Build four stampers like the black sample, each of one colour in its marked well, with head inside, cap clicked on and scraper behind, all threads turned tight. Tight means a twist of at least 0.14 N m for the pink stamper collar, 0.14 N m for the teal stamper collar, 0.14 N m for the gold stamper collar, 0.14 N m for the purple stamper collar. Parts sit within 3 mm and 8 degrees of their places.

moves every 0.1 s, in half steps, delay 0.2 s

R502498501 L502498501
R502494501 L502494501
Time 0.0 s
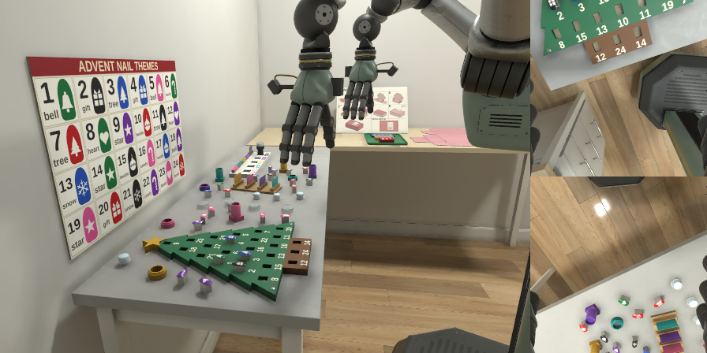C517 R571535524501600500443500417126t500425645i523574647m500574647r477574647e627446571 L520538421500600500555500583126t500576645i523426647m500426647r477426647e573442371

R504484499e498486499 L504482499e498484500
R504468499e498470500 L504468499e496468501
R504456501e498458500 L504454501e497458503
R504448501e501456498 L504446501e501454504
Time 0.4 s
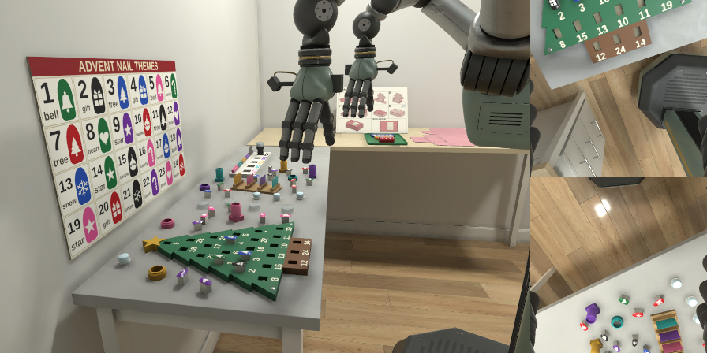C517 R571532524501600500443500417126t500425645i523574647m500574647r477574647e627445571 L520535421500600500555500583126t500576645i523426647m500426647r477426647e573441371

R502448501e501456498 L502446501e501454504
R502454501e500458498 L502454501e497458503
R502460501e498460499 L502460500e496460501
R502462500e498462499 L502462500e496460501
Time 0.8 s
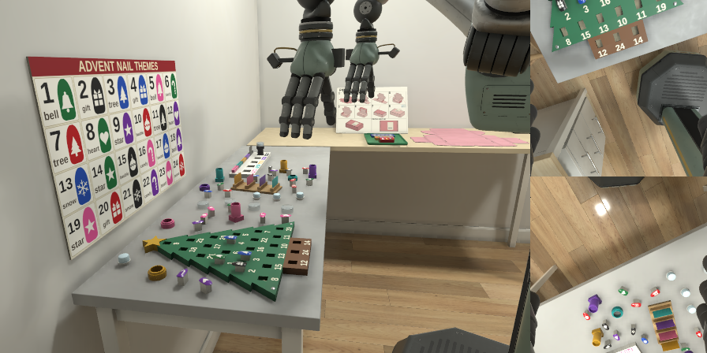C517 R571522524501600500443500417126t500425645i523574647m500574647r477574647e628435571 L520525421500600500555500583126t500576645i523426647m500426647r477426647e574431372

R504460499e498462499 L504460501e496460501
R504458499e498460500 L504458501e496460501
R504456501e498460500 L504456501e496458501
R504460501e498460500 L502458500e496458501
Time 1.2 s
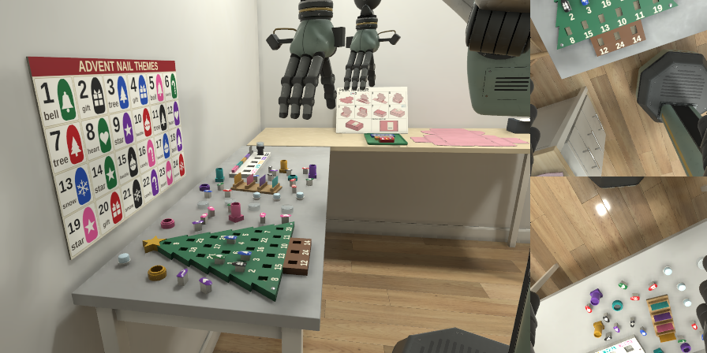C517 R571513524501600500443500417126t500425645i523574647m500574647r477574647e628426571 L520516421500600500555500583126t500576645i523426647m500426647r477426647e574423372

R502470501e494464501 L502468500e492462502
R502484501e494478501 L502482501e490476500
hold
hold
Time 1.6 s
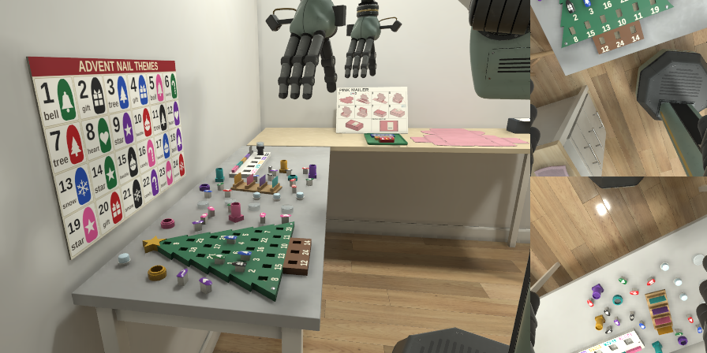C517 R571506524501600500443500418126t500425645i523574647m500574647r477574647e627418571 L520509421500600500555500583126t500576645i523426647m500426647r477426647e573414372

hold
hold
hold
B502500503
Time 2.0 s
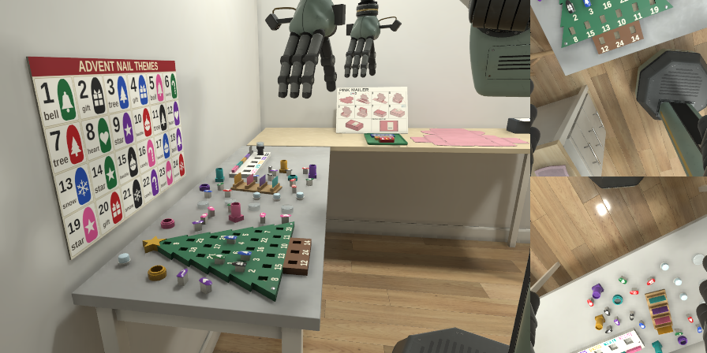C517 R571506524501600500443500418126t500425645i523574647m500574647r477574647e627417571 L520509421500600500555500583126t500576645i523426647m500426647r477426647e573413371

B506500512
L502498500 B511500525
B517501537
L500500500 B523501547
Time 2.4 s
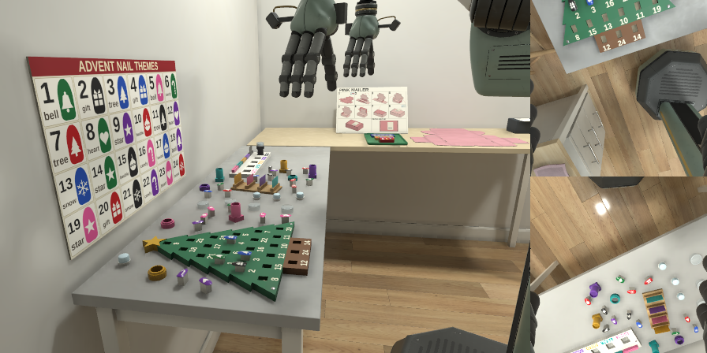C517 R569505523501600500445500416126t500425645i523574647m500574647r477574647e625417571 L520508419500600500553500585126t500576645i523426647m500426647r477426647e573413371

B527501556
B531502565
B533503570
B535503575
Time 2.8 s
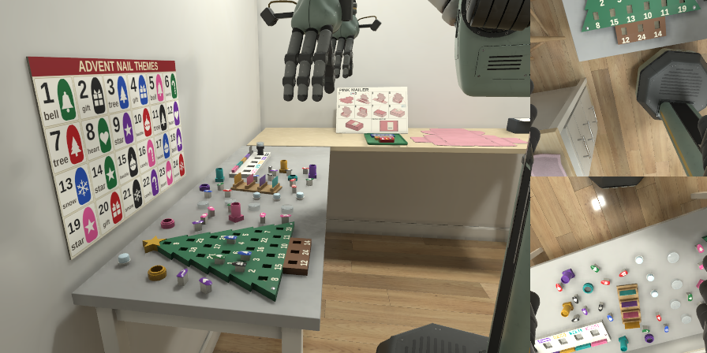C517 R551506515501600500459500409126t500425645i523574647m500574647r477574647e602417571 L519509404500600500540500592126t500576645i523426647m500426647r477426647e578413366

B535503577
B536503578
B535503575
B533502571
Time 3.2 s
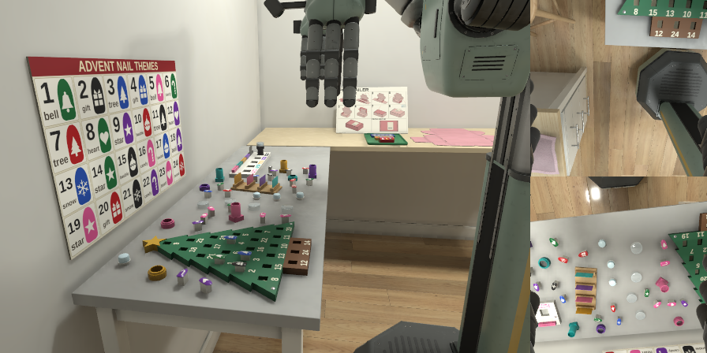C517 R529506497501600500481500402126t500425645i523574647m500574647r477574647e566417564 L522509382500600500518500598126t500576645i523426647m500426647r477426647e589413358

B531502565
B528501558
B523501548
B517501538
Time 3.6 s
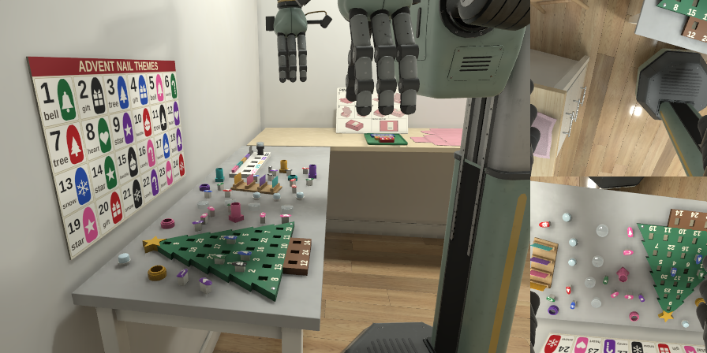C517 R512506477501600501501501400126t500425645i523574647m500574647r477574647e534417549 L530509363500600500497500600126t500576645i523426647m500426647r477426647e601413353

B512501526
B506500514
hold
hold
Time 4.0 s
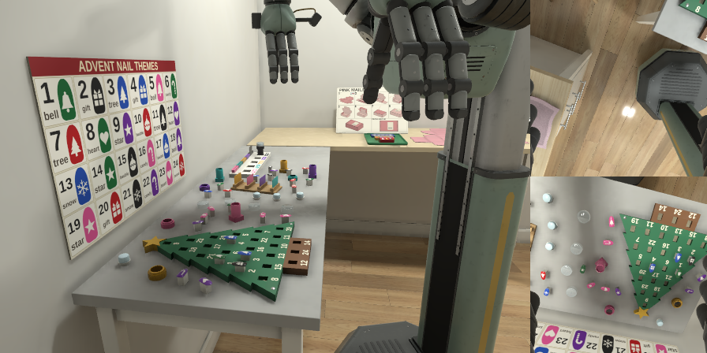C517 R505506466501600501512501401126t500425645i523574647m500574647r477574647e518417538 L535509354500600500487500599126t500576645i523426647m500426647r477426647e608413352

hold
hold
hold
hold
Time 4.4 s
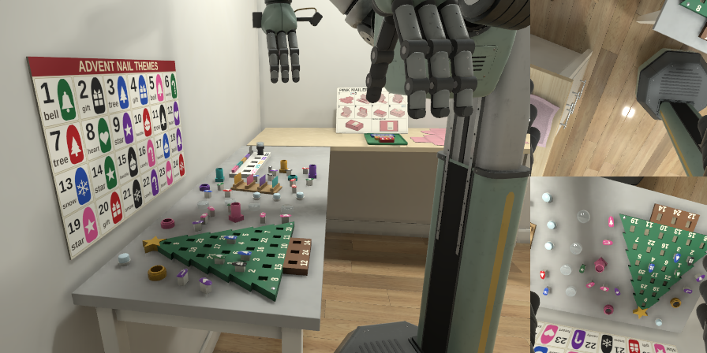C517 R506505466501600500512500401126t500425645i523574647m500574647r477574647e517417538 L535508355500600500487500599126t500576645i523426647m500426647r477426647e608413352

hold
hold
E498500
E481501
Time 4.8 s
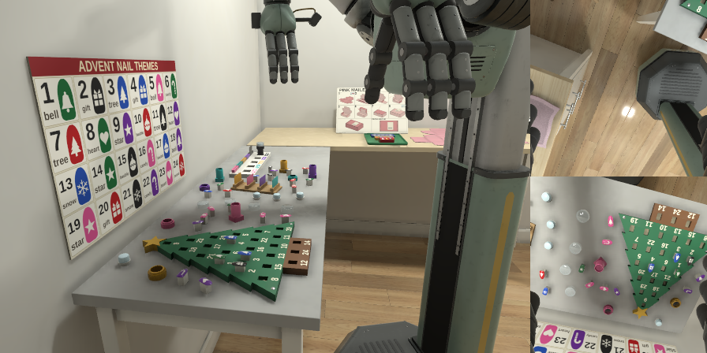C517 R505506466501600501512501401126t500425645i523574647m500574647r477574647e517417538 L535509354500600500487500599126t500576645i523426647m500426647r477426647e608413352

E451502
E420503
E402504
E406504
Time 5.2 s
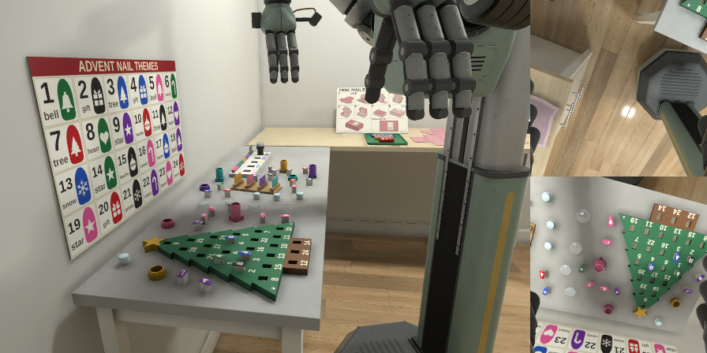C517 R505506466501600501512500401126t500425645i523574647m500574647r477574647e517417538 L535509354500600500487500599126t500576645i523426647m500426647r477426647e608413352

E431503
hold
L502498502
hold
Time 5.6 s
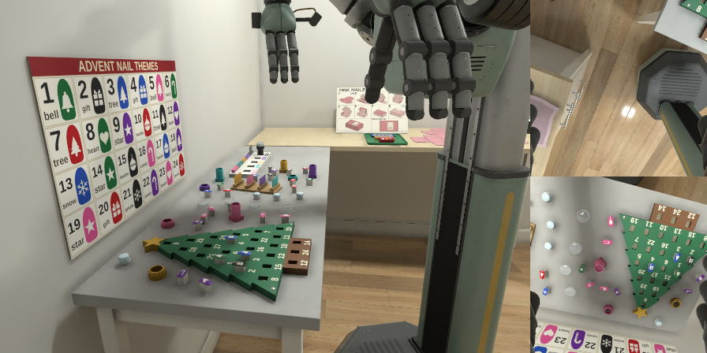C517 R505506466501600501512500401126t500425645i523574647m500574647r477574647e517417538 L535509354500600500487500599126t500576645i523426647m500426647r477426647e608413352

hold
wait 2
R500502504
R492514506500498500500t500503500i500496500m500496500r500496500
R482532513500494500500t500507500i500493500m500493500r500493500
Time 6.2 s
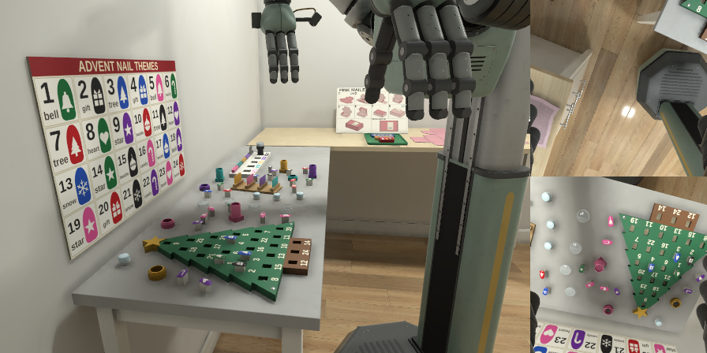C517 R505506466501600501512500401126t500425645i523574647m500574647r477574647e517417538 L535509354500600500487500599126t500576645i523426647m500426647r477426647e608413352

R465564521500488500500t500510500i500490500m500490500r500490500
R449592529498484500500t500511500i500490500m500490500r500490500
R439608534498482502500t500509500i500489500m500489500r500489500e464554507
R435616536500482502500t500508500i500489500m500489500r500489500e464558501
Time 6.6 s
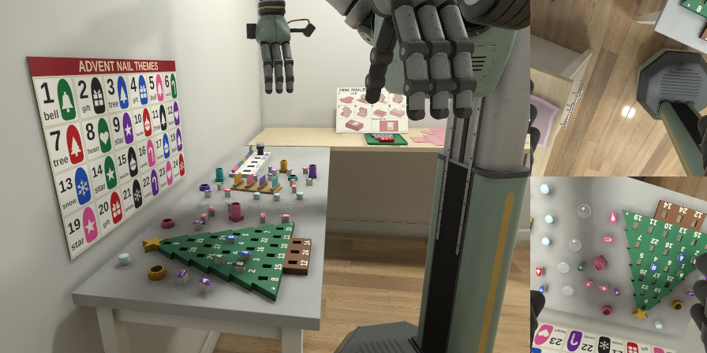C517 R501513468501600501517501401118t500431646i523567647m500567647r477567647e514421538 L535509354500600500487500599126t500576645i523426647m500426647r477426647e607413352

R437618536500482502500t500506499i500489499m500489499r500489499e464564499
R441620532498480502500t500506499i500489499m500489499r500489499e466568497
R449622527498484502500t500506500i500489500m500489500r500489500
R457626523500488502500t500508499i500489500m500489500r500489500
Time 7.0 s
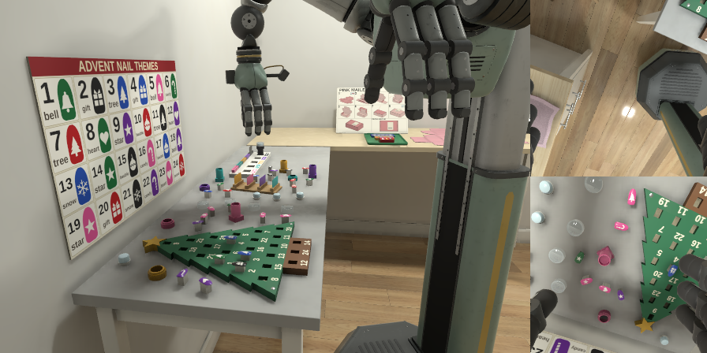C517 R487538475501600501530500405096t500440646i523554647m500554647r477554647e506434539 L535509354500600500487500599126t500576645i523426647m500426647r477426647e608413352

R470626517500490502500t500509499i500488500m500488500r500488500
R482616511498494502500t500510500i500488500m500488500r500488500
R494588506t500510500i500488500m500488500r500488500e484576496
R500552504t500510500i500495500m500495500r500495500
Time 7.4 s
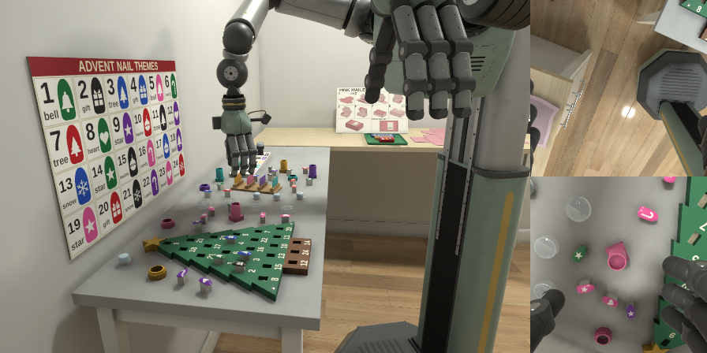C517 R478566480501600501539500408076t500448645i523541646m500541646r477541646e499451537 L535509354500600500487500599126t500576645i523426647m500426647r477426647e608413352

R502522502t500510500i500495500m500495500r500495500
Rt500510500i500497500m500497500r500497500
Rt500511500
Rt500503500i500498500m500498500r500498500
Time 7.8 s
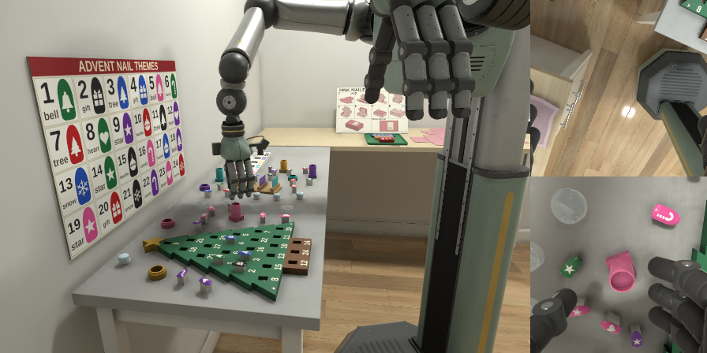C517 R476580481500600500540500408056t500458645i523532646m500532646r477532646e497462536 L535509354500600500487500599126t500576645i523426647m500426647r477426647e608413352

Rt500509498i500494499m500494499r500494499
Rt500502500i500499500m500499500r500499500
R502498504
R504496504t500501501i500503501m500503501r500503501
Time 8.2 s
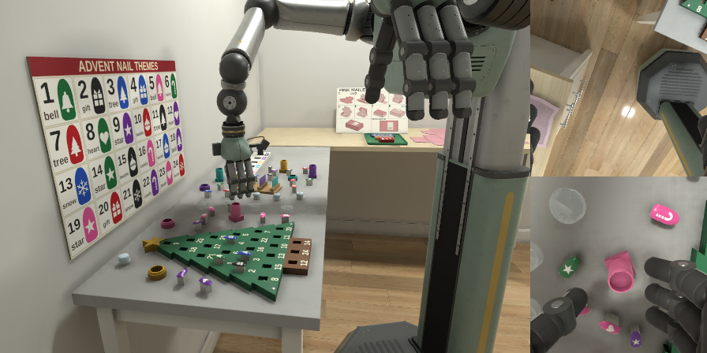C517 R476580480500600500540500408045t500466645i523528646m500528646r477528646e497462536 L535509354500600500487500599126t500576645i523426647m500426647r477426647e608413352

Rm500502500r500502500
Ri500501500m500501500r500501500
hold
hold
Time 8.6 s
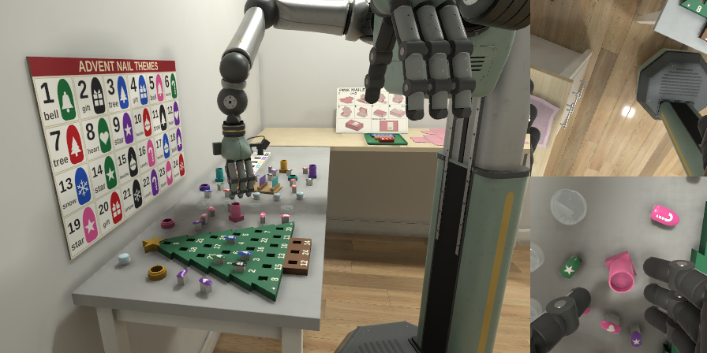C517 R477579481500600500540500408042t500469645i523529647m500529647r477529647e497462537 L535509354500600500487500599126t500576645i523426647m500426647r477426647e608413352

R500508500
R498520498
R496534498
R498542498t500502500i500498500m500498500r500498500
R500538500t500506500i500495500m500495500r500495500
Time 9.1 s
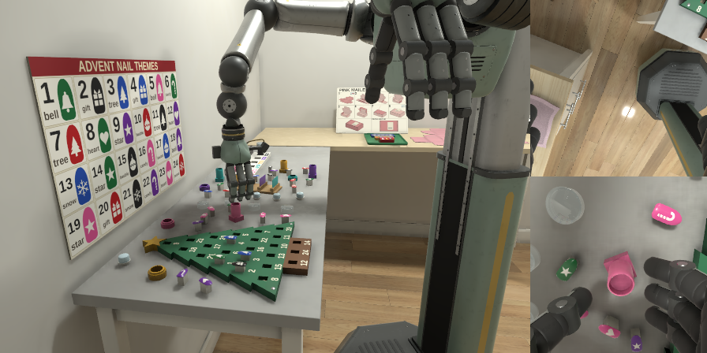C517 R476582480500600500540500408042t500469645i523529647m500529647r477529647e496463536 L535509354500600500487500599126t500576645i523426647m500426647r477426647e608413352

R500524502t500509500i500491500m500492500r500492500
R502510502t500511500i500489500m500489500r500489500
R502502502t500503499i500499500m500499500r500499500
Rt500507498i500497499m500497499r500497499
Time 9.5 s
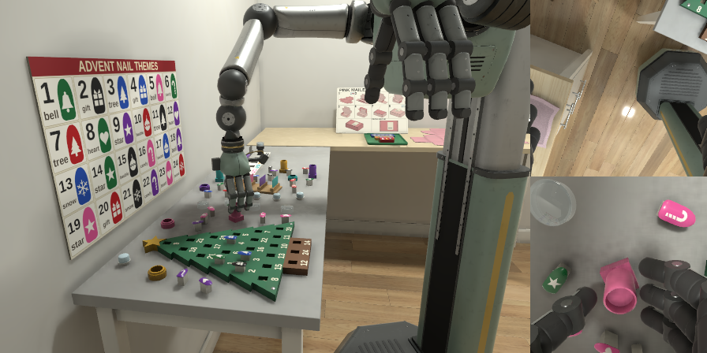C517 R476590480500600500540500408031t500474645i523523647m500524647r477524647e496469534 L535509354500600500487500599126t500576645i523426647m500426647r477426647e608413352

Rt500501500i500498500m500500499r500498500
Ri500499500m500499500r500499500
Rt500503499i500498500m500497500r500498500
Rt500508497i500497499m500495499r500497499
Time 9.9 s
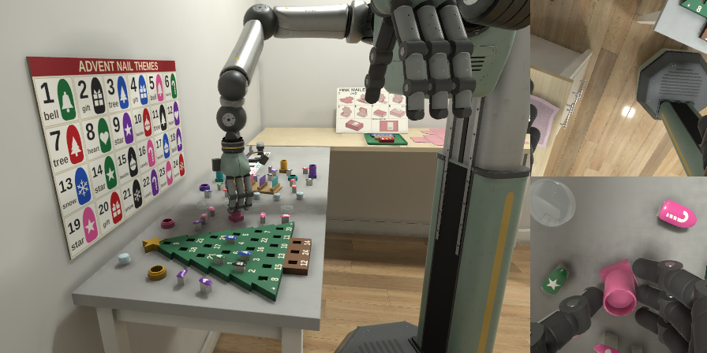C517 R476590480500600500540500408025t500479645i523519646m500521646r477519646e496469533 L535509354500600500487500599126t500576645i523426647m500426647r477426647e608413352

Rt500507498i500498499m500496499r500498499
R502496502t500505499m500495499
R502480504i500499500r500499500
R502462510500498500500m500493498
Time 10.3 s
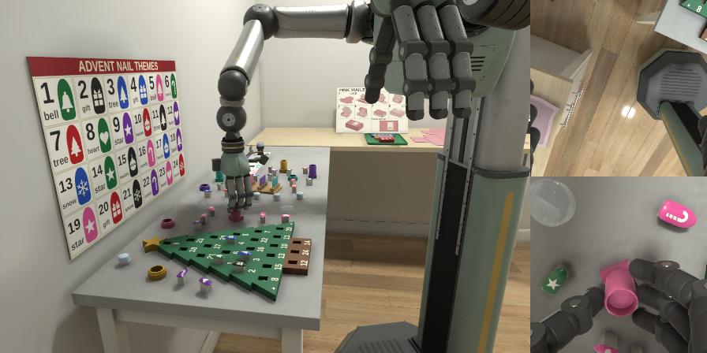C517 R476590480500600500540500408023t500481644i523517646m500522647r477517646e496469533 L535509354500600500487500599126t500576645i523426647m500426647r477426647e608413352

R501446536500494500500t500504499i500499500r500499500
R502442568500488500500
R503456604500482500500t500505499i500499500r500499500e519474601
R504478630500478500500e528502625
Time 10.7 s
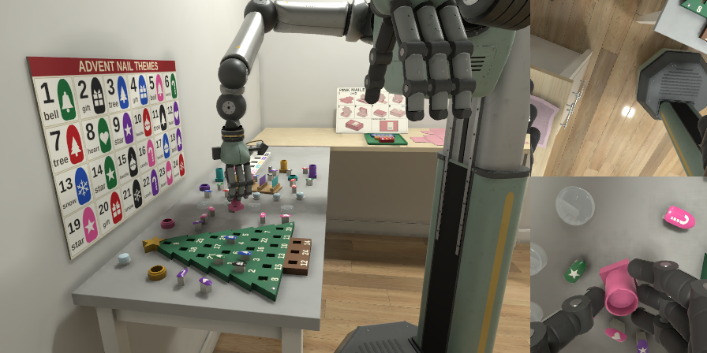C517 R476581485500600500543500410023t500481644i523516646m500521647r477517646e496464538 L535509354500600500487500599126t500576645i523426647m500426647r477426647e608413352

R504490642500476500500t500505498i500498500m500492498r500498500e538512629
R504490646502474500500t500506498e550510627
R504490644502474500500t500507497i500498499m500491497r500498499e559518620
R504490640502474500500t500508497i500498499r500498499e565514608
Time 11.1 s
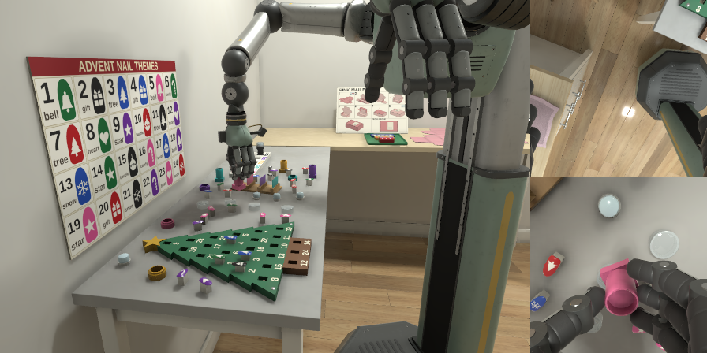C517 R477576512500600499558499418022t500482644i523515646m500522647r477515646e503462564 L535508355500600500487500599126t500576645i523426647m500426647r477426647e608413352

R504490640502476500500m500490497e571516598
R504490642502476500500e577514590
R504490644500474500500i500499500m500489497r500499500e576508576
R504490642500474500500e574514564
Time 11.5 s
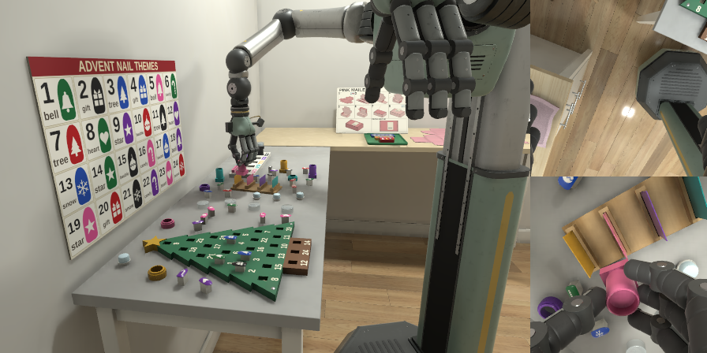C517 R477574543500600500572500431022t500482644i523513645m500522647r477514645e518465588 L535509355500600500487500599126t500576645i523426647m500426647r477426647e608413352

R506490640502474500500
R506494636502474500500
R503512612502480500500
R502534582502486500500
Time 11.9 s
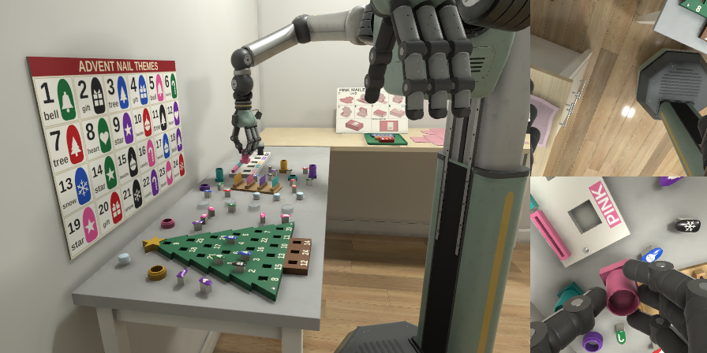C517 R479573573500600499584500446022t500482644i523513645m500522647r477513645e535468603 L535508355500600500487500599126t500576645i523426647m500426647r477426647e608413352

R503542544502490500500
R502538514e496520498 Le496500498
R502522500
R502508498
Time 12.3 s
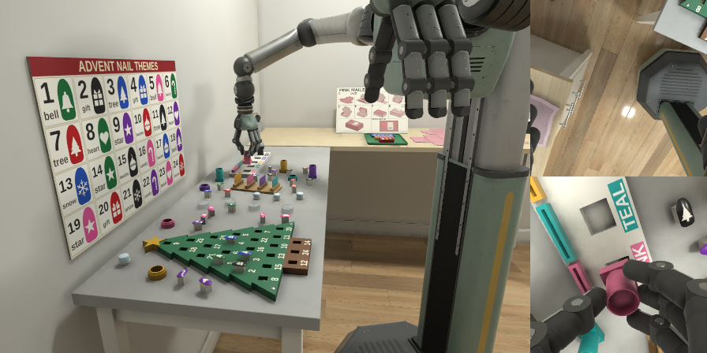C517 R479580589501600500589499454022t500482644i523512645m500522647r477513645e540471607 L535508355500600500487500599126t500576645i523426647m500426647r477426647e608413352

R500500498500500502500
hold
hold
hold
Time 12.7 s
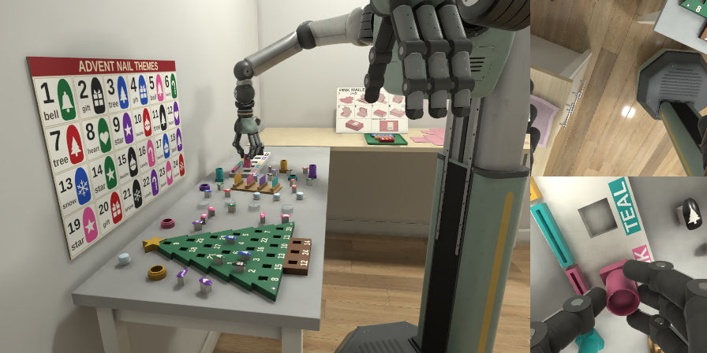C517 R479582589500600500589500454022t500482644i523512645m500522647r477513645e540473607 L535508355500600500487500599126t500576645i523426647m500426647r477426647e608413352

hold
hold
R502496496
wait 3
R498506496496502494500
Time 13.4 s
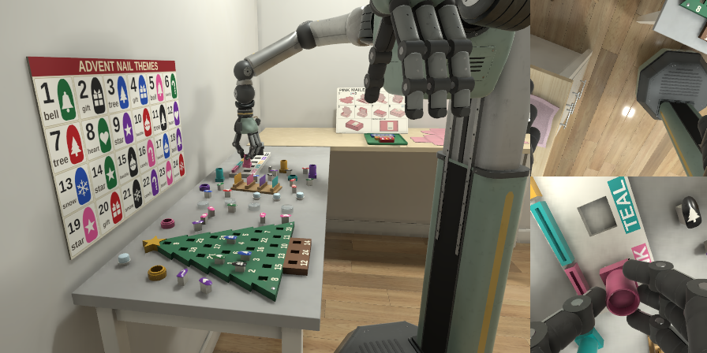C517 R479582588500600500589500454022t500482644i523512645m500522647r477513645e540473607 L535508355500600500487500599126t500576645i523426647m500426647r477426647e608413352

R496514490494502488500
R496516492
R500514496498500498500
R502512500
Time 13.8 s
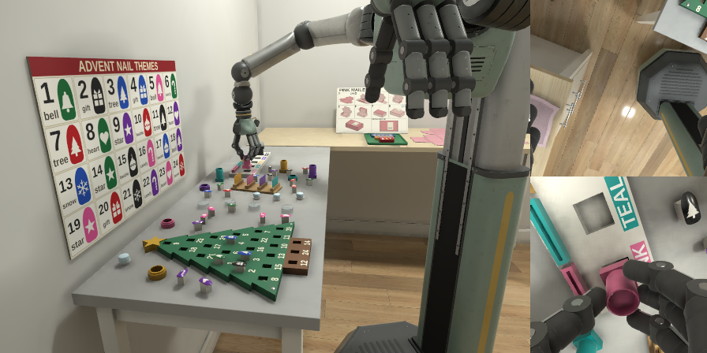C517 R478584587504600497588495453022t500482644i523512645m500522647r477513645e536474605 L535508355500600500487500599126t500576645i523426647m500426647r477426647e608413352

R504514500
R502514500
R502512500
hold
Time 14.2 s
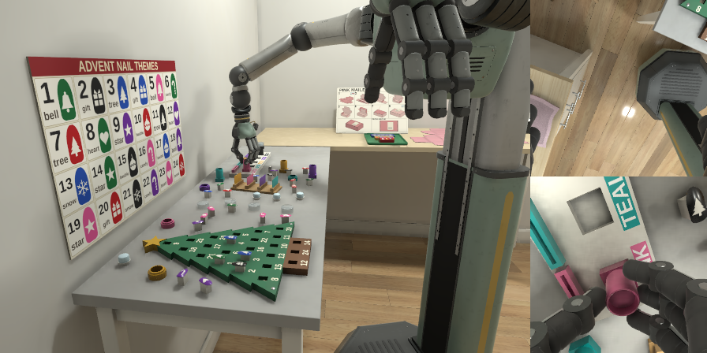C517 R478587587505600496588494453022t500482644i523512645m500522647r477513645e535475604 L535508355500600500487500599126t500576645i523426647m500426647r477426647e608413352

hold
R502500500
hold
Rt500505499m500491498
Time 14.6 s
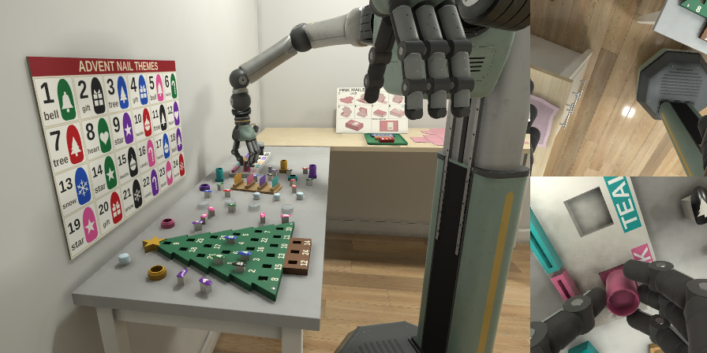C517 R478589587505600497588494454022t500482644i523512645m500522647r477513645e534476603 L535509355500600500487500599126t500576645i523426647m500426647r477426647e608413352

Rt500502499m500497499
Rt500499500m500501500
Ri500501500r500501500
Rt500499500i500502500m500501500r500502500
Rt500499500m500501500
Rt500497500i500504500m500503500r500504500
Rt500492500i500509501m500506500r500509501
Ri500510501m500504499r500510501
Ri500509501r500508501
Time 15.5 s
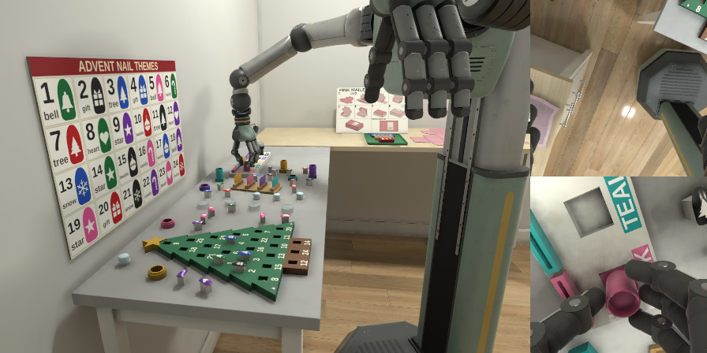C517 R478589587505600497588494453026t500480644i523514645m500524647r477515645e534476603 L535508355500600500487500599126t500576645i523426647m500426647r477426647e608413352

Rt500497501m500499500r500505501
Ri500503501m500498500r500503501
R502494498
R500478498
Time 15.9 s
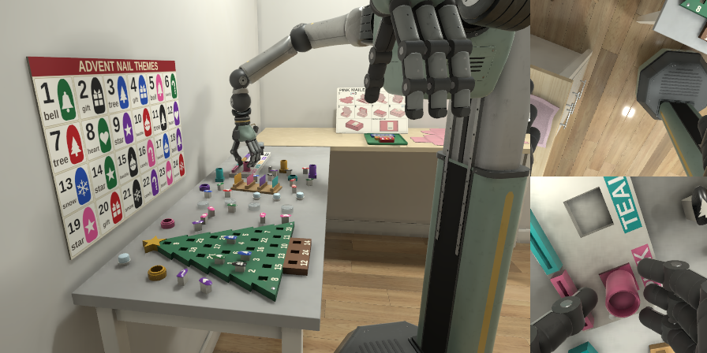C517 R478589587505600497588494454037t500473644i523524646m500528646r477524646e534476603 L535508355500600500487500599126t500576645i523426647m500426647r477426647e608413352

R494460494t500498500i500502500m500501500r500502500
R473454475502502502500t500497500i500503500m500502500r500503500
R447460452502504504500r500503500
R422478432504504506500m500502500
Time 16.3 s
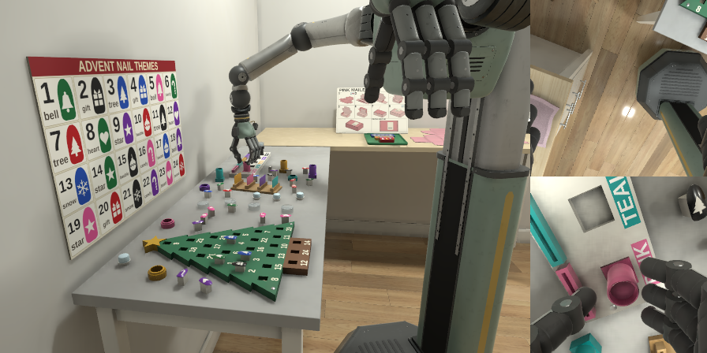C517 R477585586505600496588494453036t500473645i523526647m500527647r477526647e535474604 L535508355500600500487500599126t500576645i523426647m500426647r477426647e608413352

R412498424504504506500e422500428
R430504438e432498436
R457502461502502504500e459502459
R483500482
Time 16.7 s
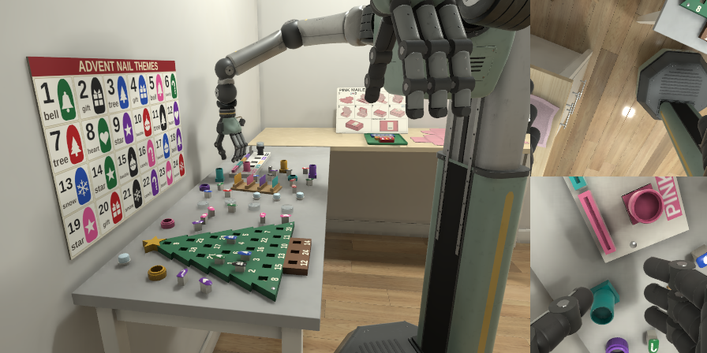C517 R462580574502600499587498451041t500470645i523529647m500529647r477528647e522473594 L535508355500600500487500599126t500576645i523426647m500426647r477426647e608413352

hold
R502498502
hold
R500502500
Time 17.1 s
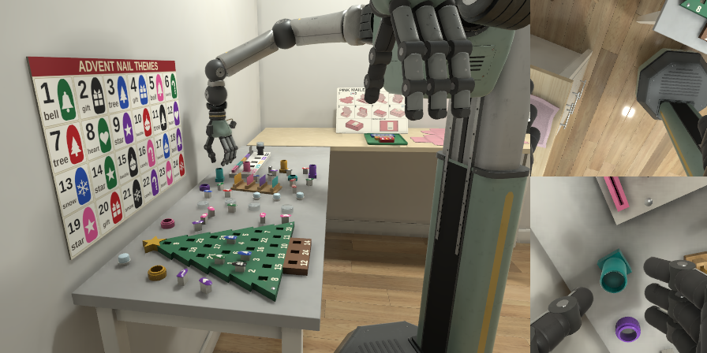C517 R455581568500600500587500450041t500470645i523529647m500529647r477529647e517473588 L535509355500600500487500599126t500576645i523426647m500426647r477426647e608413352

R496518500
R492534500t500502500i500498500m500498500r500498500
R494540500t500506500i500495500m500495500r500495500
R500538500t500509500i500491500m500491500r500491500
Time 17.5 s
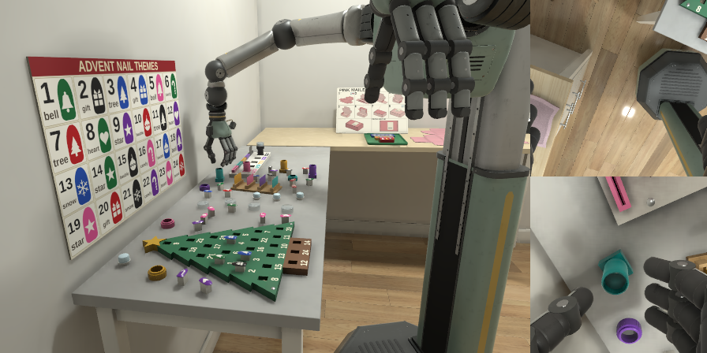C517 R455583569500600500587500450041t500470645i523529647m500529647r477529647e517474588 L535509355500600500487500599126t500576645i523426647m500426647r477426647e608413352

R502522500t500511500i500489500m500489500r500489500
R502506500t500503499i500499500m500499500r500499500
Rt500507498i500497499m500497499r500497499
Rt500510496i500496498m500495498r500496498
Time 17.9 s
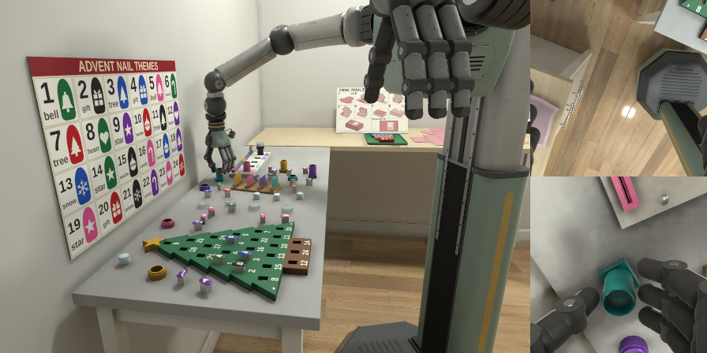C517 R454590569500600500587500450027t500477645i523521647m500522647r477521647e515478585 L535509355500600500487500599126t500576645i523426647m500426647r477426647e608413352

Rt500511496
Rt500509497m500493498
Rt500507498i500498500m500492498r500498500
Rm500491498
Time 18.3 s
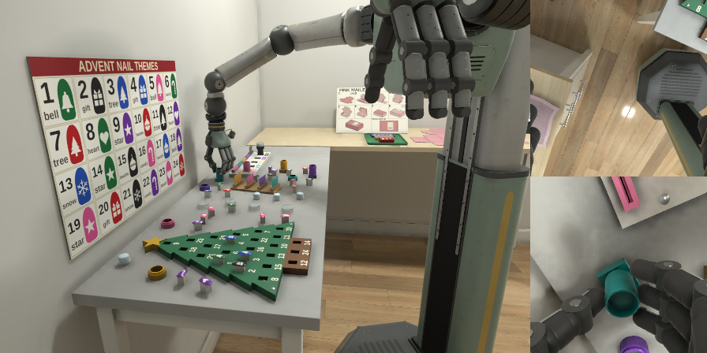C517 R454590569500600500587500450022t500482644i523517645m500522647r477517645e515478585 L535509355500600500487500599126t500576645i523426647m500426647r477426647e608413352

R502496500t500505499i500499500m500490498r500499500
R502480502t500506499i500498500r500498500
R504462504m500489497
R517438520500502500500
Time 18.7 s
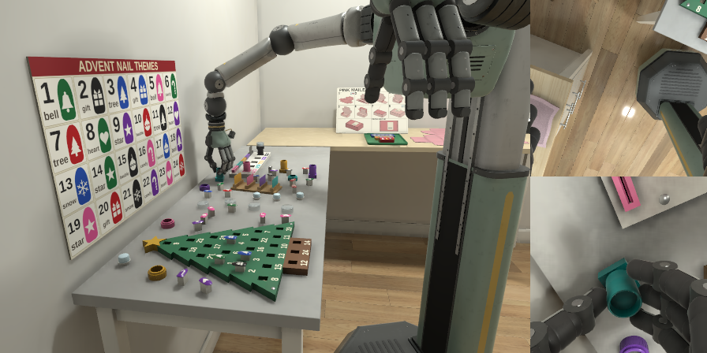C517 R454590569500600500587500450022t500483643i523515645m500523647r477515645e515478585 L535509355500600500487500599126t500576645i523426647m500426647r477426647e608413352

R535424541500504500500
R558440570500508500500t500508498i500499500m500488497r500499500
R579468596500510500500
R587486608500512500500
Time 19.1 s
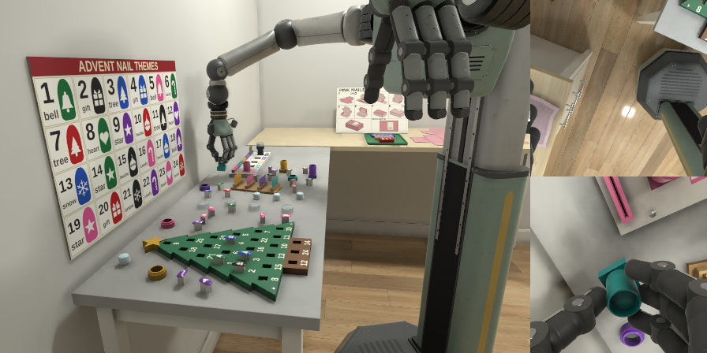C517 R457578573500600500586500449022t500483644i523514645m500522647r477514645e521472592 L535509355500600500487500599126t500576645i523426647m500426647r477426647e608413352

R585496606500512500500t500507497i500499500m500489497r500499500
R568518584500508500500t500505498m500490497
R550538561500506498500t500504499i500501501m500491498r500501501
R527544531t500503499
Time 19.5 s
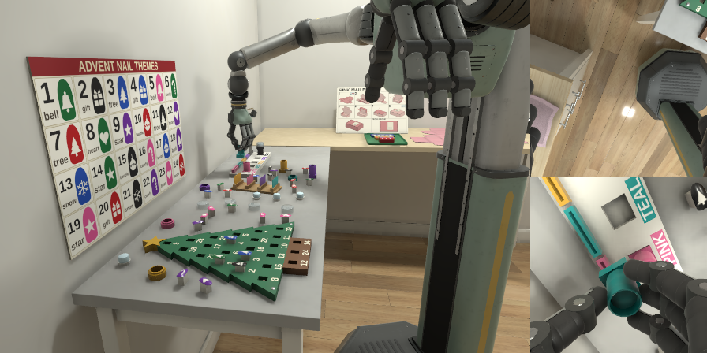C517 R475574594499600500581501442022t500483645i523513645m500523647r477513645e541472607 L535508355500600500487500599126t500576645i523426647m500426647r477426647e608413352

R510536510502502500500t500503499e494504498
R504520500t500502499i500501500m500492498r500501500e490496496
R502506500i500502500r500502500e494498496
R502500500t500502499
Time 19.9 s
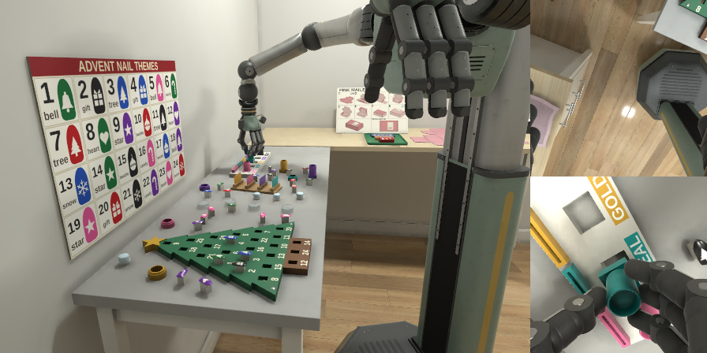C517 R482583603500600500580500439022t500483645i523514646m500523648r477514646e545474610 L535508355500600500487500599126t500576645i523426647m500426647r477426647e607413352

Rm500492497
Rt500505499i500499500m500491498r500499500
Rt500507498
R502498498498500500500t500509497i500497499m500491497r500497499
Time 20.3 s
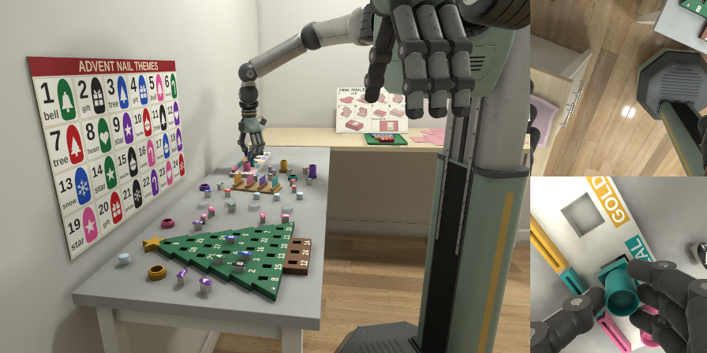C517 R482584603500600500579500439023t500481645i523515646m500521647r477515646e545474609 L535508355500600500487500599126t500576645i523426647m500426647r477426647e608413352

R500502500496500496500t500508497i500498499r500498499
R498504502494500492500t500507498i500499500m500491497r500499500
R498506500494500494500t500505498
R500510498t500505499m500491498
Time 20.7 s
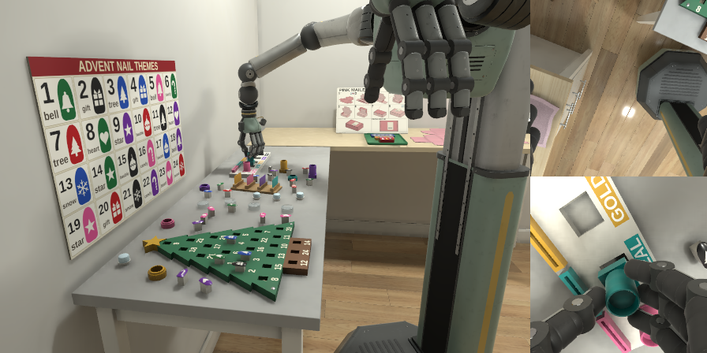C517 R481584603501600499579499439022t500482645i523513645m500522647r477513645e544474609 L535508355500600500487500599126t500576645i523426647m500426647r477426647e607413352

R502514500t500504499i500501500r500501500
R504514500m500492498
R504514498t500504499
R502514498
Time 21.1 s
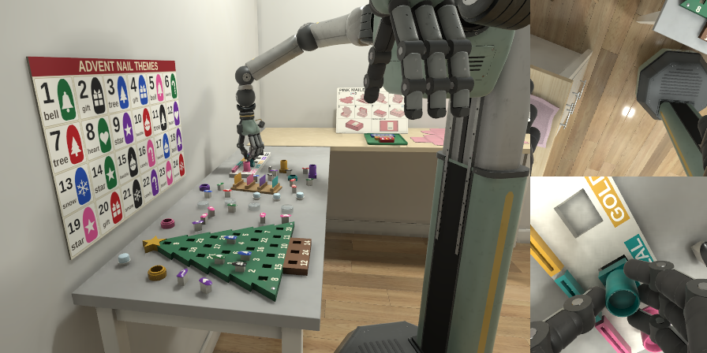C517 R481587603504600496579495439022t500482645i523513646m500522647r477513646e541475607 L535508355500600500487500599126t500576645i523426647m500426647r477426647e608413352

Rt500504499
hold
hold
hold
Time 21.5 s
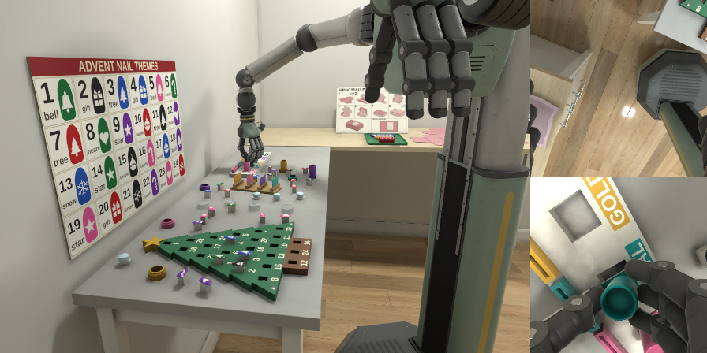C517 R481589603504600496579495439023t500481645i523514646m500521647r477514646e540476607 L535508355500600500487500599126t500576645i523426647m500426647r477426647e607413352

R502502498t500502499m500496499
Rt500501500m500499500
Rt500499500i500501500m500501500r500501500
hold
Rt500499500i500502500m500501500r500502500
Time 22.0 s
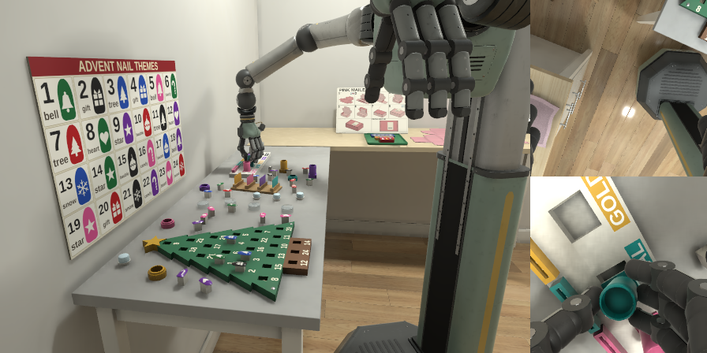C517 R481589603504600496579495439024t500480645i523514646m500521647r477514646e540476607 L535508355500600500487500599126t500576645i523426647m500426647r477426647e607413352

Rt500499500i500502500m500502500r500502500
Rt500495499i500506500m500505499r500506500
Rt500491499i500509500m500507499r500509500
Rt500493500i500509501m500504500r500509501
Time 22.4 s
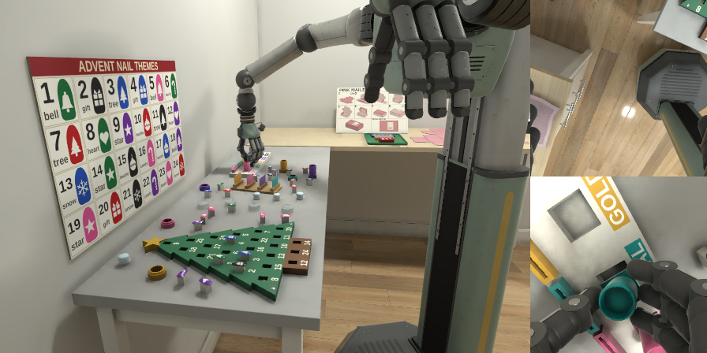C517 R481590603504600496579495439027t500479646i523516646m500523647r477516646e540476607 L535508355500600500487500599126t500576645i523426647m500426647r477426647e608413352

Rt500496500m500501500
Rt500499500m500498500
hold
R502488500
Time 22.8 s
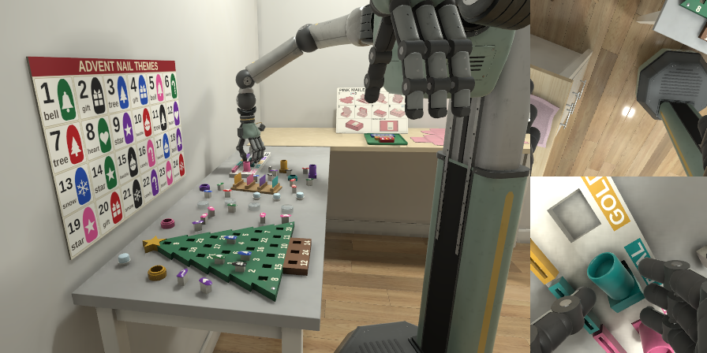C517 R481590603503600496579495439038t500472645i523525646m500528647r477525646e540476607 L535508355500600500487500599126t500576645i523426647m500426647r477426647e608413352

R502472500
R516458492t500497500i500504500m500502500r500504500
R539450481
R569458466502498502500i500503500r500503500
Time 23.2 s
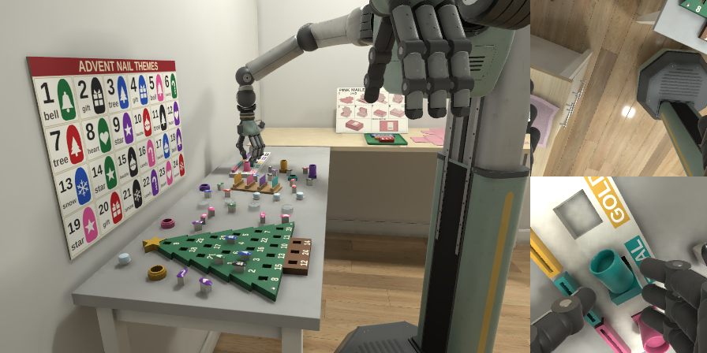C517 R481586603503600496579495439037t500472645i523525646m500527647r477525646e541475608 L535508355500600500487500599126t500576645i523426647m500426647r477426647e608413352

R599480451
R616496441502500502500
R620502436502500502500
R620506437
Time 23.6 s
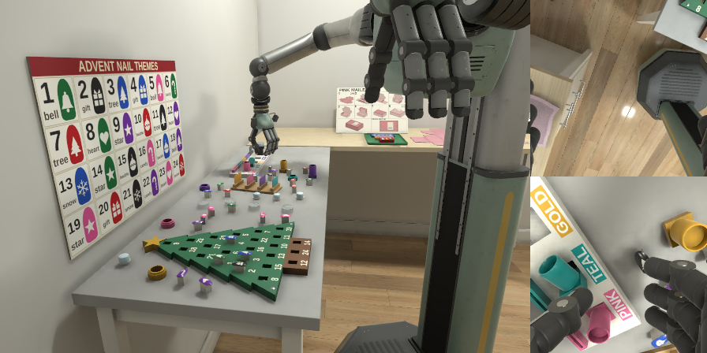C517 R498580594502600497580497440041t500470645i523529647m500528647r477529647e556475614 L535508355500600500487500599126t500576645i523426647m500426647r477426647e608413352

R620506437500498500500
R616504439502498500500
R610502443502498502500
R589502453
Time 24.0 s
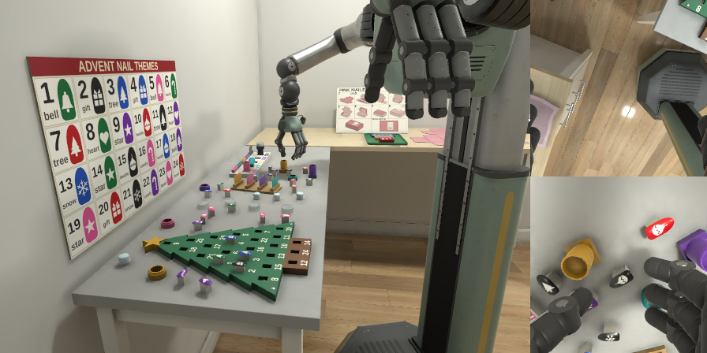C517 R524581580501600499580499440041t500469645i523529647m500529647r477529647e576477618 L535508355500600500487500599126t500576645i523426647m500426647r477426647e607413352

R561502468
R534502483
R512500494
hold
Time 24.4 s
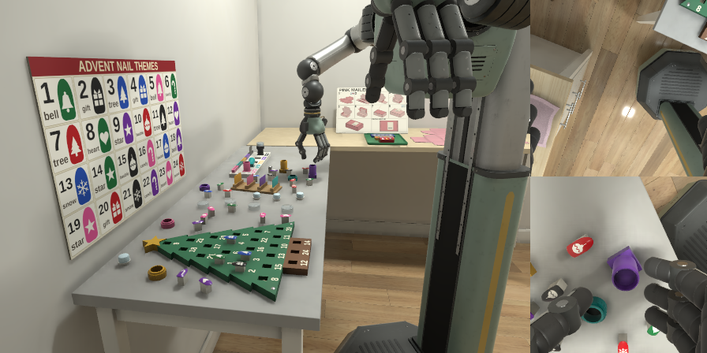C517 R540581572500600500581500441041t500469645i523529647m500529647r477529647e587477618 L535508355500600500487500599126t500576645i523426647m500426647r477426647e607413352

hold
hold
hold
hold
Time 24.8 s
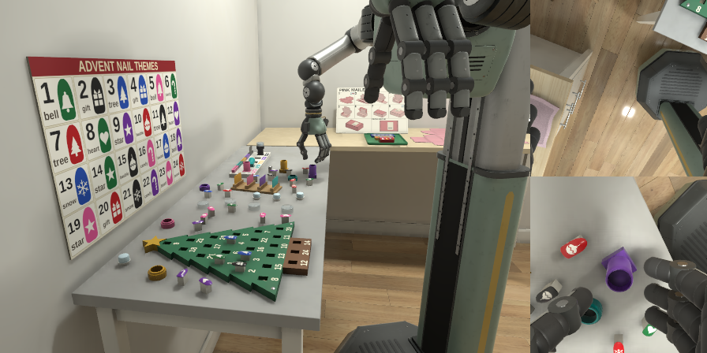C517 R541581571500600500581500441041t500469645i523529647m500529647r477529647e587477618 L535508355500600500487500599126t500576645i523426647m500426647r477426647e607413352

R502500500
hold
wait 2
R502518500
R502536500t500502500i500498500m500498500r500498500
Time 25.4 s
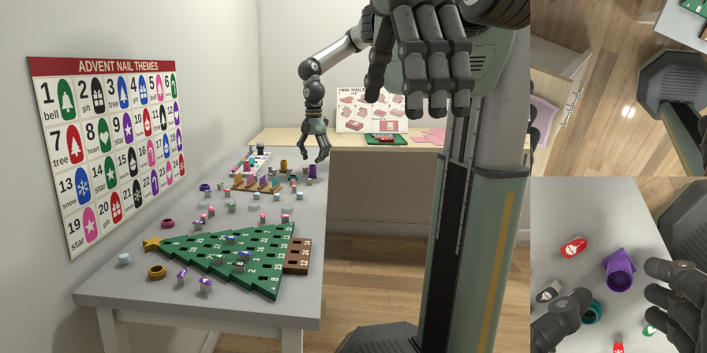C517 R541581571500600499581500441041t500469645i523529647m500529647r477529647e587477618 L535508355500600500487500599126t500576645i523426647m500426647r477426647e607413352

R502542500t500506500i500495500m500495500r500495500
R502536500t500509500i500491500m500491500r500492500
R502522500t500511500i500489500m500489500r500489500
Rt500503499i500499500m500498500r500499500
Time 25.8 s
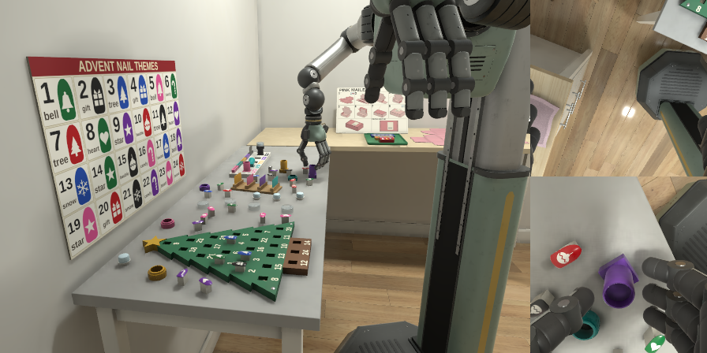C517 R541588571500600500581500441036t500472645i523526647m500526647r477526647e583477618 L535509355500600500487500599126t500576645i523426647m500426647r477426647e607413352

Rt500507498i500497499m500497499r500497499
Rt500510496i500496498m500495498r500496498
Rt500511496
Rt500509497m500493498
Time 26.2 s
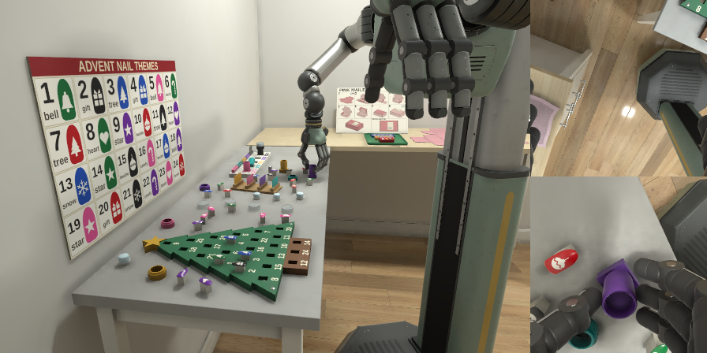C517 R541590571500600500581500441024t500479644i523520646m500521647r477521646e581477618 L535508355500600500487500599126t500576645i523426647m500426647r477426647e607413352

Rt500507498i500498500m500492498r500497500
Rm500490497
R502496500i500499500
R502482500i500499500
R500464502r500499500
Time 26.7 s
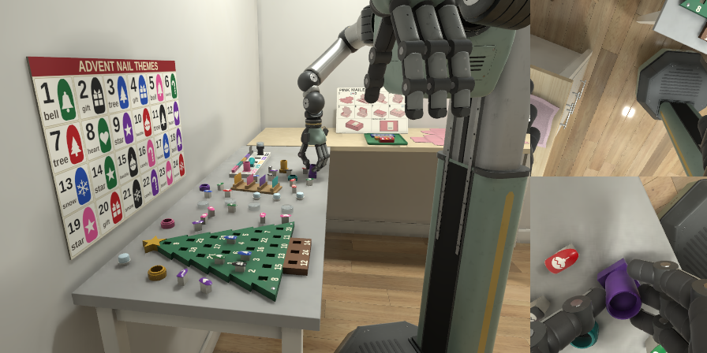C517 R541590571500600499581500441022t500482643i523516645m500522647r477515645e581477618 L535508355500600500487500599126t500576645i523426647m500426647r477426647e607413352

R488442514
R473428535502502500500
R454444561
R432468586500502500500
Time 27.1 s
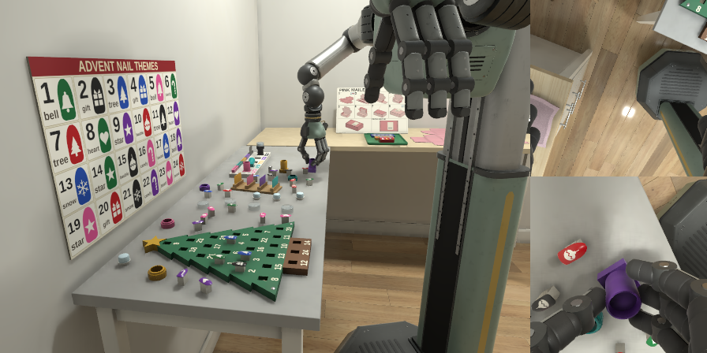C517 R539583573500600499581500441022t500482644i523515645m500522647r477514645e586477618 L535508355500600500487500599126t500576645i523426647m500426647r477426647e607413352

R421486598
R419494600500502500500
R417496602
R417494602502502502500
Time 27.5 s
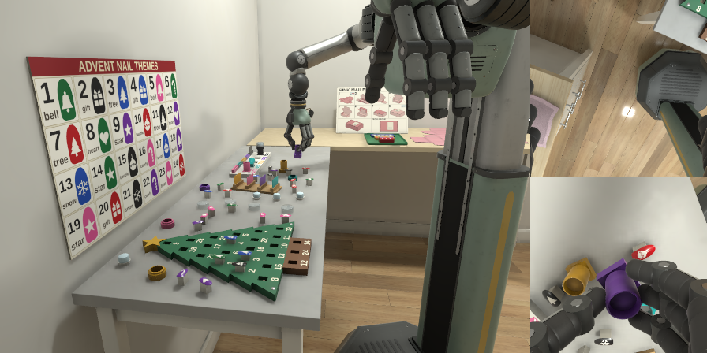C517 R526575589500600499580500440022t500482644i523515645m500522647r477514645e587476618 L535508355500600500487500599126t500576645i523426647m500426647r477426647e607413352

R419494602502504502500
R421494602
R419494600502502500500
R423500596502502500500
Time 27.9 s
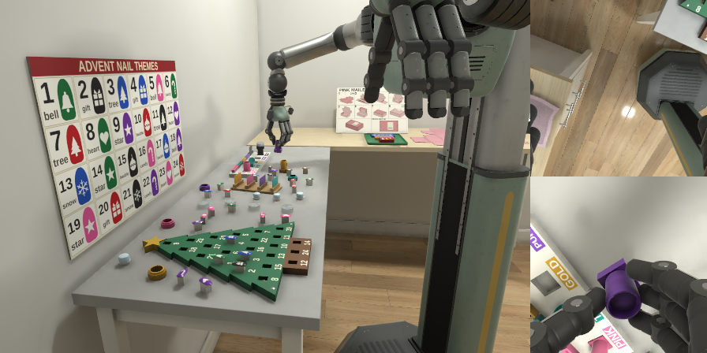C517 R508574612500600499579500438022t500482644i523515645m500522647r477514645e575475618 L535508355500600500487500599126t500576645i523426647m500426647r477426647e607413352

R438520578i500499500m500489497
R456540555502502502500
R479542529e454508483
R496534510
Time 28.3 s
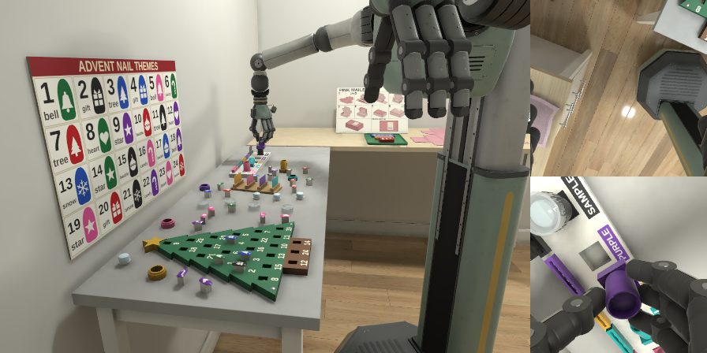C517 R492576632500600499578499438022t500482644i523515645m500522647r477514645e556476614 L535508355500600500487500599126t500576645i523426647m500426647r477426647e607413352

R502518502
R504508500
hold
hold
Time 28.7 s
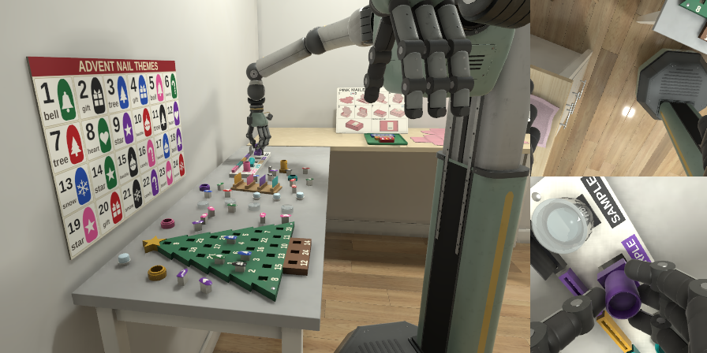C517 R489583636500600500578500437022t500482644i523514645m500522647r477514645e550478611 L535508355500600500487500599126t500576645i523426647m500426647r477426647e607413351

R502498498
hold
hold
hold
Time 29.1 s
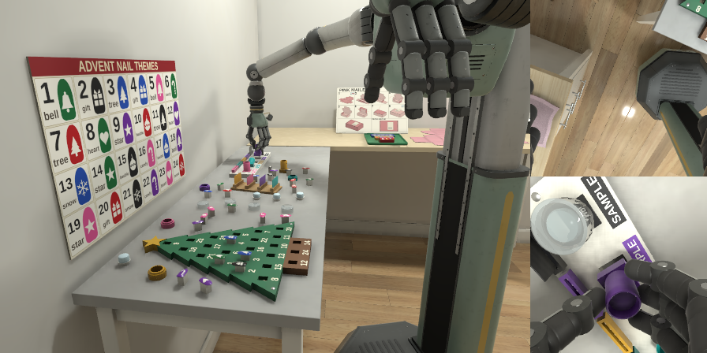C517 R488584636500600500578500437022t500482644i523514645m500522647r477514645e550478611 L535508355500600500487500599126t500576645i523426647m500426647r477426647e607413351

hold
R502496496
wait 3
R498504502494500492500
R494510506488502486500
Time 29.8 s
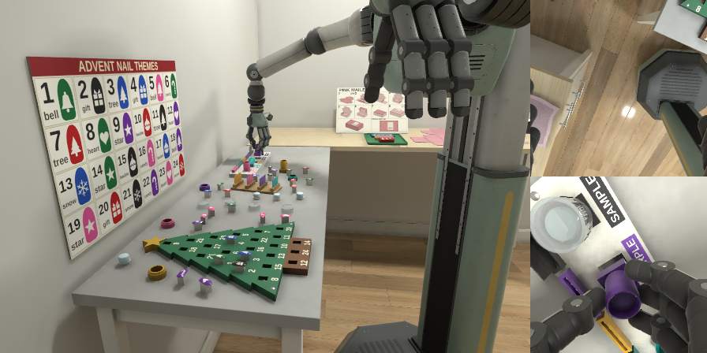C517 R488584636500600500578500437022t500482644i523514645m500522647r477514645e550478612 L535508355500600500487500599126t500576645i523426647m500426647r477426647e607413351

R494512502492502490500
R498512500498500496500
R504512500t500506499m500488496
R504512498
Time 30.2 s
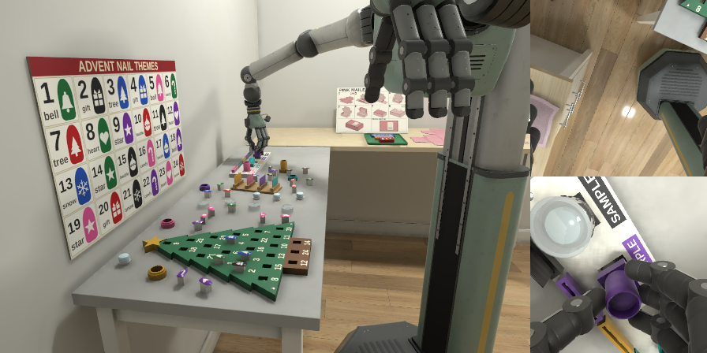C517 R487586637506600494577492436022t500482644i523514645m500522647r477514645e540481606 L535508355500600500487500599126t500576645i523426647m500426647r477426647e607413351

R504512498
R502512498
hold
R502500498
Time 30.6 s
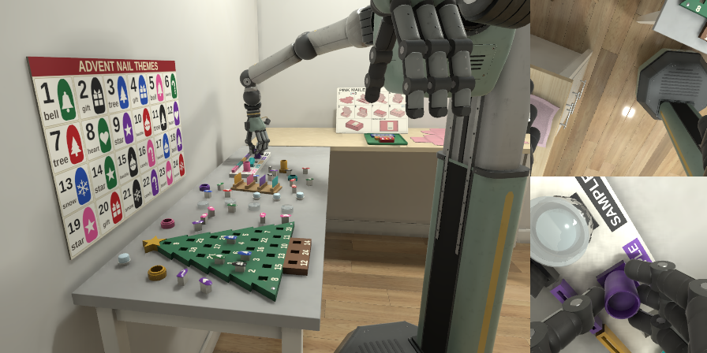C517 R488589637506600494577491437022t500482644i523514645m500521647r477514645e539483605 L535508355500600500487500599126t500576645i523426647m500426647r477426647e607413352

hold
hold
Rt500504499m500494499
Rt500499500m500499500
Ri500501500m500501500r500501500
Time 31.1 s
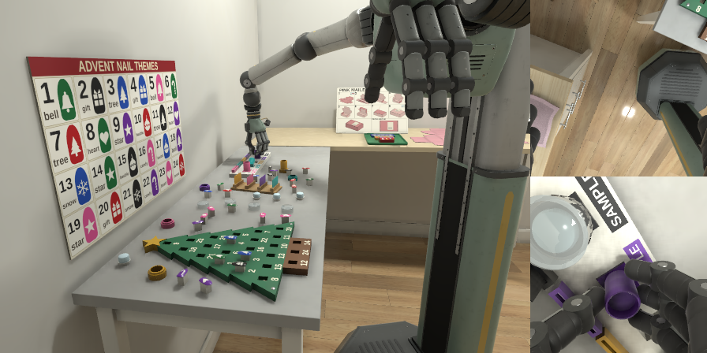C517 R487590637506600494577491437022t500482644i523514645m500521647r477514645e538483605 L535508355500600500487500599126t500576645i523426647m500426647r477426647e607413351

Rt500499500
Rt500499500i500502500m500501500r500502500
Rt500499500i500502500r500502500
Rt500494500i500506501m500505500r500506501
Rt500492500i500509501m500506500r500509501
Rt500493500i500509501
Rm500501500r500506501
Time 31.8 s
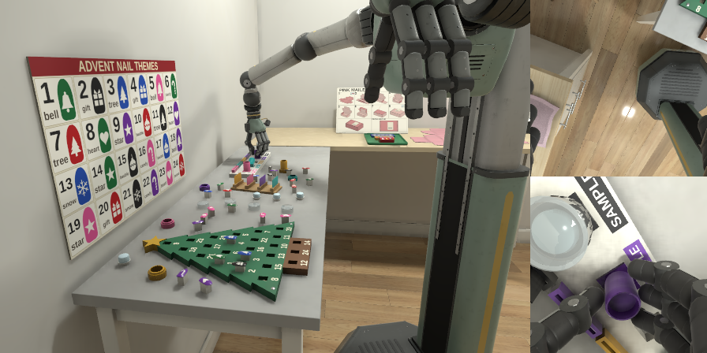C517 R487590637506600494577491437029t500478645i523518645m500525647r477518645e538483605 L535508355500600500487500599126t500576645i523426647m500426647r477426647e607413351

hold
Rm500497499r500502500
R502490498
R502474498r500501500
R512456486500492502500t500497500i500504500m500502500r500504500
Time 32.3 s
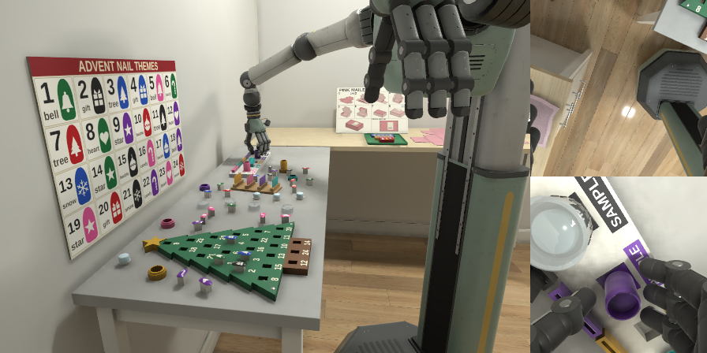C517 R487590637506600494577491437037t500472645i523525646m500528647r477525646e538483605 L535508355500600500487500599126t500576645i523426647m500426647r477426647e607413351

R525444467500478504500
R540452443500462504500
R554474420500448504500m500502500
R563494404502440506500
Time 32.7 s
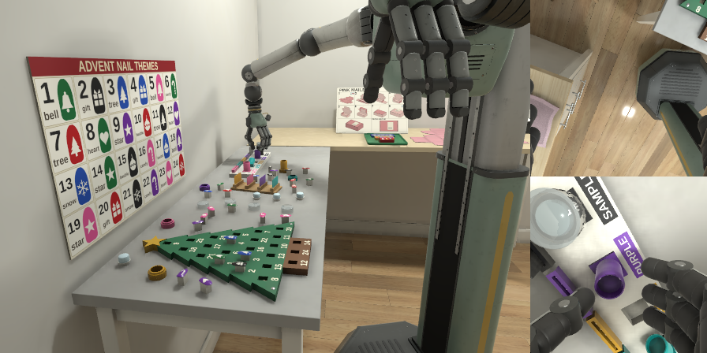C517 R490582634506600495582492443039t500471645i523527646m500527646r477528646e546478610 L535508355500600500487500599126t500576645i523426647m500426647r477426647e607413351

R569502394502434506500
R573504388500430506500
R569504390500430504500e558502508
R561504406500440504500e542506503
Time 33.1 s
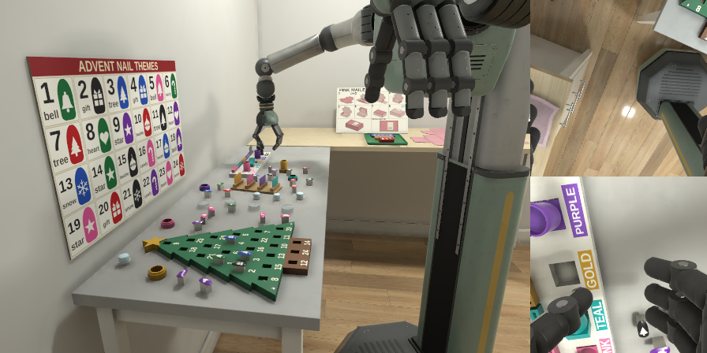C517 R502580614503600499598497482042t500470645i523529646m500529646r477529646e565475616 L535508355500600500487500599126t500576645i523426647m500426647r477426647e607413351

R544502435500458502500e528506501
R525500459500476502500e510500502
R511500482500490500500
hold
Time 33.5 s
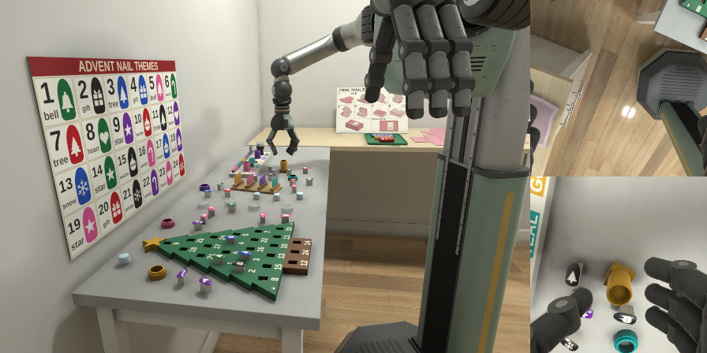C517 R515580595500600500597500526042t500470645i523529646m500529646r477529646e575476618 L535508355500600500487500599126t500576645i523426647m500426647r477426647e607413352

hold
hold
hold
hold
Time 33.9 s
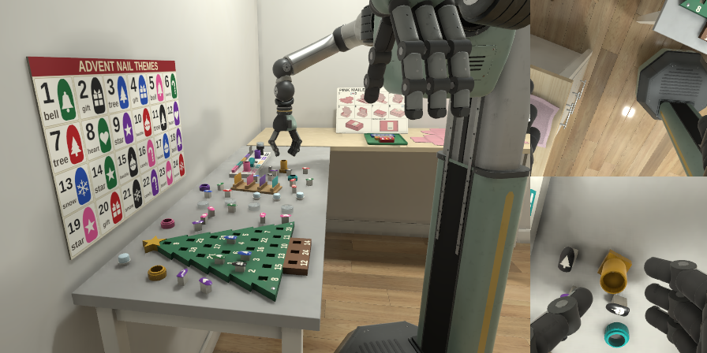C517 R516581592500600500595500530042t500470645i523529646m500529646r477529646e576476618 L535508355500600500487500599126t500576645i523426647m500426647r477426647e607413352

R500500500
hold
hold
hold
R500516496
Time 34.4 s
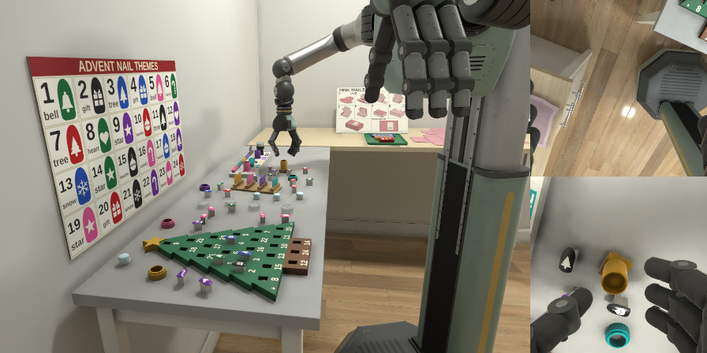C517 R516581592500600500595500530042t500470645i523529646m500529646r477529646e575476618 L535508355500600500487500599126t500576645i523426647m500426647r477426647e607413352

R498536492t500501500i500499500m500499500r500499500
R498542494t500505500i500496500m500495500r500495500
R500538496t500508500i500492500m500492500r500492500
R502522498t500511500i500490500m500489500r500489500
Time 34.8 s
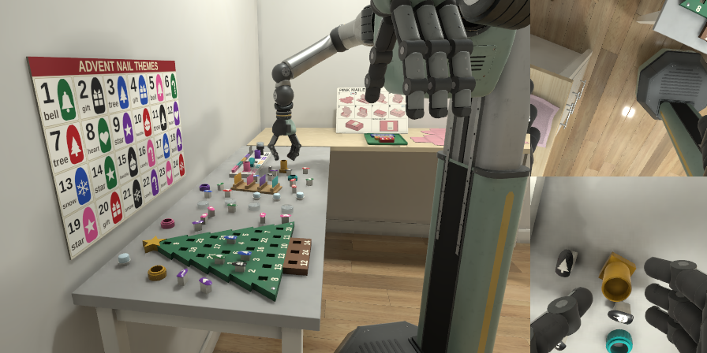C517 R515586591500600500595500530041t500470645i523529646m500529646r477529646e573476618 L535508355500600500487500599126t500576645i523426647m500426647r477426647e607413352

Rt500501500i500500501m500499500r500499500
Rt500505499i500498500m500498500r500498500
Rt500500501i500499500r500499500
R502498500t500500501i500495500m500500501r500495500
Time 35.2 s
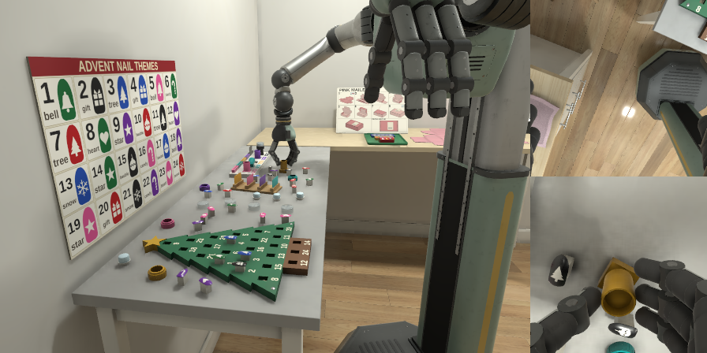C517 R515590591500600500595500530027t500477645i523522647m500521647r477521646e570477617 L535508355500600500487500599126t500576645i523426647m500426647r477426647e607413352

Rt500499500i500495500
Ri500496500r500496500
Rt500506499i500499500m500497499r500499500
Rt500502500i500499500r500499500
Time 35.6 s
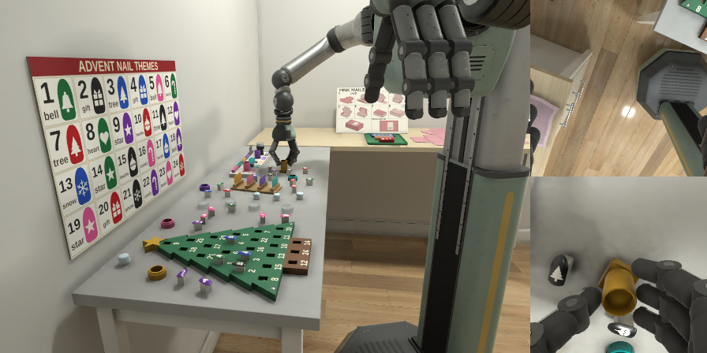C517 R515590591500600500595500530027t500477645i523518647m500522647r477518646e570477617 L535508355500600500487500599126t500576645i523426647m500426647r477426647e607413352

Rt500501500m500498499
R502496500t500503499i500498500m500496499r500498500
R500484500t500507497i500496499m500494498r500496499
R498470502t500510496i500495498m500493498r500495498
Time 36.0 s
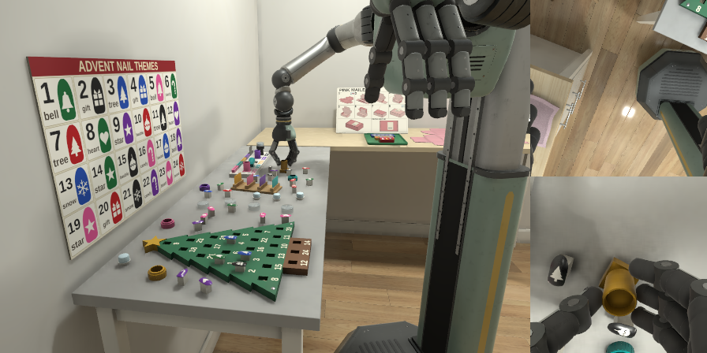C517 R515590591500600500595500530025t500478645i523517646m500521647r477517646e570477617 L535508355500600500487500599126t500576645i523426647m500426647r477426647e607413352

R486454512500498500500
R469446529500496500500i500497499m500492498r500497499
R446462554500494500500t500507498m500490498
R426484570500492500500
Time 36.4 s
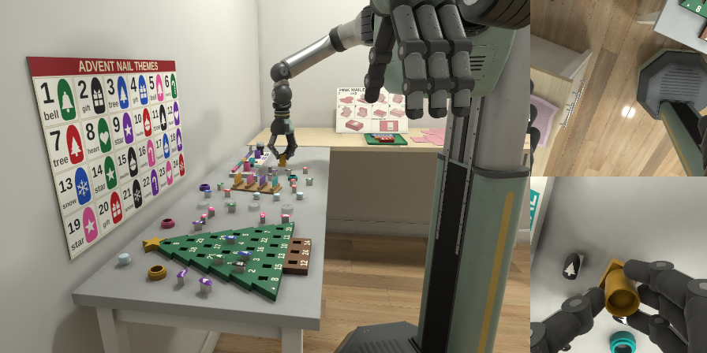C517 R512583593500600500595500531022t500482643i523513645m500522647r477512645e572476617 L535508355500600500487500599126t500576645i523426647m500426647r477426647e607413352

R412498581500492500500i500499500m500489497
R412502581500492500500r500499500
R426502570500492500500
R444504554502494502500
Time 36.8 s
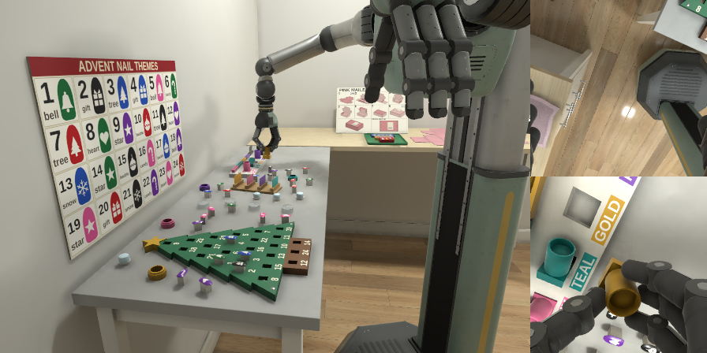C517 R496580609500600499593500536022t500482643i523511645m500522648r477511645e563476616 L535508355500600500487500599126t500576645i523426647m500426647r477426647e607413352

R467510533
R486516514502498502500
R498512504
R500506500
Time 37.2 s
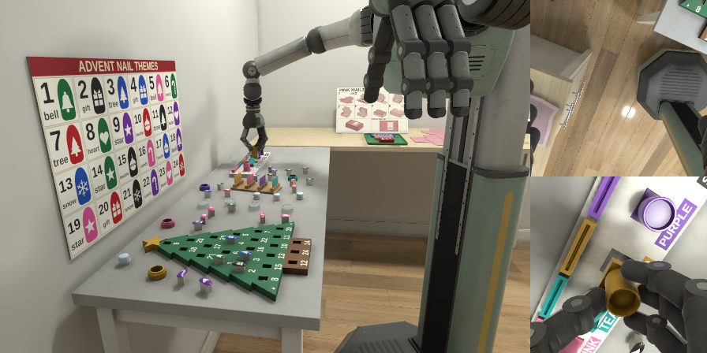C517 R485582619500600499592500540022t500482644i523511645m500522647r477510645e551477612 L535508355500600500487500599126t500576645i523426647m500426647r477426647e607413352

hold
hold
hold
R504498500
Rt500505498
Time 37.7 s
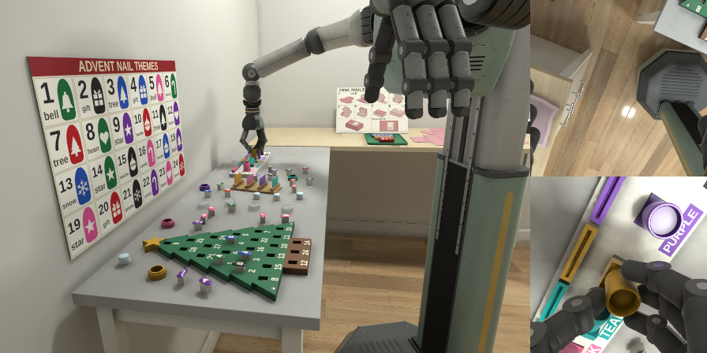C517 R484584620500600500592500540022t500482644i523511645m500522647r477510645e549478611 L535508355500600500487500599126t500576645i523426647m500426647r477426647e607413352

R504498500
hold
hold
R500502494504502490500e464496485
R496506492507504482500
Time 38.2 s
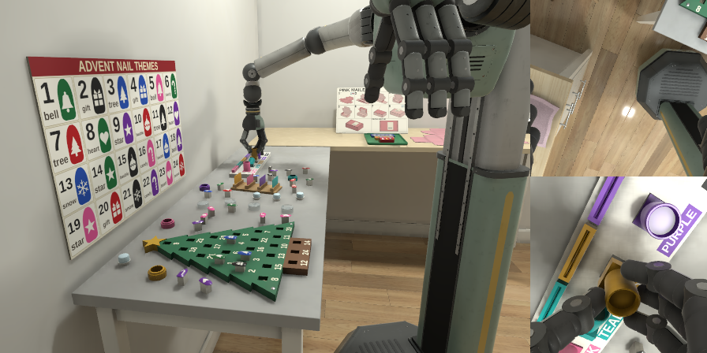C517 R485584620500600500592500540022t500482644i523511645m500522647r477510645e550478611 L535508355500600500487500599126t500576645i523426647m500426647r477426647e607413352

R492506492508502486500
R500510496
R504512500
R506514500
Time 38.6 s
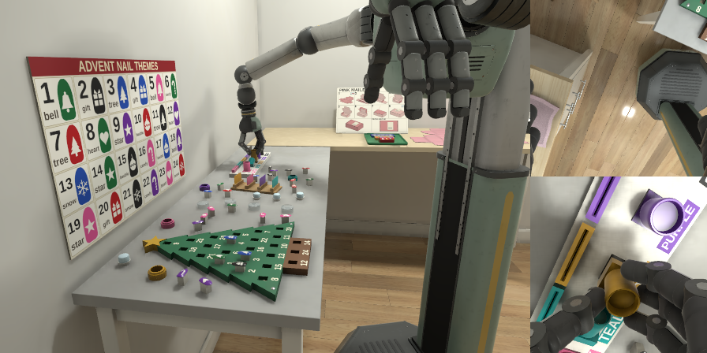C517 R484586619509600504592490539022t500482644i523511645m500521647r477510645e541478607 L534509355500600500487500599126t500576645i523426647m500426647r477426647e607413352

R504514500t500506499i500499500m500488496
R500512498
hold
hold
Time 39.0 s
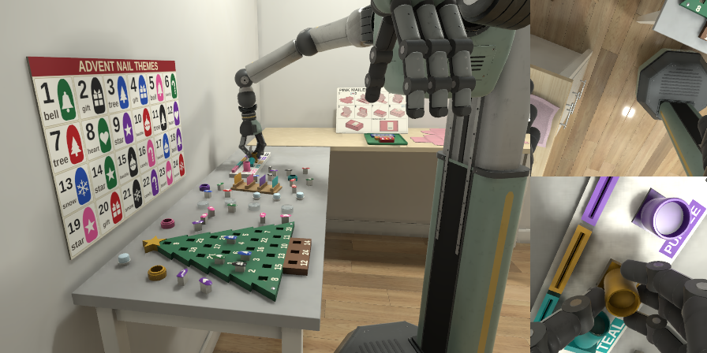C517 R484589619509600504592490539022t500481644i523511645m500521647r477510645e540479607 L535508355500600500487500599126t500576645i523426647m500426647r477426647e608413352

R502500500m500490497
Rt500505498i500501500
Rt500503499m500493498
Rt500501499i500501500m500497499
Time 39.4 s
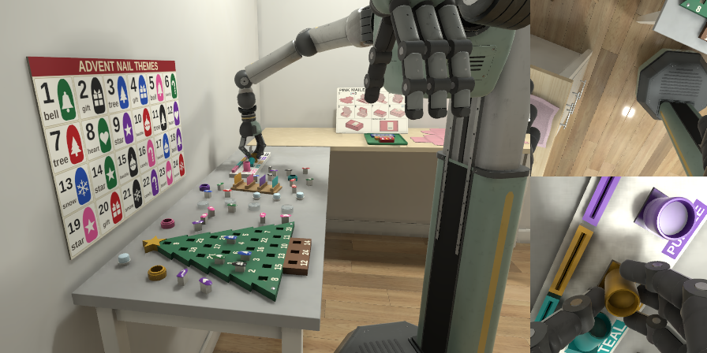C517 R484589619509600504592490538022t500482644i523510645m500521647r477510645e540480606 L535508355500600500487500599126t500576645i523426647m500426647r477426647e607413352

Rt500499500m500501500
Rr500501500
Rt500499500i500501500r500502500
Rt500499500m500501500
Rt500496500i500504500m500503500r500504500
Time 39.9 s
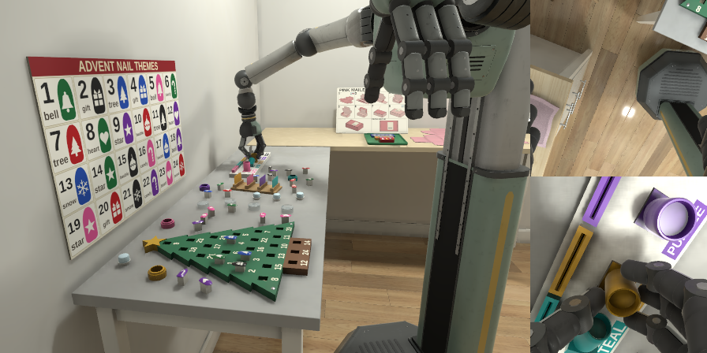C517 R484590619509600504592490539025t500481644i523511645m500523647r477510645e540480606 L535508355500600500487500599126t500576645i523426647m500426647r477426647e607413352

Rt500492501i500510501m500506500r500510501
Ri500512501m500505499r500512501
Ri500511501m500502499r500511501
Ri500507501m500499499r500507501
Rm500498500
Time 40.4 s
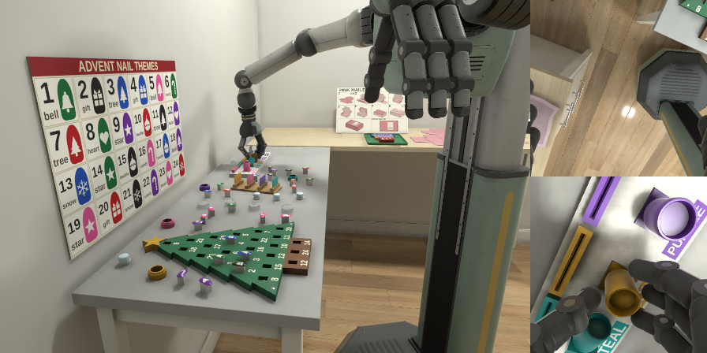C517 R484590619509600504592490539035t500475645i523519645m500528647r477519645e540480606 L535508355500600500487500599126t500576645i523426647m500426647r477426647e607413352

R502494498
R504480498
R506464494t500499500i500502500m500501500r500502500
R513450472500502502500m500501500
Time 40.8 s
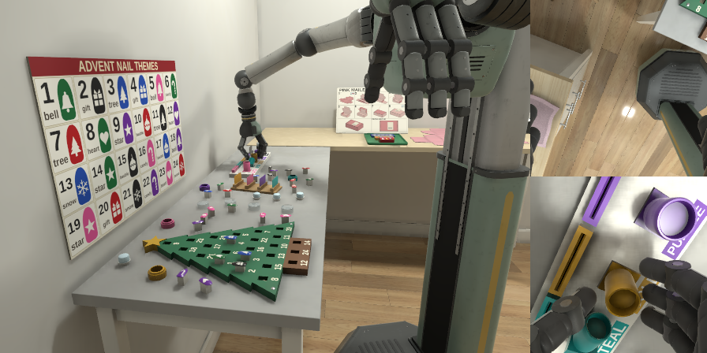C517 R484590619509600504592490539036t500473645i523525646m500527647r477525646e540480606 L535508355500600500487500599126t500576645i523426647m500426647r477426647e607413352

R524448443500504502500
R537468411498504502500
R547490385498506502500
R550502373498506502500
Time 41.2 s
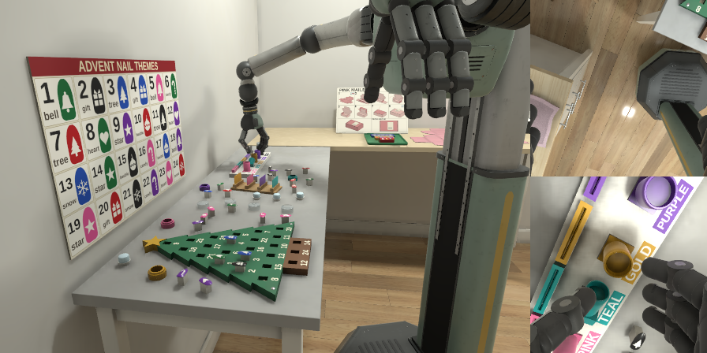C517 R486582615508600504592491538037t500472645i523527646m500527647r477527646e546476610 L535508355500600500487500599126t500576645i523426647m500426647r477426647e607413352

R550504371498506502500
R550504373498506504500
R552504370498506504500e476500491
R554504370498506502500
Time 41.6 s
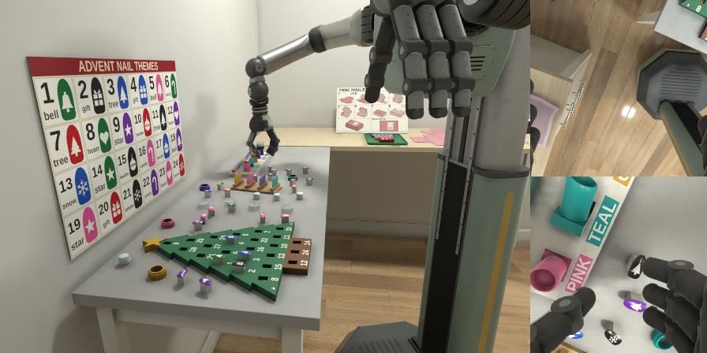C517 R496580587506600503594493533038t500472645i523527646m500527647r477527646e551477612 L535508355500600500487500599126t500576645i523426647m500426647r477426647e607413352

R550504371498506502500
R552506370496508502500
R550504371496508504500
R552504370498506504500e408514437
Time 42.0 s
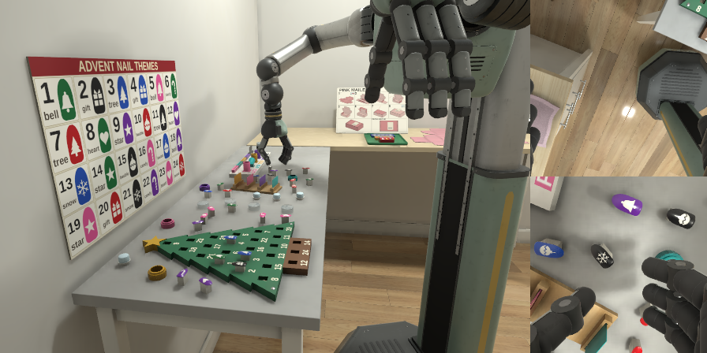C517 R507581558504600502596496529038t500472645i523527646m500527647r477527646e544478609 L535508355500600500487500599126t500576645i523426647m500426647r477426647e607413352

R552504372498506502500
R545504387498506502500
R539506407498506502500
R526514441
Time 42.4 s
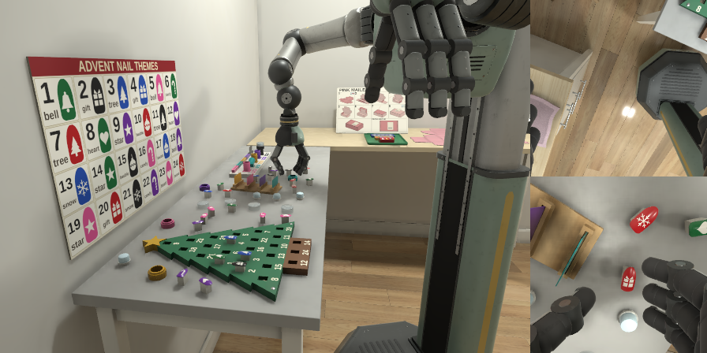C517 R518582530501600501597499525038t500472645i523527646m500527647r477527646e525481595 L535508355500600500487500599126t500576645i523426647m500426647r477426647e607413352

R511522474
R506518494
R502506500498500500500
hold
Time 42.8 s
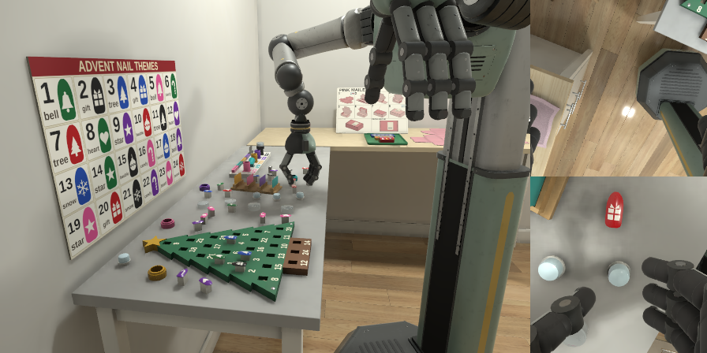C517 R523585516500600501598500522038t500472645i523527646m500527647r477527646e514487582 L535509354500600500487500599126t500576645i523426647m500426647r477426647e608413352

hold
R502498502
hold
R502508502
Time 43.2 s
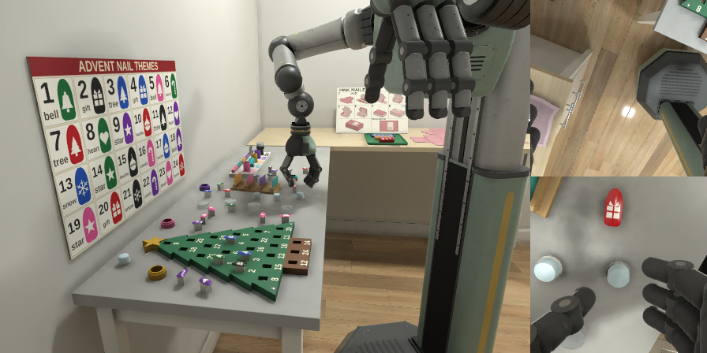C517 R523586516500600500598500522038t500472645i523527646m500527647r477527646e514487582 L535509355500600500487500599126t500576645i523426647m500426647r477426647e608413352

R502528500
R502540498t500504500i500497500m500496500r500497500e498520490
R500542500t500507500i500494500m500493500r500494500e498516494
R500530500t500511500i500490500m500490500r500490500e502516496
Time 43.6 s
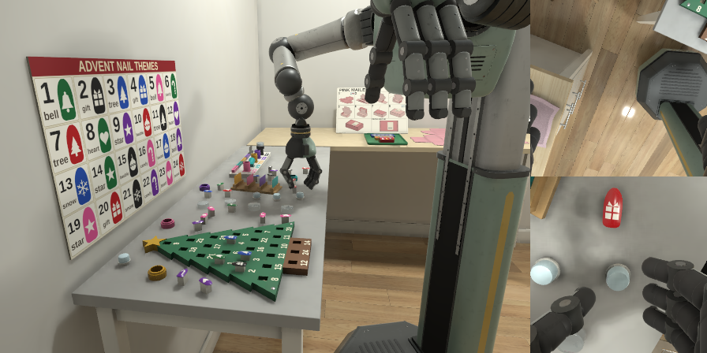C517 R523589516500600500598500522038t500472645i523527646m500527647r477527646e514489582 L535509355500600500487500599126t500576645i523426647m500426647r477426647e608413352

R502514500t500505500i500489500m500489500r500489500e502510498
Rt500506500i500495500m500495500r500496500
Rt500505500i500495500m500495500r500495500
Rt500504499i500501500m500499499r500501500
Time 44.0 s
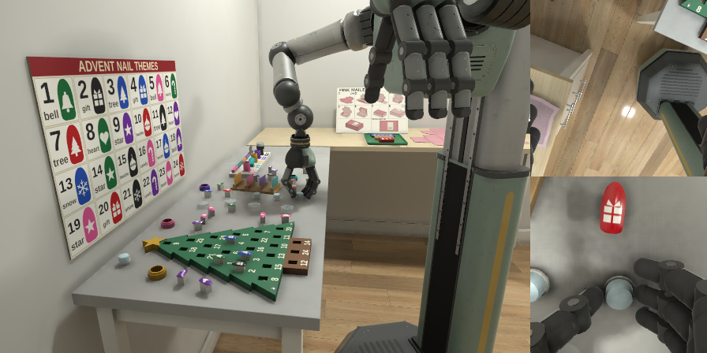C517 R523596516500600500598500522021t500480645i523519646m500519647r477519646e514492581 L535509354500600500487500599126t500576645i523426647m500426647r477426647e608413352

Rt500507497i500498499m500496498r500498499
Rt500510495i500497498m500494497r500497498
Rt500509496m500493497
Rt500508497i500497499m500491497r500496499
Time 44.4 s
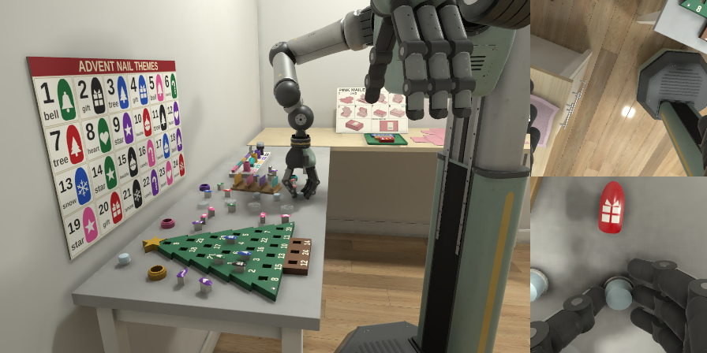C517 R523596516500600500598500522019t500482645i523516646m500518647r477516646e514492581 L535509354500600500487500599126t500576645i523426647m500426647r477426647e607413352

Rm500489497r500498500
hold
R500498502
hold
hold
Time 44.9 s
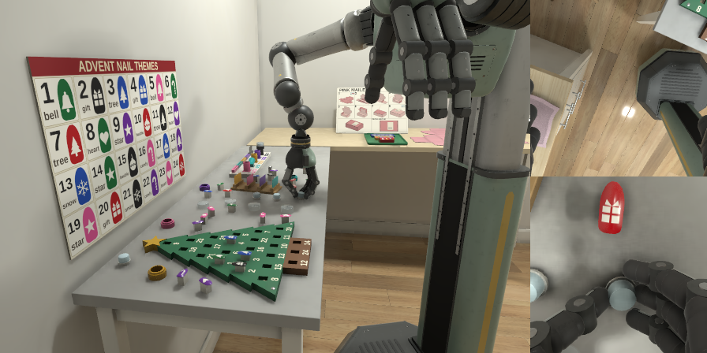C517 R523596516500600500598500522017t500484644i523512645m500519647r477512645e514492581 L535509355500600500487500599126t500576645i523426647m500426647r477426647e607413352

hold
R500482502
R498462508
R493448532500502500500
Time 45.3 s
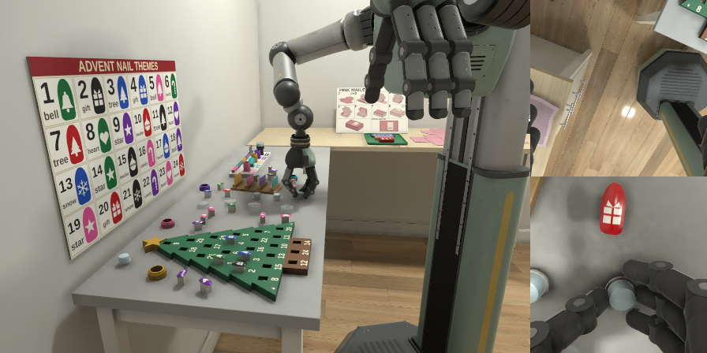C517 R523595516500600500598500522017t500484644i523512645m500519647r477512645e514492581 L535509355500600500487500599126t500576645i523426647m500426647r477426647e607413352

R484444560500504500500
R473458597500506500500
R466480623500506500500
R462490635500508500500
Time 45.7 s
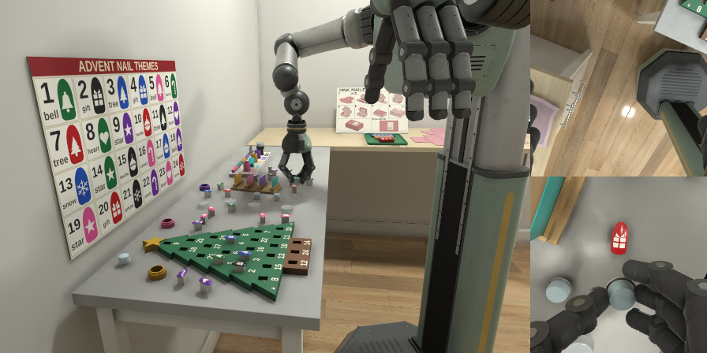C517 R520584525500600500598500520017t500484644i523512645m500519647r477512645e519485589 L535509354500600500487500599126t500576645i523426647m500426647r477426647e607413352

R462492635500508500500
R462492635502508500500
R462490633502506502500
R460490633500506502500
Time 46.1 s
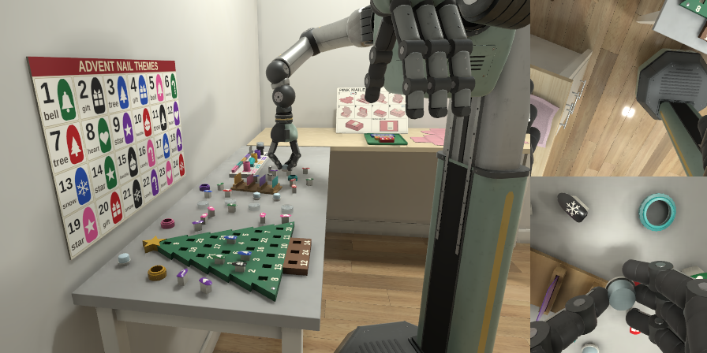C517 R512582553500600499599500514017t500484644i523512645m500519647r477512645e543479608 L535508355500600500487500599126t500576645i523426647m500426647r477426647e607413352

R462490633500508500500
R462490635502508500500t500506498m500488496
R462492633502508500500
R462492631500506500500
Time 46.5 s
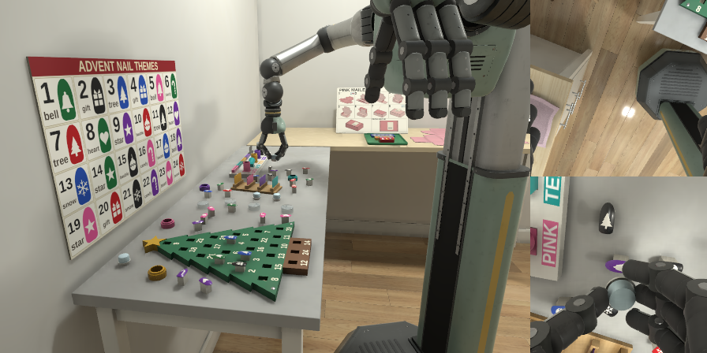C517 R504580582500600499600500509017t500484644i523512645m500519647r477512645e559477615 L535508355500600500487500599126t500576645i523426647m500426647r477426647e607413352

R464490629500506502500
R464490629502508502500
R464490629502508500500
R465490617502506500500e454500485
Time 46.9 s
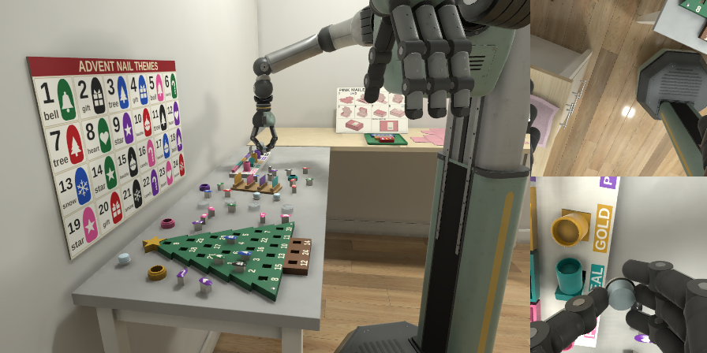C517 R495579611500600499600500504017t500484644i523512645m500519647r477512645e562476616 L535508355500600500487500599126t500576645i523426647m500426647r477426647e607413352

R473496595502506502500e452498485
R482506559
R495516526
R500512508
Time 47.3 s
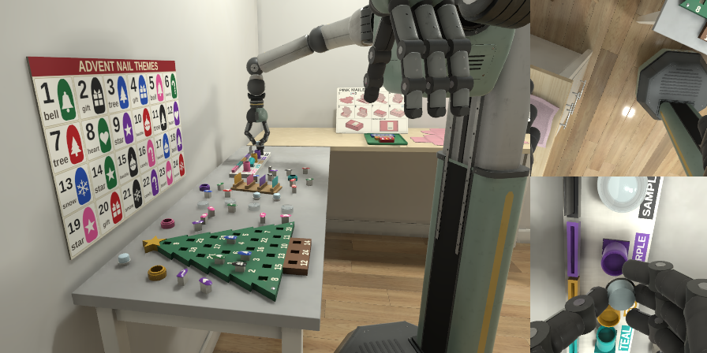C517 R488578635500600499600500499017t500484644i523512645m500519647r477512645e553476613 L535508355500600500487500599126t500576645i523426647m500426647r477426647e607413351

R502504502
hold
hold
hold
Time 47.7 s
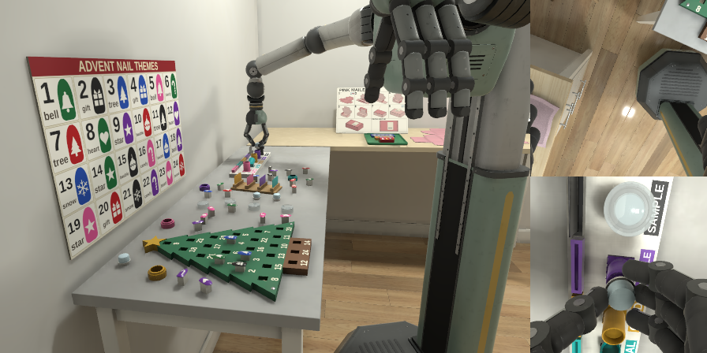C517 R488581637499600500600501499017t500484644i523512645m500519647r477512645e550477612 L535508355500600500487500599126t500576645i523426647m500426647r477426647e607413351

hold
hold
R502496496
hold
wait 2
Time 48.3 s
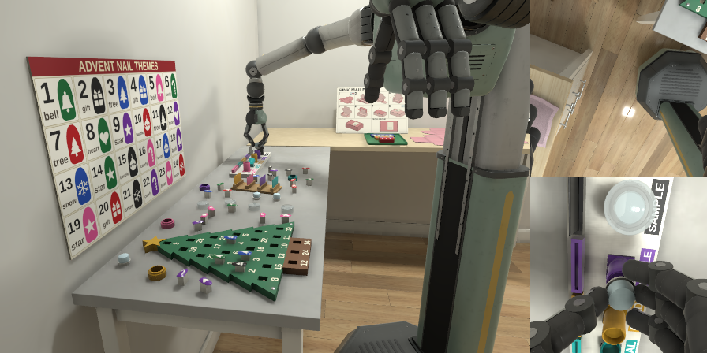C517 R488581636499600500600501499017t500484644i523512645m500519647r477512645e550477612 L535508355500600500487500599126t500576645i523426647m500426647r477426647e607413351

R500502498500500490500
R498506496500500484500t500505499i500499500m500487495
R498506494500500488500
R502506498
R502506500t500507498m500489496r500499500
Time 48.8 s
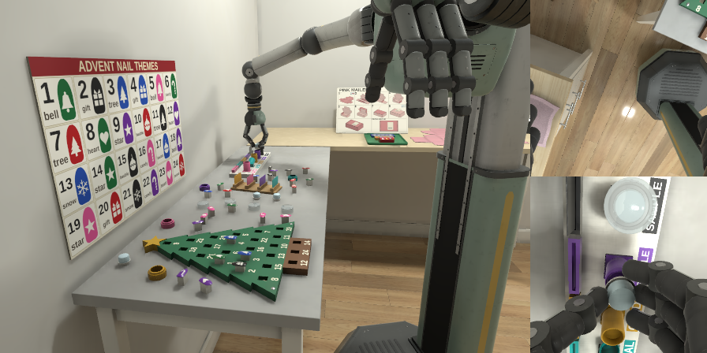C517 R487582636505600499600495499017t500484644i523512645m500519647r477512645e544478609 L535508355500600500487500599126t500576645i523426647m500426647r477426647e607413351

R504506500
R504508498
R502508498
hold
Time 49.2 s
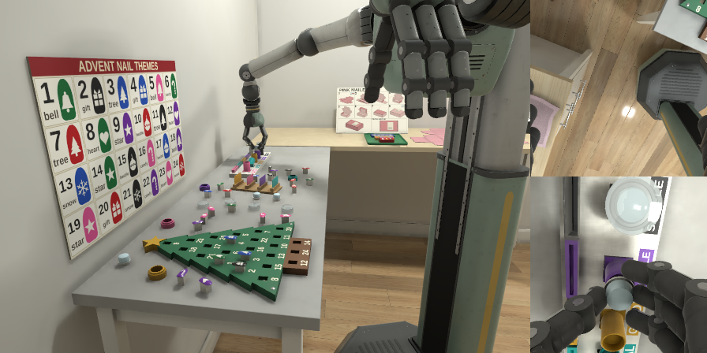C517 R487583636507600499600493499017t500483645i523511645m500518646r477512645e542479608 L535508355500600500487500599126t500576645i523426647m500426647r477426647e607413351

hold
hold
hold
hold
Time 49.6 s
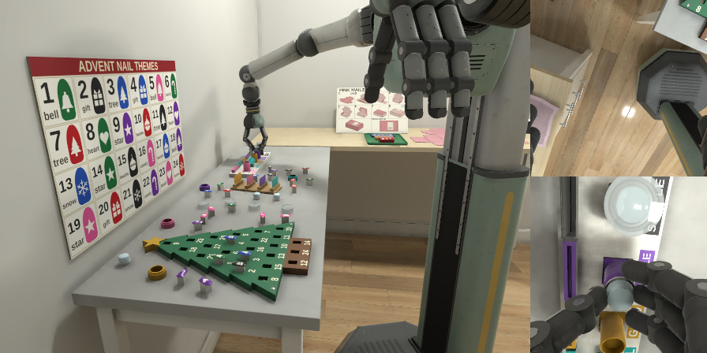C517 R487585636507600499600493499017t500483645i523511645m500518646r477511645e541480607 L535509355500600500487500599126t500576645i523426647m500426647r477426647e607413351

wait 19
Rt500506498m500491497
Rt500502499m500497499
Rt500499500m500501500
Ri500501500r500501500
Rt500499500i500502500r500502500
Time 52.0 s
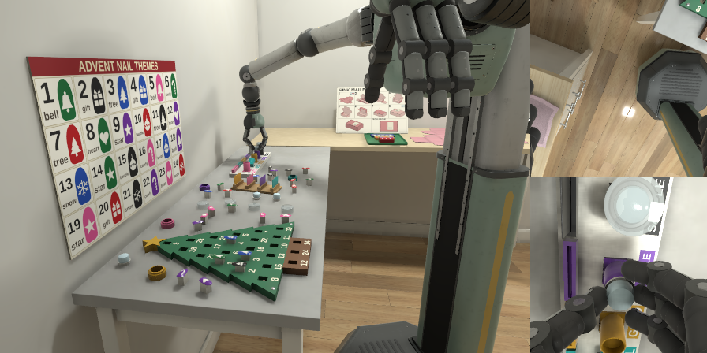C517 R487585636507600499600493499017t500483645i523511645m500518646r477511645e541480607 L535508355500600500487500599126t500576645i523426647m500426647r477426647e607413351

Rt500498500m500501500
Rt500496500i500504500m500503500r500504500
Rt500492500i500508501m500507500r500509501
Rt500492500i500509501r500509501
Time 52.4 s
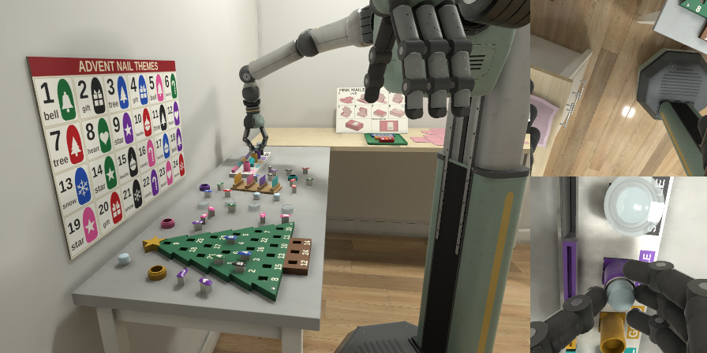C517 R487585636507600499600493499021t500482645i523513645m500520647r477513645e541480607 L535508355500600500487500599126t500576645i523426647m500426647r477426647e607413351

Rt500495500i500508501m500503499r500508501
Ri500505501m500499500r500505501
Ri500503501
R502496498
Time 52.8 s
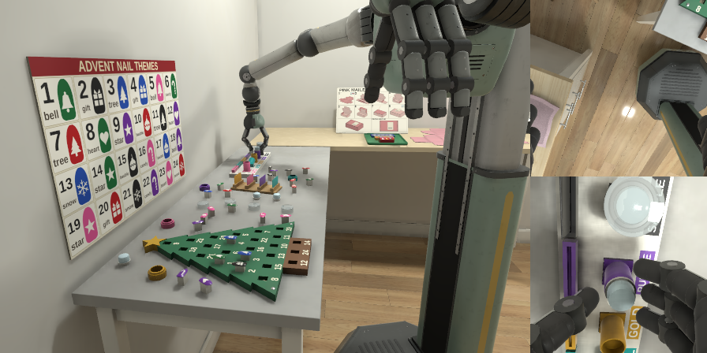C517 R487585636507600499600493499033t500475645i523521646m500526646r477522646e541480607 L535508355500600500487500599126t500576645i523426647m500426647r477426647e607413351

R502482496
R502470490500504500500t500498500i500503500m500502500r500503500
R503470464502512502500t500497500i500504500m500503500r500504500
R504476436502522502500
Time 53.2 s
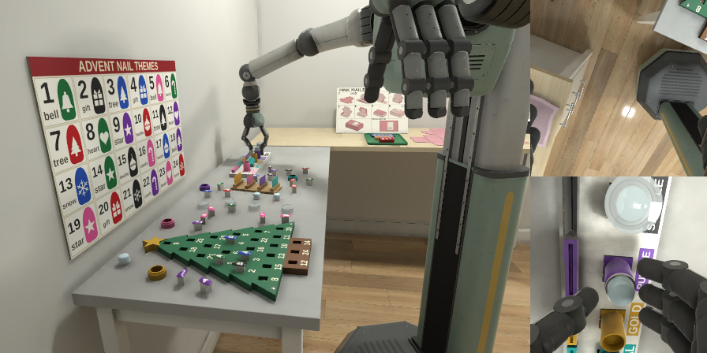C517 R487583636507600499600493499032t500474645i523523646m500524647r477523646e542479608 L535508355500600500487500599126t500576645i523426647m500426647r477426647e607413351

R505488406502532502500r500502500
R505498382502540502500
R504502370502544502500
R504502370502544502500
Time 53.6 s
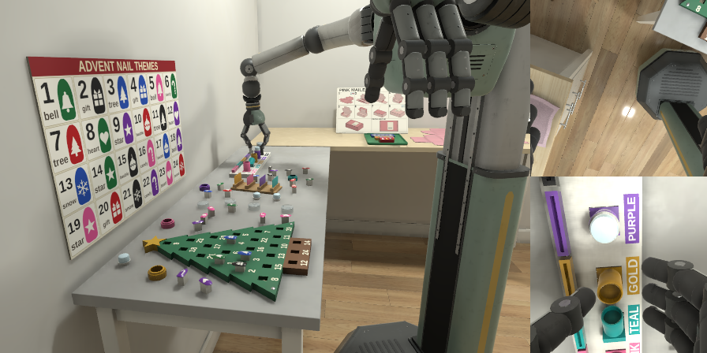C517 R487579620506600500598494480037t500472645i523527646m500527647r477527646e548477611 L535508355500600500487500599126t500576645i523426647m500426647r477426647e607413351

R504504370500544502500e484498494
R504504370500546502500
R504500372500546502500
R506502370500546502500
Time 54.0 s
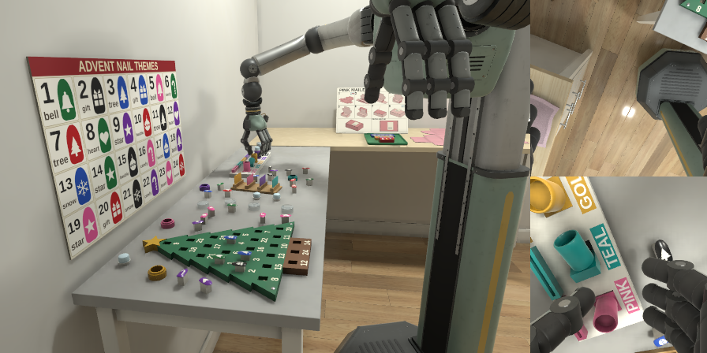C517 R488580592504600500586497449038t500472645i523527646m500527647r477527646e548477611 L535509355500600500487500599126t500576645i523426647m500426647r477426647e607413352

R506504372500544502500
R504504372500544502500
R504504372500546502500e433510454
R504502372498546502500e428512444
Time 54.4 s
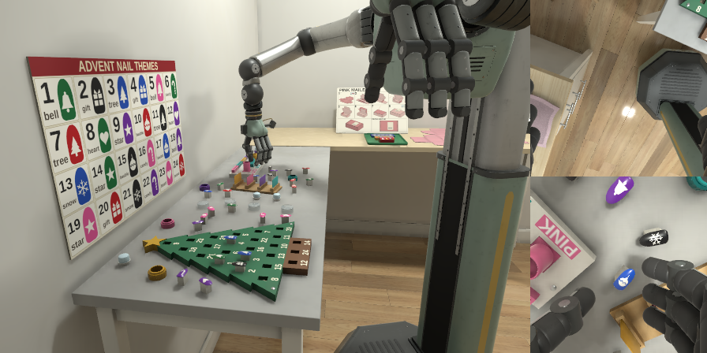C517 R488581564503600501564499424038t500472645i523527646m500527647r477527646e539479606 L535508355500600500487500599126t500576645i523426647m500426647r477426647e608413352

R504502370498544502500e428514438
R506504374500544502500
R505504390500538502500e436514430
R505506412498532502500e448500437
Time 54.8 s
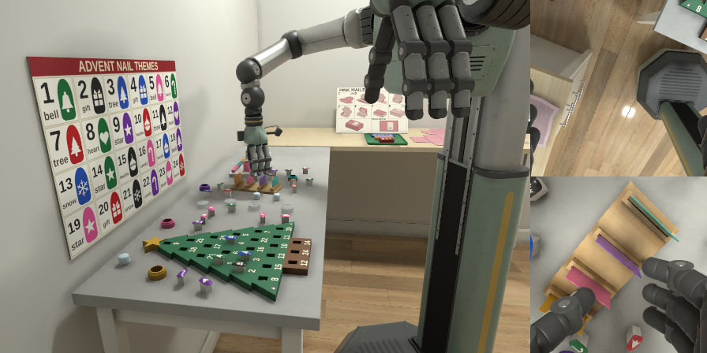C517 R489582536501600500536500407038t500472645i523527646m500527647r477527646e524482595 L535509355500600500487500599126t500576645i523426647m500426647r477426647e607413352

R502514446498520502500e467500457
R501520478500508500500
R502516496
R502504500498502500500
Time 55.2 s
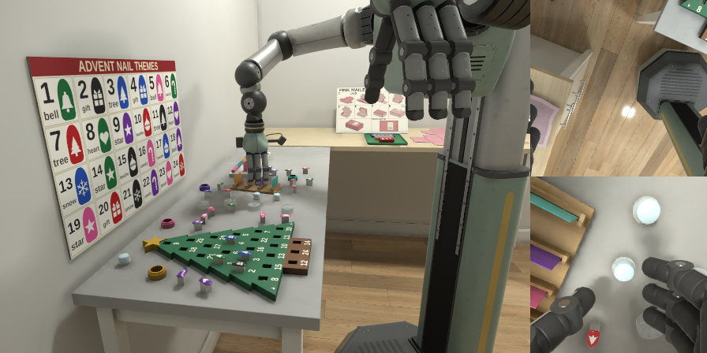C517 R489585519500600501517501401038t500472645i523527646m500527647r477527646e513483582 L535509354500600500487500599126t500576645i523426647m500426647r477426647e608413352

hold
R502498502
hold
hold
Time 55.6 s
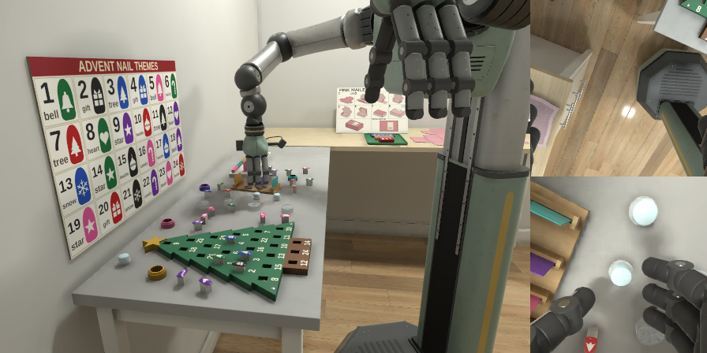C517 R489586519500600500516500401038t500472645i523527646m500527647r477527646e512485581 L535509355500600500487500599126t500576645i523426647m500426647r477426647e608413352

hold
R500500504
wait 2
R502498502
hold
R502508500
R504528496
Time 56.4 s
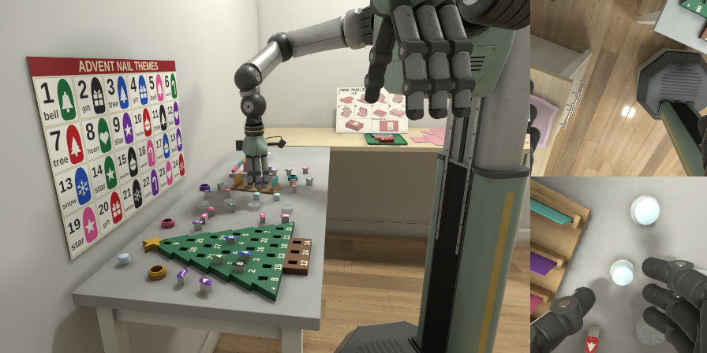C517 R489586519500600500516500401038t500472645i523527646m500527647r477527646e513485581 L535509355500600500487500599126t500576645i523426647m500426647r477426647e608413352

R504542496t500503500i500497500m500496500r500497500
R502542498t500507500i500493500m500493500r500493500
R502532500t500510500i500490500m500490500r500490500
Rt500511500i500489500m500493500r500489500
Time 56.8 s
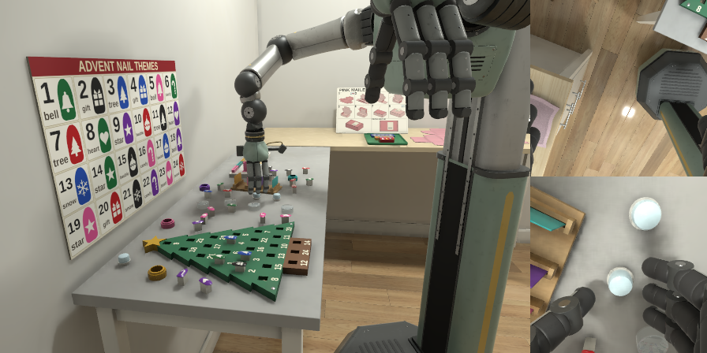C517 R489592519500600500516500401037t500472645i523527646m500527647r477527646e512488580 L535509355500600500487500599126t500576645i523426647m500426647r477426647e608413352

R502502502t500503499i500499499m500498499r500499499
Rt500501500i500499500m500499500r500499500
Ri500498500r500498500
Rt500502500i500499500m500499500r500499500
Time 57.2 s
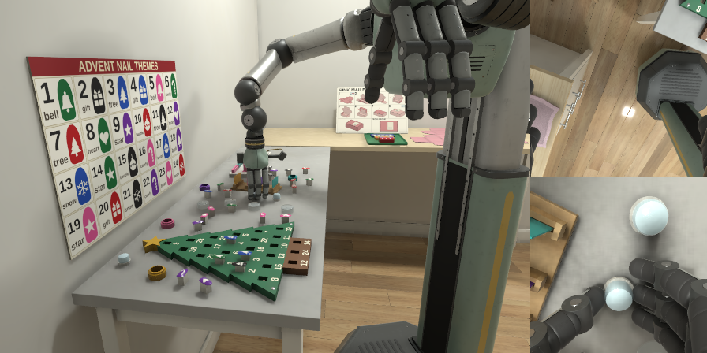C517 R489596519500600500516500401020t500481645i523517646m500519647r477517646e512490579 L535509355500600500487500599126t500576645i523426647m500426647r477426647e608413352

Rt500506498i500497499m500497499r500497499
Rt500511496i500496498m500495498r500496498
Ri500496499m500494498r500496499
R502490500m500493498
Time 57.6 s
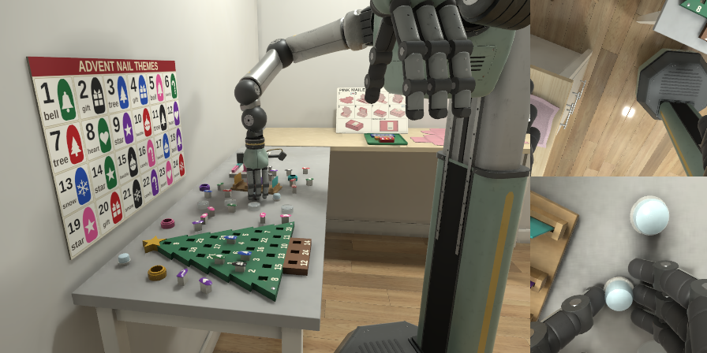C517 R489596519500600500516500401020t500481645i523517646m500519647r477516646e512490579 L535509355500600500487500599126t500576645i523426647m500426647r477426647e608413352

R502474502t500506498m500491497
R500452514i500499500r500499500
R501432532i500499500m500490497r500499500
R498432562e531458549
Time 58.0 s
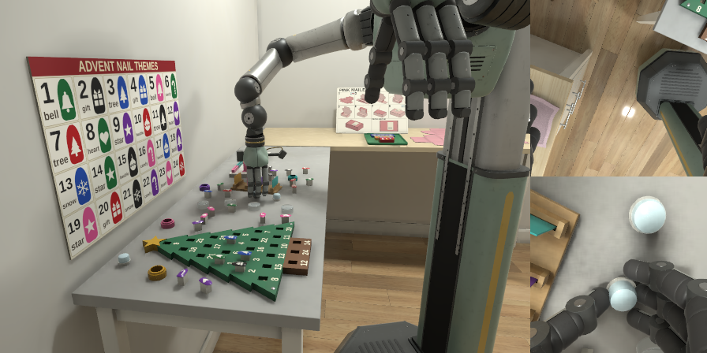C517 R489593519500600500516500401017t500485643i523513645m500520647r477513645e512489580 L535509355500600500487500599126t500576645i523426647m500426647r477426647e608413352

R497454596t500506498e550464565
R495476620500498500500e564474570
R496490632
R494494634
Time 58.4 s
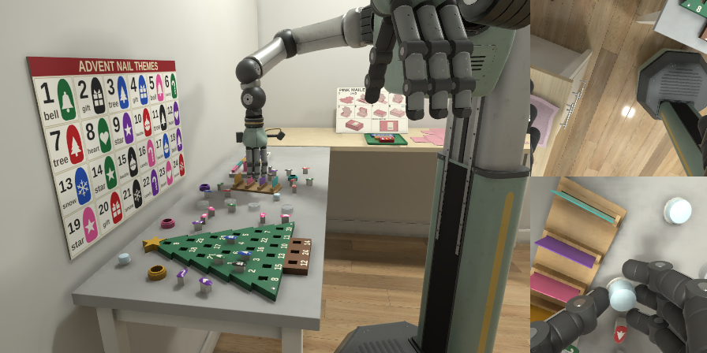C517 R488581531500600500516500401017t500485643i523512645m500520647r477512645e520481591 L535509354500600500487500599126t500576645i523426647m500426647r477426647e608413352

R494496632
R494494630
R494494630
R494494632
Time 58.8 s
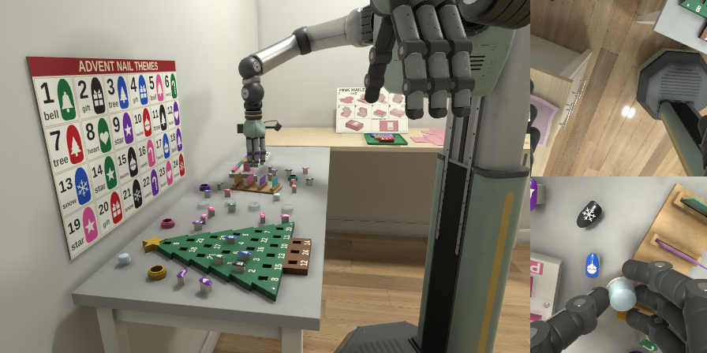C517 R487579560500600499517499401017t500485643i523512645m500520647r477512645e537478605 L535508355500600500487500599126t500576645i523426647m500426647r477426647e608413352

R496494630
R496494630
R494494630
R495496620
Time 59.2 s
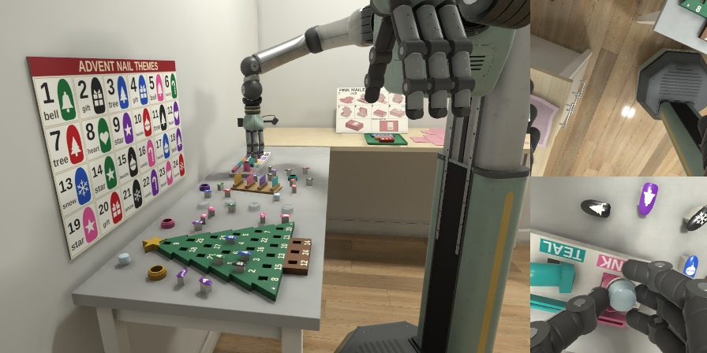C517 R486578589500600499517499401017t500485643i523512645m500520647r477512645e548477611 L535508355500600500487500599126t500576645i523426647m500426647r477426647e607413352

R497496602502498500500
R498502572
R499514536e492498494
R500516514
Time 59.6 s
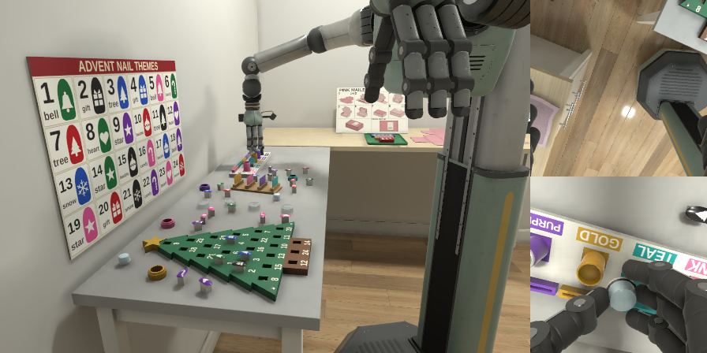C517 R485578615500600499517499402017t500485643i523512645m500520647r477512645e551477612 L535508355500600500487500599126t500576645i523426647m500426647r477426647e607413352

R500508504
hold
hold
hold
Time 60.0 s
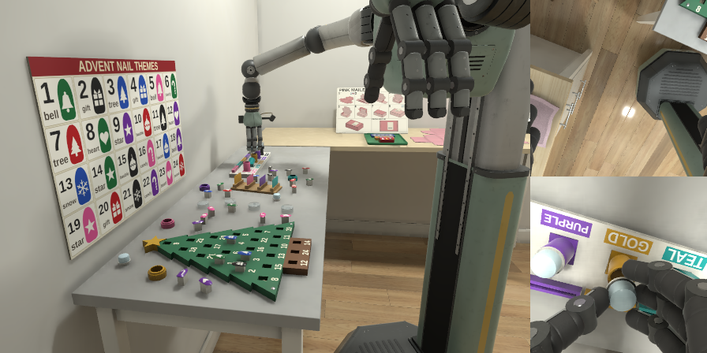C517 R484581620500600500518500402017t500485643i523512645m500520647r477512645e550477611 L535508355500600500487500599126t500576645i523426647m500426647r477426647e607413352

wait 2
R502498496
Rt500506499m500489497
R502496498
hold
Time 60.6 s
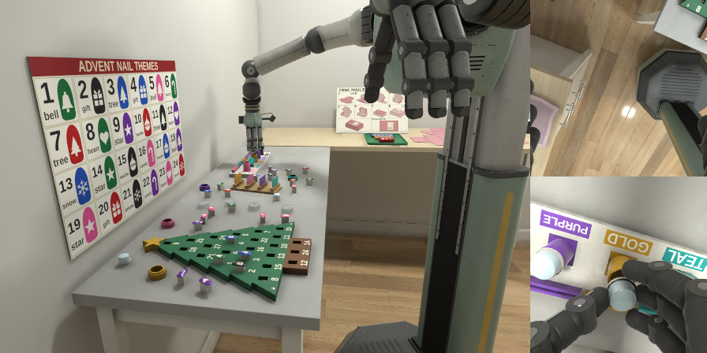C517 R484581620500600500518500402017t500485643i523512645m500520647r477512645e550477612 L535508355500600500487500599126t500576645i523426647m500426647r477426647e607413352

hold
R502498498t500507498i500498500r500498500
R502500500496500500500
R504504504490500500500
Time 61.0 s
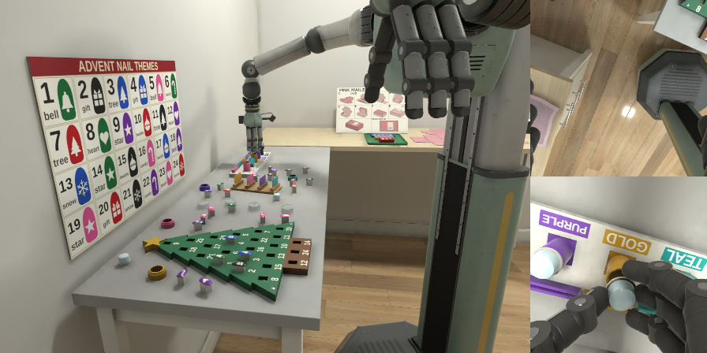C517 R484581620500600500518500402017t500484645i523512645m500519647r477512645e550477612 L535508355500600500487500599126t500576645i523426647m500426647r477426647e607413352

R504506504488500500500
R502506502t500505498m500490497
R502506500t500504499i500501501r500501501
R502508498t500503499i500502501m500491498
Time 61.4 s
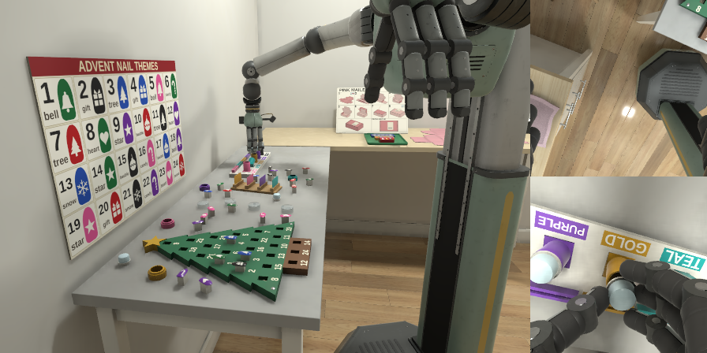C517 R485582620500600494518494402017t500485645i523510645m500519647r477510645e549478611 L535508355500600500487500599126t500576645i523426647m500426647r477426647e607413352

R502508498r500502501
R502506500t500503499m500492498
R502504500t500502499i500502500m500493498r500502500
Rm500494498
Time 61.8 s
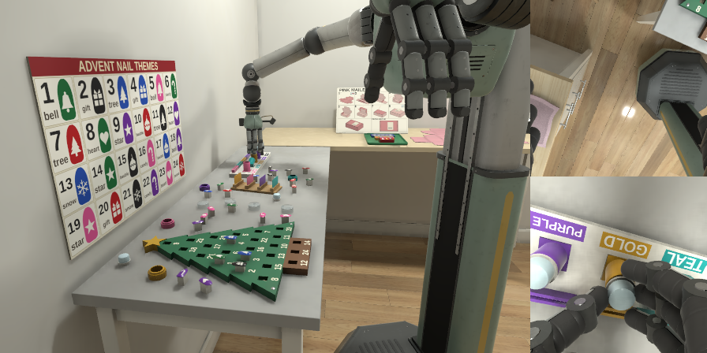C517 R485584620500600493518493402017t500484645i523511646m500519647r477511646e548478611 L535508355500600500487500599126t500576645i523426647m500426647r477426647e607413352

hold
R502500500t500503499m500493498
Rt500505499i500499500m500492498r500499500
Rt500503499i500499500m500496499
Rt500499500i500499500m500500501r500499500
Ri500501500m500501500r500501500
Ri500502500r500502500
Rt500498500i500503500m500501499r500503500
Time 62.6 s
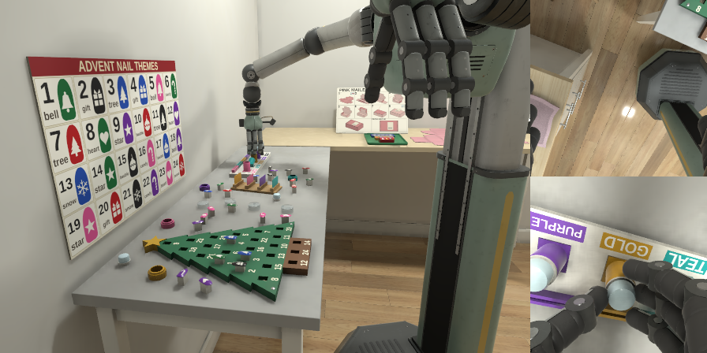C517 R485585620500600493518493402019t500483645i523512646m500520648r477512646e548478611 L535508355500600500487500599126t500576645i523426647m500426647r477426647e607413352

Rt500498500i500503500r500503500
Rt500494500i500506500m500505500r500506500
Rt500492500i500508501m500507500r500509501
Rm500506500
Rt500496500i500505501m500501500
Ri500503500m500498499
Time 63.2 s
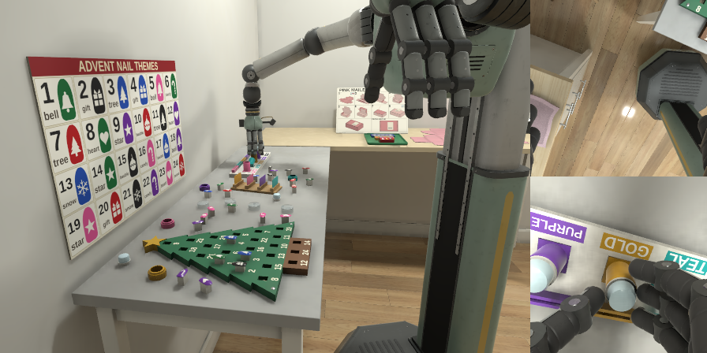C517 R485585620500600493518493402028t500478645i523518646m500524647r477518646e548479611 L535508355500600500487500599126t500576645i523426647m500426647r477426647e607413352

hold
R502488498r500501500
R504472496
R507460482500498500500t500497500i500503500m500503500r500504500
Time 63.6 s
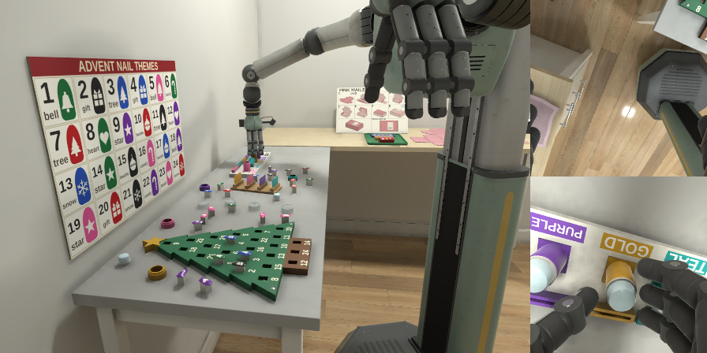C517 R485585620500600493518493402032t500474645i523523646m500524647r477523647e548479611 L535508355500600500487500599126t500576645i523426647m500426647r477426647e607413352

R511454456502496500500
R516466424502492500500i500503500
R521486391502488502500m500501500
R526504375502486502500
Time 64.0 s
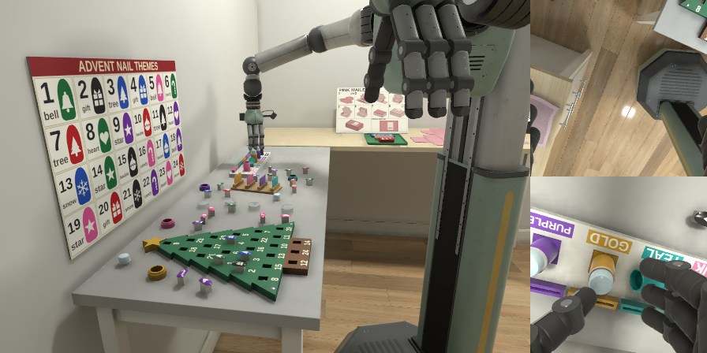C517 R486577614500600494520494402036t500472645i523526646m500526646r477526647e552476612 L535508355500600500487500599126t500576645i523426647m500426647r477426647e607413352

R528510367502484500500
R528508365500484500500
R528508367500486500500e462500487
R528508367502486500500e447500477
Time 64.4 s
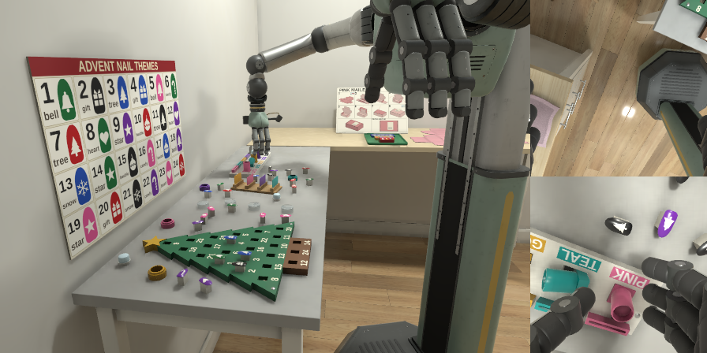C517 R491578587500600496531497405038t500472645i523527646m500527647r477527647e554476613 L535508355500600500487500599126t500576645i523426647m500426647r477426647e607413352

R526508367502484502500e435502470
R528510365502484500500e427510462
R526508369502486500500e419516450
R528508367500486500500e414516440
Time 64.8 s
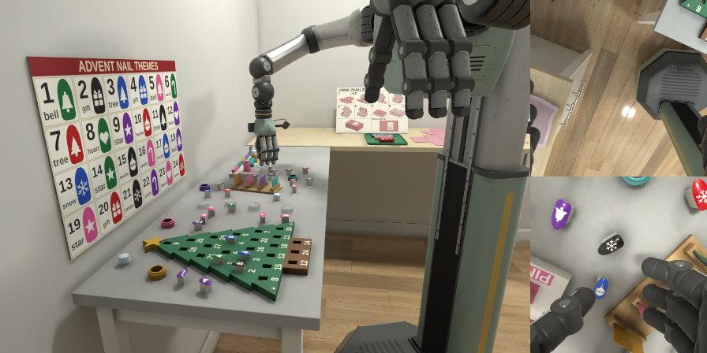C517 R497580558500600498541498409038t500472645i523527646m500527647r477527647e544477609 L535509355500600500487500599126t500576645i523426647m500426647r477426647e607413352

R528508367500484500500e408514425
R528510377502486500500
R525508393502488500500
R518512421500490500500
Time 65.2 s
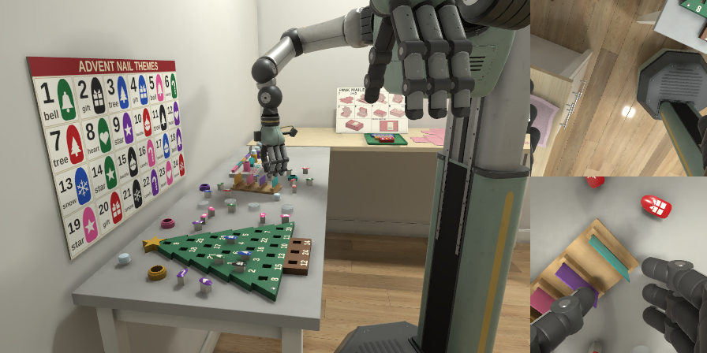C517 R502582529500600499551500414038t500472645i523527646m500527647r477527647e525480595 L535508355500600500487500599126t500576645i523426647m500426647r477426647e607413352

R509520458
R506522486
hold
hold
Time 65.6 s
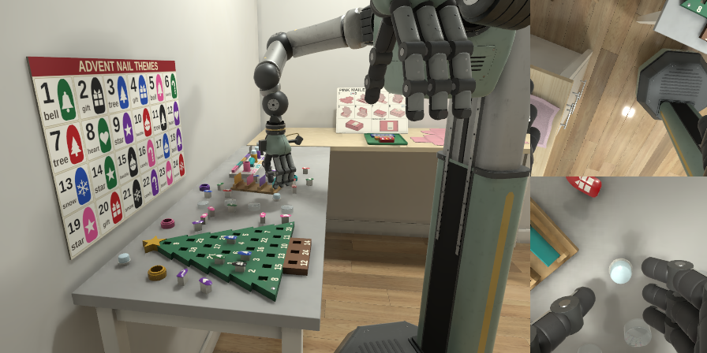C517 R505585515500600500556500417038t500472645i523527646m500527647r477527647e513485581 L535509354500600500487500599126t500576645i523426647m500426647r477426647e608413352

hold
hold
hold
hold
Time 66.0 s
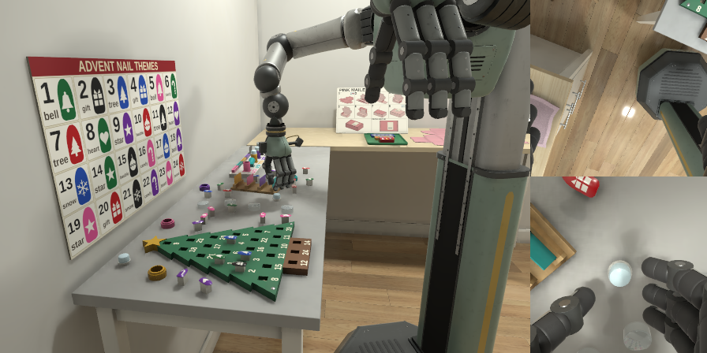C517 R505586515500600500556500417038t500472645i523527646m500527647r477527647e513486581 L535509355500600500487500599126t500576645i523426647m500426647r477426647e608413352

R500500504
hold
hold
hold
R504518500
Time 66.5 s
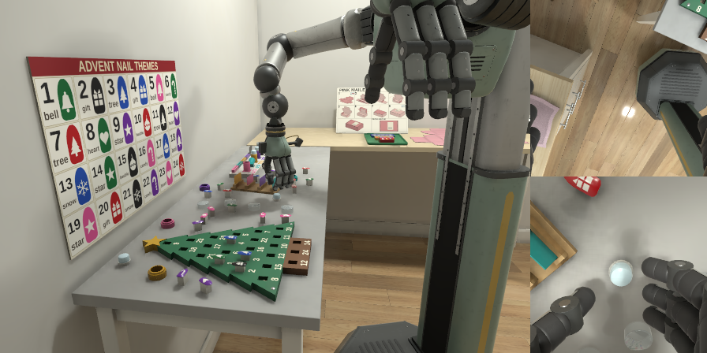C517 R505586515500600500556500417038t500472645i523527646m500527647r477527647e513486581 L535509355500600500487500599126t500576645i523426647m500426647r477426647e608413352

R504538498t500502500i500499500m500498500r500498500
R504544500t500506500i500495500m500495500r500494500
R502538500t500509500i500492500m500492500r500491500e498518490
R500522502t500511500i500489500m500489500r500489500e498508492
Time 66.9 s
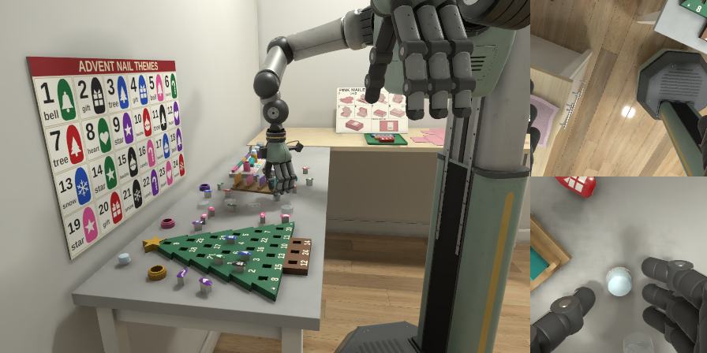C517 R505592515500600500556500417037t500472645i523527646m500526646r477526647e513488580 L535509354500600500487500599126t500576645i523426647m500426647r477426647e608413352

Rt500503499i500499500m500499500r500498499
Rt500507498i500497499m500497499r500497499
Rt500501500i500498500m500500499r500498500
Rt500499500i500495500m500499500r500496500
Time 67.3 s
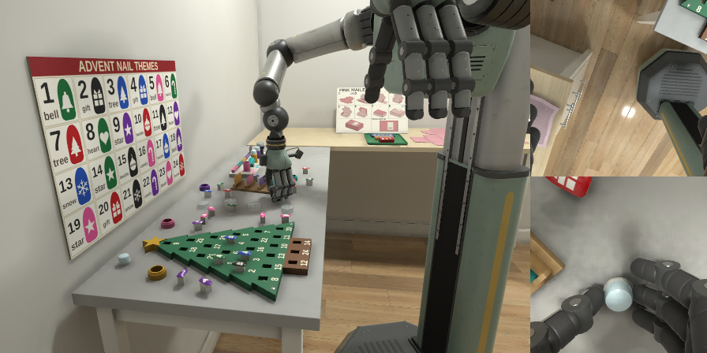C517 R505596515500600500556500417021t500480645i523519647m500519647r477518646e512490579 L535509354500600500487500599126t500576645i523426647m500426647r477426647e608413352

Rm500501500
Rt500502500i500501500m500499500r500500499
Rt500507498i500499499m500497499r500499499
R502496500t500511497i500498499m500495499r500497499
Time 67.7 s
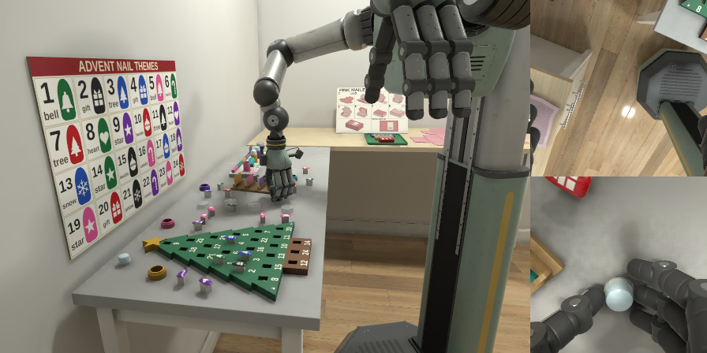C517 R505596515500600500556500417022t500480645i523515646m500520646r477515646e512490579 L535509355500600500487500599126t500576645i523426647m500426647r477426647e608413352

R502482502t500499500i500500501m500500501r500501501
R500464506t500501499i500499500m500497499r500500501
R497440524t500504499i500498500m500494498r500499500
R489426548t500508497i500496498m500493497r500497498
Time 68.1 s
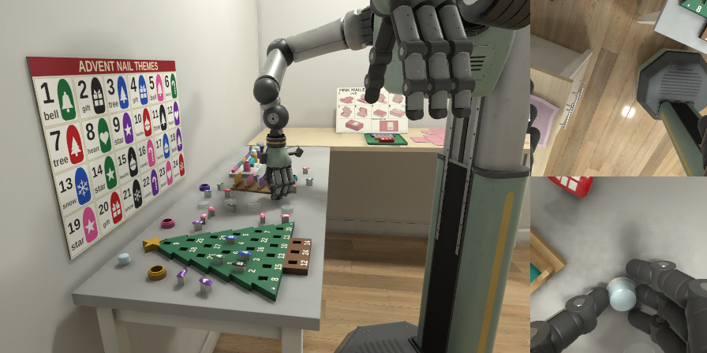C517 R505593515500600500556500417019t500484644i523515646m500521647r477514646e513490580 L535509354500600500487500599126t500576645i523426647m500426647r477426647e608413352

R478442585500498500500m500494498
R471468613t500508497i500496499m500493498r500497499
R466486629m500492498e576472574
R464492633502498500500t500506498m500491498
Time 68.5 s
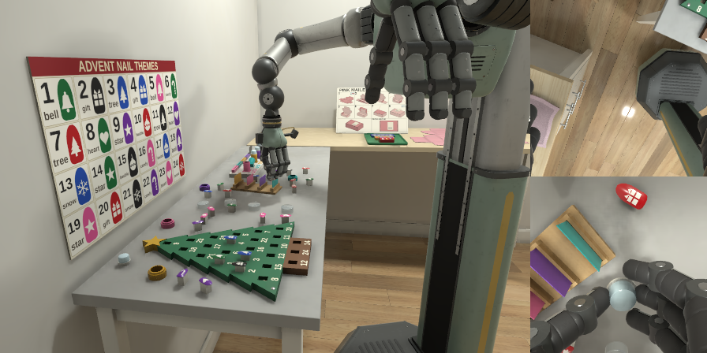C517 R501581528500600500556500417017t500485643i523512645m500520646r477512645e519482590 L535509354500600500487500599126t500576645i523426647m500426647r477426647e608413352

R466494633r500499500
R466494633m500490497r500499500
R466492631
R466492631
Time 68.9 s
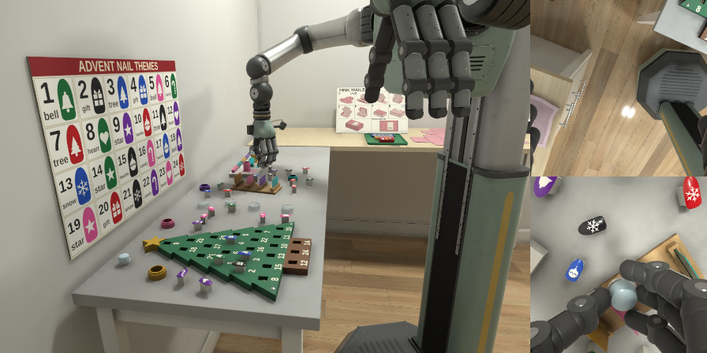C517 R494579557500600500557500418017t500486643i523510645m500520647r477511645e536477605 L535508355500600500487500599126t500576645i523426647m500426647r477426647e608413352

R466494631500498500500
R466494627
R469494613502498502500
R477498593
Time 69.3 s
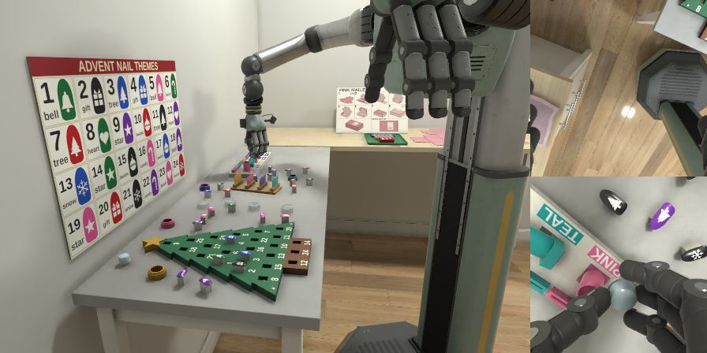C517 R486578586500600499558499418017t500486643i523510645m500520647r477510645e547476610 L535508355500600500487500599126t500576645i523426647m500426647r477426647e607413352

R486508556
R495516526e484498496
R500514508
R500504500
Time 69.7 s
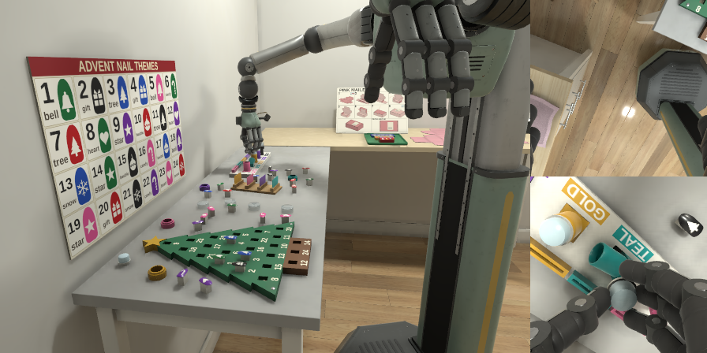C517 R481579603500600500558500419017t500486643i523510645m500520647r477510645e548477611 L535508355500600500487500599126t500576645i523426647m500426647r477426647e607413352

hold
Rm500489497
hold
hold
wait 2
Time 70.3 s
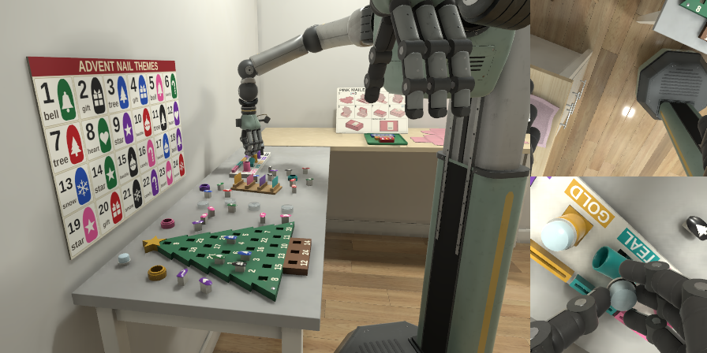C517 R481581603499600500558501419017t500486644i523510645m500520647r477510645e547476610 L535508355500600500487500599126t500576645i523426647m500426647r477426647e607413352

R502498496
hold
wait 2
R502488496
R500478488
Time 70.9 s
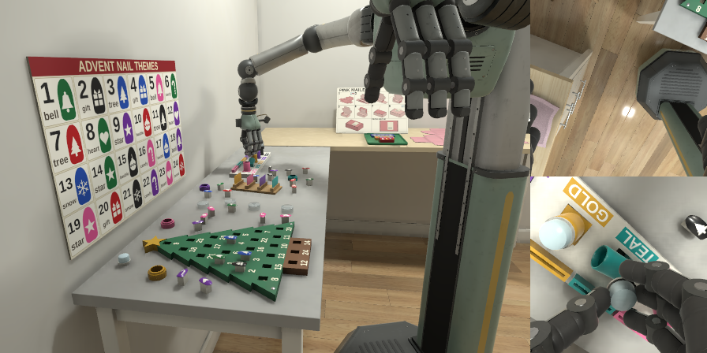C517 R481581603499600500558501419017t500486644i523510645m500520647r477510645e547476610 L535508355500600500487500599126t500576645i523426647m500426647r477426647e607413352

R495480466496498498500t500505499m500489496
R490488444494498496500
R488498434496498496500
R490504438496500496500
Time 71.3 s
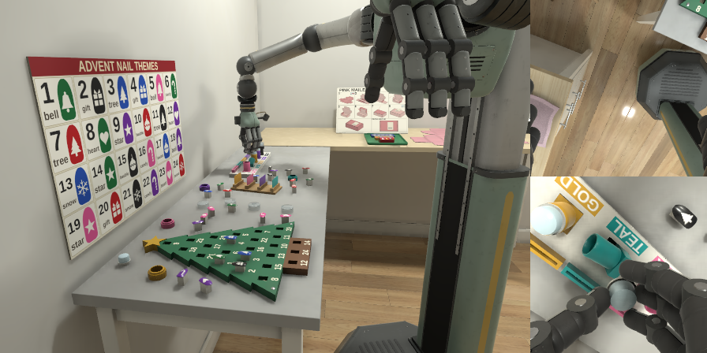C517 R480578598500600498559498419017t500485644i523510645m500520647r477510645e546476610 L535508355500600500487500599126t500576645i523426647m500426647r477426647e607413352

R495510460
R497514482m500490497
R502512496t500505498
Rm500491497
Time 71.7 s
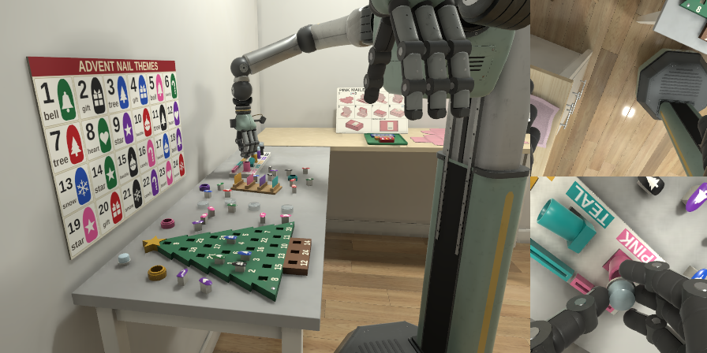C517 R478579587503600496559495419017t500485644i523510645m500519646r477510645e540476607 L535509355500600500487500599126t500576645i523426647m500426647r477426647e607413352

R502500500t500504499
hold
hold
hold
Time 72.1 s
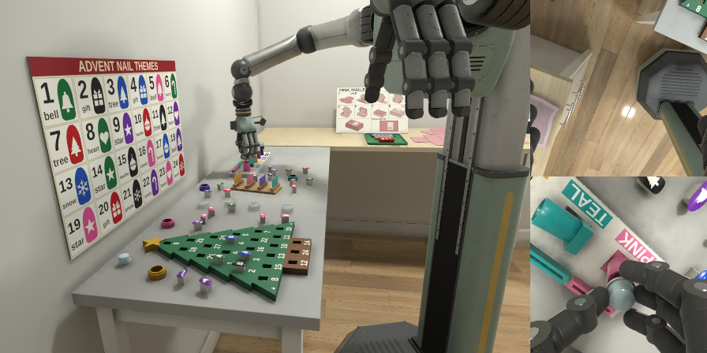C517 R478581587503600496559495419017t500484645i523510645m500519646r477510645e540477607 L535508355500600500487500599126t500576645i523426647m500426647r477426647e608413352

Ri500501501r500501501
R502500500m500492498
R502504500
R502508500
R502508498t500504499m500493498
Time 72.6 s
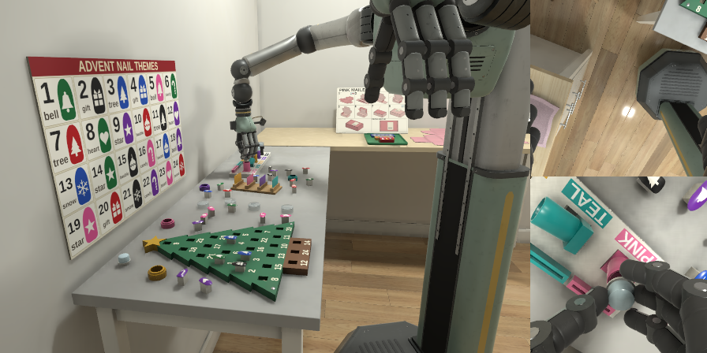C517 R478581587503600496559495419017t500484645i523511646m500519646r477511645e540477607 L535508355500600500487500599126t500576645i523426647m500426647r477426647e608413352

R502508498m500494498
R502508500
R504508500t500503499i500501500r500501500
Rm500495499
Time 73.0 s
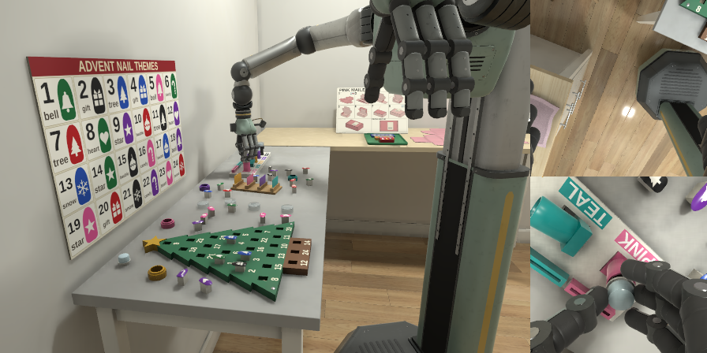C517 R478583587503600496559495419017t500484645i523511646m500519647r477511646e539478606 L535508355500600500487500599126t500576645i523426647m500426647r477426647e608413352

hold
hold
Rt500502499m500495499
Rt500501500m500498500
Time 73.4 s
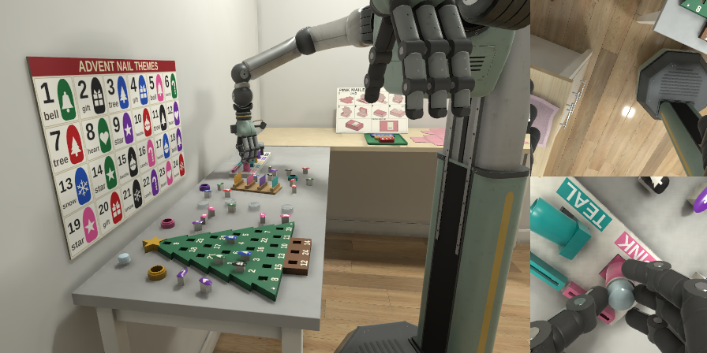C517 R478584587503600496559495419018t500484645i523512646m500519647r477512646e539478606 L535508355500600500487500599126t500576645i523426647m500426647r477426647e608413352

Rt500499500m500500499
Ri500501500m500501500r500501500
Rt500499500
Rt500498500i500502500m500501500r500502500
Rt500496500i500504500m500503500r500504500
Rt500493500i500509501m500506500r500508501
Rt500493500i500510501m500506500r500509501
Rm500504500r500508501
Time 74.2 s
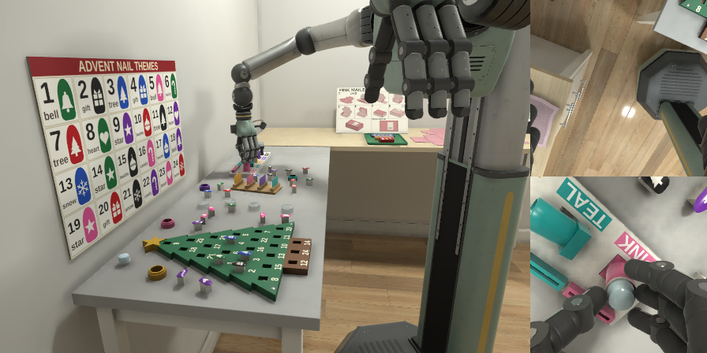C517 R478584587503600496559495419023t500481645i523514646m500522647r477515646e539478606 L535508355500600500487500599126t500576645i523426647m500426647r477426647e608413352

Rm500500499
hold
R500496500m500498500
R502484502498496500500
R504472508496492502500m500499500
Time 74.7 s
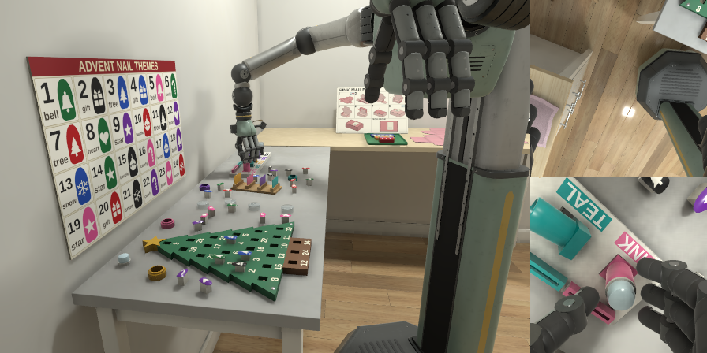C517 R478584587503600496559495419033t500475645i523523647m500525647r477523647e539478606 L535508355500600500487500599126t500576645i523426647m500426647r477426647e608413352

R509470526488476506500
R513474544478458511500
R514482556472450515500
R514488558473448519500
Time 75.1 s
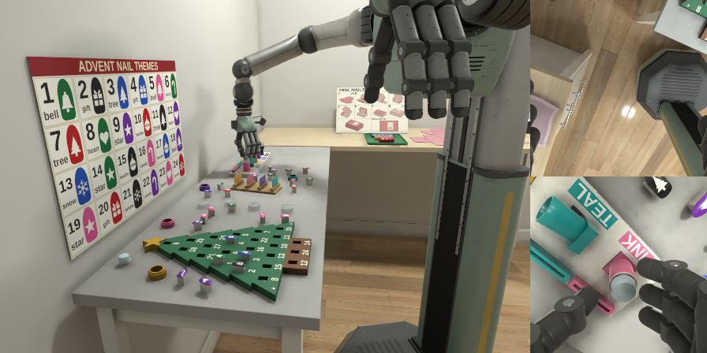C517 R479580589501600492566493425032t500475645i523523647m500524647r477523647e543477608 L535509355500600500487500599126t500576645i523426647m500426647r477426647e608413352

R514494558475448521500
R514494554477450523500
R511494546481458523500
R511494534485468518500
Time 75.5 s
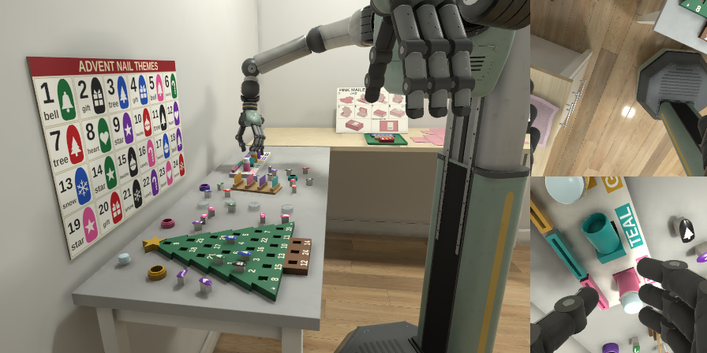C517 R481577601495596471590491457032t500475645i523523647m500524646r477523647e551477612 L535508355500600500487500599126t500576645i523426647m500426647r477426647e607413352

R507496518492482510500
R502498504498494504500
hold
hold
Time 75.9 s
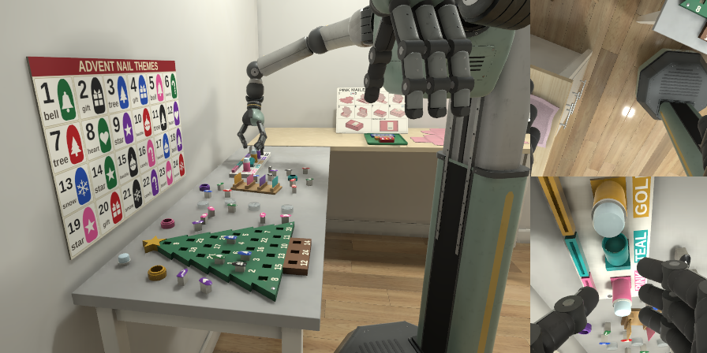C517 R483576609492591459598500480032t500475645i523523647m500524646r477523647e552477612 L535508355500600500487500599126t500576645i523426647m500426647r477426647e607413352

Ri500501500r500501500
Rt500493502i500512502m500507502r500512502
Rt500476505i500537503m500523505r500537503
Rt500460502i500564492m500540502r500564492
Rt500456498i500561486m500541498r500561486
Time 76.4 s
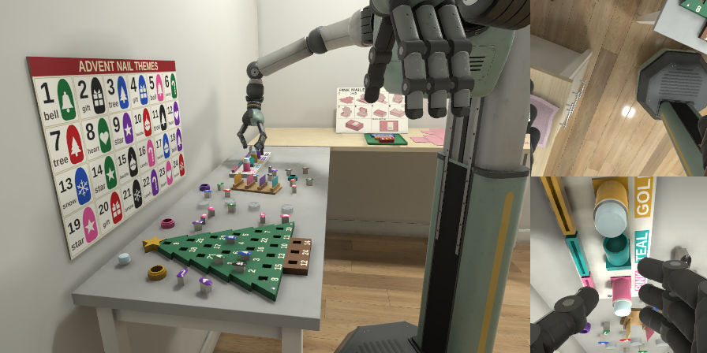C517 R483577608492591459598500481033t500474646i523525647m500525647r477525647e552477612 L535508355500600500487500599126t500576645i523426647m500426647r477426647e607413352

Rt500467495i500541484m500531495r500541484
Rt500481496r500517490
Rt500491497i500508494m500507498r500509493
Rr500509493
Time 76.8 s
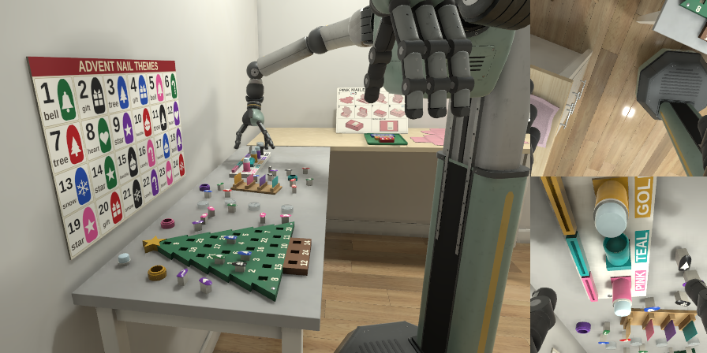C517 R483576608492591459598500480116t500433648i523591639m500567648r477590639e552477612 L535508355500600500487500599126t500576645i523426647m500426647r477426647e607413352

Rt500500499i500509493m500498500
R502506498t500504499m500494500
R504514498t500507500m500491500
R504518500t500509500m500490500
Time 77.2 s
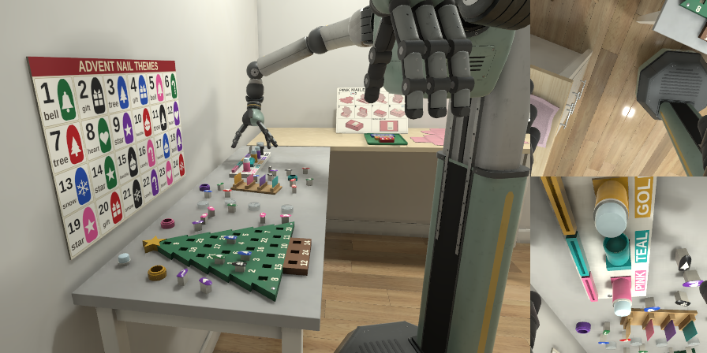C517 R483576608492591459598500480126t500426645i523598633m500573646r477601631e552477612 L535508355500600500487500599126t500576645i523426647m500426647r477426647e607413352

R502518500t500511500m500489500
R502518498t500509500m500489500
R502516498t500507500m500489500
R502508500t500506500m500488500
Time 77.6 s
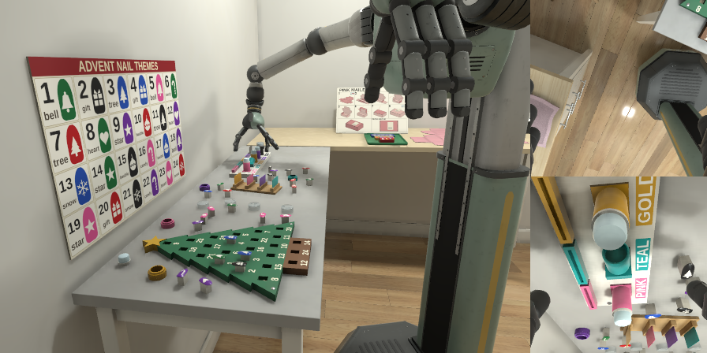C517 R483580608492591459598500481109t500435645i523601631m500562647r477602630e551479612 L535508355500600500487500599126t500576645i523426647m500426647r477426647e607413352

Rt500506499m500488500
R502498498t500507499m500488500
Rt500508499m500489500
Rt500508500m500488500
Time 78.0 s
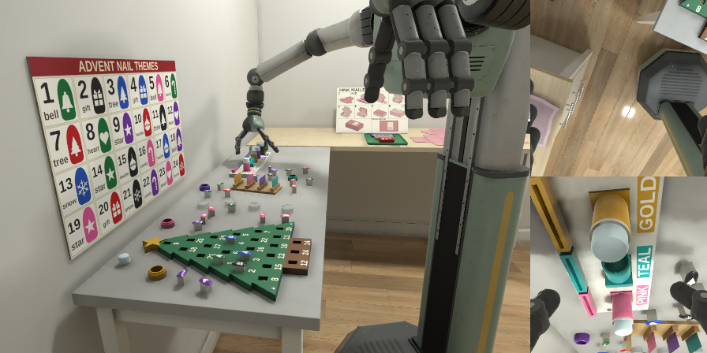C517 R483583609492591459598500480087t500443646i523601631m500548647r477602630e550479611 L535508355500600500487500599126t500576645i523426647m500426647r477426647e607413352

R502498500t500509500m500488500
Rt500510500m500489500
Rt500510500m500495500
Rt500509500m500495500
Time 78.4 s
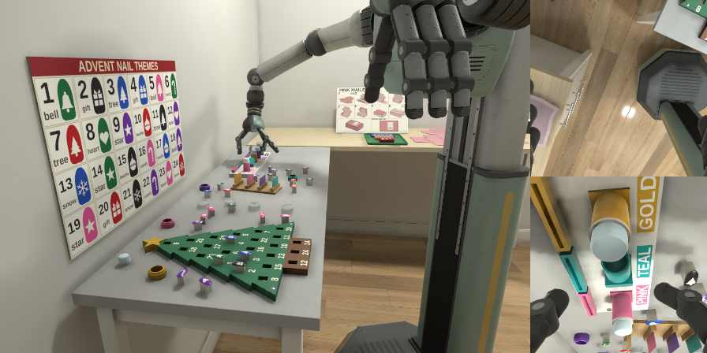C517 R483583608492591459598500480066t500451645i523601631m500535647r477602630e550479611 L535508355500600500487500599126t500576645i523426647m500426647r477426647e607413352

Rt500509500
Rt500511500m500498500
Rt500501500m500498500
Rt500503499i500501499m500493498r500499501
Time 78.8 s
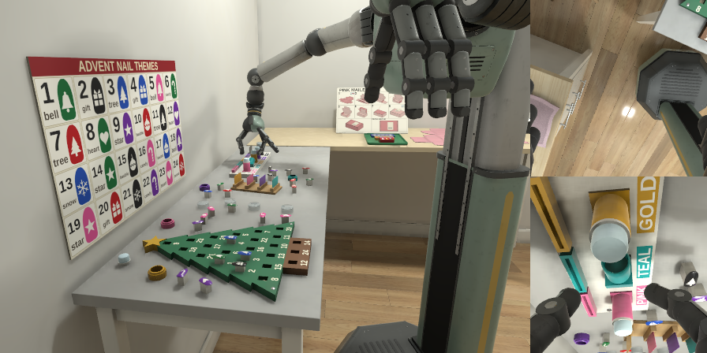C517 R483583608492591459598500480049t500461645i523601631m500528647r477602630e550479611 L535508355500600500487500599126t500576645i523426647m500426647r477426647e607413352

Rt500501500i500502498m500500499r500500499
Rt500505500m500501500
hold
Rt500505500
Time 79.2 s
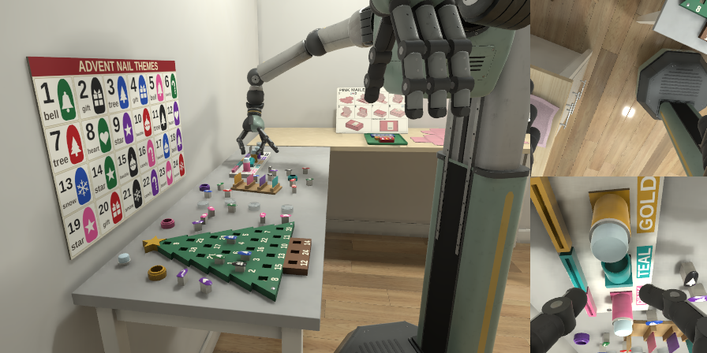C517 R483583608492591459598500480041t500465645i523600631m500524646r477602630e550479611 L535508355500600500487500599126t500576645i523426647m500426647r477426647e607413352

Rt500502500i500502498m500497500r500503497
Rt500505499i500499500m500491498r500502499
Rt500502500i500504497m500501500r500504496
Rt500501500
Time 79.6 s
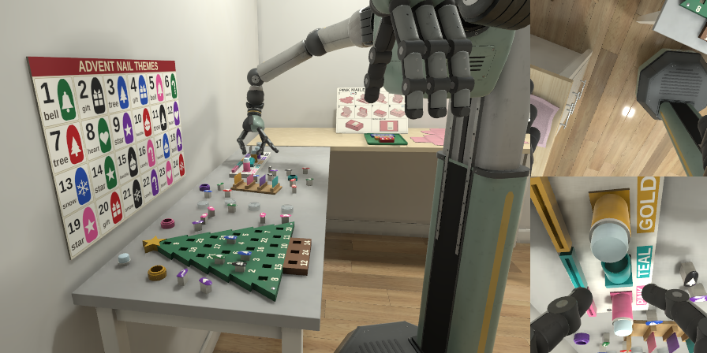C517 R483583608492591459598500480039t500470645i523600632m500526646r477598633e550479611 L535508355500600500487500599126t500576645i523426647m500426647r477426647e607413352

Ri500504496
Ri500504497
hold
R502500498
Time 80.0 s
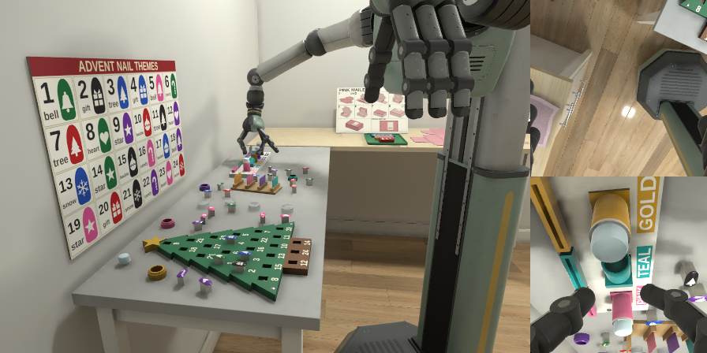C517 R483583608492591459598500480037t500472645i523601631m500526646r477601630e550479611 L535508355500600500487500599126t500576645i523426647m500426647r477426647e607413352

R502508498i500501499
R502518498
R502526498
R500530496
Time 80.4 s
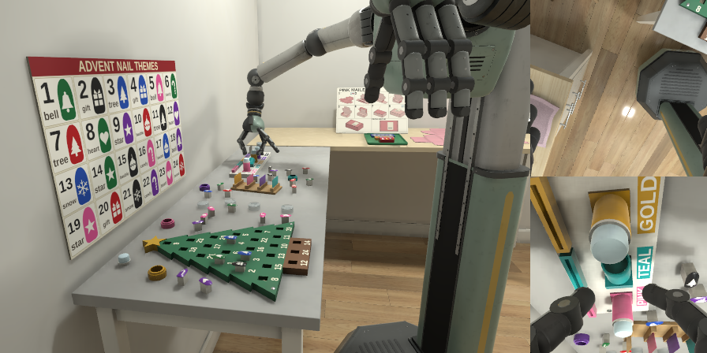C517 R483584608491591459598500480038t500471645i523603629m500527646r477602629e550480611 L535508355500600500487500599126t500576645i523426647m500426647r477426647e607413352

R502528496
R502522498e488504494
R502510500
hold
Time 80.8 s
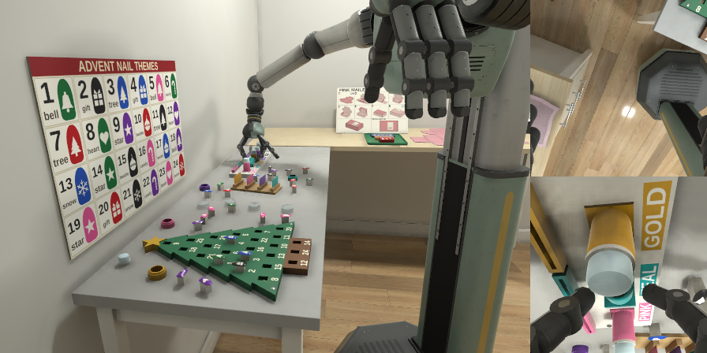C517 R483590608492591459598500480038t500471645i523602629m500527646r477602629e547482610 L535508355500600500487500599126t500576645i523426647m500426647r477426647e607413352

R502498498
R502498498t500501500m500499500
Rt500505500m500495500
Rt500508500m500492500
Rt500511500m500489500
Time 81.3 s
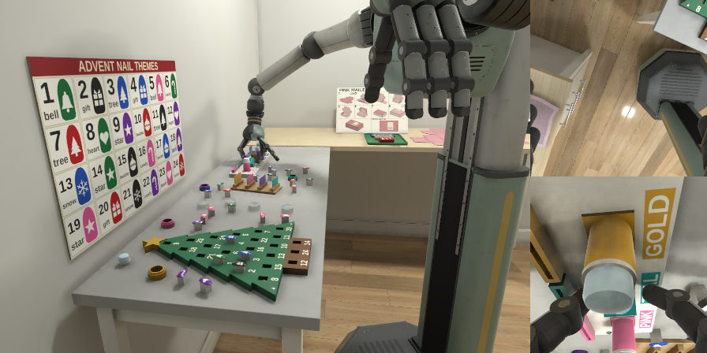C517 R483592608492591459598500480038t500471645i523602629m500527646r477602629e546482610 L535508355500600500487500599126t500576645i523426647m500426647r477426647e607413352

Rt500502499m500497499r500500501
Rt500505499i500496503m500493498r500498502
Rt500506498i500494505m500489496r500494505
R502492498t500507498i500494505r500494505
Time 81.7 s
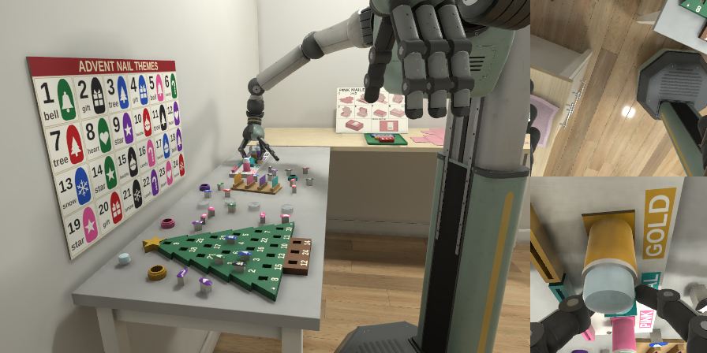C517 R483592608492591459598500480024t500478645i523602629m500520647r477602629e546482610 L535508355500600500487500599126t500576645i523426647m500426647r477426647e607413352

R502484500t500507498i500494505r500494505
R502474500t500508498i500494505r500494505
R502470500i500493505r500493505
R502470500i500493504r500493505
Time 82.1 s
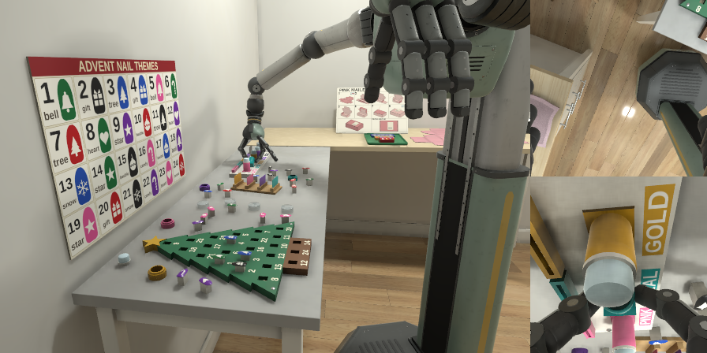C517 R483591608491591459598500480022t500478645i523596634m500519646r477597634e547482610 L535508355500600500487500599126t500576645i523426647m500426647r477426647e607413352

R502474498i500494504r500493504
R502484498i500493504r500493504
Ri500493504r500493504
Ri500495503r500493504
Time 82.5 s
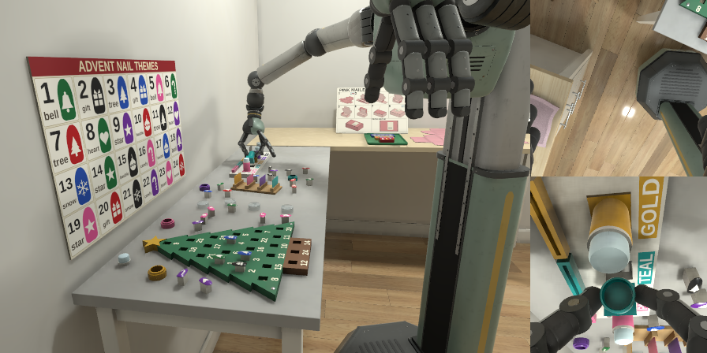C517 R483585608491591459598500480022t500479645i523588640m500519646r477589639e549479611 L535508355500600500487500599126t500576645i523426647m500426647r477426647e607413352

Ri500496502r500494503
hold
hold
R504480500i500498501r500498501
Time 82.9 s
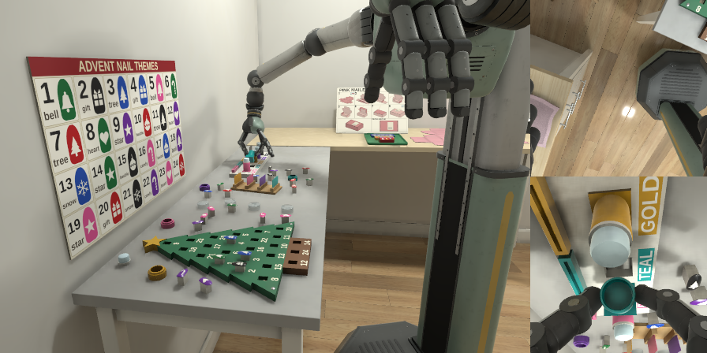C517 R483585608492591459598500480022t500479645i523582643m500519646r477581644e549479611 L535508355500600500487500599126t500576645i523426647m500426647r477426647e607413352

R508466500504498500500
R518470497516498500500
R528482497526498497500
R534490499530498497500
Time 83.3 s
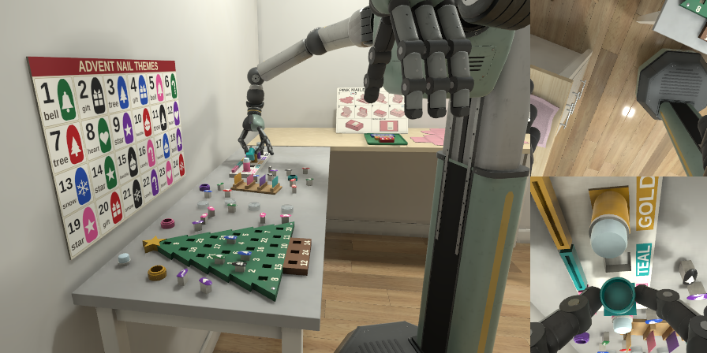C517 R483581608492591460598500481022t500479645i523580644m500519646r477579645e551478612 L535508355500600500487500599126t500576645i523426647m500426647r477426647e607413352

R534494499532496497500
R534500499532496497500
R534500497532496497500
R536500499532496497500
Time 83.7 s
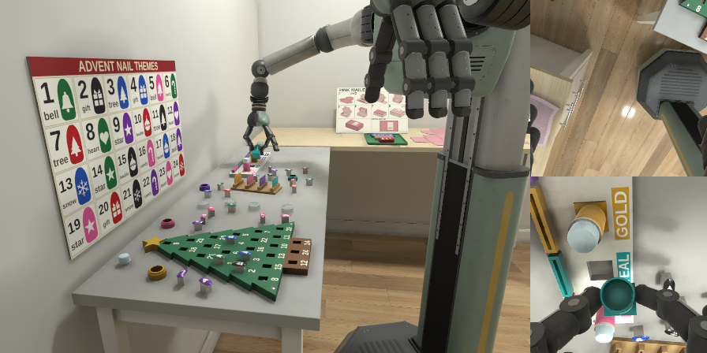C517 R490579608494598480599502483022t500479645i523580645m500519646r477578645e560476615 L535508355500600500487500599126t500576645i523426647m500426647r477426647e607413352

R534500497532496497500
R536500499532498495500
R534500499530498495500
R532502497530496495500
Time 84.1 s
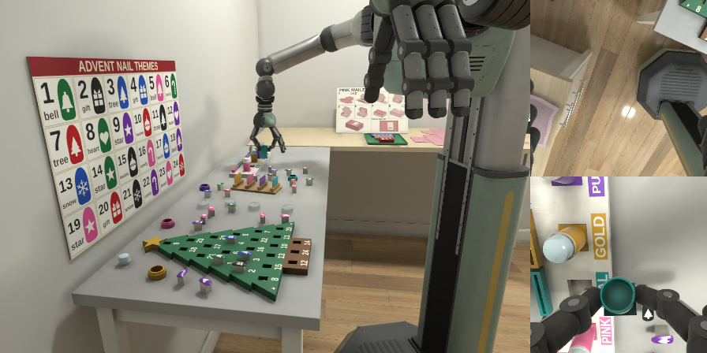C517 R497580609497600504599504487022t500479645i523580645m500519646r477578645e564476616 L535508355500600500487500599126t500576645i523426647m500426647r477426647e607413352

R534502497532496495500
R536502499532496495500
R534502499532498495500
R534502499532498495500
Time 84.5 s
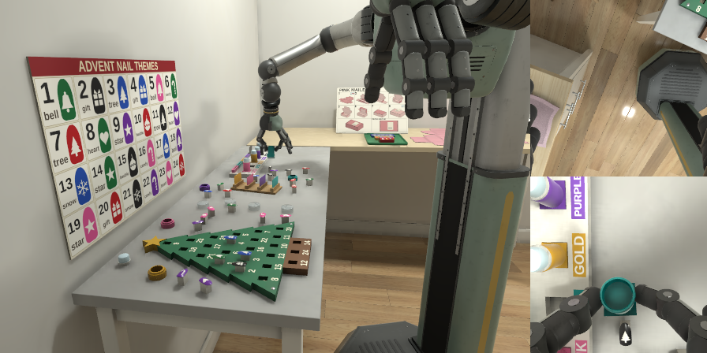C517 R504580609500596527600503490022t500479645i523580645m500519646r477578645e562476616 L535508355500600500487500599126t500576645i523426647m500426647r477426647e607413352

R536506497532496495500e445504482
R534516495530496493500e427498474
R528524499528498495500e417498464
R516534502518500497500e433502470
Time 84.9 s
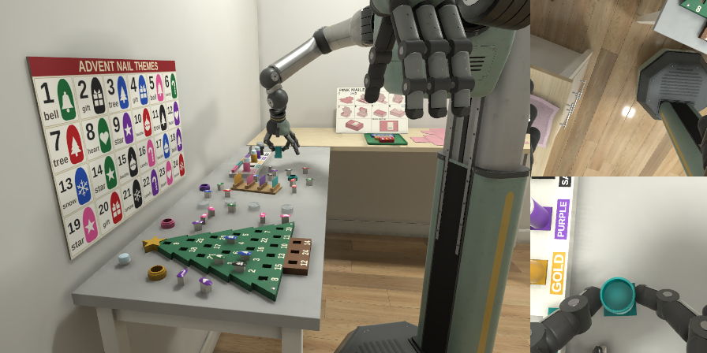C517 R511581609502587548600501493022t500479645i523580645m500519646r477578645e554478613 L535508355500600500487500599126t500576645i523426647m500426647r477426647e607413352

R508540500
R504534500
R504524500
R502512500
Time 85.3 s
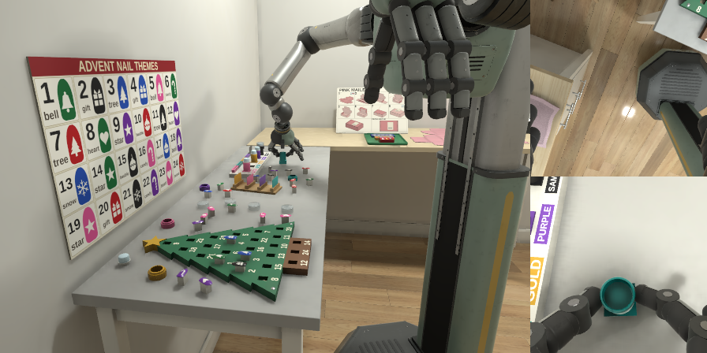C517 R515588609504580560600499494022t500479645i523580645m500519646r477578645e541478607 L535509355500600500487500599126t500576645i523426647m500426647r477426647e607413352

hold
hold
hold
Rt500505498m500492498
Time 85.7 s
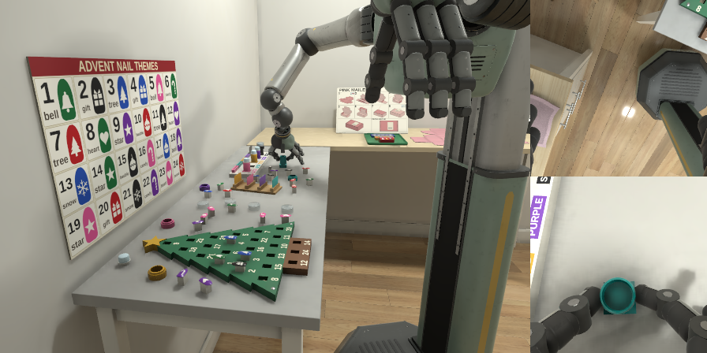C517 R515591610504580560600499494022t500479645i523580645m500519646r477578645e539480606 L535509355500600500487500599126t500576645i523426647m500426647r477426647e607413352

Rt500502499m500497499
Rt500499500m500501500
hold
Rt500499500m500501500
Rt500499500
Rt500496500m500503500
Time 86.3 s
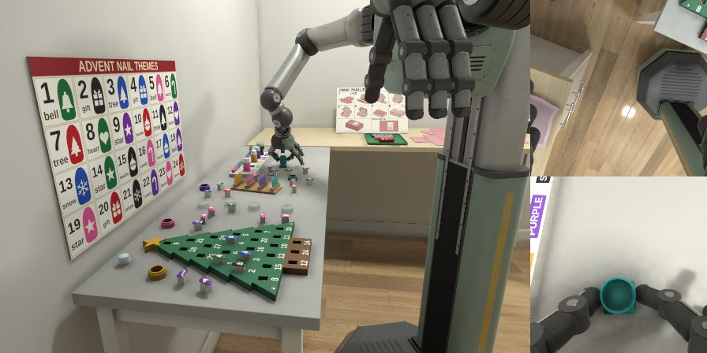C517 R515592610504580560600499494025t500478645i523580645m500520646r477578645e539480606 L535509355500600500487500599126t500576645i523426647m500426647r477426647e607413352

Rt500492500i500508496m500507500r500508496
Rt500491500i500513492m500508500r500514492
Ri500514492m500507500r500514492
Rt500496500i500512492r500513491
Ri500511491r500512491
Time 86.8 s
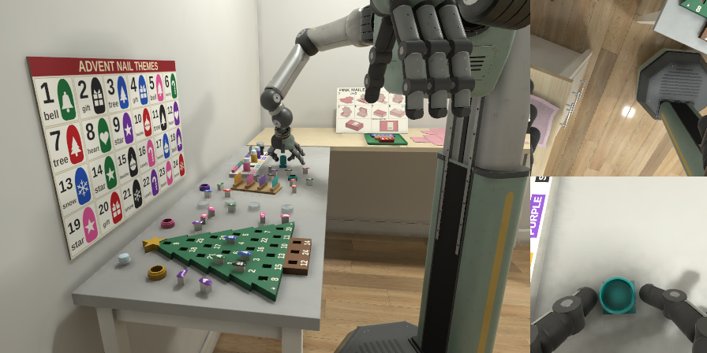C517 R515592610504580560600499494036t500472645i523585642m500526646r477584642e539480606 L535508355500600500487500599126t500576645i523426647m500426647r477426647e607413352

R502496500r500510492
R502484500i500506495
R502472500
R502464502492500500500
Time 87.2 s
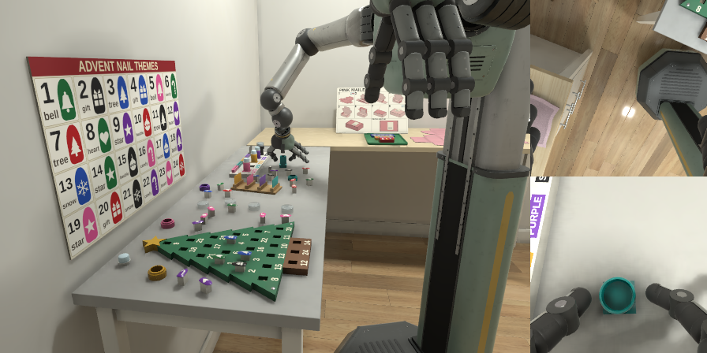C517 R515592610504580560600499494044t500468645i523598633m500530646r477599632e540480606 L535508355500600500487500599126t500576645i523426647m500426647r477426647e607413352

R502464502482500503500r500501499
R504474504476500503500
R504486506470500501500
R502490506468500501500
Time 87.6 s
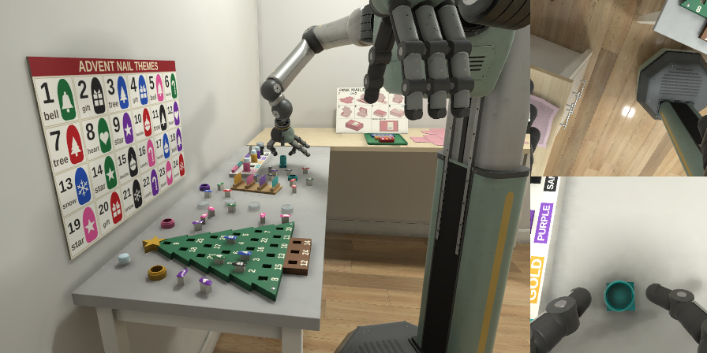C517 R515585610503584554600500494044t500468645i523602629m500530646r477602630e549477611 L535509355500600500487500599126t500576645i523426647m500426647r477426647e607413352

R500490506468500503500
R500490504468500503500
R502492506468500503500
R502492506470502503500
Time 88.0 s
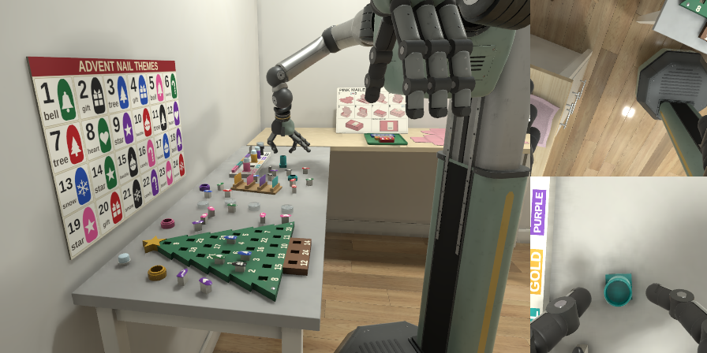C517 R515583610502594534600500494044t500468645i523602630m500530646r477602629e567477617 L535508355500600500487500599126t500576645i523426647m500426647r477426647e607413352

R502492504470500503500
R500492502472500503500
R502492504478500501500
R502494502486500500500
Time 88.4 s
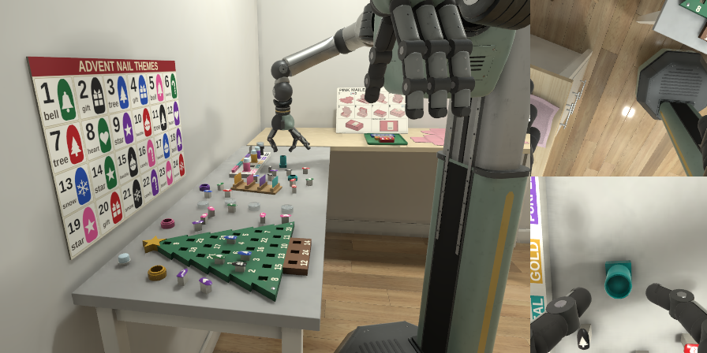C517 R515582611501599511600500494044t500468645i523602630m500530646r477602629e578478618 L535508355500600500487500599126t500576645i523426647m500426647r477426647e607413352

hold
hold
hold
Rt500498501i500499501m500502501r500499501
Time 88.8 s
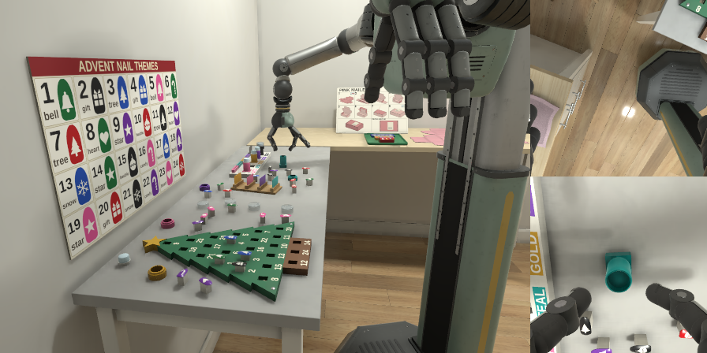C517 R515581611500600499600500494044t500468645i523602630m500530646r477602629e581479618 L535508355500600500487500599126t500576645i523426647m500426647r477426647e607413352

Rt500487504i500492506m500513503r500492506
Rt500475504i500484511m500526503r500482512
Rt500464501i500477514m500538500r500477515
Rt500467498i500479511r500479512
Rt500478497r500486508
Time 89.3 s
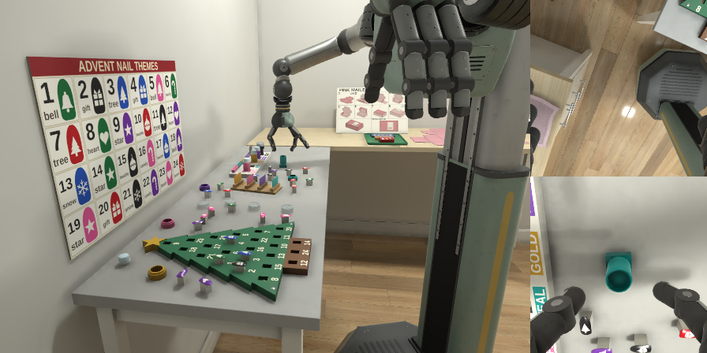C517 R515581611500600500600500494064t500459648i523595635m500541649r477596634e581479618 L535508355500600500487500599126t500576645i523426647m500426647r477426647e607413352

Rt500487497i500492504m500510498
Rt500491497
Rt500494498
Rt500501499i500495500m500497499r500496500
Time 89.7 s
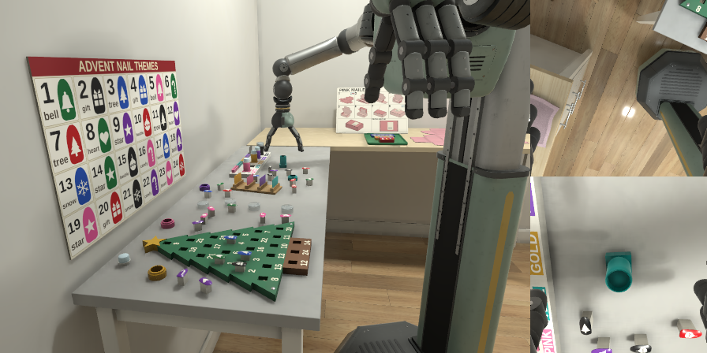C517 R515581611500600500600500494124t500429647i523575646m500571648r477576646e581479618 L535508355500600500487500599126t500576645i523426647m500426647r477426647e607413352

Rt500507500i500492500m500492500r500492500
Rt500510500i500490500m500489500r500490500
Rt500510499i500490499m500489499r500490499
Rt500509499i500489499m500490499r500490499
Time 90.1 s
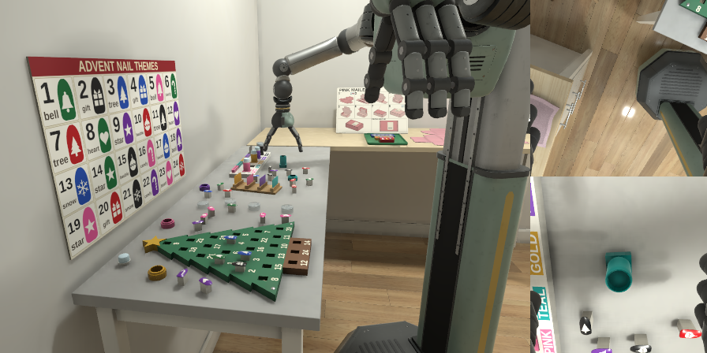C517 R515581611500600500600500494125t500427646i523570647m500570647r477571647e581479618 L535508355500600500487500599126t500576645i523426647m500426647r477426647e607413352

Rt500507499i500489499m500490499r500490499
Rt500506500i500489500m500490500r500489500
Rt500506499i500489500m500489500r500489500
Rt500507499i500489500m500488500r500488500
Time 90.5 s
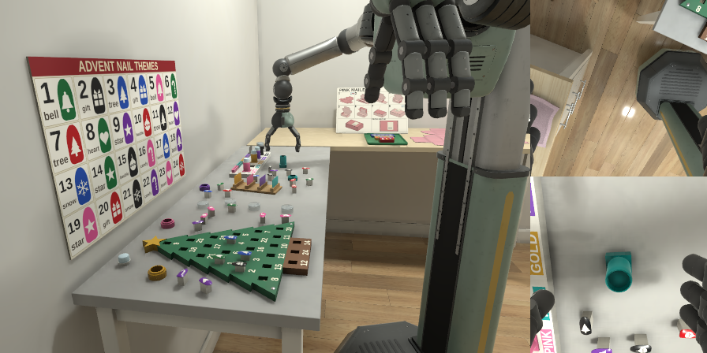C517 R515581611500600500600500494103t500437645i523558646m500558646r477559647e581479618 L535508355500600500487500599126t500576645i523426647m500426647r477426647e607413352

Rt500509499i500488500m500488500r500488500
Rt500509500i500488500m500488500r500488500
Rt500510500i500488500m500488500r500488500
Rt500510500i500489500m500488500r500488500
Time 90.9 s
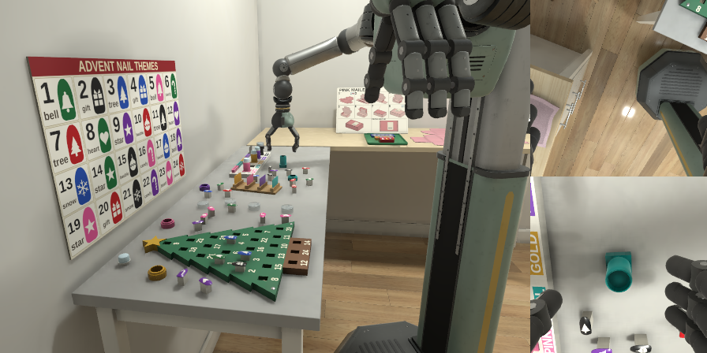C517 R515581611500600500600500494081t500445645i523544646m500544646r477545646e581479618 L535508355500600500487500599126t500576645i523426647m500426647r477426647e607413352

Rt500510500i500495500m500495500r500495500
Rt500510500i500495500m500495500r500495500
Rt500511500r500497500
Rt500512500
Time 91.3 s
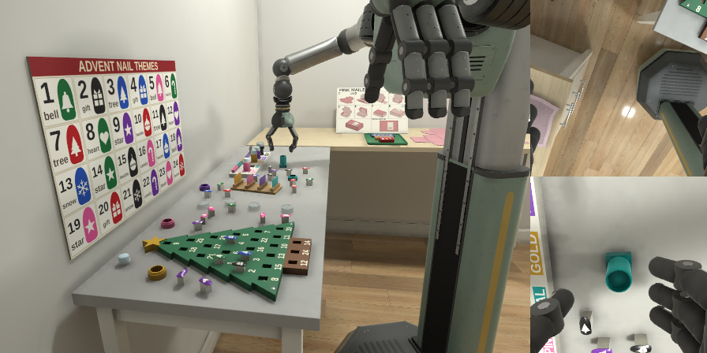C517 R515581611500600500600500494058t500455645i523532646m500531646r477532647e581479618 L535508355500600500487500599126t500576645i523426647m500426647r477426647e607413352

Rt500502500m500498500r500498500
Rt500501500m500499500
Rt500501500
hold
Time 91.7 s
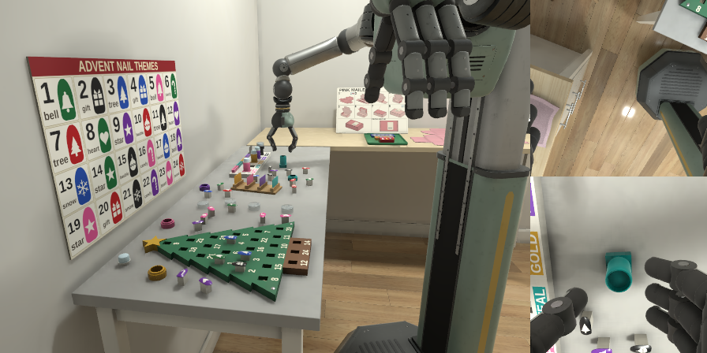C517 R515581611500600500600500494046t500466645i523529646m500529646r477529647e581479618 L535508355500600500487500599126t500576645i523426647m500426647r477426647e607413352

Rt500506499i500498500m500498500r500497500
Rt500502500i500500501m500501500r500500501
Rt500502500i500499500m500499500r500499500
Rt500501500i500501500m500501500r500501500
hold
Rt500501500
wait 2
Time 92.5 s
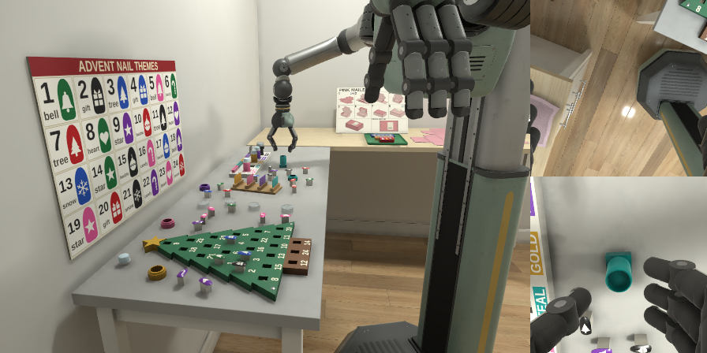C517 R515581611500600500600500494042t500469645i523529647m500529646r477528647e581479618 L535508355500600500487500599126t500576645i523426647m500426647r477426647e607413352

R502518498
R502538496t500501500i500498500m500499500r500498500
R502544496t500505500i500495500m500495500r500494500
R502536500t500508500i500492500m500492500r500491500
R502522500t500511500i500489500m500489500r500489500
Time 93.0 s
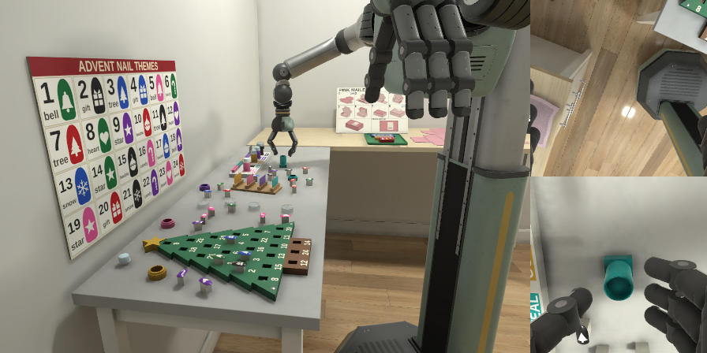C517 R515586610500600500600500494041t500469645i523529647m500529646r477528647e579478618 L535508355500600500487500599126t500576645i523426647m500426647r477426647e607413352

Rt500510500i500495500m500495500r500495500
Rt500504500i500495500m500495500r500495500
Rt500501500i500499500m500499500r500499500
Rt500503499i500498499m500496499r500497499
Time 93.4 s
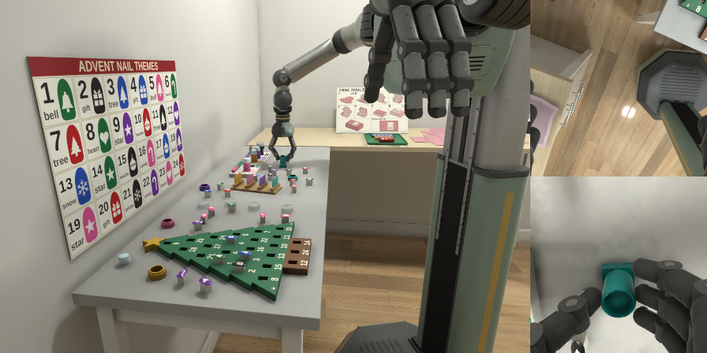C517 R515590610500600500600500494024t500478645i523520647m500521647r477519647e576478618 L535508355500600500487500599126t500576645i523426647m500426647r477426647e607413352

Rt500507497i500496499m500494498r500496498
Rt500509496m500493497r500495498
Rt500510497i500495499m500492498r500495499
R502494498t500508497i500497499
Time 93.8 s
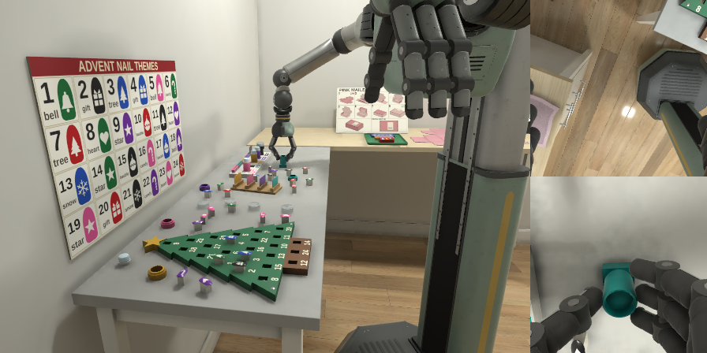C517 R515590610500600500600500494023t500480644i523517646m500520647r477515646e576478618 L535508355500600500487500599126t500576645i523426647m500426647r477426647e607413352

R500482498t500507498m500490497
R494468498i500499500m500488497
R470462491500504500500i500499500
R438462484500506500500
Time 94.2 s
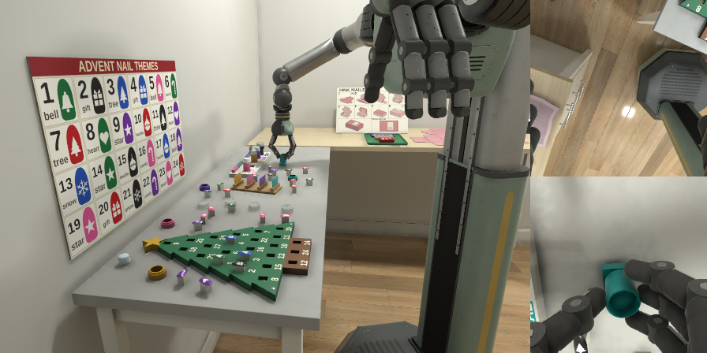C517 R515588610500600500600500494022t500482643i523513645m500522647r477511645e577478618 L535508355500600500487500599126t500576645i523426647m500426647r477426647e607413352

R405472477500508500500
R385484471500510500500
R393490473500510500500
R413494478502508500500
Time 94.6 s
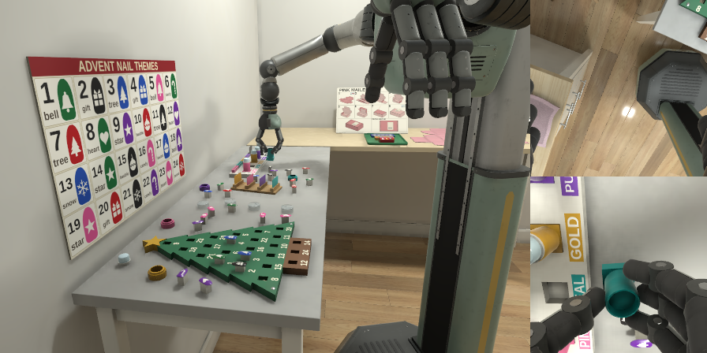C517 R499581607500600499599500489022t500482644i523513645m500521647r477511645e566476617 L535508355500600500487500599126t500576645i523426647m500426647r477426647e607413352

R450506485e439492476
R480516493500502502500
R496512500
R500504500
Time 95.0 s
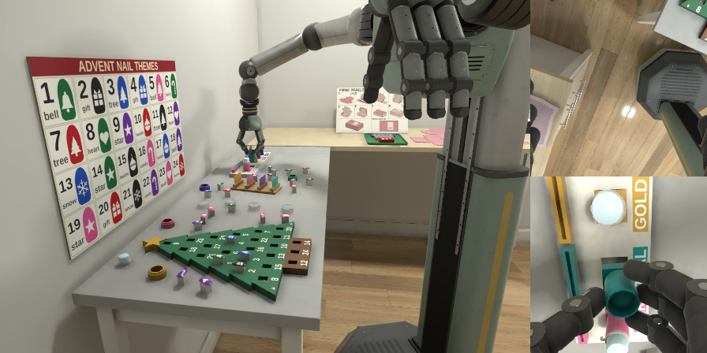C517 R482582603500600500599500484022t500482644i523513645m500521647r477511645e547474610 L535509355500600500487500599126t500576645i523426647m500426647r477426647e607413352

hold
hold
hold
hold
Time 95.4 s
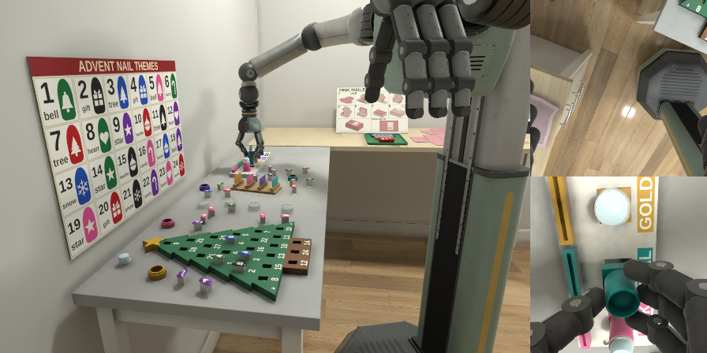C517 R482584603500600500599500484022t500482644i523513645m500521647r477511645e545474610 L535508355500600500487500599126t500576645i523426647m500426647r477426647e608413352

R502500500500500494500t500506499m500487496r500499500
R498502500498498488500
R496504500498498486500
R496504500500498486500
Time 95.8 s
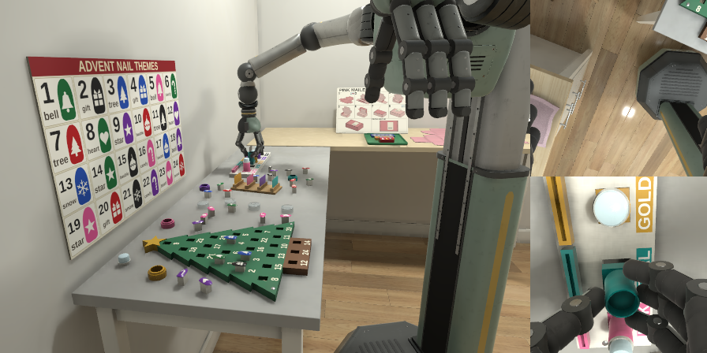C517 R482584603503600500599497484022t500481644i523513645m500521647r477511645e544474609 L535508355500600500487500599126t500576645i523426647m500426647r477426647e607413352

R500506498
R502510498500500498500m500489497
R504512500t500506498m500490497
R502512500r500501500
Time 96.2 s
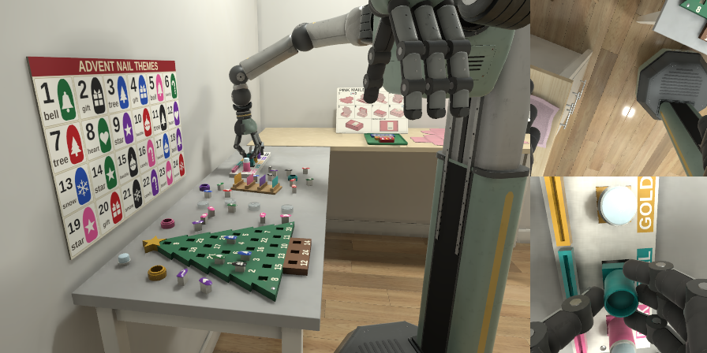C517 R481586603511599499598489485022t500481645i523513645m500521647r477510645e536475605 L535509355500600500487500599126t500576645i523426647m500426647r477426647e607413352

R502514500t500505499
R502514500
R502508498
Rt500505499i500501501
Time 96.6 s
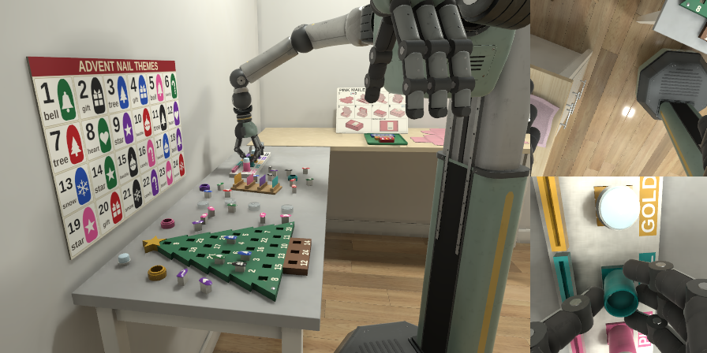C517 R481589603510599499598490485022t500481645i523513645m500521647r477511645e535476604 L535508355500600500487500599126t500576645i523426647m500426647r477426647e608413352

Rt500504499m500491497
hold
R502500500t500503499m500493498
Rt500501499m500498499
Rt500499500m500501500
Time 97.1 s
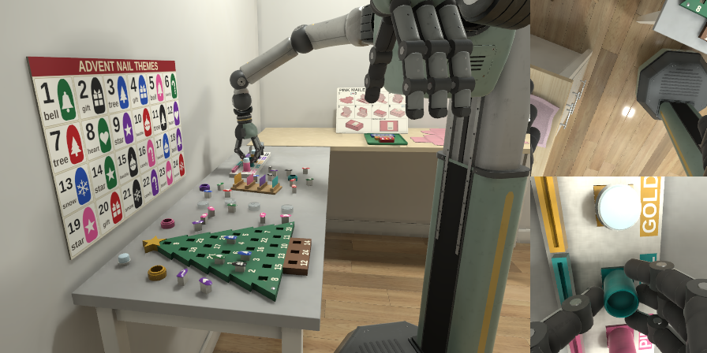C517 R481589603510599499598490485022t500481645i523514646m500521647r477511645e535477604 L535508355500600500487500599126t500576645i523426647m500426647r477426647e607413352

Rr500501500
Rt500499500i500501499r500502500
Rt500498500i500502500m500501500
Rt500496500i500504500m500503500r500504500
Rt500493500i500509501m500506500r500510501
Ri500510501m500505499r500511501
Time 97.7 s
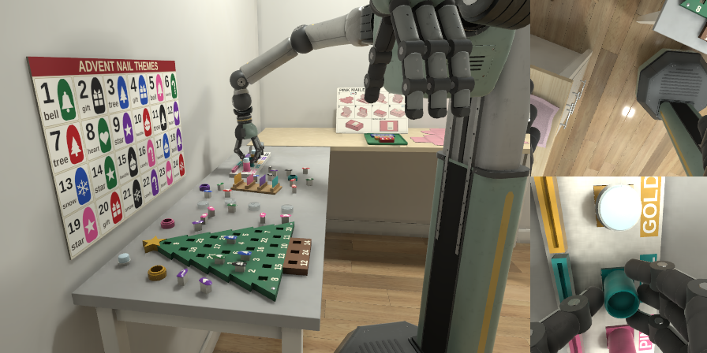C517 R481590603510599499598490485026t500479645i523514645m500523647r477513645e535477604 L535508355500600500487500599126t500576645i523426647m500426647r477426647e607413352

Rm500502499r500510501
Ri500505500
Rm500499500
hold
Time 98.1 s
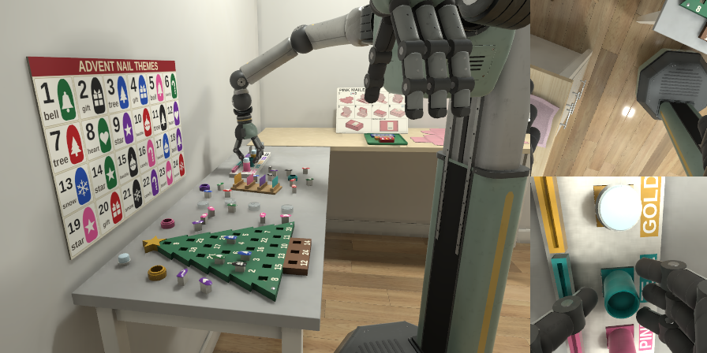C517 R481590603510599499598490485036t500473645i523523646m500527647r477522646e535477604 L535508355500600500487500599126t500576645i523426647m500426647r477426647e608413352

Rr500501500
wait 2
R504484500
R506472500
R504464498
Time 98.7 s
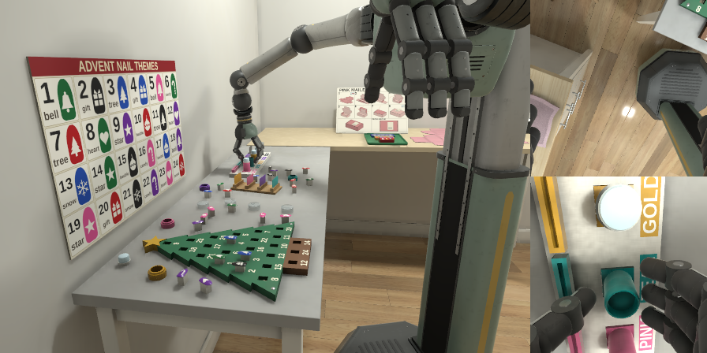C517 R481589603510599499598489485036t500472645i523526646m500526647r477526646e535477604 L535508355500600500487500599126t500576645i523426647m500426647r477426647e608413352

R502460494500502500500t500499500i500501500m500501500r500501500
R499450474500506500500
R499448448502510500500
R496468414502518502500
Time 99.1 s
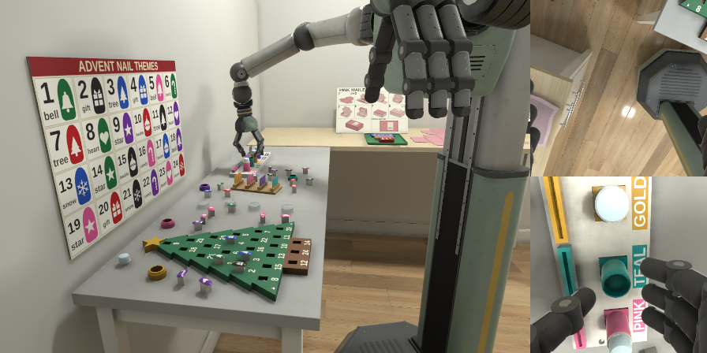C517 R481582602510599498598490484037t500472645i523526646m500527647r477526646e538474606 L535508355500600500487500599126t500576645i523426647m500426647r477426647e608413352

R493492384502526504500e473494483 Le498500500
R492506370502530504500e461498473
R490506368502530504500e451500467
R492508368502528502500
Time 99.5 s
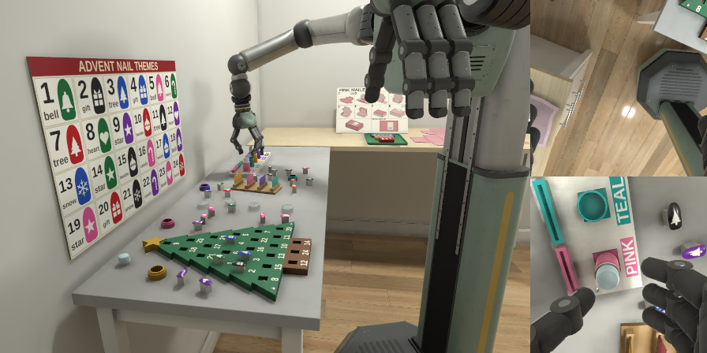C517 R480577582508600499595492469038t500471645i523527646m500527647r477526646e536472605 L535508355500600500487500599126t500576645i523426647m500426647r477426647e607413352

R492508368500528502500
R494510368500530504500
R494508366500530504500
R492508368500530504500e434514426
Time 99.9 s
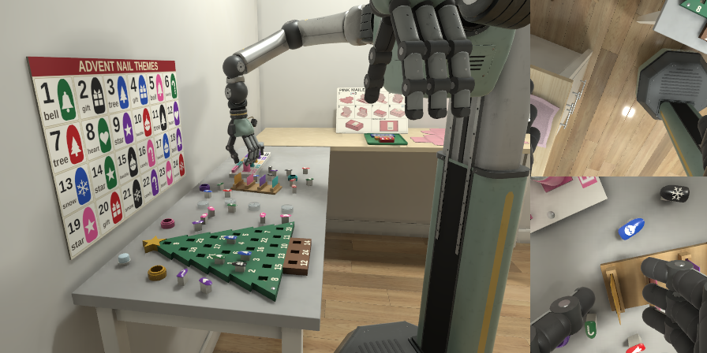C517 R477579553506600499586495449038t500471645i523527646m500527647r477526646e525473596 L535509355500600500487500599126t500576645i523426647m500426647r477426647e607413352

R492508368500530504500e434512416
R492510372500530504500e439516410
R492508370500530504500
R492506376500528504500
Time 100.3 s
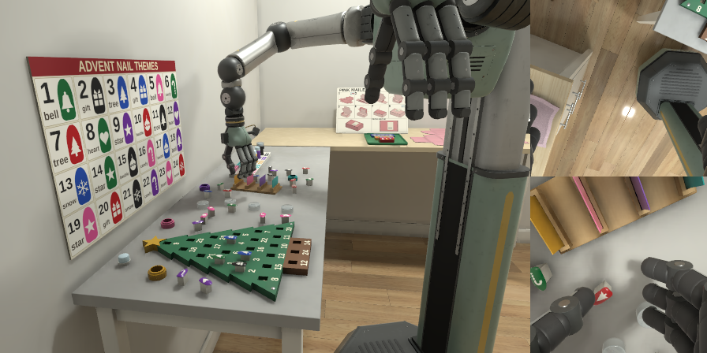C517 R475581525503600500573498431038t500471645i523527646m500527647r477526646e512476581 L535509355500600500487500599126t500576645i523426647m500426647r477426647e608413352

R497508390500526502500
R498504422500518502500
R499502454498510502500
R499500482498506502500
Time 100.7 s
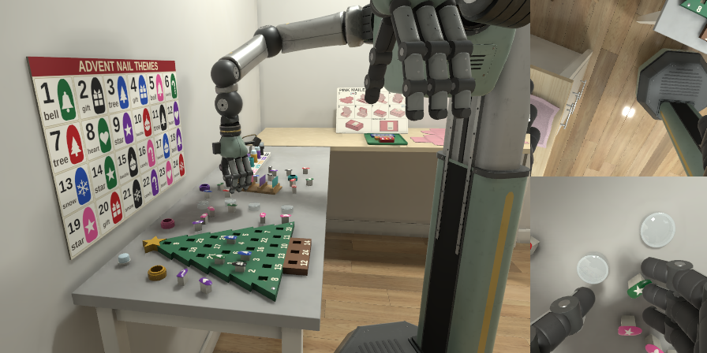C517 R473583501501600500559500419038t500471645i523527646m500527647r477526646e501481561 L535509354500600500487500599126t500576645i523426647m500426647r477426647e607413351

hold
R502498502
hold
hold
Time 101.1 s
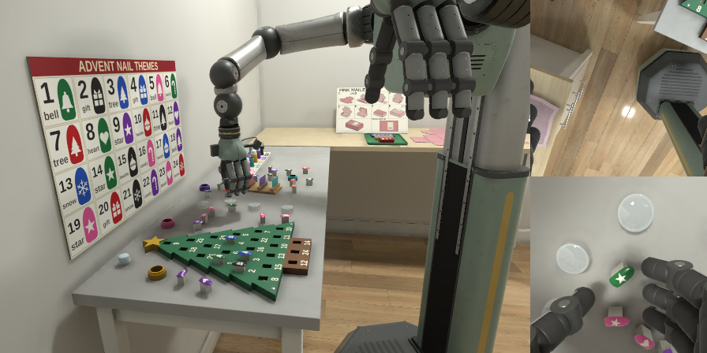C517 R472583495500600500554500416038t500471645i523527646m500527647r477527646e500482556 L535509355500600500487500599126t500576645i523426647m500426647r477426647e608413351

hold
R500500504
R500500506
hold
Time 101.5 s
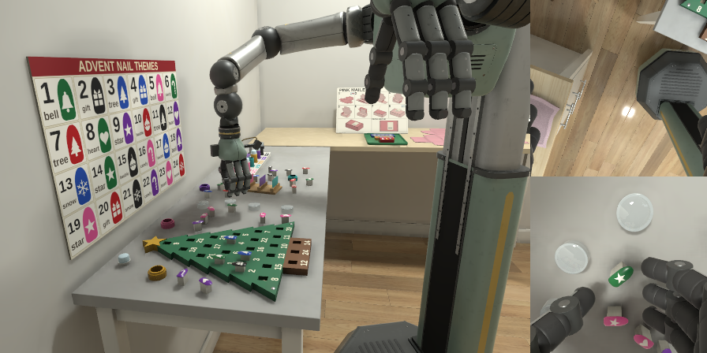C517 R472583495500600500555500416038t500471645i523527646m500527647r477527646e500482556 L535509354500600500487500599126t500576645i523426647m500426647r477426647e608413351

hold
hold
B503502503
R502498502 B513506513
B525513527
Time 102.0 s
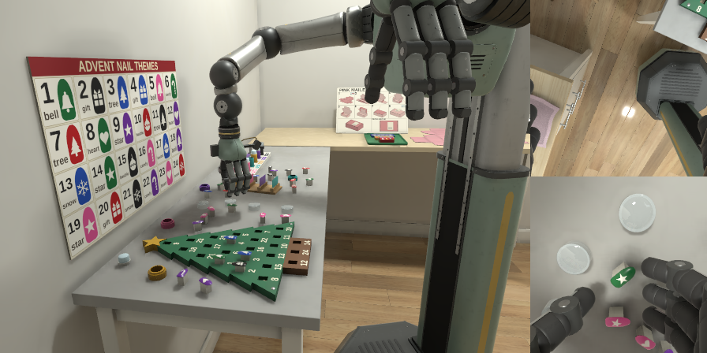C517 R472583495500600500555500416038t500471645i523527646m500527647r477527646e500482556 L535509354500600500487500599126t500576645i523426647m500426647r477426647e608413351

B536519538
B542523544
B543523545
B538520540
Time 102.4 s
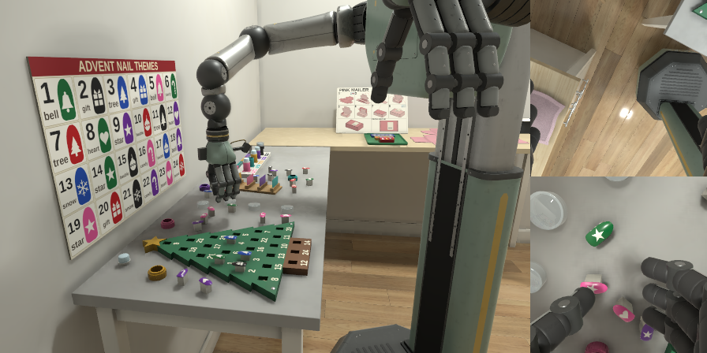C517 R463583480500600499560500420038t500471645i523527646m500527647r477527646e486482542 L536508345500600499480501598126t500576645i523426647m500426647r477426647e607413346

B528515530
B515508517
hold
hold
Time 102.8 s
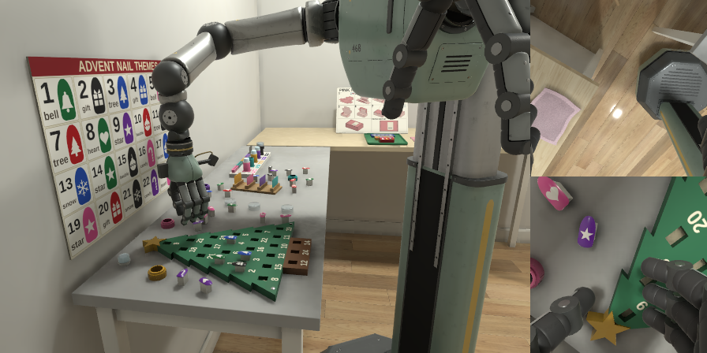C517 R447584450500600500569500428038t500471645i523527646m500527647r477527646e464482516 L535509323501600501468500595126t500576645i523426647m500426647r477426647e608413336

hold
hold
hold
hold
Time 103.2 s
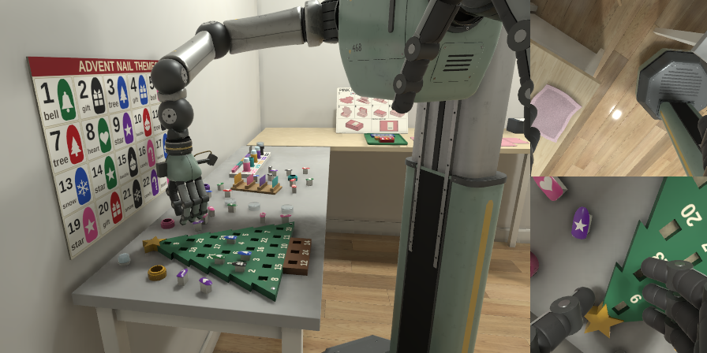C517 R448583450500600500570500429038t500471645i523527646m500527647r477527646e463482515 L537508325500600500468500595126t500576645i523426647m500426647r477426647e609413335

hold
hold
hold
hold
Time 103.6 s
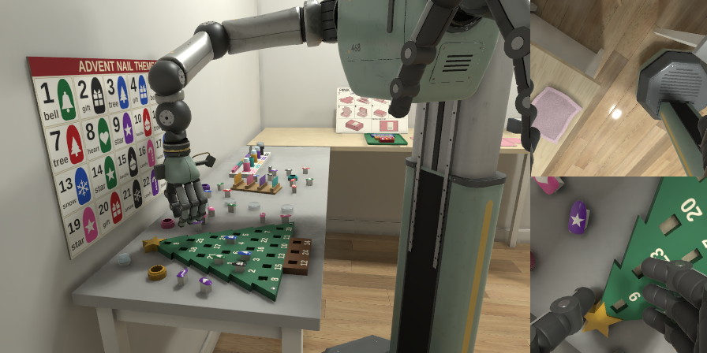C517 R447583449500600500570500429038t500471645i523527646m500527647r477527646e462482514 L536509323500600500468500595126t500576645i523426647m500426647r477426647e608413335

R498490498
R491482492
R473488479
R455502464
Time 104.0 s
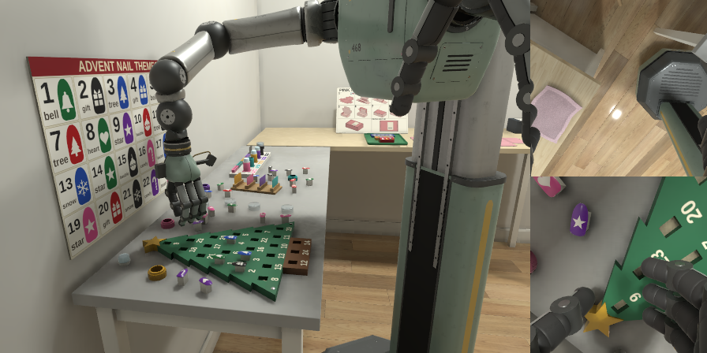C517 R447583449500600500570500429038t500471645i523527646m500527647r477527646e462482514 L536509324500600500468500595126t500576645i523426647m500426647r477426647e608413335

R436512446
R420516434
R422516434
R431514441e523508378
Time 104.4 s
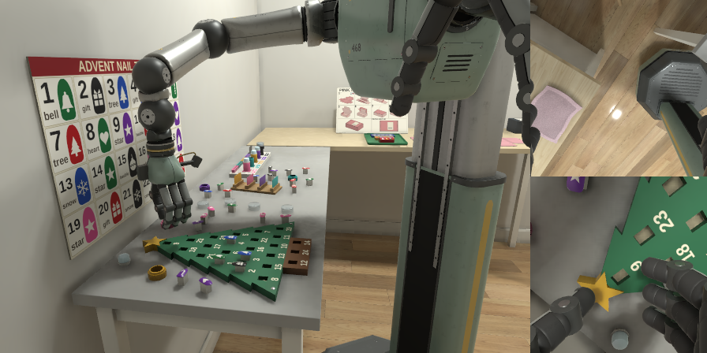C517 R437583441500600500570500429038t500471645i523527646m500527647r477527646e462482504 L537509324500600500468500595126t500576645i523426647m500426647r477426647e608413335

R450508461e525502403
R468500476e521504435
R485500493
hold
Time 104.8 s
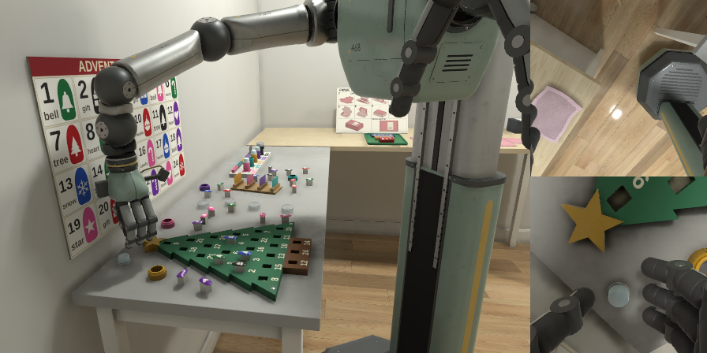C517 R422586428501600500570500429038t500471645i523527646m500527647r477527646e466484480 L536509323500600500468500595126t500576645i523426647m500426647r477426647e608413335

R501500504
hold
R502502502
R497516495
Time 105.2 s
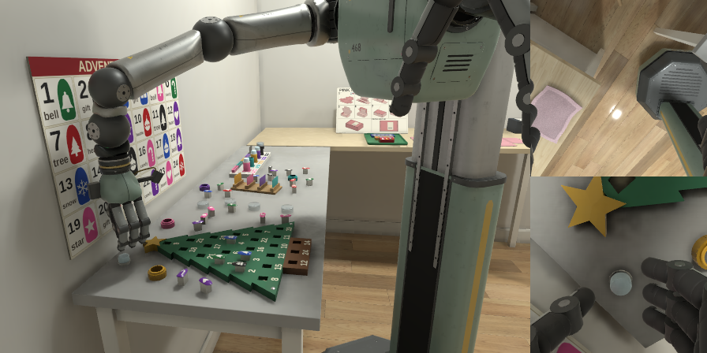C517 R420586427500600500570500429038t500471645i523527646m500527647r477527646e468484476 L536509324500600500468500595126t500576645i523426647m500426647r477426647e608413335

R491532490500500502500t500502500i500499500m500498500r500499500
R493540491t500505500i500495500m500494500r500496500
R498540498t500509500i500492500m500491500r500492500
R502524502t500511500i500489500m500489500r500489500
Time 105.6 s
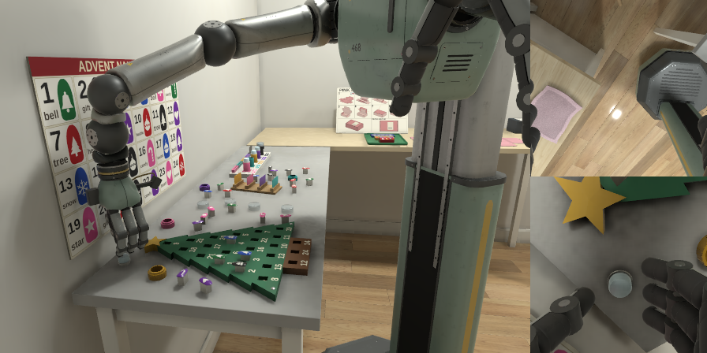C517 R419590426500600500570500429038t500472645i523527646m500527647r477526646e470488472 L537509324500600500468500595126t500576645i523426647m500426647r477426647e608413335

Rt500502499i500499500m500499499r500499500
R503498505t500506499i500497500m500497499r500498500
Rt500502500m500497500r500499500
Rt500504500i500495500r500496500
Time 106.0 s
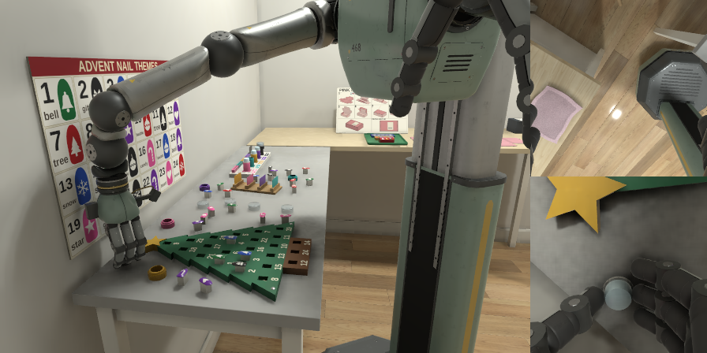C517 R418596425499600500570501429020t500480645i523518646m500518647r477518646e474493466 L536509323500600500468500595126t500576645i523426647m500426647r477426647e608413335

Rt500499500m500501500r500496500
Rt500501500i500499500m500499500r500501500
R503498505t500505498i500499499m500497498r500499499
Rt500510497i500498499m500494498r500498499
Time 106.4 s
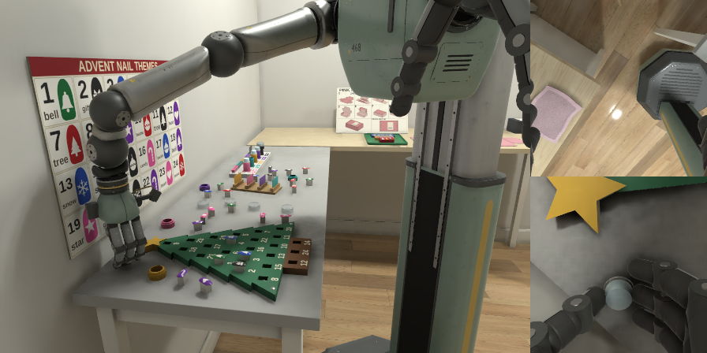C517 R418596425499600500570501429019t500481645i523516647m500518647r477517646e474493466 L537509323500600500468500595126t500576645i523426647m500426647r477426647e608413335

Ri500497499m500494498r500496499
Rt500509497i500497499m500493498
R505496505i500497499m500491497r500497499
Rm500490497
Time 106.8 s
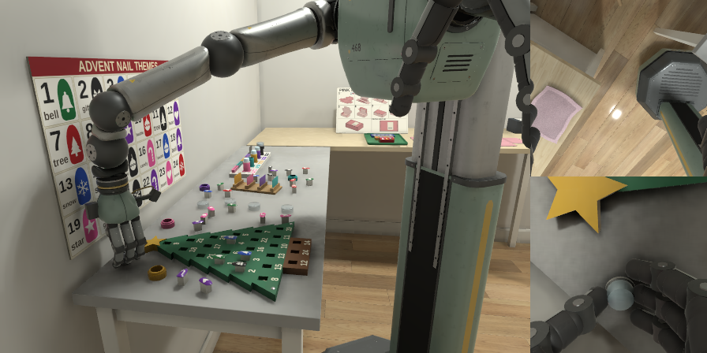C517 R418596425499600500570501429017t500484644i523514646m500519647r477515646e474493466 L536509323500600500468500595126t500576645i523426647m500426647r477426647e608413335

Rm500489497
Rr500499500
hold
R505490505
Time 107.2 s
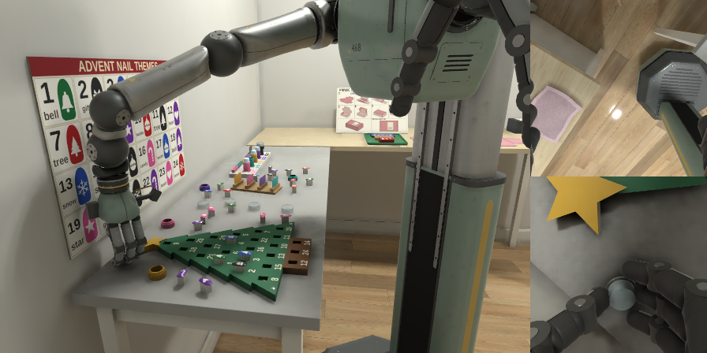C517 R418596425499600500570501429017t500485644i523511645m500519647r477513645e473493467 L536509323500600500468500595126t500576645i523426647m500426647r477426647e608413335

R505474507
R507458519
R514444539
R525446567
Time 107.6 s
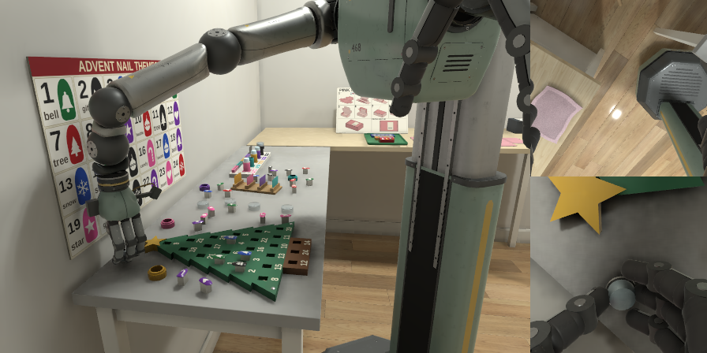C517 R419594425499600500570501429017t500485644i523511645m500519647r477512645e472491469 L536509323500600500468500595126t500576645i523426647m500426647r477426647e608413335

R534464599
R542482619e478474642
R545490625e492480639
R545492625e504482629
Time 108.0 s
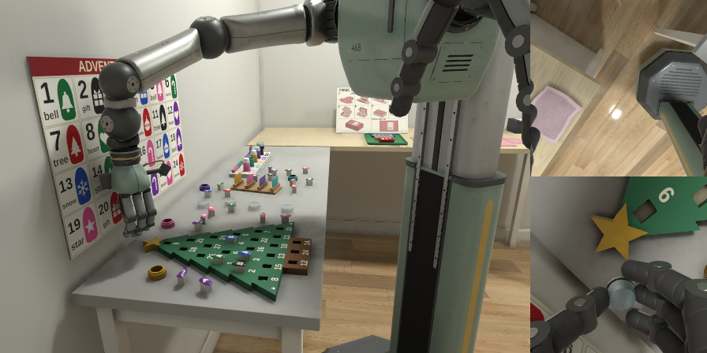C517 R423584439498600500570501428017t500485644i523511645m500519647r477512645e463482494 L536509323500600500468500595126t500576645i523426647m500426647r477426647e608413335

R545494627e517484627
R545492627e526488622
R545494627
R543492625500502498500
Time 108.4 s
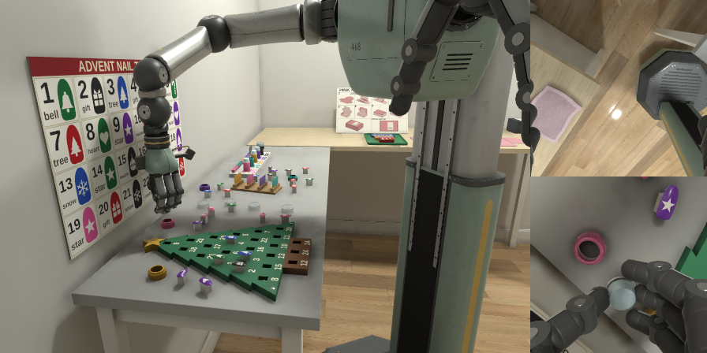C517 R433582466498600500570501428017t500485644i523511645m500519647r477512645e464477525 L536508324500600500468500595126t500576645i523426647m500426647r477426647e608412335

R543492627
R545492627
R545492627
R545492627502500500500
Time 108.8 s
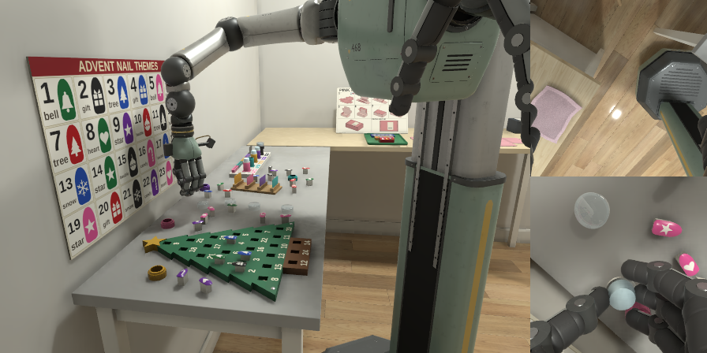C517 R443580493499600499569500428017t500485644i523511645m500519647r477512645e474475551 L536509324500600500468500595126t500576645i523426647m500426647r477426647e608413335

R543492627
R543492625
R543492627
R543492627500502498500
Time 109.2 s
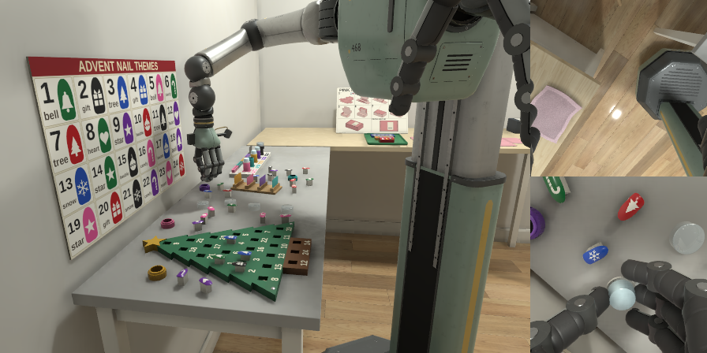C517 R452579521499600500569501428017t500485644i523511645m500519647r477512645e493475573 L536508324500600500468500595126t500576645i523426647m500426647r477426647e608413335

R545490627
R545492627t500506498i500499500m500488496
R545492625e600510531
R545492625e593512524
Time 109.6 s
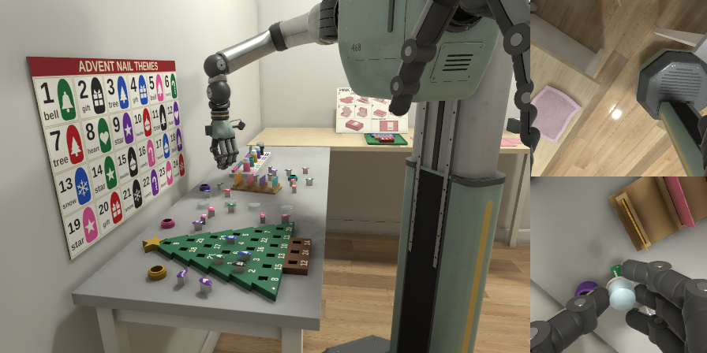C517 R462577548500600499569500427017t500485644i523511645m500519647r477512645e516475587 L536508324500600500468500595126t500576645i523426647m500426647r477426647e608413335

R545492625e582508516
R544492623e569492510
R544492623502502500500e558484506
R542496613e540488505
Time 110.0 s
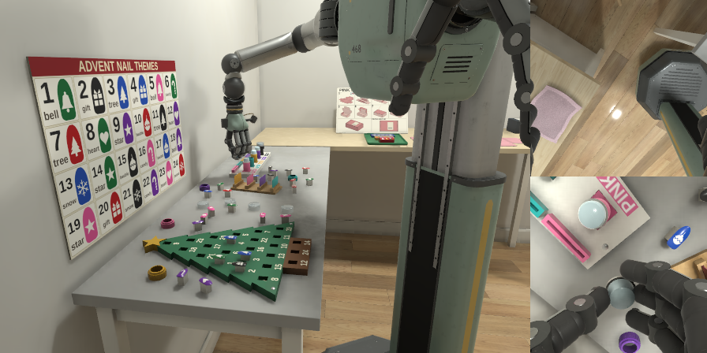C517 R471576576500600499569500427016t500485644i523510645m500518647r477512645e537477592 L536508324500600500468500595126t500576645i523426647m500426647r477426647e608413335

R533508591e524498502
R524518563
R513526533
R505524509
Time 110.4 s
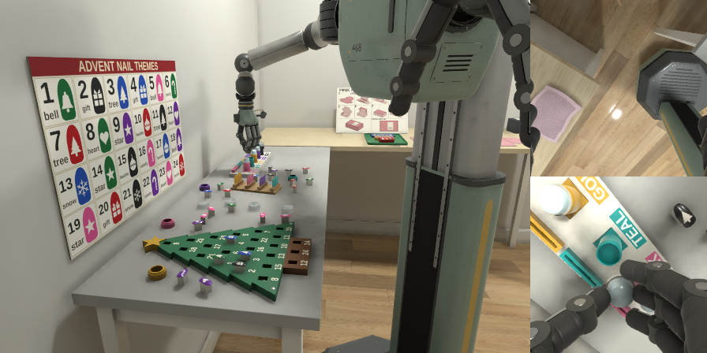C517 R480576599500600499568500427016t500485644i523510645m500518647r477512645e546475593 L536508324500600500468500595126t500576645i523426647m500426647r477426647e608413335

R500514500
R502504498
hold
hold
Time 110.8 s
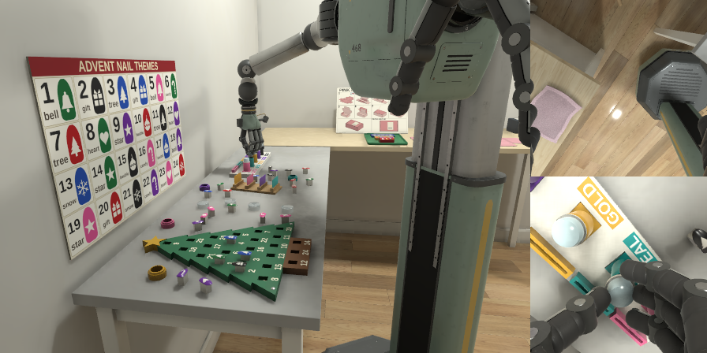C517 R481581604500600500568500427016t500485644i523510645m500518647r477512645e545475593 L536508324500600500468500595126t500576645i523426647m500426647r477426647e608413335

R502498498
hold
hold
hold
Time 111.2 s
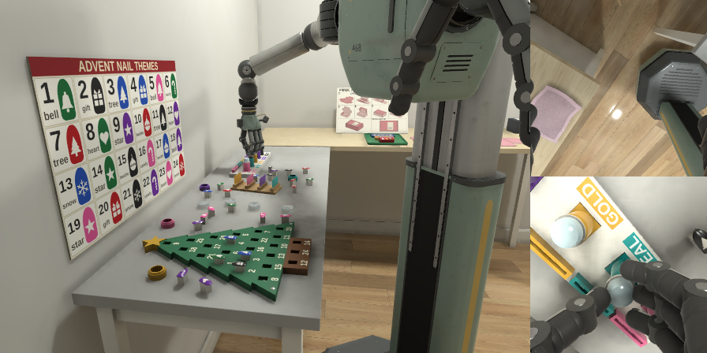C517 R481581604500600500568500427016t500485644i523510645m500518647r477512645e545475593 L536508324500600500468500595126t500576645i523426647m500426647r477426647e608413335

R501498496
R501498494
hold
R502498498
hold
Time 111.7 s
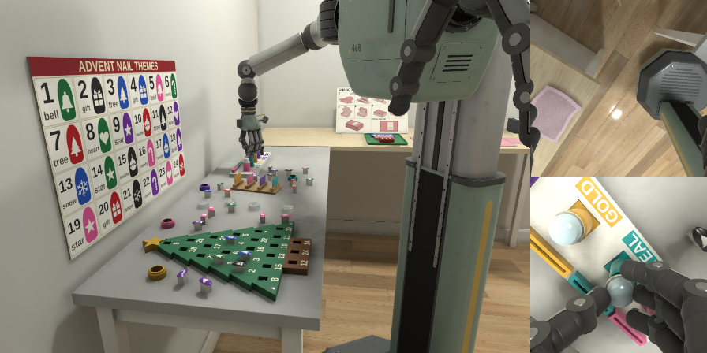C517 R481581603500600500568500427016t500485644i523510645m500518647r477512645e545475593 L536508324500600500468500595126t500576645i523426647m500426647r477426647e608413335

hold
R502496500494500497500
R502494500491500494500
R500498498
R502504498
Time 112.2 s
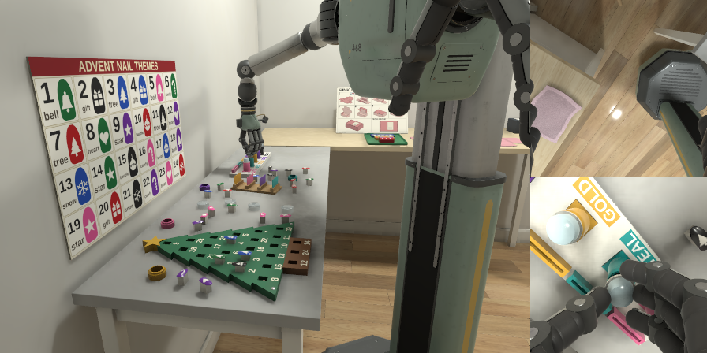C517 R481581603501600497568497427016t500485644i523510645m500518647r477512645e544475593 L536508324500600500468500595126t500576645i523426647m500426647r477426647e608413335

R504506499
R502508498
R500508500
R502506500
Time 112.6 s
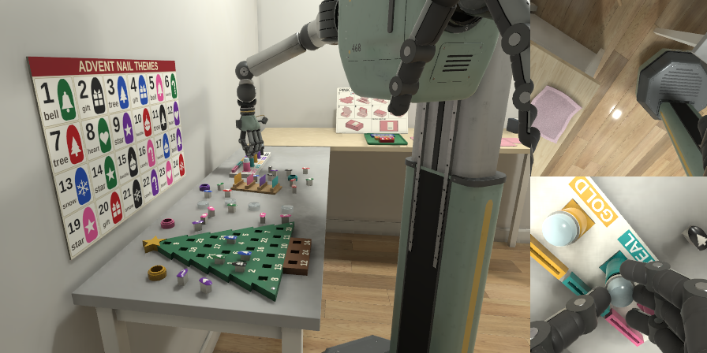C517 R481582603502600496568495427016t500485644i523510645m500518647r477512645e542475593 L536508324500600500468500595126t500576645i523426647m500426647r477426647e608413335

hold
R502500498
hold
hold
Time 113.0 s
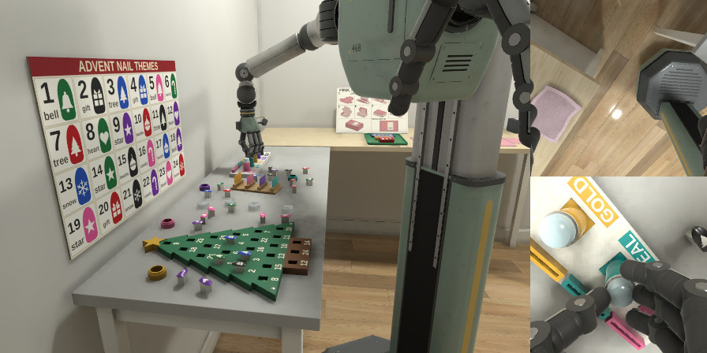C517 R481583603502600496568495427016t500485644i523510645m500518647r477512645e542475593 L536508324500600500468500595126t500576645i523426647m500426647r477426647e608413335

hold
hold
hold
hold
hold
Rm500488496r500499500
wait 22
Rt500505499m500489496
Rt500502499m500495498
Rt500500499m500501500
Rt500500499i500501500r500501500
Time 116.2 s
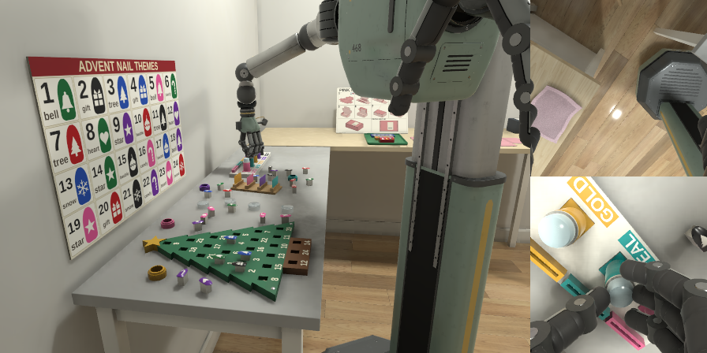C517 R481584603502600496568495427017t500484644i523510645m500519647r477511645e541475593 L536508324500600500468500595126t500576645i523426647m500426647r477426647e608413335

Rt500499500m500501500
Rt500499500i500502500m500501500r500502500
Rt500498500i500503500m500502500r500503500
Rt500493501i500508501m500506500r500508501
Rt500492501i500510501r500510501
Ri500509502m500503500
Ri500506501r500506501
Ri500504501m500499500
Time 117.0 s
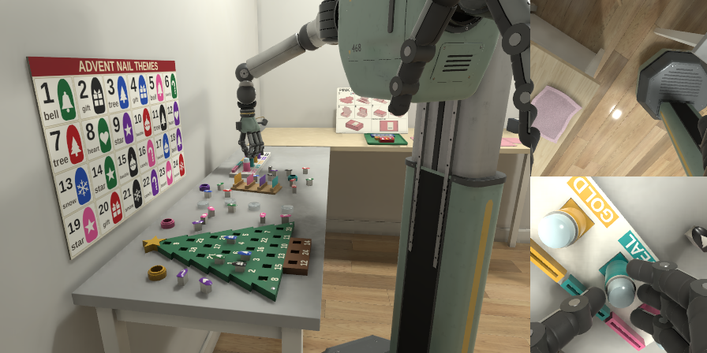C517 R481584603502600496568495427027t500479644i523517645m500524647r477518645e541475593 L536508324500600500468500595126t500576645i523426647m500426647r477426647e608413335

hold
R502490498
R504478499
R505468497
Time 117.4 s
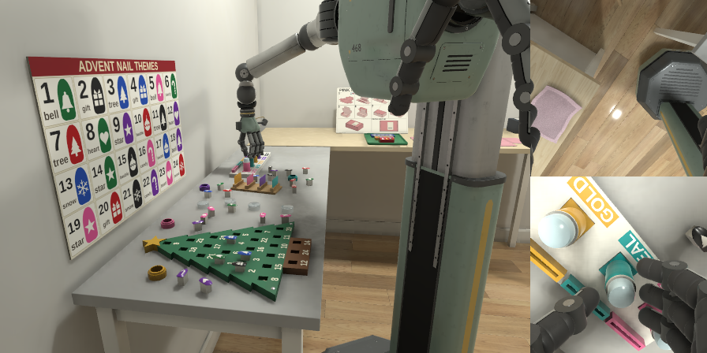C517 R481584603502600496568495427032t500475645i523523647m500524647r477523646e541475593 L536508324500600500468500595126t500576645i523426647m500426647r477426647e608413335

R502462490t500499500r500501500
R496470465500504500500t500496500i500504500m500503500r500504500
R489482433500508500500t500492500i500508500m500507500r500508500
R480494401500510500500t500492500i500508500m500508500r500508500
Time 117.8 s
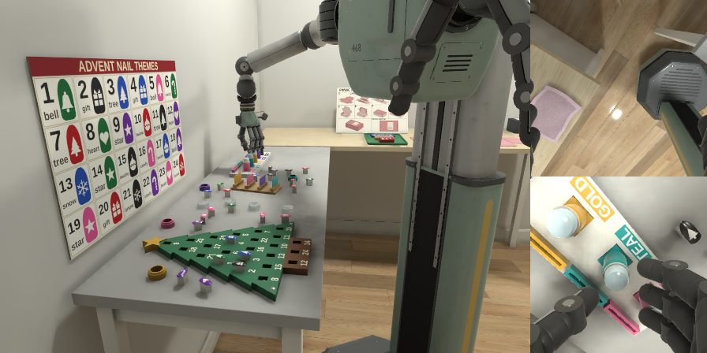C517 R481577601502600496567496426032t500475645i523524647m500524647r477524646e544474593 L536508324500600500468500595126t500576645i523426647m500426647r477426647e608413335

R474502378500514500500
R474506368500516500500
R475506362500516500500e439508491
R475506362500516500500e427510485
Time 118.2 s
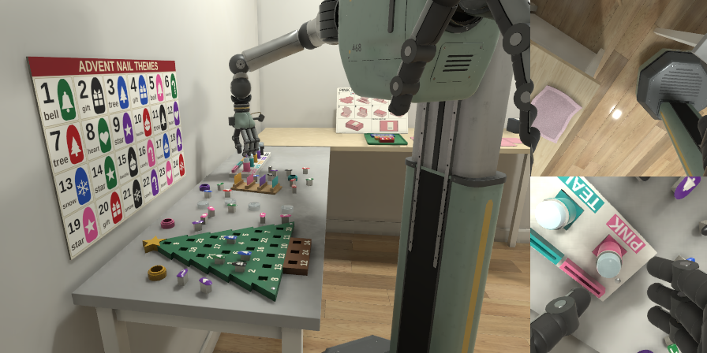C517 R476577579502600496561496421047t500467645i523531647m500532647r477531646e541474593 L536508324500600500468500595126t500576645i523426647m500426647r477426647e608413335

R474504366500514500500
R473504363500514500500
R475508364500516500500
R475506362500516500500
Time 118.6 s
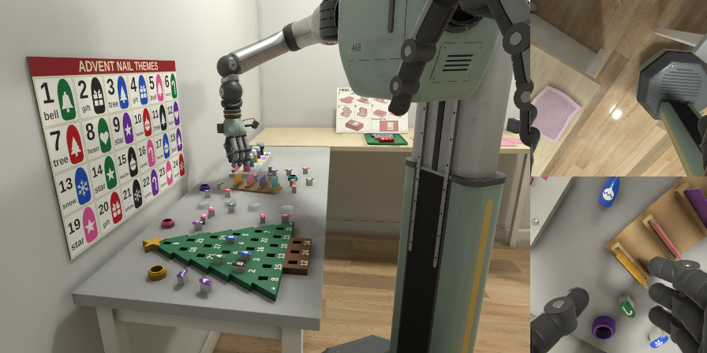C517 R470578549502600497552497414048t500466645i523532647m500532647r477532646e525475590 L536508324500600500468500595126t500576645i523426647m500426647r477426647e608413335

R475506364500516500500
R475506364500516502500e386500422
R474506366500516502500
R474504366500516500500
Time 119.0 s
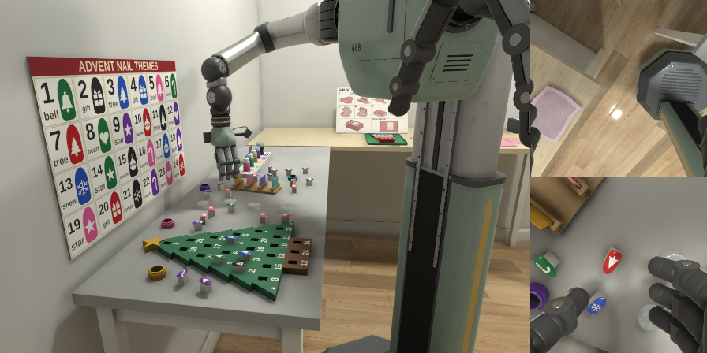C517 R464580519501600498541498409048t500466645i523532647m500532647r477532646e500476579 L536508324500600500468500595126t500576645i523426647m500426647r477426647e608413335

R477506364500516500500
R475506364500516500500
R475504364498516500500e430508376
R476504366500514502500
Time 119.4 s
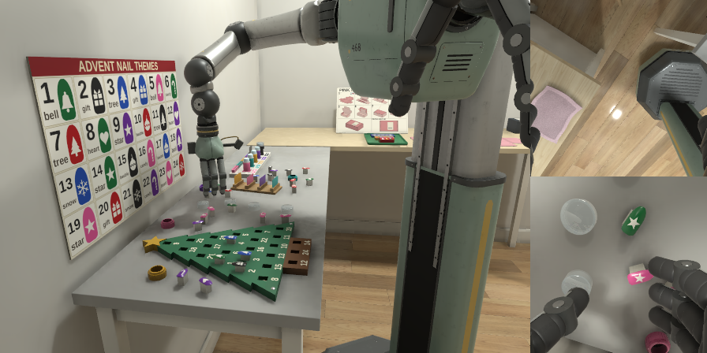C517 R457582490501600499530499405048t500466645i523532647m500532647r477532646e478478557 L536509324500600500468500595126t500576645i523426647m500426647r477426647e608413335

R474504366500514502500
R476506366500516500500
R477506364500516500500
R476506366500514502500
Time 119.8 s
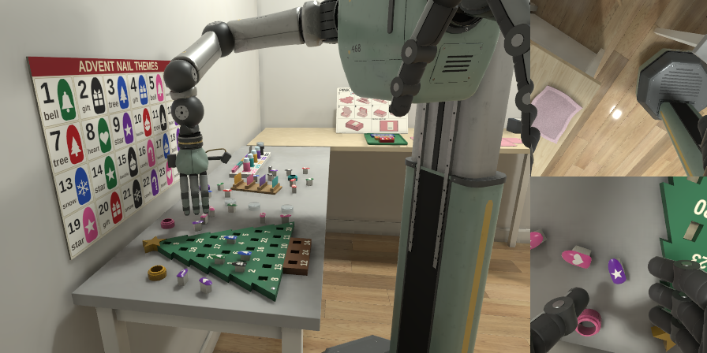C517 R451583461501600499519499402048t500466645i523532647m500532647r477532646e465480530 L536509324500600500468500595126t500576645i523426647m500426647r477426647e608413335

R476506366500514502500e503510363
R475504372500514502500e515508363
R478504383500514502500e527510367
R483504408498510502500
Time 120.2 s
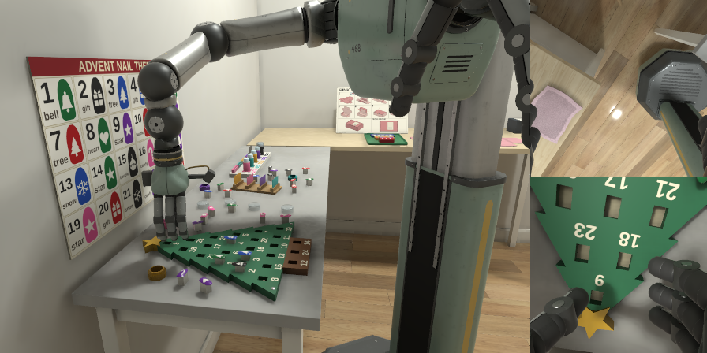C517 R445585431500600500507500400048t500466645i523532647m500532647r477532646e462484499 L536509323500600500468500595126t500576645i523426647m500426647r477426647e608413335

R488502441498508502500
R493498472
hold
hold
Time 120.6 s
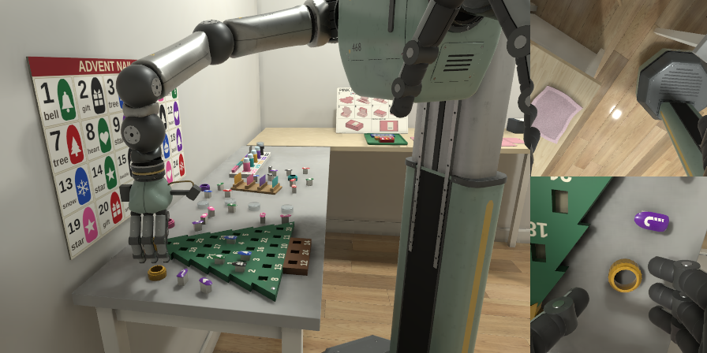C517 R441586413500600500500500400048t500466645i523532647m500532647r477532646e468486477 L537509323500600500468500595126t500576645i523426647m500426647r477426647e608413335

hold
hold
hold
hold
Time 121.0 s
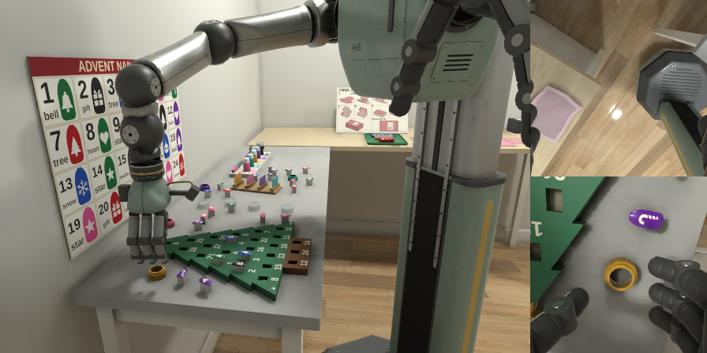C517 R441586413500600499500499400048t500466645i523532647m500532647r477532646e468486475 L536509324500600500468500595126t500576645i523426647m500426647r477426647e608413335

R501500506
hold
hold
hold
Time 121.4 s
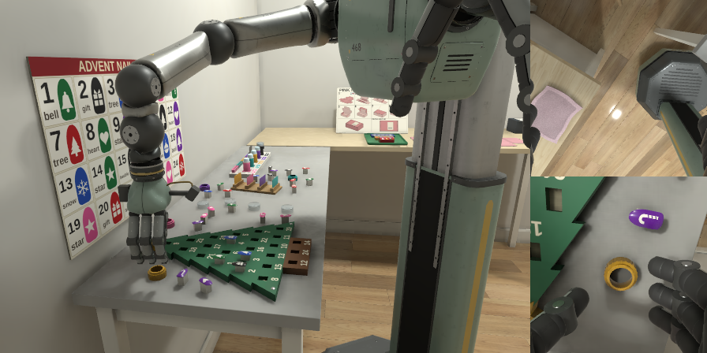C517 R441586413500600499500499400048t500466645i523532647m500532647r477532646e468486476 L537509323500600500468500595126t500576645i523426647m500426647r477426647e608413335

R500508502
R498520500
R498534500
R498544500502500500500t500502500i500498500m500498500r500498500
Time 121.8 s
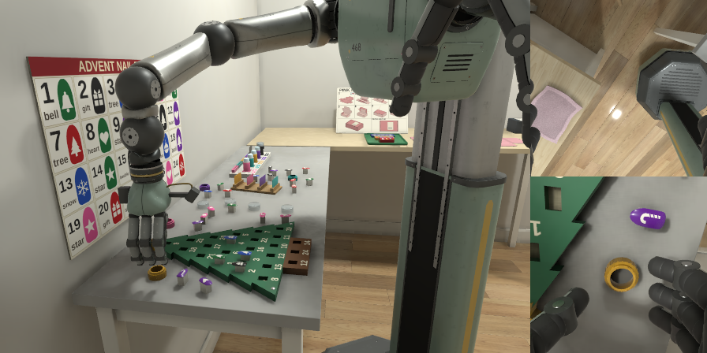C517 R441587413500600499500499400048t500466645i523532647m500532647r477532646e468487475 L537509323500600500468500595126t500576645i523426647m500426647r477426647e608413335

R500540500t500505500i500494500m500494500r500495500
R502526500t500509500i500491500m500491500r500492500
Rt500511500i500489500m500489500r500489500
R501502504t500503500i500498500m500498500r500499500
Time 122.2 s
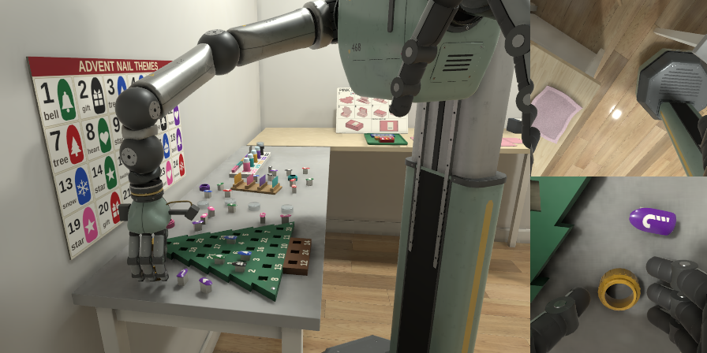C517 R440596412500600501500501400043t500468645i523529647m500530647r477530646e471492471 L536509323500600500468500595126t500576645i523426647m500426647r477426647e608413335

Rt500510497i500495498m500494498r500495499
Rt500517494i500492497m500490497r500493498
R502498502t500522492i500489497m500487496r500489497
Rt500518493m500486496
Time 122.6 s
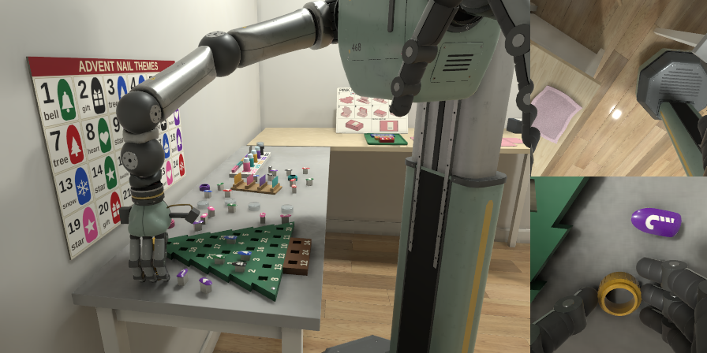C517 R440597413500600500500500400031t500476645i523522646m500525647r477523646e472493471 L537509324500600500468500595126t500576645i523426647m500426647r477426647e608413335

Rt500517493i500493498m500481494r500493498
Rt500515494i500496499m500477493
R502496502t500513496i500498500m500478494r500495499
R501480504t500512496r500496499
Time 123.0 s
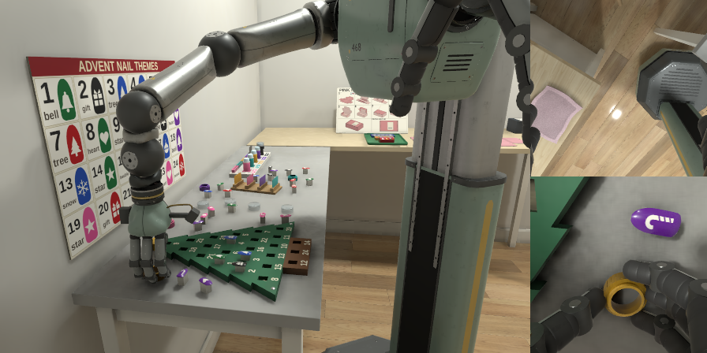C517 R440597412500600500500500400029t500481643i523512643m500528647r477516644e472493471 L537509323500600500468500595126t500576645i523426647m500426647r477426647e608413335

R502462511500494500500t500512496i500500501
R506446534500478500500t500511496i500501500m500483495r500498499
R514440561500458500500t500510497i500502501m500486497r500499500
R518454598500432500500t500509497e461448607
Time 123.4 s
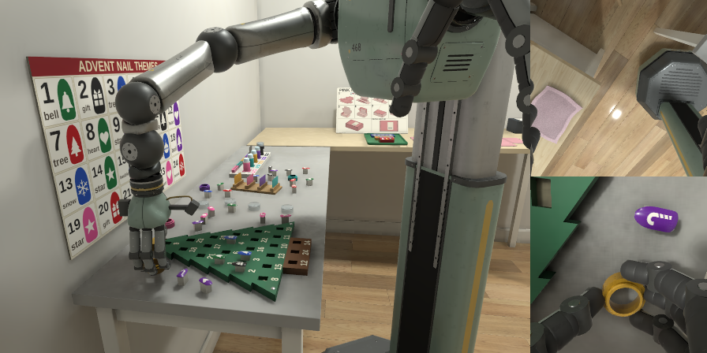C517 R440592414499600500504501400029t500480644i523511644m500527647r477515644e470490473 L536509323500600500468500595126t500576645i523426647m500426647r477426647e608413335

R523474626500412500500i500502500m500483495r500500501e468450624
R527484637500404498500t500508498i500502500m500482495e480456626
R529486637500402498500t500507498m500483495e493462625
R529488637502402498500i500502501m500484496r500499499e504462618
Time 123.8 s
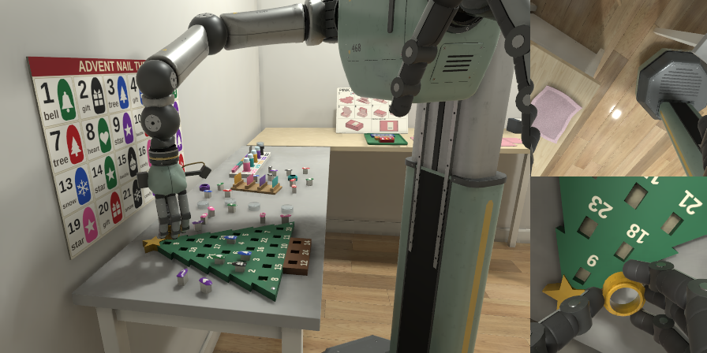C517 R444583436499600500555501417029t500480644i523513644m500527648r477516645e462480496 L536509324500600500468500595126t500576645i523426647m500426647r477426647e608413335

R527488637502402500500t500507498m500486497e515460616
R527486637502402500500r500501500
R529486639502402500500m500486496
R527486639502402498500t500506498i500501500e549490628
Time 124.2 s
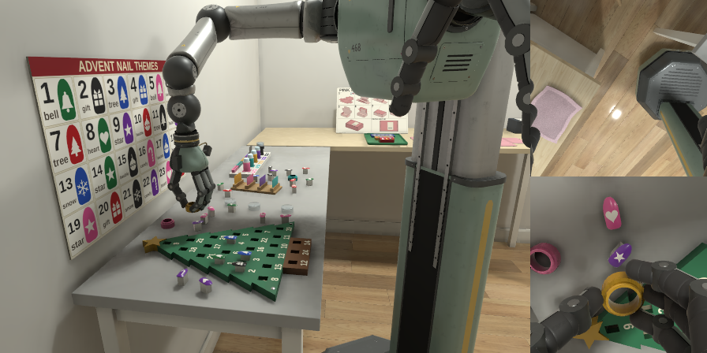C517 R451581465499600500597501475030t500479644i523515645m500526648r477515645e463471523 L536509323500600500468500595126t500576645i523426647m500426647r477426647e608413335

R527486639502402498500t500505498m500487496
R525486636502404500500r500501500
R526488630502406500500t500507498m500487496
R525488624502408500500t500509498i500499500r500499500e593520607
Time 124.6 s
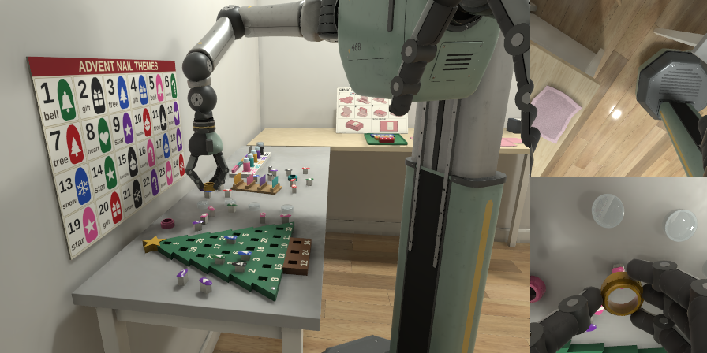C517 R457578495500600500589500546030t500478645i523515645m500526647r477516645e474467551 L536508324500600500468500595126t500576645i523426647m500426647r477426647e608412335

R525488616502414498500t500511496m500486496e596534594
R521490593502434498500i500498499r500498499
R512494559502458500500m500485496r500498499
R505496527502478500500t500510497
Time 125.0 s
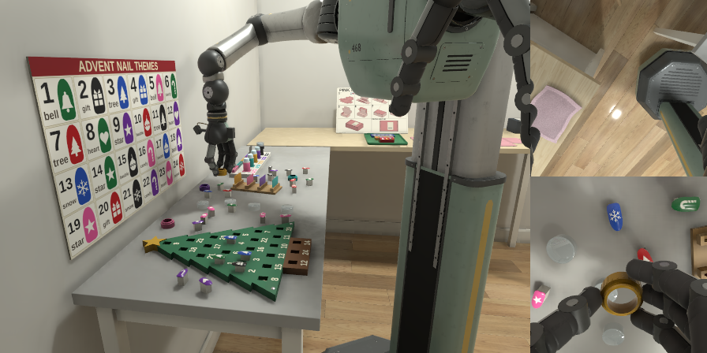C517 R462575521500600500543500590029t500478645i523515645m500525647r477516645e494470574 L537509324500600500468500595126t500576645i523426647m500426647r477426647e608413335

hold
hold
hold
hold
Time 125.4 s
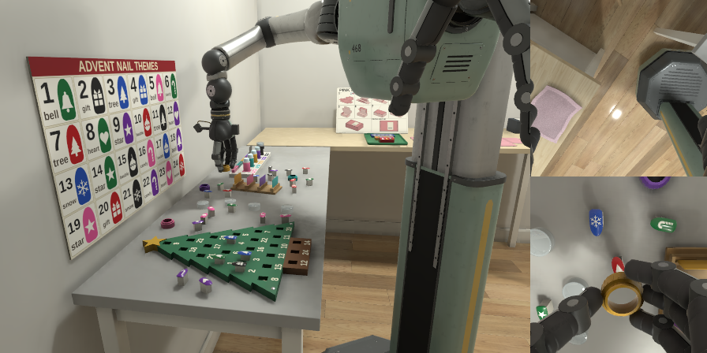C517 R463575526500600500530500595029t500479644i523514644m500526647r477515645e502472580 L536509324500600500468500595126t500576645i523426647m500426647r477426647e608413335

hold
B499498496
B496492483
B492484465
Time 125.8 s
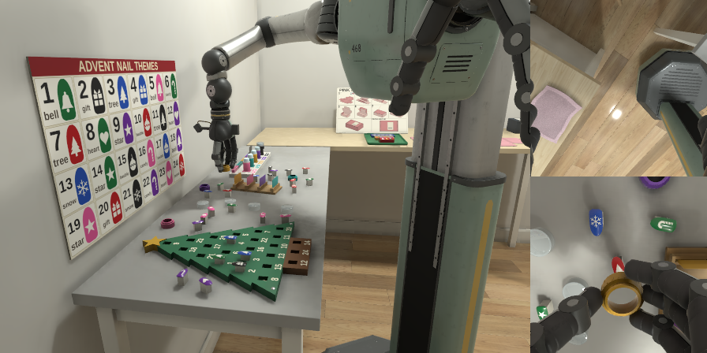C517 R463575526500600500530500595029t500478644i523514644m500526647r477515645e501472579 L536508324500600500468500595126t500576645i523426647m500426647r477426647e608413335

B488477451
B486474446
B487476450
B490482463
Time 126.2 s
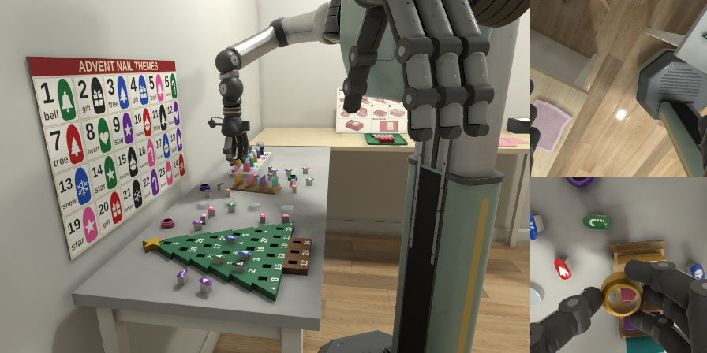C517 R473575547500600501541499591029t500478644i523514644m500526647r477515645e514472593 L523509338500600500478500598126t500576645i523426647m500426647r477426647e598413340

B495492481
hold
hold
hold
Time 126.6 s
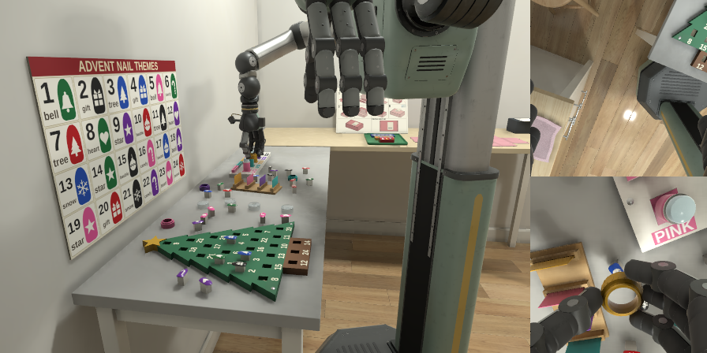C517 R484575565500600499549501587029t500478644i523514644m500526647r477515645e532472609 L515508353500600499488501599126t500576645i523426647m500426647r477426647e586413348

hold
hold
hold
hold
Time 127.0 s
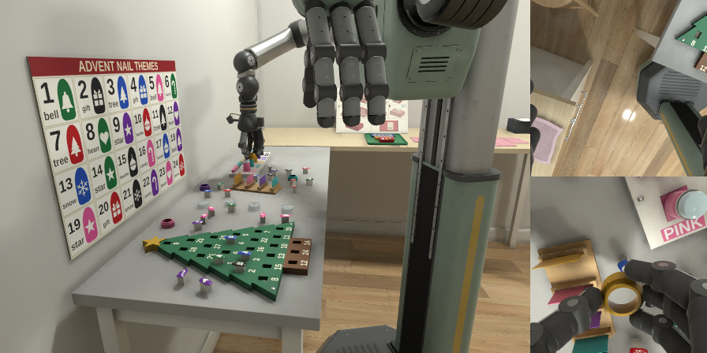C517 R483575563500600500549500587029t500478644i523514644m500526647r477515645e532472608 L514509350500600500487500599126t500576645i523426647m500426647r477426647e587413347

hold
hold
R502488506
R503478522
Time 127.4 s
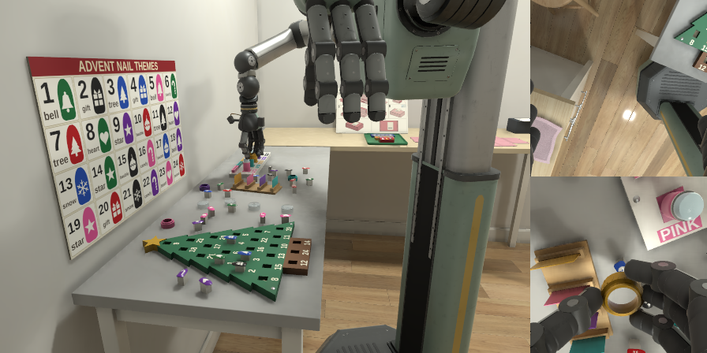C517 R484575564500600500549500587029t500478644i523514644m500526647r477515645e532472608 L514509351500600500487500599126t500576645i523426647m500426647r477426647e587413348

R504484554
R503496586
R504502614
R504506630
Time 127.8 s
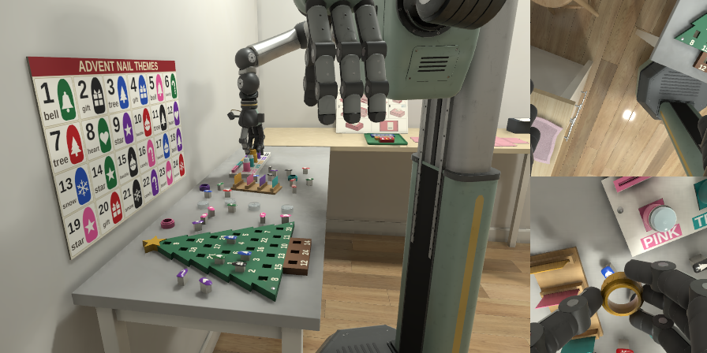C517 R484572572500600500549500587029t500478644i523514644m500526647r477515645e537473610 L514509351500600500487500599126t500576645i523426647m500426647r477426647e587413348

R503506638
R505504634
R504504620
R503506598
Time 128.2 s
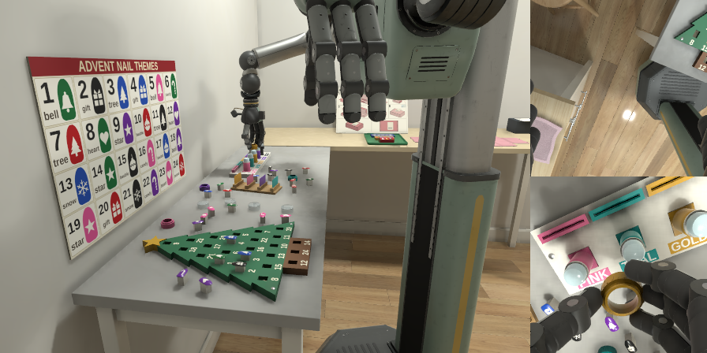C517 R484574600500600499549500587029t500478644i523514644m500526647r477515645e549476613 L514508351500600500487500599126t500576645i523426647m500426647r477426647e587413347

R500514562
R501518526t500509498i500500501m500484495
R502514508
R500504500
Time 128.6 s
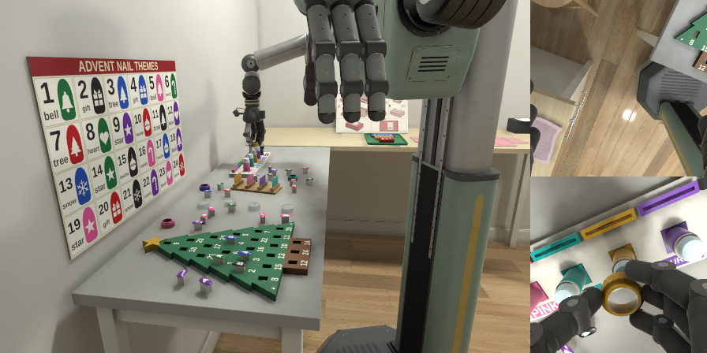C517 R485576618500600500549500587029t500478644i523514644m500526647r477515645e551476613 L514508351500600500487500599126t500576645i523426647m500426647r477426647e587413347

R502500498t500509498m500485496
Rt500508498m500487497r500500501
Rt500507498i500501500m500488497r500501501
Rt500506498
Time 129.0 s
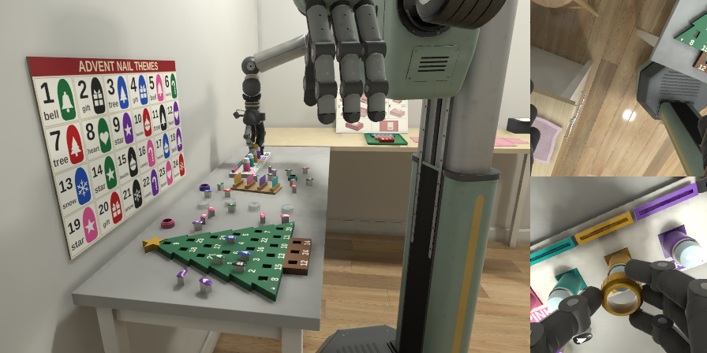C517 R485578619500600500549500587030t500478645i523514645m500525647r477515645e551476613 L514508351500600500487500599126t500576645i523426647m500426647r477426647e587413347

Rt500505498i500502500m500489497r500502500
hold
R502498498m500490497
R502498496t500506498m500488497
Rt500509498i500499500m500486497r500499500
Rt500510497i500498500m500486496r500498500
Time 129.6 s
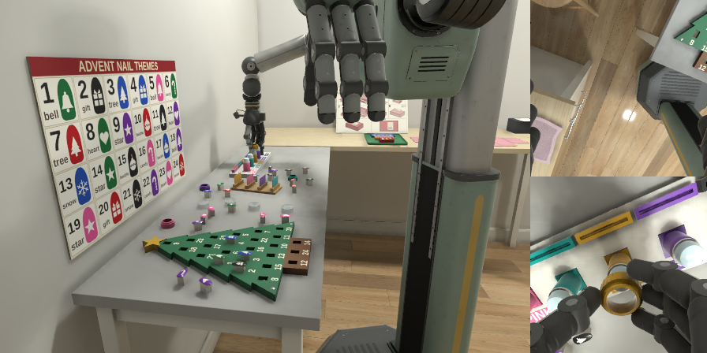C517 R484578619500600500549500587030t500477645i523516645m500525647r477517645e551476613 L514508351500600500487500599126t500576645i523426647m500426647r477426647e587413348

hold
hold
R500500502500486500500t500508498m500488497
R500504504500472500500i500501500
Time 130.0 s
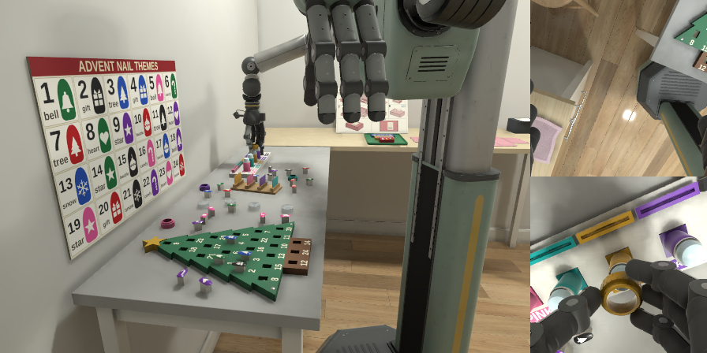C517 R484578618500600500549500587030t500478645i523514645m500525647r477516645e551476613 L514508351500600500487500599126t500576645i523426647m500426647r477426647e587413348

R500510502500478500500t500507498m500489497r500501500
R500516500t500506498
R502518500i500501500
R502516500r500501500
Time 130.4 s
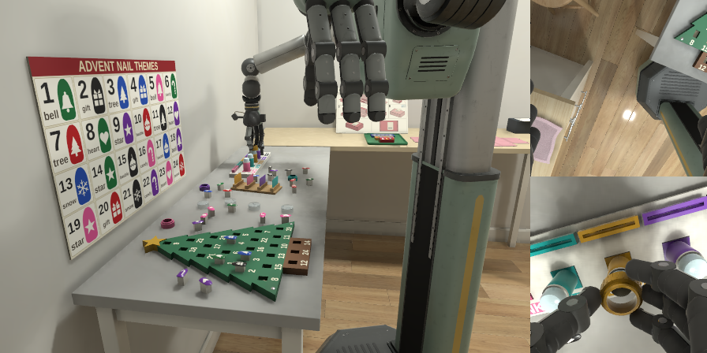C517 R484580619500600500537500593030t500478645i523515645m500525647r477516645e550476613 L514508351500600500487500599126t500576645i523426647m500426647r477426647e587413348

R502512500m500488496
R502508498t500507498m500487496
R502504498t500508498
Rt500509498i500499500r500499500
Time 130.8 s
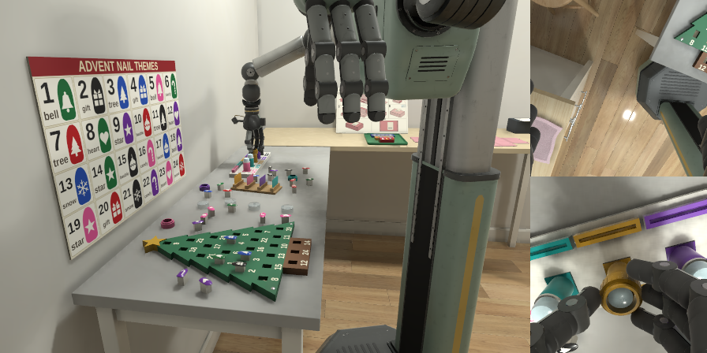C517 R484584619500600500537500593030t500477645i523515645m500525647r477517645e548476613 L514508351500600500487500599126t500576645i523426647m500426647r477426647e587413348

hold
hold
R504502500500546500500m500489497
R504504500500594502500t500508498
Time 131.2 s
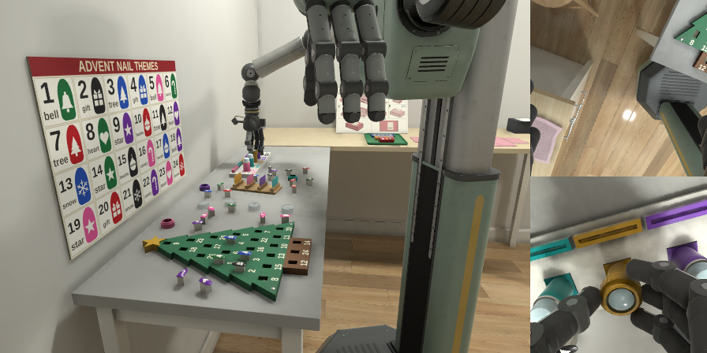C517 R484584619500600500537500593030t500477645i523515645m500525647r477516645e548476613 L514508351500600500487500599126t500576645i523426647m500426647r477426647e587413348

R502502500500610502500t500507498i500501500r500501500
R502500500498610500500t500506498m500490497
R504500500498612500500t500505498
R504498500500614500500i500501500
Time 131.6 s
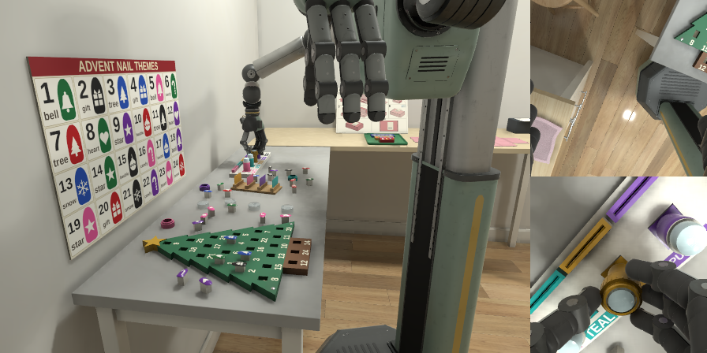C517 R484585619500600500585500552030t500477645i523515645m500525647r477516645e548476613 L514508351500600500487500599126t500576645i523426647m500426647r477426647e587413348

R504500500500614500500t500506498m500488497
R504500500500612500500t500509497i500499500m500488497r500499500
R504498500498612500500t500511497i500498500m500487497r500498500
R504498498498612502500t500512497
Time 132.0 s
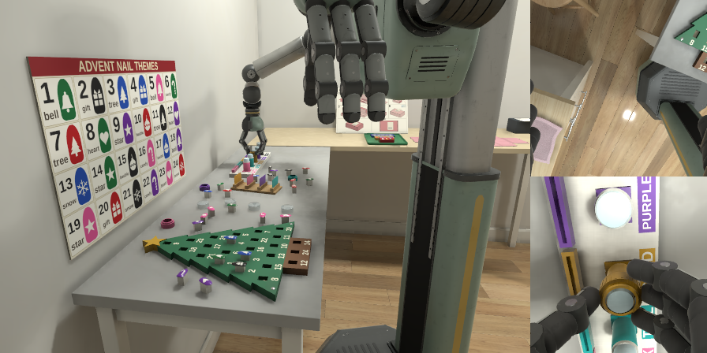C517 R484585620500600500596500471030t500477645i523516645m500524647r477517645e548476613 L514508351500600500487500599126t500576645i523426647m500426647r477426647e587413348

R504498498500612502500
R504500498500612500500t500510497m500488497
R502500498498612500500t500508498i500501500m500488497r500501500
R502500498498612500500t500506498m500489497
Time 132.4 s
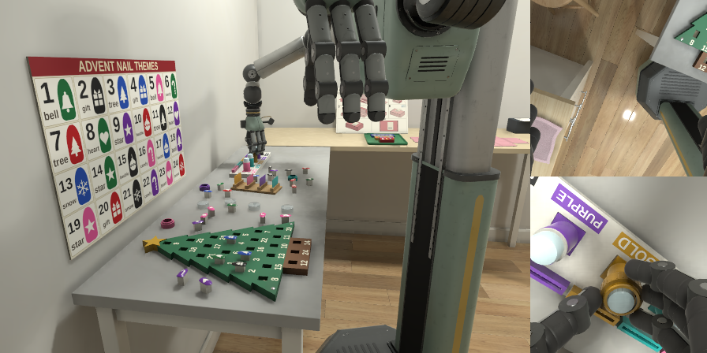C517 R485585620499600500543500410029t500478645i523514645m500525647r477515645e549476613 L514508351500600500487500599126t500576645i523426647m500426647r477426647e587413348

R504500498500612500500t500505498i500502500r500502500
R502498496500612500500m500490497
R502498496498612500500m500489497
R502498498498610502500t500508498i500499500m500488497r500499500
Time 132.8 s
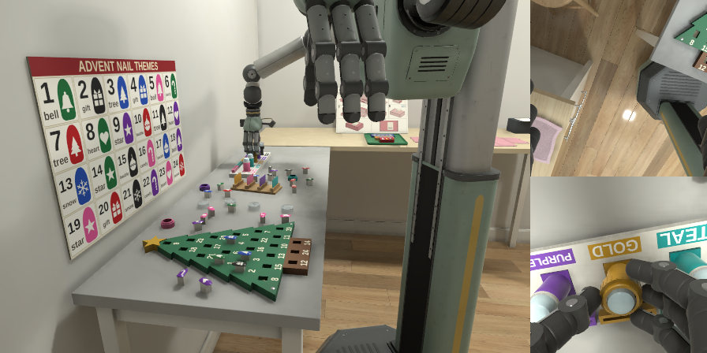C517 R485585619500600500461500408030t500477645i523515645m500525647r477516645e548476613 L514508351500600500487500599126t500576645i523426647m500426647r477426647e586413347

R502498498500610502500t500511497m500487497r500498500
R500498498500612500500t500512496i500498499m500486496
R500498498498612500500
R500498498498612500500t500510497i500499500m500487497
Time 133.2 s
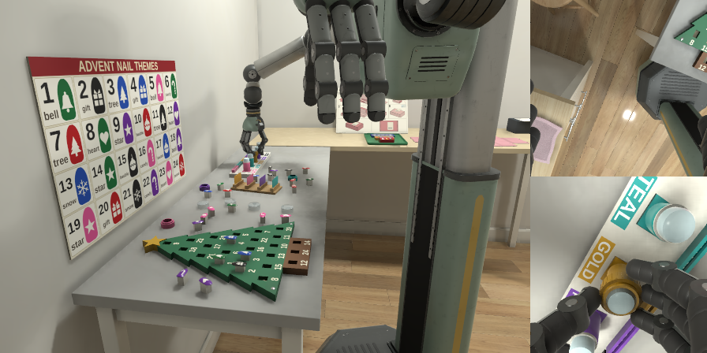C517 R485585619500600500406500467030t500477645i523515645m500525647r477516645e549476613 L514508351500600500487500599126t500576645i523426647m500426647r477426647e587413348

R500498498500612500500t500508498m500488497
R500498498500612500500i500501501
R500498498500612502500t500507498r500501500
R502498500500606502500t500505499m500491498
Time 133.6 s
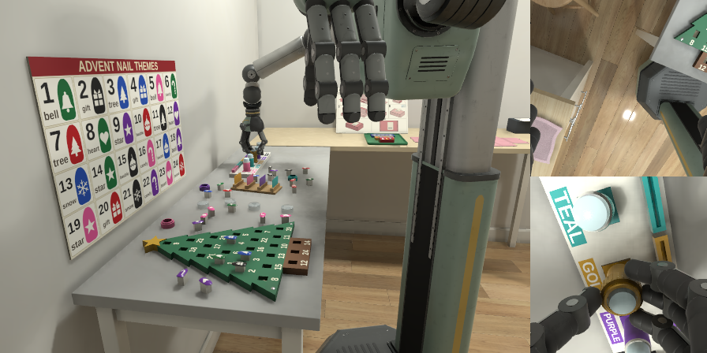C517 R485585619500600500412500548030t500478645i523514645m500525647r477515645e548476613 L514508351500600500487500599126t500576645i523426647m500426647r477426647e587413348

R502498502500566500500t500502500m500497500r500501500
R502498502500524500500t500500499m500501500
Rt500500499
Rt500499500i500501500m500501500r500501500
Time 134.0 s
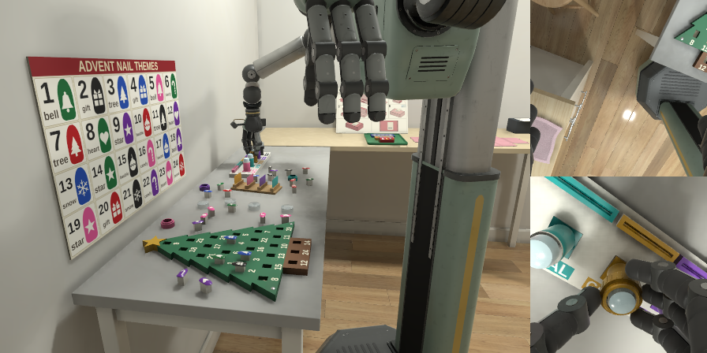C517 R485585619500600500455500589031t500477645i523514645m500526648r477516645e548476613 L514508351500600500487500599126t500576645i523426647m500426647r477426647e587413348

Rt500499500i500502500m500501500
Rt500497500i500504500m500503500r500503500
Rt500493500i500510501m500506500r500510501
Rt500493500i500511501m500504499r500510501
Rt500495500i500510501m500501499r500509501
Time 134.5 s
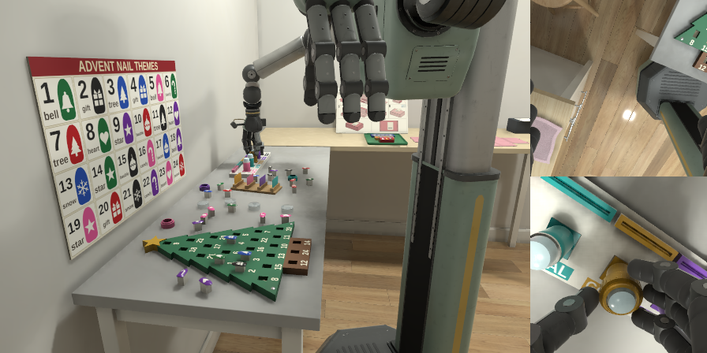C517 R485585619500600500456500590036t500475645i523517645m500528648r477518645e548476613 L514508351500600500487500599126t500576645i523426647m500426647r477426647e587413348

Rt500498500m500498499
hold
R502498500500496500500m500498500
R502496500500478500500r500501500
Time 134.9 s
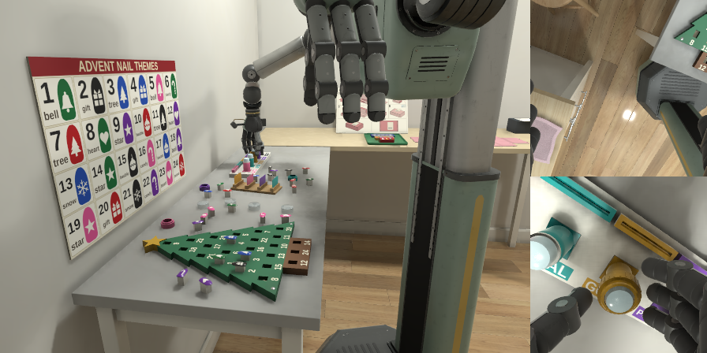C517 R485585619500600500456500590043t500469645i523527646m500530647r477527647e548476613 L514508351500600500487500599126t500576645i523426647m500426647r477426647e587413348

R502492498500454500500
R502494498500424500500
R502496500500400500500
R502498500502390500500
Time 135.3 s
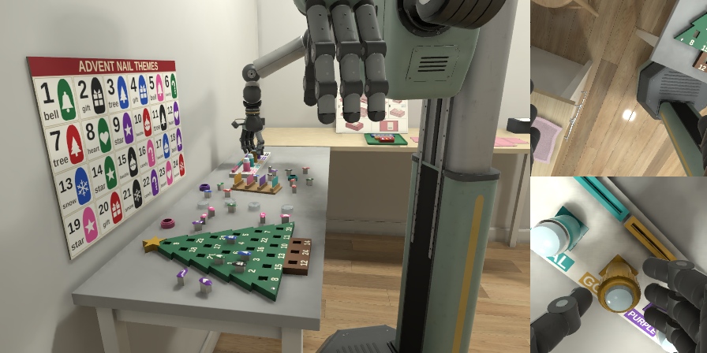C517 R485584619500600500435500576042t500469645i523528647m500529647r477528647e548476613 L514508351500600500487500599126t500576645i523426647m500426647r477426647e587413348

R502498498502388500500
R502498498500388500500
R502498500500388500500
R502498500502388500500
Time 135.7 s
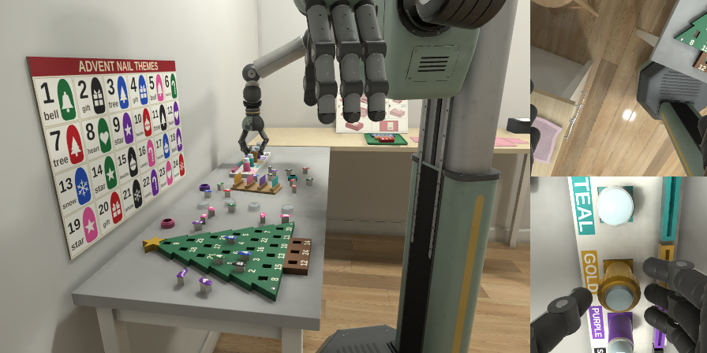C517 R485584619500600500400500504042t500469645i523528647m500529647r477528647e548476613 L514508351500600500487500599126t500576645i523426647m500426647r477426647e587413348

R502498498502388500500
R502498498500388500500
R502498498500386500500
R502498500502388500500
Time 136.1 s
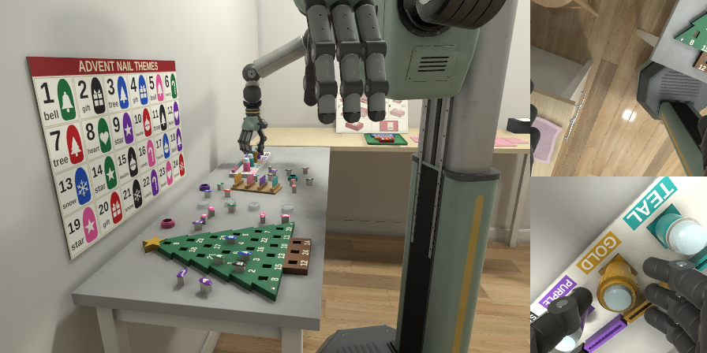C517 R485584619500600500430500429042t500469645i523528647m500529647r477528647e548475613 L514508351500600500487500599126t500576645i523426647m500426647r477426647e587413348

R502498500502388500500
R502498498502388500500
R502498498500388500500
R502498500500388500500
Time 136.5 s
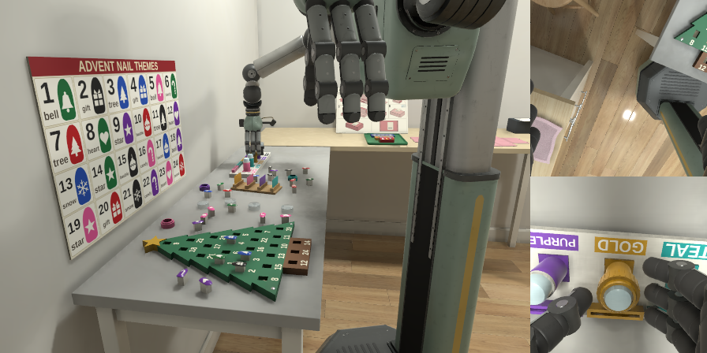C517 R485584619500600500507500400042t500469645i523528647m500529647r477528647e548475613 L514508351500600500487500599126t500576645i523426647m500426647r477426647e587413348

R502498500502388500500
R502498498502388500500
R502496498502388500500
R502498498500388500500e498502498
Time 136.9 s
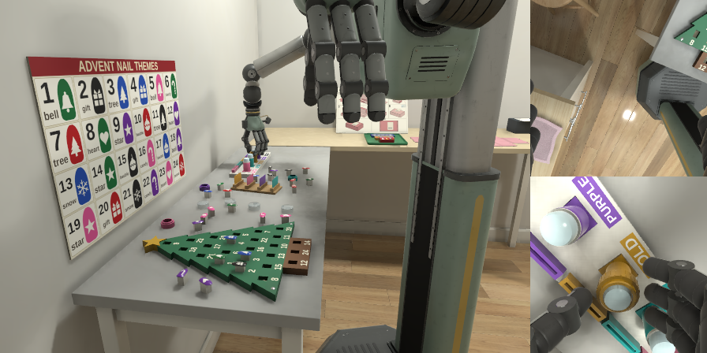C517 R485584619500600500579500439042t500469645i523528647m500529647r477528647e548475613 L514508351500600500487500599126t500576645i523426647m500426647r477426647e587413348

R502498500500388500500
R502498500502388500500
R502498500502388500500
R502498498500388500500
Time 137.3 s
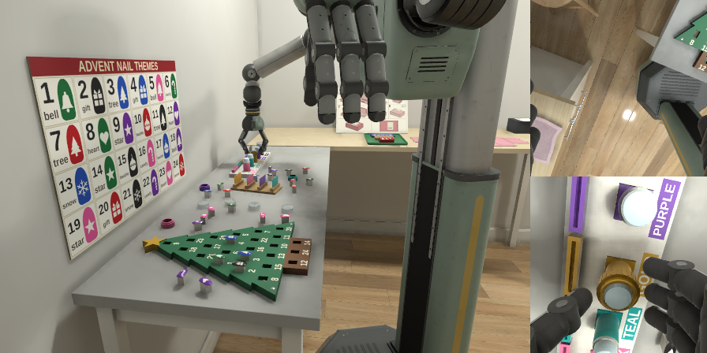C517 R485584619500600500598500518042t500469645i523528647m500529647r477528647e548475613 L514508351500600500487500599126t500576645i523426647m500426647r477426647e587413348

R502500498500392500500t500502500i500498500m500498500r500498500
R502506500500414500500t500505500i500495500m500495500r500495500
R502510500500438500500m500495500
R502508498500466500500t500505500i500495500m500495500r500495500
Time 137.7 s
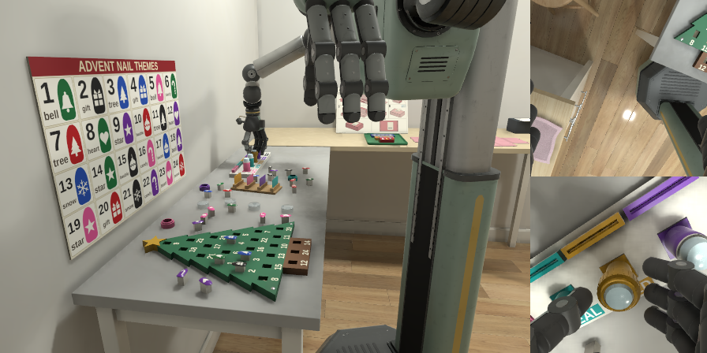C517 R485585619500600500555500583040t500470645i523527646m500528647r477528647e548475613 L514508351500600500487500599126t500576645i523426647m500426647r477426647e587413348

Rt500505500i500495500m500495500r500495500
Rt500505500m500499500r500495500
R500498498t500504499i500499500m500497499r500499500
R500498496t500512496i500496499m500493498r500496499
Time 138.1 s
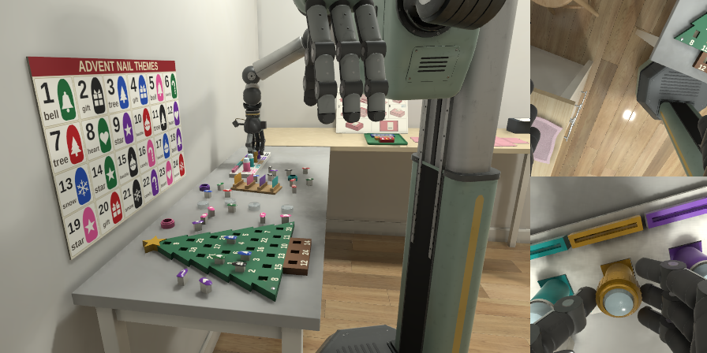C517 R485586619500600500536500593032t500475645i523521646m500524647r477522647e547476613 L514508351500600500487500599126t500576645i523426647m500426647r477426647e587413348

Rt500519492i500492497m500487496r500493497
R500498496t500518493
Rt500516494i500493498m500483496r500493498
Rt500513496i500496499m500480495r500497499
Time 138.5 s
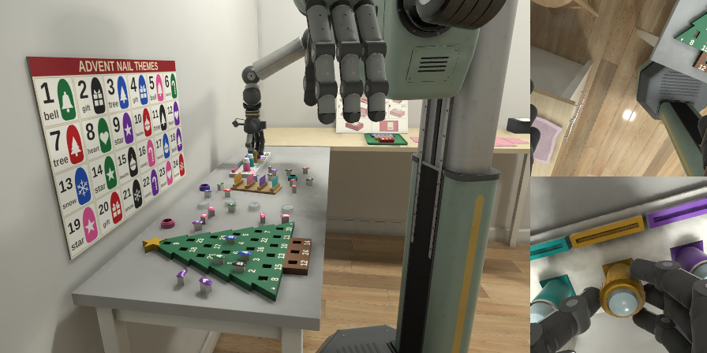C517 R484586619500600500537500593029t500480644i523516645m500526647r477516645e547476613 L514508351500600500487500599126t500576645i523426647m500426647r477426647e587413348

Rt500511496
Ri500497499m500483495
Rt500509497i500498500m500486497r500501501
Rt500508498i500499500r500502501
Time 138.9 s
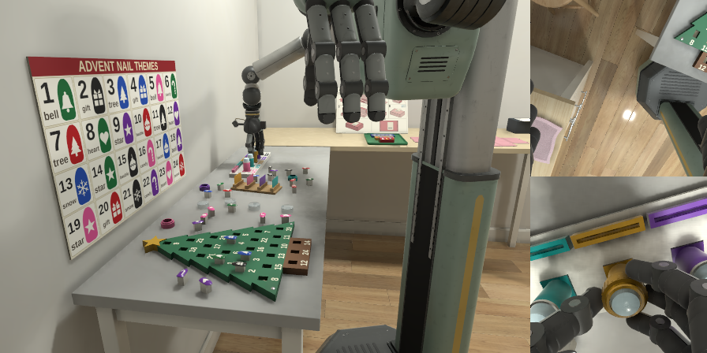C517 R484586619500600500537500593029t500480644i523514645m500527647r477512644e547476613 L514508351500600500487500599126t500576645i523426647m500426647r477426647e587413348

Rt500507498m500487497
R502500496t500507498i500499500r500502501
Rt500506498i500501500
R502500496t500505498m500488497r500502501
Rm500489497
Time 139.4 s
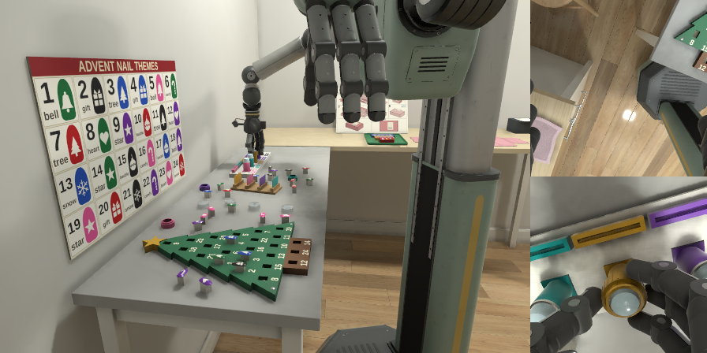C517 R484586619500600500537500593029t500480644i523515645m500527648r477514645e547476613 L514508351500600500487500599126t500576645i523426647m500426647r477426647e587413348

hold
Rm500486497
R502500498500524502500t500506498i500499500m500485496
R500500498500568502500t500507498
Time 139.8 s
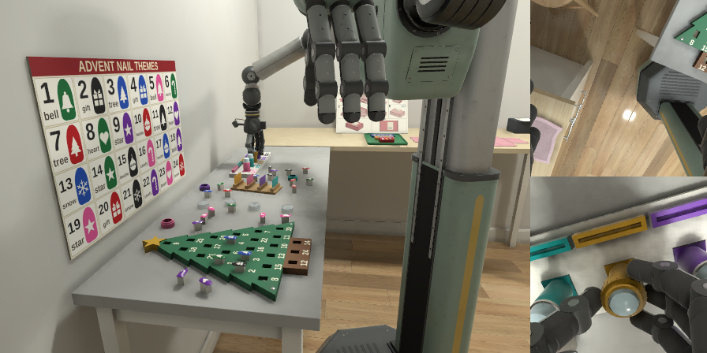C517 R484586618500600500537500593030t500479644i523516645m500527647r477516645e547476613 L514508351500600500487500599126t500576645i523426647m500426647r477426647e587413348

R500500500498600500500
R500500500498612500500
R500500500500614500500
R502500500500612500500
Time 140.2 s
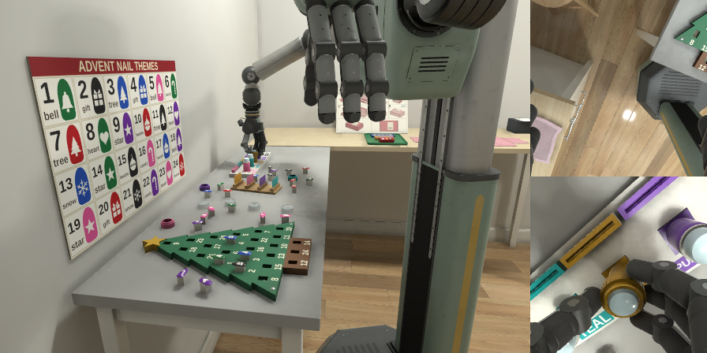C517 R484586619500600500579500561029t500479644i523515645m500526647r477516645e547476613 L514508351500600500487500599126t500576645i523426647m500426647r477426647e587413348

R502500502498612502500
R504500502498614502500
R504500502500612500500
R504500502500612500500
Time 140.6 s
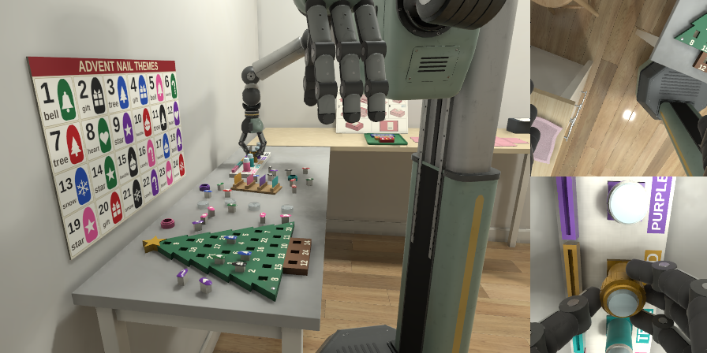C517 R484586619500600500598501482029t500479645i523515645m500526647r477516645e546476613 L514508351500600500487500599126t500576645i523426647m500426647r477426647e587413348

R504502502500612500500t500506498i500501500m500488497
R506502502498612500500
R506500500498612500500
R506500500500612500500t500508497m500488497
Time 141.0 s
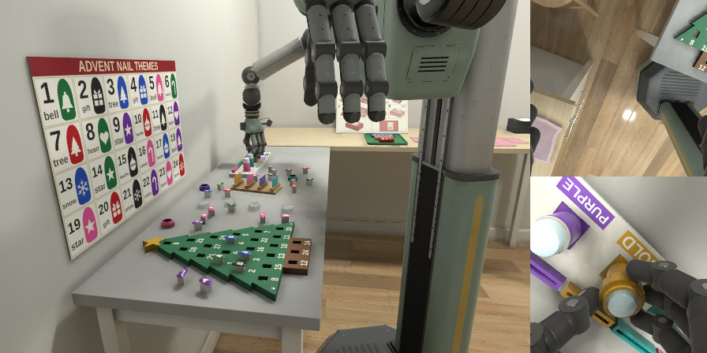C517 R484587620500600501552501415029t500478645i523515645m500525647r477516645e547476613 L514508351500600500487500599126t500576645i523426647m500426647r477426647e587413348

R508500500500612500500t500510497i500499500m500488497r500499499
R508500500500612500500t500511497
R506500498498612500500t500512497i500498500m500487497r500498500
R506500496498614500500r500499500
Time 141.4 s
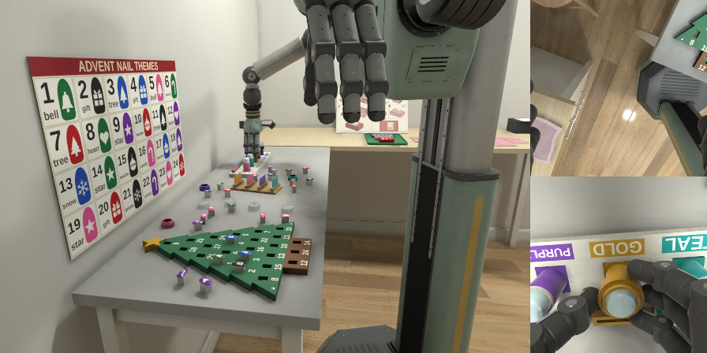C517 R485587620500600501472500404029t500478644i523515645m500525647r477515645e547476613 L514508351500600500487500599126t500576645i523426647m500426647r477426647e587413348

R506502496500612500500t500511497
R504502496500612500500t500509498
R504502496498612500500t500507498m500488497r500501500
R504502496498612500500i500501500m500489497
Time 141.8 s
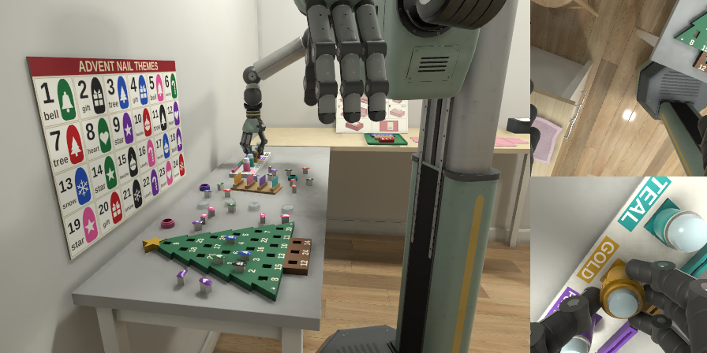C517 R485586619500600501410500457029t500479644i523514645m500526647r477514645e547476613 L514508351500600500487500599126t500576645i523426647m500426647r477426647e587413348

R504502496500612500500t500505498r500502500
R502502496500612500500i500502500
R502500496500612500500t500505499
R500500496500612500500t500507498i500501500m500487497
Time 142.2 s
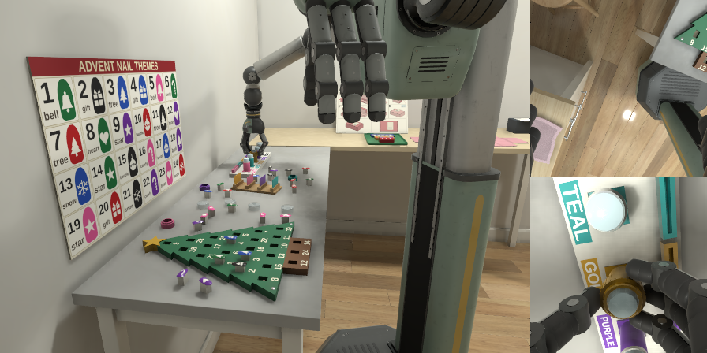C517 R485587619500600500408500538030t500478645i523515645m500526647r477515645e547476613 L514508351500600500487500599126t500576645i523426647m500426647r477426647e586413348

R500502498500586500500t500503499i500499500m500493499
R502500500500544500500t500501500i500499500m500500501
R502500500t500499500i500499500m500501500
R500500500i500501500m500501500r500501500
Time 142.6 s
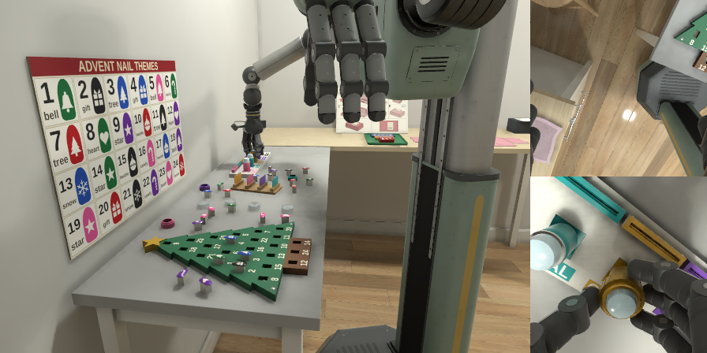C517 R485587619500600501454499589030t500478645i523516645m500526647r477516645e547476613 L514508351500600500487500599126t500576645i523426647m500426647r477426647e586413348

R500500502i500502500r500502500
Rt500498500i500503500m500501500
Rt500497500i500503500m500502500r500503500
R502498500t500493500i500508501m500505500r500508501
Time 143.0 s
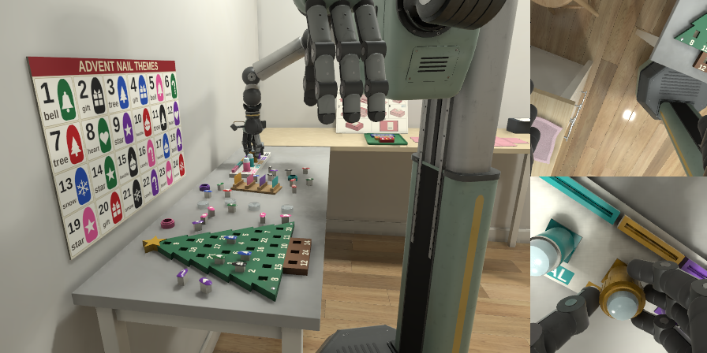C517 R485587619500600501455500589033t500477645i523516645m500528647r477517645e547476613 L514508351500600500487500599126t500576645i523426647m500426647r477426647e587413348

Rt500494500i500510501r500509501
Ri500509501m500502499r500508501
Rm500499500r500505501
Rr500503501
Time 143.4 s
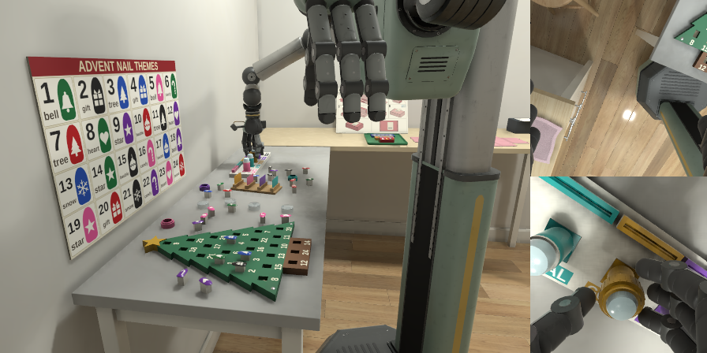C517 R485587619500600501455500589043t500471645i523524646m500532647r477524646e547476613 L514508351500600500487500599126t500576645i523426647m500426647r477426647e587413348

R502492500500488502500m500497500
R502482500500468502500i500501500
R502480500500442500500r500501500
R502486498500416500500
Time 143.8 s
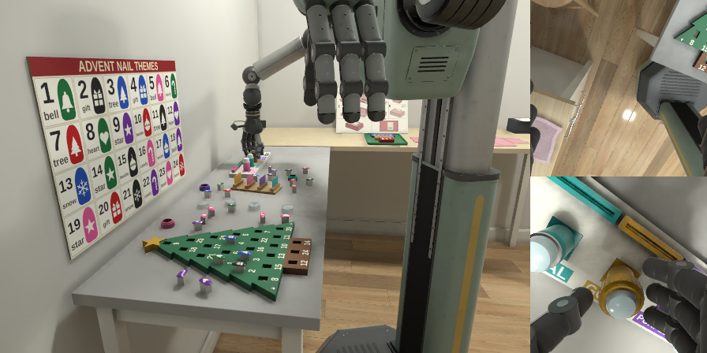C517 R485586619500600501449499586042t500470645i523527646m500530647r477528647e547476613 L514508351500600500487500599126t500576645i523426647m500426647r477426647e587413348

R502494498500400500500
R502498500502394500500
R502498500502392500500
R502498498502390500500
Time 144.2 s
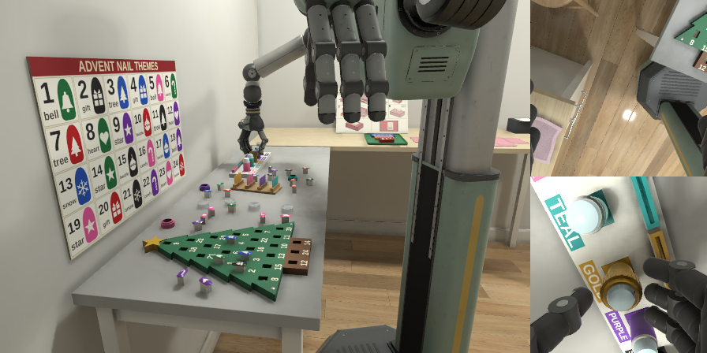C517 R485584619500600500408500539041t500470645i523528646m500529647r477528647e548475613 L514508351500600500487500599126t500576645i523426647m500426647r477426647e587413348

R502498498500392500500
R502498500500390500500
R500498500502390500500
R502498500502392500500
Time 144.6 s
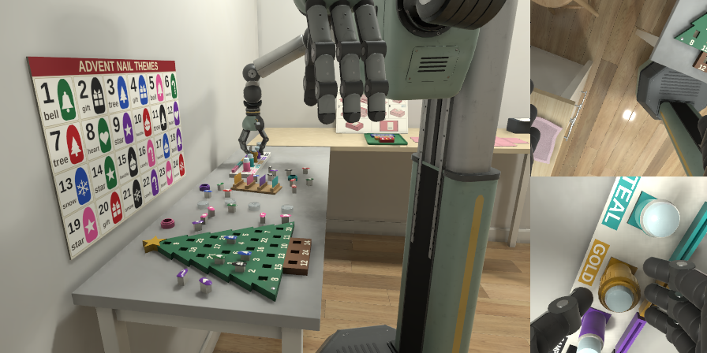C517 R485584619500600500409500459041t500470645i523528646m500529647r477528647e548475613 L514508351500600500487500599126t500576645i523426647m500426647r477426647e587413348

R502498498502392498500
R502498498502390500500
R502498498500392500500
R502498500500392500500
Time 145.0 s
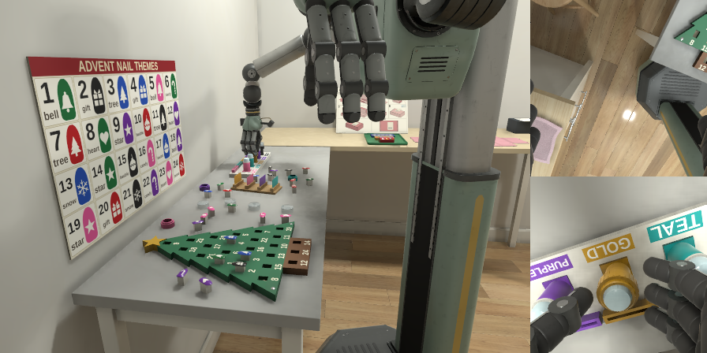C517 R484584619500600501468501405041t500470645i523528646m500529647r477528647e548475613 L514508351500600500487500599126t500576645i523426647m500426647r477426647e587413348

R502498500500390500500
R502498500502392500500
R502498498502392500500
R502500498502394500500
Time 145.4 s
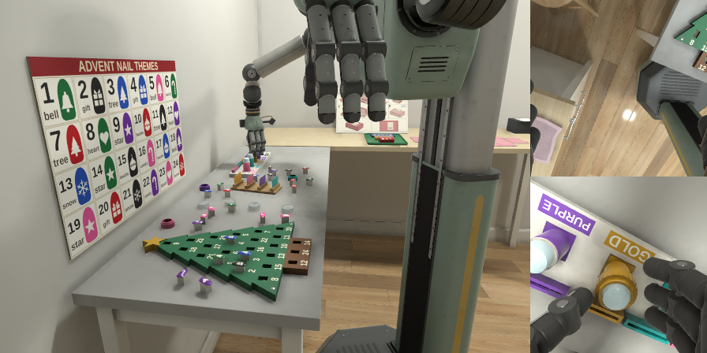C517 R485584619500600500547500412041t500470645i523528646m500529647r477528647e548475613 L514508351500600500487500599126t500576645i523426647m500426647r477426647e587413348

R502506498500408500500t500504500i500497500m500496500r500496500
R502514498500428500500t500507500i500494500m500493500r500493500
R502516500500454500500t500510500i500490500m500490500r500490500
R502508500500480500500t500506500i500496500m500496500r500496500
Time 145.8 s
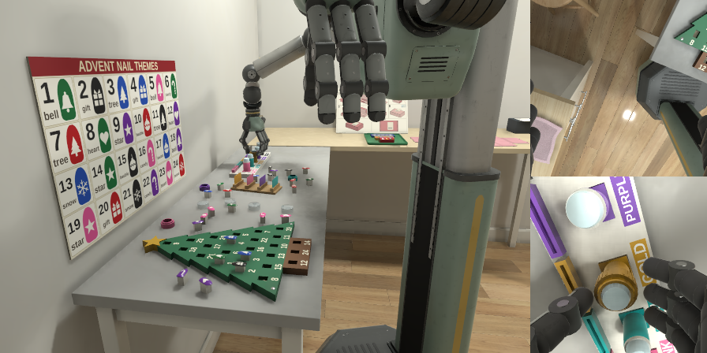C517 R485585619500600500594500465039t500471645i523527646m500527647r477527647e547475613 L514508351500600500487500599126t500576645i523426647m500426647r477426647e587413348

Rt500506498m500497499r500498499
R500500500t500513495i500497498m500492497r500496498
R498500500t500521491i500492497m500487496r500492497
R496498500t500519492
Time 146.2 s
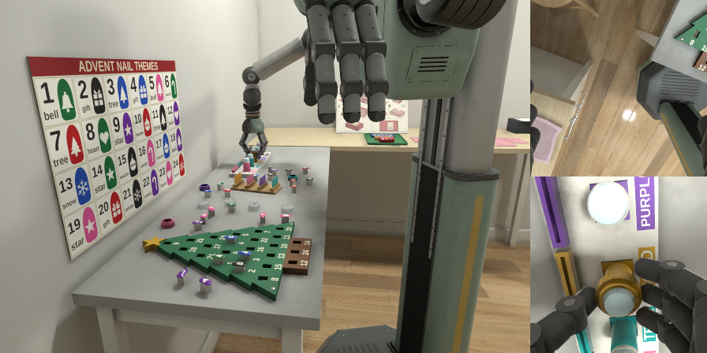C517 R484587619500600500598500479031t500476645i523521646m500525647r477521646e547476613 L514508351500600500487500599126t500576645i523426647m500426647r477426647e587413348

R496498500t500518493i500492498m500481495r500492498
R496498500m500477493
R496498500m500476492
Rm500475492
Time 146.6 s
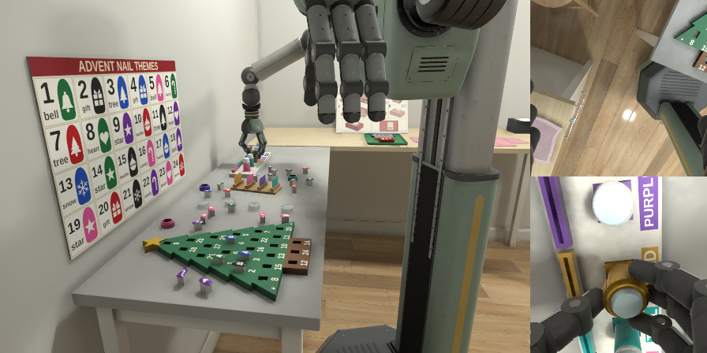C517 R484587619500600500598500479029t500482643i523516644m500528648r477512644e546477612 L514508351500600500487500599126t500576645i523426647m500426647r477426647e587413348

hold
hold
R498498502500544502500
R500500504500588502500
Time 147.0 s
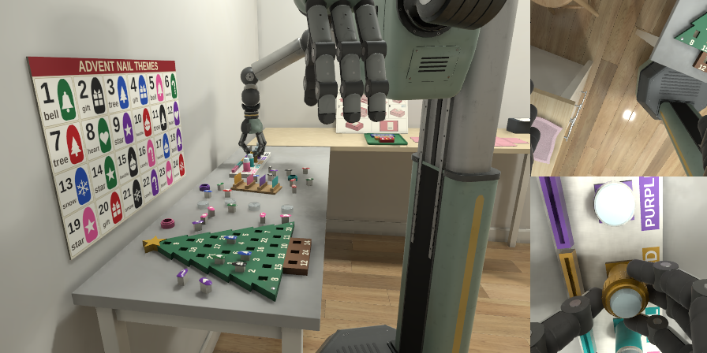C517 R483587619501600500598499479029t500481643i523516644m500528647r477510643e545477612 L514508351500600500487500599126t500576645i523426647m500426647r477426647e586413348

R502500506500604502500
R504500506500608502500
R506500504500606502500
R506500504500606500500
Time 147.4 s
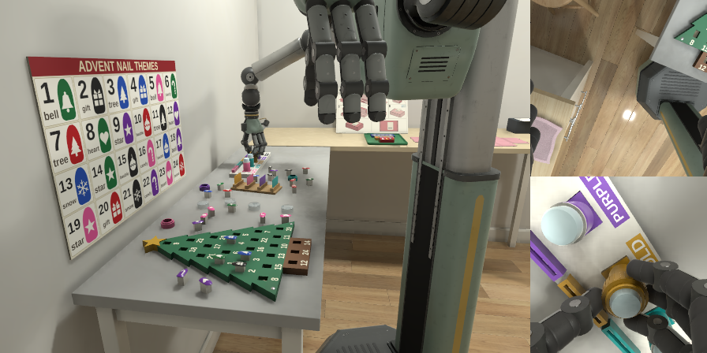C517 R483587620500600500568500427029t500481643i523515644m500528647r477510643e546477612 L514508351500600500487500599126t500576645i523426647m500426647r477426647e586413348

R508500502500606500500
R508500500500606500500
R510500500500604500500
R510500498500606500500
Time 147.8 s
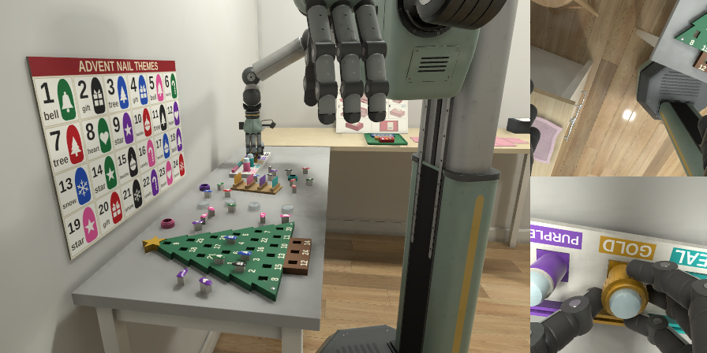C517 R484587621500600500496500400029t500481643i523515644m500528647r477510643e546476613 L514508351500600500487500599126t500576645i523426647m500426647r477426647e587413348

R510500496500606500500
R510500496500606500500
R510500494500608500500
R506498494500608500500t500516494i500499500m500474492r500497499
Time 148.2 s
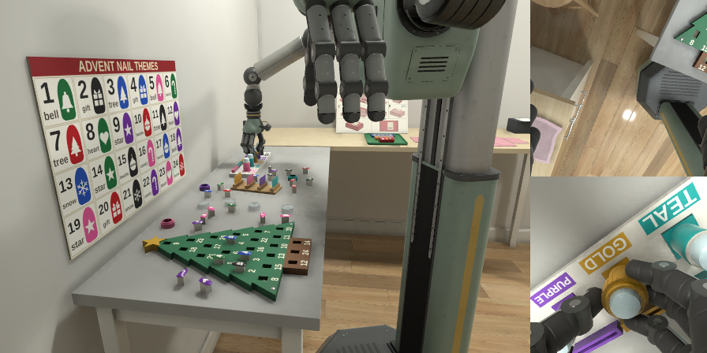C517 R485587620499600500426500432029t500481643i523514644m500528647r477510643e547475613 L514508351500600500487500599126t500576645i523426647m500426647r477426647e587413348

R504498492500606500500i500501501r500493498
R504498494500600500500t500516495i500499500m500475492r500494498
R504498494498564500500
hold
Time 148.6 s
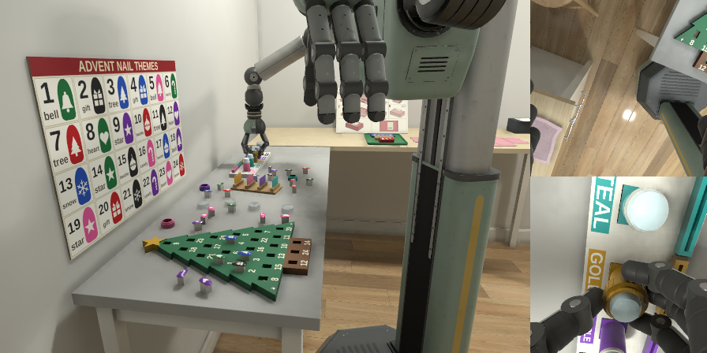C517 R486587619499600501400499504028t500481643i523512644m500527647r477514645e548475613 L514508351500600500487500599126t500576645i523426647m500426647r477426647e587413348

R504500496500506498500
hold
hold
Rt500512495m500483495r500496498
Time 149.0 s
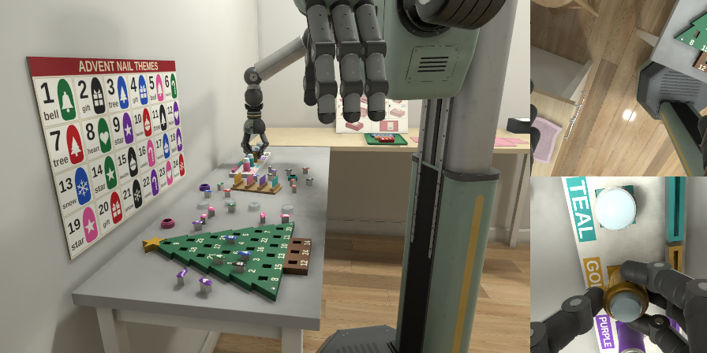C517 R486587619500600500403500522029t500481644i523510643m500528647r477512644e548475613 L514508351500600500487500599126t500576645i523426647m500426647r477426647e587413348

Rt500504499m500493499r500499500
Rt500499500i500501500m500500501r500501500
Rm500501500
R504500498t500499500i500502500r500501500
Rt500499500m500500499r500501500
Rt500497500i500504500m500501499r500503500
Rt500492500i500513502m500504499r500511501
R502498498t500491500i500518503m500505499r500516502
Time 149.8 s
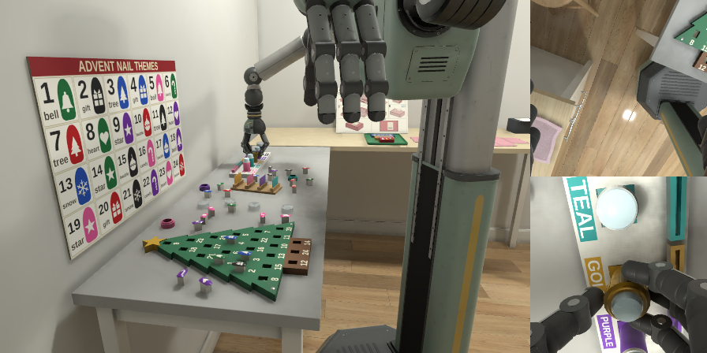C517 R486587619500600500403500523034t500479644i523512643m500531648r477514644e548475613 L514508351500600500487500599126t500576645i523426647m500426647r477426647e587413348

Ri500518503m500504499r500517502
Ri500508501m500500499r500509501
Ri500502501m500498500r500502501
Rm500496500r500498500
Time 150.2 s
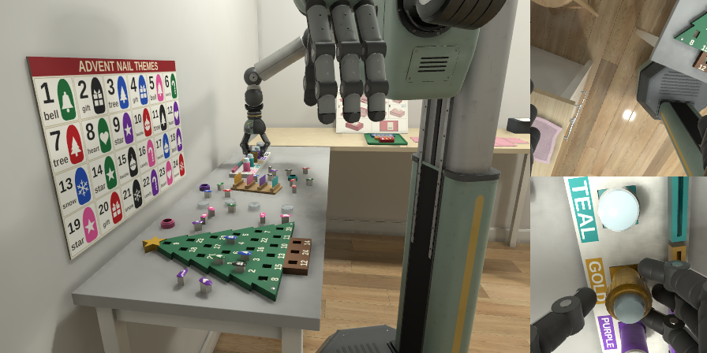C517 R486587619500600500403500523046t500472645i523527646m500535647r477527646e548475613 L514508351500600500487500599126t500576645i523426647m500426647r477426647e587413348

Rm500496500
Rm500496500
Rm500497500
hold
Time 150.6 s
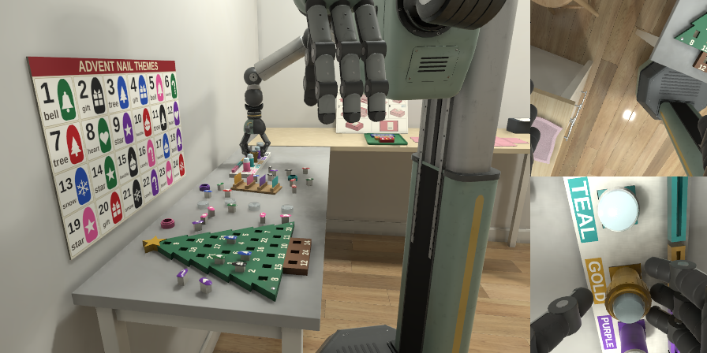C517 R486587619500600500403500523045t500470645i523529647m500533646r477529646e548475613 L514508351500600500487500599126t500576645i523426647m500426647r477426647e587413348

Rm500498500
Rm500498500
R504498500m500498500
R504496502m500498500
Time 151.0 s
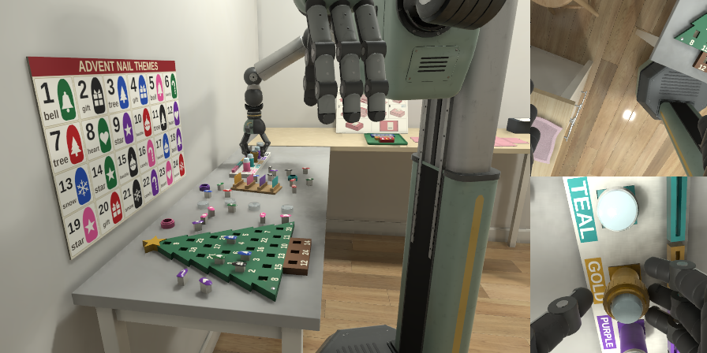C517 R486587619500600500403500523043t500470645i523529647m500531647r477529646e548475613 L514508351500600500487500599126t500576645i523426647m500426647r477426647e587413348

Rm500498500
Rm500498500
hold
hold
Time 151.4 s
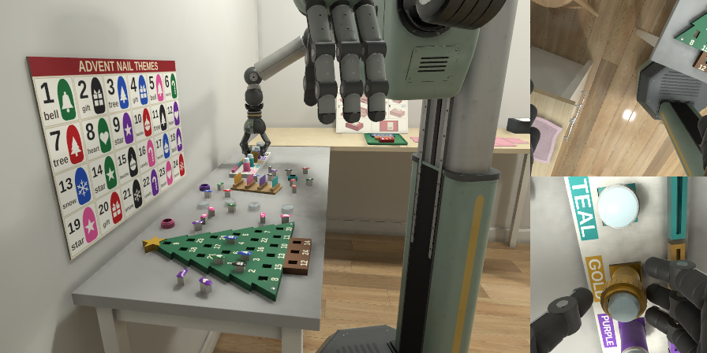C517 R486587619500600500403500523042t500470645i523529647m500530647r477529646e548475613 L514508351500600500487500599126t500576645i523426647m500426647r477426647e587413348

R496496500
R492494502
R494484502
R498474500m500501500
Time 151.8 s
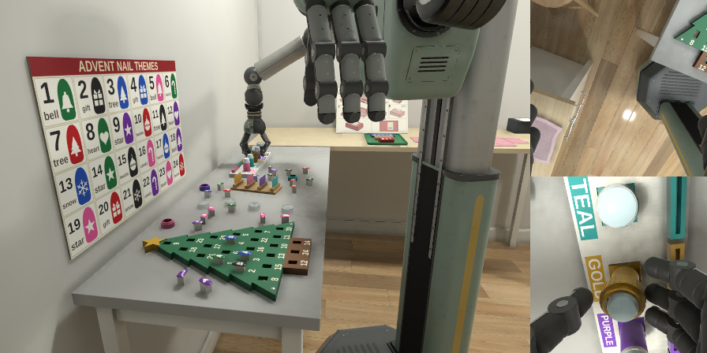C517 R486587619500600500403500523041t500470645i523529647m500529647r477529646e548475613 L514508351500600500487500599126t500576645i523426647m500426647r477426647e587413348

R502464498
R502460490500496500500t500498500i500502500m500502500r500502500
R491456466500484500500t500496500i500503500m500503500r500503500
R478460437500470500500
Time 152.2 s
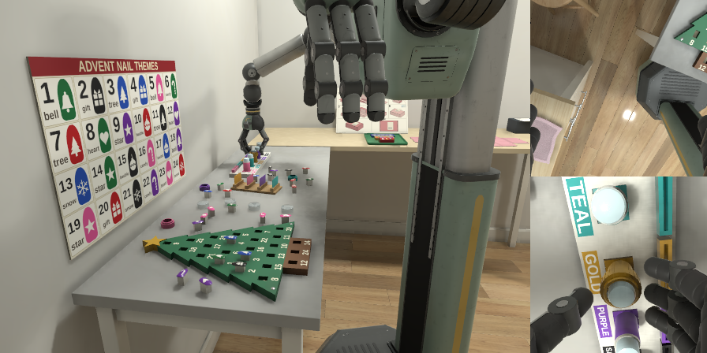C517 R485582620500600500403500523041t500470645i523529647m500529647r477529646e548473613 L514508351500600500487500599126t500576645i523426647m500426647r477426647e587413348

R467478403500456500500
R460498381500446500500
R456506371500440500500
R453506368500438500500e427554474
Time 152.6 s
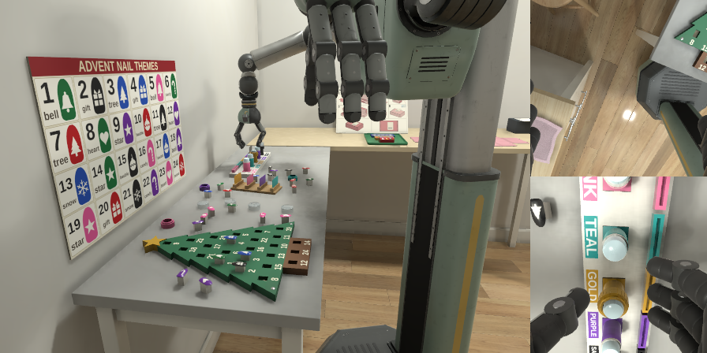C517 R480575607500600500400500502047t500467645i523531647m500531647r477531646e547474613 L514508351500600500487500599126t500576645i523426647m500426647r477426647e586413348

R456504369500438500500e421552467
R453504370500438500500e415544459
R457506367500438500500e406530449
R453504368500438500500e400508441
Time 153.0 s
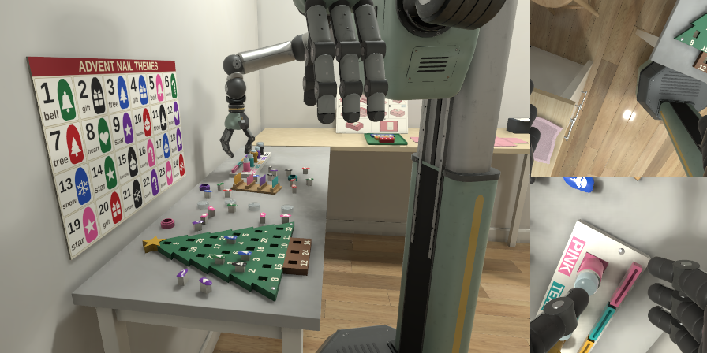C517 R470576579500600500410500457047t500466645i523532647m500532647r477532646e533486608 L514508351500600500487500599126t500576645i523426647m500426647r477426647e587413348

R455506369500438500500e398494433
R455504369500438500500e397484423
R456504369500440500500e399468413
R456504369500440502500e403456401
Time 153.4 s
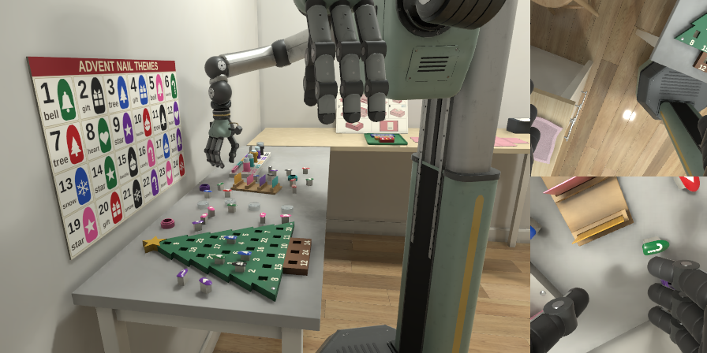C517 R459578550500600500439500421047t500466645i523532647m500532647r477532646e512489596 L514509351500600500487500599126t500576645i523426647m500426647r477426647e587413348

R456504371500438502500e412466391
R458504371500438500500e424486383
R458506371500438500500e436500376
R458506371500438500500
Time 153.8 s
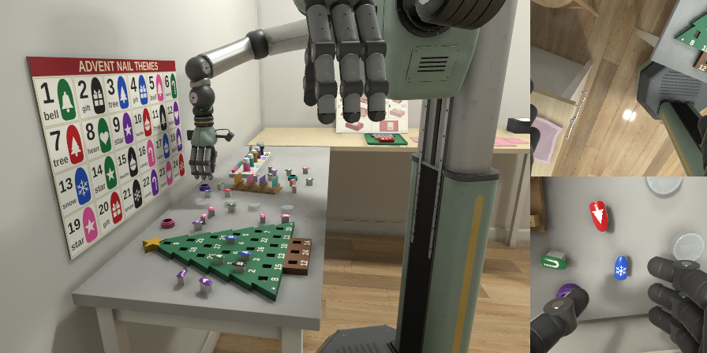C517 R449580522500600501481500402047t500466645i523532647m500532647r477532646e491481575 L514508351500600500487500599126t500576645i523426647m500426647r477426647e587413348

R458506371500438500500
R458506373500440502500
R462504383498446502500
R469506405498454500500
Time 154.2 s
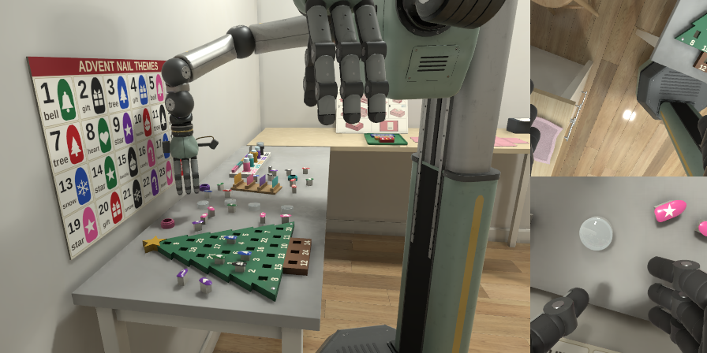C517 R439581494501600501528501404047t500466645i523532647m500532647r477532646e479481547 L514509351500600500487500599126t500576645i523426647m500426647r477426647e587413347

R480516443500472502500
R493522476500486502500
R500516496
hold
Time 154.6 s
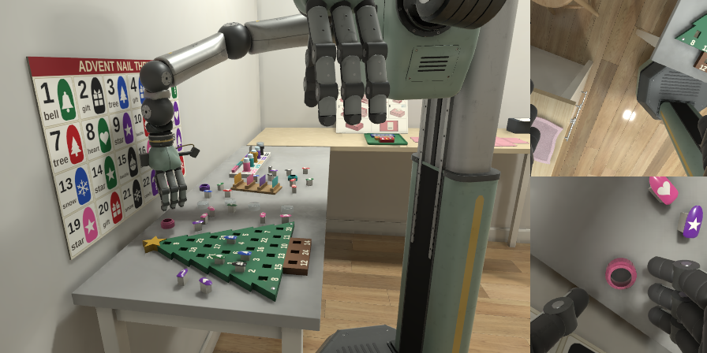C517 R431584473500600501558501418047t500466645i523532647m500532647r477532646e477483522 L514509350500600500487500599126t500576645i523426647m500426647r477426647e587413347

hold
hold
hold
hold
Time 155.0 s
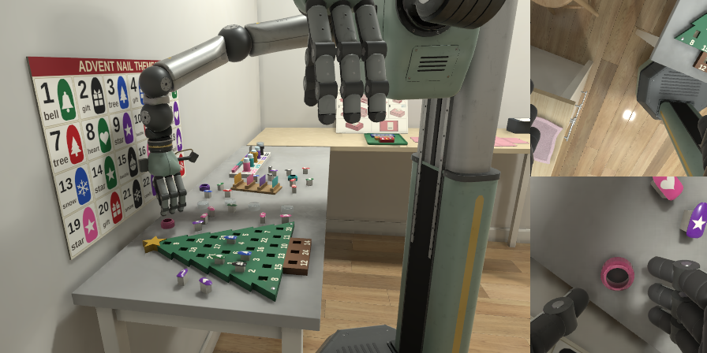C517 R431586472500600501560501420047t500466645i523532647m500532647r477532646e477484521 L514509351500600500487500599126t500576645i523426647m500426647r477426647e587413348

R500498504
R500498506
hold
hold
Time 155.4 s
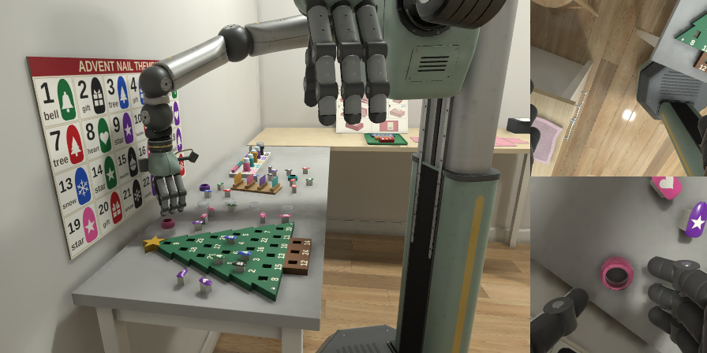C517 R431586472500600501560501420047t500466645i523532647m500532647r477532646e477484521 L514509351500600500487500599126t500576645i523426647m500426647r477426647e587413347

hold
R502510502
R500522502
R500536502
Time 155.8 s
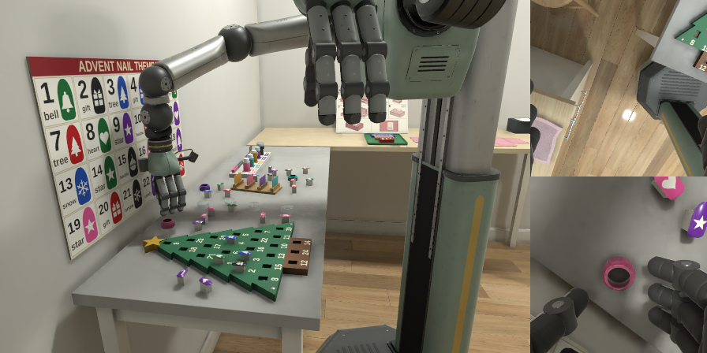C517 R431586473500600501560501420047t500466645i523532647m500532647r477532646e477484521 L514509351500600500487500599126t500576645i523426647m500426647r477426647e587413347

R498542502t500501500i500498500m500498500r500499500
R500538502t500505500i500494500m500495500r500495500
R502526500t500508500i500491500m500491500r500492500
R502512502t500511500i500489500m500489500r500489500
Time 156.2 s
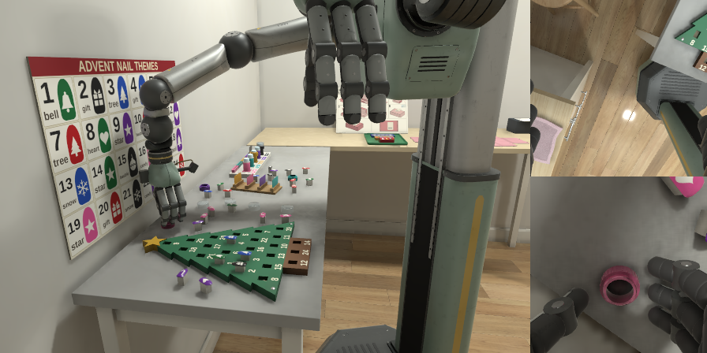C517 R430594473500600501560501420047t500467645i523531647m500531647r477531646e478489518 L514509351500600500487500599126t500576645i523426647m500426647r477426647e587413347

R502502504t500510500i500495500m500495500r500496500
Rt500504500i500495500m500495500r500496500
Ri500498499m500497499r500499500
Rt500510497i500494498m500491498r500495499
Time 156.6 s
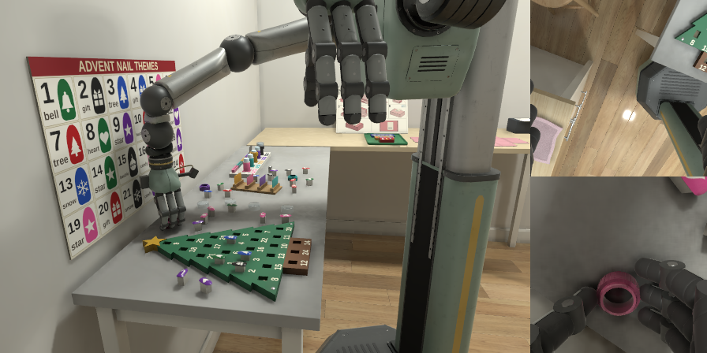C517 R430597472500600501560501420032t500475645i523522647m500524647r477523646e479491516 L514509351500600500487500599126t500576645i523426647m500426647r477426647e587413347

Rt500518493i500491497m500487496r500491497
Rt500521492i500490497m500486496r500490497
Rt500520492i500492497m500483495r500491497
R502496502t500515494i500495499m500481494r500496499
R504484504498498500500t500513496i500498500m500478494
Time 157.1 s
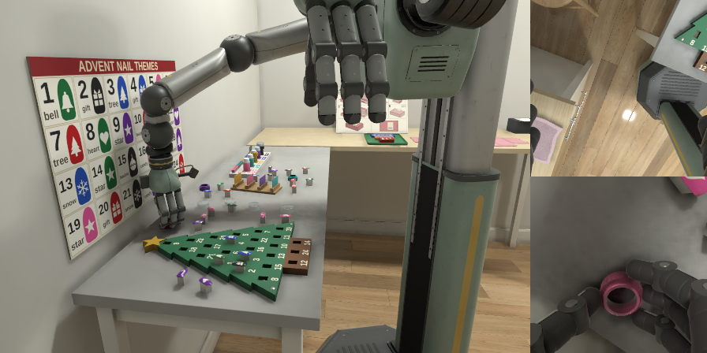C517 R430597473500600501560501420029t500479644i523513644m500526647r477515644e479491516 L514509351500600500487500599126t500576645i523426647m500426647r477426647e587413347

R506468510498494500500t500511496i500501501m500481495r500498500
R515458537500480500500t500510497m500483496r500499500e490462554
R528460567500462500500t500510497i500502501m500485496e491452586
R539468597500444500500t500504499i500504502m500487497r500503501
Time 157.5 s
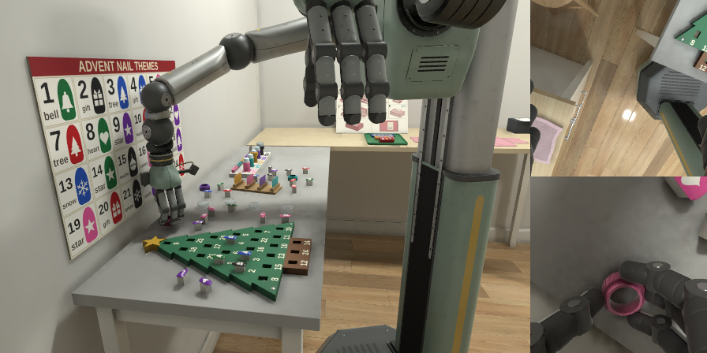C517 R430594473500600500561500421029t500480643i523510644m500527648r477513644e478489520 L514509351500600500487500599126t500576645i523426647m500426647r477426647e587413347

R548476618500432500500
R552482626500426500500t500504499m500486496
R552482624502424500500t500505499i500501500m500483496r500500501
R552482622502426500500t500506499i500499500m500484496
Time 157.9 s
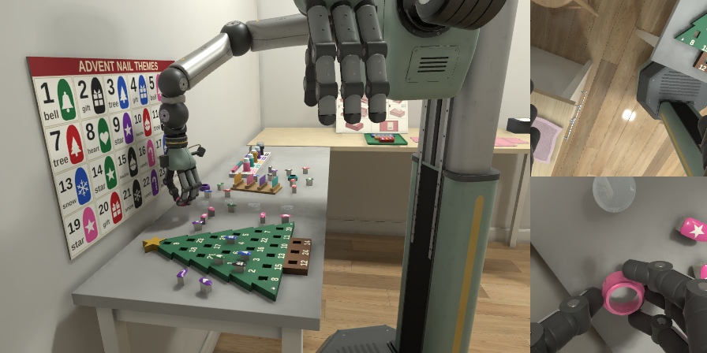C517 R438587492499600500587501450030t500479644i523513645m500527648r477515645e478478543 L514509351500600500487500599126t500576645i523426647m500426647r477426647e587413348

R552482624502426498500t500508498m500485496r500499500e545462601
R552482626500424498500m500488497e558468604
R552482624500426498500t500507498i500501500m500489497r500501500e572496610
R552484626502426500500t500506498m500490497e582510605
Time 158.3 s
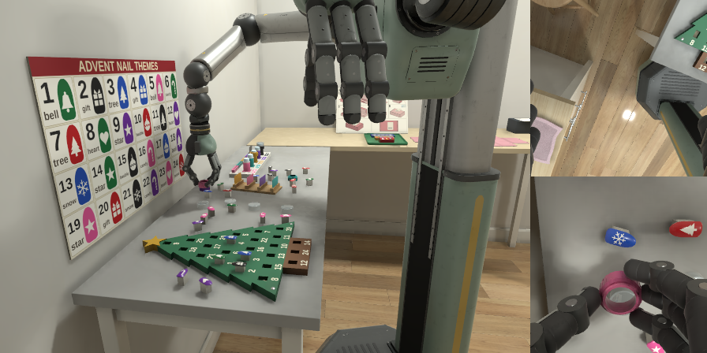C517 R450583519499600500600501504030t500477645i523513645m500525648r477515645e487470568 L514509351500600500487500599126t500576645i523426647m500426647r477426647e587413348

R552484626502424500500t500505498i500502500e591514599
R552482626502424500500r500502500e595508585
R552482624502424500500m500489497r500501500
R552480624502424500500t500508498i500499500m500488497
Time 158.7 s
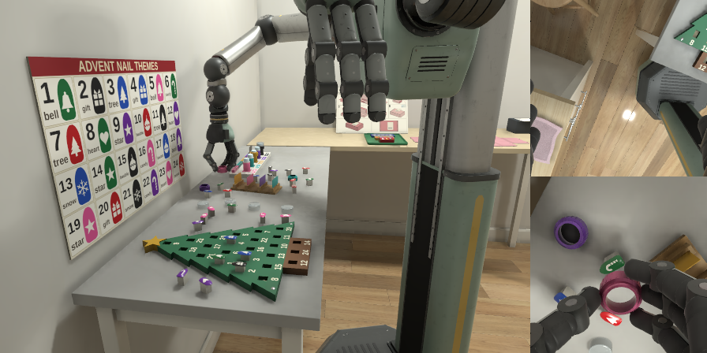C517 R461580546499600500582501557030t500477645i523514645m500525648r477516645e505470592 L514508351500600500487500599126t500576645i523426647m500426647r477426647e587413348

R552484620502426498500t500510497m500487496r500498499
R546486606502434498500t500511497i500498499
R539492587502446500500m500486496
R524504553502468500500t500510497r500499500
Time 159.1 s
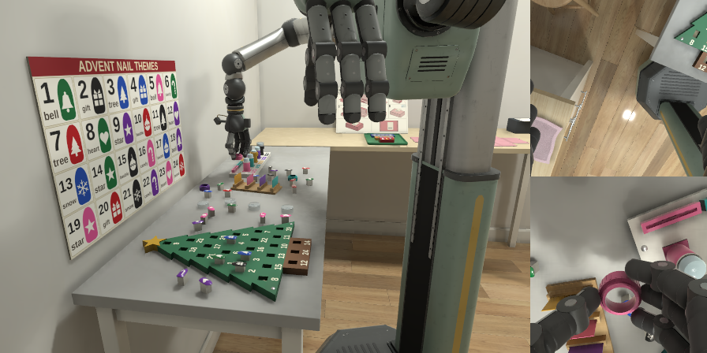C517 R472576572500600500540500592030t500477645i523514645m500525647r477516645e528471607 L514508351500600500487500599126t500576645i523426647m500426647r477426647e587413347

R511514526502484500500t500509497
R502512506m500487497
R502506500
R502500500500500500500t500508498
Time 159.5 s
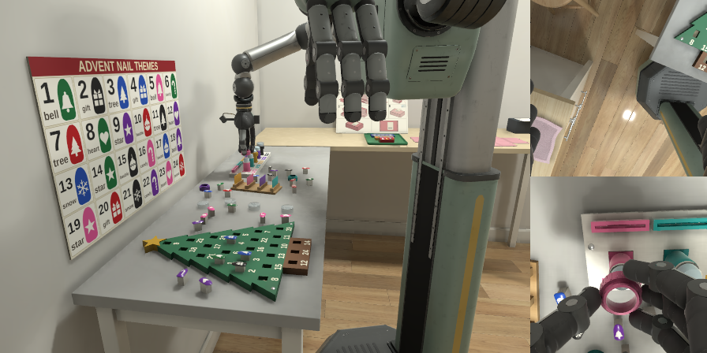C517 R478577585499600500514500599030t500477645i523513645m500525647r477515645e539474611 L514508351500600500487500599126t500576645i523426647m500426647r477426647e587413347

R502498500t500507498m500486496r500501500
hold
Ri500501500
hold
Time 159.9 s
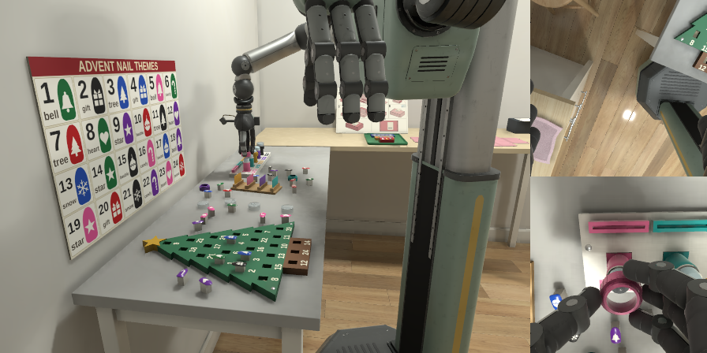C517 R478578586500600500513500599030t500478645i523513645m500525648r477515645e539474611 L514508351500600500487500599126t500576645i523426647m500426647r477426647e587413347

hold
R502498498
R502498496
hold
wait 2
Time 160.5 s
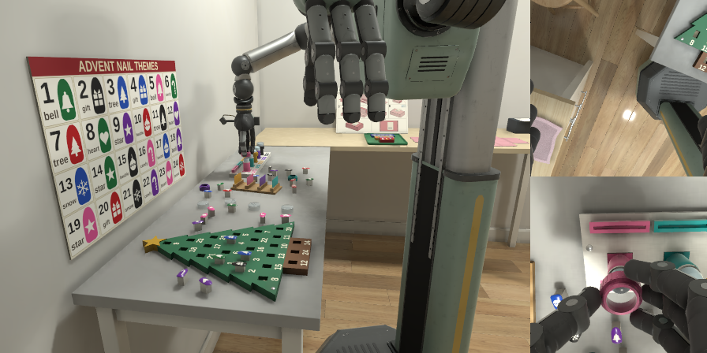C517 R478578585500600500513500599030t500478645i523513645m500525648r477516645e538474611 L514508351500600500487500599126t500576645i523426647m500426647r477426647e587413347

R502502500500480500500
R504506502500464500500
R504512502500472500500
R504518500
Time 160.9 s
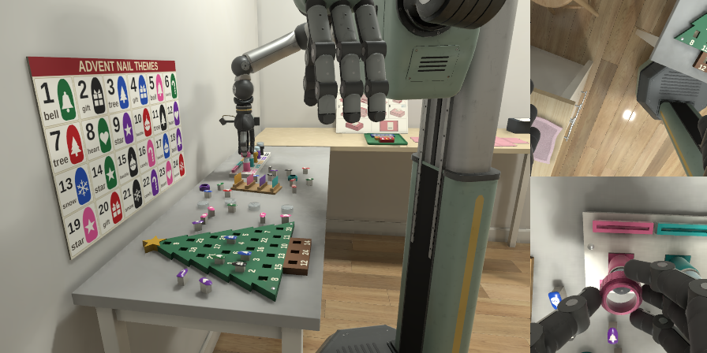C517 R478578585500600500503500600030t500478645i523514645m500525648r477516645e538474611 L514508351500600500487500599126t500576645i523426647m500426647r477426647e587413347

R502518500
R500516500
R502512498
R504510498
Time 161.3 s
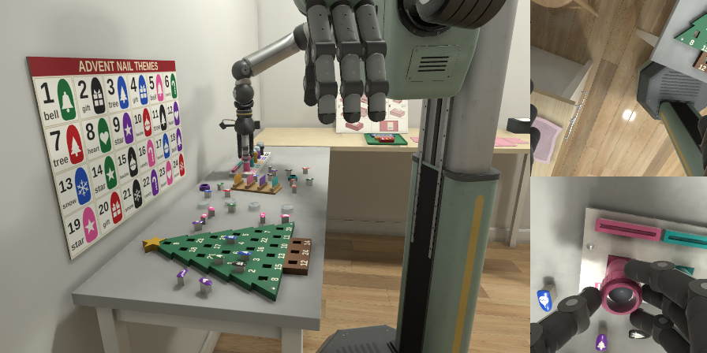C517 R478582586500600500495500600030t500478645i523514645m500525648r477516645e537474610 L514508351500600500487500599126t500576645i523426647m500426647r477426647e587413347

hold
hold
hold
R500502500500546500500
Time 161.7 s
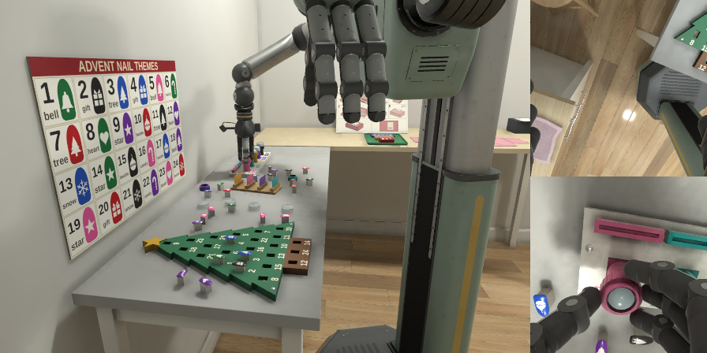C517 R478584585500600500495500600030t500478645i523514645m500525648r477516645e536474610 L514508351500600500487500599126t500576645i523426647m500426647r477426647e587413347

R500504500498594500500
R500504500498610500500
R500500500500612502500
R502500500500612502500
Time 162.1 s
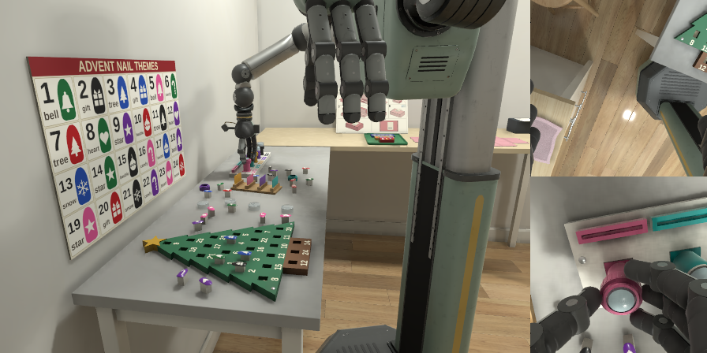C517 R478585586500600500538500592030t500477645i523514645m500525648r477516645e536475610 L514508351500600500487500599126t500576645i523426647m500426647r477426647e587413347

R502500500498612500500
R502500502498612500500
R502500500500612500500
R502500500500614500500
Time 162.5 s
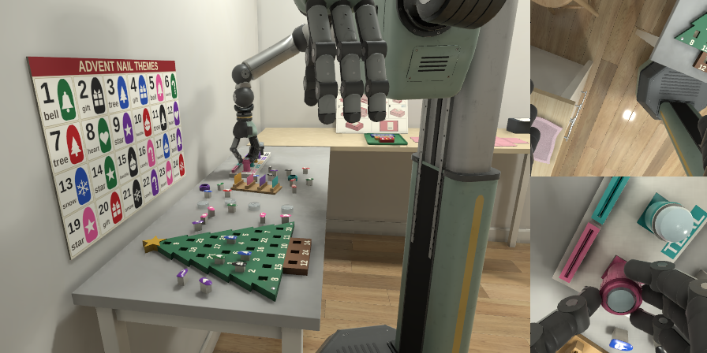C517 R478585586500600500594500534030t500477645i523514645m500525647r477516645e536475610 L514508351500600500487500599126t500576645i523426647m500426647r477426647e587413347

R502500500498612502500
R504500500498612502500
R504500500500612500500
R504500500500612500500t500509497i500499500m500486496r500499500
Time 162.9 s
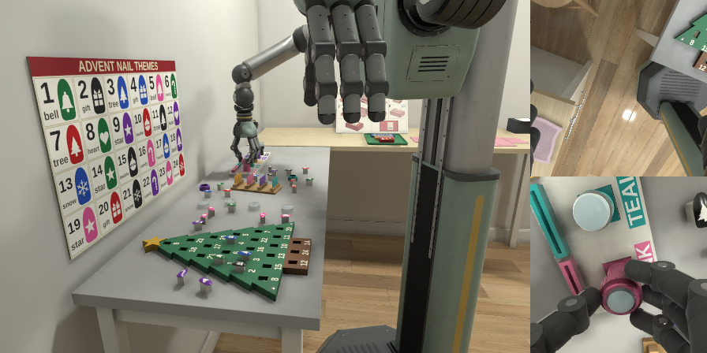C517 R478585586500600500588500452030t500477645i523514645m500525647r477516645e537476610 L514509351500600500487500599126t500576645i523426647m500426647r477426647e587413347

R504500500500612500500
R504500500498612502500
R504500500498612502500
R504500498500612500500
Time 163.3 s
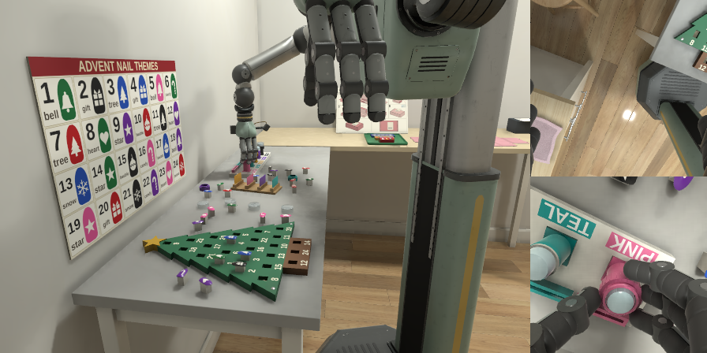C517 R478585586500600500523500403030t500477645i523513645m500524647r477515645e537477610 L514508351500600500487500599126t500576645i523426647m500426647r477426647e587413347

R502500498500612500500
R502500498498614500500e494496500
R502498498498614500500
R502500498500612500500
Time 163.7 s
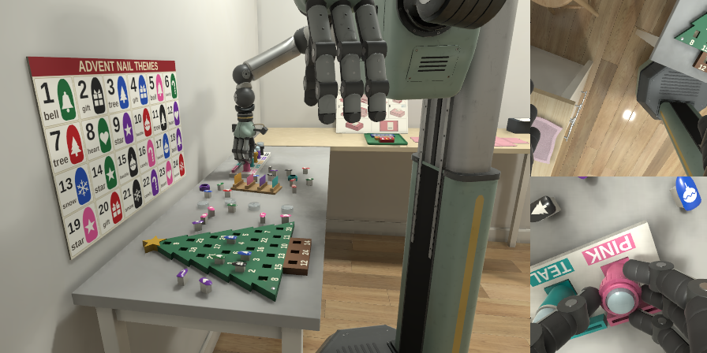C517 R479585586500600500443500418030t500477645i523513645m500525647r477515645e538477610 L514508351500600500487500599126t500576645i523426647m500426647r477426647e587413347

R502500498500610500500
R502498498498612502500
R502500498498612502500
R500500498500612500500
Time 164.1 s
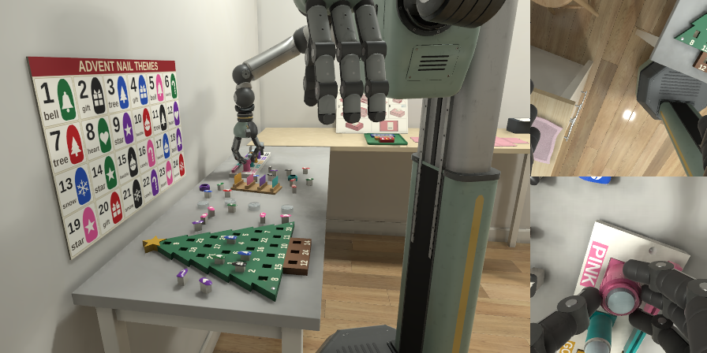C517 R479585586500600500401500487030t500477645i523513645m500525647r477515645e537477610 L514509351500600500487500599126t500576645i523426647m500426647r477426647e586413347

R500498498500606500500t500506498m500489497
R500500500500566500500t500502499m500496499
R500498502500524500500t500499500m500501500
Ri500501500r500501500
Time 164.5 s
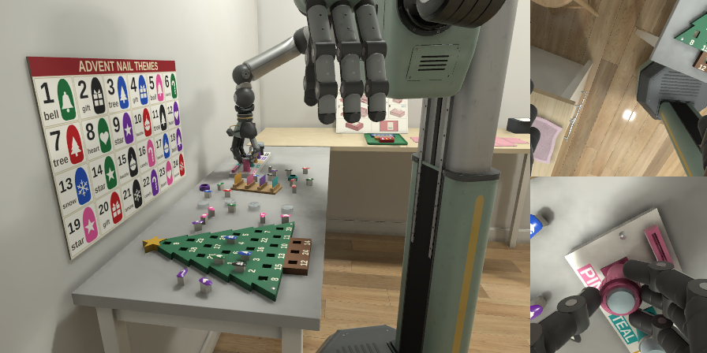C517 R478585586500600500421499561030t500477645i523513645m500525647r477515645e537477610 L514508351500600500487500599126t500576645i523426647m500426647r477426647e586413347

Rt500499500i500502500m500501500r500502500
R502500500t500499500m500501500
Rt500497500i500504500m500503500r500504500
Rt500493500i500510501m500506500r500510501
Ri500512501m500504499r500510501
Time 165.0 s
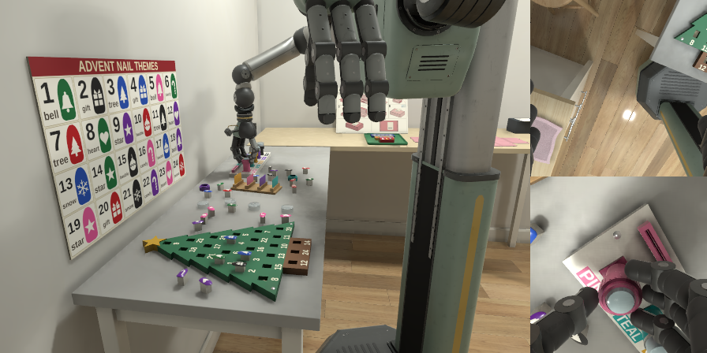C517 R478585586500600500423500564034t500475645i523514645m500527647r477516645e537477610 L514508351500600500487500599126t500576645i523426647m500426647r477426647e586413347

Rt500496500i500511501m500501499r500509501
Rt500499500i500507501m500498499r500505501
Rm500498500r500503501
R502498500500496500500i500502501
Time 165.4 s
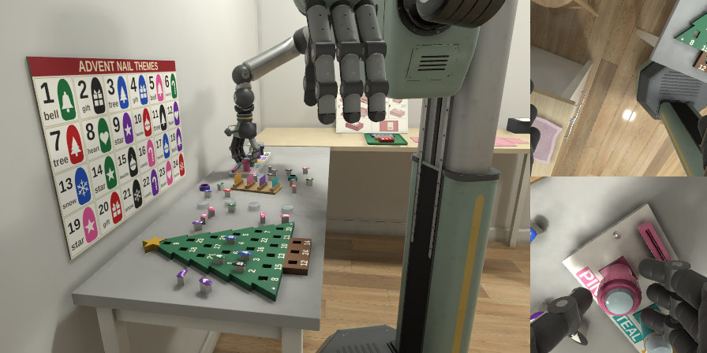C517 R478585586500600500423500564043t500469645i523526646m500530647r477526646e537477610 L514508351500600500487500599126t500576645i523426647m500426647r477426647e586413347

R502494500500478500500
R502492500500454500500
R502494500500424500500
R502498498500400500500e496494500 Le498500502
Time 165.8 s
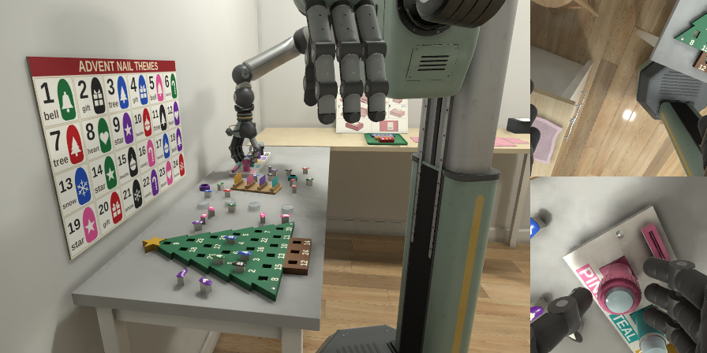C517 R478585586500600500416500555042t500469645i523528647m500529647r477528647e537477610 L514508351500600500487500599126t500576645i523426647m500426647r477426647e586413347

R502498498500390500500
R500496500502388500500
R504498502502388500500
R502500500500388500500
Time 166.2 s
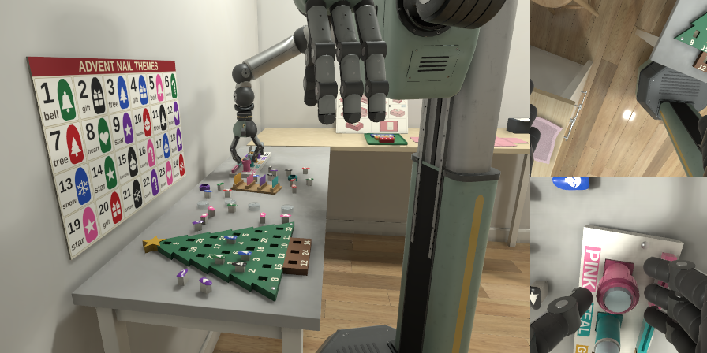C517 R478584586500600500401500484041t500469645i523528647m500529647r477528647e537477610 L514508351500600500487500599126t500576645i523426647m500426647r477426647e587413348

R502500500500386500500
R500498500502388500500
R502498500502388500500
R502498498502388500500
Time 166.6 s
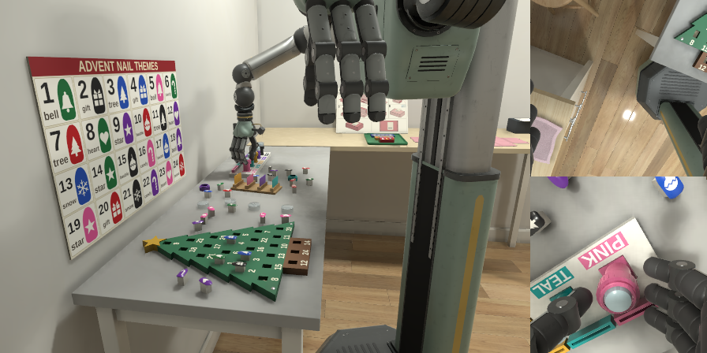C517 R478585586500600500446500416041t500469645i523528647m500529647r477528647e537477610 L514508351500600500487500599126t500576645i523426647m500426647r477426647e587413348

R502498500500388500500e496494498 Le498502500
R502498500500388500500
R500496500502390500500
R504500500502388500500
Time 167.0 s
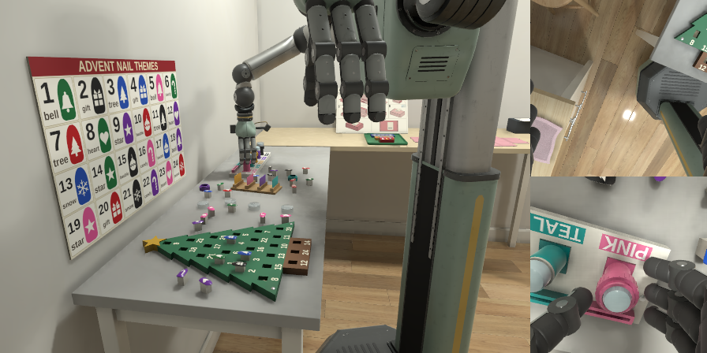C517 R478585586500600500527500404041t500469645i523528647m500529647r477528647e537476610 L514509351500600500487500599126t500576645i523426647m500426647r477426647e587413348

R502500498500388500500
R502498500500388500500
R500496500502388500500
R502498500502388500500
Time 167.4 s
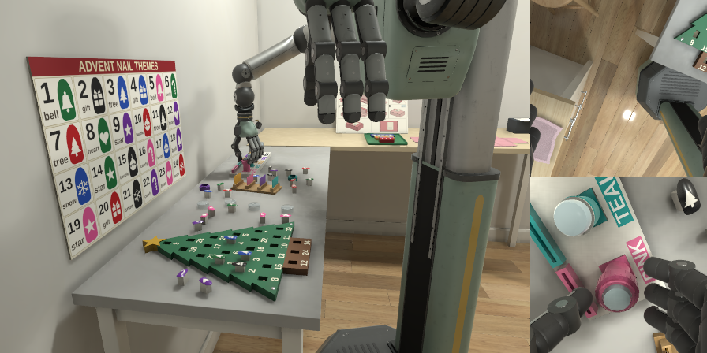C517 R478585586500600500590500455041t500469645i523528647m500529647r477528647e537476610 L514508351500600500487500599126t500576645i523426647m500426647r477426647e587413348

R502498498500388500500
R502498500500388500500e496496502
R502498500502390500500
R502498498502388500500
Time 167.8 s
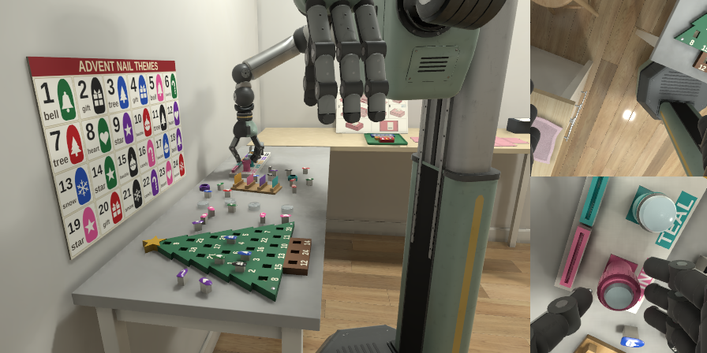C517 R478584586500600500596500528041t500469645i523528647m500529647r477528647e537477610 L514508351500600500487500599126t500576645i523426647m500426647r477426647e587413348

R504500500500386500500
R502500500500392500500t500502500i500498500m500498500r500498500
R500506500500414500500t500505500i500495500m500495500r500495500
R500512500500438500500i500495500m500495500
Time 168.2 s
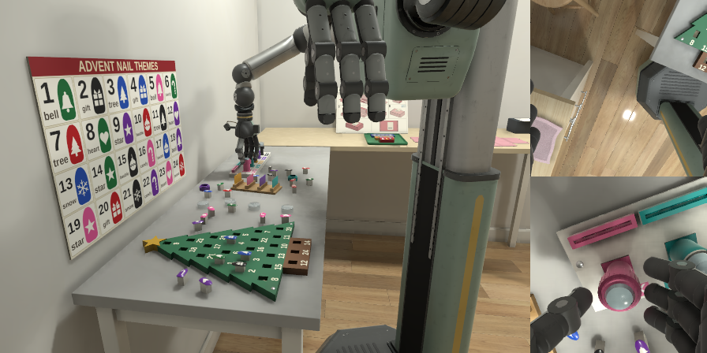C517 R478585586500600500534500594041t500469645i523528647m500529647r477528647e537476610 L514508351500600500487500599126t500576645i523426647m500426647r477426647e587413348

R502508500500468500500t500505500i500495500m500495500r500495500
Rt500505500i500495500m500495500r500495500
R502498498t500501500i500499500m500499500r500499500
R502498498500500500500t500508498i500497499m500495499r500497499
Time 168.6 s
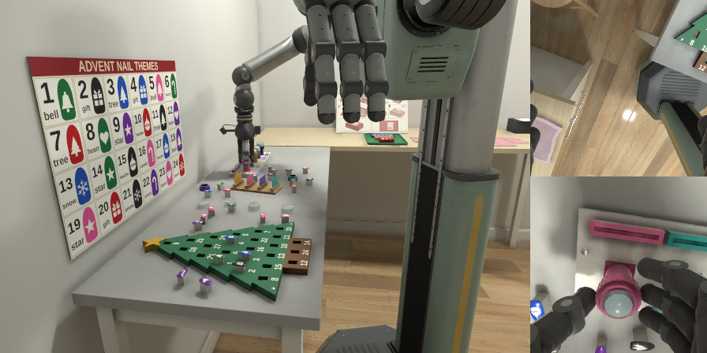C517 R478587586500600500496500600033t500474645i523523647m500525647r477523647e536477610 L514508351500600500487500599126t500576645i523426647m500426647r477426647e587413348

R502498496t500516494i500493498m500490497r500494498
Rt500522492i500490497m500486496r500490497
R502498496t500519492m500485495r500492497
R502498496t500517494i500493498m500480494r500493498
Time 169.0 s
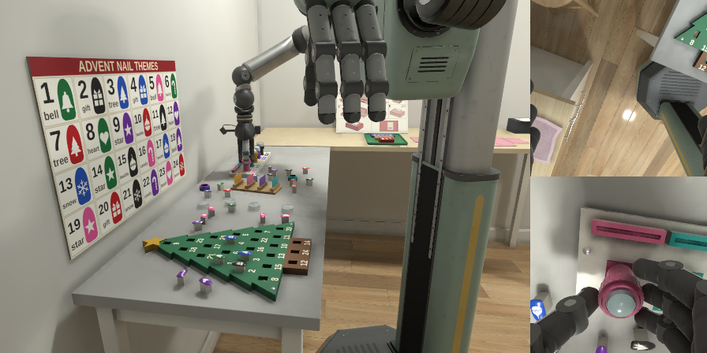C517 R478586586500600500496500600030t500478644i523518646m500526647r477518645e536477610 L514508351500600500487500599126t500576645i523426647m500426647r477426647e587413348

Rt500514495m500476493
Rt500512496i500498500m500477494r500497500
Rt500511496m500483496r500499500
Rt500510497i500501501r500501501
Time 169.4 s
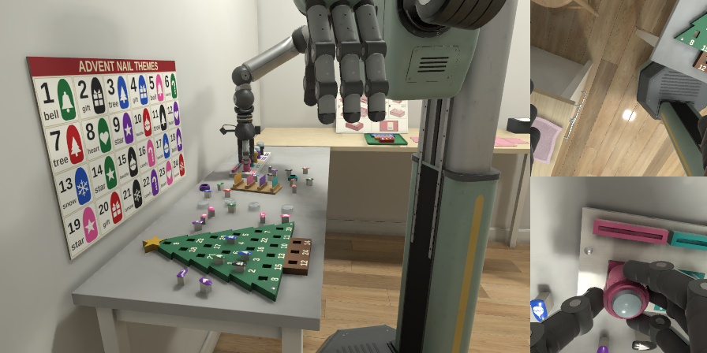C517 R478586585500600500496500600029t500481643i523512644m500528647r477512644e536477610 L514508351500600500487500599126t500576645i523426647m500426647r477426647e587413348

R502498498500508502500t500508498i500502501m500485497r500502501
R502500498500546502500t500507498m500486497r500503501e496496500
R500500500498588500500t500506498i500502500
R498500500498606500500t500505498i500502500m500487497r500503501
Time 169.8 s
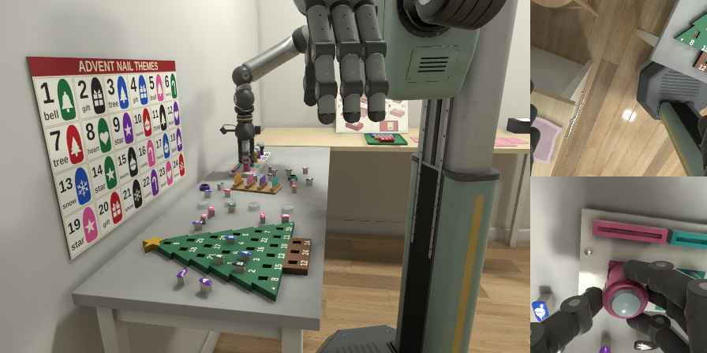C517 R478586585500600500503500600030t500480644i523513645m500528648r477513645e536477610 L514508351500600500487500599126t500576645i523426647m500426647r477426647e587413348

R500500500500612500500t500504499i500503500
R500500502500612500500t500504499
R500500502498610502500i500501500m500484496
R500500502498610502500t500506498r500499500
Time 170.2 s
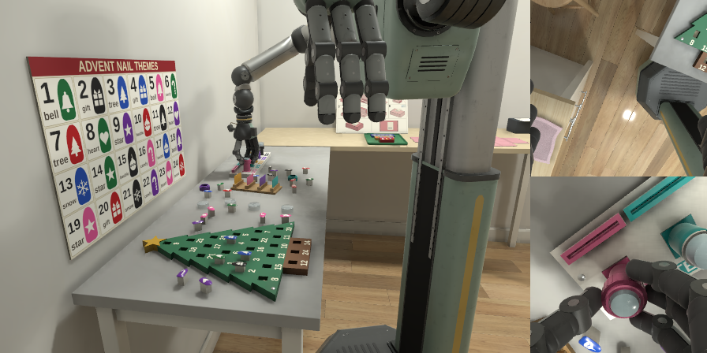C517 R478587585500600501574500568031t500479644i523515645m500528647r477515645e535476610 L514509351500600500487500599126t500576645i523426647m500426647r477426647e587413348

R502500502498614500500t500507498i500498500e496498500
R502500502498614500500t500508497
R502500502500612500500t500509497
R502500502500612500500
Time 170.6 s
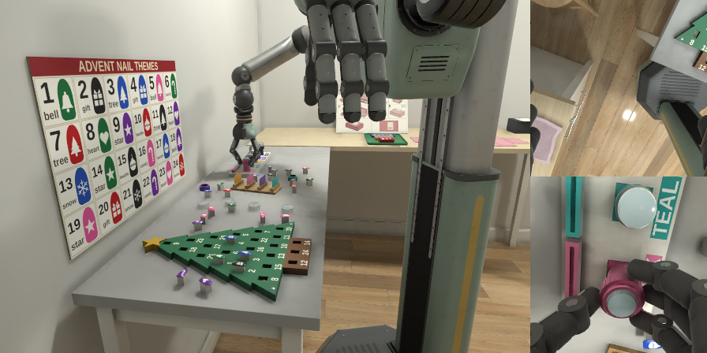C517 R478587586500600500600500491030t500478645i523515645m500526647r477515645e536477610 L514508351500600500487500599126t500576645i523426647m500426647r477426647e587413348

R502500502500612500500
R504500502500614502500t500508498m500487497
R506500502500612502500
R506500500498612500500
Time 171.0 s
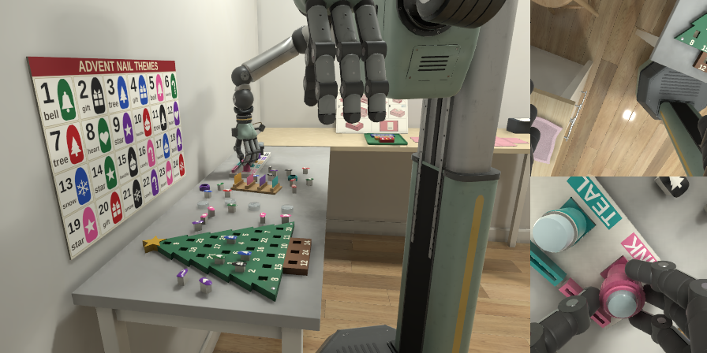C517 R478587586500600500560500420030t500478645i523514645m500526647r477515645e536477610 L514508351500600500487500599126t500576645i523426647m500426647r477426647e586413347

R506500500498612500500
R506500500500612500500t500508498i500501500e498496500 Le498500502
R506500498500612500500
R504500498498612500500t500507498
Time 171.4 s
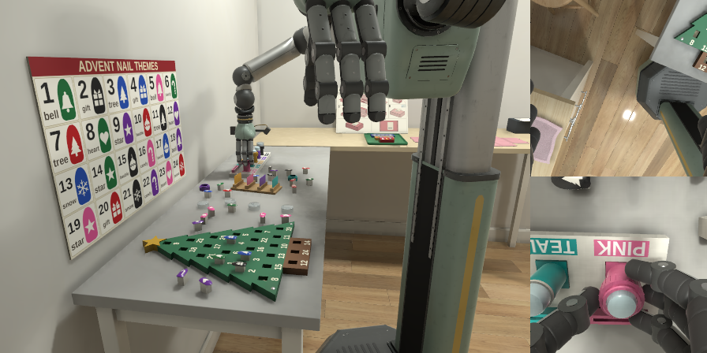C517 R479587587500600500481500402030t500477645i523514645m500526647r477515645e537478610 L514508351500600500487500599126t500576645i523426647m500426647r477426647e586413347

R504500498498612500500r500501500
R504500496500612500500
R504500496500612500500
R504500496498612500500
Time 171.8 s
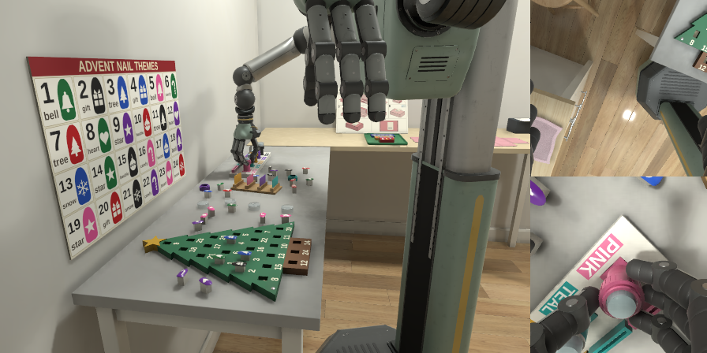C517 R479587586500600500414500448030t500477645i523515645m500525647r477515645e537477610 L514508351500600500487500599126t500576645i523426647m500426647r477426647e587413348

R504500496498614500500
R502500496500612500500
R502500496500604500500t500506498m500490498r500499500e492496498
R500500496500566500500t500502499m500497499r500499500
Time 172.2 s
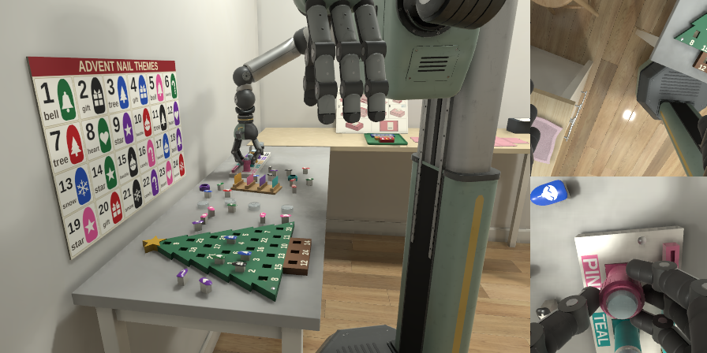C517 R479587586500600500405500530031t500477645i523515645m500526647r477515645e537478610 L514508351500600500487500599126t500576645i523426647m500426647r477426647e587413348

R500500498t500499500m500500499r500501500
R500500500i500501500m500501500
Rt500499500i500502500r500502500
R500498502t500498500m500501500r500502500
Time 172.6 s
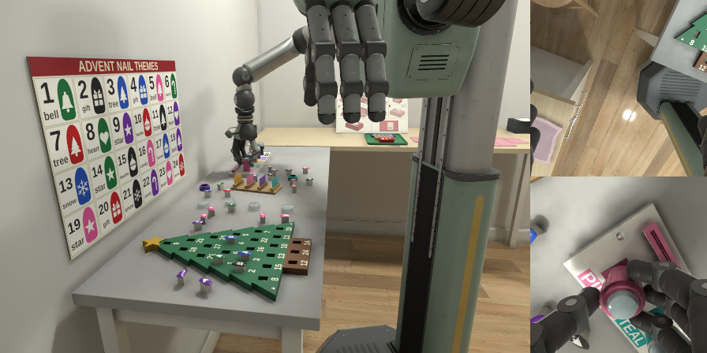C517 R479587585500600500423500564033t500477645i523515645m500527647r477515645e536477610 L514509351500600500487500599126t500576645i523426647m500426647r477426647e586412347

R498498502i500502500r500502500
Rt500494500i500506500m500504500r500506500
Rt500494500i500510501m500504500r500510501
R502498500i500510501m500502500r500510501
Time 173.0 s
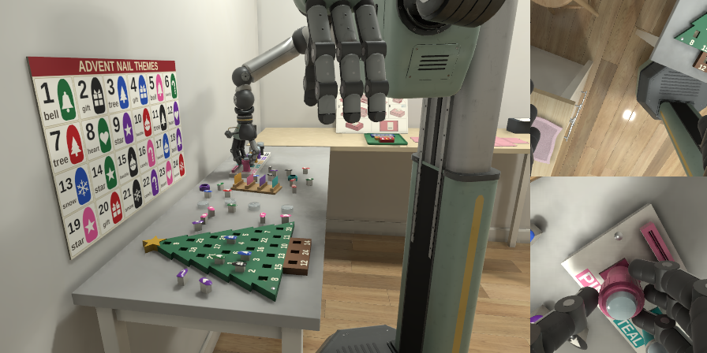C517 R478587586500600500423500564036t500475645i523517645m500528647r477518645e536477610 L514508351500600500487500599126t500576645i523426647m500426647r477426647e586412347

Rt500498500
Ri500504501m500498500
R502498500500498502500
R502496500500480502500
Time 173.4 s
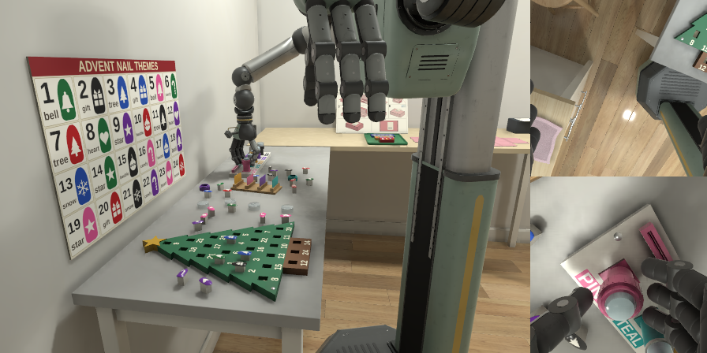C517 R478587586500600500423500564043t500470645i523527646m500531647r477527646e536477610 L514508351500600500487500599126t500576645i523426647m500426647r477426647e586412347

R502494500500456500500
R502494500500428500500
R502496500502406500500
R502498498502396500500
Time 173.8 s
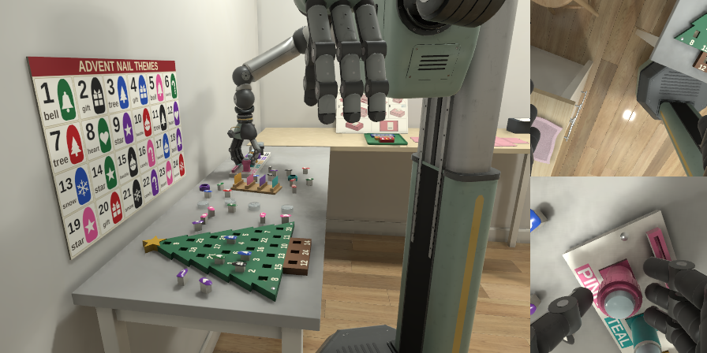C517 R478586586500600500410500544042t500470645i523528647m500529647r477528646e537477610 L514508351500600500487500599126t500576645i523426647m500426647r477426647e586412347

R502498498500392500500
R502498500500390500500
R502498500502392500500
R502498500502394500500
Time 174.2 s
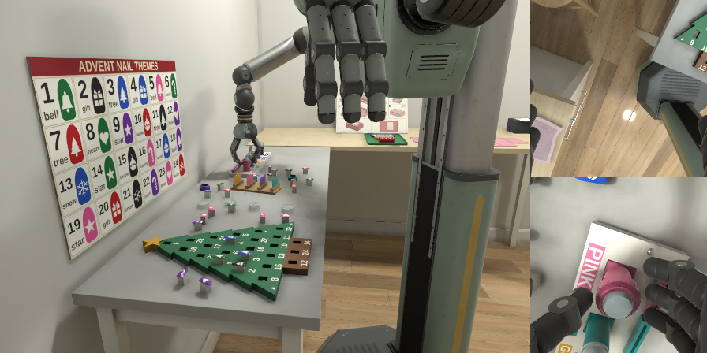C517 R478586586500600500405499468042t500470645i523528647m500529647r477528646e537477610 L514508351500600500487500599126t500576645i523426647m500426647r477426647e586412347

R502498500502394500500
R502498500502392500500e492496500
R502500498500392500500
R500498498500392500500
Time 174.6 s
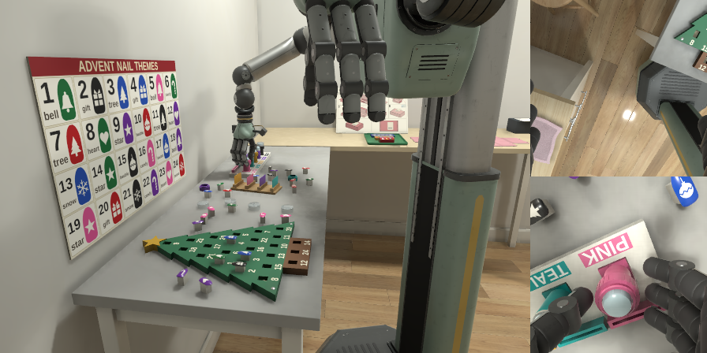C517 R478586586500600500457500410042t500470645i523528647m500529647r477528646e537477610 L514508351500600500487500599126t500576645i523426647m500426647r477426647e586412347

R504498502502392500500
R502498500502392500500
R502498500502392500500
R502498500502392500500
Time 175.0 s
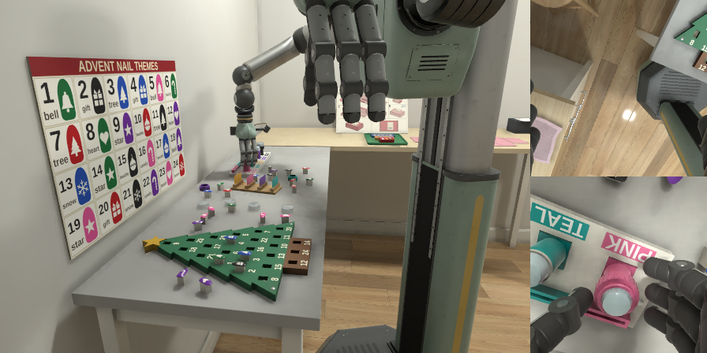C517 R478586586500600500537500407042t500470645i523528647m500529647r477528646e537477610 L514508351500600500487500599126t500576645i523426647m500426647r477426647e586412348

R502498500500392500500
R502500500500392500500e492496500
R502500500502396500500t500502500i500498500m500497499r500499500
R500500498502416500500t500506500i500495500m500494499r500495500
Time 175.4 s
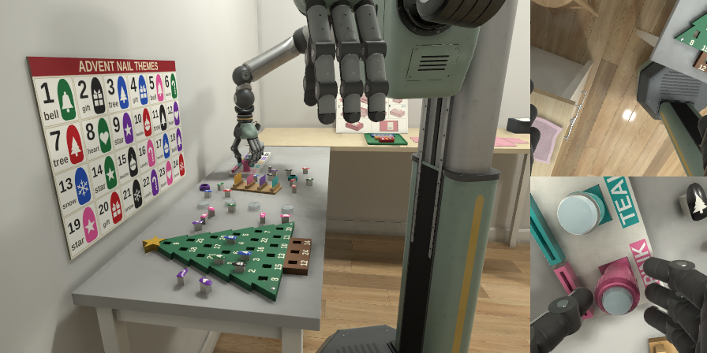C517 R478586586500600500593500462042t500470645i523528647m500529647r477528646e537477610 L514508351500600500487500599126t500576645i523426647m500426647r477426647e586412348

R502504498500440500500t500509500i500491500m500491500r500492500
R502502500500470500500t500511500i500489500m500489500r500489500
R502500500500490500500t500503499i500499500m500499500r500499500
R500498500t500510496i500498499m500495498r500498499
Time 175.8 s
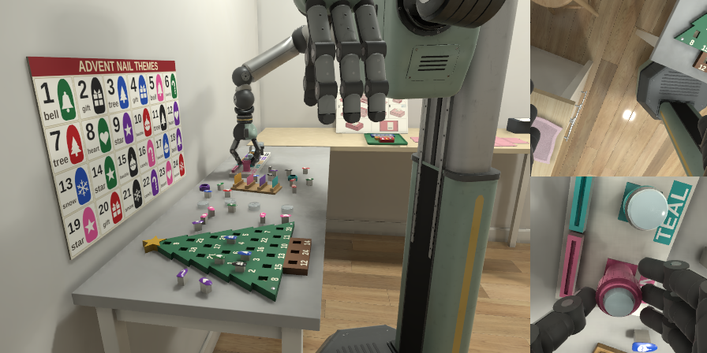C517 R478587586500600500599500517032t500475645i523523647m500524647r477523646e536477610 L514508351500600500487500599126t500576645i523426647m500426647r477426647e586412348

R498500500t500518492i500496497m500490496r500496497
R496500498t500520492i500492497m500487496r500493497
R496498498t500519492i500491497m500483495r500491497
R496498498t500516494m500479494r500494499
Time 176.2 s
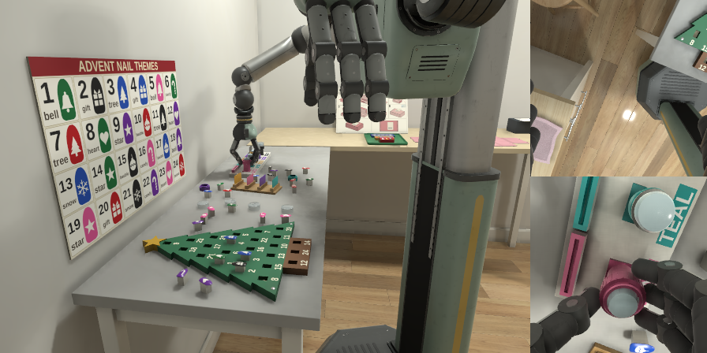C517 R478587586500600500598500519030t500478644i523519646m500526647r477519646e536477610 L514508351500600500487500599126t500576645i523426647m500426647r477426647e586412348

R496498498i500493498m500477493
Rt500516494
hold
hold
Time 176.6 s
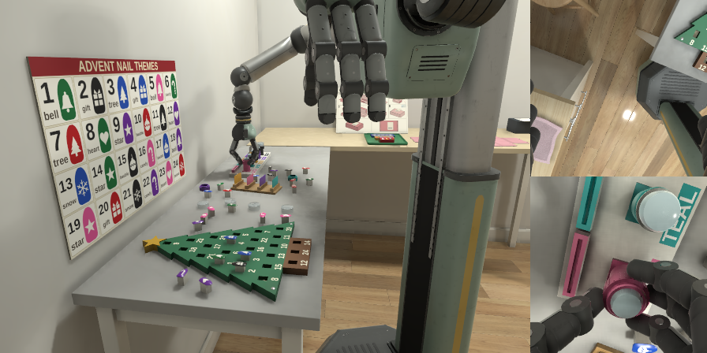C517 R477587586501600500598499518029t500482643i523515644m500528647r477512643e534477609 L514508351500600500487500599126t500576645i523426647m500426647r477426647e586412348

R498498502500544502500
R498500504500588502500
R500500506500604502500
R502498506500606502500
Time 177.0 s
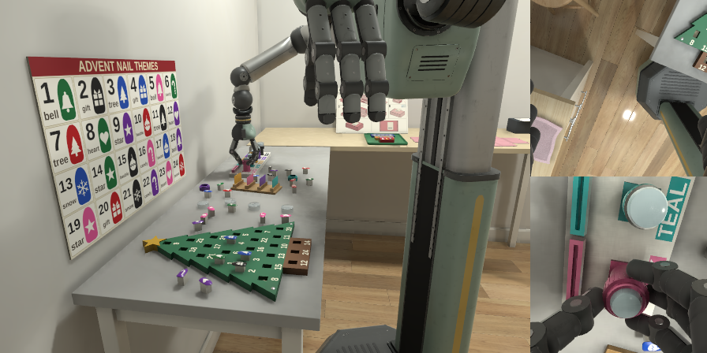C517 R477587586500600500600500496028t500482644i523515645m500528647r477511643e534477609 L514508351500600500487500599126t500576645i523426647m500426647r477426647e586412348

R504498506500606502500
R504500506498606502500
R506500504498606502500e504494502 Le498500502
R508498504500606500500
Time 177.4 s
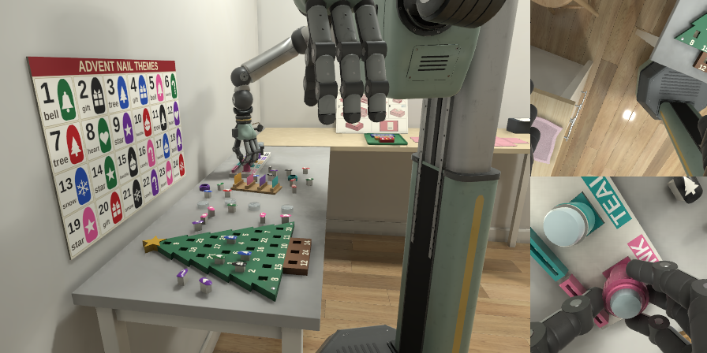C517 R477587587500600500569500427028t500481644i523515644m500528647r477511643e535477610 L514509351500600500487500599126t500576645i523426647m500426647r477426647e586412348

R506498502500604500500
R508500502500606500500
R510500500500606500500
R510500500500606500500
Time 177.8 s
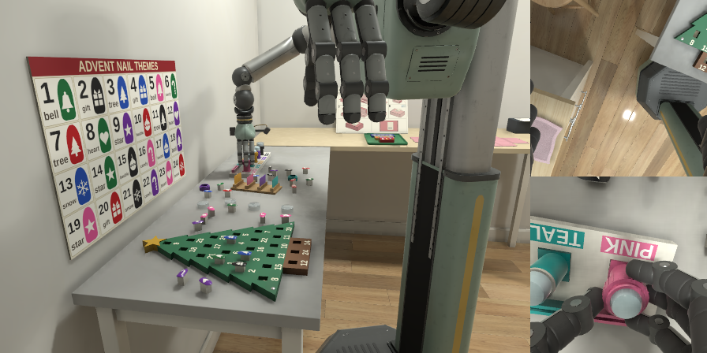C517 R478587587500600500497500400028t500481644i523515644m500528647r477511643e536477610 L514509351500600500487500599126t500576645i523426647m500426647r477426647e587412348

R508498498500606500500i500496499m500475492r500497499
R506498496500606500500
R506500496500608500500i500501501m500474492r500495498
R506500496500600500500
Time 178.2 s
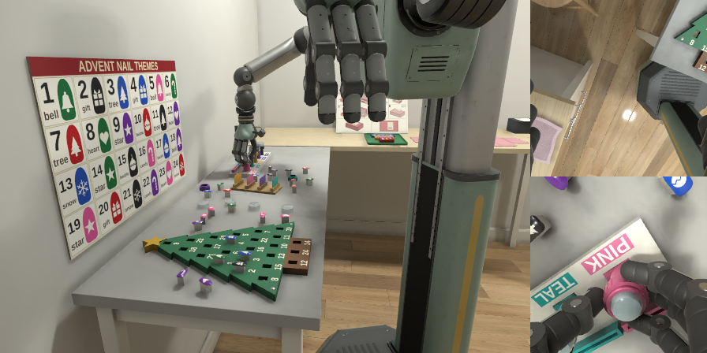C517 R479587587500600500427500431029t500482644i523510643m500528647r477513644e538477610 L514508351500600500487500599126t500576645i523426647m500426647r477426647e587412348

R504498496500564500500t500517494i500505503m500475493r500494498
R504498498500524500500i500498499m500474492
hold
Ri500495498
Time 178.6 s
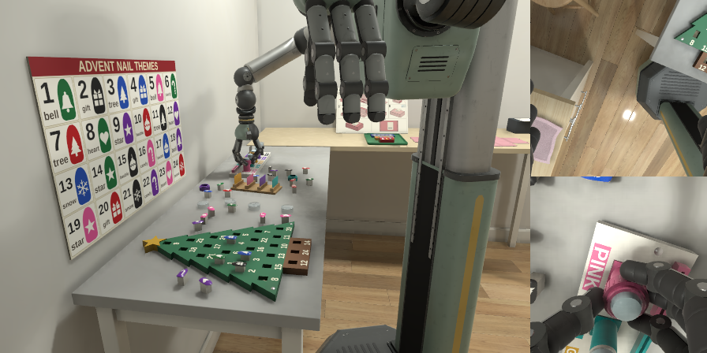C517 R480587586500600500402500481028t500482644i523511644m500528647r477513644e538478610 L514508351500600500487500599126t500576645i523426647m500426647r477426647e587412348

Rt500513495i500497499m500483495r500495498
Rt500504499i500499500m500493499r500498500
Rt500499500i500502501m500501500r500501500
hold
Rt500499500i500503501r500501500
Ri500503500m500500499r500501500
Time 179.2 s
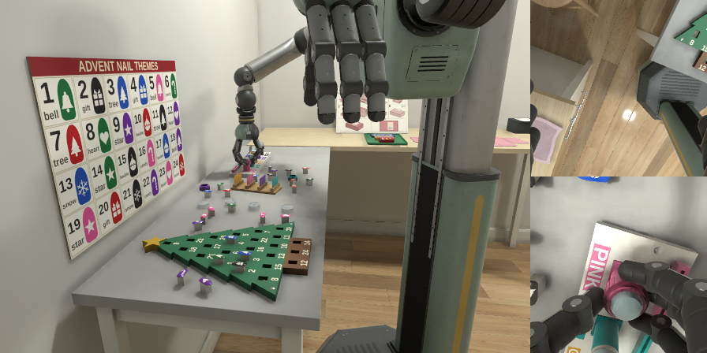C517 R480587586500600500402500482030t500481644i523509644m500529648r477514645e538478610 L514508351500600500487500599126t500576645i523426647m500426647r477426647e587412348

Rt500497500i500505500m500502500r500503500
Rt500492500i500513501m500505500r500510501
Rt500491500i500517502m500506499r500514501
Rt500492500i500521502m500504499r500515501
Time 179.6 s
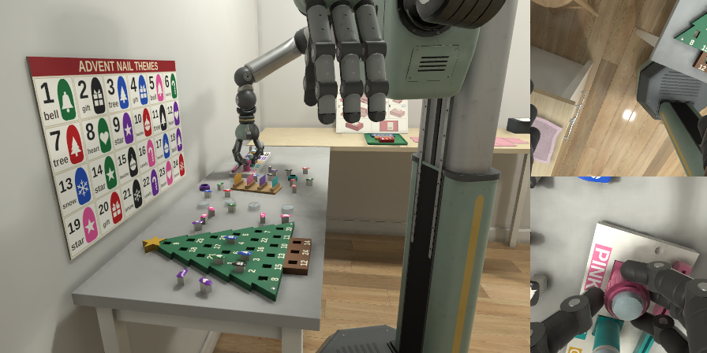C517 R480587586500600500402500482034t500480645i523511644m500531647r477516645e538478610 L514508351500600500487500599126t500576645i523426647m500426647r477426647e587412348

Ri500510501m500500499r500507501
Ri500503501m500498500r500502501
Rm500496500
Rm500496500
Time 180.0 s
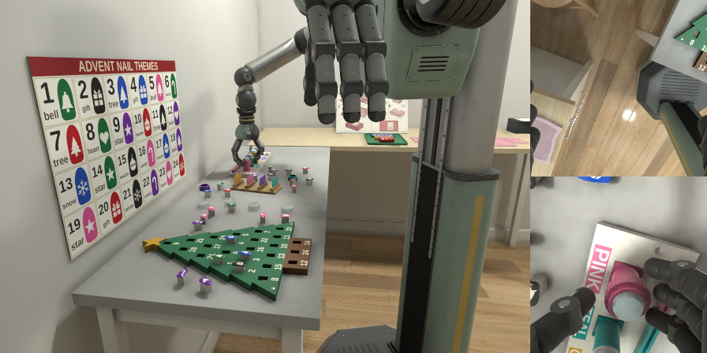C517 R480587586500600500402500482047t500471645i523530646m500536647r477530646e538478610 L514508351500600500487500599126t500576645i523426647m500426647r477426647e587412348

Rm500496500r500499500
Rm500497500
Rm500497500
hold
R496498500m500498500
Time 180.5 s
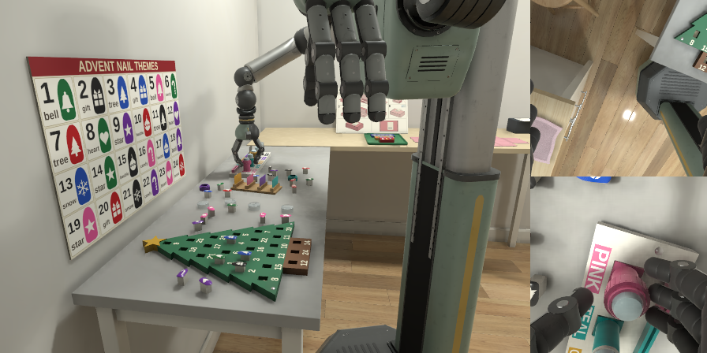C517 R480587586500600500402500482043t500470645i523529646m500531647r477529646e538478610 L514508351500600500487500599126t500576645i523426647m500426647r477426647e587412348

R492494500m500498500
R494484500
R498474500
R500464498500498500500
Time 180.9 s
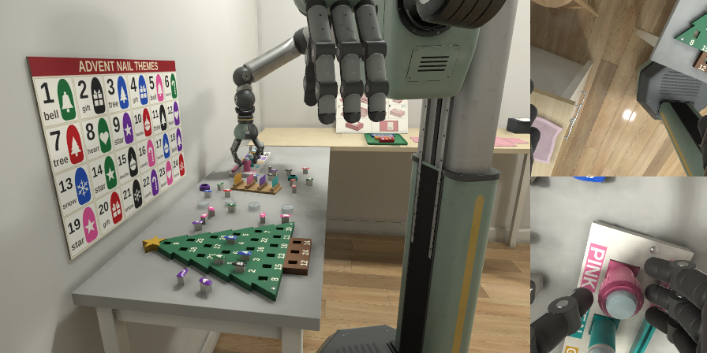C517 R479587586500600500402500482041t500470645i523529646m500529647r477529646e537478610 L514508351500600500487500599126t500576645i523426647m500426647r477426647e587412348

R498460492500492500500t500498500i500502500m500502500r500502500
R481464473500474500500t500496500i500503500m500504500r500503500
R460474449500450500500
R437496424502422500500m500502500
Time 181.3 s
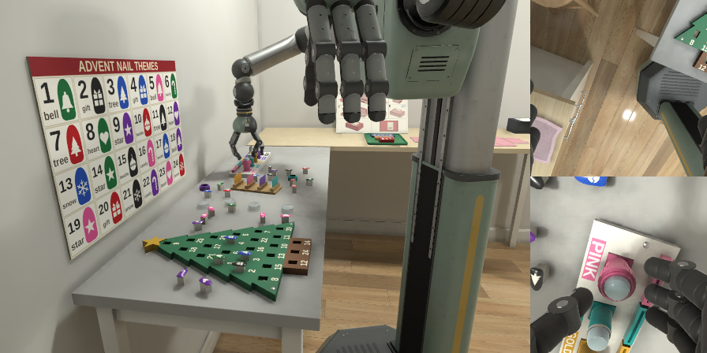C517 R478579585500600500403500478042t500470645i523529646m500529647r477530646e539477611 L514508351500600500487500599126t500576645i523426647m500426647r477426647e587412348

R423516409502402500500
R419524401500396500500e388512438
R419524399500394500500e391510428
R423522403500396502500e401508423
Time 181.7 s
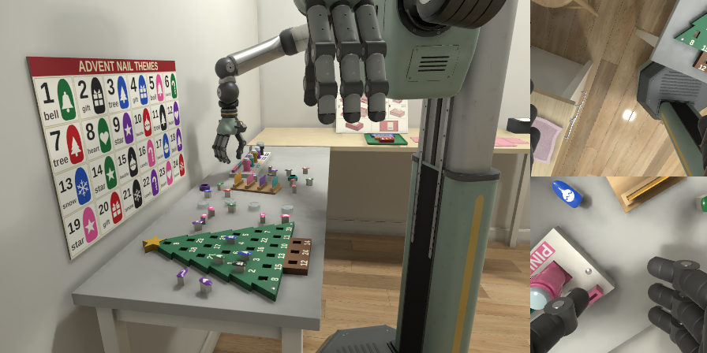C517 R463580568500600500433500425047t500467645i523531646m500532647r477532646e523478604 L514509351500600500487500599126t500576645i523426647m500426647r477426647e586412348

R431522410500406502500e415508423
R448514436500430502500
R467508459500456502500
R487504482500480500500
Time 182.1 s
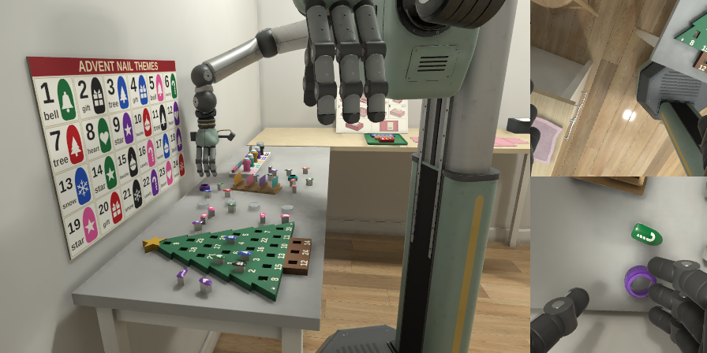C517 R447585549500600500500500400047t500467645i523532646m500532647r477532646e502480588 L514509351500600500487500599126t500576645i523426647m500426647r477426647e587412348

R500500496500494500500
hold
R502498502
hold
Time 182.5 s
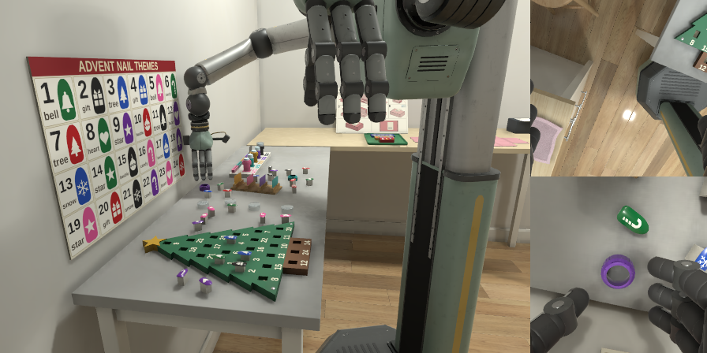C517 R444586545500600500514500401047t500467645i523532646m500532647r477532646e497481583 L514509351500600500487500599126t500576645i523426647m500426647r477426647e587412348

hold
R502510500
R502522502
R500536502
R500544500t500501500i500499500m500498500r500498500
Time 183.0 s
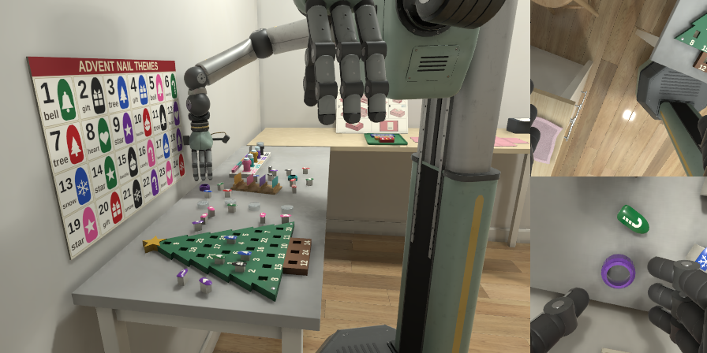C517 R443587545500600500514500401047t500467645i523532646m500532647r477532646e497481583 L514509351500600500487500599126t500576645i523426647m500426647r477426647e587412348

R502538500t500505500i500495500m500495500r500495500
R502526500500500502500t500508500i500492500m500491500r500492500
R502512500t500511500i500489500m500489500r500489500
Rt500502500i500499500m500499500r500499500
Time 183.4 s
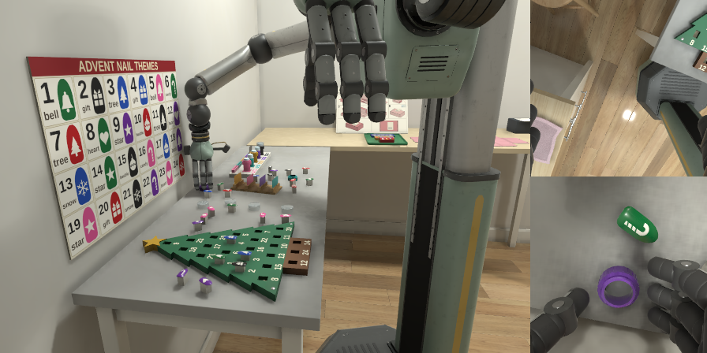C517 R443595545500600500514500401045t500467645i523531646m500530647r477530646e495485580 L514509351500600500487500599126t500576645i523426647m500426647r477426647e587412348

Rt500509498i500496499m500496499r500496499
Rt500516495i500494498m500492497r500493498
Rt500521492i500490497m500487496r500489497
Rt500518493
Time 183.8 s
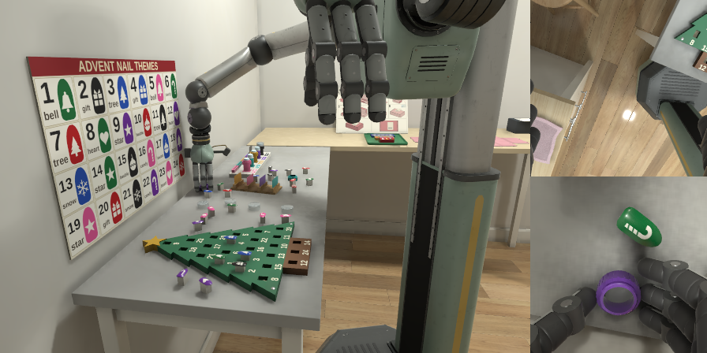C517 R443597545499600500514500401034t500474645i523524646m500525647r477524646e495486580 L514509351500600500487500599126t500576645i523426647m500426647r477426647e587412348

Rt500516494i500492498m500481495r500492498
Rt500514495m500478494
R502496500t500514495m500475493r500495499
R502484502i500497500r500497500
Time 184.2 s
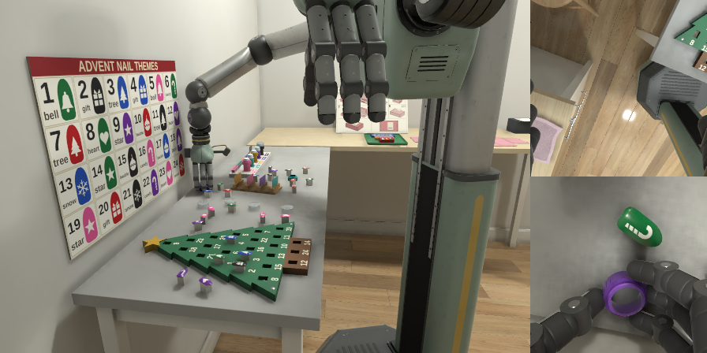C517 R443597545499600500514500401029t500481642i523515644m500528647r477514644e495486580 L514509351500600500487500599126t500576645i523426647m500426647r477426647e587412348

R502464504500498500500t500514495i500498500m500476493r500499500
R508438514500490500500t500513496i500499500m500480495
R517424533500476500500t500512496i500500501m500484496r500501500
R532438567500452500500t500511497i500501500r500502500e540458551
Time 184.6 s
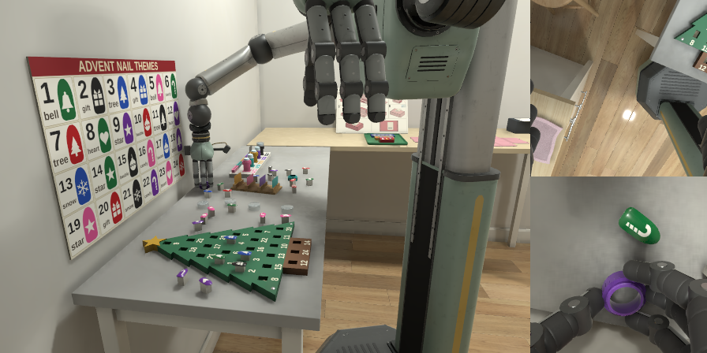C517 R443594545500600500514500401029t500481643i523513644m500527647r477511644e496485581 L514509351500600500487500599126t500576645i523426647m500426647r477426647e587412348

R547462596502432500500t500509497i500501500e556466560
R556478614502418500500t500508498m500484496r500502501e574476565
R558488618500414500500t500507498i500501500m500485496e578482561
R560490620502412498500t500506498m500483495e580490553
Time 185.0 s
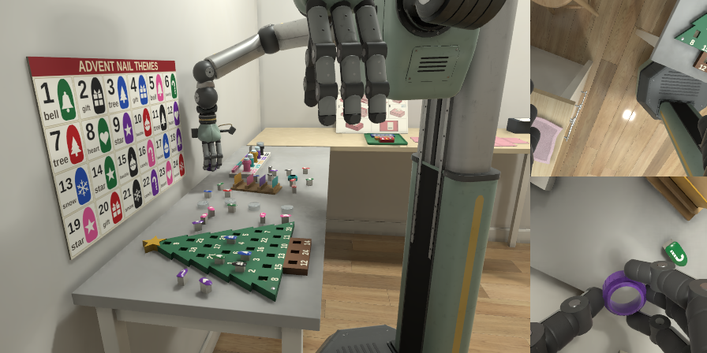C517 R450581559499600500546501411029t500481644i523514644m500528648r477513644e506476593 L514509351500600500487500599126t500576645i523426647m500426647r477426647e587412348

R560488620502412498500t500507498m500482495r500499500e580496547
R558488618502412500500
R560488620502410500500t500506498r500501500
R560488620502410500500t500507498m500484496r500501500
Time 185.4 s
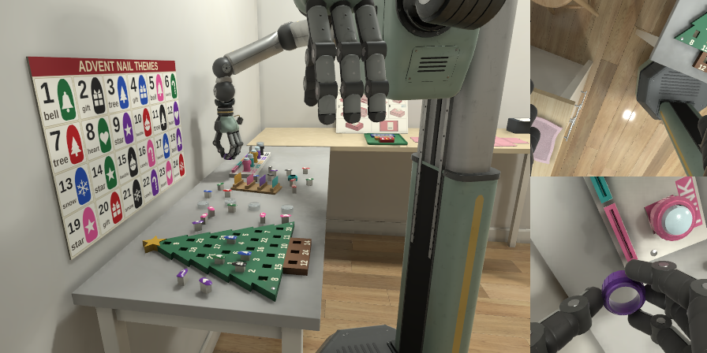C517 R462579584500600500590500457030t500479644i523514644m500527647r477514645e524474605 L514509351500600500487500599126t500576645i523426647m500426647r477426647e587413348

R558488620502410500500m500485496
R560488620502410498500m500485496
R558488616502412498500
R551490600502424500500
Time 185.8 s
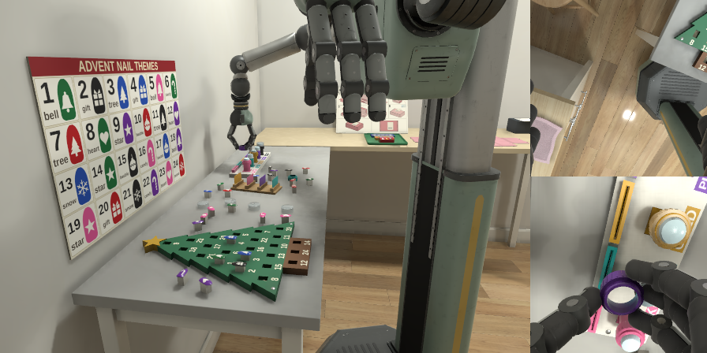C517 R475577610499600500598501522030t500478645i523514644m500526647r477514645e542475612 L514508351500600500487500599126t500576645i523426647m500426647r477426647e587413348

R543496581502438500500
R526506549502460500500
R511514520500482500500
R504512504500494500500
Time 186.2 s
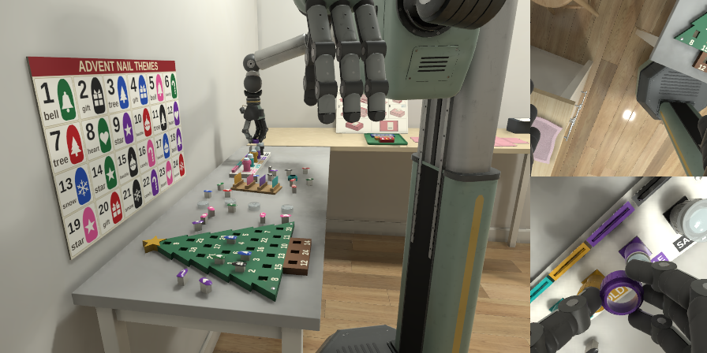C517 R486575633500600500570500571030t500478645i523515644m500526647r477514645e551476613 L514508351500600500487500599126t500576645i523426647m500426647r477426647e586412348

R502506500502498500500
hold
hold
hold
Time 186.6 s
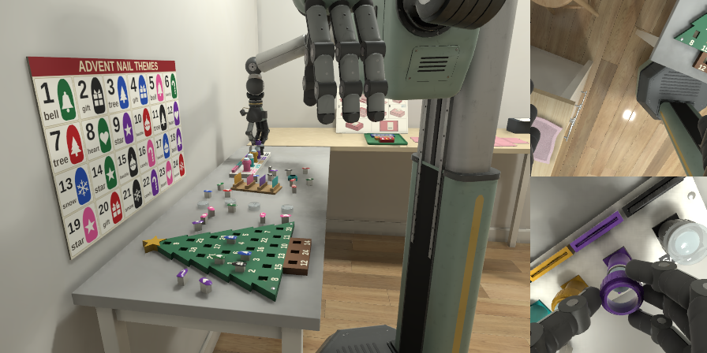C517 R488578636500600500564500577030t500478645i523515644m500526647r477514645e550476613 L514508351500600500487500599126t500576645i523426647m500426647r477426647e586412348

R502498500
R502498500500498500500
R502502498500486500500
R502508496500478500500
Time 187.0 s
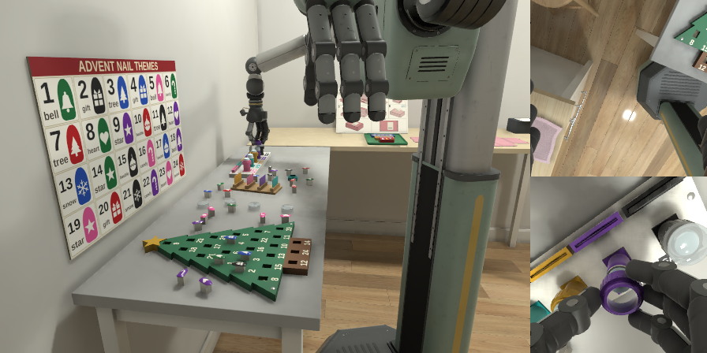C517 R488578636500600500564500577030t500478645i523515644m500526647r477514645e551476613 L514508351500600500487500599126t500576645i523426647m500426647r477426647e586412348

R502514496500484500500
R502518498
R502516498
R502514498500500502500
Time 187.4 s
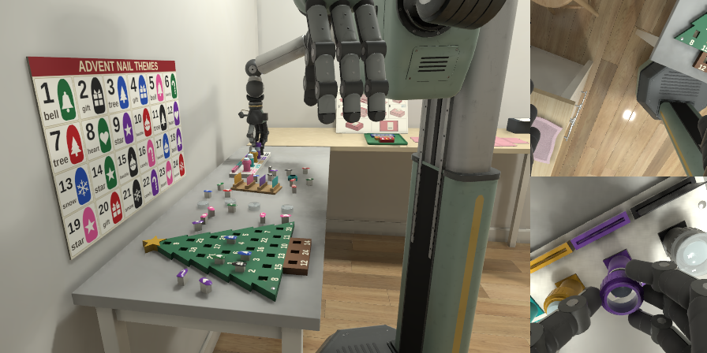C517 R488581635500600500555500584030t500478645i523515644m500526647r477514645e550476613 L514508351500600500487500599126t500576645i523426647m500426647r477426647e586412348

R502512498
R502510500
hold
hold
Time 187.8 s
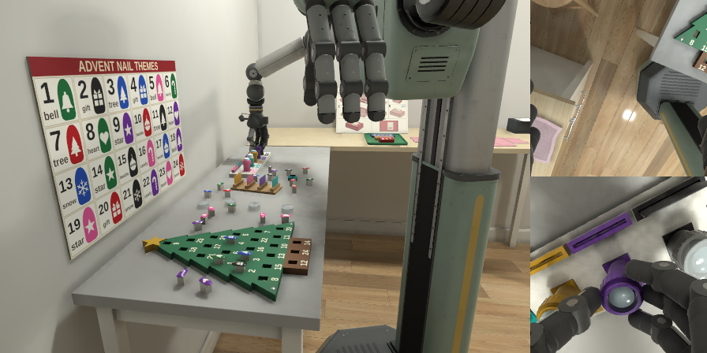C517 R488584635500600500555500584030t500478645i523515644m500526647r477514645e549476613 L514508351500600500487500599126t500576645i523426647m500426647r477426647e586412348

hold
R500500498500546500500
R500502500500592500500
R500502500498610500500
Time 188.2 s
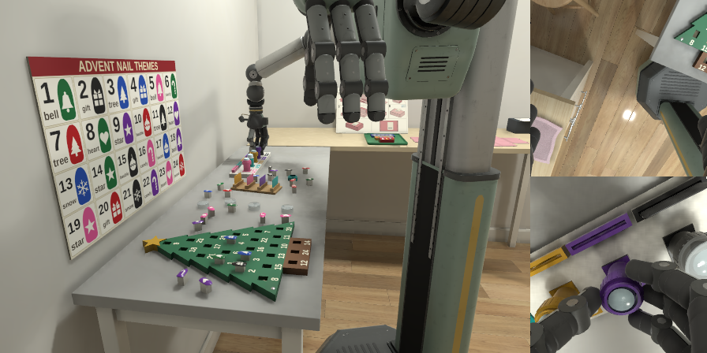C517 R488585635500600500558500581030t500478645i523515644m500526647r477514645e548476613 L514508351500600500487500599126t500576645i523426647m500426647r477426647e587412348

R500500500498610502500
R498498500500610502500
R500498500500612500500
R500498500498612500500
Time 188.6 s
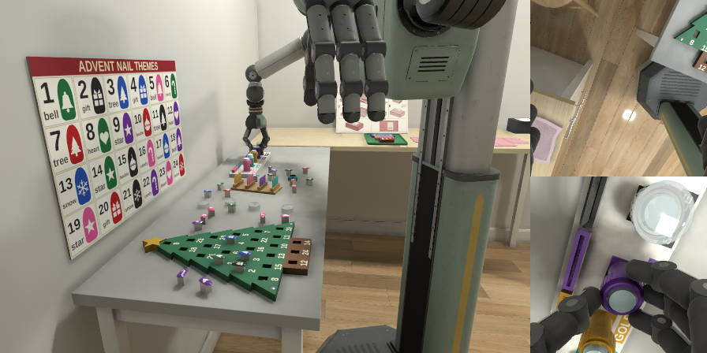C517 R487585636500600500599500514030t500478645i523515644m500526647r477514645e547476613 L514508351500600500487500599126t500576645i523426647m500426647r477426647e586412348

R500498502500612502500
R500498502500610502500
R502498502500610502500
R504500502500610500500
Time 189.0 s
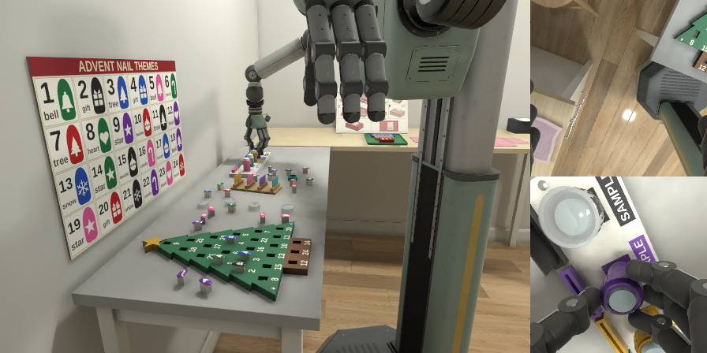C517 R487585636500600500576500436030t500478645i523515644m500526647r477514645e547476613 L514508351500600500487500599126t500576645i523426647m500426647r477426647e586412348

R504500502498612500500
R504498502498612502500
R504498502500612500500
R506500500500610500500
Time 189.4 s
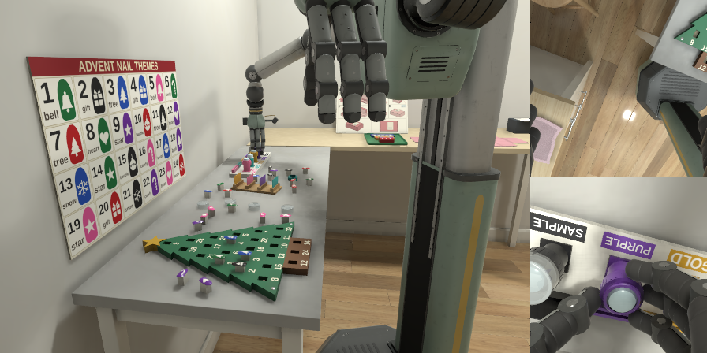C517 R487585637500600500504500400030t500478645i523515644m500526647r477514645e547476613 L514508351500600500487500599126t500576645i523426647m500426647r477426647e586412348

R504500500500610500500
R506500498500612500500
R506498498500612500500
R504498498498612502500
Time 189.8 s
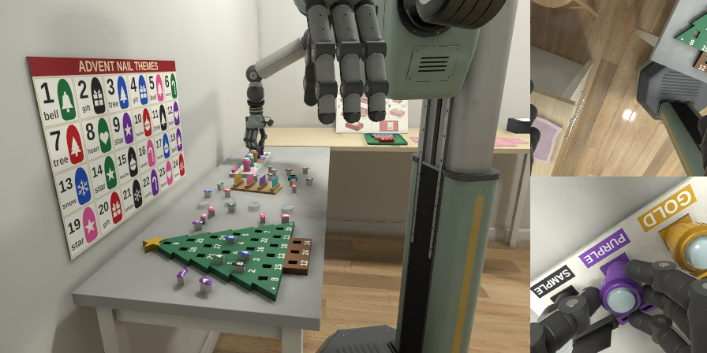C517 R488585637500600500429500430030t500478645i523515644m500525647r477514645e547476613 L514508351500600500487500599126t500576645i523426647m500426647r477426647e586412348

R504500498498610502500
R504498496500610500500
R502498496500612500500
R502500496498612500500
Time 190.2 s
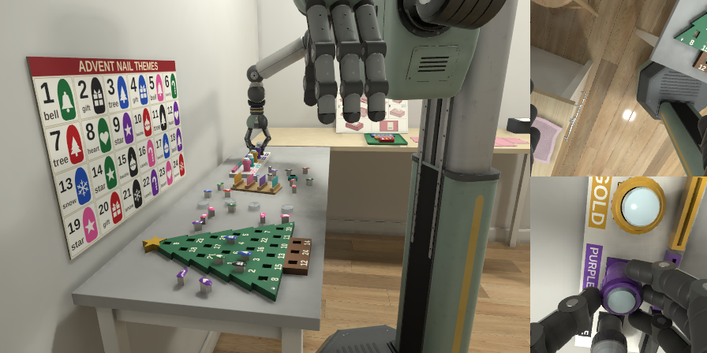C517 R488585636499600500400499505030t500478645i523515644m500525647r477514645e548476613 L514508351500600500487500599126t500576645i523426647m500426647r477426647e586412348

R502498496498604500500t500505498m500488497
R500498498500566500500t500502499m500496499
Rt500499500m500501500
R500498500i500501500r500501500
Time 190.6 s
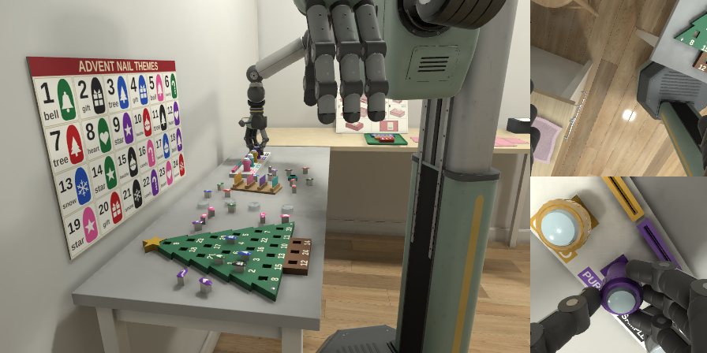C517 R488585636500600500432500573030t500477645i523515644m500525647r477514645e548476613 L514508351500600500487500599126t500576645i523426647m500426647r477426647e586412348

R498498500
hold
Rt500498500i500503500m500502500r500503500
R502498500t500494500i500509501m500506500r500509501
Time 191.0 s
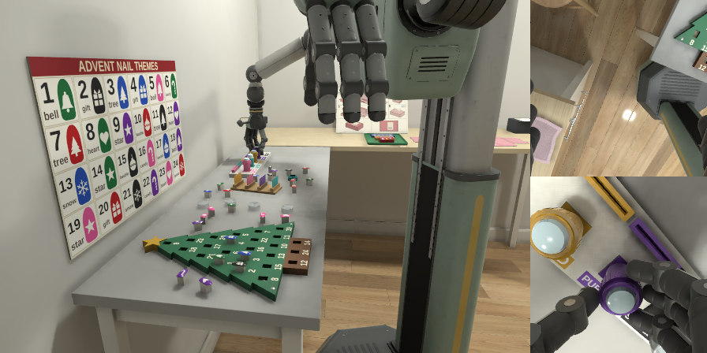C517 R488585636500600500435500576033t500476645i523515644m500527647r477515645e547476613 L514508351500600500487500599126t500576645i523426647m500426647r477426647e586412348

Rt500492499i500511501m500506499r500511501
Rt500494500i500510502m500503500r500510502
Rt500497500m500499499r500507501
Ri500504501m500497500
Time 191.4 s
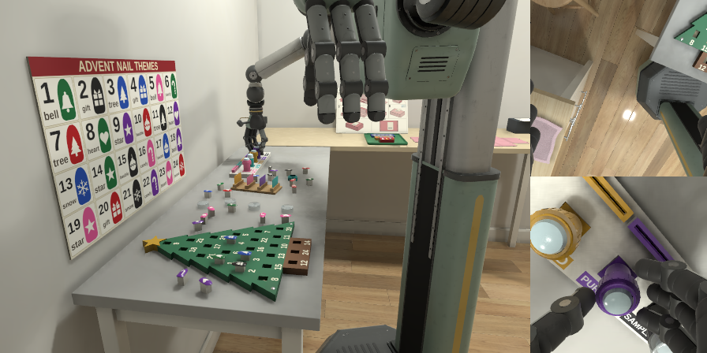C517 R488585636500600500435500576043t500471645i523523645m500532647r477523646e547476613 L514508351500600500487500599126t500576645i523426647m500426647r477426647e586412348

R502498498500498500500t500501500
R502494498500478500500t500501500m500498500
R502490500500454500500
R502492500500426500500
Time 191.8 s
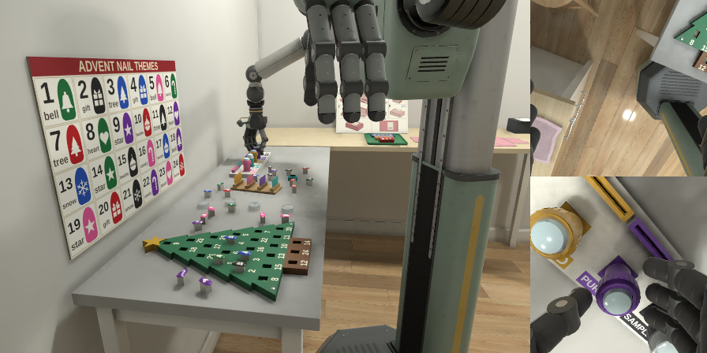C517 R488585636500600500433500574042t500469645i523528646m500529647r477528646e547476613 L514508351500600500487500599126t500576645i523426647m500426647r477426647e586412348

R502496498500404500500
R502498498502392500500
R502498498502388500500
R502498500500388500500
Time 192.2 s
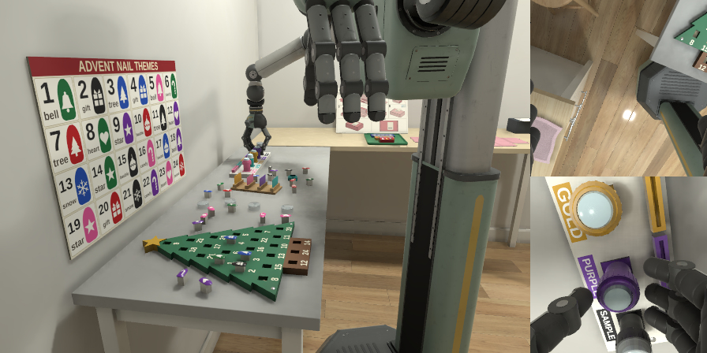C517 R488584636500600500403500524042t500470645i523528647m500529647r477528646e547476613 L514508351500600500487500599126t500576645i523426647m500426647r477426647e587412348

R502498500500390500500
R500498498500388500500
R502498498502388500500
R502498498502390500500
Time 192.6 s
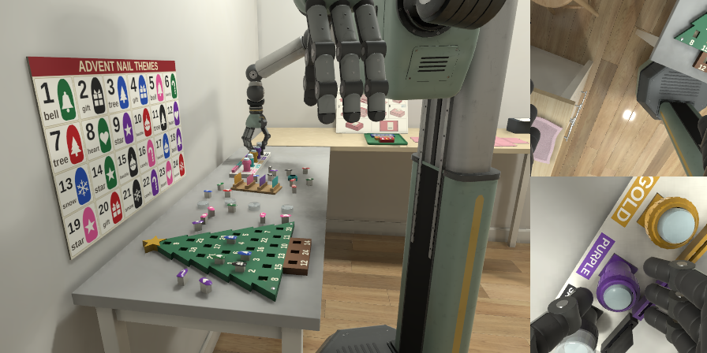C517 R488584636500600500417500444042t500470645i523528647m500529647r477528646e548476613 L514508351500600500487500599126t500576645i523426647m500426647r477426647e586412348

R502496500502390500500
R502496500500390500500
R502498498500390500500
R502498498502390500500
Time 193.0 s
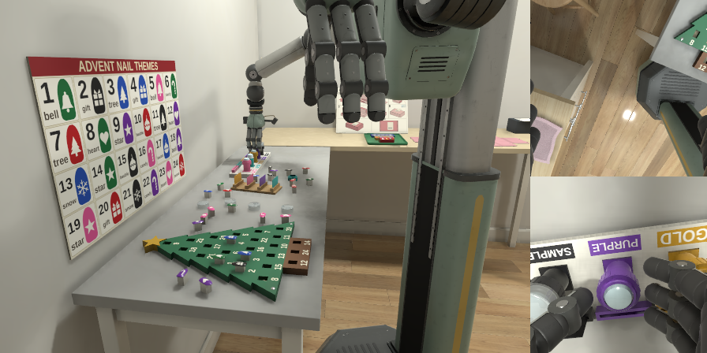C517 R488584636500600500486500401041t500470645i523528647m500529647r477528646e548476613 L514508351500600500487500599126t500576645i523426647m500426647r477426647e586412348

R502498498502390500500
R502498500500388500500
R502498498500390500500
R502498498502390500500
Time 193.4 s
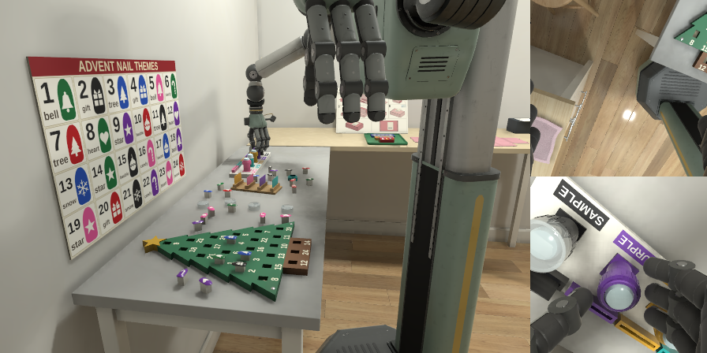C517 R488584636500600500563500423041t500470645i523528647m500529647r477528646e548476613 L514508351500600500487500599126t500576645i523426647m500426647r477426647e586412348

R502498500502390500500
R502498500502390500500
R502500498500394500500t500501500i500498500m500498500r500499500
R502504498500414500500t500505500i500495500m500495500r500495500
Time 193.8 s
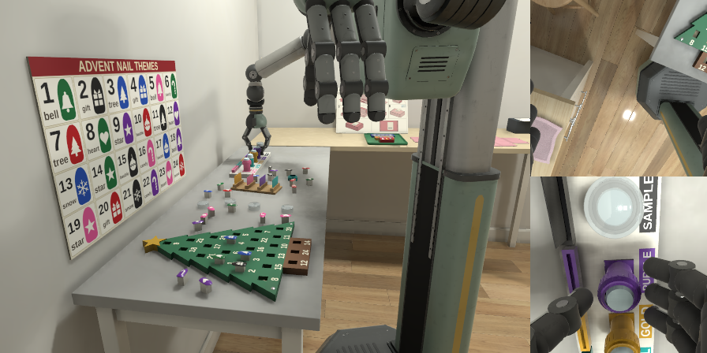C517 R488584636500600500600500494041t500470645i523528647m500529647r477528646e547476613 L514508351500600500487500599126t500576645i523426647m500426647r477426647e586412348

R502510498500438500500m500495500
R502508498500468500500i500495500m500495500
Rt500505500i500495500m500495500r500495500
R502498498500498502500t500500501i500495500m500499500
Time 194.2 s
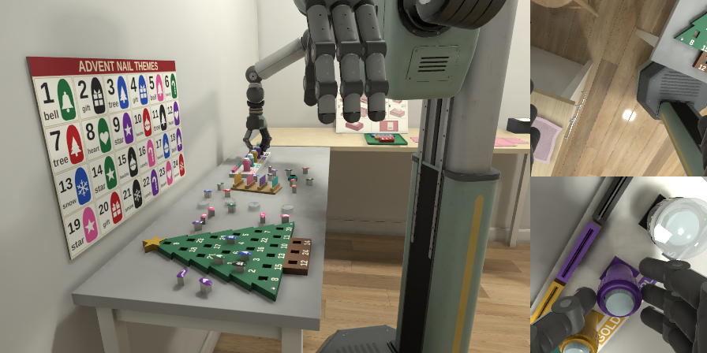C517 R488586636500600500587500549034t500473645i523524646m500525647r477524646e547476613 L514508351500600500487500599126t500576645i523426647m500426647r477426647e586412348

R500498498t500504499i500499500m500497499r500499500
R500498498t500512496i500496499m500493498r500496499
R498498498t500521492i500493497m500488496r500492497
R498498498t500521492i500492497m500487496r500491497
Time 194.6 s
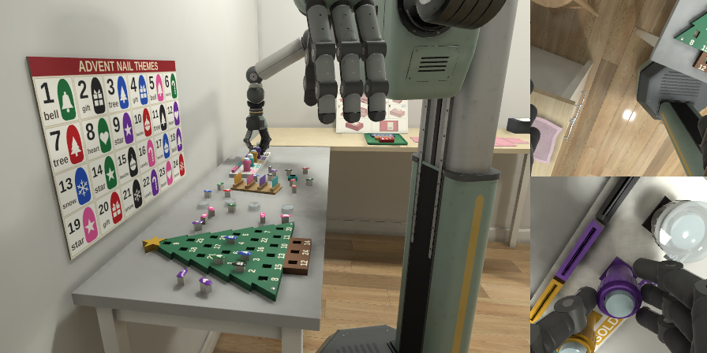C517 R488586636499600500586501551032t500475645i523520646m500525647r477521646e547476613 L514508351500600500487500599126t500576645i523426647m500426647r477426647e586412348

Ri500492497m500482495r500492497
Rt500515495m500478494r500495499
R502498498t500513495i500495499m500477494r500497500
Rt500512496i500497500m500478494r500499500
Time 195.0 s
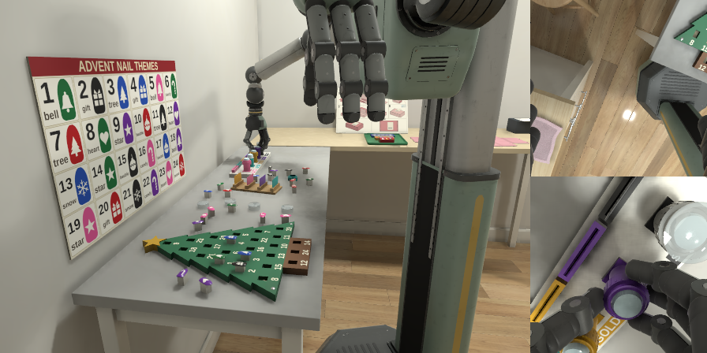C517 R487586636500600500586500551029t500482643i523514644m500528647r477513644e546476613 L514508351500600500487500599126t500576645i523426647m500426647r477426647e586412348

Rt500511496i500499500m500484496
Rt500510497i500501501m500485497r500501501
Rt500509497m500486497
R502500496t500507498i500502501r500502501
R502502496t500506498m500487497
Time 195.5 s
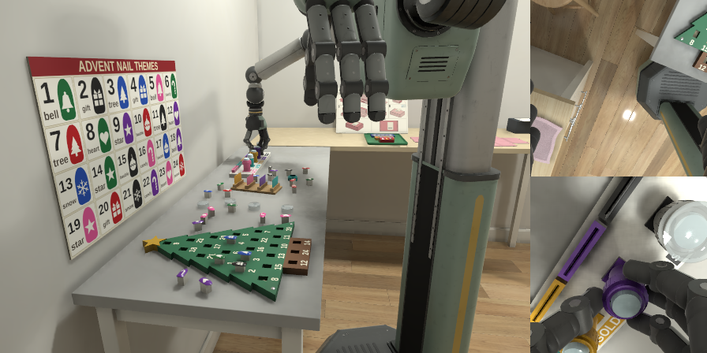C517 R487586636500600500586500551029t500481644i523513644m500528647r477513644e546476613 L514508351500600500487500599126t500576645i523426647m500426647r477426647e586412348

Rt500505498i500502500r500502500
Rt500504498
Rt500504499i500502500m500487497r500502500
R502500498500500500500t500506498i500501500m500484496r500501500
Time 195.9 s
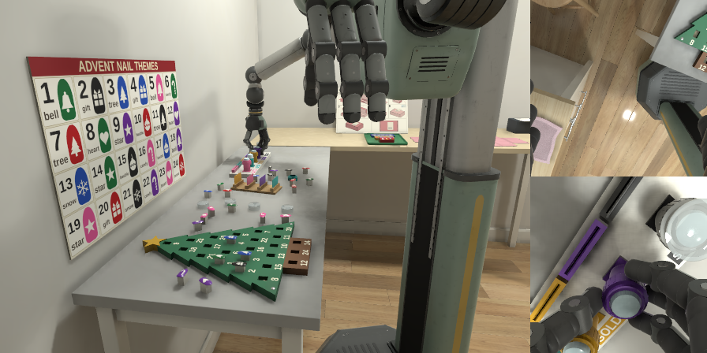C517 R487586636499600500586500551030t500480644i523514645m500528647r477514645e546477613 L514508351500600500487500599126t500576645i523426647m500426647r477426647e586412348

Rt500508498i500499500r500499500
R502500498500520500500t500510497i500498500
R502500500500564500500r500498500
R502502500500598500500m500484497
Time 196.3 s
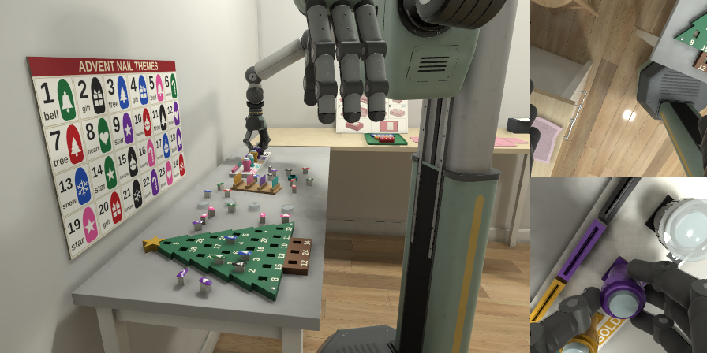C517 R487586636500600500586500551030t500479644i523515645m500526647r477516645e546477613 L514508351500600500487500599126t500576645i523426647m500426647r477426647e586412348

R502502500498608502500
R502500500498612502500m500485497
R502502500498612500500t500508498m500488497
R502502500498612500500r500501500
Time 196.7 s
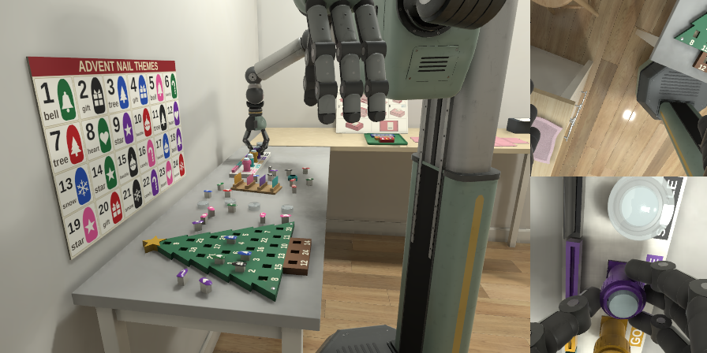C517 R487586636500600500600500492029t500479644i523514645m500526647r477514645e546477613 L514508351500600500487500599126t500576645i523426647m500426647r477426647e586412348

R504502500500612500500t500507498i500501500
R504502500500612500500t500507498
R506502500498612500500t500506498r500501500
R506502500498612502500m500488497
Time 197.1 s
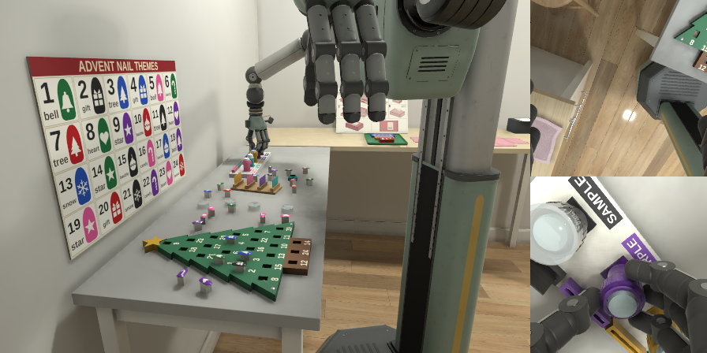C517 R487586637500600500562500421030t500478645i523514645m500526647r477514645e546477612 L514508351500600500487500599126t500576645i523426647m500426647r477426647e586412348

R506502498500612500500t500507498
R506500498500610500500t500509498m500487497
R504502498498610500500t500510497i500499500r500499500
R506502496498610500500
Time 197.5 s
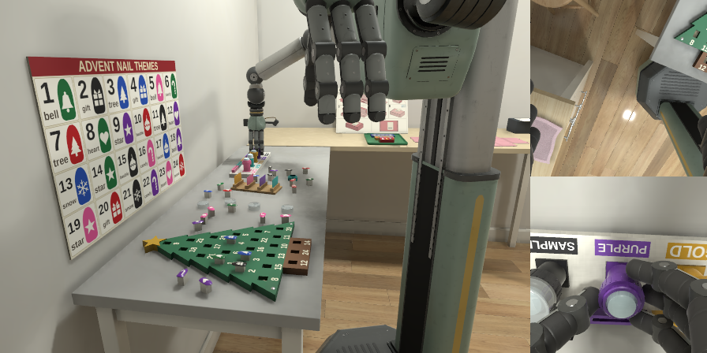C517 R488587637500600500483500401030t500478645i523515645m500525647r477515645e547476613 L514508351500600500487500599126t500576645i523426647m500426647r477426647e586412348

R506500496500612500500
R504500496500612500500t500509497
R504502494498612500500
R504500494498612500500
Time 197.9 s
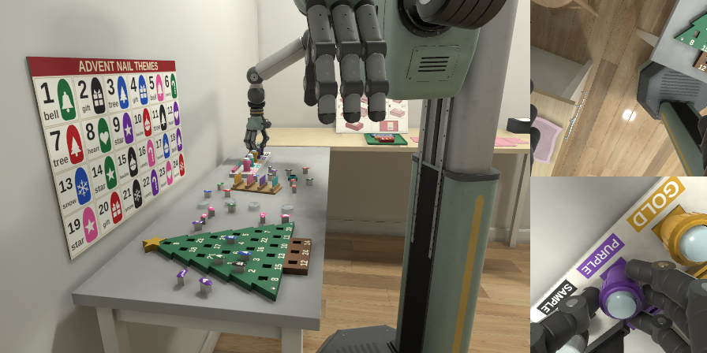C517 R488587637500600501417500445030t500478645i523514645m500525647r477514645e547476613 L514508351500600500487500599126t500576645i523426647m500426647r477426647e586412348

R504500494498610500500t500508498i500501500m500488497r500501500
R502502496500610500500
R502502496500612500500t500507498
R502500496498590500500t500504499m500493499
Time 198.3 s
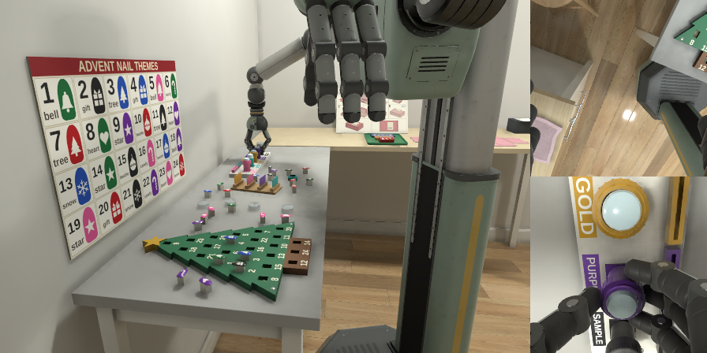C517 R488587636500600500403500524030t500478644i523514645m500526647r477514645e547476613 L514508351500600500487500599126t500576645i523426647m500426647r477426647e586412348

R500500498498548500500t500501500i500499500m500499500r500499500
Rt500499500i500499500m500501500r500499500
R500500500i500501500r500501500
Rt500499500
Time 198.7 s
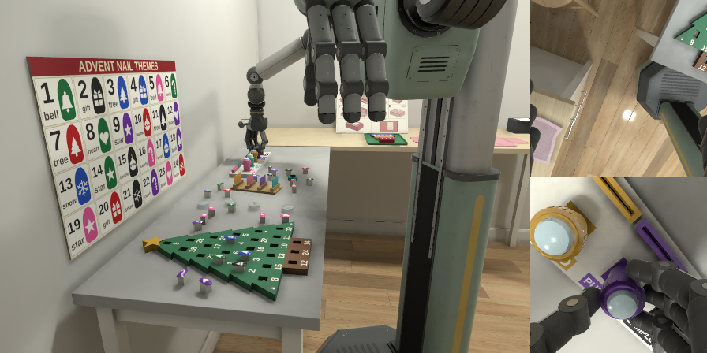C517 R488587636500600500434500575031t500478645i523515645m500526647r477515645e547476613 L514508351500600500487500599126t500576645i523426647m500426647r477426647e586412348

R500498502t500498500i500503500m500501500r500502500
Rt500498500i500503500m500502500r500503500
Rt500493500i500508501m500505500r500508501
Rt500492500i500510501r500511501
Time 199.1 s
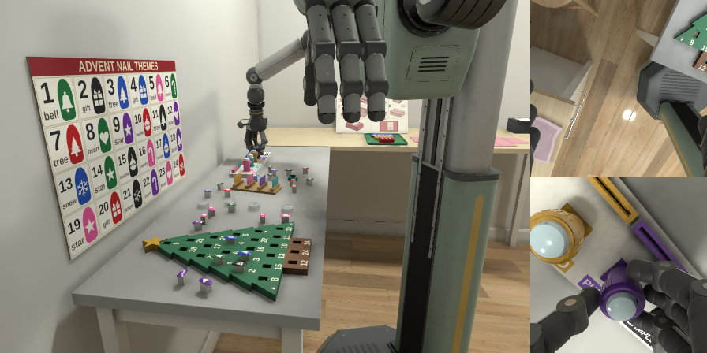C517 R488587636500600500435500576033t500476645i523516645m500528647r477516645e547476613 L514508351500600500487500599126t500576645i523426647m500426647r477426647e586412348

Rt500495500i500510501m500502499
Rm500499499r500507501
Rm500497500
R502494498502490500500m500498500
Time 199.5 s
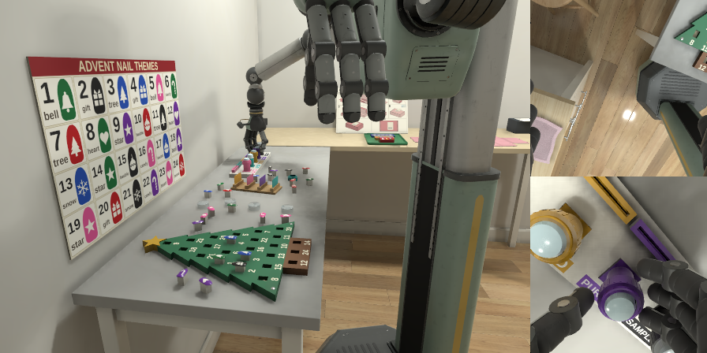C517 R488587636500600500435500576044t500470645i523524646m500532647r477525646e547476613 L514508351500600500487500599126t500576645i523426647m500426647r477426647e587412348

R502484498502470500500m500498500
R502478500500444500500
R502486500500416500500
R502494500500398500500
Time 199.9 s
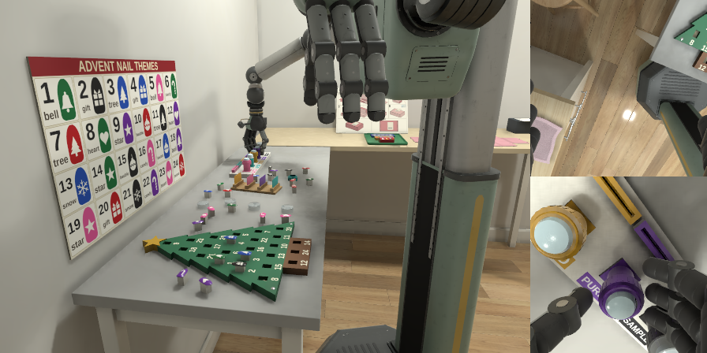C517 R488586636500600501427500569042t500470645i523528646m500529647r477528647e547476613 L514508351500600500487500599126t500576645i523426647m500426647r477426647e587412348

R502498498502392500500
R502498498502390500500
R502498500500388500500
R502498500500388500500
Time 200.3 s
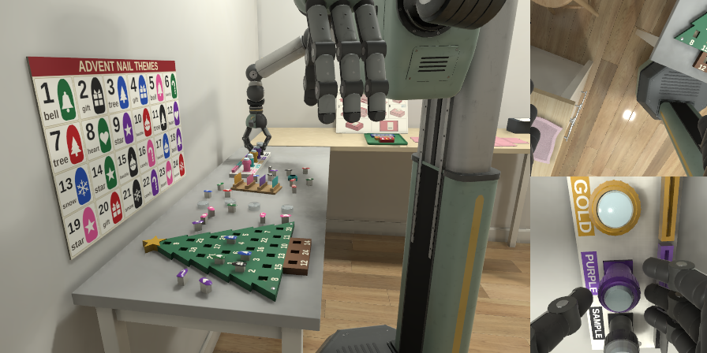C517 R488584636500600500400500505041t500470645i523528646m500529647r477528647e548475613 L514508351500600500487500599126t500576645i523426647m500426647r477426647e586412348

R504498498502390500500
R502498498502390500500
R502496498502388500500
R502498498500390500500
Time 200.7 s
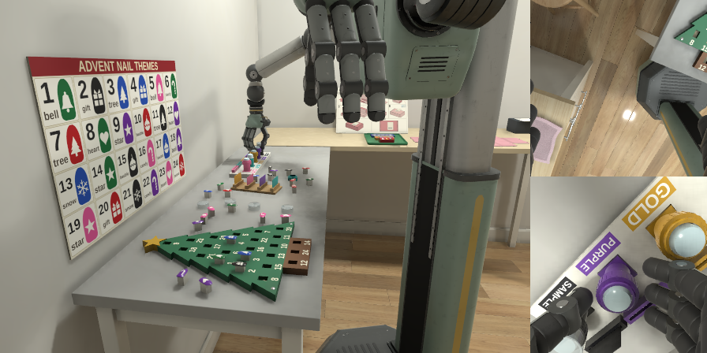C517 R488584636500600500429500430041t500470645i523528646m500529647r477528647e548475613 L514508351500600500487500599126t500576645i523426647m500426647r477426647e586412348

R502498500500390500500
R502498498502388500500
R502498498502388500500
R502498500502390500500
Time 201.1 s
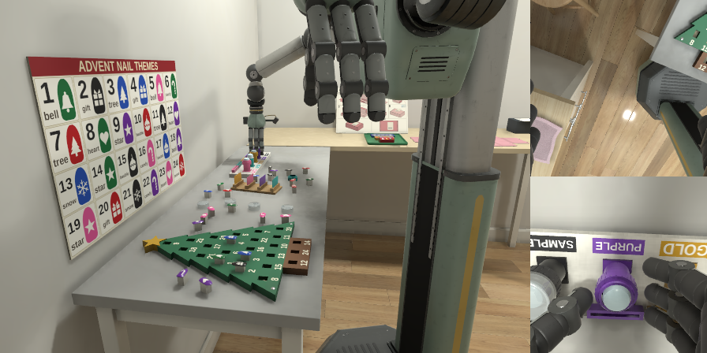C517 R488584636500600500504500400041t500470645i523528646m500529647r477528647e548475613 L514508351500600500487500599126t500576645i523426647m500426647r477426647e586412348

R502498500500390500500
R502496498500388500500
R502498498502390500500
R502498500502390500500
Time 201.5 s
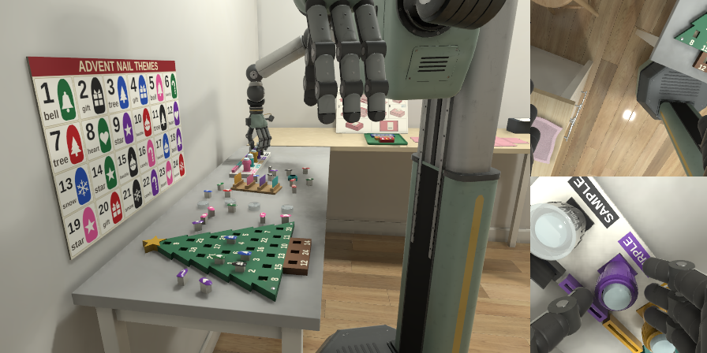C517 R488584636500600500577500436041t500470645i523528646m500529647r477528647e548475613 L514508351500600500487500599126t500576645i523426647m500426647r477426647e586412348

R502498498502390500500
R502504498500400500500t500503500i500498501m500497500r500497500
R502514500500424500500t500507500i500494501m500493500r500493500
R502518498500452500500t500510500i500491500m500490500r500490500
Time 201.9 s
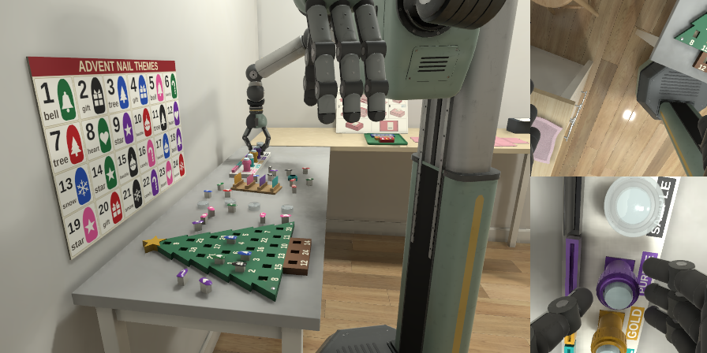C517 R488584636500600500599500513041t500470645i523528646m500529647r477528647e547475613 L514508351500600500487500599126t500576645i523426647m500426647r477426647e586412348

R502508498500478500500t500509500r500493500
R500500498t500504498i500498499m500498499r500499499
Rt500511495i500497498m500493497r500497498
R498500496t500519492i500493497m500488496r500494497
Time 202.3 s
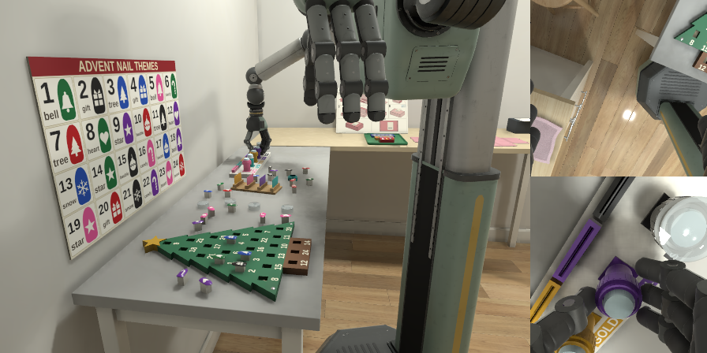C517 R488587636500600500586500550031t500475645i523521647m500524647r477520647e546477613 L514508351500600500487500599126t500576645i523426647m500426647r477426647e586412348

R496498496m500487496r500493498
R496498496t500518493i500492498m500482495r500492498
R496498496t500516494m500478494
R496498496500500502500m500477493r500496499
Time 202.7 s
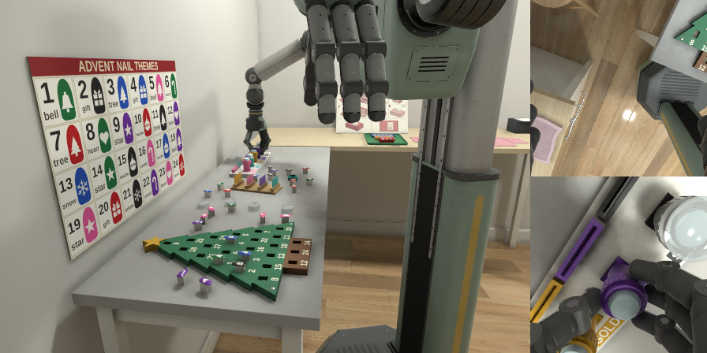C517 R487587636500600500586500550029t500481643i523516644m500527647r477516644e546477612 L514508351500600500487500599126t500576645i523426647m500426647r477426647e586412348

Ri500494498m500476493
Rr500498500
hold
hold
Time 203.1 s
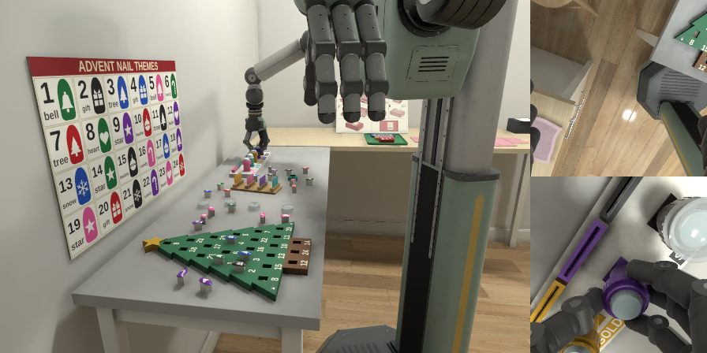C517 R487587635500600500586500550029t500482643i523515645m500528647r477511643e546477612 L514508351500600500487500599126t500576645i523426647m500426647r477426647e586412348

R498498498500544502500
R496498502500590502500
R498498504498610502500
R500498504498610502500
R500498504500610502500
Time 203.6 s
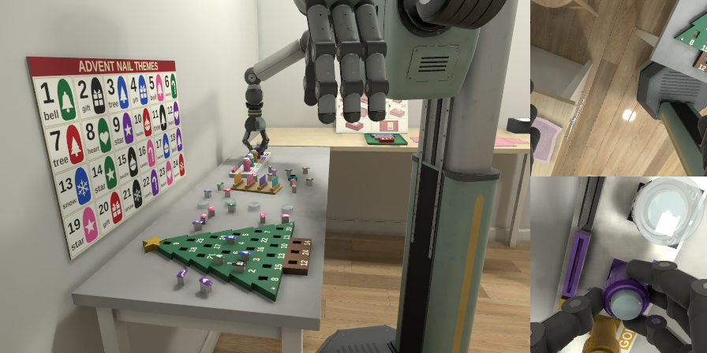C517 R486587636500600501599500511029t500481643i523515644m500528647r477509643e545478612 L514508351500600500487500599126t500576645i523426647m500426647r477426647e586412348

R502498506500610502500
R504498506500612502500
R506498506500612502500
R506498504500610502500
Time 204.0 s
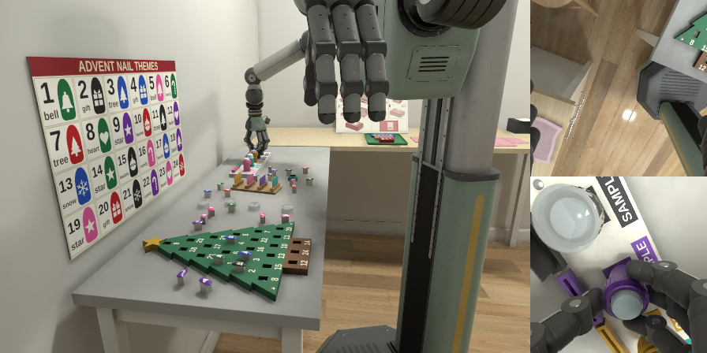C517 R486587637500600500576500434029t500481643i523515644m500528647r477509643e545478612 L514508351500600500487500599126t500576645i523426647m500426647r477426647e586412348

R508500504500610500500
R508500502500608500500
R510498500500608500500
R510498498500610500500
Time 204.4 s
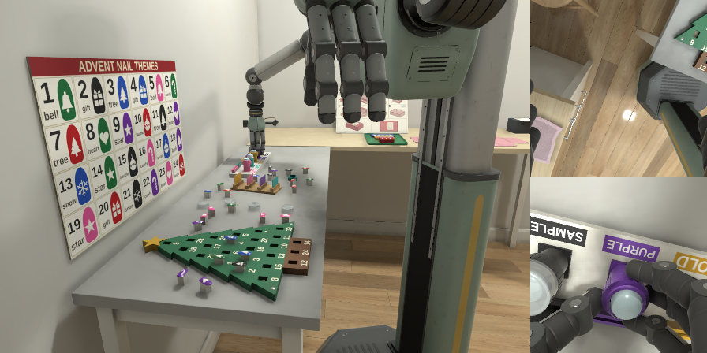C517 R487587638500600500503500400029t500481643i523515644m500528647r477509643e546477612 L514508351500600500487500599126t500576645i523426647m500426647r477426647e587412348

R510500496500610500500
R510500496500610500500i500494499m500475493
R508498494500610500500
R508498492498610500500
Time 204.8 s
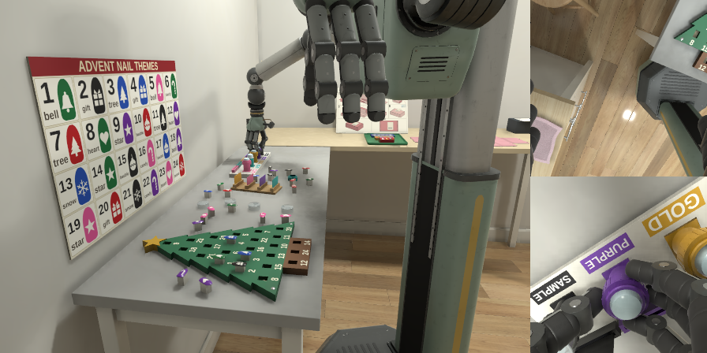C517 R488587637500600501429500429029t500481643i523515644m500528647r477509643e547476613 L514508351500600500487500599126t500576645i523426647m500426647r477426647e587412348

R508500492498610500500
R506500492500610500500
R504498490500612500500
R502498490498610500500t500516494m500473491r500497499
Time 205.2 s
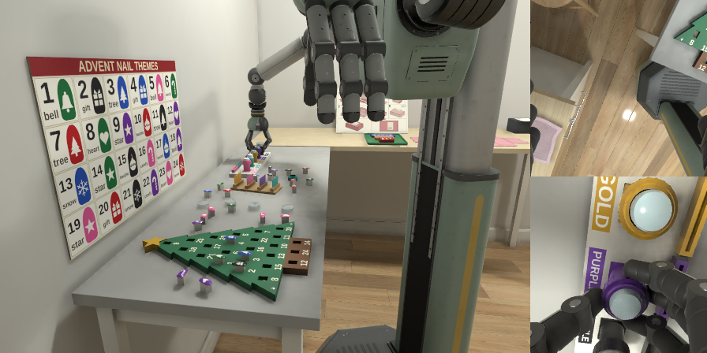C517 R489587636499600500400499503029t500481643i523513645m500528647r477509643e548475613 L514508351500600500487500599126t500576645i523426647m500426647r477426647e587412348

R500498492498604500500i500502500r500493497
R502498494500566498500
R502498494500526500500t500515495i500499500
R504498496
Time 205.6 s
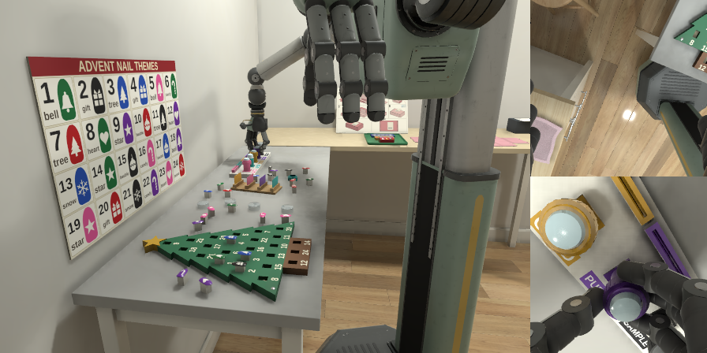C517 R489587635499600501429499571028t500482643i523508643m500528647r477513645e548475613 L514508351500600500487500599126t500576645i523426647m500426647r477426647e587412348

hold
Rt500512496m500483495r500494498
Rt500504499m500493499r500498500
Rt500499500i500501500m500501500r500501500
hold
Rt500499500i500502500r500501500
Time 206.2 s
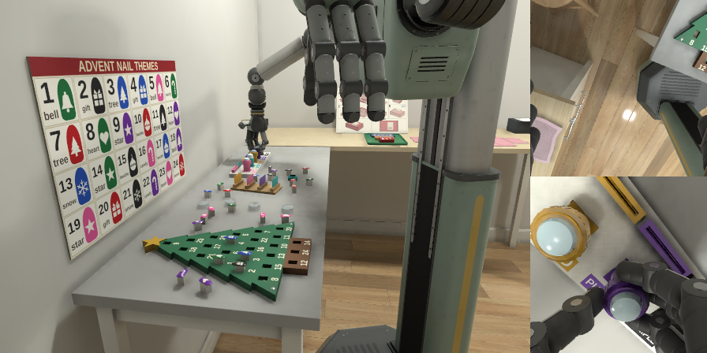C517 R489587635499600501433499574029t500482644i523507643m500528648r477513645e548475613 L514508351500600500487500599126t500576645i523426647m500426647r477426647e587412348

Rt500499500i500502500m500500499
Rt500497499i500505500m500502499r500502499
Rt500492500i500513502m500505499r500510500
Rt500491501i500517503m500506500r500514501
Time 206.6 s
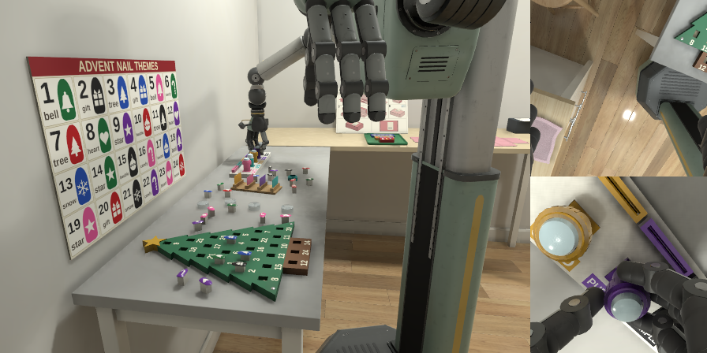C517 R489587635499600501433499574033t500480644i523508643m500531648r477515645e548475613 L514508351500600500487500599126t500576645i523426647m500426647r477426647e587412348

Ri500522503m500504499r500515501
Ri500517502m500500499r500510501
Rt500497500i500507501m500497500r500502501
Ri500500501m500496500
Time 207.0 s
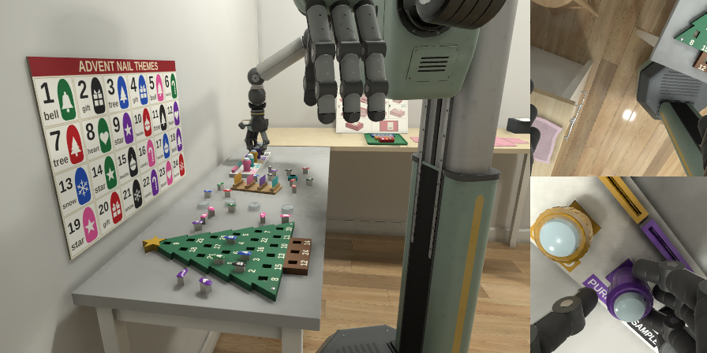C517 R489587635499600501433499574046t500473645i523523645m500536647r477527646e548475613 L514508351500600500487500599126t500576645i523426647m500426647r477426647e586412348

Rm500496500
Rm500496500r500498500
hold
hold
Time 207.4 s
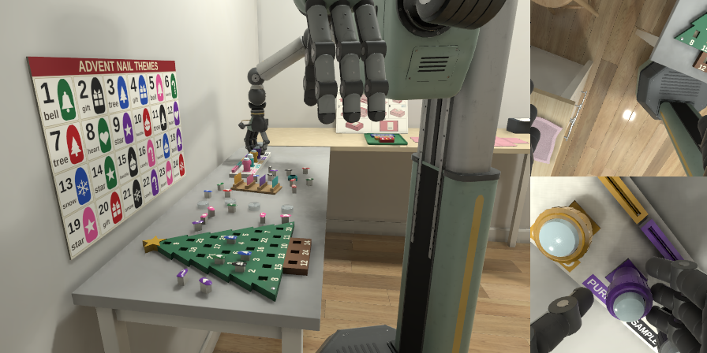C517 R489587635499600501433499574045t500470645i523530647m500533647r477529647e548475613 L514508351500600500487500599126t500576645i523426647m500426647r477426647e586412348

Rm500498500
hold
R502496500m500498500
Rm500498500
R502496500m500498500
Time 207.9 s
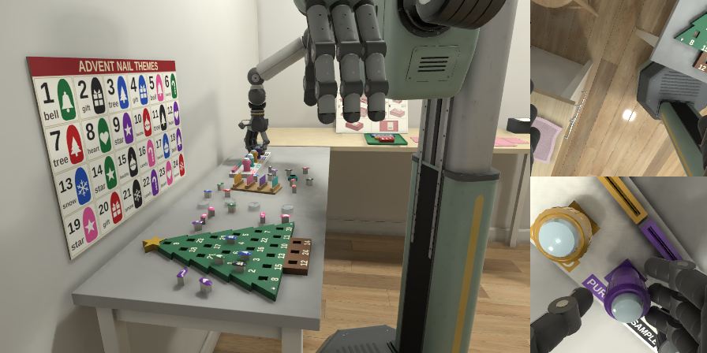C517 R489587635499600501433499574043t500470645i523529647m500531647r477529647e548475613 L514508351500600500487500599126t500576645i523426647m500426647r477426647e586412348

hold
hold
R498496504
R496492506
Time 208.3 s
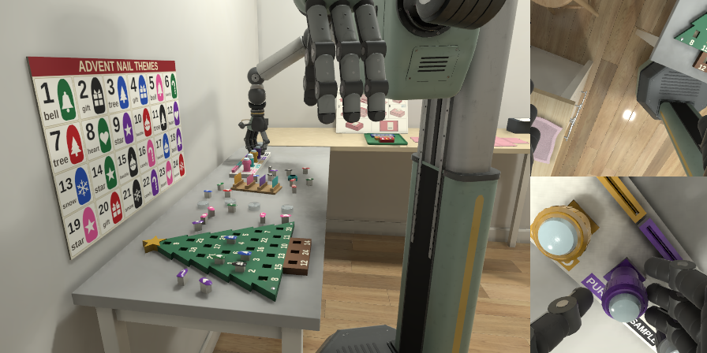C517 R489587635499600501433499574042t500470645i523529647m500530647r477529647e548475613 L514508351500600500487500599126t500576645i523426647m500426647r477426647e586412348

R498484504m500501500
R500474500m500499500
R502466498500498500500
R506462492500490500500t500498500i500502500m500501500r500502500
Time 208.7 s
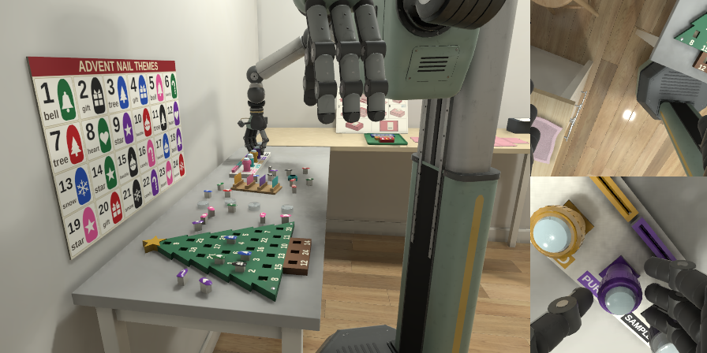C517 R488585636499600501433499574042t500470645i523529647m500529647r477529647e547475613 L514508351500600500487500599126t500576645i523426647m500426647r477426647e586412348

R513458478500464500500t500496500i500503500m500503500r500503500
R523460457500436500500
R530476443500414500500
R534496437500404498500
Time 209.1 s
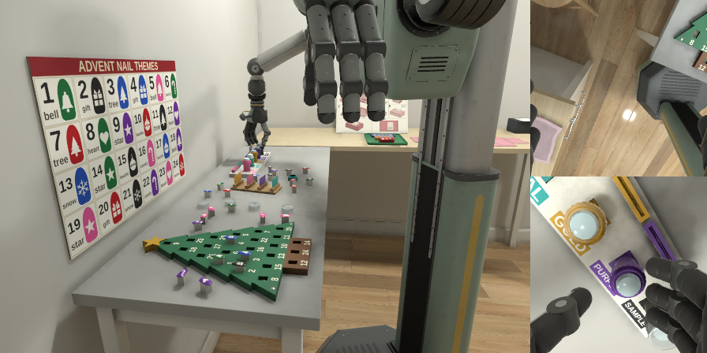C517 R489577633499600501420499560044t500468645i523531647m500530647r477530647e551470613 L514508351500600500487500599126t500576645i523426647m500426647r477426647e587412348

R536506435502400498500r500501500
R532506437500400500500
R534506435500398500500
R534506435500400500500
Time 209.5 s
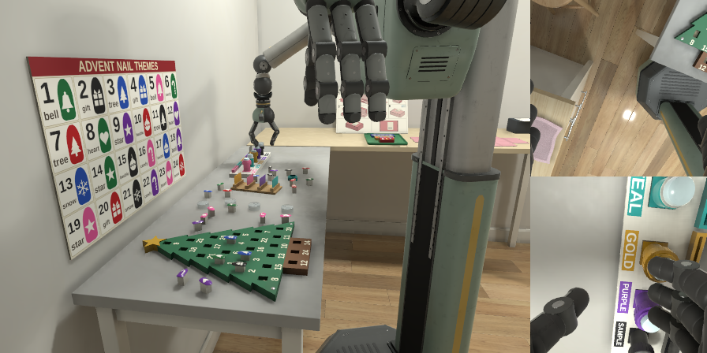C517 R496576619500600501400500493047t500466645i523532647m500532647r477532647e556461613 L514508351500600500487500599126t500576645i523426647m500426647r477426647e586412348

R534506435500400500500
R534506435500398500500
R534506435500398500500
R534506437500400500500e500496498
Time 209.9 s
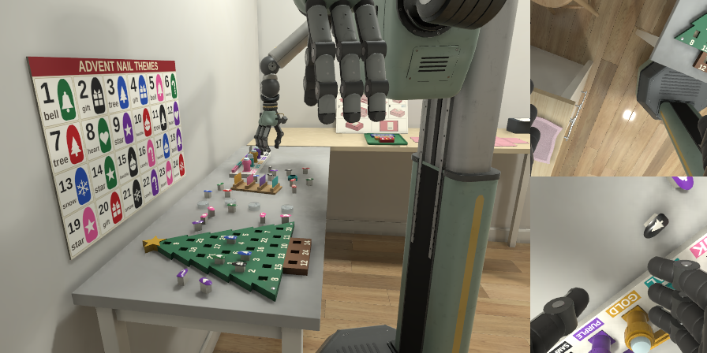C517 R503578605500600501433500426047t500466645i523532647m500532647r477532647e557456612 L514508351500600500487500599126t500576645i523426647m500426647r477426647e586412348

R534506437502400500500e502500500
R534506435502398500500
R534506437500400498500
R534506437500400500500
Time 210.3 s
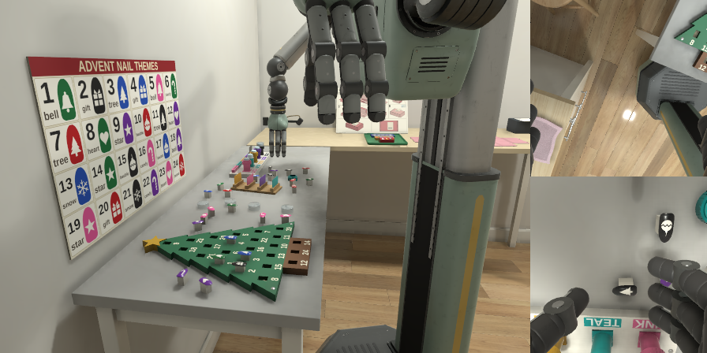C517 R510580591499600501503501400047t500466645i523532647m500532647r477532647e558454612 L514508351500600500487500599126t500576645i523426647m500426647r477426647e586413348

R534506435500398500500
R534506435500398500500
R534508437502402500500
R530510441502408500500
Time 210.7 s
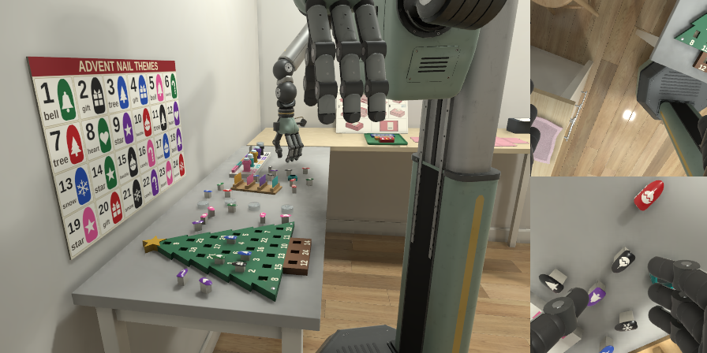C517 R517581577500600500571501430048t500466645i523532647m500532647r477532647e556455612 L514508351500600500487500599126t500576645i523426647m500426647r477426647e586413348

R521518459500438500500
R511524480500468500500
R506516494500488500500
R504504500
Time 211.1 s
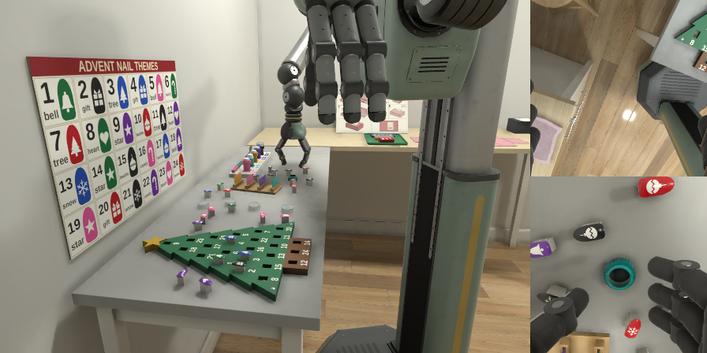C517 R522584566499600501598501479048t500466645i523532647m500532647r477532647e553461613 L514509351500600500487500599126t500576645i523426647m500426647r477426647e586413348

hold
hold
R498510498
R496522496
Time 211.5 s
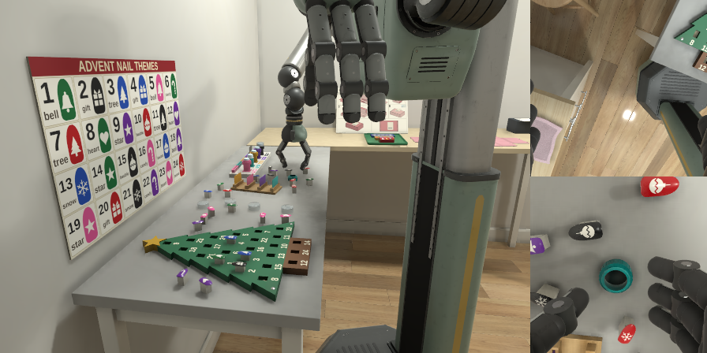C517 R523586566499600501598501482048t500466645i523532647m500532647r477532647e552463613 L514508351500600500487500599126t500576645i523426647m500426647r477426647e586413348

R496536494
R498544496t500501500i500498500m500498500r500498500
R500540498t500505500i500494500m500495500r500495500
R502528500t500508500i500491500m500491500r500491500
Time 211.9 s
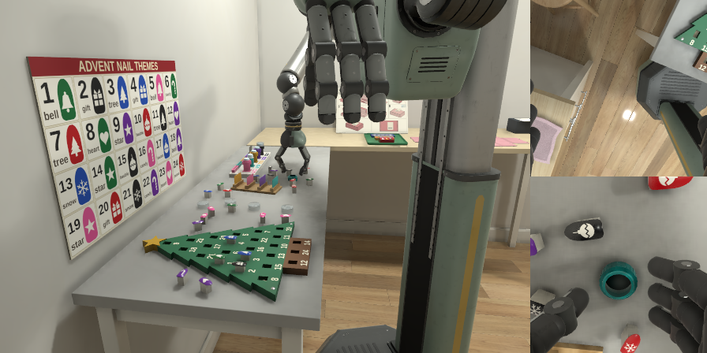C517 R521592565499600500598501482048t500466645i523532647m500532647r477532647e551468613 L514509351500600500487500599126t500576645i523426647m500426647r477426647e586413348

R502512500500500500500t500511500i500489500m500489500r500489500
Rt500502500i500499500m500499500r500499500
Rt500509498i500495499m500495499r500495499
Rt500516494i500492497m500491497r500493497
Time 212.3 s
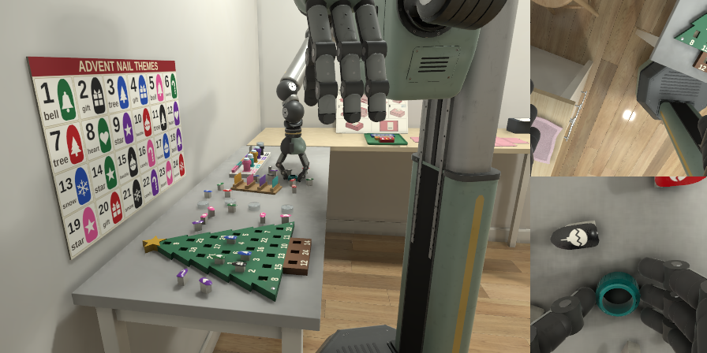C517 R522597565500600500598500482033t500473645i523523647m500524647r477523647e549474613 L514508351500600500487500599126t500576645i523426647m500426647r477426647e586413348

Rt500522492i500489497m500487497r500489497
Rt500518493m500486496
Rt500517494i500494499m500482496r500494499
Ri500496499m500480495r500496499
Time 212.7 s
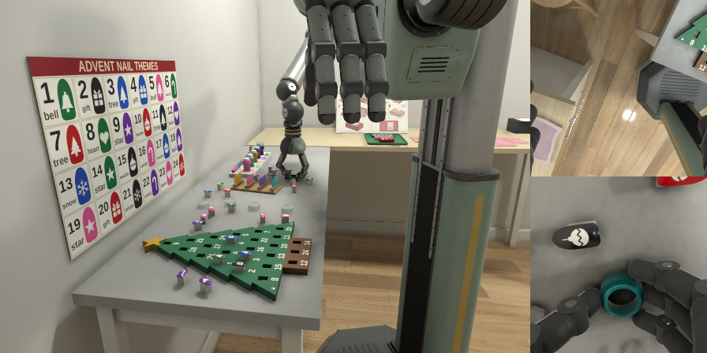C517 R521597565500600500598500482029t500479643i523515644m500526647r477516644e549474613 L514509351500600500487500599126t500576645i523426647m500426647r477426647e586413348

R504500498m500479494r500496499
R502488500m500482496
R496472504500494500500t500515495m500480495r500498500
R479456519500478500500t500514496i500499500m500478494
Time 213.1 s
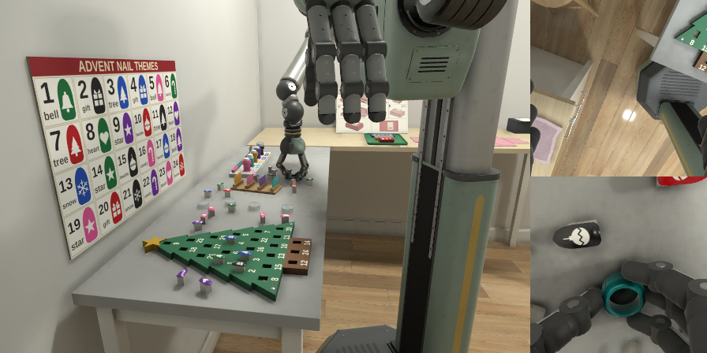C517 R522596565500600500598500482029t500480643i523512644m500527647r477512644e549474613 L514509351500600500487500599126t500576645i523426647m500426647r477426647e586413348

R461450537500458500500t500512496m500477493
R438454558500436500500t500511497i500500501m500480495
R420460571500418500500t500510497i500501501m500484496r500499500
R413464579500412500500t500509497m500485496r500501500
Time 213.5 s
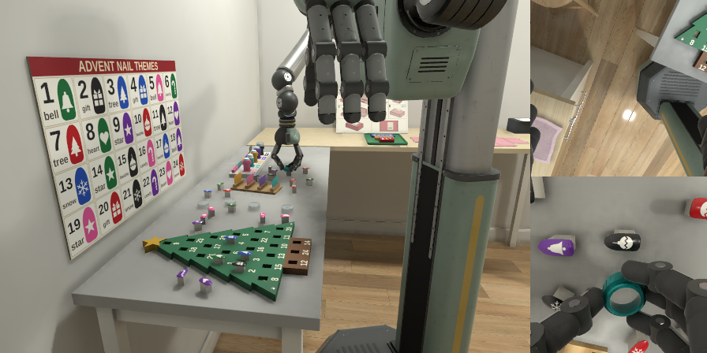C517 R515587571500600500600500505029t500480644i523511644m500527648r477513644e551467613 L514508351500600500487500599126t500576645i523426647m500426647r477426647e586413348

R413466581500410500500t500507497i500502500m500486496
R415466579502410500500t500506498r500502500
R417466575502412502500t500505499i500503501m500487497
R430472562500424502500m500483496
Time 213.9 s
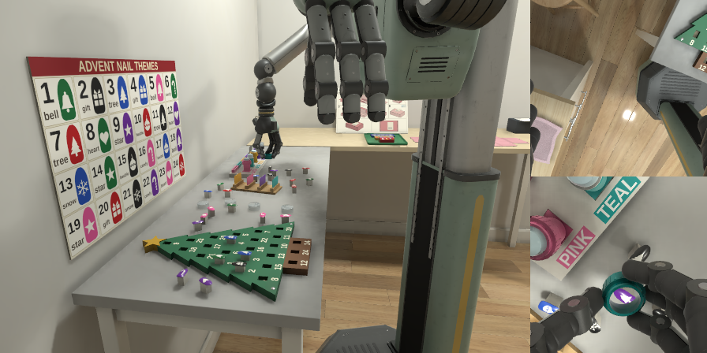C517 R496580588500600500576500565030t500480644i523512644m500527648r477513644e551464613 L514508351500600500487500599126t500576645i523426647m500426647r477426647e586413348

R450484548500442500500t500507498i500501500m500482495
R471500527502466500500t500507498m500484496r500501501
R488512510502484500500t500508498i500499500r500500501
R498512504
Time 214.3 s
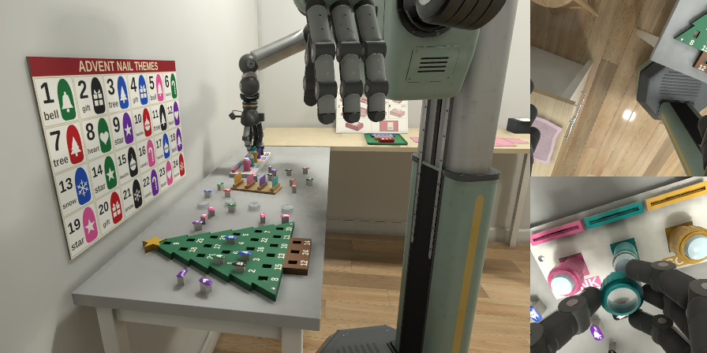C517 R482575601500600499536501593030t500478645i523514645m500526648r477514644e547471613 L514508351500600500487500599126t500576645i523426647m500426647r477426647e587413348

R500504500
Rt500508498m500488497
Rt500507498i500501500r500501500
Rt500506498m500489497
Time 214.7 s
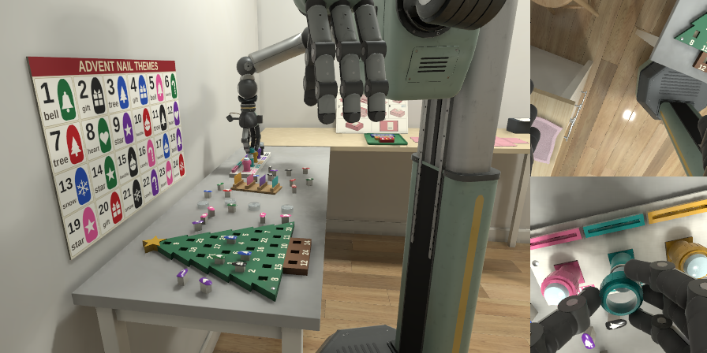C517 R481578602500600500532500595030t500477645i523514645m500525648r477515645e546475613 L514508351500600500487500599126t500576645i523426647m500426647r477426647e587413348

R502500500t500505498i500502500r500502500
R502500500500496502500
R504502502500482500500m500487496
R504504504500468500500t500508498i500499500r500499500
R502512502500476500500t500510497i500498500m500486496r500498500
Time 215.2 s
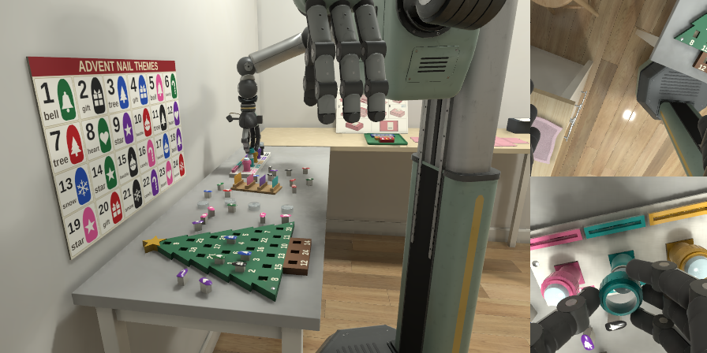C517 R481578602500600500529500596031t500477645i523515645m500525647r477516645e546475613 L514508351500600500487500599126t500576645i523426647m500426647r477426647e587413348

R502518502t500512496m500486496r500497499
R502518500
R502514498t500511497
R502512500t500509498m500487497
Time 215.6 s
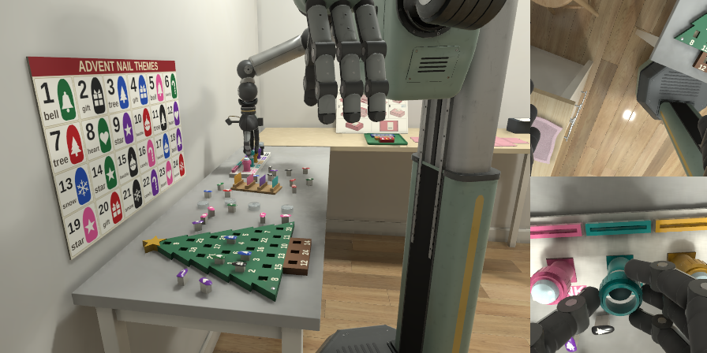C517 R481581603500600500516500599030t500477645i523514645m500525647r477514645e546476612 L514508351500600500487500599126t500576645i523426647m500426647r477426647e587413348

R502510500r500501501
Rt500508498
R502500498t500507498i500501500m500488497
Rt500506498r500501500
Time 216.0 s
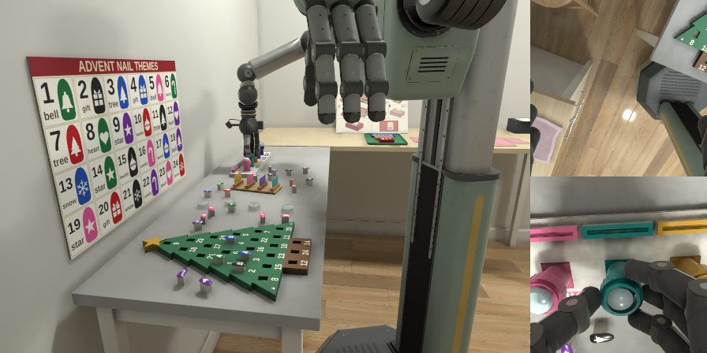C517 R481584603500600500516500599030t500478645i523513645m500526648r477514645e545478612 L514508351500600500487500599126t500576645i523426647m500426647r477426647e587413348

Rt500505498i500502500m500489497r500501500
R502498498500506502500t500504499r500502500
R502500500500546502500t500505499m500487497
R502502500500588500500t500507498m500487496r500501500
R500502500500608500500t500509498i500499500m500487496r500499500
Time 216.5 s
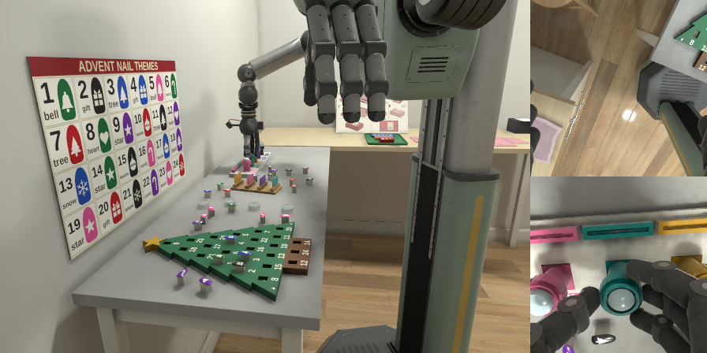C517 R481584602499600500522500598031t500477645i523515645m500525647r477516645e545478612 L514508351500600500487500599126t500576645i523426647m500426647r477426647e587413348

R500500500498612500500
R500498500498612500500t500509497
R500498500500612500500m500488497
R502498500500612500500t500507498m500489497
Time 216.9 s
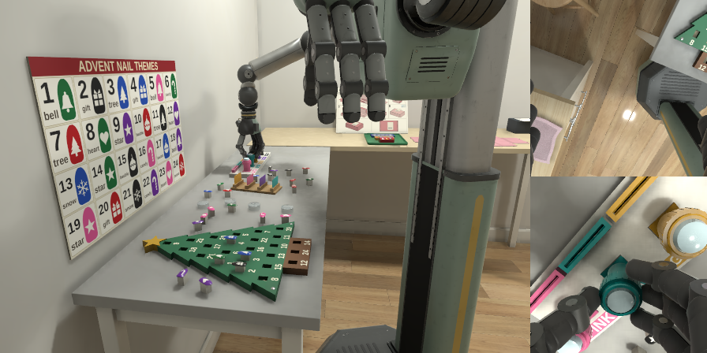C517 R481585603500600500585500552030t500477645i523515645m500525647r477516645e545479612 L514508351500600500487500599126t500576645i523426647m500426647r477426647e587413348

R502498502498612500500t500506498i500501500
R502498502498614500500r500501500
R502498502500612500500
R502498502500612500500m500487497
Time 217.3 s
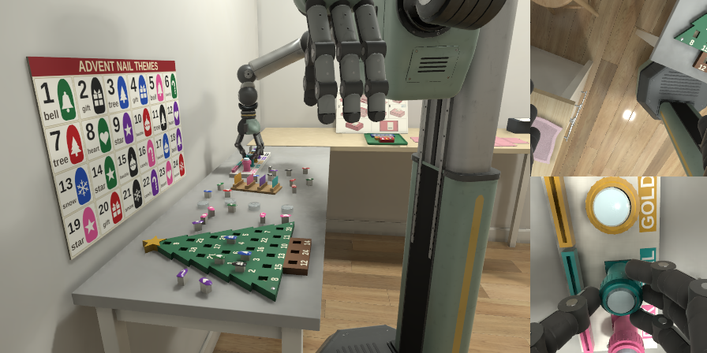C517 R481585603500600500596500471030t500477645i523515645m500525647r477515645e545479612 L514508351500600500487500599126t500576645i523426647m500426647r477426647e587413348

R502498500500612500500
R504498500500612500500
R504500500500614500500t500508498i500499500r500499500
R504500502500614500500
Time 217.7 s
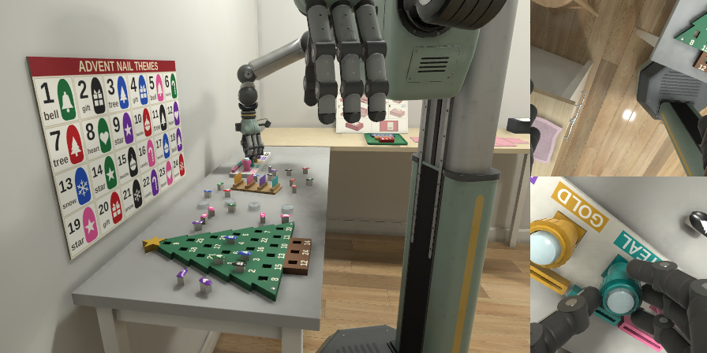C517 R481585603500600500543500410030t500477645i523515645m500525647r477516645e545479612 L514508351500600500487500599126t500576645i523426647m500426647r477426647e587413348

R504498500498612502500
R504498500498612502500m500488497
R506500500500612500500
R504498498500614498500t500506498i500501500m500489497
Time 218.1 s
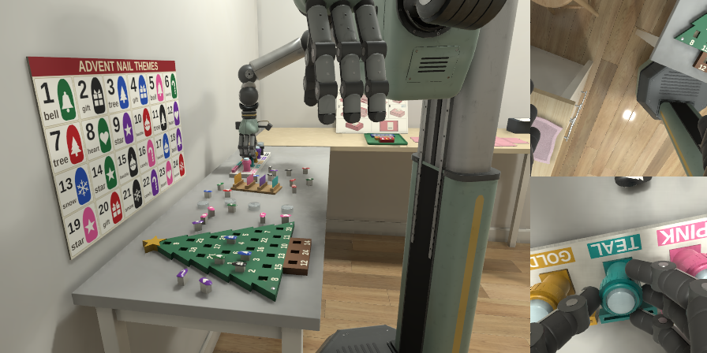C517 R481585603499600500461500408030t500477645i523514645m500525647r477515645e545478612 L514508351500600500487500599126t500576645i523426647m500426647r477426647e587413348

R504498498498614500500r500501500
R504500498498612500500t500505498
R504498498500612500500
R502498498500612500500t500506498m500487496
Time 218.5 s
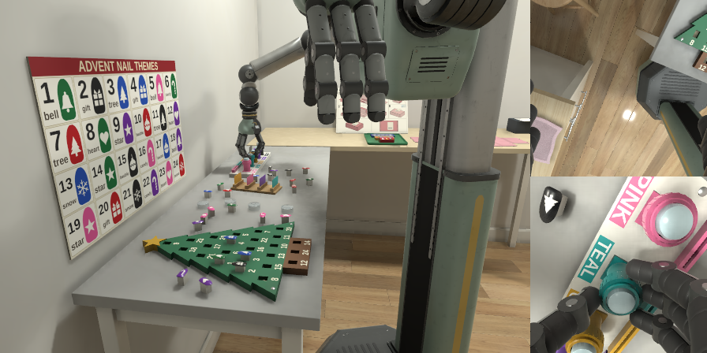C517 R482585603499600500405499468030t500477645i523515645m500525647r477516645e546478612 L514508351500600500487500599126t500576645i523426647m500426647r477426647e587413348

R502498498498614500500t500508498i500499500r500499500
R502498498498614500500t500509498
R502498498500604500500t500507498m500490498
R500498498500566500500t500502499m500497499
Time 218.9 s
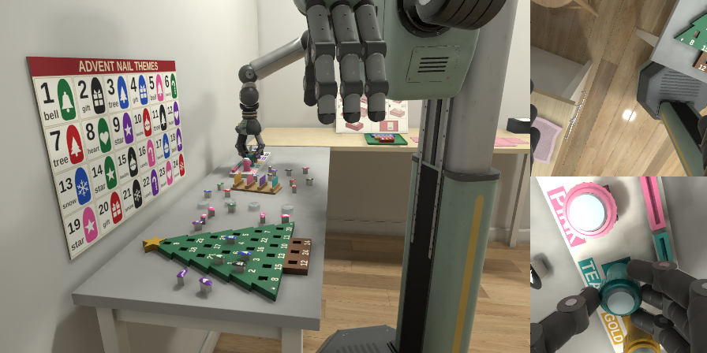C517 R482585603499600500413499550030t500477645i523515645m500524647r477516645e546478612 L514508351500600500487500599126t500576645i523426647m500426647r477426647e587413348

R500498500500524500500t500499500i500501500m500501500r500501500
Ri500502500r500502500
R500498502i500501500m500499500r500501500
Ri500501500m500499500r500501500
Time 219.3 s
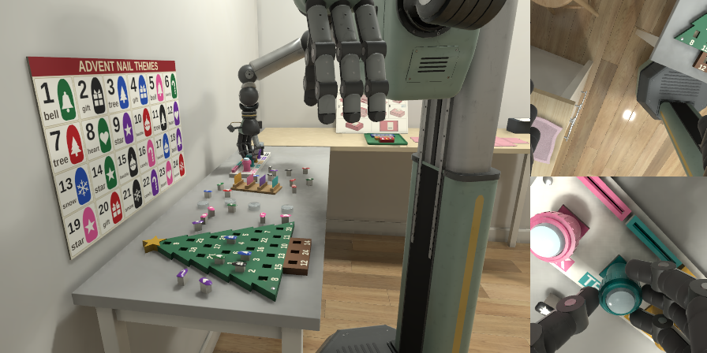C517 R481585603500600500440499580032t500476645i523515645m500526647r477516645e545478612 L514508351500600500487500599126t500576645i523426647m500426647r477426647e587413348

Rt500498500i500503500m500501500r500503500
Rt500494499i500507500m500505499r500507500
Rt500492499i500511501m500507499r500510501
Rt500494499i500510501m500504499r500509501
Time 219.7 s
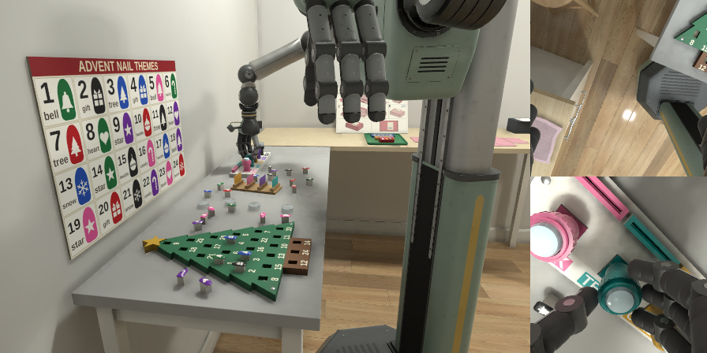C517 R481585603500600500439499580034t500475645i523517645m500526647r477518645e545479612 L514508351500600500487500599126t500576645i523426647m500426647r477426647e587413348

Rt500498500i500507501m500501500
Rm500498500
R502498498500496500500r500502500
R502494498500478500500m500498500
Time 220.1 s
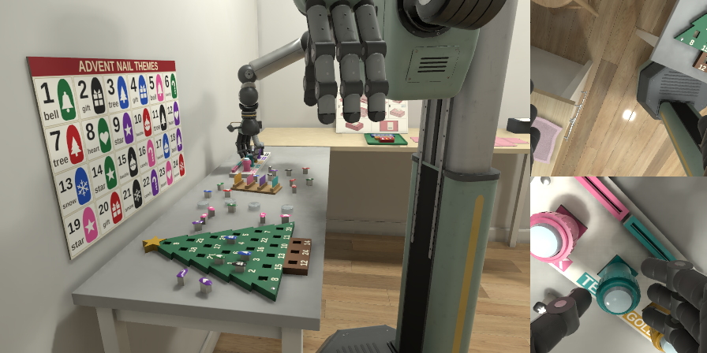C517 R481585603500600500439499579044t500469645i523527646m500531647r477527646e545479612 L514508351500600500487500599126t500576645i523426647m500426647r477426647e587413348

R502492500500454500500
R502492500500424500500
R502496500500402500500
R502498500500392500500
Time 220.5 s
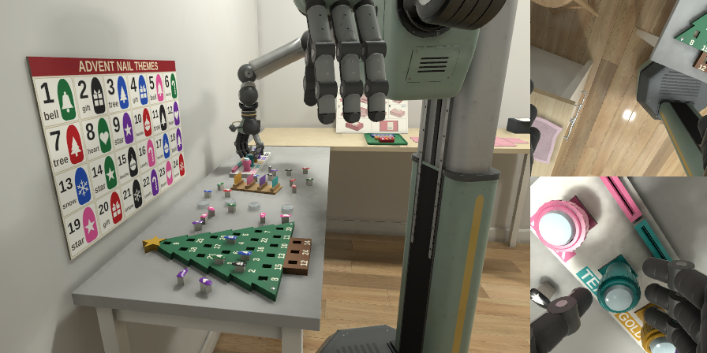C517 R481584603500600500422500562042t500469645i523528646m500529647r477528646e545478612 L514508351500600500487500599126t500576645i523426647m500426647r477426647e587413348

R502498498502388500500
R502498498502388502500
R502498498500388502500
R502498500500388500500
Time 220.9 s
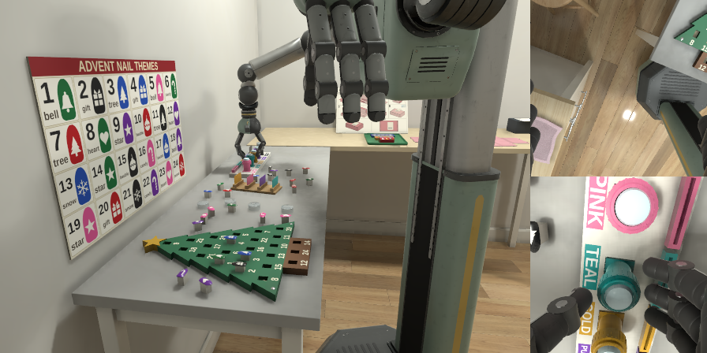C517 R481584603500600500401500486042t500469645i523528646m500529647r477528646e545478612 L514508351500600500487500599126t500576645i523426647m500426647r477426647e587413348

R504498502502388500500
R502498500502386500500
R502498500502386500500
R502498498500388500500
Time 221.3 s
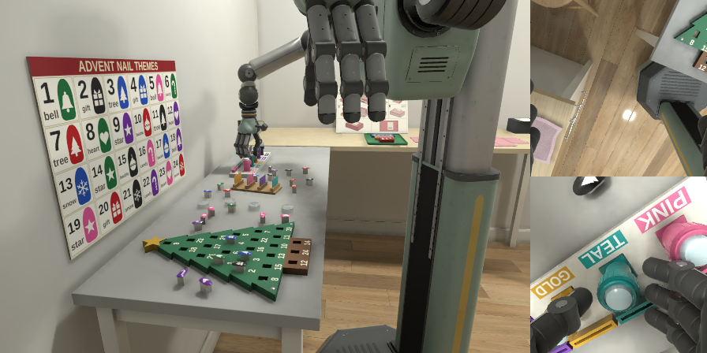C517 R481584603500600500444500417042t500469645i523528646m500529647r477528646e545478612 L514508351500600500487500599126t500576645i523426647m500426647r477426647e587413348

R502498498500388500500
R502498500502388502500
R502498500502388502500
R504498500502388500500
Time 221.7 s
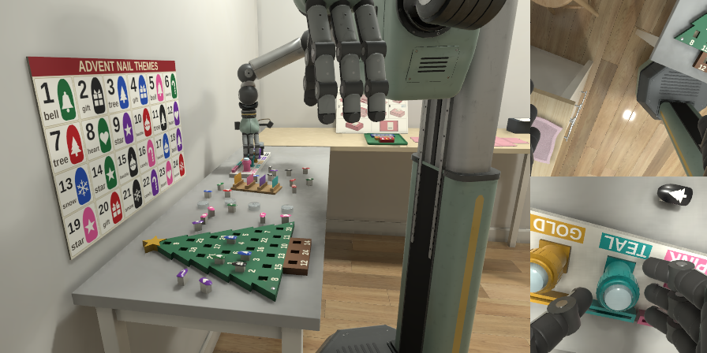C517 R481584603500600500525500403042t500469645i523528646m500529647r477528646e545478612 L514508351500600500487500599126t500576645i523426647m500426647r477426647e587413348

R502500500502388500500
R502500500500388500500
R502498498500388500500
R502498498502388500500
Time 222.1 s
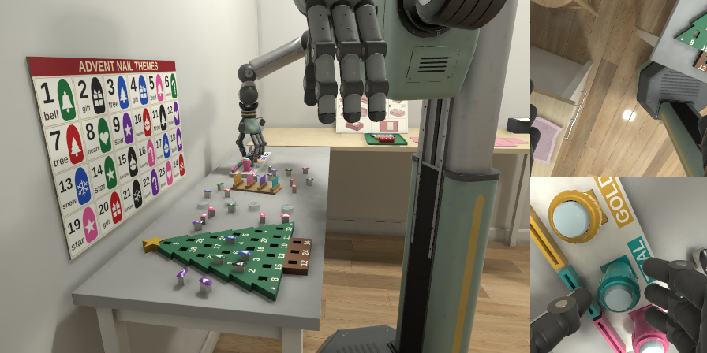C517 R481584603500600500589501454042t500469645i523528646m500529647r477528646e545478612 L514508351500600500487500599126t500576645i523426647m500426647r477426647e587413348

R502498498502388500500
R502498498500388500500
R502498500500388502500
R502498500500388502500
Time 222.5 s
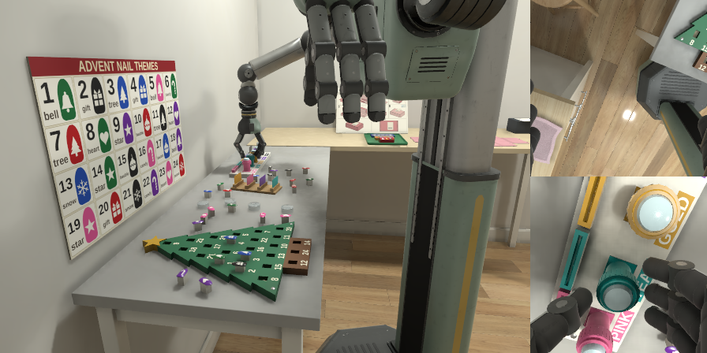C517 R481584603500600500594500535042t500469645i523528646m500529647r477528646e545478612 L514508351500600500487500599126t500576645i523426647m500426647r477426647e587413348

R502498500502392500500t500501500i500499500m500498500r500499500
R502506500502412500500t500505500i500496500m500495500r500496500
R502512498500438500500t500508500
R502508498500468500500t500505500i500496500m500495500r500496500
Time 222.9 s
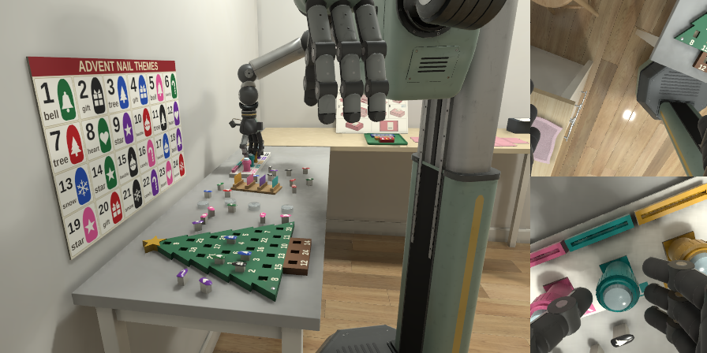C517 R481584603500600500539500592041t500470645i523527646m500528647r477528646e545478612 L514508351500600500487500599126t500576645i523426647m500426647r477426647e587413348

Rt500505500i500496500m500495500r500496500
R502498498500498502500t500499500i500496500m500500499r500496500
Ri500496500m500501500r500496500
R502498498500500500500t500504499i500499500m500497499r500499500
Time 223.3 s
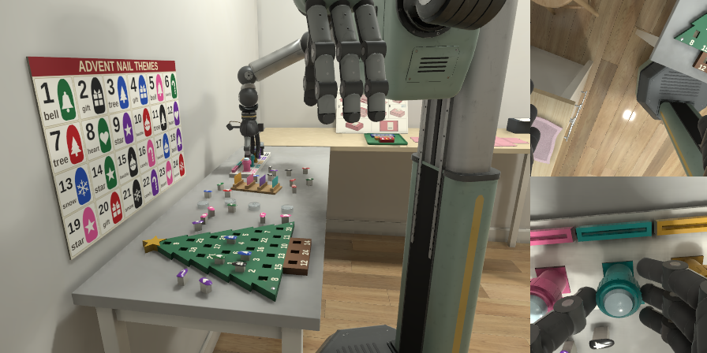C517 R481586603500600500519500598033t500474645i523523646m500525647r477523646e545479612 L514508351500600500487500599126t500576645i523426647m500426647r477426647e587413348

R500498496t500513496i500496499m500492498r500496499
Rt500521493i500493498m500487497r500492498
R502498496t500522492i500491497m500486496r500491497
Rm500482495r500492497
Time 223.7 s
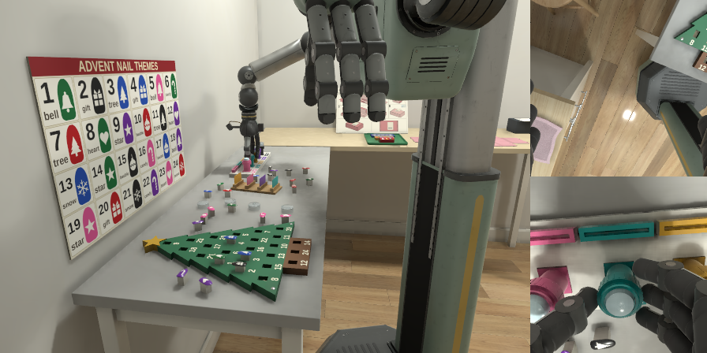C517 R481586602500600500518500598031t500477644i523519646m500525647r477520646e545479612 L514508351500600500487500599126t500576645i523426647m500426647r477426647e587413348

Rt500516494i500495499m500478494
Rt500513495m500480495r500498500
Rt500512496i500497499m500482496r500501501
R502498500500508500500t500510497i500499500m500484497r500502502
R500500500500546500500t500508498r500502501
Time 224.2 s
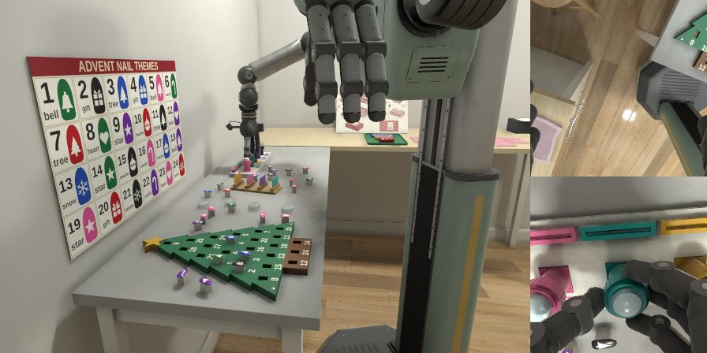C517 R481586602500600500518500598029t500482643i523514644m500529647r477512643e545480612 L514508351500600500487500599126t500576645i523426647m500426647r477426647e587413348

R500500500498588500500t500507498i500501500m500485497r500502501
R500500502498608500500t500506498i500501500
R500500502500612500500t500506498i500502500m500486497r500502500
R500502502500612500500t500505499i500502501m500487497r500503501
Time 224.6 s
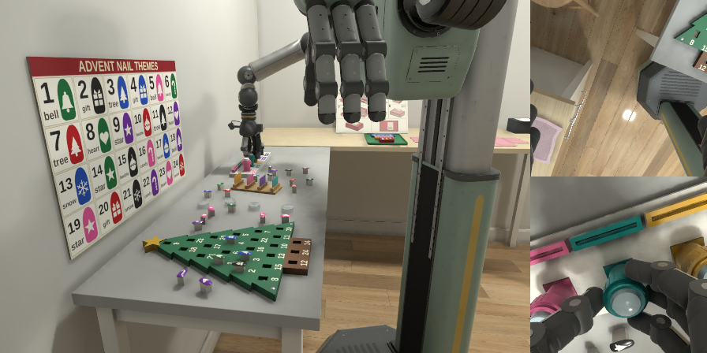C517 R481586602500600500550500587030t500481644i523514645m500528648r477514645e545480612 L514508351500600500487500599126t500576645i523426647m500426647r477426647e587413348

R502502502498612500500t500505499i500502501
R502500504498612500500m500484496
R502500504500612500500t500505498m500486497
R502500504500610500500m500489498
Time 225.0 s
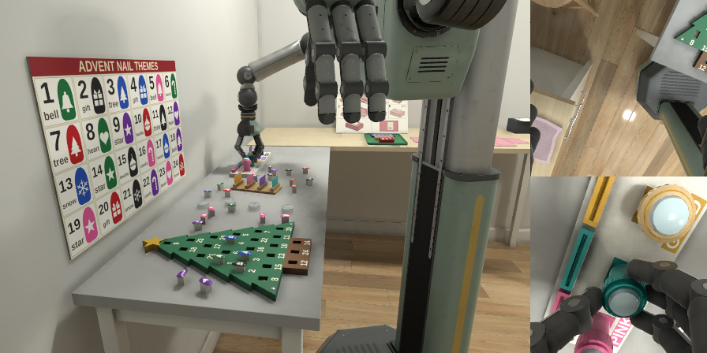C517 R480586603500600500598500521030t500479645i523516645m500527647r477516645e545481612 L514508351500600500487500599126t500576645i523426647m500426647r477426647e587413348

R504500502500612500500i500501500
R504500502500612500500m500488497
R504500502498612500500t500507498m500487497
R506500502498612500500t500508498i500499500
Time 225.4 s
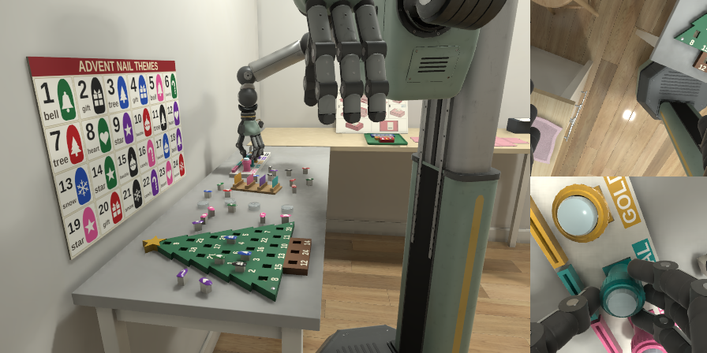C517 R480586603500600500581500442031t500478645i523516645m500526647r477517646e545481612 L514508351500600500487500599126t500576645i523426647m500426647r477426647e587413348

R506500502500612500500r500499499
R506500502500612500500t500509497m500486496
R506500500500612500500
R506500498500612500500m500487497
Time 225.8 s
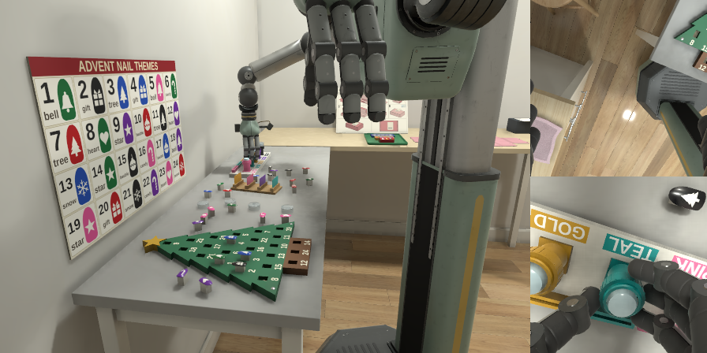C517 R481586604500600500511500401030t500478645i523516645m500526647r477516646e545480612 L514508351500600500487500599126t500576645i523426647m500426647r477426647e587413348

R506500498498612500500
R504500498498610500500
R504500496500612500500
R504500496500612500500
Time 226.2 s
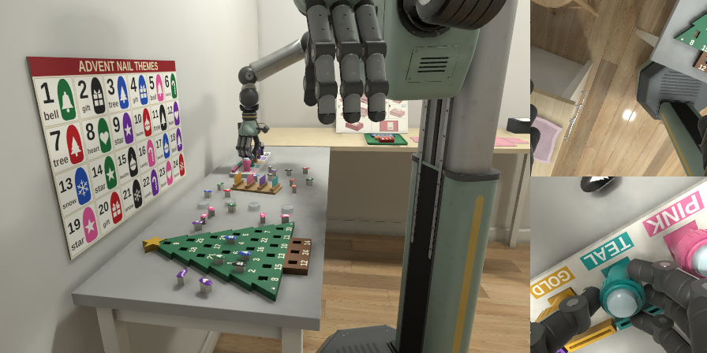C517 R482586604500600500433500426030t500478645i523516645m500526647r477515645e546479612 L514508351500600500487500599126t500576645i523426647m500426647r477426647e587413348

R504500496498610500500
R502500496498612500500
R502500496500612500500
R500500496500612500500t500508498m500485496
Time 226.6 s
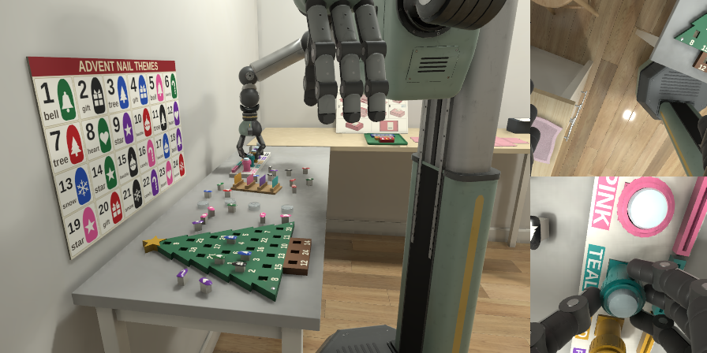C517 R482586603500600500400500500030t500479645i523516645m500526647r477515645e546479612 L514508351500600500487500599126t500576645i523426647m500426647r477426647e587413348

R500500496498604500500t500506498m500489497
R500498498498566500500t500502499m500496499
R500498500500524500500t500499500m500501500
Ri500501500r500501500e496498500
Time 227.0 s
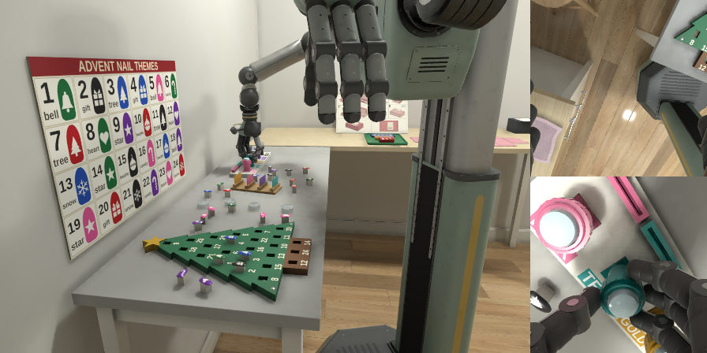C517 R482586602500600500431500573030t500478645i523516645m500526647r477515645e546480612 L514508351500600500487500599126t500576645i523426647m500426647r477426647e587413348

R500498502i500502500m500501500r500502500
R498498502t500499500m500501500
R502500502i500502500r500502500
Rt500495500i500505500m500504500r500505500
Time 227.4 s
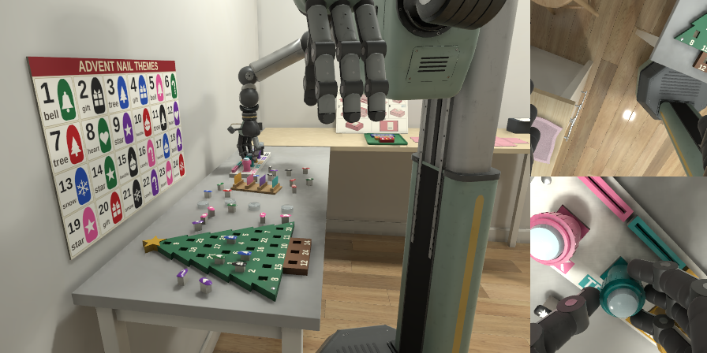C517 R481586603499600500440499580033t500477645i523516645m500528647r477516645e545479612 L514508351500600500487500599126t500576645i523426647m500426647r477426647e587412348

Rt500492500i500510501m500504500r500509501
Rm500503500r500509502
Rt500496500i500507501m500500499r500507501
Rt500499500m500498499r500504501
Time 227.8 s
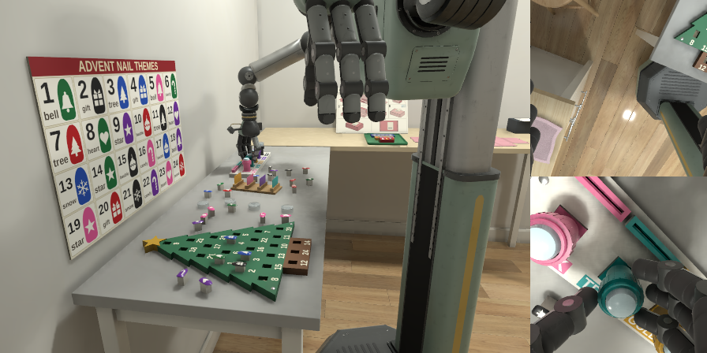C517 R481586603500600500440500580038t500475645i523519646m500530647r477519645e545479612 L514508351500600500487500599126t500576645i523426647m500426647r477426647e587413348

R502498500500496500500i500502500m500497499
R502492500500480500500r500502500
R500486498500458500500
R502488498500428500500r500501500
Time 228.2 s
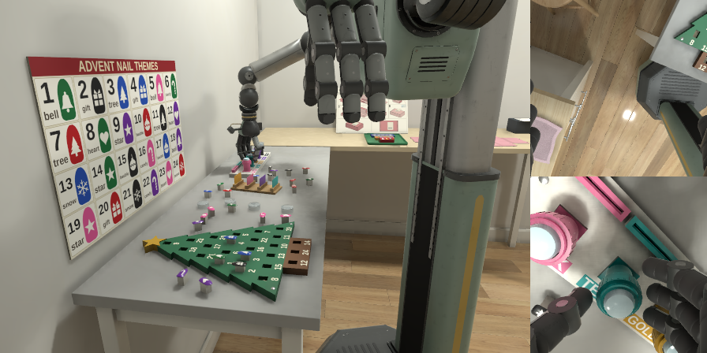C517 R481586603500600500439500579043t500469645i523528647m500530647r477527646e545479612 L514508351500600500487500599126t500576645i523426647m500426647r477426647e587413348

R502494498500404500500
R502496500502396502500
R502498500502394502500
R502498500500392500500
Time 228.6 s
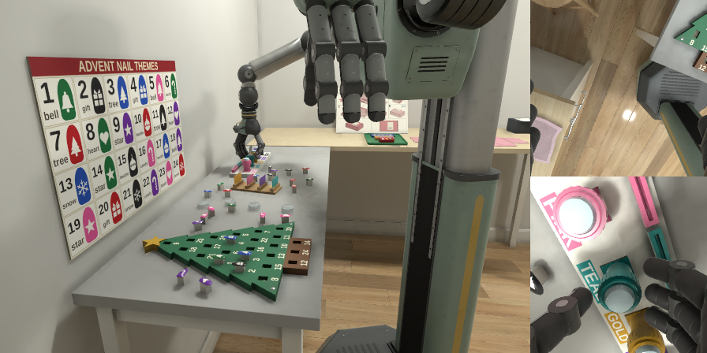C517 R481585603500600500408500539042t500470645i523528646m500529646r477528646e545478612 L514508351500600500487500599126t500576645i523426647m500426647r477426647e587413348

R502498500500392500500
R502498498502392500500
R502498498502392500500
R502498500500394500500
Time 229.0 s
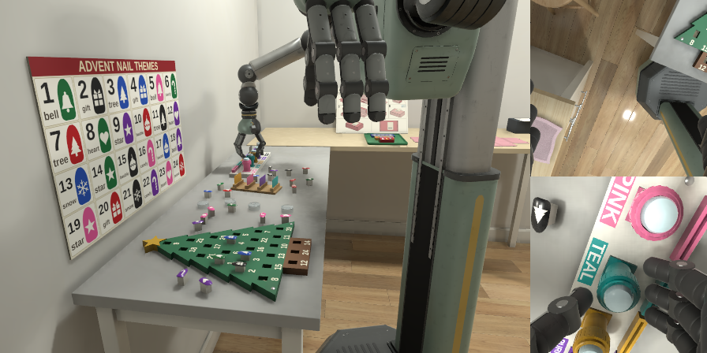C517 R481585603499600500408499462042t500470645i523528646m500529646r477529646e545478612 L514508351500600500487500599126t500576645i523426647m500426647r477426647e587413348

R502498500500394500500
R502498500502392500500
R502498498502392502500
R502498498500392502500
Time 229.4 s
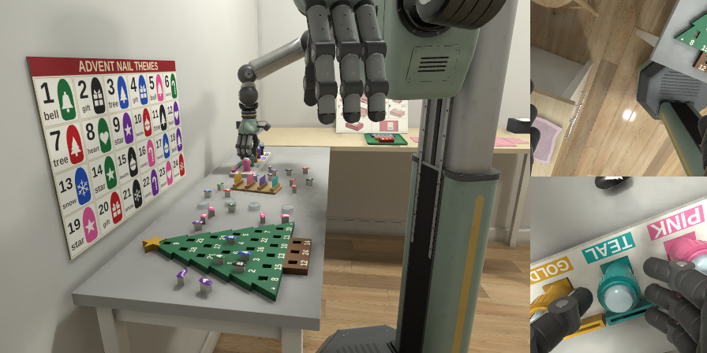C517 R481585603500600500463500407042t500470645i523528646m500529646r477529646e545478612 L514508351500600500487500599126t500576645i523426647m500426647r477426647e587413348

R504498500500392500500
R502498500502392500500
R502498500502392500500
R502500498502394500500
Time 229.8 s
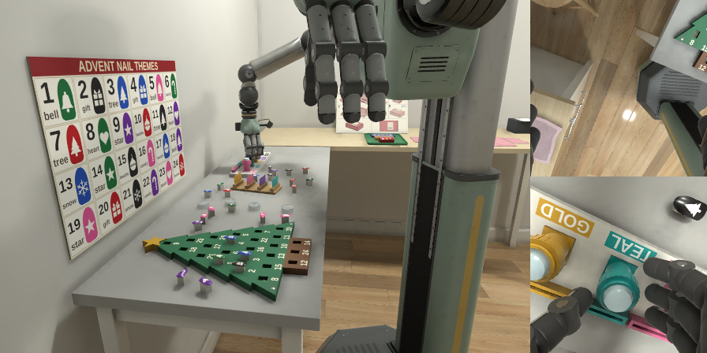C517 R481584603500600500542500409042t500470645i523528646m500529646r477529646e545478612 L514508351500600500487500599126t500576645i523426647m500426647r477426647e587413348

R502502498500398500500t500502500i500499500m500499500r500499500
R502506498500416500500t500505500i500495500m500495500r500495500
R502510500500440502500t500509500i500492500m500492500r500492500
R502508500500468502500t500511500i500489500m500489500r500489500
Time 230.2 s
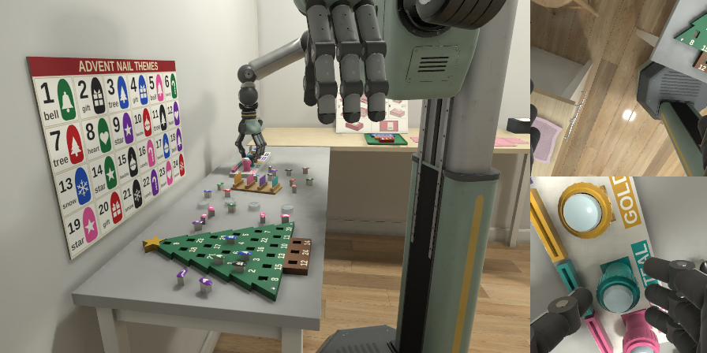C517 R481585603500600500594500466041t500470645i523528646m500529646r477528646e545479612 L514508351500600500487500599126t500576645i523426647m500426647r477426647e587413348

Rt500502500i500499500m500499500r500499500
R500498500t500509497i500498499m500496499r500498499
R498500500t500516493i500496498m500491497r500496498
R496500500t500521491i500492497m500488496r500492497
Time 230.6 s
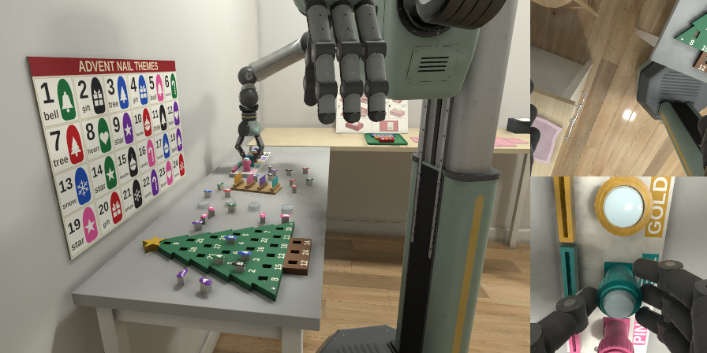C517 R481586603499600500600501494031t500476646i523520647m500524647r477520647e545479612 L514508351500600500487500599126t500576645i523426647m500426647r477426647e587412348

R496498500t500518493m500486496
R496498500t500516494i500493498m500480495r500493498
R496498500i500493498m500476493r500495499
Rt500515494m500475493
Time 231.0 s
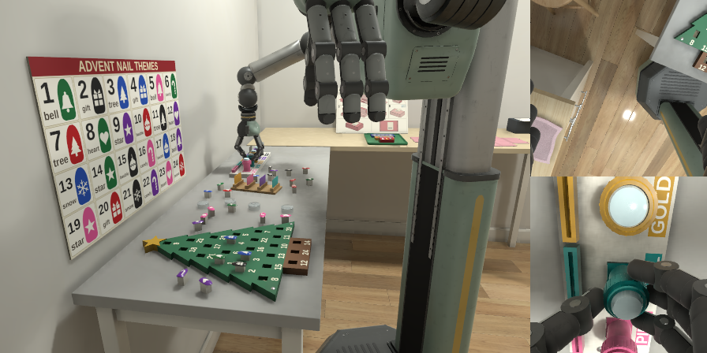C517 R480587603500600500600500494029t500482643i523515644m500529647r477515644e544480612 L514508351500600500487500599126t500576645i523426647m500426647r477426647e587413348

Ri500495499
Rt500516494m500475493
hold
R498498500500508502500
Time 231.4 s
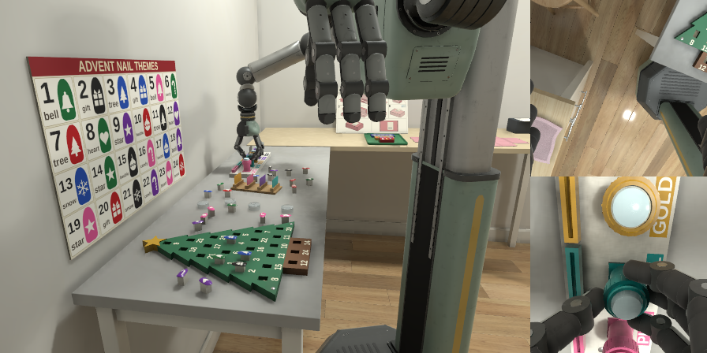C517 R480587603500600500600500494028t500482643i523513644m500528647r477513644e544481612 L514508351500600500487500599126t500576645i523426647m500426647r477426647e586413348

R500500502500544500500
R500500504500582500500
R502500504500600502500
R504500506500604502500
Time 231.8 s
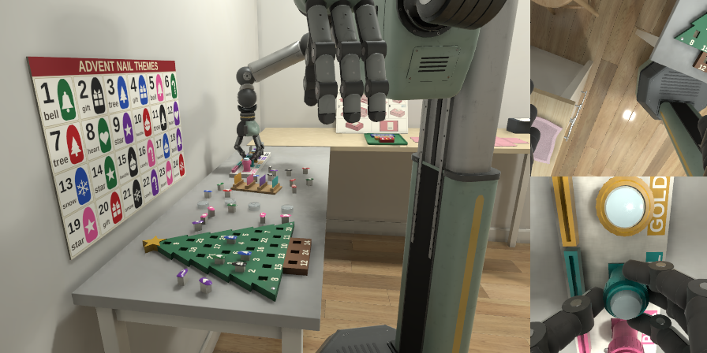C517 R480587603500600500598500480028t500482644i523512644m500528647r477513644e544481612 L514508351500600500487500599126t500576645i523426647m500426647r477426647e586412348

R504500506500606500500
R504500504500606500500
R506500504500606500500
R508498504500604502500
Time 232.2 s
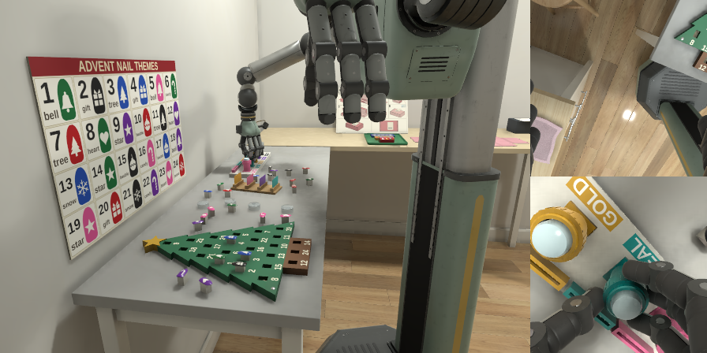C517 R480587604500600500558500418028t500482644i523512644m500528647r477513644e544481612 L514508351500600500487500599126t500576645i523426647m500426647r477426647e586412348

R508498502500604500500
R508500500500604500500
R508500500500604500500t500517493m500474492r500496499
R508498500500606500500
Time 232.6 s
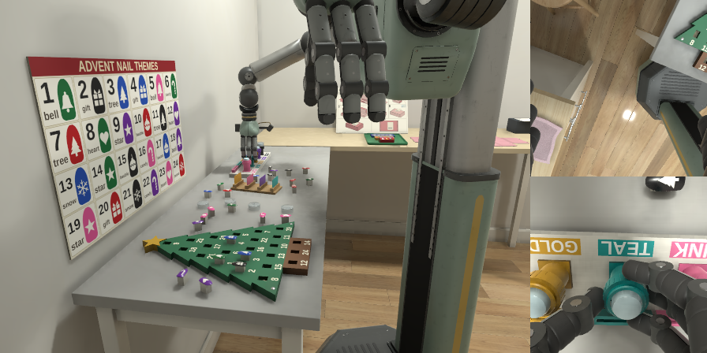C517 R481587604500600499483499401028t500482644i523512644m500528647r477513644e545479612 L514509351500600500487500599126t500576645i523426647m500426647r477426647e587413348

R508498498500606500500
R508498498500606500500i500500501
R506498496500606498500
R504498496500600498500t500517493i500504502m500472491r500495498
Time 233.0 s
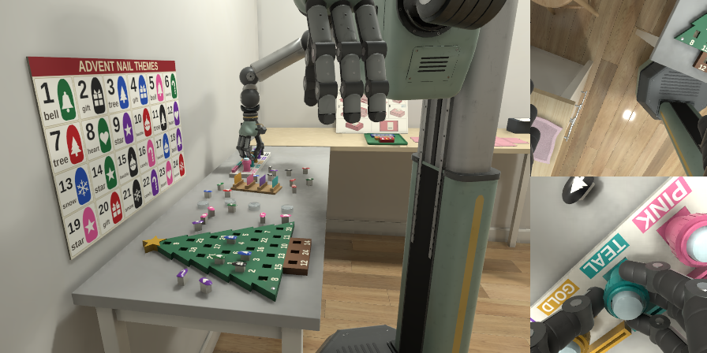C517 R482587604499600500419499441029t500482644i523509643m500528647r477512644e546478612 L514508351500600500487500599126t500576645i523426647m500426647r477426647e587413348

R502498498500564500500i500506502m500475492
R504500500i500502500m500471490r500494497
hold
hold
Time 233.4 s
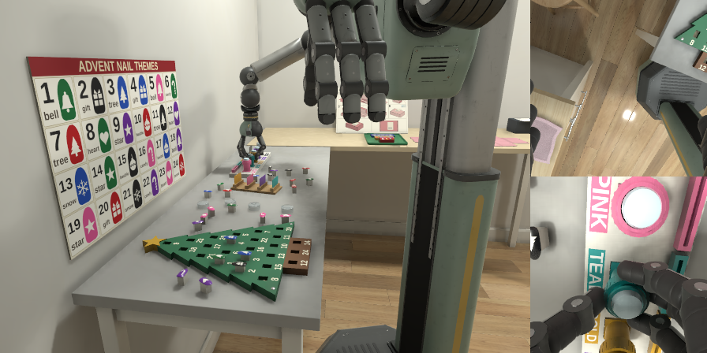C517 R483587603499600500400499502028t500482644i523508644m500528648r477513644e546478612 L514508351500600500487500599126t500576645i523426647m500426647r477426647e587413348

Rt500509497i500501500m500485496r500497499
Rt500501500i500500501m500500501r500500501
Rt500499500i500501500m500501500r500501500
Ri500502500r500501500
Rt500499499m500500499
Rt500499500i500503501r500501500
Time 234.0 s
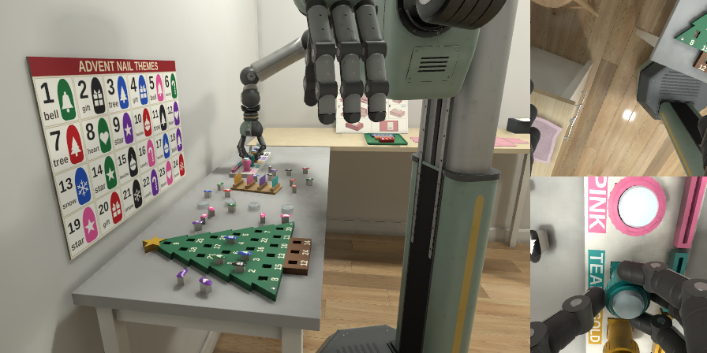C517 R483587603499600500400499504032t500481644i523508643m500531648r477514645e546477612 L514508351500600500487500599126t500576645i523426647m500426647r477426647e587412348

Rt500494500i500508501m500504499r500505500
Rt500490501i500516503m500506499r500513501
Ri500520504m500506499r500516502
Ri500524503r500515502
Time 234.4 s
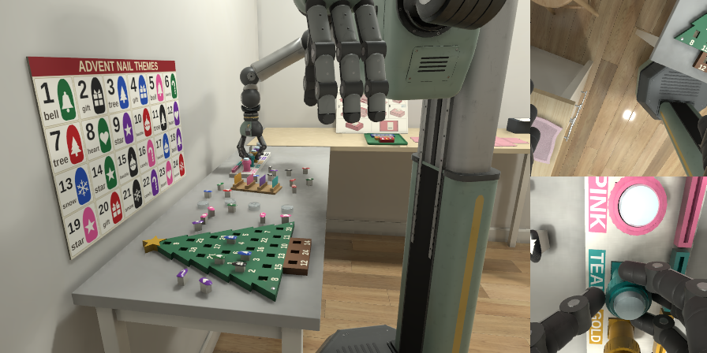C517 R483587603500600500400500504037t500479644i523510643m500533647r477517644e546478612 L514508351500600500487500599126t500576645i523426647m500426647r477426647e587413348

Rt500496500i500516501m500500499r500508501
Ri500504500m500497500r500501500
Ri500497500m500496500r500497500
Ri500495500m500496500
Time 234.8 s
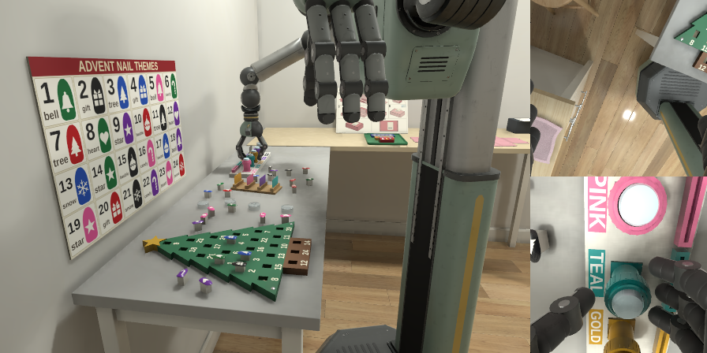C517 R483587603500600500400500504048t500471645i523534646m500537646r477532646e546478612 L514508351500600500487500599126t500576645i523426647m500426647r477426647e587413348

Rm500496500
Rm500496500
Rm500496500
R498496498
R492496498m500497500
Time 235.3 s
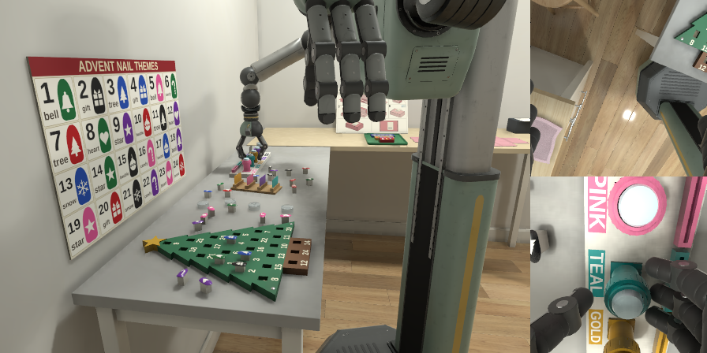C517 R483587603500600500400500504044t500470645i523529646m500532646r477529646e546478612 L514508351500600500487500599126t500576645i523426647m500426647r477426647e587413348

R492490498
R498480498
R502470498
R504462496500498500500
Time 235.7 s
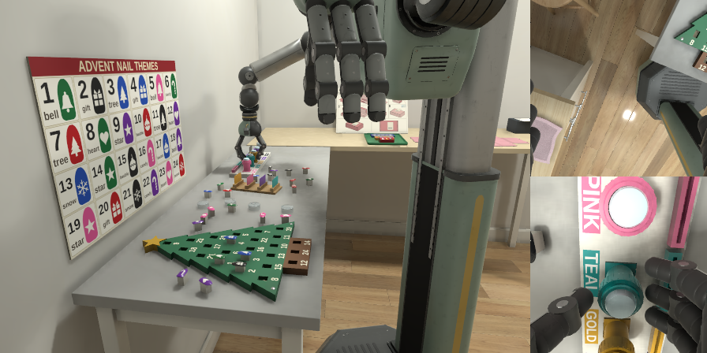C517 R481586603500600500400500504041t500470645i523529646m500529646r477529646e545479612 L514508351500600500487500599126t500576645i523426647m500426647r477426647e587413348

R507460482500480500500t500503500i500497500m500497500r500497500
R515462457500450498500t500506500i500494500m500494500r500493500
R524472437498424496500t500510500i500490500m500490500r500490500
R529490423498408496500t500504500i500496500m500495500r500495500
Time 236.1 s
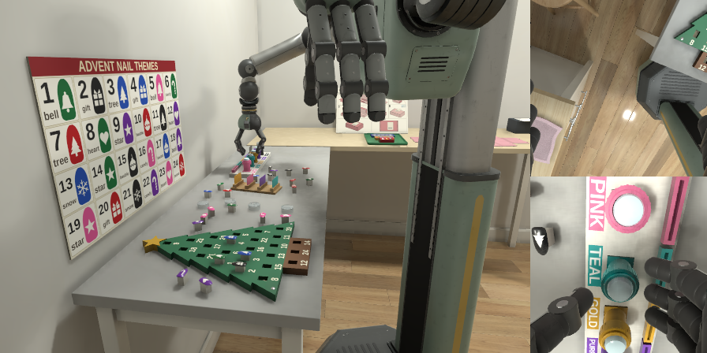C517 R482579601500600500400500498040t500470645i523529646m500528646r477528646e546474613 L514508351500600500487500599126t500576645i523426647m500426647r477426647e587412348

R533502415498400498500t500504500i500496500m500495500r500495500
R533506415496398498500t500500501i500500501m500499500r500499500
R533508415494396496500t500506498i500497499m500497499r500497499
R531506417494398496500t500501500i500499500m500499500r500499500
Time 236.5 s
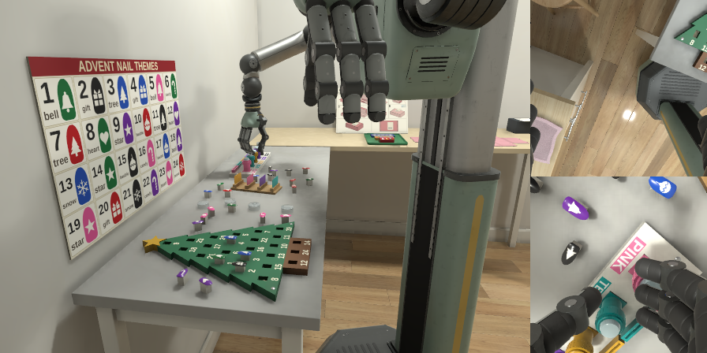C517 R487576586502600499421501438026t500477645i523522646m500521646r477521646e546474613 L514508351500600500487500599126t500576645i523426647m500426647r477426647e587412348

R533506415494396498500m500501500r500501500
R531506415492398498500t500506498i500496499m500497499r500497499e476552487
R533508413492396498500t500500501i500499500m500500501r500500501e465546483
R531506413490396500500t500501500m500499500r500499500e457536479
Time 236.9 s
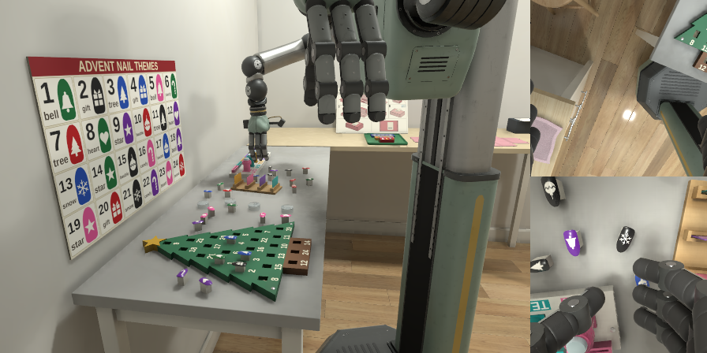C517 R494578567505600498488499401022t500479644i523520646m500519646r477519646e543484611 L514508351500600500487500599126t500576645i523426647m500426647r477426647e586412348

R531506415490398500500t500506498i500497499m500497499r500497499e451528478
R531506415490398500500t500499500i500501500m500499500r500499500e443522474
R528504427490412498500t500505499i500498500m500497500r500497500e445516474
R522502447492434498500t500497502i500501501m500501501r500501501e457510477
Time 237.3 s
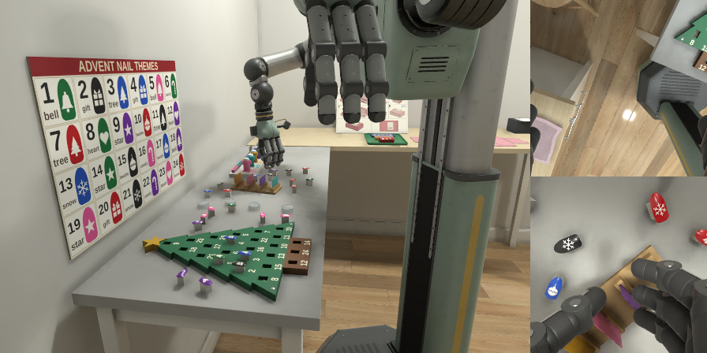C517 R501580548508600496561492421019t500481644i523519646m500518646r477518646e535492607 L514509351500600500487500599126t500576645i523426647m500426647r477426647e587413348

R515502469496462500500t500500501e474504487
R508502488498484500500t500497501e488502494
Re498502498
Ri500499500
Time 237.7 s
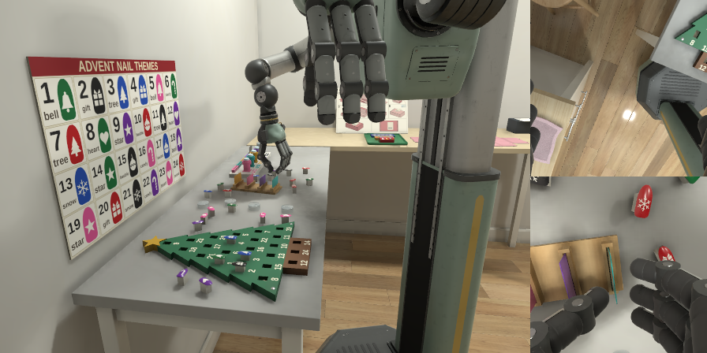C517 R505581536511599496592488462017t500483644i523518646m500517646r477517646e525494603 L514509351500600500487500599126t500576645i523426647m500426647r477426647e587412348

hold
R500508502
R496524504e498500500
R496536504500502502500t500503500i500497500m500497500r500497500e494496498
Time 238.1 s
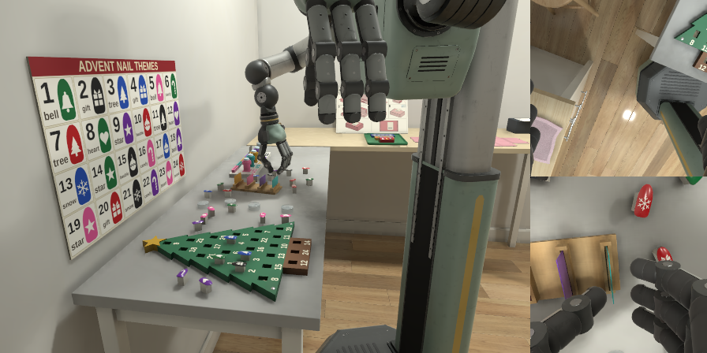C517 R505581536511599496592488463019t500481645i523518646m500518647r477517647e525494603 L514508351500600500487500599126t500576645i523426647m500426647r477426647e587412348

R498536504t500504500i500495500m500495500r500495500e494500496
R500528502e494502496
Rt500504500i500495500m500495500r500495500
Rt500504500i500495500m500495500r500495500
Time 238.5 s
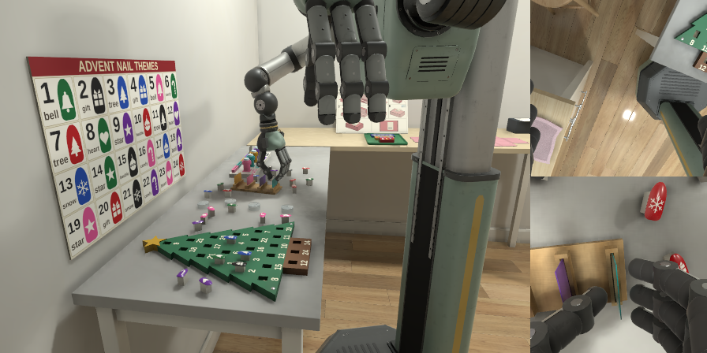C517 R504587537511599496592488462016t500482645i523516646m500516647r477516647e524494602 L514509351500600500487500599126t500576645i523426647m500426647r477426647e587412348

R502498500t500504500i500495500m500495500r500495500
Rt500504500i500495500m500495500r500495500
Rt500504500i500495500m500495500r500495500
Rt500504500i500495500m500495500r500495500
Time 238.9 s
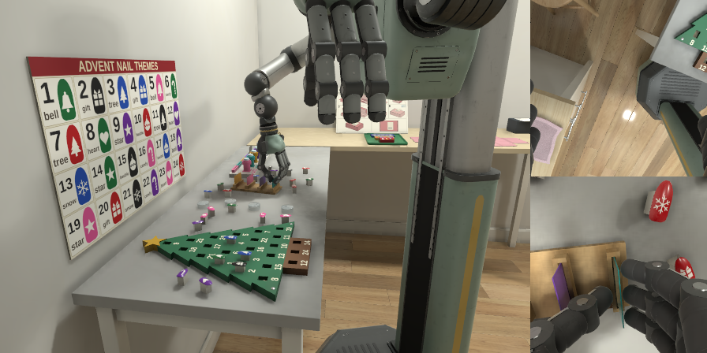C517 R504589537511599496592489462006t500487645i523510647m500510647r477510647e524494602 L514508351500600500487500599126t500576645i523426647m500426647r477426647e587413348

Rt500504500
Rt500501500i500499500m500499500r500499500
Rt500505498i500498499m500498499r500498499
Rt500508495i500496497m500496497r500496497
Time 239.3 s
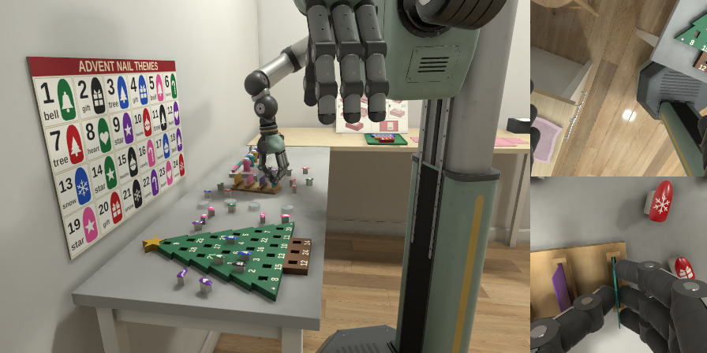C517 R504589537511599496592489462000t500490645i523506647m500506647r477506647e524494602 L514509351500600500487500599126t500576645i523426647m500426647r477426647e587413348

R500500502t500510495i500495497m500495497r500495497
Rt500510495m500494497r500494497
Ri500495498m500494498
R502500500t500509496
hold
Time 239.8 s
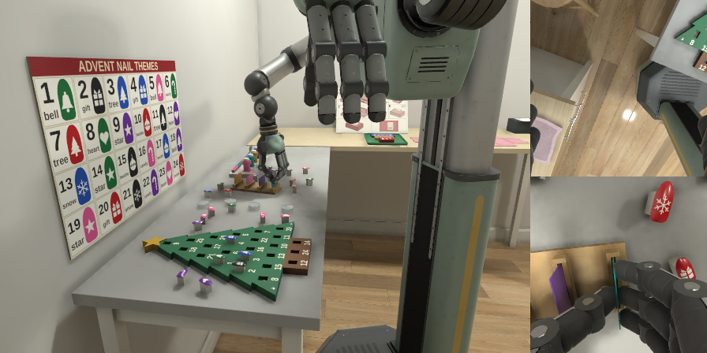C517 R504589537511599496592489462000t500491644i523505646m500505646r477505646e524494602 L514509351500600500487500599126t500576645i523426647m500426647r477426647e587413348

R502498500
R502494500
R502488502
R502480502
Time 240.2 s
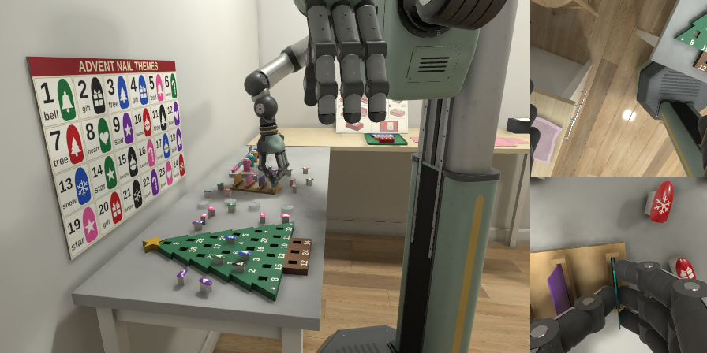C517 R504589537511599496592489462000t500491644i523505646m500505646r477505646e524494602 L514509351500600500487500599126t500576645i523426647m500426647r477426647e587413348

R502474500
R502466502
R498458508e500472506
R489446528498498500500e514458514
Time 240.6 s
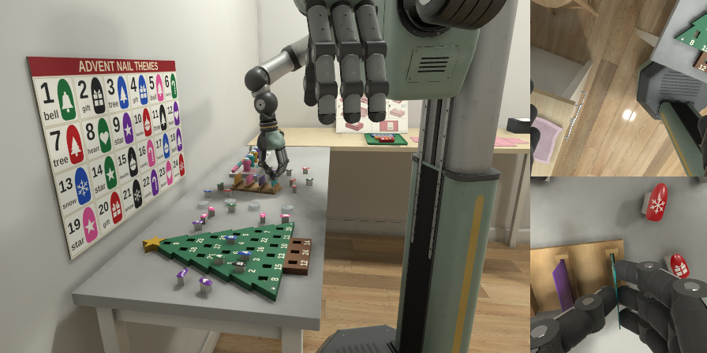C517 R504586537510599496592489462000t500491644i523505646m500505646r477505646e524493603 L514509351500600500487500599126t500576645i523426647m500426647r477426647e587413348

R476442553496494500500e537454525
R461460587494492500500e555452530
R450480614494492500500e561460528
R444492626494490500500
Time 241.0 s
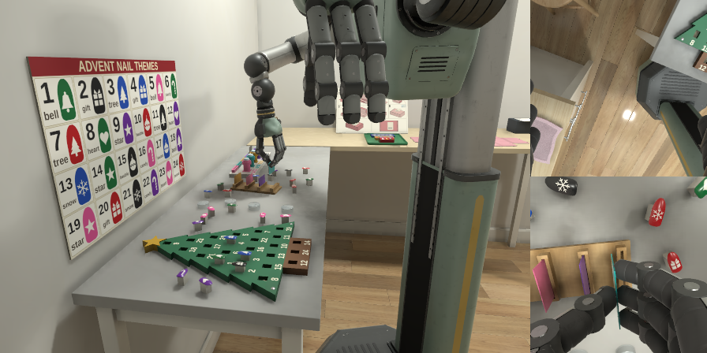C517 R501575543510599494593488464000t500491644i523505646m500505646r477505646e529484606 L514509351500600500487500599126t500576645i523426647m500426647r477426647e587413348

R442494626494490502500
R442494628494490502500
R442494626494488502500
R444494622494488504500
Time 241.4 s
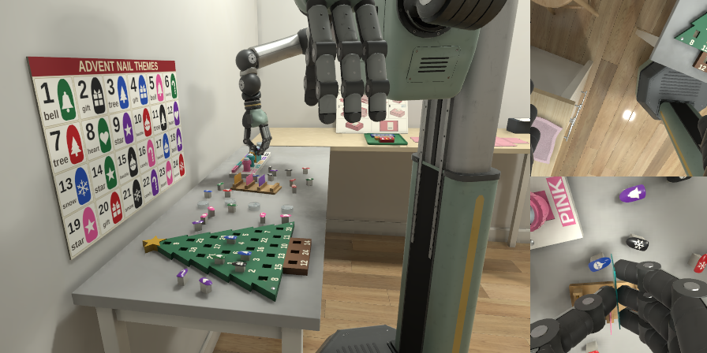C517 R489572569511599490595487471000t500491644i523505646m500505646r477505646e540478611 L514508351500600500487500599126t500576645i523426647m500426647r477426647e587413348

R446498618494490504500
R455518600496492502500
R468538571498494502500
R483544539500496502500
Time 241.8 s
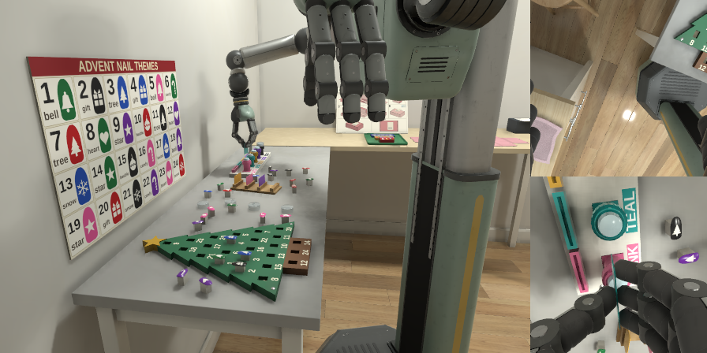C517 R477571596510598485597487479000t500491644i523505646m500505646r477505646e538478610 L514508351500600500487500599126t500576645i523426647m500426647r477426647e587413348

R494536512
R502522500
R504508498
hold
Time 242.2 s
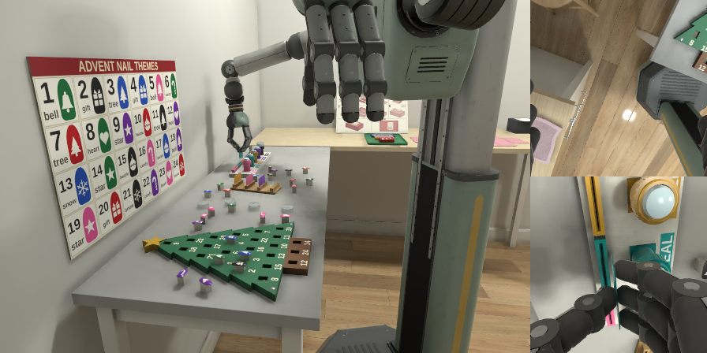C517 R472580606510598484598487483000t500491644i523505646m500505646r477505646e532482608 L514508351500600500487500599126t500576645i523426647m500426647r477426647e587413348

hold
hold
hold
hold
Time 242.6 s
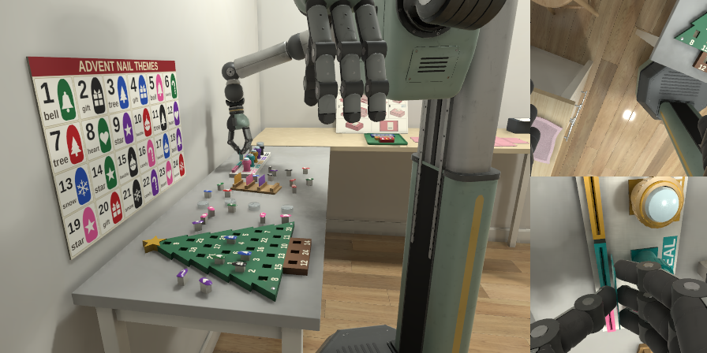C517 R472581606509598484598488482000t500491644i523505646m500505646r477505646e532483608 L514508351500600500487500599126t500576645i523426647m500426647r477426647e587413348

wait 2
R494502498500500502500
R488508498500498504500
R490512498
R498512498
R502510498
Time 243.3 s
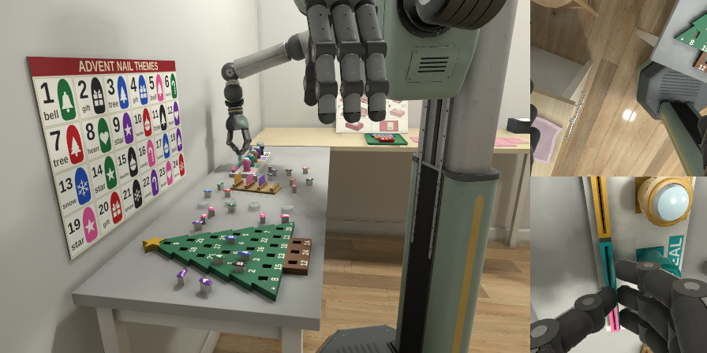C517 R471582606508598484598489483000t500491644i523505646m500505646r477505646e531483607 L514508351500600500487500599126t500576645i523426647m500426647r477426647e587413348

R504506500
R504502504
R504500508
hold
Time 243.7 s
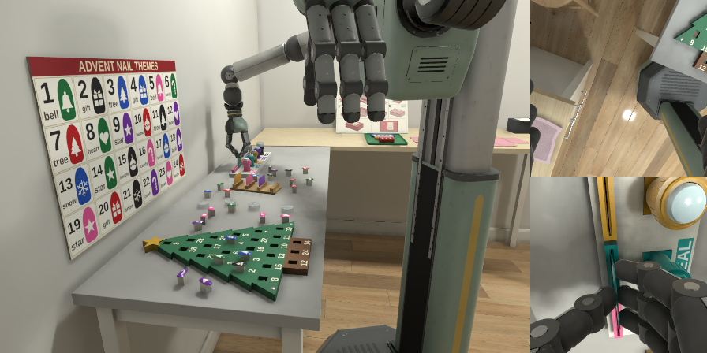C517 R470585606508598484598489483000t500491644i523505646m500505646r477505646e530484607 L514508351500600500487500599126t500576645i523426647m500426647r477426647e587413348

R502502500504500500500
R502504496510500498500
R502506492516500495500
R500508490518500497500
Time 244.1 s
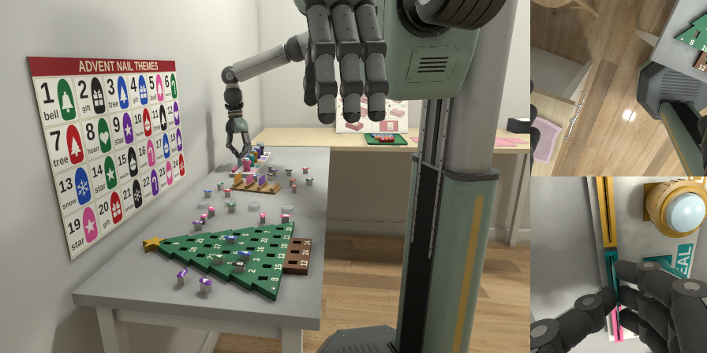C517 R470585607508599485598490483000t500491644i523505646m500505646r477505646e530484607 L514508351500600500487500599126t500576645i523426647m500426647r477426647e587413348

R498508490514500500500
R500504494508500500500
hold
R502498498
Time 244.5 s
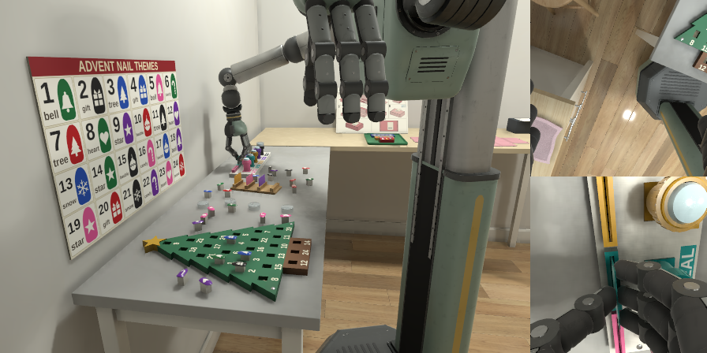C517 R470587605510599496598489482000t500491644i523505646m500505646r477505646e529485606 L514508351500600500487500599126t500576645i523426647m500426647r477426647e587413348

hold
Rt500507497i500496499m500495498r500497499
Rt500502499i500499499m500498499r500499499
Rt500499500i500501500m500501500r500501500
hold
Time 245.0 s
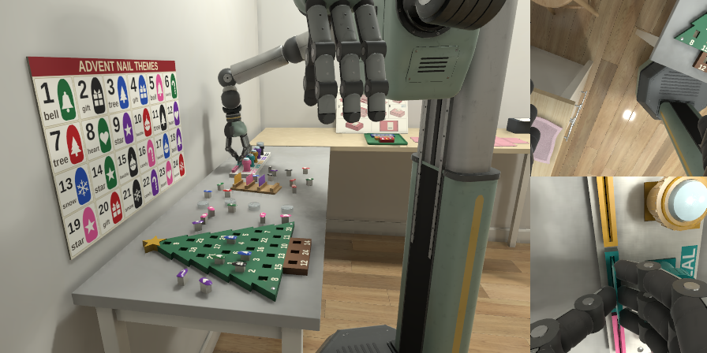C517 R470587605510599498598489482000t500491644i523505646m500505646r477505646e528486606 L514508351500600500487500599126t500576645i523426647m500426647r477426647e587413348

Rt500499500i500501500m500501500r500501500
Rt500499500i500501500m500501500r500501500
Rt500497500i500503500m500503500r500503500
Rt500496500i500503500
Rt500497500i500504500m500504500r500504500
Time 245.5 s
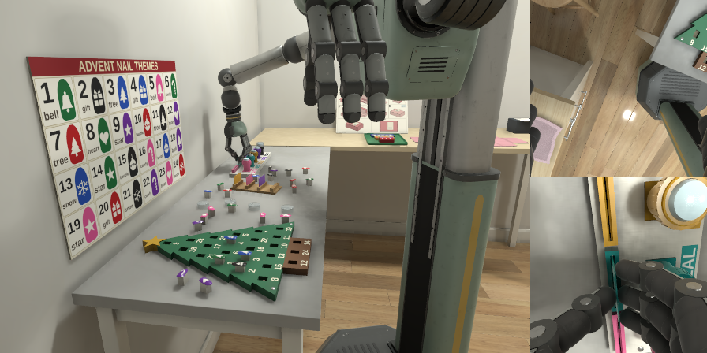C517 R470587605510599498598489482000t500489644i523507646m500507647r477507646e528486606 L514508351500600500487500599126t500576645i523426647m500426647r477426647e587413348

Ri500504500m500504500r500504500
Rt500501500
R502494500t500501500m500503500
R500490500m500503500
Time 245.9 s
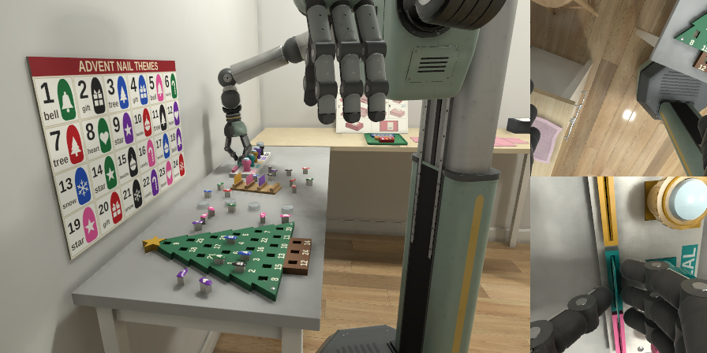C517 R470587605510599498598489482006t500486644i523511646m500510646r477511646e528486606 L514508351500600500487500599126t500576645i523426647m500426647r477426647e587413348

R500476498
R504462494500502500500t500498500i500502500m500503500r500502500
R513450474t500494500i500506500m500505500r500506500
R522448447500504500500m500505500
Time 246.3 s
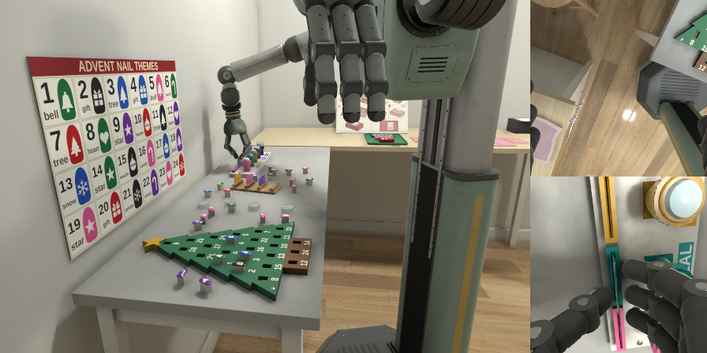C517 R470584605510599498598489482008t500487644i523512646m500513646r477512646e529485606 L514508351500600500487500599126t500576645i523426647m500426647r477426647e587413348

R535468413500508498500
R544492386500510498500
R548508376500512498500
R550510372498512500500e492506496
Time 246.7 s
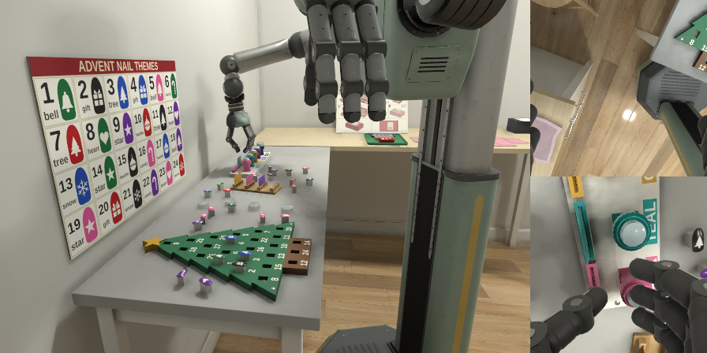C517 R475576591511599497597489477018t500481644i523518646m500518646r477518646e533481608 L514508351500600500487500599126t500576645i523426647m500426647r477426647e587413348

R550510372498512500500e480508491
R550510374498512498500
R548510380498512498500
R544508390500510500500
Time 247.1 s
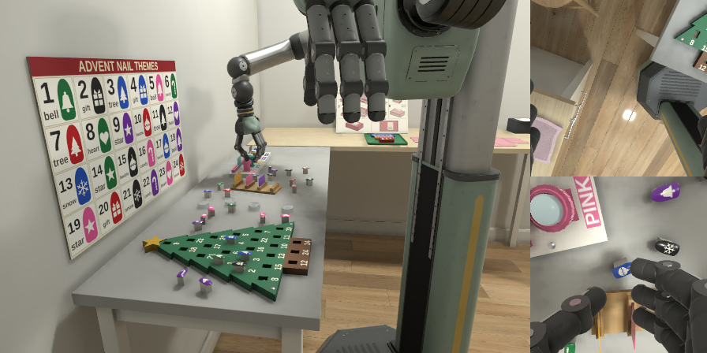C517 R485578563510599497594489469019t500481644i523518646m500518646r477518646e532483608 L514508351500600500487500599126t500576645i523426647m500426647r477426647e587412348

R531506421500508500500e463518479
R520504451e471504485
R511500478e484496493
hold
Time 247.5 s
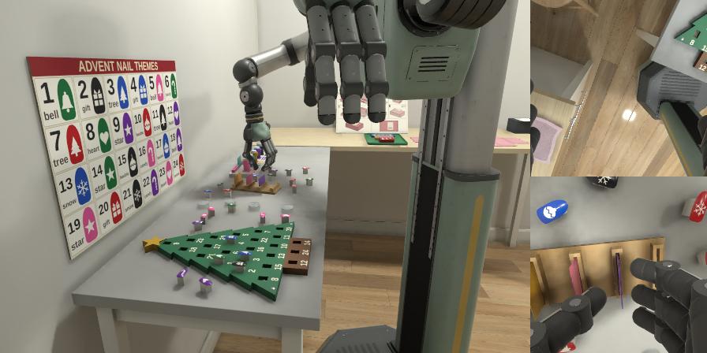C517 R493580543510599496592489463019t500481644i523518646m500518646r477518646e524488603 L514509351500600500487500599126t500576645i523426647m500426647r477426647e587412348

hold
hold
hold
hold
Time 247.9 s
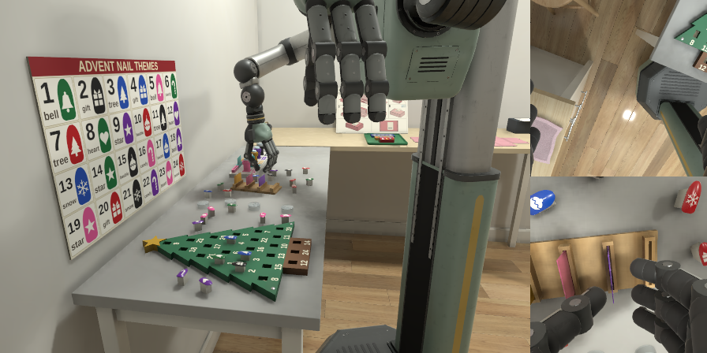C517 R494580541511599496592488463019t500481644i523518646m500518646r477518646e522487602 L514508351500600500487500599126t500576645i523426647m500426647r477426647e587413348

R500500502
hold
R502500502
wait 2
R500516500
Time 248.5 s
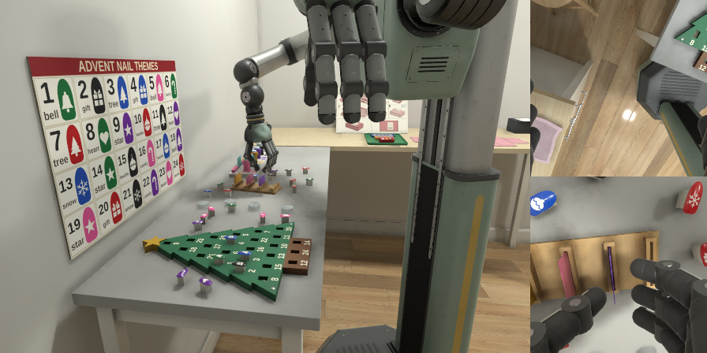C517 R494581541511599496592488463019t500481644i523518646m500518646r477518646e522487602 L514509351500600500487500599126t500576645i523426647m500426647r477426647e587413348

R500534500500502500500t500501500i500499500m500499500r500499500
R500542500t500504500i500496500m500496500r500495500
R500534500
R502520500i500496500m500496500
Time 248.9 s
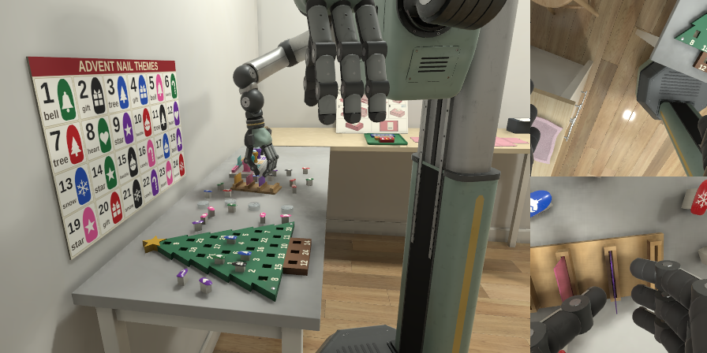C517 R494586541511599496592488462019t500481644i523518646m500518646r477518646e521489602 L514509351500600500487500599126t500576645i523426647m500426647r477426647e587413348

Rt500504500i500495500m500495500r500495500
Rr500495500
Rt500504500i500495500m500495500
Rt500504500i500495500m500495500r500495500
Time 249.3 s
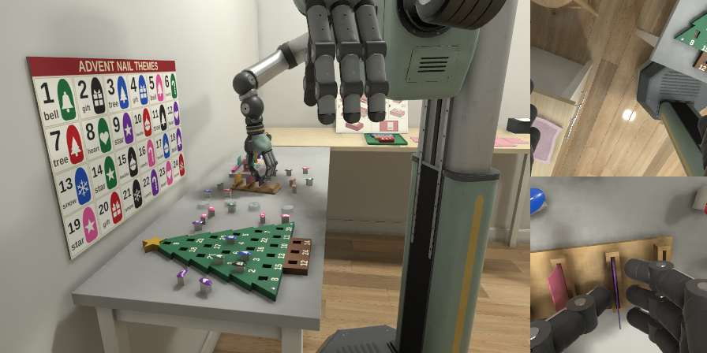C517 R493589541511599495592488462010t500485644i523513646m500513646r477512647e521491601 L514509351500600500487500599126t500576645i523426647m500426647r477426647e587413348

Ri500495500m500495500r500495500
Rt500504500i500495500m500495500r500495500
Rt500504501i500496500m500496500
Rt500499500i500499500m500499500r500499500
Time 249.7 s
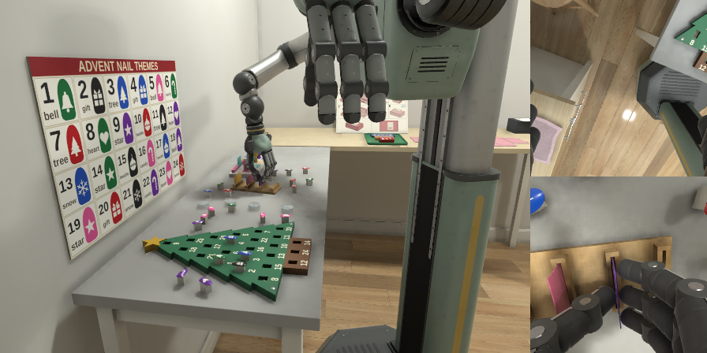C517 R493589541511599495592488462001t500489644i523508647m500507647r477507647e521491601 L514509351500600500487500599126t500576645i523426647m500426647r477426647e587413348

R502494500t500503499i500499499m500499499r500498499
R502490500t500507496i500497498m500497498r500496498
R500482500t500510495i500495498m500495498r500495497
R502474502i500496498
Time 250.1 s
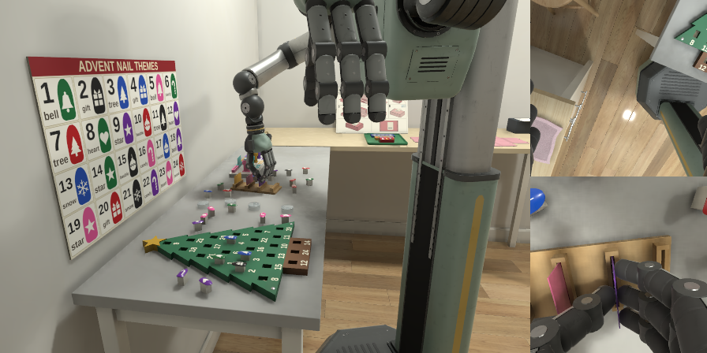C517 R494589541511599495592488462000t500489645i523506646m500506647r477506647e521491601 L514509351500600500487500599126t500576645i523426647m500426647r477426647e587413348

R502466502t500509496i500495498m500495498r500494498
R500462508
R497458532498498500500
R492458562496496500500
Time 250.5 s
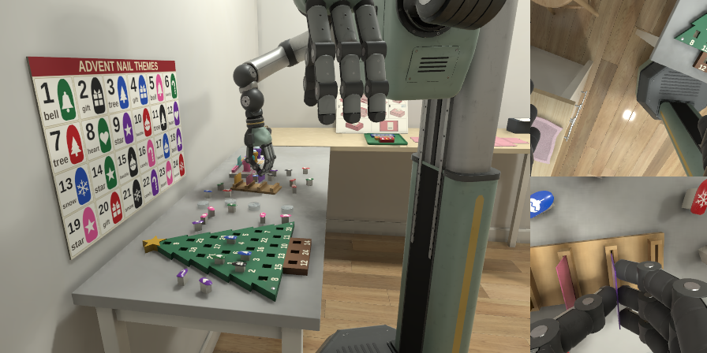C517 R493583541511599495592488462000t500491644i523505646m500505646r477505646e522489602 L514509351500600500487500599126t500576645i523426647m500426647r477426647e587413348

R487468596496494500500
R484480621496492500500
R482486631496492500500
R482486631496492502500
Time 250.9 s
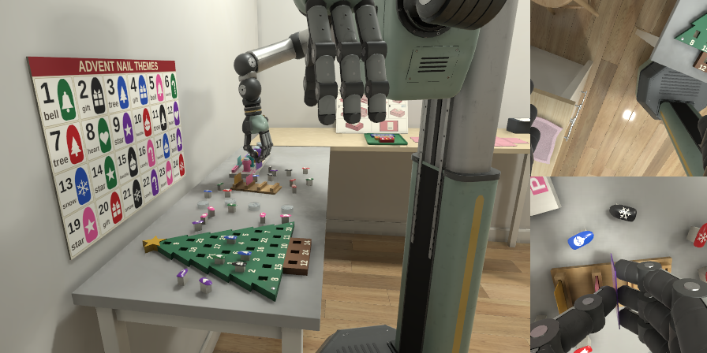C517 R491575557511599493593488465000t500491644i523505646m500505646r477505647e531482608 L514509351500600500487500599126t500576645i523426647m500426647r477426647e587413348

R481486633496492502500
R482486631496492502500
R482486629496492502500
R482486631496494502500
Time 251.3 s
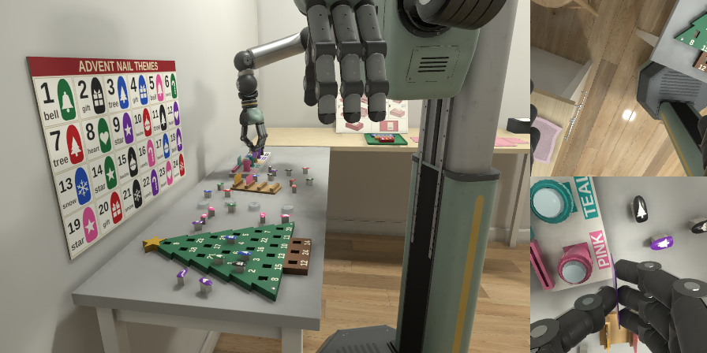C517 R487573586511599490595487471000t500491644i523505646m500505646r477505647e543476612 L514508351500600500487500599126t500576645i523426647m500426647r477426647e587413348

R482486627496492502500
R482486623496492502500
R487492600496494502500
R491498576e460506489
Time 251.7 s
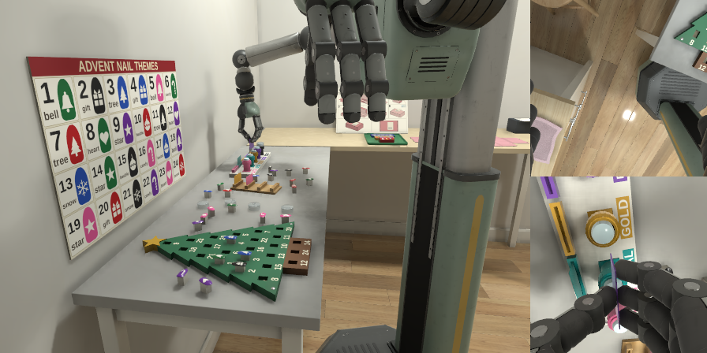C517 R483570614510599487597487477000t500491644i523505646m500505646r477505647e544476612 L514508351500600500487500599126t500576645i523426647m500426647r477426647e587413348

R492498560500496500500e455496486
R490502558500496502500e447494484
R492528554500496502500e439508476
R496552546e435524468
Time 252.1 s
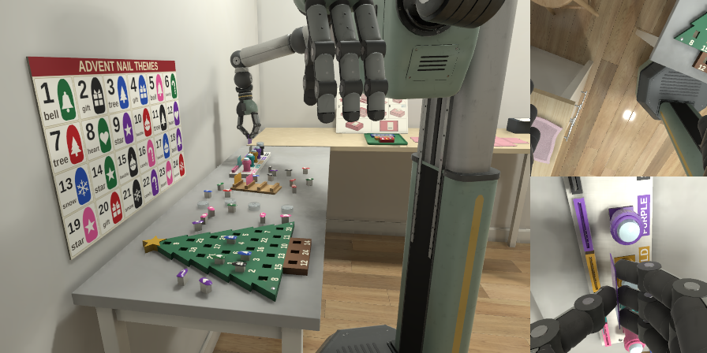C517 R480570631510598484597487480000t500491644i523505646m500505646r477505647e535477609 L514508351500600500487500599126t500576645i523426647m500426647r477426647e586412348

R499554528e451524474
R500536510
R502518500
R504506498
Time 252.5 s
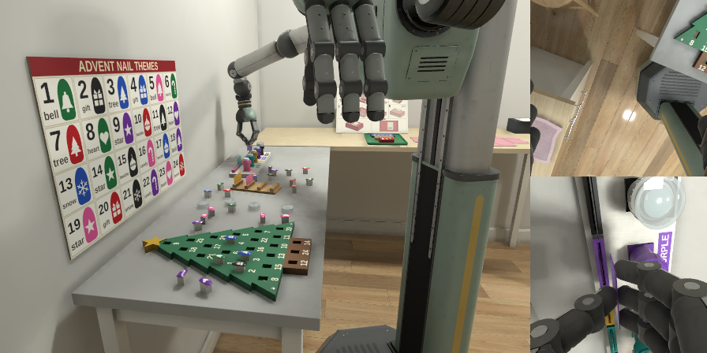C517 R479580639510598484598488482000t500491644i523505646m500505646r477505647e522480604 L514508351500600500487500599126t500576645i523426647m500426647r477426647e587412348

hold
hold
hold
hold
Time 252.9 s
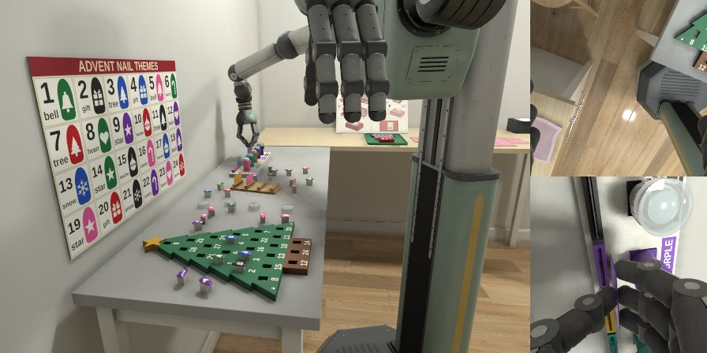C517 R479581639509598484598488482000t500491644i523505646m500505646r477505647e522482603 L514508351500600500487500599126t500576645i523426647m500426647r477426647e587413348

hold
R504496496
hold
hold
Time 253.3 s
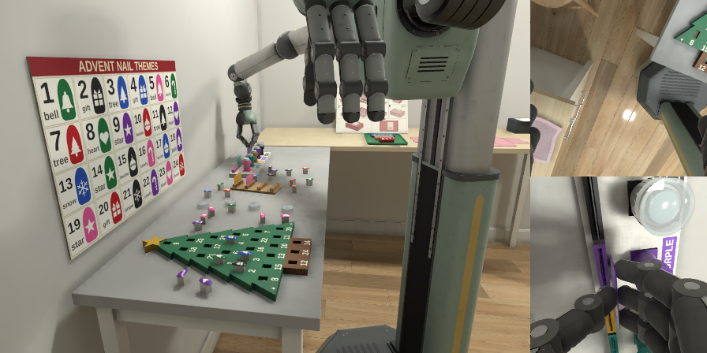C517 R479581639509598484598488482000t500491644i523505646m500505646r477505647e522482603 L514508351500600500487500599126t500576645i523426647m500426647r477426647e587413348

hold
R498500500500498500500
R494502500498496498500
R492504498498496496500
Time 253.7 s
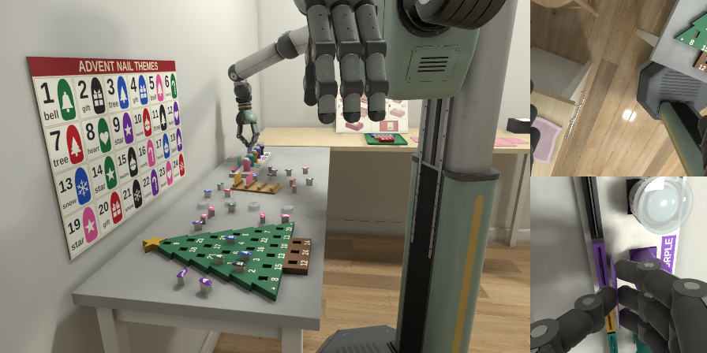C517 R479581639509598484598488482000t500491644i523505646m500505646r477505647e522481604 L514508351500600500487500599126t500576645i523426647m500426647r477426647e587413348

R490504500500496498500
R494506500
R500508498e492506494
R504508500e496504496
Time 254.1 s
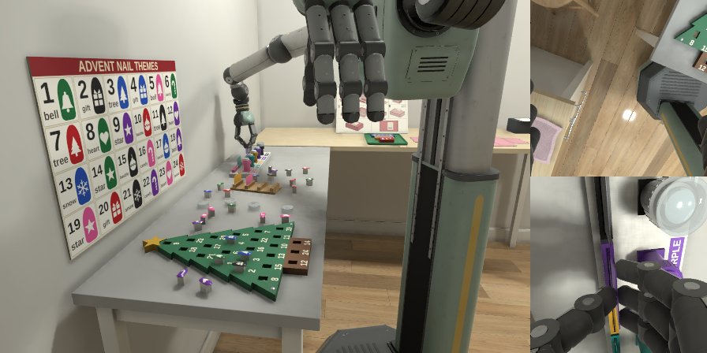C517 R477583639511598483598486485000t500491644i523505646m500505646r477505647e514485598 L514508351500600500487500599126t500576645i523426647m500426647r477426647e587413348

R502506500e494506494
R502504502e490510492
R502502504e490508492
R504500504502500500500
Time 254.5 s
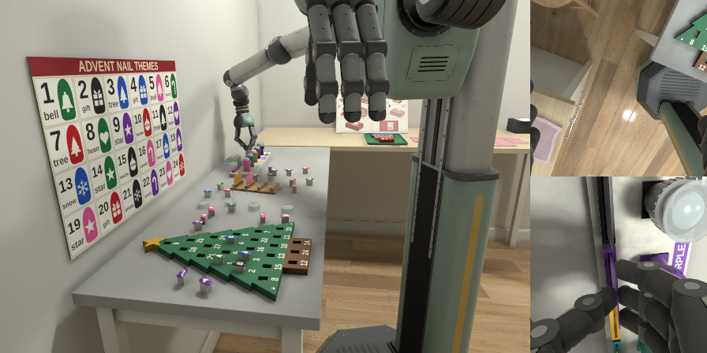C517 R477585640511598483598486485000t500491644i523505646m500505646r477505647e513486597 L514508351500600500487500599126t500576645i523426647m500426647r477426647e587412348

R504500500504500498500
R506504496510500498500
R504506494516500497500
R500504494518500497500
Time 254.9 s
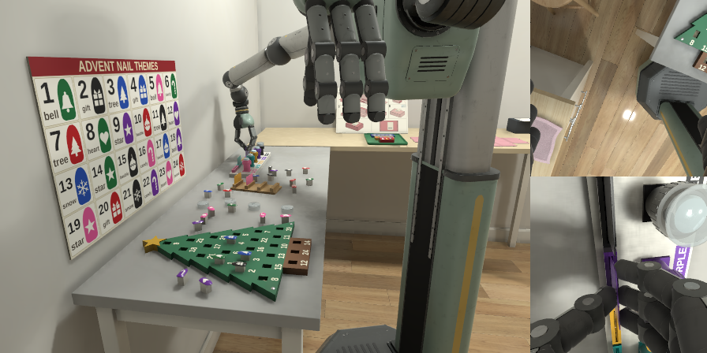C517 R477586640513598485598485485000t500491644i523506646m500505646r477505647e513487597 L514508351500600500487500599126t500576645i523426647m500426647r477426647e587412348

R500506492516500497500
R500504494
Ri500496498r500494497
hold
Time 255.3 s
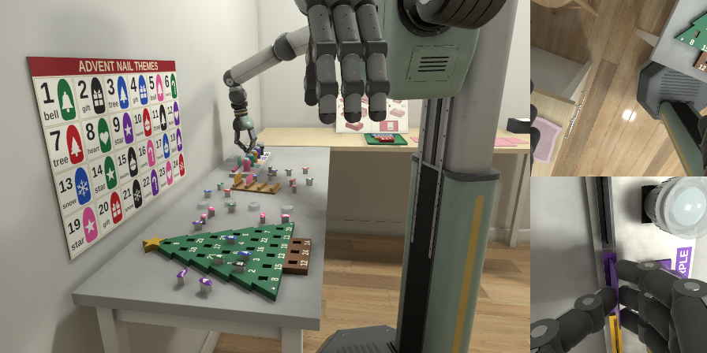C517 R477587639514599497597485483000t500491644i523506646m500505646r477505647e519483602 L514508351500600500487500599126t500576645i523426647m500426647r477426647e587412348

hold
Rt500507497i500497499m500497499r500496498
R502498498t500502499i500499499m500499499r500499499
Rt500499500i500501500m500501500r500501500
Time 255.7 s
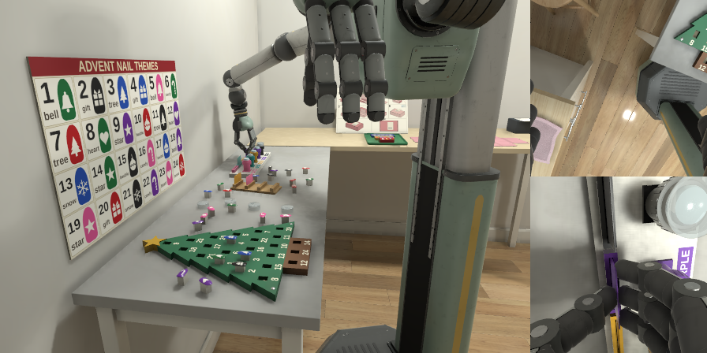C517 R477587639514599497597485483000t500491644i523506646m500505646r477504646e520483602 L514508351500600500487500599126t500576645i523426647m500426647r477426647e587412348

hold
Rt500499500i500501500m500501500r500501500
Rt500499500i500501500m500501500r500501500
Rt500497500i500503500m500503500r500503500
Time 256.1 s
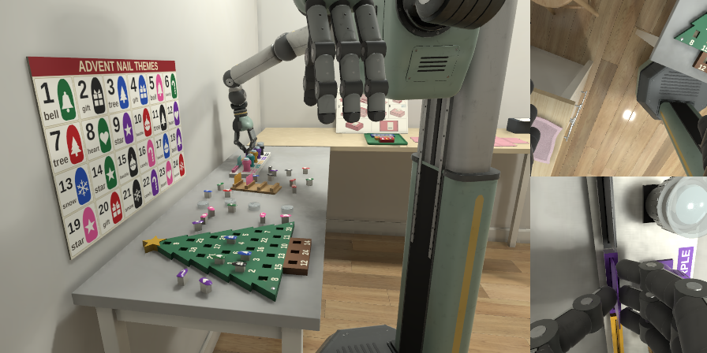C517 R477587639514599497597485483000t500490644i523507646m500507646r477506647e520483602 L514508351500600500487500599126t500576645i523426647m500426647r477426647e587412348

Rt500496500
Rt500497500i500504500m500504500r500503500
Rm500504500r500505500
Rr500504500
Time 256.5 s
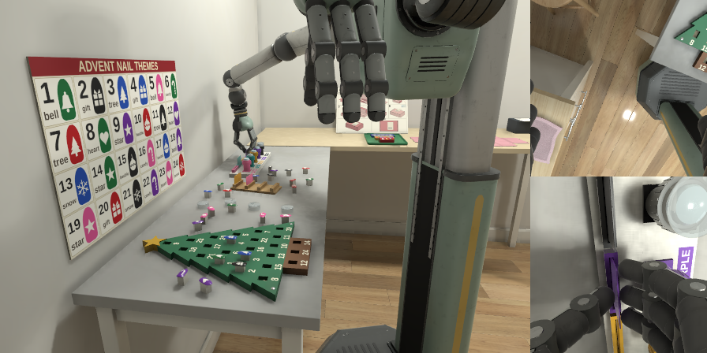C517 R477587639514599497597485483003t500488644i523509646m500509646r477508647e520483602 L514508351500600500487500599126t500576645i523426647m500426647r477426647e587412348

R502494500
R500488500
R500474496
R502462488t500498501i500503500m500503500r500502500
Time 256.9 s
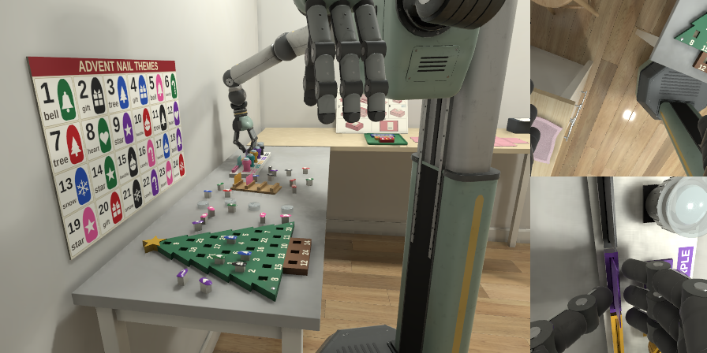C517 R476587639514599497597485483008t500486644i523512646m500512646r477512647e519483602 L514508351500600500487500599126t500576645i523426647m500426647r477426647e587412348

R507460462500504500500t500494501i500506500m500506500r500506500
R510462430500506500500
R510472396502506502500r500504500
R512484374500508502500t500498500
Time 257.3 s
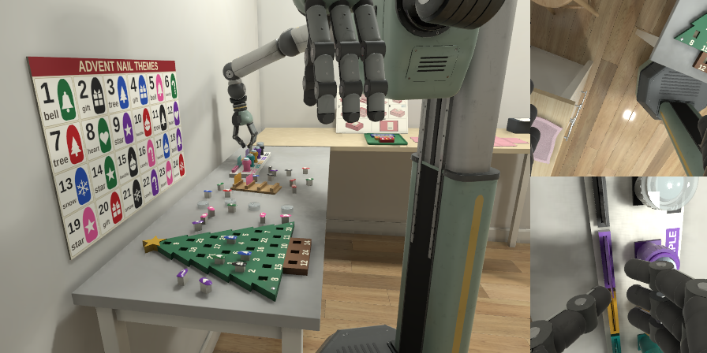C517 R477580633514599497597485481014t500483645i523515646m500515646r477515647e524479605 L514508351500600500487500599126t500576645i523426647m500426647r477426647e587412348

R513490361500510500500
R511492362500508500500
R511492360498508500500
R513492359498510500500e488494496
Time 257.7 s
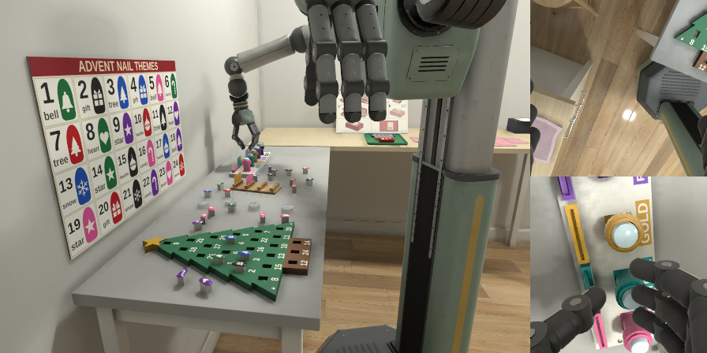C517 R479577606513599498596487475020t500481645i523518647m500518646r477518647e535476609 L514508351500600500487500599126t500576645i523426647m500426647r477426647e587412348

R515492359498510502500e474492493
R513490363498508502500
R513490363498508500500
R513494365498510500500
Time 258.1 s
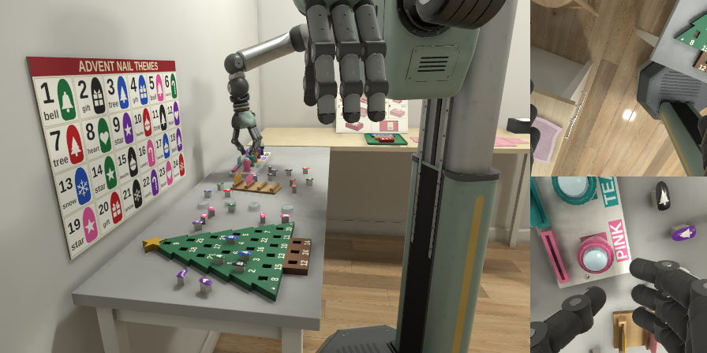C517 R481575576511599497594488469020t500481645i523518647m500518646r477518647e533475609 L514508351500600500487500599126t500576645i523426647m500426647r477426647e587412348

R510504386498508500500
R509516412498506500500
R506526450
R505532482
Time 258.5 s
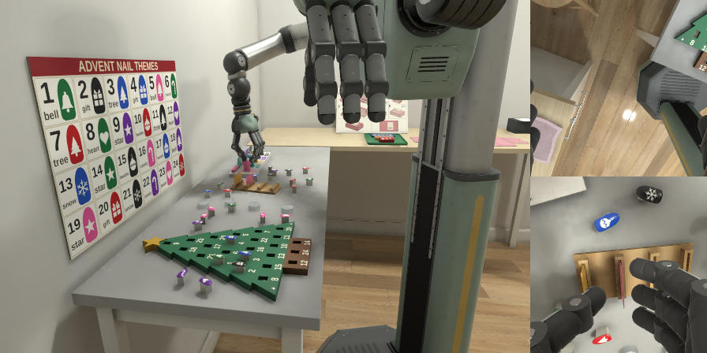C517 R483575550511599496592488464020t500481645i523518647m500518646r477518647e521477603 L514509351500600500487500599126t500576645i523426647m500426647r477426647e587412348

R502522496
R500506500500500500500
hold
hold
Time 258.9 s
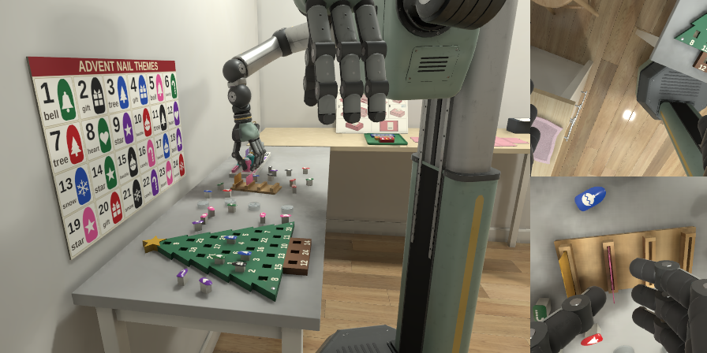C517 R483581545511599495592488463020t500481645i523518647m500518646r477518647e517479600 L514508351500600500487500599126t500576645i523426647m500426647r477426647e587413348

hold
hold
R502500502
R502500504
hold
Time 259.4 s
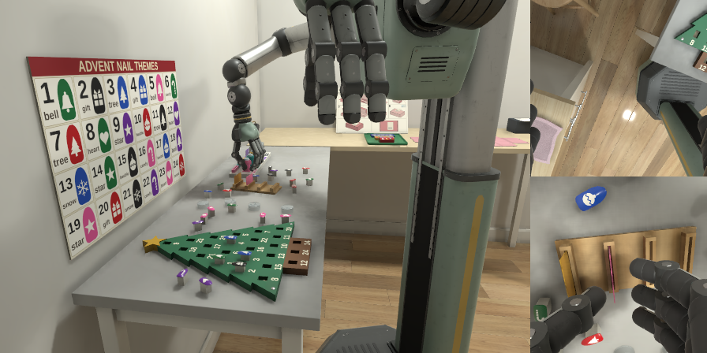C517 R483580545511599495592488463020t500481645i523518647m500518646r477518647e516479600 L514509351500600500487500599126t500576645i523426647m500426647r477426647e587413348

hold
hold
R500516498
R500534496500502500500t500502500i500498500m500499500r500498500
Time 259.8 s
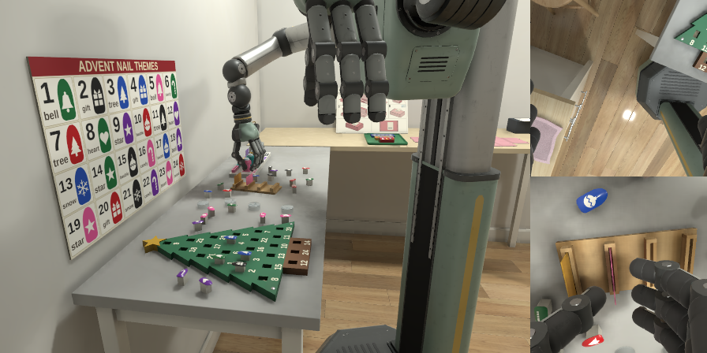C517 R483581546511599495592488463020t500481645i523518647m500518646r477518647e517479600 L514509351500600500487500599126t500576645i523426647m500426647r477426647e587413348

R502542496t500506500i500495500m500495500r500495500
R502536500e488508490
R502520502t500506500i500495500m500495500r500495500
R500504500t500506500i500495500m500495500r500495500
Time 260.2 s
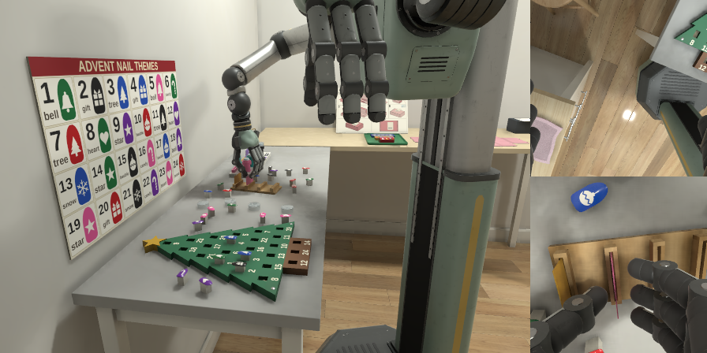C517 R483588545511599495592488462015t500483645i523515647m500516647r477515647e515482599 L514509351500600500487500599126t500576645i523426647m500426647r477426647e587412348

Rt500506500i500495500m500495500r500495500
Rt500506500i500495500m500495500r500495500
Rt500506500i500495500m500495500r500494500
Ri500495500m500495500r500495500
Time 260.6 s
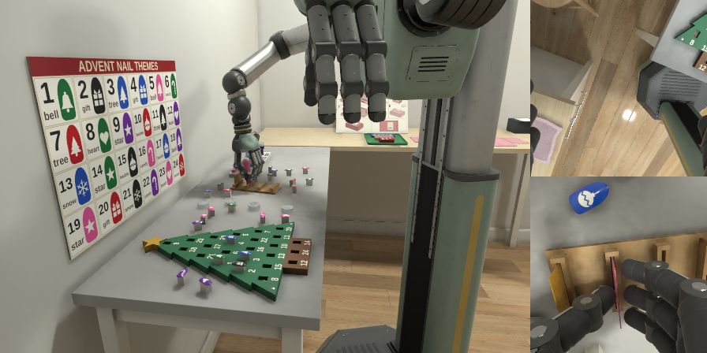C517 R483589545511599495592488462003t500489645i523510647m500511647r477510647e514482598 L514509351500600500487500599126t500576645i523426647m500426647r477426647e587412348

Rt500502499i500499500m500499500r500499499
Rt500505497i500498499m500499499r500498498
Rt500509495i500496498m500497498r500496498
R502494500t500511494i500495497m500495497r500494497
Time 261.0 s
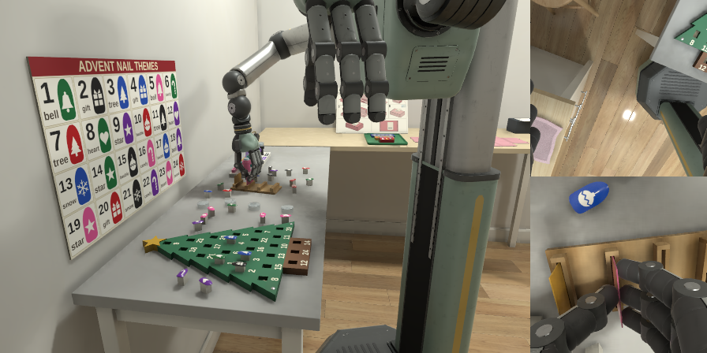C517 R483589545511599495592488462000t500491646i523507647m500508647r477508647e514482598 L514509351500600500487500599126t500576645i523426647m500426647r477426647e587412348

R502488500
R502480500i500495497m500495498
R502474502r500494498
R500470508500498500500i500494498
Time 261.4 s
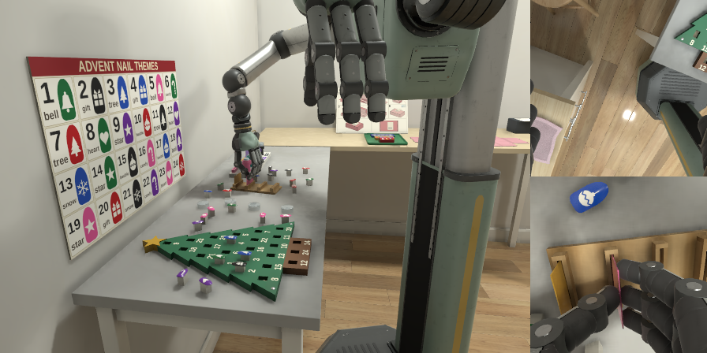C517 R483588545511599495592488462000t500493644i523507646m500507646r477507646e514481599 L514509351500600500487500599126t500576645i523426647m500426647r477426647e587412348

R495466518498498500500
R486466551496494500500
R475464585492490502500
R468462607490486502500
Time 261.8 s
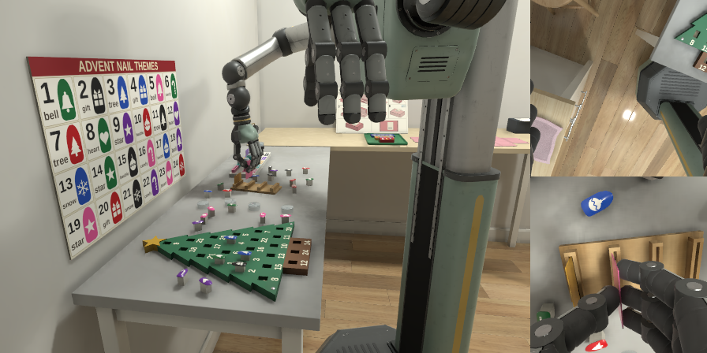C517 R482581548511599494592488463000t500493644i523507646m500507646r477507647e517479601 L514509351500600500487500599126t500576645i523426647m500426647r477426647e587412348

R464458619490484502500
R462462621490484502500
R466474611490486502500
R473508585494490504500
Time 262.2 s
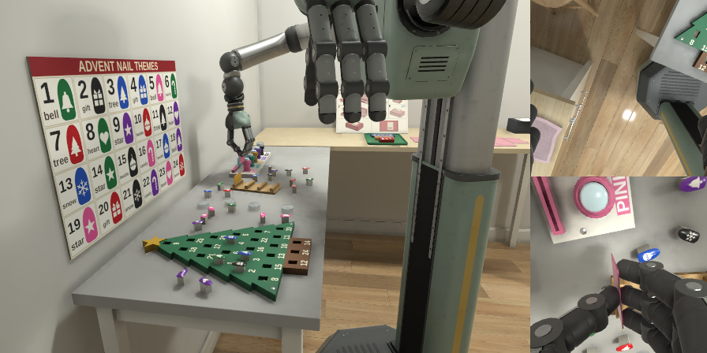C517 R475573572510599488596487474000t500493644i523507646m500507646r477507647e528476607 L514508351500600500487500599126t500576645i523426647m500426647r477426647e587412348

R482540559496492504500
R493548528
R498536508
R502520500
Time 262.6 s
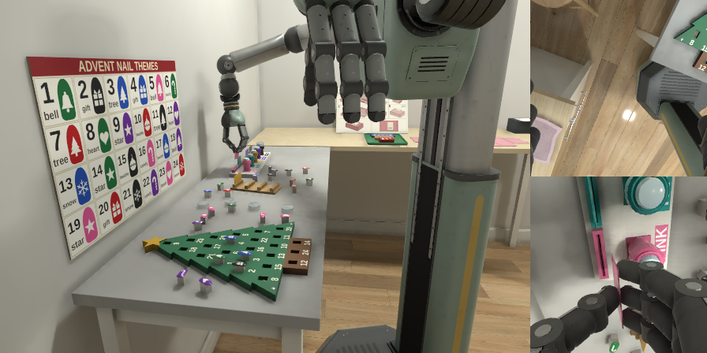C517 R469577589509598483598488482000t500493644i523507646m500507646r477507647e529476607 L514508351500600500487500599126t500576645i523426647m500426647r477426647e587412348

R502508498
hold
hold
hold
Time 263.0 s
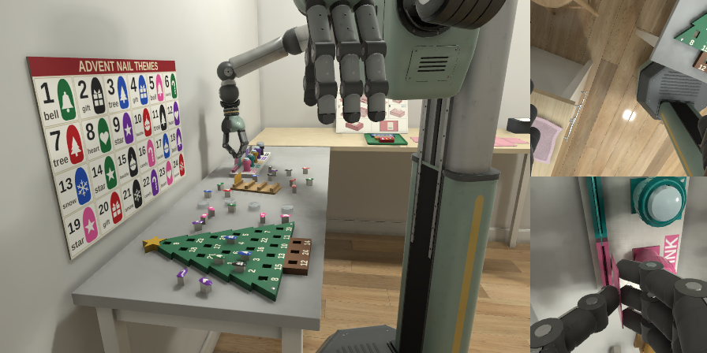C517 R469581589509598484598488482000t500493644i523507646m500507646r477507647e528478607 L514508351500600500487500599126t500576645i523426647m500426647r477426647e587412348

hold
hold
R504498498
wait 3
R496502500500498498500e482494493
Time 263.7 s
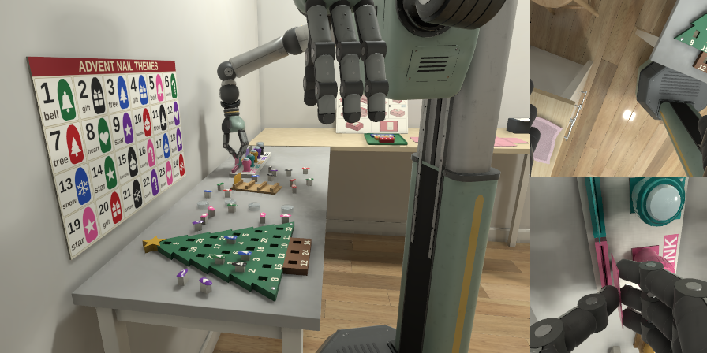C517 R469581589509598484598488482000t500493644i523507646m500507646r477507647e528478607 L514508351500600500487500599126t500576645i523426647m500426647r477426647e587412348

R492504500500498496500
R488502498500498496500
R492506500498498494500
R496508500
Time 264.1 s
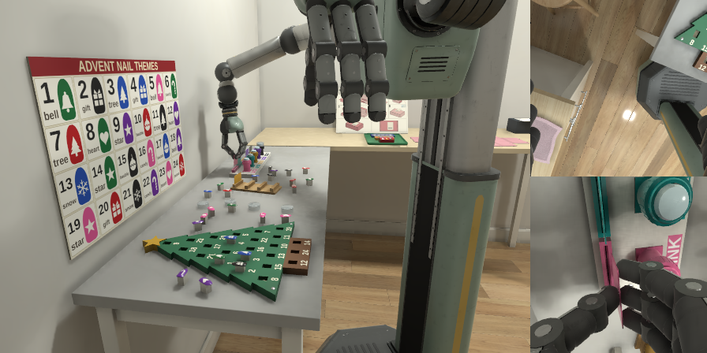C517 R468582589511598484598486483000t500493644i523507646m500507646r477507647e525477605 L514508351500600500487500599126t500576645i523426647m500426647r477426647e587413348

R500510500
R502510500
R502508500
R502504504
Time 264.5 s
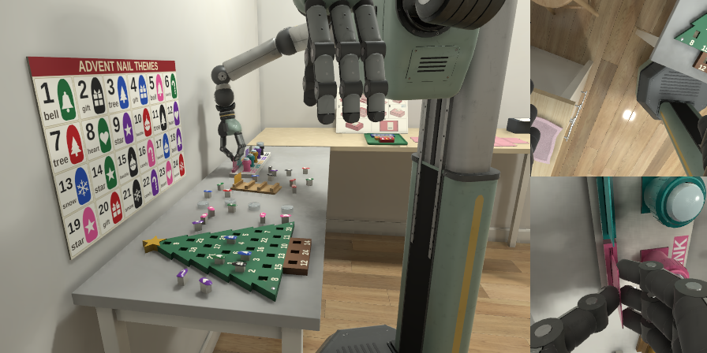C517 R466584589514598483597484484000t500493644i523507646m500507646r477507647e521478603 L514508351500600500487500599126t500576645i523426647m500426647r477426647e587413348

R502500508
R504500506504500500500
R504502500506500500500
R502504496510500498500
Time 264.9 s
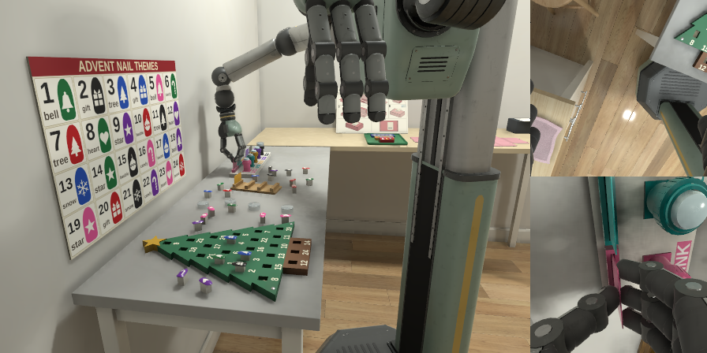C517 R467585590513598483597484484000t500493644i523507646m500507646r477507647e521479603 L514508351500600500487500599126t500576645i523426647m500426647r477426647e587413348

R500506492516500497500
R500508490516500497500
R500508490514500498500
hold
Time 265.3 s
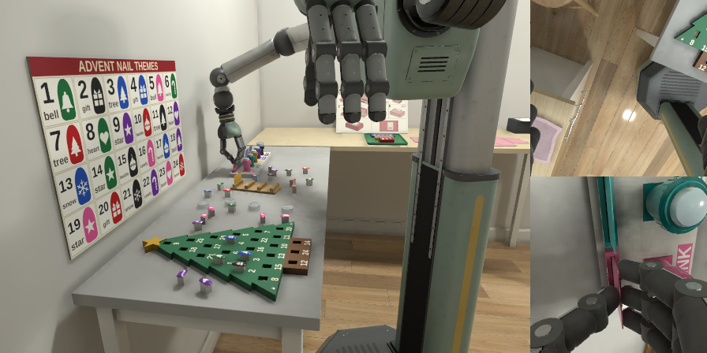C517 R466587589515599492597484482000t500493644i523507646m500507646r477507647e519479602 L514508351500600500487500599126t500576645i523426647m500426647r477426647e587413348

R502500498
hold
hold
Rt500507497i500495498m500497499r500495498
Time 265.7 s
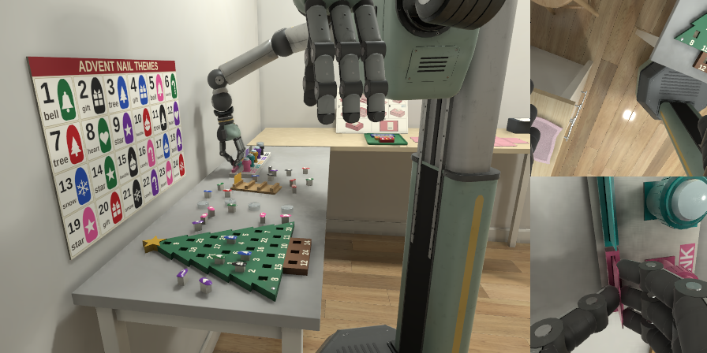C517 R466588589516599496597484482000t500493644i523507646m500507646r477507647e517479601 L514508351500600500487500599126t500576645i523426647m500426647r477426647e587413348

Rt500502499i500498499m500499499r500498499
Rt500499500i500501500m500501500r500501500
hold
Rt500499500i500501500m500501500r500501500
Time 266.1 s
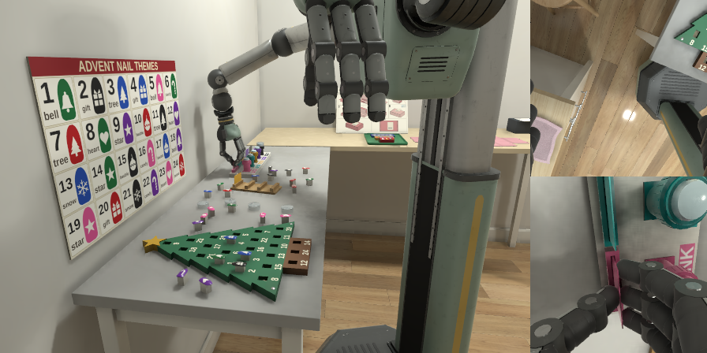C517 R466588589516599496597484482000t500492645i523507646m500508646r477507647e517479601 L514508351500600500487500599126t500576645i523426647m500426647r477426647e587413348

Ri500501500m500501500r500501500
Rt500497500i500503500m500503500r500503500
Rt500496500i500504500m500504500r500504500
Rm500503500
Rt500497500
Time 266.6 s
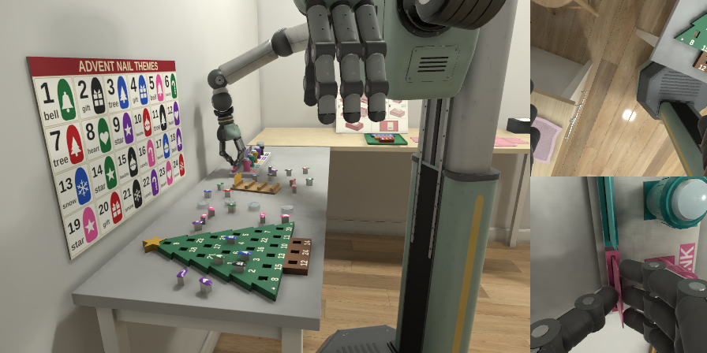C517 R466588588516599496597484482002t500490645i523510647m500510646r477510647e517479601 L514508351500600500487500599126t500576645i523426647m500426647r477426647e587413348

hold
R500494500
R500488500t500499500
R500474496
R504462488502502500500t500498500i500501500m500502500r500501500
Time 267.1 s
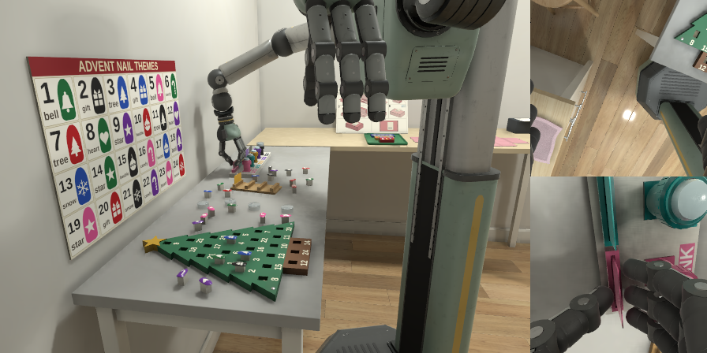C517 R466587589516599496597484482008t500487645i523512647m500512646r477512647e517479601 L514508351500600500487500599126t500576645i523426647m500426647r477426647e587413348

R509460458502506502500t500495500i500505500m500505500r500505500
R515466423500512502500t500494500i500506500m500506500
R520476389500516502500r500505500
R524488371502518504500
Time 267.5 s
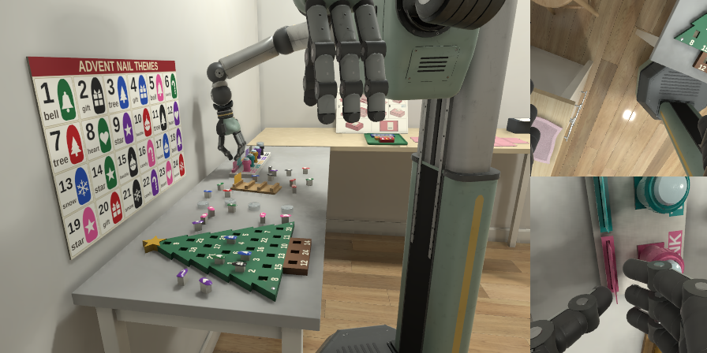C517 R467581585515599497597484479011t500485645i523513647m500514646r477513647e519477602 L514508351500600500487500599126t500576645i523426647m500426647r477426647e587413348

R524494373500518504500i500501500e471500483
R518498395500516502500
R512510434500512502500
R509522468
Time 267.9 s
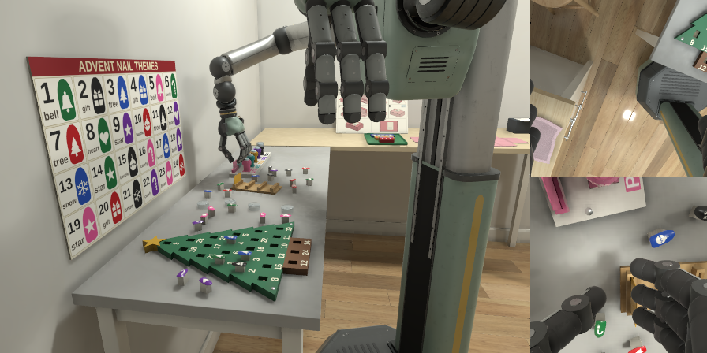C517 R471578559512599496594487467020t500480645i523518647m500518646r477518647e516477600 L514509351500600500487500599126t500576645i523426647m500426647r477426647e587413348

R506516490
hold
hold
hold
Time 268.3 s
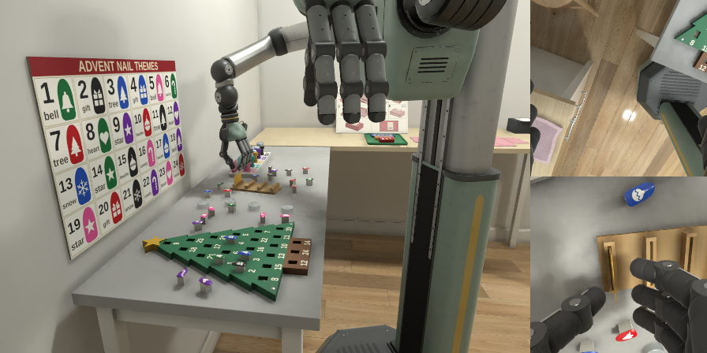C517 R472581549511599496592488462020t500480645i523518647m500518646r477518647e512479598 L514509351500600500487500599126t500576645i523426647m500426647r477426647e587413348

hold
hold
R500500502
hold
hold
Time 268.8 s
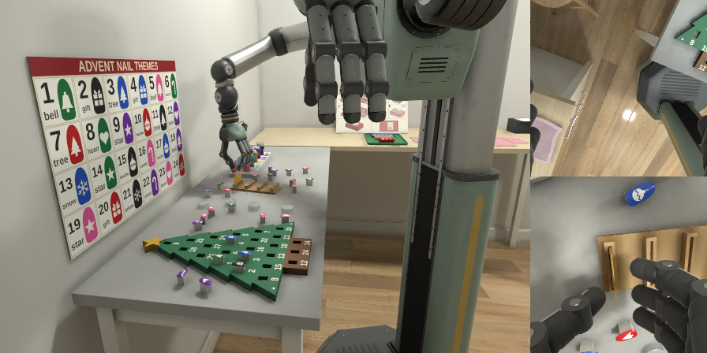C517 R472581550511599496592488462020t500480645i523518647m500518646r477518647e512479598 L514509351500600500487500599126t500576645i523426647m500426647r477426647e587413348

hold
R502516500
R502534500t500502500i500498500m500499500r500497500
R502540500t500505500i500495500m500496500r500494500
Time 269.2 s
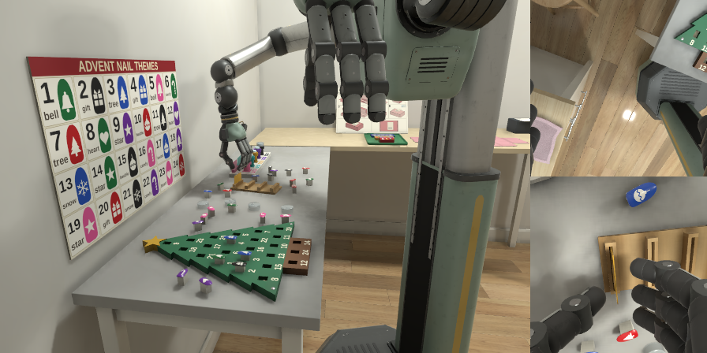C517 R472581550511599495592488463020t500480645i523518647m500518646r477518647e512479598 L514509351500600500487500599126t500576645i523426647m500426647r477426647e587413348

R502532498i500495500
R502520500t500505500i500495500m500496500r500494500
Rt500505500i500495500m500496500r500494500
Rt500505500i500495500m500496500r500494500
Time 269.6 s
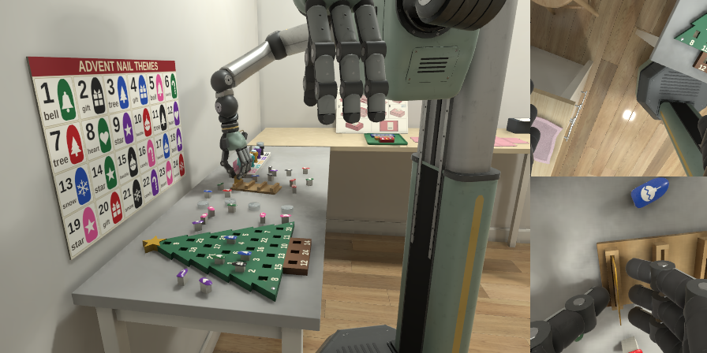C517 R472589550511599496592488463014t500484645i523514647m500515646r477513647e511482596 L514509351500600500487500599126t500576645i523426647m500426647r477426647e587413348

Rt500505500i500494500m500496500r500494500
Rt500505500i500494500m500496500r500494499
Rt500505500i500494500m500496500
Rt500503500m500496500r500499499
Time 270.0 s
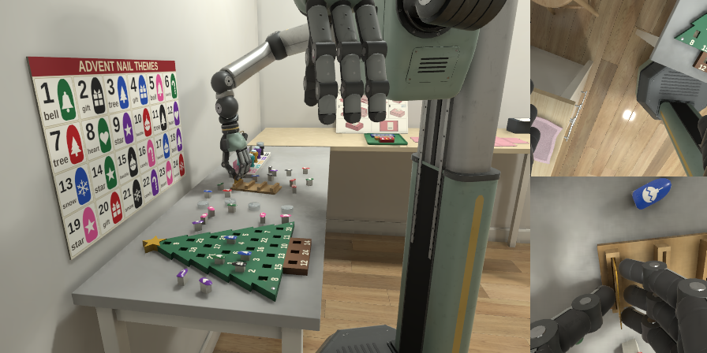C517 R472590550511599496592488463004t500489645i523509647m500511646r477507647e511482596 L514508351500600500487500599126t500576645i523426647m500426647r477426647e587413348

Rt500500499i500499499m500495500
Rt500502499i500498499m500501500r500499499
R502494500t500506497i500496498m500499499r500496498
R502488500t500510496i500494498m500498498r500494498
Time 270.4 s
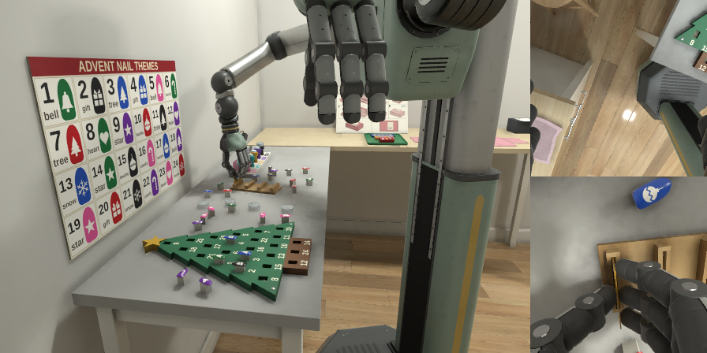C517 R472589550511599496592488462000t500490645i523506647m500507647r477507647e511482596 L514509351500600500487500599126t500576645i523426647m500426647r477426647e587413348

R502480500t500512495i500493497m500496498r500493498
R502474500
R502466500i500493497r500493497
R502456504
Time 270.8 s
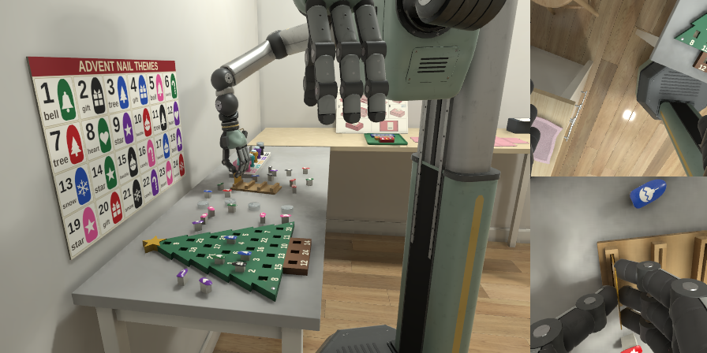C517 R472587550511599496592488462000t500492645i523506647m500507646r477506647e511481597 L514509351500600500487500599126t500576645i523426647m500426647r477426647e587413348

R503438524498500500500
R504426548496498500500
R507444586496494500500
R508472618494490500500
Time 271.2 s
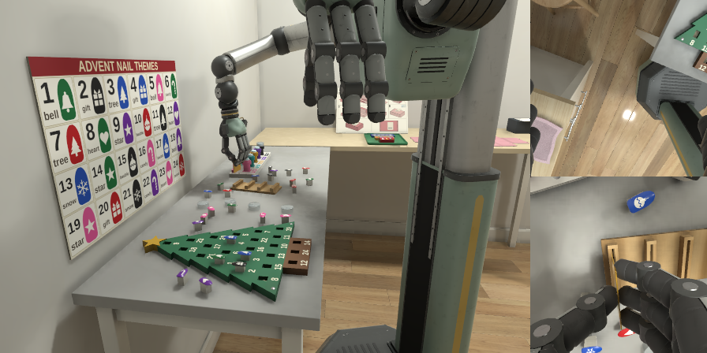C517 R472575553511599495592488463000t500492645i523505647m500506646r477506647e515478599 L514509351500600500487500599126t500576645i523426647m500426647r477426647e587413348

R509492634492490500500
R509500640494490502500
R509502638494488502500
R509500636494488502500e528494511
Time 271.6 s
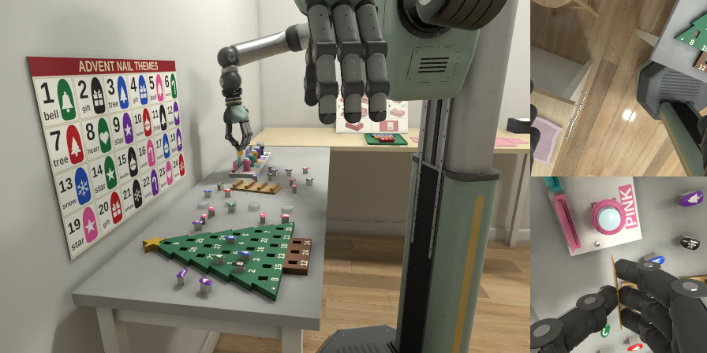C517 R474570578511599490594487470000t500492645i523505647m500506646r477506647e529475607 L514508351500600500487500599126t500576645i523426647m500426647r477426647e587413348

R507500636494490502500e512492502
R506504630494490504500
R508524606496490504500
R507544578498492502500
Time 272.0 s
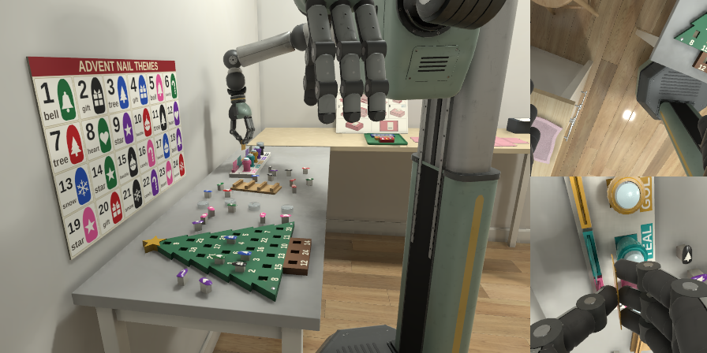C517 R475571608510598485597487478000t500492645i523505647m500506646r477506647e536475610 L514508351500600500487500599126t500576645i523426647m500426647r477426647e587412348

R503546540
R500536514
R502520502
R502508498
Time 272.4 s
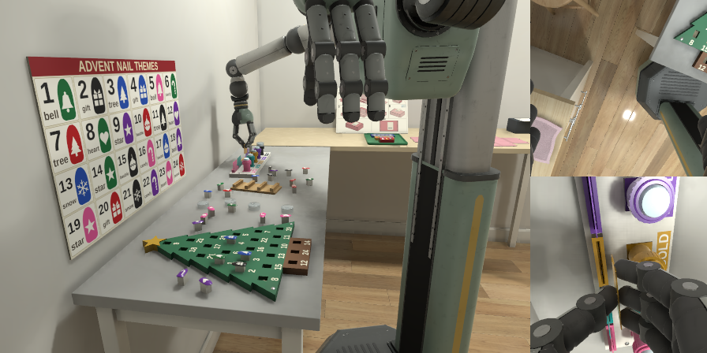C517 R476579622509598483598488482000t500492645i523505647m500506646r477506647e531477608 L514508351500600500487500599126t500576645i523426647m500426647r477426647e587413348

hold
hold
hold
hold
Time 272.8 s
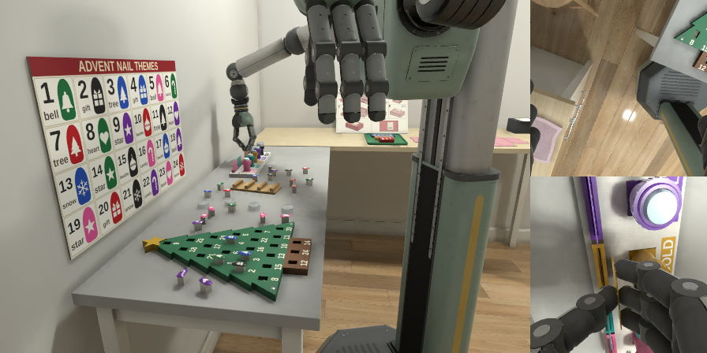C517 R476581622509598484598488482000t500492645i523505647m500506646r477506647e530478607 L514508351500600500487500599126t500576645i523426647m500426647r477426647e587413348

hold
R502496498
R502496496
hold
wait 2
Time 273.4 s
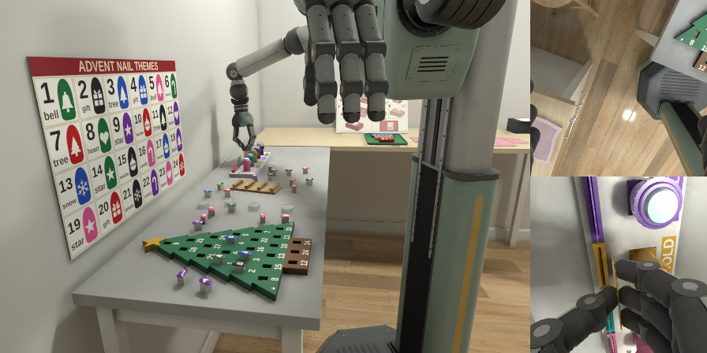C517 R476581622509598484598488482000t500492645i523505647m500506646r477506647e530478608 L514508351500600500487500599126t500576645i523426647m500426647r477426647e587412348

R498500500
R492502500
R490504500
R490504500
R494508500
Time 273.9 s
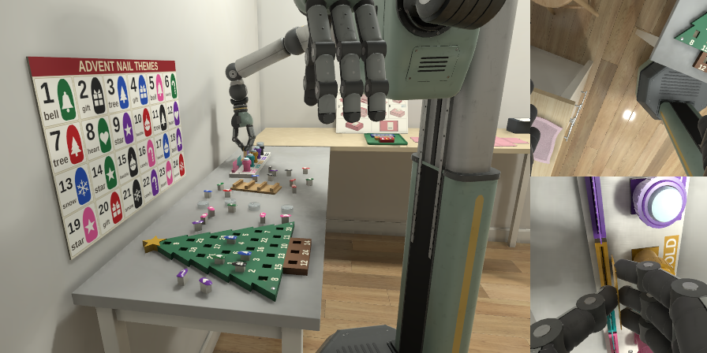C517 R475582622509598484598488482000t500492645i523505647m500506646r477506647e529478607 L514508351500600500487500599126t500576645i523426647m500426647r477426647e587412348

R500510500
R502508500
R502506500
R502504502
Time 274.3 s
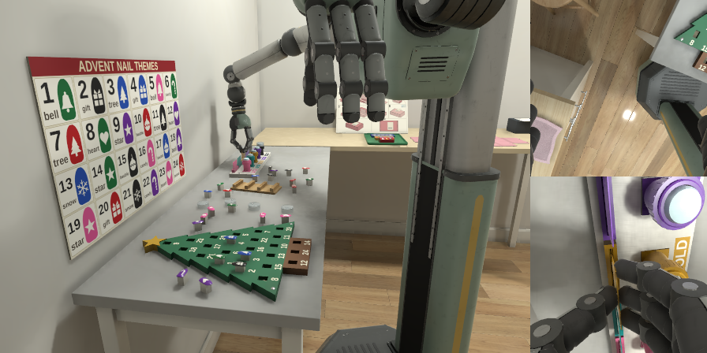C517 R473584623509598484598488482000t500492645i523505647m500506646r477506647e526479606 L514508351500600500487500599126t500576645i523426647m500426647r477426647e587412348

R502500506
R502498504
R504500500504500500500
R502504496512500498500
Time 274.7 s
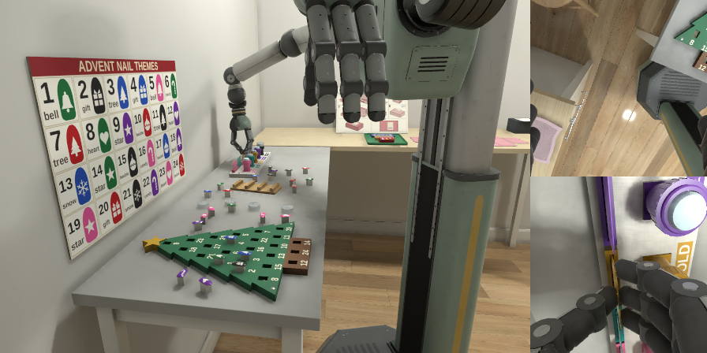C517 R473585623509598484598488482000t500492645i523505647m500506646r477506647e525480605 L514508351500600500487500599126t500576645i523426647m500426647r477426647e587412348

R502506492516500497500
R500508490516500497500
R500508490514500498500
hold
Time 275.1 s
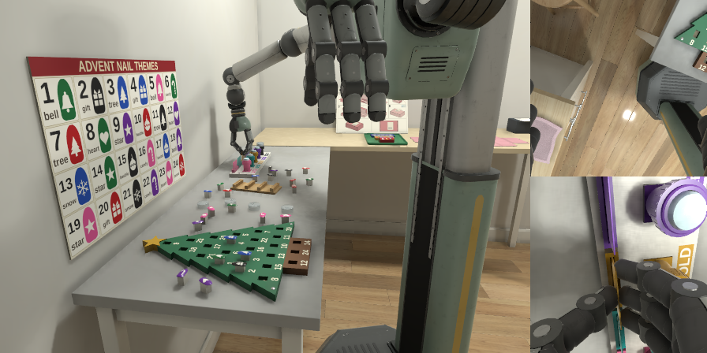C517 R473586623511599491598488482000t500492645i523505647m500506646r477506647e526480606 L514508351500600500487500599126t500576645i523426647m500426647r477426647e587412348

hold
R502498498
hold
Rt500507497i500495498r500494498
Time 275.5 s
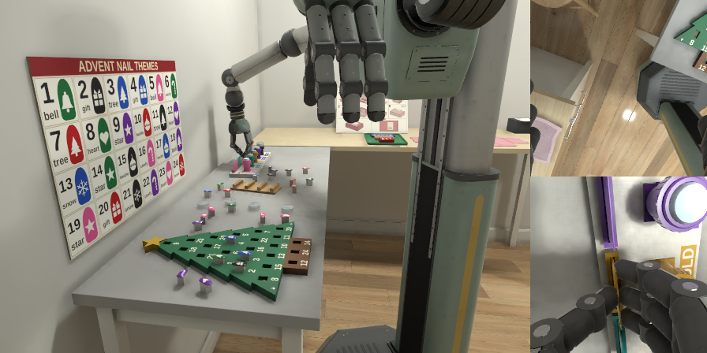C517 R473588622512599497597488481000t500492645i523505647m500506646r477506647e526480606 L514508351500600500487500599126t500576645i523426647m500426647r477426647e587412348

Rt500502499i500498499m500499499r500498499
Rt500499500i500501500m500501500r500501500
hold
Rt500499500i500501500m500501500r500501500
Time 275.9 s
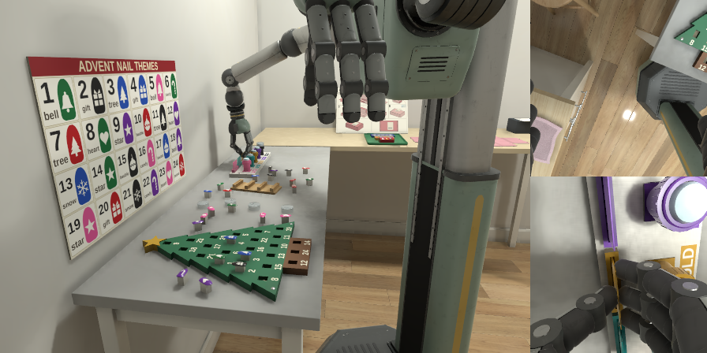C517 R473588622512599497597488481000t500491645i523506647m500507645r477506647e526480605 L514508351500600500487500599126t500576645i523426647m500426647r477426647e587412348

Ri500501500m500502500r500501500
Rt500497500i500503500m500503500r500503500
Rt500495500i500504500m500504500r500504500
Rt500496500
Rt500498500
hold
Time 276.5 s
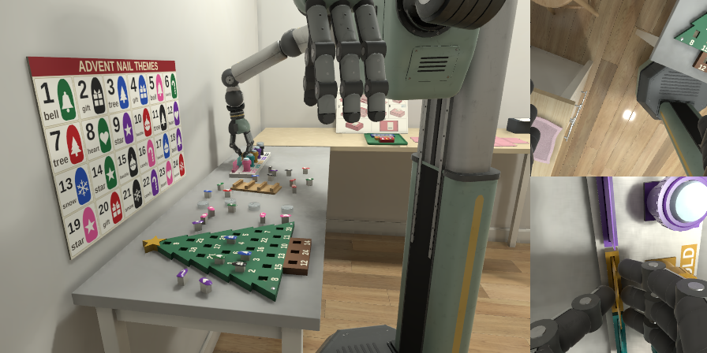C517 R473588622512599497597488481005t500487645i523510647m500510645r477510647e526480605 L514508351500600500487500599126t500576645i523426647m500426647r477426647e587412348

Rm500502501
hold
R502494500m500502501
R500488500
R500476498m500501500
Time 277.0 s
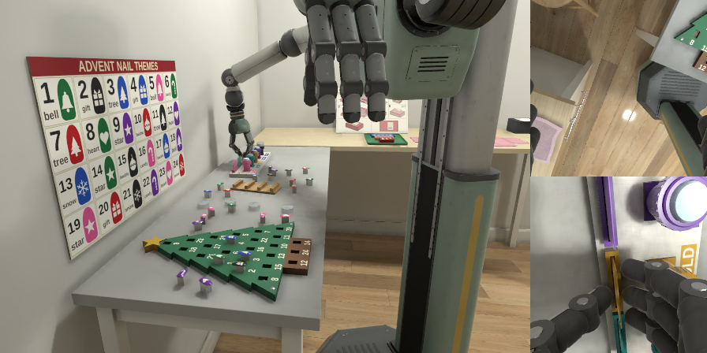C517 R473588622512599497597488481007t500486645i523511647m500511646r477511647e526480605 L514508351500600500487500599126t500576645i523426647m500426647r477426647e587412348

R502462492i500502500m500501500r500502500
R507448472t500496499i500506499m500505500r500505499
R510444444t500492500i500509500m500509501r500509500
R513462408502500502500t500489500i500511500m500512501r500511500
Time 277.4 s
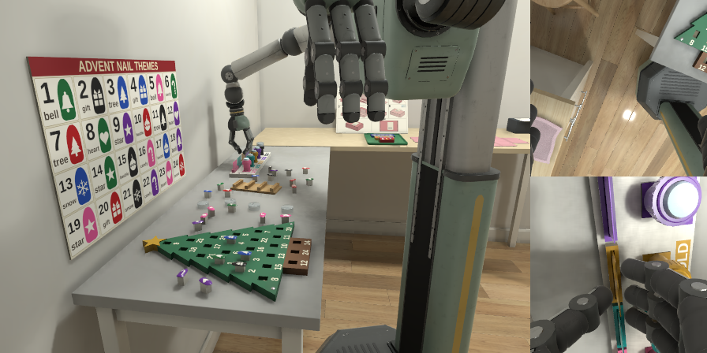C517 R473583621512599497597488481009t500486645i523511647m500512646r477512647e527478606 L514508351500600500487500599126t500576645i523426647m500426647r477426647e587412348

R516488379t500488500i500512500m500513500r500512500
R517502365500502502500t500487500i500512500m500513500r500512500
R517506363t500489500i500510500m500510500r500510500
R517506363m500505500e474496491
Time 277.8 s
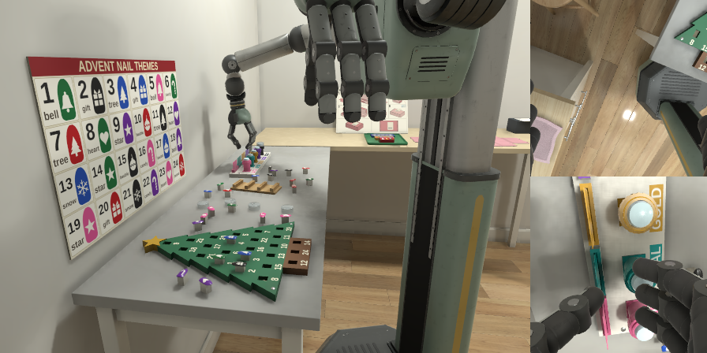C517 R475576603511599498598489481028t500477645i523522647m500523647r477522647e534476609 L514508351500600500487500599126t500576645i523426647m500426647r477426647e587412348

R517504361498500502500
R517504363
R521506363500500502500
R519506363
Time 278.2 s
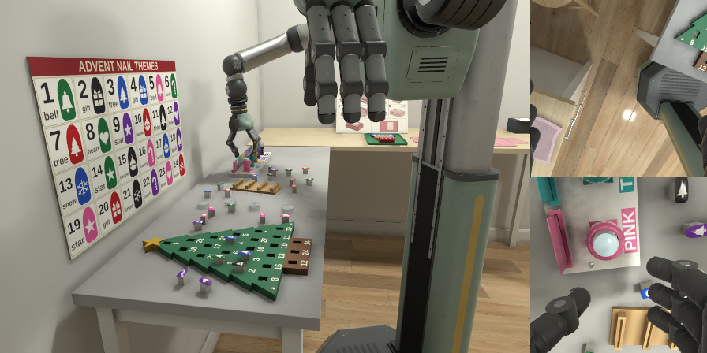C517 R478577573509600498598491480047t500467645i523531647m500532647r477531647e529476607 L514509351500600500487500599126t500576645i523426647m500426647r477426647e587413348

R517504361498500502500
R519506363e416512439
R521506365500500502500e411512427
R533508365500502504500e411508415
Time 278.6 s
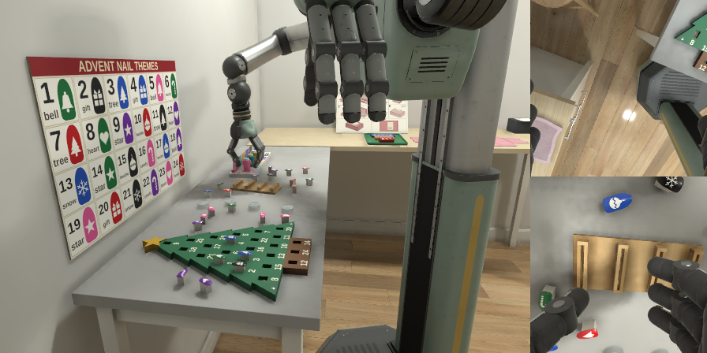C517 R482578543508600499598492480047t500467645i523531647m500532647r477532647e514479599 L514508351500600500487500599126t500576645i523426647m500426647r477426647e587413348

R548510372e419506411
R564512380498500504500e427512402
R578518393500500506500e430508390
R591520411500502506500e442516388
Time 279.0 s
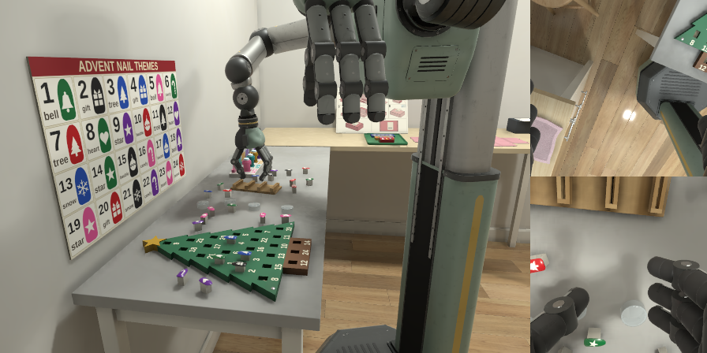C517 R488580514506600499598494479047t500467645i523532647m500532647r477532647e495480581 L514509351500600500487500599126t500576645i523426647m500426647r477426647e587412348

R592518431500502506500e458528395
R575514455e475526421
R547508476500500504500e482510445
R522504491e491502472
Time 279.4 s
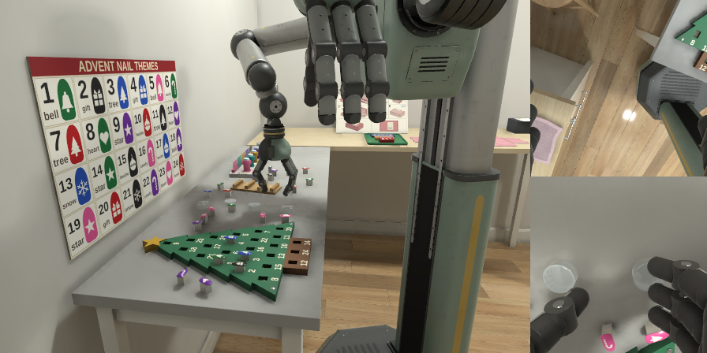C517 R506585494501600500598499479047t500466645i523532647m500532647r477532647e482485557 L514509351500600500487500599126t500576645i523426647m500426647r477426647e587412348

Re498500494
hold
hold
hold
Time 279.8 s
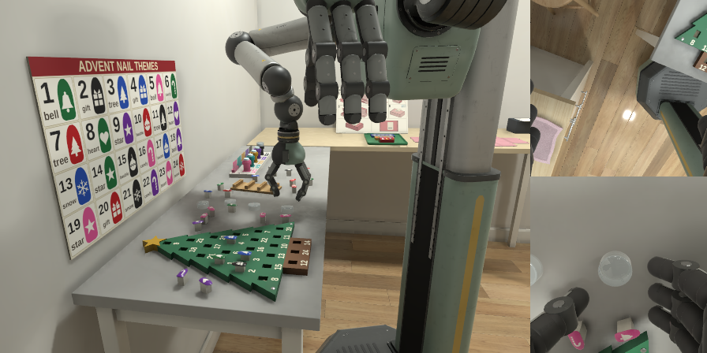C517 R512586491499600500598501479047t500466645i523532647m500532647r477532647e480486549 L514509351500600500487500599126t500576645i523426647m500426647r477426647e587412348

hold
R502500502
R502500504
hold
hold
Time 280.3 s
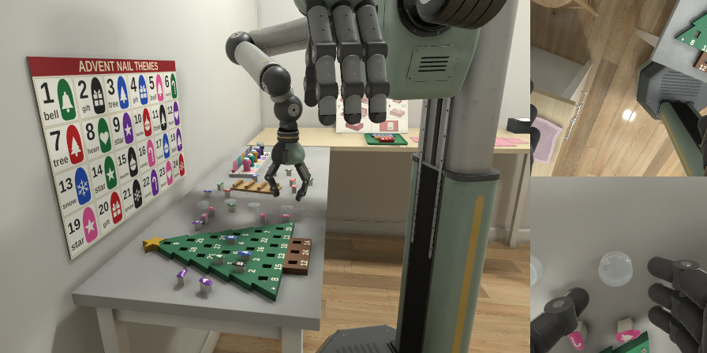C517 R512586491500600500598500479047t500466645i523532647m500532647r477532647e480486549 L514509351500600500487500599126t500576645i523426647m500426647r477426647e587412348

hold
R500510504
R498522506
R498536506
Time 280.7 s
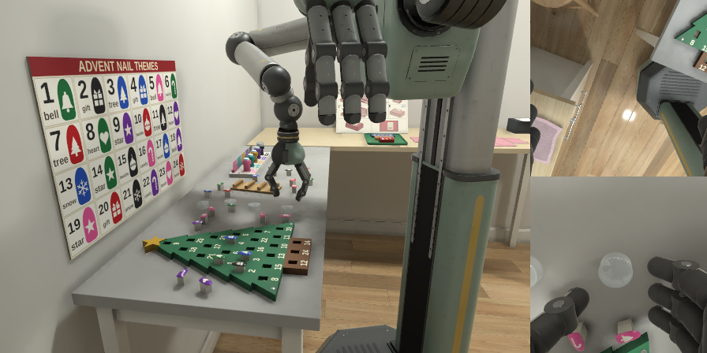C517 R512586491500600500598500479047t500466645i523532647m500532647r477532647e480486550 L514509351500600500487500599126t500576645i523426647m500426647r477426647e587412348

R498544506t500502500i500498500m500498500r500498500
R500538504t500505500i500494500m500495500r500494500
R500526502t500509500i500491500m500491500r500491500
R502514500t500507500i500494500m500495500r500495500
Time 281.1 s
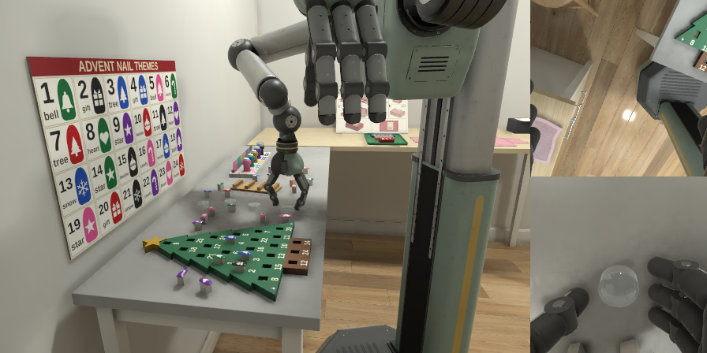C517 R512594492500600500598500479046t500467645i523531647m500531647r477531647e481491551 L514509351500600500487500599126t500576645i523426647m500426647r477426647e587412348

Rt500505500i500494500m500495500r500495500
Rt500505500i500495500m500495500r500496500
Rt500504499i500497499m500497499r500497499
Rt500508498i500497499m500496499r500496499
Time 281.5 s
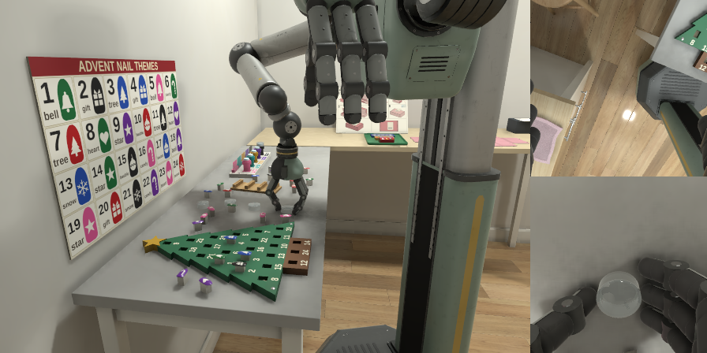C517 R512597492500600500598500479033t500474645i523524647m500525647r477524647e482494551 L514509351500600500487500599126t500576645i523426647m500426647r477426647e587412348

Rt500510496i500496498m500494498r500496498
hold
Rt500509497i500496499m500491498r500496499
R502496502m500490498
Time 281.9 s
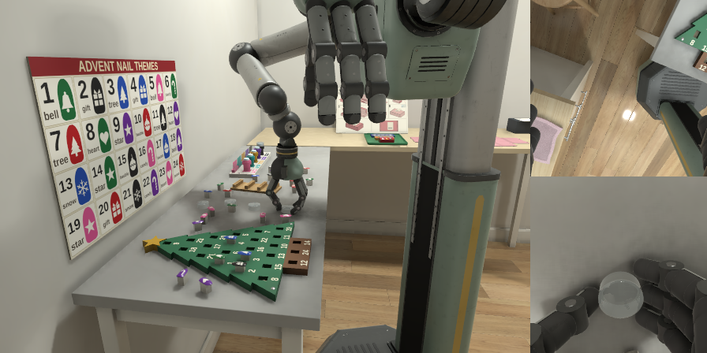C517 R511597492500600500598500479030t500477644i523520646m500525647r477519645e482494551 L514509351500600500487500599126t500576645i523426647m500426647r477426647e587412348

R500482504
R492466504m500489497e492468508
R468454511498502500500
R441450522
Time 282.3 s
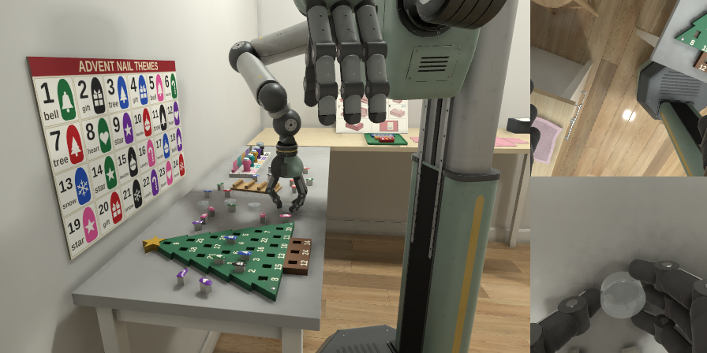C517 R511594492500600500598500479030t500479644i523517645m500526647r477516645e482493551 L514509351500600500487500599126t500576645i523426647m500426647r477426647e587412348

R413454539500504500500
R400460557
R417468589500502500500
R444476618500502500500e564462612
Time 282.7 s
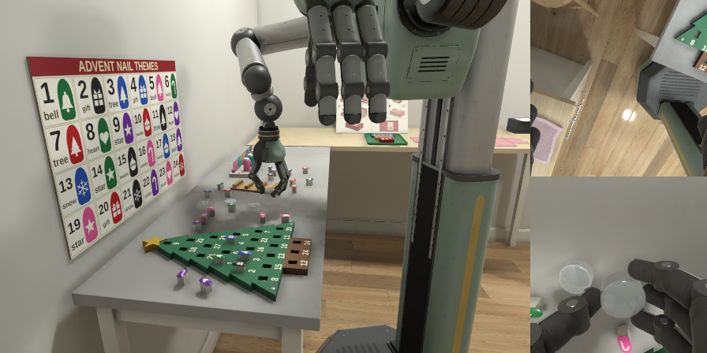C517 R496585498500600500597500477029t500479644i523516645m500526647r477516645e483482561 L514509351500600500487500599126t500576645i523426647m500426647r477426647e587412348

R469484633
R481486639
R485488641502502500500
R483488641t500506499m500487497
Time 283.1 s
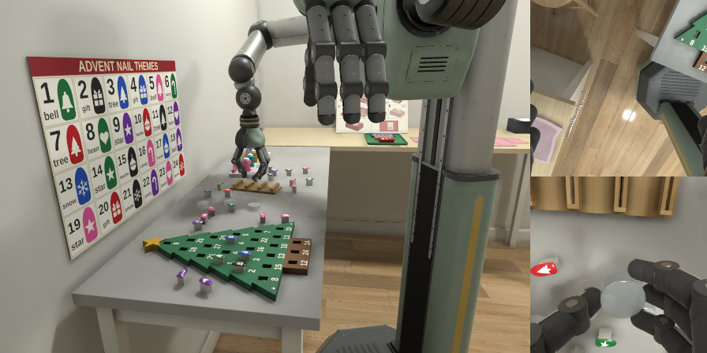C517 R485580523500600499597500476029t500479644i523516645m500526647r477516645e497475584 L514509351500600500487500599126t500576645i523426647m500426647r477426647e587413348

R485488637
R485488637
R485486639502502502500
R487486635
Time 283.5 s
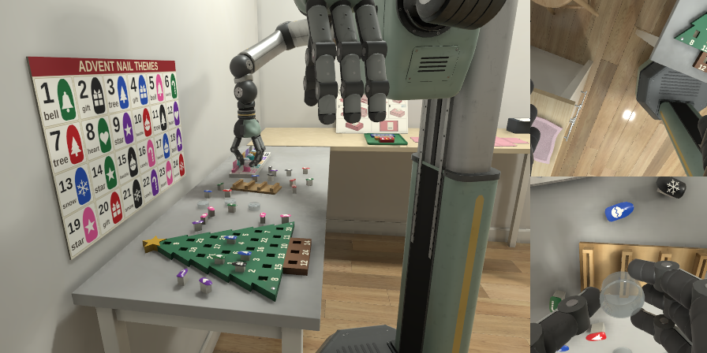C517 R482578553500600499597499475030t500478644i523516645m500525647r477516645e520474603 L514509351500600500487500599126t500576645i523426647m500426647r477426647e587413348

R488490620m500490497
R489494594500500500500t500506499r500500501
R494506560i500500501
R497516526t500505499r500501501
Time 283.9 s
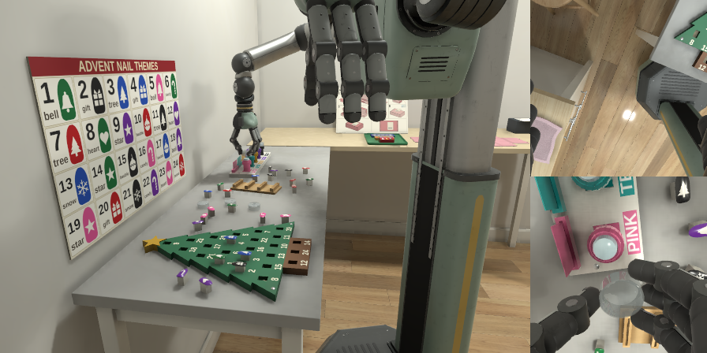C517 R479576581500600499597500474030t500478644i523516645m500525647r477516645e537474610 L514508351500600500487500599126t500576645i523426647m500426647r477426647e587413348

R500514508i500501501m500492498
Rt500504499r500501500
R502500500t500503499i500502500m500493498r500502500
Rt500502499
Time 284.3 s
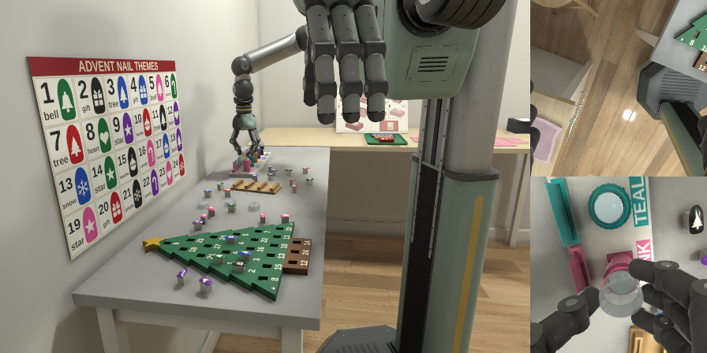C517 R478578587500600499597500474030t500477645i523517646m500525647r477517646e539475611 L514509351500600500487500599126t500576645i523426647m500426647r477426647e587412348

Rm500494498
Rt500503499m500493498
Rt500506498i500499500m500492498r500499500
Rt500509498i500498500r500498500
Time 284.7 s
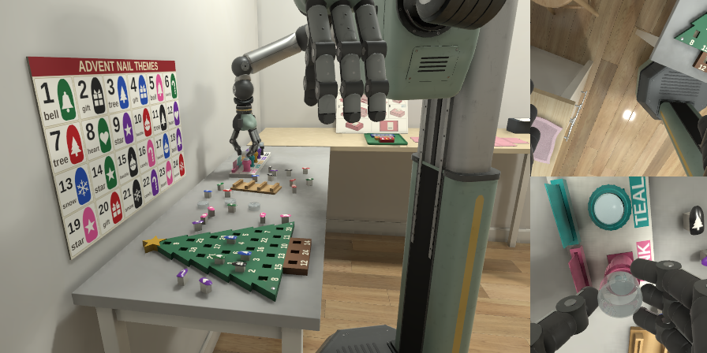C517 R478578587500600500597500474031t500476645i523518646m500524647r477519646e539475611 L514508351500600500487500599126t500576645i523426647m500426647r477426647e587412348

R502498498m500491498
R504498496
Rt500507498m500491498
Rt500505499m500492498
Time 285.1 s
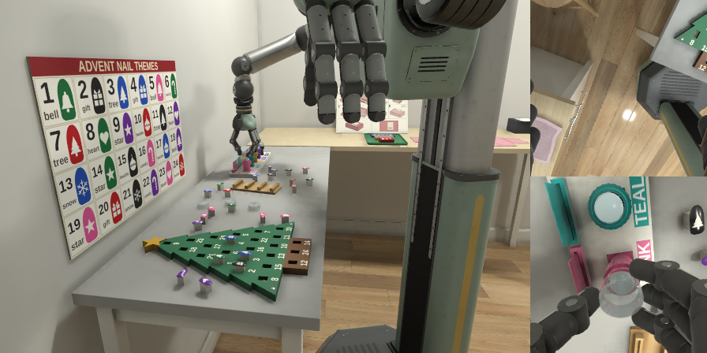C517 R478578586500600500597500474030t500478645i523517646m500525647r477517646e539475611 L514508351500600500487500599126t500576645i523426647m500426647r477426647e587412348

Rt500503499i500501500r500501500
Rt500502499i500502500m500493498r500502500
Rt500501500m500494499
R502502502
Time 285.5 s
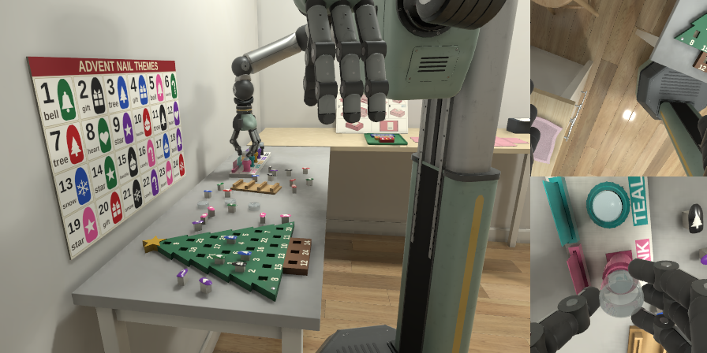C517 R478578586500600500597500474030t500477645i523517646m500525647r477517646e539475611 L514508351500600500487500599126t500576645i523426647m500426647r477426647e587412348

R502506502t500504499m500492498
R502512500t500506498i500499500r500499500
R502514498
R502514498
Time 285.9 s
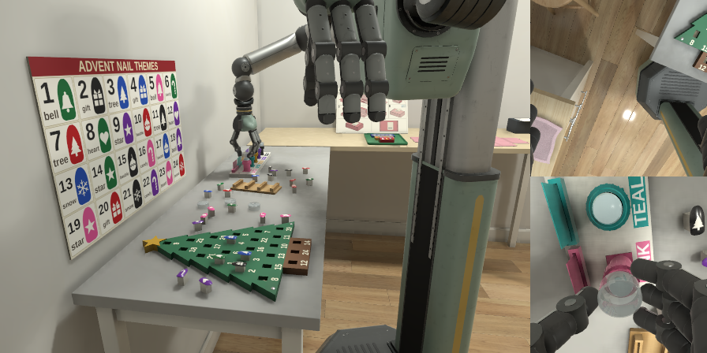C517 R478580587500600500597500474031t500476645i523519646m500524647r477519646e539475611 L514508351500600500487500599126t500576645i523426647m500426647r477426647e587412348

R502510500
hold
hold
hold
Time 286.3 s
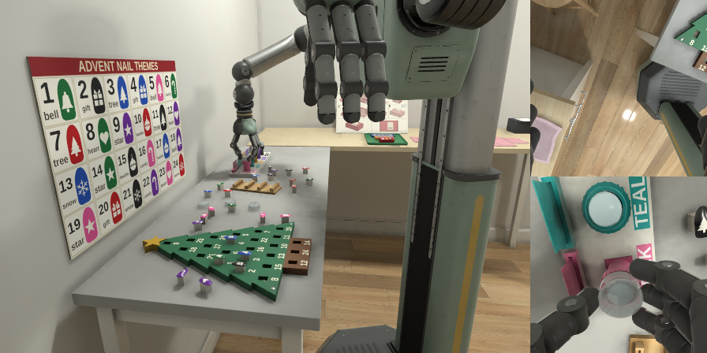C517 R478583586500600500597500474030t500477645i523518646m500525647r477518646e538476610 L514508351500600500487500599126t500576645i523426647m500426647r477426647e587412348

Rt500502499m500496499
Rt500499500m500499500
Ri500501500m500501500r500501500
hold
Rt500499500i500502500m500501500r500502500
Ri500502500m500501500r500502500
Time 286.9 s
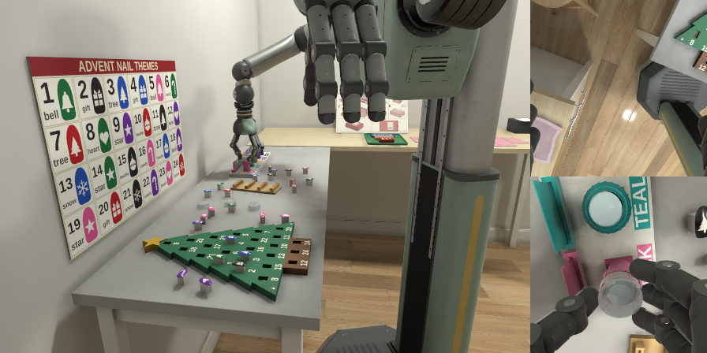C517 R478582586500600500597500474032t500476645i523518646m500525647r477518646e538476610 L514508351500600500487500599126t500576645i523426647m500426647r477426647e587412348

Rt500494500i500506500m500505500r500506500
Rt500495500i500507501m500504500r500507501
Rt500497500i500507501m500502500r500507501
Rt500499500
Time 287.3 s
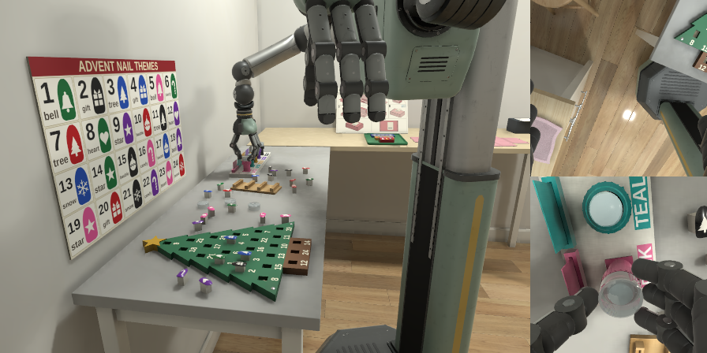C517 R478582586500600500597500474035t500474645i523520646m500527647r477520646e538476610 L514508351500600500487500599126t500576645i523426647m500426647r477426647e587412348

R502494498m500498499
R504484498
R504478498t500504500i500496500m500496500r500496500
R506476498t500507500i500492500m500493500r500492500
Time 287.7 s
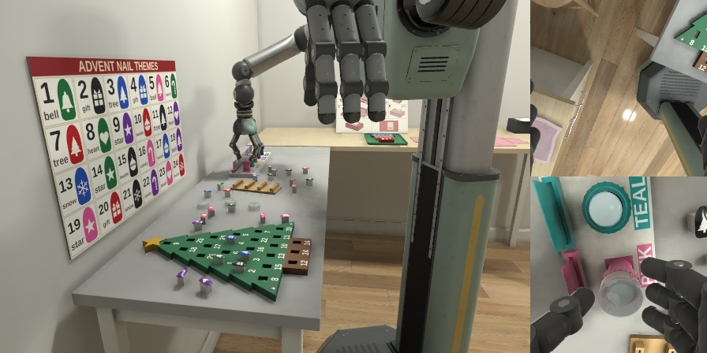C517 R478582586500600500597500474041t500471645i523526647m500530647r477526647e538476610 L514508351500600500487500599126t500576645i523426647m500426647r477426647e587412348

R506482498t500510500i500489500m500490500r500489500
Rt500512500i500488500m500488500r500488500
Rt500511500i500495500m500488500r500494500
R500498500t500505500i500494500m500495500r500494500
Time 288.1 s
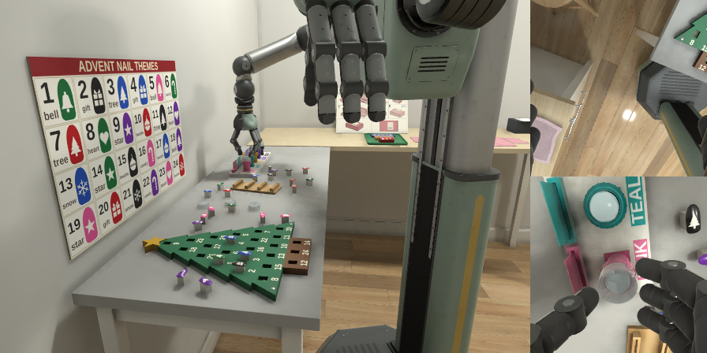C517 R479578586500600500597500474029t500476645i523520647m500523647r477521647e540475611 L514508351500600500487500599126t500576645i523426647m500426647r477426647e587412348

Rt500505500m500495500
R502498500t500503499i500497499m500499499r500497499
Rt500508497i500496498m500496498r500495498
Rt500501500i500499500m500499500r500499500
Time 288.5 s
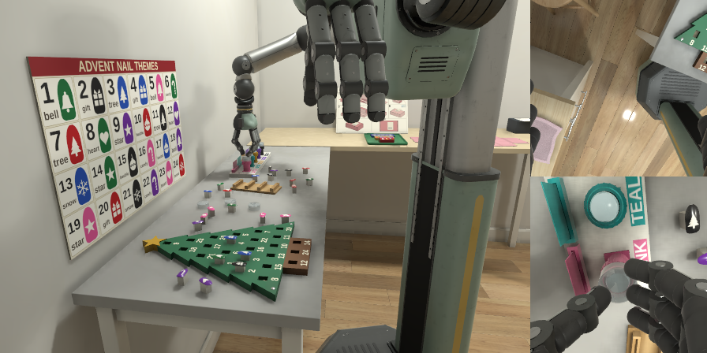C517 R479578586500600500597500474011t500485645i523513647m500514647r477513647e540475611 L514508351500600500487500599126t500576645i523426647m500426647r477426647e587412348

R502500500t500504499i500498500m500498500r500498500
R502504500t500506497i500497499m500497499r500497499
R502510498t500499501i500500501m500499501r500501501
R502514498i500501501m500500501r500502501
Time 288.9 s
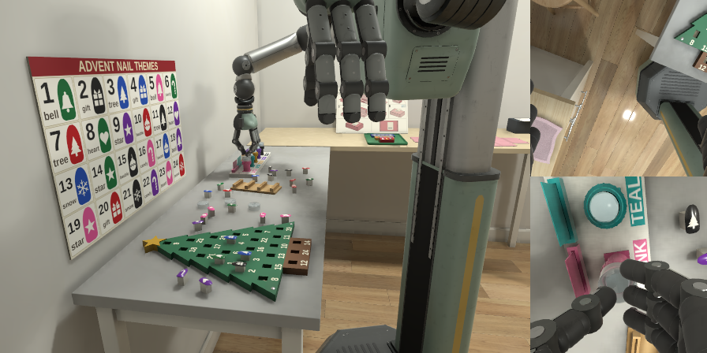C517 R479578586500600500597500474005t500489644i523511646m500512646r477510646e540475611 L514508351500600500487500599126t500576645i523426647m500426647r477426647e587412348

R502516500i500502501
R500522500t500495502m500502502r500501500
R500528502m500503502
R500530502t500494503e488500498
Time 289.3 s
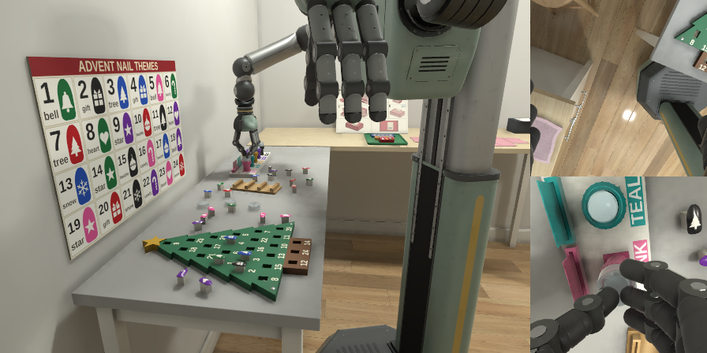C517 R479579586500600500597500474000t500491643i523510647m500509645r477511647e539475611 L515508351500600500487500599126t500576645i523426647m500426647r477426647e586412348

R502532502t500493503m500504503e488500498
Rt500492504e490500498
Rt500491504m500504504
Rt500490505
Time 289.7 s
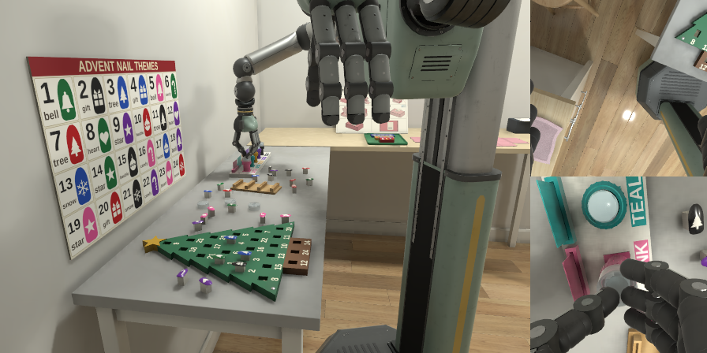C517 R479580586499600500596501474000t500492643i523511647m500510645r477511647e538475611 L515509350500600500487500599126t500576645i523426647m500426647r477426647e586412348

hold
R502526502t500484505i500504500m500510505r500504500
R502514502t500483505m500511505
R500502502t500481505i500504500m500513505r500504500
R500486502t500481505m500515505
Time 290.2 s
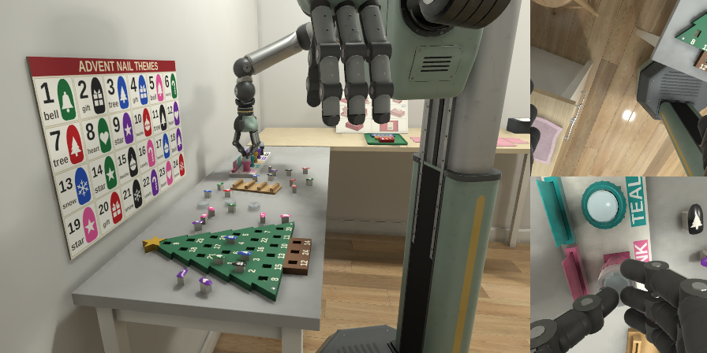C517 R479580586499600500597501474000t500491643i523511647m500509645r477511647e539475611 L515509350500600500487500599126t500576645i523426647m500426647r477426647e586412348

R502476498t500485504m500514504
R502470490t500502499m500505501
R495478468500498500500t500505498i500503500m500499498r500503500
R482496439500494500500t500503497i500507500m500499497r500507500
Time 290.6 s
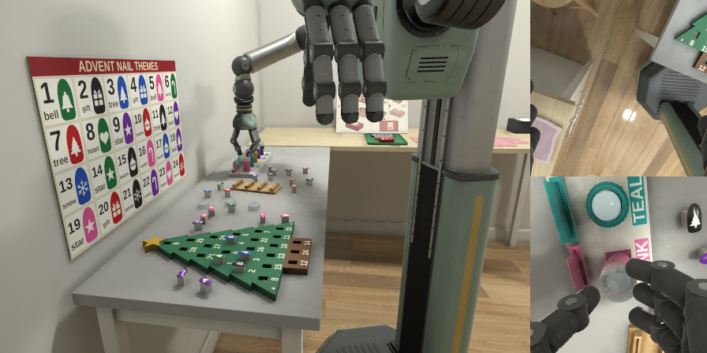C517 R478577586500600500597500474030t500474648i523515647m500521650r477515647e540475611 L514508351500600500487500599126t500576645i523426647m500426647r477426647e586413348

R467510409500492500500t500497498i500510500m500503497r500510500
R460516387500490500500t500492499i500512500m500508499r500512500
R456518373500488500500t500490500i500512500m500511500r500512500e392490444
R460518373500488500500t500492500e390490432
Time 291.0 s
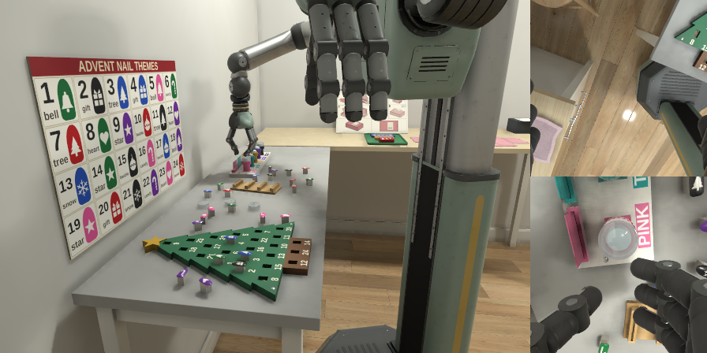C517 R474576574500600500597500477027t500477645i523520647m500521647r477520647e531473608 L515508351500600500487500599126t500576645i523426647m500426647r477426647e587412348

R458516373500488502500m500505500
R460516373500490502500
R458516371498490500500
R458518373498488500500
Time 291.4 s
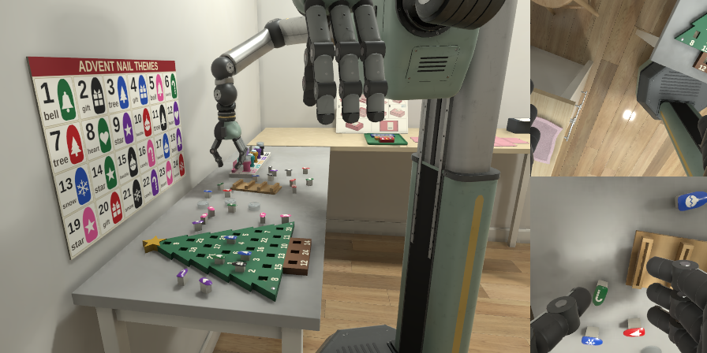C517 R464580547500600500599500486046t500468645i523531647m500531647r477531647e507472594 L514508351500600500487500599126t500576645i523426647m500426647r477426647e587412348

R460518379500488500500
R464516387500490500500e438512396
R471512409498492502500
R480506439498494502500
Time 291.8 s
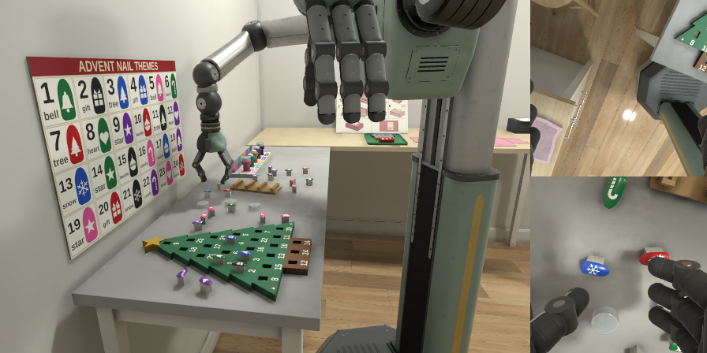C517 R454584520500600500600500495047t500467645i523532647m500532647r477532647e489476573 L514509351500600500487500599126t500576645i523426647m500426647r477426647e587412348

R491504468
hold
hold
hold
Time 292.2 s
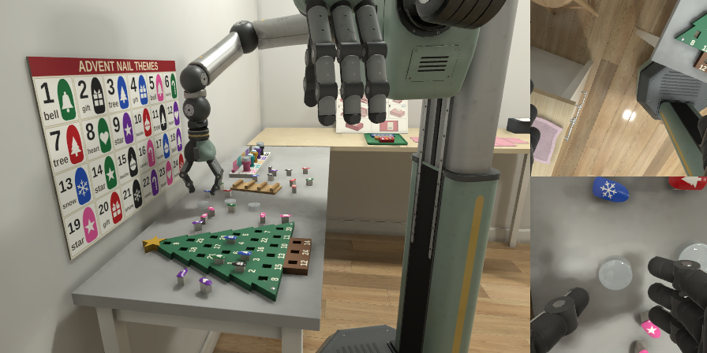C517 R449586505500600500600500499047t500467645i523532647m500532647r477532647e482477559 L514509351500600500487500599126t500576645i523426647m500426647r477426647e587412348

hold
hold
hold
R500498504
hold
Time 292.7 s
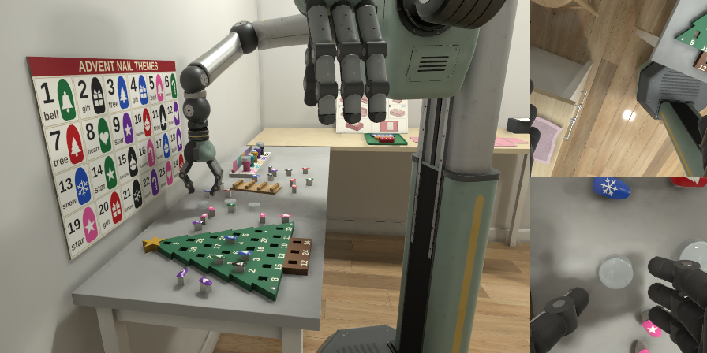C517 R449586505500600500600500499047t500467645i523532647m500532647r477532647e482477559 L514509351500600500487500599126t500576645i523426647m500426647r477426647e587412348

hold
hold
R500510502
R500522502
R500536502
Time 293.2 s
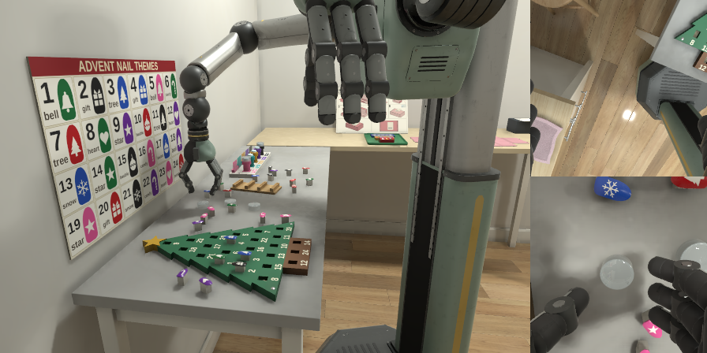C517 R449586505500600500600500499047t500467645i523532647m500532647r477532647e482477559 L514509351500600500487500599126t500576645i523426647m500426647r477426647e587412348

R500544500t500502500i500498500m500498500r500498500
R500538500t500506500i500494500m500494500r500495500
R502526502t500509500i500491500m500491500r500491500
R502512502t500506500i500495500m500494500r500490500
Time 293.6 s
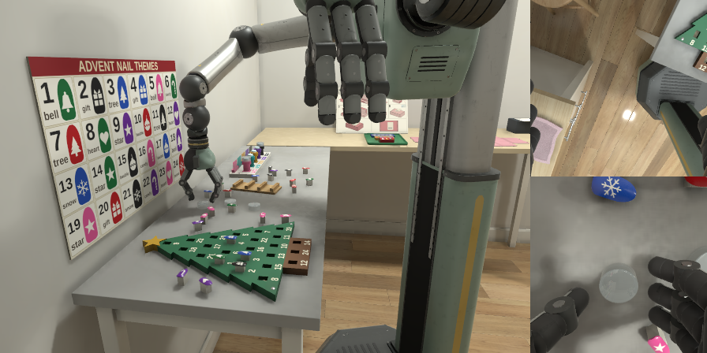C517 R449593505500600500600500499047t500467645i523532647m500532647r477532647e482482558 L514509351500600500487500599126t500576645i523426647m500426647r477426647e587412348

R502504502t500506500i500495500m500494500r500495500
Rt500502500i500499500m500499500r500499500
Rt500505498i500497499m500497499r500500499
Rt500509497i500496499m500495498r500498499
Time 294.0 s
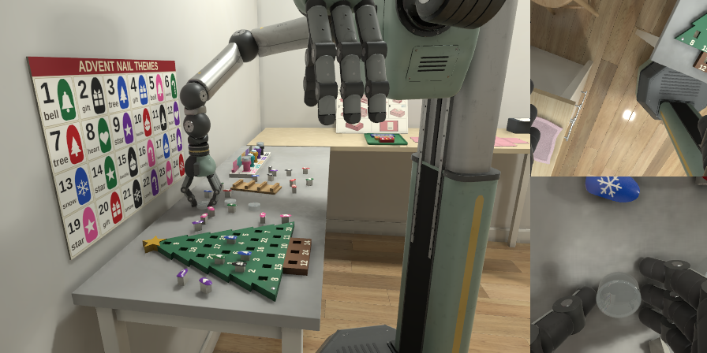C517 R449597505500600500600500499034t500473645i523525647m500525647r477523647e482484557 L514509351500600500487500599126t500576645i523426647m500426647r477426647e587412348

Rt500511497i500495499m500493498r500496499
Rt500509497m500492498
Rt500509497i500496499m500490497r500496499
R502496502m500489497
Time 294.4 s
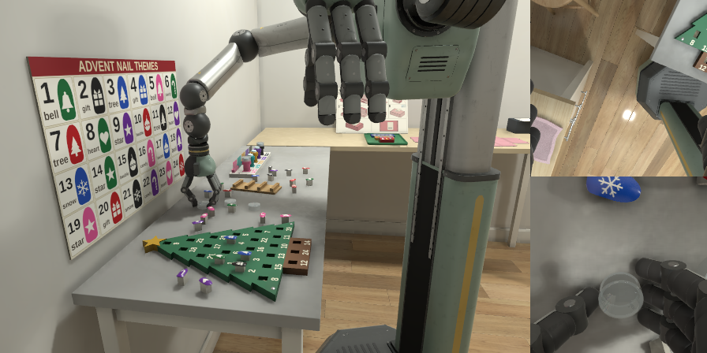C517 R448597505500600500600500499031t500477644i523521646m500525647r477522646e482484557 L514509351500600500487500599126t500576645i523426647m500426647r477426647e587412348

R502482504t500508498m500488497
R504468510
R513458536
R522456565
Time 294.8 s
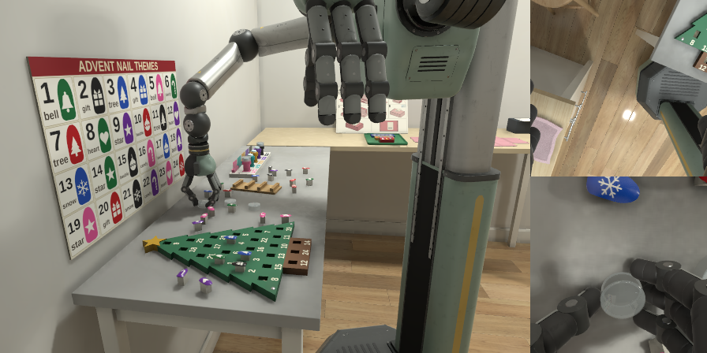C517 R448596505500600500600500499030t500478644i523518645m500526647r477518645e482483557 L514509351500600500487500599126t500576645i523426647m500426647r477426647e587412348

R531462597e537466581
R540472619
R542474629
R542476629
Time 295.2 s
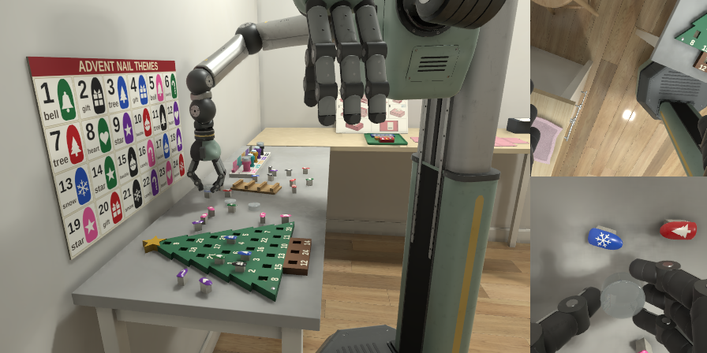C517 R453587518500600500600500499030t500478644i523517645m500526647r477518645e488477570 L514509351500600500487500599126t500576645i523426647m500426647r477426647e587412348

R542476625502500500500
R542476627
R542476627
R542476627
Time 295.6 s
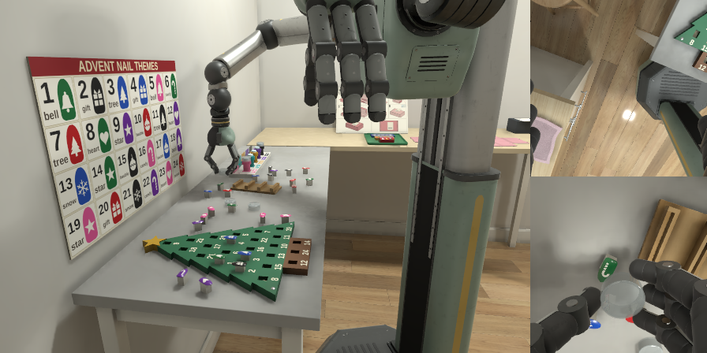C517 R462582545499600500600501499030t500478644i523517645m500526647r477518645e505473592 L514508351500600500487500599126t500576645i523426647m500426647r477426647e587412348

R544476627500502500500
R542474625
R542476625
R540478619502500498500
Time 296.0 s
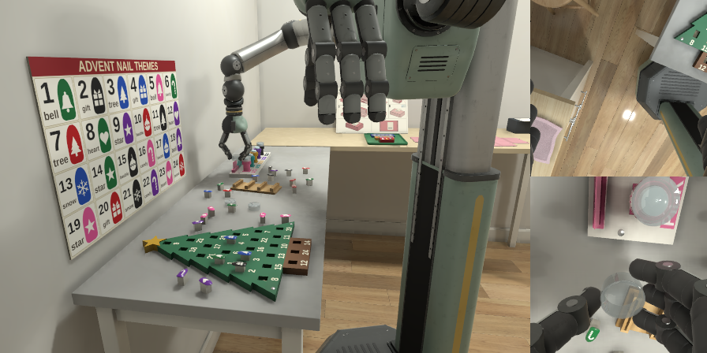C517 R471577573499600499600501498030t500478644i523517645m500526647r477518645e528473607 L514508351500600500487500599126t500576645i523426647m500426647r477426647e587412348

R533490599
R525506573
R515520541502502500500
R507526516
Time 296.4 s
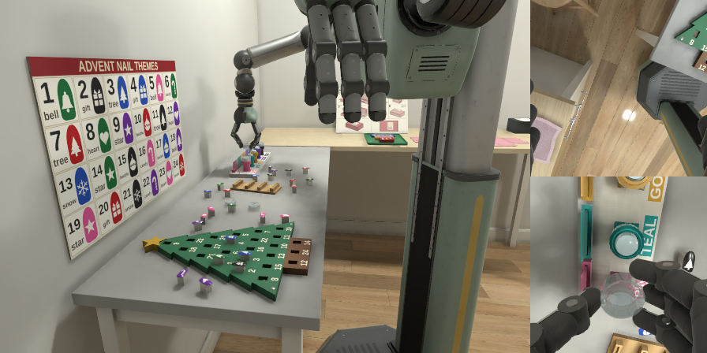C517 R479573597500600499600500498030t500478644i523517645m500526647r477518645e545475612 L514508351500600500487500599126t500576645i523426647m500426647r477426647e586412348

R502518504
R502508500
hold
hold
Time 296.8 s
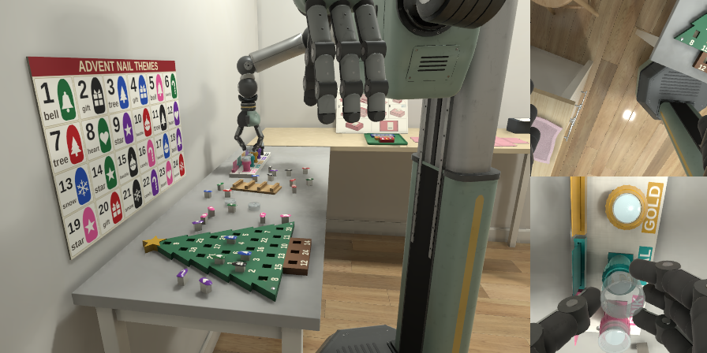C517 R481578603500600500600500497030t500478644i523517645m500526647r477518645e547475613 L514508351500600500487500599126t500576645i523426647m500426647r477426647e586412348

hold
hold
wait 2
R502498498
R502498496
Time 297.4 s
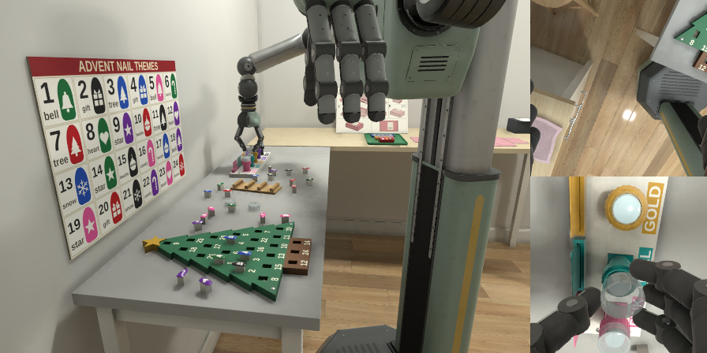C517 R481578603500600500600500497030t500478644i523517645m500526647r477518645e547475613 L514508351500600500487500599126t500576645i523426647m500426647r477426647e586412348

Rt500507498i500499500m500487496r500499500
hold
hold
R500502498
R500508498
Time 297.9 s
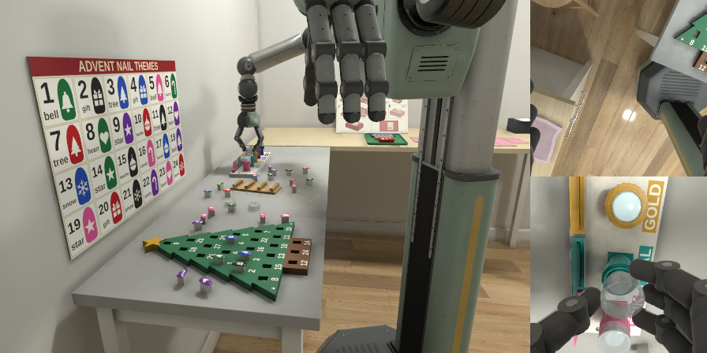C517 R481578603500600500600500497030t500478644i523517645m500526647r477517645e546475613 L514508351500600500487500599126t500576645i523426647m500426647r477426647e586412348

R500512498
R500514498
R500514500
R502512500
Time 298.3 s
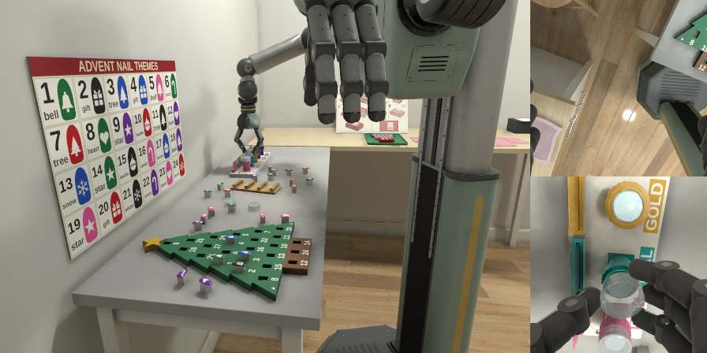C517 R481580603500600500600500497030t500478644i523517645m500526647r477517645e545475612 L514508351500600500487500599126t500576645i523426647m500426647r477426647e586412348

R502506500
Rt500506498i500501500m500488497
hold
hold
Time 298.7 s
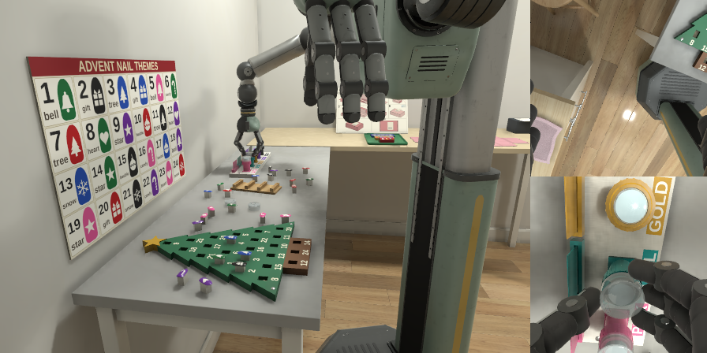C517 R481583603500600500600500497030t500478644i523517645m500526647r477517645e544476612 L514508351500600500487500599126t500576645i523426647m500426647r477426647e586412348

R502500498t500503499m500494499
Rt500501500i500499500m500500501
Rt500499500i500499500m500501500r500501500
Ri500501500
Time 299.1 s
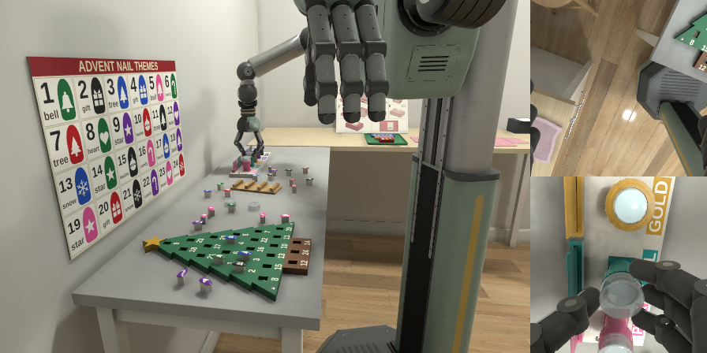C517 R481583603500600500600500497031t500477644i523517645m500526647r477517645e544476612 L514508351500600500487500599126t500576645i523426647m500426647r477426647e586412348

Rt500499500i500502500m500501499r500502500
Rt500499500r500502500
Rt500496500i500504500m500504500r500505500
Rt500496500r500504500
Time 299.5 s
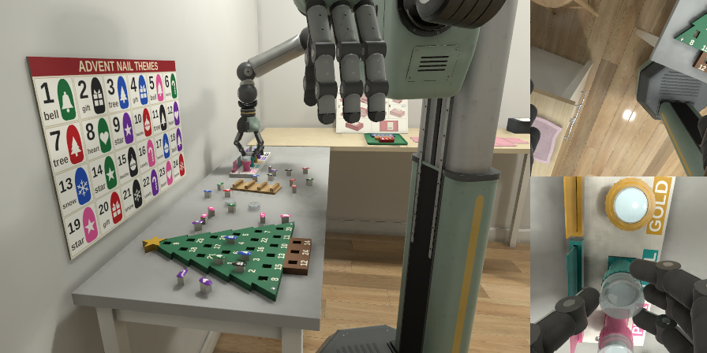C517 R481583603500600500600500497034t500476645i523518645m500528647r477518645e544476612 L514508351500600500487500599126t500576645i523426647m500426647r477426647e586412348

R502498500i500505500r500505500
Ri500506501m500500499r500505501
R502492500m500498500
R504482500t500499500i500504501m500497500r500503501
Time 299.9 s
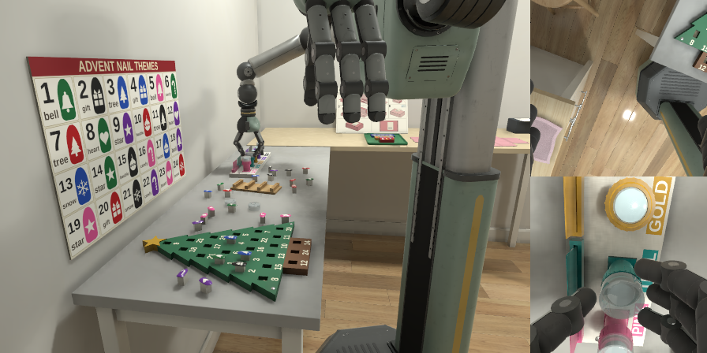C517 R481583603500600500600500497041t500472645i523522645m500531647r477523645e544476612 L514508351500600500487500599126t500576645i523426647m500426647r477426647e586412348

R506476500t500503500i500498501r500498501
R506474498t500507500i500493501m500494500r500494501
R506480498t500510500i500490500m500492500r500490500
Rt500511500i500488500m500489500r500488500
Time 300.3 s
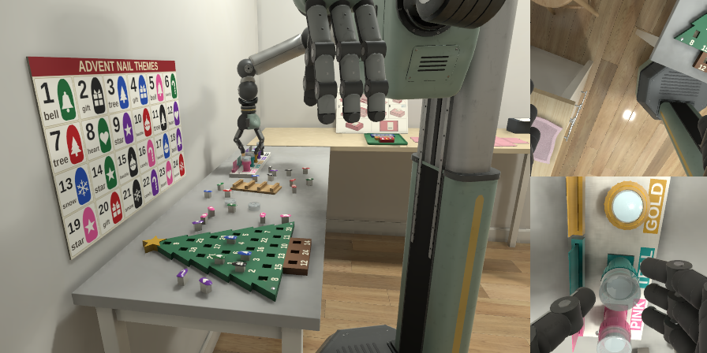C517 R481580603500600500600500497038t500473645i523525646m500528647r477525646e546475612 L514508351500600500487500599126t500576645i523426647m500426647r477426647e586412348

R502496500t500511500i500495500m500488500r500490500
Rt500504500i500495500m500489500r500495500
Rt500505500i500496500m500495500r500496500
Rt500501500i500499500m500499500r500499500
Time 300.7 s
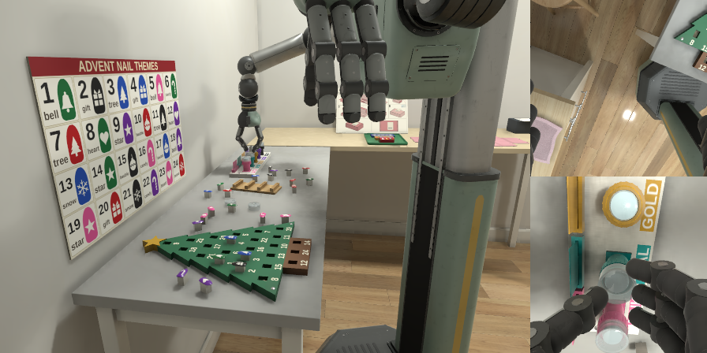C517 R482578603500600500600500497015t500484645i523515647m500517647r477513647e547475613 L514508351500600500487500599126t500576645i523426647m500426647r477426647e586412348

Rt500505498i500498499m500499499r500497499
Rt500501500i500498500m500498500r500499500
R502500498t500502499i500498499r500498499
R500504498t500506498i500496499m500496499r500497499
R500510500t500511496i500494498m500494498r500494498
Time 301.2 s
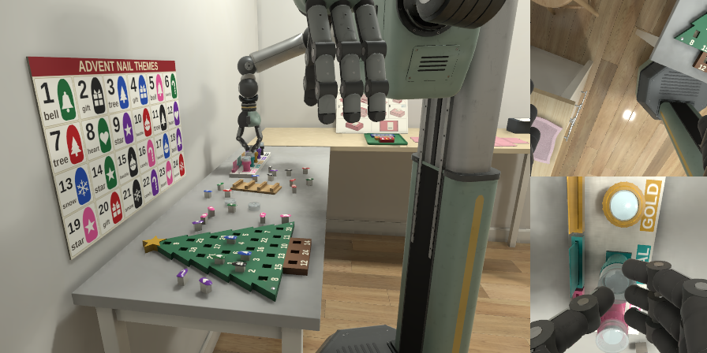C517 R482578603500600500600500497007t500487644i523512646m500512646r477511646e547475613 L514508351500600500487500599126t500576645i523426647m500426647r477426647e586412348

R502514500t500498501i500501501m500499500r500501501
R504516498t500496502i500502501m500502501
R502522498
R500526500t500494503m500504503
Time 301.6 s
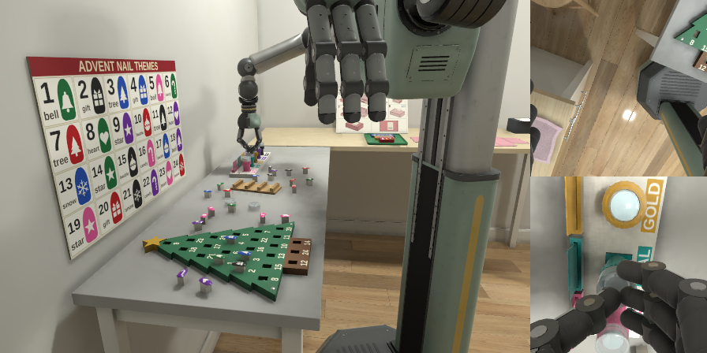C517 R482579603500600500600500497000t500493642i523509646m500508645r477508646e546475613 L514508351500600500487500599126t500576645i523426647m500426647r477426647e586412348

R500528500t500493504m500505503r500501500
R500530500t500491505m500505504
Rt500490505m500506505
R502530500t500489506
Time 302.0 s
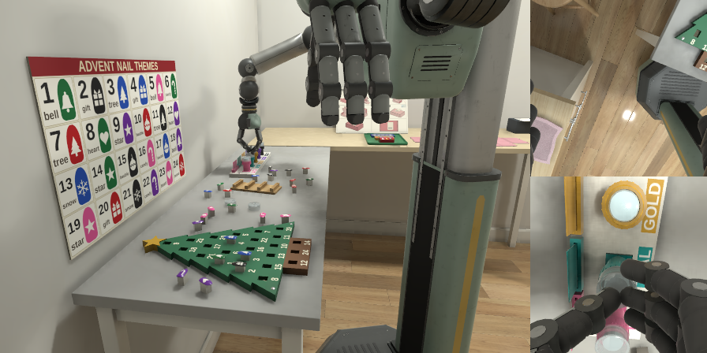C517 R482580603499600501600501497000t500493642i523511646m500509644r477511647e546475612 L515509350500600500487500599126t500576645i523426647m500426647r477426647e586412348

Rt500487506m500506505
Rt500486506m500507506
R500524500t500481506i500504500m500513506r500504500
R500514500t500479506m500514506
R500502500t500478506m500517506
R500486500t500478505m500518505
R504476496t500485503m500516504
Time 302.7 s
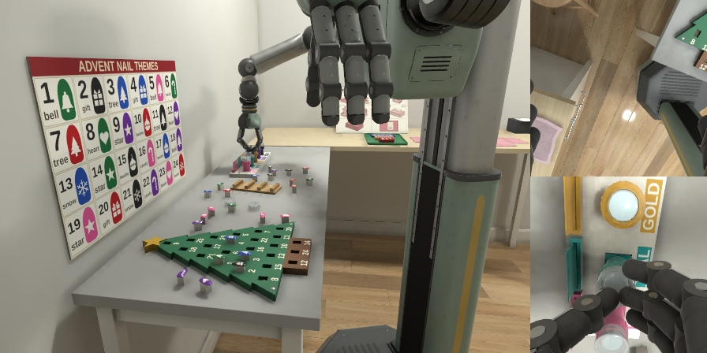C517 R482579603500600500600500497000t500490643i523513646m500508645r477513647e546476612 L515509351500600500487500599126t500576645i523426647m500426647r477426647e586412348

R506472490t500504499m500506501
R507478470t500508497i500503500m500497497r500503500
R508492440500502500500t500505497i500507500m500497496r500507500
R507502410500504500500t500498498i500510500m500501497r500510500
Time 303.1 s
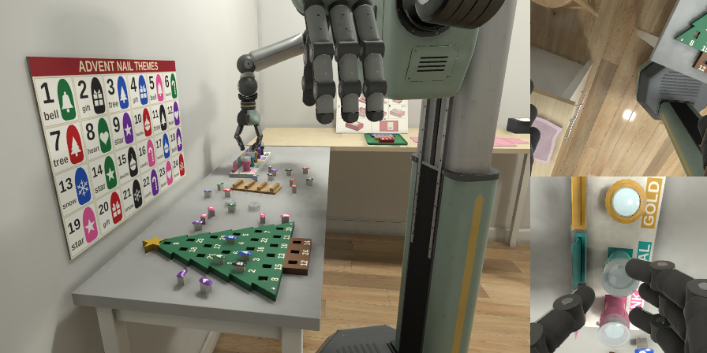C517 R481576602500600500600500497036t500471648i523515646m500525650r477515647e548475613 L514508351500600500487500599126t500576645i523426647m500426647r477426647e586412348

R506508388500506500500t500492499i500512500m500507499r500512500
R508510374500506500500t500489500i500512500m500510500r500512500
R510510370498506500500m500508500e431494482
R512508372498508500500e421490475
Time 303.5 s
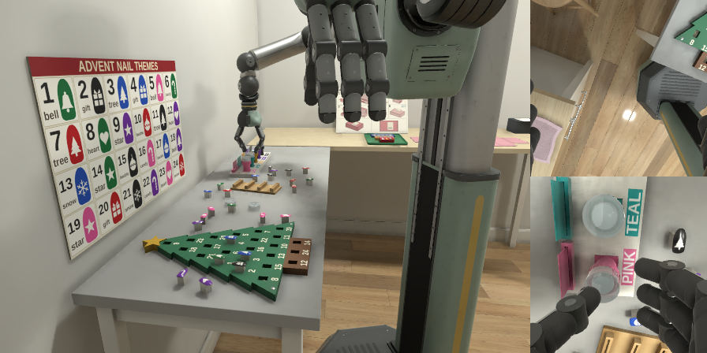C517 R483575584500600500600500494031t500475645i523523646m500524647r477523647e543475612 L514508351500600500487500599126t500576645i523426647m500426647r477426647e586412348

R512508374500508500500e411494465
R512510372500506500500e400500451
R512510372498506500500e398500441
R510510372498506500500e396502430
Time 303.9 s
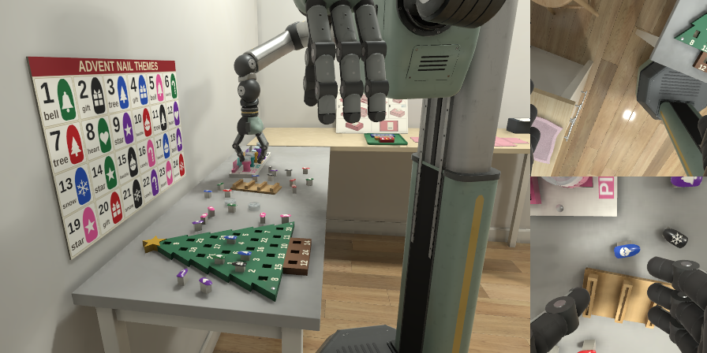C517 R484578556500600501599500489047t500467645i523531646m500531647r477532647e526474606 L514509351500600500487500599126t500576645i523426647m500426647r477426647e586412348

R512510370498506500500e395508414
R512510372498508500500e400510399
R512510372498508500500
R512508382500506500500
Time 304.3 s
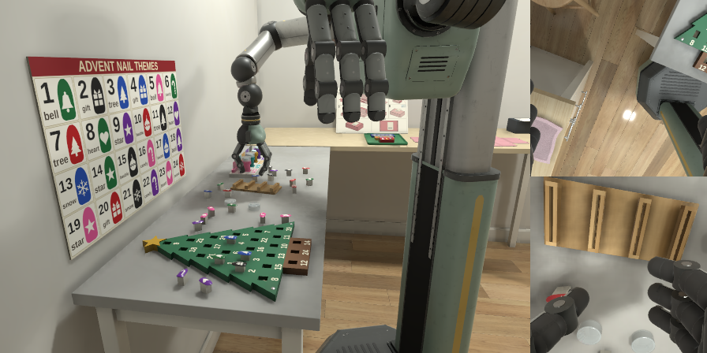C517 R486580528500600500599500485047t500466645i523532646m500532647r477532647e503474590 L514508351500600500487500599126t500576645i523426647m500426647r477426647e587412348

R511508400500506500500
R508514428
R505522464
R502520488
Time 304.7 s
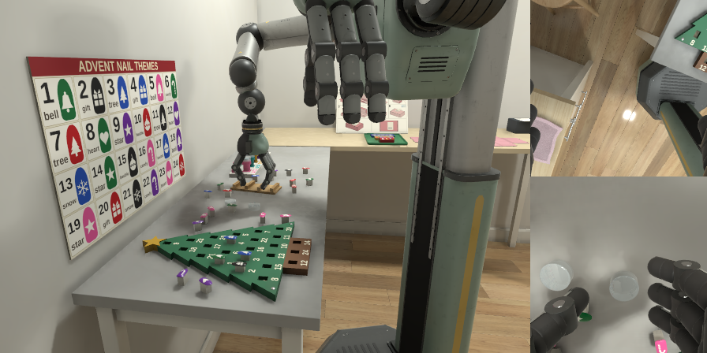C517 R488582503500600501598500480047t500466645i523532646m500532647r477532647e486478567 L514509351500600500487500599126t500576645i523426647m500426647r477426647e587412348

hold
R502502504
hold
hold
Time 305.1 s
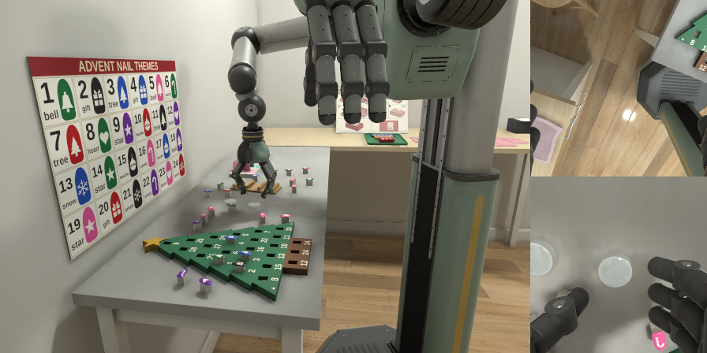C517 R488586498500600501598500479047t500466645i523532646m500532647r477532647e484481562 L514509351500600500487500599126t500576645i523426647m500426647r477426647e587412348

hold
hold
R500498504
hold
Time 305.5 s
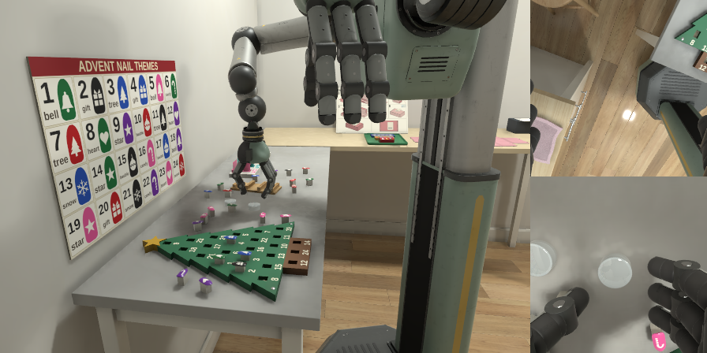C517 R488586498500600500598500479047t500466645i523532646m500532647r477532647e484481562 L514509351500600500487500599126t500576645i523426647m500426647r477426647e587412348

hold
hold
R500510502
R500522504
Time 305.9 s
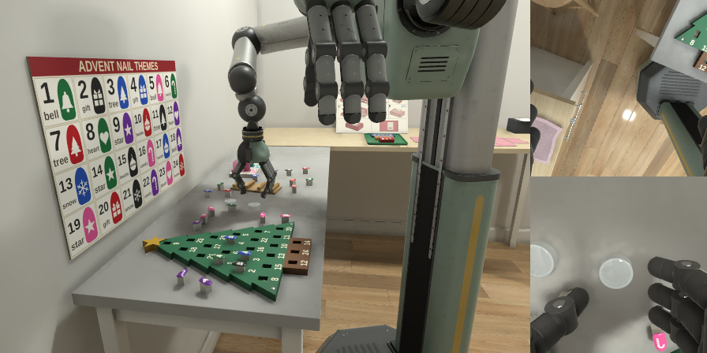C517 R488586498500600500598500479047t500466645i523532646m500532647r477532647e484481563 L514509351500600500487500599126t500576645i523426647m500426647r477426647e587412348

R500536504
R498544504t500503500i500498500m500498500r500498500
R500540502t500506500i500495500m500494500r500494500e500520496
R502526502t500509500i500492500m500491500r500491500e500512496
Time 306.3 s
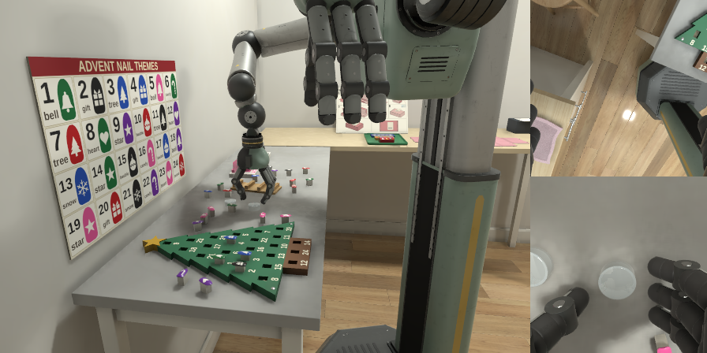C517 R488592498500600500598500479047t500466645i523532646m500532647r477532647e484484562 L514509351500600500487500599126t500576645i523426647m500426647r477426647e587412348

R500512502t500506500m500494500r500495500e500506498
R502504502t500506500i500495500m500494500r500495500e500502500
Rt500505500i500495500m500496500r500495500
Rt500504499i500499500m500498500r500498500
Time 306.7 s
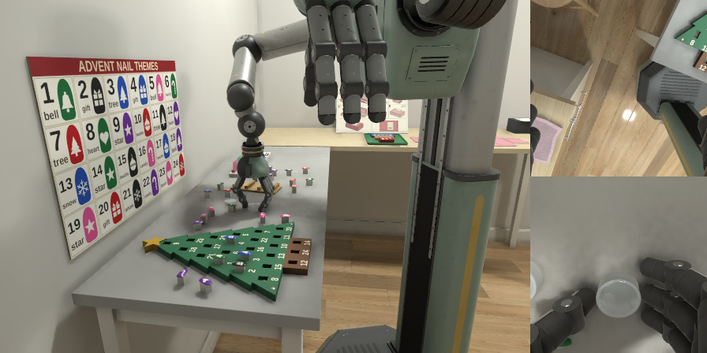C517 R488597499500600500598500479034t500473645i523525646m500525647r477525647e484487561 L514509351500600500487500599126t500576645i523426647m500426647r477426647e587412348

Rt500507497i500498499m500496498r500498499
Rt500511496i500498499m500494498r500497499
Ri500497499m500493498
Ri500497499m500490498r500496499
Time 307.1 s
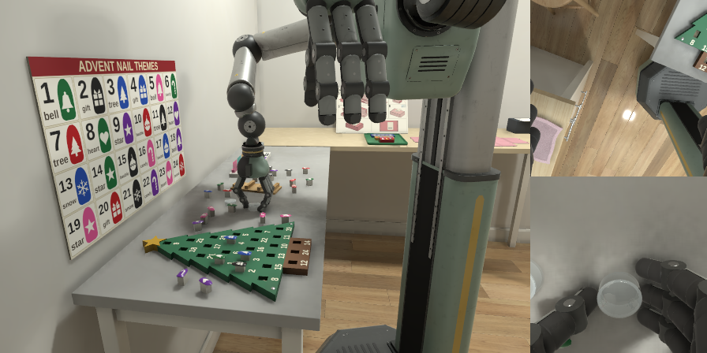C517 R488597499500600500598500479031t500476645i523522646m500525647r477522646e484487561 L514509351500600500487500599126t500576645i523426647m500426647r477426647e587412348

R502496502
R502482502i500498500
R502464508m500488497
R501446532
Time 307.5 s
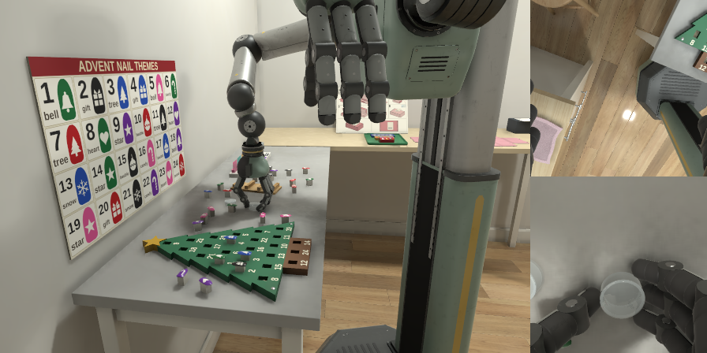C517 R488597499500600500598500479030t500478644i523519645m500526647r477518645e484487561 L514509351500600500487500599126t500576645i523426647m500426647r477426647e587412348

R498438562
R497452598
R496472626e576468615
R497482638e594476617
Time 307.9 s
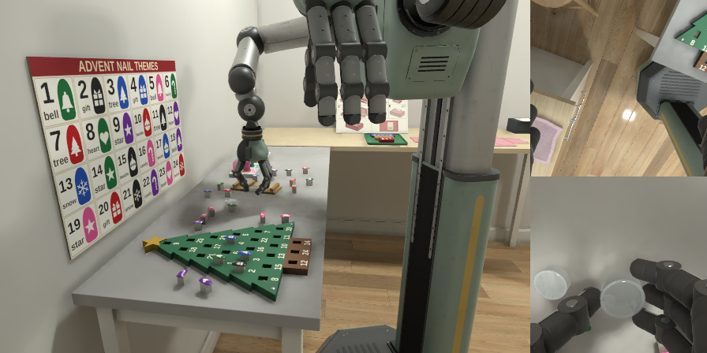C517 R487585508500600500598500479030t500478644i523518645m500526647r477518645e488481570 L514509351500600500487500599126t500576645i523426647m500426647r477426647e587412348

R497482640500502500500e608482608
R497484638e611486592
R497484638e615490578
R499482638e612498562
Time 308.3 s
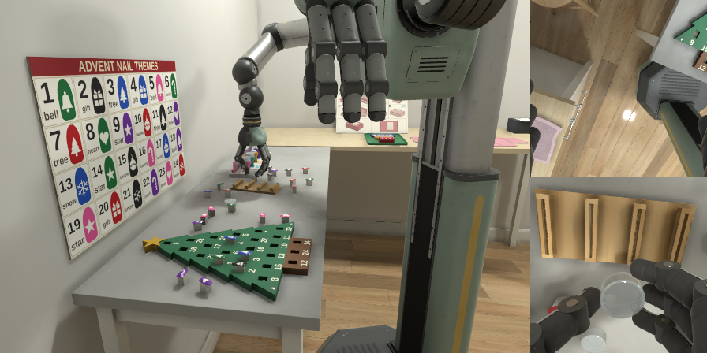C517 R487581537500600499598500479030t500478644i523518645m500526647r477518645e508475594 L514508351500600500487500599126t500576645i523426647m500426647r477426647e587413348

R497480638e608500548
R499484636
R499484638
R497482636
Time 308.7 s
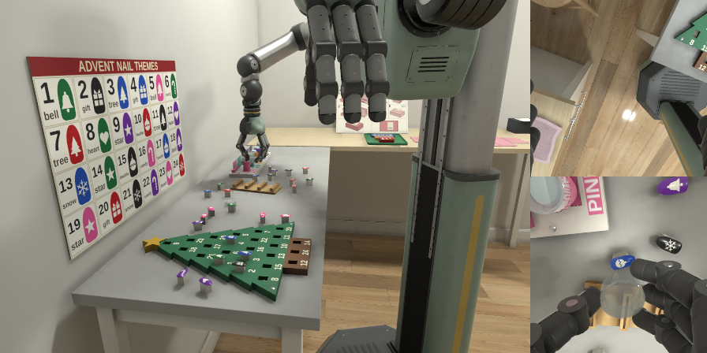C517 R486578567500600499598500478030t500478644i523518645m500526647r477518645e533474609 L514508351500600500487500599126t500576645i523426647m500426647r477426647e587413348

R497480634
R497482634
R499484632
R498494612
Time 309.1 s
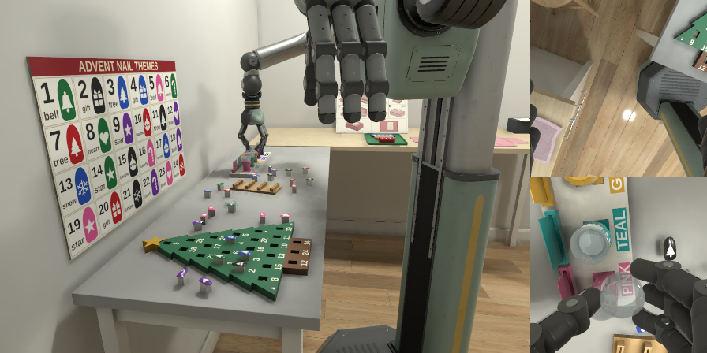C517 R485574596500600499598500478030t500478644i523518645m500526647r477518645e550476613 L514508351500600500487500599126t500576645i523426647m500426647r477426647e586412348

R499508582t500507499m500487497
R500522546
R501528518
R502518502
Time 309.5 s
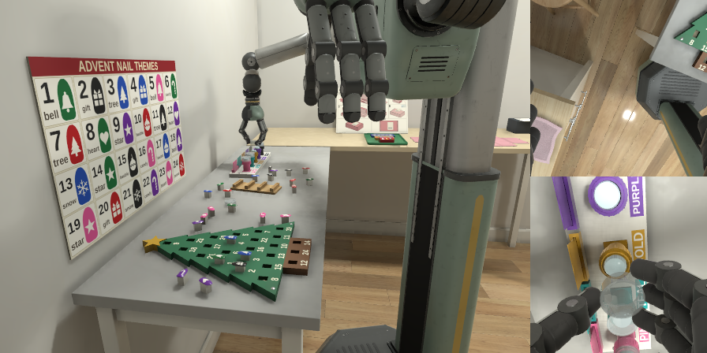C517 R485575619500600499598500478030t500478644i523518645m500526647r477518645e552476614 L514508351500600500487500599126t500576645i523426647m500426647r477426647e586412348

R502506498t500506498m500490497
R502502498t500505498i500501500
Rt500504499m500491498r500501501
hold
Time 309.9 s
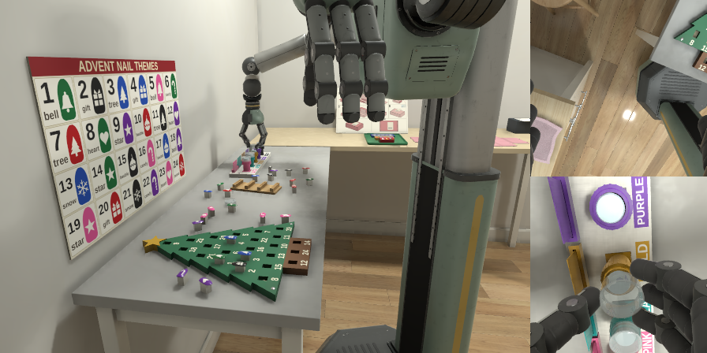C517 R485578620500600499598500479030t500478645i523518645m500525647r477518645e551476613 L514508351500600500487500599126t500576645i523426647m500426647r477426647e586412348

Rm500490497
hold
hold
hold
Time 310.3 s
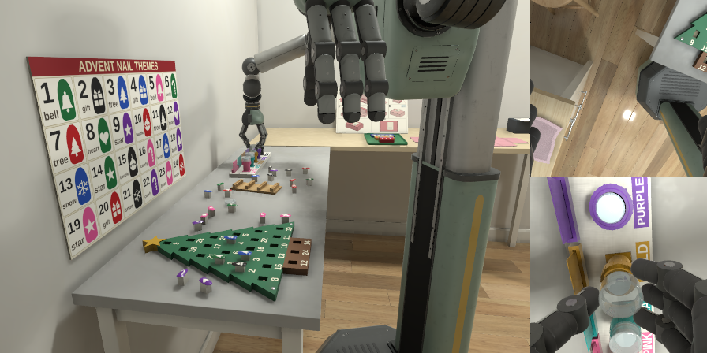C517 R485579620500600500598500478030t500477645i523519645m500525647r477519646e551476613 L514508351500600500487500599126t500576645i523426647m500426647r477426647e586412348

R504496496
hold
hold
hold
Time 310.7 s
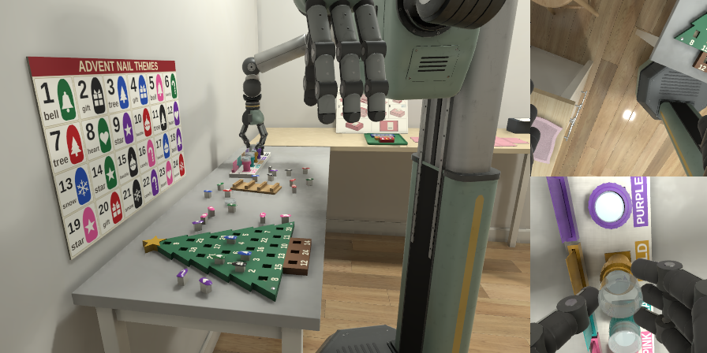C517 R485578619500600500598500478030t500476645i523519645m500524647r477519646e551476613 L514508351500600500487500599126t500576645i523426647m500426647r477426647e586412348

R500502500m500492498
R498506502
R498512502
R500514500
R502514498
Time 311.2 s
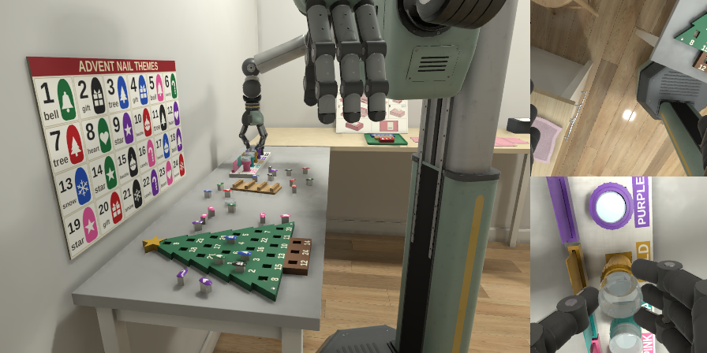C517 R484580620500600500598500479030t500476645i523519645m500525647r477519646e550476613 L514508351500600500487500599126t500576645i523426647m500426647r477426647e586412348

R502512498
hold
hold
hold
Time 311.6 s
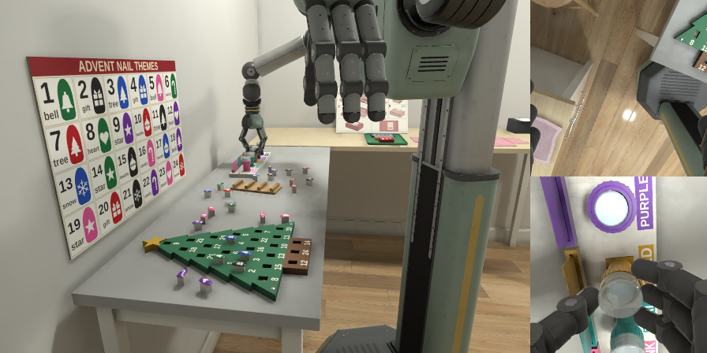C517 R484583620500600500598500478030t500476645i523519645m500525647r477519646e549476613 L514508351500600500487500599126t500576645i523426647m500426647r477426647e586412348

R502500500t500504499m500494499
Rt500501500m500498500
Rt500499500m500501500
Ri500501500r500501500
Rt500499500i500502500m500501500r500502500
Rt500499500m500501500
R502498498t500497500i500504500m500503500r500504500
Rt500495499i500505500m500504499r500507500
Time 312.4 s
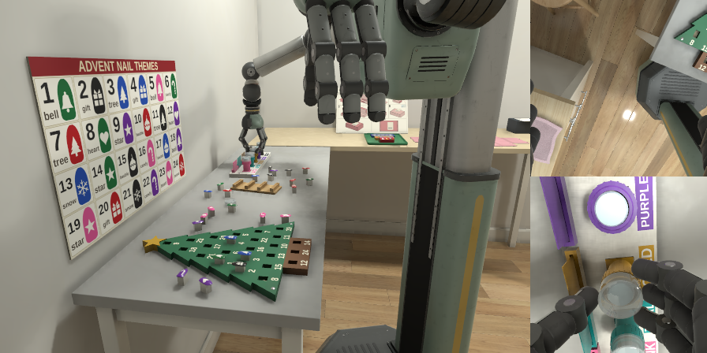C517 R484583620500600500598500478033t500475645i523520645m500526647r477519646e548476613 L514508351500600500487500599126t500576645i523426647m500426647r477426647e586412348

Ri500506501m500503500
Rt500498500m500501500
R502496500t500499500m500499500
R504488500m500498500
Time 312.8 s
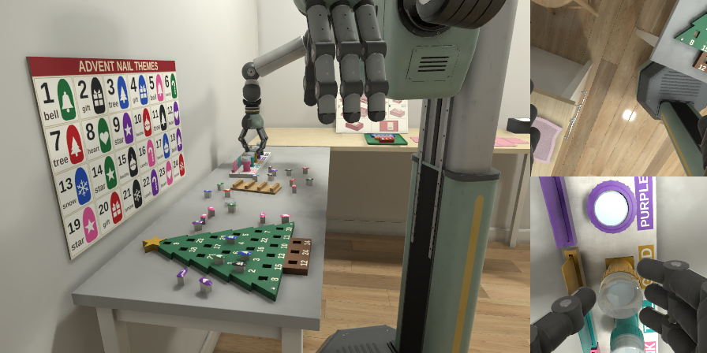C517 R484583620500600500598500478040t500472645i523524646m500529647r477525646e549476613 L514508351500600500487500599126t500576645i523426647m500426647r477426647e586412348

R504478498t500502500i500499500r500499500
R504474498t500505500i500495500m500495500r500495500
R504476498t500509500i500492500m500492500r500492500
R504486498t500511500i500489500m500489500r500489500
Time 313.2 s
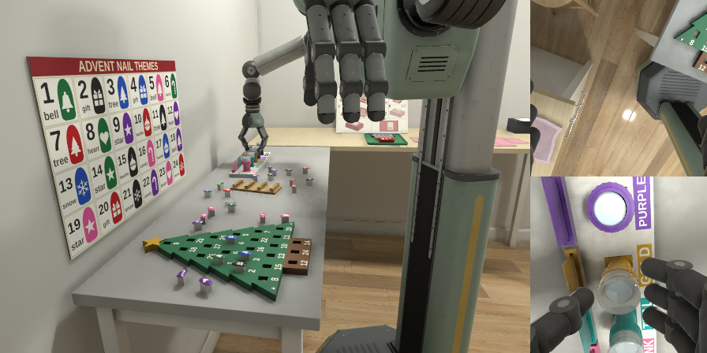C517 R485581619500600500598500479040t500471645i523526646m500528647r477527646e550476613 L514508351500600500487500599126t500576645i523426647m500426647r477426647e586412348

R502494498t500512500i500488500m500488500r500489500
Rt500506500i500500501m500495500r500497500
Rt500507498i500497499m500496499r500497499
Rt500501500i500499500m500498500r500499500
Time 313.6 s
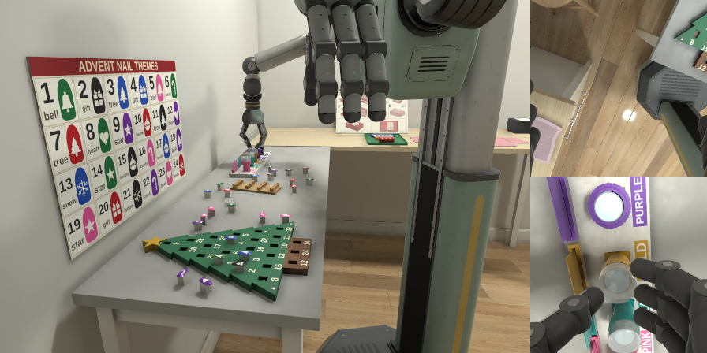C517 R485578619500600500598500478020t500480645i523517647m500519647r477517646e551476613 L514508351500600500487500599126t500576645i523426647m500426647r477426647e586412348

Rt500504500i500495500m500495500r500496500
hold
Rt500504499i500498499m500498499r500498500
R502502500t500512495i500493497m500494497r500494498
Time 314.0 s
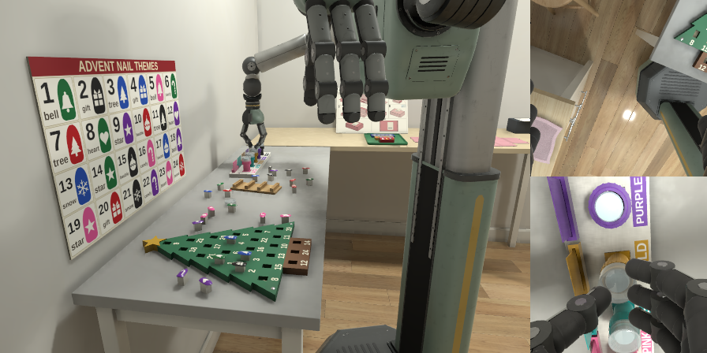C517 R485578619500600500598500478012t500485645i523514647m500514647r477514646e551476613 L514508351500600500487500599126t500576645i523426647m500426647r477426647e586412348

R502506500t500501500i500499500m500499500r500501500
R502512498t500504499i500497500m500497500r500498500
R502514498t500495502i500502501m500502501r500501501
R502518500m500502502
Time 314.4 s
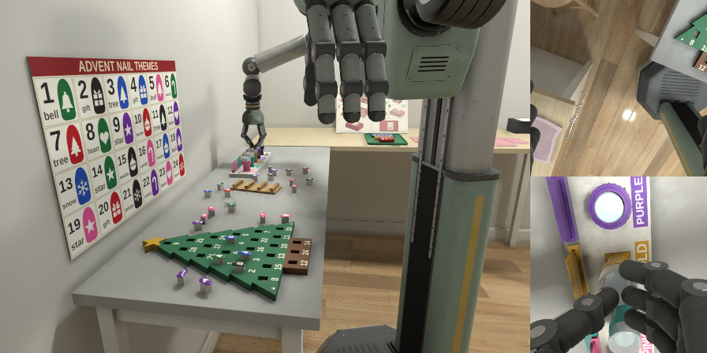C517 R485579619500600500598500479000t500492643i523509645m500509645r477510645e551476613 L514508351500600500487500599126t500576645i523426647m500426647r477426647e586412348

R502526500t500495503
R502528500t500494503
R502530500t500493503m500503503
R502532500t500493503
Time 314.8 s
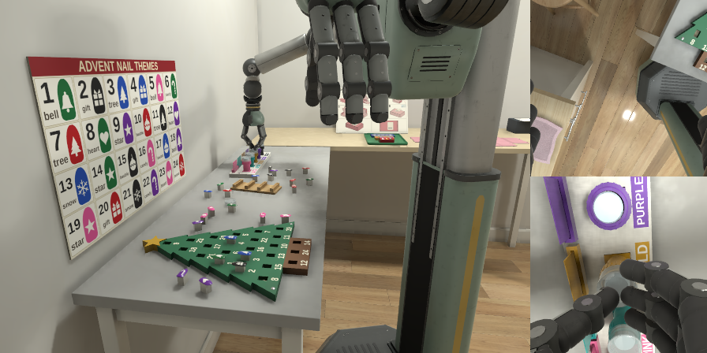C517 R485580619499600500598501478000t500491643i523510646m500509645r477511646e550476613 L515509351500600500487500599126t500576645i523426647m500426647r477426647e586412348

Rt500492504
Rt500497502m500503502
Rt500501500i500498499m500501501r500498499
R500530500t500502500i500497499r500497499
R502520500t500499501i500499500m500501502r500499500
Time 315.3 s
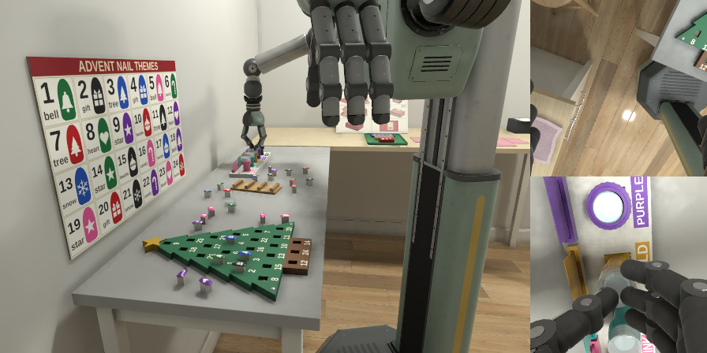C517 R485580619499600500598501478001t500491642i523511646m500509644r477511646e550476613 L515509350500600500487500599126t500576645i523426647m500426647r477426647e586412348

R502506500t500495503i500503501m500503503r500503501
R502492500t500492503i500506501m500504503r500506501
R502478500t500491503m500505503
R504464496m500505501
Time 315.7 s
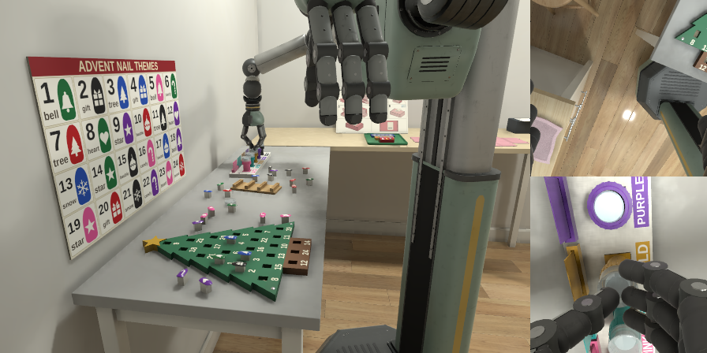C517 R485580619500600500598500479002t500491643i523510646m500510645r477510646e550476613 L514509351500600500487500599126t500576645i523426647m500426647r477426647e586413348

R504460486t500497501m500502500
R499474458t500495500i500504500m500504500r500504500
R494490428t500493500i500507500m500507500r500507500
R487504398500498500500t500490500i500510500m500510500r500510500
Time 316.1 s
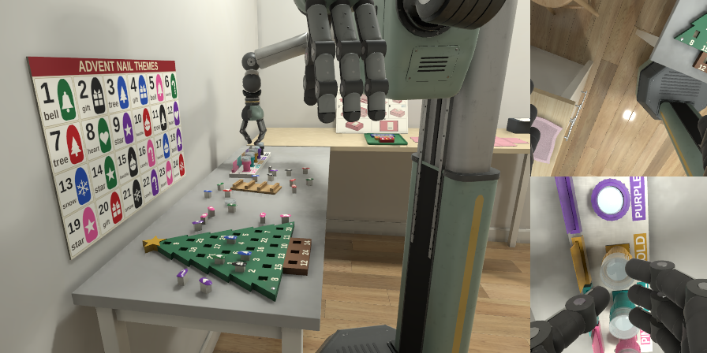C517 R484573617499600500598501478014t500484645i523515647m500515647r477515647e552475614 L514508351500600500487500599126t500576645i523426647m500426647r477426647e587412348

R484512378500496500500t500488500i500512500m500511500r500512500
R484516368500496500500t500488500i500512500m500512500r500512500
R485516366500496500500
R485516364500496500500
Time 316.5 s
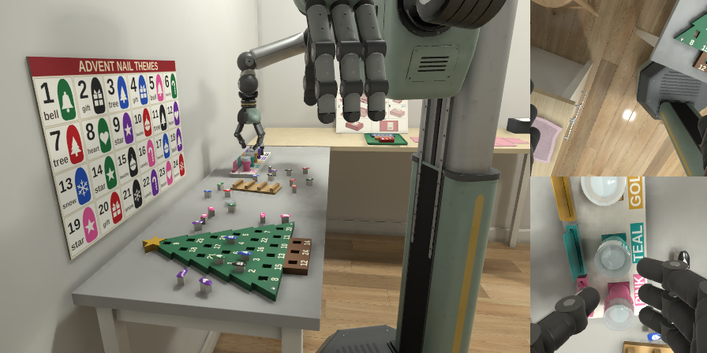C517 R481575595500600500598500480034t500474645i523525647m500525647r477525647e547475613 L514508351500600500487500599126t500576645i523426647m500426647r477426647e586412348

R485516368498496500500e411498471
R485516366498496500500
R483514368t500499500
R485518366498496500500
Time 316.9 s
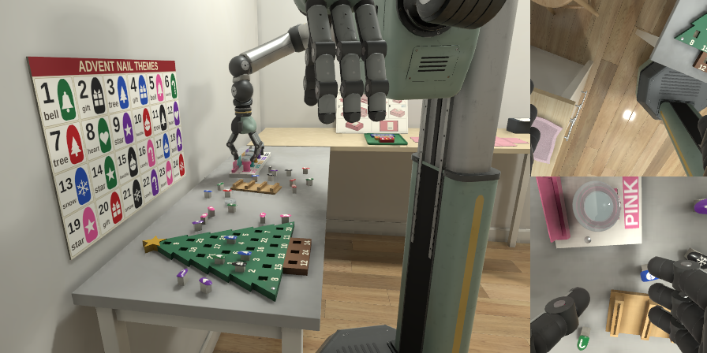C517 R478578566500600500599500483047t500467645i523532647m500532647r477532647e531476608 L514508351500600500487500599126t500576645i523426647m500426647r477426647e587412348

R485518366
R485516366500496500500e401514419
R485514368500496500500e405514407
R486514376500496500500e419518407
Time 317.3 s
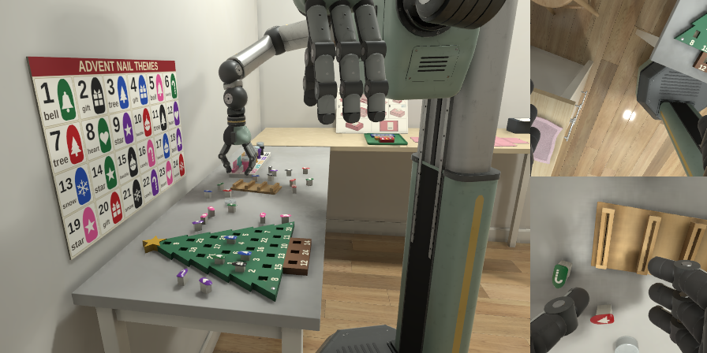C517 R474582537500600500599500485048t500467645i523532647m500532647r477532647e509478596 L514508351500600500487500599126t500576645i523426647m500426647r477426647e587412348

R488514388e433518408
R491510420498498500500
R496506450
R499502480
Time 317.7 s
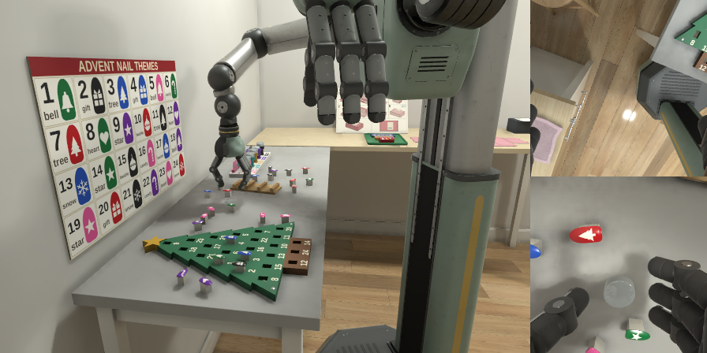C517 R470586511500600501599500488048t500467645i523532647m500532647r477532647e491481575 L514509351500600500487500599126t500576645i523426647m500426647r477426647e587412348

R500498496
R502498502
hold
hold
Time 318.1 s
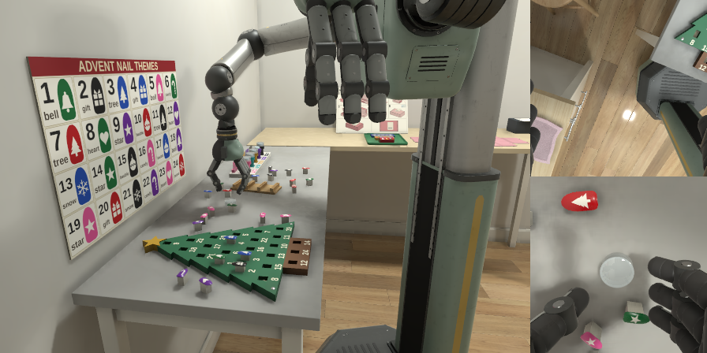C517 R469586507500600500599500488048t500467645i523532647m500532647r477532647e488483570 L514509351500600500487500599126t500576645i523426647m500426647r477426647e587412348

hold
R500500504
R500500506
hold
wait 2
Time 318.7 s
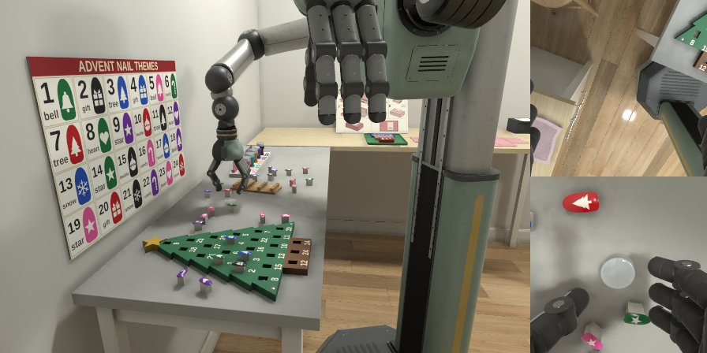C517 R469586507500600500599500488048t500467645i523532647m500532647r477532647e488483570 L514509351500600500487500599126t500576645i523426647m500426647r477426647e587412348

R502508502
R500520502
R500536502
R500544500t500502500i500498500m500498500r500498500
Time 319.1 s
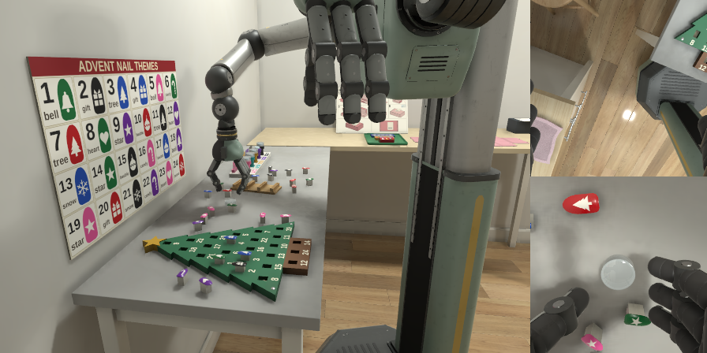C517 R469587507500600500599500488048t500467645i523532647m500532647r477532647e488483570 L514509351500600500487500599126t500576645i523426647m500426647r477426647e587412348

R502538502t500505500i500495500m500494500r500495500
R502526502t500509500i500491500m500491500r500491500
R502512502i500493500m500493500r500493500
Rt500504499i500498499m500498499r500498499
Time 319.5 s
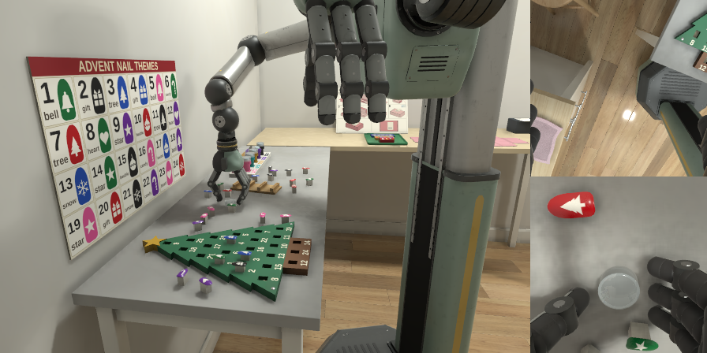C517 R469595507500600500599500488045t500468645i523530647m500531647r477531647e488488568 L514509351500600500487500599126t500576645i523426647m500426647r477426647e587412348

Rt500501500i500499500m500499500r500499500
Ri500497500r500496500
Rt500503499i500499500m500498500r500498500
Rt500508498i500497499m500496499r500497499
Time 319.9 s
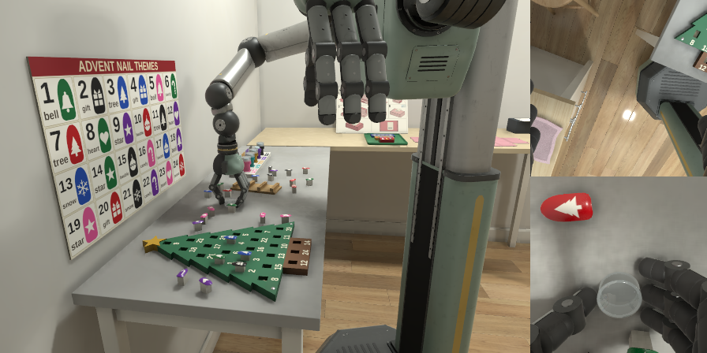C517 R469597508500600500599500488034t500474645i523525646m500525646r477525646e488489568 L514509351500600500487500599126t500576645i523426647m500426647r477426647e587412348

Rt500512497i500496499m500494499r500496499
Rm500493498
R502496502i500496500m500491498
R502484502m500489497r500497499
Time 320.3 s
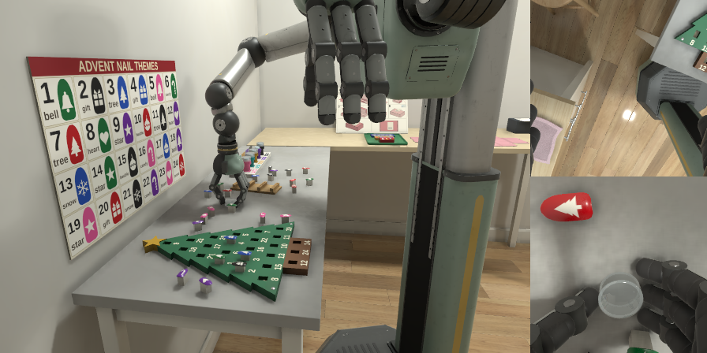C517 R469597508500600500599500488031t500477644i523522646m500525647r477521646e488489568 L514509351500600500487500599126t500576645i523426647m500426647r477426647e587412348

R502468510i500497499m500488497
R505456538
R510454572i500499500
R516460604e555466584
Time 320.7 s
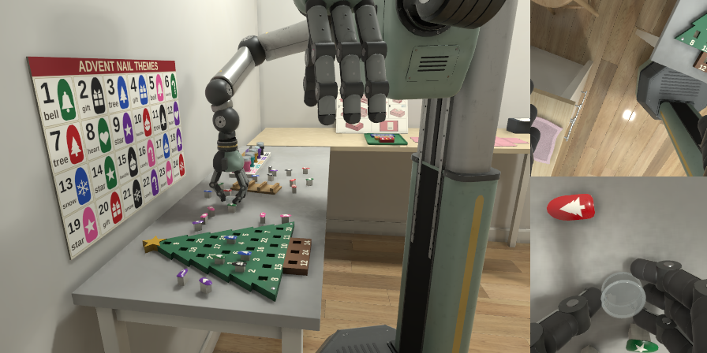C517 R469594508500600500599500488030t500479644i523518646m500526647r477518645e489487570 L514509351500600500487500599126t500576645i523426647m500426647r477426647e587412348

R518468625e573468594
R521474635500502500500e585470591
R519474633e593480583
R519474631e597486573
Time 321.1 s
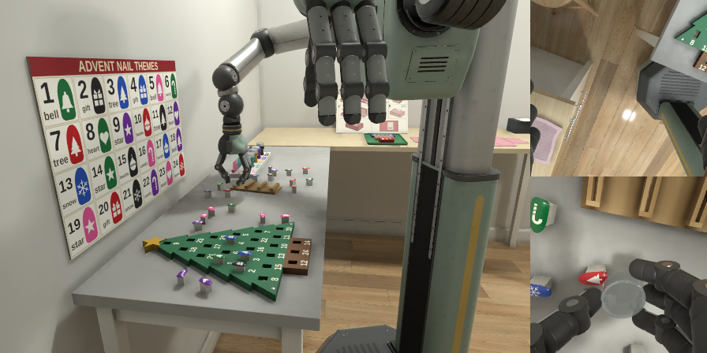C517 R472585528500600500599500488030t500479644i523517645m500526647r477517645e501480587 L514509351500600500487500599126t500576645i523426647m500426647r477426647e587412348

R519474633e598486563
R521474633502502500500
R521472633
R521472633
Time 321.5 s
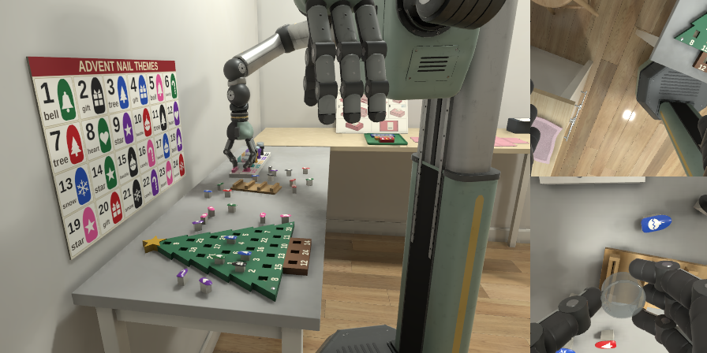C517 R476580557500600499599500488030t500479644i523517645m500526647r477517645e522476604 L514508351500600500487500599126t500576645i523426647m500426647r477426647e587412348

R520474631t500506499
R519474631502502500500
R519472631
R521472631
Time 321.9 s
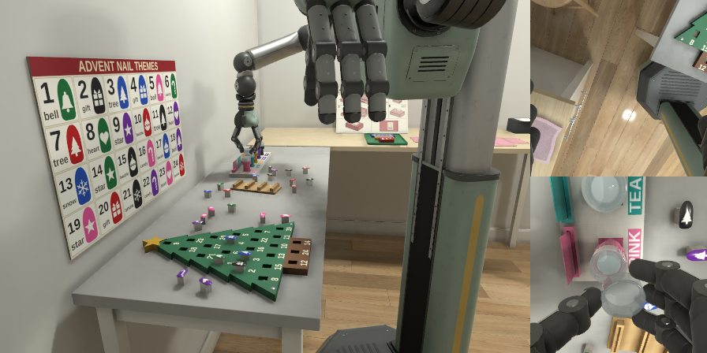C517 R481574586500600499599500487030t500479644i523517645m500526647r477517645e543475612 L514508351500600500487500599126t500576645i523426647m500426647r477426647e587412348

R520474629m500490498r500500501
R520478625t500505499m500491498
R518488617502502500500i500501500
R513518590t500504499r500501500
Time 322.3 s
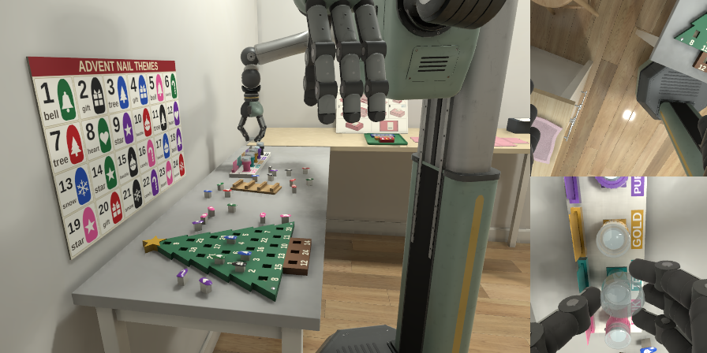C517 R485569615500600499599500486030t500478645i523517645m500526647r477517645e554475614 L514508351500600500487500599126t500576645i523426647m500426647r477426647e586412348

R510548560t500503499m500492498
R505550530i500502500
R502536508t500502499r500501500
R502520498t500503499m500491498
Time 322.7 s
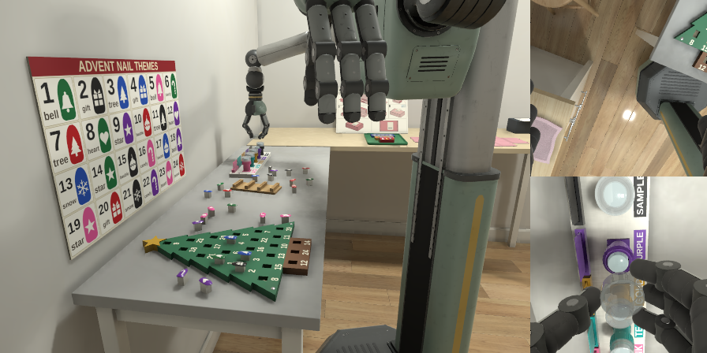C517 R488573635500600500599500485030t500478645i523518646m500526647r477518646e552475614 L514508351500600500487500599126t500576645i523426647m500426647r477426647e586412348

R502508496t500505499i500499500
Rt500507498m500490498r500499500
Rt500508498i500498500r500498500
hold
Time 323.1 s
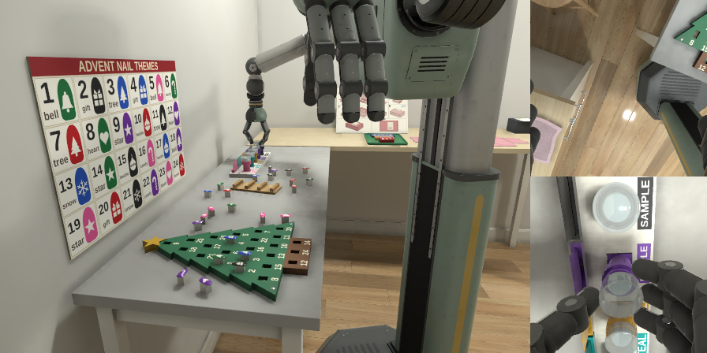C517 R488578636500600500599500485030t500477645i523519646m500525647r477519646e550475613 L514508351500600500487500599126t500576645i523426647m500426647r477426647e586412348

Rt500507498m500491498r500499500
Rt500505498m500492498
Rt500504499i500501500r500501500
Rt500503499m500493498r500502500
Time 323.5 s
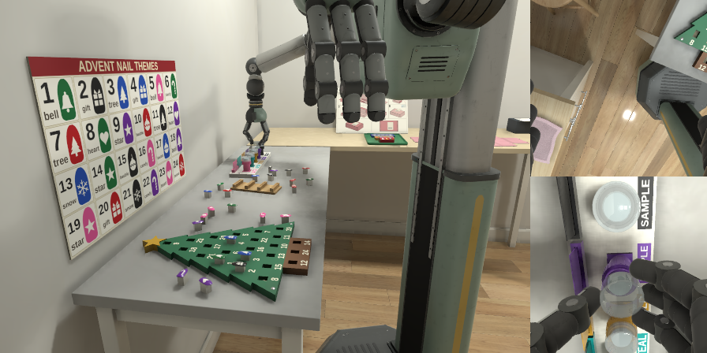C517 R488578636500600500599500485030t500478645i523518645m500526647r477517646e550475613 L514508351500600500487500599126t500576645i523426647m500426647r477426647e586412348

R504496496t500503499i500502500
hold
Rt500504499m500491498
Rt500506498i500499500r500499500
Rt500508498i500498500m500490497r500498500
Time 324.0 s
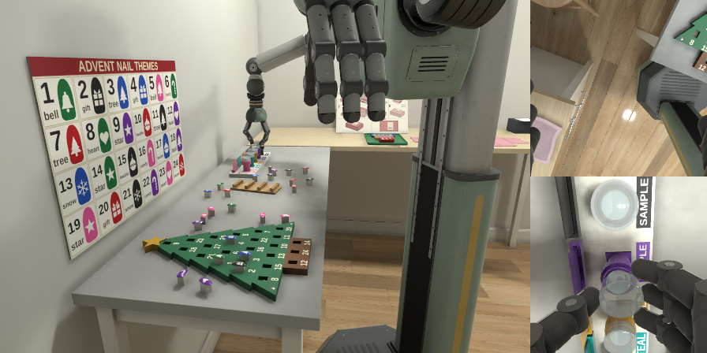C517 R488578636500600500599500485030t500477645i523519646m500525647r477519646e551475613 L514508351500600500487500599126t500576645i523426647m500426647r477426647e586412348

R500500498
R500504498
R500508500t500506498m500491498
R500512500t500505499i500501500m500492498r500501500
R502514498t500504499
R502514498t500503499
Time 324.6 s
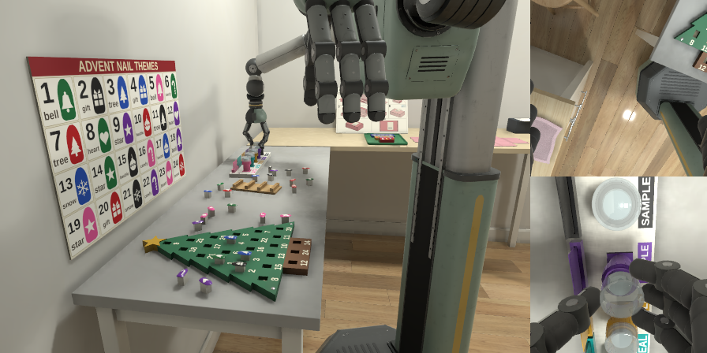C517 R488579636500600500599500485030t500478645i523517645m500525647r477517646e550475613 L514508351500600500487500599126t500576645i523426647m500426647r477426647e586412348

R502510500m500493498r500501500
hold
Rt500505499m500491498
Rt500506498r500499500
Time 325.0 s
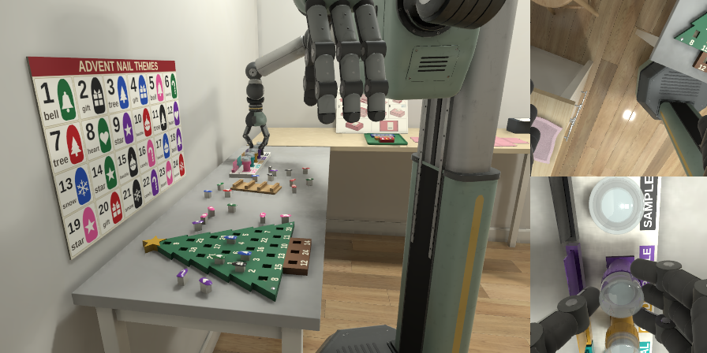C517 R487583636500600500599500485030t500477645i523518646m500525647r477518646e548476613 L514508351500600500487500599126t500576645i523426647m500426647r477426647e586412348

Rt500507498i500499500
Rt500504499m500495499
Rt500500501i500499500m500499500r500501500
Rt500499500i500501500m500501500
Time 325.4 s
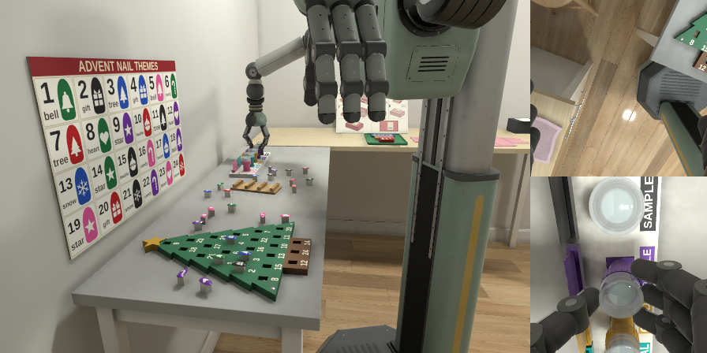C517 R487583636500600500599500485030t500477645i523518646m500525647r477518646e548476613 L514508351500600500487500599126t500576645i523426647m500426647r477426647e586412348

Rt500499500i500502500r500502500
R502500498t500499500i500503500m500501500r500502500
Rt500498500i500503500m500501500r500502500
Rt500495500i500505500m500505500r500505500
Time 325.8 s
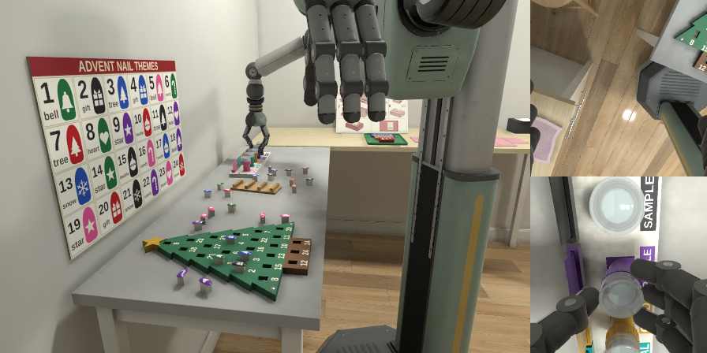C517 R487583636500600500599500485033t500476645i523518646m500526647r477519646e548476613 L514508351500600500487500599126t500576645i523426647m500426647r477426647e586412348

Rm500504500
Ri500505501m500502500r500505501
Ri500504501m500499500r500504501
R502492498m500498500
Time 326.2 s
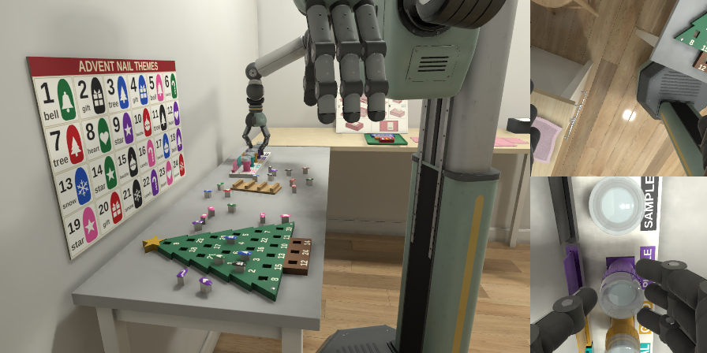C517 R487583636500600500599500485039t500473645i523523646m500530647r477523646e548476613 L514508351500600500487500599126t500576645i523426647m500426647r477426647e586412348

R504482498i500502500m500497499r500502500
R504476500t500504499i500497500m500496499r500497500
R506474500t500508500i500493500m500494500r500493500
R504478498t500511500i500490500m500491500r500489500
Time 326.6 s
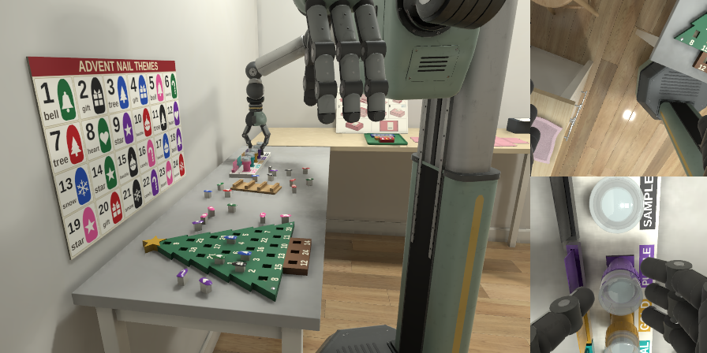C517 R488581636500600500599500485040t500471645i523526646m500529647r477526647e549476613 L514508351500600500487500599126t500576645i523426647m500426647r477426647e586412348

Rt500512500i500488500m500489500r500488500
Rt500511500i500490500m500488500r500493500
Rt500506500i500495500m500495500r500495500
Rt500505500i500496500m500495500r500496500
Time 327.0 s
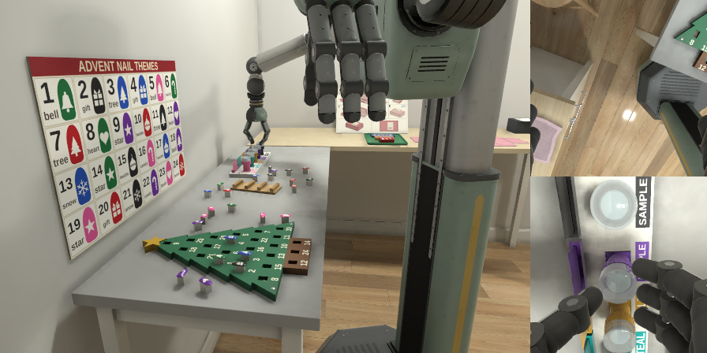C517 R488578636500600500599500485023t500479645i523518647m500521647r477517647e551475613 L514508351500600500487500599126t500576645i523426647m500426647r477426647e586412348

Rt500502499i500499500m500499500r500498500
Rt500507497i500496499m500496499r500496499
Rt500501500i500499500m500498500r500499500
Rt500502499r500498499
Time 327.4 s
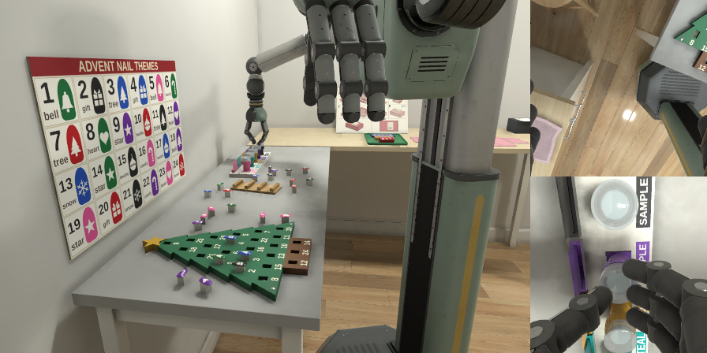C517 R488578636500600500599500485010t500486645i523512647m500514647r477512647e551475613 L514508351500600500487500599126t500576645i523426647m500426647r477426647e586412348

R502504498t500498501m500499500r500501500
R502510498m500499500
R502512498
R502516500
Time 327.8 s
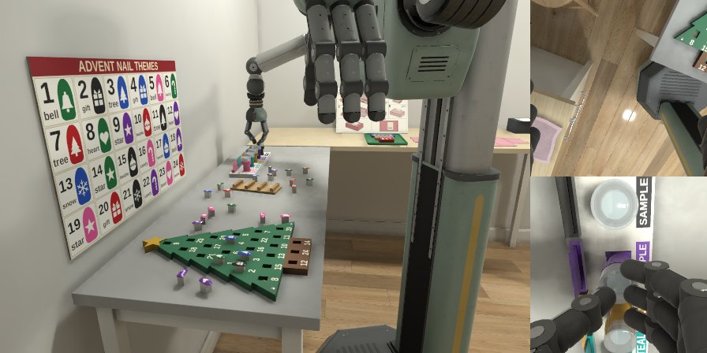C517 R488578636500600500599500485005t500489644i523511646m500512647r477510646e551475613 L514508351500600500487500599126t500576645i523426647m500426647r477426647e586412348

R502522500t500499501
R502526500
R502530500t500500501i500499500m500500501
R502532500t500503499i500497499m500499500r500498499
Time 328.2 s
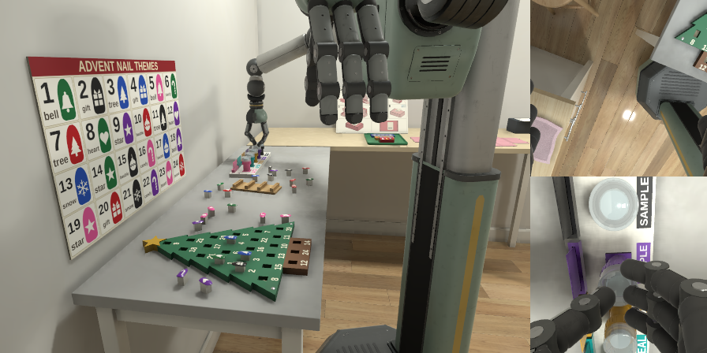C517 R488579636499600501599501485005t500488644i523511647m500511646r477511646e550475613 L515509351500600500487500599126t500576645i523426647m500426647r477426647e586412348

Rt500506498i500496499m500497500r500496499
Rt500506498m500496500
Rt500508498i500496499m500494500r500496499
Rt500508497i500497499
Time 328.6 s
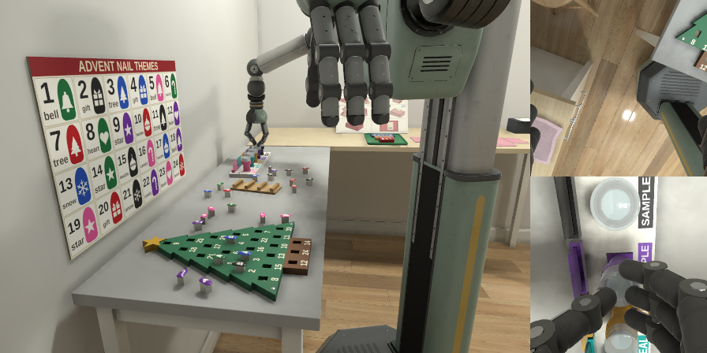C517 R488579636498600501599502484006t500489643i523509646m500513645r477510646e550475613 L515509350500600500487500599126t500576645i523426647m500426647r477426647e586412348

R504526500t500507497i500499499m500494500r500499499
R504516500t500501500i500503500m500497501r500503500
R500500500t500493503i500508502m500502503r500507502
R498484500t500489504i500509502m500505503r500508502
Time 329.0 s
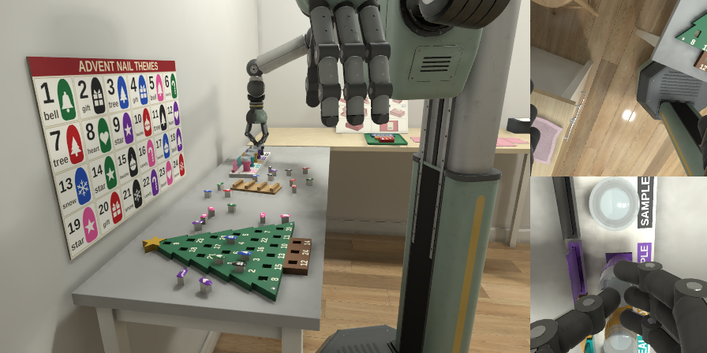C517 R488580636499600501599501485000t500493641i523505645m500511644r477507645e549475613 L515509350500600500487500599126t500576645i523426647m500426647r477426647e586412348

R502472498498502500500m500505502
R510464494500508500500m500503501
R519462479500526500500t500496500i500503500m500502500r500503500
R535460461500558500500t500494500i500505500m500505500r500505500
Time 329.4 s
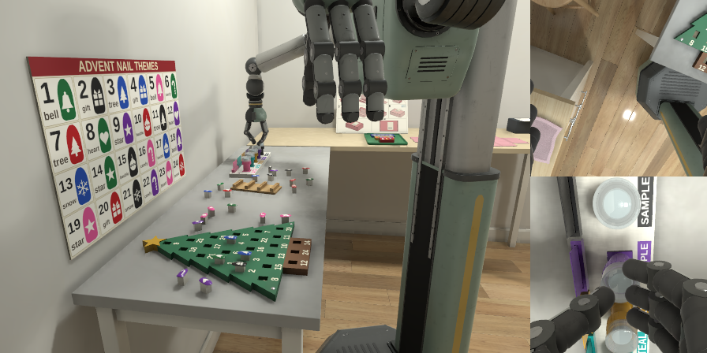C517 R488577636500600500599500484010t500486644i523513647m500514646r477513646e551475613 L514508351500600500487500599126t500576645i523426647m500426647r477426647e586412348

R548462444500582500500t500492500i500508500m500508500r500508500
R554464438498592500500t500489500i500511500m500511500r500511500e568484504
R556462434498598500500t500488500i500512500m500512500r500512500e562466498 Le496498500
R556462434498600500500t500487500i500512500m500512500r500512500e554448494
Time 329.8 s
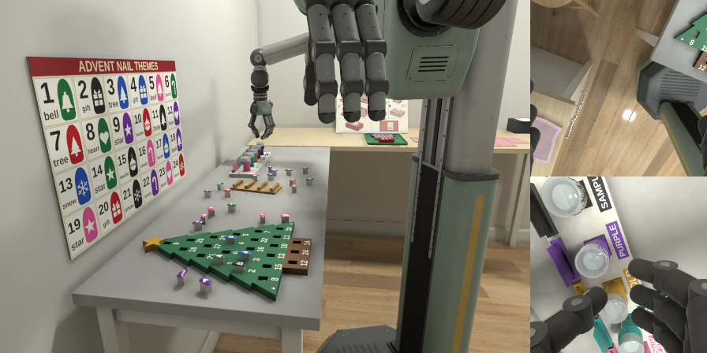C517 R493570630500600500590500456017t500482645i523517647m500517646r477517646e561473614 L514508351500600500487500599126t500576645i523426647m500426647r477426647e587412348

R554462434498598500500t500487500i500512500m500512500r500512500e544434490
R554462436498596500500t500487500i500512500m500512500r500512500e540434487
R548466444498586500500t500487500i500513500m500512500r500513500e536452487
R535476461498562500500t500487500i500513500m500512500r500513500e528474491
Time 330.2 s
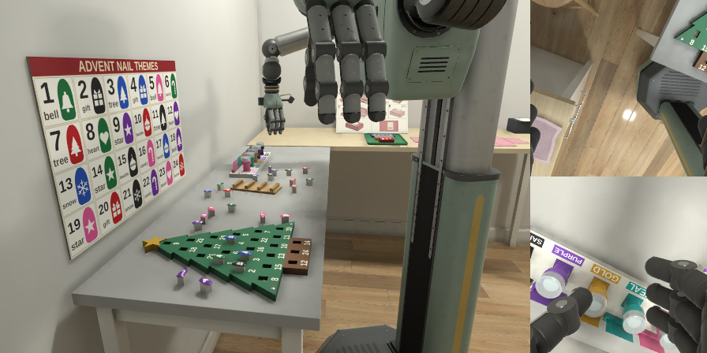C517 R506561614499600500530501405046t500468645i523531647m500532647r477531647e574463613 L514508351500600500487500599126t500576645i523426647m500426647r477426647e586412348

R521486477498536500500t500487500i500513500m500513500r500513500e514484494
R510494490498516500500t500487500i500512500m500513500r500512500
Rt500487500i500512500m500513500r500512500
Rt500485500i500512500m500512500r500512500
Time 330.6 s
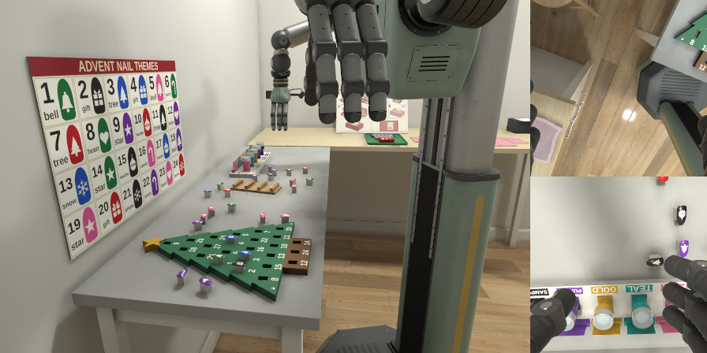C517 R513556605499600501482500402074t500454645i523546647m500545647r477546647e580455611 L514508351500600500487500599126t500576645i523426647m500426647r477426647e586412348

Rt500490500i500510500m500510500r500510500
R502500500t500492500
hold
R502500502
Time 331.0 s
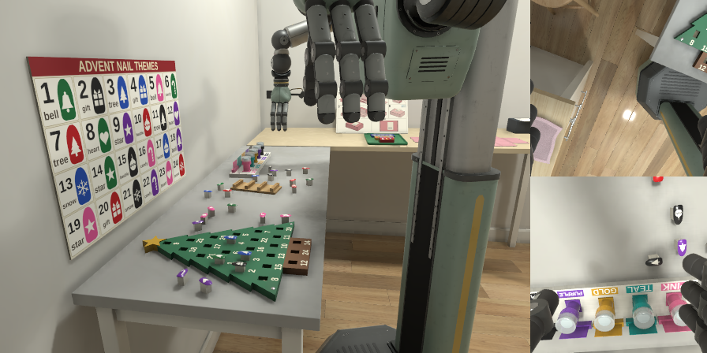C517 R513555605500600500480500402103t500439645i523560647m500560647r477560647e580455611 L514508351500600500487500599126t500576645i523426647m500426647r477426647e586412348

hold
R502500500
hold
hold
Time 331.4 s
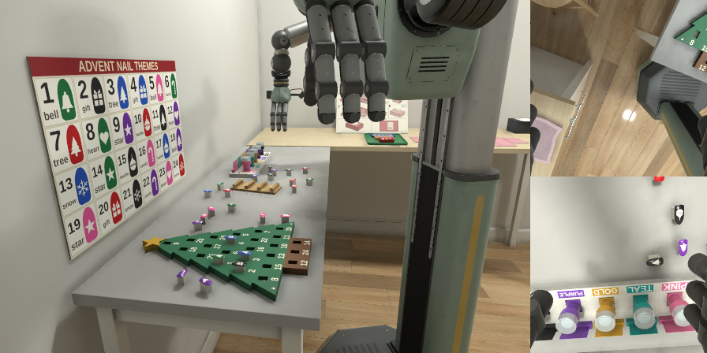C517 R513556605500600500481500402110t500436645i523563647m500563647r477563647e580455611 L514508351500600500487500599126t500576645i523426647m500426647r477426647e586412348

Rt500499500i500502500m500502500r500502500
Rt500498500i500503500m500503500r500503500
hold
hold
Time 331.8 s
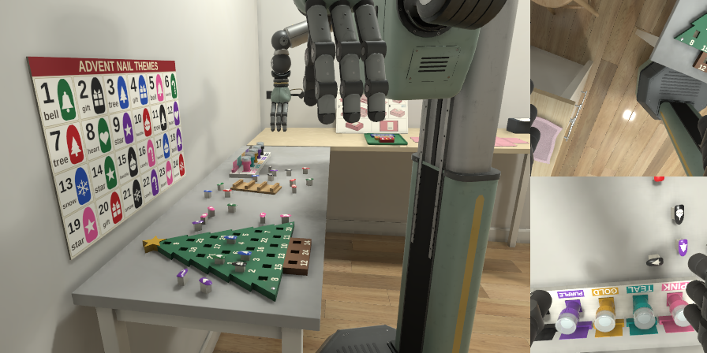C517 R513556605500600500481500402111t500435645i523563647m500563647r477563647e580455611 L514508351500600500487500599126t500576645i523426647m500426647r477426647e586412348

hold
hold
hold
hold
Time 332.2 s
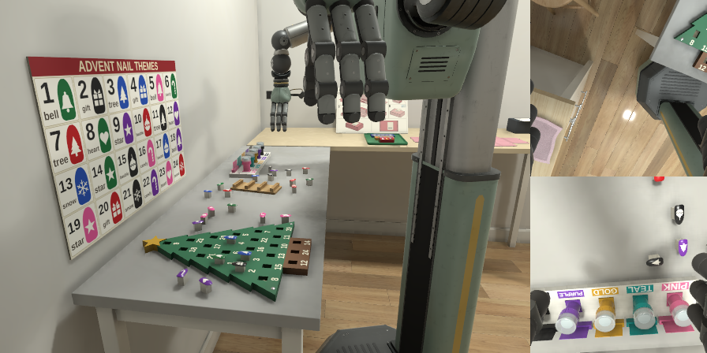C517 R513556605500600500481500402115t500433645i523566647m500566647r477566647e580455611 L514508351500600500487500599126t500576645i523426647m500426647r477426647e586412348

done
